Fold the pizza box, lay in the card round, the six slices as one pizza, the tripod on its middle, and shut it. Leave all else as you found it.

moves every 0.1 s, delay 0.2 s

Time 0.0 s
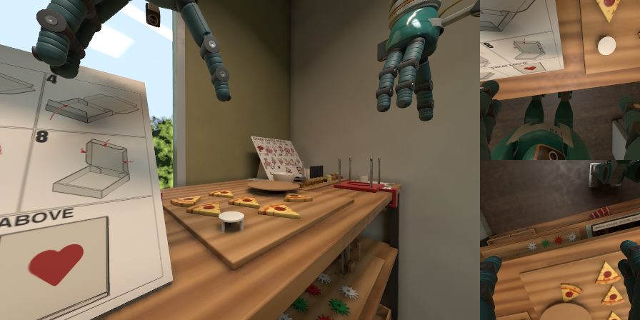C500 R575479316500600500412500452126t500425646i512574647m488574647e632450277 L482479291499600500588501548126t500575645i512426647m488426647e417440258 E472501

hold
R500497500 L500496500
R501489499501500501500e501502506 L501488499501500500500e502494499
R501480498e501498508 L501479498501500501500e504485497
R500474499501500501500e499491509 L501472498501500501500e506479495
R500475499e499485506 L500474499501500500500e505480494
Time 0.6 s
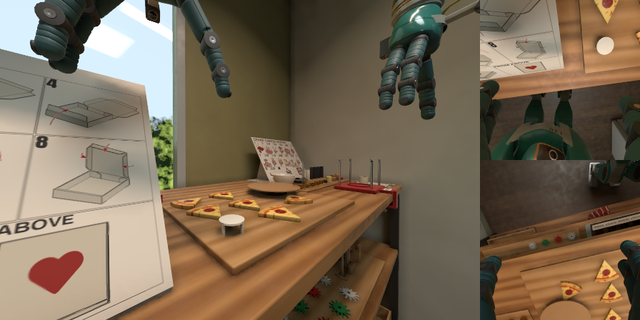C500 R576478316499600500412499452126t500425646i512574647m488574647e633452278 L482478291499600501588500548126t500575645i512426647m488426647e418440258 E472501

R500476499501500500500e500479501 L500476500501500500500e505477491
R500479499e501477498 L500479499e506476489
R500479500e500475497 L501479500e507477488
R499483501499500500500e500473496 L500484501e507481488
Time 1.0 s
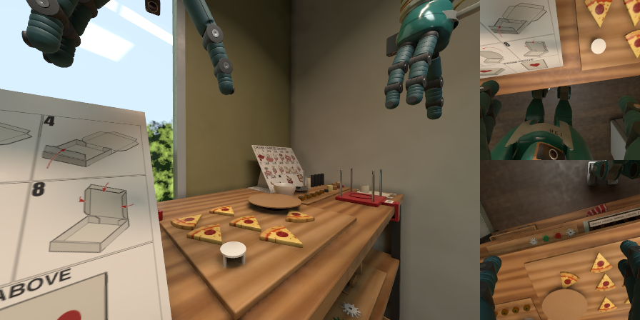C500 R577479314498600503412500452126t500425646i512574647m488574647e633460279 L483478288498600503588501548126t500575645i512426647m488426647e421444253 E472501

R498492503498500499500e501472493 L498494503498500499500e506488488
R498501504498500499500e500483496 L498502504e503498494
Re499496500 L498505503499500499500e500503500
hold
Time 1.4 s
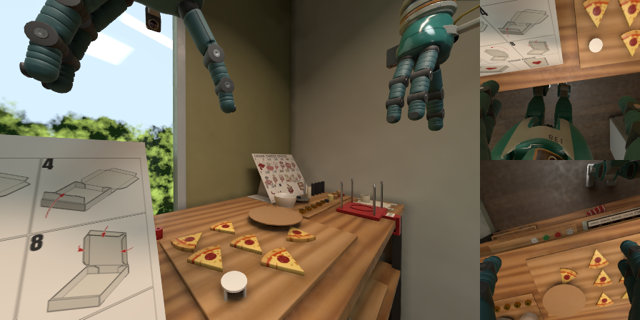C500 R577485314499600501412500452126t500425646i512574647m488574647e634460276 L483484288498600501588501548126t500575645i512426647m488426647e424448247 E472501

hold
hold
E503501
L500499499500500500500 E518507
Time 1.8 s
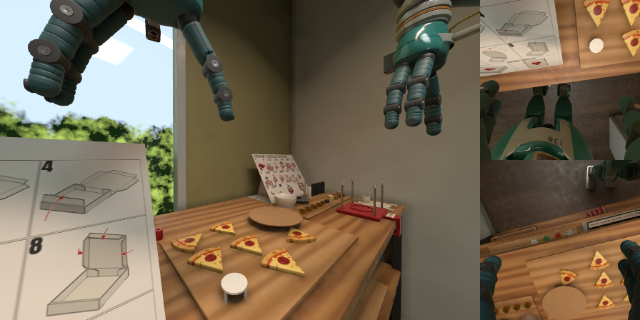C500 R577486314500600500412500452126t500425646i512574647m488574647e633459276 L483486289499600500588501548126t500575645i512426647m488426647e424449247 E472501

E546519
E580532
E610544
E632553
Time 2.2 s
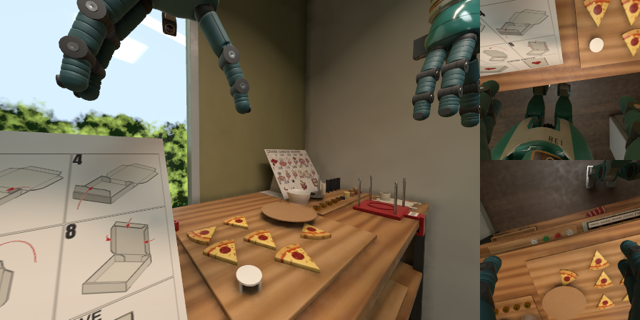C502 R583485309499600500409500458126t500425646i512574647m488574647e637458266 L487485290499600500591501542126t500575645i512426647m488426647e426448252 E476502

E642557
E640556
E623550
E596539
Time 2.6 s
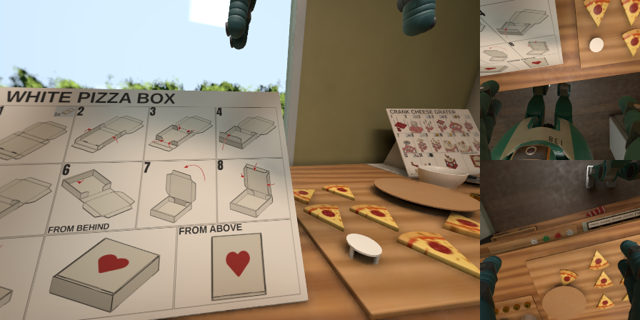C514 R614480258500600501400500509126t500425646i512574647m488574647e640453194 L522480289499600501600501491126t500575645i512426647m488426647e450442287 E506514

E560524
hold
hold
hold
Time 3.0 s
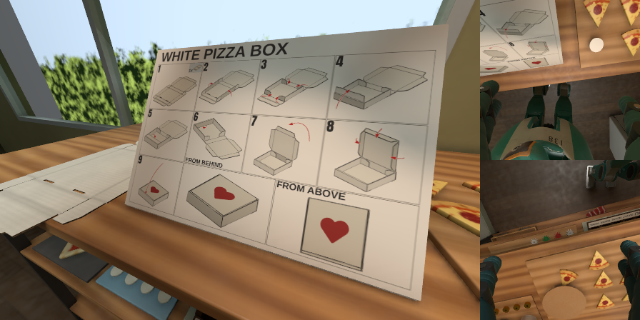C525 R617475204500600501416500554126t500425646i512574647m488574647e610448135 L549475274500600501584501446126t500575645i512426647m488426647e485437305 E533525

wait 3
E501500
E512500
E532500
E547500
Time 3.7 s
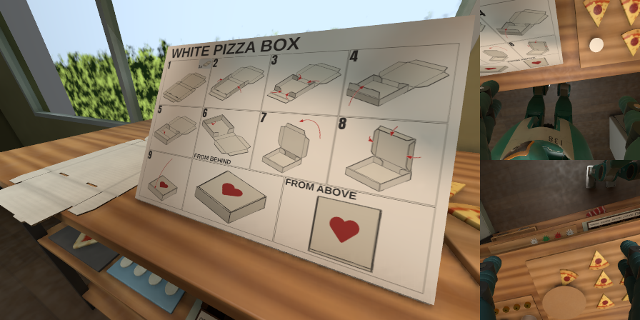C526 R616475201500600501417500557126t500425646i512574647m488574647e608448133 L551474273500600501583501444126t500575645i512426647m488426647e487437306 E535526

E544500
hold
hold
hold
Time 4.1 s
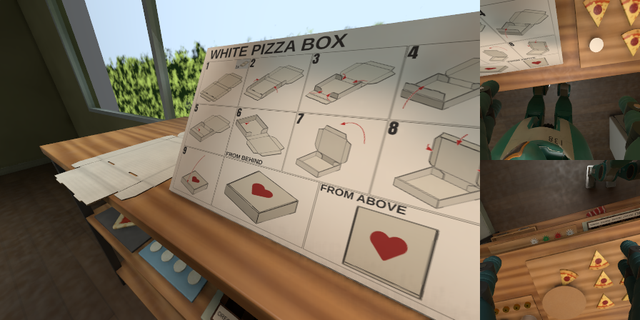C526 R610475182500600501428500570126t500425646i512574647m488574647e591448116 L558474264500600501572501431126t500575645i512426647m488426647e501437308 E544526

hold
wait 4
B500502500
B499504500
B498506501
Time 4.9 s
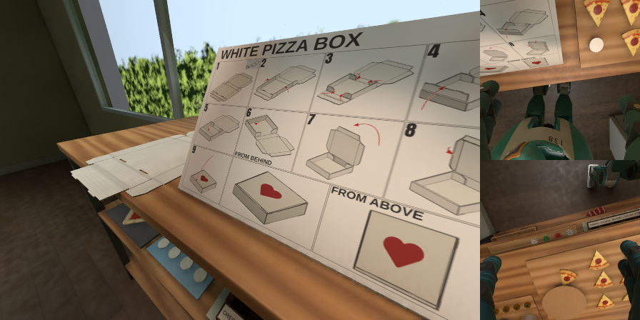C526 R609475179500600501430500572126t500425646i512574647m488574647e588448114 L559474263500600501570501429126t500575645i512426647m488426647e503437308 E546526

B498508501
B497510501
B497512501
L500500500 B496514502
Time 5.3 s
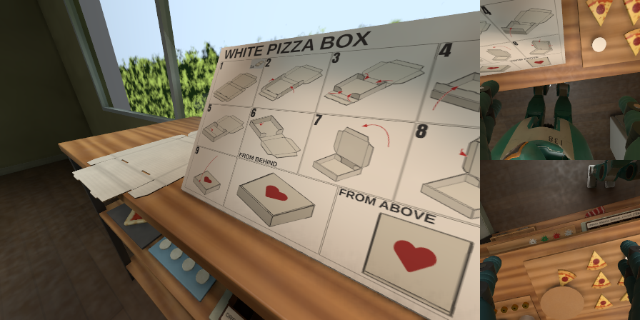C525 R609475179500600501430500572126t500425646i512574647m488574647e588448114 L559474263500600501570501429126t500575645i512426647m488426647e503437308 E546526

B496516502
B495518502
B495519502
B494521502
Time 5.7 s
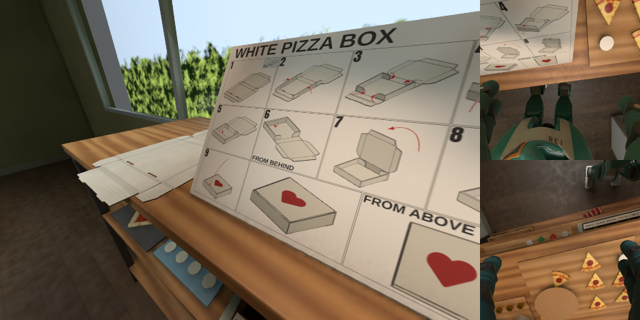C525 R609475179500600501430500572126t500425646i512574647m488574647e588448114 L559474262500600501570501429126t500575645i512426647m488426647e503437308 E546526

B494523502
B494524503
B493526503
B492528503
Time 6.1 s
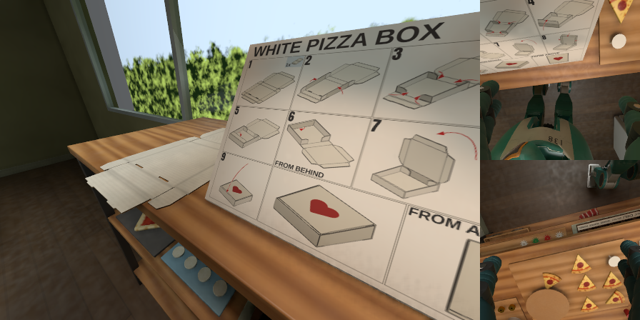C525 R609475179500600501430500572126t500425646i512574647m488574647e588448114 L559474262500600501570501429126t500575645i512426647m488426647e503437308 E546526

B492529503
B492531503
B492532503
B491533504
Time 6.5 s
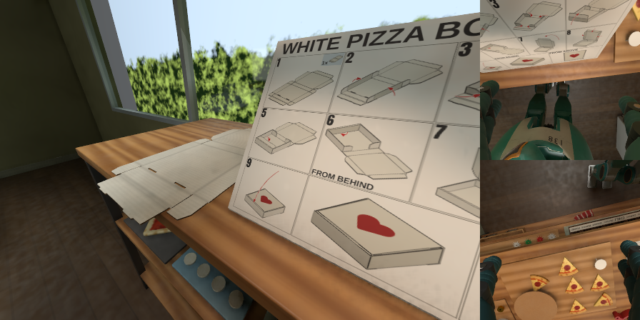C525 R609475179500600501430500572126t500425646i512574647m488574647e588448114 L559474262500600501570501429126t500575645i512426647m488426647e503437308 E546526

B491534504
B491535504
B490536504
B490537504
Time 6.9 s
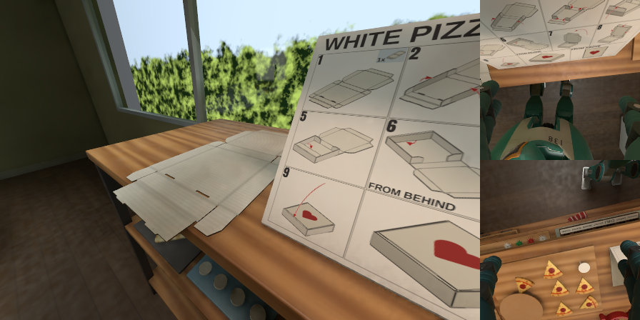C525 R609475179500600501430500572126t500425646i512574647m488574647e588448114 L559474262500600501570501429126t500575645i512426647m488426647e503437308 E546526

B490538504
B490538504
B490539504
B489539504
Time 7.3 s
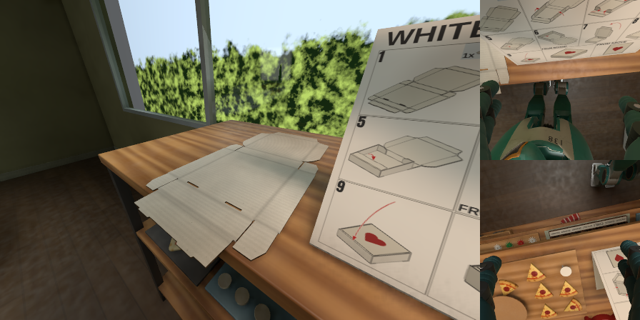C525 R609475179500600501430500572126t500425646i512574647m488574647e588448114 L559474262500600501570501429126t500575645i512426647m488426647e503437308 E546526

B489540504
B489540504
B489540505
B489540505
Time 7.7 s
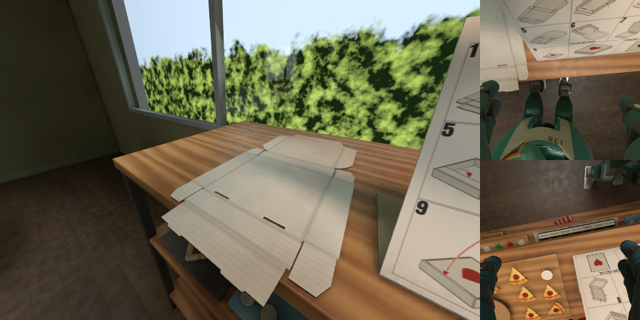C526 R609475179500600501430500572126t500425646i512574647m488574647e588448114 L559474262500600501570501429126t500575645i512426647m488426647e503437308 E546526

B489541504
B490540504
B490540504
B489540504
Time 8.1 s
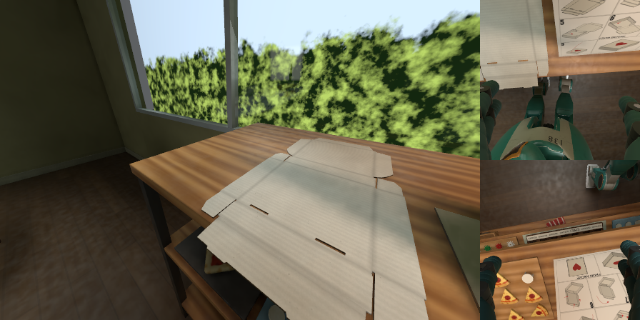C526 R609475179500600501430500572126t500425646i512574647m488574647e586448115 L559474262500600501570501429126t500575645i512426647m488426647e501437309 E546526

B489539504
B490539505
B490538504
B490537504
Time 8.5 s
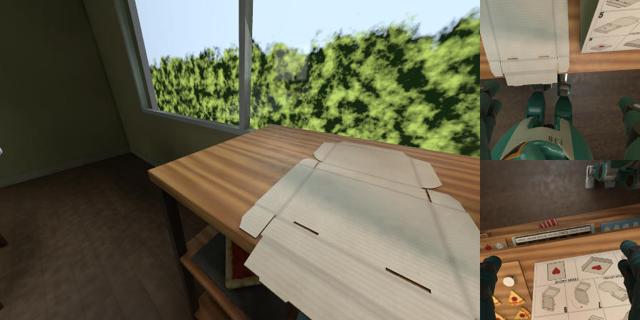C526 R609475179500600501430500572126t500425646i512574647m488574647e588448114 L559474263500600501570501429126t500575645i512426647m488426647e503437308 E546526

B490537504
B490536504
B491535504
B491533504
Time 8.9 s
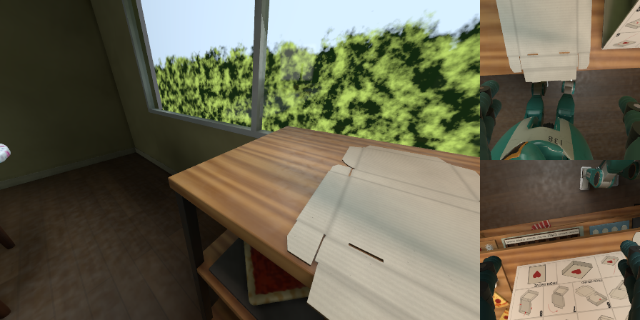C526 R609475179500600501430500572126t500425646i512574647m488574647e588448114 L559474262500600501570501429126t500575645i512426647m488426647e503437308 E546526

B491532503
B492531503
B492530503
B492528503
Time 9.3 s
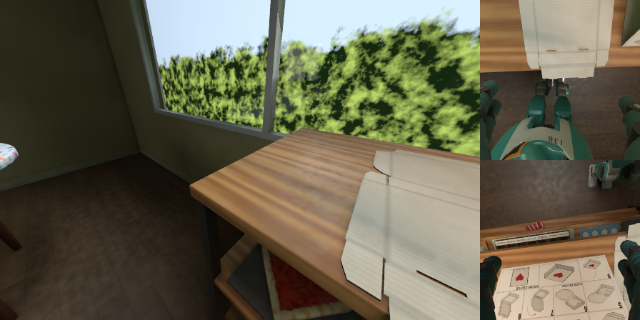C526 R609475179500600501430500572126t500425646i512574647m488574647e588448114 L559474262500600501570501429126t500575645i512426647m488426647e503437307 E546526

B493527503
B494525503
B494524503
B494522502
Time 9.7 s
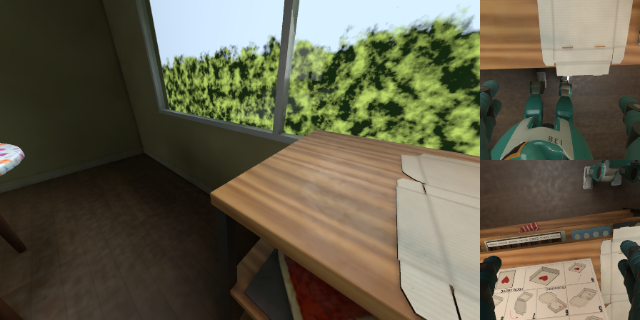C526 R609475179500600501430500572126t500425646i512574647m488574647e588448114 L559474262500600501570501429126t500575645i512426647m488426647e503437308 E546526

B494520502
B495518502
B496517502
B496515502
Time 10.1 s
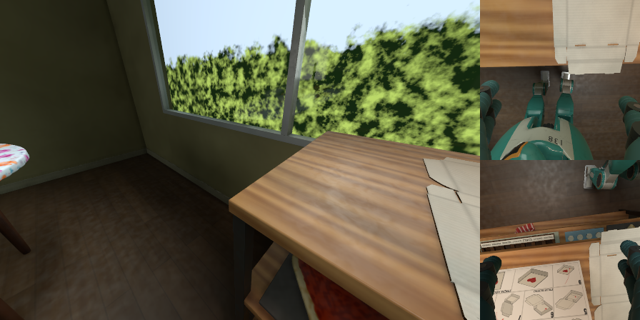C526 R609475179500600501430500572126t500425646i512574647m488574647e588448114 L559474262500600501570500429126t500575645i512426647m488426647e504437307 E546526

B496513501
B497511501
B498509501
B498507501
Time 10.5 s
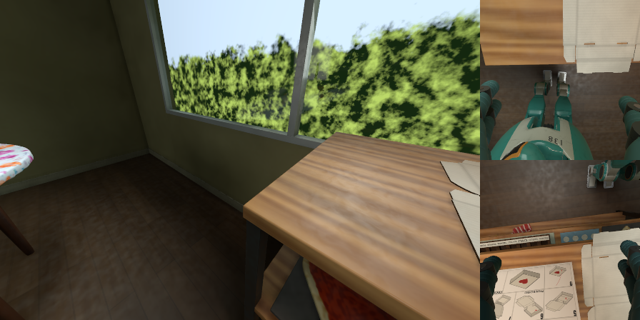C526 R609475179500600501430500572126t500425646i512574647m488574647e588448114 L559474263500600501570500429126t500575645i512426647m488426647e503437307 E546526

B499504500
B499502500
hold
hold
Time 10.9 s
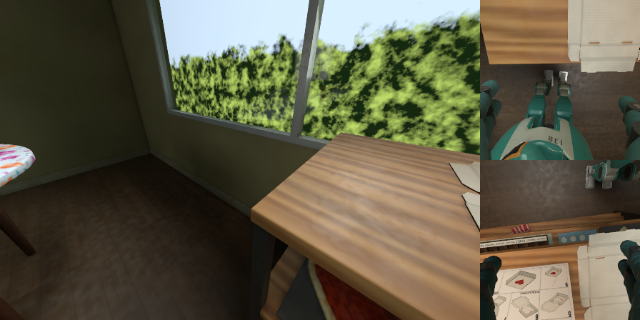C526 R609475179500600501430500572126t500425646i512574647m488574647e588448114 L559474263500600501570500429126t500575645i512426647m488426647e503437307 E546526

hold
hold
E489501
E463503
E429505
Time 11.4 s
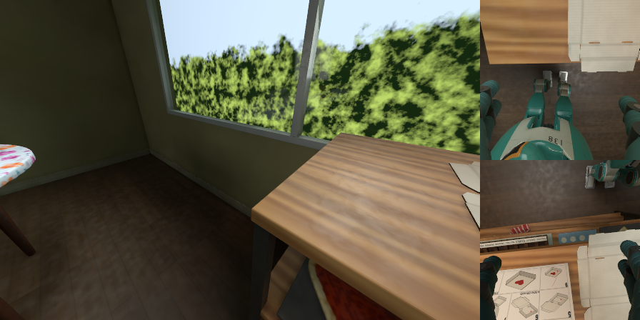C526 R609475179500600501430500572126t500425646i512574647m488574647e588448114 L559474262500600501570501429126t500575645i512426647m488426647e503437308 E546526

E397506
E378507
E376507
E391507
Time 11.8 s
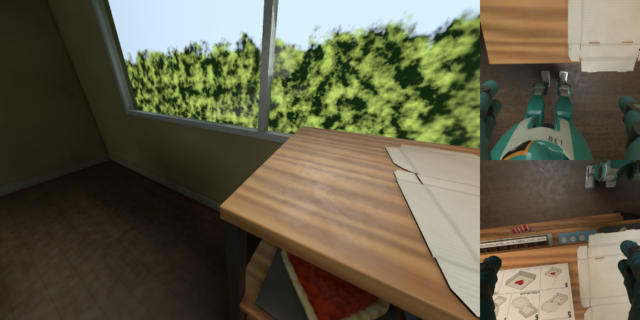C526 R617474206500600501415500552126t500425646i512574647m488574647e612448138 L548474275500600501585501448126t500575645i512426647m488426647e483437305 E532527

E421505
hold
hold
hold
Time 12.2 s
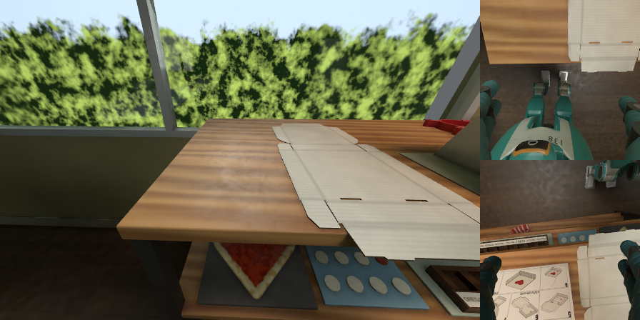C528 R613474261500600501400500507126t500425646i512574647m488574647e640447199 L520473290499600501600501494126t500575645i512426647m488426647e448436286 E504528

hold
hold
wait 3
R500501500500499500500
R500501501500497500500
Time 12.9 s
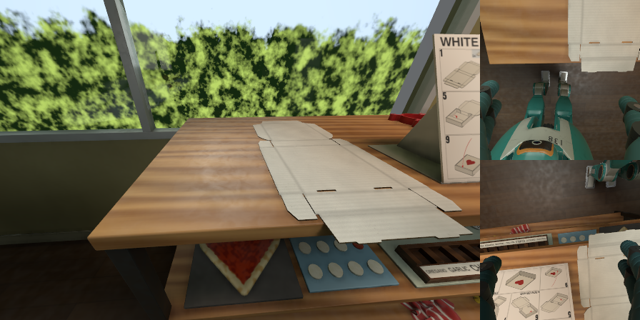C528 R610473269500600501400500500126t500425646i512574647m488574647e642447208 L516473291499600501600501501126t500575645i512426647m488426647e444436282 E500529

R501502502500496501500
R501504502501494501500
R501506503501492502500e502507501
R501506504501490502500e502507502
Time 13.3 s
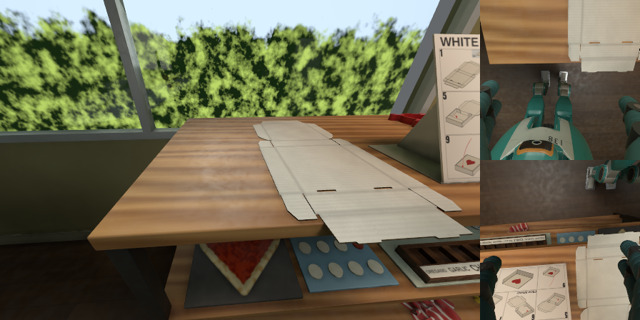C528 R610474269499600501400499495126t500425646i512574647m488574647e642447208 L516473291499600501600501501126t500575645i512426647m488426647e444436282 E500529

R501507505501488502500e502507502
R501508506501485502500e502507502
R500510507501484503500e502509504
R499511508502482503500e502510506
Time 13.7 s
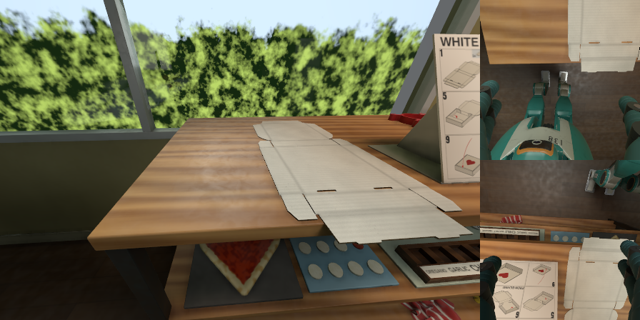C528 R611477271496600502402496478126t500425646i512574647m488574647e643450208 L516473291499600501600501501126t500575645i512426647m488426647e444436282 E500529

R498512509502480503500e502510506
R497513510503478503500e502511507
R495514511503477504500e502513509
R493513513503475504500e501511512
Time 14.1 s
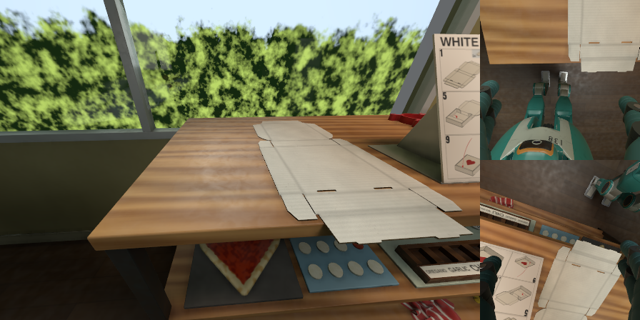C528 R610482275491600502413493451126t500425646i512574647m488574647e643454211 L516473291499600501600501501126t500575645i512426647m488426647e444436282 E500529

R491515514503473503500e501511514
R489515515504472503500e500512515
R487514515505470503500e499511515 Le500502502
R485514516505469503500e498511518 Le500502500
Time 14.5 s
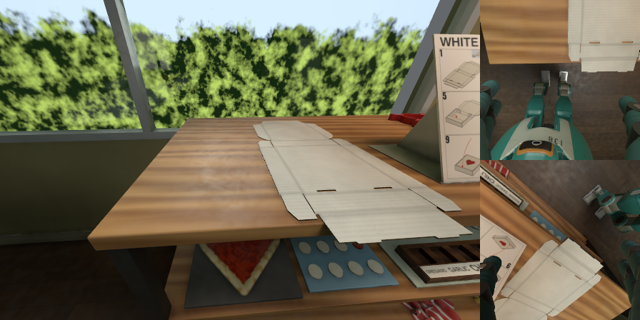C528 R606488280485599502439492421126t500425646i512574647m488574647e644458215 L516473291499600501600501501126t500575645i512426647m488426647e444436282 E500529

R482511517506468503500e497507518
R481514516506467502500e496507520
R479514517506467501500e495505522
R478512517506467501500e494502522
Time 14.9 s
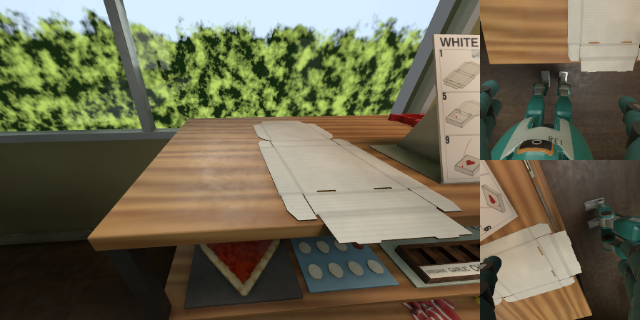C528 R599494287480598501482497402126t500425646i512574647m488574647e643463223 L516473291499600501600501501126t500575645i512426647m488426647e444436282 E500529

R478508516506466500500e493498522
R478508514506466499500e492497522
R479509513505467499500e491495522
R479506512505468499500e491493520
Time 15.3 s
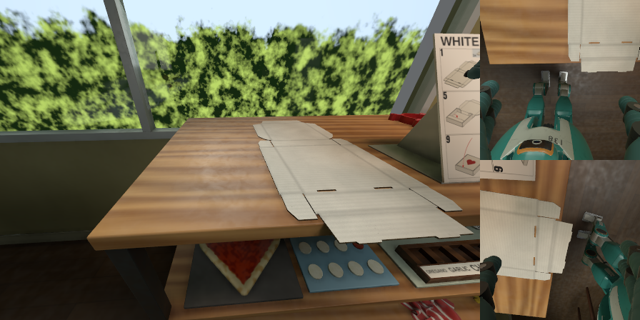C528 R590499294480598499532505405126t500425646i512574647m488574647e640463233 L516473291499600501600501501126t500575645i512426647m488426647e444436283 E500529

R480506511505469498500e491492519
R482505511505470498500e490490518
R483503510505471497500e490489516
R485502508505473497500e490486514
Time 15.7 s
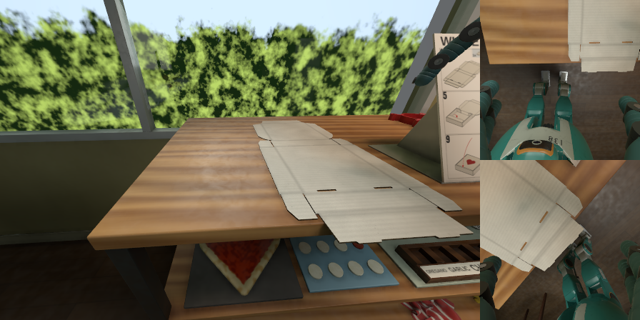C528 R581502299484599497572510432126t500425646i512574647m488574647e636461243 L516473291499600500600501501126t500575645i512426647m488426647e444436283 E500529

R487503507503475496500e491488513
R489502507503477496500e491488512
R491499507503479496500e491489511
R493500505502481496500e492489509
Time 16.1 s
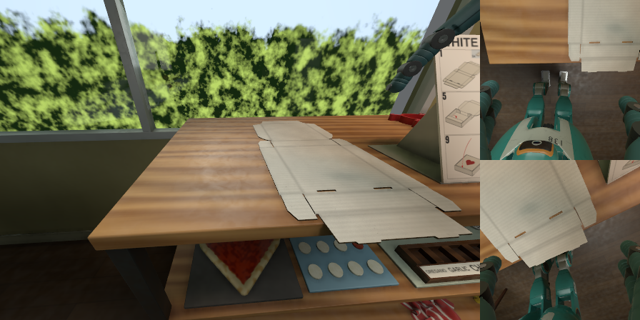C528 R575503303491600497594508466126t500425646i512574647m488574647e631456250 L516473291499600500600501501126t500575645i512426647m488426647e444437283 E500529

R494500504502483497500e493489507
R495499503502486497500e494490505
R497499503501489497500e495492504
R498499503501491498500
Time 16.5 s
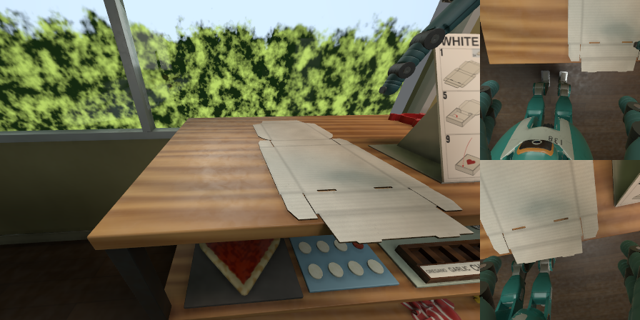C528 R572503305497600499600503494126t500425646i512574647m488574647e628451254 L516473291499600501600501501126t500575645i512426647m488426647e444436283 E500529

R498500502500493499500e497496502
R499500501500496499500
hold
hold
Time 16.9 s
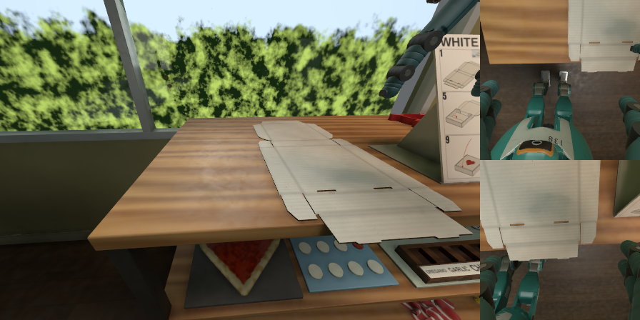C528 R571503306500600500600500506126t500425646i512574647m488574647e626449255 L516473291499600501600501501126t500575645i512426647m488426647e444437282 E500529

R500500500
hold
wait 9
R500501502 L500502501t500499500i500501500m500501500
R500506512 L501510507t500491500i500509500m500509500e497495499
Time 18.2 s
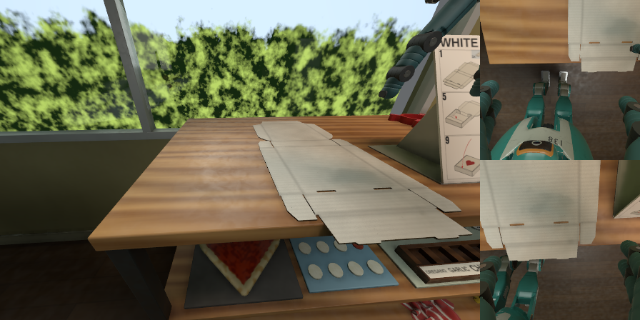C528 R571503306500600500600500507126t500425646i512574647m488574647e626448255 L516473291499600501600501501126t500575645i512426647m488426647e444437282 E500529

R501512523 L501520516500499500500t500488500i500512500m500512500e497498500
R501515528 L501529524500498500500t500489500i500511500m500511500e499511504
R501513527 L501535529500498499500t500491500i500511500m500511500e501519506
R500510517 L501539531500498499500t500493500i500511500m500511500
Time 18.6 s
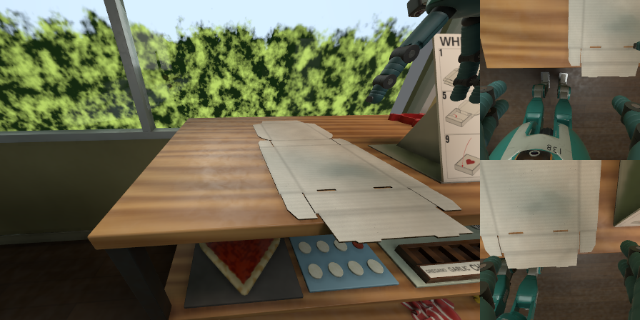C528 R572506313500600500600500507126t500425646i512574647m488574647e624450259 L516479296499600501600501502113t500566646i512436647m488436647e444436283 E500529

L502539530500498500500t500494500i500511500m500511500
L502539530500498500500t500494500i500511500m500511500
L502538529t500494499i500511497m500511497
L501533526501498500500t500493499i500511493m500511493
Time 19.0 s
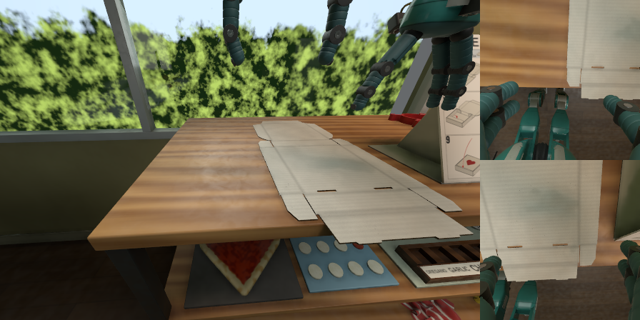C528 R572509319500600500600500507126t500425646i512574647m488574647e620452263 L516496309499600500600501505092t500557646i512448647m488448647e445445285 E500529

L501525519t500492500i500512488m500512488
L500513510t500491497i500510486m500510486
L500504503t500491494i500504493m500504493
Lt500491491i500503495m500503495
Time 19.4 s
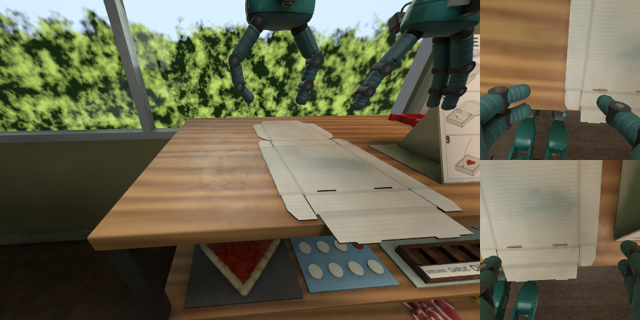C528 R572509319500600500600500507126t500425646i512574647m488574647e620452263 L517509319499600500600501507068t500549645i512463638m488463638e449453287 E500529

Lt500492490
Lt500496494
Lt500497495
Lt500498496
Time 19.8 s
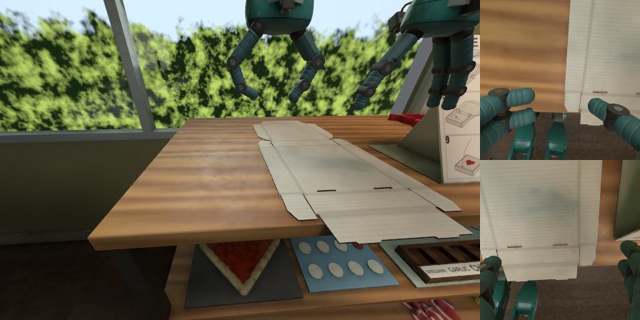C528 R572509319500600500600500507126t500425646i512574647m488574647e620452263 L517509319500600500600500507052t500537635i512468631m488468631e449454287 E500529

R499501500 Lt500497499i500501499m500501499
R493511501 Lt500496502i500503499m500503499
R485523503 Lt500499499i500499500m500499500
R477534504
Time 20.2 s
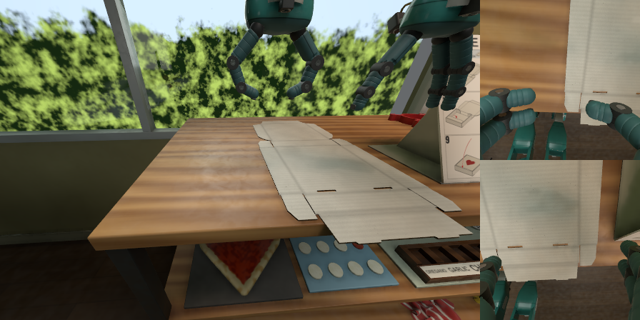C528 R571510319500600500600500507126t500425646i512574647m488574647e620452263 L517509319500600501600500507048t500534632i512469630m488469630e449454287 E500529

R472541505 Lt500501497
R475543504e485518516 Li500499500m500499500
R481541503e487517512
R489537502
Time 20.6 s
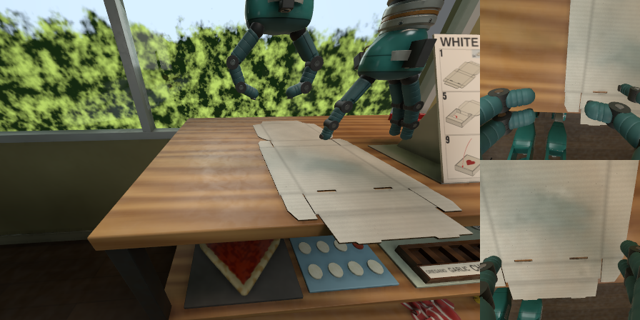C528 R561525321500600500600500507126t500425646i512574647m488574647e615459269 L517509319500600501600500507048t500533630i512468631m488468631e449454287 E500529

R496530500
R499520499
hold
hold
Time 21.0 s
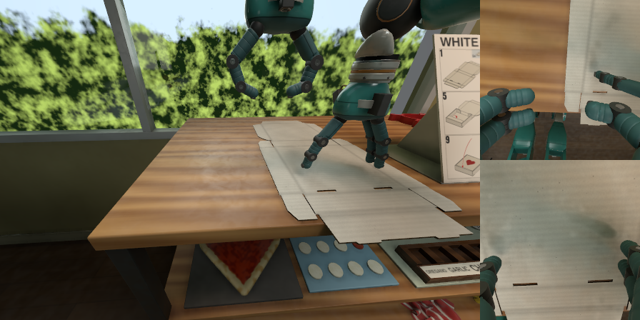C528 R557540321500600500600500507126t500425646i512574647m488574647e611466272 L517509319500600501600500507049t500533630i512468631m488468631e449454287 E500529

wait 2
R501502500
R501504500
R500505500
R499506500
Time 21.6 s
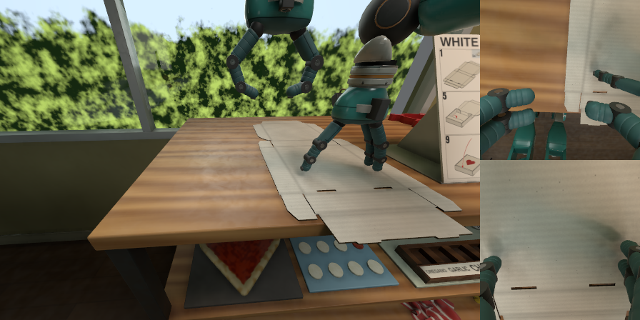C528 R557541321500600500600500507126t500425646i512574647m488574647e611467272 L517509319500600501600500507049t500533630i512468631m488468631e449454287 E500529

R500506500
R500505500
R500505500
R500506500
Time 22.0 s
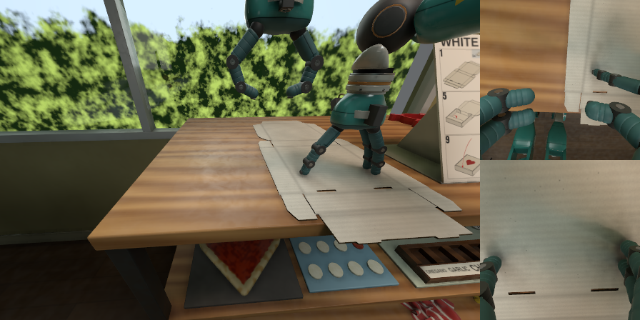C528 R557543321500600500600500507126t500425646i512574647m488574647e611469273 L517509319500600501600500507049t500533630i512468631m488468631e449454287 E500529

R500500500
hold
hold
hold
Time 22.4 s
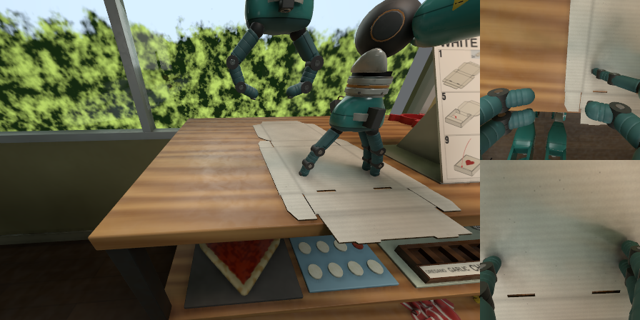C528 R557544321500600500600500507126t500425645i512575646m488574646e611469273 L517509319500600501600500507049t500533630i512468631m488468631e449454287 E500529

hold
hold
R501502500 L489504500
R501503500 L478509500500501499500
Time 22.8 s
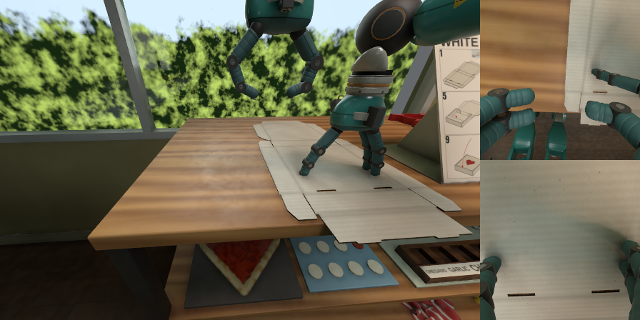C528 R557544321500600500600500507126t500425645i512574646m488574646e611469273 L517509319500600501600500507049t500533630i512468631m488468631e449454287 E500529

R500503500i500499500 L467513500500501498500
R498503499m500499500 L461515499500501498500
R490503497i500499501 L459517499500502498500
R480503494 L458517500500502498500
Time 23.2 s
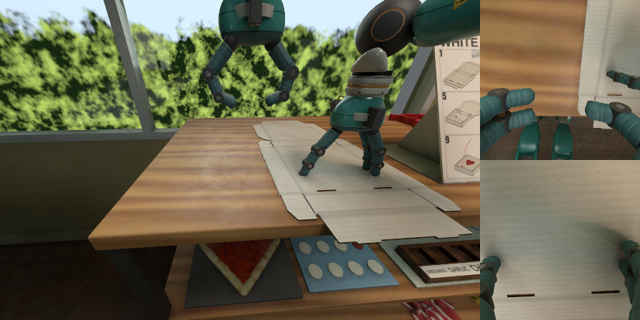C528 R557544321500600500600500507126t500425645i512575646m488575646e611469273 L506513319501600501600499506049t500533630i512468631m488468631e439456287 E500529

R473503491500501500500m500498501 L457517500500502498500
R470503490i500496501 L457517500500501498500
R471503490 L457517499500501498500
R471503491500501500500i500495501m500497501 L460516500500502498500
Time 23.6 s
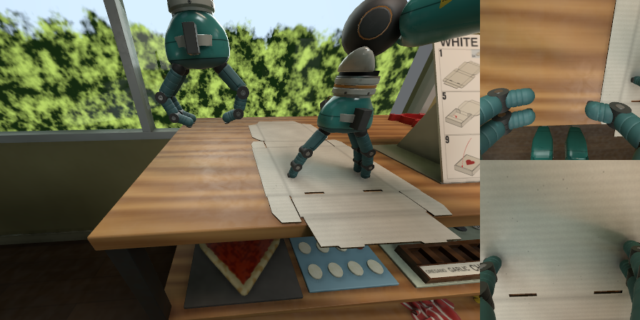C528 R549544319500600501600500506126t500425646i512576646m488575646e608470275 L488521318505600501600495502049t500533630i512468631m488468631e420460284 E500529

R471503491i500496502m500497502 L466513500500502498500
R471503491i500496502 L474510500
R472503491499501500500 L485506500
R472503490
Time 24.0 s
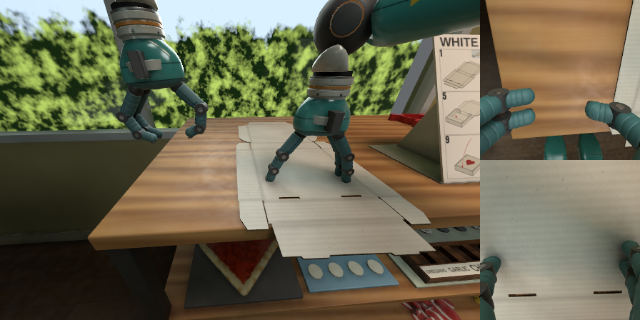C528 R537544315500600501600500504126t500425645i512574646m488575646e601471279 L471527318508600501600492500049t500533630i512468631m488468631e405464277 E500529

R472503490500501500500m500497501
R471503490
R470503491500501500500
R471503491m500497501
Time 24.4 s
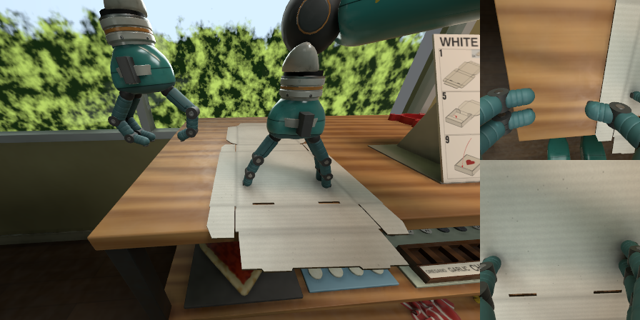C528 R525544311500600501600500503126t500425645i512574647m488574647e593472282 L469528318508600501600492500049t500533630i512468631m488468631e402465275 E500529

R472503491t500501501
R472503491499501501500
R473503491
R476502492500501500500
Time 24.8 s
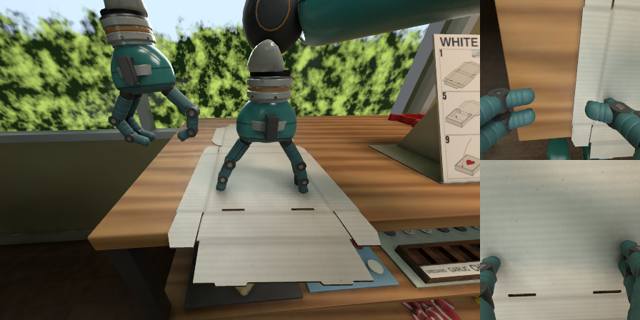C528 R513544308500600501600500502126t500424645i512573647m488574647e584473285 L469528318508600501600492500049t500533630i512468631m488468631e402465276 E500529

R484496495t500502500m500497500
R494490498
R499485499t500501500i500500499m500500499
R500485500t500499499i500502499m500503499
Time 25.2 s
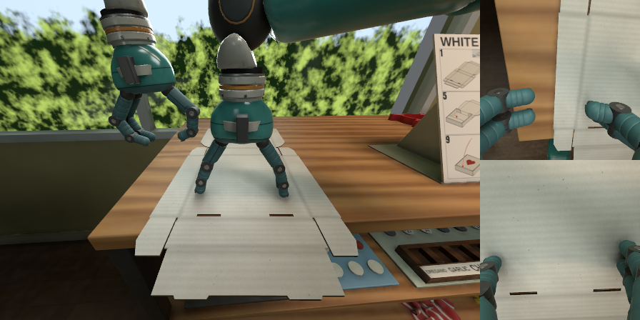C528 R505543305500600500600500500126t500426646i512572648m488571647e576474287 L469528318508600500600492500049t500533630i512468631m488468631e403465276 E500529

R500490500
Rt500499500m500502500
Ri500501500
hold
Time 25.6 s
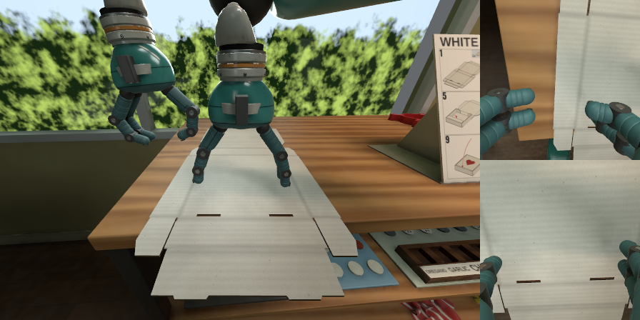C528 R505538305500600500600500500126t500426645i512573647m488574646e576471287 L469528318508600501600492500049t500533630i512468631m488468631e402465276 E500529

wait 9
Rt500504500i500496500m500496500
Rt500512500i500488500m500488500
Rm500488500
Rt500510499i500490499m500489499
Rt500507499i500490499m500489499
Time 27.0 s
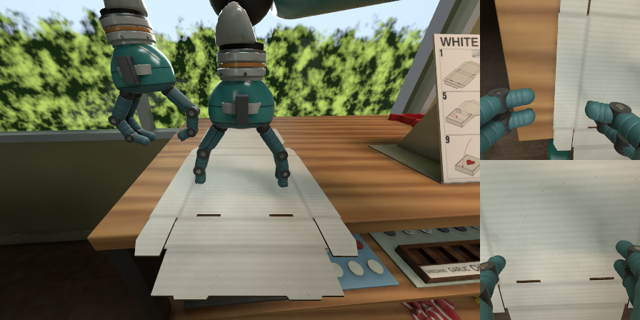C528 R505538305500600500600500500122t500430646i512569647m488569647e576471287 L469528318508600501600492500049t500533630i512468631m488468631e402465275 E500529

Rt500506500i500489500m500489500
Rt500506500i500488500m500488500
Rt500506500i500487498m500487497
Rt500507500i500488495m500488494
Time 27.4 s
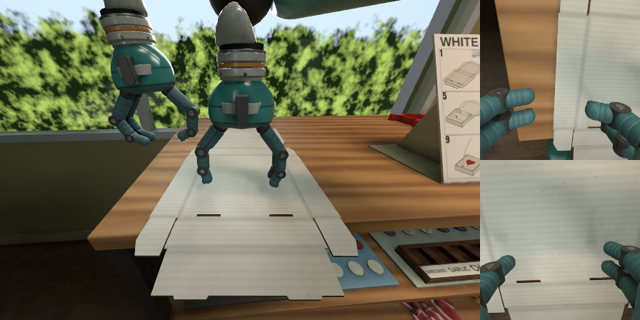C528 R505538305500600500600500500094t500442646i512554647m488553646e576471287 L469528318508600501600492500049t500533630i512468631m488468631e402465275 E500529

Rt500508500i500487489m500487487
Rt500509500i500489486m500491489
Rt500509496i500496493m500496493
Rt500509492i500497494m500498495
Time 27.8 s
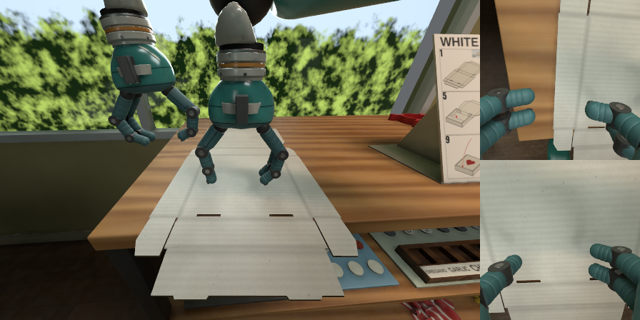C528 R505538305500600500600500500069t500450646i512537639m488536638e576471287 L469528318508600501600492500049t500533630i512468631m488468631e402465275 E500529

Rt500510489
Rt500508489
Rt500504494
Rt500502496
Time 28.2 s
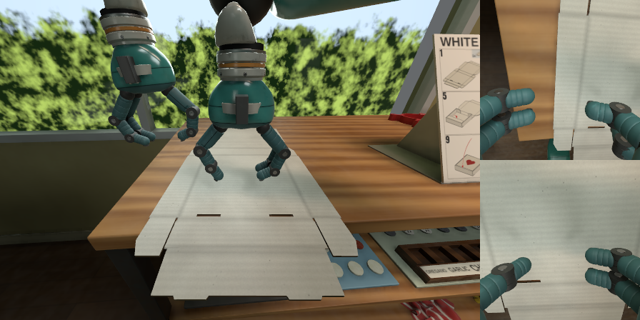C528 R505538305500600500600500500055t500461639i512532632m488533631e576471287 L469528318508600501600492500049t500533630i512468631m488468631e402465275 E500529

Rt500502499i500499500m500499500
Rt500503502i500497499m500496499
Rt500501499i500501500m500499500
Rt500500498i500501500m500501500
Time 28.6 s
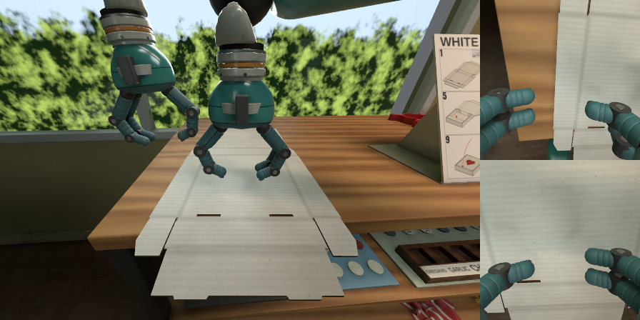C528 R505538305500600500600500500048t500466631i512532631m488532631e576471287 L469528318508600501600492500049t500533630i512468631m488468631e402465275 E500529

hold
Rm500501500
Rt500500499
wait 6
R502500501500499500500
R512499503500496501500
R523498506499493502500
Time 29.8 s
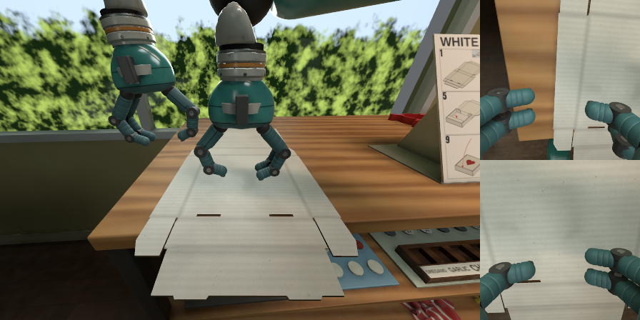C528 R505538305500600500600500500048t500467629i512532631m488532630e576471287 L469528318508600501600492500049t500533630i512468631m488468631e402465275 E500529

R529498509499492503500
R531498509499491503500 L500500500500501499500
R532497509499490503500 L501504499500507499500
R532497509499490503500e529495489 L501508498500514499500
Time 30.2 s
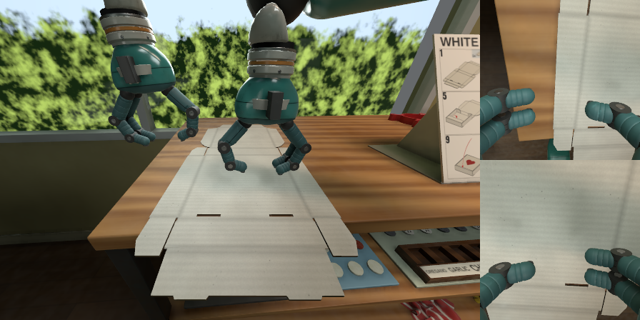C528 R514537308497600499599503511048t500467629i512532631m488532630e585470285 L469528318508600501600492500049t500533630i512468631m488468631e402465275 E500529

R532497510500490503500 L502509497500517499500
R532497509500490503500 L502509497500517499500
R532499509499491503500 L502512497499516499500
R529502509499491503500 L501516498499515499500
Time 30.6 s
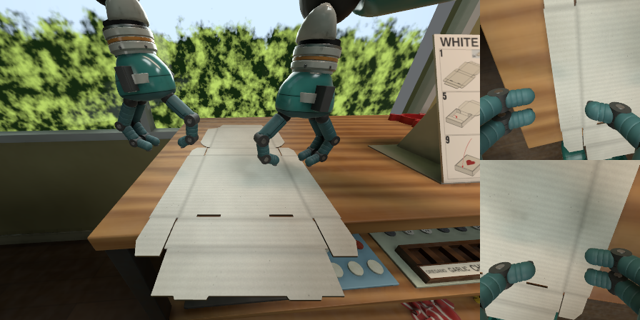C528 R528536312492600498596508526048t500467629i512532631m488532630e597469280 L470531317510600499597490480049t500533630i512468631m488468631e402466275 E500529

R521509506499492502500 L501518499500511499500
R513515504500495501500 L501519499500506499500
R506518502500497501500 L500519499500503500500
R501518500500498500500 L500517500500502500500
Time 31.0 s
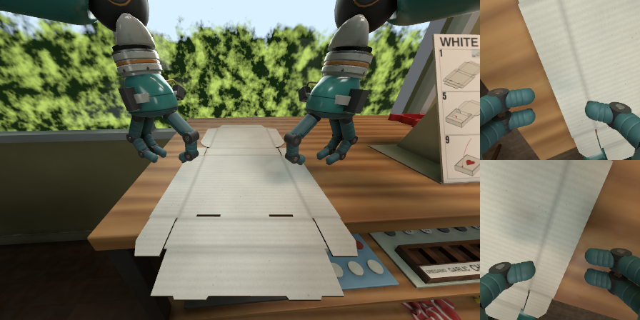C528 R539538315489599495592512537048t500467629i512532631m488532630e606470276 L470538316511599496592489462049t500533630i512468631m488468631e403470276 E500529

R499516499 L501514500
R499513500500499500500 L501511500
R499509500 L501507500
R499507500 L500505500
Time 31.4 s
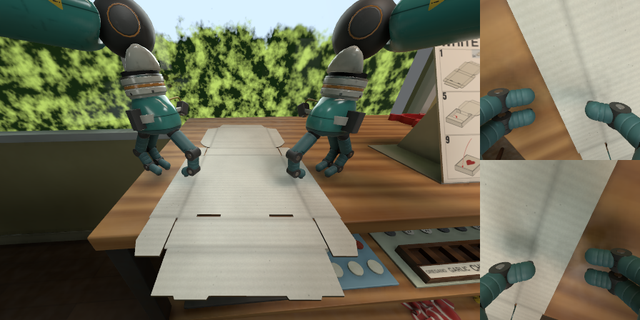C528 R540545315489599495591512540048t500467629i512532631m488532630e606474275 L471545316511599495591488459049t500533630i512468631m488468631e404474276 E500529

L500503500
hold
hold
L500500500500501500500
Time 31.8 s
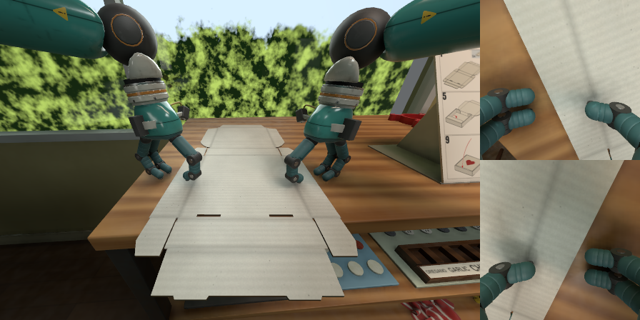C528 R540548315489599495591512540048t500467629i512532630m488532630e606475276 L471547316511599495591488459049t500533630i512468631m488468631e404476276 E500529

hold
hold
L500501500
L500502500
hold
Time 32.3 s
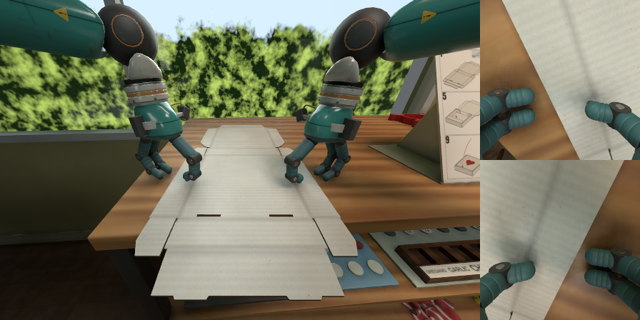C528 R540547315489599495591512540048t500467629i512532630m488532630e605475276 L471547316511599495590488459049t500533630i512468631m488468631e404476276 E500529

hold
hold
L500502501
Ri500501501
R500501500 L500502500
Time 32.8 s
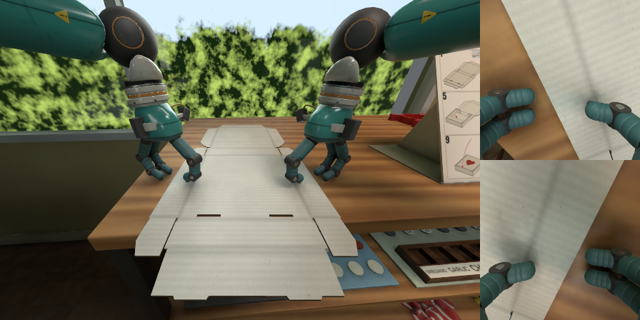C528 R540547315489599495591512540048t500467629i512532630m488532630e606475276 L471548316511599495590488459049t500533630i512468631m488468631e404476276 E500529

hold
hold
R495501500 L505500498
R491501499 L509499497
R488501500 L512499498m500500501
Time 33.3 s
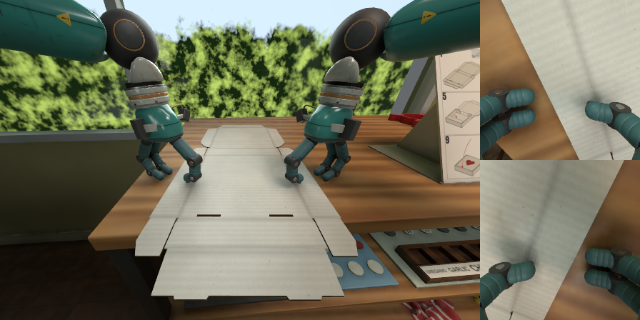C528 R540548315489599495591512540048t500467629i512532630m488532630e605475276 L471548316510599495590489459048t500533630i512468630m488468630e404476276 E500529

R488501500501500501500 L511499499501500499500
R492499500507500505500 L507498500507500495500e491497495
R495498499513499510500i500496501 L504497499513500490500i500506500e476498487
R498497499516498513500i500493500 L501496498516501487500i500509499e469501480
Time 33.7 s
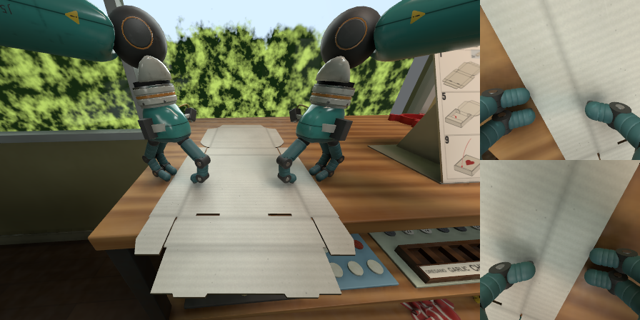C528 R536547315488599497591512540051t500467629i512538631m488532630e603476277 L475548315511599497590489459052t500533630i512462631m488468631e406477277 E500529

R499496499516497515500i500491499 L500495497516502485500i500510499
R499494499515497516500i500490498 L500494498515503484500i500511498
R499495498513498515500i500488498 L501495498513503485500i500512497
R497496500510505511500i500487497 L503495500509496489500i500513497
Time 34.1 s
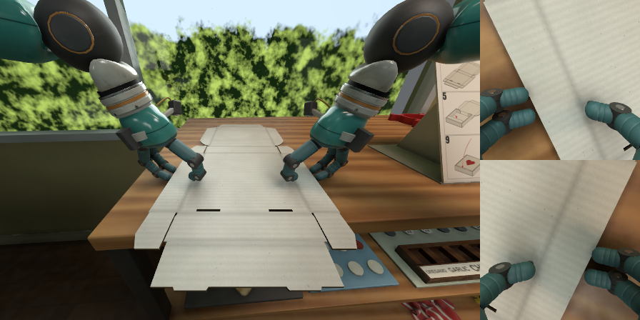C528 R536546315470594518587519545051t500467629i512539632m488532630e615476269 L475546315530594519587482455052t500533630i512462632m488468631e395477269 E500529

R495497503505513506500i500486497 L505497502505487494500i500513497
R493498504502517504500 L506499503502482497500i500513497
R493498504501519503500i500487496 L506499504501481497500i500513497
R493499504501520502500i500487496 L507499504500480498500
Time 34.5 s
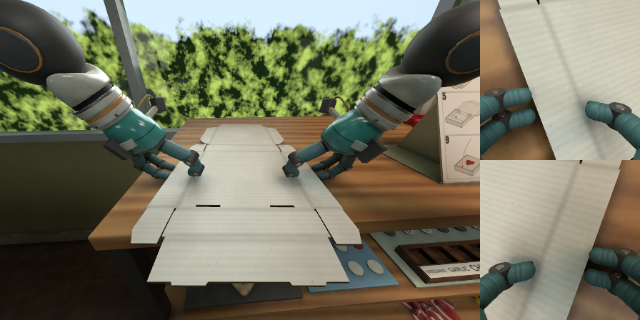C528 R536545316463587533590525536049t500467629i512536632m488532630e622479262 L475545316537587534590476463050t500533630i512465631m488468631e387479262 E500529

R492498504501520502500e489509509 L507499503500480498500i500511497
R492498504500521502500i500488497 L507499504500479498500
R493498505500522501500 L506499505500479499500
R494498505501522501500 L506498505500478499500i500511497
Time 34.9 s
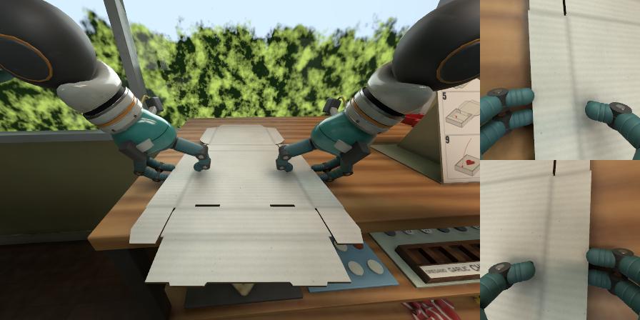C528 R535544318471586543596527511048t500467629i512533630m488532630e619483264 L476545317529586543596474488049t500534630i512467631m488468631e390484264 E500529

R494498506500521501500 L505498505500479499500m500501499
R494499505496516502500 L505499505496484499500m500501499
R493499504492509503500 L506500504492491498500
R493500502487499504500i500491498 L506501502487501496500i500510497
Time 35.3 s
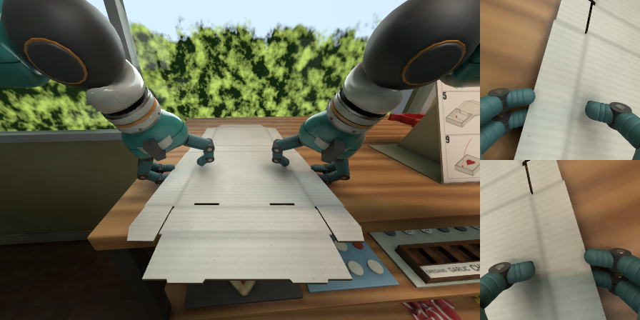C528 R534544320487586549593527477048t500467629i512531630m488533631e613487268 L476545320513586549594473522049t500534630i512468630m488467631e396489268 E500529

R493501500482491505500 L507501500482508494500
R492502499481488506500m500497499 L507501499481512494500m500503499
R491501498482487505500 L508500499482514496500i500510498m500503498
R490501497485484500500 L510500498485516501500m500503498
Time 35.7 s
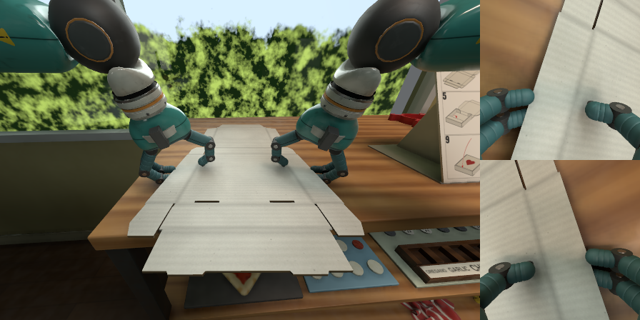C528 R534545321484593533593526472049t500467629i512532630m488533631e611486270 L476546320516593533593474527050t500534630i512468630m488466631e399488270 E500529

R489501496489481495500i500489499 L511500496489518506500m500503498
R489502495492482489500 L511501495492517510500i500511499m500503498
R490502496494486485500m500499500 L509502496494514514500
R485501497496492483500t500498502i500492498m500499500 L514501498496508517500i500509500
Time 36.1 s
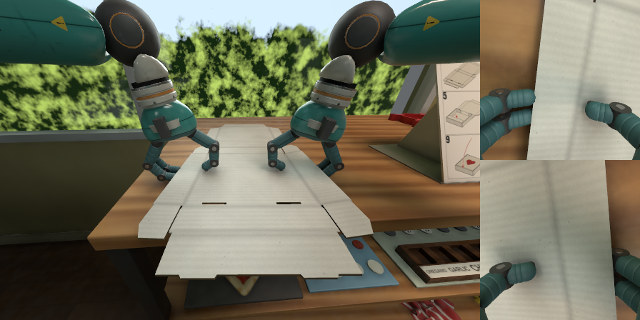C528 R532546319482598506598518491046t500468628i512530631m488532630e606484274 L478547318516598506598483509048t500534630i512470629m488467631e404485274 E500529

R481500498498496482500t500498503i500492498 L519498499499503517500m500505499
R484502499500498488500t500497503 L516497499500502510500m500507498
R490505499i500489497m500494499 L509498499500503503500i500515496
R493505498500499498500t500496503i500487496 L503498497500508497500i500517494m500511497
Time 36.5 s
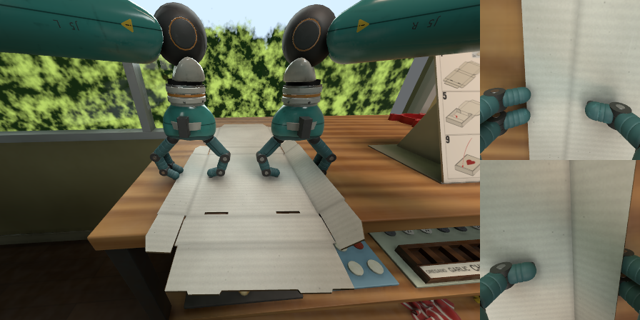C528 R530547318506600500600494499050t500469629i512535632m488537632e592482281 L481548318492600501600508500054t500533630i512463633m488462632e418482281 E500529

R494505499i500487495m500491498 L500499496499515493500t500499500i500509499m500508499
Rt500495504i500486495m500491498 L497499495499520492500t500496499i500507499m500508499
Ri500486494m500490497 L496499495499522493500t500494499i500508499m500508499
Rt500495504m500490497 L495500495500524496500t500493499
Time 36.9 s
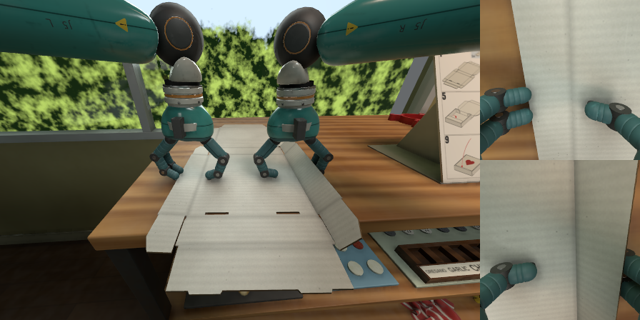C528 R530548318507600500600493499050t500469628i512535632m488537632e590482282 L480548317496600500599504489052t500533630i512464633m488465631e417482281 E500529

Rt500495505i500487494 L494500495501524499500i500510498m500506499
Rm500491497 L495501496501521501500t500505500i500505496m500498499
L497504497502517503500t500507501i500506496
Rt500497505i500488495m500492498 L499507498503511505500i500506496m500496500
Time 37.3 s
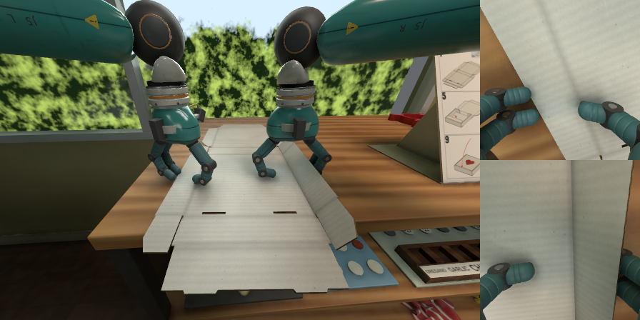C528 R529548318506600500600494499049t500466628i512532631m488533631e590482282 L476548314501600500589499454041t500526629i512464634m488472631e411482279 E500529

Rt500498505i500489495m500492498 L500509499504506507500i500507496
Rt500499504 L501509499503504505500i500508496
L500509500t500504504i500509496
Rt500500504i500490495 Lt500505505i500511496
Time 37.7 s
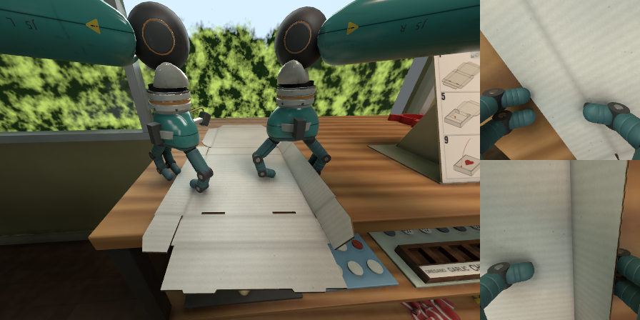C528 R529548319506600500600494499048t500466629i512531631m488531631e590482282 L475549314494600505583508444048t500530626i512463631m488468630e411481279 E500529

Rt500500504 L500509500501502502500t500505506i500512496
Ri500491496 Lt500506507i500512497
Rt500500503i500491495 Lt500506508i500513497
R497505499t500501503m500494498 Lt500506509i500514497
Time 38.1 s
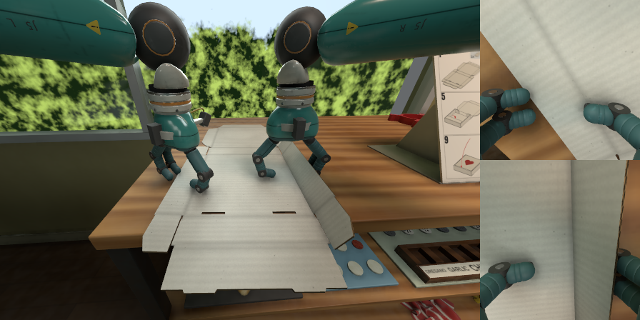C528 R529548319506600500600494499047t500467629i512531630m488531631e590482282 L475549314494600505582507444048t500531625i512463630m488468630e411481279 E500529

R500500501 Lt500507509i500514496
R501495503500498496500i500492496 Lt500507509i500515496
R499488504500498495500t500502502 Li500515495
R494483504501499495500 Lt500508509i500515495
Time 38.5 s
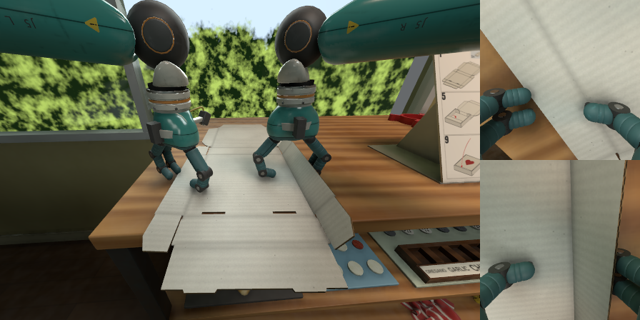C528 R529547319506600500600494500047t500466630i512530630m488531631e590481282 L475549314495600504582507444048t500532627i512464631m488468630e411481279 E500529

R489483504501499501500m500496498 Li500516494
R484485503500499508500i500494497
R478490502500499512500 Li500517493
R474497502500499513500t500499499m500495499
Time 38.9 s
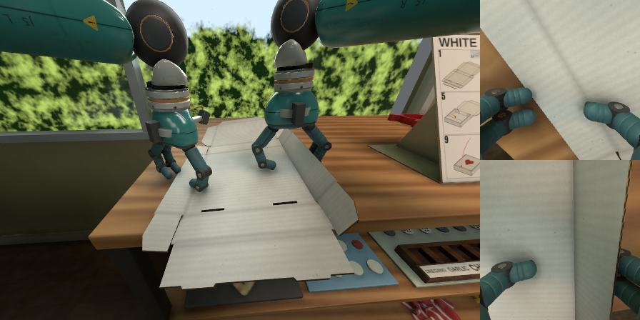C528 R528541319506600500600494501046t500468631i512531629m488531630e589479283 L475548314495600504582507444048t500532628i512465632m488468630e411481279 E500529

R474505501500499514500t500499498 Lt500508508
R477508500500499513500i500486498m500488498 Li500518492
R490502499500499505500t500499499i500484497m500485497
R503493499500499497500i500480496m500482496
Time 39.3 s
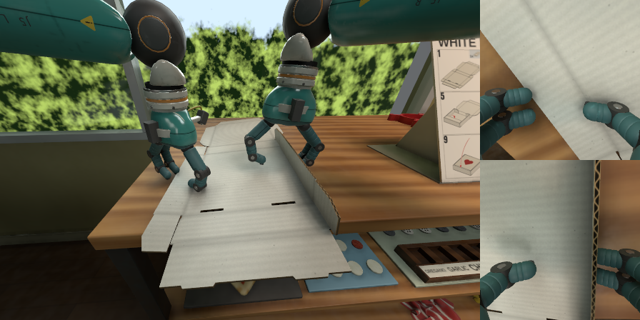C528 R523541320491600500600509500054t500468631i512539630m488539631e592481282 L474548314495600504583507444047t500531629i512465632m488468630e410481279 E500529

R516495500500499492500i500480495m500481495 Li500519491
R525502500500499490500i500484496m500485496 Lt500510507i500506497
R527511501500500489500 L501512500i500491504
R525516502500500490500i500496499m500497499 Lt500512506i500487506
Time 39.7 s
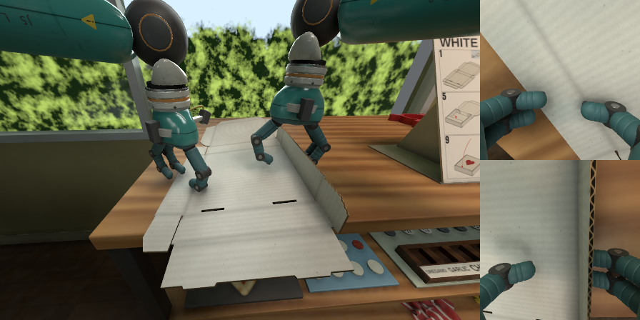C528 R528541319494600500600506501042t500467630i512526628m488527629e594480281 L476548314495600505582507443037t500529629i512482624m488468630e411481279 E500529

R516517502500500493500i500500501m500507502 Lt500513506
R507514501i500505502m500510503 L500511500t500513506i500494502
R502513501i500510503 L499503499t500513506
R501513501i500510503 L497495499500499501500t500513506
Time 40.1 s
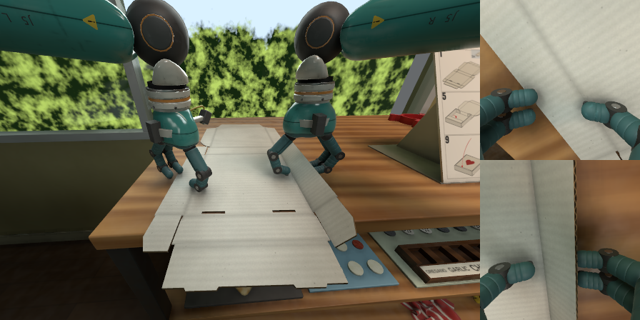C528 R537546320506600500600494501037t500467629i512520627m488522628e596480280 L475548314495600505581507442043t500530629i512471630m488468630e411481279 E500529

R502512501t500499502i500508502m500503501 L495490501497494497500
Rt500498504 L492487505495489492500
R504510501t500497505 L490487507494487489500t500495497
Rt500497506 L491489507494488489500t500492495
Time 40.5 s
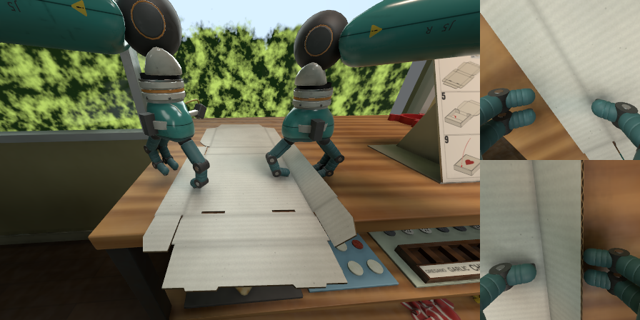C528 R536548320505600501600495502045t500469626i512530630m488531630e596482280 L474545314496600503583505445056t500541634i512468630m488468630e410479279 E500529

Rt500497506 L495494505496493493500t500492495
Rt500496507
Lt500498499
hold
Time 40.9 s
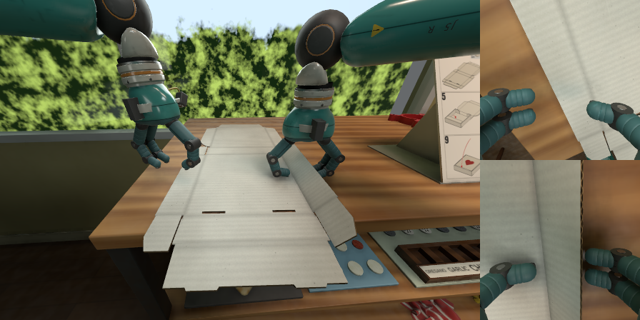C528 R536548320504600501600496502046t500469627i512532631m488532631e596482280 L471541316511599496591488460049t500535630i512468630m488468630e403479275 E500529

Rt500495507
hold
L500502502
Rt500494507
L500502502
L501502502
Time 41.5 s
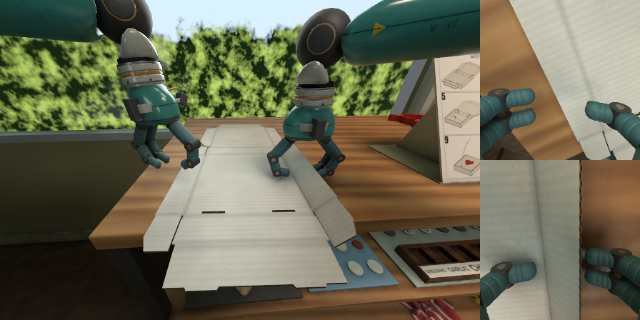C528 R536548320504600501600496502046t500469629i512532631m488532631e596481280 L471541316511599496591488459048t500533630i512468630m488468630e403479275 E500529

Rt500494506
hold
L502502502500496502500
L505505504500489505500
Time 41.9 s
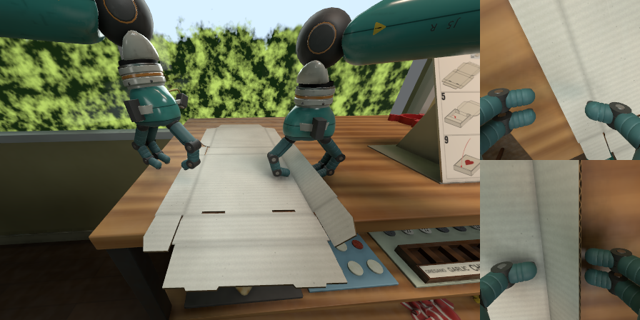C528 R536548320504600501600496502046t500469629i512532631m488532631e596481280 L471541316511599496591488459048t500533630i512468630m488468630e404479276 E500529

Rt500493506 L507508505501485507500
L507508505501483507500
L507508505501483507500
Rt500493505 L507509506501483507500
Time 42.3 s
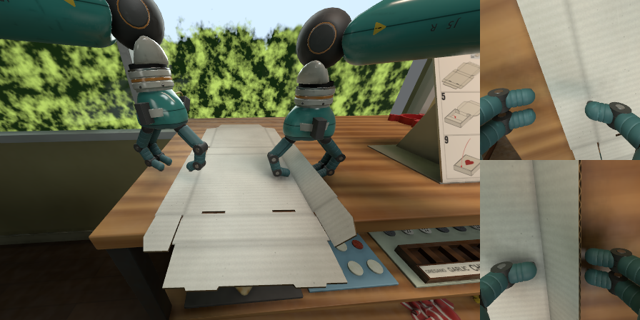C528 R536548320504600501600496502046t500468629i512532631m488532631e596481280 L473543317505600498596495472048t500533630i512468630m488468630e407480277 E500529

L507509505501485507500
L505510504501490505500
R501510501499501496500 L503513503501494503500
R498504502499500495500 L501514502
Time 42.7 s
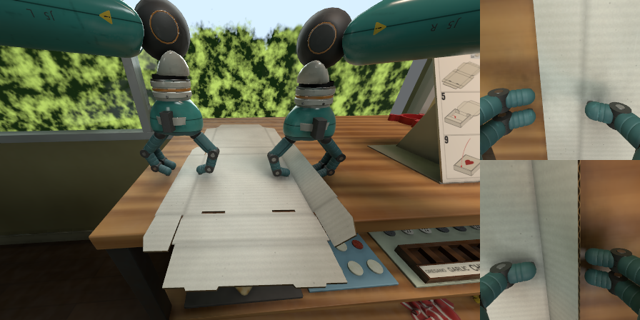C528 R536548320504600501600496502047t500468629i512532631m488532631e597481280 L475546319495600500600505497048t500533630i512468630m488468630e414481281 E500529

R493500504 L499513501
R488498504500500496500t500494505 L498512501
R485495502500499495500t500495503 Lt500504504
R484493501500499495500t500497501 Lt500505505
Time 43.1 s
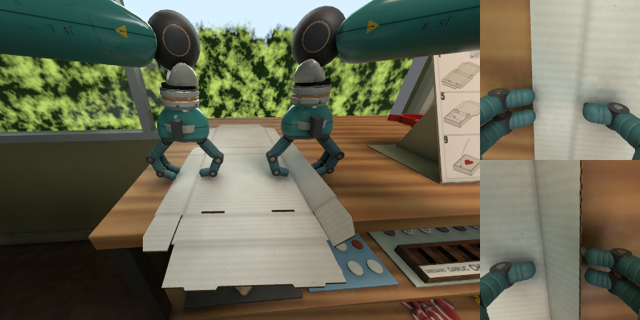C528 R535547320507600501600493502048t500467631i512532631m488532631e594481281 L477549319494600501600506502045t500530626i512468630m488468631e416482281 E500529

R484491501t500500499 Lt500505506
R485489501499500500500t500503497 L497510501t500506507
R485488501499500505500t500504496m500498499 Lt500506508
R485488501500500511500i500497499 Lt500507508
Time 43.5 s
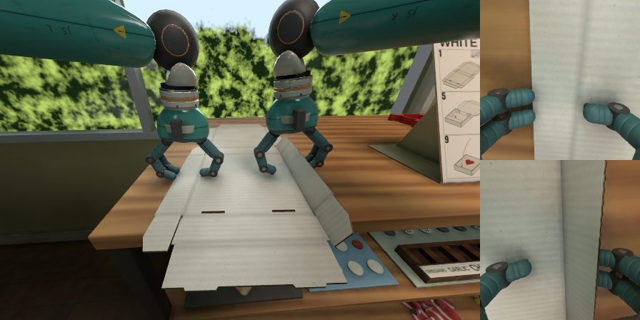C528 R530544320512599501599488503054t500462634i512533631m488533631e587479284 L477549319494600501600506502046t500531626i512468630m488468630e416482281 E500529

R484492501500500514500m500497499 Lt500508508
R482499501499500514500m500496499 L497512501
R481505501499500513500i500495499 Lt500509508
R483509501500500512500i500494498m500494498 Lt500510508
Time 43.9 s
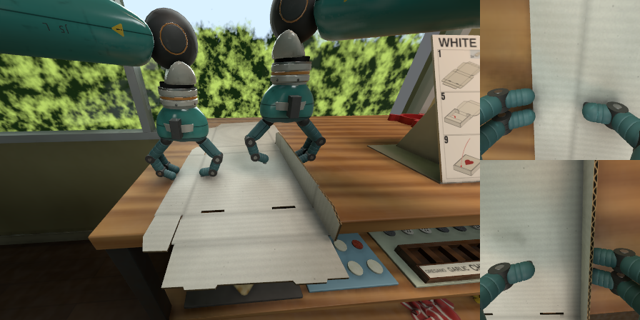C528 R524539320500600501600500503051t500467630i512535631m488535631e588479283 L477549319495600501600505502045t500530627i512468630m488468630e415482281 E500529

R488508501500500509500i500493498m500493498
Ri500492498m500493498 Lt500510507
R494504501m500492499
Ri500491499 Lt500511507
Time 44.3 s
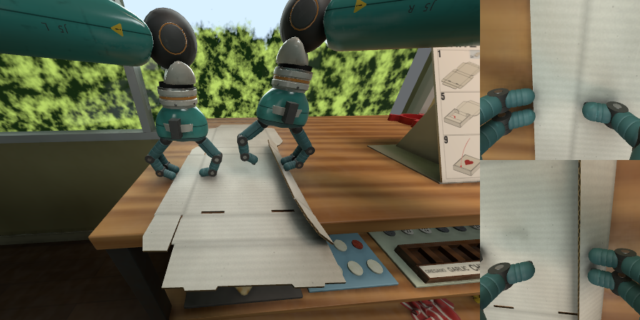C528 R519541320485599500599515502052t500467629i512535630m488535630e591483282 L476549319495600501600505502046t500530629i512468630m488468630e415482281 E500529

Rm500491499
Ri500491499
R492506501499499503500i500490499m500490499 Lt500512506
R489511501499499505500
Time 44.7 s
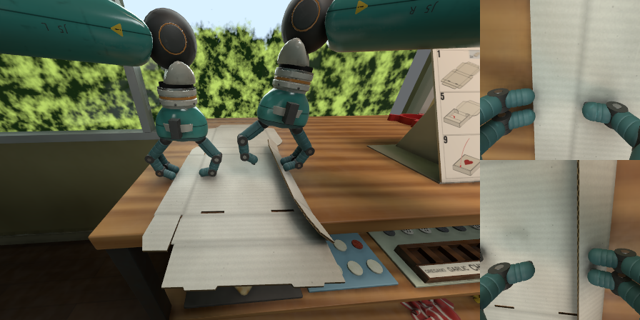C528 R519542320484599500599516502051t500467629i512535630m488535630e591483282 L476549319495600501600505502046t500530629i512468630m488468630e415482281 E500529

R488512501500500505500i500490499
R489512500i500490500m500490500 Lt500513506
hold
Ri500491501m500491501
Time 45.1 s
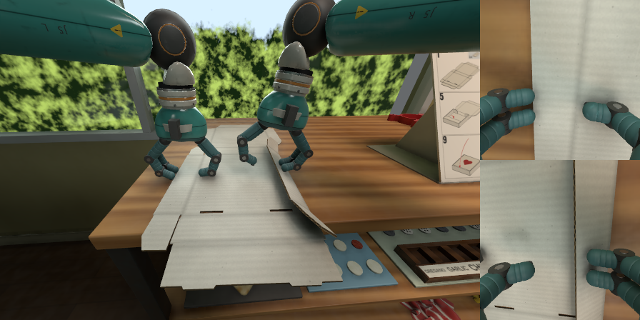C528 R518543321482598500598518502049t500467629i512533629m488533629e591484282 L476549320495600502600505502046t500531628i512468630m488468630e415482281 E500529

Ri500491502m500491502 Lt500513507
R492505500499499502500 Lt500513507
R497498500499499499500i500491503m500491503
R506494501500499496500i500491502m500491502
R516494501500499493500 Lt500514507
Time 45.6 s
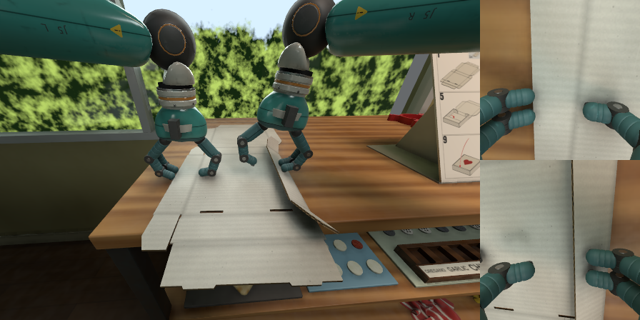C528 R518542321483599500599517502049t500467629i512532630m488532629e591484282 L476549320495600501600505502046t500531628i512468630m488468630e415482281 E500529

R524497502500500492500m500496500 L497509500499504501500
R528503502500500492500i500499499m500499500 L494503498498511498500
R529506502500500496500i500502499m500502500 L493496496497517496500t500511506
R527506501500500503500i500506499m500506499 L492491493498519494500
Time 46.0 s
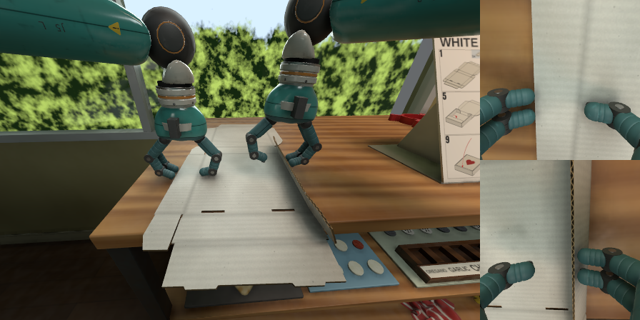C528 R525540320493600500600507502041t500467629i512524632m488524631e593480282 L476548320496600502600504500049t500533629i512468630m488468630e414482280 E500529

R520504500500500506500i500507500m500507499 L492487494499520493500t500501500
R509503499i500506500 L492485495498519492500t500492496
R501503500499500501500 L493490497498514494500t500490495
Rm500502500 L496497499499507497500
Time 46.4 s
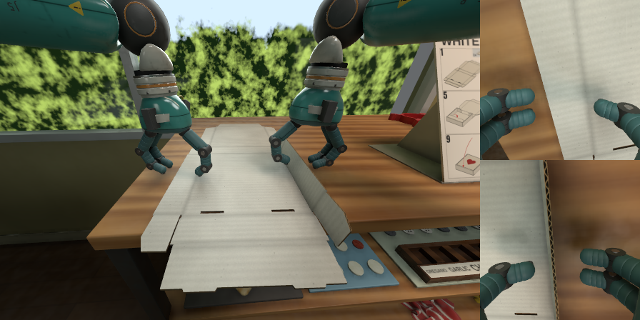C528 R536541321492600501600508502045t500467629i512528631m488528631e601480278 L473544317505600499596494473059t500544635i512468630m488468630e406480277 E500529

hold
hold
hold
hold
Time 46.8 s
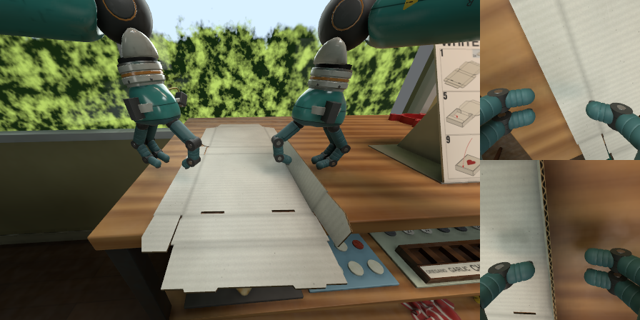C528 R536542321491600500600509502048t500467629i512532631m488532631e602480277 L471541316511599496591488461049t500534630i512468630m488468630e403479275 E500529

hold
R500504499 L499503499
R500505499
L500502499
L500501499
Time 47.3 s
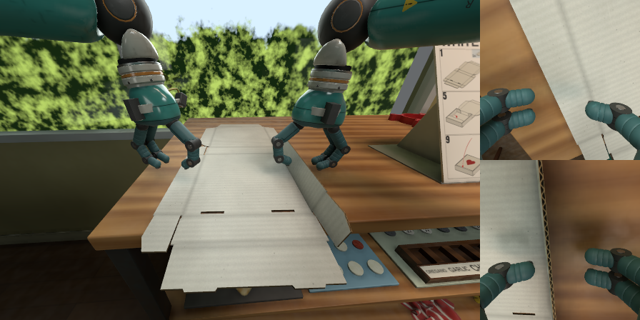C528 R536542321491600500600509502048t500467629i512532631m488532631e602480277 L471541316511599496591488461049t500534630i512468630m488468630e403479275 E500529

hold
R499502500 L500502500
R496507500 L500510500
R491514500 L501519500
R488514500 L501520499
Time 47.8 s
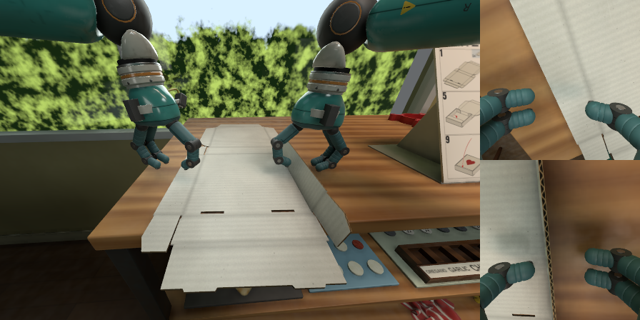C528 R536543321491600500600509502048t500467629i512532631m488532631e602481277 L471542316511599496591488461049t500534630i512468630m488468630e403479275 E500529

R487509500 L501514500
R487504500 L501508500
R487502499
R491501499
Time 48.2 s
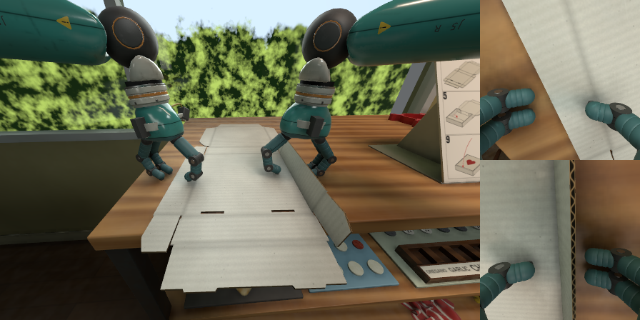C528 R531548321491600500600509502048t500467629i512532631m488532631e598483278 L471548316511599496591488461049t500534630i512468630m488468630e404482275 E500529

hold
R499501500 Li500500501
hold
Lm500499501
R496501500 L504502499m500499502
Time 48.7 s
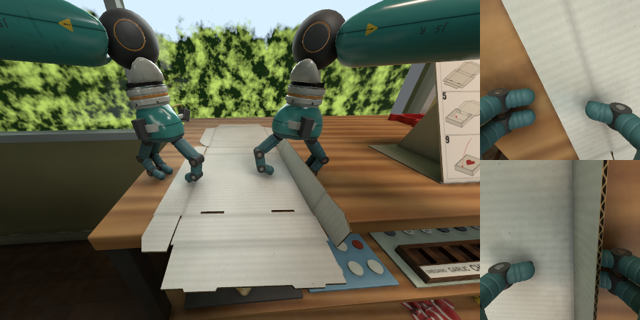C528 R528548321492600500600508502048t500467629i512532631m488532630e595484280 L471548316510599496591489461049t500534630i512468630m488468630e404483275 E500529

R492501500 L509502500
R491501500 L512502500
R493501500 L512502500i500500501
R495501500 L509501499505500496500
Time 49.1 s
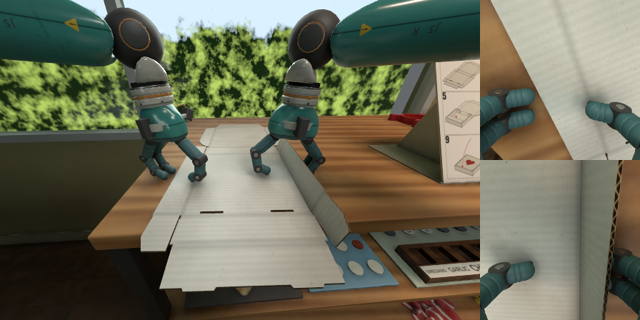C528 R526548320492600500600508503048t500467629i512532630m488532630e593484280 L474548316510599496591489461049t500534630i512468630m488468630e406483276 E500529

R496501500500499501500m500498500 L505499498512500491500
Rm500497500 L502498498515501487500i500506501m500501501
Ri500497500m500496500 L501497497516502486500i500507499
Ri500496500 L501496497515503485500i500509498
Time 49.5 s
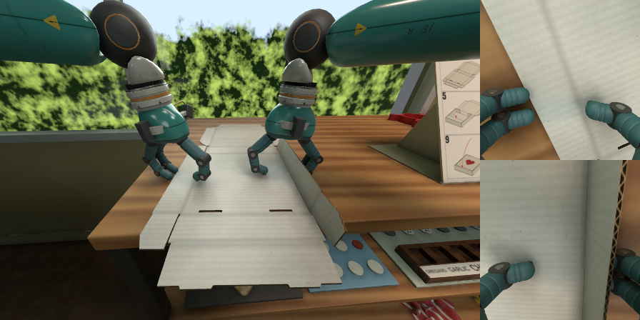C528 R525548320492600500600508503051t500467629i512535631m488534631e592484281 L476547316517598508591487460052t500534630i512462632m488467631e403483274 E500529

L501496497514503484500i500510498e471504474
Ri500495500m500495500 L502496500511497488500i500511497
L504498502506489493500i500511497
Ri500494500 L506499503502483496500i500511497m500499500
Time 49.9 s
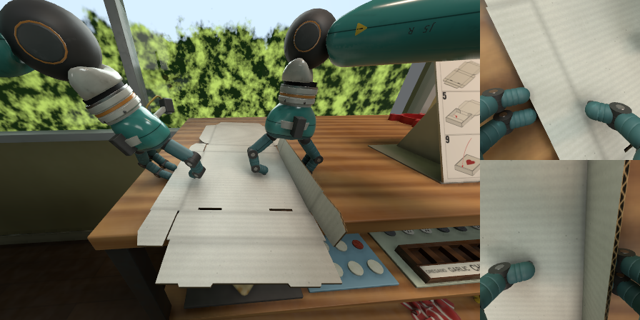C528 R525547320492600500600508503050t500467629i512534631m488534631e592484281 L475546316537589527587478455050t500534630i512464632m488469631e390485264 E500529

Rm500494500 L506500503500481497500
R498502501 L506500503500480497500i500510497m500499499
Ri500494499m500494499 L507500503500479498500
R498502500 L507500503500479498500
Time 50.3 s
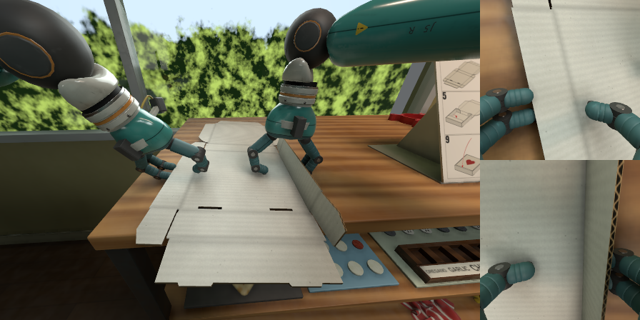C528 R525547320492600500600508503049t500467629i512533631m488533631e592484281 L476545318532586539594475478049t500534630i512467631m488468631e389488262 E500529

Rt500500501 L506500504500479499500i500509498
R499501500 L506500505500478499500
R500501500 L505500505500478499500
R500501500 L505500505497482498500
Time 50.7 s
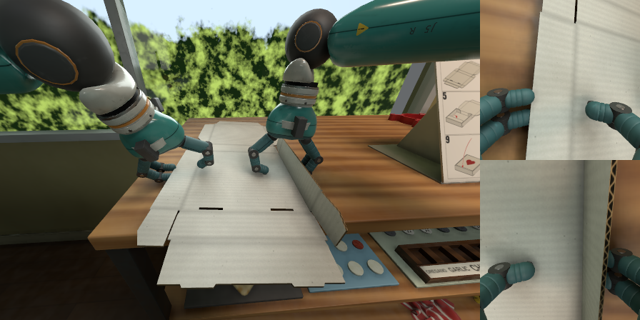C528 R525547320492600500600508503048t500467629i512532631m488532631e593484281 L477545320519586548596474508049t500534630i512468630m488467630e394494264 E500529

R501501500 L506501504493489497500i500507499m500502500
R501501500 L506502502488498496500m500503500
R501501500t500501500m500496499 L505502501483507495500i500506499m500504500
R501501500 L505502500481511494500i500505500
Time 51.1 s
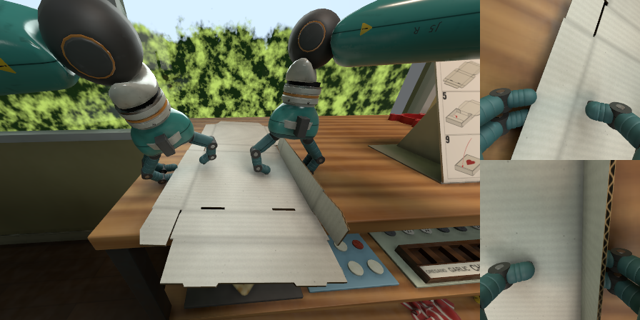C528 R526547321491600500600509503048t500467630i512532631m488532631e594484280 L477545322511589545591473531049t500534630i512470630m488466630e401497268 E500529

R501501500t500501501 L506502500482511493500
R501501500 L506501500488507495500i500503501m500503500
Rm500497499 Lm500503499
Rt500500501i500497499 L503500500499501499500i500503500
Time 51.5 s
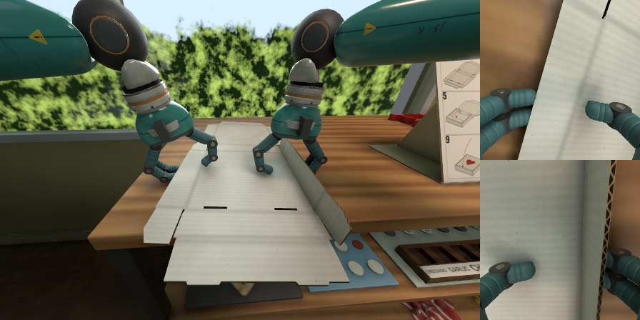C528 R527547321491600500600509503047t500467630i512531631m488531631e594484280 L478547321522596518593474526048t500534630i512470630m488468631e402494270 E500529

Lm500501500
Rt500500502 L500499500i500501499m500499500
Rm500498499 Lm500498500
R500502499 Li500500499
R509501499500500494500i500498499 Li500500499
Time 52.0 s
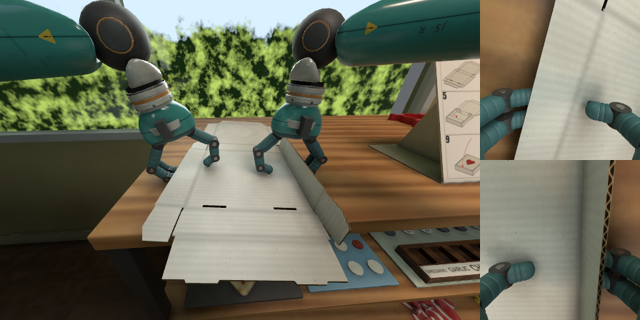C528 R527547321491600500600509503047t500467630i512531631m488531631e595484280 L479547321524596516593473525046t500534630i512471631m488470631e402494270 E500529

R521499500500500488500t500501501 Li500500499
R522502501500500487500i500501500m500501500 Li500499499
R516506501500500491500m500502501
R510511500500500495500i500502501 L501501499498506503500i500498500
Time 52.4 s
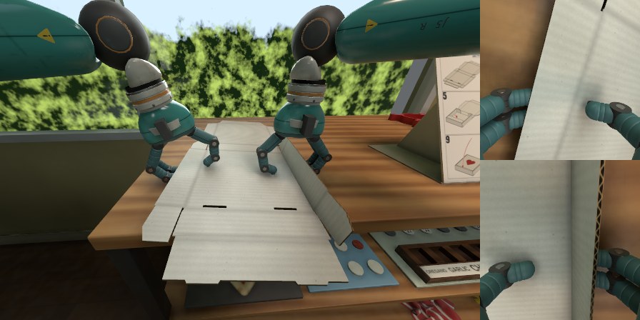C528 R531547321498600500600502503046t500467631i512529630m488529630e595482280 L479546321524596516593473525047t500534630i512470630m488468631e403494270 E500529

R507517499m500502501 L502502497495513507500
R506517499m500501500 L503501497493516510500
Ri500501500 L503502497492516511500
R507515499t500501505 L503502499494511515500
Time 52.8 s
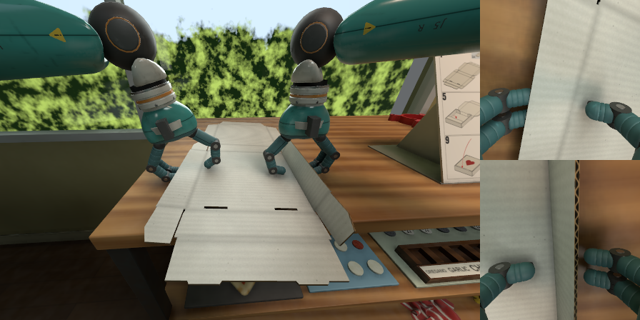C528 R534548321504600502600496503047t500467628i512531631m488531631e595482281 L480547320521597511596478517049t500534630i512468631m488468631e405493273 E500529

L504500500497504520500
L507495501500501519500i500502499
Rt500501505 L512489501500500514500i500503499
Rt500501505 L515486501
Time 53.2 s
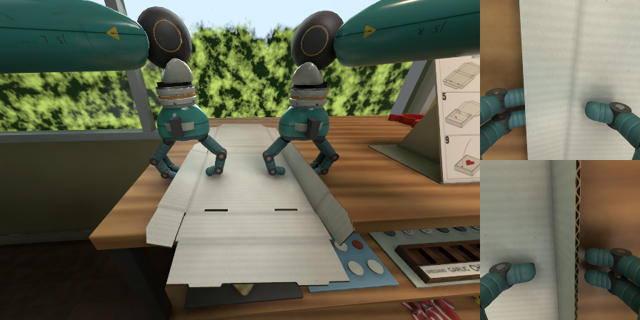C528 R534548321503600502600497503046t500468627i512532631m488532631e595482281 L480548319500600500600500502050t500533629i512466631m488467632e416489279 E500529

L517486501500500500500i500504499
Rt500497506 L518486502501500493500i500505498m500503498
L519487502501500488500i500506498m500505498
Rt500495506 L520492502501500486500i500507498m500506498
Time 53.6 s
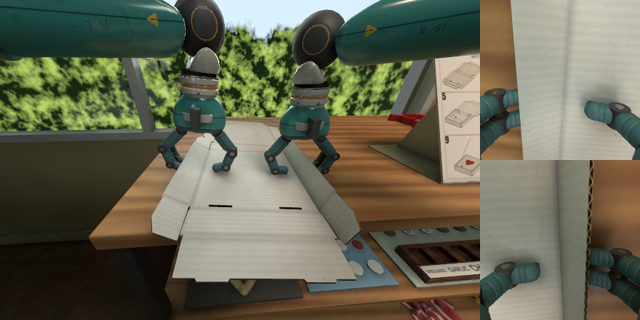C528 R535548322503600502600497503042t500473626i512532631m488532631e595482281 L484544319489599500599511502051t500533630i512465631m488465631e425485283 E500529

Rt500494506 L521499502500500486500i500508498m500507498
L518505502500500488500i500508497m500507498
Rt500493506 L514508502501500490500i500509497m500508498
Rt500492506 L505502501501500496500i500508498
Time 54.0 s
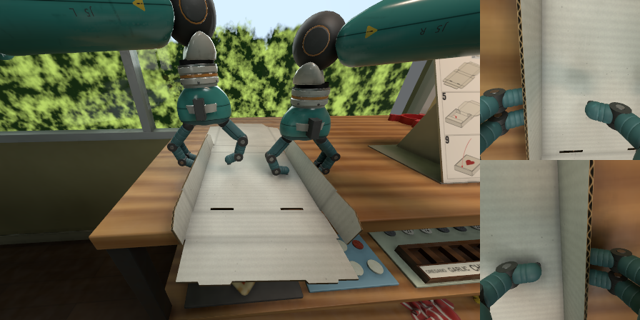C528 R535548322503600502600497503041t500474626i512532631m488532631e595482280 L490541319505600501600495502052t500533630i512464631m488464631e422487282 E500529

Rt500492506 L496494500500500501500
Rt500491506 L489486500500500504500m500505500
Rt500491506 L484481500500500504500i500505500
Rt500491506 L482481501500499503500i500503500m500502500
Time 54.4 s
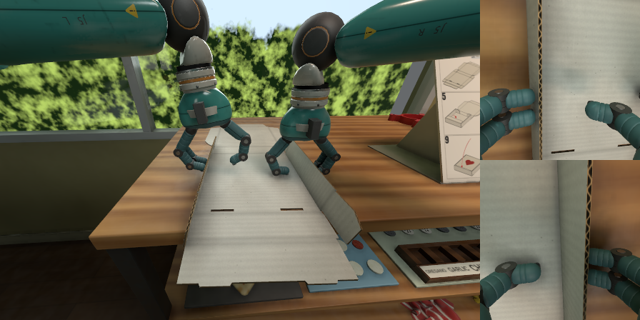C528 R535548321504600501600496503042t500473626i512532631m488532631e595482280 L492542319513599501599487502047t500534630i512469629m488469630e420489281 E500529

L483484501500499502500i500501501m500500501
Rt500491507 L489490501i500496501m500497501
Li500495501m500496501
L499500501
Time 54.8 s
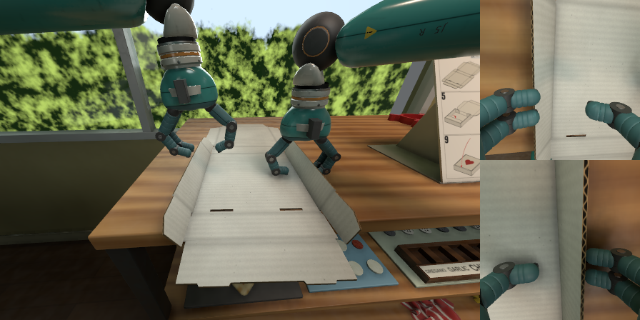C528 R535548322504600502600496503043t500471626i512532631m488532631e595482280 L485534319509600501600491502044t500534630i512473629m488472630e415484280 E500529

hold
Rt500490507
Lm500499500
L500500502
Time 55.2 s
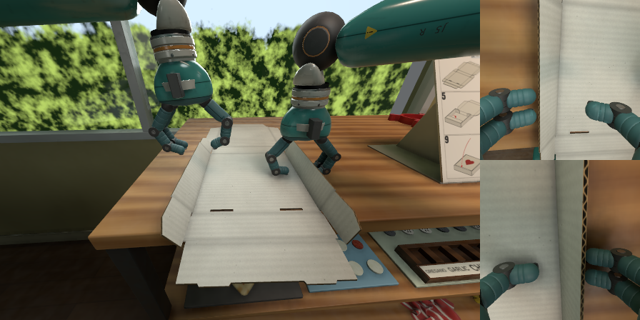C528 R535548322504600502600496503043t500471626i512532631m488532631e595482280 L484533319509600501600491502048t500534630i512469630m488469631e415483280 E500529

L501499503
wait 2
Rt500490508
Rt500489508
L499504501500500501500
L495514503499501503500
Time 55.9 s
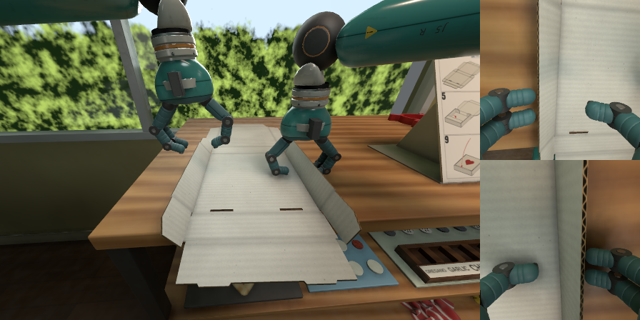C528 R535548322504600502600496503044t500471626i512532631m488532631e595482280 L484532319509600501600491502048t500534630i512469630m488468631e415483280 E500529

L494523504499501505500
L499527503500500509500
Rt500489508 L506524502500500512500
L514513502500500512500
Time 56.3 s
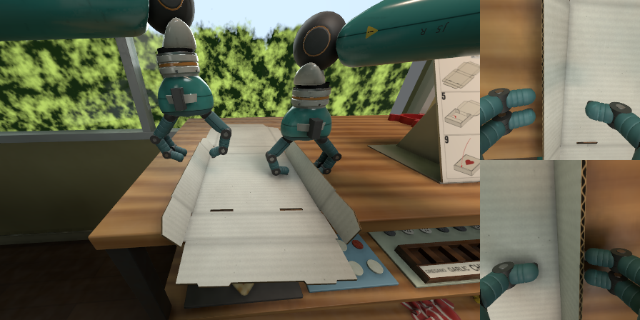C528 R536548322504600502600496503044t500471627i512532631m488532631e595482280 L482539320503600500600497502048t500534630i512469630m488468631e416484281 E500529

Rt500488508 L517503502500500509500
L516495501500500502500
L515490501500500495500
L514490501500500490500
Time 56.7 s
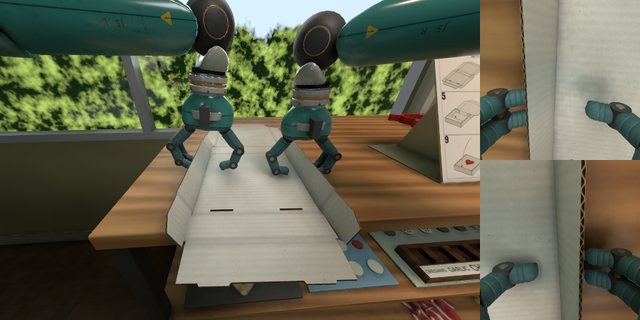C528 R535548322504600502600496503044t500471627i512532631m488532631e595482280 L486544320488599500599512502050t500534630i512467631m488467631e428485284 E500529

Rt500488508 L515492502500500487500m500502499
Rt500487508 L517498501500500486500i500503499m500503499
L517505501500500487500m500504499
L514509501500500490500i500505499
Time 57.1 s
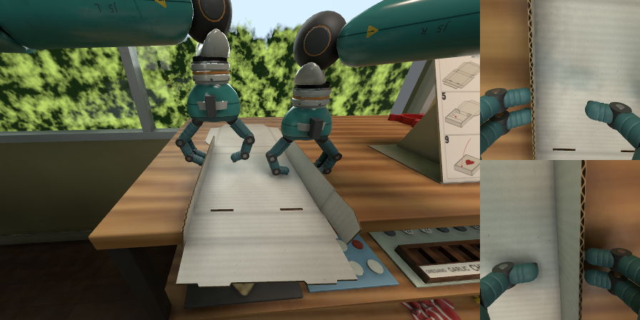C528 R536548322504600502600496503044t500471627i512532631m488532631e595482280 L494540320503600500600497502051t500534630i512465631m488465631e427485284 E500529

L508509501500501493500m500505499
Rt500487508 L499501501500501498500i500505499m500505499
Rt500486508 L491492501500500502500
L484485501500500504500i500505500m500505500
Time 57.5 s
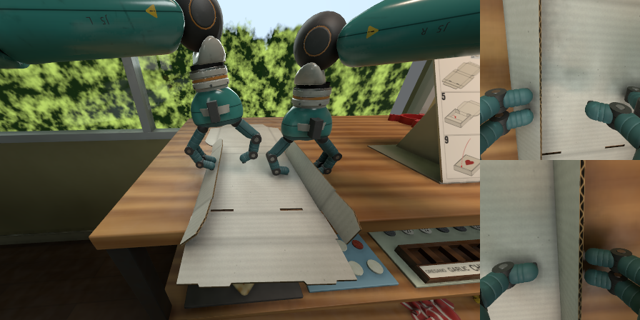C528 R536548322504600502600496503044t500470627i512532631m488532631e595482280 L498542320515599501599485501050t500534630i512466630m488466630e425489282 E500529

L481482500500500504500
Rt500486508 L481483500500500503500
L485487501499500502500i500499500m500499500
Rt500486508 L491494501i500497500m500497500
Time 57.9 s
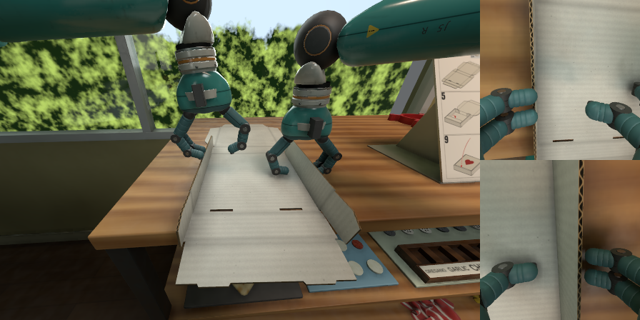C528 R536548322504600502600496503045t500470627i512532631m488532631e595482280 L491535320510600501600490501046t500534630i512471630m488471630e421485282 E500529

Rt500485508
hold
hold
L499500491t500502503i500493508m500493508e496505497
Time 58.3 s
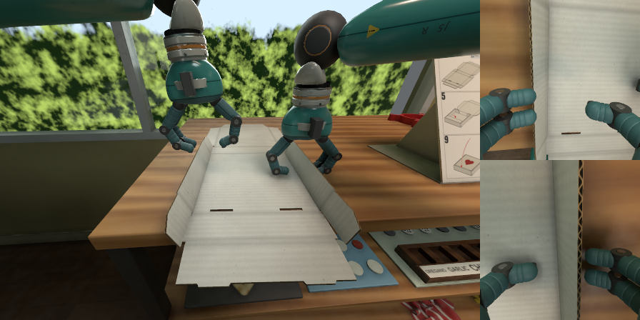C528 R536548322504600502600496503045t500470628i512532631m488532631e595482280 L488533320508600501600492502048t500534630i512469630m488469630e419482282 E500529

Rt500485508 L498500479t500506511i500489515m500489515
L497500468t500509513
Rt500484508 L498500460t500507510
L498500454i500499502m500499502
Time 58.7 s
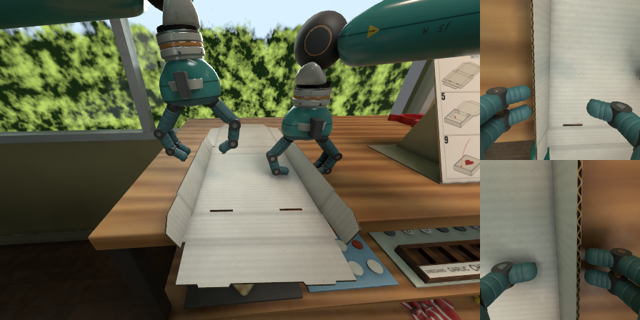C528 R536548322504600502600496503045t500469628i512532631m488532631e595482280 L487532314508600501600492502061t500538637i512460641m488460641e416484281 E500529

L498501452t500502502
L499508457t500501500
Rt500484508 L500515467
L502521482
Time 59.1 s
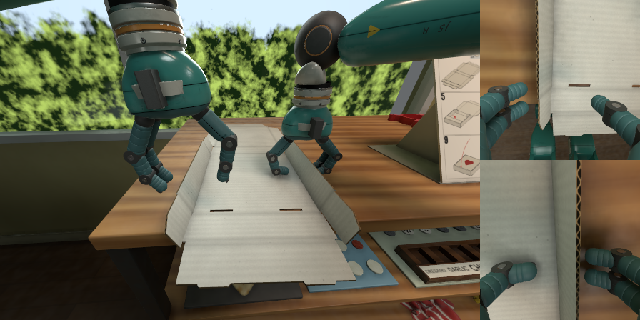C528 R536548322504600502600496503046t500469628i512532631m488532631e595482280 L487532293509600501600491502070t500544645i512457645m488457645e410486277 E500529

Rt500483508 L504523495
L511513500
L518500499
L521493502
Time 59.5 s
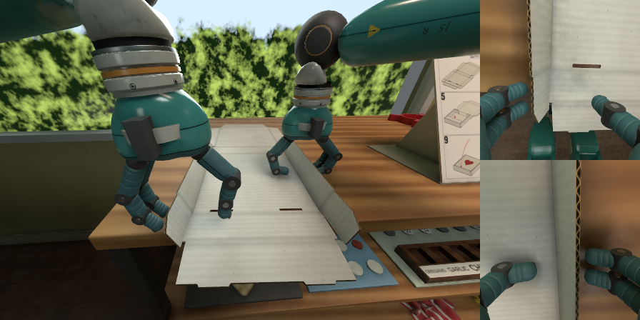C528 R536548322504600502600496503046t500469628i512532631m488532631e595482280 L488541286508600501600492502070t500544644i512457645m488457645e409492275 E500529

Rt500483508 L522493506
L518494513
Rt500482508 L514494519i500504500
L506497522i500505500
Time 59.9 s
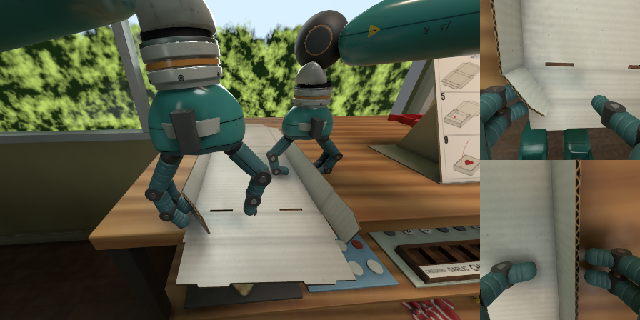C528 R536548322504600502600496503046t500469628i512532631m488532631e595482280 L497538287508600501600492502071t500544644i512453645m488457645e417492279 E500529

L501498519i500505500
Rt500482507 L499490507i500503500
R498513498 L500479497500501501500i500502500
R499504498 L495476508499501505500
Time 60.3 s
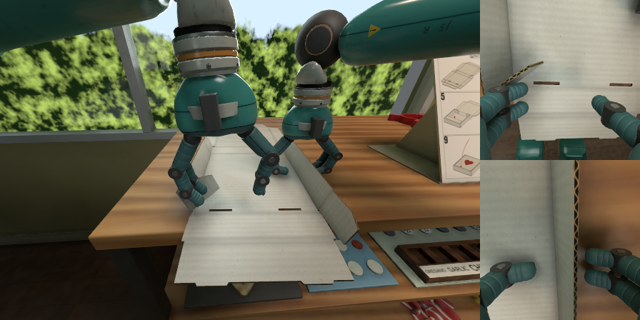C528 R536548322504600502600496503047t500468629i512532631m488532631e595482280 L500536294508600500600492502069t500544644i512458645m488457645e421490281 E500529

R498493496t500482507 L490479528497500509500e510468510
R498479492 L485488544496501513500i500499500e515457511
R499468486500500499500t500494502 L482495553496501515500i500498500e523463509
R498470472500500503500t500510496 L482499555496501515500e531471507
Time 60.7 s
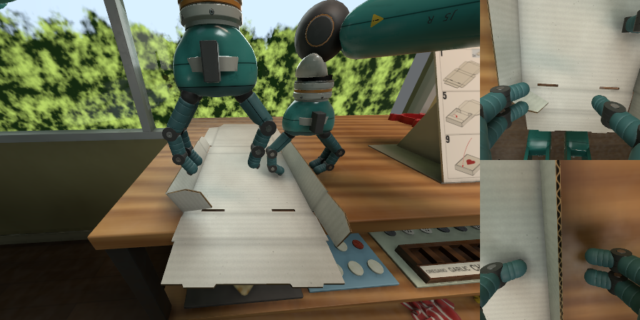C528 R536545320505600500600495503061t500454635i512532631m488532631e596480280 L497526301499600498600501501069t500544644i512459645m488457645e424480284 E500529

R498481459499500506500t500515494 L483502552496501514500e537478505
R498488455499500507500t500514494 L485503543496500512500e536488503
R497489458499501507500 L489503532498500509500
R497493464499501506500 L494505517499501506500
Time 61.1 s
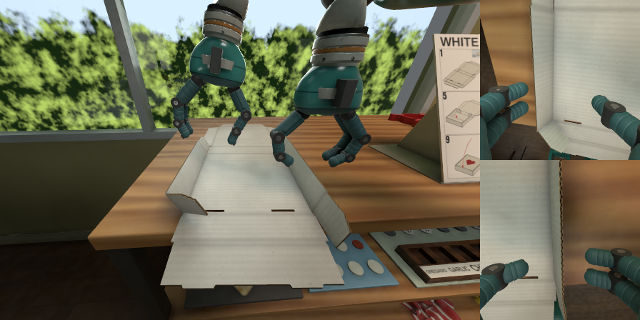C528 R535534309501600501600499503055t500459633i512532631m488532631e602475278 L489525321479597492598521499069t500544644i512458645m488457645e437467287 E500529

R498494474499500504500 L498503506
R499497486
R500500495499500501500
hold
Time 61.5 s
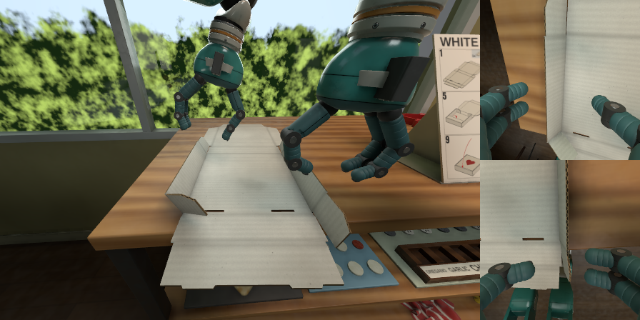C528 R534530293492600501600508502048t500467630i512532631m488532631e610474273 L486525330470595490595530498069t500544644i512458645m488457645e446465288 E500529

hold
R500501501
hold
L500502499
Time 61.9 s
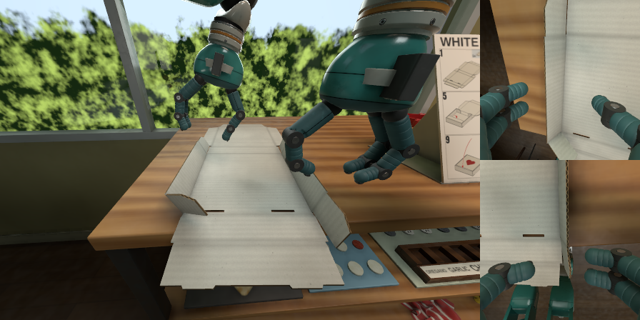C528 R534529292491600500600509502048t500467630i512532631m488532631e611474272 L486525330470595490595530498069t500544644i512458645m488457645e446465288 E500529

hold
L500502499
hold
hold
hold
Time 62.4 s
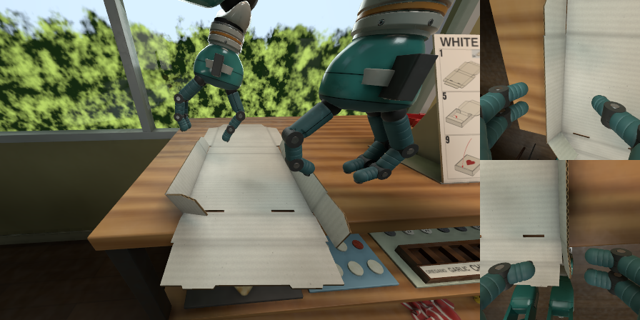C528 R534529292491600500600509502048t500467630i512532631m488532631e610474272 L486526330470595490595530498069t500544644i512458645m488457645e446466288 E500529

Rt500497506i500509512m500509512 L494512500
Rt500492513i500510514m500511514 L489523500500501500500
Rt500490514m500509512 L493531500
Ri500504505 L503531500
Ri500501502 L507526500
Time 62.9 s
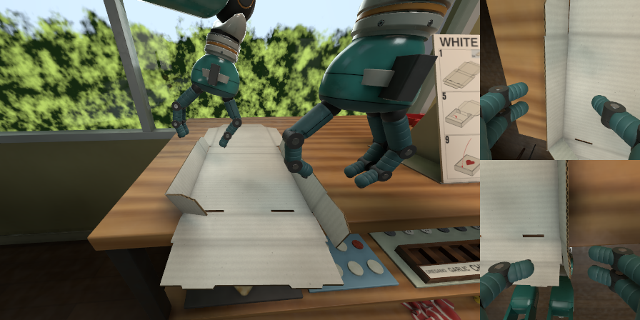C528 R534529292491600500600509502059t500464635i512539640m488539640e610475272 L483531330470595490595530498069t500544644i512458645m488457645e443468288 E500529

Rt500498501m500500501 L506519500
Rt500500499 L503516500
L500515500500501500500
L498515502500507500500t500504501
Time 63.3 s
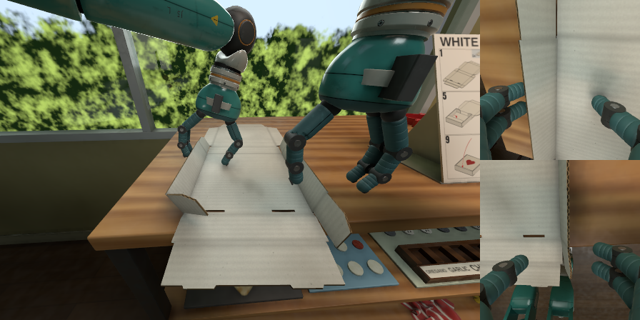C528 R534529292491600500600509502070t500456645i512543645m488543645e610475272 L485541330470595491595530498069t500543644i512457645m488457645e446474287 E500529

R499502500 L497514504499513500500t500507502
R493504493 L496513505499515501500t500509503
R488507485500501500500 L496512505500515502500t500512503
R489512487 L497512506500516502500t500513503
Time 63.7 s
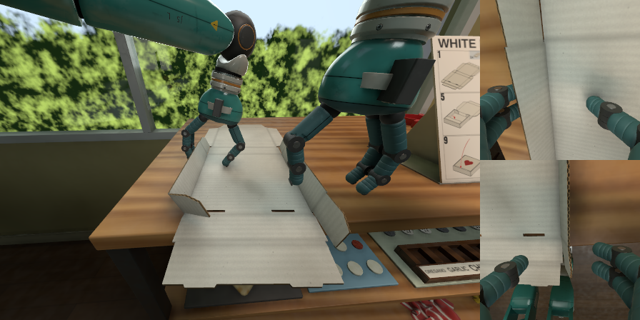C528 R533530292491600500600509502070t500456644i512543645m488543645e610475273 L486543331473596494596526488063t500537642i512457645m488457645e445475287 E500529

R493518494500501500500 L498513506500516502500t500514503
R495521500 L499513505500516502500t500515503
R495519502 L500513505501516502500t500516503
R489509500 L501513505501517502500t500517503
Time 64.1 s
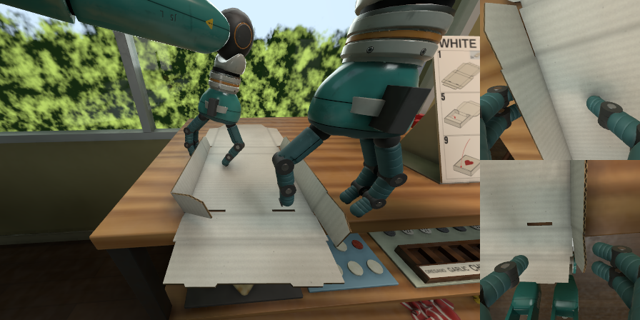C528 R529535287491600500600509501070t500456644i512543645m488543645e608479274 L487543333475597500591523465064t500538642i512456645m488457645e443474288 E500529

R482498499 L501514504501515503500t500518502i500502500
R478494501 L501514502500510503500t500518502
R478494505 Lt500518501i500503500
R481494513i500496500 Lt500519501
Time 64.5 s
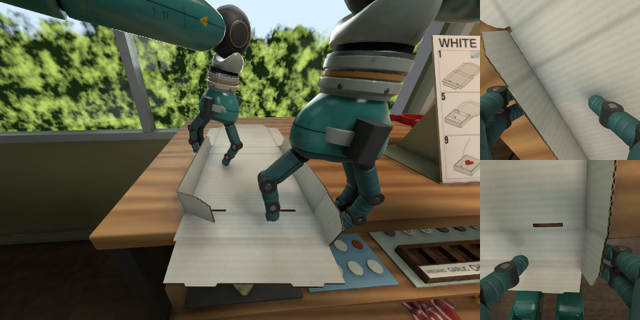C528 R525540286491600500600509501070t500456644i512545645m488543645e603482276 L487542336478597506581522446067t500540644i512455645m488457645e441473288 E500529

R485495519i500494500
R493497522 Lt500519501i500504500
R499498520i500495500
R501491507
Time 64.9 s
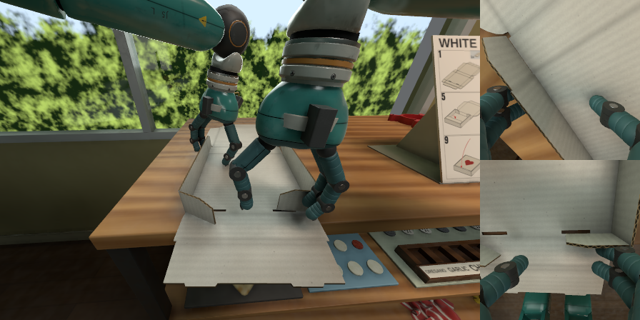C528 R516538290491600500600509500071t500456644i512545645m488543645e595482280 L487542336479598506580521443068t500541644i512456645m488457645e441473288 E500529

R499482495i500498499
R499476492
R500476494i500501500
R501485498i500503500
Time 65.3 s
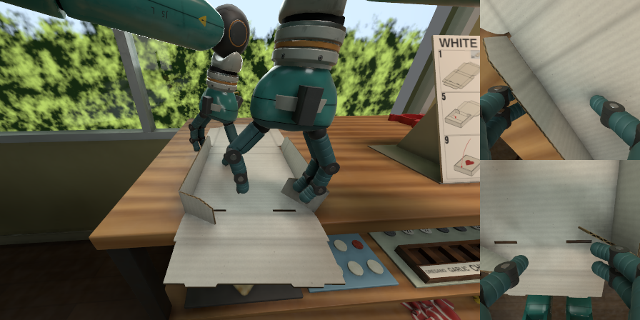C528 R516533293491600500600509501068t500456644i512540645m488543645e594480281 L487542336479598506580521443068t500542644i512457645m488457645e441473288 E500529

Lt500518500
Ri500502500
hold
Lt500518500
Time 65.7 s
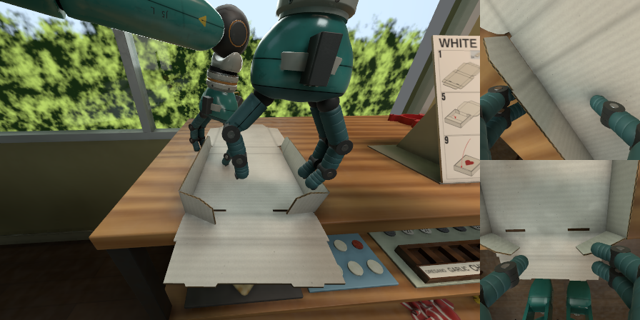C528 R516527291491600501600509501069t500456644i512542645m488543645e594476282 L487542336479598506580521443068t500542644i512457645m488457645e441473288 E500529

hold
R501500502
R501499503
R501499503
hold
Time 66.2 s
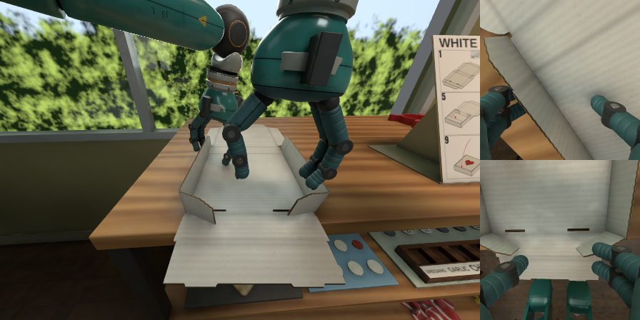C528 R516526291491600500600509501069t500456644i512542645m488543645e594476282 L487542336479598506580521443069t500542644i512457645m488457645e441473288 E500529

Lt500517500
hold
R502501500500500501500 L502515498501501504500
R510503491500500505500e519501491 L503514498501504504500
R519506480500500510500 L503514499501506503500
R527508471500500514500 L503514499500505503500t500516501i500502499
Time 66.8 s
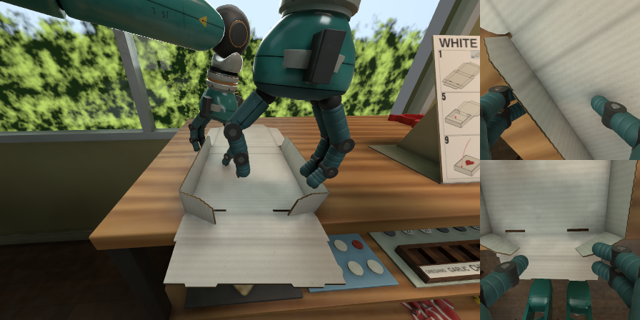C528 R516526290490599501599510501069t500456644i512542645m488543645e595476281 L487542336478597507579522443069t500543643i512457645m488457645e441473288 E500529

R532510465499500517500
R532513464499500518500
R528518467500500517500 Li500502500
R516528480500500515500
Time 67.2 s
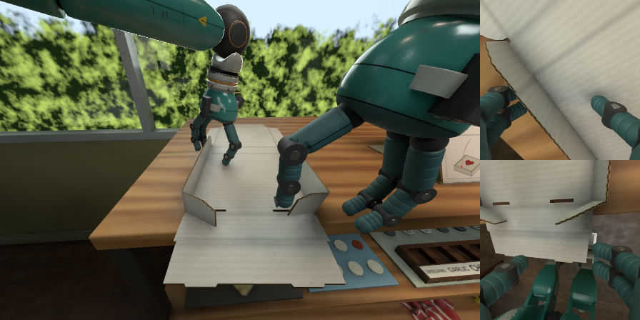C528 R528530277468595500595532501069t500456644i512543645m488543645e616480268 L487542337479597507576521439069t500543643i512457645m488457645e441473288 E500529

R503535493499500513500 Lt500516501
R490532500499500509500 Lt500516501
R482523502500500506500
R475512502e485521514
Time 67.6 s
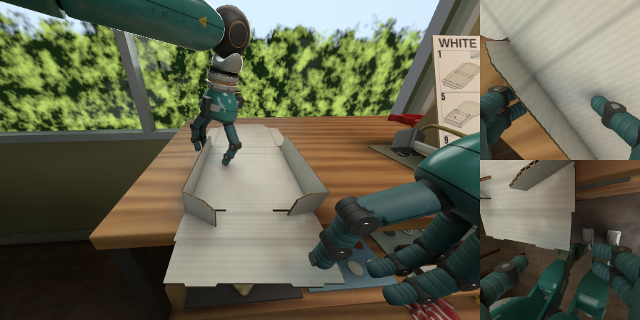C528 R532542269449586500586551500069t500456644i512543645m488543645e632485247 L487542337479597507576521439069t500542643i512457645m488457645e441473288 E500529

R473503501e481516520 Lt500515501
R480490503e485506518
R490480503e493495513
R496474504e499487511
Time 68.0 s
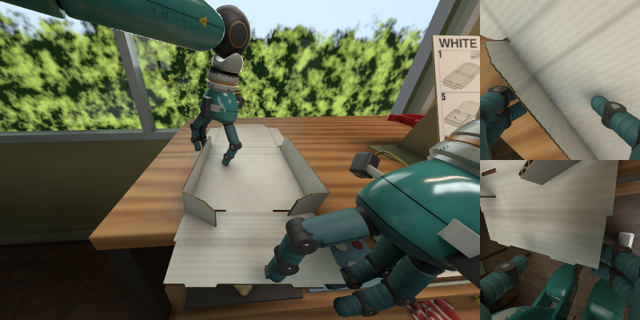C528 R521545269446584500584554501069t500456644i512543645m488543645e627494251 L487543337479597507576521439069t500542643i512457645m488457645e441473287 E500529

R499472506500500501500
R500473509502497501500 Lt500515502
R500474510504493500500i500496500 L502514498501502504500t500514502i500506500
R500476514505492500500i500495500 Li500507500
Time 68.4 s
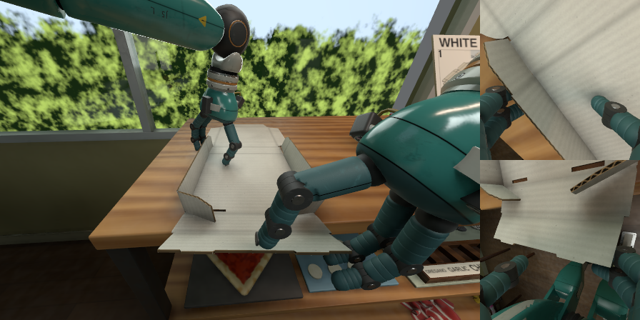C528 R520535270446584500584554500071t500456644i512546645m488543645e625490256 L487542337479598507577521439070t500543643i512454645m488457645e441473288 E500529

R500479518504493500500i500494500
R501483522502495500500 L501515497t500513501i500507500
R500488524501498499500i500494501
R500500520499500494500 Lt500513501
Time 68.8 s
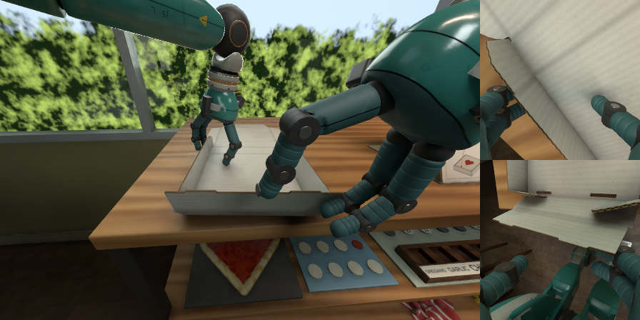C528 R519524276445584500583554513070t500456644i512545645m488543645e624483259 L487542337479597507576521439070t500543644i512455646m488457645e441473288 E500529

R500511513498502489500
R501520507497503486500 Lt500512501i500507499
R504524504496503486500i500498500
R514520504497503493500i500500499
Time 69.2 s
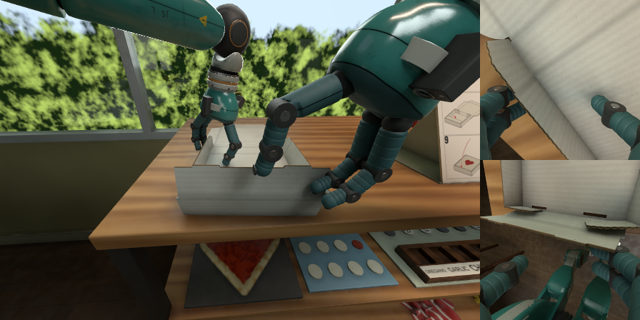C528 R520525283454589499588545511068t500456644i512540646m488543645e619481264 L487542337479597508576521439070t500543644i512456646m488457645e441473288 E500529

R523512505499503502500 Li500507499
R528508507499500506500i500503500
R525506509499495506500i500505500 Lt500511501
R516504513499487505500
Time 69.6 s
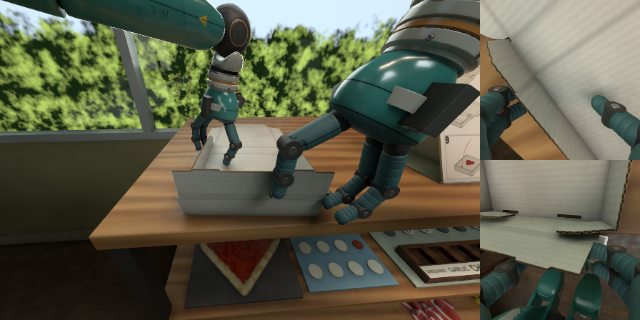C528 R525532284461592498592539506067t500456644i512538645m488543645e619482264 L487542337479598508576521439069t500543644i512457645m488457645e441473288 E500529

R507503515499479503500
R501502516499477503500
R498502515499479503500i500501500
R492502513499487502500 Lt500511501
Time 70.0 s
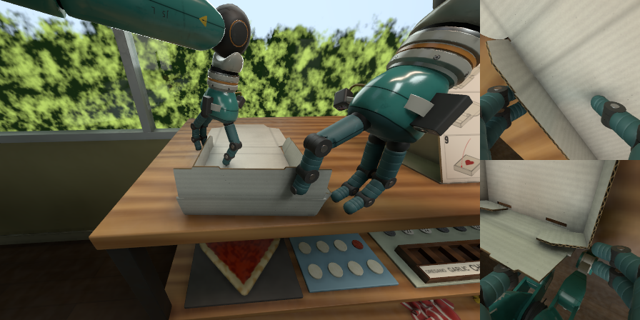C528 R532533289456589487585546526070t500455644i512542645m488543645e623483260 L487542337479597508576521439069t500543644i512457645m488457645e441473288 E500529

R486502510500497501500
R486501509500509500500
R490501509500518499500
R493501510501523498500i500498500
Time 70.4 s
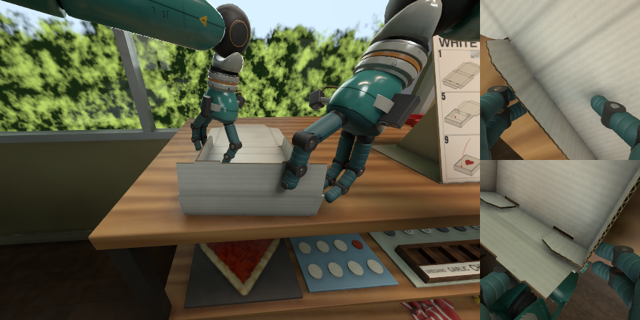C528 R528534294456588480580548536071t500456644i512545645m488543645e617486265 L487542337479597508576521438069t500543644i512457645m488457645e441473288 E500529

R495502510501525496500i500497500e502493500
R496503510501525493500i500496500 Li500508499
R495504511501523489500 Li500508500
R494507509500518483500
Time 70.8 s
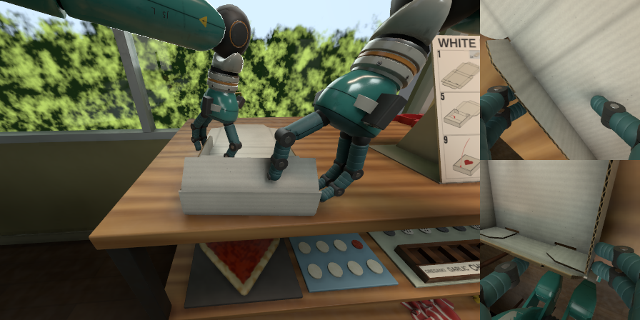C528 R526534297457590495590543509070t500457644i512544645m488543645e617484266 L487542337479597508576522439069t500542644i512457645m488457645e441473288 E500529

R494509507499512479500
R494509504498504477500
R495510501498498479500i500497501m500497500
R497509500499497486500
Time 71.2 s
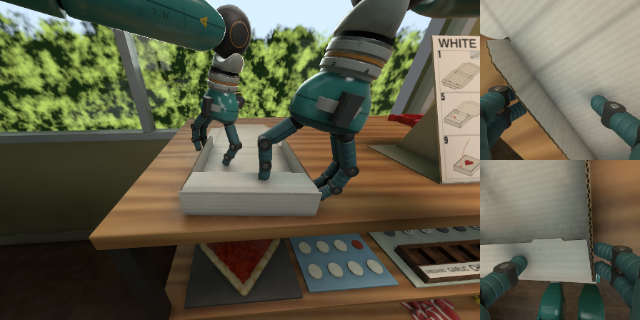C528 R524536299480598502597520490072t500455644i512543645m488545645e608481273 L487542337479597508576521439069t500542644i512457645m488457645e441473288 E500529

R499507500t500501501m500496500
hold
Rm500495500
Ri500497500
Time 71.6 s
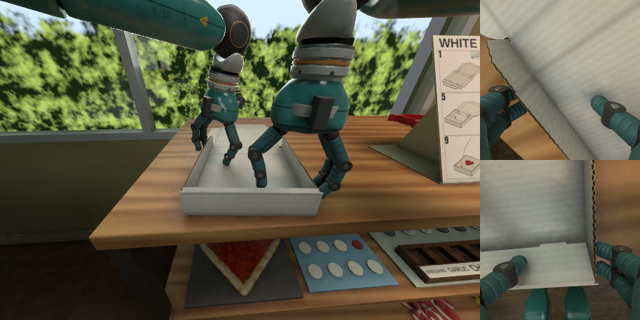C528 R524537299495600501600505492072t500455644i512543646m488545645e599479279 L487542337479597508576521439069t500542644i512457645m488457645e441473288 E500529

R499504499499499498500
R498507497499496494500i500497499 Lt500511502i500507499
R497510494499493490500m500495499
R498511492499491490500t500502500
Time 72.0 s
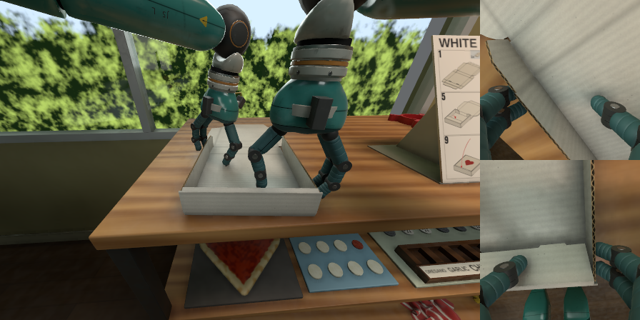C528 R524538299497600501600503493072t500455644i512543646m488544645e598479280 L487542337479597508576521439069t500542644i512457645m488457645e441473288 E500529

R499510491500492493500 L500515498501500503500
R500509490500499496500t500502500 L499515496501495504500
R501508489499506498500t500502500i500496500m500496500 L499515495501490504500
R503509489498509497500 L497515495501488504500t500510501i500504500
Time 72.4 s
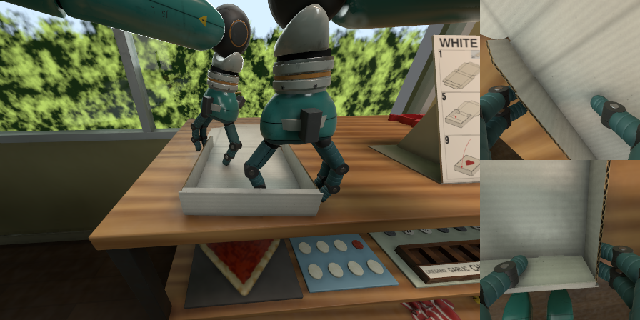C528 R524540297509600502600491502071t500456644i512544645m488543645e592478282 L487542337479598507577521439068t500543644i512458645m488457645e441473287 E500529

R504511488498510496500 L497515495501488504500i500502500
R505512489498510495500m500497501 L496515495501487504500i500497500
R505512490498509495500t500503501i500501500 L496514496501487504500i500495500
R505512491497509494500t500504501i500502500 Li500494501
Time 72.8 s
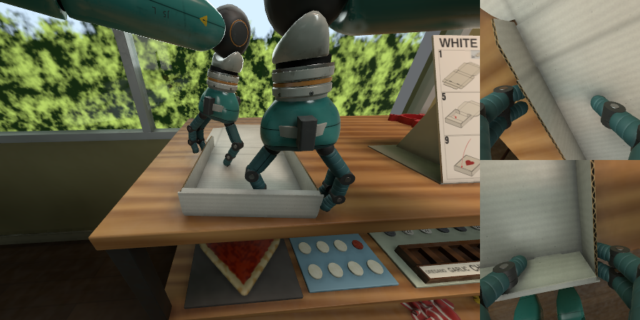C528 R525542295512599500598489486069t500455644i512540645m488542645e591479282 L487542335478598503586521453066t500542644i512463645m488457645e441473287 E500529

R505512493497509494500i500503500m500502500 L498514499
Rt500505501m500503500
R506513496498501495500t500506501 L498514499500499505500
hold
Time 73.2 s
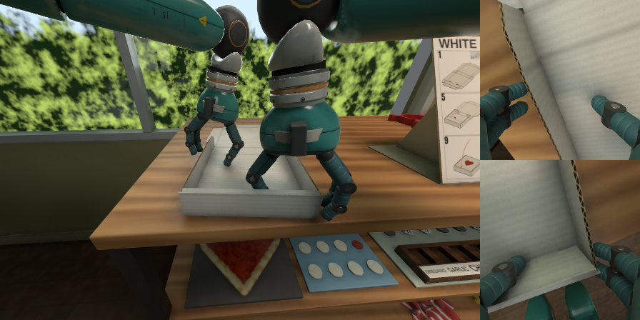C528 R525543294515599497595485472070t500454644i512542645m488540645e590480283 L487543334479598502590520460069t500543644i512457646m488457645e441474288 E500529

L498514500500499504500t500509502
Rt500507501 L498512500t500502498i500504494m500505494
L498502500t500494493i500512485m500512486
Rt500508501 L497488499t500489487m500512487
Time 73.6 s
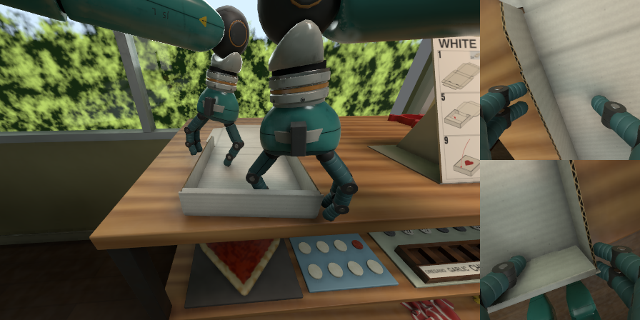C528 R525543294514599497595485472072t500454644i512543645m488542645e590480283 L487543334479598501590520461069t500543644i512457646m488457645e441474288 E500529

R506513496 L495469497501496502500t500487488i500510490m500510491
L494461493501490498500t500491492i500503497m500503497
Rt500508502 L490475486501481494500i500503499m500503499
L487491481501474490500t500497499i500503500m500503500
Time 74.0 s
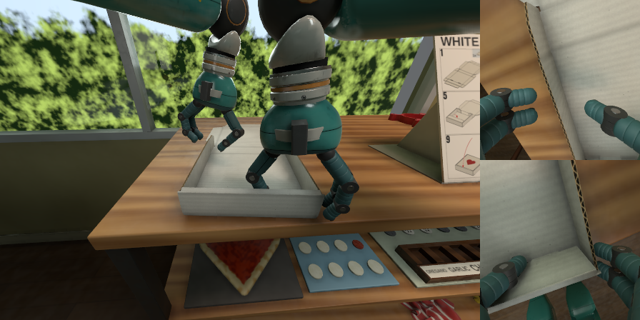C528 R525542293514599497595485473071t500455644i512543645m488542645e590480282 L485534332477597501591522466044t500532631i512470631m488471631e439470288 E500529

L484498478502470488500t500502504i500503499m500503499
Rt500508501 L485499478502469487500t500497502i500509498m500508498
Rt500508501 L488499477501469488500t500498500i500501500m500501500
L492500476499468489500t500498498
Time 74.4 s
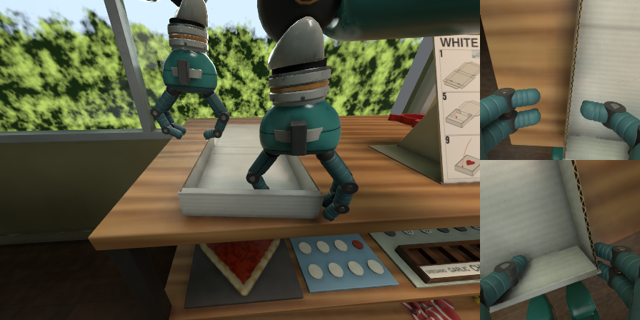C528 R525542293514599497595485473070t500455645i512543645m488542645e590480282 L479529324493600499600507504039t500530631i512474630m488474631e423467285 E500529

Rt500508501 L498502475498467491500m500497501
L503504475496467493500t500500499
L506504475495468495500
L507504475495467495500
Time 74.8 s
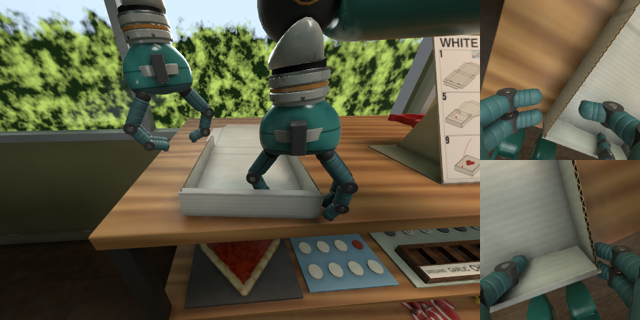C528 R525542293514599497595485472070t500455645i512543645m488542645e590480282 L477529313509600500586492550036t500527630i512475630m488475631e407469278 E500529

Rt500509500 L508504474495467495500
L508504475494467495500
L513506479494467496500
L517509484493468498500
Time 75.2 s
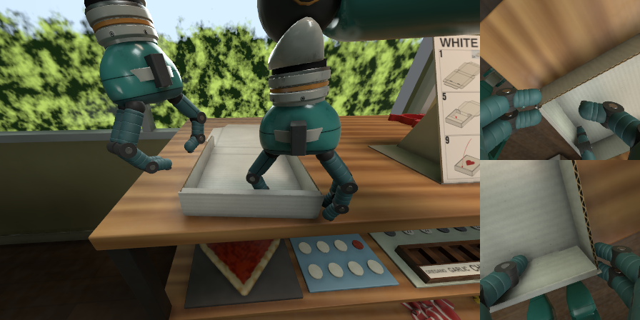C528 R525542293514599497595485472070t500456644i512543645m488542645e590480282 L480530302517598500551491585036t500527630i512474630m488474631e401472274 E500529

L519511488493471499500
L517510492495476500500
L510506495497486500500
hold
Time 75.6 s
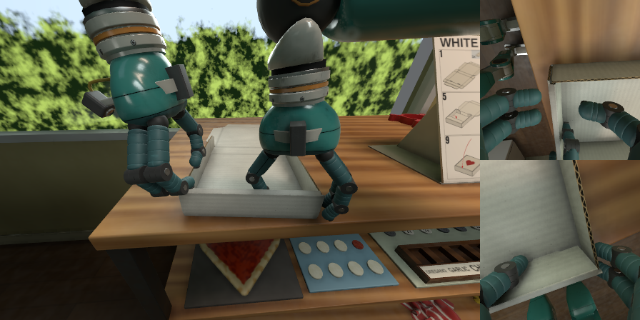C528 R525542293514599497595485472070t500456644i512543645m488542645e590480282 L487533295521598501508498600036t500527630i512474630m488474631e402475275 E500529

hold
L501501501
L501503501t500495500i500504500m500504500
Rt500508501 L502511500499501500500t500494500i500505500m500505500
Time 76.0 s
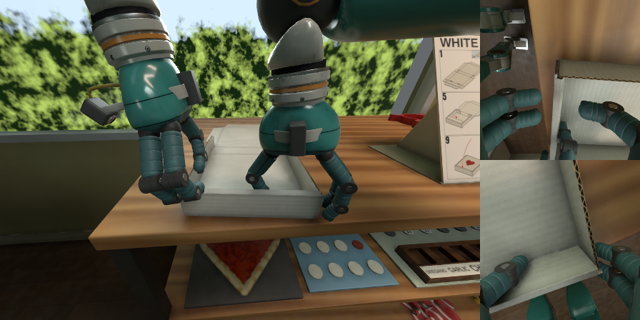C528 R525542293514599497595485472070t500456644i512543645m488542645e590480282 L489534294521598501500499600036t500527630i512474630m488474631e404476276 E500529

L502519499499502500500m500505500
L502522499500502500500t500497500i500505500m500505500
L502521500500502500500i500505500m500505500
L501520500t500498500i500505500m500505500
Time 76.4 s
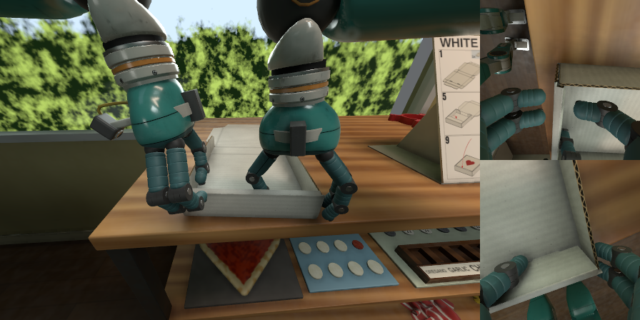C528 R525542293514599497595485472070t500456644i512543645m488542645e590480282 L489539294521598500502500600026t500522630i512479630m488479631e404479276 E500529

L501517500t500497500i500505500m500505500
L501510500t500497500i500505500m500505500
Lt500496500i500505500m500505500
Lt500496500i500505500m500505500
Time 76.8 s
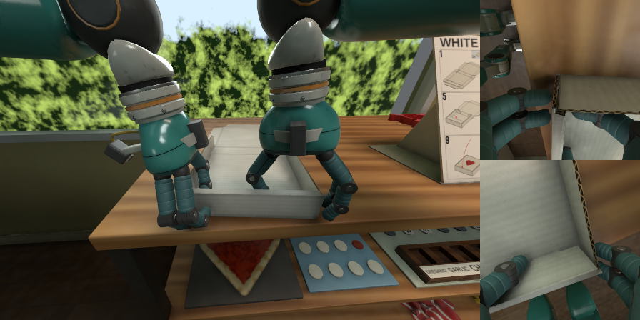C528 R525542293514599497595486472070t500456644i512543645m488542645e590480282 L489547293521598499504500600018t500519630i512484630m488484631e405484275 E500529

Lt500496500i500505500m500505500
Lt500496500i500500499m500501500
Rt500509501 Lt500498498i500502499m500502499
Lt500493495i500506496m500506496
R507512496 Lt500489491i500511494m500511493
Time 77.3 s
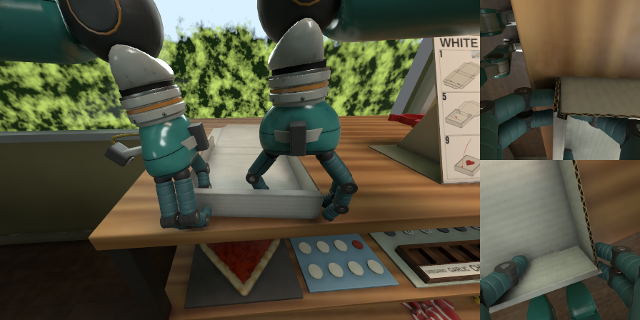C528 R525542293514599497595485472070t500456644i512543645m488542645e590480282 L489547293521598499504500600010t500516630i512488631m488489631e405484275 E500529

R507504500 Lt500488492i500511494m500511493
R507496505498500496500 Lt500488493i500511495m500512494
R506491508499497502500 L500499502
R503488507501493508500t500497500
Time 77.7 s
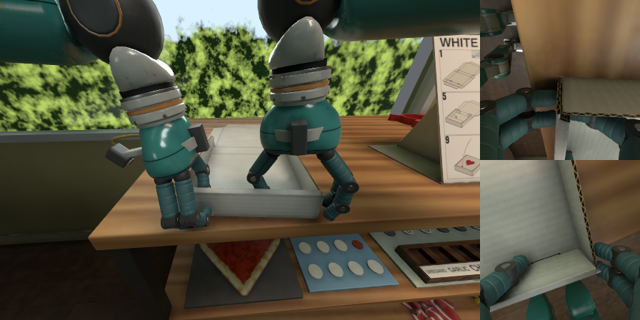C528 R526542293515599496595484473067t500458645i512543645m488542645e590480283 L489547293521598499504500600005t500512628i512491629m488491629e405484275 E500529

R503491504502491512500t500493499 Li500510495
R504493503502490513500t500493499 L500502499500500500500
R504493504502490514500t500495499
R504493503502491514500
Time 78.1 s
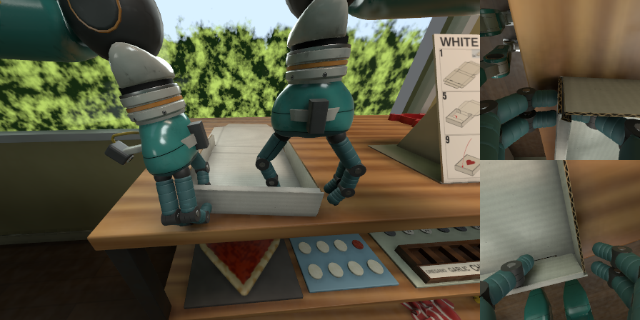C528 R527538296505600498598494481065t500461645i512543645m488542645e597478280 L489547294521598500504500600004t500513628i512491630m488491630e405484275 E500529

R503492495502493511500
R502492487501495507500
R500499487500497504500
R499508491
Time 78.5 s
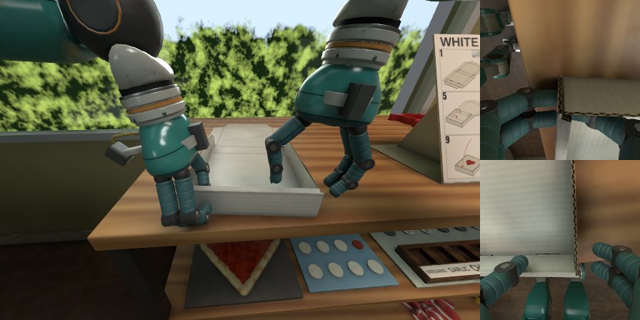C528 R528534296486599501599514494069t500456644i512543645m488542645e608478274 L489547293520598500504500600004t500513628i512491630m488491630e405484275 E500529

R500513495
R500514498
R501517499
R501520499
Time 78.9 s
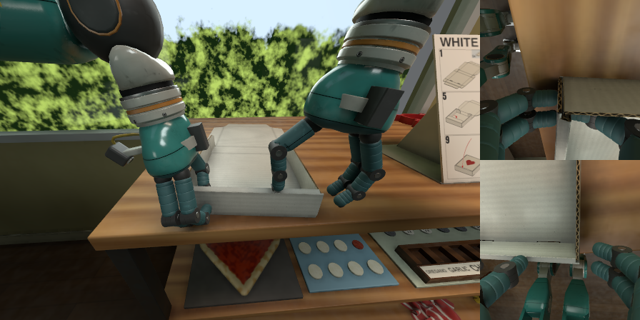C528 R528535292482598501598518497070t500456644i512543645m488542645e610479272 L489547293520598499504500600004t500513629i512491630m488492630e405484275 E500529

R501520499
Rt500501503
hold
hold
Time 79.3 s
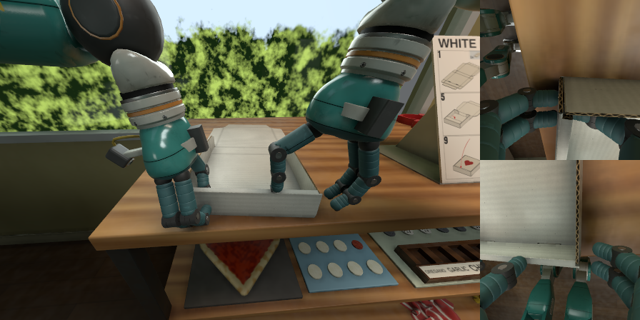C528 R528536293478597502597522498070t500455642i512543645m488542645e612481270 L489548294520598499504500600004t500513629i512492629m488492630e405484275 E500529

hold
R500517498t500502503
R500513498
R501502498t500502503
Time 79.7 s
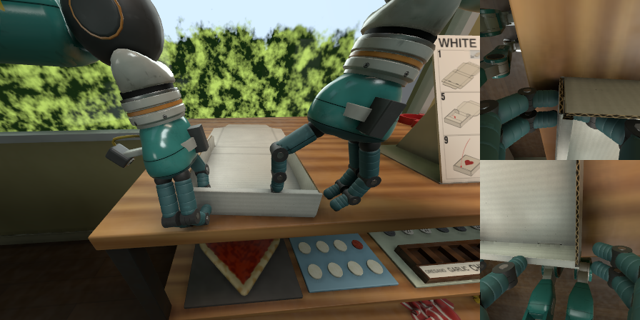C528 R528536293476597503597524498070t500455643i512543645m488542645e613481270 L489548294520598499504500600004t500513629i512492629m488492629e405484275 E500529

R504491499498500491500t500502503 L500499498
R509478503499500488500 L499498491501498500500
R514470506499500487500t500501500 L498498485501497500500t500487491m500509495
R516473507499501487500t500499498 L498499483500497500500
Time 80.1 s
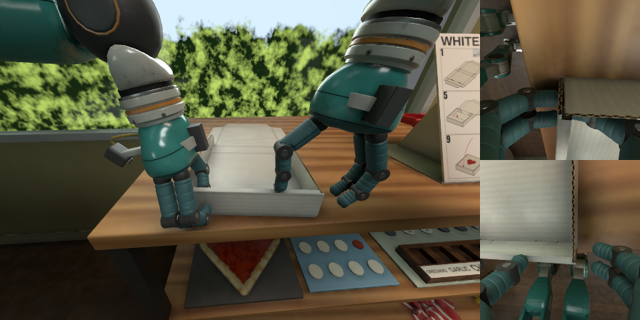C528 R530533292483598501598517497069t500456646i512543645m488542645e612479271 L489547292521598499503500600004t500513629i512492629m488492629e405484275 E500529

R513482506499501489500 L498500485499497501500
R507492503499500494500
R502499501 L500501498
R500502500500500499500
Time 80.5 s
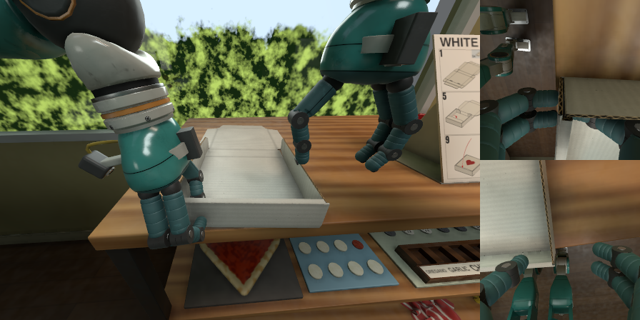C528 R536523295498600500600502496069t500456645i512543645m488542645e608470274 L489546287520598501499500600004t500513629i512492629m488492630e403484274 E500529

hold
hold
R500501500
hold
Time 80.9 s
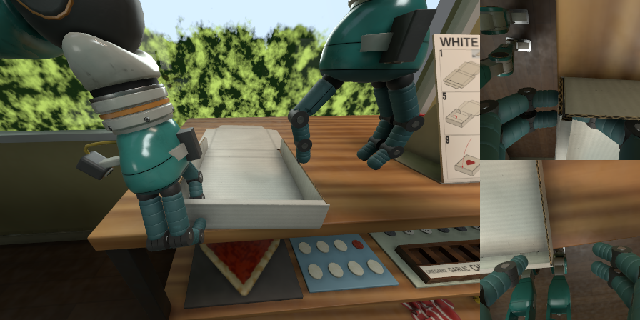C528 R536523295500600500600500496070t500456644i512543645m488542645e608469275 L489546286520598500499500600004t500513629i512492629m488492630e403484274 E500529

R500502499 L500501500501500499500
hold
L500501500500500500500
hold
hold
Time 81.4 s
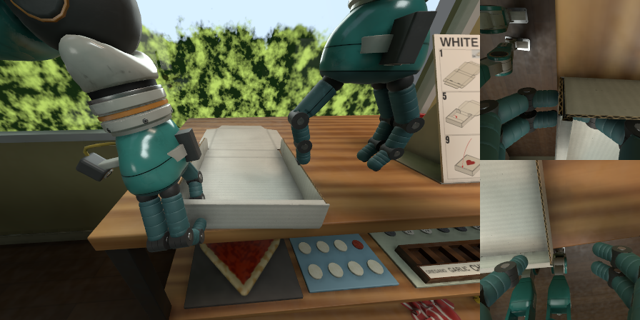C528 R536523295500600500600500496070t500456644i512543645m488542645e608470275 L489547286521598501499499600004t500513629i512492629m488492630e402485273 E500529

Lt500489492i500507497m500508496
Lt500495497i500503499m500503499
Lt500501500i500499500m500499500
Lt500502500i500498500m500498500
Lt500503500i500497500m500497500
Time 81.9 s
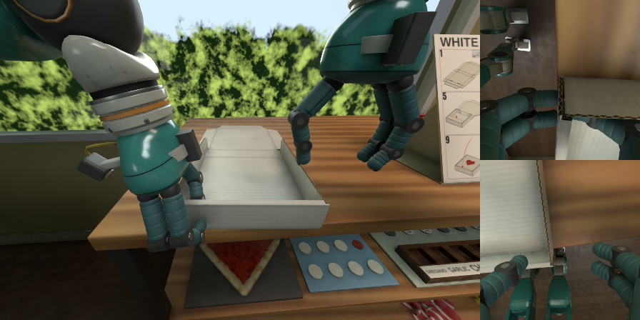C528 R536523295500600500600500496070t500456644i512543645m488542645e608470275 L489547286520598501499499600005t500514630i512492630m488492630e403485273 E500529

Lt500504500i500496500m500496500
Lt500509500i500488500m500488500
Lt500516499i500481500m500481500
Lt500518506i500475510m500475510
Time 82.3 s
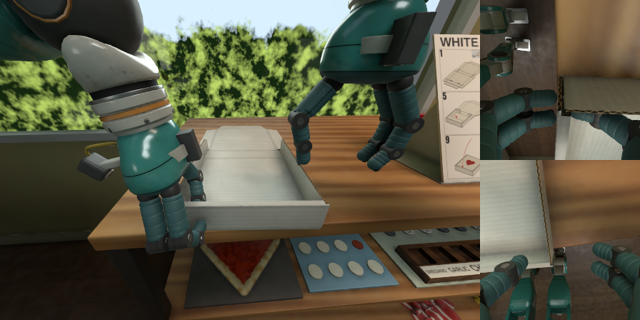C528 R536523295500600500600500496070t500456644i512543645m488542645e608470275 L489547286520598501499499600011t500517630i512489630m488489630e403485273 E500529

Lt500518513i500480514m500480514
Lt500513513
Li500493506m500493506
R500501500 L500504500t500509506i500496503m500496503
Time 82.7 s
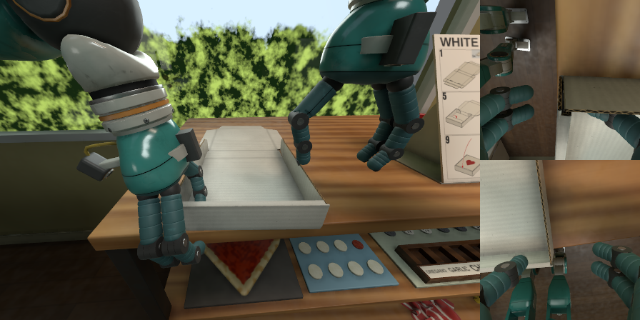C528 R536523295500600500600500496070t500456644i512543645m488542645e608470275 L489546286521598501499499600055t500535637i512463641m488463641e403485273 E500529

Lt500510504
Lt500510502
hold
Lt500510500
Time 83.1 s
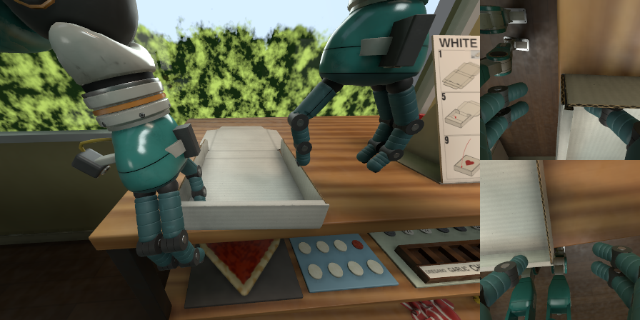C528 R536523295500600500600500496070t500456644i512543645m488542645e608470275 L488545286521598502499498600059t500533642i512457645m488457645e402484274 E500529

Lt500508501
Lt500507501
Lt500507502
Lt500507502
Lt500508503
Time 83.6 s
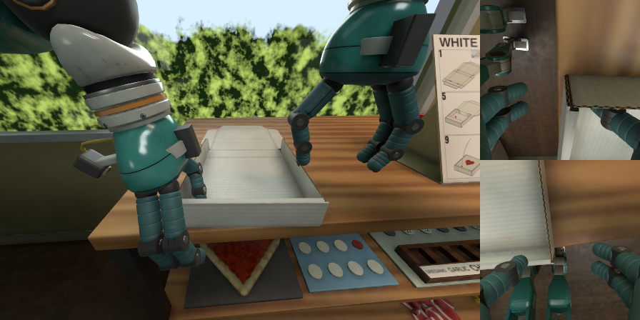C528 R536523295500600500600500496070t500456644i512543645m488542645e608470275 L489545286521598503499497600066t500540641i512457645m488457645e402484274 E500529

L499505501
L499495501
L498483501t500508502
L497470501499503500500t500502501
L495464500500507501500t500497500
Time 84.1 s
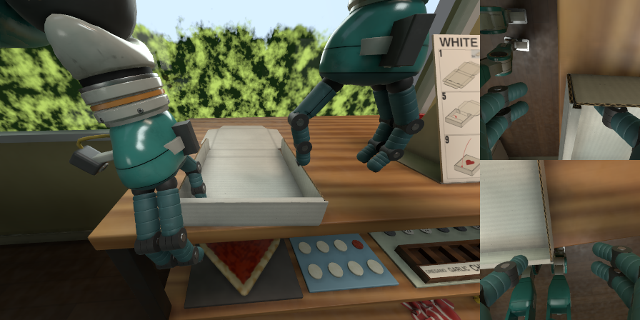C528 R536523295500600500600500496070t500456644i512543645m488542645e608470275 L488543286520598502499499600073t500547644i512457645m488457645e402483273 E500529

L494472501502517503500
L491484503503528505500
L489490505504533506500
L489491505505534506500t500499500
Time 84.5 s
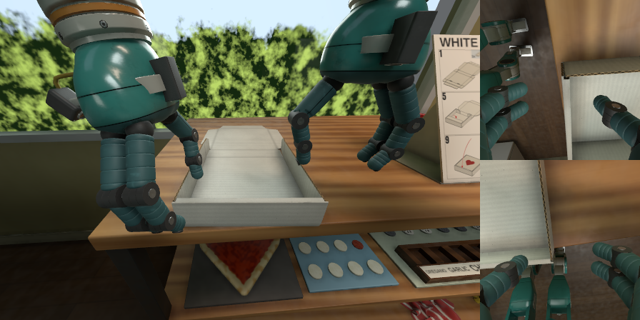C528 R536523295500600500600500496070t500456644i512543645m488542645e608470275 L486531286518598500518497598071t500545644i512457645m488457645e401475274 E500529

L490492504505535506500
L491492503504535506500
L493494503503535505500e503490502
L496496503502535504500e503491502
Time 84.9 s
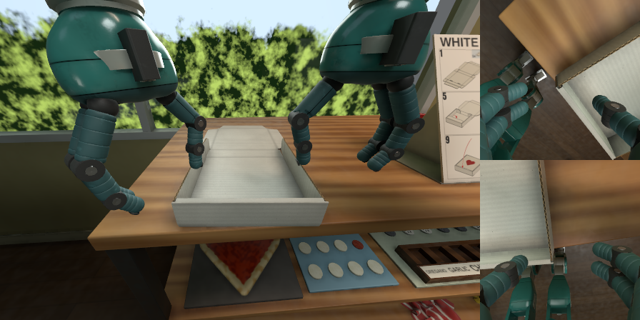C528 R536523295500600500600500496070t500456644i512543645m488542645e608470275 L481527288508600500564495576071t500545644i512457645m488457645e402470275 E500529

L496497502501535503500
L497497502501535503500
L497498502501532503500
L498499501501527502500
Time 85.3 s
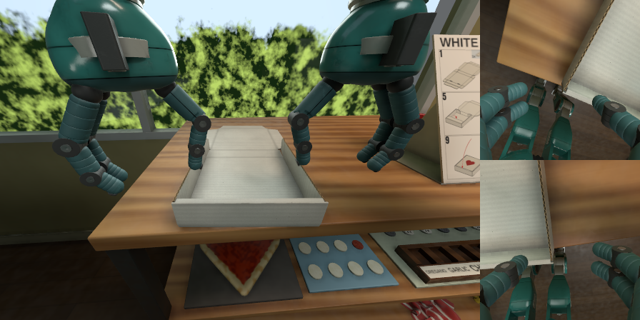C528 R536523295500600500600500496070t500456644i512543645m488542645e608470275 L479525289502600500594498533070t500544644i512457645m488457645e403467276 E500529

L498499501501517501500
hold
L500500500500501500500
hold
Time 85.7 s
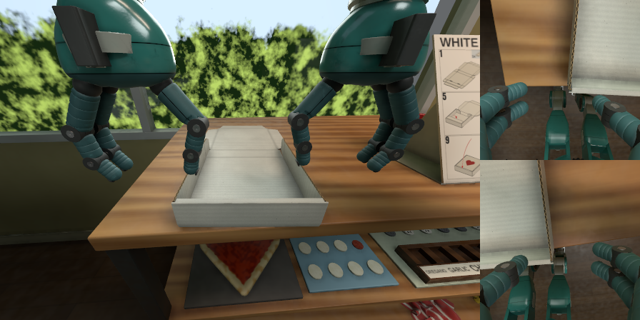C528 R536523295500600500600500496070t500456644i512543645m488542645e608470275 L478524290500600501600500501070t500544644i512457645m488457645e404466276 E500529

hold
B506497506
B519491518
B533484531
L502502505 B543479539
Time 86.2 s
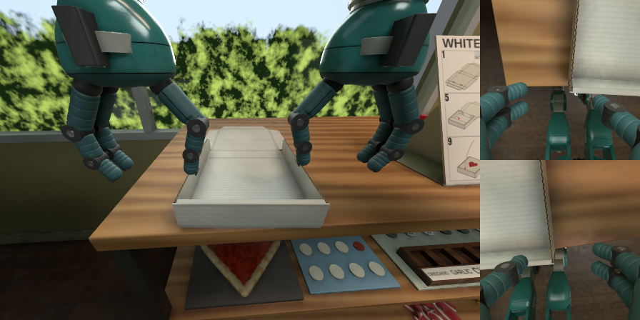C528 R536523295500600501600500496070t500456644i512543645m488542645e608470274 L478524290500600501600500500070t500544644i512457645m488457645e404467277 E500529

B546477542
B543479540
B533484532
B519491519
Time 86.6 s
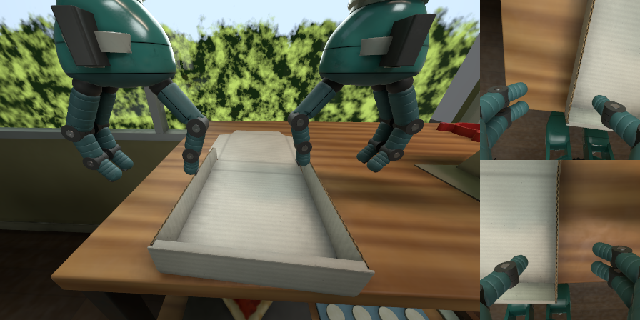C528 R536524295500600500600500496070t500456644i512543645m488542645e607470270 L478524290500600500600500500070t500544644i512457645m488457645e403466275 E500529

hold
hold
hold
hold
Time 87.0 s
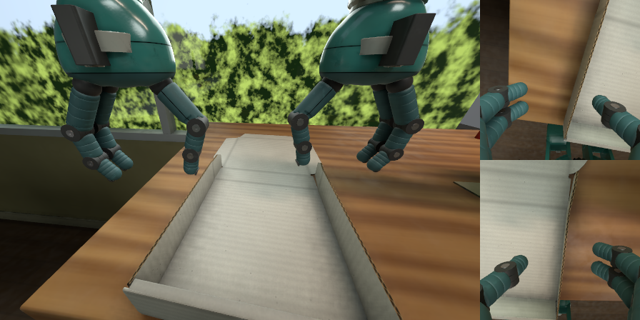C528 R536523295500600500600500496070t500456644i512543645m488542645e607470274 L478524290500600500600500500070t500544644i512457645m488457645e404466276 E500529

hold
hold
hold
hold
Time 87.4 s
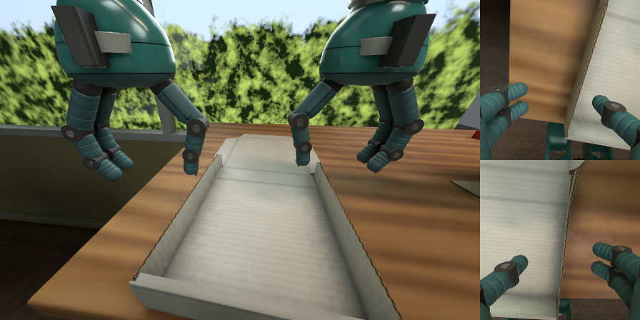C528 R536524295500600500600500496070t500456644i512543645m488542645e607470274 L478524290500600500600500500070t500544644i512457645m488457645e404466276 E500529

hold
hold
R500504490500502498500 L506502512500502501500
R499508478500505496500 L513504525500504502500
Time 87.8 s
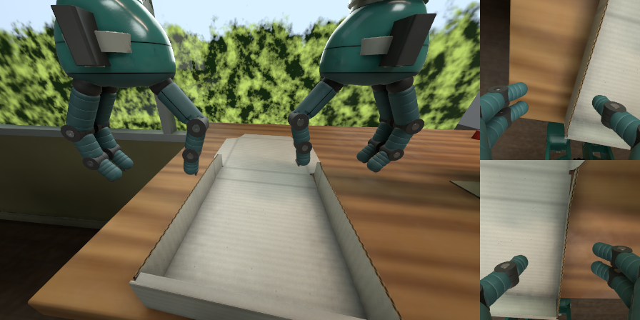C528 R536523295500600500600500496070t500456644i512543645m488542645e608470275 L478524290500600501600500500070t500544644i512457645m488457645e404466276 E500529

R499513469499508495500 L520507537500505502500
R499517465499509494500 L524508546500506503500
R499525472499507495500 L526509551501507503500
R499531485499504497500 L527510551501508503500
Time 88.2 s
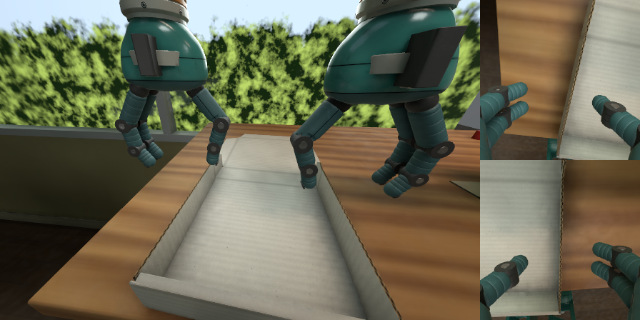C528 R536528285506600499599494487070t500456644i512543645m488542645e607471275 L484526302497600500600503494070t500544644i512457645m488457645e412468280 E500529

R500531493 L524517544501507503500
R500525498 L520524534501505502500
R500519500 L512529519501503501500
R500514500 L505528507
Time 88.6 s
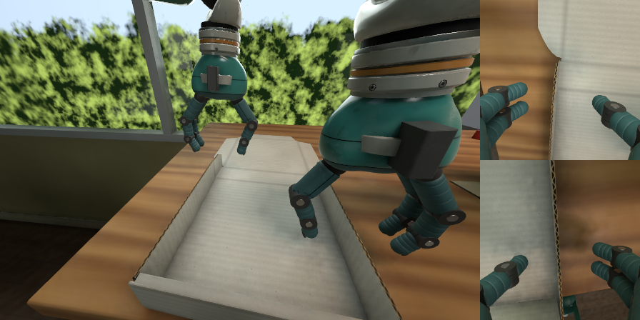C528 R536540278510599498598490482070t500456644i512543645m488542645e604479276 L494532322492600500598508484070t500544644i512457645m488457645e431470286 E500529

R500508500 L502518500
L501507500
Rt500497501
hold
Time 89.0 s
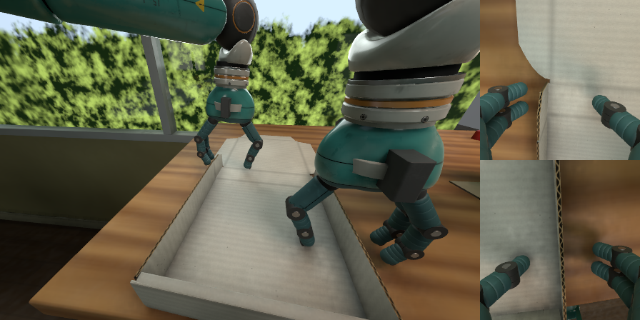C528 R535544279508600499598492482067t500458643i512543645m488542645e605482275 L497542325491600501598509482070t500544644i512457645m488457645e438475287 E500529

Rt500496501
hold
Rt500495501 L500498501
L499497502
Rt500494502
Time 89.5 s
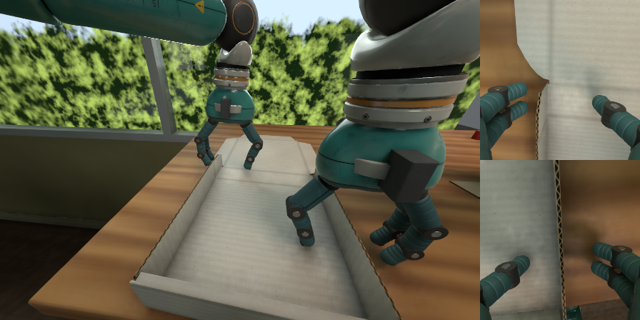C528 R535544279507600499598492483067t500458643i512543645m488542645e605482275 L497542325491600501598509482070t500544644i512457645m488457645e438476287 E500529

L500499501
Rt500494502
Rt500493501
Rt500493501 L503499500
L513499499
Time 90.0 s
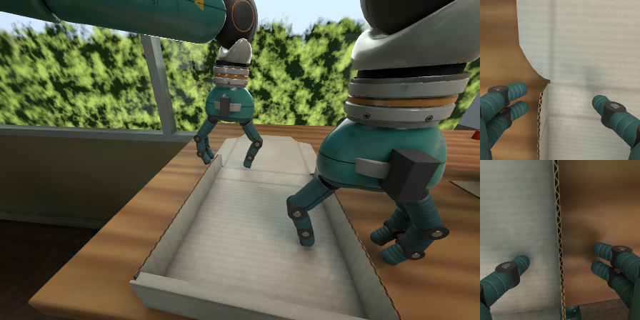C528 R536543279507600499598492482068t500458644i512543645m488542645e605482275 L497541326491600501598509482070t500544644i512457645m488457645e438475287 E500529

Rt500493501 L523500498
Rt500492501 L528500493
L526500487
Rt500492501 L519500480
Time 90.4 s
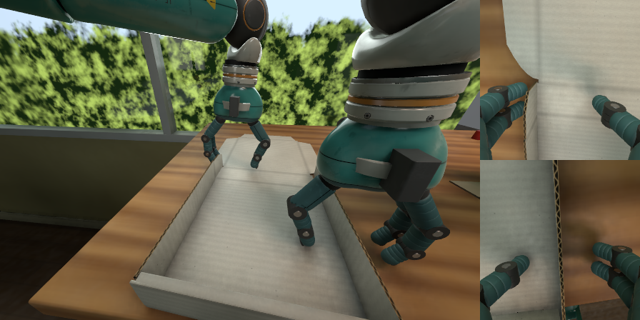C528 R536543279507600499598492482068t500457644i512543645m488542645e605482275 L502541325491600501598509482071t500544644i512457645m488456645e442475287 E500529

L510500474m500503500
Rt500491501 L499500473m500504500
L489501476
L483501484
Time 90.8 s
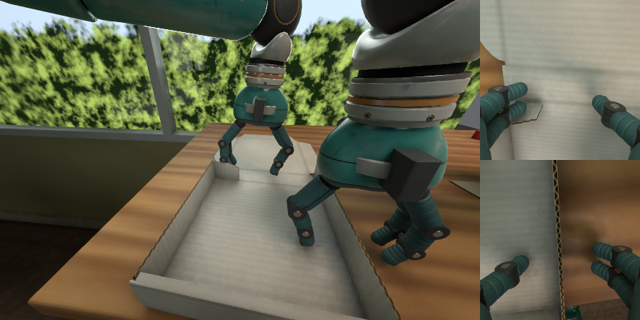C528 R536543279507600499598493483068t500457644i512543645m488542645e605482275 L510541317491600502598509482071t500544644i512457645m488455646e446475287 E500529

L483500492m500501499
Rt500491501 L490500497
L498499500
L507491504m500496500
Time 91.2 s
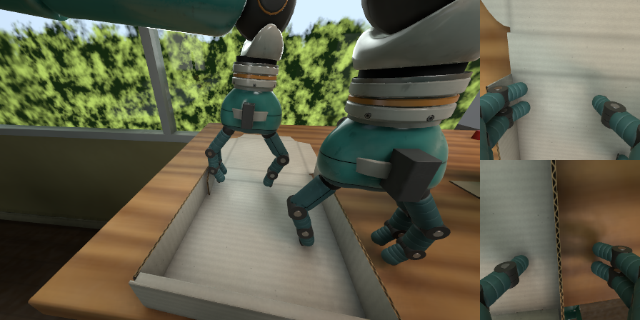C528 R536543279507600499598493482070t500456644i512543645m488542645e605482275 L505541309492600502598509482069t500544644i512457645m488460645e438476287 E500529

R500504500 L511482505m500496500
R500491500 L504474498
R500477502 L490473488m500498501
R500464509t500503500 L474483476500500501500
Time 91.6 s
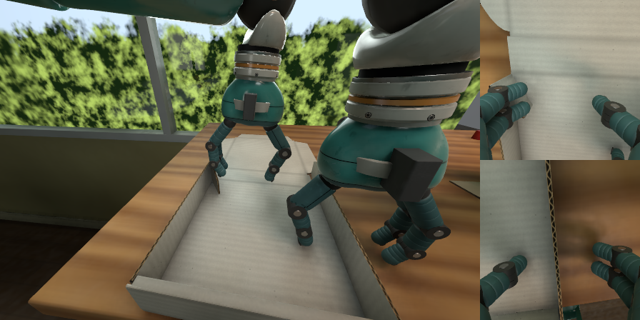C528 R536543279508600499598492482071t500455644i512543645m488542645e605481275 L507537310491600502598509482070t500544644i512457645m488459645e440474287 E500529

R501463519t500506499 L464495466
R502478538t500507499 L460501462500500501500
R502495554500500500500 L462504464
R502502561500500501500 L470516472499500501500
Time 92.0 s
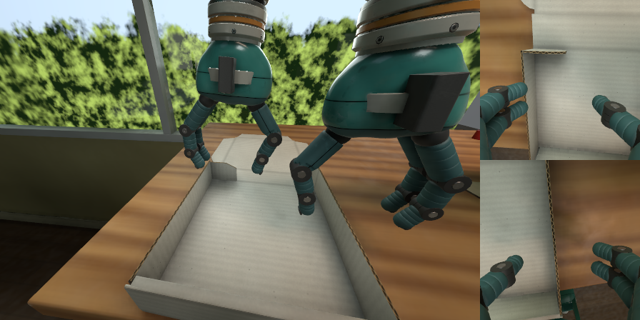C528 R536532281509600498598490482075t500450645i512543645m488542645e605474276 L500529302491600502598509482071t500544644i512457645m488457645e429469286 E500529

R503505560 L480526482
R502512553 L491529491
R501520541 L498527498
R499527523 L500521500
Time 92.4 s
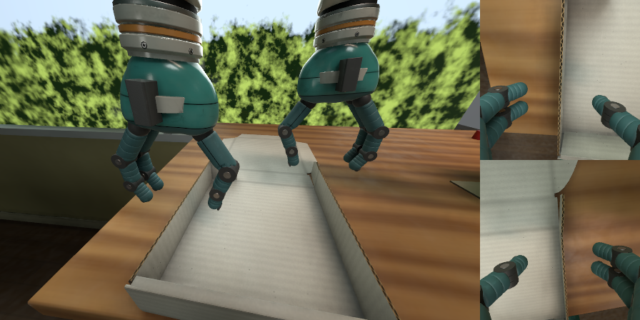C528 R537529304509600498598491482070t500456644i512543645m488542645e600473279 L485534288490599503598510482071t500544644i512457645m488457646e415472282 E500529

R498528507501500501500 L500515500
R498518500 L501508500
hold
hold
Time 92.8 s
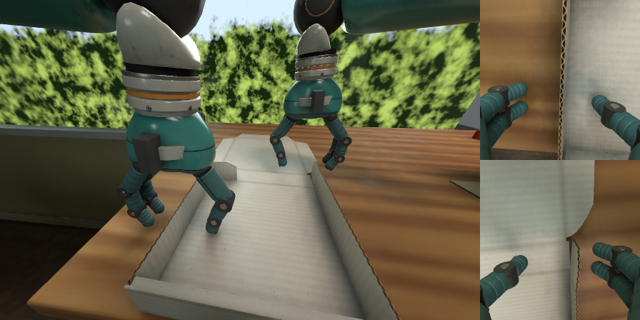C528 R537539319508600498598491482070t500456644i512543645m488542645e595477281 L484544287491600502598510482069t500543644i512457645m488457646e415477281 E500529

Lt500502501
Lt500503501
hold
hold
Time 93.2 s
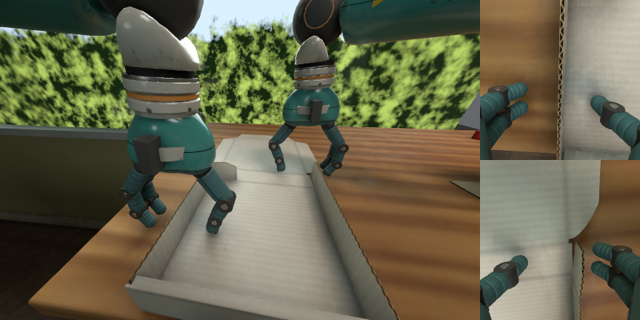C528 R536541319508600498598492482070t500456644i512543645m488542645e595478281 L484544287492600502598508482069t500542644i512457645m488457646e414478281 E500529

R500499501 Lt500504501
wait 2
R499500501 Lt500504501
R489500504500499500500 L499507500t500505501
R477500507500498500500 L499508500
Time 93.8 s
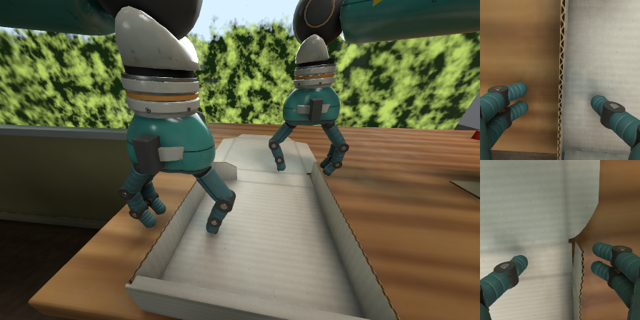C528 R536541319508600498598492482070t500456644i512543645m488542645e595478281 L484544287492600502598508482069t500543644i512457645m488457646e414478281 E500529

R470500505 L499508500
R470500499 L499508500500499503500t500506501
R474500490
R480500481 Lt500506501
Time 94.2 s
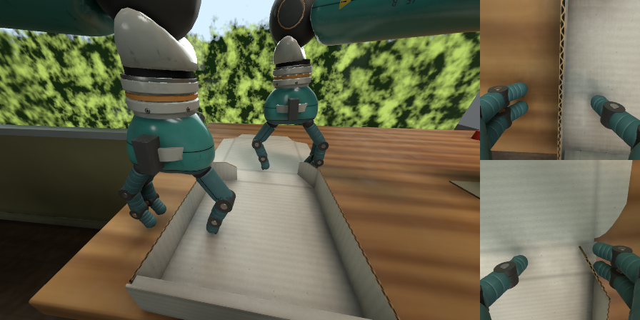C528 R527541321508600499598491484071t500456644i512543645m488545646e587479283 L484544287493600502598508482069t500543644i512457645m488457646e414478281 E500529

R490500475m500497499
R500500473 Lt500507501
R509500478m500498500
R513500485m500499500
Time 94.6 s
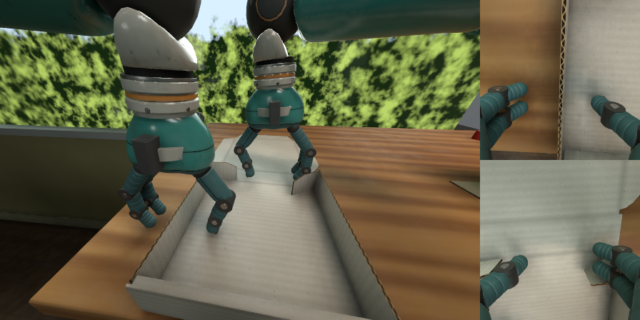C528 R520540313508600499598492484071t500456644i512543645m488544645e583479284 L484544287492600502598508482069t500543644i512457645m488457646e414478281 E500529

R509501493
R502500499 Lt500507501
R494492505m500502500 Lt500507502
R489482510m500503501
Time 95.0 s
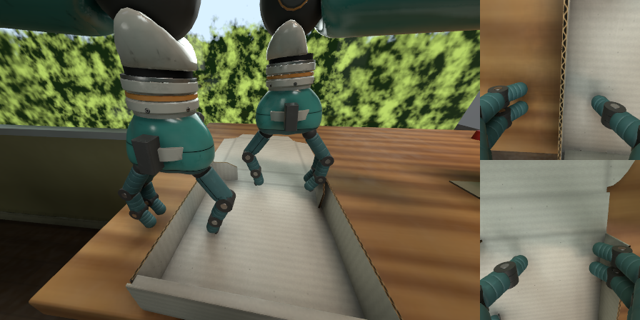C528 R523540306508600499598492484069t500456644i512543645m488540645e589480283 L484544287492600502598508482070t500543644i512457645m488457646e414478281 E500529

R490475511 Lt500508502
R495474508
R499483504 Lt500508501
R500494502
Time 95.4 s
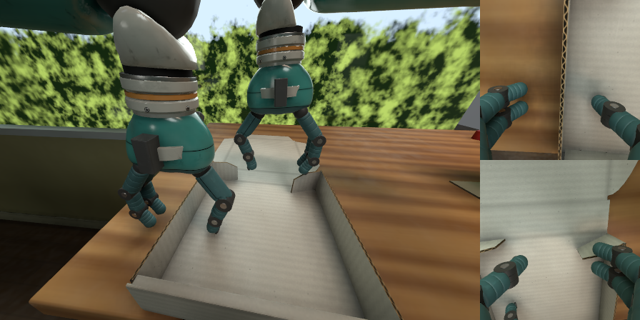C528 R520534309508600499598492484070t500456644i512543645m488543645e585476284 L484544287493600502598508482070t500543644i512457645m488457646e414478281 E500529

hold
hold
Lt500508500
hold
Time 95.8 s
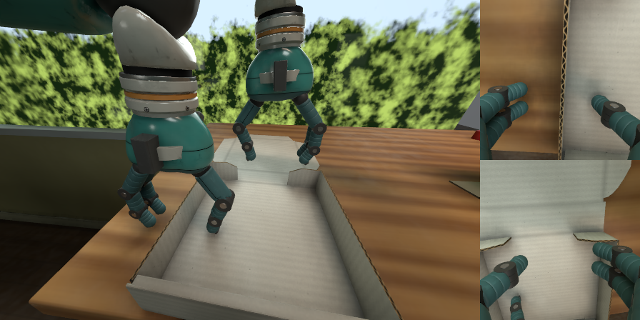C528 R520529310508600499598492484070t500456644i512543645m488543646e585474285 L484544287493600502598508482070t500544645i512457645m488457646e414478281 E500529

R501500502t500502498i500497497m500498497 L500508500t500503499i500503497m500503497
R509502507500497501500t500507492i500489485m500489485 L500497500t500495493i500511485m500511485
R518504514500493503500t500510487i500490486 L500483500500500503500t500490488i500510486
R526505520500491505500t500511492i500499500m500499500 L502468509500502501500t500488491i500500501m500500501
R530506522500490506500t500498501i500502500m500502500 L502462520500504499500t500489496i500503502m500503502
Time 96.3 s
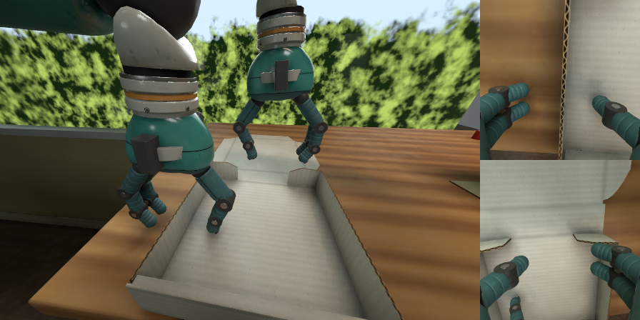C528 R521529311508600499599492486063t500458642i512538641m488539642e586474285 L484544287492600501598508483066t500544643i512462641m488461642e414477281 E500529

R532507523500489506500t500498500i500499497m500499497 L502476537499507497500t500502501i500501497m500501497
R531507524500488507500t500498498 L503495552498510494500t500503499i500503493m500503493
R531508525500489507500t500503493 L503506560498511493500t500502495i500500494m500501494
R531508524501489506500t500507497i500496499m500496499 L503507562498511493500t500493496i500503499m500503499
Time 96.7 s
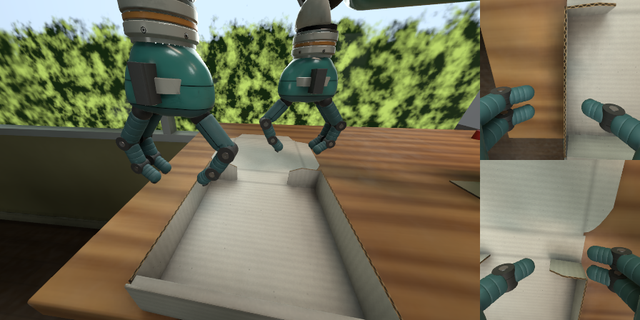C528 R533531320500600500600500501053t500464636i512534635m488534636e596475281 L484531296493600502597507477046t500531634i512468636m488467637e414470282 E500529

R528510521501489505500t500499500i500500499m500500499 L503507562499511493500t500501500i500500499m500500499
R524515518500490505500t500501500i500499500m500499500 L504507561499512493500t500499500i500501499m500500499
R515519512500493503500t500498500i500501500m500501500 L504512556499511493500t500503499i500498499m500498499
R506522505500496501500t500500498i500501500m500501500 L504517549500510494500i500499500
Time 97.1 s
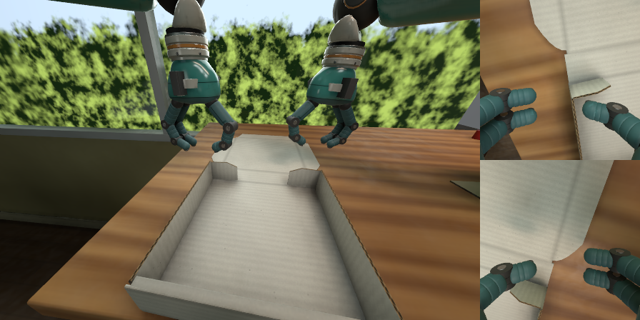C528 R546535330491600499598509517045t500468631i512531631m488531631e603477277 L486533322503600498592496461044t500531631i512470631m488470632e420473283 E500529

R500522501t500500498 L502524532500508496500
R499519499500499500500 L501529513501505498500t500500499
R499515499500499500500 L501528503501502500500
R499510500 L501519500
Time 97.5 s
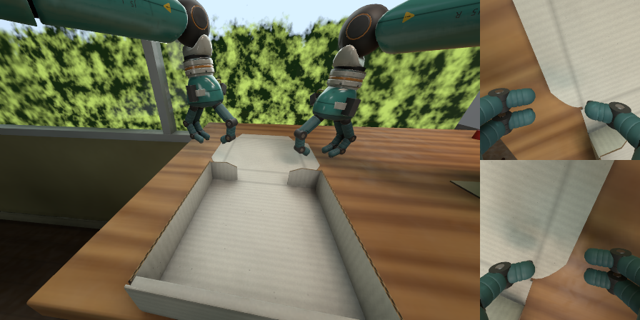C528 R550543334488599498596512525048t500467630i512532631m488532631e603481276 L487539342511599494584487448048t500533630i512468631m488468631e435477286 E500529

R499506500 L501510500
L501505499
hold
L500501500
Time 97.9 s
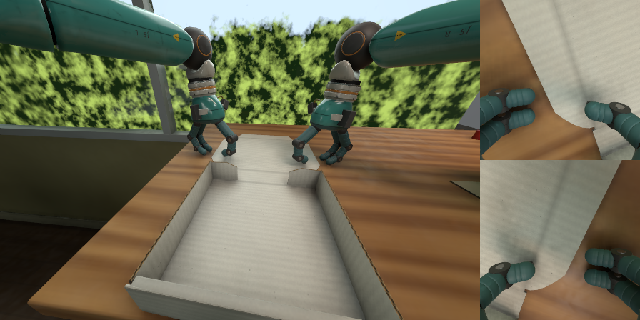C528 R549547334488599498596512526048t500467629i512532631m488532631e602483276 L488548343511599494583488446048t500533629i512468631m488468631e437481286 E500529

hold
L500502500
L500503500
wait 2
R495500500 L504502499500501500500i500499500
R491499501m500501501 L508501498m500499501
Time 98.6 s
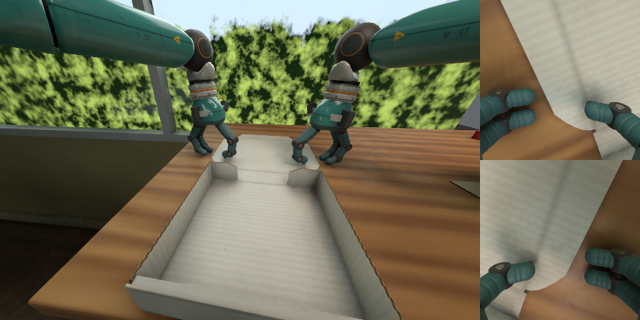C528 R549548334488599498596512526048t500467629i512532630m488532630e602483276 L488548343511599495583488446048t500533629i512468630m488468630e437481286 E500529

R489499502 L511501498
R490499502502500501500 L511501498501500498500
R493498501508500504500 L507499498506500493500
R496497500514499508500 L504498497510501488500m500500501
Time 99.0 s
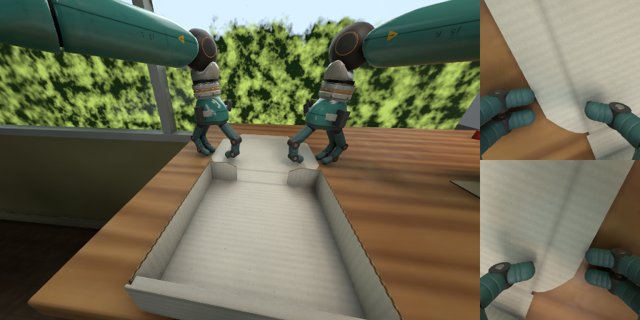C528 R546547334488599498596512525049t500467629i512533631m488532631e600483277 L490548342510599495583489445049t500533629i512467630m488468630e439481286 E500529

R498495499517498510500i500493499 L501497497513502485500i500506500
R499495498518498511500i500491499 L501496497513502483500i500508499
R499495498517497512500i500490498m500499499 L501495497512503483500i500509499
R499495499516498513500i500489498 L501495497511502483500i500510499m500499501
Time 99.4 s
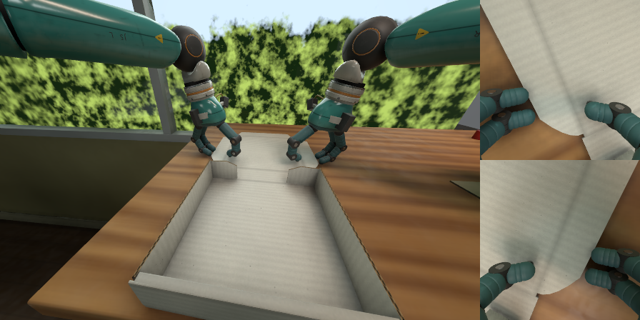C528 R545546334479597515595516528051t500467629i512538632m488533631e609484272 L491547342524597508581485443051t500533629i512462631m488468630e425483283 E500529

R498495501512505510500i500489497 L503496499507495487500i500511498
R496497502506512506500i500488497 L505498501503488493500i500512498
R495498504502517503500i500489497 L507499502501483496500i500511498m500500499
R494500504501519502500i500489497 L507500502500481497500i500510498
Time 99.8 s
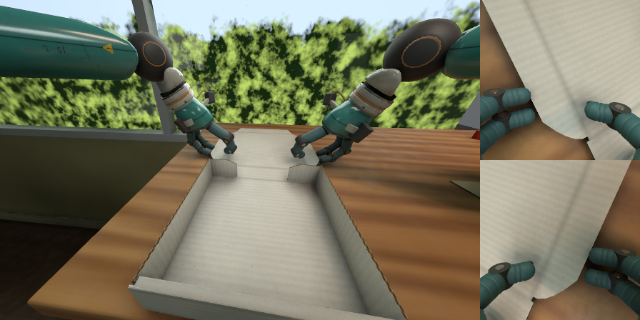C528 R545544334466587536592524531050t500467629i512536631m488532630e619487262 L491546342544587523578476442050t500533629i512464631m488468631e411488277 E500529

R494499504501520501500 L507499502500480498500i500510498
R494499504500520501500i500490498 L508499502500480499500
R495499505500521502500 L508499502500480499500
R494499505501521501500 L508500503499479498500
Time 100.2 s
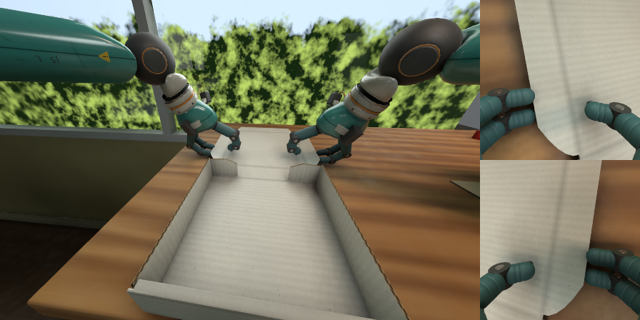C528 R545544336475585546596526505048t500467629i512533630m488532630e618489263 L492545344538585536590474465048t500533629i512468630m488468630e411489276 E500529

R495498506501522501500m500499500 L508499504500478498500m500501500
R495498506500522501500 L507499504499478499500
R495499505497517501500 L507500503496483500500i500507498m500503500
R495499504493511503500i500493499m500497500 L507500503493490499500i500507499
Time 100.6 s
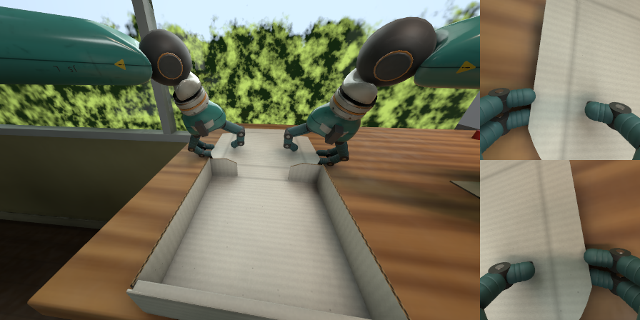C528 R545544339490585552593527474048t500467629i512531630m488534631e612493266 L493545346526585546596473496049t500533629i512469630m488466631e415490278 E500529

R494500503488501506500m500496500 L508501501487499498500i500506499m500504500
R493501501484492508500i500494499 L508502499482507498500m500505499
R493501500482488509500m500495499 L509502498480511497500m500505499
R492501500482487509500m500494498 L509502497481513497500m500506499
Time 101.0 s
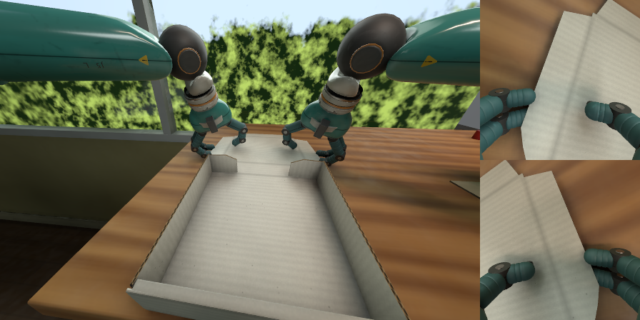C528 R545544340495590544586526456049t500467629i512531630m488535632e607493270 L493546347519590540595474514049t500533629i512469630m488465631e421490280 E500529

R490500498485485503500 L510501495485516502500
R489500496488482497500m500494497 L511501494490519507500
R493501496490482492500 L506502495494518512500t500501501m500500499
R492501497491485489500i500494500 L507504494495515514500
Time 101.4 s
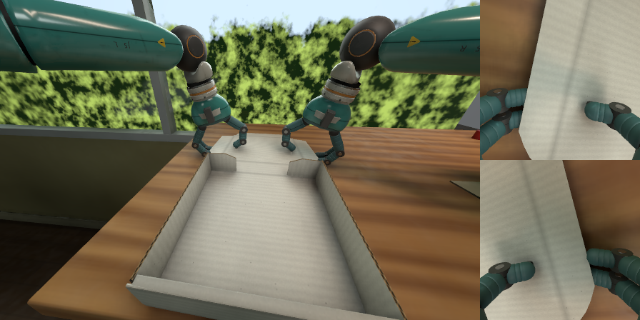C528 R543545339481597518591524466047t500467629i512531630m488532632e604491273 L495547346524596511597476503046t500532629i512469631m488469631e431487284 E500529

R488502499493491484500t500500501 L511505494498509517500t500501502
R486502501495496482500t500499502 L513504495501504519500i500506498
R490503501498499488500 L510501497502502514500t500502504m500502499
R495505500500499494500t500497502m500496498 L506499497t500504505i500508497
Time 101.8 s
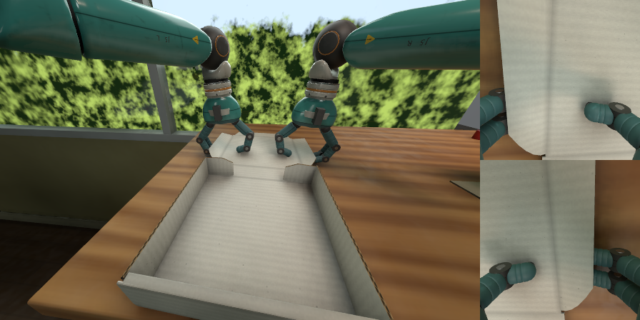C528 R541547338496600502598505483046t500469628i512531632m488532631e592488280 L496548344506600501599494485047t500532627i512468632m488467631e445483286 E500529

R497506500t500496503i500494497m500495498 L502500496500508500500t500505505i500508496m500504498
Rt500496504 L500500495499516497500t500506505i500509495
Rt500495505m500494498 L497500494499521496500t500506505m500504498
Ri500495497 L495498495499523496500t500506504i500509494m500504497
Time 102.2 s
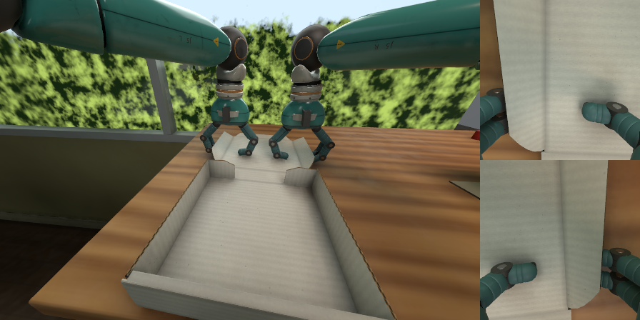C528 R540548338506600501599495484046t500469627i512532632m488533631e586486282 L497548344498600503598503481047t500530628i512466632m488466632e450482286 E500529

Rt500494505i500495497 L494499495500524499500i500509494
R498505500499500498500t500494505 L494500496501524502500
Rt500493505 L494501497502521504500t500502502i500509494
Ri500496497m500495498 L495503498504517505500t500501502m500498501
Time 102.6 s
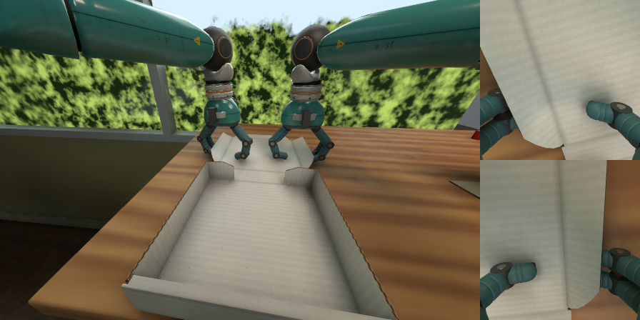C528 R540548338505600501599495484046t500469628i512531631m488533630e586486282 L494549342505600500588496452049t500535630i512467632m488470629e442483286 E500529

Rt500493506 L496507499506511507500t500500502m500498502
L497511500507507508500
Ri500497497m500495499 L498511500t500499504i500509494m500499501
L497511500503502504500
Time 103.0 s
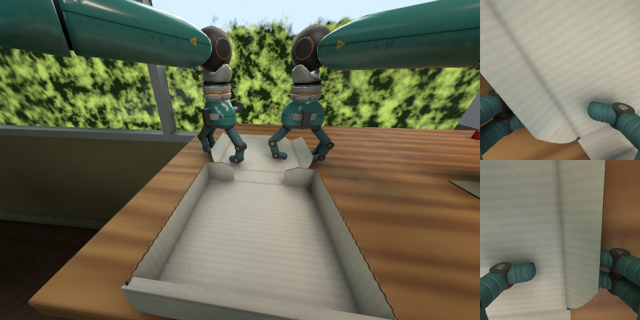C528 R540548338505600501599495485046t500468628i512531630m488532630e586487282 L492549341501600502574501433050t500536629i512467631m488469630e440482286 E500529

Ri500498498m500496499 Lt500499506i500510494
Lt500498506
R498505500i500498498
R497500501499499495500 Lt500497506i500511494
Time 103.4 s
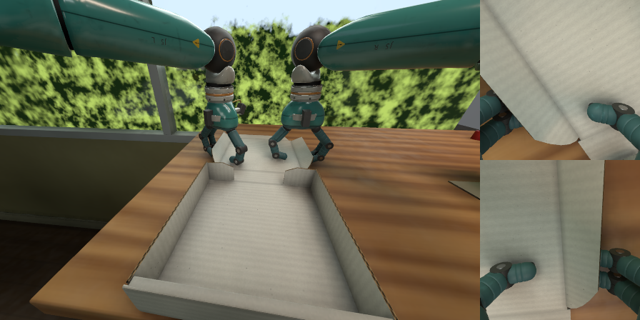C528 R540548338504600501599496484046t500468628i512531630m488531630e586487282 L493549341499600505573504432050t500535627i512467631m488468631e440482286 E500529

R496495502499498494500 Lt500497506
R491490503499499494500t500494505i500499498m500497499 Lt500496506i500512493
R485486504 Lt500495506
R483483504503499501500t500496502 Li500513493
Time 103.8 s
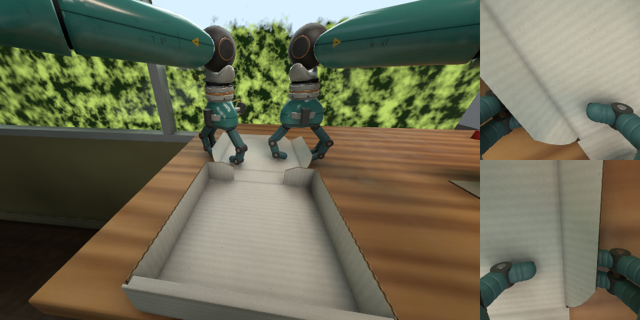C528 R540547338508600500599492486047t500467631i512531630m488531631e585486283 L493549341499600505573504432050t500534627i512466631m488468631e440482286 E500529

R482483504506499508500 Lt500495506
R481489504506499512500t500503497 Li500515493
R479496504505499514500t500504496m500495498
R479504503503499515500i500494498m500494497 Li500516493
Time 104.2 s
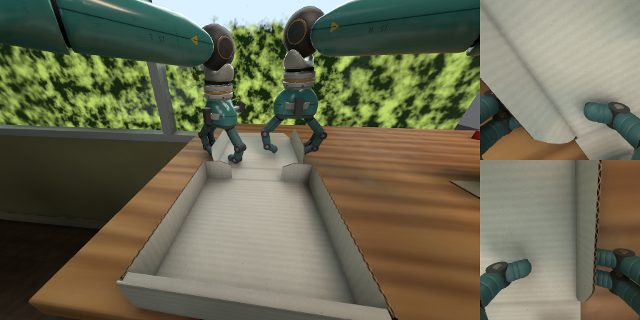C528 R534542340502600505599499486055t500462634i512534630m488534631e584484284 L492548341499600505573504431048t500531628i512465631m488468631e439482286 E500529

R483510503502499514500i500494499m500493497
R488515502502499510500m500492498 Li500516493
R491516502501500506500i500496500m500492499 Li500517493
R494512501t500501500i500500501m500492500 Lt500498505
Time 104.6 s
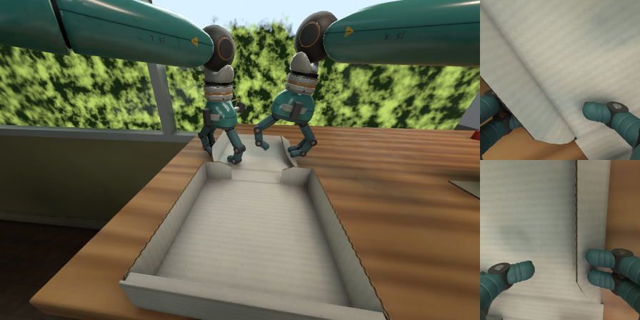C528 R527544341482598509597519488049t500466630i512531629m488534629e588488281 L492549341499600505573505431047t500531629i512465631m488468631e440482286 E500529

R498505501i500502501 Li500518493
R506496500499500496500i500503503m500498503
R514488499499500492500i500504503m500500503 Lt500499504i500518492
R524488498499501489500m500503503 Li500519492
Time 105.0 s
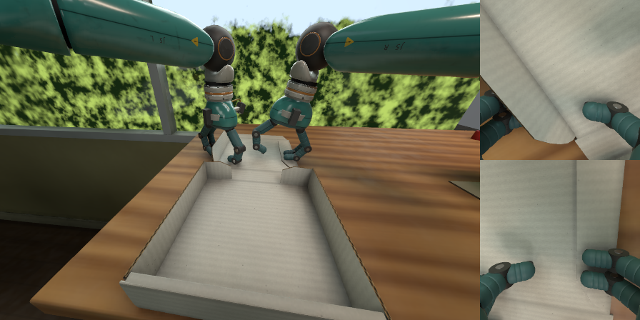C528 R526546341480598509597521488044t500467630i512529629m488526628e589490281 L492549341499600505573504431047t500531629i512466631m488468631e440482286 E500529

R531495497498501487500m500504503
R532503497496501487500i500500499m500504501
R529510497494500489500m500504500
R521513498495500493500 Li500518492
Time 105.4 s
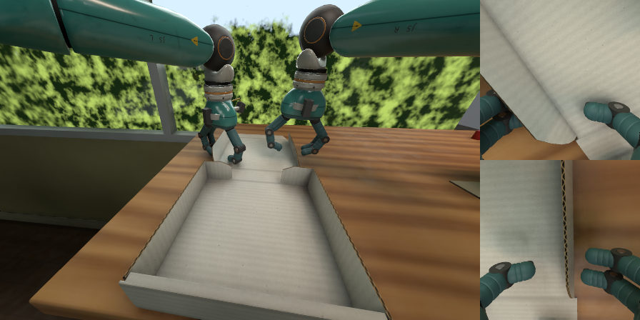C528 R538542339497600507599504486046t500467630i512532631m488529631e590485281 L492549341499600505573505431047t500532629i512467631m488468631e440482286 E500529

R511513500497500496500
R504514501
R500513501 Li500518492
R501511500t500499501
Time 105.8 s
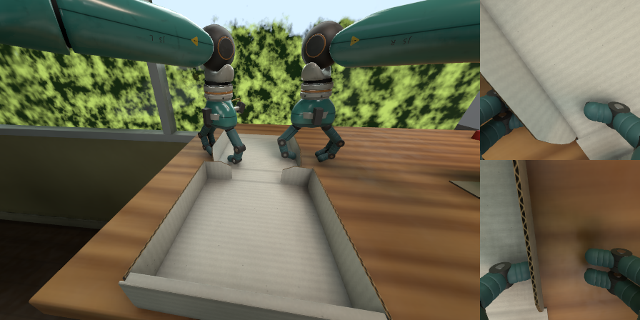C528 R545547338507600501599493486047t500467629i512532630m488532631e590485281 L492549341498600505572505431047t500532629i512467631m488468631e440482286 E500529

R502510500 L499513499502501504500
Rt500497504
Rt500496505
L498512500502500503500i500519492
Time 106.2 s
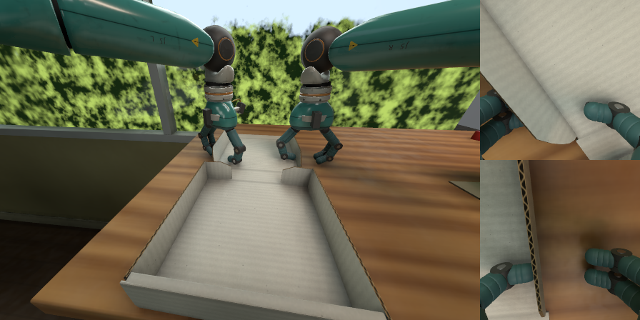C528 R545548338506600502599495487045t500469626i512532630m488532631e590486281 L492549341498600506573505431047t500532629i512467631m488468631e440482286 E500529

Rt500495506 L494507502500495502500
L491503504499489501500
Rt500494506 L496501505501482503500t500497503i500515492
Rt500494506 L503500506503476505500t500498502i500510494
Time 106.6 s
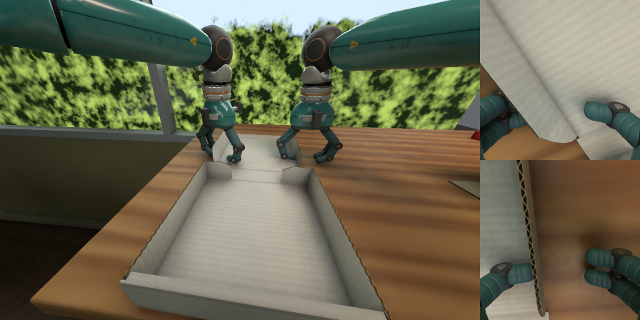C528 R545548338505600502599495487046t500469627i512532630m488532631e590486281 L491549341499600503576503436044t500532630i512473630m488468631e440482286 E500529

Rt500494506 L509499507503474506500i500506495
Rt500493506 L512497507503475506500t500501502i500503496
Rt500492506 L513494506503478505500t500503502i500502497
Rt500491507 L514493504502481503500t500505502i500501497
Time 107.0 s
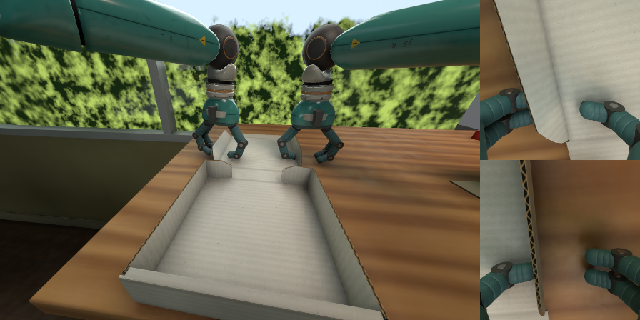C528 R545548338505600502599495487045t500469628i512532630m488532631e591486281 L491548343493600503593508465038t500528630i512478628m488468631e444481287 E500529

L516491502502489497500t500506502i500501498
Rt500490507 L518489499502497491500t500506502i500502498
L520492498502500487500t500504500i500504498
Rt500489506 L524498497501501485500t500501499i500507499
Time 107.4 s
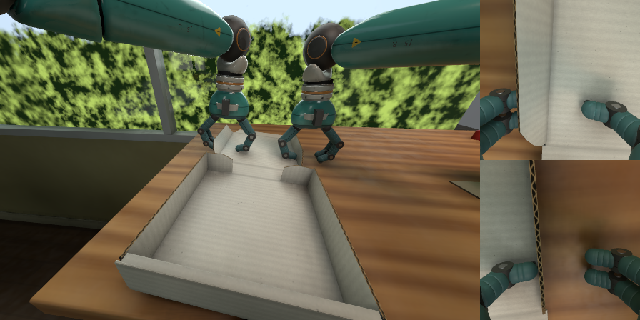C528 R545547338505600502599495487045t500470629i512532630m488532631e591486281 L496544345493600505599508486046t500531631i512469629m488468631e451479287 E500529

L525506497499502483500t500500498
L524512497498502483500m500506499
Rt500487505 L518515498498501488500i500513498m500508498
Rt500486505 L514514498499501493500i500514497m500510497
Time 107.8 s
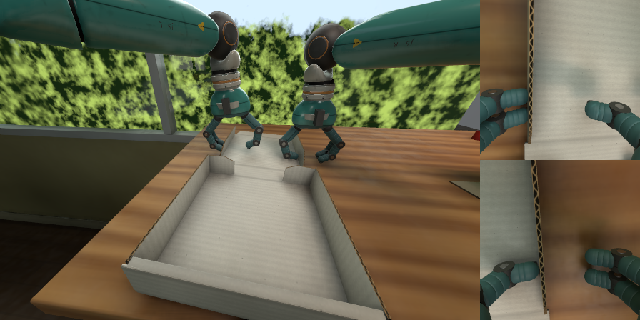C528 R546548338505600502599495486044t500471629i512532630m488532631e591486281 L502544344514599505598487486054t500533630i512463630m488462632e444481286 E500529

L511513497i500514498m500510498
Rt500487505 L510507497i500513499m500510499
Rt500487505 L505496498499500499500i500513500
L500487499500500501500m500508500e497496501
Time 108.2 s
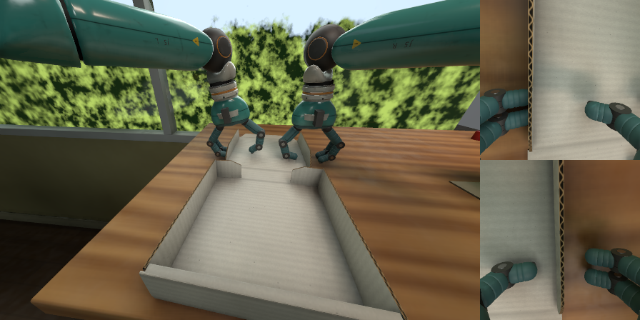C528 R546548338506600502599495486046t500469629i512532630m488532631e591486281 L504548344521598504597480485050t500533630i512467628m488466629e442485286 E500529

L493478501499500503500m500508500e496490502
L487474502498500504500
L483477503497500504500i500506498
L482481504497500503500m500501500
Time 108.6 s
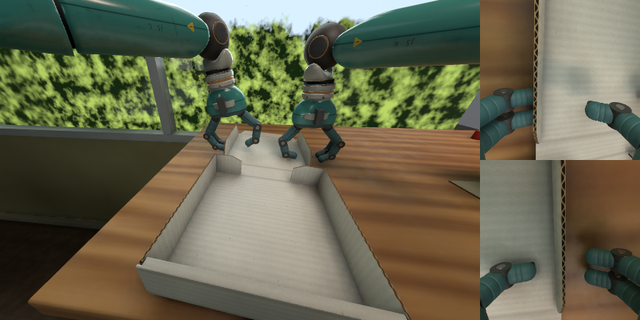C528 R546547338505600502599495486047t500468628i512532630m488532631e591486281 L501541344518598503597483485044t500533630i512473631m488472630e440483286 E500529

L487490503i500494501m500496500
L495498502499500501500i500491502m500495501
Rt500490506 Lm500495501
hold
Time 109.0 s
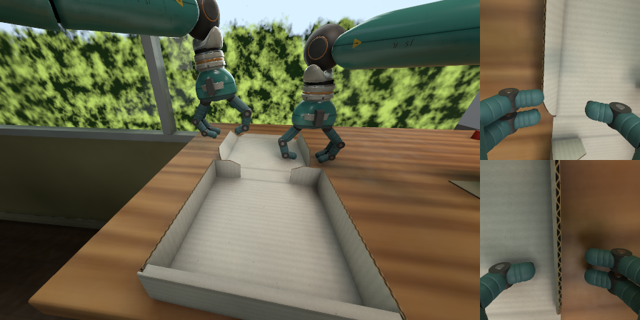C528 R546548338505600502599495486047t500467628i512532630m488532631e591486281 L495535344515599500598486486043t500533630i512475630m488472630e438478287 E500529

Lm500498500
Li500499500
Rt500490505 L499502501
L499504502
Rt500491505
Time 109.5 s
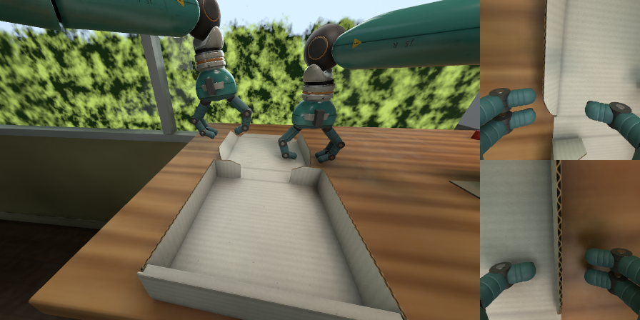C528 R546548338505600502599495486047t500468628i512532630m488532631e591486281 L495535344514599500598486486048t500533630i512469631m488468631e439478287 E500529

hold
hold
R498512499498501496500 L501514502501501507500
R498513498498502493500 L503527503501503513500
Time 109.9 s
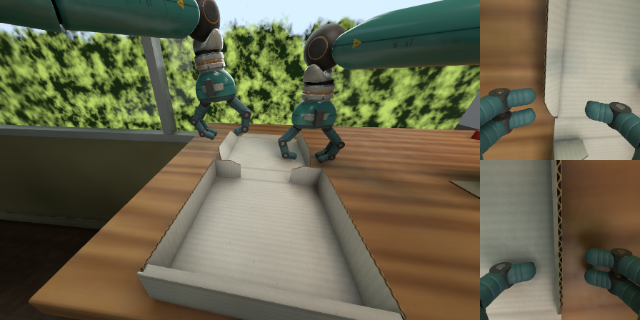C528 R546548338505600502599495486047t500468628i512532630m488532631e591486281 L494535345514599500598486486048t500533630i512469631m488468631e439478287 E500529

R498514498498502492500 L507531502501502515500
R499515498497502492500t500491506 L509525501502500514500
R499515498 L513512499502500510500
L516500498502500506500
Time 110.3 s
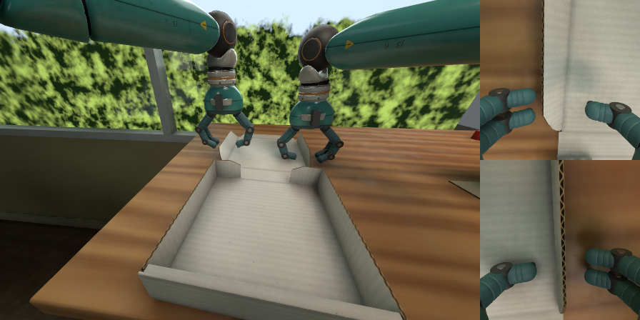C528 R546548338510599501598490484046t500469627i512532630m488532631e588485282 L495544345499600502599501483048t500533630i512469631m488468631e449480287 E500529

L516491499502500498500
L517488499502501490500
L518491498501501485500i500502499m500502499
L520496498500501484500i500503498m500503498
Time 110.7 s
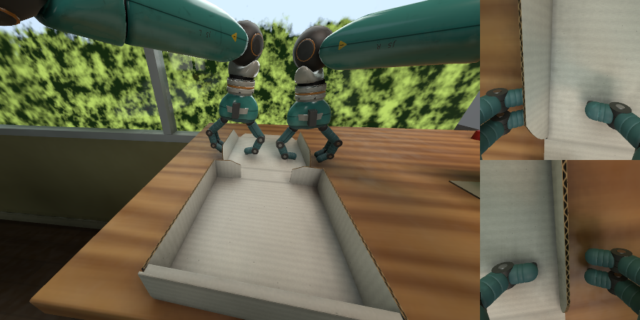C528 R545548338512599500598488483045t500470627i512532630m488532631e587485283 L501545344491599505598510484050t500533630i512466632m488466631e457479286 E500529

L519504498499501483500i500505498m500505498
Rt500488508 L517511498498501484500i500507498m500507498
L514516499498501488500i500508498m500509499
L511518499498501493500m500509499
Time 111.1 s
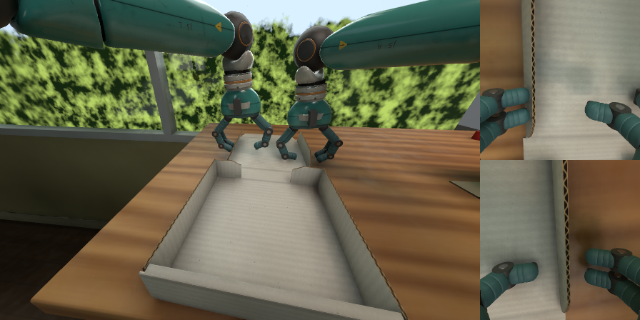C528 R545548338512599500598488483044t500470627i512532630m488532631e587485283 L507544343512599505598489483053t500533630i512463631m488463631e449482286 E500529

L507513500i500501500m500508501
L504509499i500499502m500505503
L500501500500500500500i500497503m500504504
L495491501500500502500m500502505
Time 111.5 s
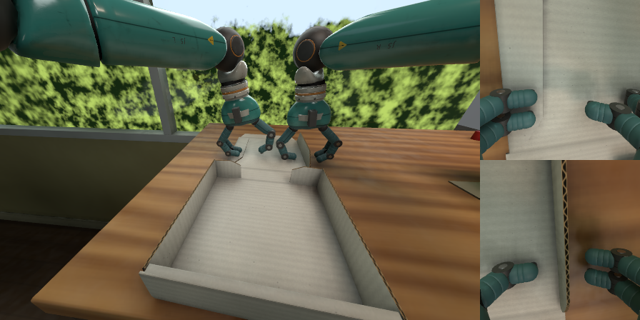C528 R545548339512599500598488483044t500470627i512532630m488532631e587485283 L510547343522598503596479482046t500533630i512471628m488469627e448485286 E500529

Rt500487508 L487482503499500503500i500497502m500500504
L480476505498499503500i500498501m500498503
L479478506497499503500i500499500m500497502
Rt500487508 L481483506497500503500m500497500
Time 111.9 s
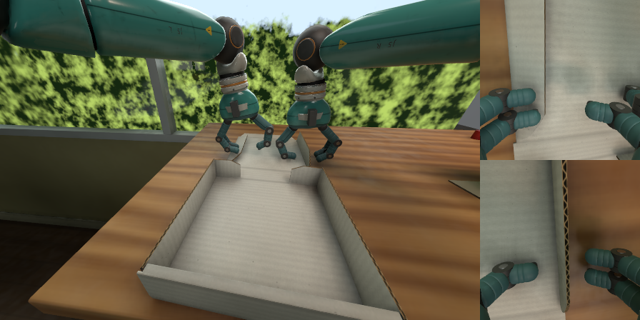C528 R545547338512599500598488483044t500470627i512532630m488532631e587485283 L507543343518598503597482482046t500533630i512468631m488473631e446482286 E500529

R501516498 L488491504m500497499
Rt500486507 L495498502499500501500
Lm500498499
hold
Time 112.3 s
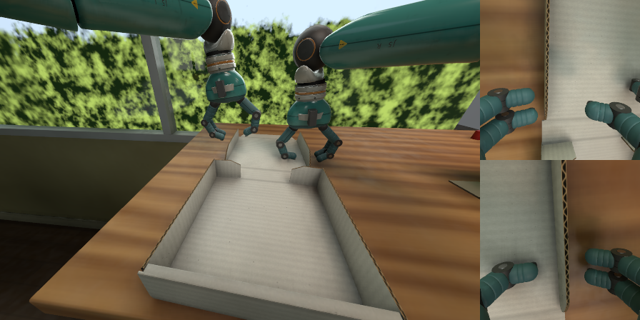C528 R545547338512599500598488483045t500470627i512532630m488532631e587485283 L500535345514599500598486483048t500533630i512468631m488470632e443478287 E500529

hold
hold
Rt500486508 L501502502
hold
hold
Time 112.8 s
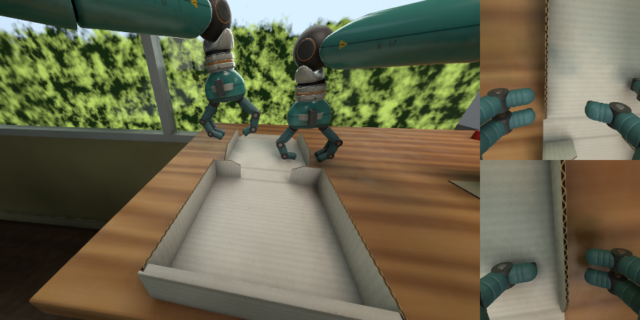C528 R545547338512599500598488483045t500470627i512532630m488532631e587485283 L499535344514599500598486483049t500533630i512468631m488468631e443477287 E500529

hold
R500503499 L503496492t500503506i500492512m500491512
R501489501499500497500 L508491480501500499500t500508513i500491514m500490514
R500477508504500498500 L511485467502500498500t500510513e475503497
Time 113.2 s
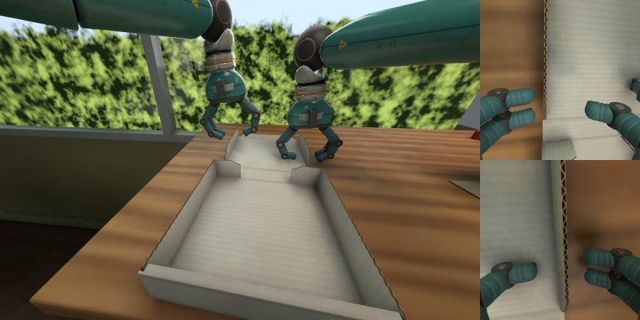C528 R546547338512599500598488483046t500469628i512532630m488532631e587485283 L500535344514599500598486483049t500533630i512467631m488468631e444477287 E500529

R501471516511499501500t500497501 L513481458502500498500i500496505m500497505
R504481526519498504500t500507496 L515480454502500498500
R507497535526498507500t500510495 L516484455501501498500
R508504536527498507500 L513487464501501499500
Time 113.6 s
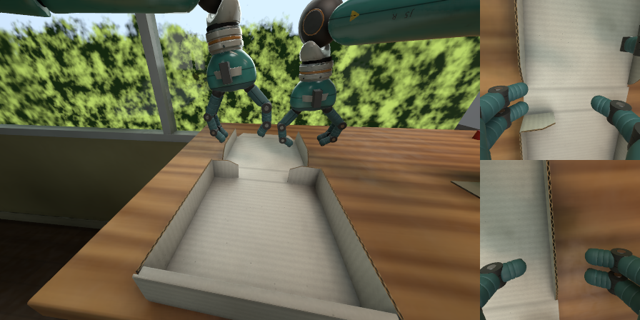C528 R546537343512599512598490483058t500457635i512532630m488532631e590480282 L505527329517599504597484483069t500543644i512457645m488457645e434478286 E500529

R506504531523497506500 L510490473501500499500
R503503517514498504500 L505496485
R501502505 L501501495
hold
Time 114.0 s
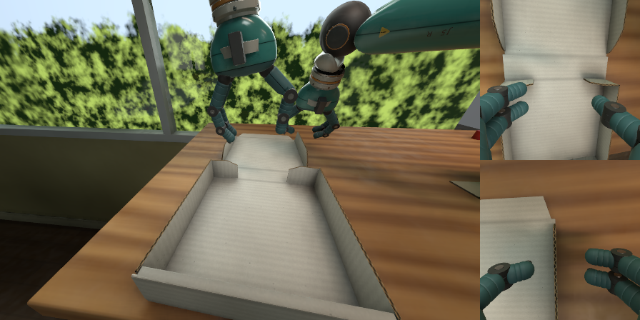C528 R548537358502589545599505486049t500466630i512532630m488532631e598482278 L510521315519598507597483482070t500544644i512456645m488457645e430476285 E500529

hold
hold
hold
R500504499 L500502499
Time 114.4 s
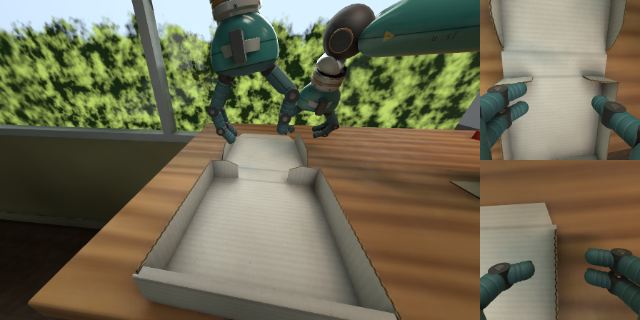C528 R549537358501588547599506486048t500466630i512532630m488532631e600483277 L510521314519598506597483482070t500544644i512456645m488457645e430476285 E500529

R500505499 L501502498
hold
hold
R499503499i500499500m500499500 L500501498
R497509499t500504499i500495500m500495499 L501503489499500499500
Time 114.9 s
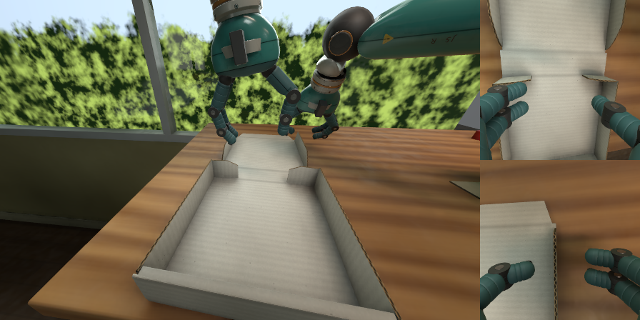C528 R549537358501588547599506486048t500466630i512532630m488532631e600483277 L511522314519598506597483482070t500544644i512456645m488457645e430476285 E500529

R495516500 L502506477499500498500
R495520500500499500500t500504500i500495500m500495500 L503508465499500497500
R495519500t500506500i500495500m500495500 L504509457499500497500
R497512500t500506500i500495500m500495500 L505512452499500497500
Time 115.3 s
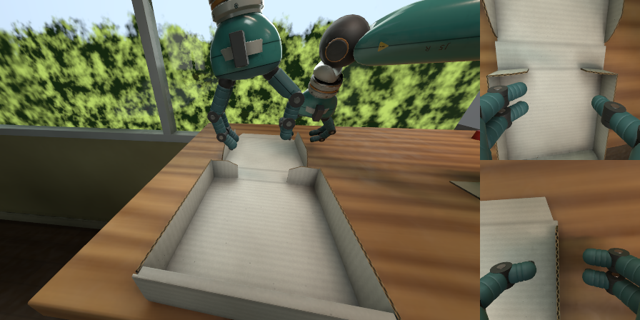C528 R547541358501588547599506486043t500469629i512529630m488529630e599485277 L511523308520598505596481482070t500544644i512456645m488457645e428478285 E500529

Ri500495500m500495500 L506515453498500496500
Ri500495500m500495500 L504524466
Rt500502500i500495500m500495500 L502533481499500499500
Rt500502500i500495500m500495500 L501532492
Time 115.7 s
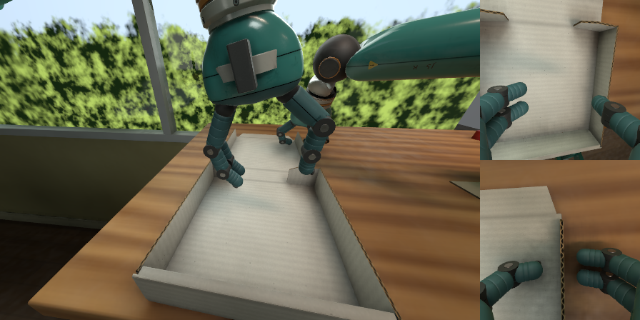C528 R546546358500588547599506487033t500474630i512524630m488524630e597487277 L513527291525597505596477482070t500544644i512456645m488457645e425484283 E500529

Rt500503500i500495500m500495500 L500526498
Rt500504500i500495500m500495500 L500521500
Rt500504500i500495500m500495500 L500517500
Rt500504500i500495500m500495500 L500510500
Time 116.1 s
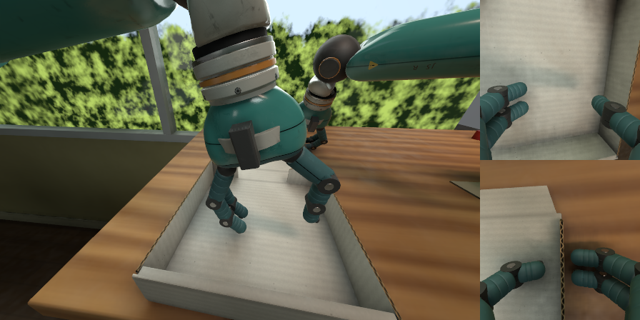C528 R546546358500588547599506487023t500477630i512518630m488518630e597487277 L514540284527596504595475482070t500544644i512456645m488457645e424492280 E500529

Rt500504500i500495500m500495500
Rt500504499i500495500m500495500 Lm500498502
Rt500505499i500495500m500495500 Lm500497502
Rt500505500i500500501m500495500 Lm500496503
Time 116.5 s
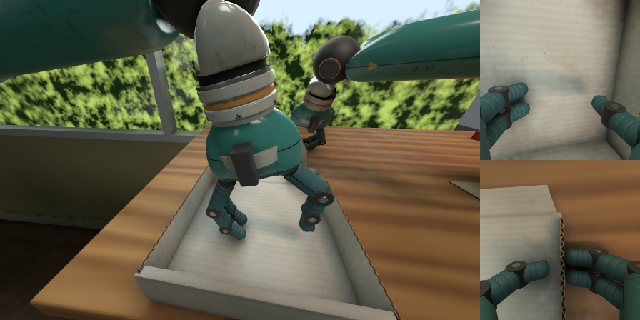C528 R546546358500588547599506487013t500482630i512512630m488512630e597488277 L514543284525597504595476482068t500544644i512458645m488459643e424493280 E500529

Rt500504500i500501500m500495500
Rt500504500m500501500 Li500499501
Rt500504500 Lm500495503
Rt500505500 Lm500495504
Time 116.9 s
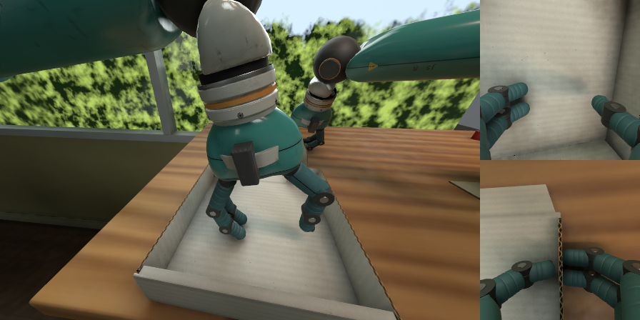C528 R546546358500588547599506487005t500487629i512510631m488508631e597488277 L514543284524597504596477482069t500544644i512458645m488459644e425493281 E500529

R499497500t500504500 Lm500494504
R500486498t500502500
R500473495501500500500t500502498i500496498m500495498e507491500 Li500499500m500493503
R499465490t500506495i500493496m500492496 L501509500500500497500
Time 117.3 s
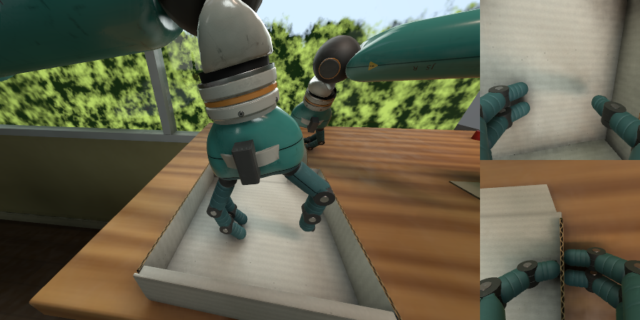C528 R546546358500588547599506487002t500492629i512511631m488510631e598488277 L514542284524597504596477482069t500544644i512457646m488459645e425492281 E500529

R497462484501500500500t500509493i500491495m500490494 Lm500492503
R496460480501500500500 Lm500492503
R496462477501500499500t500509494i500493498m500490495 L501509500m500492503
R495467473 Li500501500m500491503
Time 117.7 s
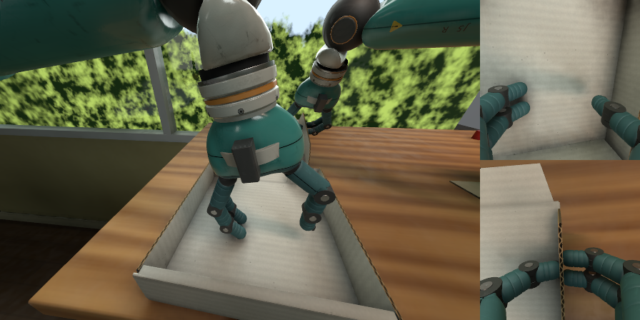C528 R545531354500587549599507487000t500493628i512509629m488509631e602482277 L514542284524597504596477482069t500544644i512457646m488459645e425492281 E500529

R494471469499500500500m500490494
R493474465
R493477463 Lm500491502
R493482461498500500500 Lm500490502
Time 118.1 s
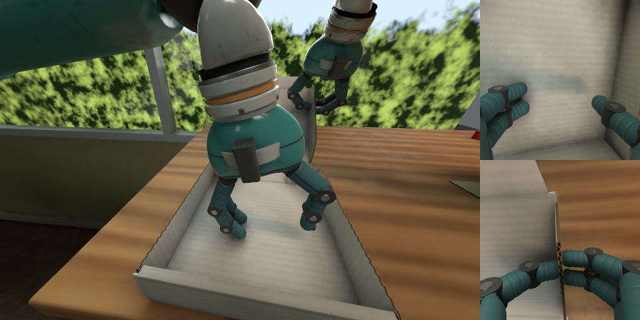C528 R544516342501587550599506487000t500493628i512508629m488509632e607475275 L514542284524597504596477482069t500544644i512457646m488458645e425492281 E500529

R493486460
R492490459497500501500
R492494458m500489492 Lm500490502
R493498462497500500500
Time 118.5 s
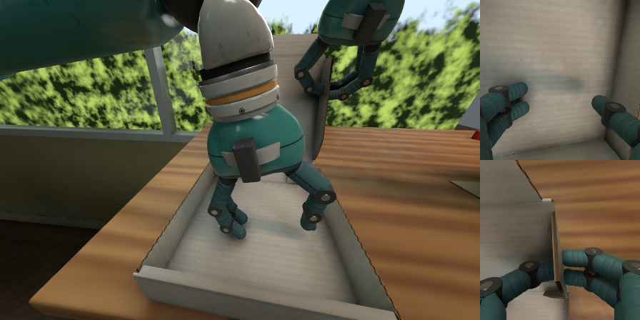C528 R541507325501587550599506488000t500494628i512509629m488509632e610470273 L514542284524597504596476482069t500544644i512457646m488458645e425492281 E500529

R494500466 Lm500490502
R494501470 Lm500489502
R495501477498500501500e499492501
R499500498499500501500e502486499
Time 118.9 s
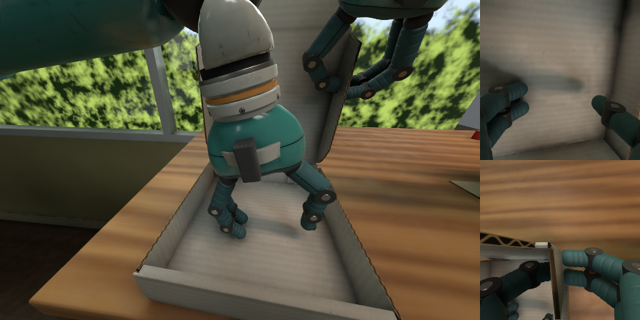C528 R538506308501588547599506488000t500494628i512509630m488509632e610469273 L514542284525597504596476482069t500544644i512457646m488458645e425492281 E500529

R503498521e503490498
R506499539500500500500e501498498
R508503549501500500500e499503500 Lm500489502
R508508552
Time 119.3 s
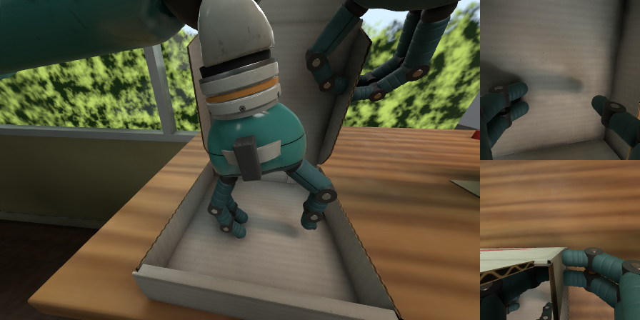C528 R538505307500588547599506487000t500493628i512509630m488509631e611465273 L514542284525597504596476482069t500544644i512457646m488458645e425492281 E500529

R508513551502500500500
R508518546
R506521540 Lm500488501
R505521534502500500500
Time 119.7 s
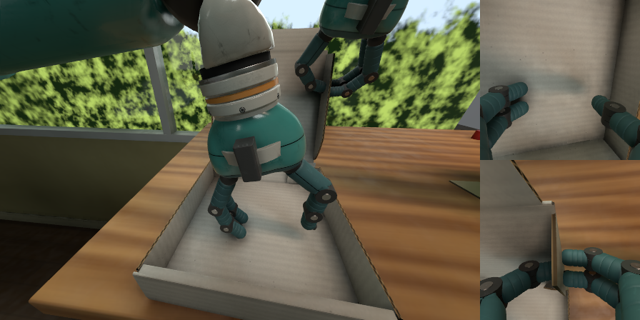C528 R541507325501588547599506487000t500493628i512509631m488509629e609467274 L514542284525597504596476482070t500544644i512457646m488457645e425492281 E500529

R504518527
R502510516
R500503507
hold
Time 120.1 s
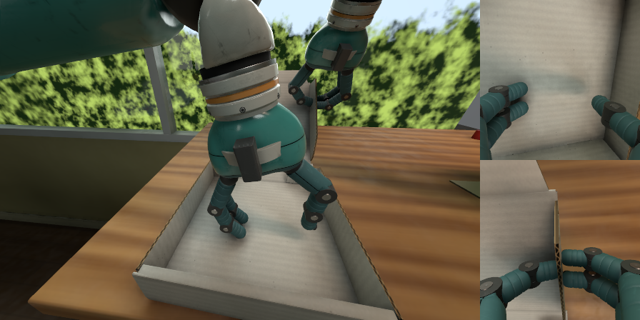C528 R544516342501587548599505488000t500493629i512508631m488508629e606472276 L514542284525597504596476482070t500544644i512457646m488457645e425492281 E500529

Rm500491496
Rt500507495i500495497m500493497 Lm500489502
Rt500502498i500498499m500497499
Rt500499500i500501500m500501500
Rt500498500i500502500m500502500
Rt500497500i500504500m500504500
Rt500496500i500504500m500504500
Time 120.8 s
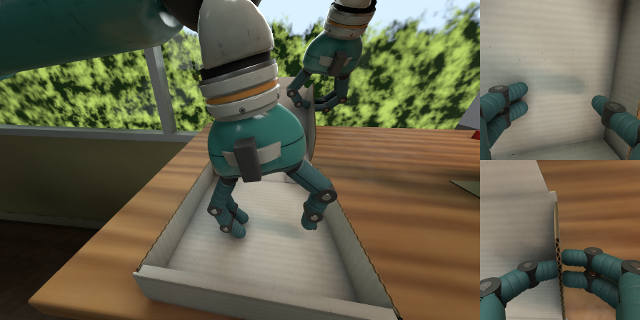C528 R544517344501587549599506488000t500492629i512509631m488508629e606472276 L514542284525597504595476482070t500544644i512457646m488457645e425492281 E500529

Rt500487500i500511500m500513501 Lm500489503
Rt500480500i500518499m500520501
Rm500516501
Rt500489500i500511500 Lm500488502
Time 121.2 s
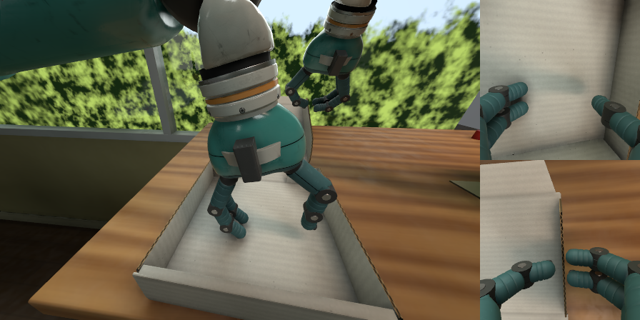C528 R544517344501587550599506488016t500483630i512516631m488517630e606472276 L514542284525597504596476482070t500544644i512457646m488457645e425492281 E500529

Ri500505500
hold
hold
hold
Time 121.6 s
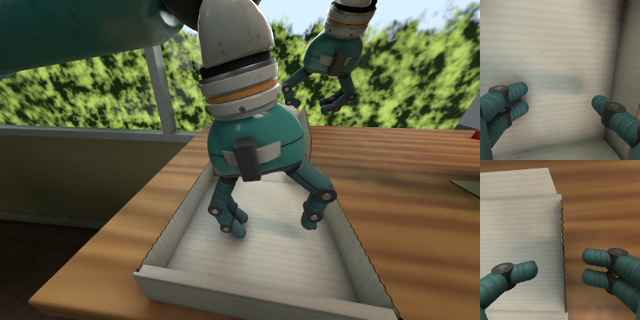C528 R544517344501587550599506488043t500469629i512529631m488530630e606472276 L514542284525597504596476482070t500544644i512457646m488457645e425492281 E500529

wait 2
R500499499
R500489493 Lm500487501
R500477487500500501500
R504472490501498504500
R512476500500496507500 L500508500
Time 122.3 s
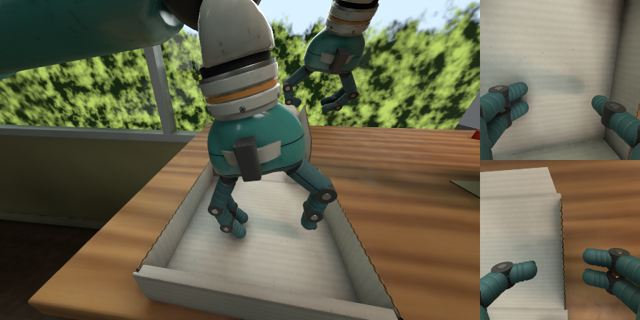C528 R544515342501587550599506488044t500469630i512530631m488530630e607471276 L514542284525597504596476482070t500544644i512457646m488457645e425492281 E500529

R522488520499494512500 L500496500
R530499537500492516500 L499481500
R530503538501492515500 L499463502m500494500
R524502530502494512500 L498452505501500500500m500507499
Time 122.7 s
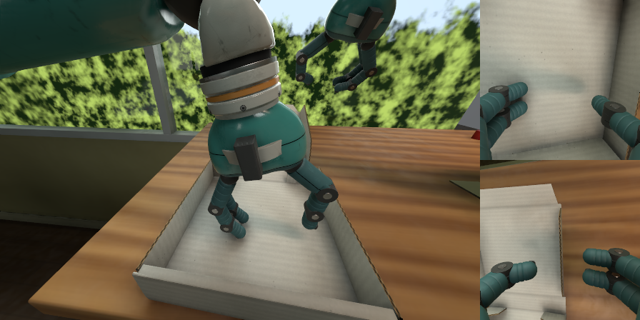C528 R548505343489586549598516493044t500469630i512530631m488530630e613468271 L514541284525597503596476482072t500544644i512457646m488452646e425492281 E500529

R512502516501496506500 L490457518505499505500m500511499
R503503505 L482467533508498509500m500510499
R499502501500500500500 L477475543510497511500
L475481548512497513500
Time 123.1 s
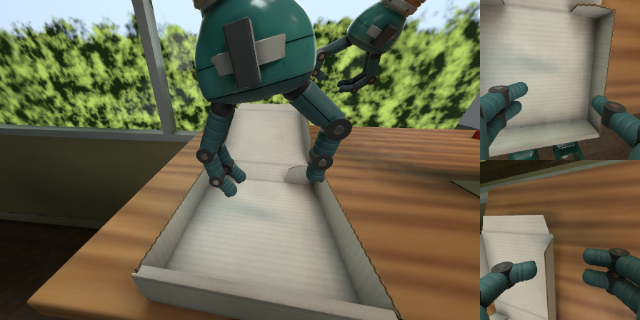C528 R558505356471582549594533502044t500469630i512530631m488530630e617472267 L513525286525597506596477482074t500544644i512457646m488449646e425480284 E500529

L475483548512497514500
R501502500 L476484546512497513500
L480487538510497510500
L485491528508498508500
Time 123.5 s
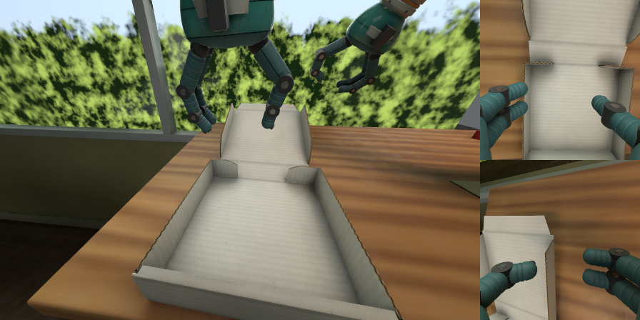C528 R557505356470582549594533502044t500469630i512530631m488530630e617472267 L501513308504597524599500485070t500544644i512457646m488456645e425468285 E500529

L492496515
L498499505
hold
hold
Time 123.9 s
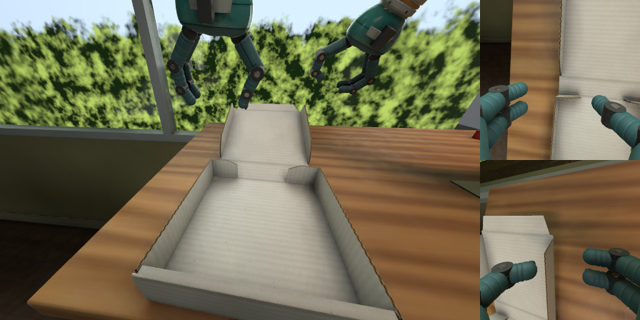C528 R558506356470582549594533502044t500469630i512530631m488530630e617472267 L495509320492593535599513488070t500544644i512457646m488456645e426463285 E500529

hold
hold
R499500500
hold
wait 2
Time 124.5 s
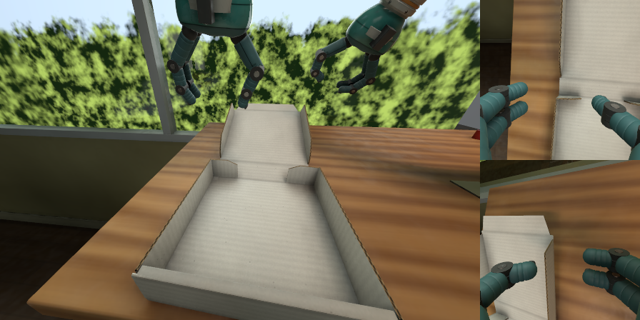C528 R558505356470582549594533502044t500469630i512530631m488530630e617472267 L494509321492593535598513488070t500544644i512457646m488456645e426463285 E500529

R496509509500499502500 L503507512501500500500
R492518518501498504500 L506515525502499500500
R490526523501497505500 L508522537503499500500
R489527526501497506500 L510525545504500499500
R488527526501496507500 L511527547504500499500
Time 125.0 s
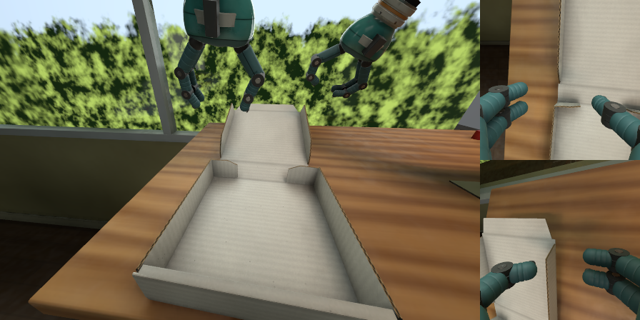C528 R556509360467581549593536504044t500469630i512530631m488530630e614475270 L496512326492593536599513489070t500544644i512457646m488456645e428464286 E500529

R488528526501496507500 L510528545504500499500
R488528526501497506500 L508531537504500499500
R488528525502497506500 L505533527
R489528520502498505500 L503531517
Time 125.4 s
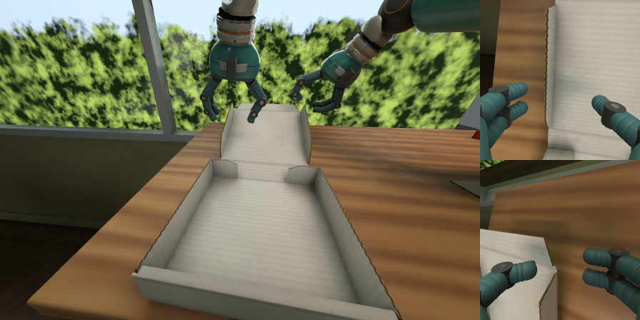C528 R551521371456577547589545510044t500469630i512530631m488530630e604483275 L500523345492591541599513490070t500544644i512457646m488456645e437470287 E500529

R491529513501499503500 L502528509
R493527506 L501517504
R494522503 L501506501
R489514502500500500500
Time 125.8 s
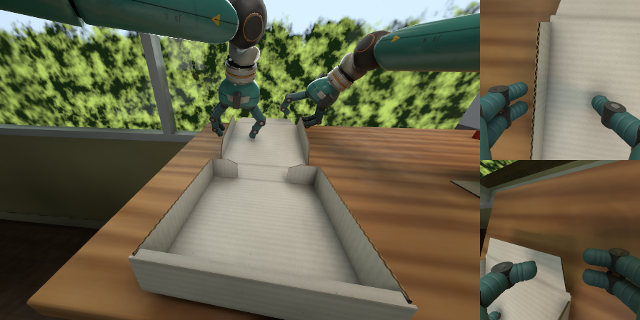C528 R546533380449573547585551514044t500469630i512530631m488530630e591489280 L501536354493590542599513490070t500544644i512457646m488456645e444477287 E500529

R483505502
R480500503
R482501503 L499501500
R488503501502498497500 L500509501
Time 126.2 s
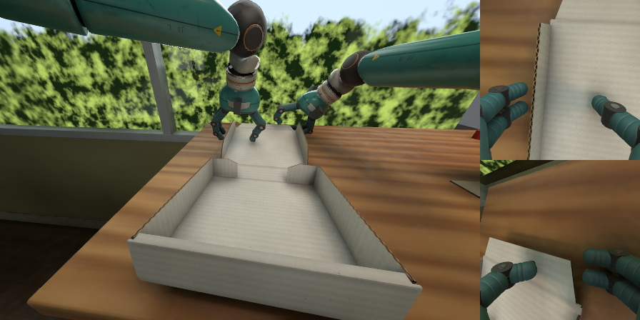C528 R541539381449572547585551514044t500469630i512530631m488530630e586491281 L502538354493590543599513490070t500544644i512457646m488456645e444478287 E500529

R495505500505495494500 L500518501
R499506499505494494500 L501522501
R499504498505494494500 L500523501
R498496495506493496500 L498520501t500503501
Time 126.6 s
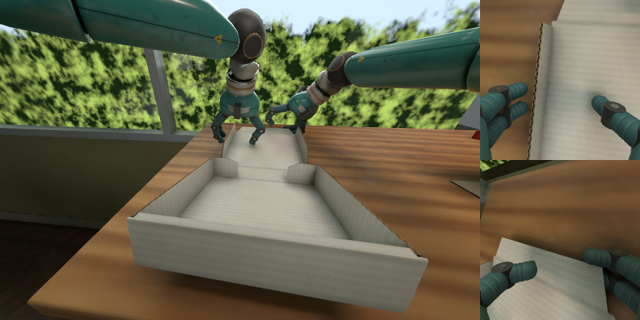C528 R535540382451573547587547518045t500469630i512530631m488531631e582491282 L502541354493590543599512490069t500543644i512457646m488456645e445479286 E500529

R496491492505491498500m500496498 L497517501t500505502
R491490491500494497500m500494497
R487491492493499495500m500491496 Lt500506503
R483495493488504492500m500489496 Lt500508503
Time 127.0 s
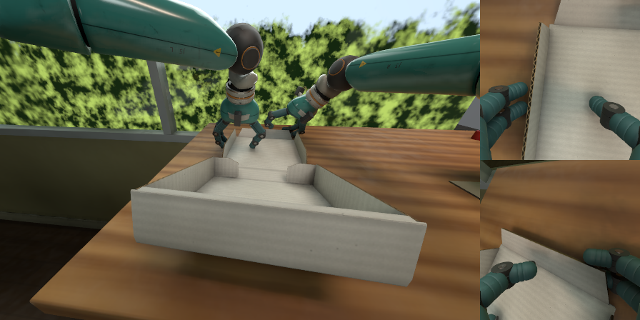C528 R534541380450572548586539531047t500469630i512530631m488536633e586493281 L503544355496590544599509489067t500540642i512457646m488456645e445481286 E500529

R482498495487509490500m500486495 Lt500509503
R485501496489514489500m500484495 Lt500510503
R489504497492516489500m500484495 Lt500511503
R492507497493515490500m500487496
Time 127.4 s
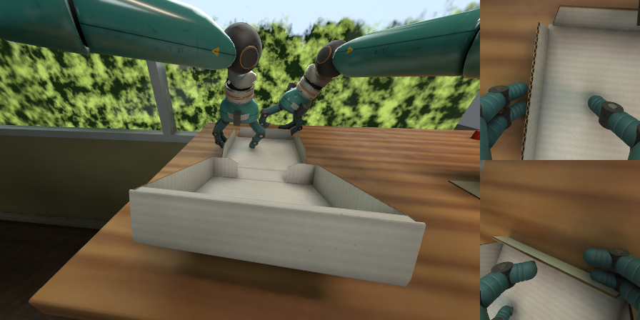C528 R530539377460582540591534523048t500469630i512530631m488537632e580487284 L503544355497590543599509489066t500540643i512457646m488456645e444481286 E500529

R495509497494514491500 Lt500511502
R496511497495512493500 Lt500511502
R498510497495510495500m500499500 Lt500512502
R501498500m500501502
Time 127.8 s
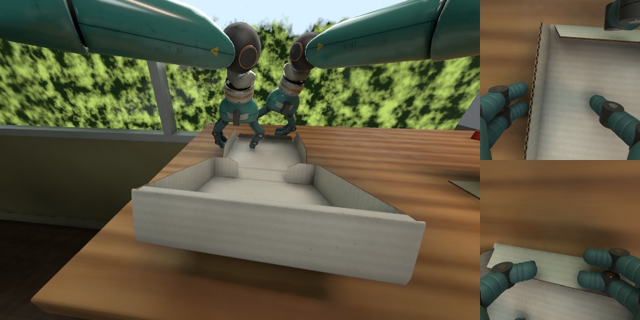C528 R527542375481590538598521500041t500469630i512530631m488523627e571483287 L502544355497590543599508489068t500541644i512457646m488456645e444481287 E500529

R504482503499503499500m500504503 Lt500512501
R507468502502502500500m500505503 Lt500512501
R507463497505500499500m500506503 Lt500513501
R507465493507500499500m500505502
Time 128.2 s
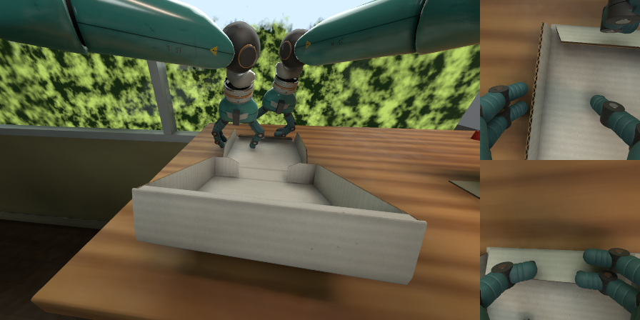C528 R528540374488593536598516491040t500469630i512530631m488522628e568481287 L502544355497590543599508489069t500542645i512457646m488456645e444481287 E500529

R505472492507500499500m500504501
R503485496 Lt500512500
R501495500501500500500
hold
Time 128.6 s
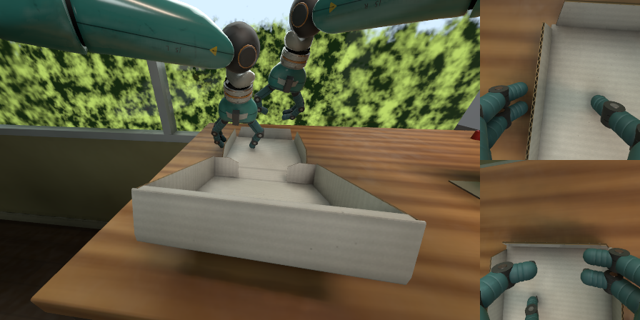C528 R530526371489589544598516492043t500469630i512530631m488528631e581475286 L502544355497590543599508489069t500543644i512457646m488456645e444481287 E500529

hold
hold
Lt500511501
R501501504
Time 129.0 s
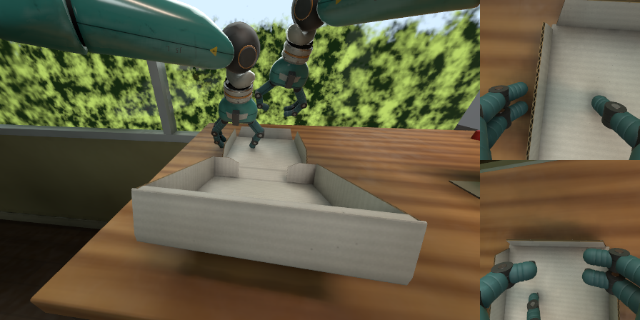C528 R530524370490588545598516492044t500469630i512530631m488530631e583474286 L502544355497590543599509489070t500544644i512457646m488456645e444481287 E500529

R501501505
Lt500510501
hold
hold
R511494496 L501504501
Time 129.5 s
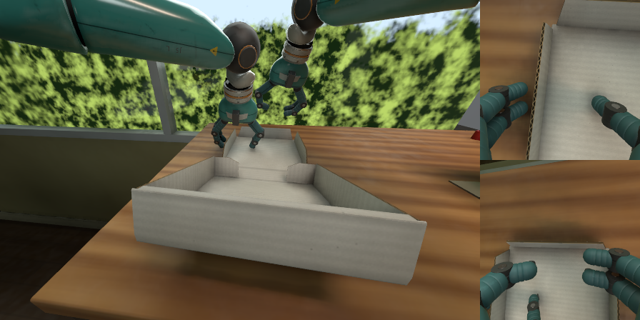C528 R530524371489588545598516492044t500469630i512530631m488530631e582474286 L502544355497590543599509489070t500544644i512457646m488456645e444481287 E500529

R522486488 L500493500t500510502
R534477480 L502480498
R538472471499500500500 L501468496t500498500
R529474460496500500500 L499466492t500493499
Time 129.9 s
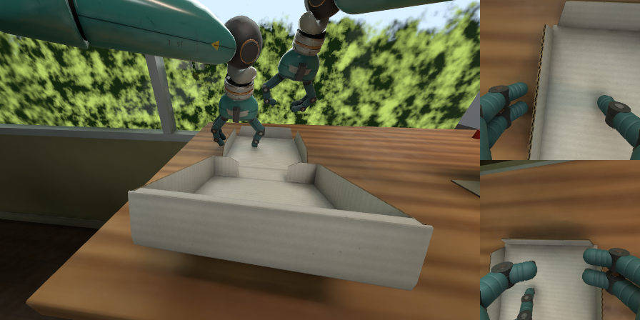C528 R536519367490589545598516492044t500469630i512530631m488530631e588472284 L502541355494590542599511490078t500552645i512457646m488456645e444480286 E500529

R516483451492501499500 L497468489t500492499
R499492446488501498500 L495467489499500500500
R486500444486501498500 L493465487497501499500e486485499
R478503443485501498500 L484462483492502496500
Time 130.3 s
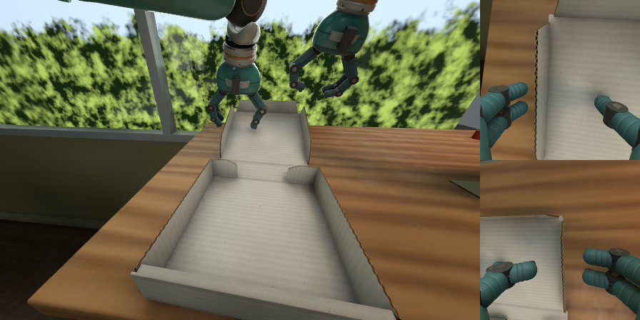C528 R547509348491591540598514490044t500469630i512530631m488530631e606466276 L501526351493590543599512490072t500546644i512457646m488456645e441472287 E500529

R475504443485501498500 L475460479488503494500t500499500
R471508447487501498500 L467465474487502494500
R468512452488501498500 L463471469488501496500
R465516458489500498500 L458480464490499498500
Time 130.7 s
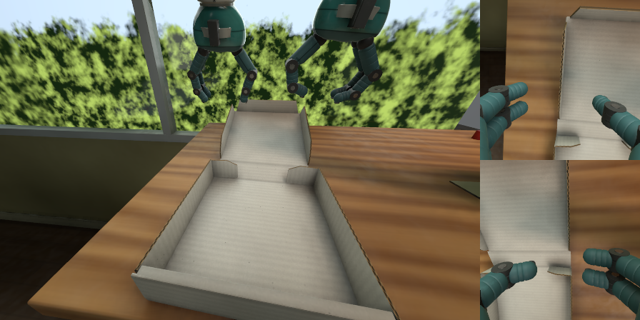C528 R538510323494598521599509486044t500469630i512530631m488530631e607463275 L493509343500595532599505486071t500545644i512457646m488457645e431465286 E500529

R464517463491500498500 L455488459493498499500
R463519465493500498500 L454493457494497500500
R463518467494500498500 L454493457494497501500
R468516472494500498500 L454493457493497501500
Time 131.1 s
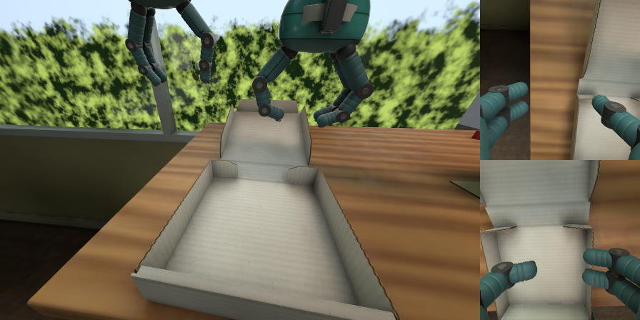C528 R523516305497600508599504485044t500469630i512530631m488530631e598466280 L475500326503598521599500488070t500544644i512457646m488457645e412461280 E500529

R476512478495500499500 L455493458493497501500
R487508487 L455493458494497501500
L454493457494497500500
L454493457494497500500
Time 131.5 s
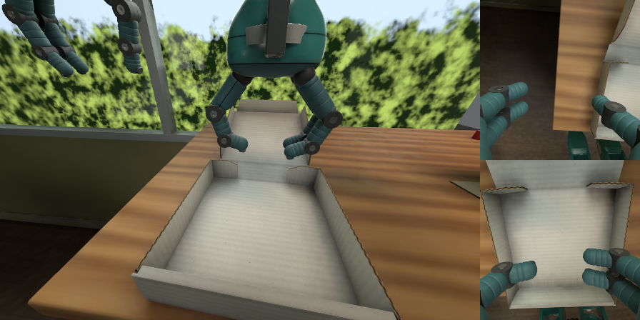C528 R511522293500600500599500484044t500469630i512530631m488530631e586470285 L455496307501599513600500492070t500544644i512457646m488457645e393458268 E500529

L454492457494497501500
L456492458494496501500
L458493460494497501500
L465494467495498501500
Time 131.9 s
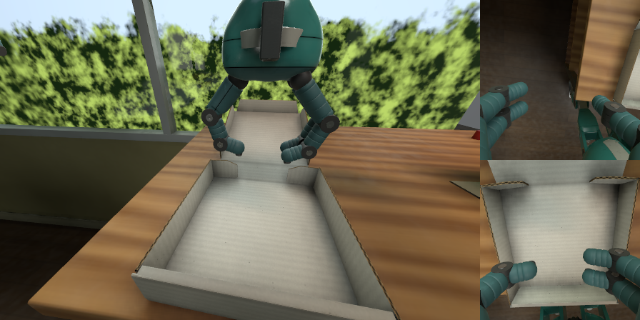C528 R511522293500600500599500484044t500469630i512530631m488530631e585471285 L438493291501600507600499496070t500544644i512457646m488457645e376453247 E500529

L474495476496498500500
L486498487
hold
hold
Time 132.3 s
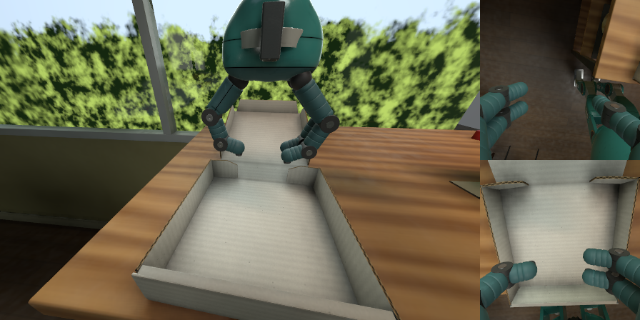C528 R511522293500600500599500484044t500469630i512530631m488530631e585471285 L422490276500600500600500500070t500544644i512457646m488457645e369446225 E500529

hold
hold
hold
R499500499
R499500498 L499500501
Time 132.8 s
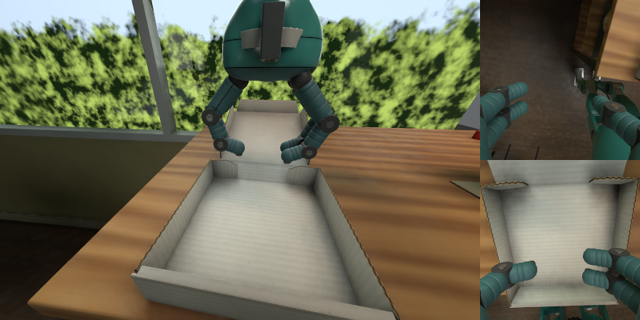C528 R511522293500600500599500484044t500469630i512530631m488530631e585471285 L421490275500600500600500500070t500544644i512457646m488457645e369445223 E500529

hold
R500500499
L500500500
R500500500
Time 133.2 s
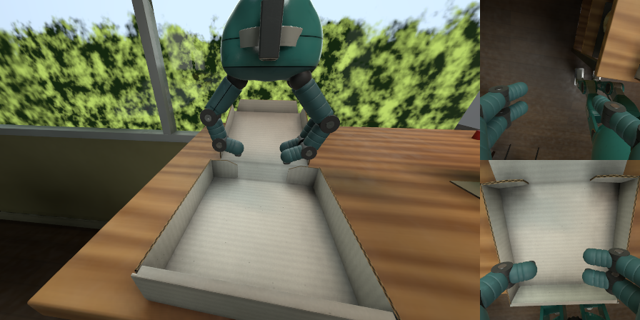C528 R511522293500600500599500485044t500469630i512530631m488530631e585471285 L421490275500600500600500500070t500544644i512457646m488457645e369445223 E500529

hold
Rt500495505i500505505m500506505
Rt500482514i500519514m500519514
Rt500467516i500534516m500534516
Rt500462510i500537510m500537510
Rt500473503i500525503
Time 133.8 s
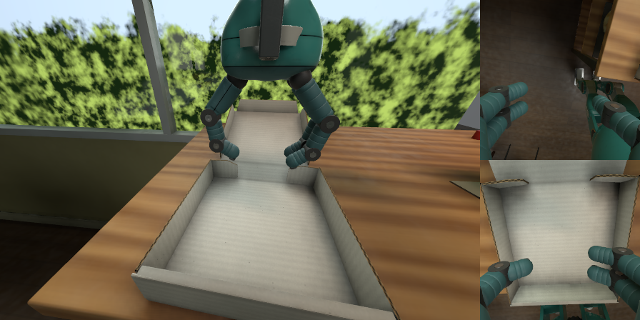C528 R511522293500600500599500484066t500459639i512542640m488541640e585470285 L421490275500600500600500500070t500544644i512457646m488457645e369445223 E500529

Rt500486499i500512500m500513500
Rm500504500
hold
R500502500t500505500i500495500m500495500
R500513500t500510500i500491500m500491500
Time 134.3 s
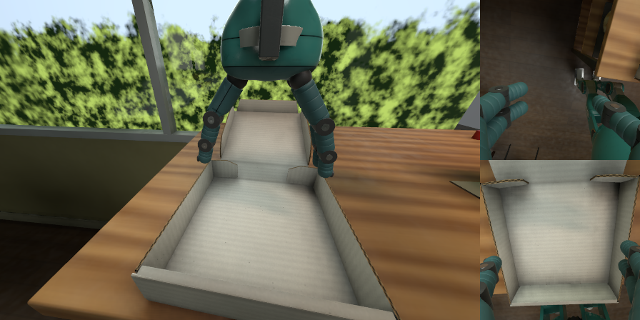C528 R511522293500600500599500484126t500425646i512574647m488574647e585470285 L421490275500600500600500500070t500544644i512457646m488457645e369445223 E500529

R500525499t500506502i500496501m500496501
R500532499t500501500i500499500m500499500
R500534499t500501499i500496499m500497499
R500532498t500502499i500497499m500497499
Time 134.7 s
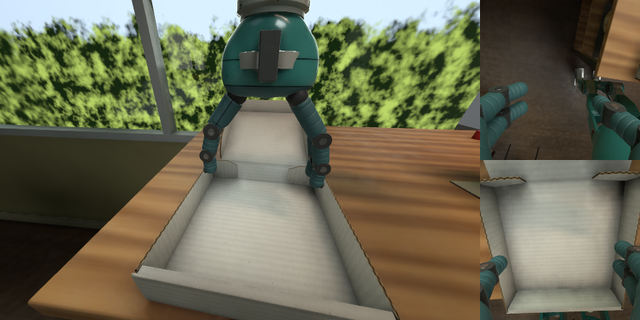C528 R511526292500600500599500484118t500432646i512567647m488568647e585474285 L421490275500600500600500500070t500544644i512457646m488457645e369445223 E500529

R499527498t500503499i500497499m500497499
R500519500500501500500t500503501i500498501m500498501
R500512500t500511502i500491502m500491502
R500507500500500500500t500501500i500498500m500498500
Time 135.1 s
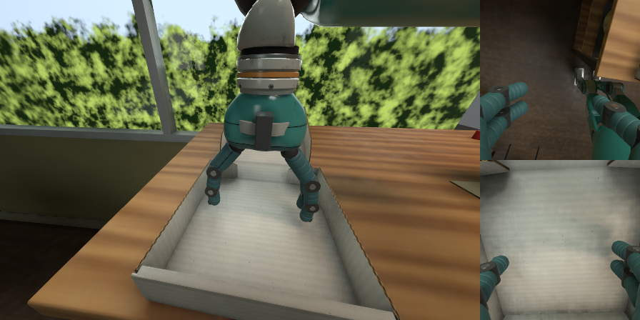C528 R510541292500600500599500485114t500434646i512564647m488565647e585481284 L421490275500600500600500500070t500544644i512457646m488457645e369445223 E500529

R502503500t500507501i500493501m500493501
R512503498t500514501i500487501m500488501
R523503497500499500500t500513502i500490502m500489502
R531504496t500507501i500497501m500497501
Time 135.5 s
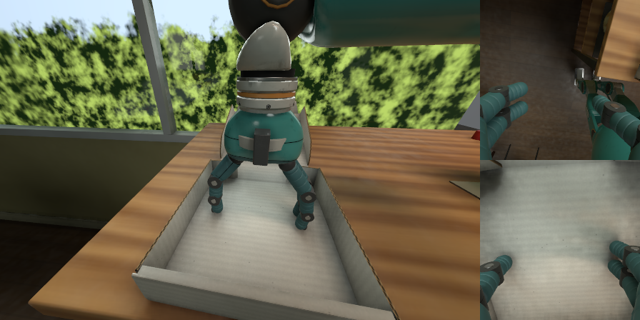C528 R511544292500600500599500484107t500437646i512561647m488562647e585483283 L421490275500600500600500500070t500544644i512457646m488457645e369445224 E500529

R535505496500499500500t500499500i500505500m500506500
R535505496t500495499i500507499m500511499
R535505496499499500500t500494499i500507499m500513499
R535505495499498501500t500494499i500506499m500512499
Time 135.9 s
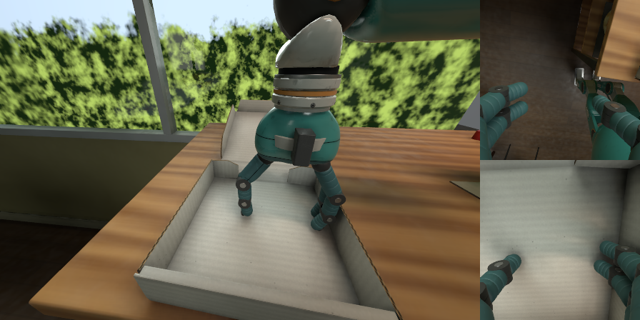C528 R522544291500600500599500485085t500447648i512552649m488546648e595481280 L421490275500600499600500500070t500544644i512457646m488457645e369445224 E500529

R534504495i500505499m500511499
R534504495500499501500t500496499m500509499
R534504495500499501500m500505499
R535504495500499501500
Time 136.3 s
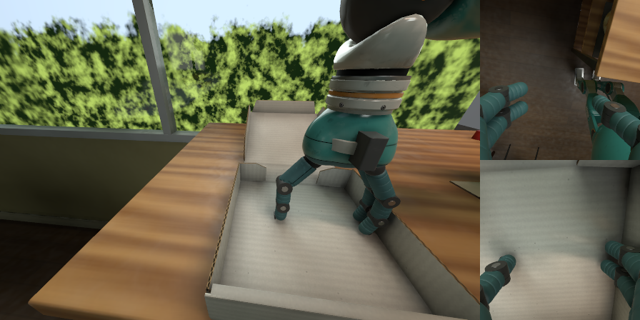C528 R535544289501600499599499487099t500441647i512557648m488556648e608479274 L421490275500600499600500500070t500544644i512457646m488457645e369445223 E500529

R534504495t500498500i500503500m500503500
R534504495500499501500
R534504495t500498500
R533504495499499501500i500503499
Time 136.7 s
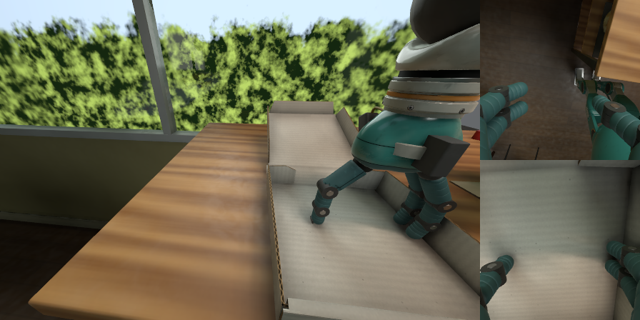C528 R549544287500600500599500489103t500439646i512559647m488559647e619476265 L421490275500600500600500500070t500544644i512457646m488457645e369445223 E500529

R529502496
R519492497m500502499
R508479498
R500466499t500499500i500502500m500502500
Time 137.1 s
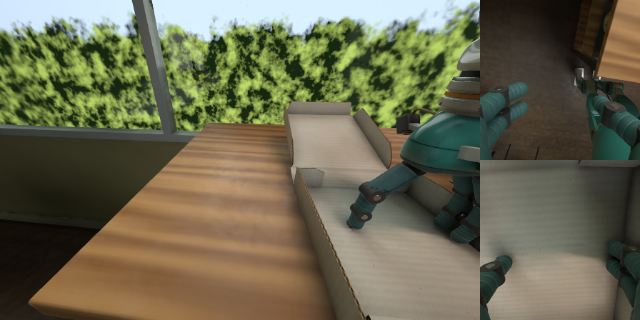C528 R562544285500600500600500490105t500437646i512560647m488560647e628472255 L421490275500600499600500500070t500544644i512457646m488457645e369445223 E500529

R497460498500499500500
R497466496m500501500e499480500
R498483497
hold
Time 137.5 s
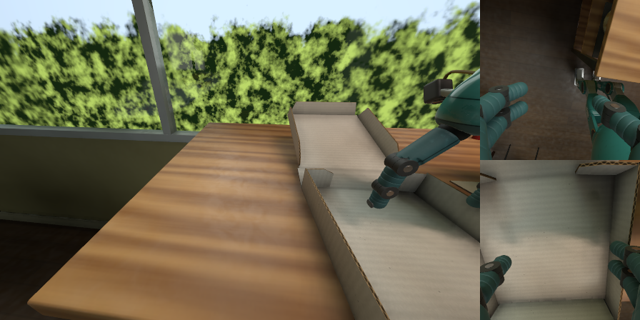C528 R563531285500600500600500491109t500436646i512563647m488563647e630465253 L421489275500600500600500500070t500544644i512457646m488457645e369445223 E500529

hold
R497487497500499500500 L501501499
R494474493500497500500 L501502499
R491463489500497500500 L500502499
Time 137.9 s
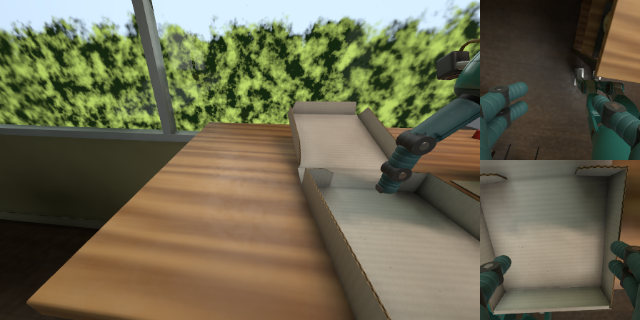C528 R563526284500600500600500491110t500436646i512563647m488563647e630462253 L421489275500600500600500500070t500544644i512457646m488457645e369445223 E500529

R488458486500496500500
R487457484500496500500
R487458485499497500500
R489465488499497500500
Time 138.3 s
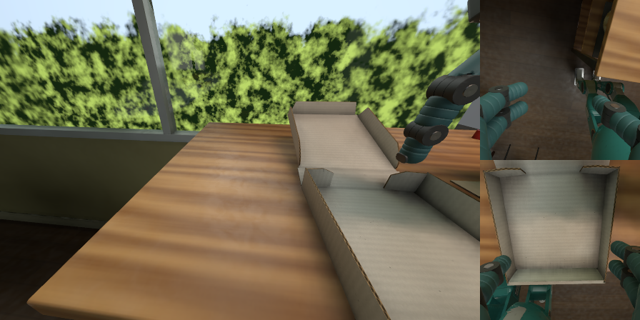C528 R560514280500600500600500495110t500436646i512563647m488563647e629455253 L421490275500600500600500500070t500544644i512457646m488457645e369445223 E500529

R492474491499497500500
R496486495
R498495498
hold
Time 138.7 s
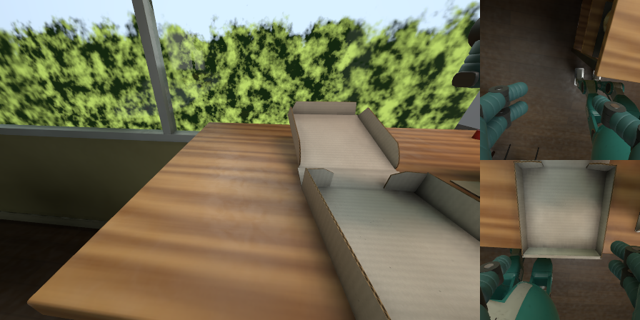C528 R554496274500600500600500500110t500436646i512563647m488563647e626449256 L421490275500600500600500500070t500544644i512457646m488457645e369445223 E500529

hold
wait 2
R500501501
hold
hold
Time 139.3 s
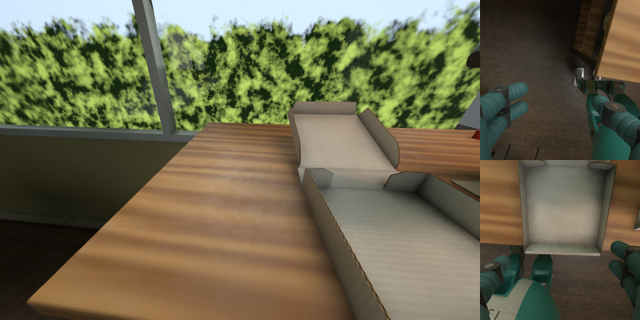C528 R554495273500600500600500501110t500436646i512563647m488563647e625448256 L421490275500600500600500500070t500544644i512457646m488457645e369445223 E500529

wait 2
B500497499
B500494499
B499492498
B499489497
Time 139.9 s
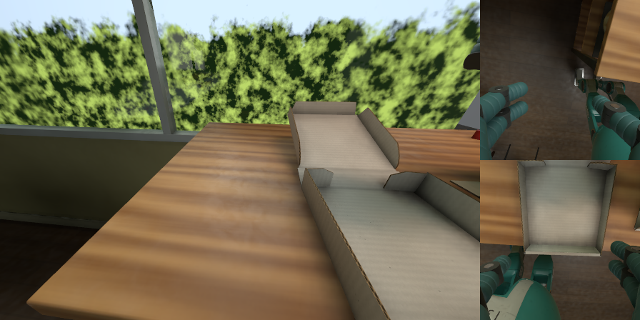C528 R554495273500600500600500501110t500436646i512563647m488563647e626449256 L421490275500600500600500500070t500544644i512457646m488457645e369445223 E500529

B499486496
R501500500 B499483496
B499480495
B498478495
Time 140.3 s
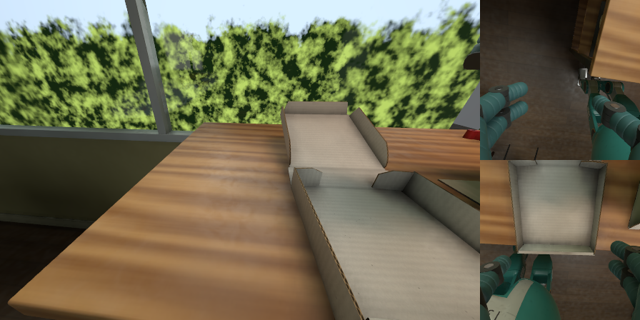C528 R554495273500600500600500501110t500436646i512563647m488563647e626449256 L421490275500600500600500500070t500544644i512457646m488457645e370445223 E500529

B498476494
B498474493
B498472493
B498470493
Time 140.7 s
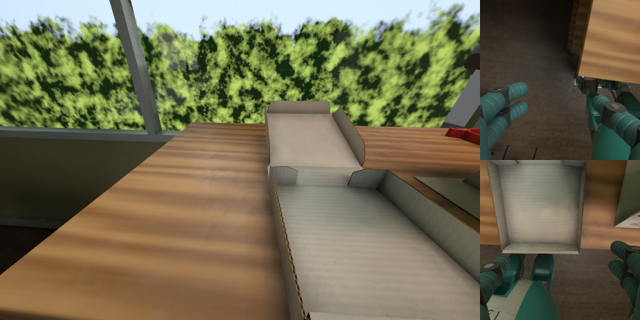C528 R554495273500600500600500501110t500436646i512563647m488563647e625449256 L421490275500600499600500500070t500544644i512457646m488457645e369445223 E500529

B498468492
B497466491
B497465491
R500500500 B497463491
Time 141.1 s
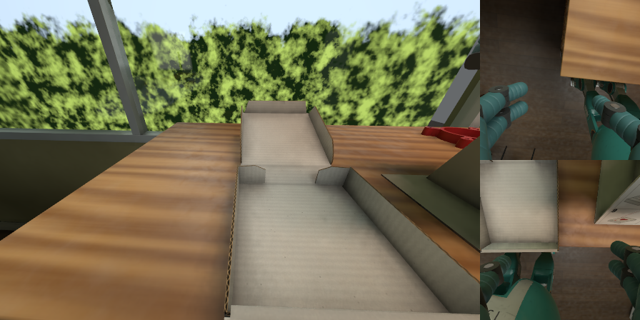C528 R554495273500600500600500501110t500436646i512563647m488563647e625449256 L421490275500600499600500500070t500544644i512457646m488457645e369445223 E500529

B497462491
B497462490
B497462490
B497461490
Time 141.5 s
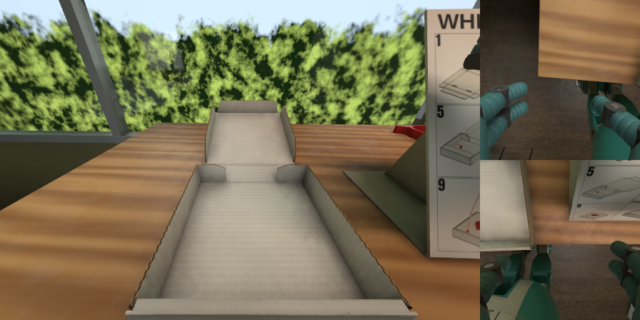C528 R554495273500600500600500501110t500436646i512563647m488563647e625449256 L421490275500600499600500500070t500544644i512457646m488457645e369445223 E500529

B497460490
B497460490
B497461490
B497461491
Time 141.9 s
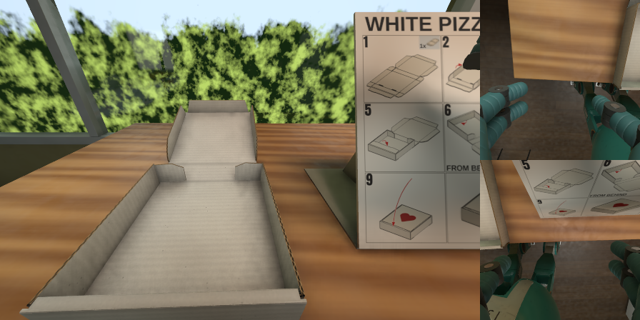C528 R554495273500600500600500501110t500436646i512563647m488563647e625449256 L421490275500600499600500500070t500544644i512457646m488457645e369445223 E500529

B497462491
B497463491
B497464490
B497465491
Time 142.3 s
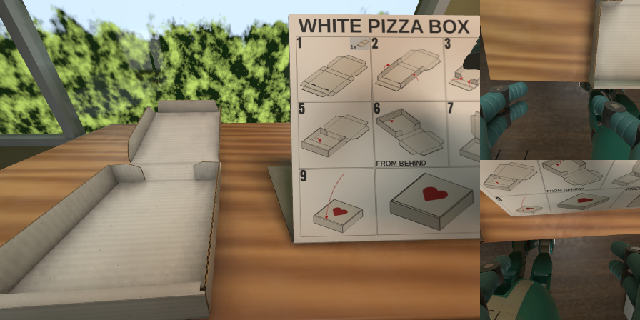C528 R554495273500600500600500501110t500436646i512563647m488563647e625449256 L421490275500600499600500500070t500544644i512457646m488457645e369445223 E500529

B498466492
B498468492
B498470492
B498472493
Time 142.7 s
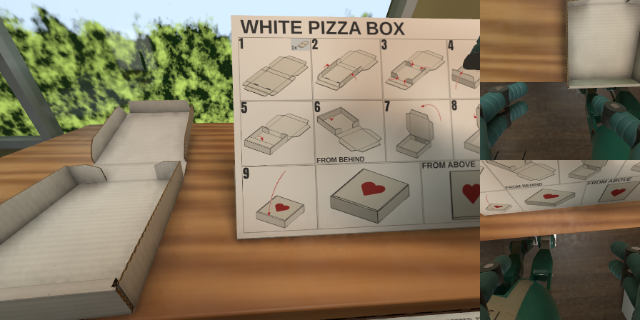C528 R554495273500600500600500501110t500436646i512563647m488563647e625449256 L421490275500600500600500500070t500544644i512457646m488457645e369445223 E500529

B498474494
B498476494
B498479494
B498481495
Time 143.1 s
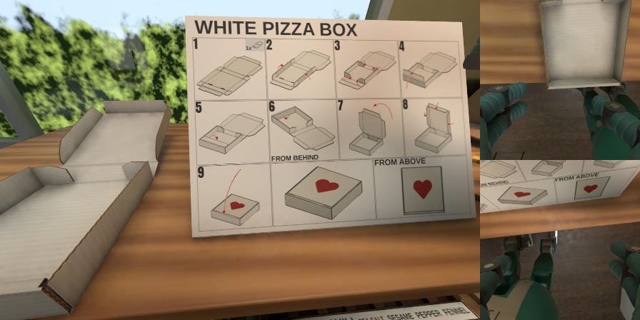C528 R554495273500600500600500501110t500436646i512563647m488563647e627449256 L421490275500600499600500500070t500544644i512457646m488457645e370445223 E500529

B499484496
B499486497
B499489497
B500492498
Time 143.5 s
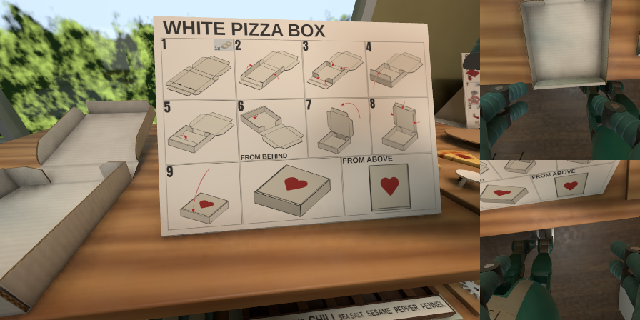C528 R554495273500600500600500501110t500436646i512563647m488563647e625449256 L421490275500600500600500500070t500544644i512457646m488457645e369445223 E500529

B500495499
hold
hold
hold
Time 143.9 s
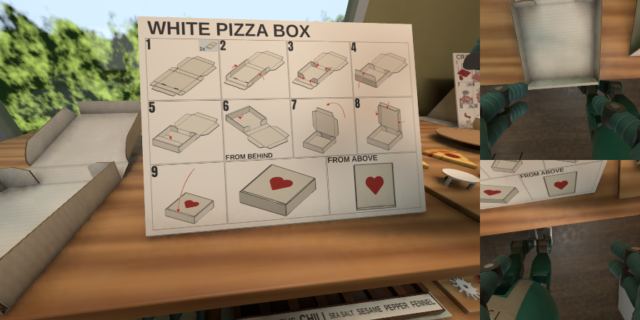C528 R554495273500600500600500501110t500436646i512563647m488563647e625449256 L421490275500600500600500500070t500544644i512457646m488457645e369445223 E500529

hold
hold
hold
E487500
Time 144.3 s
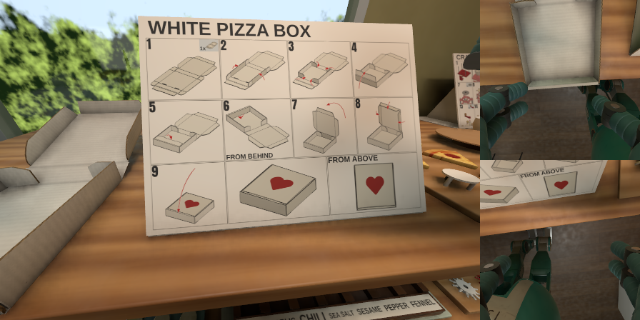C528 R554495273500600500600500501110t500436646i512563647m488563647e625449256 L421490275500600500600500500070t500544644i512457646m488457645e369445223 E500529

E463500
E440500
E433500
E449500
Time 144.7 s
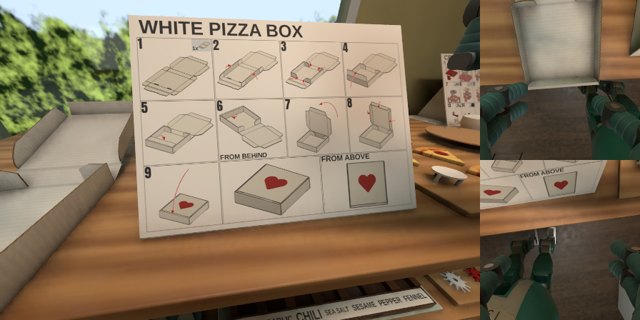C528 R551495276500600500600500506110t500436646i512563647m488563647e624449262 L419490271500600500600500505070t500544644i512457646m488457645e369445216 E497529

hold
hold
hold
hold
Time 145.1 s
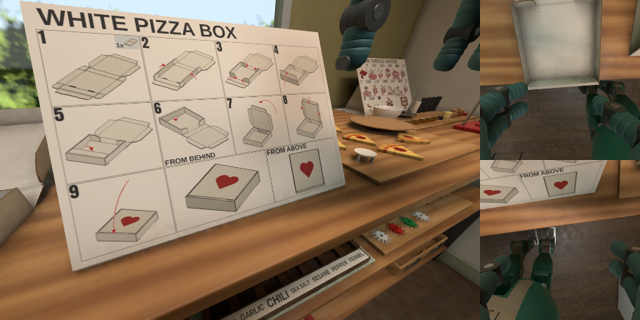C528 R539495285500600500596500528110t500436646i512563647m488563647e612449288 L411490251500600500596500528070t500544644i512457646m488457645e374445186 E484529

hold
hold
R509503510502498498500t500503500i500498500m500498500
R518506522504496496500t500511500i500489500m500490500
R527508532506493495500t500512500i500488500m500488500
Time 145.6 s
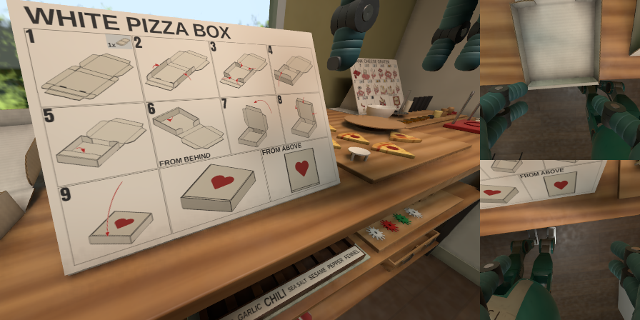C528 R538495286500600500595500531110t500436646i512563647m488563647e611449290 L410490248500600500595500530070t500544644i512457646m488457645e375445183 E483529

R533510539508491493500i500488500m500489500
R537511544509491492500t500505500i500488500m500488500
R538512545509491491500t500504500i500488500m500488500
R539512545509491491500t500505500i500488500m500488500
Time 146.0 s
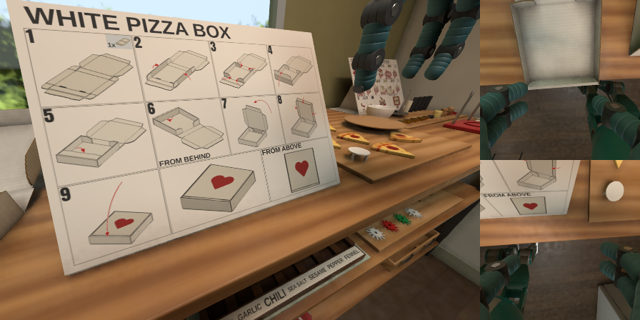C528 R550499302508599510591488540086t500448646i512551647m488551647e617450286 L410490248500600500595500530070t500544644i512457646m488457645e375445183 E483529

R538512545509491491500t500507499i500488500m500488500
R538512546509491490500t500508500i500488500m500488500e510499489
R538512545508491490500t500509500i500488500m500488500
R537511546508491490500t500509500i500490500m500489500
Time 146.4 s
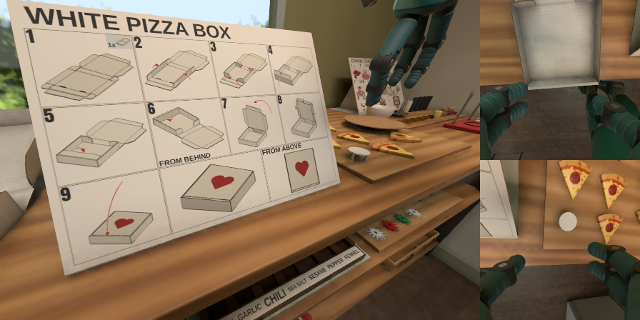C528 R567504322519595524582471550066t500453646i512537647m488537647e624452280 L410490248500600500595500530070t500544644i512457646m488457645e375445183 E483529

R537513546508491489500t500511500i500495500m500495500
R537513546508491489500t500512500i500496500m500496500
R537512545508492489500t500508500i500499500m500499500
R538512545507492489500t500504499i500494499m500494499
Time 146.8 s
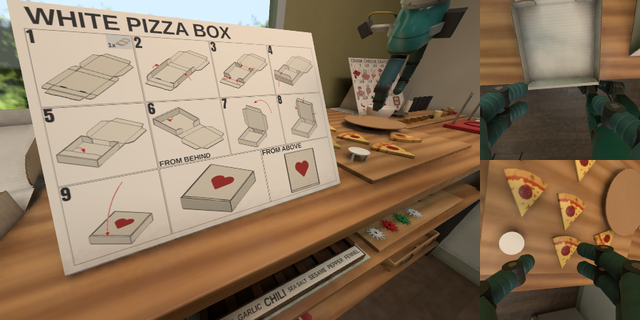C528 R584509342530588538569453556044t500465646i512526647m488526647e627453277 L410490248500600500595500530070t500544644i512457646m488457645e375445183 E483529

R537513546507492489500t500504500i500499500m500499500
R536513545507492488500t500506499i500496499m500496499
R533514541506493489500t500512497i500493498m500493498
R522520528505495493500t500501500i500502500m500501500
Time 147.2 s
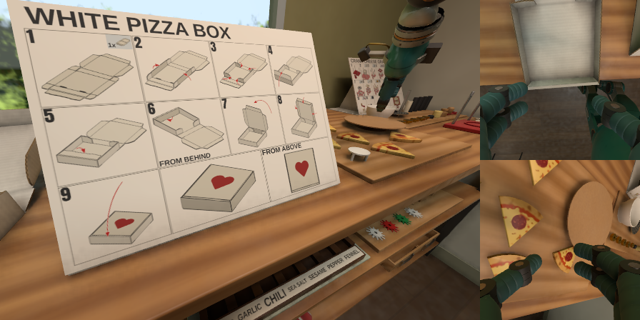C528 R601514362539578550552437557034t500472645i512523646m488523646e627457278 L410490248500600500595500530070t500544644i512457646m488457645e375445183 E483529

R509525514503497497500i500503501
R502517505
R499506501
Ri500501500
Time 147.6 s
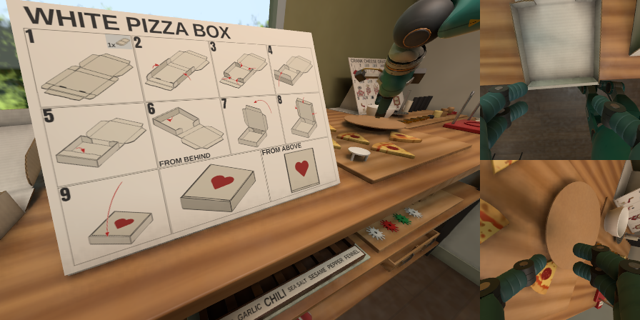C528 R610523373542571556542430557030t500475645i512523646m488523646e625462280 L410490248500600500595500530070t500544644i512457646m488457645e375445183 E483529

hold
hold
hold
R503508505
R507516510
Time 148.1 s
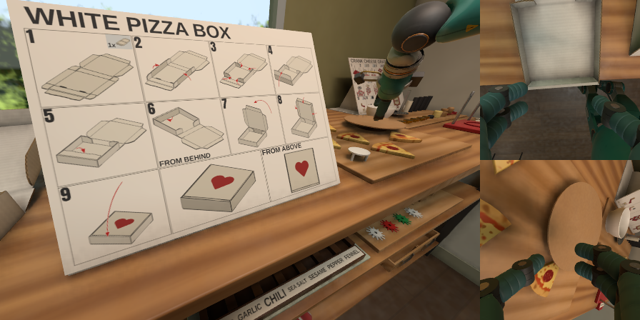C528 R609523373542571556543430557033t500474645i512524647m488524646e625463280 L410490248500600500595500530070t500544644i512457646m488457645e375445183 E483529

R509520512
R509520511
R506518507
R503515504
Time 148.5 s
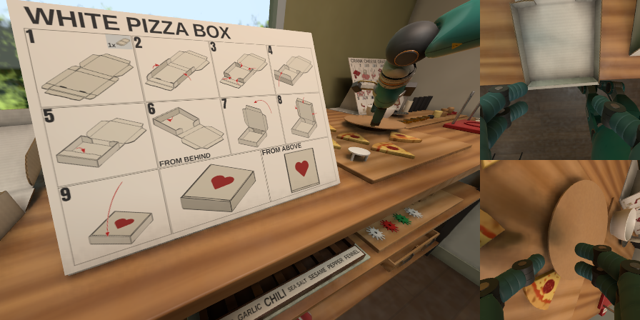C528 R612530377542571556543430557033t500474645i512524647m488524646e624466282 L410490248500600500595500530070t500544644i512457646m488457645e375445183 E483529

R502514502
R501514501
R500508500
hold
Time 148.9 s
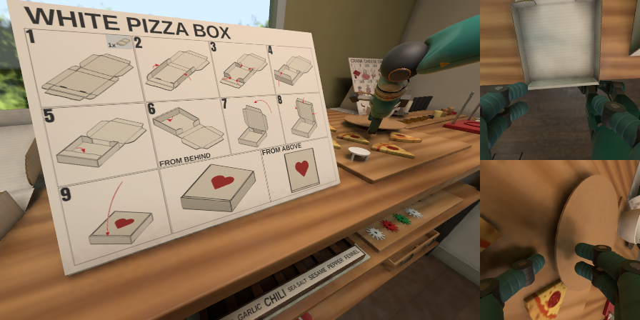C528 R614537379542571556543430557033t500474645i512524647m488524646e622470284 L410490248500600500595500530070t500544644i512457646m488457645e375445183 E483529

hold
R504499504
R508497508t500497501
R509498511t500497501
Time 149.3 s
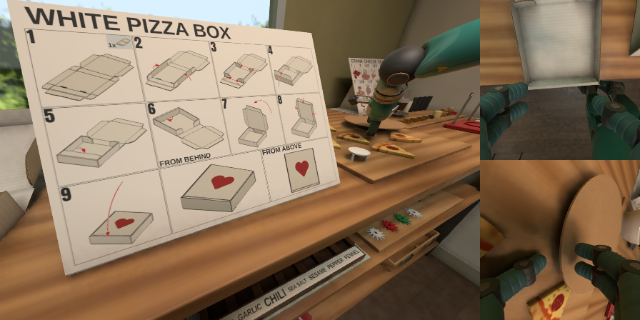C528 R614538379542571557543430557030t500476645i512524647m488524646e622471284 L410490248500600500595500530070t500544644i512457646m488457645e375445183 E483529

R508499511
R504499507t500499500
hold
Rt500501500
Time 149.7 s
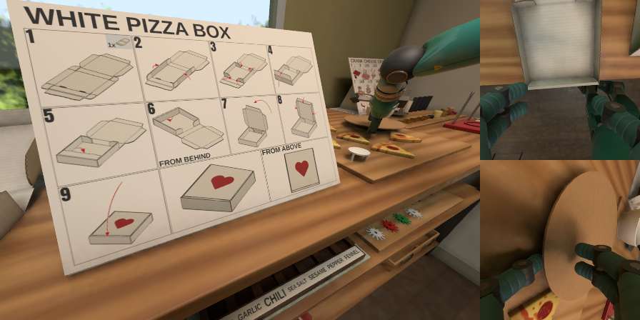C528 R617537383542571556543430557033t500474646i512524647m488524646e621472285 L410490248500600500595500530070t500544644i512457646m488457645e375445183 E483529

Rt500501500
R501500500t500504500i500496500m500496500 L498500501
Rt500505500i500495500 L490497507502500502500
Rt500505500i500495500m500496500 L480494515505499505500
Rt500505500i500495500m500496500 L470492522507498507500
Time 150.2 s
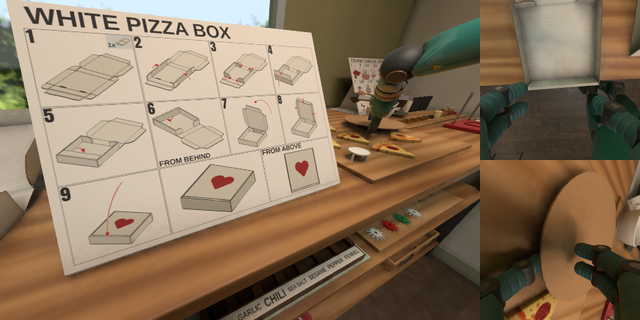C528 R617537384542571557543429557030t500476646i512523647m488522646e620472285 L409490249500600500595500530070t500544644i512457646m488457645e375445183 E483529

Rt500505500i500495500m500496500 L463490526508498508500
Rt500505500i500495500m500496500 L460490529509498509500
Rt500505500i500495500m500496500 L460490530509498510500
Rt500505500i500495500m500496500 L459489529509498510500
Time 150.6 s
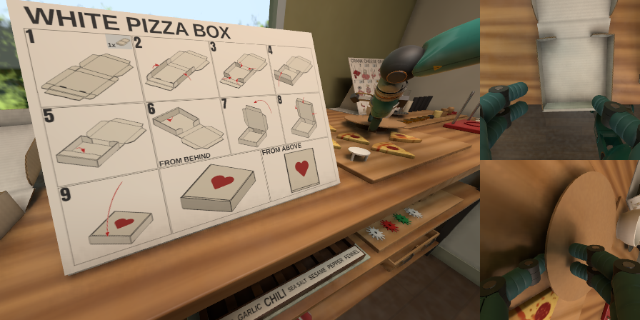C528 R618537384542571557543429557018t500482646i512517647m488518646e620472285 L395486259490599510594507533070t500544644i512457646m488457645e375445185 E483529

R500499500t500505500i500495500m500496500 L459489529509498510500
R500492500t500503500i500498500m500496500 L459489530510498510500
R500483500t500500499i500500499m500495500 L460489530510498510500
R500476500501500499500m500495500 L460489530510498510500
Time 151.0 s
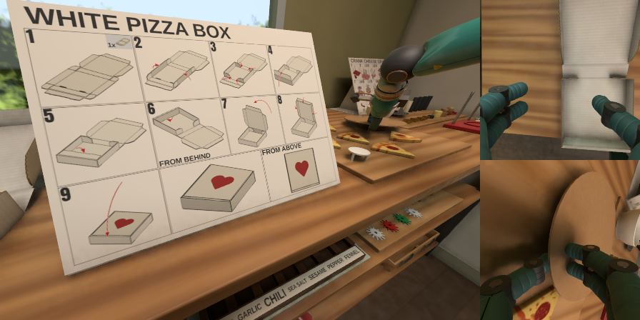C528 R618536383542571557542429557010t500486646i512513647m488514647e620472285 L377481272475594522592515537070t500544644i512457646m488457645e374447189 E483529

R499473500502500499500t500499500m500495500 L460490530509498510500
R499468500503500498500m500495500 L460490529509498510500
R500466500504500497500m500495500 L461490528509498510500
R500467500504500496500t500503499i500498500m500498499 L467491524508498509500
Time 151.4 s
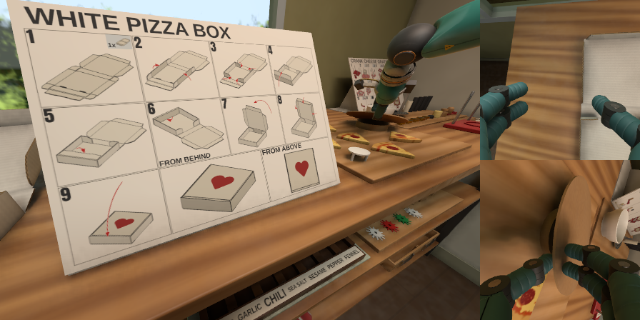C528 R617525383543569558542428555008t500486645i512513646m488509647e622468284 L359477285461586533588523542070t500544644i512457646m488457645e374450194 E483529

R500473500504500497500t500504500m500497500e502487497 L475493519507499507500
R500483500503500498500t500505500i500496500 L486496511
Rt500504500i500496500
Rt500505500i500496500
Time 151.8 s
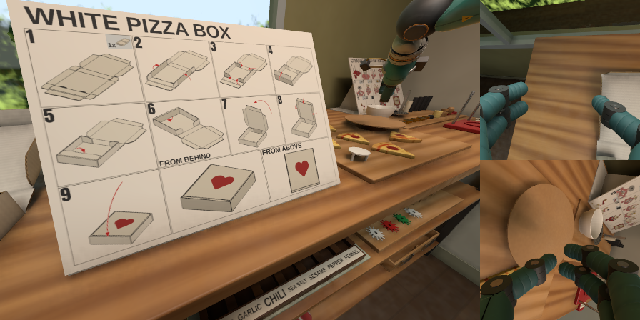C528 R618512383546563562538423551003t500489645i512512646m488505646e624462282 L346473295452578541584528547070t500544644i512457646m488457645e374453200 E483529

Rt500504500i500496500
Ri500496500
Rt500501500i500498501
R499506499499500501500t500498500i500501501m500501500
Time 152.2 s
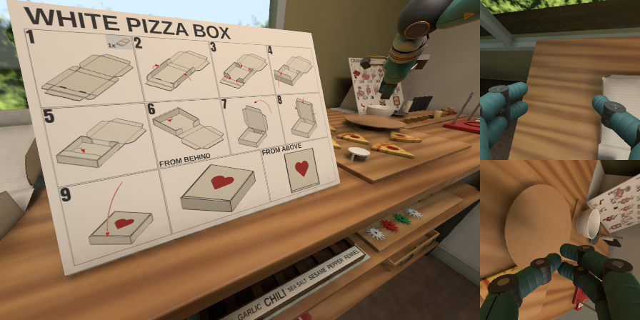C528 R617512383546563562538422550000t500493646i512508646m488504647e624461282 L345473295451577541584528547070t500544644i512457646m488457645e374453200 E483529

R498516498498500502500t500491500i500508500m500509500
R496524497497500502500t500484500i500515500m500517500
R495527496496500502500t500483500i500516500m500519500
R496528495496500503500i500512500
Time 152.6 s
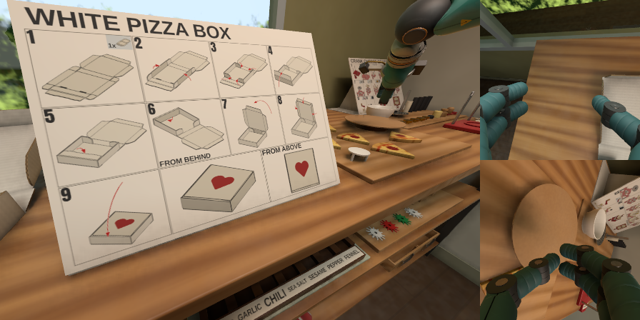C528 R617517383545565561539424552003t500489646i512510647m488508647e624462282 L345473295451577541584528547070t500544644i512457646m488457645e374453200 E483529

R497528496496500503500
R497526498497500502500
R499523500
R502519503 L500500501
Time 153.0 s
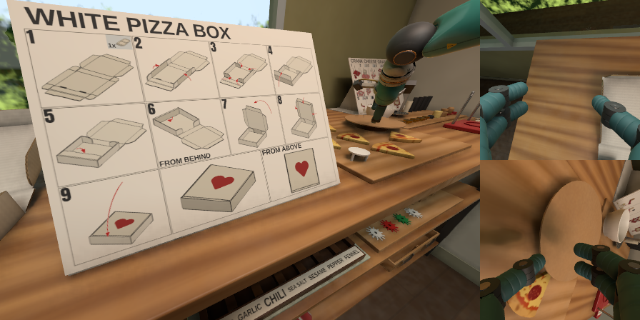C528 R615529381543570557542429556032t500475646i512523647m488524647e622466284 L345473295451577541584528547070t500544644i512457646m488457645e374453200 E483529

R504516505
R506510507
R506505509
R508501510
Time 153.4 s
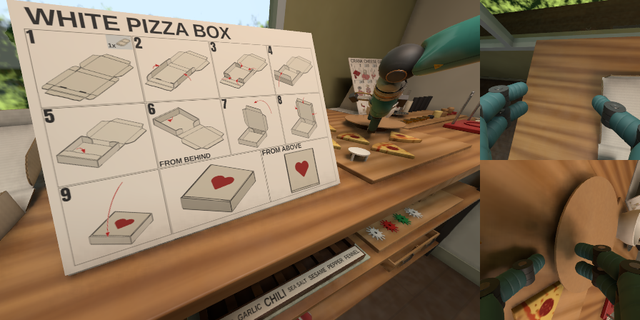C528 R616537383543571557542429557033t500474646i512524647m488525647e621471285 L345473295451577541584528547070t500544644i512457646m488457645e374453200 E483529

R509501511
R507501509
hold
Rt500498500
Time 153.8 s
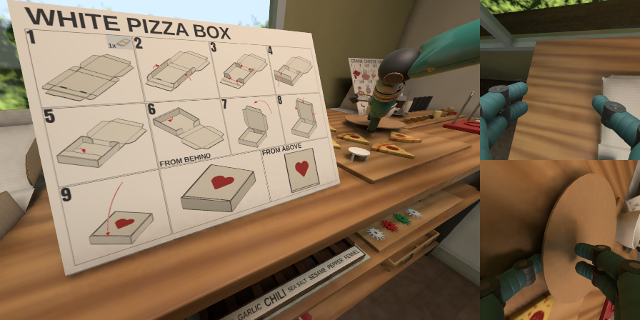C528 R619537387543571557542429557032t500476645i512524647m488525647e618473287 L345473295451577541584528547070t500544644i512457646m488457645e374453200 E483529

R500500500
hold
Rt500504501i500495500m500494500
hold
Rt500504500i500495500m500494500
Rt500506500i500495500m500494500
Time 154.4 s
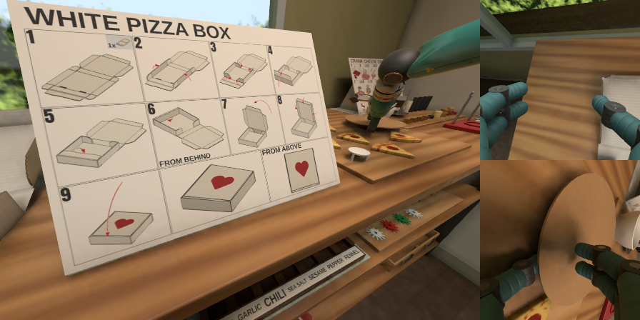C528 R620537387543570557542429557031t500476645i512523647m488524647e618473287 L345473295451577541584528547070t500544644i512457646m488457645e374453200 E483529

Rt500506500i500495500m500494500
Ri500495500m500494500
Rt500506500i500495500m500494500
Rt500506500i500495500m500494500
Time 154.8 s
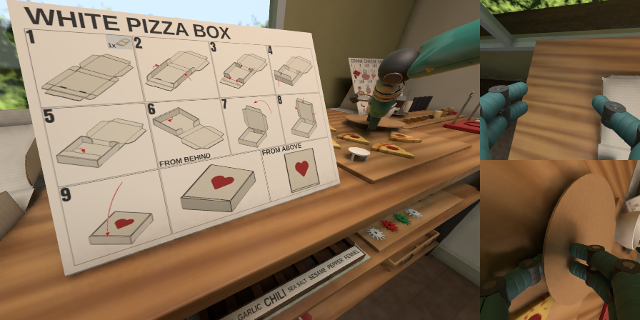C528 R620537387543570557542429557018t500482646i512517647m488516647e618473287 L345473295451577541584528547070t500544644i512457646m488457645e374453200 E483529

Rt500501499i500494499m500499499
Rt500504498i500497499m500495498
Rt500507497i500495498m500493497
Rt500511496i500494497m500491497
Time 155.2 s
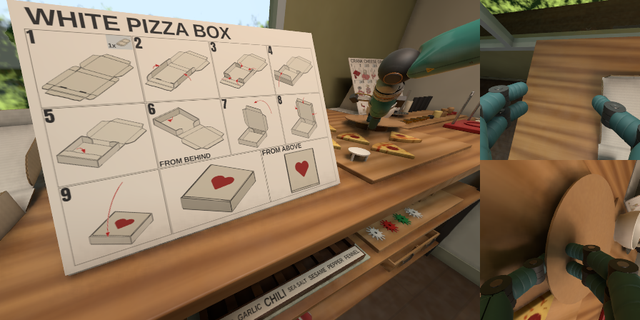C528 R620537387543570557542429556012t500485647i512514647m488514648e618473287 L345473295451577541584528547070t500544644i512457646m488457645e374453200 E483529

Ri500493497
Rt500509496
R500502500499500501500
hold
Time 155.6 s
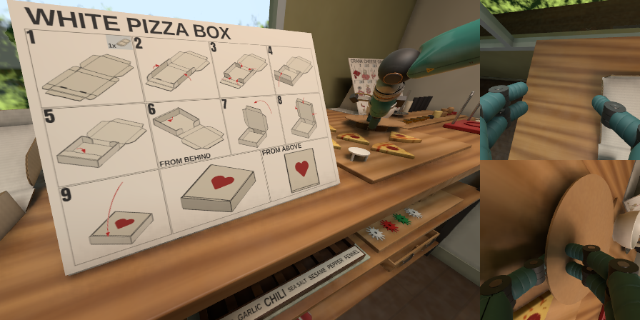C528 R620537388543570557542429556010t500487646i512514647m488514647e618473287 L345473295451577541584528547070t500544644i512457646m488457645e374453200 E483529

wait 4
R500494500
R500487500
R500481500
R499478500500500500500t500505498i500493497m500491496
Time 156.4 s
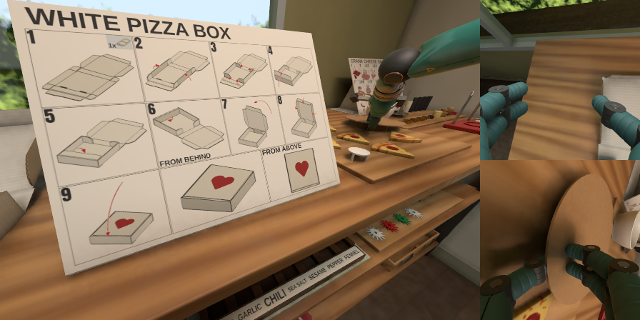C528 R620536388543570557542429556008t500488645i512513647m488513647e618472287 L345473295451577541584528547070t500544644i512457646m488457645e374453200 E483529

R499473500502500499500i500495498m500493497
R500468500503500498500i500496499m500495498
R500466500503500498500m500497499
R500466500503500497500
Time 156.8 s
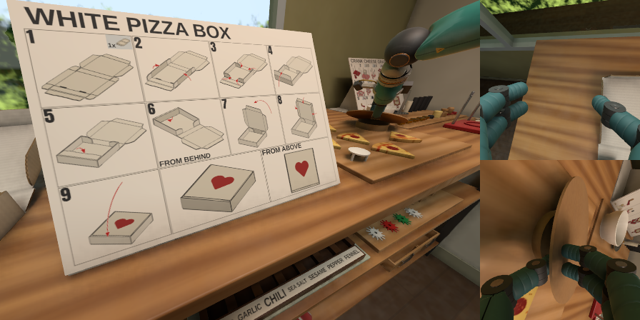C528 R620526387543569558541428555001t500490644i512509645m488508645e620468286 L345473295451577541584528547070t500544644i512457646m488457645e374453200 E483529

R500467500503500497500t500504499
R500466500504500497500
R500468500504500498500m500497499
R500472500503500498500t500504499i500496499m500496499
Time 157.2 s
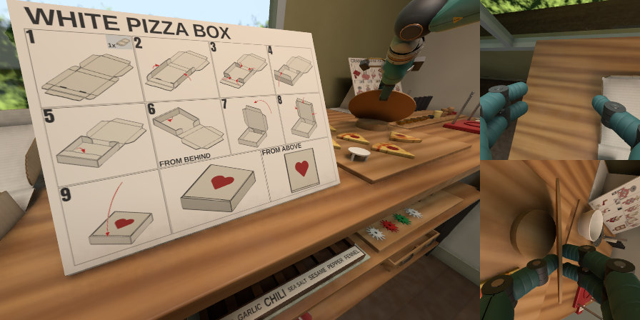C528 R620511387546565561539424552000t500491643i512509645m488507645e622462284 L345473295451577541584528547070t500544644i512457646m488457645e374453200 E483529

R500484500
hold
Ri500495498m500495498
R500500500t500505498
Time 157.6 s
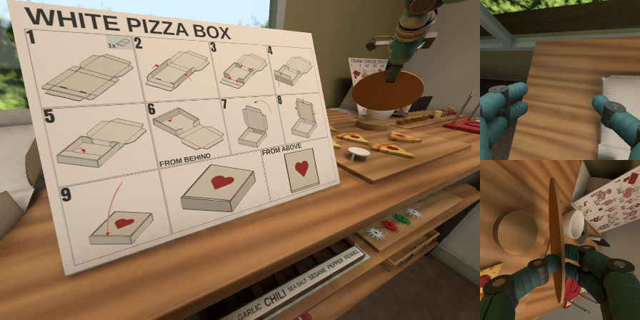C528 R620500387547561564536420549000t500492644i512509646m488508646e623459283 L345473295451577541584528547070t500544644i512457646m488457645e374453200 E483529

hold
hold
R492490495501498499500
R483478489501495499500
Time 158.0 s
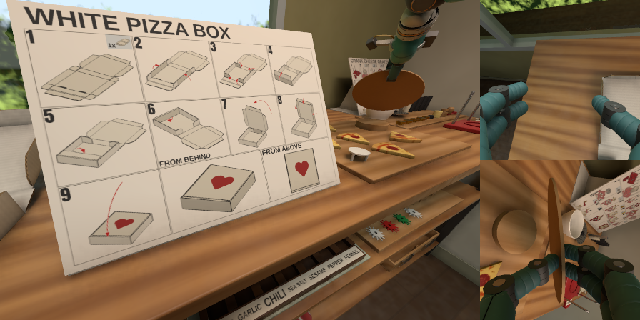C528 R620500387547561564536420549000t500492644i512508646m488508646e623458282 L345473295451577541584528547070t500544644i512457646m488457645e374453200 E483529

R475467484502493500500
R470463481502492500500
R468461480501491499500
R468459480501490499500
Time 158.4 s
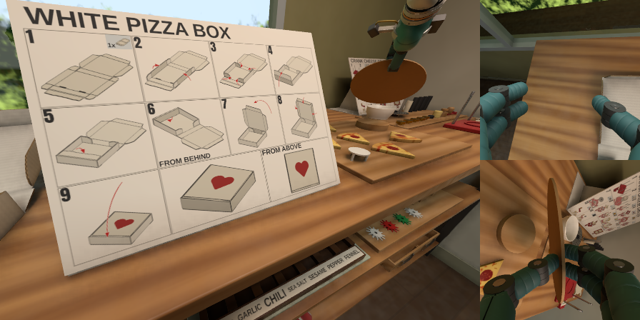C528 R613491383544559568532419549000t500492644i512508646m488508646e625455279 L345473295451577541584528547070t500544644i512457646m488457645e374453200 E483529

R467460479501490499500
R466461479502490499500
R463464479502489500500
R461468478501488500500
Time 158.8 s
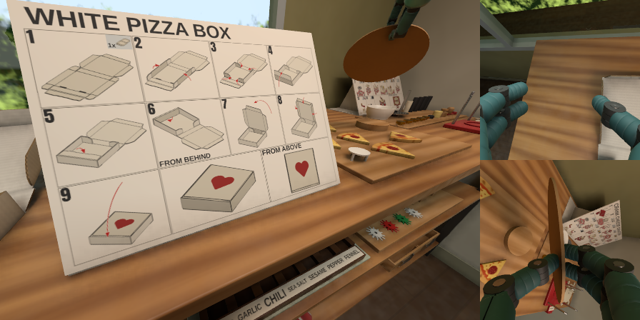C528 R599474374534557575524418552000t500492644i512508646m488508646e628448275 L345473295451577541584528547070t500544644i512457646m488457645e374453200 E483529

R458473478501487499500e497488499
R455477479501487499500e494491502 Le500497498
R453482479500486500500
R452486479500486501500
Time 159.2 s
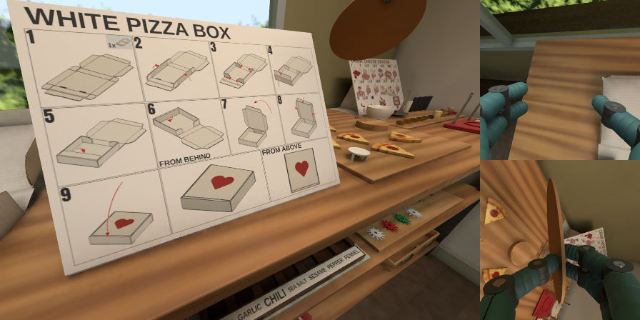C528 R581460365521555581514416553000t500492644i512508646m488508646e627444273 L345473295451577541584528547070t500544644i512457646m488457645e374453200 E483529

R451490479501486501500
R450492479501485500500
R449493480500485500500
R450493480500485500500
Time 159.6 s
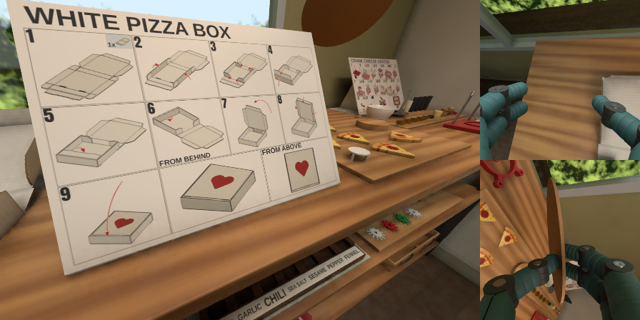C528 R563453356506554584504416554000t500492644i512508646m488508646e623442277 L345473295451577541584528547070t500544644i512457646m488457645e374452200 E483529

R450494479500485500500
R450494479500486500500e479495516
R449494478500487500500e476494517
R450494478500487501500t500504499i500495497e473495517
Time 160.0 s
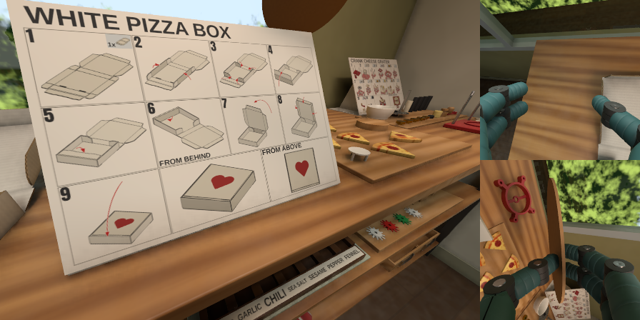C528 R537450346485553583490415552000t500492644i512508646m488508646e616441284 L345473295451577541584528547070t500544644i512457646m488457645e374452200 E483529

R450496478500487501500e472497517
R450496477500488500500e469494516
R451495476500489500500e465493515
R451496475500490500500
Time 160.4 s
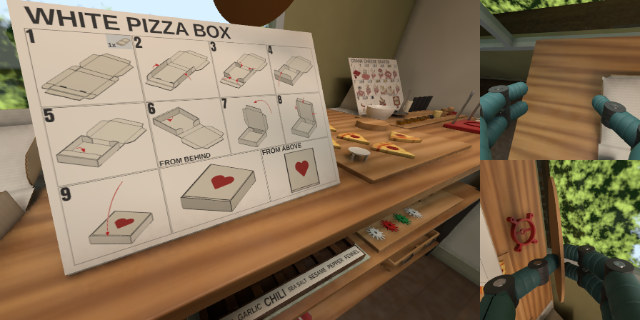C528 R515448336468553578480415550000t500491645i512508645m488507646e605439291 L345473295451577541584528547070t500544644i512457646m488457645e374452200 E483529

R451497475500490500500
R451497476500490500500
R451497475500490501500
R451496475500490501500
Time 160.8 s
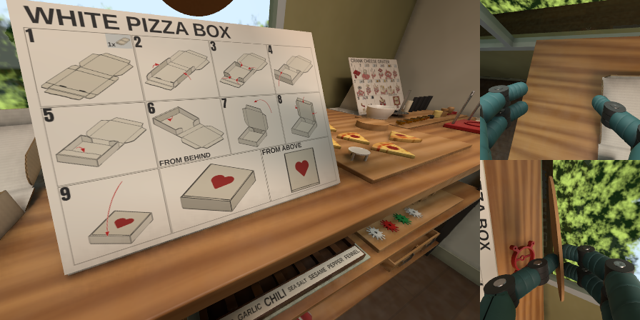C528 R493446325457553573473415546000t500491645i512507645m488507646e588436297 L345473295451577541584528547070t500544644i512457646m488457645e374452200 E483529

R451496475500490500500
R451497475500490500500t500505498i500497499
R452499474500490500500
R453501472500490500500
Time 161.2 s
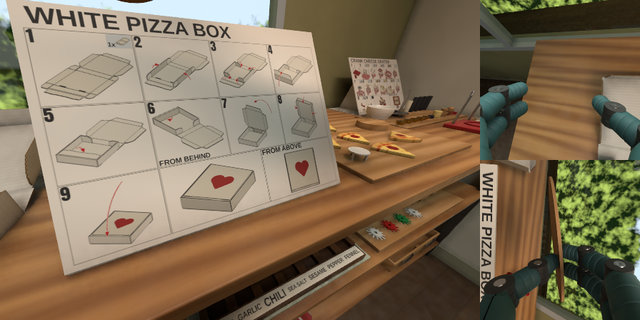C528 R471444314446553565466415541000t500491645i512507645m488507646e570433300 L345473295451577541584528547070t500544644i512457646m488457645e374452200 E483529

R455504470500490500500
R457507468500490500500
R460511466499490499500
R462513464499490499500
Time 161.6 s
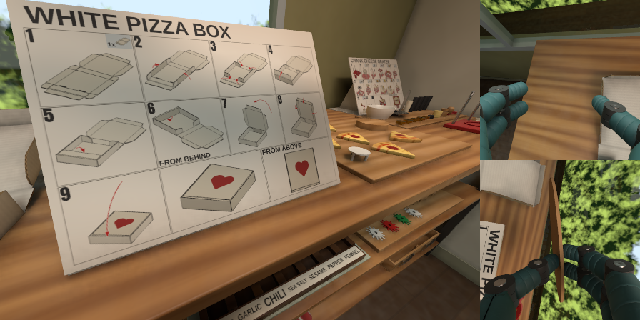C528 R450445301438554557460416536000t500491645i512508645m488507646e552432298 L345473295451577541584528547070t500544644i512457646m488457645e374452200 E483529

R465516463499490499500
R468519462499491499500
R470521462499491498500
R472522462499491498500
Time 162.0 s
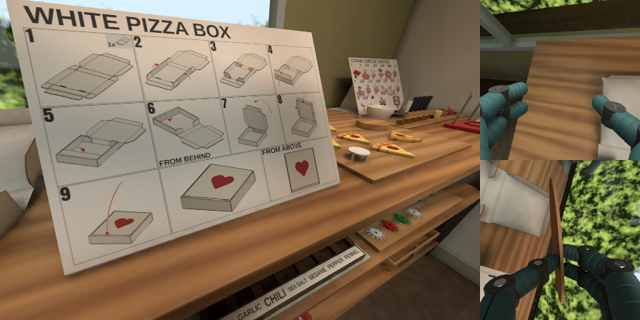C528 R433451285431556546453417531000t500491645i512508645m488507646e537433294 L345473295451577541584528547070t500544644i512457646m488457645e374452200 E483529

R473525463498491498500
R476529466498492498500
R482535473499493498500
R489540479499494499500
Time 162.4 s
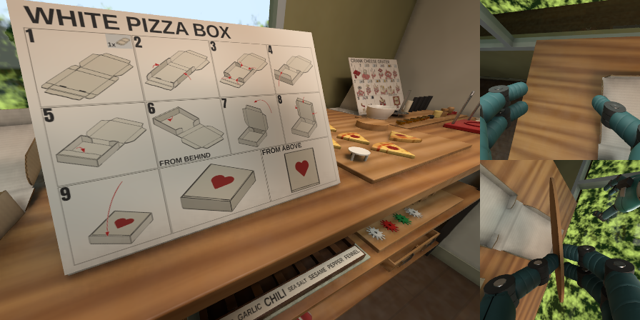C528 R421461269428559536447419526000t500491645i512508645m488507646e524436289 L345473295451577541584528547070t500544644i512457646m488457645e374452200 E483529

R496543487499496499500e491526502
R501544493499498498500
R503544495499498498500
R504543496
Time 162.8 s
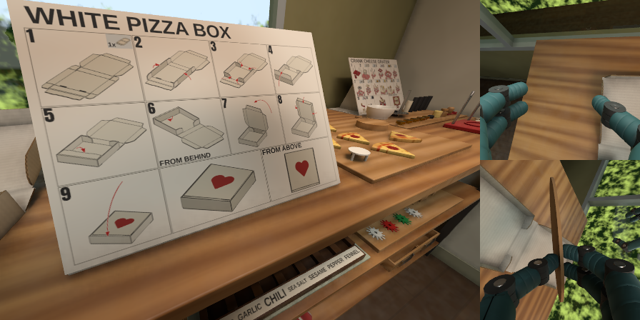C528 R415478259426561529443421522000t500491645i512508645m488507646e518445287 L345473295451577541584528547070t500544644i512457646m488457645e374452200 E483529

R504539497499499499500
R503533497499499498500
R502519498500499499500
hold
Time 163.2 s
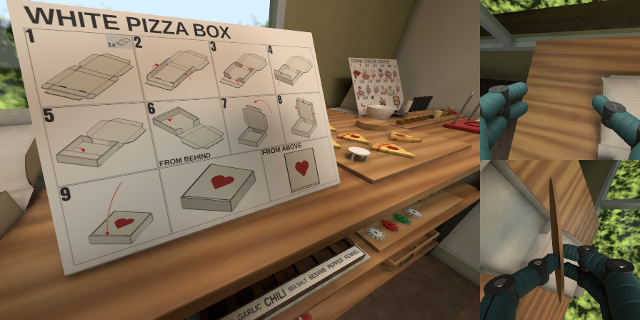C528 R417496257427563526441423522000t500491645i512508645m488507646e517455289 L345473295451577541584528547070t500544644i512457646m488457645e374452200 E483529

R500500501
hold
hold
R500500500
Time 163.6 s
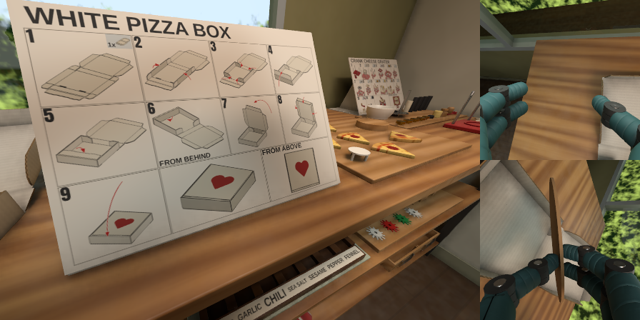C528 R417501257428564526440423522000t500491645i512508645m488507646e516457289 L345473295451577541584528547070t500544644i512457646m488457645e374452200 E483529

R499507499499500498500
R498519499498500495500
R498529498498500494500
R501533497498500495500e495519497
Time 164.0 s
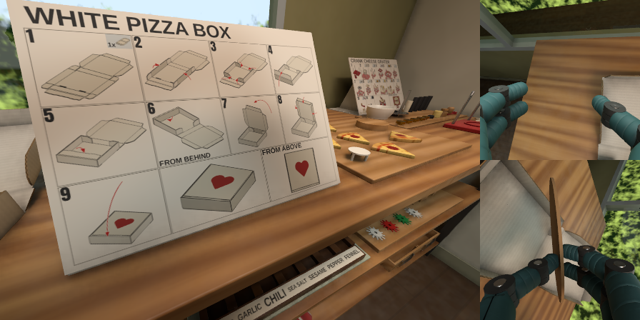C528 R417502257428565525439424522000t500491645i512508645m488507646e516458289 L345473295451577541584528547070t500544644i512457646m488457645e374452200 E483529

R506532497499500497500
R509529496499500498500
R511527496499500497500
R511525496499500496500
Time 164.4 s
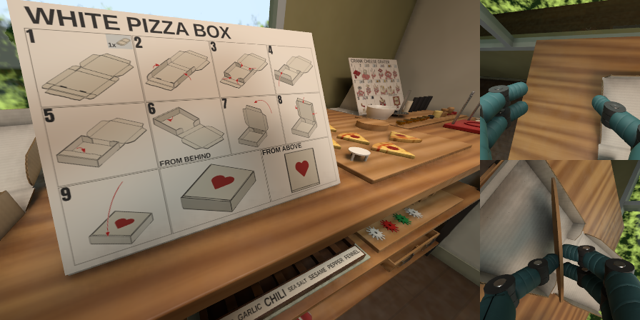C528 R418516256433571524433429524000t500491645i512508645m488507646e514465288 L345473295451577541584528547070t500544644i512457646m488457645e374452200 E483529

R510522496499500495500t500506497i500497499
R509521497498500494500
R507520497497500491500
R505520498495500488500
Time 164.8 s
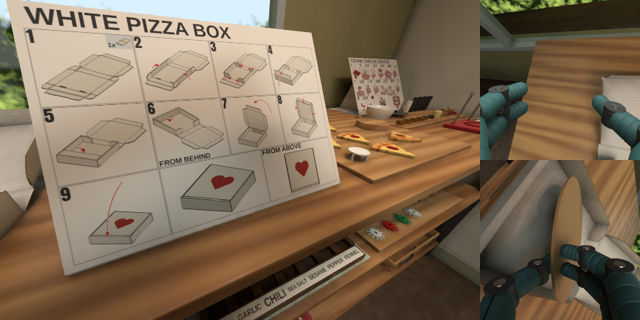C528 R423527254437575522430433525000t500490645i512508645m488507645e515470288 L345473295451577541584528547070t500544644i512457646m488457645e374452200 E483529

R503515498496500489500
R502507499498500494500
R501503500499500497500
hold
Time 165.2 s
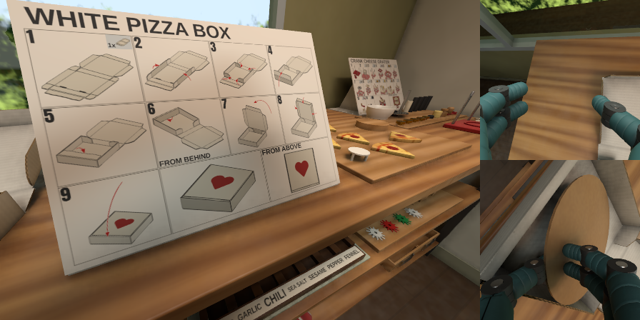C528 R425535253448583519422445528008t500486646i512511646m488511647e513471287 L345473295451577541584528547070t500544644i512457646m488457645e374452200 E483529

hold
R500502500498500495500t500507497i500497499m500496499
R500503500497500491500t500501500i500499500m500499500
R501504500497500489500t500499500i500501500m500501500
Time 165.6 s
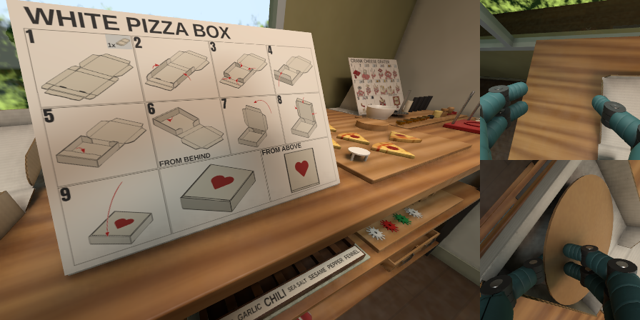C528 R425535253449584518421445528009t500485647i512511646m488511646e513471287 L345473295451577541584528547070t500544644i512457646m488457645e374452200 E483529

R501503500496500490500t500499499i500503500m500503500
R500502500496500490500t500499498i500504500m500504500
R500503500497500490500t500496498i500508500m500508500
R500503500497500491500t500494498i500511500m500510500
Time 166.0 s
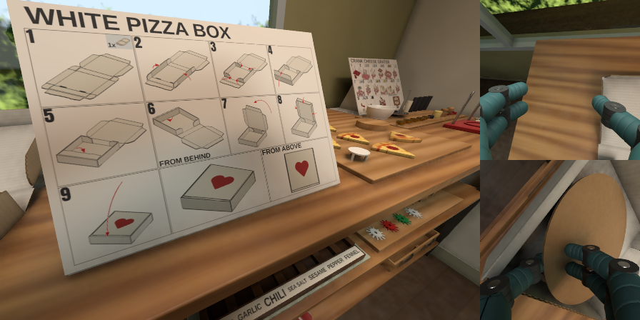C528 R426537253459590514415456530017t500480648i512513646m488514647e511470285 L345473295451577541584528547070t500544644i512457646m488457645e374452200 E483529

R500501499497500491500t500495498i500511500m500510500
R502494499496500489500t500498499i500504500m500504500
R504486499495500487500t500501500
R503475499495500488500i500498500m500498500
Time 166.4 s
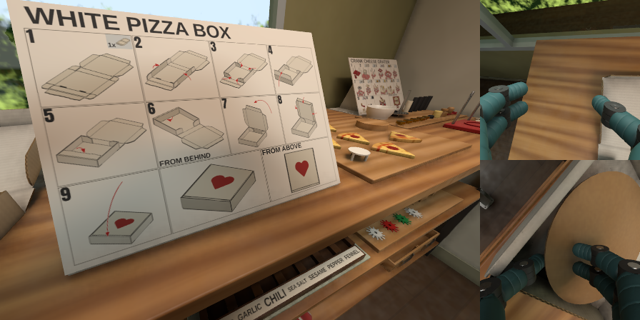C528 R426538253472595510410470532031t500475646i512523646m488523647e507470281 L345473295451577541584528547070t500544644i512457646m488457645e374452200 E483529

R501467499497500491500
R500466499498500493500t500501500m500499500
R500472500498500494500
R499484501
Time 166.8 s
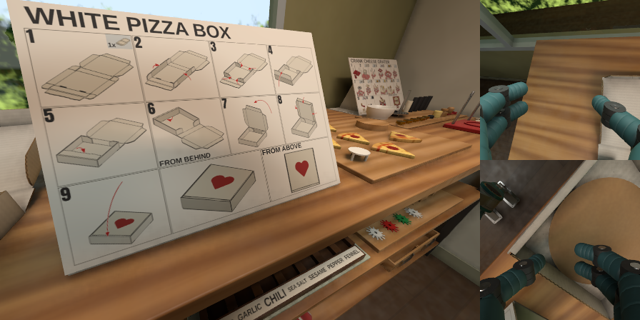C528 R427528252488599504407487534031t500475646i512524646m488523647e503464277 L345473295451577541584528547070t500544644i512457646m488457645e374452200 E483529

R499495501
R500500500 L500500500
hold
R502499501500501500500t500496500i500504500m500504500
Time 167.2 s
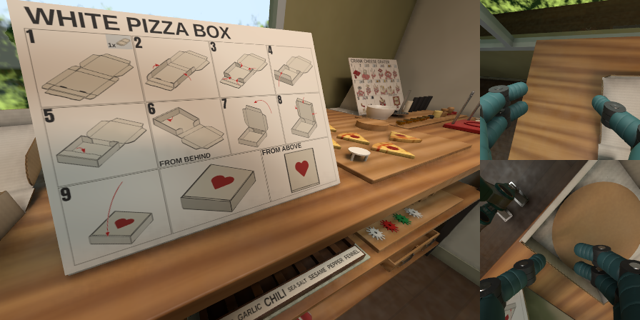C528 R427520252493600502406493534030t500476646i512523646m488523647e502460275 L345473295451577541584528547070t500544644i512457646m488457645e374452200 E483529

R511491504499506500500t500487500i500512500m500513500
R522483508499512500500t500479500i500520500m500521500
R534475514499518500500t500474500i500526500m500526500
R543470517499522500500t500474500i500528500m500528500
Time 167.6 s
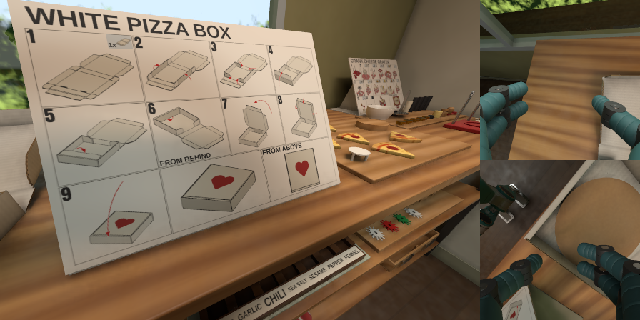C528 R431517253493600502408493540044t500469646i512530646m488530647e503459277 L345473295451577541584528547070t500544644i512457646m488457645e374452200 E483529

R550472519498524500500t500480500i500521500
R554479521498525499500m500512499
R556487524498526499500t500495499
R557492525499526499500
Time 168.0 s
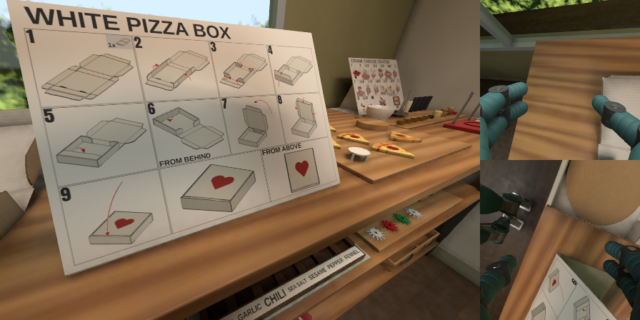C528 R450506261493600502426493567102t500440646i512559647m488559647e518453290 L345473295451577541584528547070t500544644i512457646m488457645e374452200 E483529

R558494525499525499500
R558494525499525499500
R557495525498526499500
R557495525498526499500
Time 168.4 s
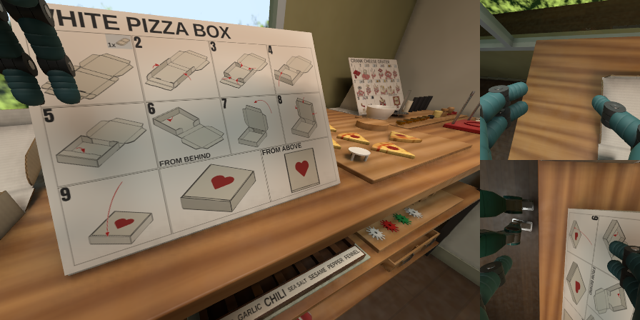C528 R475502271494600503457495590107t500438645i512561647m488561646e542450301 L345473295451577541584528547070t500544644i512457646m488457645e374452200 E483529

R557494525499525499500
R558494525499525499500
R557494524499525499500
R557495525499525499500
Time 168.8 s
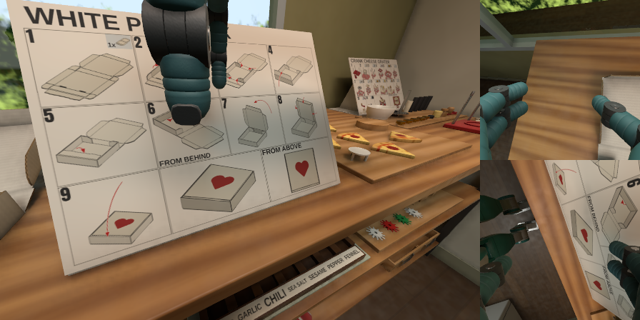C528 R500500282496600503495497600107t500437645i512561647m488561646e569449305 L345473295451577541584528547070t500544644i512457646m488457645e374452200 E483529

R557495525499524499500e563495477
R558494524499525499500e560493471
R558494524499525499500e556493466
R557495524499525500500
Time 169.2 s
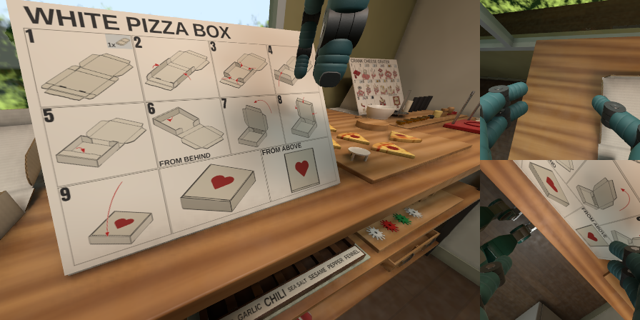C528 R525497293497600502532499595107t500437645i512561647m488561646e598448298 L345473295451577541584528547070t500544644i512457646m488457645e374452200 E483529

R556494526499525500500
R556496527498525499500
R554500531499526499500
R550505535499527499500
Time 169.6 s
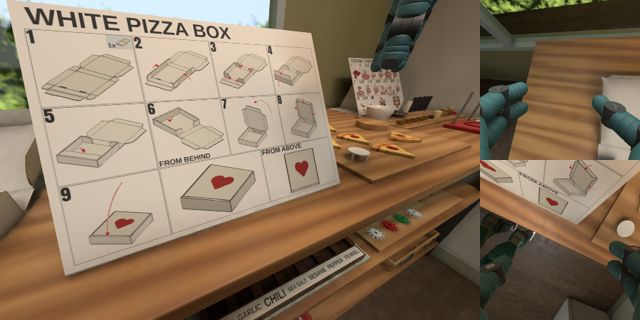C528 R550495304497600501566501575107t500437645i512561647m488561646e620446282 L345473295451577541584528547070t500544644i512457646m488457645e374452200 E483529

R544511541499528499500
R537517546500528499500
R529523550500527499500e493507512
R522527552500526499500
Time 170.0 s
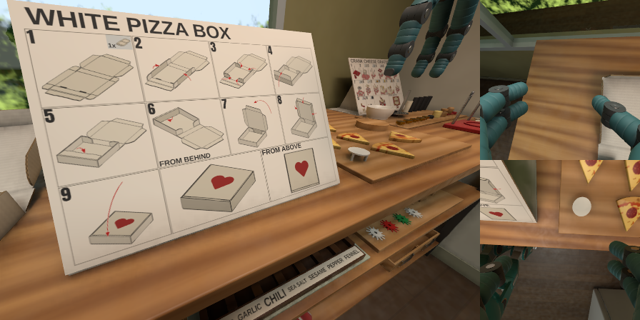C528 R569497318497600500588502547107t500437645i512561647m488561646e629446272 L345473295451577541584528547070t500544644i512457646m488457645e374452200 E483529

R518529553500525499500
R516529553500525499500
R516530552501525499500
R516530552501525499500
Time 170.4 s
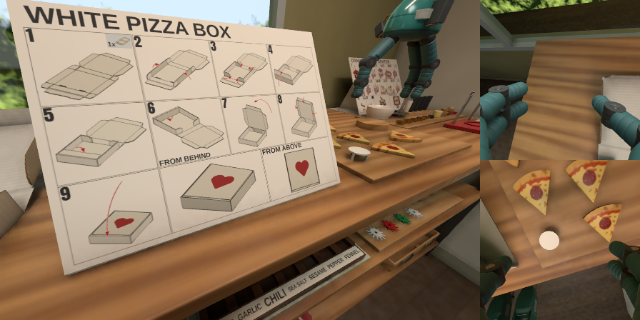C528 R582509343498600499600502504107t500437645i512561647m488562646e624451279 L345473295451577541584528547070t500544644i512457646m488457645e374452200 E483529

R514533549500523499500
R511536542500519499500
R505536525501511499500
R500532509501504499500
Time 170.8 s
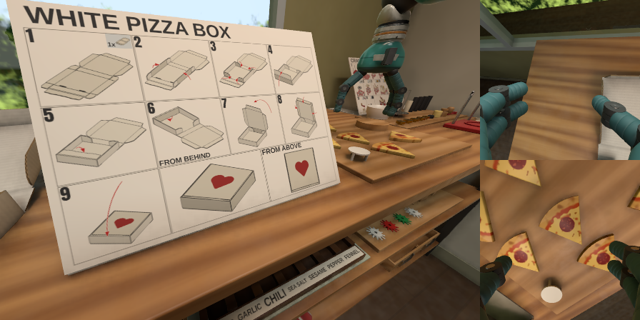C528 R589522364499600499595501469107t500437645i512561647m488562646e612460292 L345473295451577541584528547070t500544644i512457646m488457645e374452200 E483529

R498520501
hold
hold
hold
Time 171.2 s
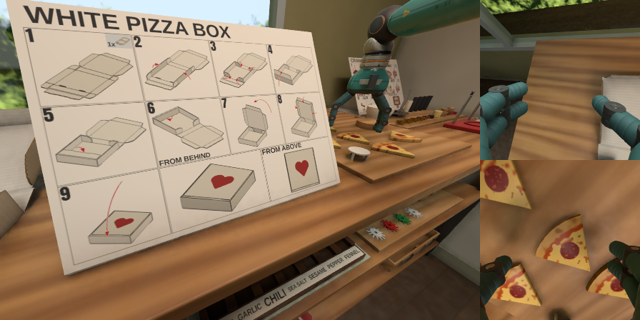C528 R590533369500600499593500462107t500437645i512561647m488562646e605467296 L345473295451577541584528547070t500544644i512457646m488457645e374452200 E483529

hold
hold
R501509501500501500500t500509500i500492500m500491500
R502517501500502500500i500489500m500488500
R502520501500502500500m500494500
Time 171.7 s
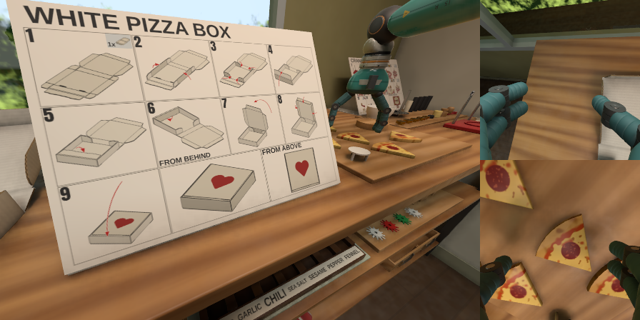C528 R590533369500600500593500462107t500437645i512561647m488562646e605467296 L345473295451577541584528547070t500544644i512457646m488457645e374452200 E483529

R501516501t500501500i500495500m500495500
R500510500i500498500
Rt500500501
Rt500503500
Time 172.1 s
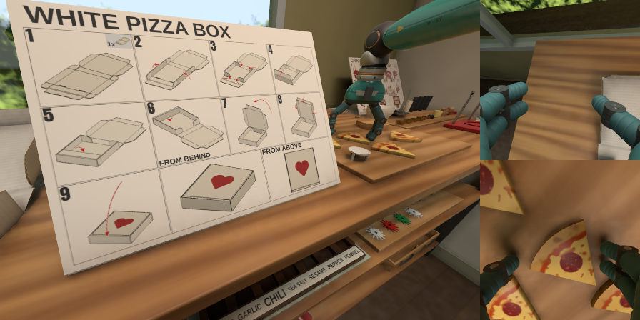C528 R591541369500600500592500460089t500446645i512551647m488553646e604471297 L345473295451577541584528547070t500544644i512457646m488457645e374452200 E483529

Rt500502500i500497500m500497500
Rt500505500i500494500m500495500
Rt500505500
Rm500495500
Rt500505501i500494501m500495501
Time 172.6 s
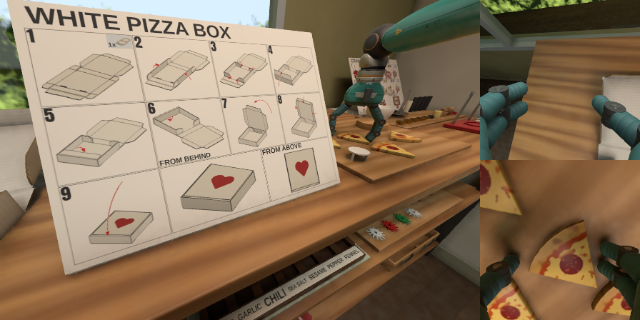C528 R591541369500600500592500460085t500447645i512550646m488549646e604471297 L345473295451577541584528547070t500544644i512457646m488457645e374452200 E483529

R499502500
Rt500504500m500495500
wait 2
Rt500503500i500494500m500497500
Rt500503500
Rm500498500
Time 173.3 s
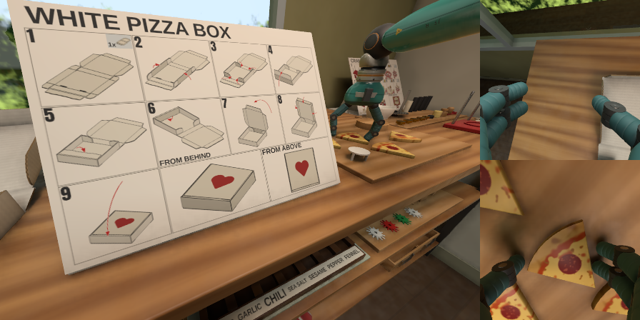C528 R591541369500600500592500460076t500452646i512547646m488543646e604471297 L345473295451577541584528547070t500544644i512457646m488457645e374452200 E483529

Rt500504500i500494500m500497500
Ri500494500
R500500500500500500500t500504500i500493500m500496500
Rm500496500
Rt500504500i500495500m500495500
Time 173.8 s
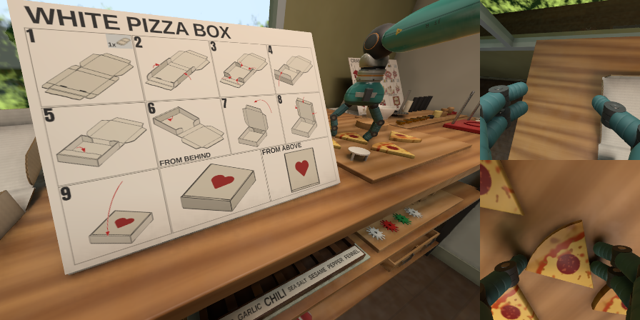C528 R591541369500600500592500460070t500455646i512543646m488542646e604471297 L345473295451577541584528547070t500544644i512457646m488457645e374452200 E483529

Rt500505500m500495500
Rt500504500m500496500
Rt500501500i500501500m500498500
Rt500499500i500502500m500501500
Rt500497500i500504500m500502500
Rt500496500i500505500m500504500
Rt500495500i500506500m500505500
Rt500490500i500513500m500512500
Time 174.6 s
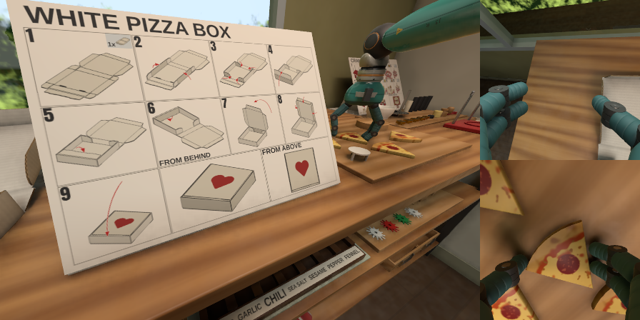C528 R591541369500600500592500460069t500455646i512540646m488541646e604471297 L345473295451577541584528547070t500544644i512457646m488457645e374452200 E483529

Rt500483500i500519500m500518500
Rt500487500
Ri500510500
hold
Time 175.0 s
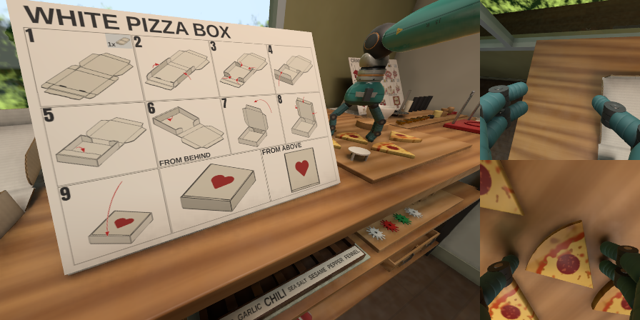C528 R591541369500600500592500460097t500442646i512555647m488555647e604471297 L345473295451577541584528547070t500544644i512457646m488457645e374452200 E483529

hold
hold
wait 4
R500497500
R500492500
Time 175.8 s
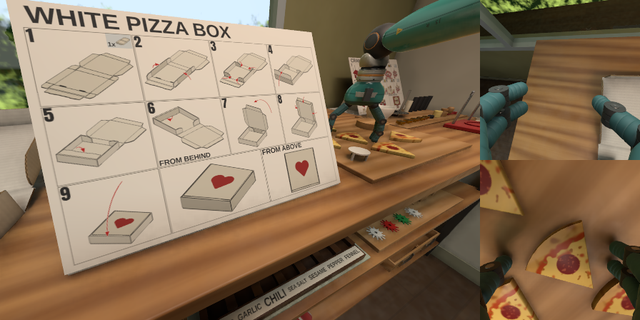C528 R591541369500600500592500460107t500437646i512562647m488561647e604471297 L345473295451577541584528547070t500544644i512457646m488457645e374452200 E483529

R500489500
R500488500
R500488500
R499488500
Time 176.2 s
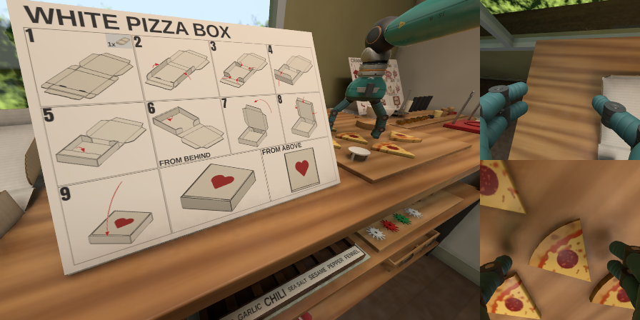C528 R591537369500600500592500460107t500437646i512562647m488561647e605469297 L345473295451577541584528547070t500544644i512457646m488457645e374452200 E483529

R499492500
R500497500
hold
hold
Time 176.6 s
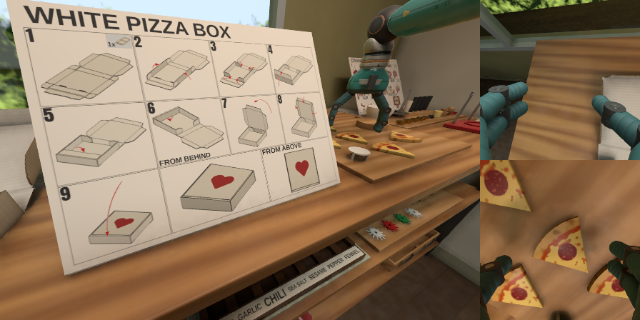C528 R591533369500600500592500460107t500437646i512562647m488561647e605467296 L345473295451577541584528547070t500544644i512457646m488457645e374452200 E483529

R499508501500502500500t500507500i500493500m500493500
R498517501500503500500i500499500m500499500
R498520501500503500500t500505501i500497501m500497501
R499517501t500500499i500497500m500497500
R500510500t500506500i500495500m500495500
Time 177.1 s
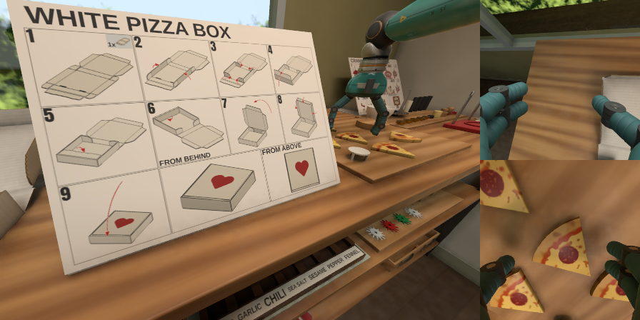C528 R590537369500600500591500458099t500442646i512558647m488558647e604469297 L345473295451577541584528547070t500544644i512457646m488457645e374452200 E483529

Rt500501499
Rt500502500i500495500m500495500
Rt500502500i500495500m500495500
Rt500506500i500491500m500491500
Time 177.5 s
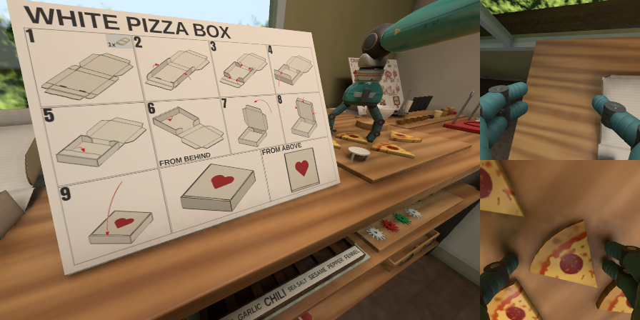C528 R590541369500600500590500456092t500445645i512555646m488554647e604471297 L345473295451577541584528547070t500544644i512457646m488457645e374452200 E483529

Rt500510500i500487500m500488500
R500501500t500510500i500487500m500488500
Rt500508500i500487500m500488500
R500501500t500506500i500495500m500495500
Rt500506500i500495500m500495500
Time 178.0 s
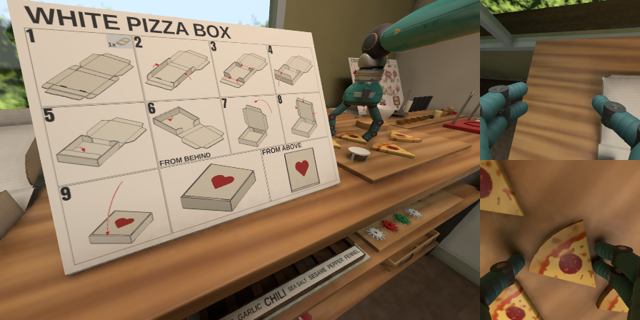C528 R590541369500600500590500456073t500453645i512544646m488543646e604471297 L345473295451577541584528547070t500544644i512457646m488457645e374452200 E483529

Rt500496500i500499500m500499500
Rt500499500i500496500m500496500
hold
Rt500503500i500494500m500494500
Rt500504500m500494500
Rm500494500
Rt500504500m500493500
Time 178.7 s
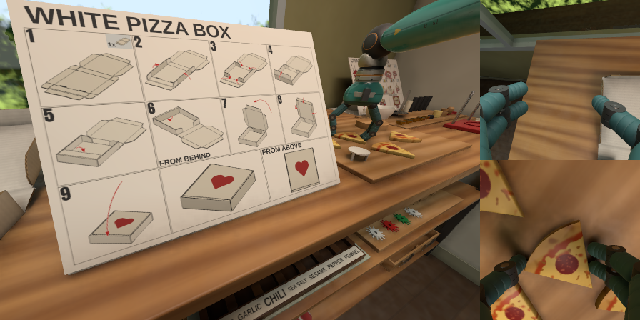C528 R590541369501600500590499456067t500454645i512537646m488540646e604471297 L345473295451577541584528547070t500544644i512457646m488457645e374452200 E483529

Rt500504500
hold
Rt500504500
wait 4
R499488500
R498474499
R496463494500499501500
R493462484
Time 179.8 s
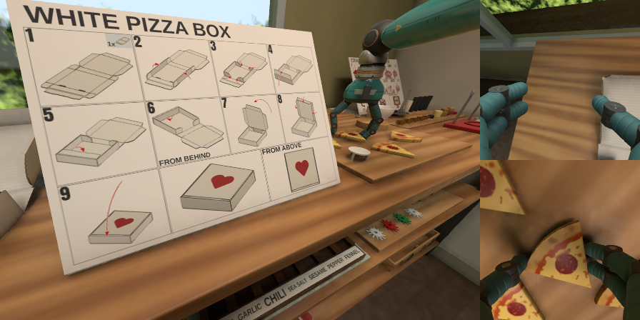C528 R590537369500600500590500457064t500455646i512535646m488538647e604470297 L345473295451577541584528547070t500544644i512457646m488457645e374452200 E483529

R487467470500498500500t500505500i500497500
R481473459500497500500
R477476451500497500500
R475476448500497500500
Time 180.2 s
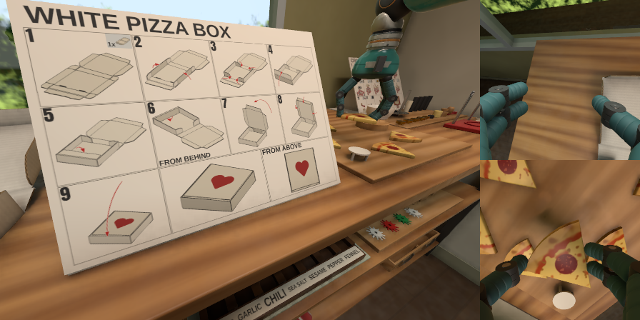C528 R586523360500600500591500459063t500456646i512534646m488537647e612461292 L345473295451577541584528547070t500544644i512457646m488457645e374452200 E483529

R474476447499497500500
R474476447499497500500
R473477447499497500500
R472477448499496501500
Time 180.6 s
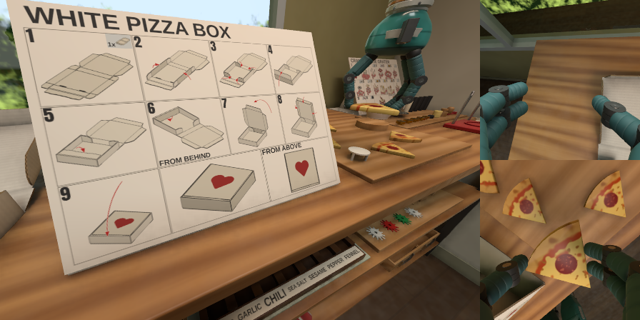C528 R575512337501600501593500463062t500456646i512534646m488537647e623453282 L345473295451577541584528547070t500544644i512457646m488457645e374452200 E483529

R467480450499496501500
R460483454499497500500e492490506
R453487460499497500500
R448491466499496501500
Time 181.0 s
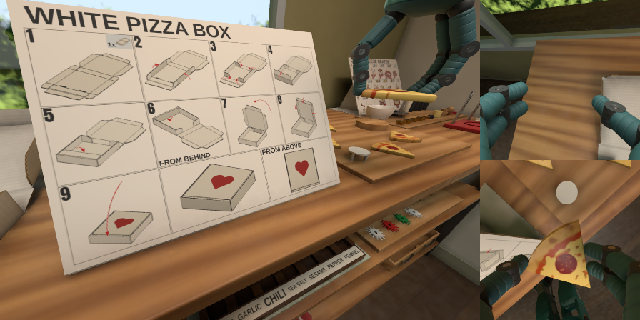C528 R562503315500600501595500468062t500456646i512534646m488537647e626448277 L345473295451577541584528547070t500544644i512457646m488457645e374452200 E483529

R443495471499496501500
R441497475499497500500
R440499476499497500500
R439500477500497501500e442498530
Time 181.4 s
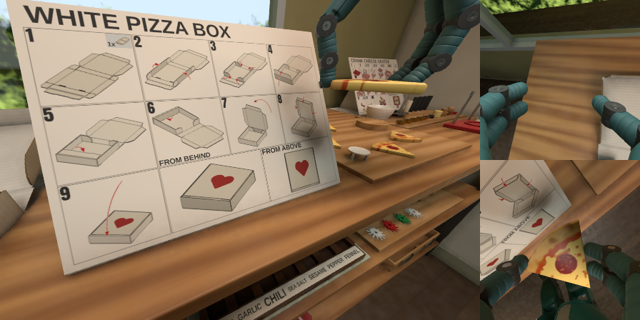C528 R539500300500600500596500473062t500456646i512534646m488537647e615447287 L345473295451577541584528547070t500544644i512457646m488457645e374452200 E483529

R439500478500497501500e439496524
R441500479500497501500
R441500478500496501500
R443501478499497500500
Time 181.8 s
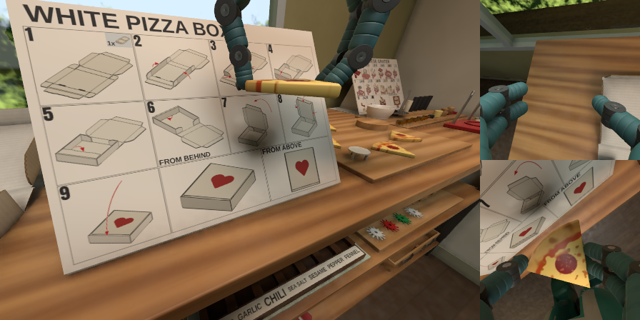C528 R516499291500600500597500477062t500456646i512534646m488537647e589447301 L345473295451577541584528547070t500544644i512457646m488457645e374452200 E483529

R451500482500498500500
R463500486500498501500
R479500492
R493500497
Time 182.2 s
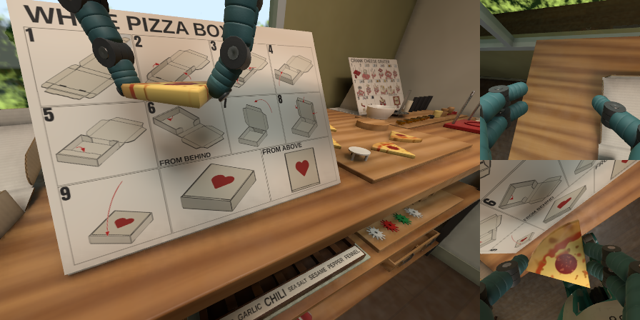C528 R490500282501600500598499481062t500456646i512533646m488537647e562446304 L345473295451577541584528547070t500544644i512457646m488457645e374452200 E483529

hold
hold
hold
B501498507
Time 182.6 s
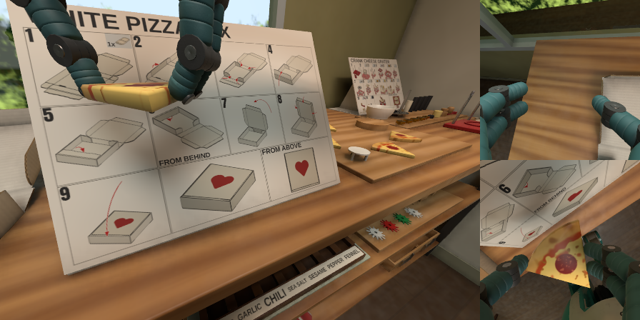C528 R486500280500600500598500482062t500456646i512533646m488537647e556446304 L345473295451577541584528547070t500544644i512457646m488457645e374452200 E483529

B503495521
B505492538
B508489552
B509486561
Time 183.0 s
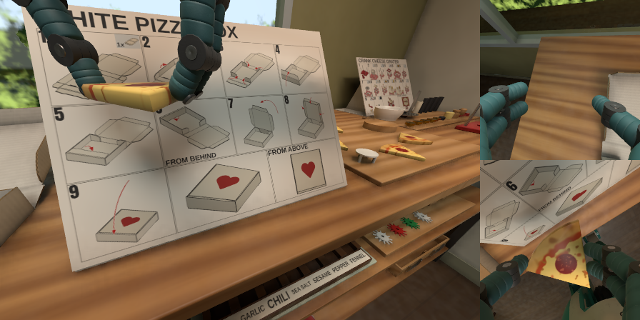C528 R486500280500600500598500482062t500456646i512533646m488537647e558446303 L345473295451577541584528547070t500544644i512457646m488457645e374452202 E483529

B510485565
B510485565
B509487559
B507490548
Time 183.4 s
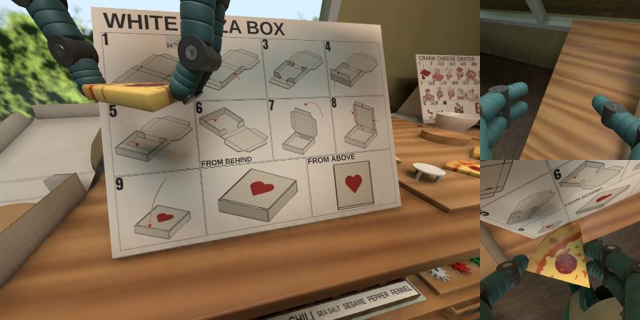C528 R486500280500600500598500482062t500456646i512533646m488537647e559446302 L345473295451577541584528547070t500544644i512457646m488457645e373452203 E483529

B505493534
B502496516
hold
hold
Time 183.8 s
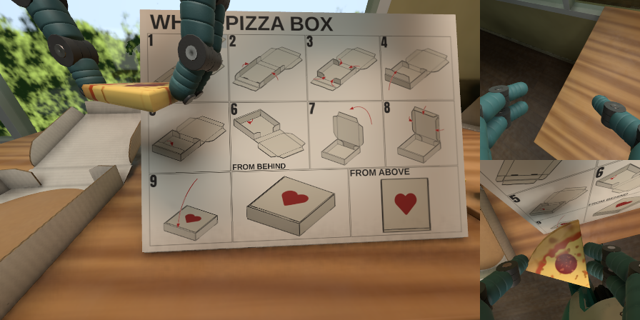C528 R486500280500600500598500482062t500456646i512533646m488537647e557446303 L345473295451577541584528547070t500544644i512457646m488457645e374452200 E483529

hold
hold
hold
hold
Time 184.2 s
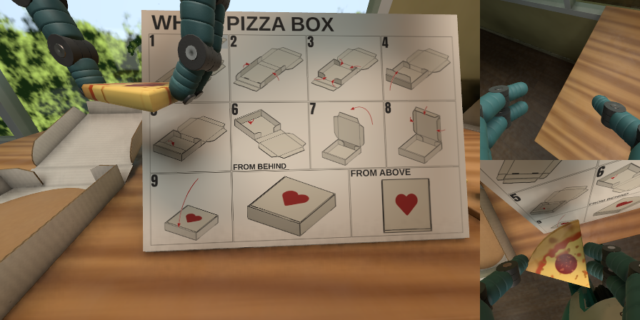C528 R486500280500600500598500482062t500456646i512533646m488537647e557446304 L345473295451577541584528547070t500544644i512457646m488457645e374452200 E483529

R487506500500511500500
R473513499501522500500
R464517499501529500500
R461518499501533500500i500497500m500494499
R460519501501534501500
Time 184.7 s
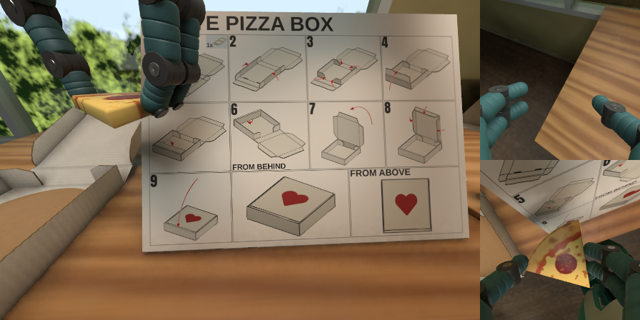C528 R481502280500600500594500466062t500456646i512533646m488537647e551447303 L345473295451577541584528547070t500544644i512457646m488457645e374452200 E483529

R461519504501534501500
R462519508501534501500
R463519511502534501500
R463518515502534501500
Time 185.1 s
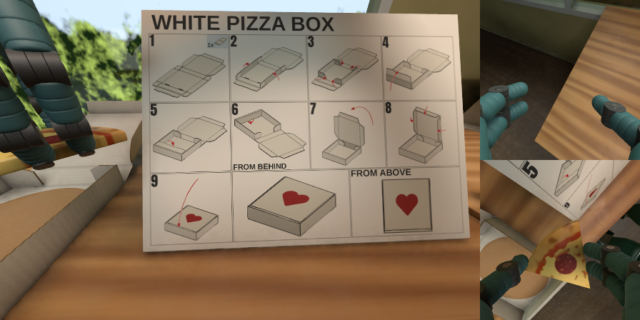C528 R463511281500600501566501425061t500456646i512533647m488536647e535450299 L345473295451577541584528547070t500544644i512457646m488457645e374452200 E483529

R464518518501534501500
R465520519501534502500
R469522518501531502500
R479526512501520501500
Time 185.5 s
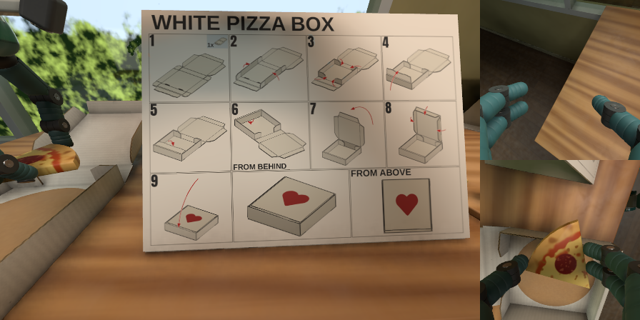C528 R447519287500600503520503402061t500456646i512533647m488536647e521455292 L345473295451577541584528547070t500544644i512457646m488457645e374452200 E483529

R490529506501510501500
R497519502
R500506501
hold
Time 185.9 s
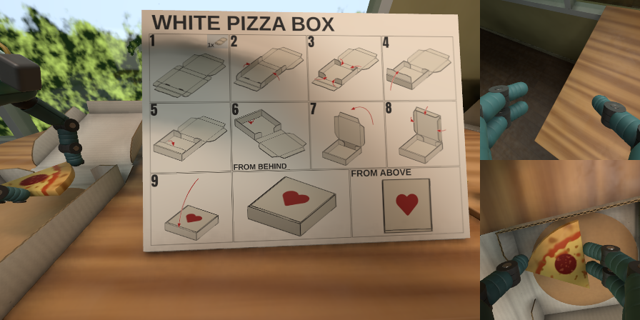C528 R437530293500600504488504401061t500456646i512533647m488536647e511462285 L345473295451577541584528547070t500544644i512457646m488457645e374452200 E483529

R500500500
R500501500
R499508502
R498515503500501500500
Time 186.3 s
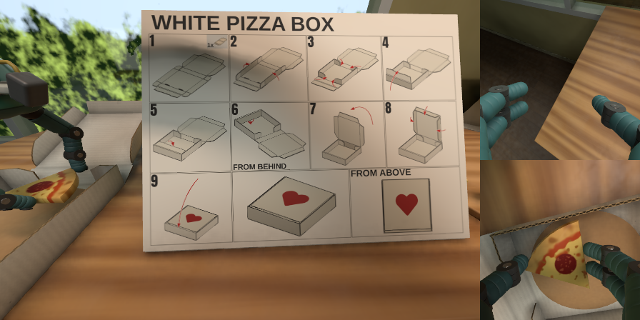C528 R437531293499600504487504401061t500456646i512533647m488536647e511463286 L345473295451577541584528547070t500544644i512457646m488457645e374452200 E483529

R499517502
R500516501
R500514502
R500512502
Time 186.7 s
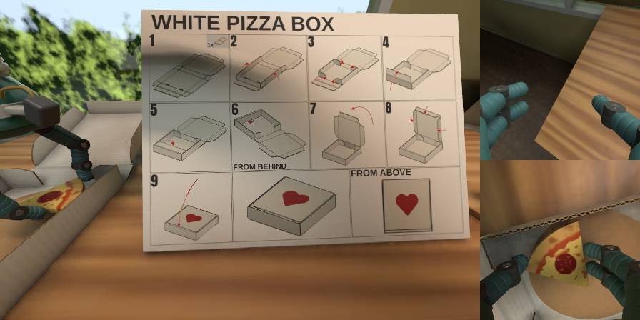C528 R437537294499600504486504401061t500456646i512533647m488536647e510466285 L345473295451577541584528547070t500544644i512457646m488457645e374452200 E483529

R500507501
hold
hold
hold
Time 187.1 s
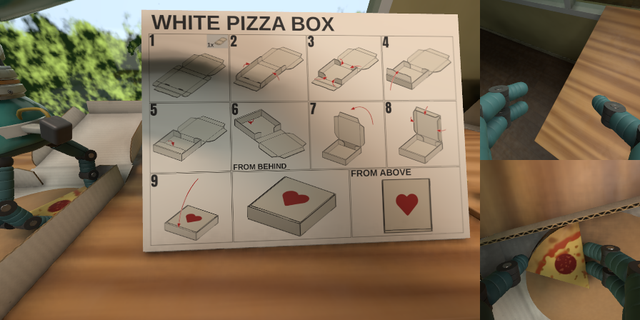C528 R437542295499600504486504401061t500456646i512533647m488536647e510469284 L345473295451577541584528547070t500544644i512457646m488457645e374452200 E483529

hold
R500499499t500502500i500499500m500498500
R500498498t500501500i500499500m500499500
Rt500498500i500502500m500502500
R500497498t500497500i500503500m500503500
R499488496t500496500i500505500m500504500
R498475492499500500500t500492500i500512500m500510500
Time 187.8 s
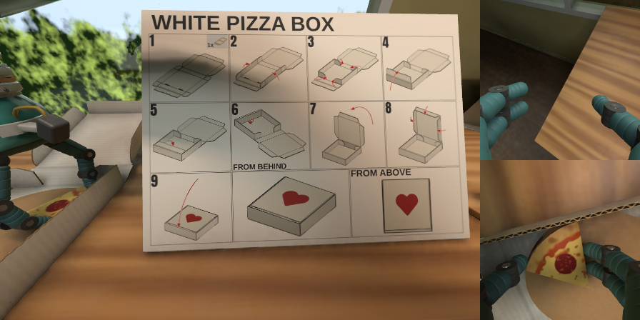C528 R437541294499600504486504401063t500455646i512534647m488537647e510469284 L345473295451577541584528547070t500544644i512457646m488457645e374452200 E483529

R498462489497500499500t500485500i500521500m500518500
R501454487496499499500t500484500i500524500m500521500
R516453487497496500500
R532455487499493500500t500496499
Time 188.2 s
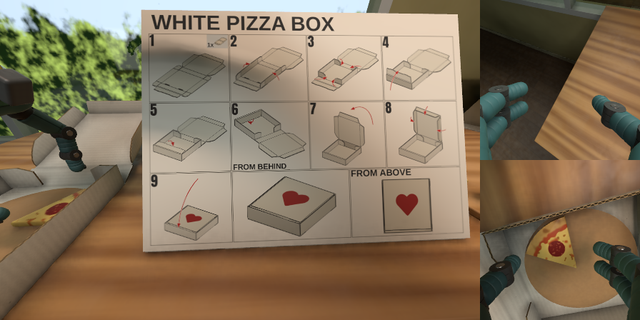C528 R436528290500600502487502401088t500444646i512548647m488550647e510463284 L345473295451577541584528547070t500544644i512457646m488457645e374452200 E483529

R542457488500492500500
R545459489500491500500
R546461491499491500500
R548463493499491499500
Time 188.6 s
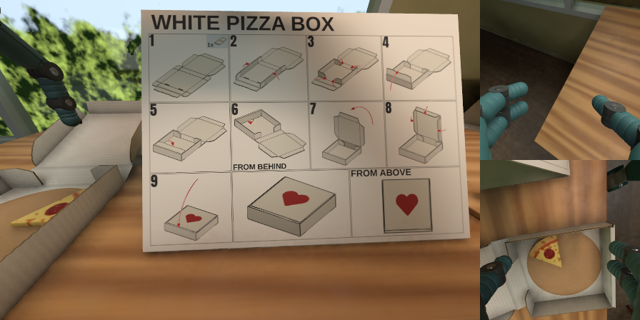C528 R450509284499600501497501400107t500438645i512561647m488561647e522450292 L345473295451577541584528547070t500544644i512457646m488457645e374452200 E483529

R551467498499491499500
R554470501500491499500
R556474504500491499500
R557477507499492499500
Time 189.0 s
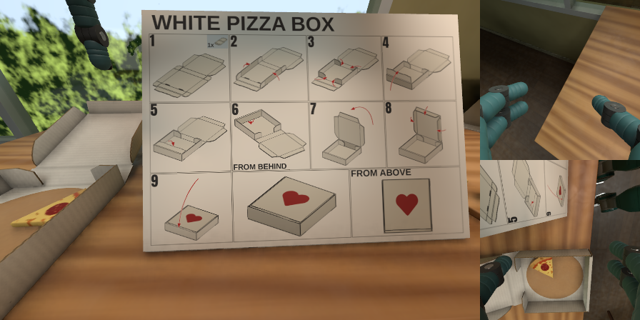C528 R469495282499600500509500400107t500437645i512562647m488561647e542441299 L345473295451577541584528547070t500544644i512457646m488457645e374452200 E483529

R558479509499492499500
R557480510499491499500
R557481510500491499500
R558481510500492499500
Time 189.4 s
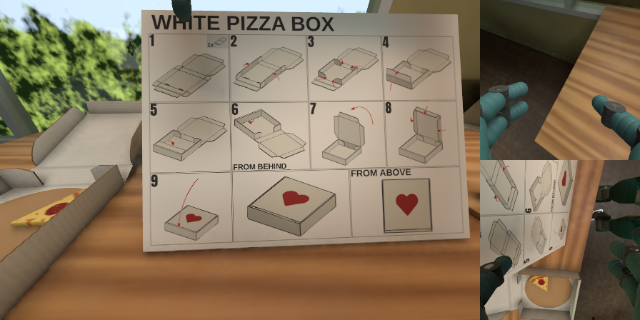C528 R496483285499600500523501403107t500437645i512562647m488561647e565437301 L345473295451577541584528547070t500544644i512457646m488457645e374452200 E483529

R558480509499492499500
R558480509499491499500
R558480510500491499500
R557481510500491499500
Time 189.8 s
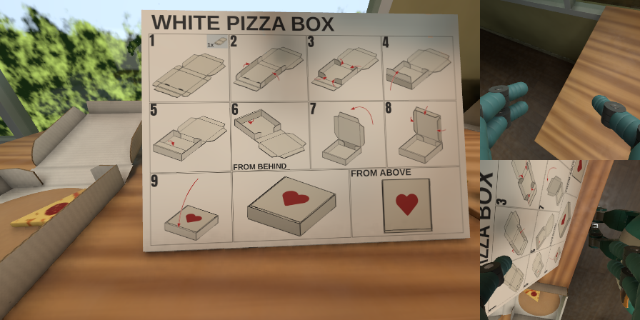C528 R521474289499600500535500406107t500437645i512562647m488561647e590436297 L345473295451577541584528547070t500544644i512457646m488457645e374452200 E483529

R557482513500492500500
R556484518500492500500e541502468
R554488523499491499500e533502471
R552491529500490499500e525504474
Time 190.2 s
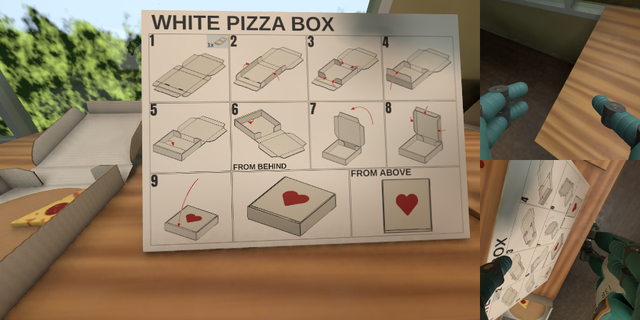C528 R547466294499600500547501412107t500437645i512562647m488561647e612437285 L345473295451577541584528547070t500544644i512457646m488457645e374452200 E483529

R549497535500491499500e519506482
R546497539500491500500e513503487
R544501542500491499500e507503492
R542503544501491499500e502501497
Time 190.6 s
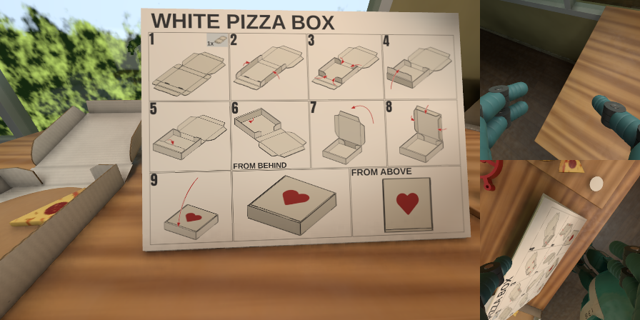C528 R569463308499600499559500419107t500437645i512562647m488561647e625438274 L345472295451577541584528547070t500544644i512457646m488457645e374452200 E483529

R540507545501491499500e499503503
R539511545501491500500e497505506
R535523541501490500500
R530535536501489500500
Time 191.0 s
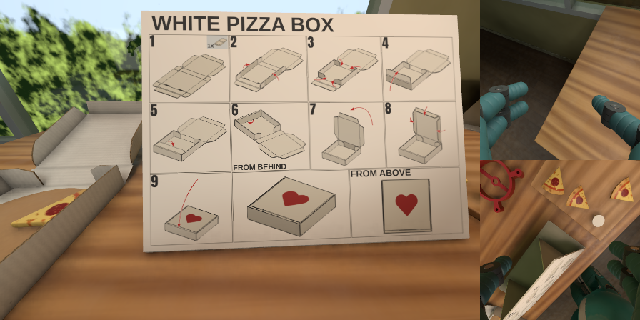C528 R588465327499600499569500428107t500437645i512562647m488561647e626440272 L345473295451577541584528547070t500544644i512457646m488457645e374452200 E483529

R521547528501489499500
R512556520501490499500
R506560514501491500500
R503561510501491500500
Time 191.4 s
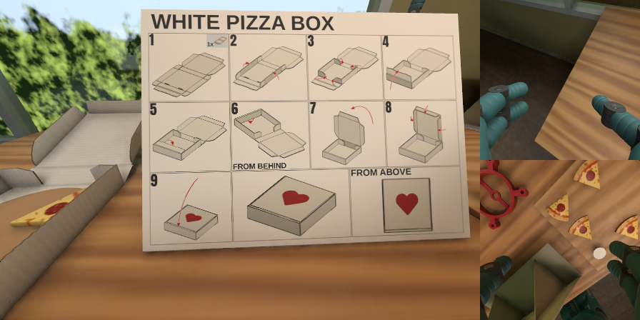C528 R599478339499600499578500438107t500437645i512562647m488561647e626444275 L345472295451577541584528547070t500544644i512457646m488457645e374452200 E483529

R502560508501491500500
R502560507501492500500
R501558506500493500500
R501555505500494500500e498514505
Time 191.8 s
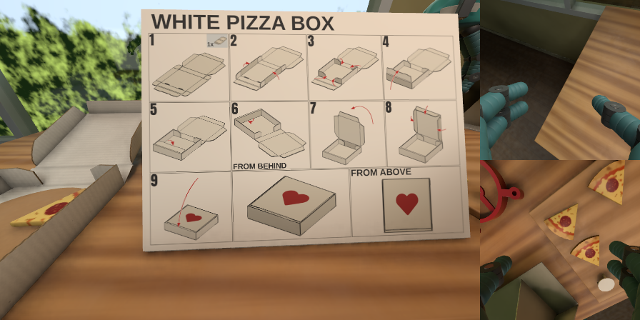C528 R601508345500600500587500451107t500437645i512562647m488561647e628451275 L345473295451577541584528547070t500544644i512457646m488457645e374452200 E483529

R501546503
R500534501
R500519499
R500506500
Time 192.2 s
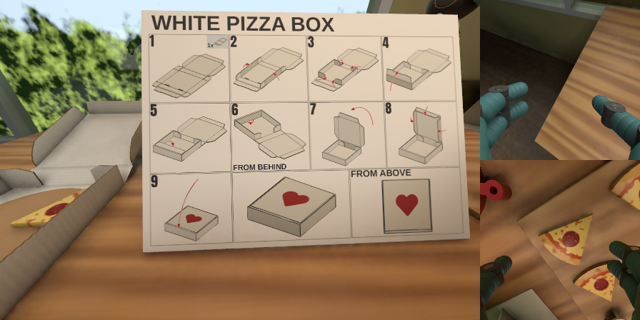C528 R602530346500600499590500457107t500437645i512562647m488561647e627458278 L345473295451577541584528547070t500544644i512457646m488457645e374452200 E483529

hold
hold
R500499500
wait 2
R500498500
hold
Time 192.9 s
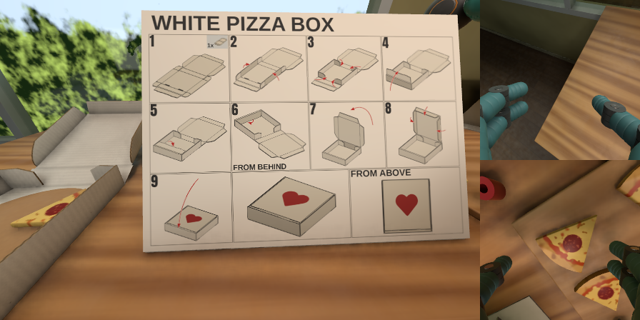C528 R602533346500600500590500457107t500437645i512562647m488561647e627460278 L345473295451577541584528547070t500544644i512457646m488457645e374452200 E483529

hold
hold
R502506500t500510501i500492500m500492500
R504512501t500512501i500489500m500489500
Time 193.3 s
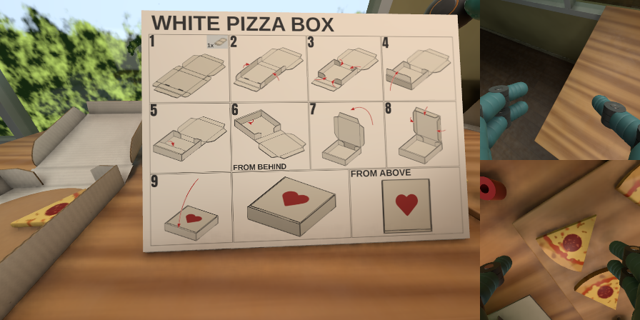C528 R602533346500600500590500457107t500437645i512562647m488561647e627460278 L345473295451577541584528547070t500544644i512457646m488457645e374452200 E483529

R504514501500501500500t500511500i500489500m500489500
R502513501t500499500i500501500m500501500
R501512500t500502500i500499500m500499500
R500511500t500498500i500497500m500497500
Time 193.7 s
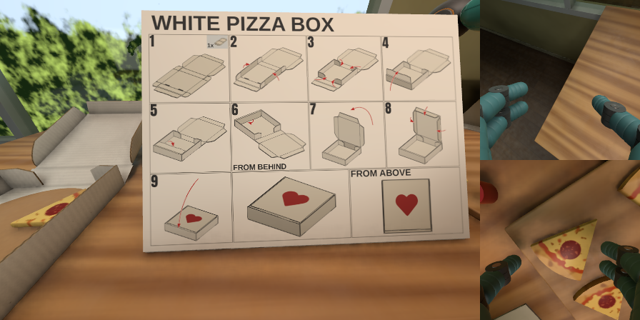C528 R603537347500600500590500456086t500449646i512551647m488551647e627461278 L345473295451577541584528547070t500544644i512457646m488457645e374452200 E483529

R500506500t500502500i500496500m500496500
R500502500t500499500i500500499m500499500
Rt500505500i500498500m500497500
Rt500502500i500499500m500499500
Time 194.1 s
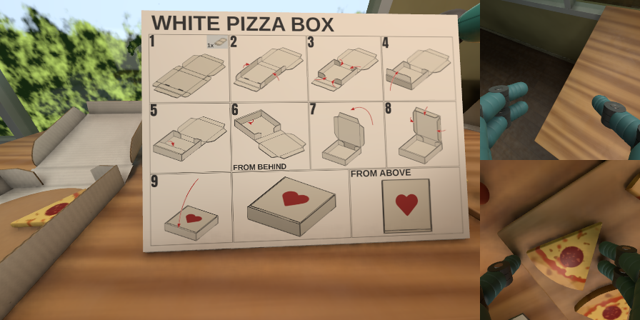C528 R603541347500600500590500456086t500447646i512550647m488550647e627463279 L345473295451577541584528547070t500544644i512457646m488457645e374452200 E483529

Ri500497500m500498500
Rt500505500i500495500m500495500
R500501500t500501500i500499500m500499500
Ri500501500m500501500
Rt500498500
hold
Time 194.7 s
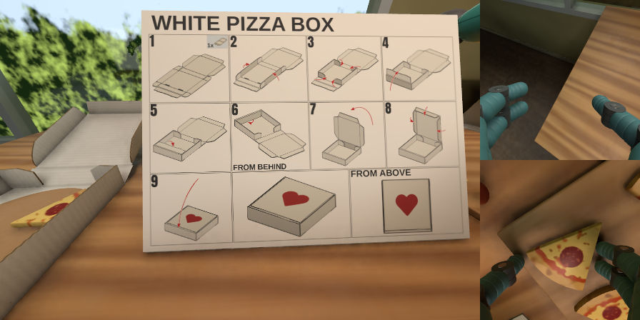C528 R603541347500600500590500456077t500452646i512547647m488546647e627463279 L345473295451577541584528547070t500544644i512457646m488457645e374452200 E483529

hold
Rt500508500i500491500m500492500
Rt500512500i500488500m500488500
Ri500488500
Rt500498500i500501500m500501500
Rt500500499i500498500m500502500
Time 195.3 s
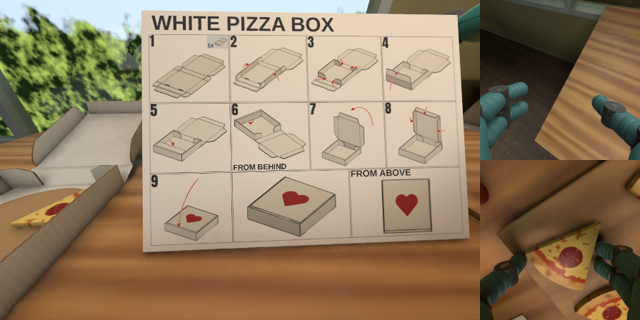C528 R603541347500600500590500456070t500456646i512543647m488543647e627463279 L345473295451577541584528547070t500544644i512457646m488457645e374452200 E483529

Rt500501499m500503500
Rt500505500i500495500m500498500
Rt500505500m500497500
Ri500494500m500496500
hold
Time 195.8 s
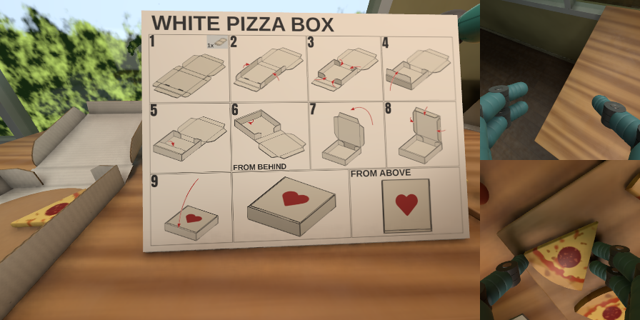C528 R603541347500600500590500456067t500457646i512542647m488541647e627463279 L345473295451577541584528547070t500544644i512457646m488457645e374452200 E483529

Rt500504500i500493500
hold
Rt500505499
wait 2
R500488500
R500473500
R500462500500498500500
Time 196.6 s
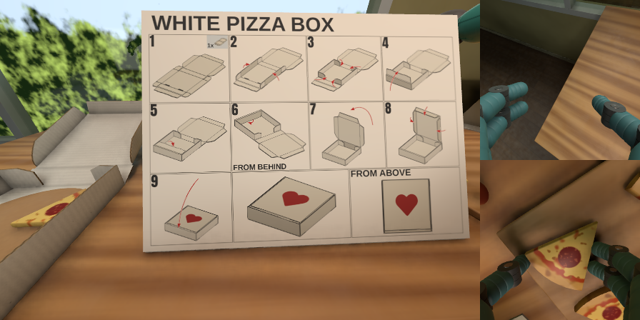C528 R603541347500600500590500456065t500458645i512542647m488538647e627463279 L345473295451577541584528547070t500544644i512457646m488457645e374452200 E483529

R499456498500496500500
R498448496501492500500
R497442494501487500500
R497439493500485500500
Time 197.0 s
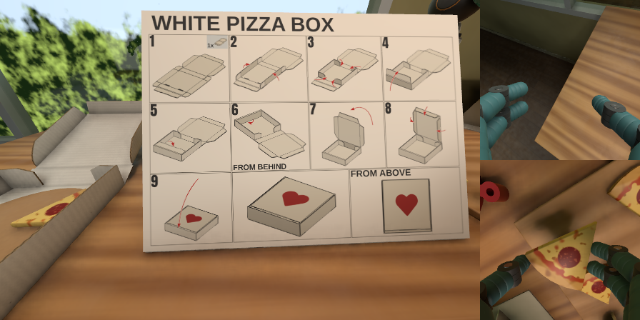C528 R603526346500600500591500458064t500458645i512541647m488538647e628457277 L345473295451577541584528547070t500544644i512457646m488457645e374452200 E483529

R497438492500484500500
R496438492501484500500
R495439492501484500500
R490441488500482500500
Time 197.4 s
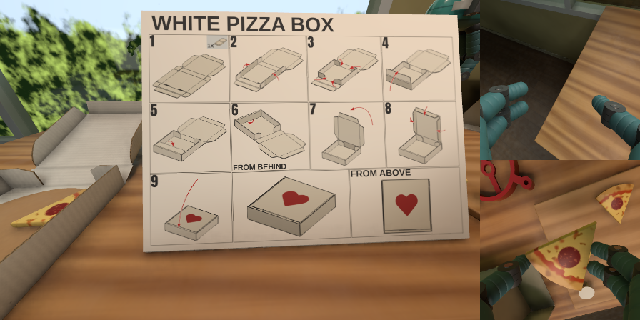C528 R602500343500600502598500479064t500458645i512541647m488538647e629450274 L345473295451577541584528547070t500544644i512457646m488457645e374452200 E483529

R482444483500481499500e493484502
R471454476501480499500
R462466470501480499500t500505500i500493499m500497499
R455480466501482499500
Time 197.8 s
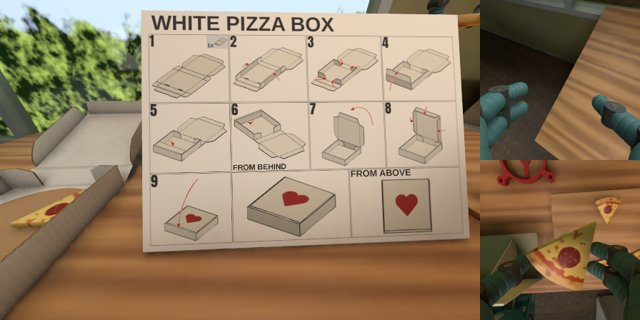C528 R597474338500600503600500505064t500459645i512541647m488538647e627443274 L345473295451577541584528547070t500544644i512457646m488457645e374452200 E483529

R451490465501483500500
R449496464500483500500
R448498464500484500500e488494511
R447500466500484500500e485490512
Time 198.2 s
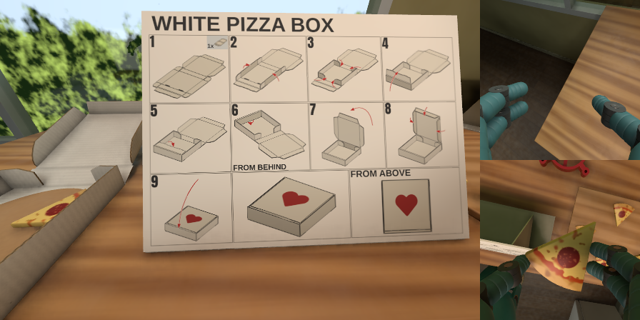C528 R578464324500600506594498533063t500458645i512540647m488537646e625440274 L345473295451577541584528547070t500544644i512457646m488457645e374452200 E483529

R446504468500484500500e479491517
R445508471500484499500e473493522
R443511474501483500500e468490522
R442516478500484500500e462490523
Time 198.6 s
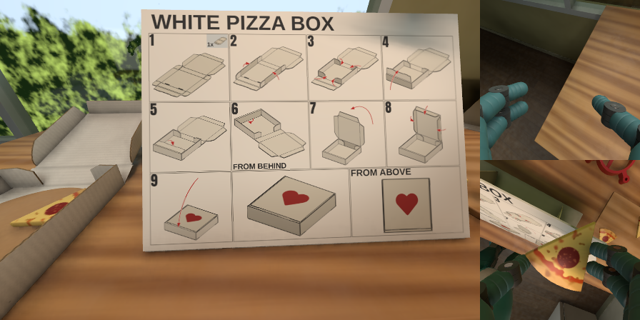C528 R556463309500600507583496555062t500458645i512540647m488537646e618437280 L345473295451577541584528547070t500544644i512457646m488457645e374452200 E483529

R443519481500484499500e457496526
R443520483501484499500e453500526
R443521484501484500500e449502523
R443521484501484500500e446503520
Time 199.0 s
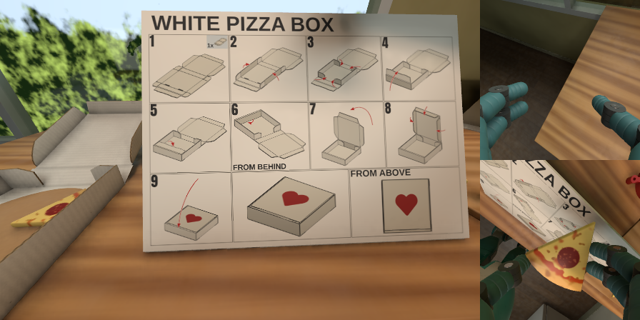C528 R531470298501600508567494574062t500459645i512539647m488537646e602433291 L345473295451577541584528547070t500544644i512457646m488457645e374452200 E483529

R443521484501484499500e443504516
R443522484500484499500e441507512
R443520484501484499500e442507506
R444522484501484499500e442509502
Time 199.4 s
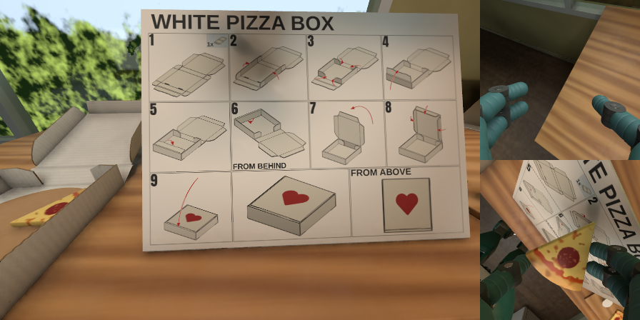C528 R506479291501600509547491588062t500459645i512539647m488537646e577435300 L345473295451577541584528547070t500544644i512457646m488457645e374452200 E483529

R444522484501484500500e444510498
R444525485501484500500
R446527487501484499500
R448531489501484499500
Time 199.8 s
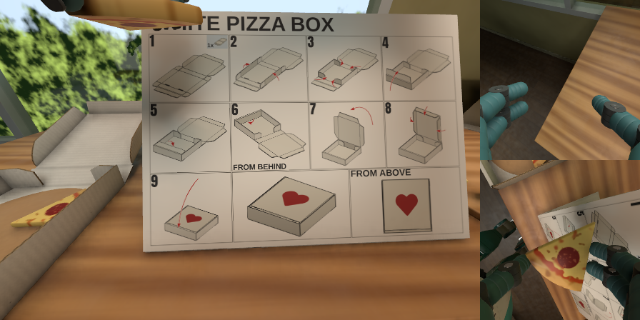C528 R481489284500599511524489597062t500459645i512539647m488537646e551438301 L345473295451577541584528547070t500544644i512457646m488457645e374452200 E483529

R450536491501483499500
R453540494501483499500
R455543496501484499500
R459544497501486499500
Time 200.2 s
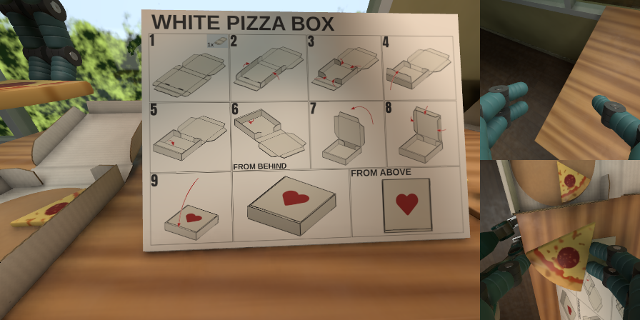C528 R458502279500599512499488599062t500459645i512539647m488537646e529446295 L345473295451577541584528547070t500544644i512457646m488457645e374452200 E483529

R465543498501488499500
R479540499501492500500
R492533501
R499519502500499501500
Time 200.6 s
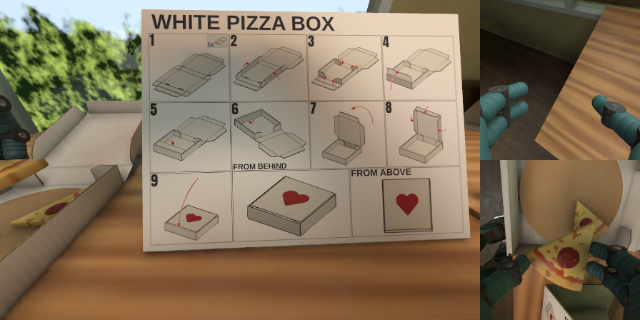C528 R442519277500599514479487597062t500459645i512539647m488537646e512457286 L345473295451577541584528547070t500544644i512457646m488457645e374452200 E483529

hold
hold
hold
R498508499500502500500
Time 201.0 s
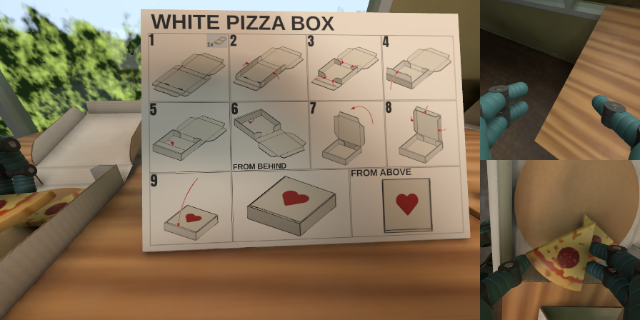C528 R438530277499599514473486595062t500459645i512539647m488537646e510463285 L345473295451577541584528547070t500544644i512457646m488457645e374452200 E483529

R496516498500503500500
R497518498
R498515499500501501500
R499514498
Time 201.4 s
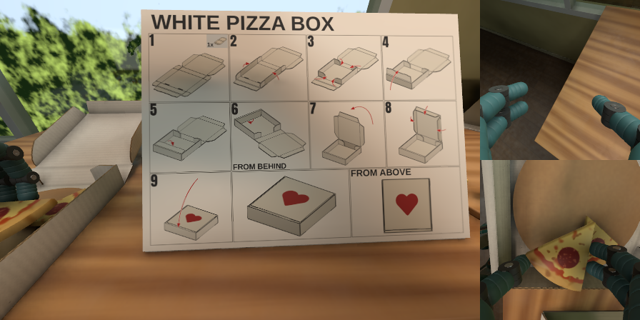C528 R437534277500599514476486596062t500459645i512539647m488537646e509465284 L345473295451577541584528547070t500544644i512457646m488457645e374452200 E483529

R501512498
R501507498
R500502499
hold
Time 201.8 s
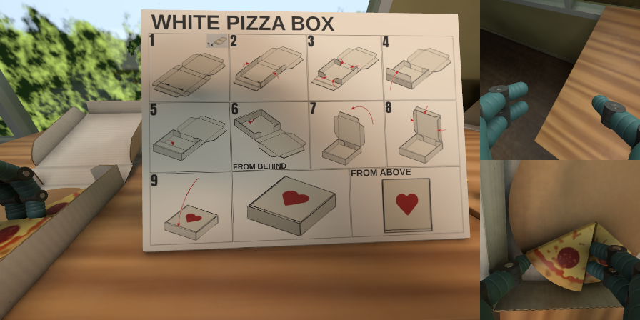C528 R437540276499599514477486596062t500459645i512539647m488537646e509468283 L345473295451577541584528547070t500544644i512457646m488457645e374452200 E483529

hold
R500499501t500502500i500497500m500499500
R500498503t500499500i500499500m500499500
Rt500498500i500502500m500502500
R499497502t500497500i500503500m500503500
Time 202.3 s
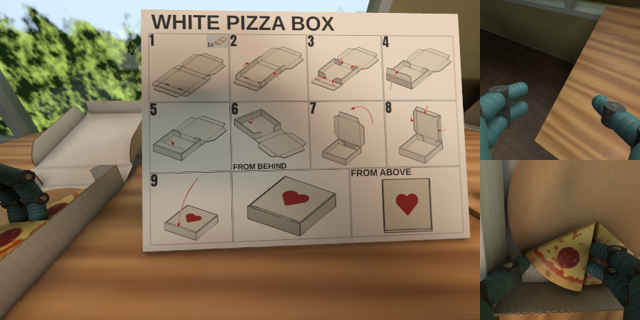C528 R437540276499599514477486596062t500458645i512539647m488537646e509468283 L345473295451577541584528547070t500544644i512457646m488457645e374452200 E483529

R498487505499500500500t500497500i500504500m500505500
R497474509496500500500t500493500i500508500m500511500
R499461513492502499500t500485500i500515500m500518500
R504453514488504499500t500483500i500518500m500520500
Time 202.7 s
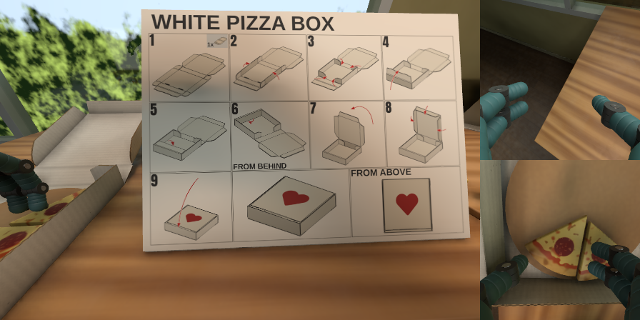C528 R436536278499599513477488596069t500455646i512542647m488540646e509467283 L345473295451577541584528547070t500544644i512457646m488457645e374452200 E483529

R520453508491509500500
R537455501497514500500
R546456497500517500500m500503500
R547457497500517500500
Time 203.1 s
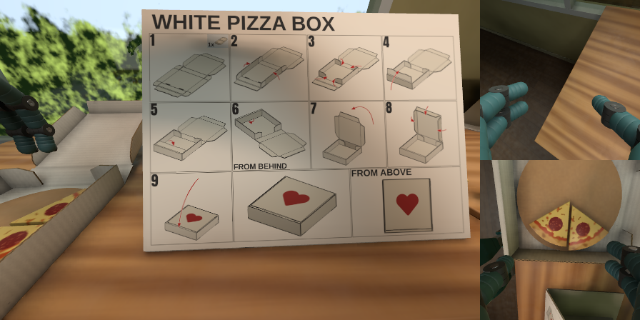C528 R439519282500600500484500599102t500439646i512559647m488559647e514459288 L345473295451577541584528547070t500544644i512457646m488457645e374452200 E483529

R548460499500517499500
R551462502500517499500
R553465505500518499500
R554468508499518499500
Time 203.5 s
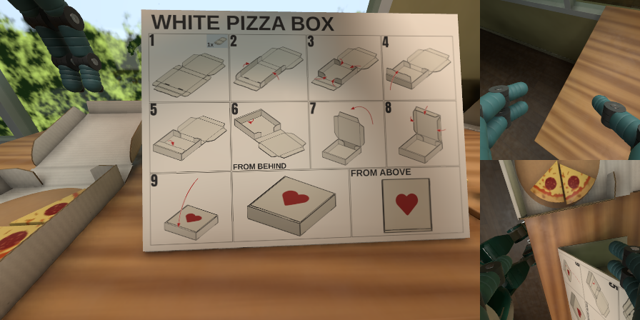C528 R462498281499600500512500599107t500437646i512561647m488562646e532448297 L345473295451577541584528547070t500544644i512457646m488457645e374452200 E483529

R555471510499517499500
R556473512500517499500
R557474513500517499500e556485497
R557474513500517499500e557486493
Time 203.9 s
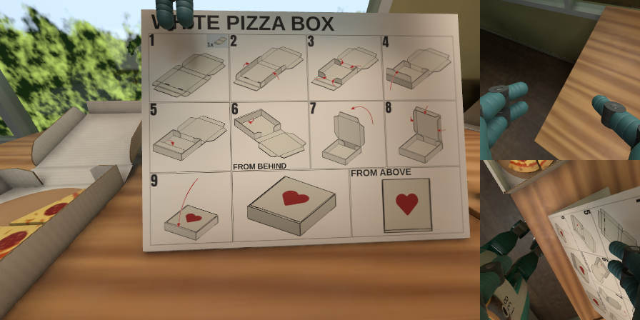C528 R486484285499600500537500593107t500437646i512561647m488562646e555440302 L345473295451577541584528547070t500544644i512457646m488457645e374452200 E483529

R556474513500517499500e555488489
R556475513499517499500e554492486
R557476515500517499500e554485477
R557479517500517499500e553487473
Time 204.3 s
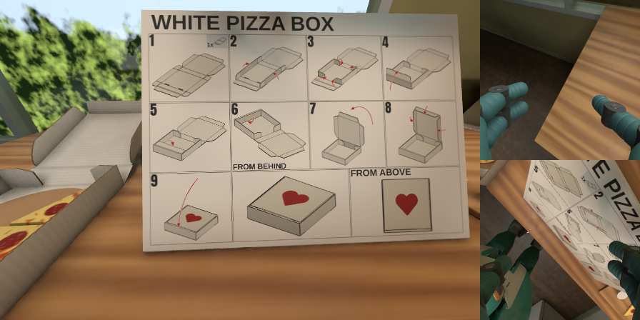C528 R511473290499600500560500580107t500437646i512561647m488562646e579434299 L345473295451577541584528547070t500544644i512457646m488457645e374452200 E483529

R557482520500518499500e549496474
R557487524499518499500e542502476
R555493529500517499500
R554496531500517499500
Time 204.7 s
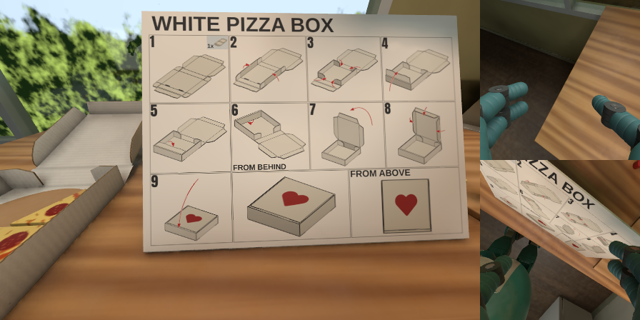C528 R536465299499600500579500561107t500437646i512561647m488562646e603431289 L345473295451577541584528547070t500544644i512457646m488457645e374452200 E483529

R553499533500517499500
R553501534500517499500
R552502535501517500500
R552503535501517500500
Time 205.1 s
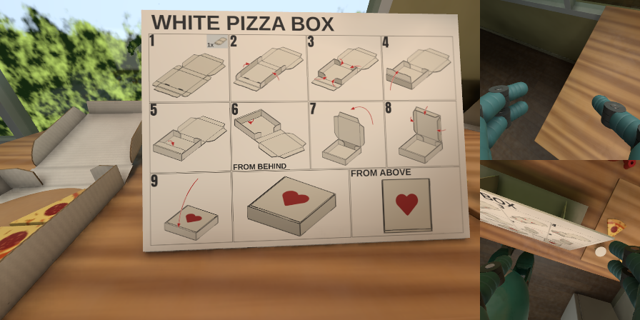C528 R559463312500600499592500539107t500437646i512561647m488562646e617434280 L345473295451577541584528547070t500544644i512457646m488457645e374452200 E483529

R552504534500517499500
R551506533500517499500e506502496
R551512533501517499500e505503496
R550520531501518499500e505505497
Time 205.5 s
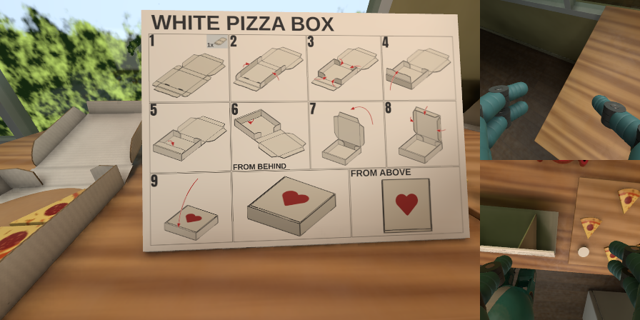C528 R580464326499600499599501517107t500437646i512561647m488562646e623437275 L345473295451577541584528547070t500544644i512457646m488457645e374452200 E483529

R546532526500519499500
R542539522501519500500
R537547518501518499500
R533550514501517499500
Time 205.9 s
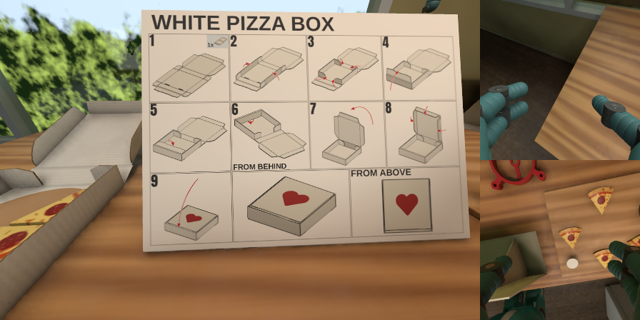C528 R604475340500600499599500486107t500437646i512561647m488562646e626440273 L345473295451577541584528547070t500544644i512457646m488457645e374452200 E483529

R531553512501516499500
R530554512501517500500
R530554512500517500500
R529553511500516500500
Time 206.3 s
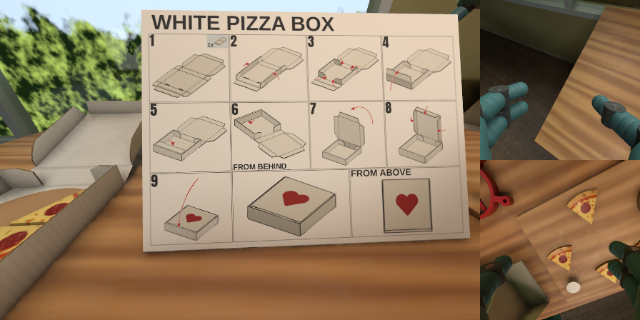C528 R619497346500600500592500461107t500437646i512561647m488562646e628445273 L345473295451577541584528547070t500544644i512457646m488457645e374452200 E483529

R527554510501515500500
R522551508501512500500
R513545505500507499500
R504535502
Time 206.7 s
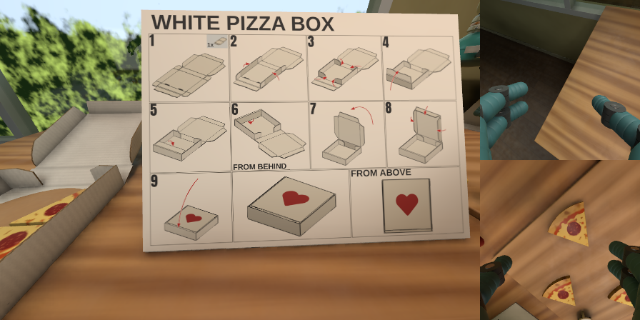C528 R631521351499600500580500440107t500437646i512561647m488562646e628453276 L345473295451577541584528547070t500544644i512457646m488457645e374452200 E483529

R500519500
R500506500501500500500
R500500500
hold
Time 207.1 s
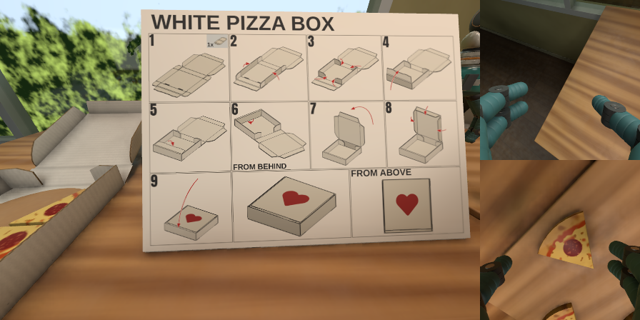C528 R633533352500600500578500437107t500437646i512561647m488562646e626460279 L345473295451577541584528547070t500544644i512457646m488457645e374452200 E483529

R501500500t500506500i500496500m500495500
R503505501500501500500t500513500i500488500m500488500
R505511501m500488500
R504513500t500501500i500499500m500499500
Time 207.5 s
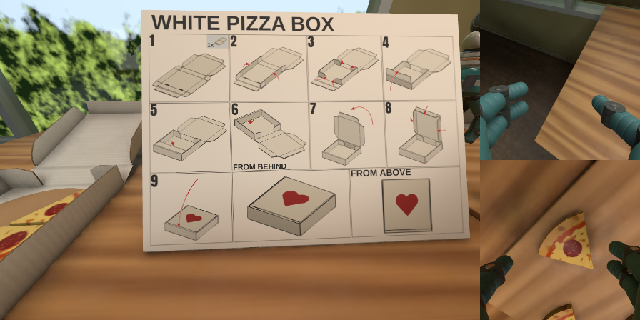C528 R634533352500600500578500437102t500440646i512560647m488559647e627460279 L345473295451577541584528547070t500544644i512457646m488457645e374452200 E483529

R502512500t500495500i500498500m500498500
R501512500500501500500t500497500i500498500m500498500
R500511500t500502500i500496500m500496500
R500507500t500506500
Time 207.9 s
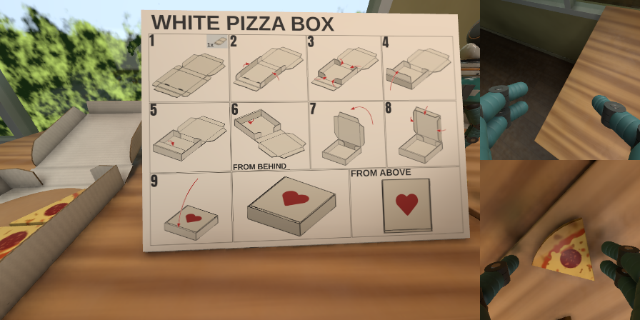C528 R635538352500600500577500437091t500444646i512553647m488553647e626462280 L345473295451577541584528547070t500544644i512457646m488457645e374452200 E483529

Rt500504500i500498500m500498500
Rt500506500i500496500m500495500
Rt500509500i500493500m500492500
Rt500506500i500494500m500495500
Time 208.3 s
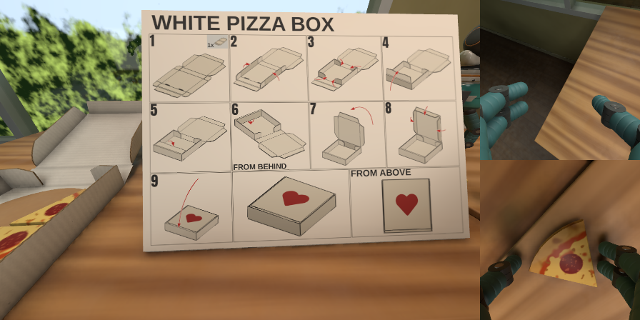C528 R635541352500600500577500436084t500449646i512550647m488549647e626464280 L345473295451577541584528547070t500544644i512457646m488457645e374452200 E483529

Rt500503500i500496500
Rt500502500i500496500m500498500
Rm500497500
Rt500502500i500496500
Rt500504500i500495500m500496500
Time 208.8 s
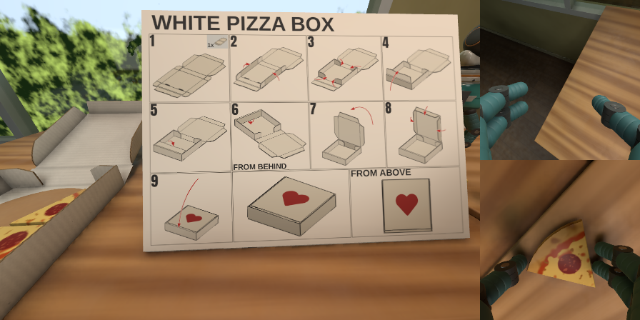C528 R635541352500600500577500436072t500455646i512545646m488544646e626464280 L345473295451577541584528547070t500544644i512457646m488457645e374452200 E483529

Ri500495500m500496500
Rt500504500i500495500m500495500
Rm500494500
Rt500504499
hold
Rt500505499m500494499
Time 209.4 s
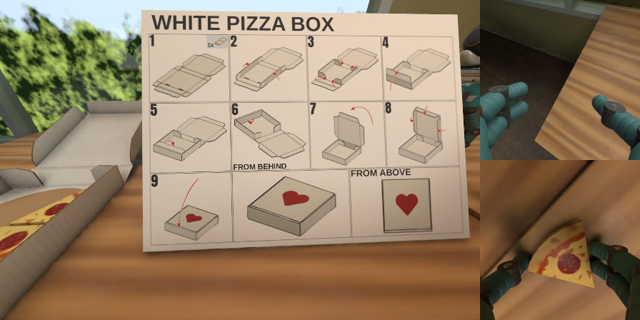C528 R635541352500600500577500436066t500457646i512540646m488542647e626464280 L345473295451577541584528547070t500544644i512457646m488457645e374452200 E483529

Ri500498500
R500498501t500504500m500493500
R500487501
R500474500i500497500
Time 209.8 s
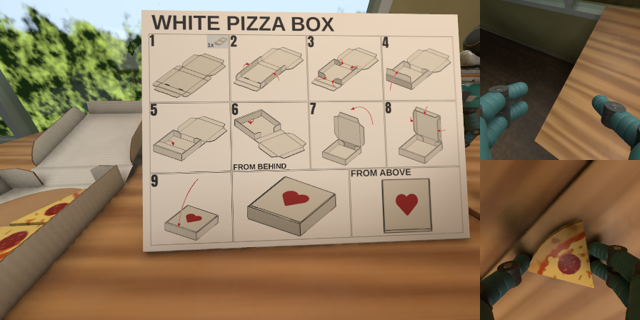C528 R635541352500600500577500436065t500458645i512539646m488541646e626464280 L345473295451577541584528547070t500544644i512457646m488457645e374452200 E483529

R497464499500498500500
R493458497500495500500
R485453495500489500500
R477449492500484500500
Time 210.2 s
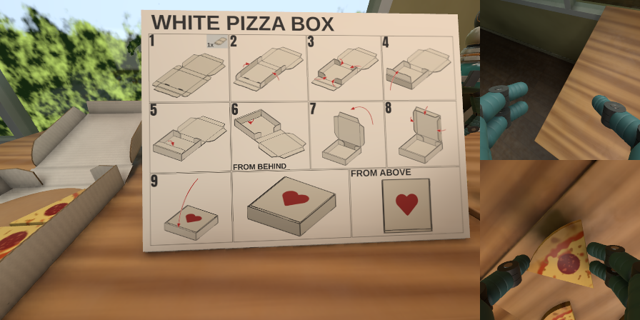C528 R634531352500600500578500437063t500458645i512537646m488540647e626459279 L345473295451577541584528547070t500544644i512457646m488457645e374452200 E483529

R472447490499481500500
R470447489499480500500
R470447489499479500500t500505500i500498500e499482494
R470447489499479500500
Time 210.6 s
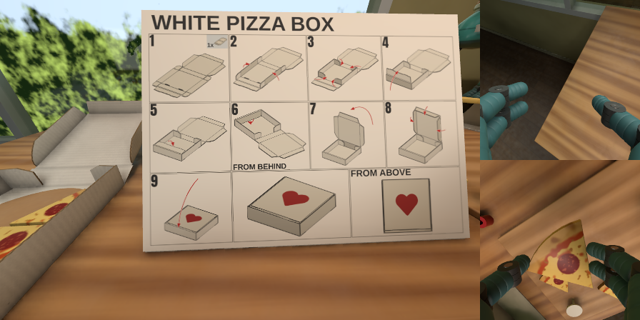C528 R625509348500600500589500455063t500458645i512537646m488540647e629451274 L345473295451577541584528547070t500544644i512457646m488457645e374452200 E483529

R469447489499479500500
R468449488500479500500
R465454485500479500500
R461458481499478500500
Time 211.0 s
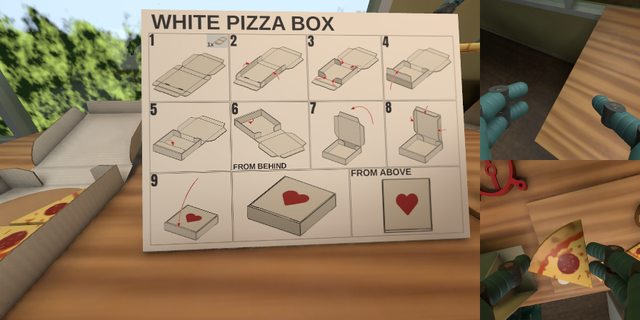C528 R610483343501600500599499489062t500459646i512536646m488540647e628444273 L345473295451577541584528547070t500544644i512457646m488457645e374452200 E483529

R456466476499477500500
R453475472499477500500
R452485468499478500500
R451492466499479501500e496493502
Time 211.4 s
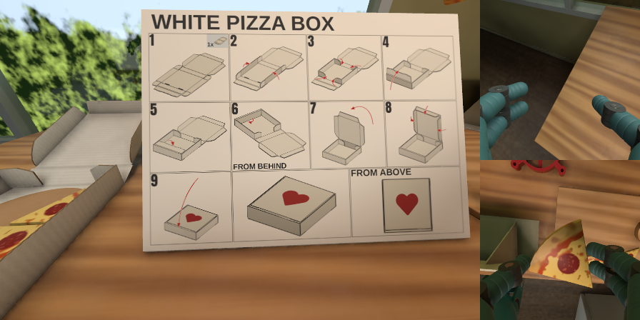C528 R592466333502600500597498523062t500459646i512536646m488540647e625439274 L345473295451577541584528547070t500544644i512457646m488457645e374452200 E483529

R450496464498480501500e493492504
R449498464499480501500
R448502467499480501500
R447505469499479500500
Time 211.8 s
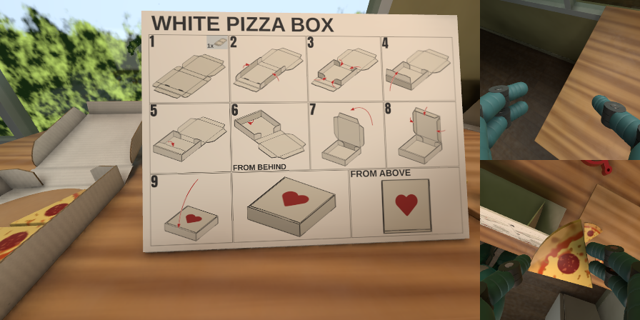C528 R571463318502600500585498553062t500459646i512536646m488540647e622437275 L345473295451577541584528547070t500544644i512457646m488457645e374452200 E483529

R446509471498479500500
R446513474498479501500e471496522
R446518477499479501500e468496522
R446521479499479501500
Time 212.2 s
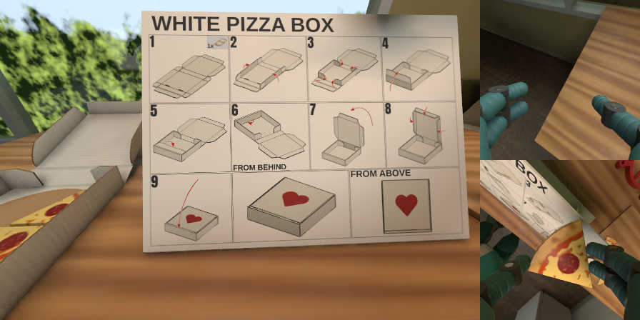C528 R548466305503600499564499577062t500459646i512536646m488540647e614435283 L345473295451577541584528547070t500544644i512457646m488457645e374452200 E483529

R446524482499480501500
R446526484499480501500
R446527484499480501500
R446527483499480501500
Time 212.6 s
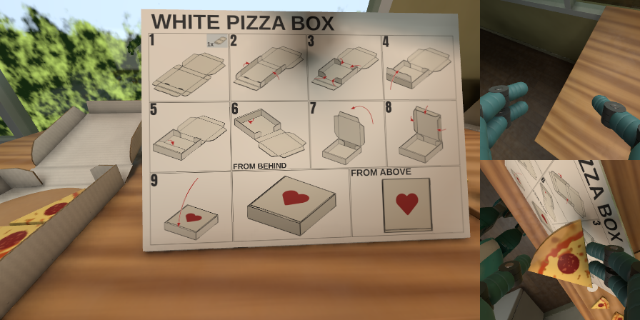C528 R527474297503600499541500591062t500459646i512536646m488540647e597435294 L345473295451577541584528547070t500544644i512457646m488457645e374452200 E483529

R447526483499480501500e447510513
R447526484499479501500e446510509
R446526484499479501500e445512505
R447527483499480500500
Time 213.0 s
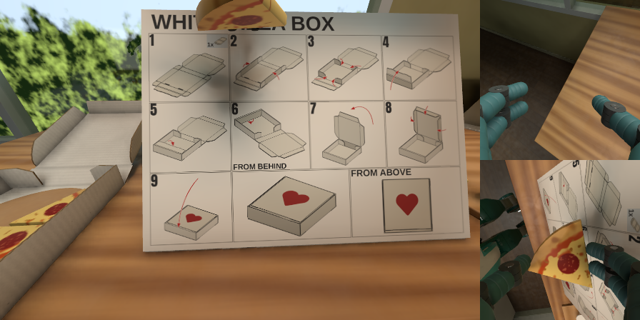C528 R501487288503600498507501600062t500459646i512536646m488539647e574440302 L345473295451577541584528547070t500544644i512457646m488457645e374452200 E483529

R447525483500480501500
R447526484499480501500
R446526485499480501500
R446526486499480501500
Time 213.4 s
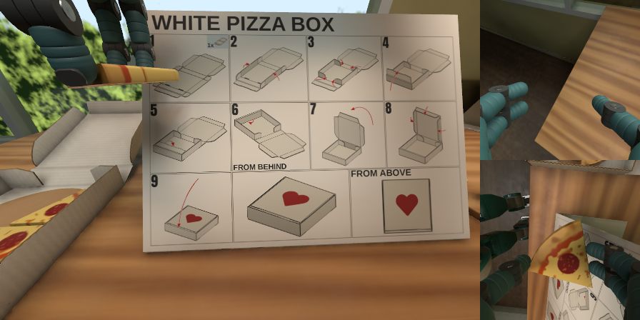C528 R477499281504600498476503597062t500459646i512536646m488539647e550446302 L345473295451577541584528547070t500544644i512457646m488457645e374452200 E483529

R446525487500480501500
R445525487500480501500
R445525487499479501500
R446525489499480501500
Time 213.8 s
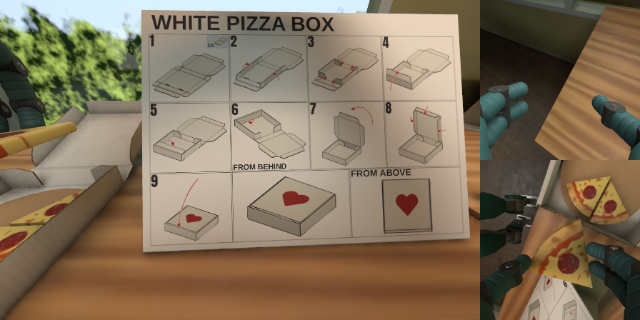C528 R454510275504600498448504585062t500459646i512536646m488539647e526453295 L345473295451577541584528547070t500544644i512457646m488457645e374452200 E483529

R450526490499482501500
R456527491499484501500
R471529495500489501500
R488529499
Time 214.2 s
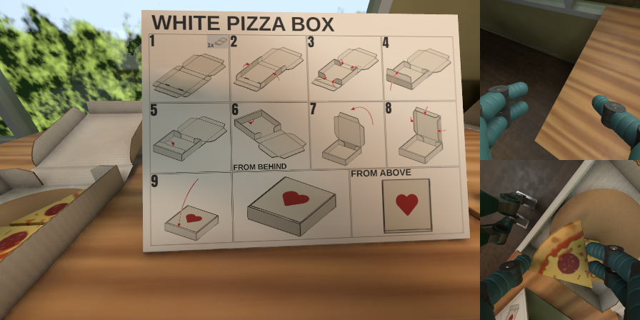C528 R431521270505600497425505566062t500459646i512536646m488539647e505461279 L345473295451577541584528547070t500544644i512457646m488457645e374452200 E483529

R497520501
R500508501500500501500
hold
hold
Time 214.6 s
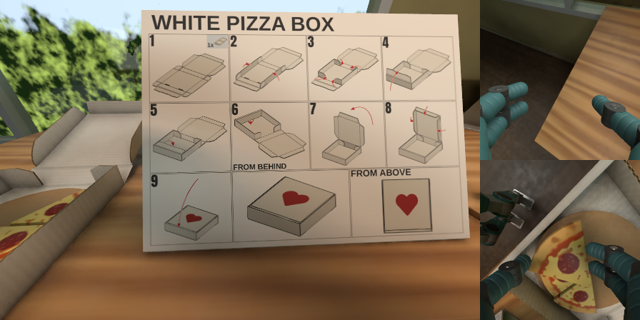C528 R425531269504600498421505561062t500459646i512536646m488539647e497467269 L345473295451577541584528547070t500544644i512457646m488457645e374452200 E483529

R499507500
R497516500
R498518499
R499515499
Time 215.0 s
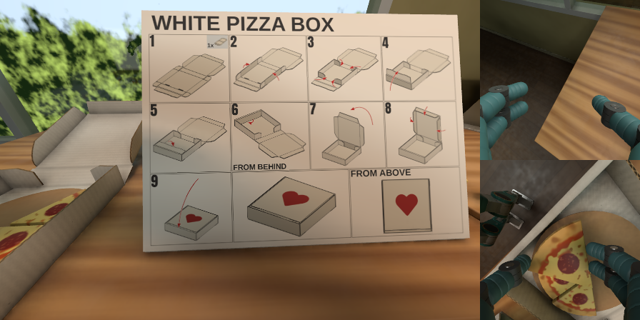C528 R425534269504600498421504561062t500459646i512536646m488539647e497468269 L345473295451577541584528547070t500544644i512457646m488457645e374452200 E483529

R501513499
R502512498
R502508498
hold
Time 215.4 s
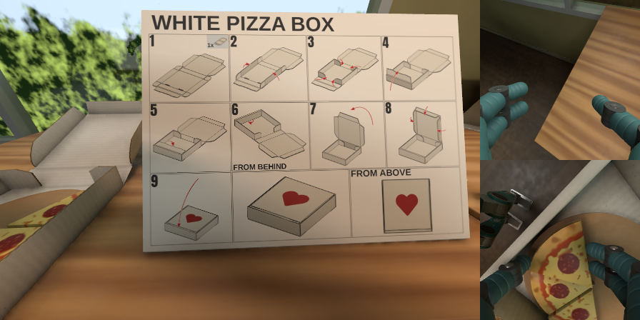C528 R425540269504600498421505561061t500459646i512536646m488539647e496472267 L345473295451577541584528547070t500544644i512457646m488457645e374452200 E483529

hold
hold
R499499501t500502500i500499500m500497500
R497499502t500499500i500499500m500500501
R497498502t500498500i500502500m500502500
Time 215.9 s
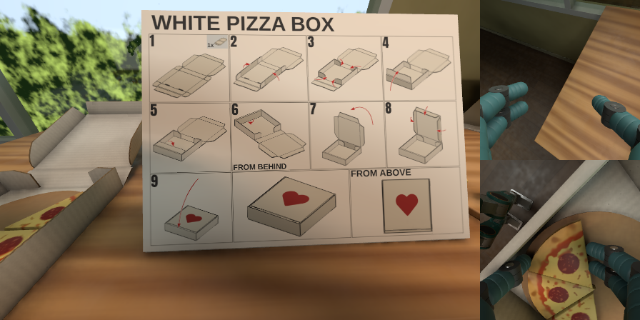C528 R425542268504600498421504561061t500459646i512536646m488539647e497473267 L345473295451577541584528547070t500544644i512457646m488457645e374452200 E483529

R498496501t500497500i500503500m500503500
R499485504t500496500i500505500m500504499
R501472506t500493500i500511500m500508500
R507460509500501500500t500485500i500518500m500515500
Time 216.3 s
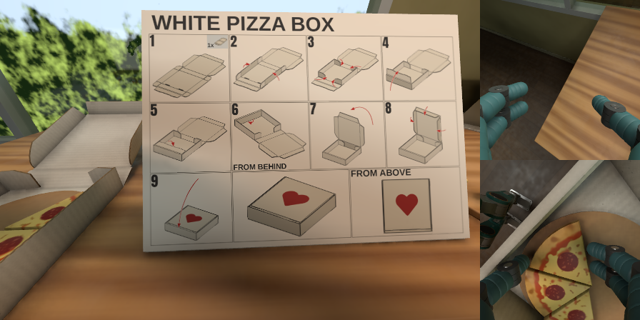C528 R424540269504600498421504561066t500457646i512538647m488542647e496473266 L345473295451577541584528547070t500544644i512457646m488457645e374452200 E483529

R515453511500503500500t500483500i500520500m500517500
R529455511500507500500
R540462510500511500500m500507499
R547465510501513500500
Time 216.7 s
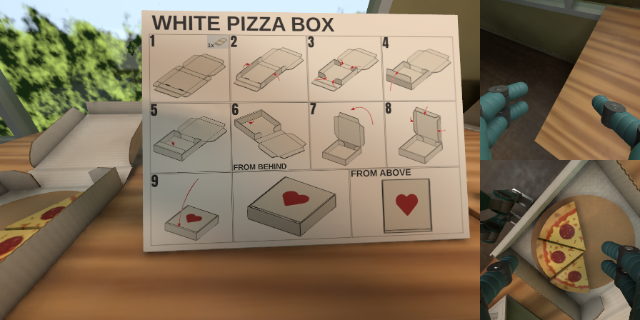C528 R429522273504600498423504564098t500441646i512556647m488557647e500464273 L345473295451577541584528547070t500544644i512457646m488457645e374452200 E483529

R549464509501514499500
R551463509500515499500i500501500
R552465510500515499500
R553467511500515499500
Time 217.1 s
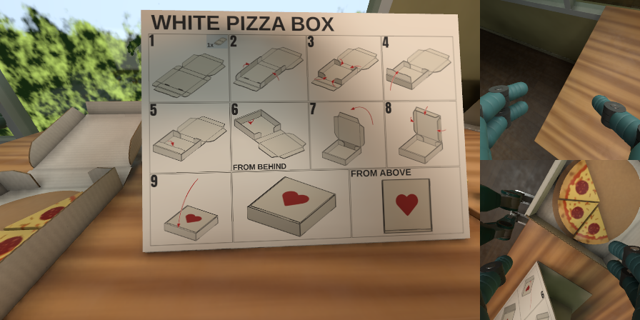C528 R450506277503600499437503578106t500438646i512561647m488561647e518453290 L345473295451577541584528547070t500544644i512457646m488457645e374452200 E483529

R554469512500515499500
R556472512500515499500
R557474512500515499500
R557476513500515499500
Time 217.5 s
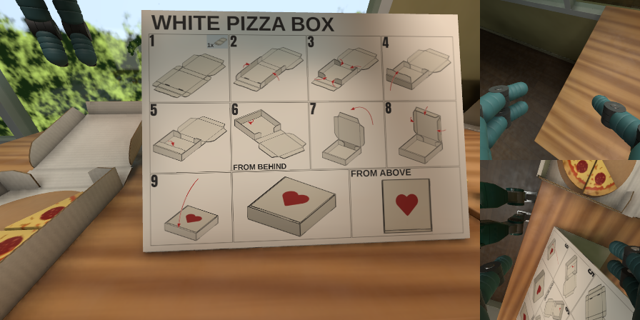C528 R473492282502600499456502590107t500437646i512561647m488561647e540445300 L345473295451577541584528547070t500544644i512457646m488457645e374452200 E483529

R557477514500515499500e558486500
R558478514500515499500e561478492
R558477514500515500500e562478486
R558478514500515500500e559487484
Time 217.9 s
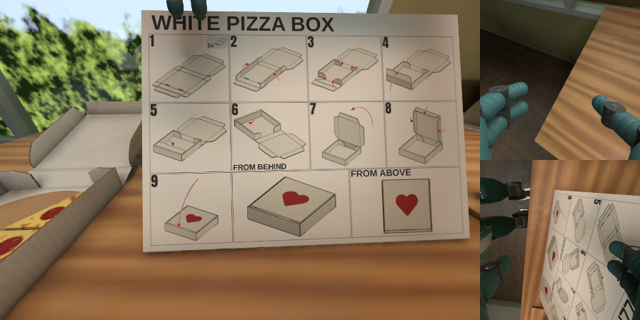C528 R498482287502600499477501597107t500437646i512561647m488561647e565440302 L345473295451577541584528547070t500544644i512457646m488457645e374452200 E483529

R558478515500514499500e555494482
R558481517500514499500e552498479
R558485520500515499500e550501476
R557490524500515499500e546504475
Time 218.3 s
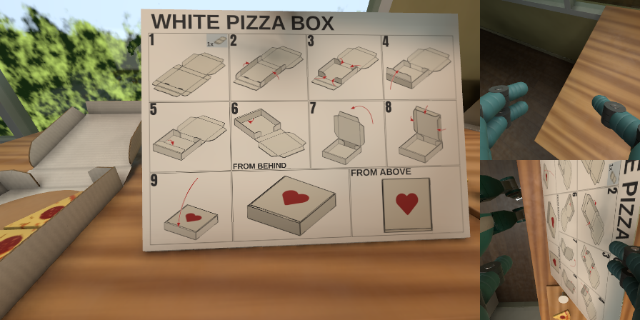C528 R523472294502600499499501600107t500437646i512561647m488561647e591433295 L345473295451577541584528547070t500544644i512457646m488457645e374452200 E483529

R556493527501515499500e540505475
R556497529501515499500e535507476
R555500531500515500500e530508477
R554501532500514500500e524506479
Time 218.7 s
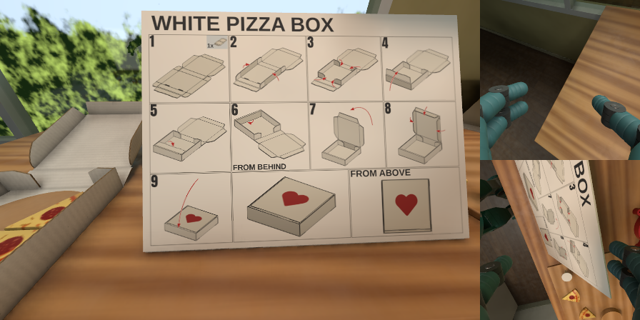C528 R548468305502600499522500598107t500437646i512561647m488561647e612434284 L345473295451577541584528547070t500544644i512457646m488457645e374452200 E483529

R554502532501514499500
R553503532501514499500
R553502532501515500500
R554504532500515500500
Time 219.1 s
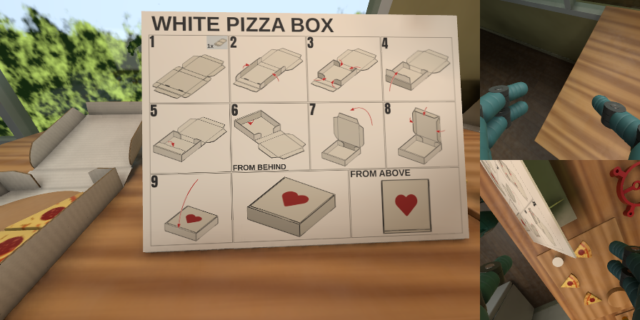C528 R572469319501600499543500590107t500437646i512561647m488561647e623438275 L345473295451577541584528547070t500544644i512457646m488457645e374452200 E483529

R554506532500515499500
R552513530501515499500
R550522528501516500500
R547532524501516500500
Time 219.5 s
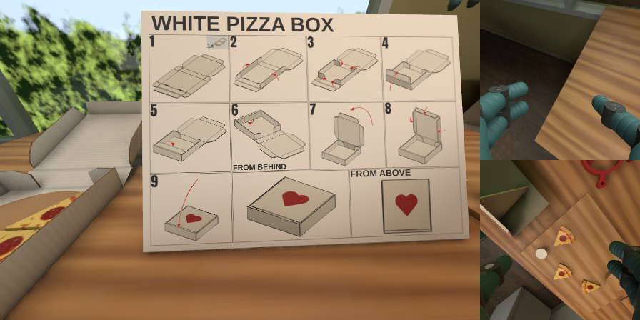C528 R596471332501600499562501578107t500437646i512561647m488561647e627440272 L345473295451577541584528547070t500544644i512457646m488457645e374452200 E483529

R542541521501516499500
R537548517501516499500
R532551514501515500500
R531553512501514500500
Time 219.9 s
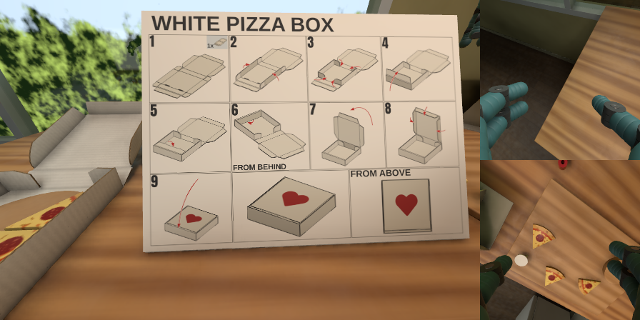C528 R616486342500600499579500561107t500437646i512561647m488561647e628444272 L345473295451577541584528547070t500544644i512457646m488457645e374452200 E483529

R530554511501514500500
R528554510501513500500
R523552509501511500500e497515509
R515547505500508499500
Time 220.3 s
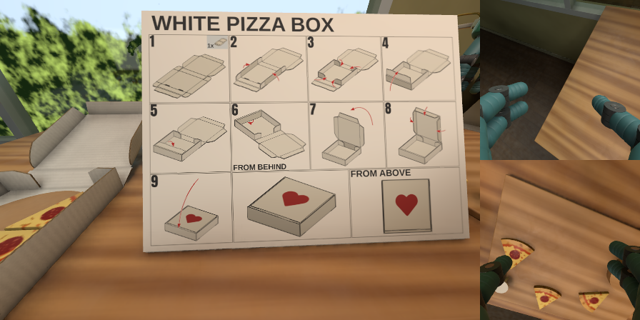C528 R630509348500600499591501542107t500437646i512561647m488561647e629450273 L345473295451577541584528547070t500544644i512457646m488457645e374452200 E483529

R505537502
R501522500
R500508500
hold
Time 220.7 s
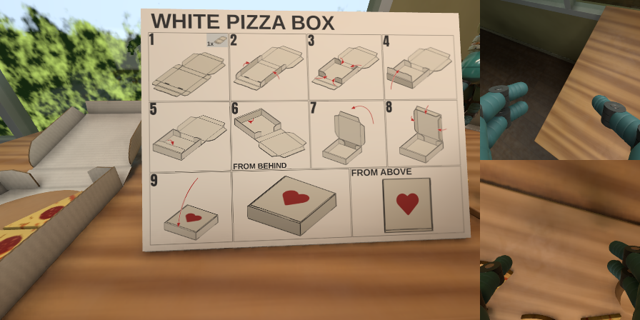C528 R635527349500600499594500534107t500437646i512561647m488561647e628457277 L345472295451577541584528547070t500544644i512457646m488457645e374452200 E483529

hold
hold
B498501492
B495502476
B492502458
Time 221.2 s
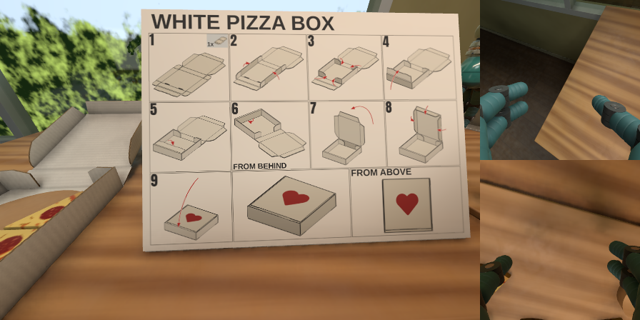C528 R635528350500600500594500534107t500437646i512561647m488561647e628457277 L345473295451577541584528547070t500544644i512457646m488457645e374452200 E483529

B490503446
B489504442
B490503445
B492502455
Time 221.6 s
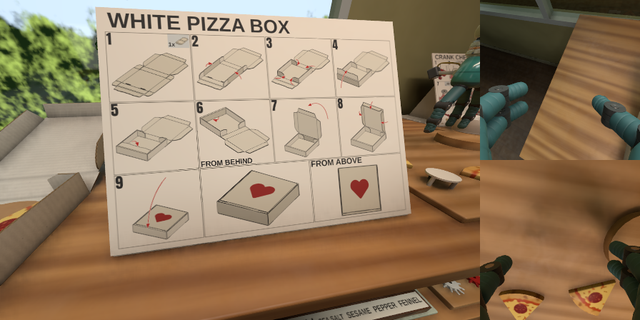C528 R635528350501600500594500534107t500437646i512561647m488561647e628457277 L345473295451577541584528547070t500544644i512457646m488457645e374452200 E483529

B494502471
hold
R499500500500500500500
hold
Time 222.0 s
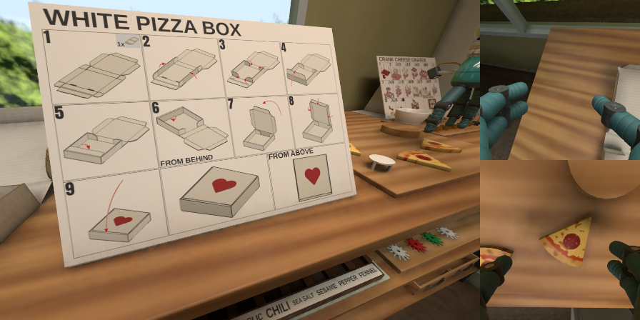C528 R635528350500600500594500534107t500437646i512561647m488561647e628457277 L345473295451577541584528547070t500544644i512457646m488457645e374452200 E483529

hold
hold
hold
hold
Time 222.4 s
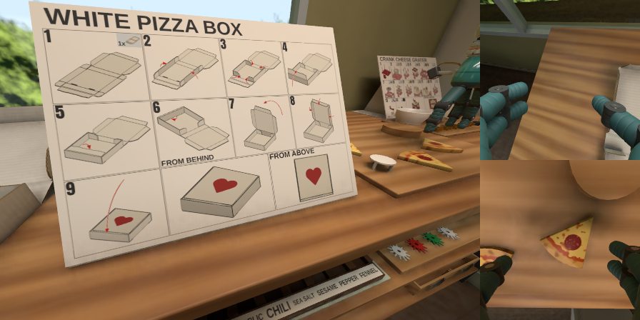C528 R635528349500600500594500534107t500437646i512561647m488561647e628457276 L345473295451577541584528547070t500544644i512457646m488457645e374452200 E483529

hold
R501507500500499500500t500506500i500495500m500494500
R503514500500498500500t500512500i500488500m500488500
R504517500500498500500
R504516501500498500500t500501500i500499500m500499500
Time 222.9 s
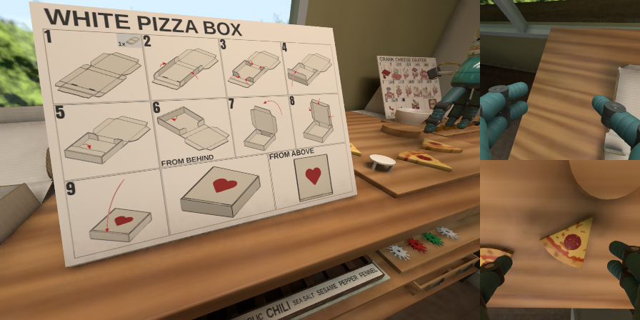C528 R635528350500600500594500534107t500438646i512561647m488561647e628458277 L345473295451577541584528547070t500544644i512457646m488457645e374452200 E483529

R502515500t500496500i500498500m500497500
R501514500500499500500t500498500i500498500
R501513500t500502500i500496500
R501512500t500506500
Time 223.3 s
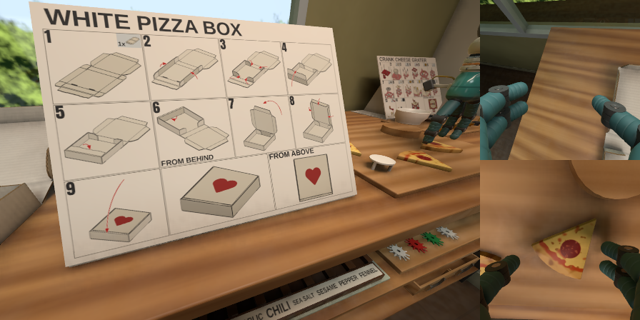C528 R637536350500600499593500537091t500445646i512553647m488553647e628461278 L345473295451577541584528547070t500544644i512457646m488457645e374452200 E483529

R500508500t500504500i500498500m500497500
Rt500506500i500496500m500495500
Rt500509500i500493500m500492500
Rt500509500i500492500
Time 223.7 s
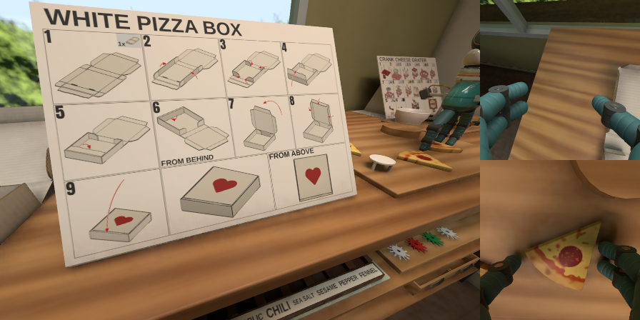C528 R637541350500600500593500537084t500448646i512549647m488549646e627463279 L345473295451577541584528547070t500544644i512457646m488457645e374452200 E483529

Rt500500499i500496500m500496500
Rt500505499i500490500m500495500
R499500500t500506500i500495500m500495500
Rt500504500i500495500m500495500
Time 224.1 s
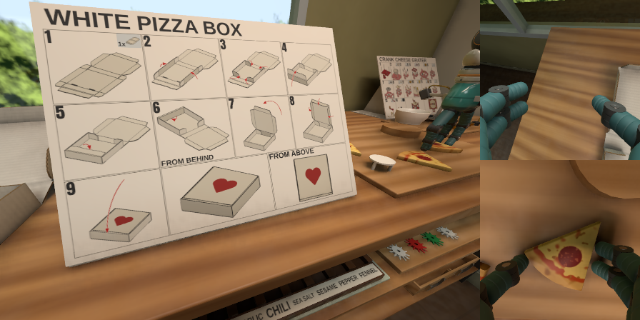C528 R637541350501600500593499537071t500456646i512546646m488543646e627463278 L345473295451577541584528547070t500544644i512457646m488457645e374452200 E483529

Rt500500501i500499500m500499500
Rt500503500i500496500m500498500
Rt500505500i500495500
Rt500505499m500497500
hold
Ri500494500m500496500
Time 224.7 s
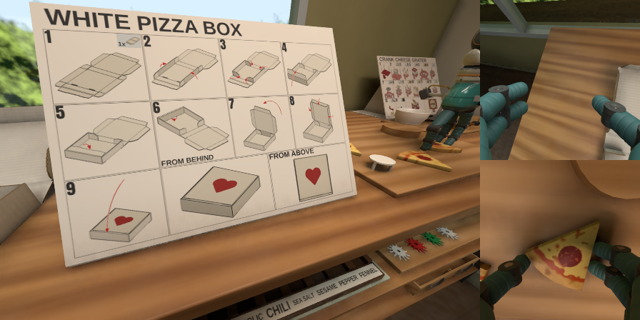C528 R637540350500600500593500537065t500459646i512543646m488539646e627463279 L345473295451577541584528547070t500544644i512457646m488457645e374452200 E483529

Rt500504500
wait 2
R500488500
R499474500
R493464501
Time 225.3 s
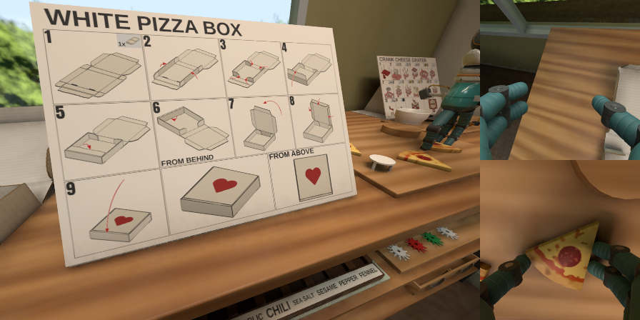C528 R637540350500600500593500537064t500459646i512542647m488538647e627463279 L345473295451577541584528547070t500544644i512457646m488457645e374452200 E483529

R485461500
R473463501
R465466502
R465471502
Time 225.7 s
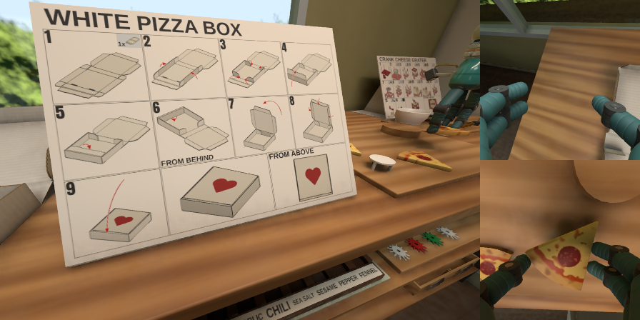C528 R634527350500600500593500537063t500459646i512542647m488538647e628457277 L345472295451577541584528547070t500544644i512457646m488457645e374452200 E483529

R473478502
R485488501t500505500
R495496500
hold
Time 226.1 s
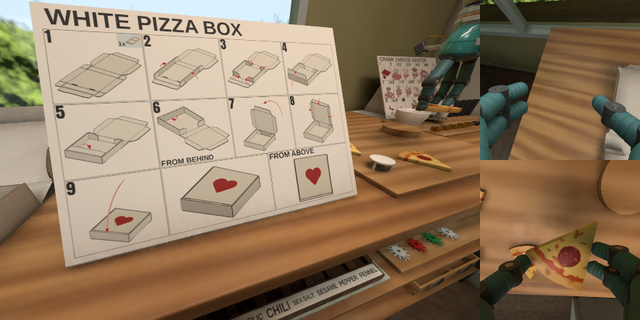C528 R620514351500600500593500537063t500459646i512541647m488537647e627453277 L345473295451577541584528547070t500544644i512457646m488457645e374452200 E483529

hold
hold
B500503499
B501509497
B502515494
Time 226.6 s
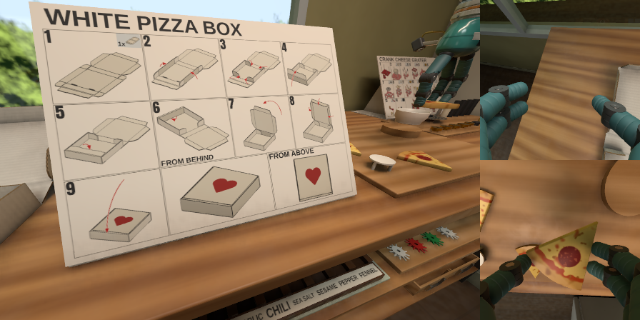C528 R618513351500600500593500537063t500460646i512541647m488537647e627452277 L345473295451577541584528547070t500544644i512457646m488457645e374452200 E483529

B503520492
B503525491
B503530489
B504533488
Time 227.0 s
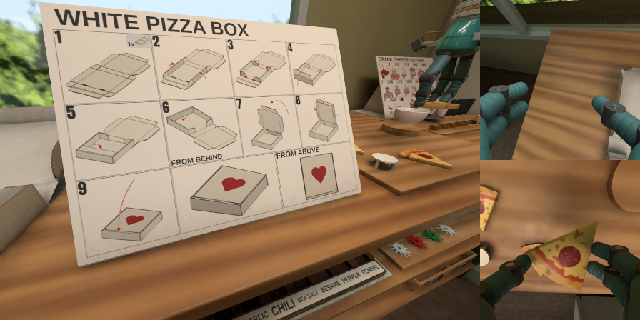C528 R618513351500600500593500537062t500460646i512541647m488537647e627452277 L345473295451577541584528547070t500544644i512457646m488457645e374452200 E483529

B504534487
B504534487
B504534487
B504533488
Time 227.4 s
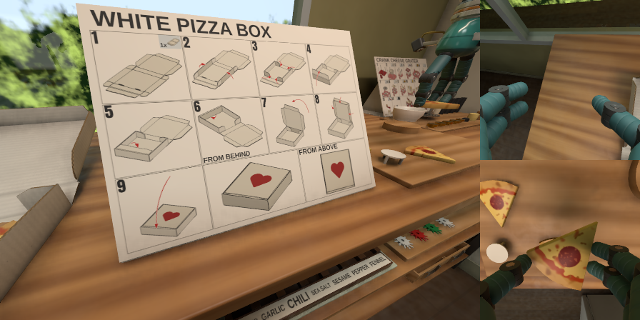C528 R618513351500600500593500537062t500460646i512541647m488537647e627452277 L345473295451577541584528547070t500544644i512457646m488457645e374452200 E483529

B504531489
B503527490
B503522491
B502517493
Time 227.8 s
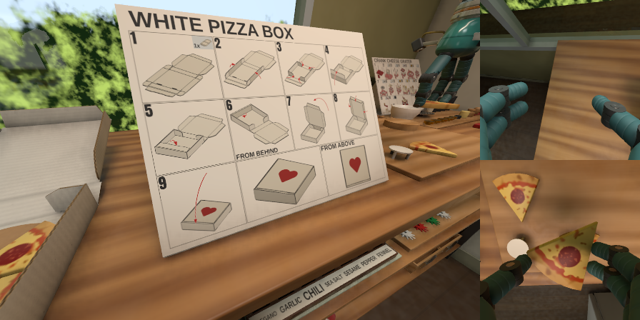C528 R618513351500600500593500537062t500460646i512541647m488537647e627452277 L345473295451577541584528547070t500544644i512457646m488457645e374452200 E483529

B501512496
B501506498
hold
hold
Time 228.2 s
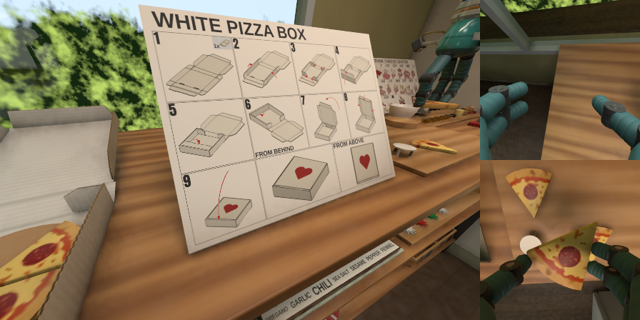C528 R618513351500600500593500537062t500460646i512541647m488537647e627452277 L345473295451577541584528547070t500544644i512457646m488457645e374452200 E483529

hold
hold
hold
hold
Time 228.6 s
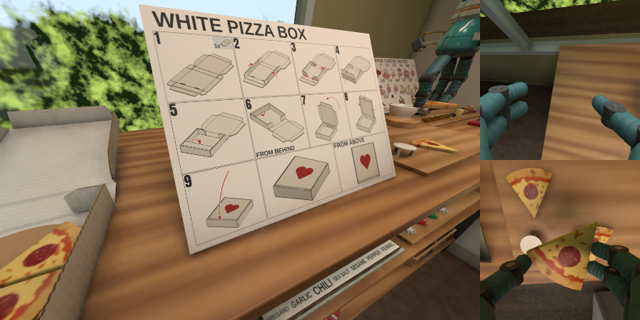C528 R618513351500600500593500537062t500460646i512541647m488537647e627452277 L345473295451577541584528547070t500544644i512457646m488457645e374452200 E483529

hold
R495487498500504500500
R489472495500509500500
R483458492500513500500
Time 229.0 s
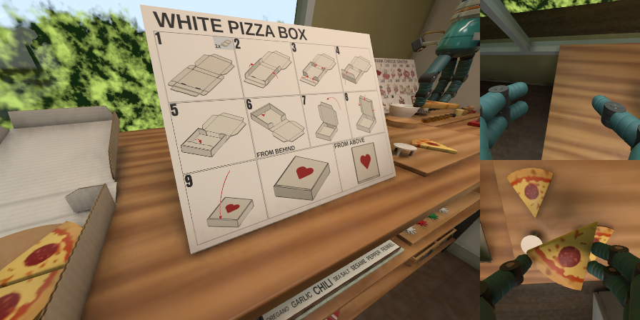C528 R618513351500600500593500537062t500460646i512541647m488537647e627452277 L345473295451577541584528547070t500544644i512457646m488457645e374452200 E483529

R479450491500515499500
R475446490500517499500
R473447488500518500500
R467450485500520500500
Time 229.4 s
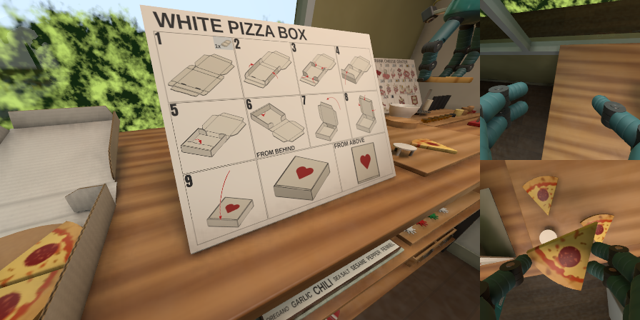C528 R612496348500600500598500520062t500460646i512541647m488537647e627448275 L345473295451577541584528547070t500544644i512457646m488457645e374452200 E483529

R461457482500521500500
R455467478500520500500
R450476475500520500500
R447486473500520499500e492492505
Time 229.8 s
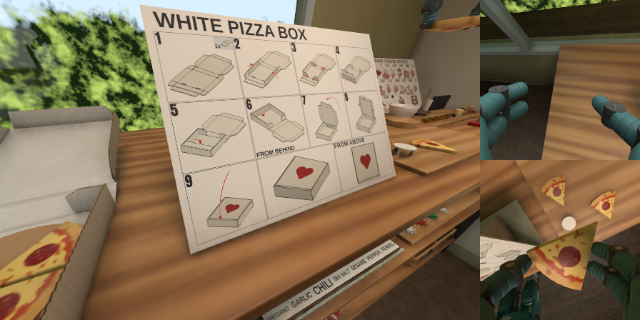C528 R597475341500600501600500491062t500460646i512541647m488537647e624442276 L345473295451577541584528547070t500544644i512457646m488457645e374452200 E483529

R446494472500519500500e491490505
R445500471500519500500e489493508
R445503470500519500500
R445507471500518501500
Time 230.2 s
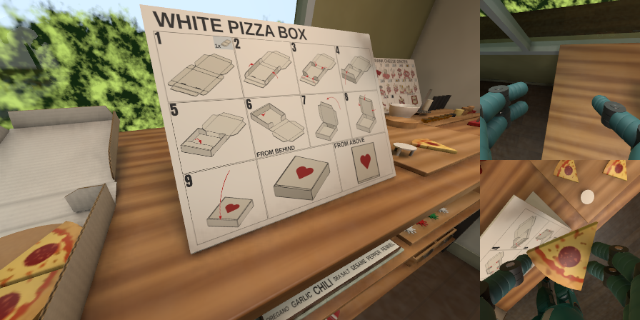C528 R575468329501600501593499463062t500460646i512541647m488537647e621438278 L345473295451577541584528547070t500544644i512457646m488457645e374452200 E483529

R446509471500518501500
R447513471500519501500
R447515471501519501500
R447517471501519501500e468494518
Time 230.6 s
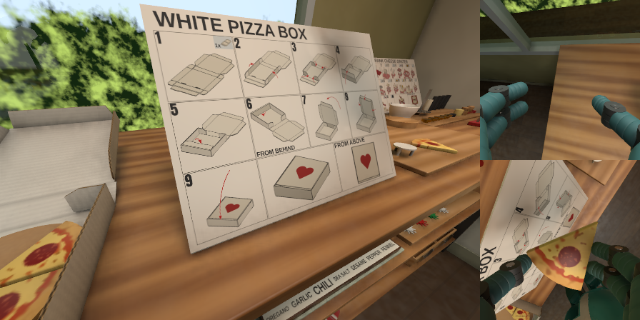C528 R551471316502600502579500439062t500460646i512541647m488537647e613436285 L345472295451577541584528547070t500544644i512457646m488457645e374452200 E483529

R448517471500518501500e464493517
R448518471500518501500e459494517
R448518471500518500500
R448518471500519500500
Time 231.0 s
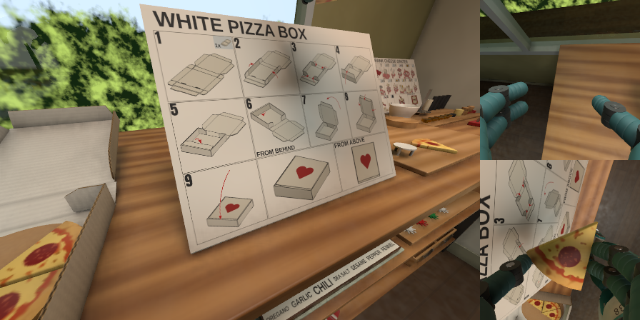C528 R528478303502600502560501420062t500460646i512541647m488537647e599434292 L345473295451577541584528547070t500544644i512457646m488457645e374452200 E483529

R447517471501519501500
R447517472501518501500
R448519473500518501500
R447521476500519501500
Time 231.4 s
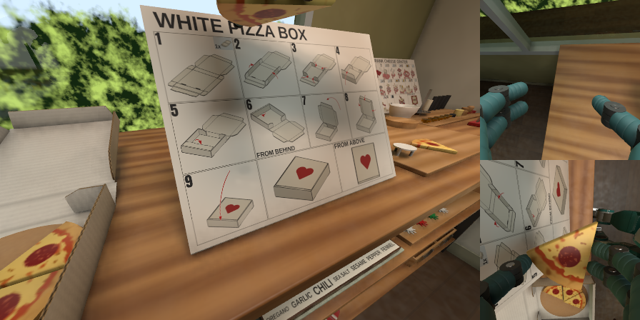C528 R505486290502600503536502407062t500460646i512541647m488537647e577432299 L345473295451577541584528547070t500544644i512457646m488457645e374452200 E483529

R446523480501519501500
R446525486501519501500e444505491
R446527491501519501500e446509489
R446530497501518501500e448515487
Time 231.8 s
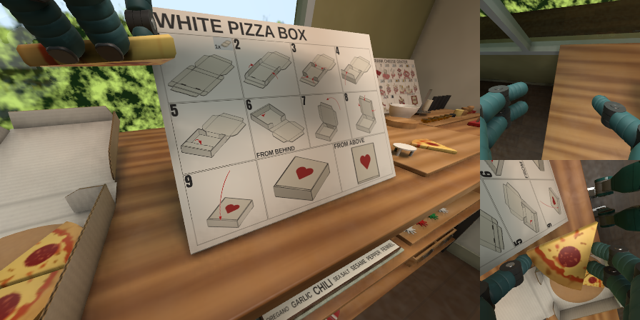C528 R482495280503600503508502400062t500460646i512541647m488537647e551433299 L345473295451577541584528547070t500544644i512457646m488457645e374452200 E483529

R446532502500518501500
R447531505501518501500
R449533506501518501500
R451535506501517501500
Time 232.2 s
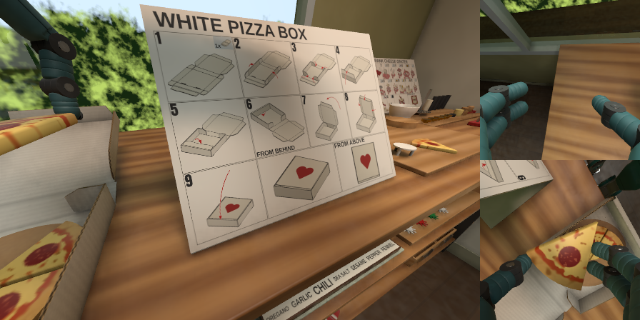C528 R458508278503600503481503402062t500460646i512541647m488537647e528439293 L345473295451577541584528547070t500544644i512457646m488457645e374452200 E483529

R457535506501515501500
R474535504501509501500
R491531502
R499519502500501501500
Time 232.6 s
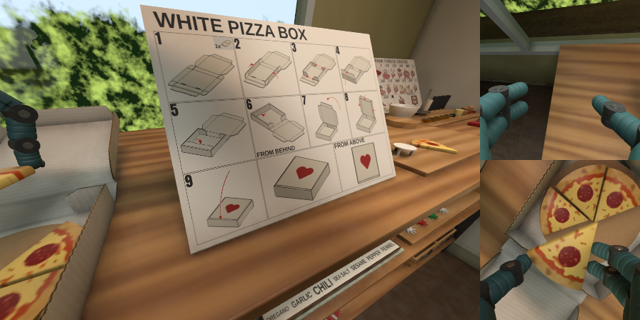C528 R437523280504600503457504410062t500460646i512541647m488537647e508452281 L345473295451577541584528547070t500544644i512457646m488457645e374452200 E483529

hold
hold
hold
R502508498500499501500
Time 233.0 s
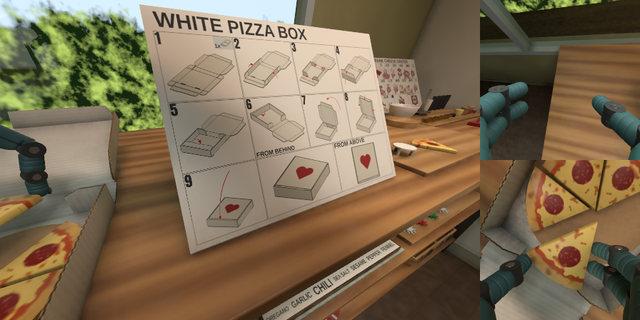C528 R434531280503600503454504411062t500460646i512541647m488537647e505458279 L345473295451577541584528547070t500544644i512457646m488457645e374452200 E483529

R503516496500498501500
R503517497
R501515498
R501514500
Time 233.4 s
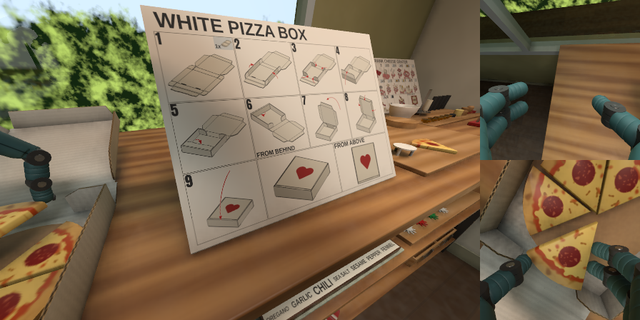C528 R435535280502600503455504411062t500460646i512541647m488537647e506459280 L345473295451577541584528547070t500544644i512457646m488457645e374452200 E483529

R502513502
hold
R500502501
hold
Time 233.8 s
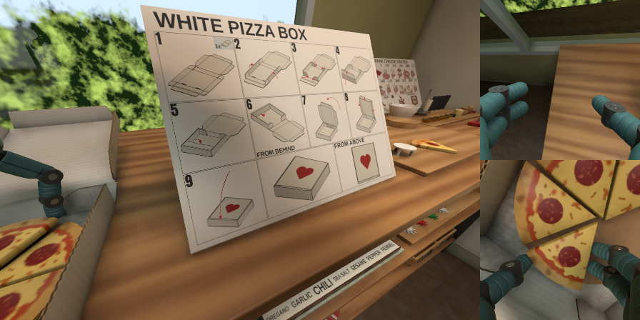C528 R436540279502600503455504411062t500460646i512541647m488537647e506463280 L345473295451577541584528547070t500544644i512457646m488457645e374452200 E483529

hold
R499499499t500503499m500498500
R499498498t500501500i500499500m500499500
R498498498t500499500i500501500m500501500
R498496497t500498500i500502500m500502500
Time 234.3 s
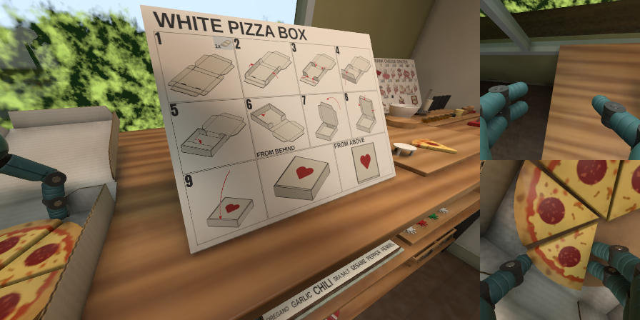C528 R436542280502600503455504411062t500460646i512541647m488537647e506463280 L345473295451577541584528547070t500544644i512457646m488457645e374452200 E483529

R498486494t500497500i500504500m500504500
R499473492t500496500i500505500m500505500
R503461489t500488500i500512500m500514500
R509455488t500481500i500519500m500520500
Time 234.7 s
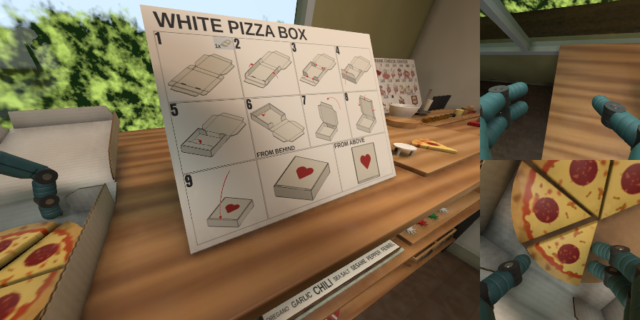C528 R435540278502600503455504411065t500458646i512543647m488539647e505461280 L345473295451577541584528547070t500544644i512457646m488457645e374452200 E483529

R525457492t500483500i500514500m500518500
R541462497
R550465501
R552466502
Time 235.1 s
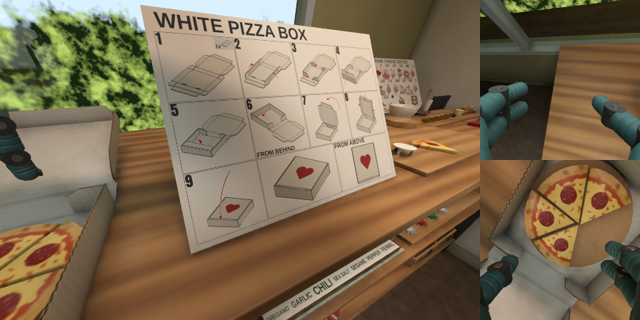C528 R438523274502600503456504411094t500444646i512557647m488554647e511448283 L345473295451577541584528547070t500544644i512457646m488457645e374452200 E483529

R553468504
R554472506
R556477510
R557481514
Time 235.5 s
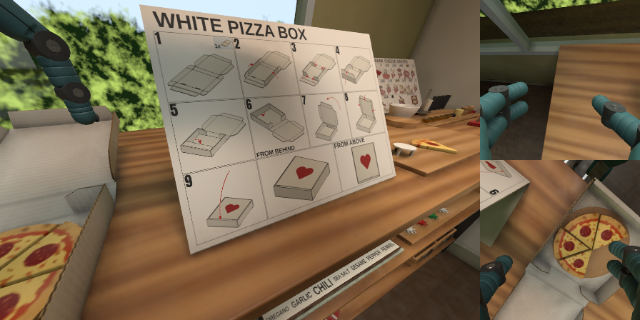C528 R462506274501600503455504411106t500438646i512561647m488561647e531435293 L345473295451577541584528547070t500544644i512457646m488457645e374452200 E483529

R558487518
R558491521499499500500
R558495523
R557497524
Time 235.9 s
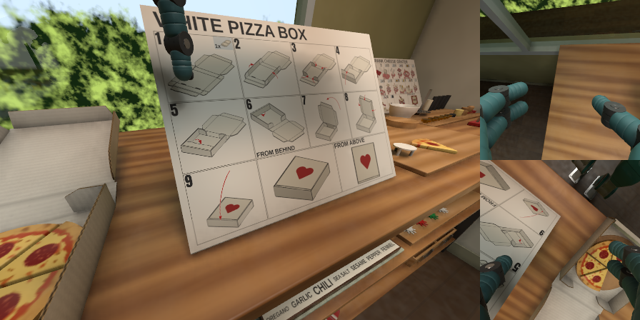C528 R487497280502600503455503411107t500437646i512561647m488561647e557430298 L345473295451577541584528547070t500544644i512457646m488457645e374452200 E483529

R557498525
R556498525
R556498524e556504480
R556498524
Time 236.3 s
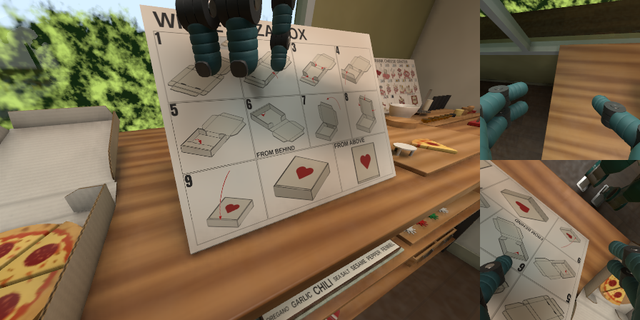C528 R512495290501600502456502410107t500437646i512561647m488561647e585432297 L345473295451577541584528547070t500544644i512457646m488457645e374452200 E483529

R557497524
R557498524
R556498524
R557498524499500500500
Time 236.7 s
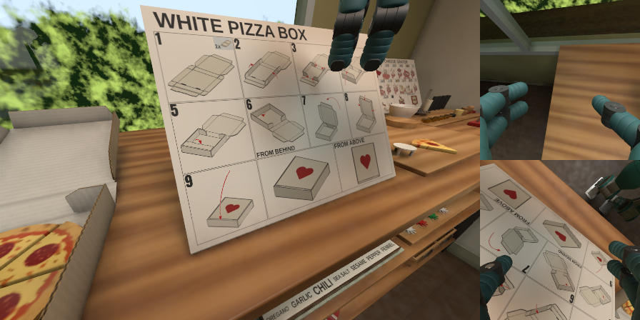C528 R536495300501600502456502410107t500437646i512561647m488561647e609435287 L345473295451577541584528547070t500544644i512457646m488457645e374452200 E483529

R556497524
R556497524
R555498525
R555499526
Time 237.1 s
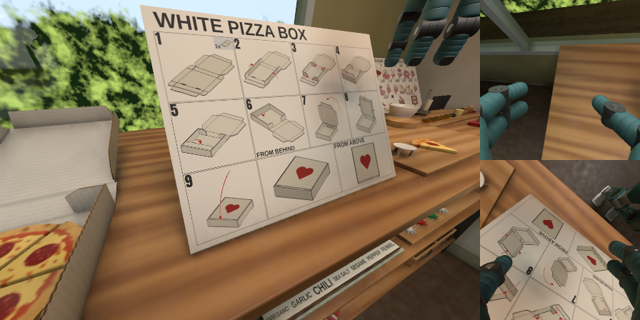C528 R558494310500600501456501410107t500437646i512561647m488561647e625439273 L345473295451577541584528547070t500544644i512457646m488457645e374452200 E483529

R552503529
R548509534500500500500
R539517541e495504510
R529524546e487504522
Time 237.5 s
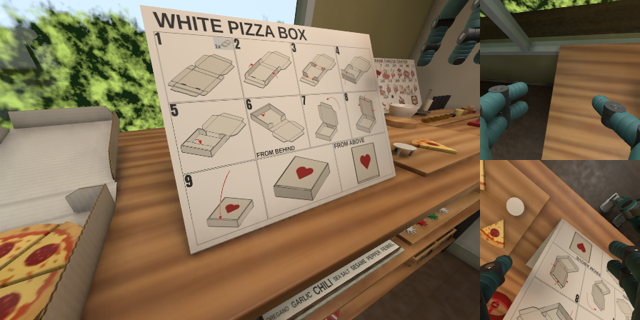C528 R585493323500600501456501410107t500437646i512561647m488561647e632441265 L345473295451577541584528547070t500544644i512457646m488457645e374452200 E483529

R517530549500500499500
R507535550
R502537550500500500500
R500538548
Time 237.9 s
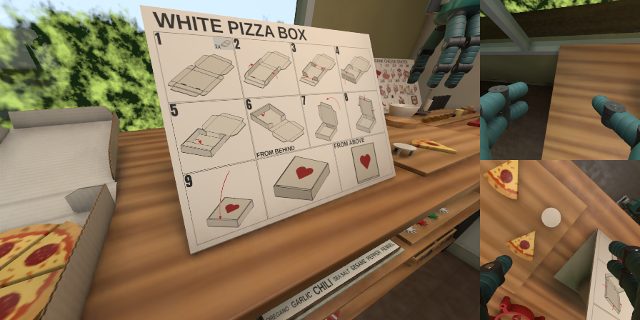C528 R599503342500600500456500410107t500437646i512561647m488561647e627443273 L345473295451577541584528547070t500544644i512457646m488457645e374452200 E483529

R498541544
R498541537501500500500
R498539523
R497533508
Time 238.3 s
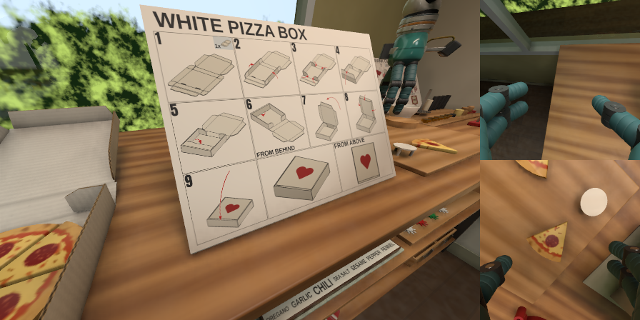C528 R600519362500600499456499410107t500437646i512561647m488561647e613453290 L345473295451577541584528547070t500544644i512457646m488457645e374452200 E483529

R497519501
R498506500
hold
hold
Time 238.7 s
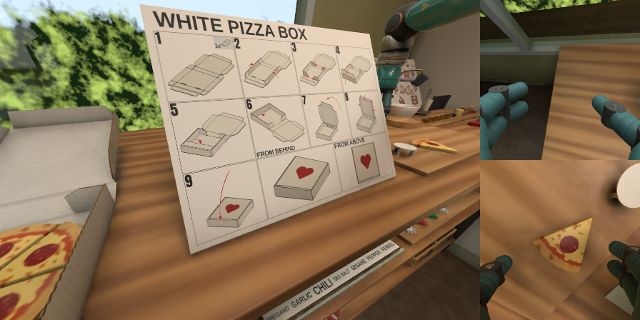C528 R600532368500600500456500410107t500437646i512561647m488561647e607461295 L345473295451577541584528547070t500544644i512457646m488457645e374452200 E483529

hold
hold
R501506500t500509500i500492500m500493500
R502512500t500512500i500489500m500489500
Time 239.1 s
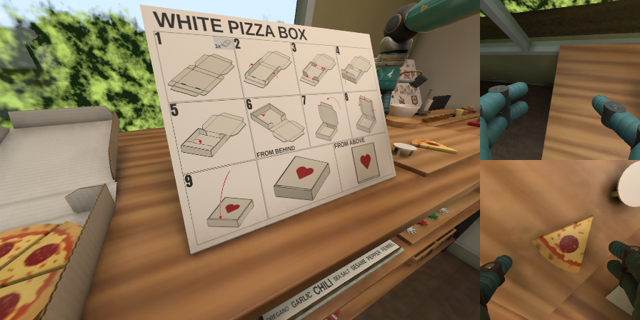C528 R600533368500600500456500410107t500437646i512561647m488561647e607461295 L345473295451577541584528547070t500544644i512457646m488457645e374452200 E483529

R502514500i500489500m500489500
R501512500t500499500i500501500m500501500
R500511500t500502500i500499500m500499500
R500510500t500498500i500498500m500497500
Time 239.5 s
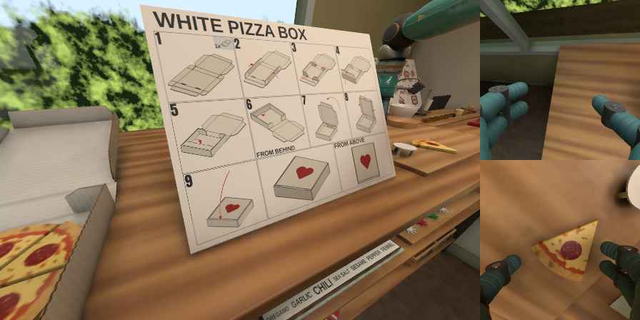C528 R601537368500600500456500410086t500448646i512551647m488551647e607463295 L345473295451577541584528547070t500544644i512457646m488457645e374452200 E483529

R500507500t500502499m500496499
Rt500499500i500500499m500501500
Rt500505500i500497500m500498500
Rt500508500i500494500m500495500
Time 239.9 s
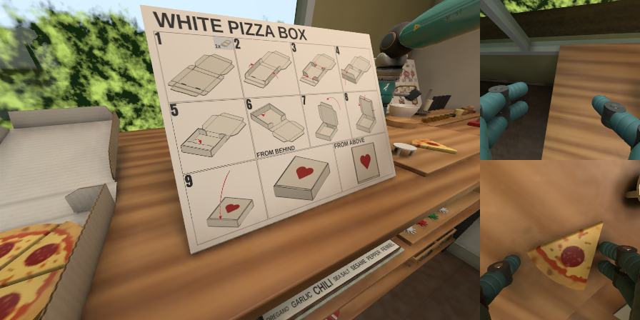C528 R601541368500600500456500410087t500447646i512551646m488551647e607465296 L345473295451577541584528547070t500544644i512457646m488457645e374452200 E483529

Rt500510499i500493500m500493500
Rt500508500
Ri500496500m500496500
Rt500503500i500497500m500496500
Ri500497500
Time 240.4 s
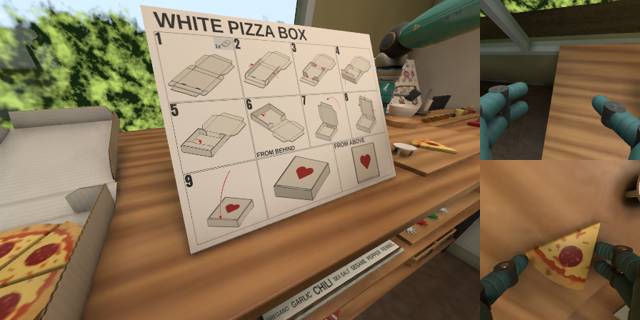C528 R601541368500600500456500410073t500456645i512545646m488546647e607465296 L345473295451577541584528547070t500544644i512457646m488457645e374452200 E483529

Rt500505500i500495500m500495500
Rm500495500
Ri500494500m500495500
Rt500505500i500494500
Ri500493500
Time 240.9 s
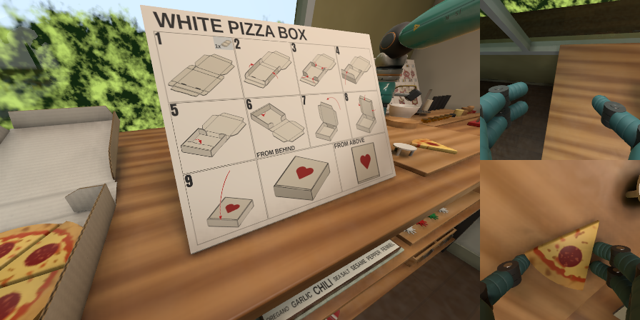C528 R601541368500600500456500410067t500458646i512543647m488541646e607465296 L345473295451577541584528547070t500544644i512457646m488457645e374452200 E483529

Rm500499500
Rt500505499
hold
R501498500
R501487500
R500473501m500497500
R499462501500499500500
R499455500500498500500
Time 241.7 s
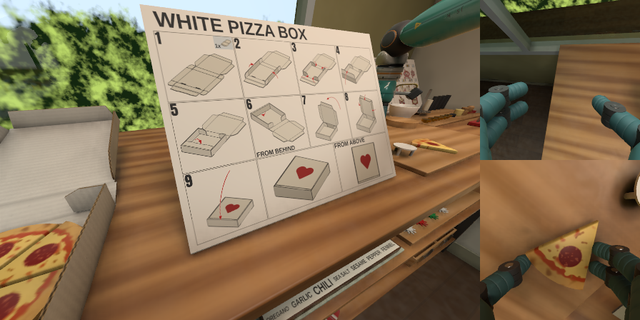C528 R601538368500600500456500410065t500459645i512542647m488540646e607464295 L345473295451577541584528547070t500544644i512457646m488457645e374452200 E483529

R498447499500496500500e501473496
R498441498500494500500
R496437498500493500500
R496436499500493500500
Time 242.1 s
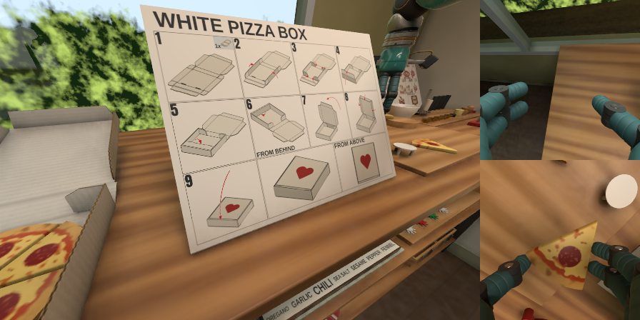C528 R600519368500600501459501409064t500459645i512541647m488538647e608455294 L345472295451577541584528547070t500544644i512457646m488457645e374452200 E483529

R495437497500493500500
R492440493500492500500
R485443484500491500500
R477451474500491500500
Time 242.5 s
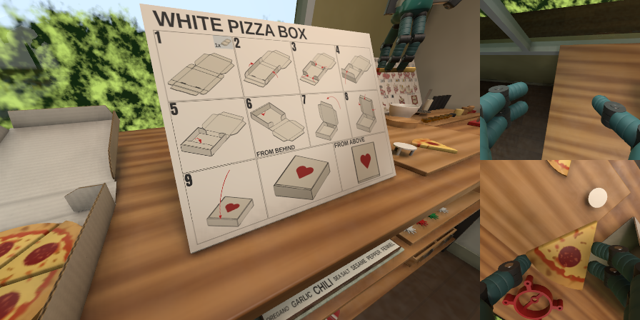C528 R599491367500600501469501405063t500459645i512541647m488538647e605444293 L345472295451577541584528547070t500544644i512457646m488457645e374452200 E483529

R470465465500492500500
R465479458500492500500
R462490454500493500500e521490479
R460496453500493500500
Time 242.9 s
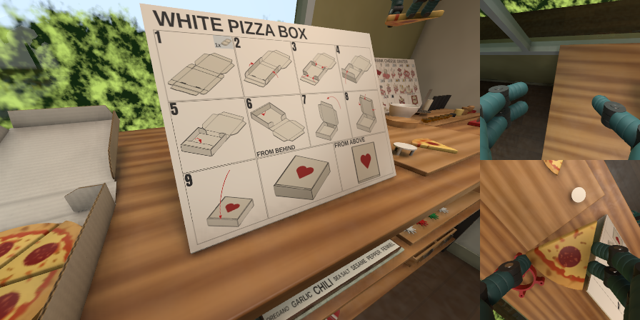C528 R589470357500600502481502402063t500459645i512541647m488538647e608435287 L345472295451577541584528547070t500544644i512457646m488457645e374452200 E483529

R458499452499493501500
R457501453499493501500
R454504456500493501500
R452508459500493501500
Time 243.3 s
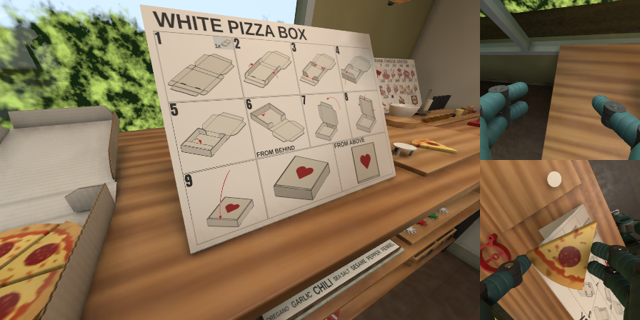C528 R572468336500600502493502400063t500459645i512541647m488538647e616432279 L345473295451577541584528547070t500544644i512457646m488457645e374452200 E483529

R449511462499493500500
R447513465499493501500e481492512
R446516467499492501500e475490514
R446518469499492501500
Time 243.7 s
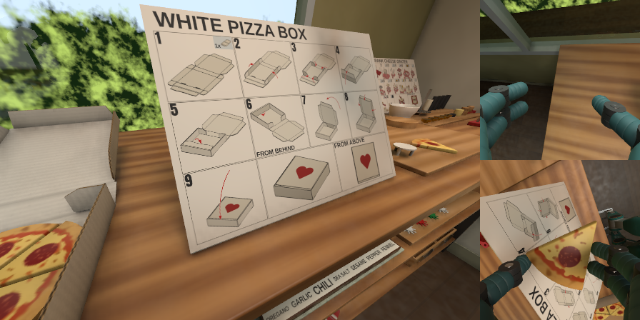C528 R552470318500600503503503400063t500459645i512541647m488538647e614430280 L345472295451577541584528547070t500544644i512457646m488457645e374452200 E483529

R446519470500493501500
R446519470500493501500
R446518470500493500500
R446518470500493500500
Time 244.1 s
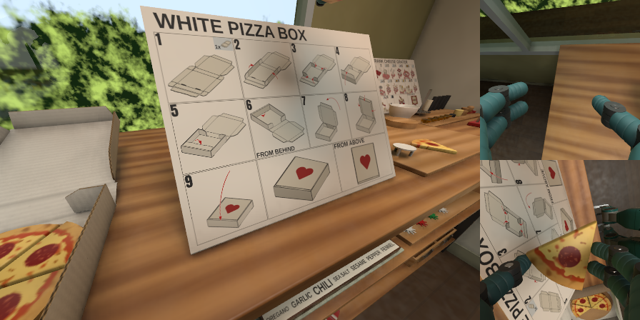C528 R528478304499600503515503401063t500459645i512541647m488538647e601427288 L345473295451577541584528547070t500544644i512457646m488457645e374452200 E483529

R447517470500493501500e448496512
R447518470500493501500e446497509
R447519471500493501500e442501506
R446521474500493500500e441505503
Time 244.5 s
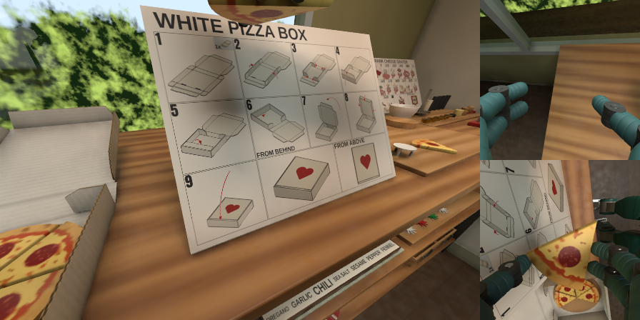C528 R505486290499600503525503403063t500459645i512541647m488538647e579426295 L345473295451577541584528547070t500544644i512457646m488457645e374452200 E483529

R444520477500493501500e440507498
R445523479500493501500
R445526483500493501500
R444526487500492501500
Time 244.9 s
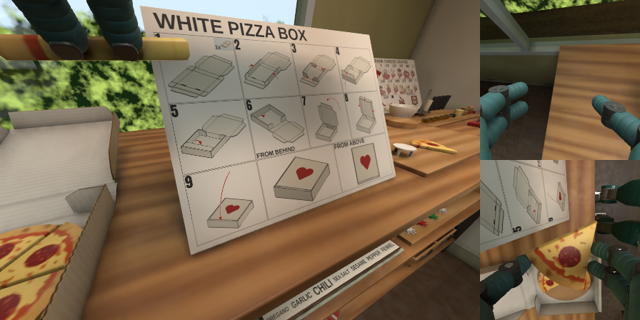C528 R481495279499600503535503407063t500459645i512541647m488538647e553427296 L345473295451577541584528547070t500544644i512457646m488457645e374452200 E483529

R444527490500493500500
R444529491501493500500
R444529492501493501500
R444529493500493501500
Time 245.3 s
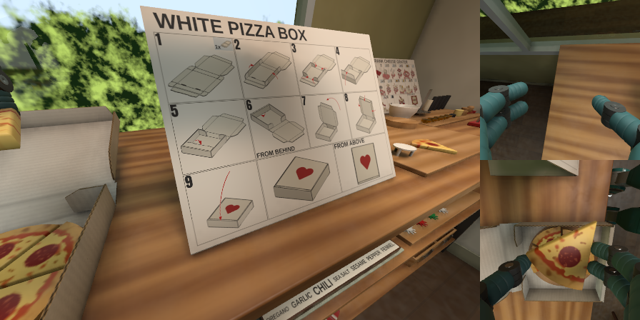C528 R457506272499600503545503411063t500459645i512541647m488538647e527436291 L345473295451577541584528547070t500544644i512457646m488457645e374452200 E483529

R447530493500493501500
R452532493501494501500
R469532497501496501500
R488531500
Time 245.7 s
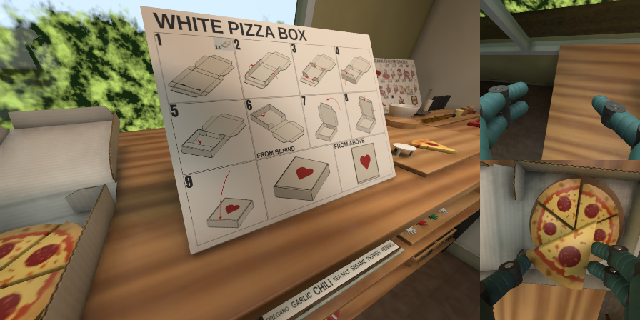C528 R432519269499600503555503416063t500459645i512541647m488538647e506449278 L345473295451577541584528547070t500544644i512457646m488457645e374452200 E483529

R498520502
R500508502
R500501501
hold
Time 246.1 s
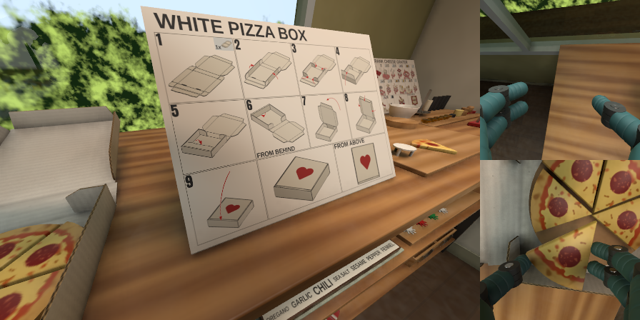C528 R424531267499600504558504418063t500459645i512541647m488538647e498459270 L345473295451577541584528547070t500544644i512457646m488457645e374452200 E483529

hold
R501507501500504500500
R501515501500509500500
R501517501500508500500
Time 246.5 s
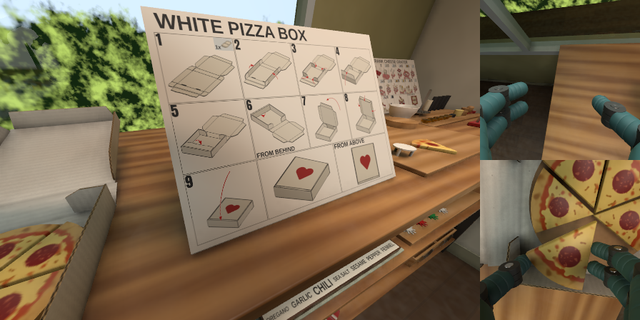C528 R424531268498600504558505418063t500459645i512541647m488538647e498459270 L345473295451577541584528547070t500544644i512457646m488457645e374452200 E483529

R500515500
R500514501500501500500
R499512502
R499507502
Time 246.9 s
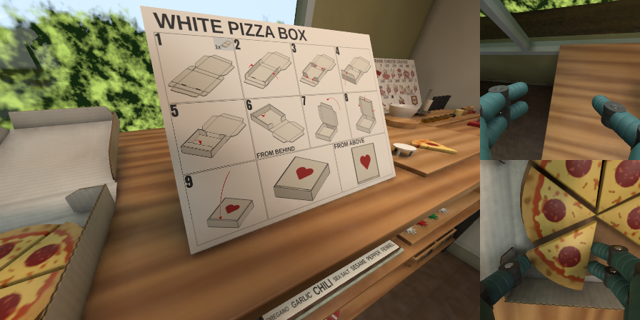C528 R424538268498600504550505413063t500459645i512541647m488538647e498463269 L345473295451577541584528547070t500544644i512457646m488457645e374452200 E483529

hold
hold
R500500500t500504500
Rt500501500i500498500m500499500
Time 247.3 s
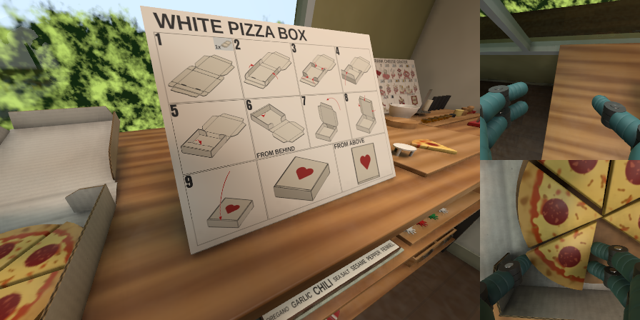C528 R424541269498600504549505413063t500460645i512541647m488538647e497465269 L345473295451577541584528547070t500544644i512457646m488457645e374452200 E483529

Rt500499500i500501500m500501500
Rt500498500i500502500m500502500
Rt500497500i500504500m500504500
Rt500496500i500505500m500505500
Rt500489500i500511500m500513500
Rt500482500i500518500m500519500
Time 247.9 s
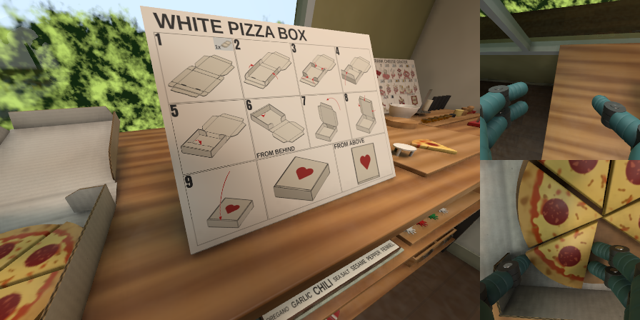C528 R424541269498600504549505413067t500458645i512543647m488540647e497465269 L345473295451577541584528547070t500544644i512457646m488457645e374452200 E483529

Rt500483500i500515500m500518500
hold
Rt500494500
Rt500496500
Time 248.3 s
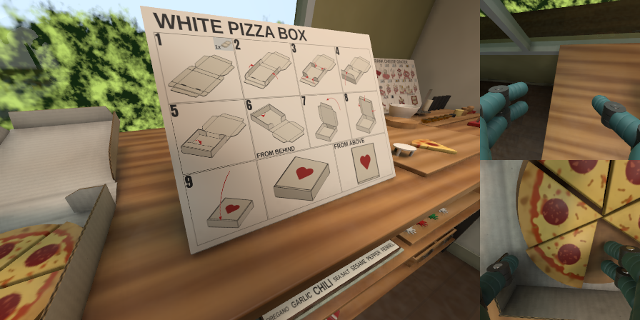C528 R424541269498600504549505413099t500442646i512559647m488557647e497465269 L345473295451577541584528547070t500544644i512457646m488457645e374452200 E483529

hold
Rt500498499
Rt500499499
R500500500
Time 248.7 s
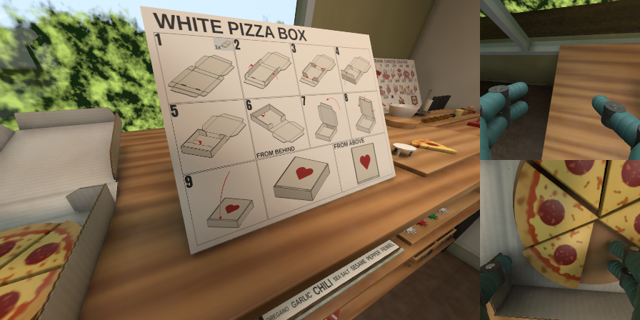C528 R424541269498600504549505413107t500437646i512561647m488561647e497465269 L345473295451577541584528547070t500544644i512457646m488457645e374452200 E483529

R501498499
R503487497
R505474495t500501501
R511462494
R519456494
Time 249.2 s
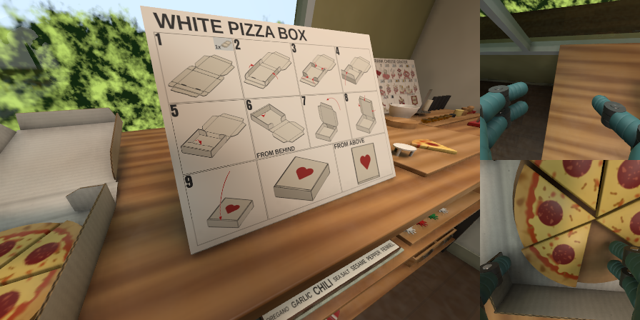C528 R425539268498600504549505413108t500436645i512561647m488562647e498463270 L345473295451577541584528547070t500544644i512457646m488457645e374452200 E483529

R533458500500498500500
R546464507499496500500
R552467511499495499500
R554468513499495499500
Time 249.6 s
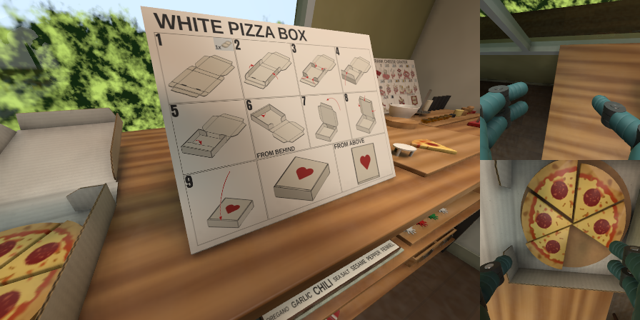C528 R433522266498600505550505414107t500437646i512562647m488562647e506449278 L345473295451577541584528547070t500544644i512457646m488457645e374452200 E483529

R555469513500495499500
R554470513500495499500
R554470514499495499500
R555472517499495498500
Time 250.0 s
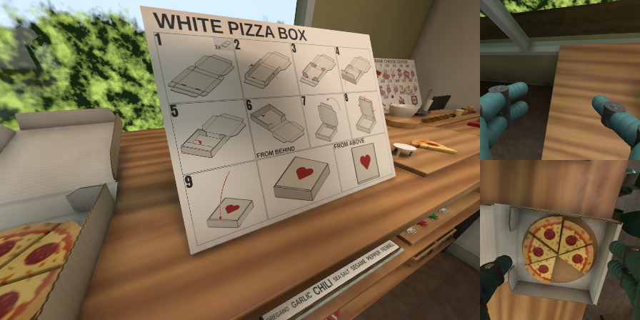C528 R456508271497600504556505417107t500437646i512562647m488562647e528437291 L345473295451577541584528547070t500544644i512457646m488457645e374452200 E483529

R555475520499495498500e557486509
R554477523499495499500e559489505
R554478526499495499500
R554478528500495499500
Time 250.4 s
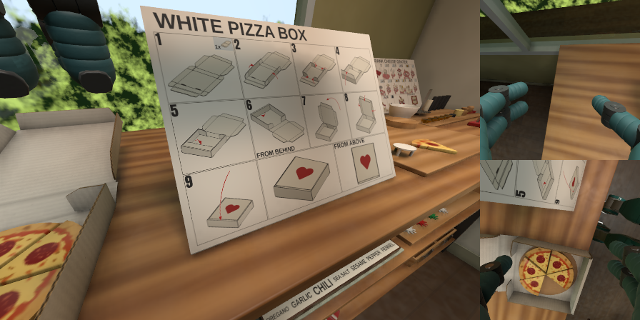C528 R480495278498600503562504422107t500437646i512562647m488562647e552429297 L345473295451577541584528547070t500544644i512457646m488457645e374452200 E483529

R554482529500495499500
R553483530500495499500
R553483530499495499500
R553482530499495499500e546502483
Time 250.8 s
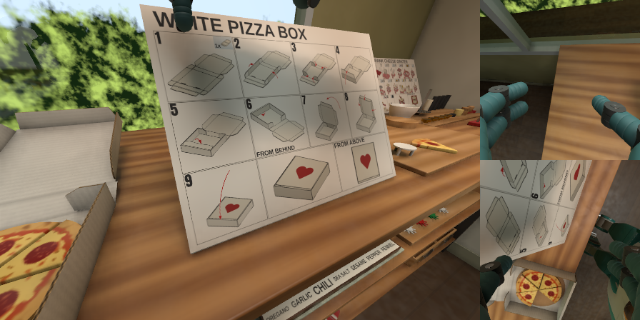C528 R501487288498600503567504426107t500437646i512562647m488562647e579428297 L345472295451577541584528547070t500544644i512457646m488457645e374452200 E483529

R552482530500496499500
R552482530500496499500
R552483530500495499500
R553483529500495499500
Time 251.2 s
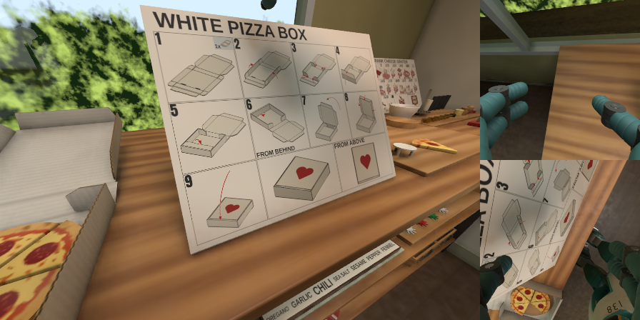C528 R527478303498600502573503432107t500437646i512562647m488562647e601430290 L345472295451577541584528547070t500544644i512457646m488457645e374452200 E483529

R554485529500495499500
R554488528500495499500
R555491527500495499500e520503483
R556494527500495499500
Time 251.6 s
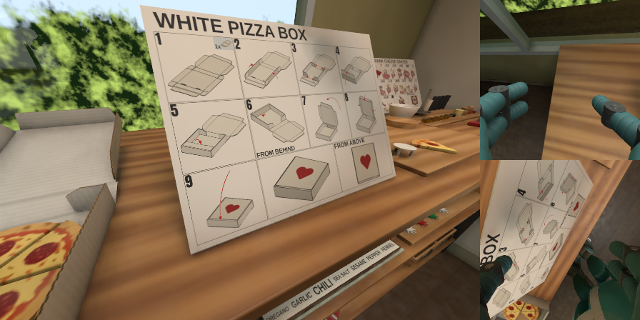C528 R550471316498600501578502437107t500437646i512562647m488562647e614433282 L345473295451577541584528547070t500544644i512457646m488457645e374452200 E483529

R557498526500495499500
R557502525500495499500
R556508524500495500500
R555514524500495500500
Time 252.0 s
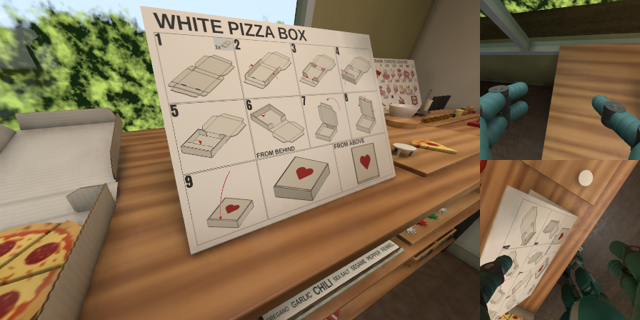C528 R575468328499600501582501443107t500437646i512562647m488562647e622436275 L345473295451577541584528547070t500544644i512457646m488457645e374452200 E483529

R553524523501494499500
R548532521501494499500
R543541518500495499500
R538547516500495499500
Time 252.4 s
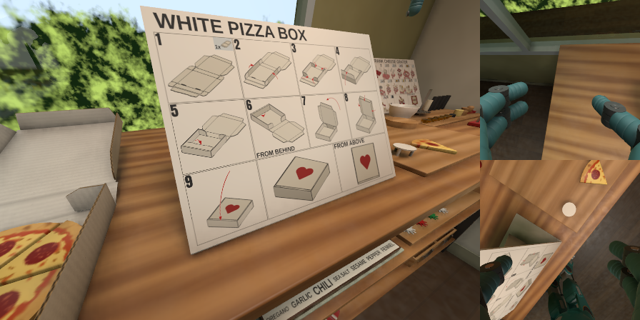C528 R599474338499600501587501450107t500437646i512562647m488562647e626439272 L345473295451577541584528547070t500544644i512457646m488457645e374452200 E483529

R534551515500495500500e503509501
R532552514501495500500
R531552514501495500500
R530552514500495500500
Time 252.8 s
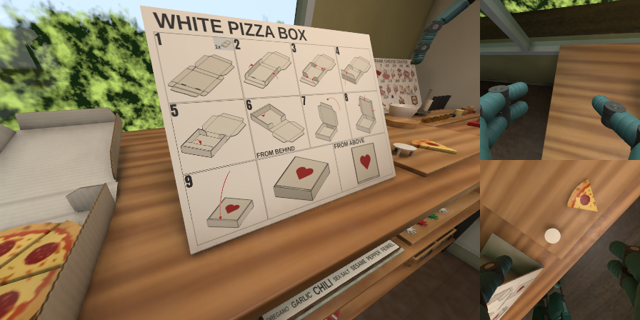C528 R617494345499600500590500457107t500437646i512562647m488562647e628444272 L345473295451577541584528547070t500544644i512457646m488457645e374452200 E483529

R528553513500496500500
R524552510501497500500
R515545506501498499500
R506536502
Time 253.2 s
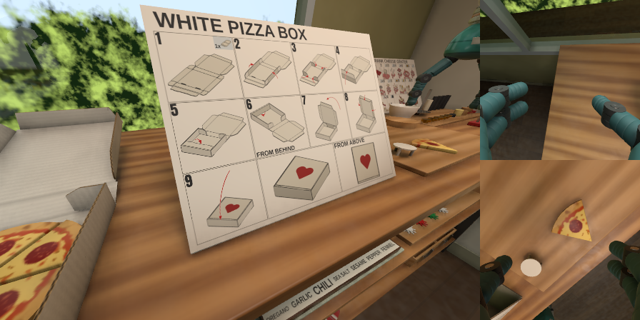C528 R630517351499600500593501463107t500437646i512562647m488562647e626452278 L345472295451577541584528547070t500544644i512457646m488457645e374452200 E483529

R500520500
R499507500
hold
hold
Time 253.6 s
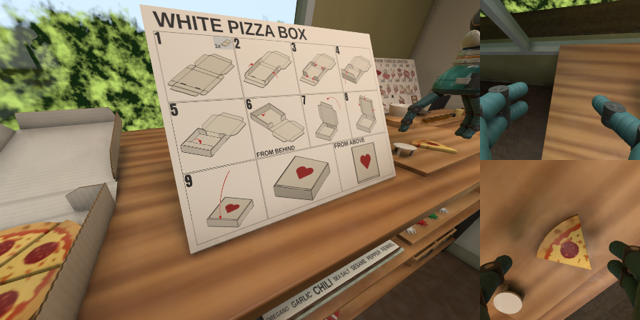C528 R634532353500600500594500465107t500437646i512562647m488562647e625458280 L345473295451577541584528547070t500544644i512457646m488457645e374452200 E483529

R500506500500498500500t500503500i500498500m500497500
R501511499t500511500i500490500m500489500
R501513499500498500500i500489500m500489500
R500512500t500509500i500490500m500491500
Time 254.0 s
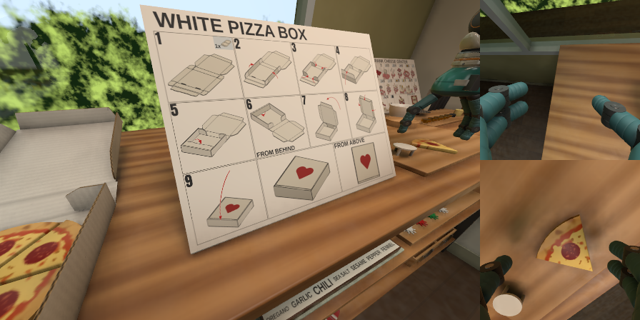C528 R634534353500600500594500466106t500438646i512561647m488561647e625459281 L345473295451577541584528547070t500544644i512457646m488457645e374452200 E483529

R500512500i500496500
R500511500t500496500i500500499m500499500
Rt500498500i500497500m500496500
R500502500t500501500i500499500m500499500
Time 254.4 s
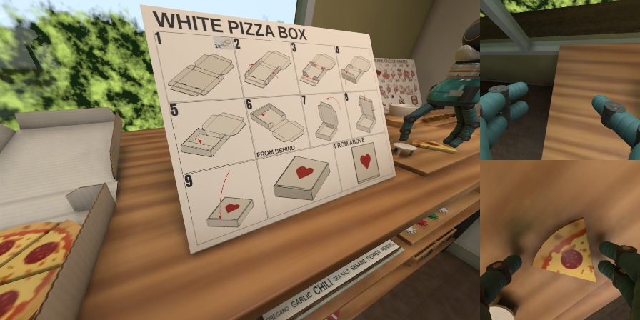C528 R634539353500600500595500468085t500449646i512550647m488550647e625461281 L345473295451577541584528547070t500544644i512457646m488457645e374452200 E483529

Rt500502500i500498500m500498500
Rt500507500i500495500m500495500
Rt500505500
Rm500496500
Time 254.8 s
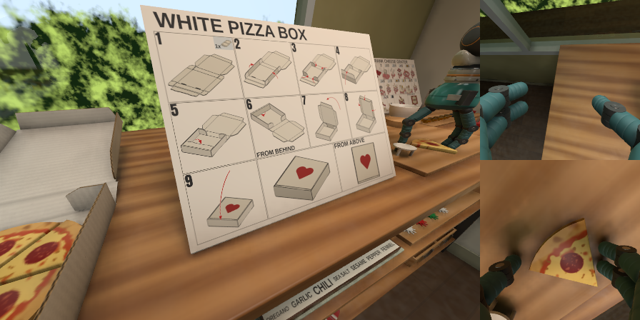C528 R634541353500600501595500468084t500448646i512550647m488549647e625462282 L345473295451577541584528547070t500544644i512457646m488457645e374452200 E483529

R499500500t500503499i500496500m500496500
Ri500496500
Rt500503500i500496500m500496500
Rt500503500i500496500m500496500
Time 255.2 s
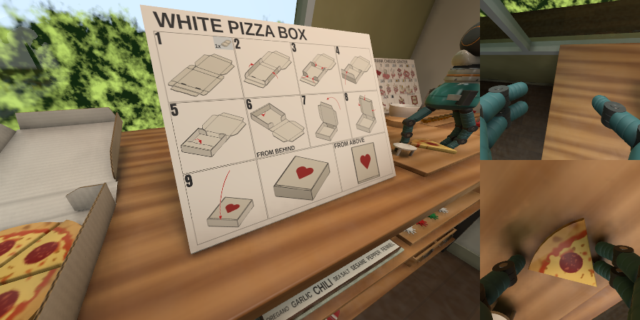C528 R634541353500600500595500468075t500453646i512546646m488545647e625462281 L345473295451577541584528547070t500544644i512457646m488457645e374452200 E483529

Rt500503500i500496500m500496500
Rt500504500i500495500m500495500
Rt500504500m500495500
Rt500504500m500494500
R500500500t500504500i500498500m500494500
Rt500504500m500493500
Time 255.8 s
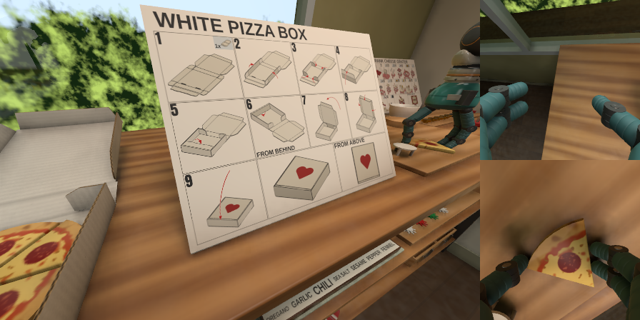C528 R634541353500600500595500468067t500457646i512539646m488542647e625462281 L345473295451577541584528547070t500544644i512457646m488457645e374452200 E483529

Ri500497500m500494500
hold
Rt500504500i500497500
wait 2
R500487500
R500473500
R497462499500498500500
R492456497500496500500t500505500
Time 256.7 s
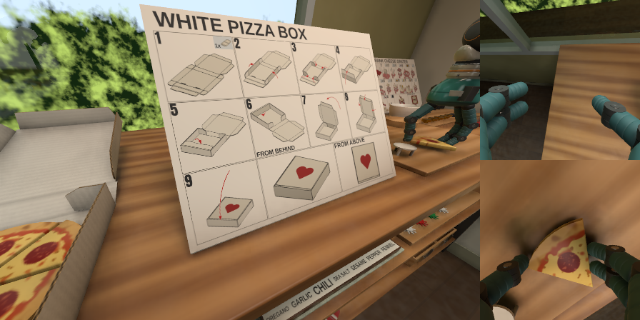C528 R634537353500600501595500468065t500457646i512537647m488540647e625461281 L345473295451577541584528547070t500544644i512457646m488457645e374452200 E483529

R483451493501493500500
R475448489501489500500
R471446487500486500500
R470446487500485500500
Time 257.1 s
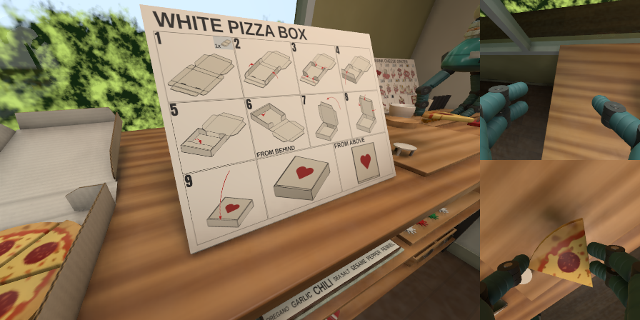C528 R630520351500600501596500474064t500457646i512537647m488540647e627453276 L345473295451577541584528547070t500544644i512457646m488457645e374452200 E483529

R470446487500485501500
R469446487500486501500
R467449486500486500500
R463452485501485500500
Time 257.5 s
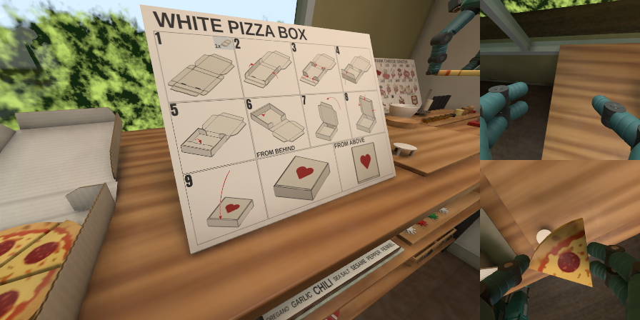C528 R616493345500600503600500498064t500458646i512537647m488540647e630445271 L345473295451577541584528547070t500544644i512457646m488457645e374452200 E483529

R458459483501484500500
R452466480500484500500e494489504
R447476478500485501500m500494499e493490506
R444485477501485501500e492492508
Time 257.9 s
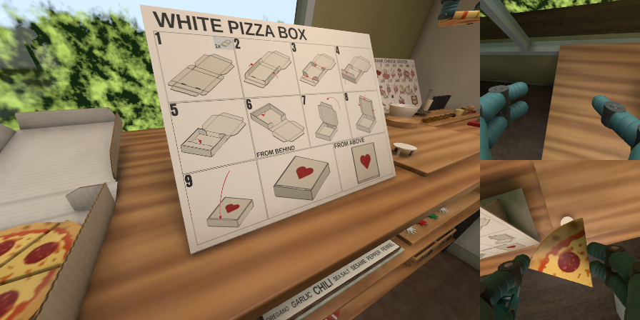C528 R598474337500600504598500521064t500458646i512537647m488540647e628441271 L345473295451577541584528547070t500544644i512457646m488457645e374452200 E483529

R443495476500485500500e490495512
R442498476501485500500e487494513
R443503474501485500500
R444508473501486500500
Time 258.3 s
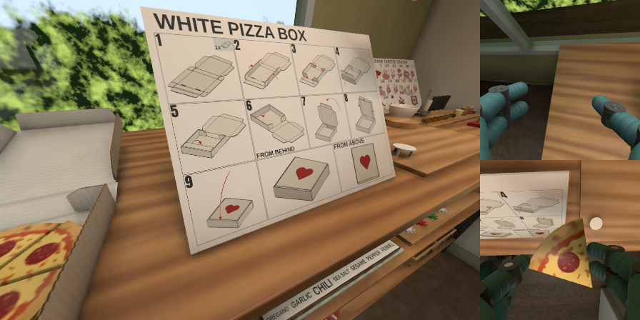C528 R574468327499600505590499543063t500458646i512537647m488540646e624437274 L345473295451577541584528547070t500544644i512457646m488457645e374452200 E483529

R446513472501486500500
R447517472500485500500
R448520471500485500500e477498519
R449522470501486500500
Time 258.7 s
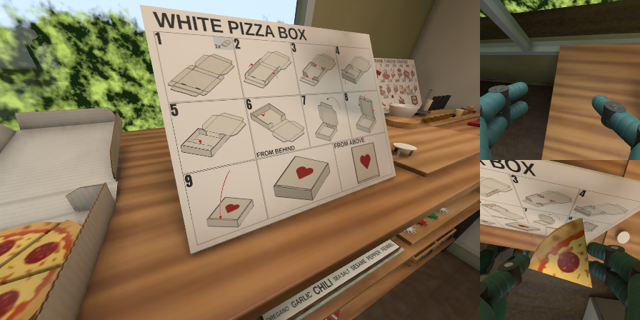C528 R550473315499600507579497562063t500458646i512537647m488539646e617436281 L345472295451577541584528547070t500544644i512457646m488457645e374452200 E483529

R449523470501486500500
R449523470501486500500
R450524470501486500500
R450523470501486500500e453503520
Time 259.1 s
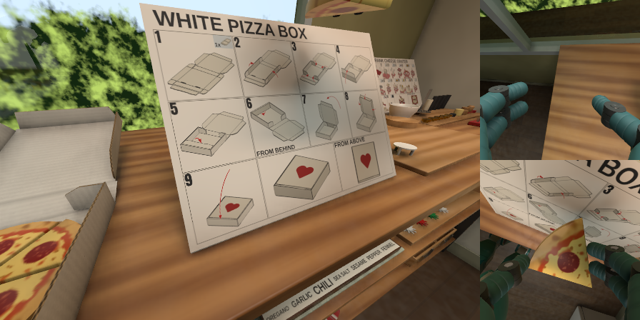C528 R527482302498600508563495577063t500458646i512537647m488539646e604435291 L345472295451577541584528547070t500544644i512457646m488457645e374452200 E483529

R450523471501486500500e448502516
R449523470501485500500e444504513
R449524470501485500500e442507510
R449523470501486500500e440508506
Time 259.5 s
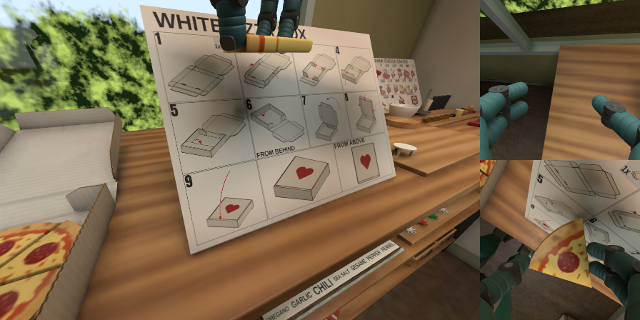C528 R505493289497600509545493589063t500458646i512537647m488539646e582437300 L345473295451577541584528547070t500544644i512457646m488457645e374452200 E483529

R448522471501486500500e439509501
R448521472501486500500e439510495
R447520472501486500500
R447520473501486500500
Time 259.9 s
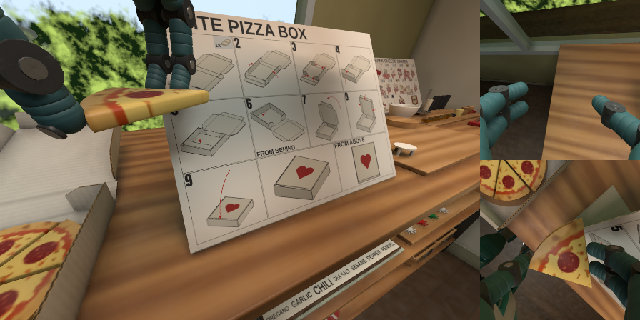C528 R482502276496599510525491597063t500458646i512537647m488539646e555440302 L345473295451577541584528547070t500544644i512457646m488457645e374452200 E483529

R447520474502486500500
R446519474502485500500
R445518475501485499500
R445519475501486499500
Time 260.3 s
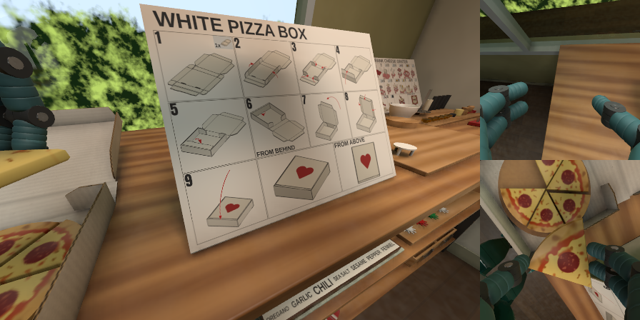C528 R459511264496599511503489599063t500458646i512537647m488539646e529445295 L345472295451577541584528547070t500544644i512457646m488457645e374452200 E483529

R449521476502487500500
R455523479502488500500
R471527488501492500500
R488529496500497501500
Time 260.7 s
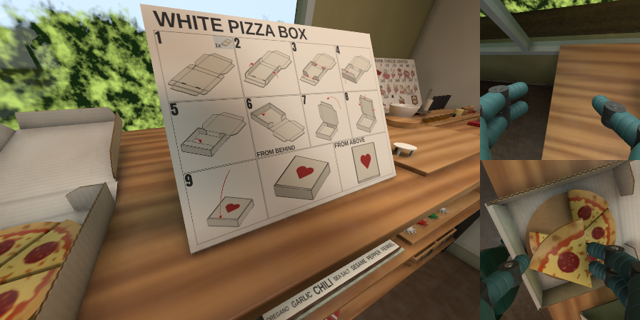C528 R436520253495599513482487598063t500458646i512537647m488539646e507452280 L345472295451577541584528547070t500544644i512457646m488457645e374452200 E483529

R498519501
hold
hold
hold
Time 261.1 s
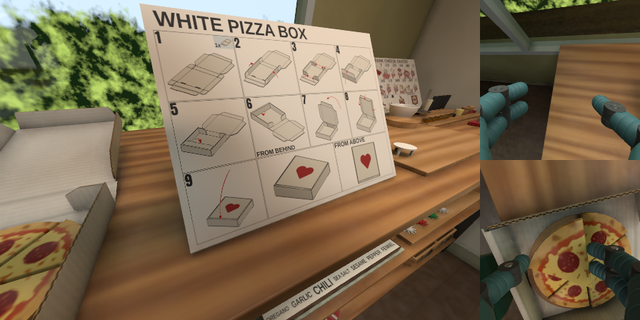C528 R431530251494599513478486597063t500458646i512537647m488539646e501459274 L345472295451577541584528547070t500544644i512457646m488457645e374452200 E483529

R497507503500501500500
R495515506500502500500
R496518504
R498516502
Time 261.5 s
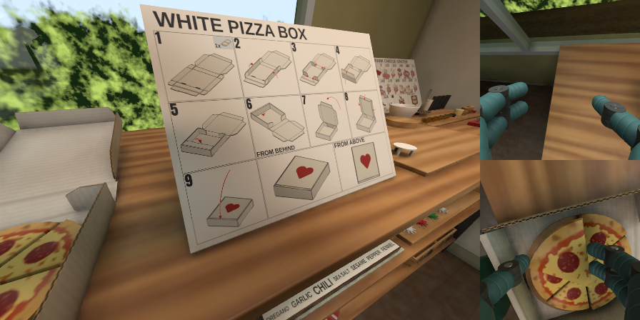C528 R430532252494599513479486597063t500458646i512537647m488539646e500460274 L345472295451577541584528547070t500544644i512457646m488457645e374452200 E483529

R500514499
R501511498
R501507498
hold
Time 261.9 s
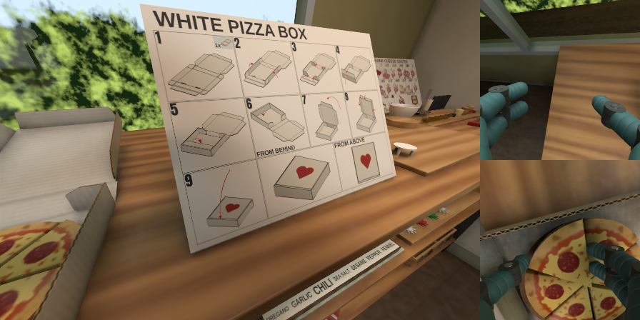C528 R429539252494599513479486597063t500458646i512537647m488539646e499464273 L345472295451577541584528547070t500544644i512457646m488457645e374452200 E483529

R500500500
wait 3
Rt500502500m500498500
Rt500499500i500499500m500499500
Rt500498500i500502500m500502500
Rt500497500i500503500m500503500
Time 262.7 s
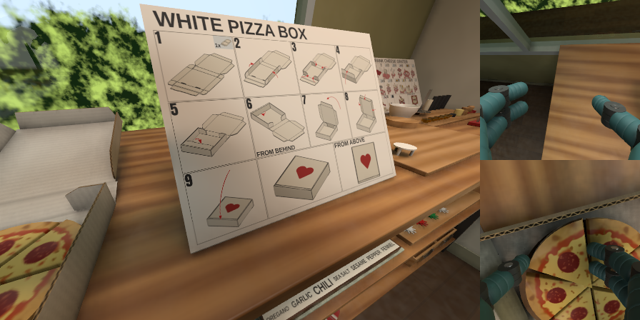C528 R429540252494599513479486597063t500458646i512537647m488540646e499465272 L345472295451577541584528547070t500544644i512457646m488457645e374452200 E483529

Rt500496500i500505500m500504500
Rt500494500i500510500m500507500
Rt500496500
hold
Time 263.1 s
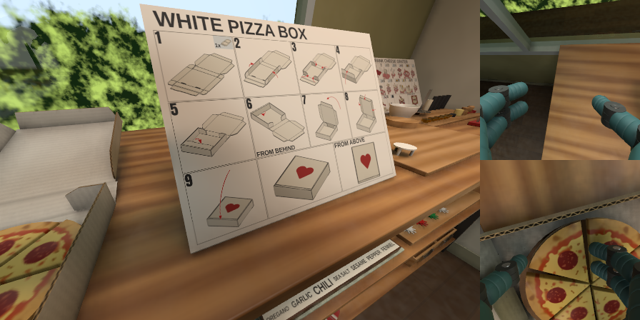C528 R429540252494599513479486597070t500454646i512540647m488543646e499465273 L345472295451577541584528547070t500544644i512457646m488457645e374452200 E483529

hold
hold
R500500501
R499499502
R499493504
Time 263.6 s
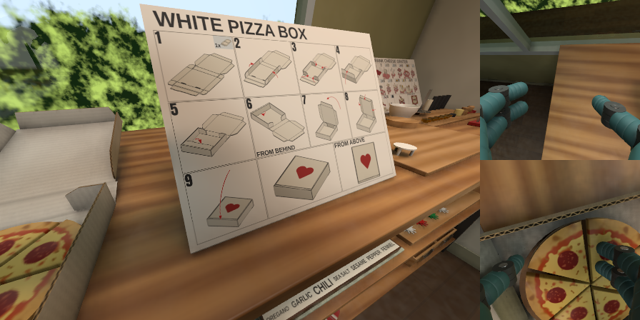C528 R429540252494599513479486597079t500451646i512547647m488547646e499465273 L345472295451577541584528547070t500544644i512457646m488457645e374452200 E483529

R500481506499500499500
R503470511497500498500
R508462516493500497500
R510460518492500497500
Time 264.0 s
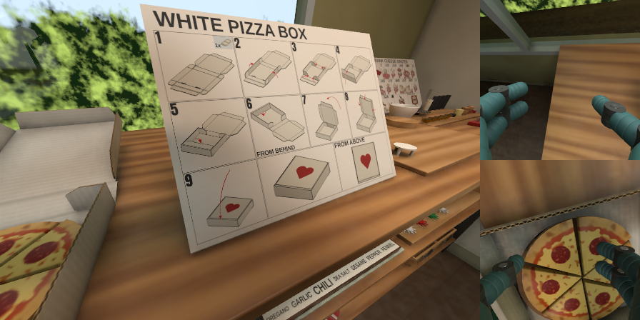C528 R429534254495599512479487597079t500451646i512548647m488547646e500463273 L345472295451577541584528547070t500544644i512457646m488457645e374452200 E483529

R509466516493500497500
R506477510495500498500
R503490504497500499500
hold
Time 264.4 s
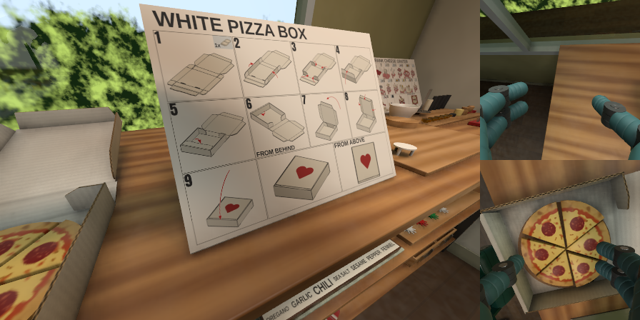C528 R433519261499600501479498598079t500451646i512548647m488547646e505456279 L345472295451577541584528547070t500544644i512457646m488457645e374452200 E483529

hold
hold
R512494504500503500500
R526486509500507500500
R539479514500511500500
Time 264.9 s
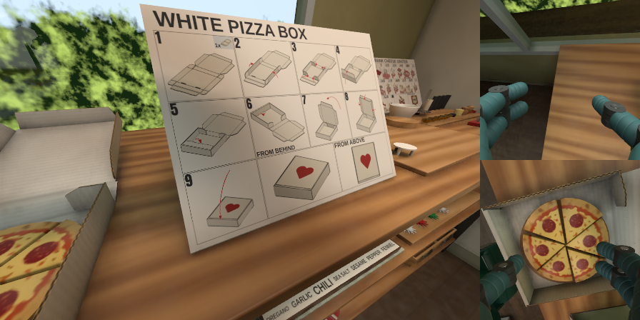C528 R433517261500600500479500598079t500451646i512548647m488547646e506455280 L345472295451577541584528547070t500544644i512457646m488457645e374452200 E483529

R548476516500513499500
R552474516500513499500
R554473517500514499500
R555473519500514500500
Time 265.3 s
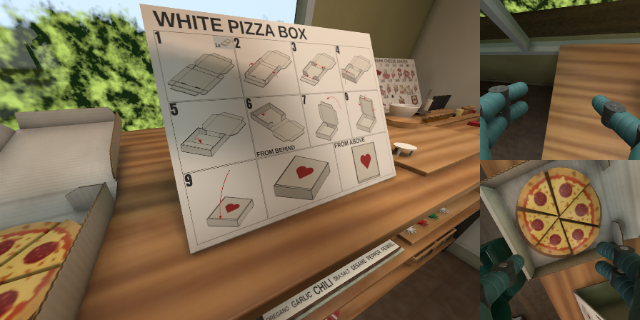C528 R449509267499600500494500600079t500451646i512548647m488547646e520450291 L345472295451577541584528547070t500544644i512457646m488457645e374452200 E483529

R554474521500514500500
R555476523500515499500e556484511
R554477524499515499500e557485506
R554478526499514499500
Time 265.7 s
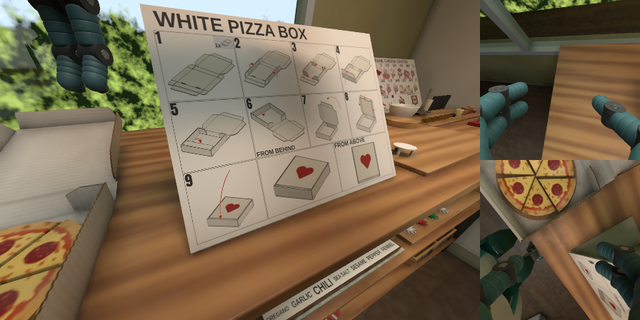C528 R473498275499600500515500599079t500451646i512548647m488547646e543443300 L345472295451577541584528547070t500544644i512457646m488457645e374452200 E483529

R554480528500514499500
R553481529500514499500
R553482529500514499500
R552482530500514499500e552494486
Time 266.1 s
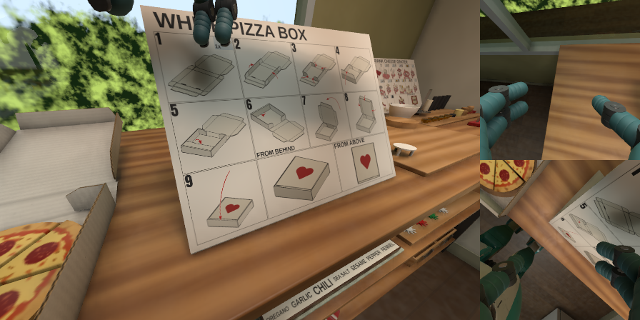C528 R496489286499600500536500593079t500451646i512548647m488547646e569438302 L345473295451577541584528547070t500544644i512457646m488457645e374452200 E483529

R552482530500514499500
R553482530500515499500
R553483529500514499500
R552483529500514499500
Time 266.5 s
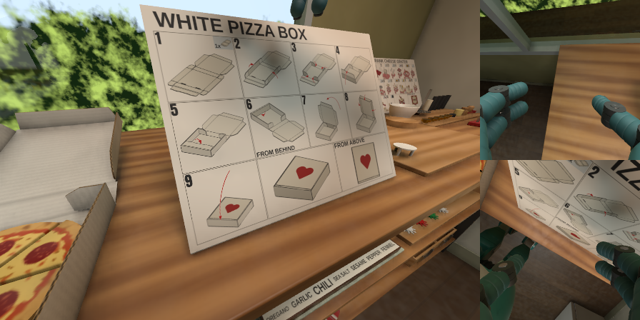C528 R519480299499600500555500583079t500451646i512548647m488547646e593436296 L345473295451577541584528547070t500544644i512457646m488457645e374452200 E483529

R552482530500514500500
R553484529500514500500e529498478
R554487528500514499500
R555490528500514499500
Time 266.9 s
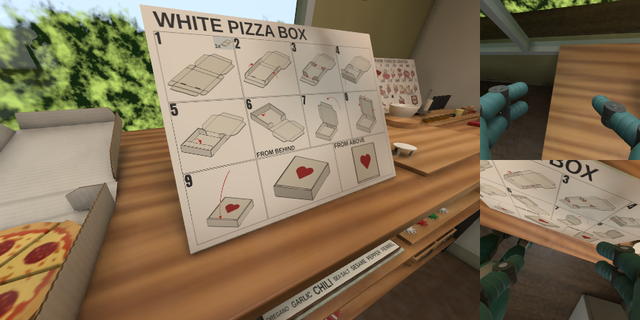C528 R543473312499600500572501569079t500451646i512548647m488547646e609437287 L345473295451577541584528547070t500544644i512457646m488457645e374452200 E483529

R556494528500515499500
R557497526501515499500
R557501525501514499500
R556508524500515500500
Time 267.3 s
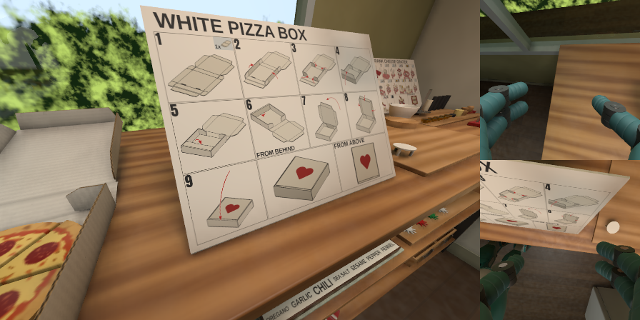C528 R567468324499600499585501552079t500451646i512548647m488547646e619437279 L345473295451577541584528547070t500544644i512457646m488457645e374452200 E483529

R554517523500516500500
R547531520501517499500
R538543516501518499500
R525553511500517499500e510508492
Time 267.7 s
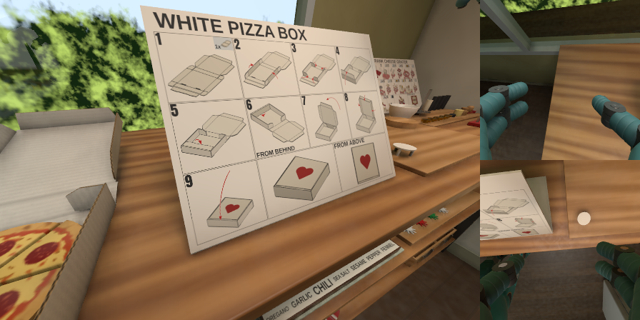C528 R591472335499600499595501531079t500451646i512548647m488547646e625440274 L345473295451577541584528547070t500544644i512457646m488457645e374452200 E483529

R514559507500515499500e508508493
R508561504501515500500e506509496
R506563502501515500500
R505560502501512500500
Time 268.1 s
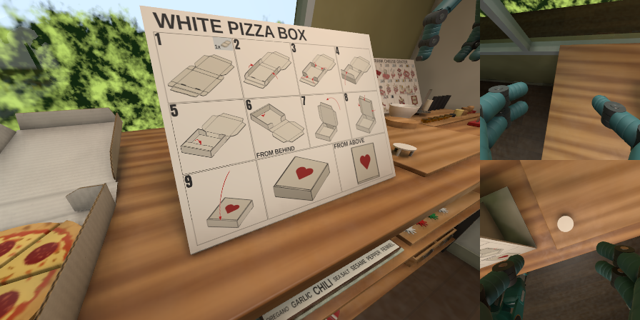C528 R604494340500600499600500506079t500451646i512548647m488547646e629444271 L345473295451577541584528547070t500544644i512457646m488457645e374452200 E483529

R504558502500510500500
R502548501500506500500
R500535500
R500519500
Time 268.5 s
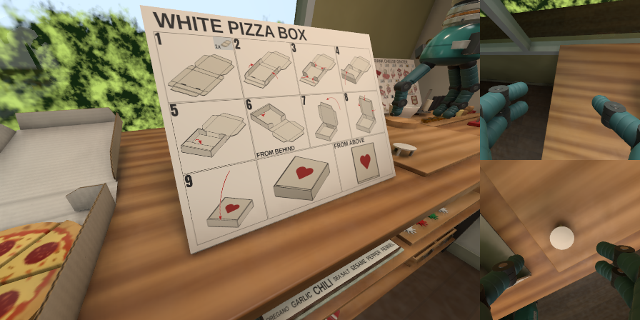C528 R606520341500600500599500487079t500451646i512548647m488547646e630450272 L345473295451577541584528547070t500544644i512457646m488457645e374452200 E483529

hold
R500500500
hold
R500501500t500504499i500496500m500496500
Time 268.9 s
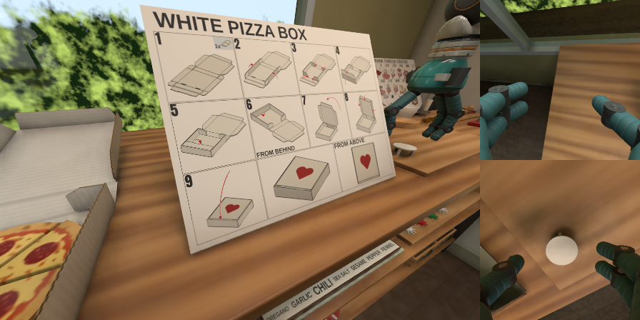C528 R606530341500600500599500485079t500451646i512548647m488547646e630453273 L345473295451577541584528547070t500544644i512457646m488457645e374452200 E483529

R500507499t500512499i500488500m500488500
R499514498i500488500m500488500
R499517498t500510500i500488500m500488500
R500516500t500511500i500488500m500488500
R501509500t500511500i500488500m500488500
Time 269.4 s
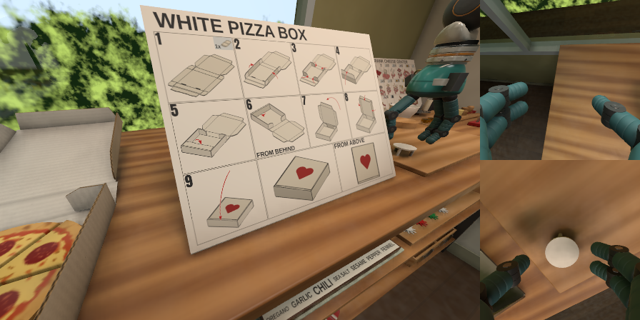C528 R606533341500600500599500485062t500460645i512539647m488539646e630454274 L345473295451577541584528547070t500544644i512457646m488457645e374452200 E483529

R500503500t500512500i500488500m500488500
Rt500501500i500498500m500499500
Rt500502499i500499499m500498499
hold
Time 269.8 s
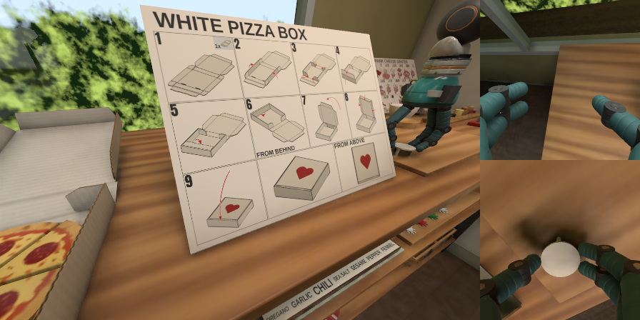C528 R606537341500600500599500485038t500471645i512527647m488527647e630455274 L345473295451577541584528547070t500544644i512457646m488457645e374452200 E483529

Rt500505499i500496499m500496499
hold
Ri500497500
hold
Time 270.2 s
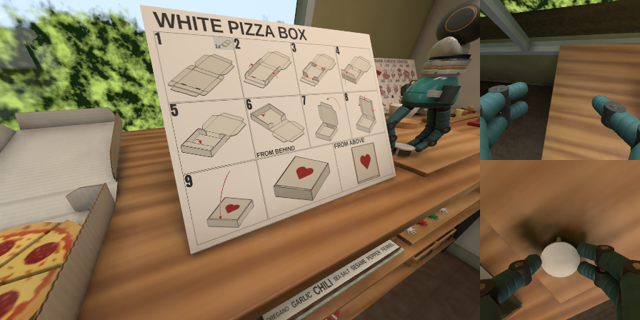C528 R606538341500600500599500485038t500471645i512526646m488527646e630455274 L345473295451577541584528547070t500544644i512457646m488457645e374452200 E483529

hold
hold
R501498500
R501487500
R499473500
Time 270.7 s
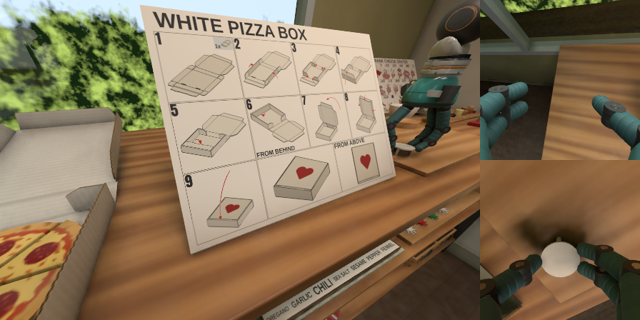C528 R606537341500600500599500485038t500472645i512526647m488527646e630455274 L345473295451577541584528547070t500544644i512457646m488457645e374452200 E483529

R496460497
R493452494500499500500
R489446490500497500500
R484444486500497500500
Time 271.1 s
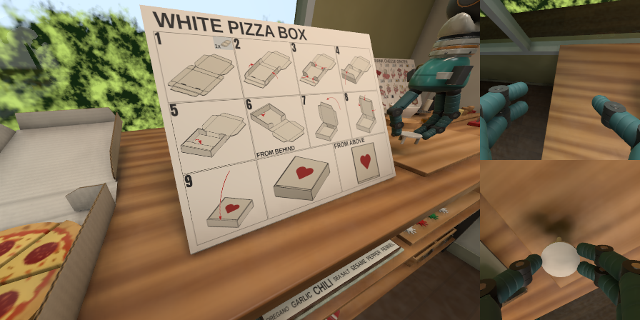C528 R606529340500600500599500485038t500472645i512526647m488527646e630452272 L345473295451577541584528547070t500544644i512457646m488457645e374452200 E483529

R477447483500497500500
R470452480499496500500
R460465478499496500500e495490502 Le500500499
R451478476500496500500
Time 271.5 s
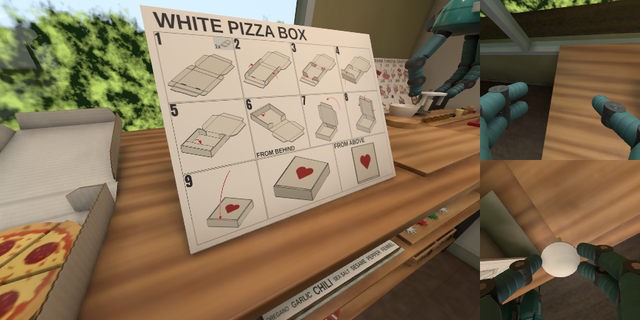C528 R600506335500600501599500489038t500472645i512526647m488526646e632445268 L345473295451577541584528547070t500544644i512457646m488457645e374452200 E483529

R446491476500496500500
R444499476499496500500
R443502476499496500500
R444502477500497500500
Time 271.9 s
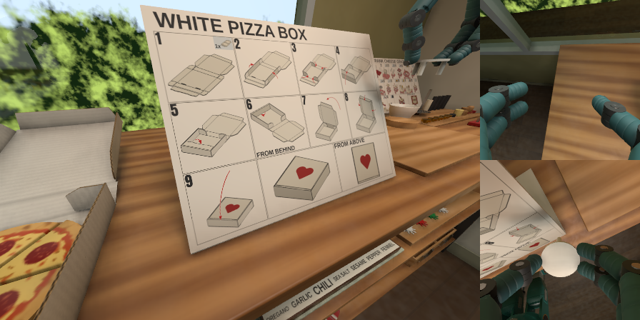C528 R578493324500600501600500496038t500472645i512526647m488526646e629442270 L345473295451577541584528547070t500544644i512457646m488457645e374452200 E483529

R443502476500497501500e475497526
R443503476499496501500e471496527
R443503476499496501500e464497529
R443502476500497501500e459498529
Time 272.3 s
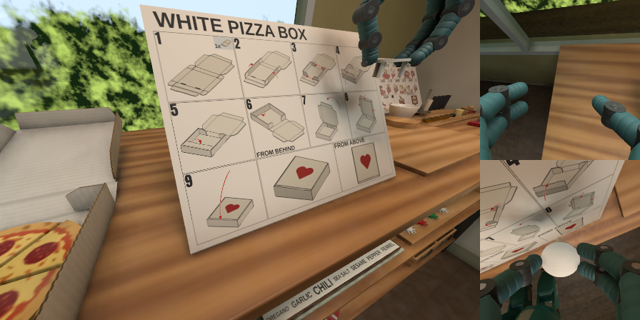C528 R553493313500600501600500501038t500472645i512526647m488526646e620442281 L345473295451577541584528547070t500544644i512457646m488457645e374452200 E483529

R443502476500497500500e455498528
R443502476500496500500e450497526
R443502476500496501500e447496521
R443503476499497501500
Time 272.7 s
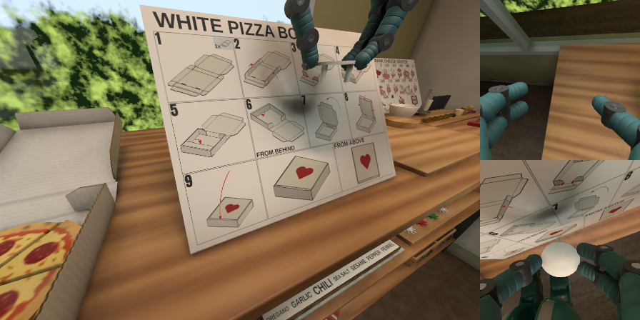C528 R529495303501600500600499507038t500472645i512526647m488526646e602441294 L345473295451577541584528547070t500544644i512457646m488457645e374452200 E483529

R443501476500497501500
R444503476500497500500
R443504475500496501500
R443505476500496501500
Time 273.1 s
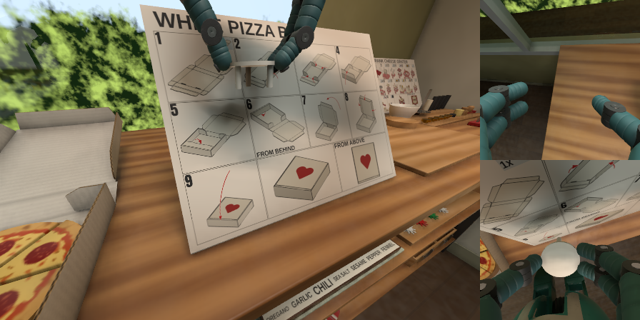C528 R504495292500600500599500512038t500472645i512526647m488526646e577440302 L345472295451577541584528547070t500544644i512457646m488457645e374452200 E483529

R444509476500497501500
R445514477500497500500e443503489
R446520478500496500500
R448524479500496501500
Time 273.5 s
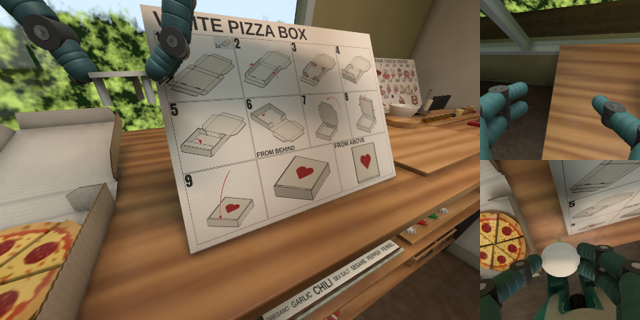C528 R479498282500600500599500517038t500472645i512526647m488526646e550440301 L345473295451577541584528547070t500544644i512457646m488457645e374452200 E483529

R450528479500496501500
R451531480500496501500
R454533482500497501500
R458534484500497501500
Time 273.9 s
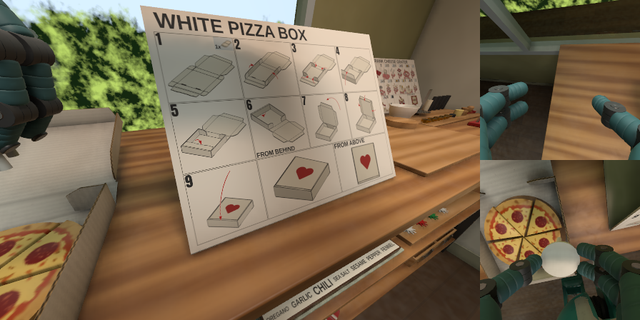C528 R456508272501600500597499523038t500472645i512526647m488526646e526446294 L345473295451577541584528547070t500544644i512457646m488457645e374452200 E483529

R473533489
R489531496
R498519500
hold
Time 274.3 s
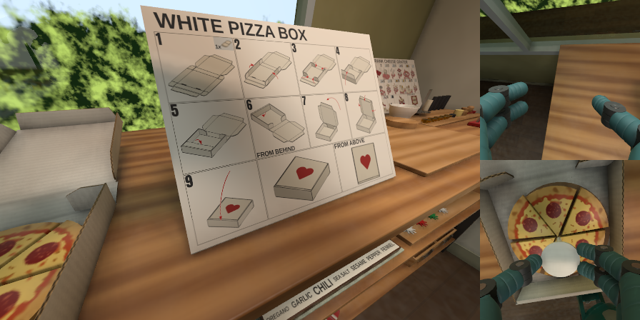C528 R439523265501600500596499527038t500472645i512526647m488526646e510455284 L345473295451577541584528547070t500544644i512457646m488457645e374452200 E483529

hold
R500500500
R500502500
R500509501
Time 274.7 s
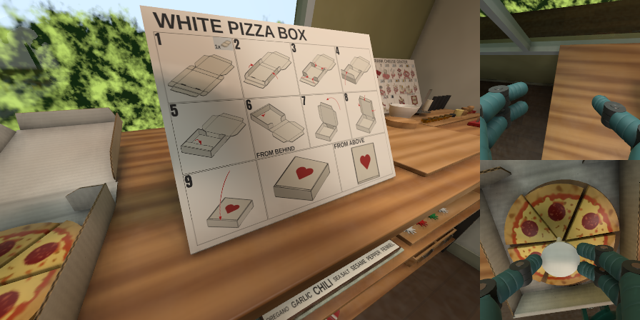C528 R438527265500600500596500527038t500472645i512526647m488526646e509458283 L345473295451577541584528547070t500544644i512457646m488457645e374452200 E483529

R500515501
R501516501
R501514501
R500512500
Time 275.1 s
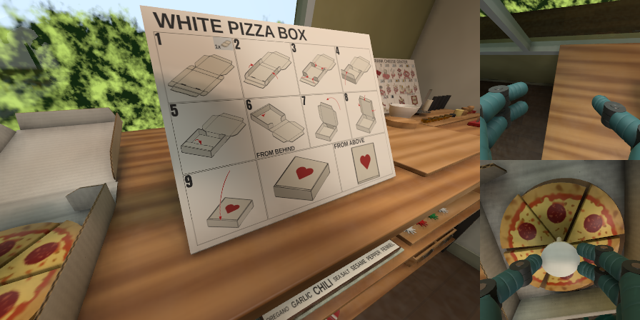C528 R438532265500600500596500527038t500472645i512526647m488526646e509460283 L345473295451577541584528547070t500544644i512457646m488457645e374452200 E483529

R500510500
R500506500
hold
hold
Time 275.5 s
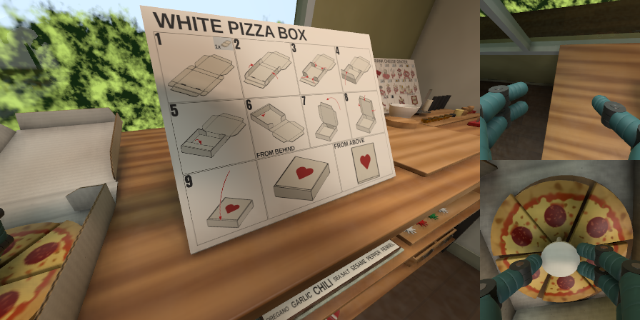C528 R438537265500600500596500527038t500472645i512526647m488527646e509463283 L345473295451577541584528547070t500544644i512457646m488457645e374452200 E483529

Rt500502500i500498500m500498500
Rt500501500i500499500m500499500
Rt500498500i500502500m500502500
Rt500497500i500503500m500503500
Rt500496500i500504500m500504500
Rt500492500i500509500m500508500
hold
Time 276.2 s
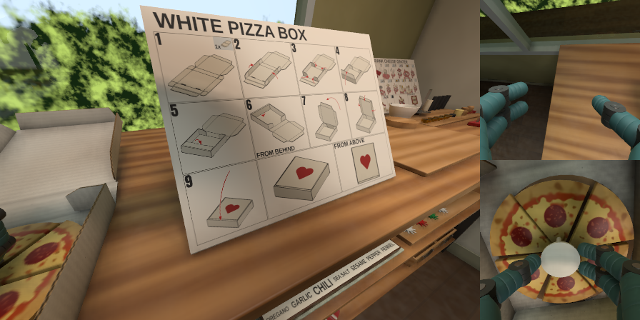C528 R438537265500600500596500527041t500470645i512528647m488528647e509464283 L345473295451577541584528547070t500544644i512457646m488457645e374452200 E483529

Rm500506500
hold
hold
hold
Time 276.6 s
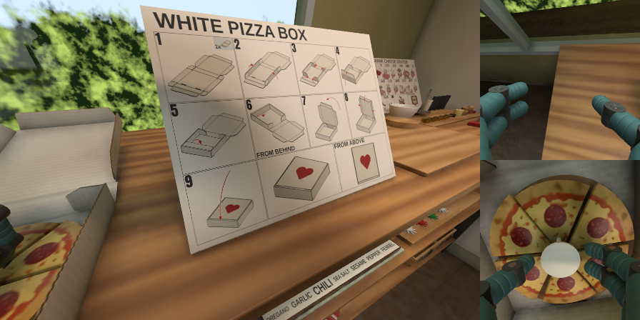C528 R438537265500600500596500527056t500463645i512535647m488535647e509464283 L345473295451577541584528547070t500544644i512457646m488457645e374452200 E483529

hold
R500494500
R500483500
R502472501500500501500
R505464501500500502500
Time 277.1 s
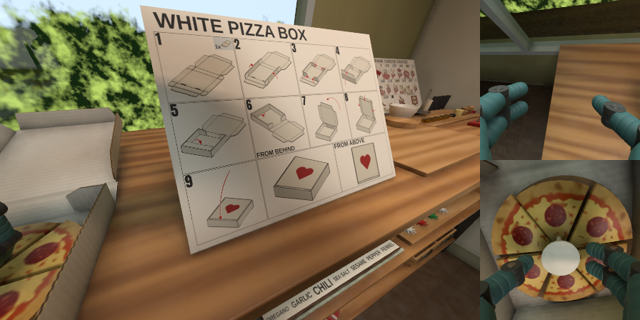C528 R438535265500600500596500527057t500462645i512536647m488537647e509463283 L345473295451577541584528547070t500544644i512457646m488457645e374452200 E483529

R515465504499501505500
R530472508499503510500
R541480510498503513500
R545482511497503514500
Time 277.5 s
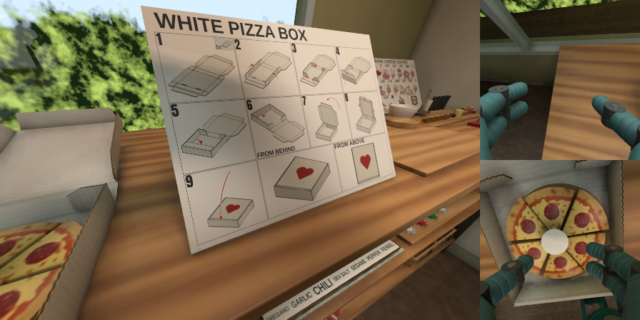C528 R443521267494600500596506526057t500462645i512536647m488537647e515455288 L345473295451577541584528547070t500544644i512457646m488457645e374452200 E483529

R541485509498503513500
R533488507498502511500
R522492504498501507500
hold
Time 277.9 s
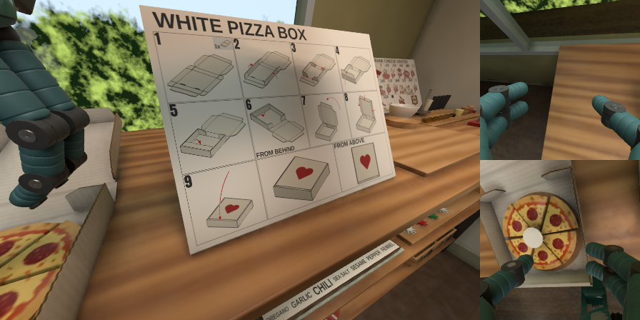C528 R460513270473596497594527521057t500462645i512536647m488537647e541451301 L345473295451577541584528547070t500544644i512457646m488457645e374452200 E483529

R501500500500500500500
hold
hold
E509500
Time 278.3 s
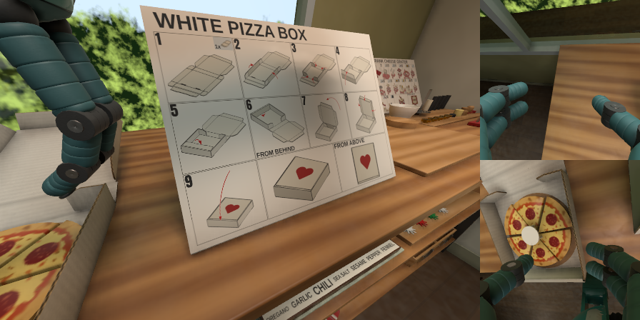C528 R464512271469595496593531520057t500462645i512536647m488537647e550451304 L345473295451577541584528547070t500544644i512457646m488457645e374452200 E483529

E532500
E564500
E590500
E598500
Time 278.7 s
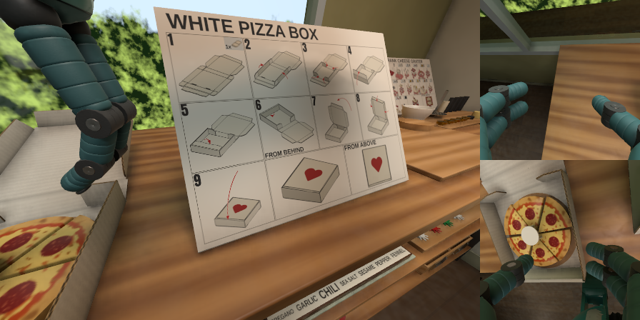C528 R466512273469595498594531516057t500462645i512536647m488537647e553451302 L348473301453577543586528543070t500544644i512457646m488457645e373452205 E485529

E585500
E555500
hold
hold
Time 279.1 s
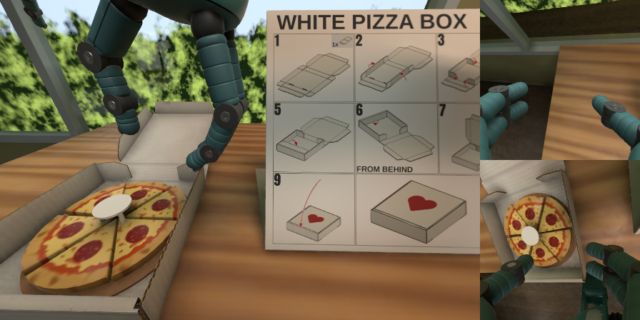C528 R489512284471595511592531477057t500462645i512536647m488537647e580451275 L393473358475577558596528505070t500544644i512457646m488457645e376452260 E509529

hold
hold
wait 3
B498502499
B496506496
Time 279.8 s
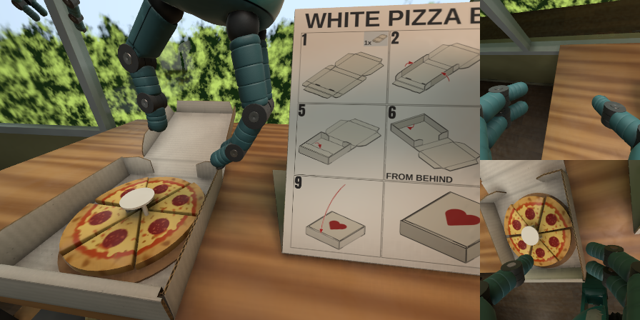C528 R492512285472595512591531471057t500462645i512536647m488537647e583451270 L401473365478577560596528499070t500544644i512457646m488457645e379452268 E513529

B493511493
B490516490
B487521488
B484524486
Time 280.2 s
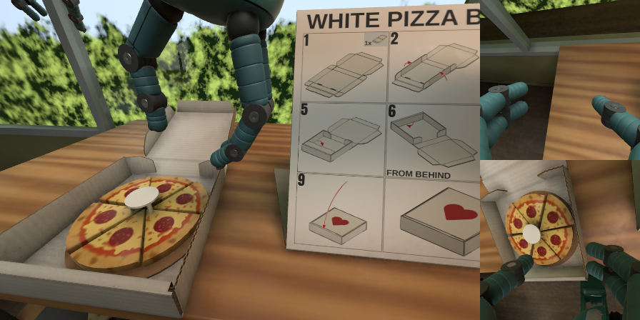C528 R492512285471595512591531471057t500462645i512536647m488537647e583451270 L401473365478577560596528499070t500544644i512457646m488457645e378452268 E513529

B482527484
B480530481
B479533480
B478535479
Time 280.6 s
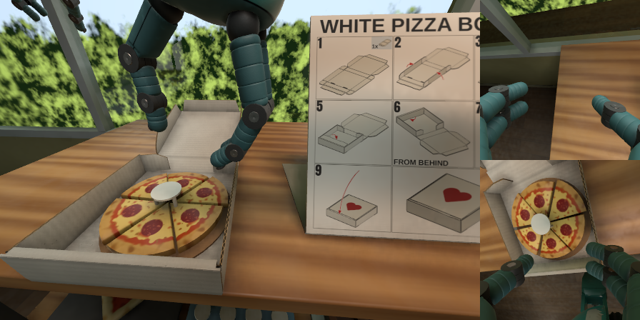C528 R492512285471595512591531471057t500462645i512536647m488537647e584451272 L401473365478577560596528499070t500544644i512457646m488457645e380452268 E513529

B477537478
B476538477
R500500500 B476538477
B476537477
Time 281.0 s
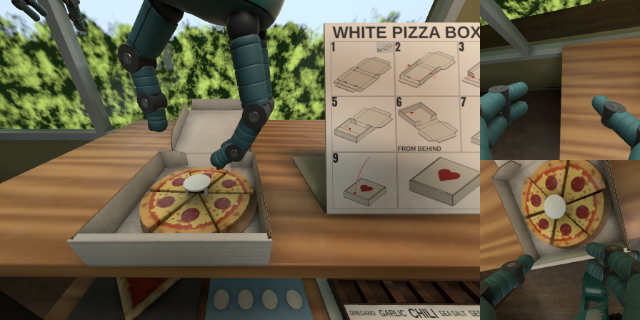C528 R492512285471595512591531471057t500462645i512536647m488537647e585451272 L401473365478577560596528499070t500544644i512457646m488457645e380452268 E513529

B477537478
B477535479
B479533480
B480531481
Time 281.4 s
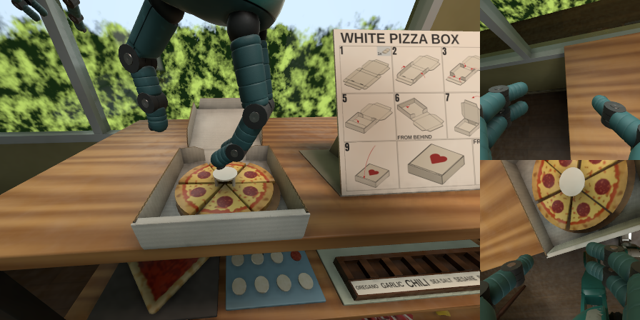C528 R492512285471595512591531471057t500462645i512536647m488537647e585451272 L401473365478577560596528499070t500544644i512457646m488457645e380452268 E513529

B482528483
B484525485
B487521487
B489517490
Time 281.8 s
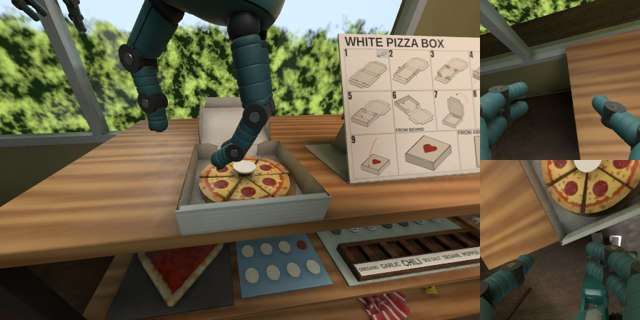C528 R493512285472595512591531471057t500462645i512536647m488537647e584451271 L401473365478577560596528499070t500544644i512457646m488457645e380452268 E513529

B492512493
B495508495
hold
hold
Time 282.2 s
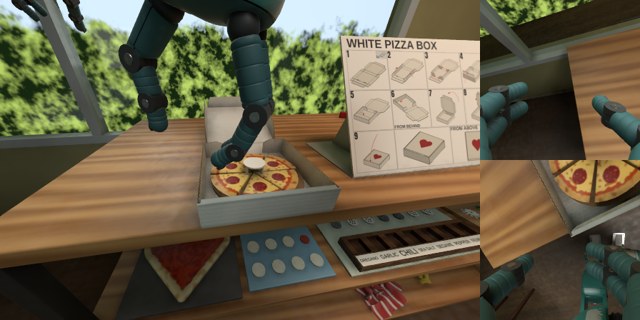C528 R493512285472595512591531471057t500462645i512536647m488537647e583451270 L401473365478577560596528499070t500544644i512457646m488457645e379452268 E513529

hold
hold
hold
hold
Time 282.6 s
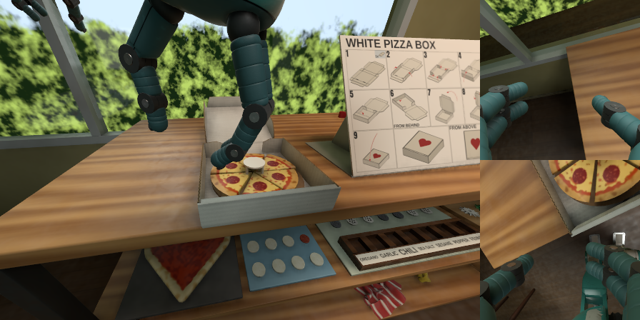C528 R492512285471595512591531471057t500462645i512536647m488537647e583451270 L401473365478577560596528499070t500544644i512457646m488457645e378452268 E513529

hold
hold
R508507498503502506500t500505500i500495500m500495500 L511508502501498492500t500505501i500495501m500495501
R515514496506504513500 L524517505502497483500
R520517495507504516500t500505500i500495500m500495500 L536525508502496475500m500496501
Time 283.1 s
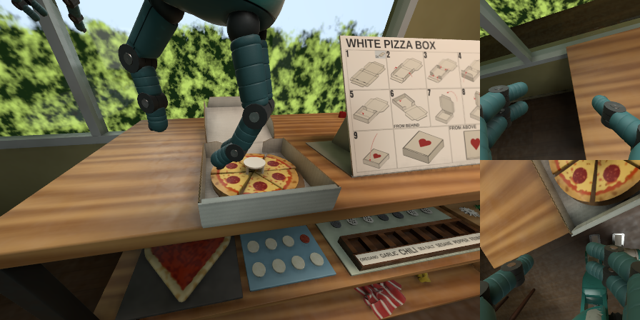C528 R492512285472595512591531471057t500462645i512536647m488537647e583451270 L401473365478577560596528499070t500544644i512457646m488457645e379452268 E513529

R520515494507504516500t500505500i500495500m500495500 L542529510502494470500
R518516494507504516500t500505500i500495500m500495500 L545533510502493467500
R517517494506504516500t500505500i500494500m500495500 L545534510501494466500
R518517494506503515500t500505500i500494500m500495500 L545534510499495466500
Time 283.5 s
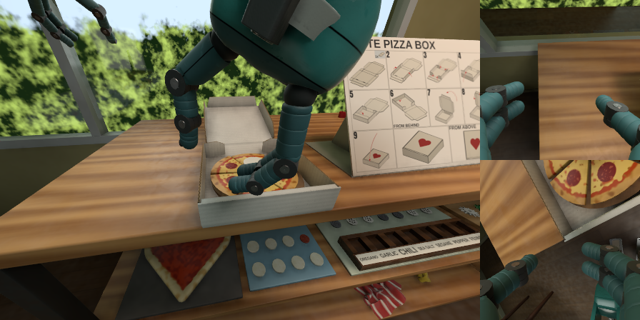C528 R499518283453585523580552470047t500467646i512531647m488532647e600461263 L416483368501579562600494506079t500549645i512453647m488452646e379457269 E513529

R519516495506503516500t500505500i500494500m500495500 L545534511498495466500
R519517495506503516500t500505500i500494500m500495500 L546535511497495466500
R518518495506504515500t500505500i500494500m500495500e528532456 L546535511497496466500
R516519496505503514500t500505500i500494500m500495500e521529459 L545535511496496467500
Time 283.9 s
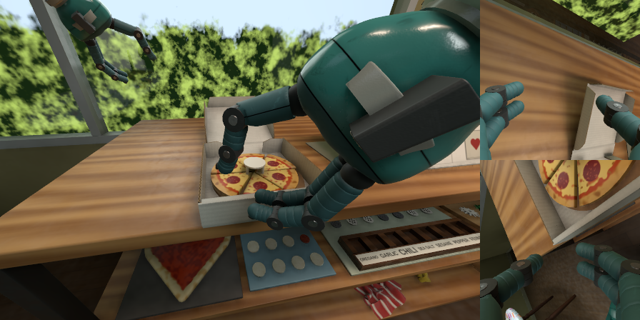C528 R507525280436569533563572472035t500473646i512525647m488526647e617477249 L437498373534570563583446515080t500549645i512453647m488452646e380469272 E513529

R514521499504502511500t500505500i500494500m500495500e514529463 L544535512495497468500
R511522503503501506500t500505500i500494500m500495500e506525475 L539535518495498474500
R507519506t500505500i500494500m500495500 L531532526497499482500
R503512505500500501500t500505500i500494500m500495500 L522529528499499491500
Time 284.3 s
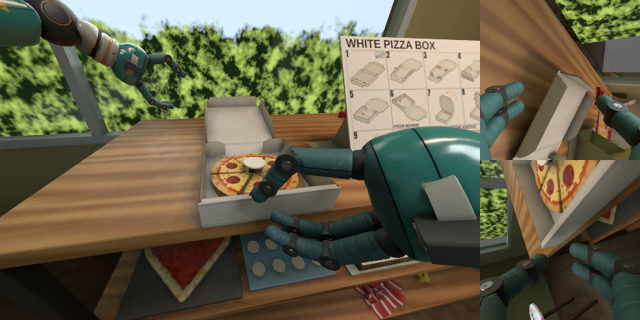C528 R513533279425552540546585475023t500479645i512518647m488520647e627490231 L457513377561550561546414524080t500549645i512453647m488452646e386488276 E513529

Rt500505500i500494500m500495500 L514522525
Rt500505500i500494500m500495500 L506511515500500500500
Rt500505500i500494500m500495500 L502503504
Rt500505500i500494500m500495500 L499500500
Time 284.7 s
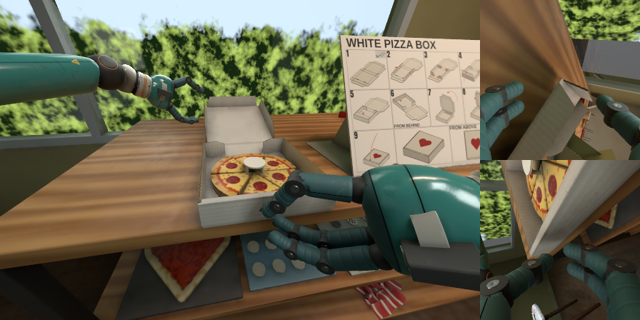C528 R515538281423550541544587476012t500484645i512512647m488515647e627494228 L468524387568541561530409527080t500549645i512452647m488452646e402501282 E513529

Rt500505500m500495500
R499501500t500505500m500495500
R497501503t500501500i500499499m500499500
R494501506t500504498i500497498m500497498 L502500501
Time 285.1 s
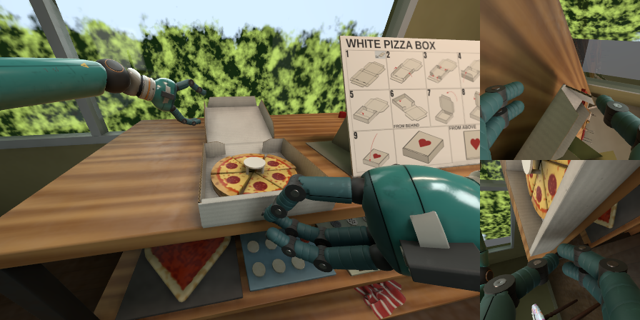C528 R515538281424550541544587476000t500491645i512505647m488509647e627494228 L469526389568541561530409527080t500549645i512452647m488452646e404501283 E513529

R493501507t500505497i500496497m500496498 L510501508
R493502507i500496498 L520501514
R494502507t500502499i500498499m500499500 L526499516
R494501507 L527493513
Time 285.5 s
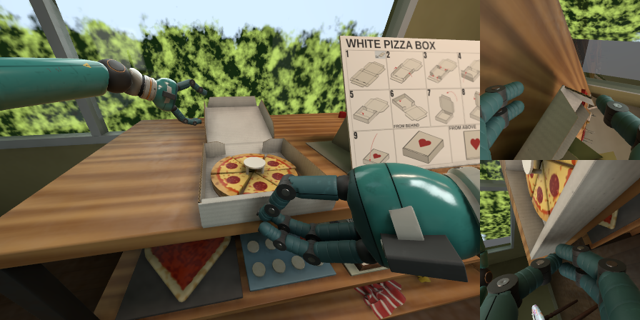C528 R513538282424550541544587476000t500494645i512503646m488506646e625495231 L470526391568541561530409527080t500549645i512452647m488452646e406501285 E513529

R496500505 L520477499499502502500
Rt500502500 L512462484498503503500
L509456476497504503500
L510459472497506503500
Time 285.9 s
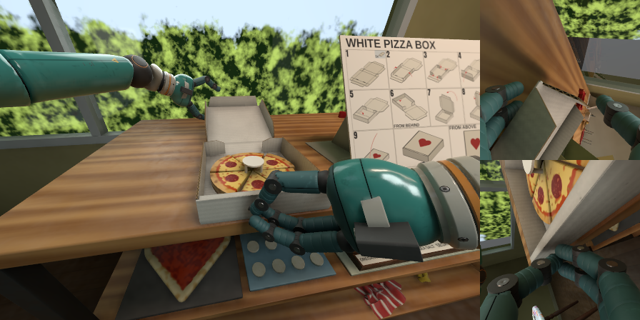C528 R511539285424550541544587476000t500494644i512503646m488505646e623497233 L481522395569542559532409527080t500549645i512452647m488452646e414497290 E513529

L514467467496509505500
R500501500 L518478462495512507500
L519491463494515509500
L520502467494516510500
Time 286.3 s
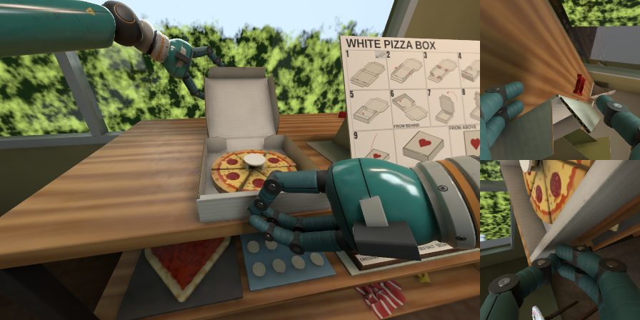C528 R511539285424550541544587476000t500494645i512503646m488505646e623497233 L485505383571548552540412528080t500549645i512452647m488452646e405487289 E513529

L518517469495514509500m500501500
L515528470496511507500
L511530474497508505500
L509528478498506504500
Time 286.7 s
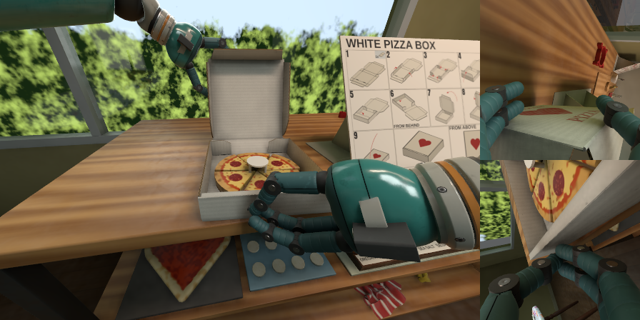C528 R511539285424550541544587476000t500495645i512503646m488505646e623497233 L494505367572562532557421524080t500549645i512452647m488452647e406483291 E513529

L507522487m500499500
L502503497m500499500
hold
Lm500499500
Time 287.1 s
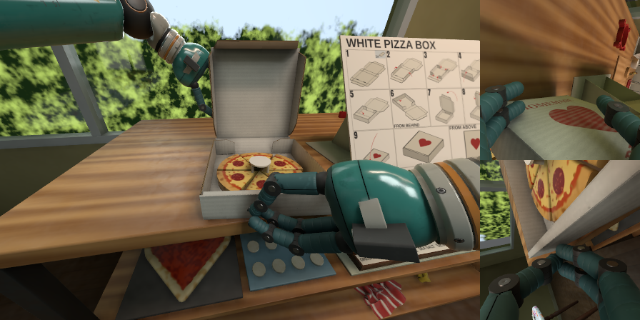C528 R511539285424550541544587476000t500495645i512504646m488505646e623497233 L497516359571567524563425520080t500549645i512452647m488453647e405486290 E513529

R500500500
L501502500500501500500m500498500
L505512497503508501500
L509522495506515503500
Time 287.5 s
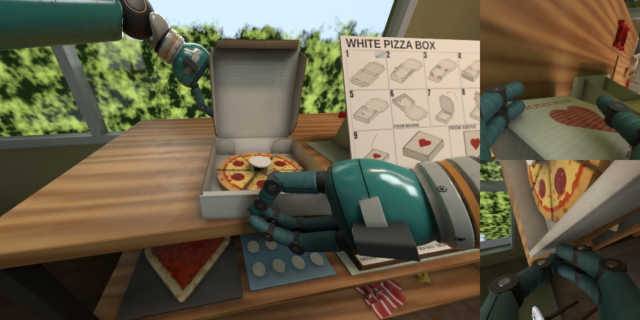C528 R511539285424550541544587476000t500495645i512504646m488505646e623497233 L497516358571566524563425521080t500549645i512452647m488453647e405486290 E513529

L511529494508519504500
L512529493509519505500m500501500
L510525490508516504500
L507517487507512503500
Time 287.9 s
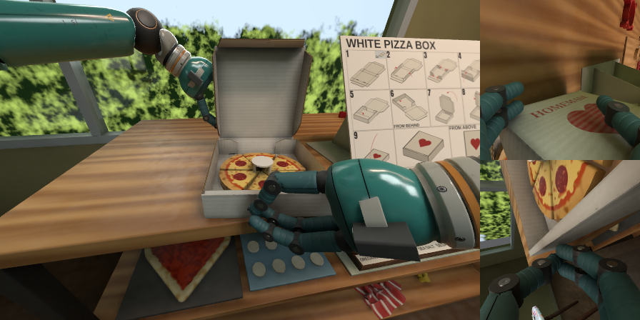C528 R511539285424550541544587476000t500495645i512504646m488505646e623497233 L501524356572567515568427502080t500549645i512452647m488451647e409490290 E513529

L504509484505507502500
L502502483503504501500
L501500484505505501500
L500501486508508501500
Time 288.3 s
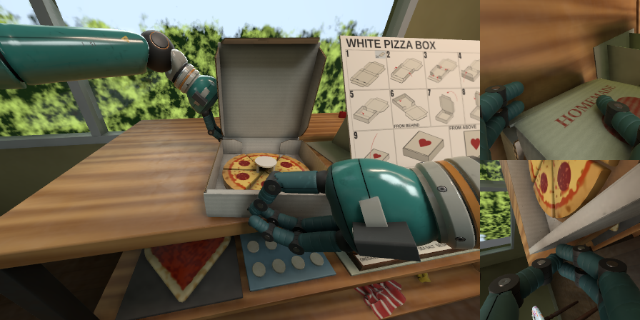C528 R511539285424550541544587476000t500495645i512504646m488505646e623497233 L504532350571569508570431482080t500549645i512452647m488452647e412494290 E513529

L500501488511511501500
L500502490512512501500
L500502492511511501500
L499502492511511501500
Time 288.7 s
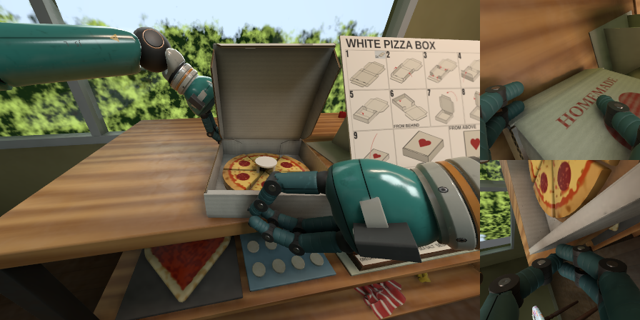C528 R511539285424550541544587476000t500495645i512504646m488505646e623497233 L504531345571569508567435466080t500549645i512452647m488452646e408495288 E513529

L498502492511511501500
L498503493510510502500
L499503495506507501500
hold
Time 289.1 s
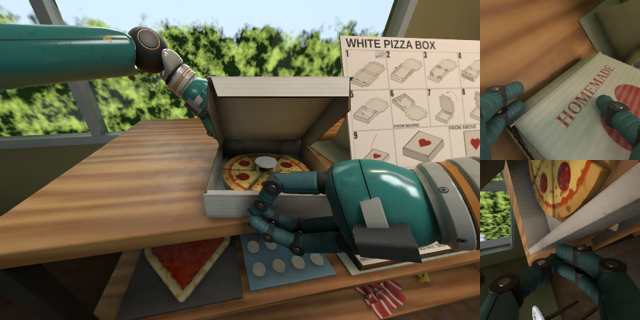C528 R511539285423550541544587476000t500495645i512504646m488505646e623497233 L504532342572569508561443444080t500549645i512452647m488452647e406496287 E513529

hold
Lt500500501
L500501499500501501500
L502499500503505503500
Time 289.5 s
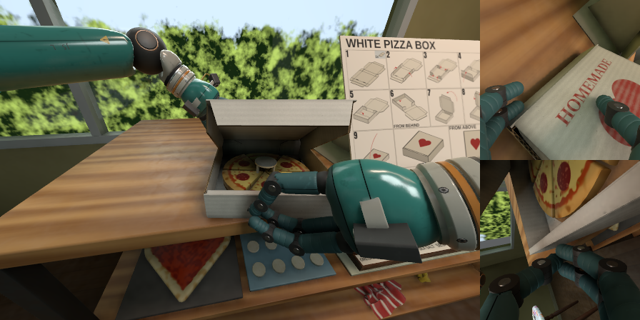C528 R511539285424550541544587476000t500495645i512504646m488505646e623497233 L504532341572569508558447438080t500549645i512452647m488452646e405496287 E513529

L504498501507510506500
L505497502509512507500
R500499500500501500500 L506496502508512508500
R500496498500505500500 L504494495504508512500t500501499
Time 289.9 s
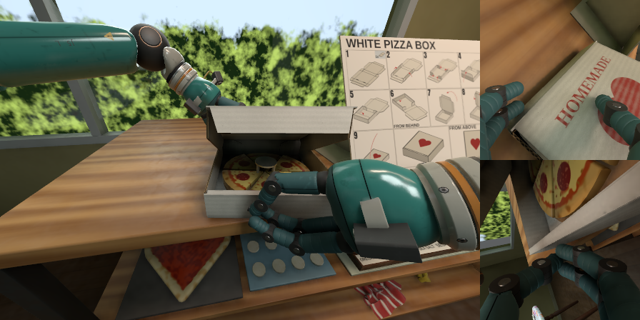C528 R511539285424550541544587476000t500495645i512504646m488505646e623497233 L504532341569572506555453431079t500548646i512452647m488452647e407494288 E513529

R501491495500509500500 L502490487501504516500
R501489493500512500500e494532479 L500488479499500519500t500502499
R501488493500511500500e491535479 L499488475498497519500
R501486495500507500500e493524487 L498488472497495518500t500502500
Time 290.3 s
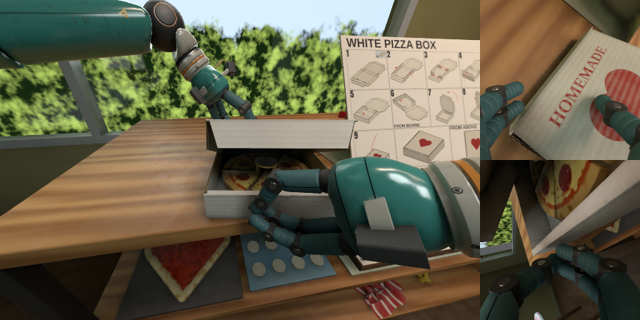C528 R511537284427550546542587473000t500495645i512504646m488505646e623501230 L506529339556583503552467421079t500548646i512452647m488452647e412488292 E513529

R501484498500503500500 L498490470497494517500
R500482500 L499489471497495515500
R500483500 L500492474497495514500
R500489504 L500500479497497513500
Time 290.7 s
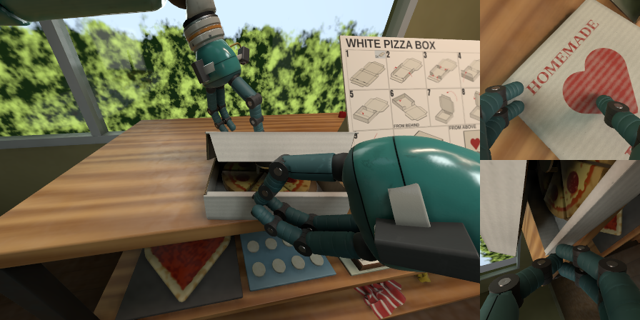C528 R511531282432550554539586469000t500495645i512504646m488505646e620511225 L504524327532595503565481426080t500549645i512452647m488452647e417478296 E513529

R500496509 L501507485498499512500
R500500515 L501508492499500508500
R500501517 L501505497500500504500
R499504513 L500505498500500504500
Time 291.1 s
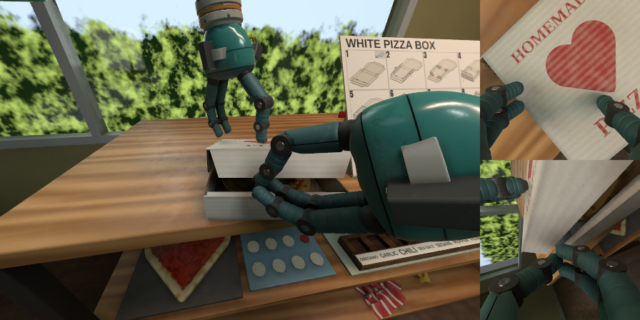C528 R511526284432550554539586469000t500495645i512504646m488505646e620508228 L504523318513599501571491430080t500550645i512452647m488452647e424474299 E513529

R500507508 L500508498499501506500
R500508501i500497499 L501511497499501508500
R500506497 L502512496500500509500
Ri500493499 L501509497500500506500t500500501
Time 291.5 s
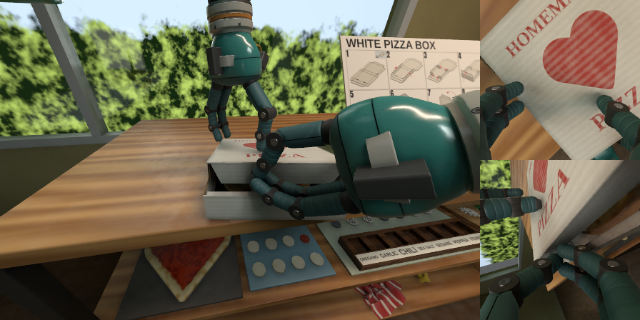C528 R511528289432550553539586468000t500495645i512505647m488505646e619508230 L504526317505600500572496430081t500550645i512452647m488452647e427474300 E513529

Ri500493498 L500504499
Rt500503498i500490497m500497499
hold
hold
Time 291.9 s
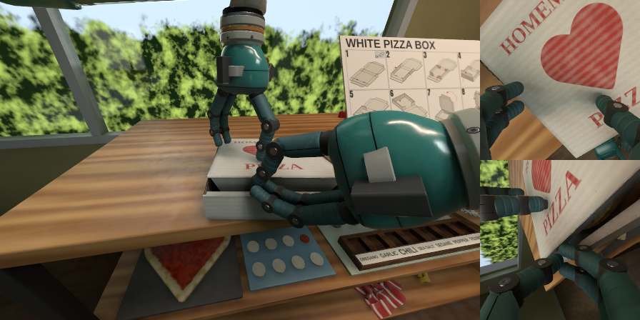C528 R511529288432550554539586468000t500495645i512507649m488505646e619509229 L504528316497600499572501430079t500549646i512452647m488452647e432474300 E513529

Rt500501500i500493497m500499500
R501499500t500501500i500493497 Lt500502500
R504498493t500501500
R509497484t500501500e510495486
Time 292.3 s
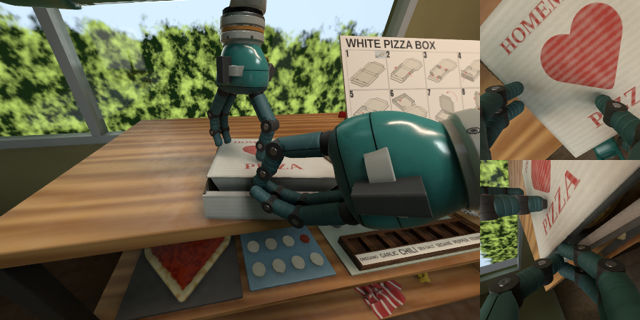C528 R511530288432550553539586468000t500496644i512506648m488505646e619509229 L504528316498600499572501430079t500548646i512452647m488452647e432474300 E513529

R512497483i500498498e513491485 L500502500
R512496488e513489486 L501502500501500501500t500501499
R512497491e511489488 L501503500500500502500t500500499
R510495493e503510479 L501502500500500502500
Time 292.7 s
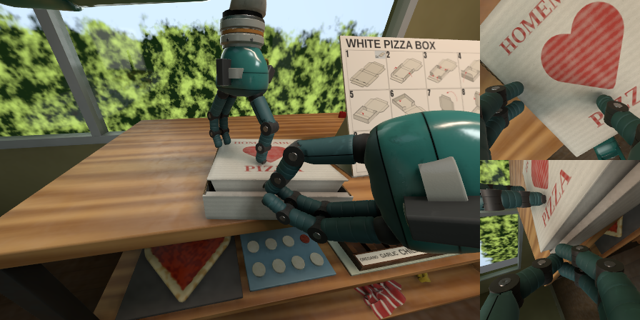C528 R515528282432550554539587469000t500495645i512504647m488505646e623507224 L504529315497600500572502430081t500550646i512452647m488452647e432474300 E513529

R511496493e485547462 L500503499500500502500
R506494495501500500500e459574456 Lt500499500
R505496496e434582457 L500501499500500501500
R509499496499500500500e419572460 Lt500499501
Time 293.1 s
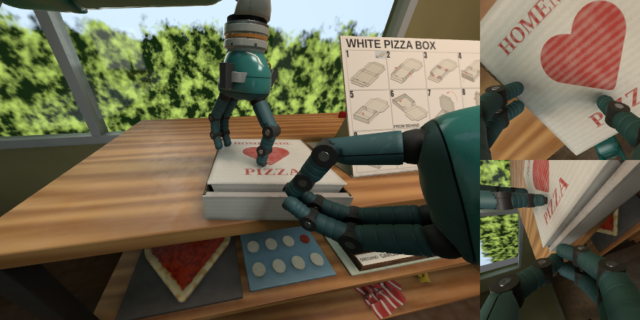C528 R520526279432550554539587469000t500495645i512504647m488505646e623514214 L504530315494600500572504430081t500550645i512452647m488452647e433474300 E513529

R510502497e419553471
R505501498e425535484
R502502498e440522492
Re468509497
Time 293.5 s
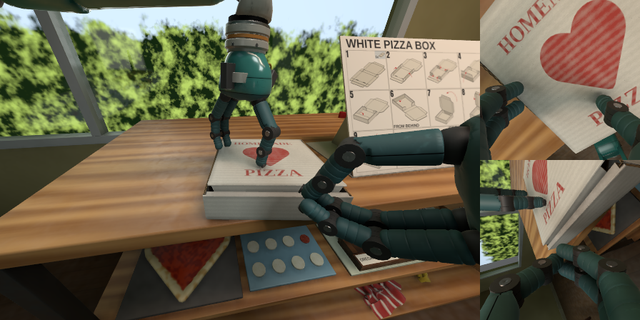C528 R523525278432550554539587469000t500495645i512504647m488505646e592544197 L504530315494600500571504430080t500549646i512452647m488452647e434474300 E513529

hold
hold
R500501500499500500500 L500501500
hold
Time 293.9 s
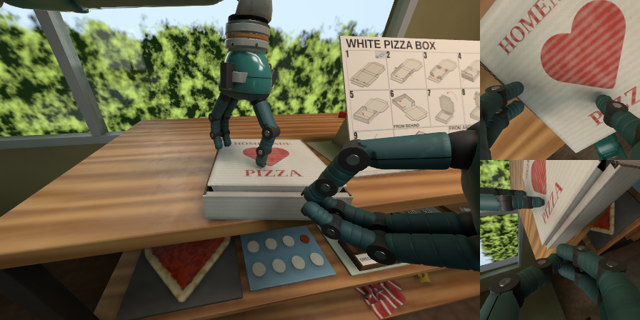C528 R523525278432550554539587469000t500495645i512504647m488505646e576549195 L504530315494600500572504430080t500549646i512452647m488452647e434474300 E513529

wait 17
Lt500501499
hold
hold
hold
hold
hold
hold
hold
hold
L500504500500500503500
L501507499500500506500
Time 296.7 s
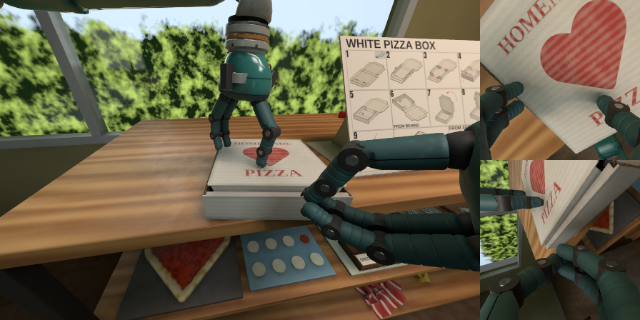C528 R523526278432550554539586469000t500495645i512504647m488505646e576549195 L504531315494600500571504430081t500550645i512452647m488452647e434474300 E513529

L501506499t500499501
hold
L499501500500500501500
hold
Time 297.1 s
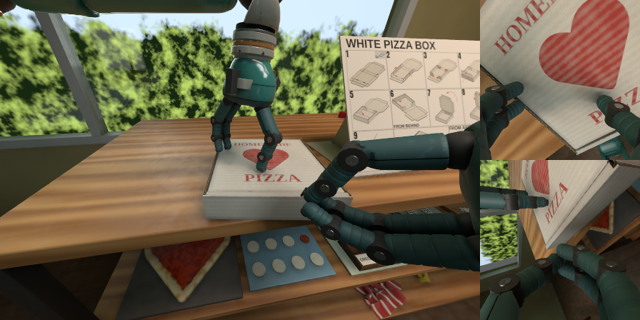C528 R523526278432550554539586469000t500495645i512504647m488505646e576549195 L504532315488599500571508430080t500549645i512452647m488452647e437475300 E513529

hold
Lt500499500
hold
L500502500
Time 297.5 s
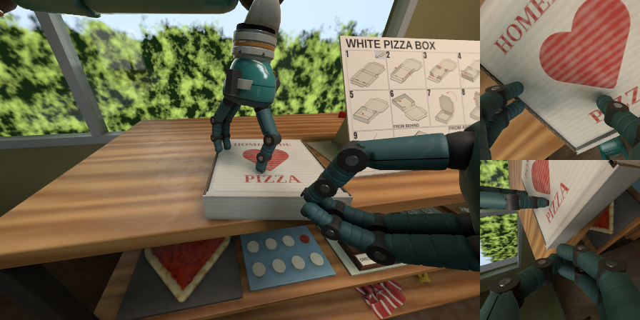C528 R523526278432550554539586469000t500495645i512504647m488505646e576549195 L504532315488599499571508430080t500549646i512452647m488452647e437475301 E513529

Lt500499500
L500502500
L500502501
L499503501
L499502500500500500500
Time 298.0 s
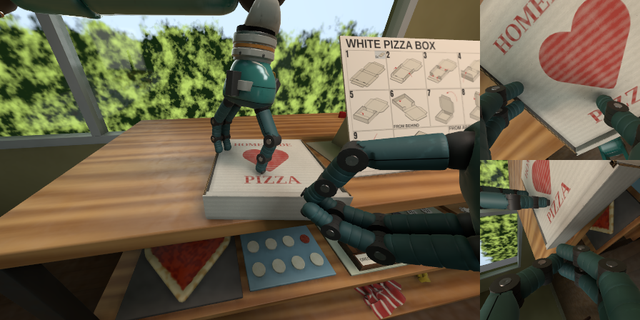C528 R523526278432550554539586469000t500495645i512504647m488505646e576549195 L504533315488599499571508430080t500549646i512452647m488452647e437475301 E513529

L500502500
L500503500
Lt500499500
Lt500499500
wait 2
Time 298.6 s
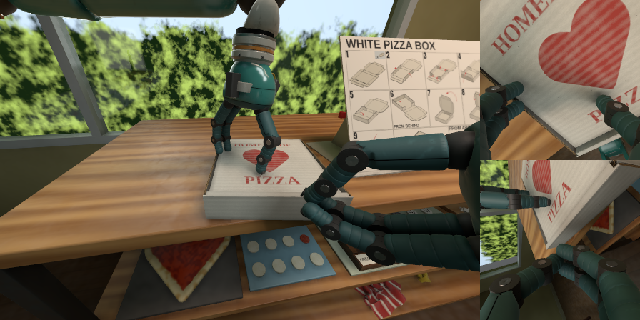C528 R523526278432550554539586469000t500495645i512504647m488505646e576549195 L504533315489599499571507430080t500549645i512452647m488452647e437475300 E513529

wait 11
Lt500500501
hold
hold
hold
hold
hold
hold
hold
Lt500500499
hold
hold
hold
hold
Lt500500501
hold
hold
hold
hold
hold
hold
hold
hold
R511500502 L499497500
R522500504t500495500i500504500m500505500 L498491500
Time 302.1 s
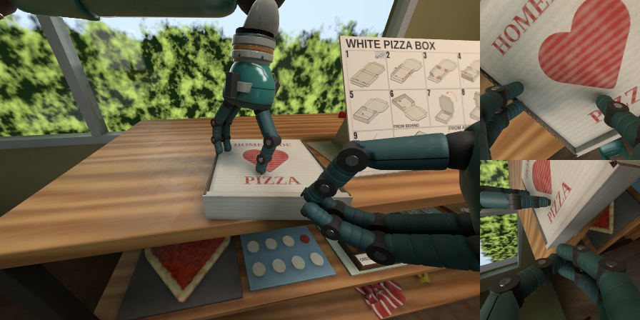C528 R523526278432550554539586469000t500495645i512504647m488505646e576549195 L504533315489599499571507430080t500549645i512452647m488452647e437475300 E513529

R527499504t500482501i500517501m500517501 L493484502
R528499504t500474501i500523500m500521501 L485479504
R528500504t500476501i500523500m500524501 L476474505
R528501505t500485500i500517500m500516500e512496497 L470471507e474477497
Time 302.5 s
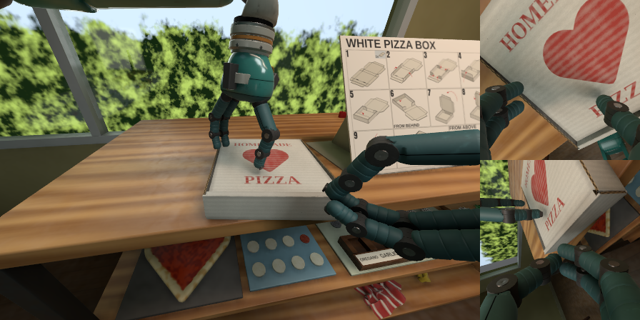C528 R531525279432550554539586468001t500490645i512508647m488509646e581548195 L502530315488599499571508430080t500549646i512452647m488452647e436473301 E513529

R528501504i500510499e510497498 L469470507e472471495
R527500504 L470471507
R527500504 L474475506
R524500504i500501500 L479480505e483484494
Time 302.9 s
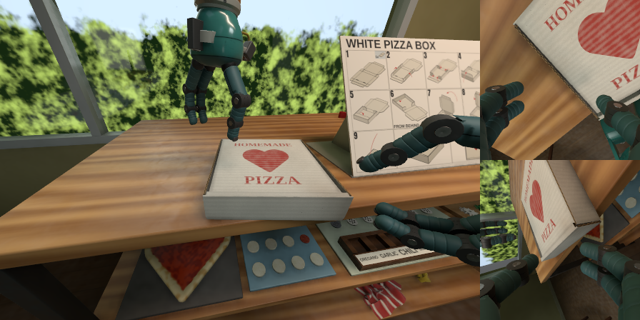C528 R543525281432550554539586469047t500467646i512531647m488532647e587546194 L491517318488599500571508430080t500549646i512452647m488452647e425464299 E513529

R515500503 L488488503e490487496
L496496501
hold
hold
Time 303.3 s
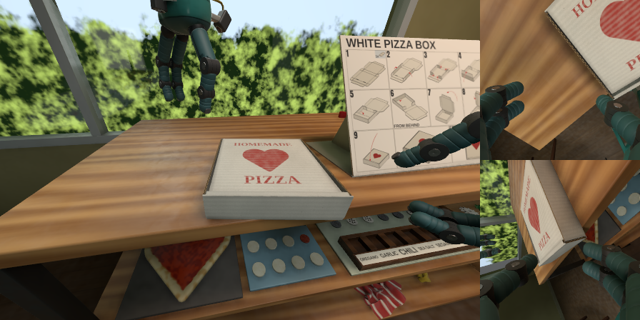C528 R552525283432551554539586468050t500466646i512533646m488533647e592544194 L482509320488599499571508430080t500549646i512452647m488452647e417457297 E513529

hold
hold
L501500500
hold
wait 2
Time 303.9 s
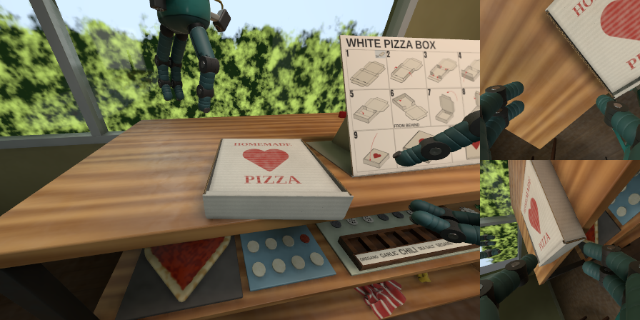C528 R553525283432551554539586468050t500466646i512533646m488533647e592544194 L482508320488599499571508430080t500549646i512452647m488452647e418457297 E513529

hold
hold
hold
hold
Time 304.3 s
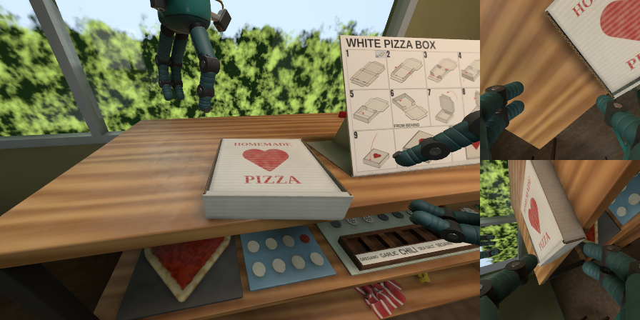C528 R553525283432551554539586468050t500466646i512533646m488533647e592544194 L482508320488599499571508430080t500549646i512452647m488452647e418457297 E513529

hold
hold
hold
hold
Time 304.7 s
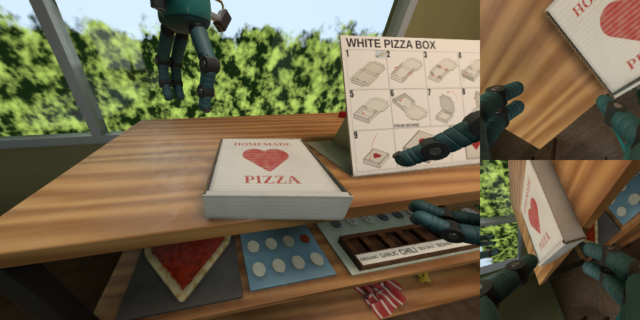C528 R553525283432551554539586468050t500466646i512533646m488533647e592544194 L482508320488599499571508430080t500549646i512452647m488452647e418457297 E513529

done
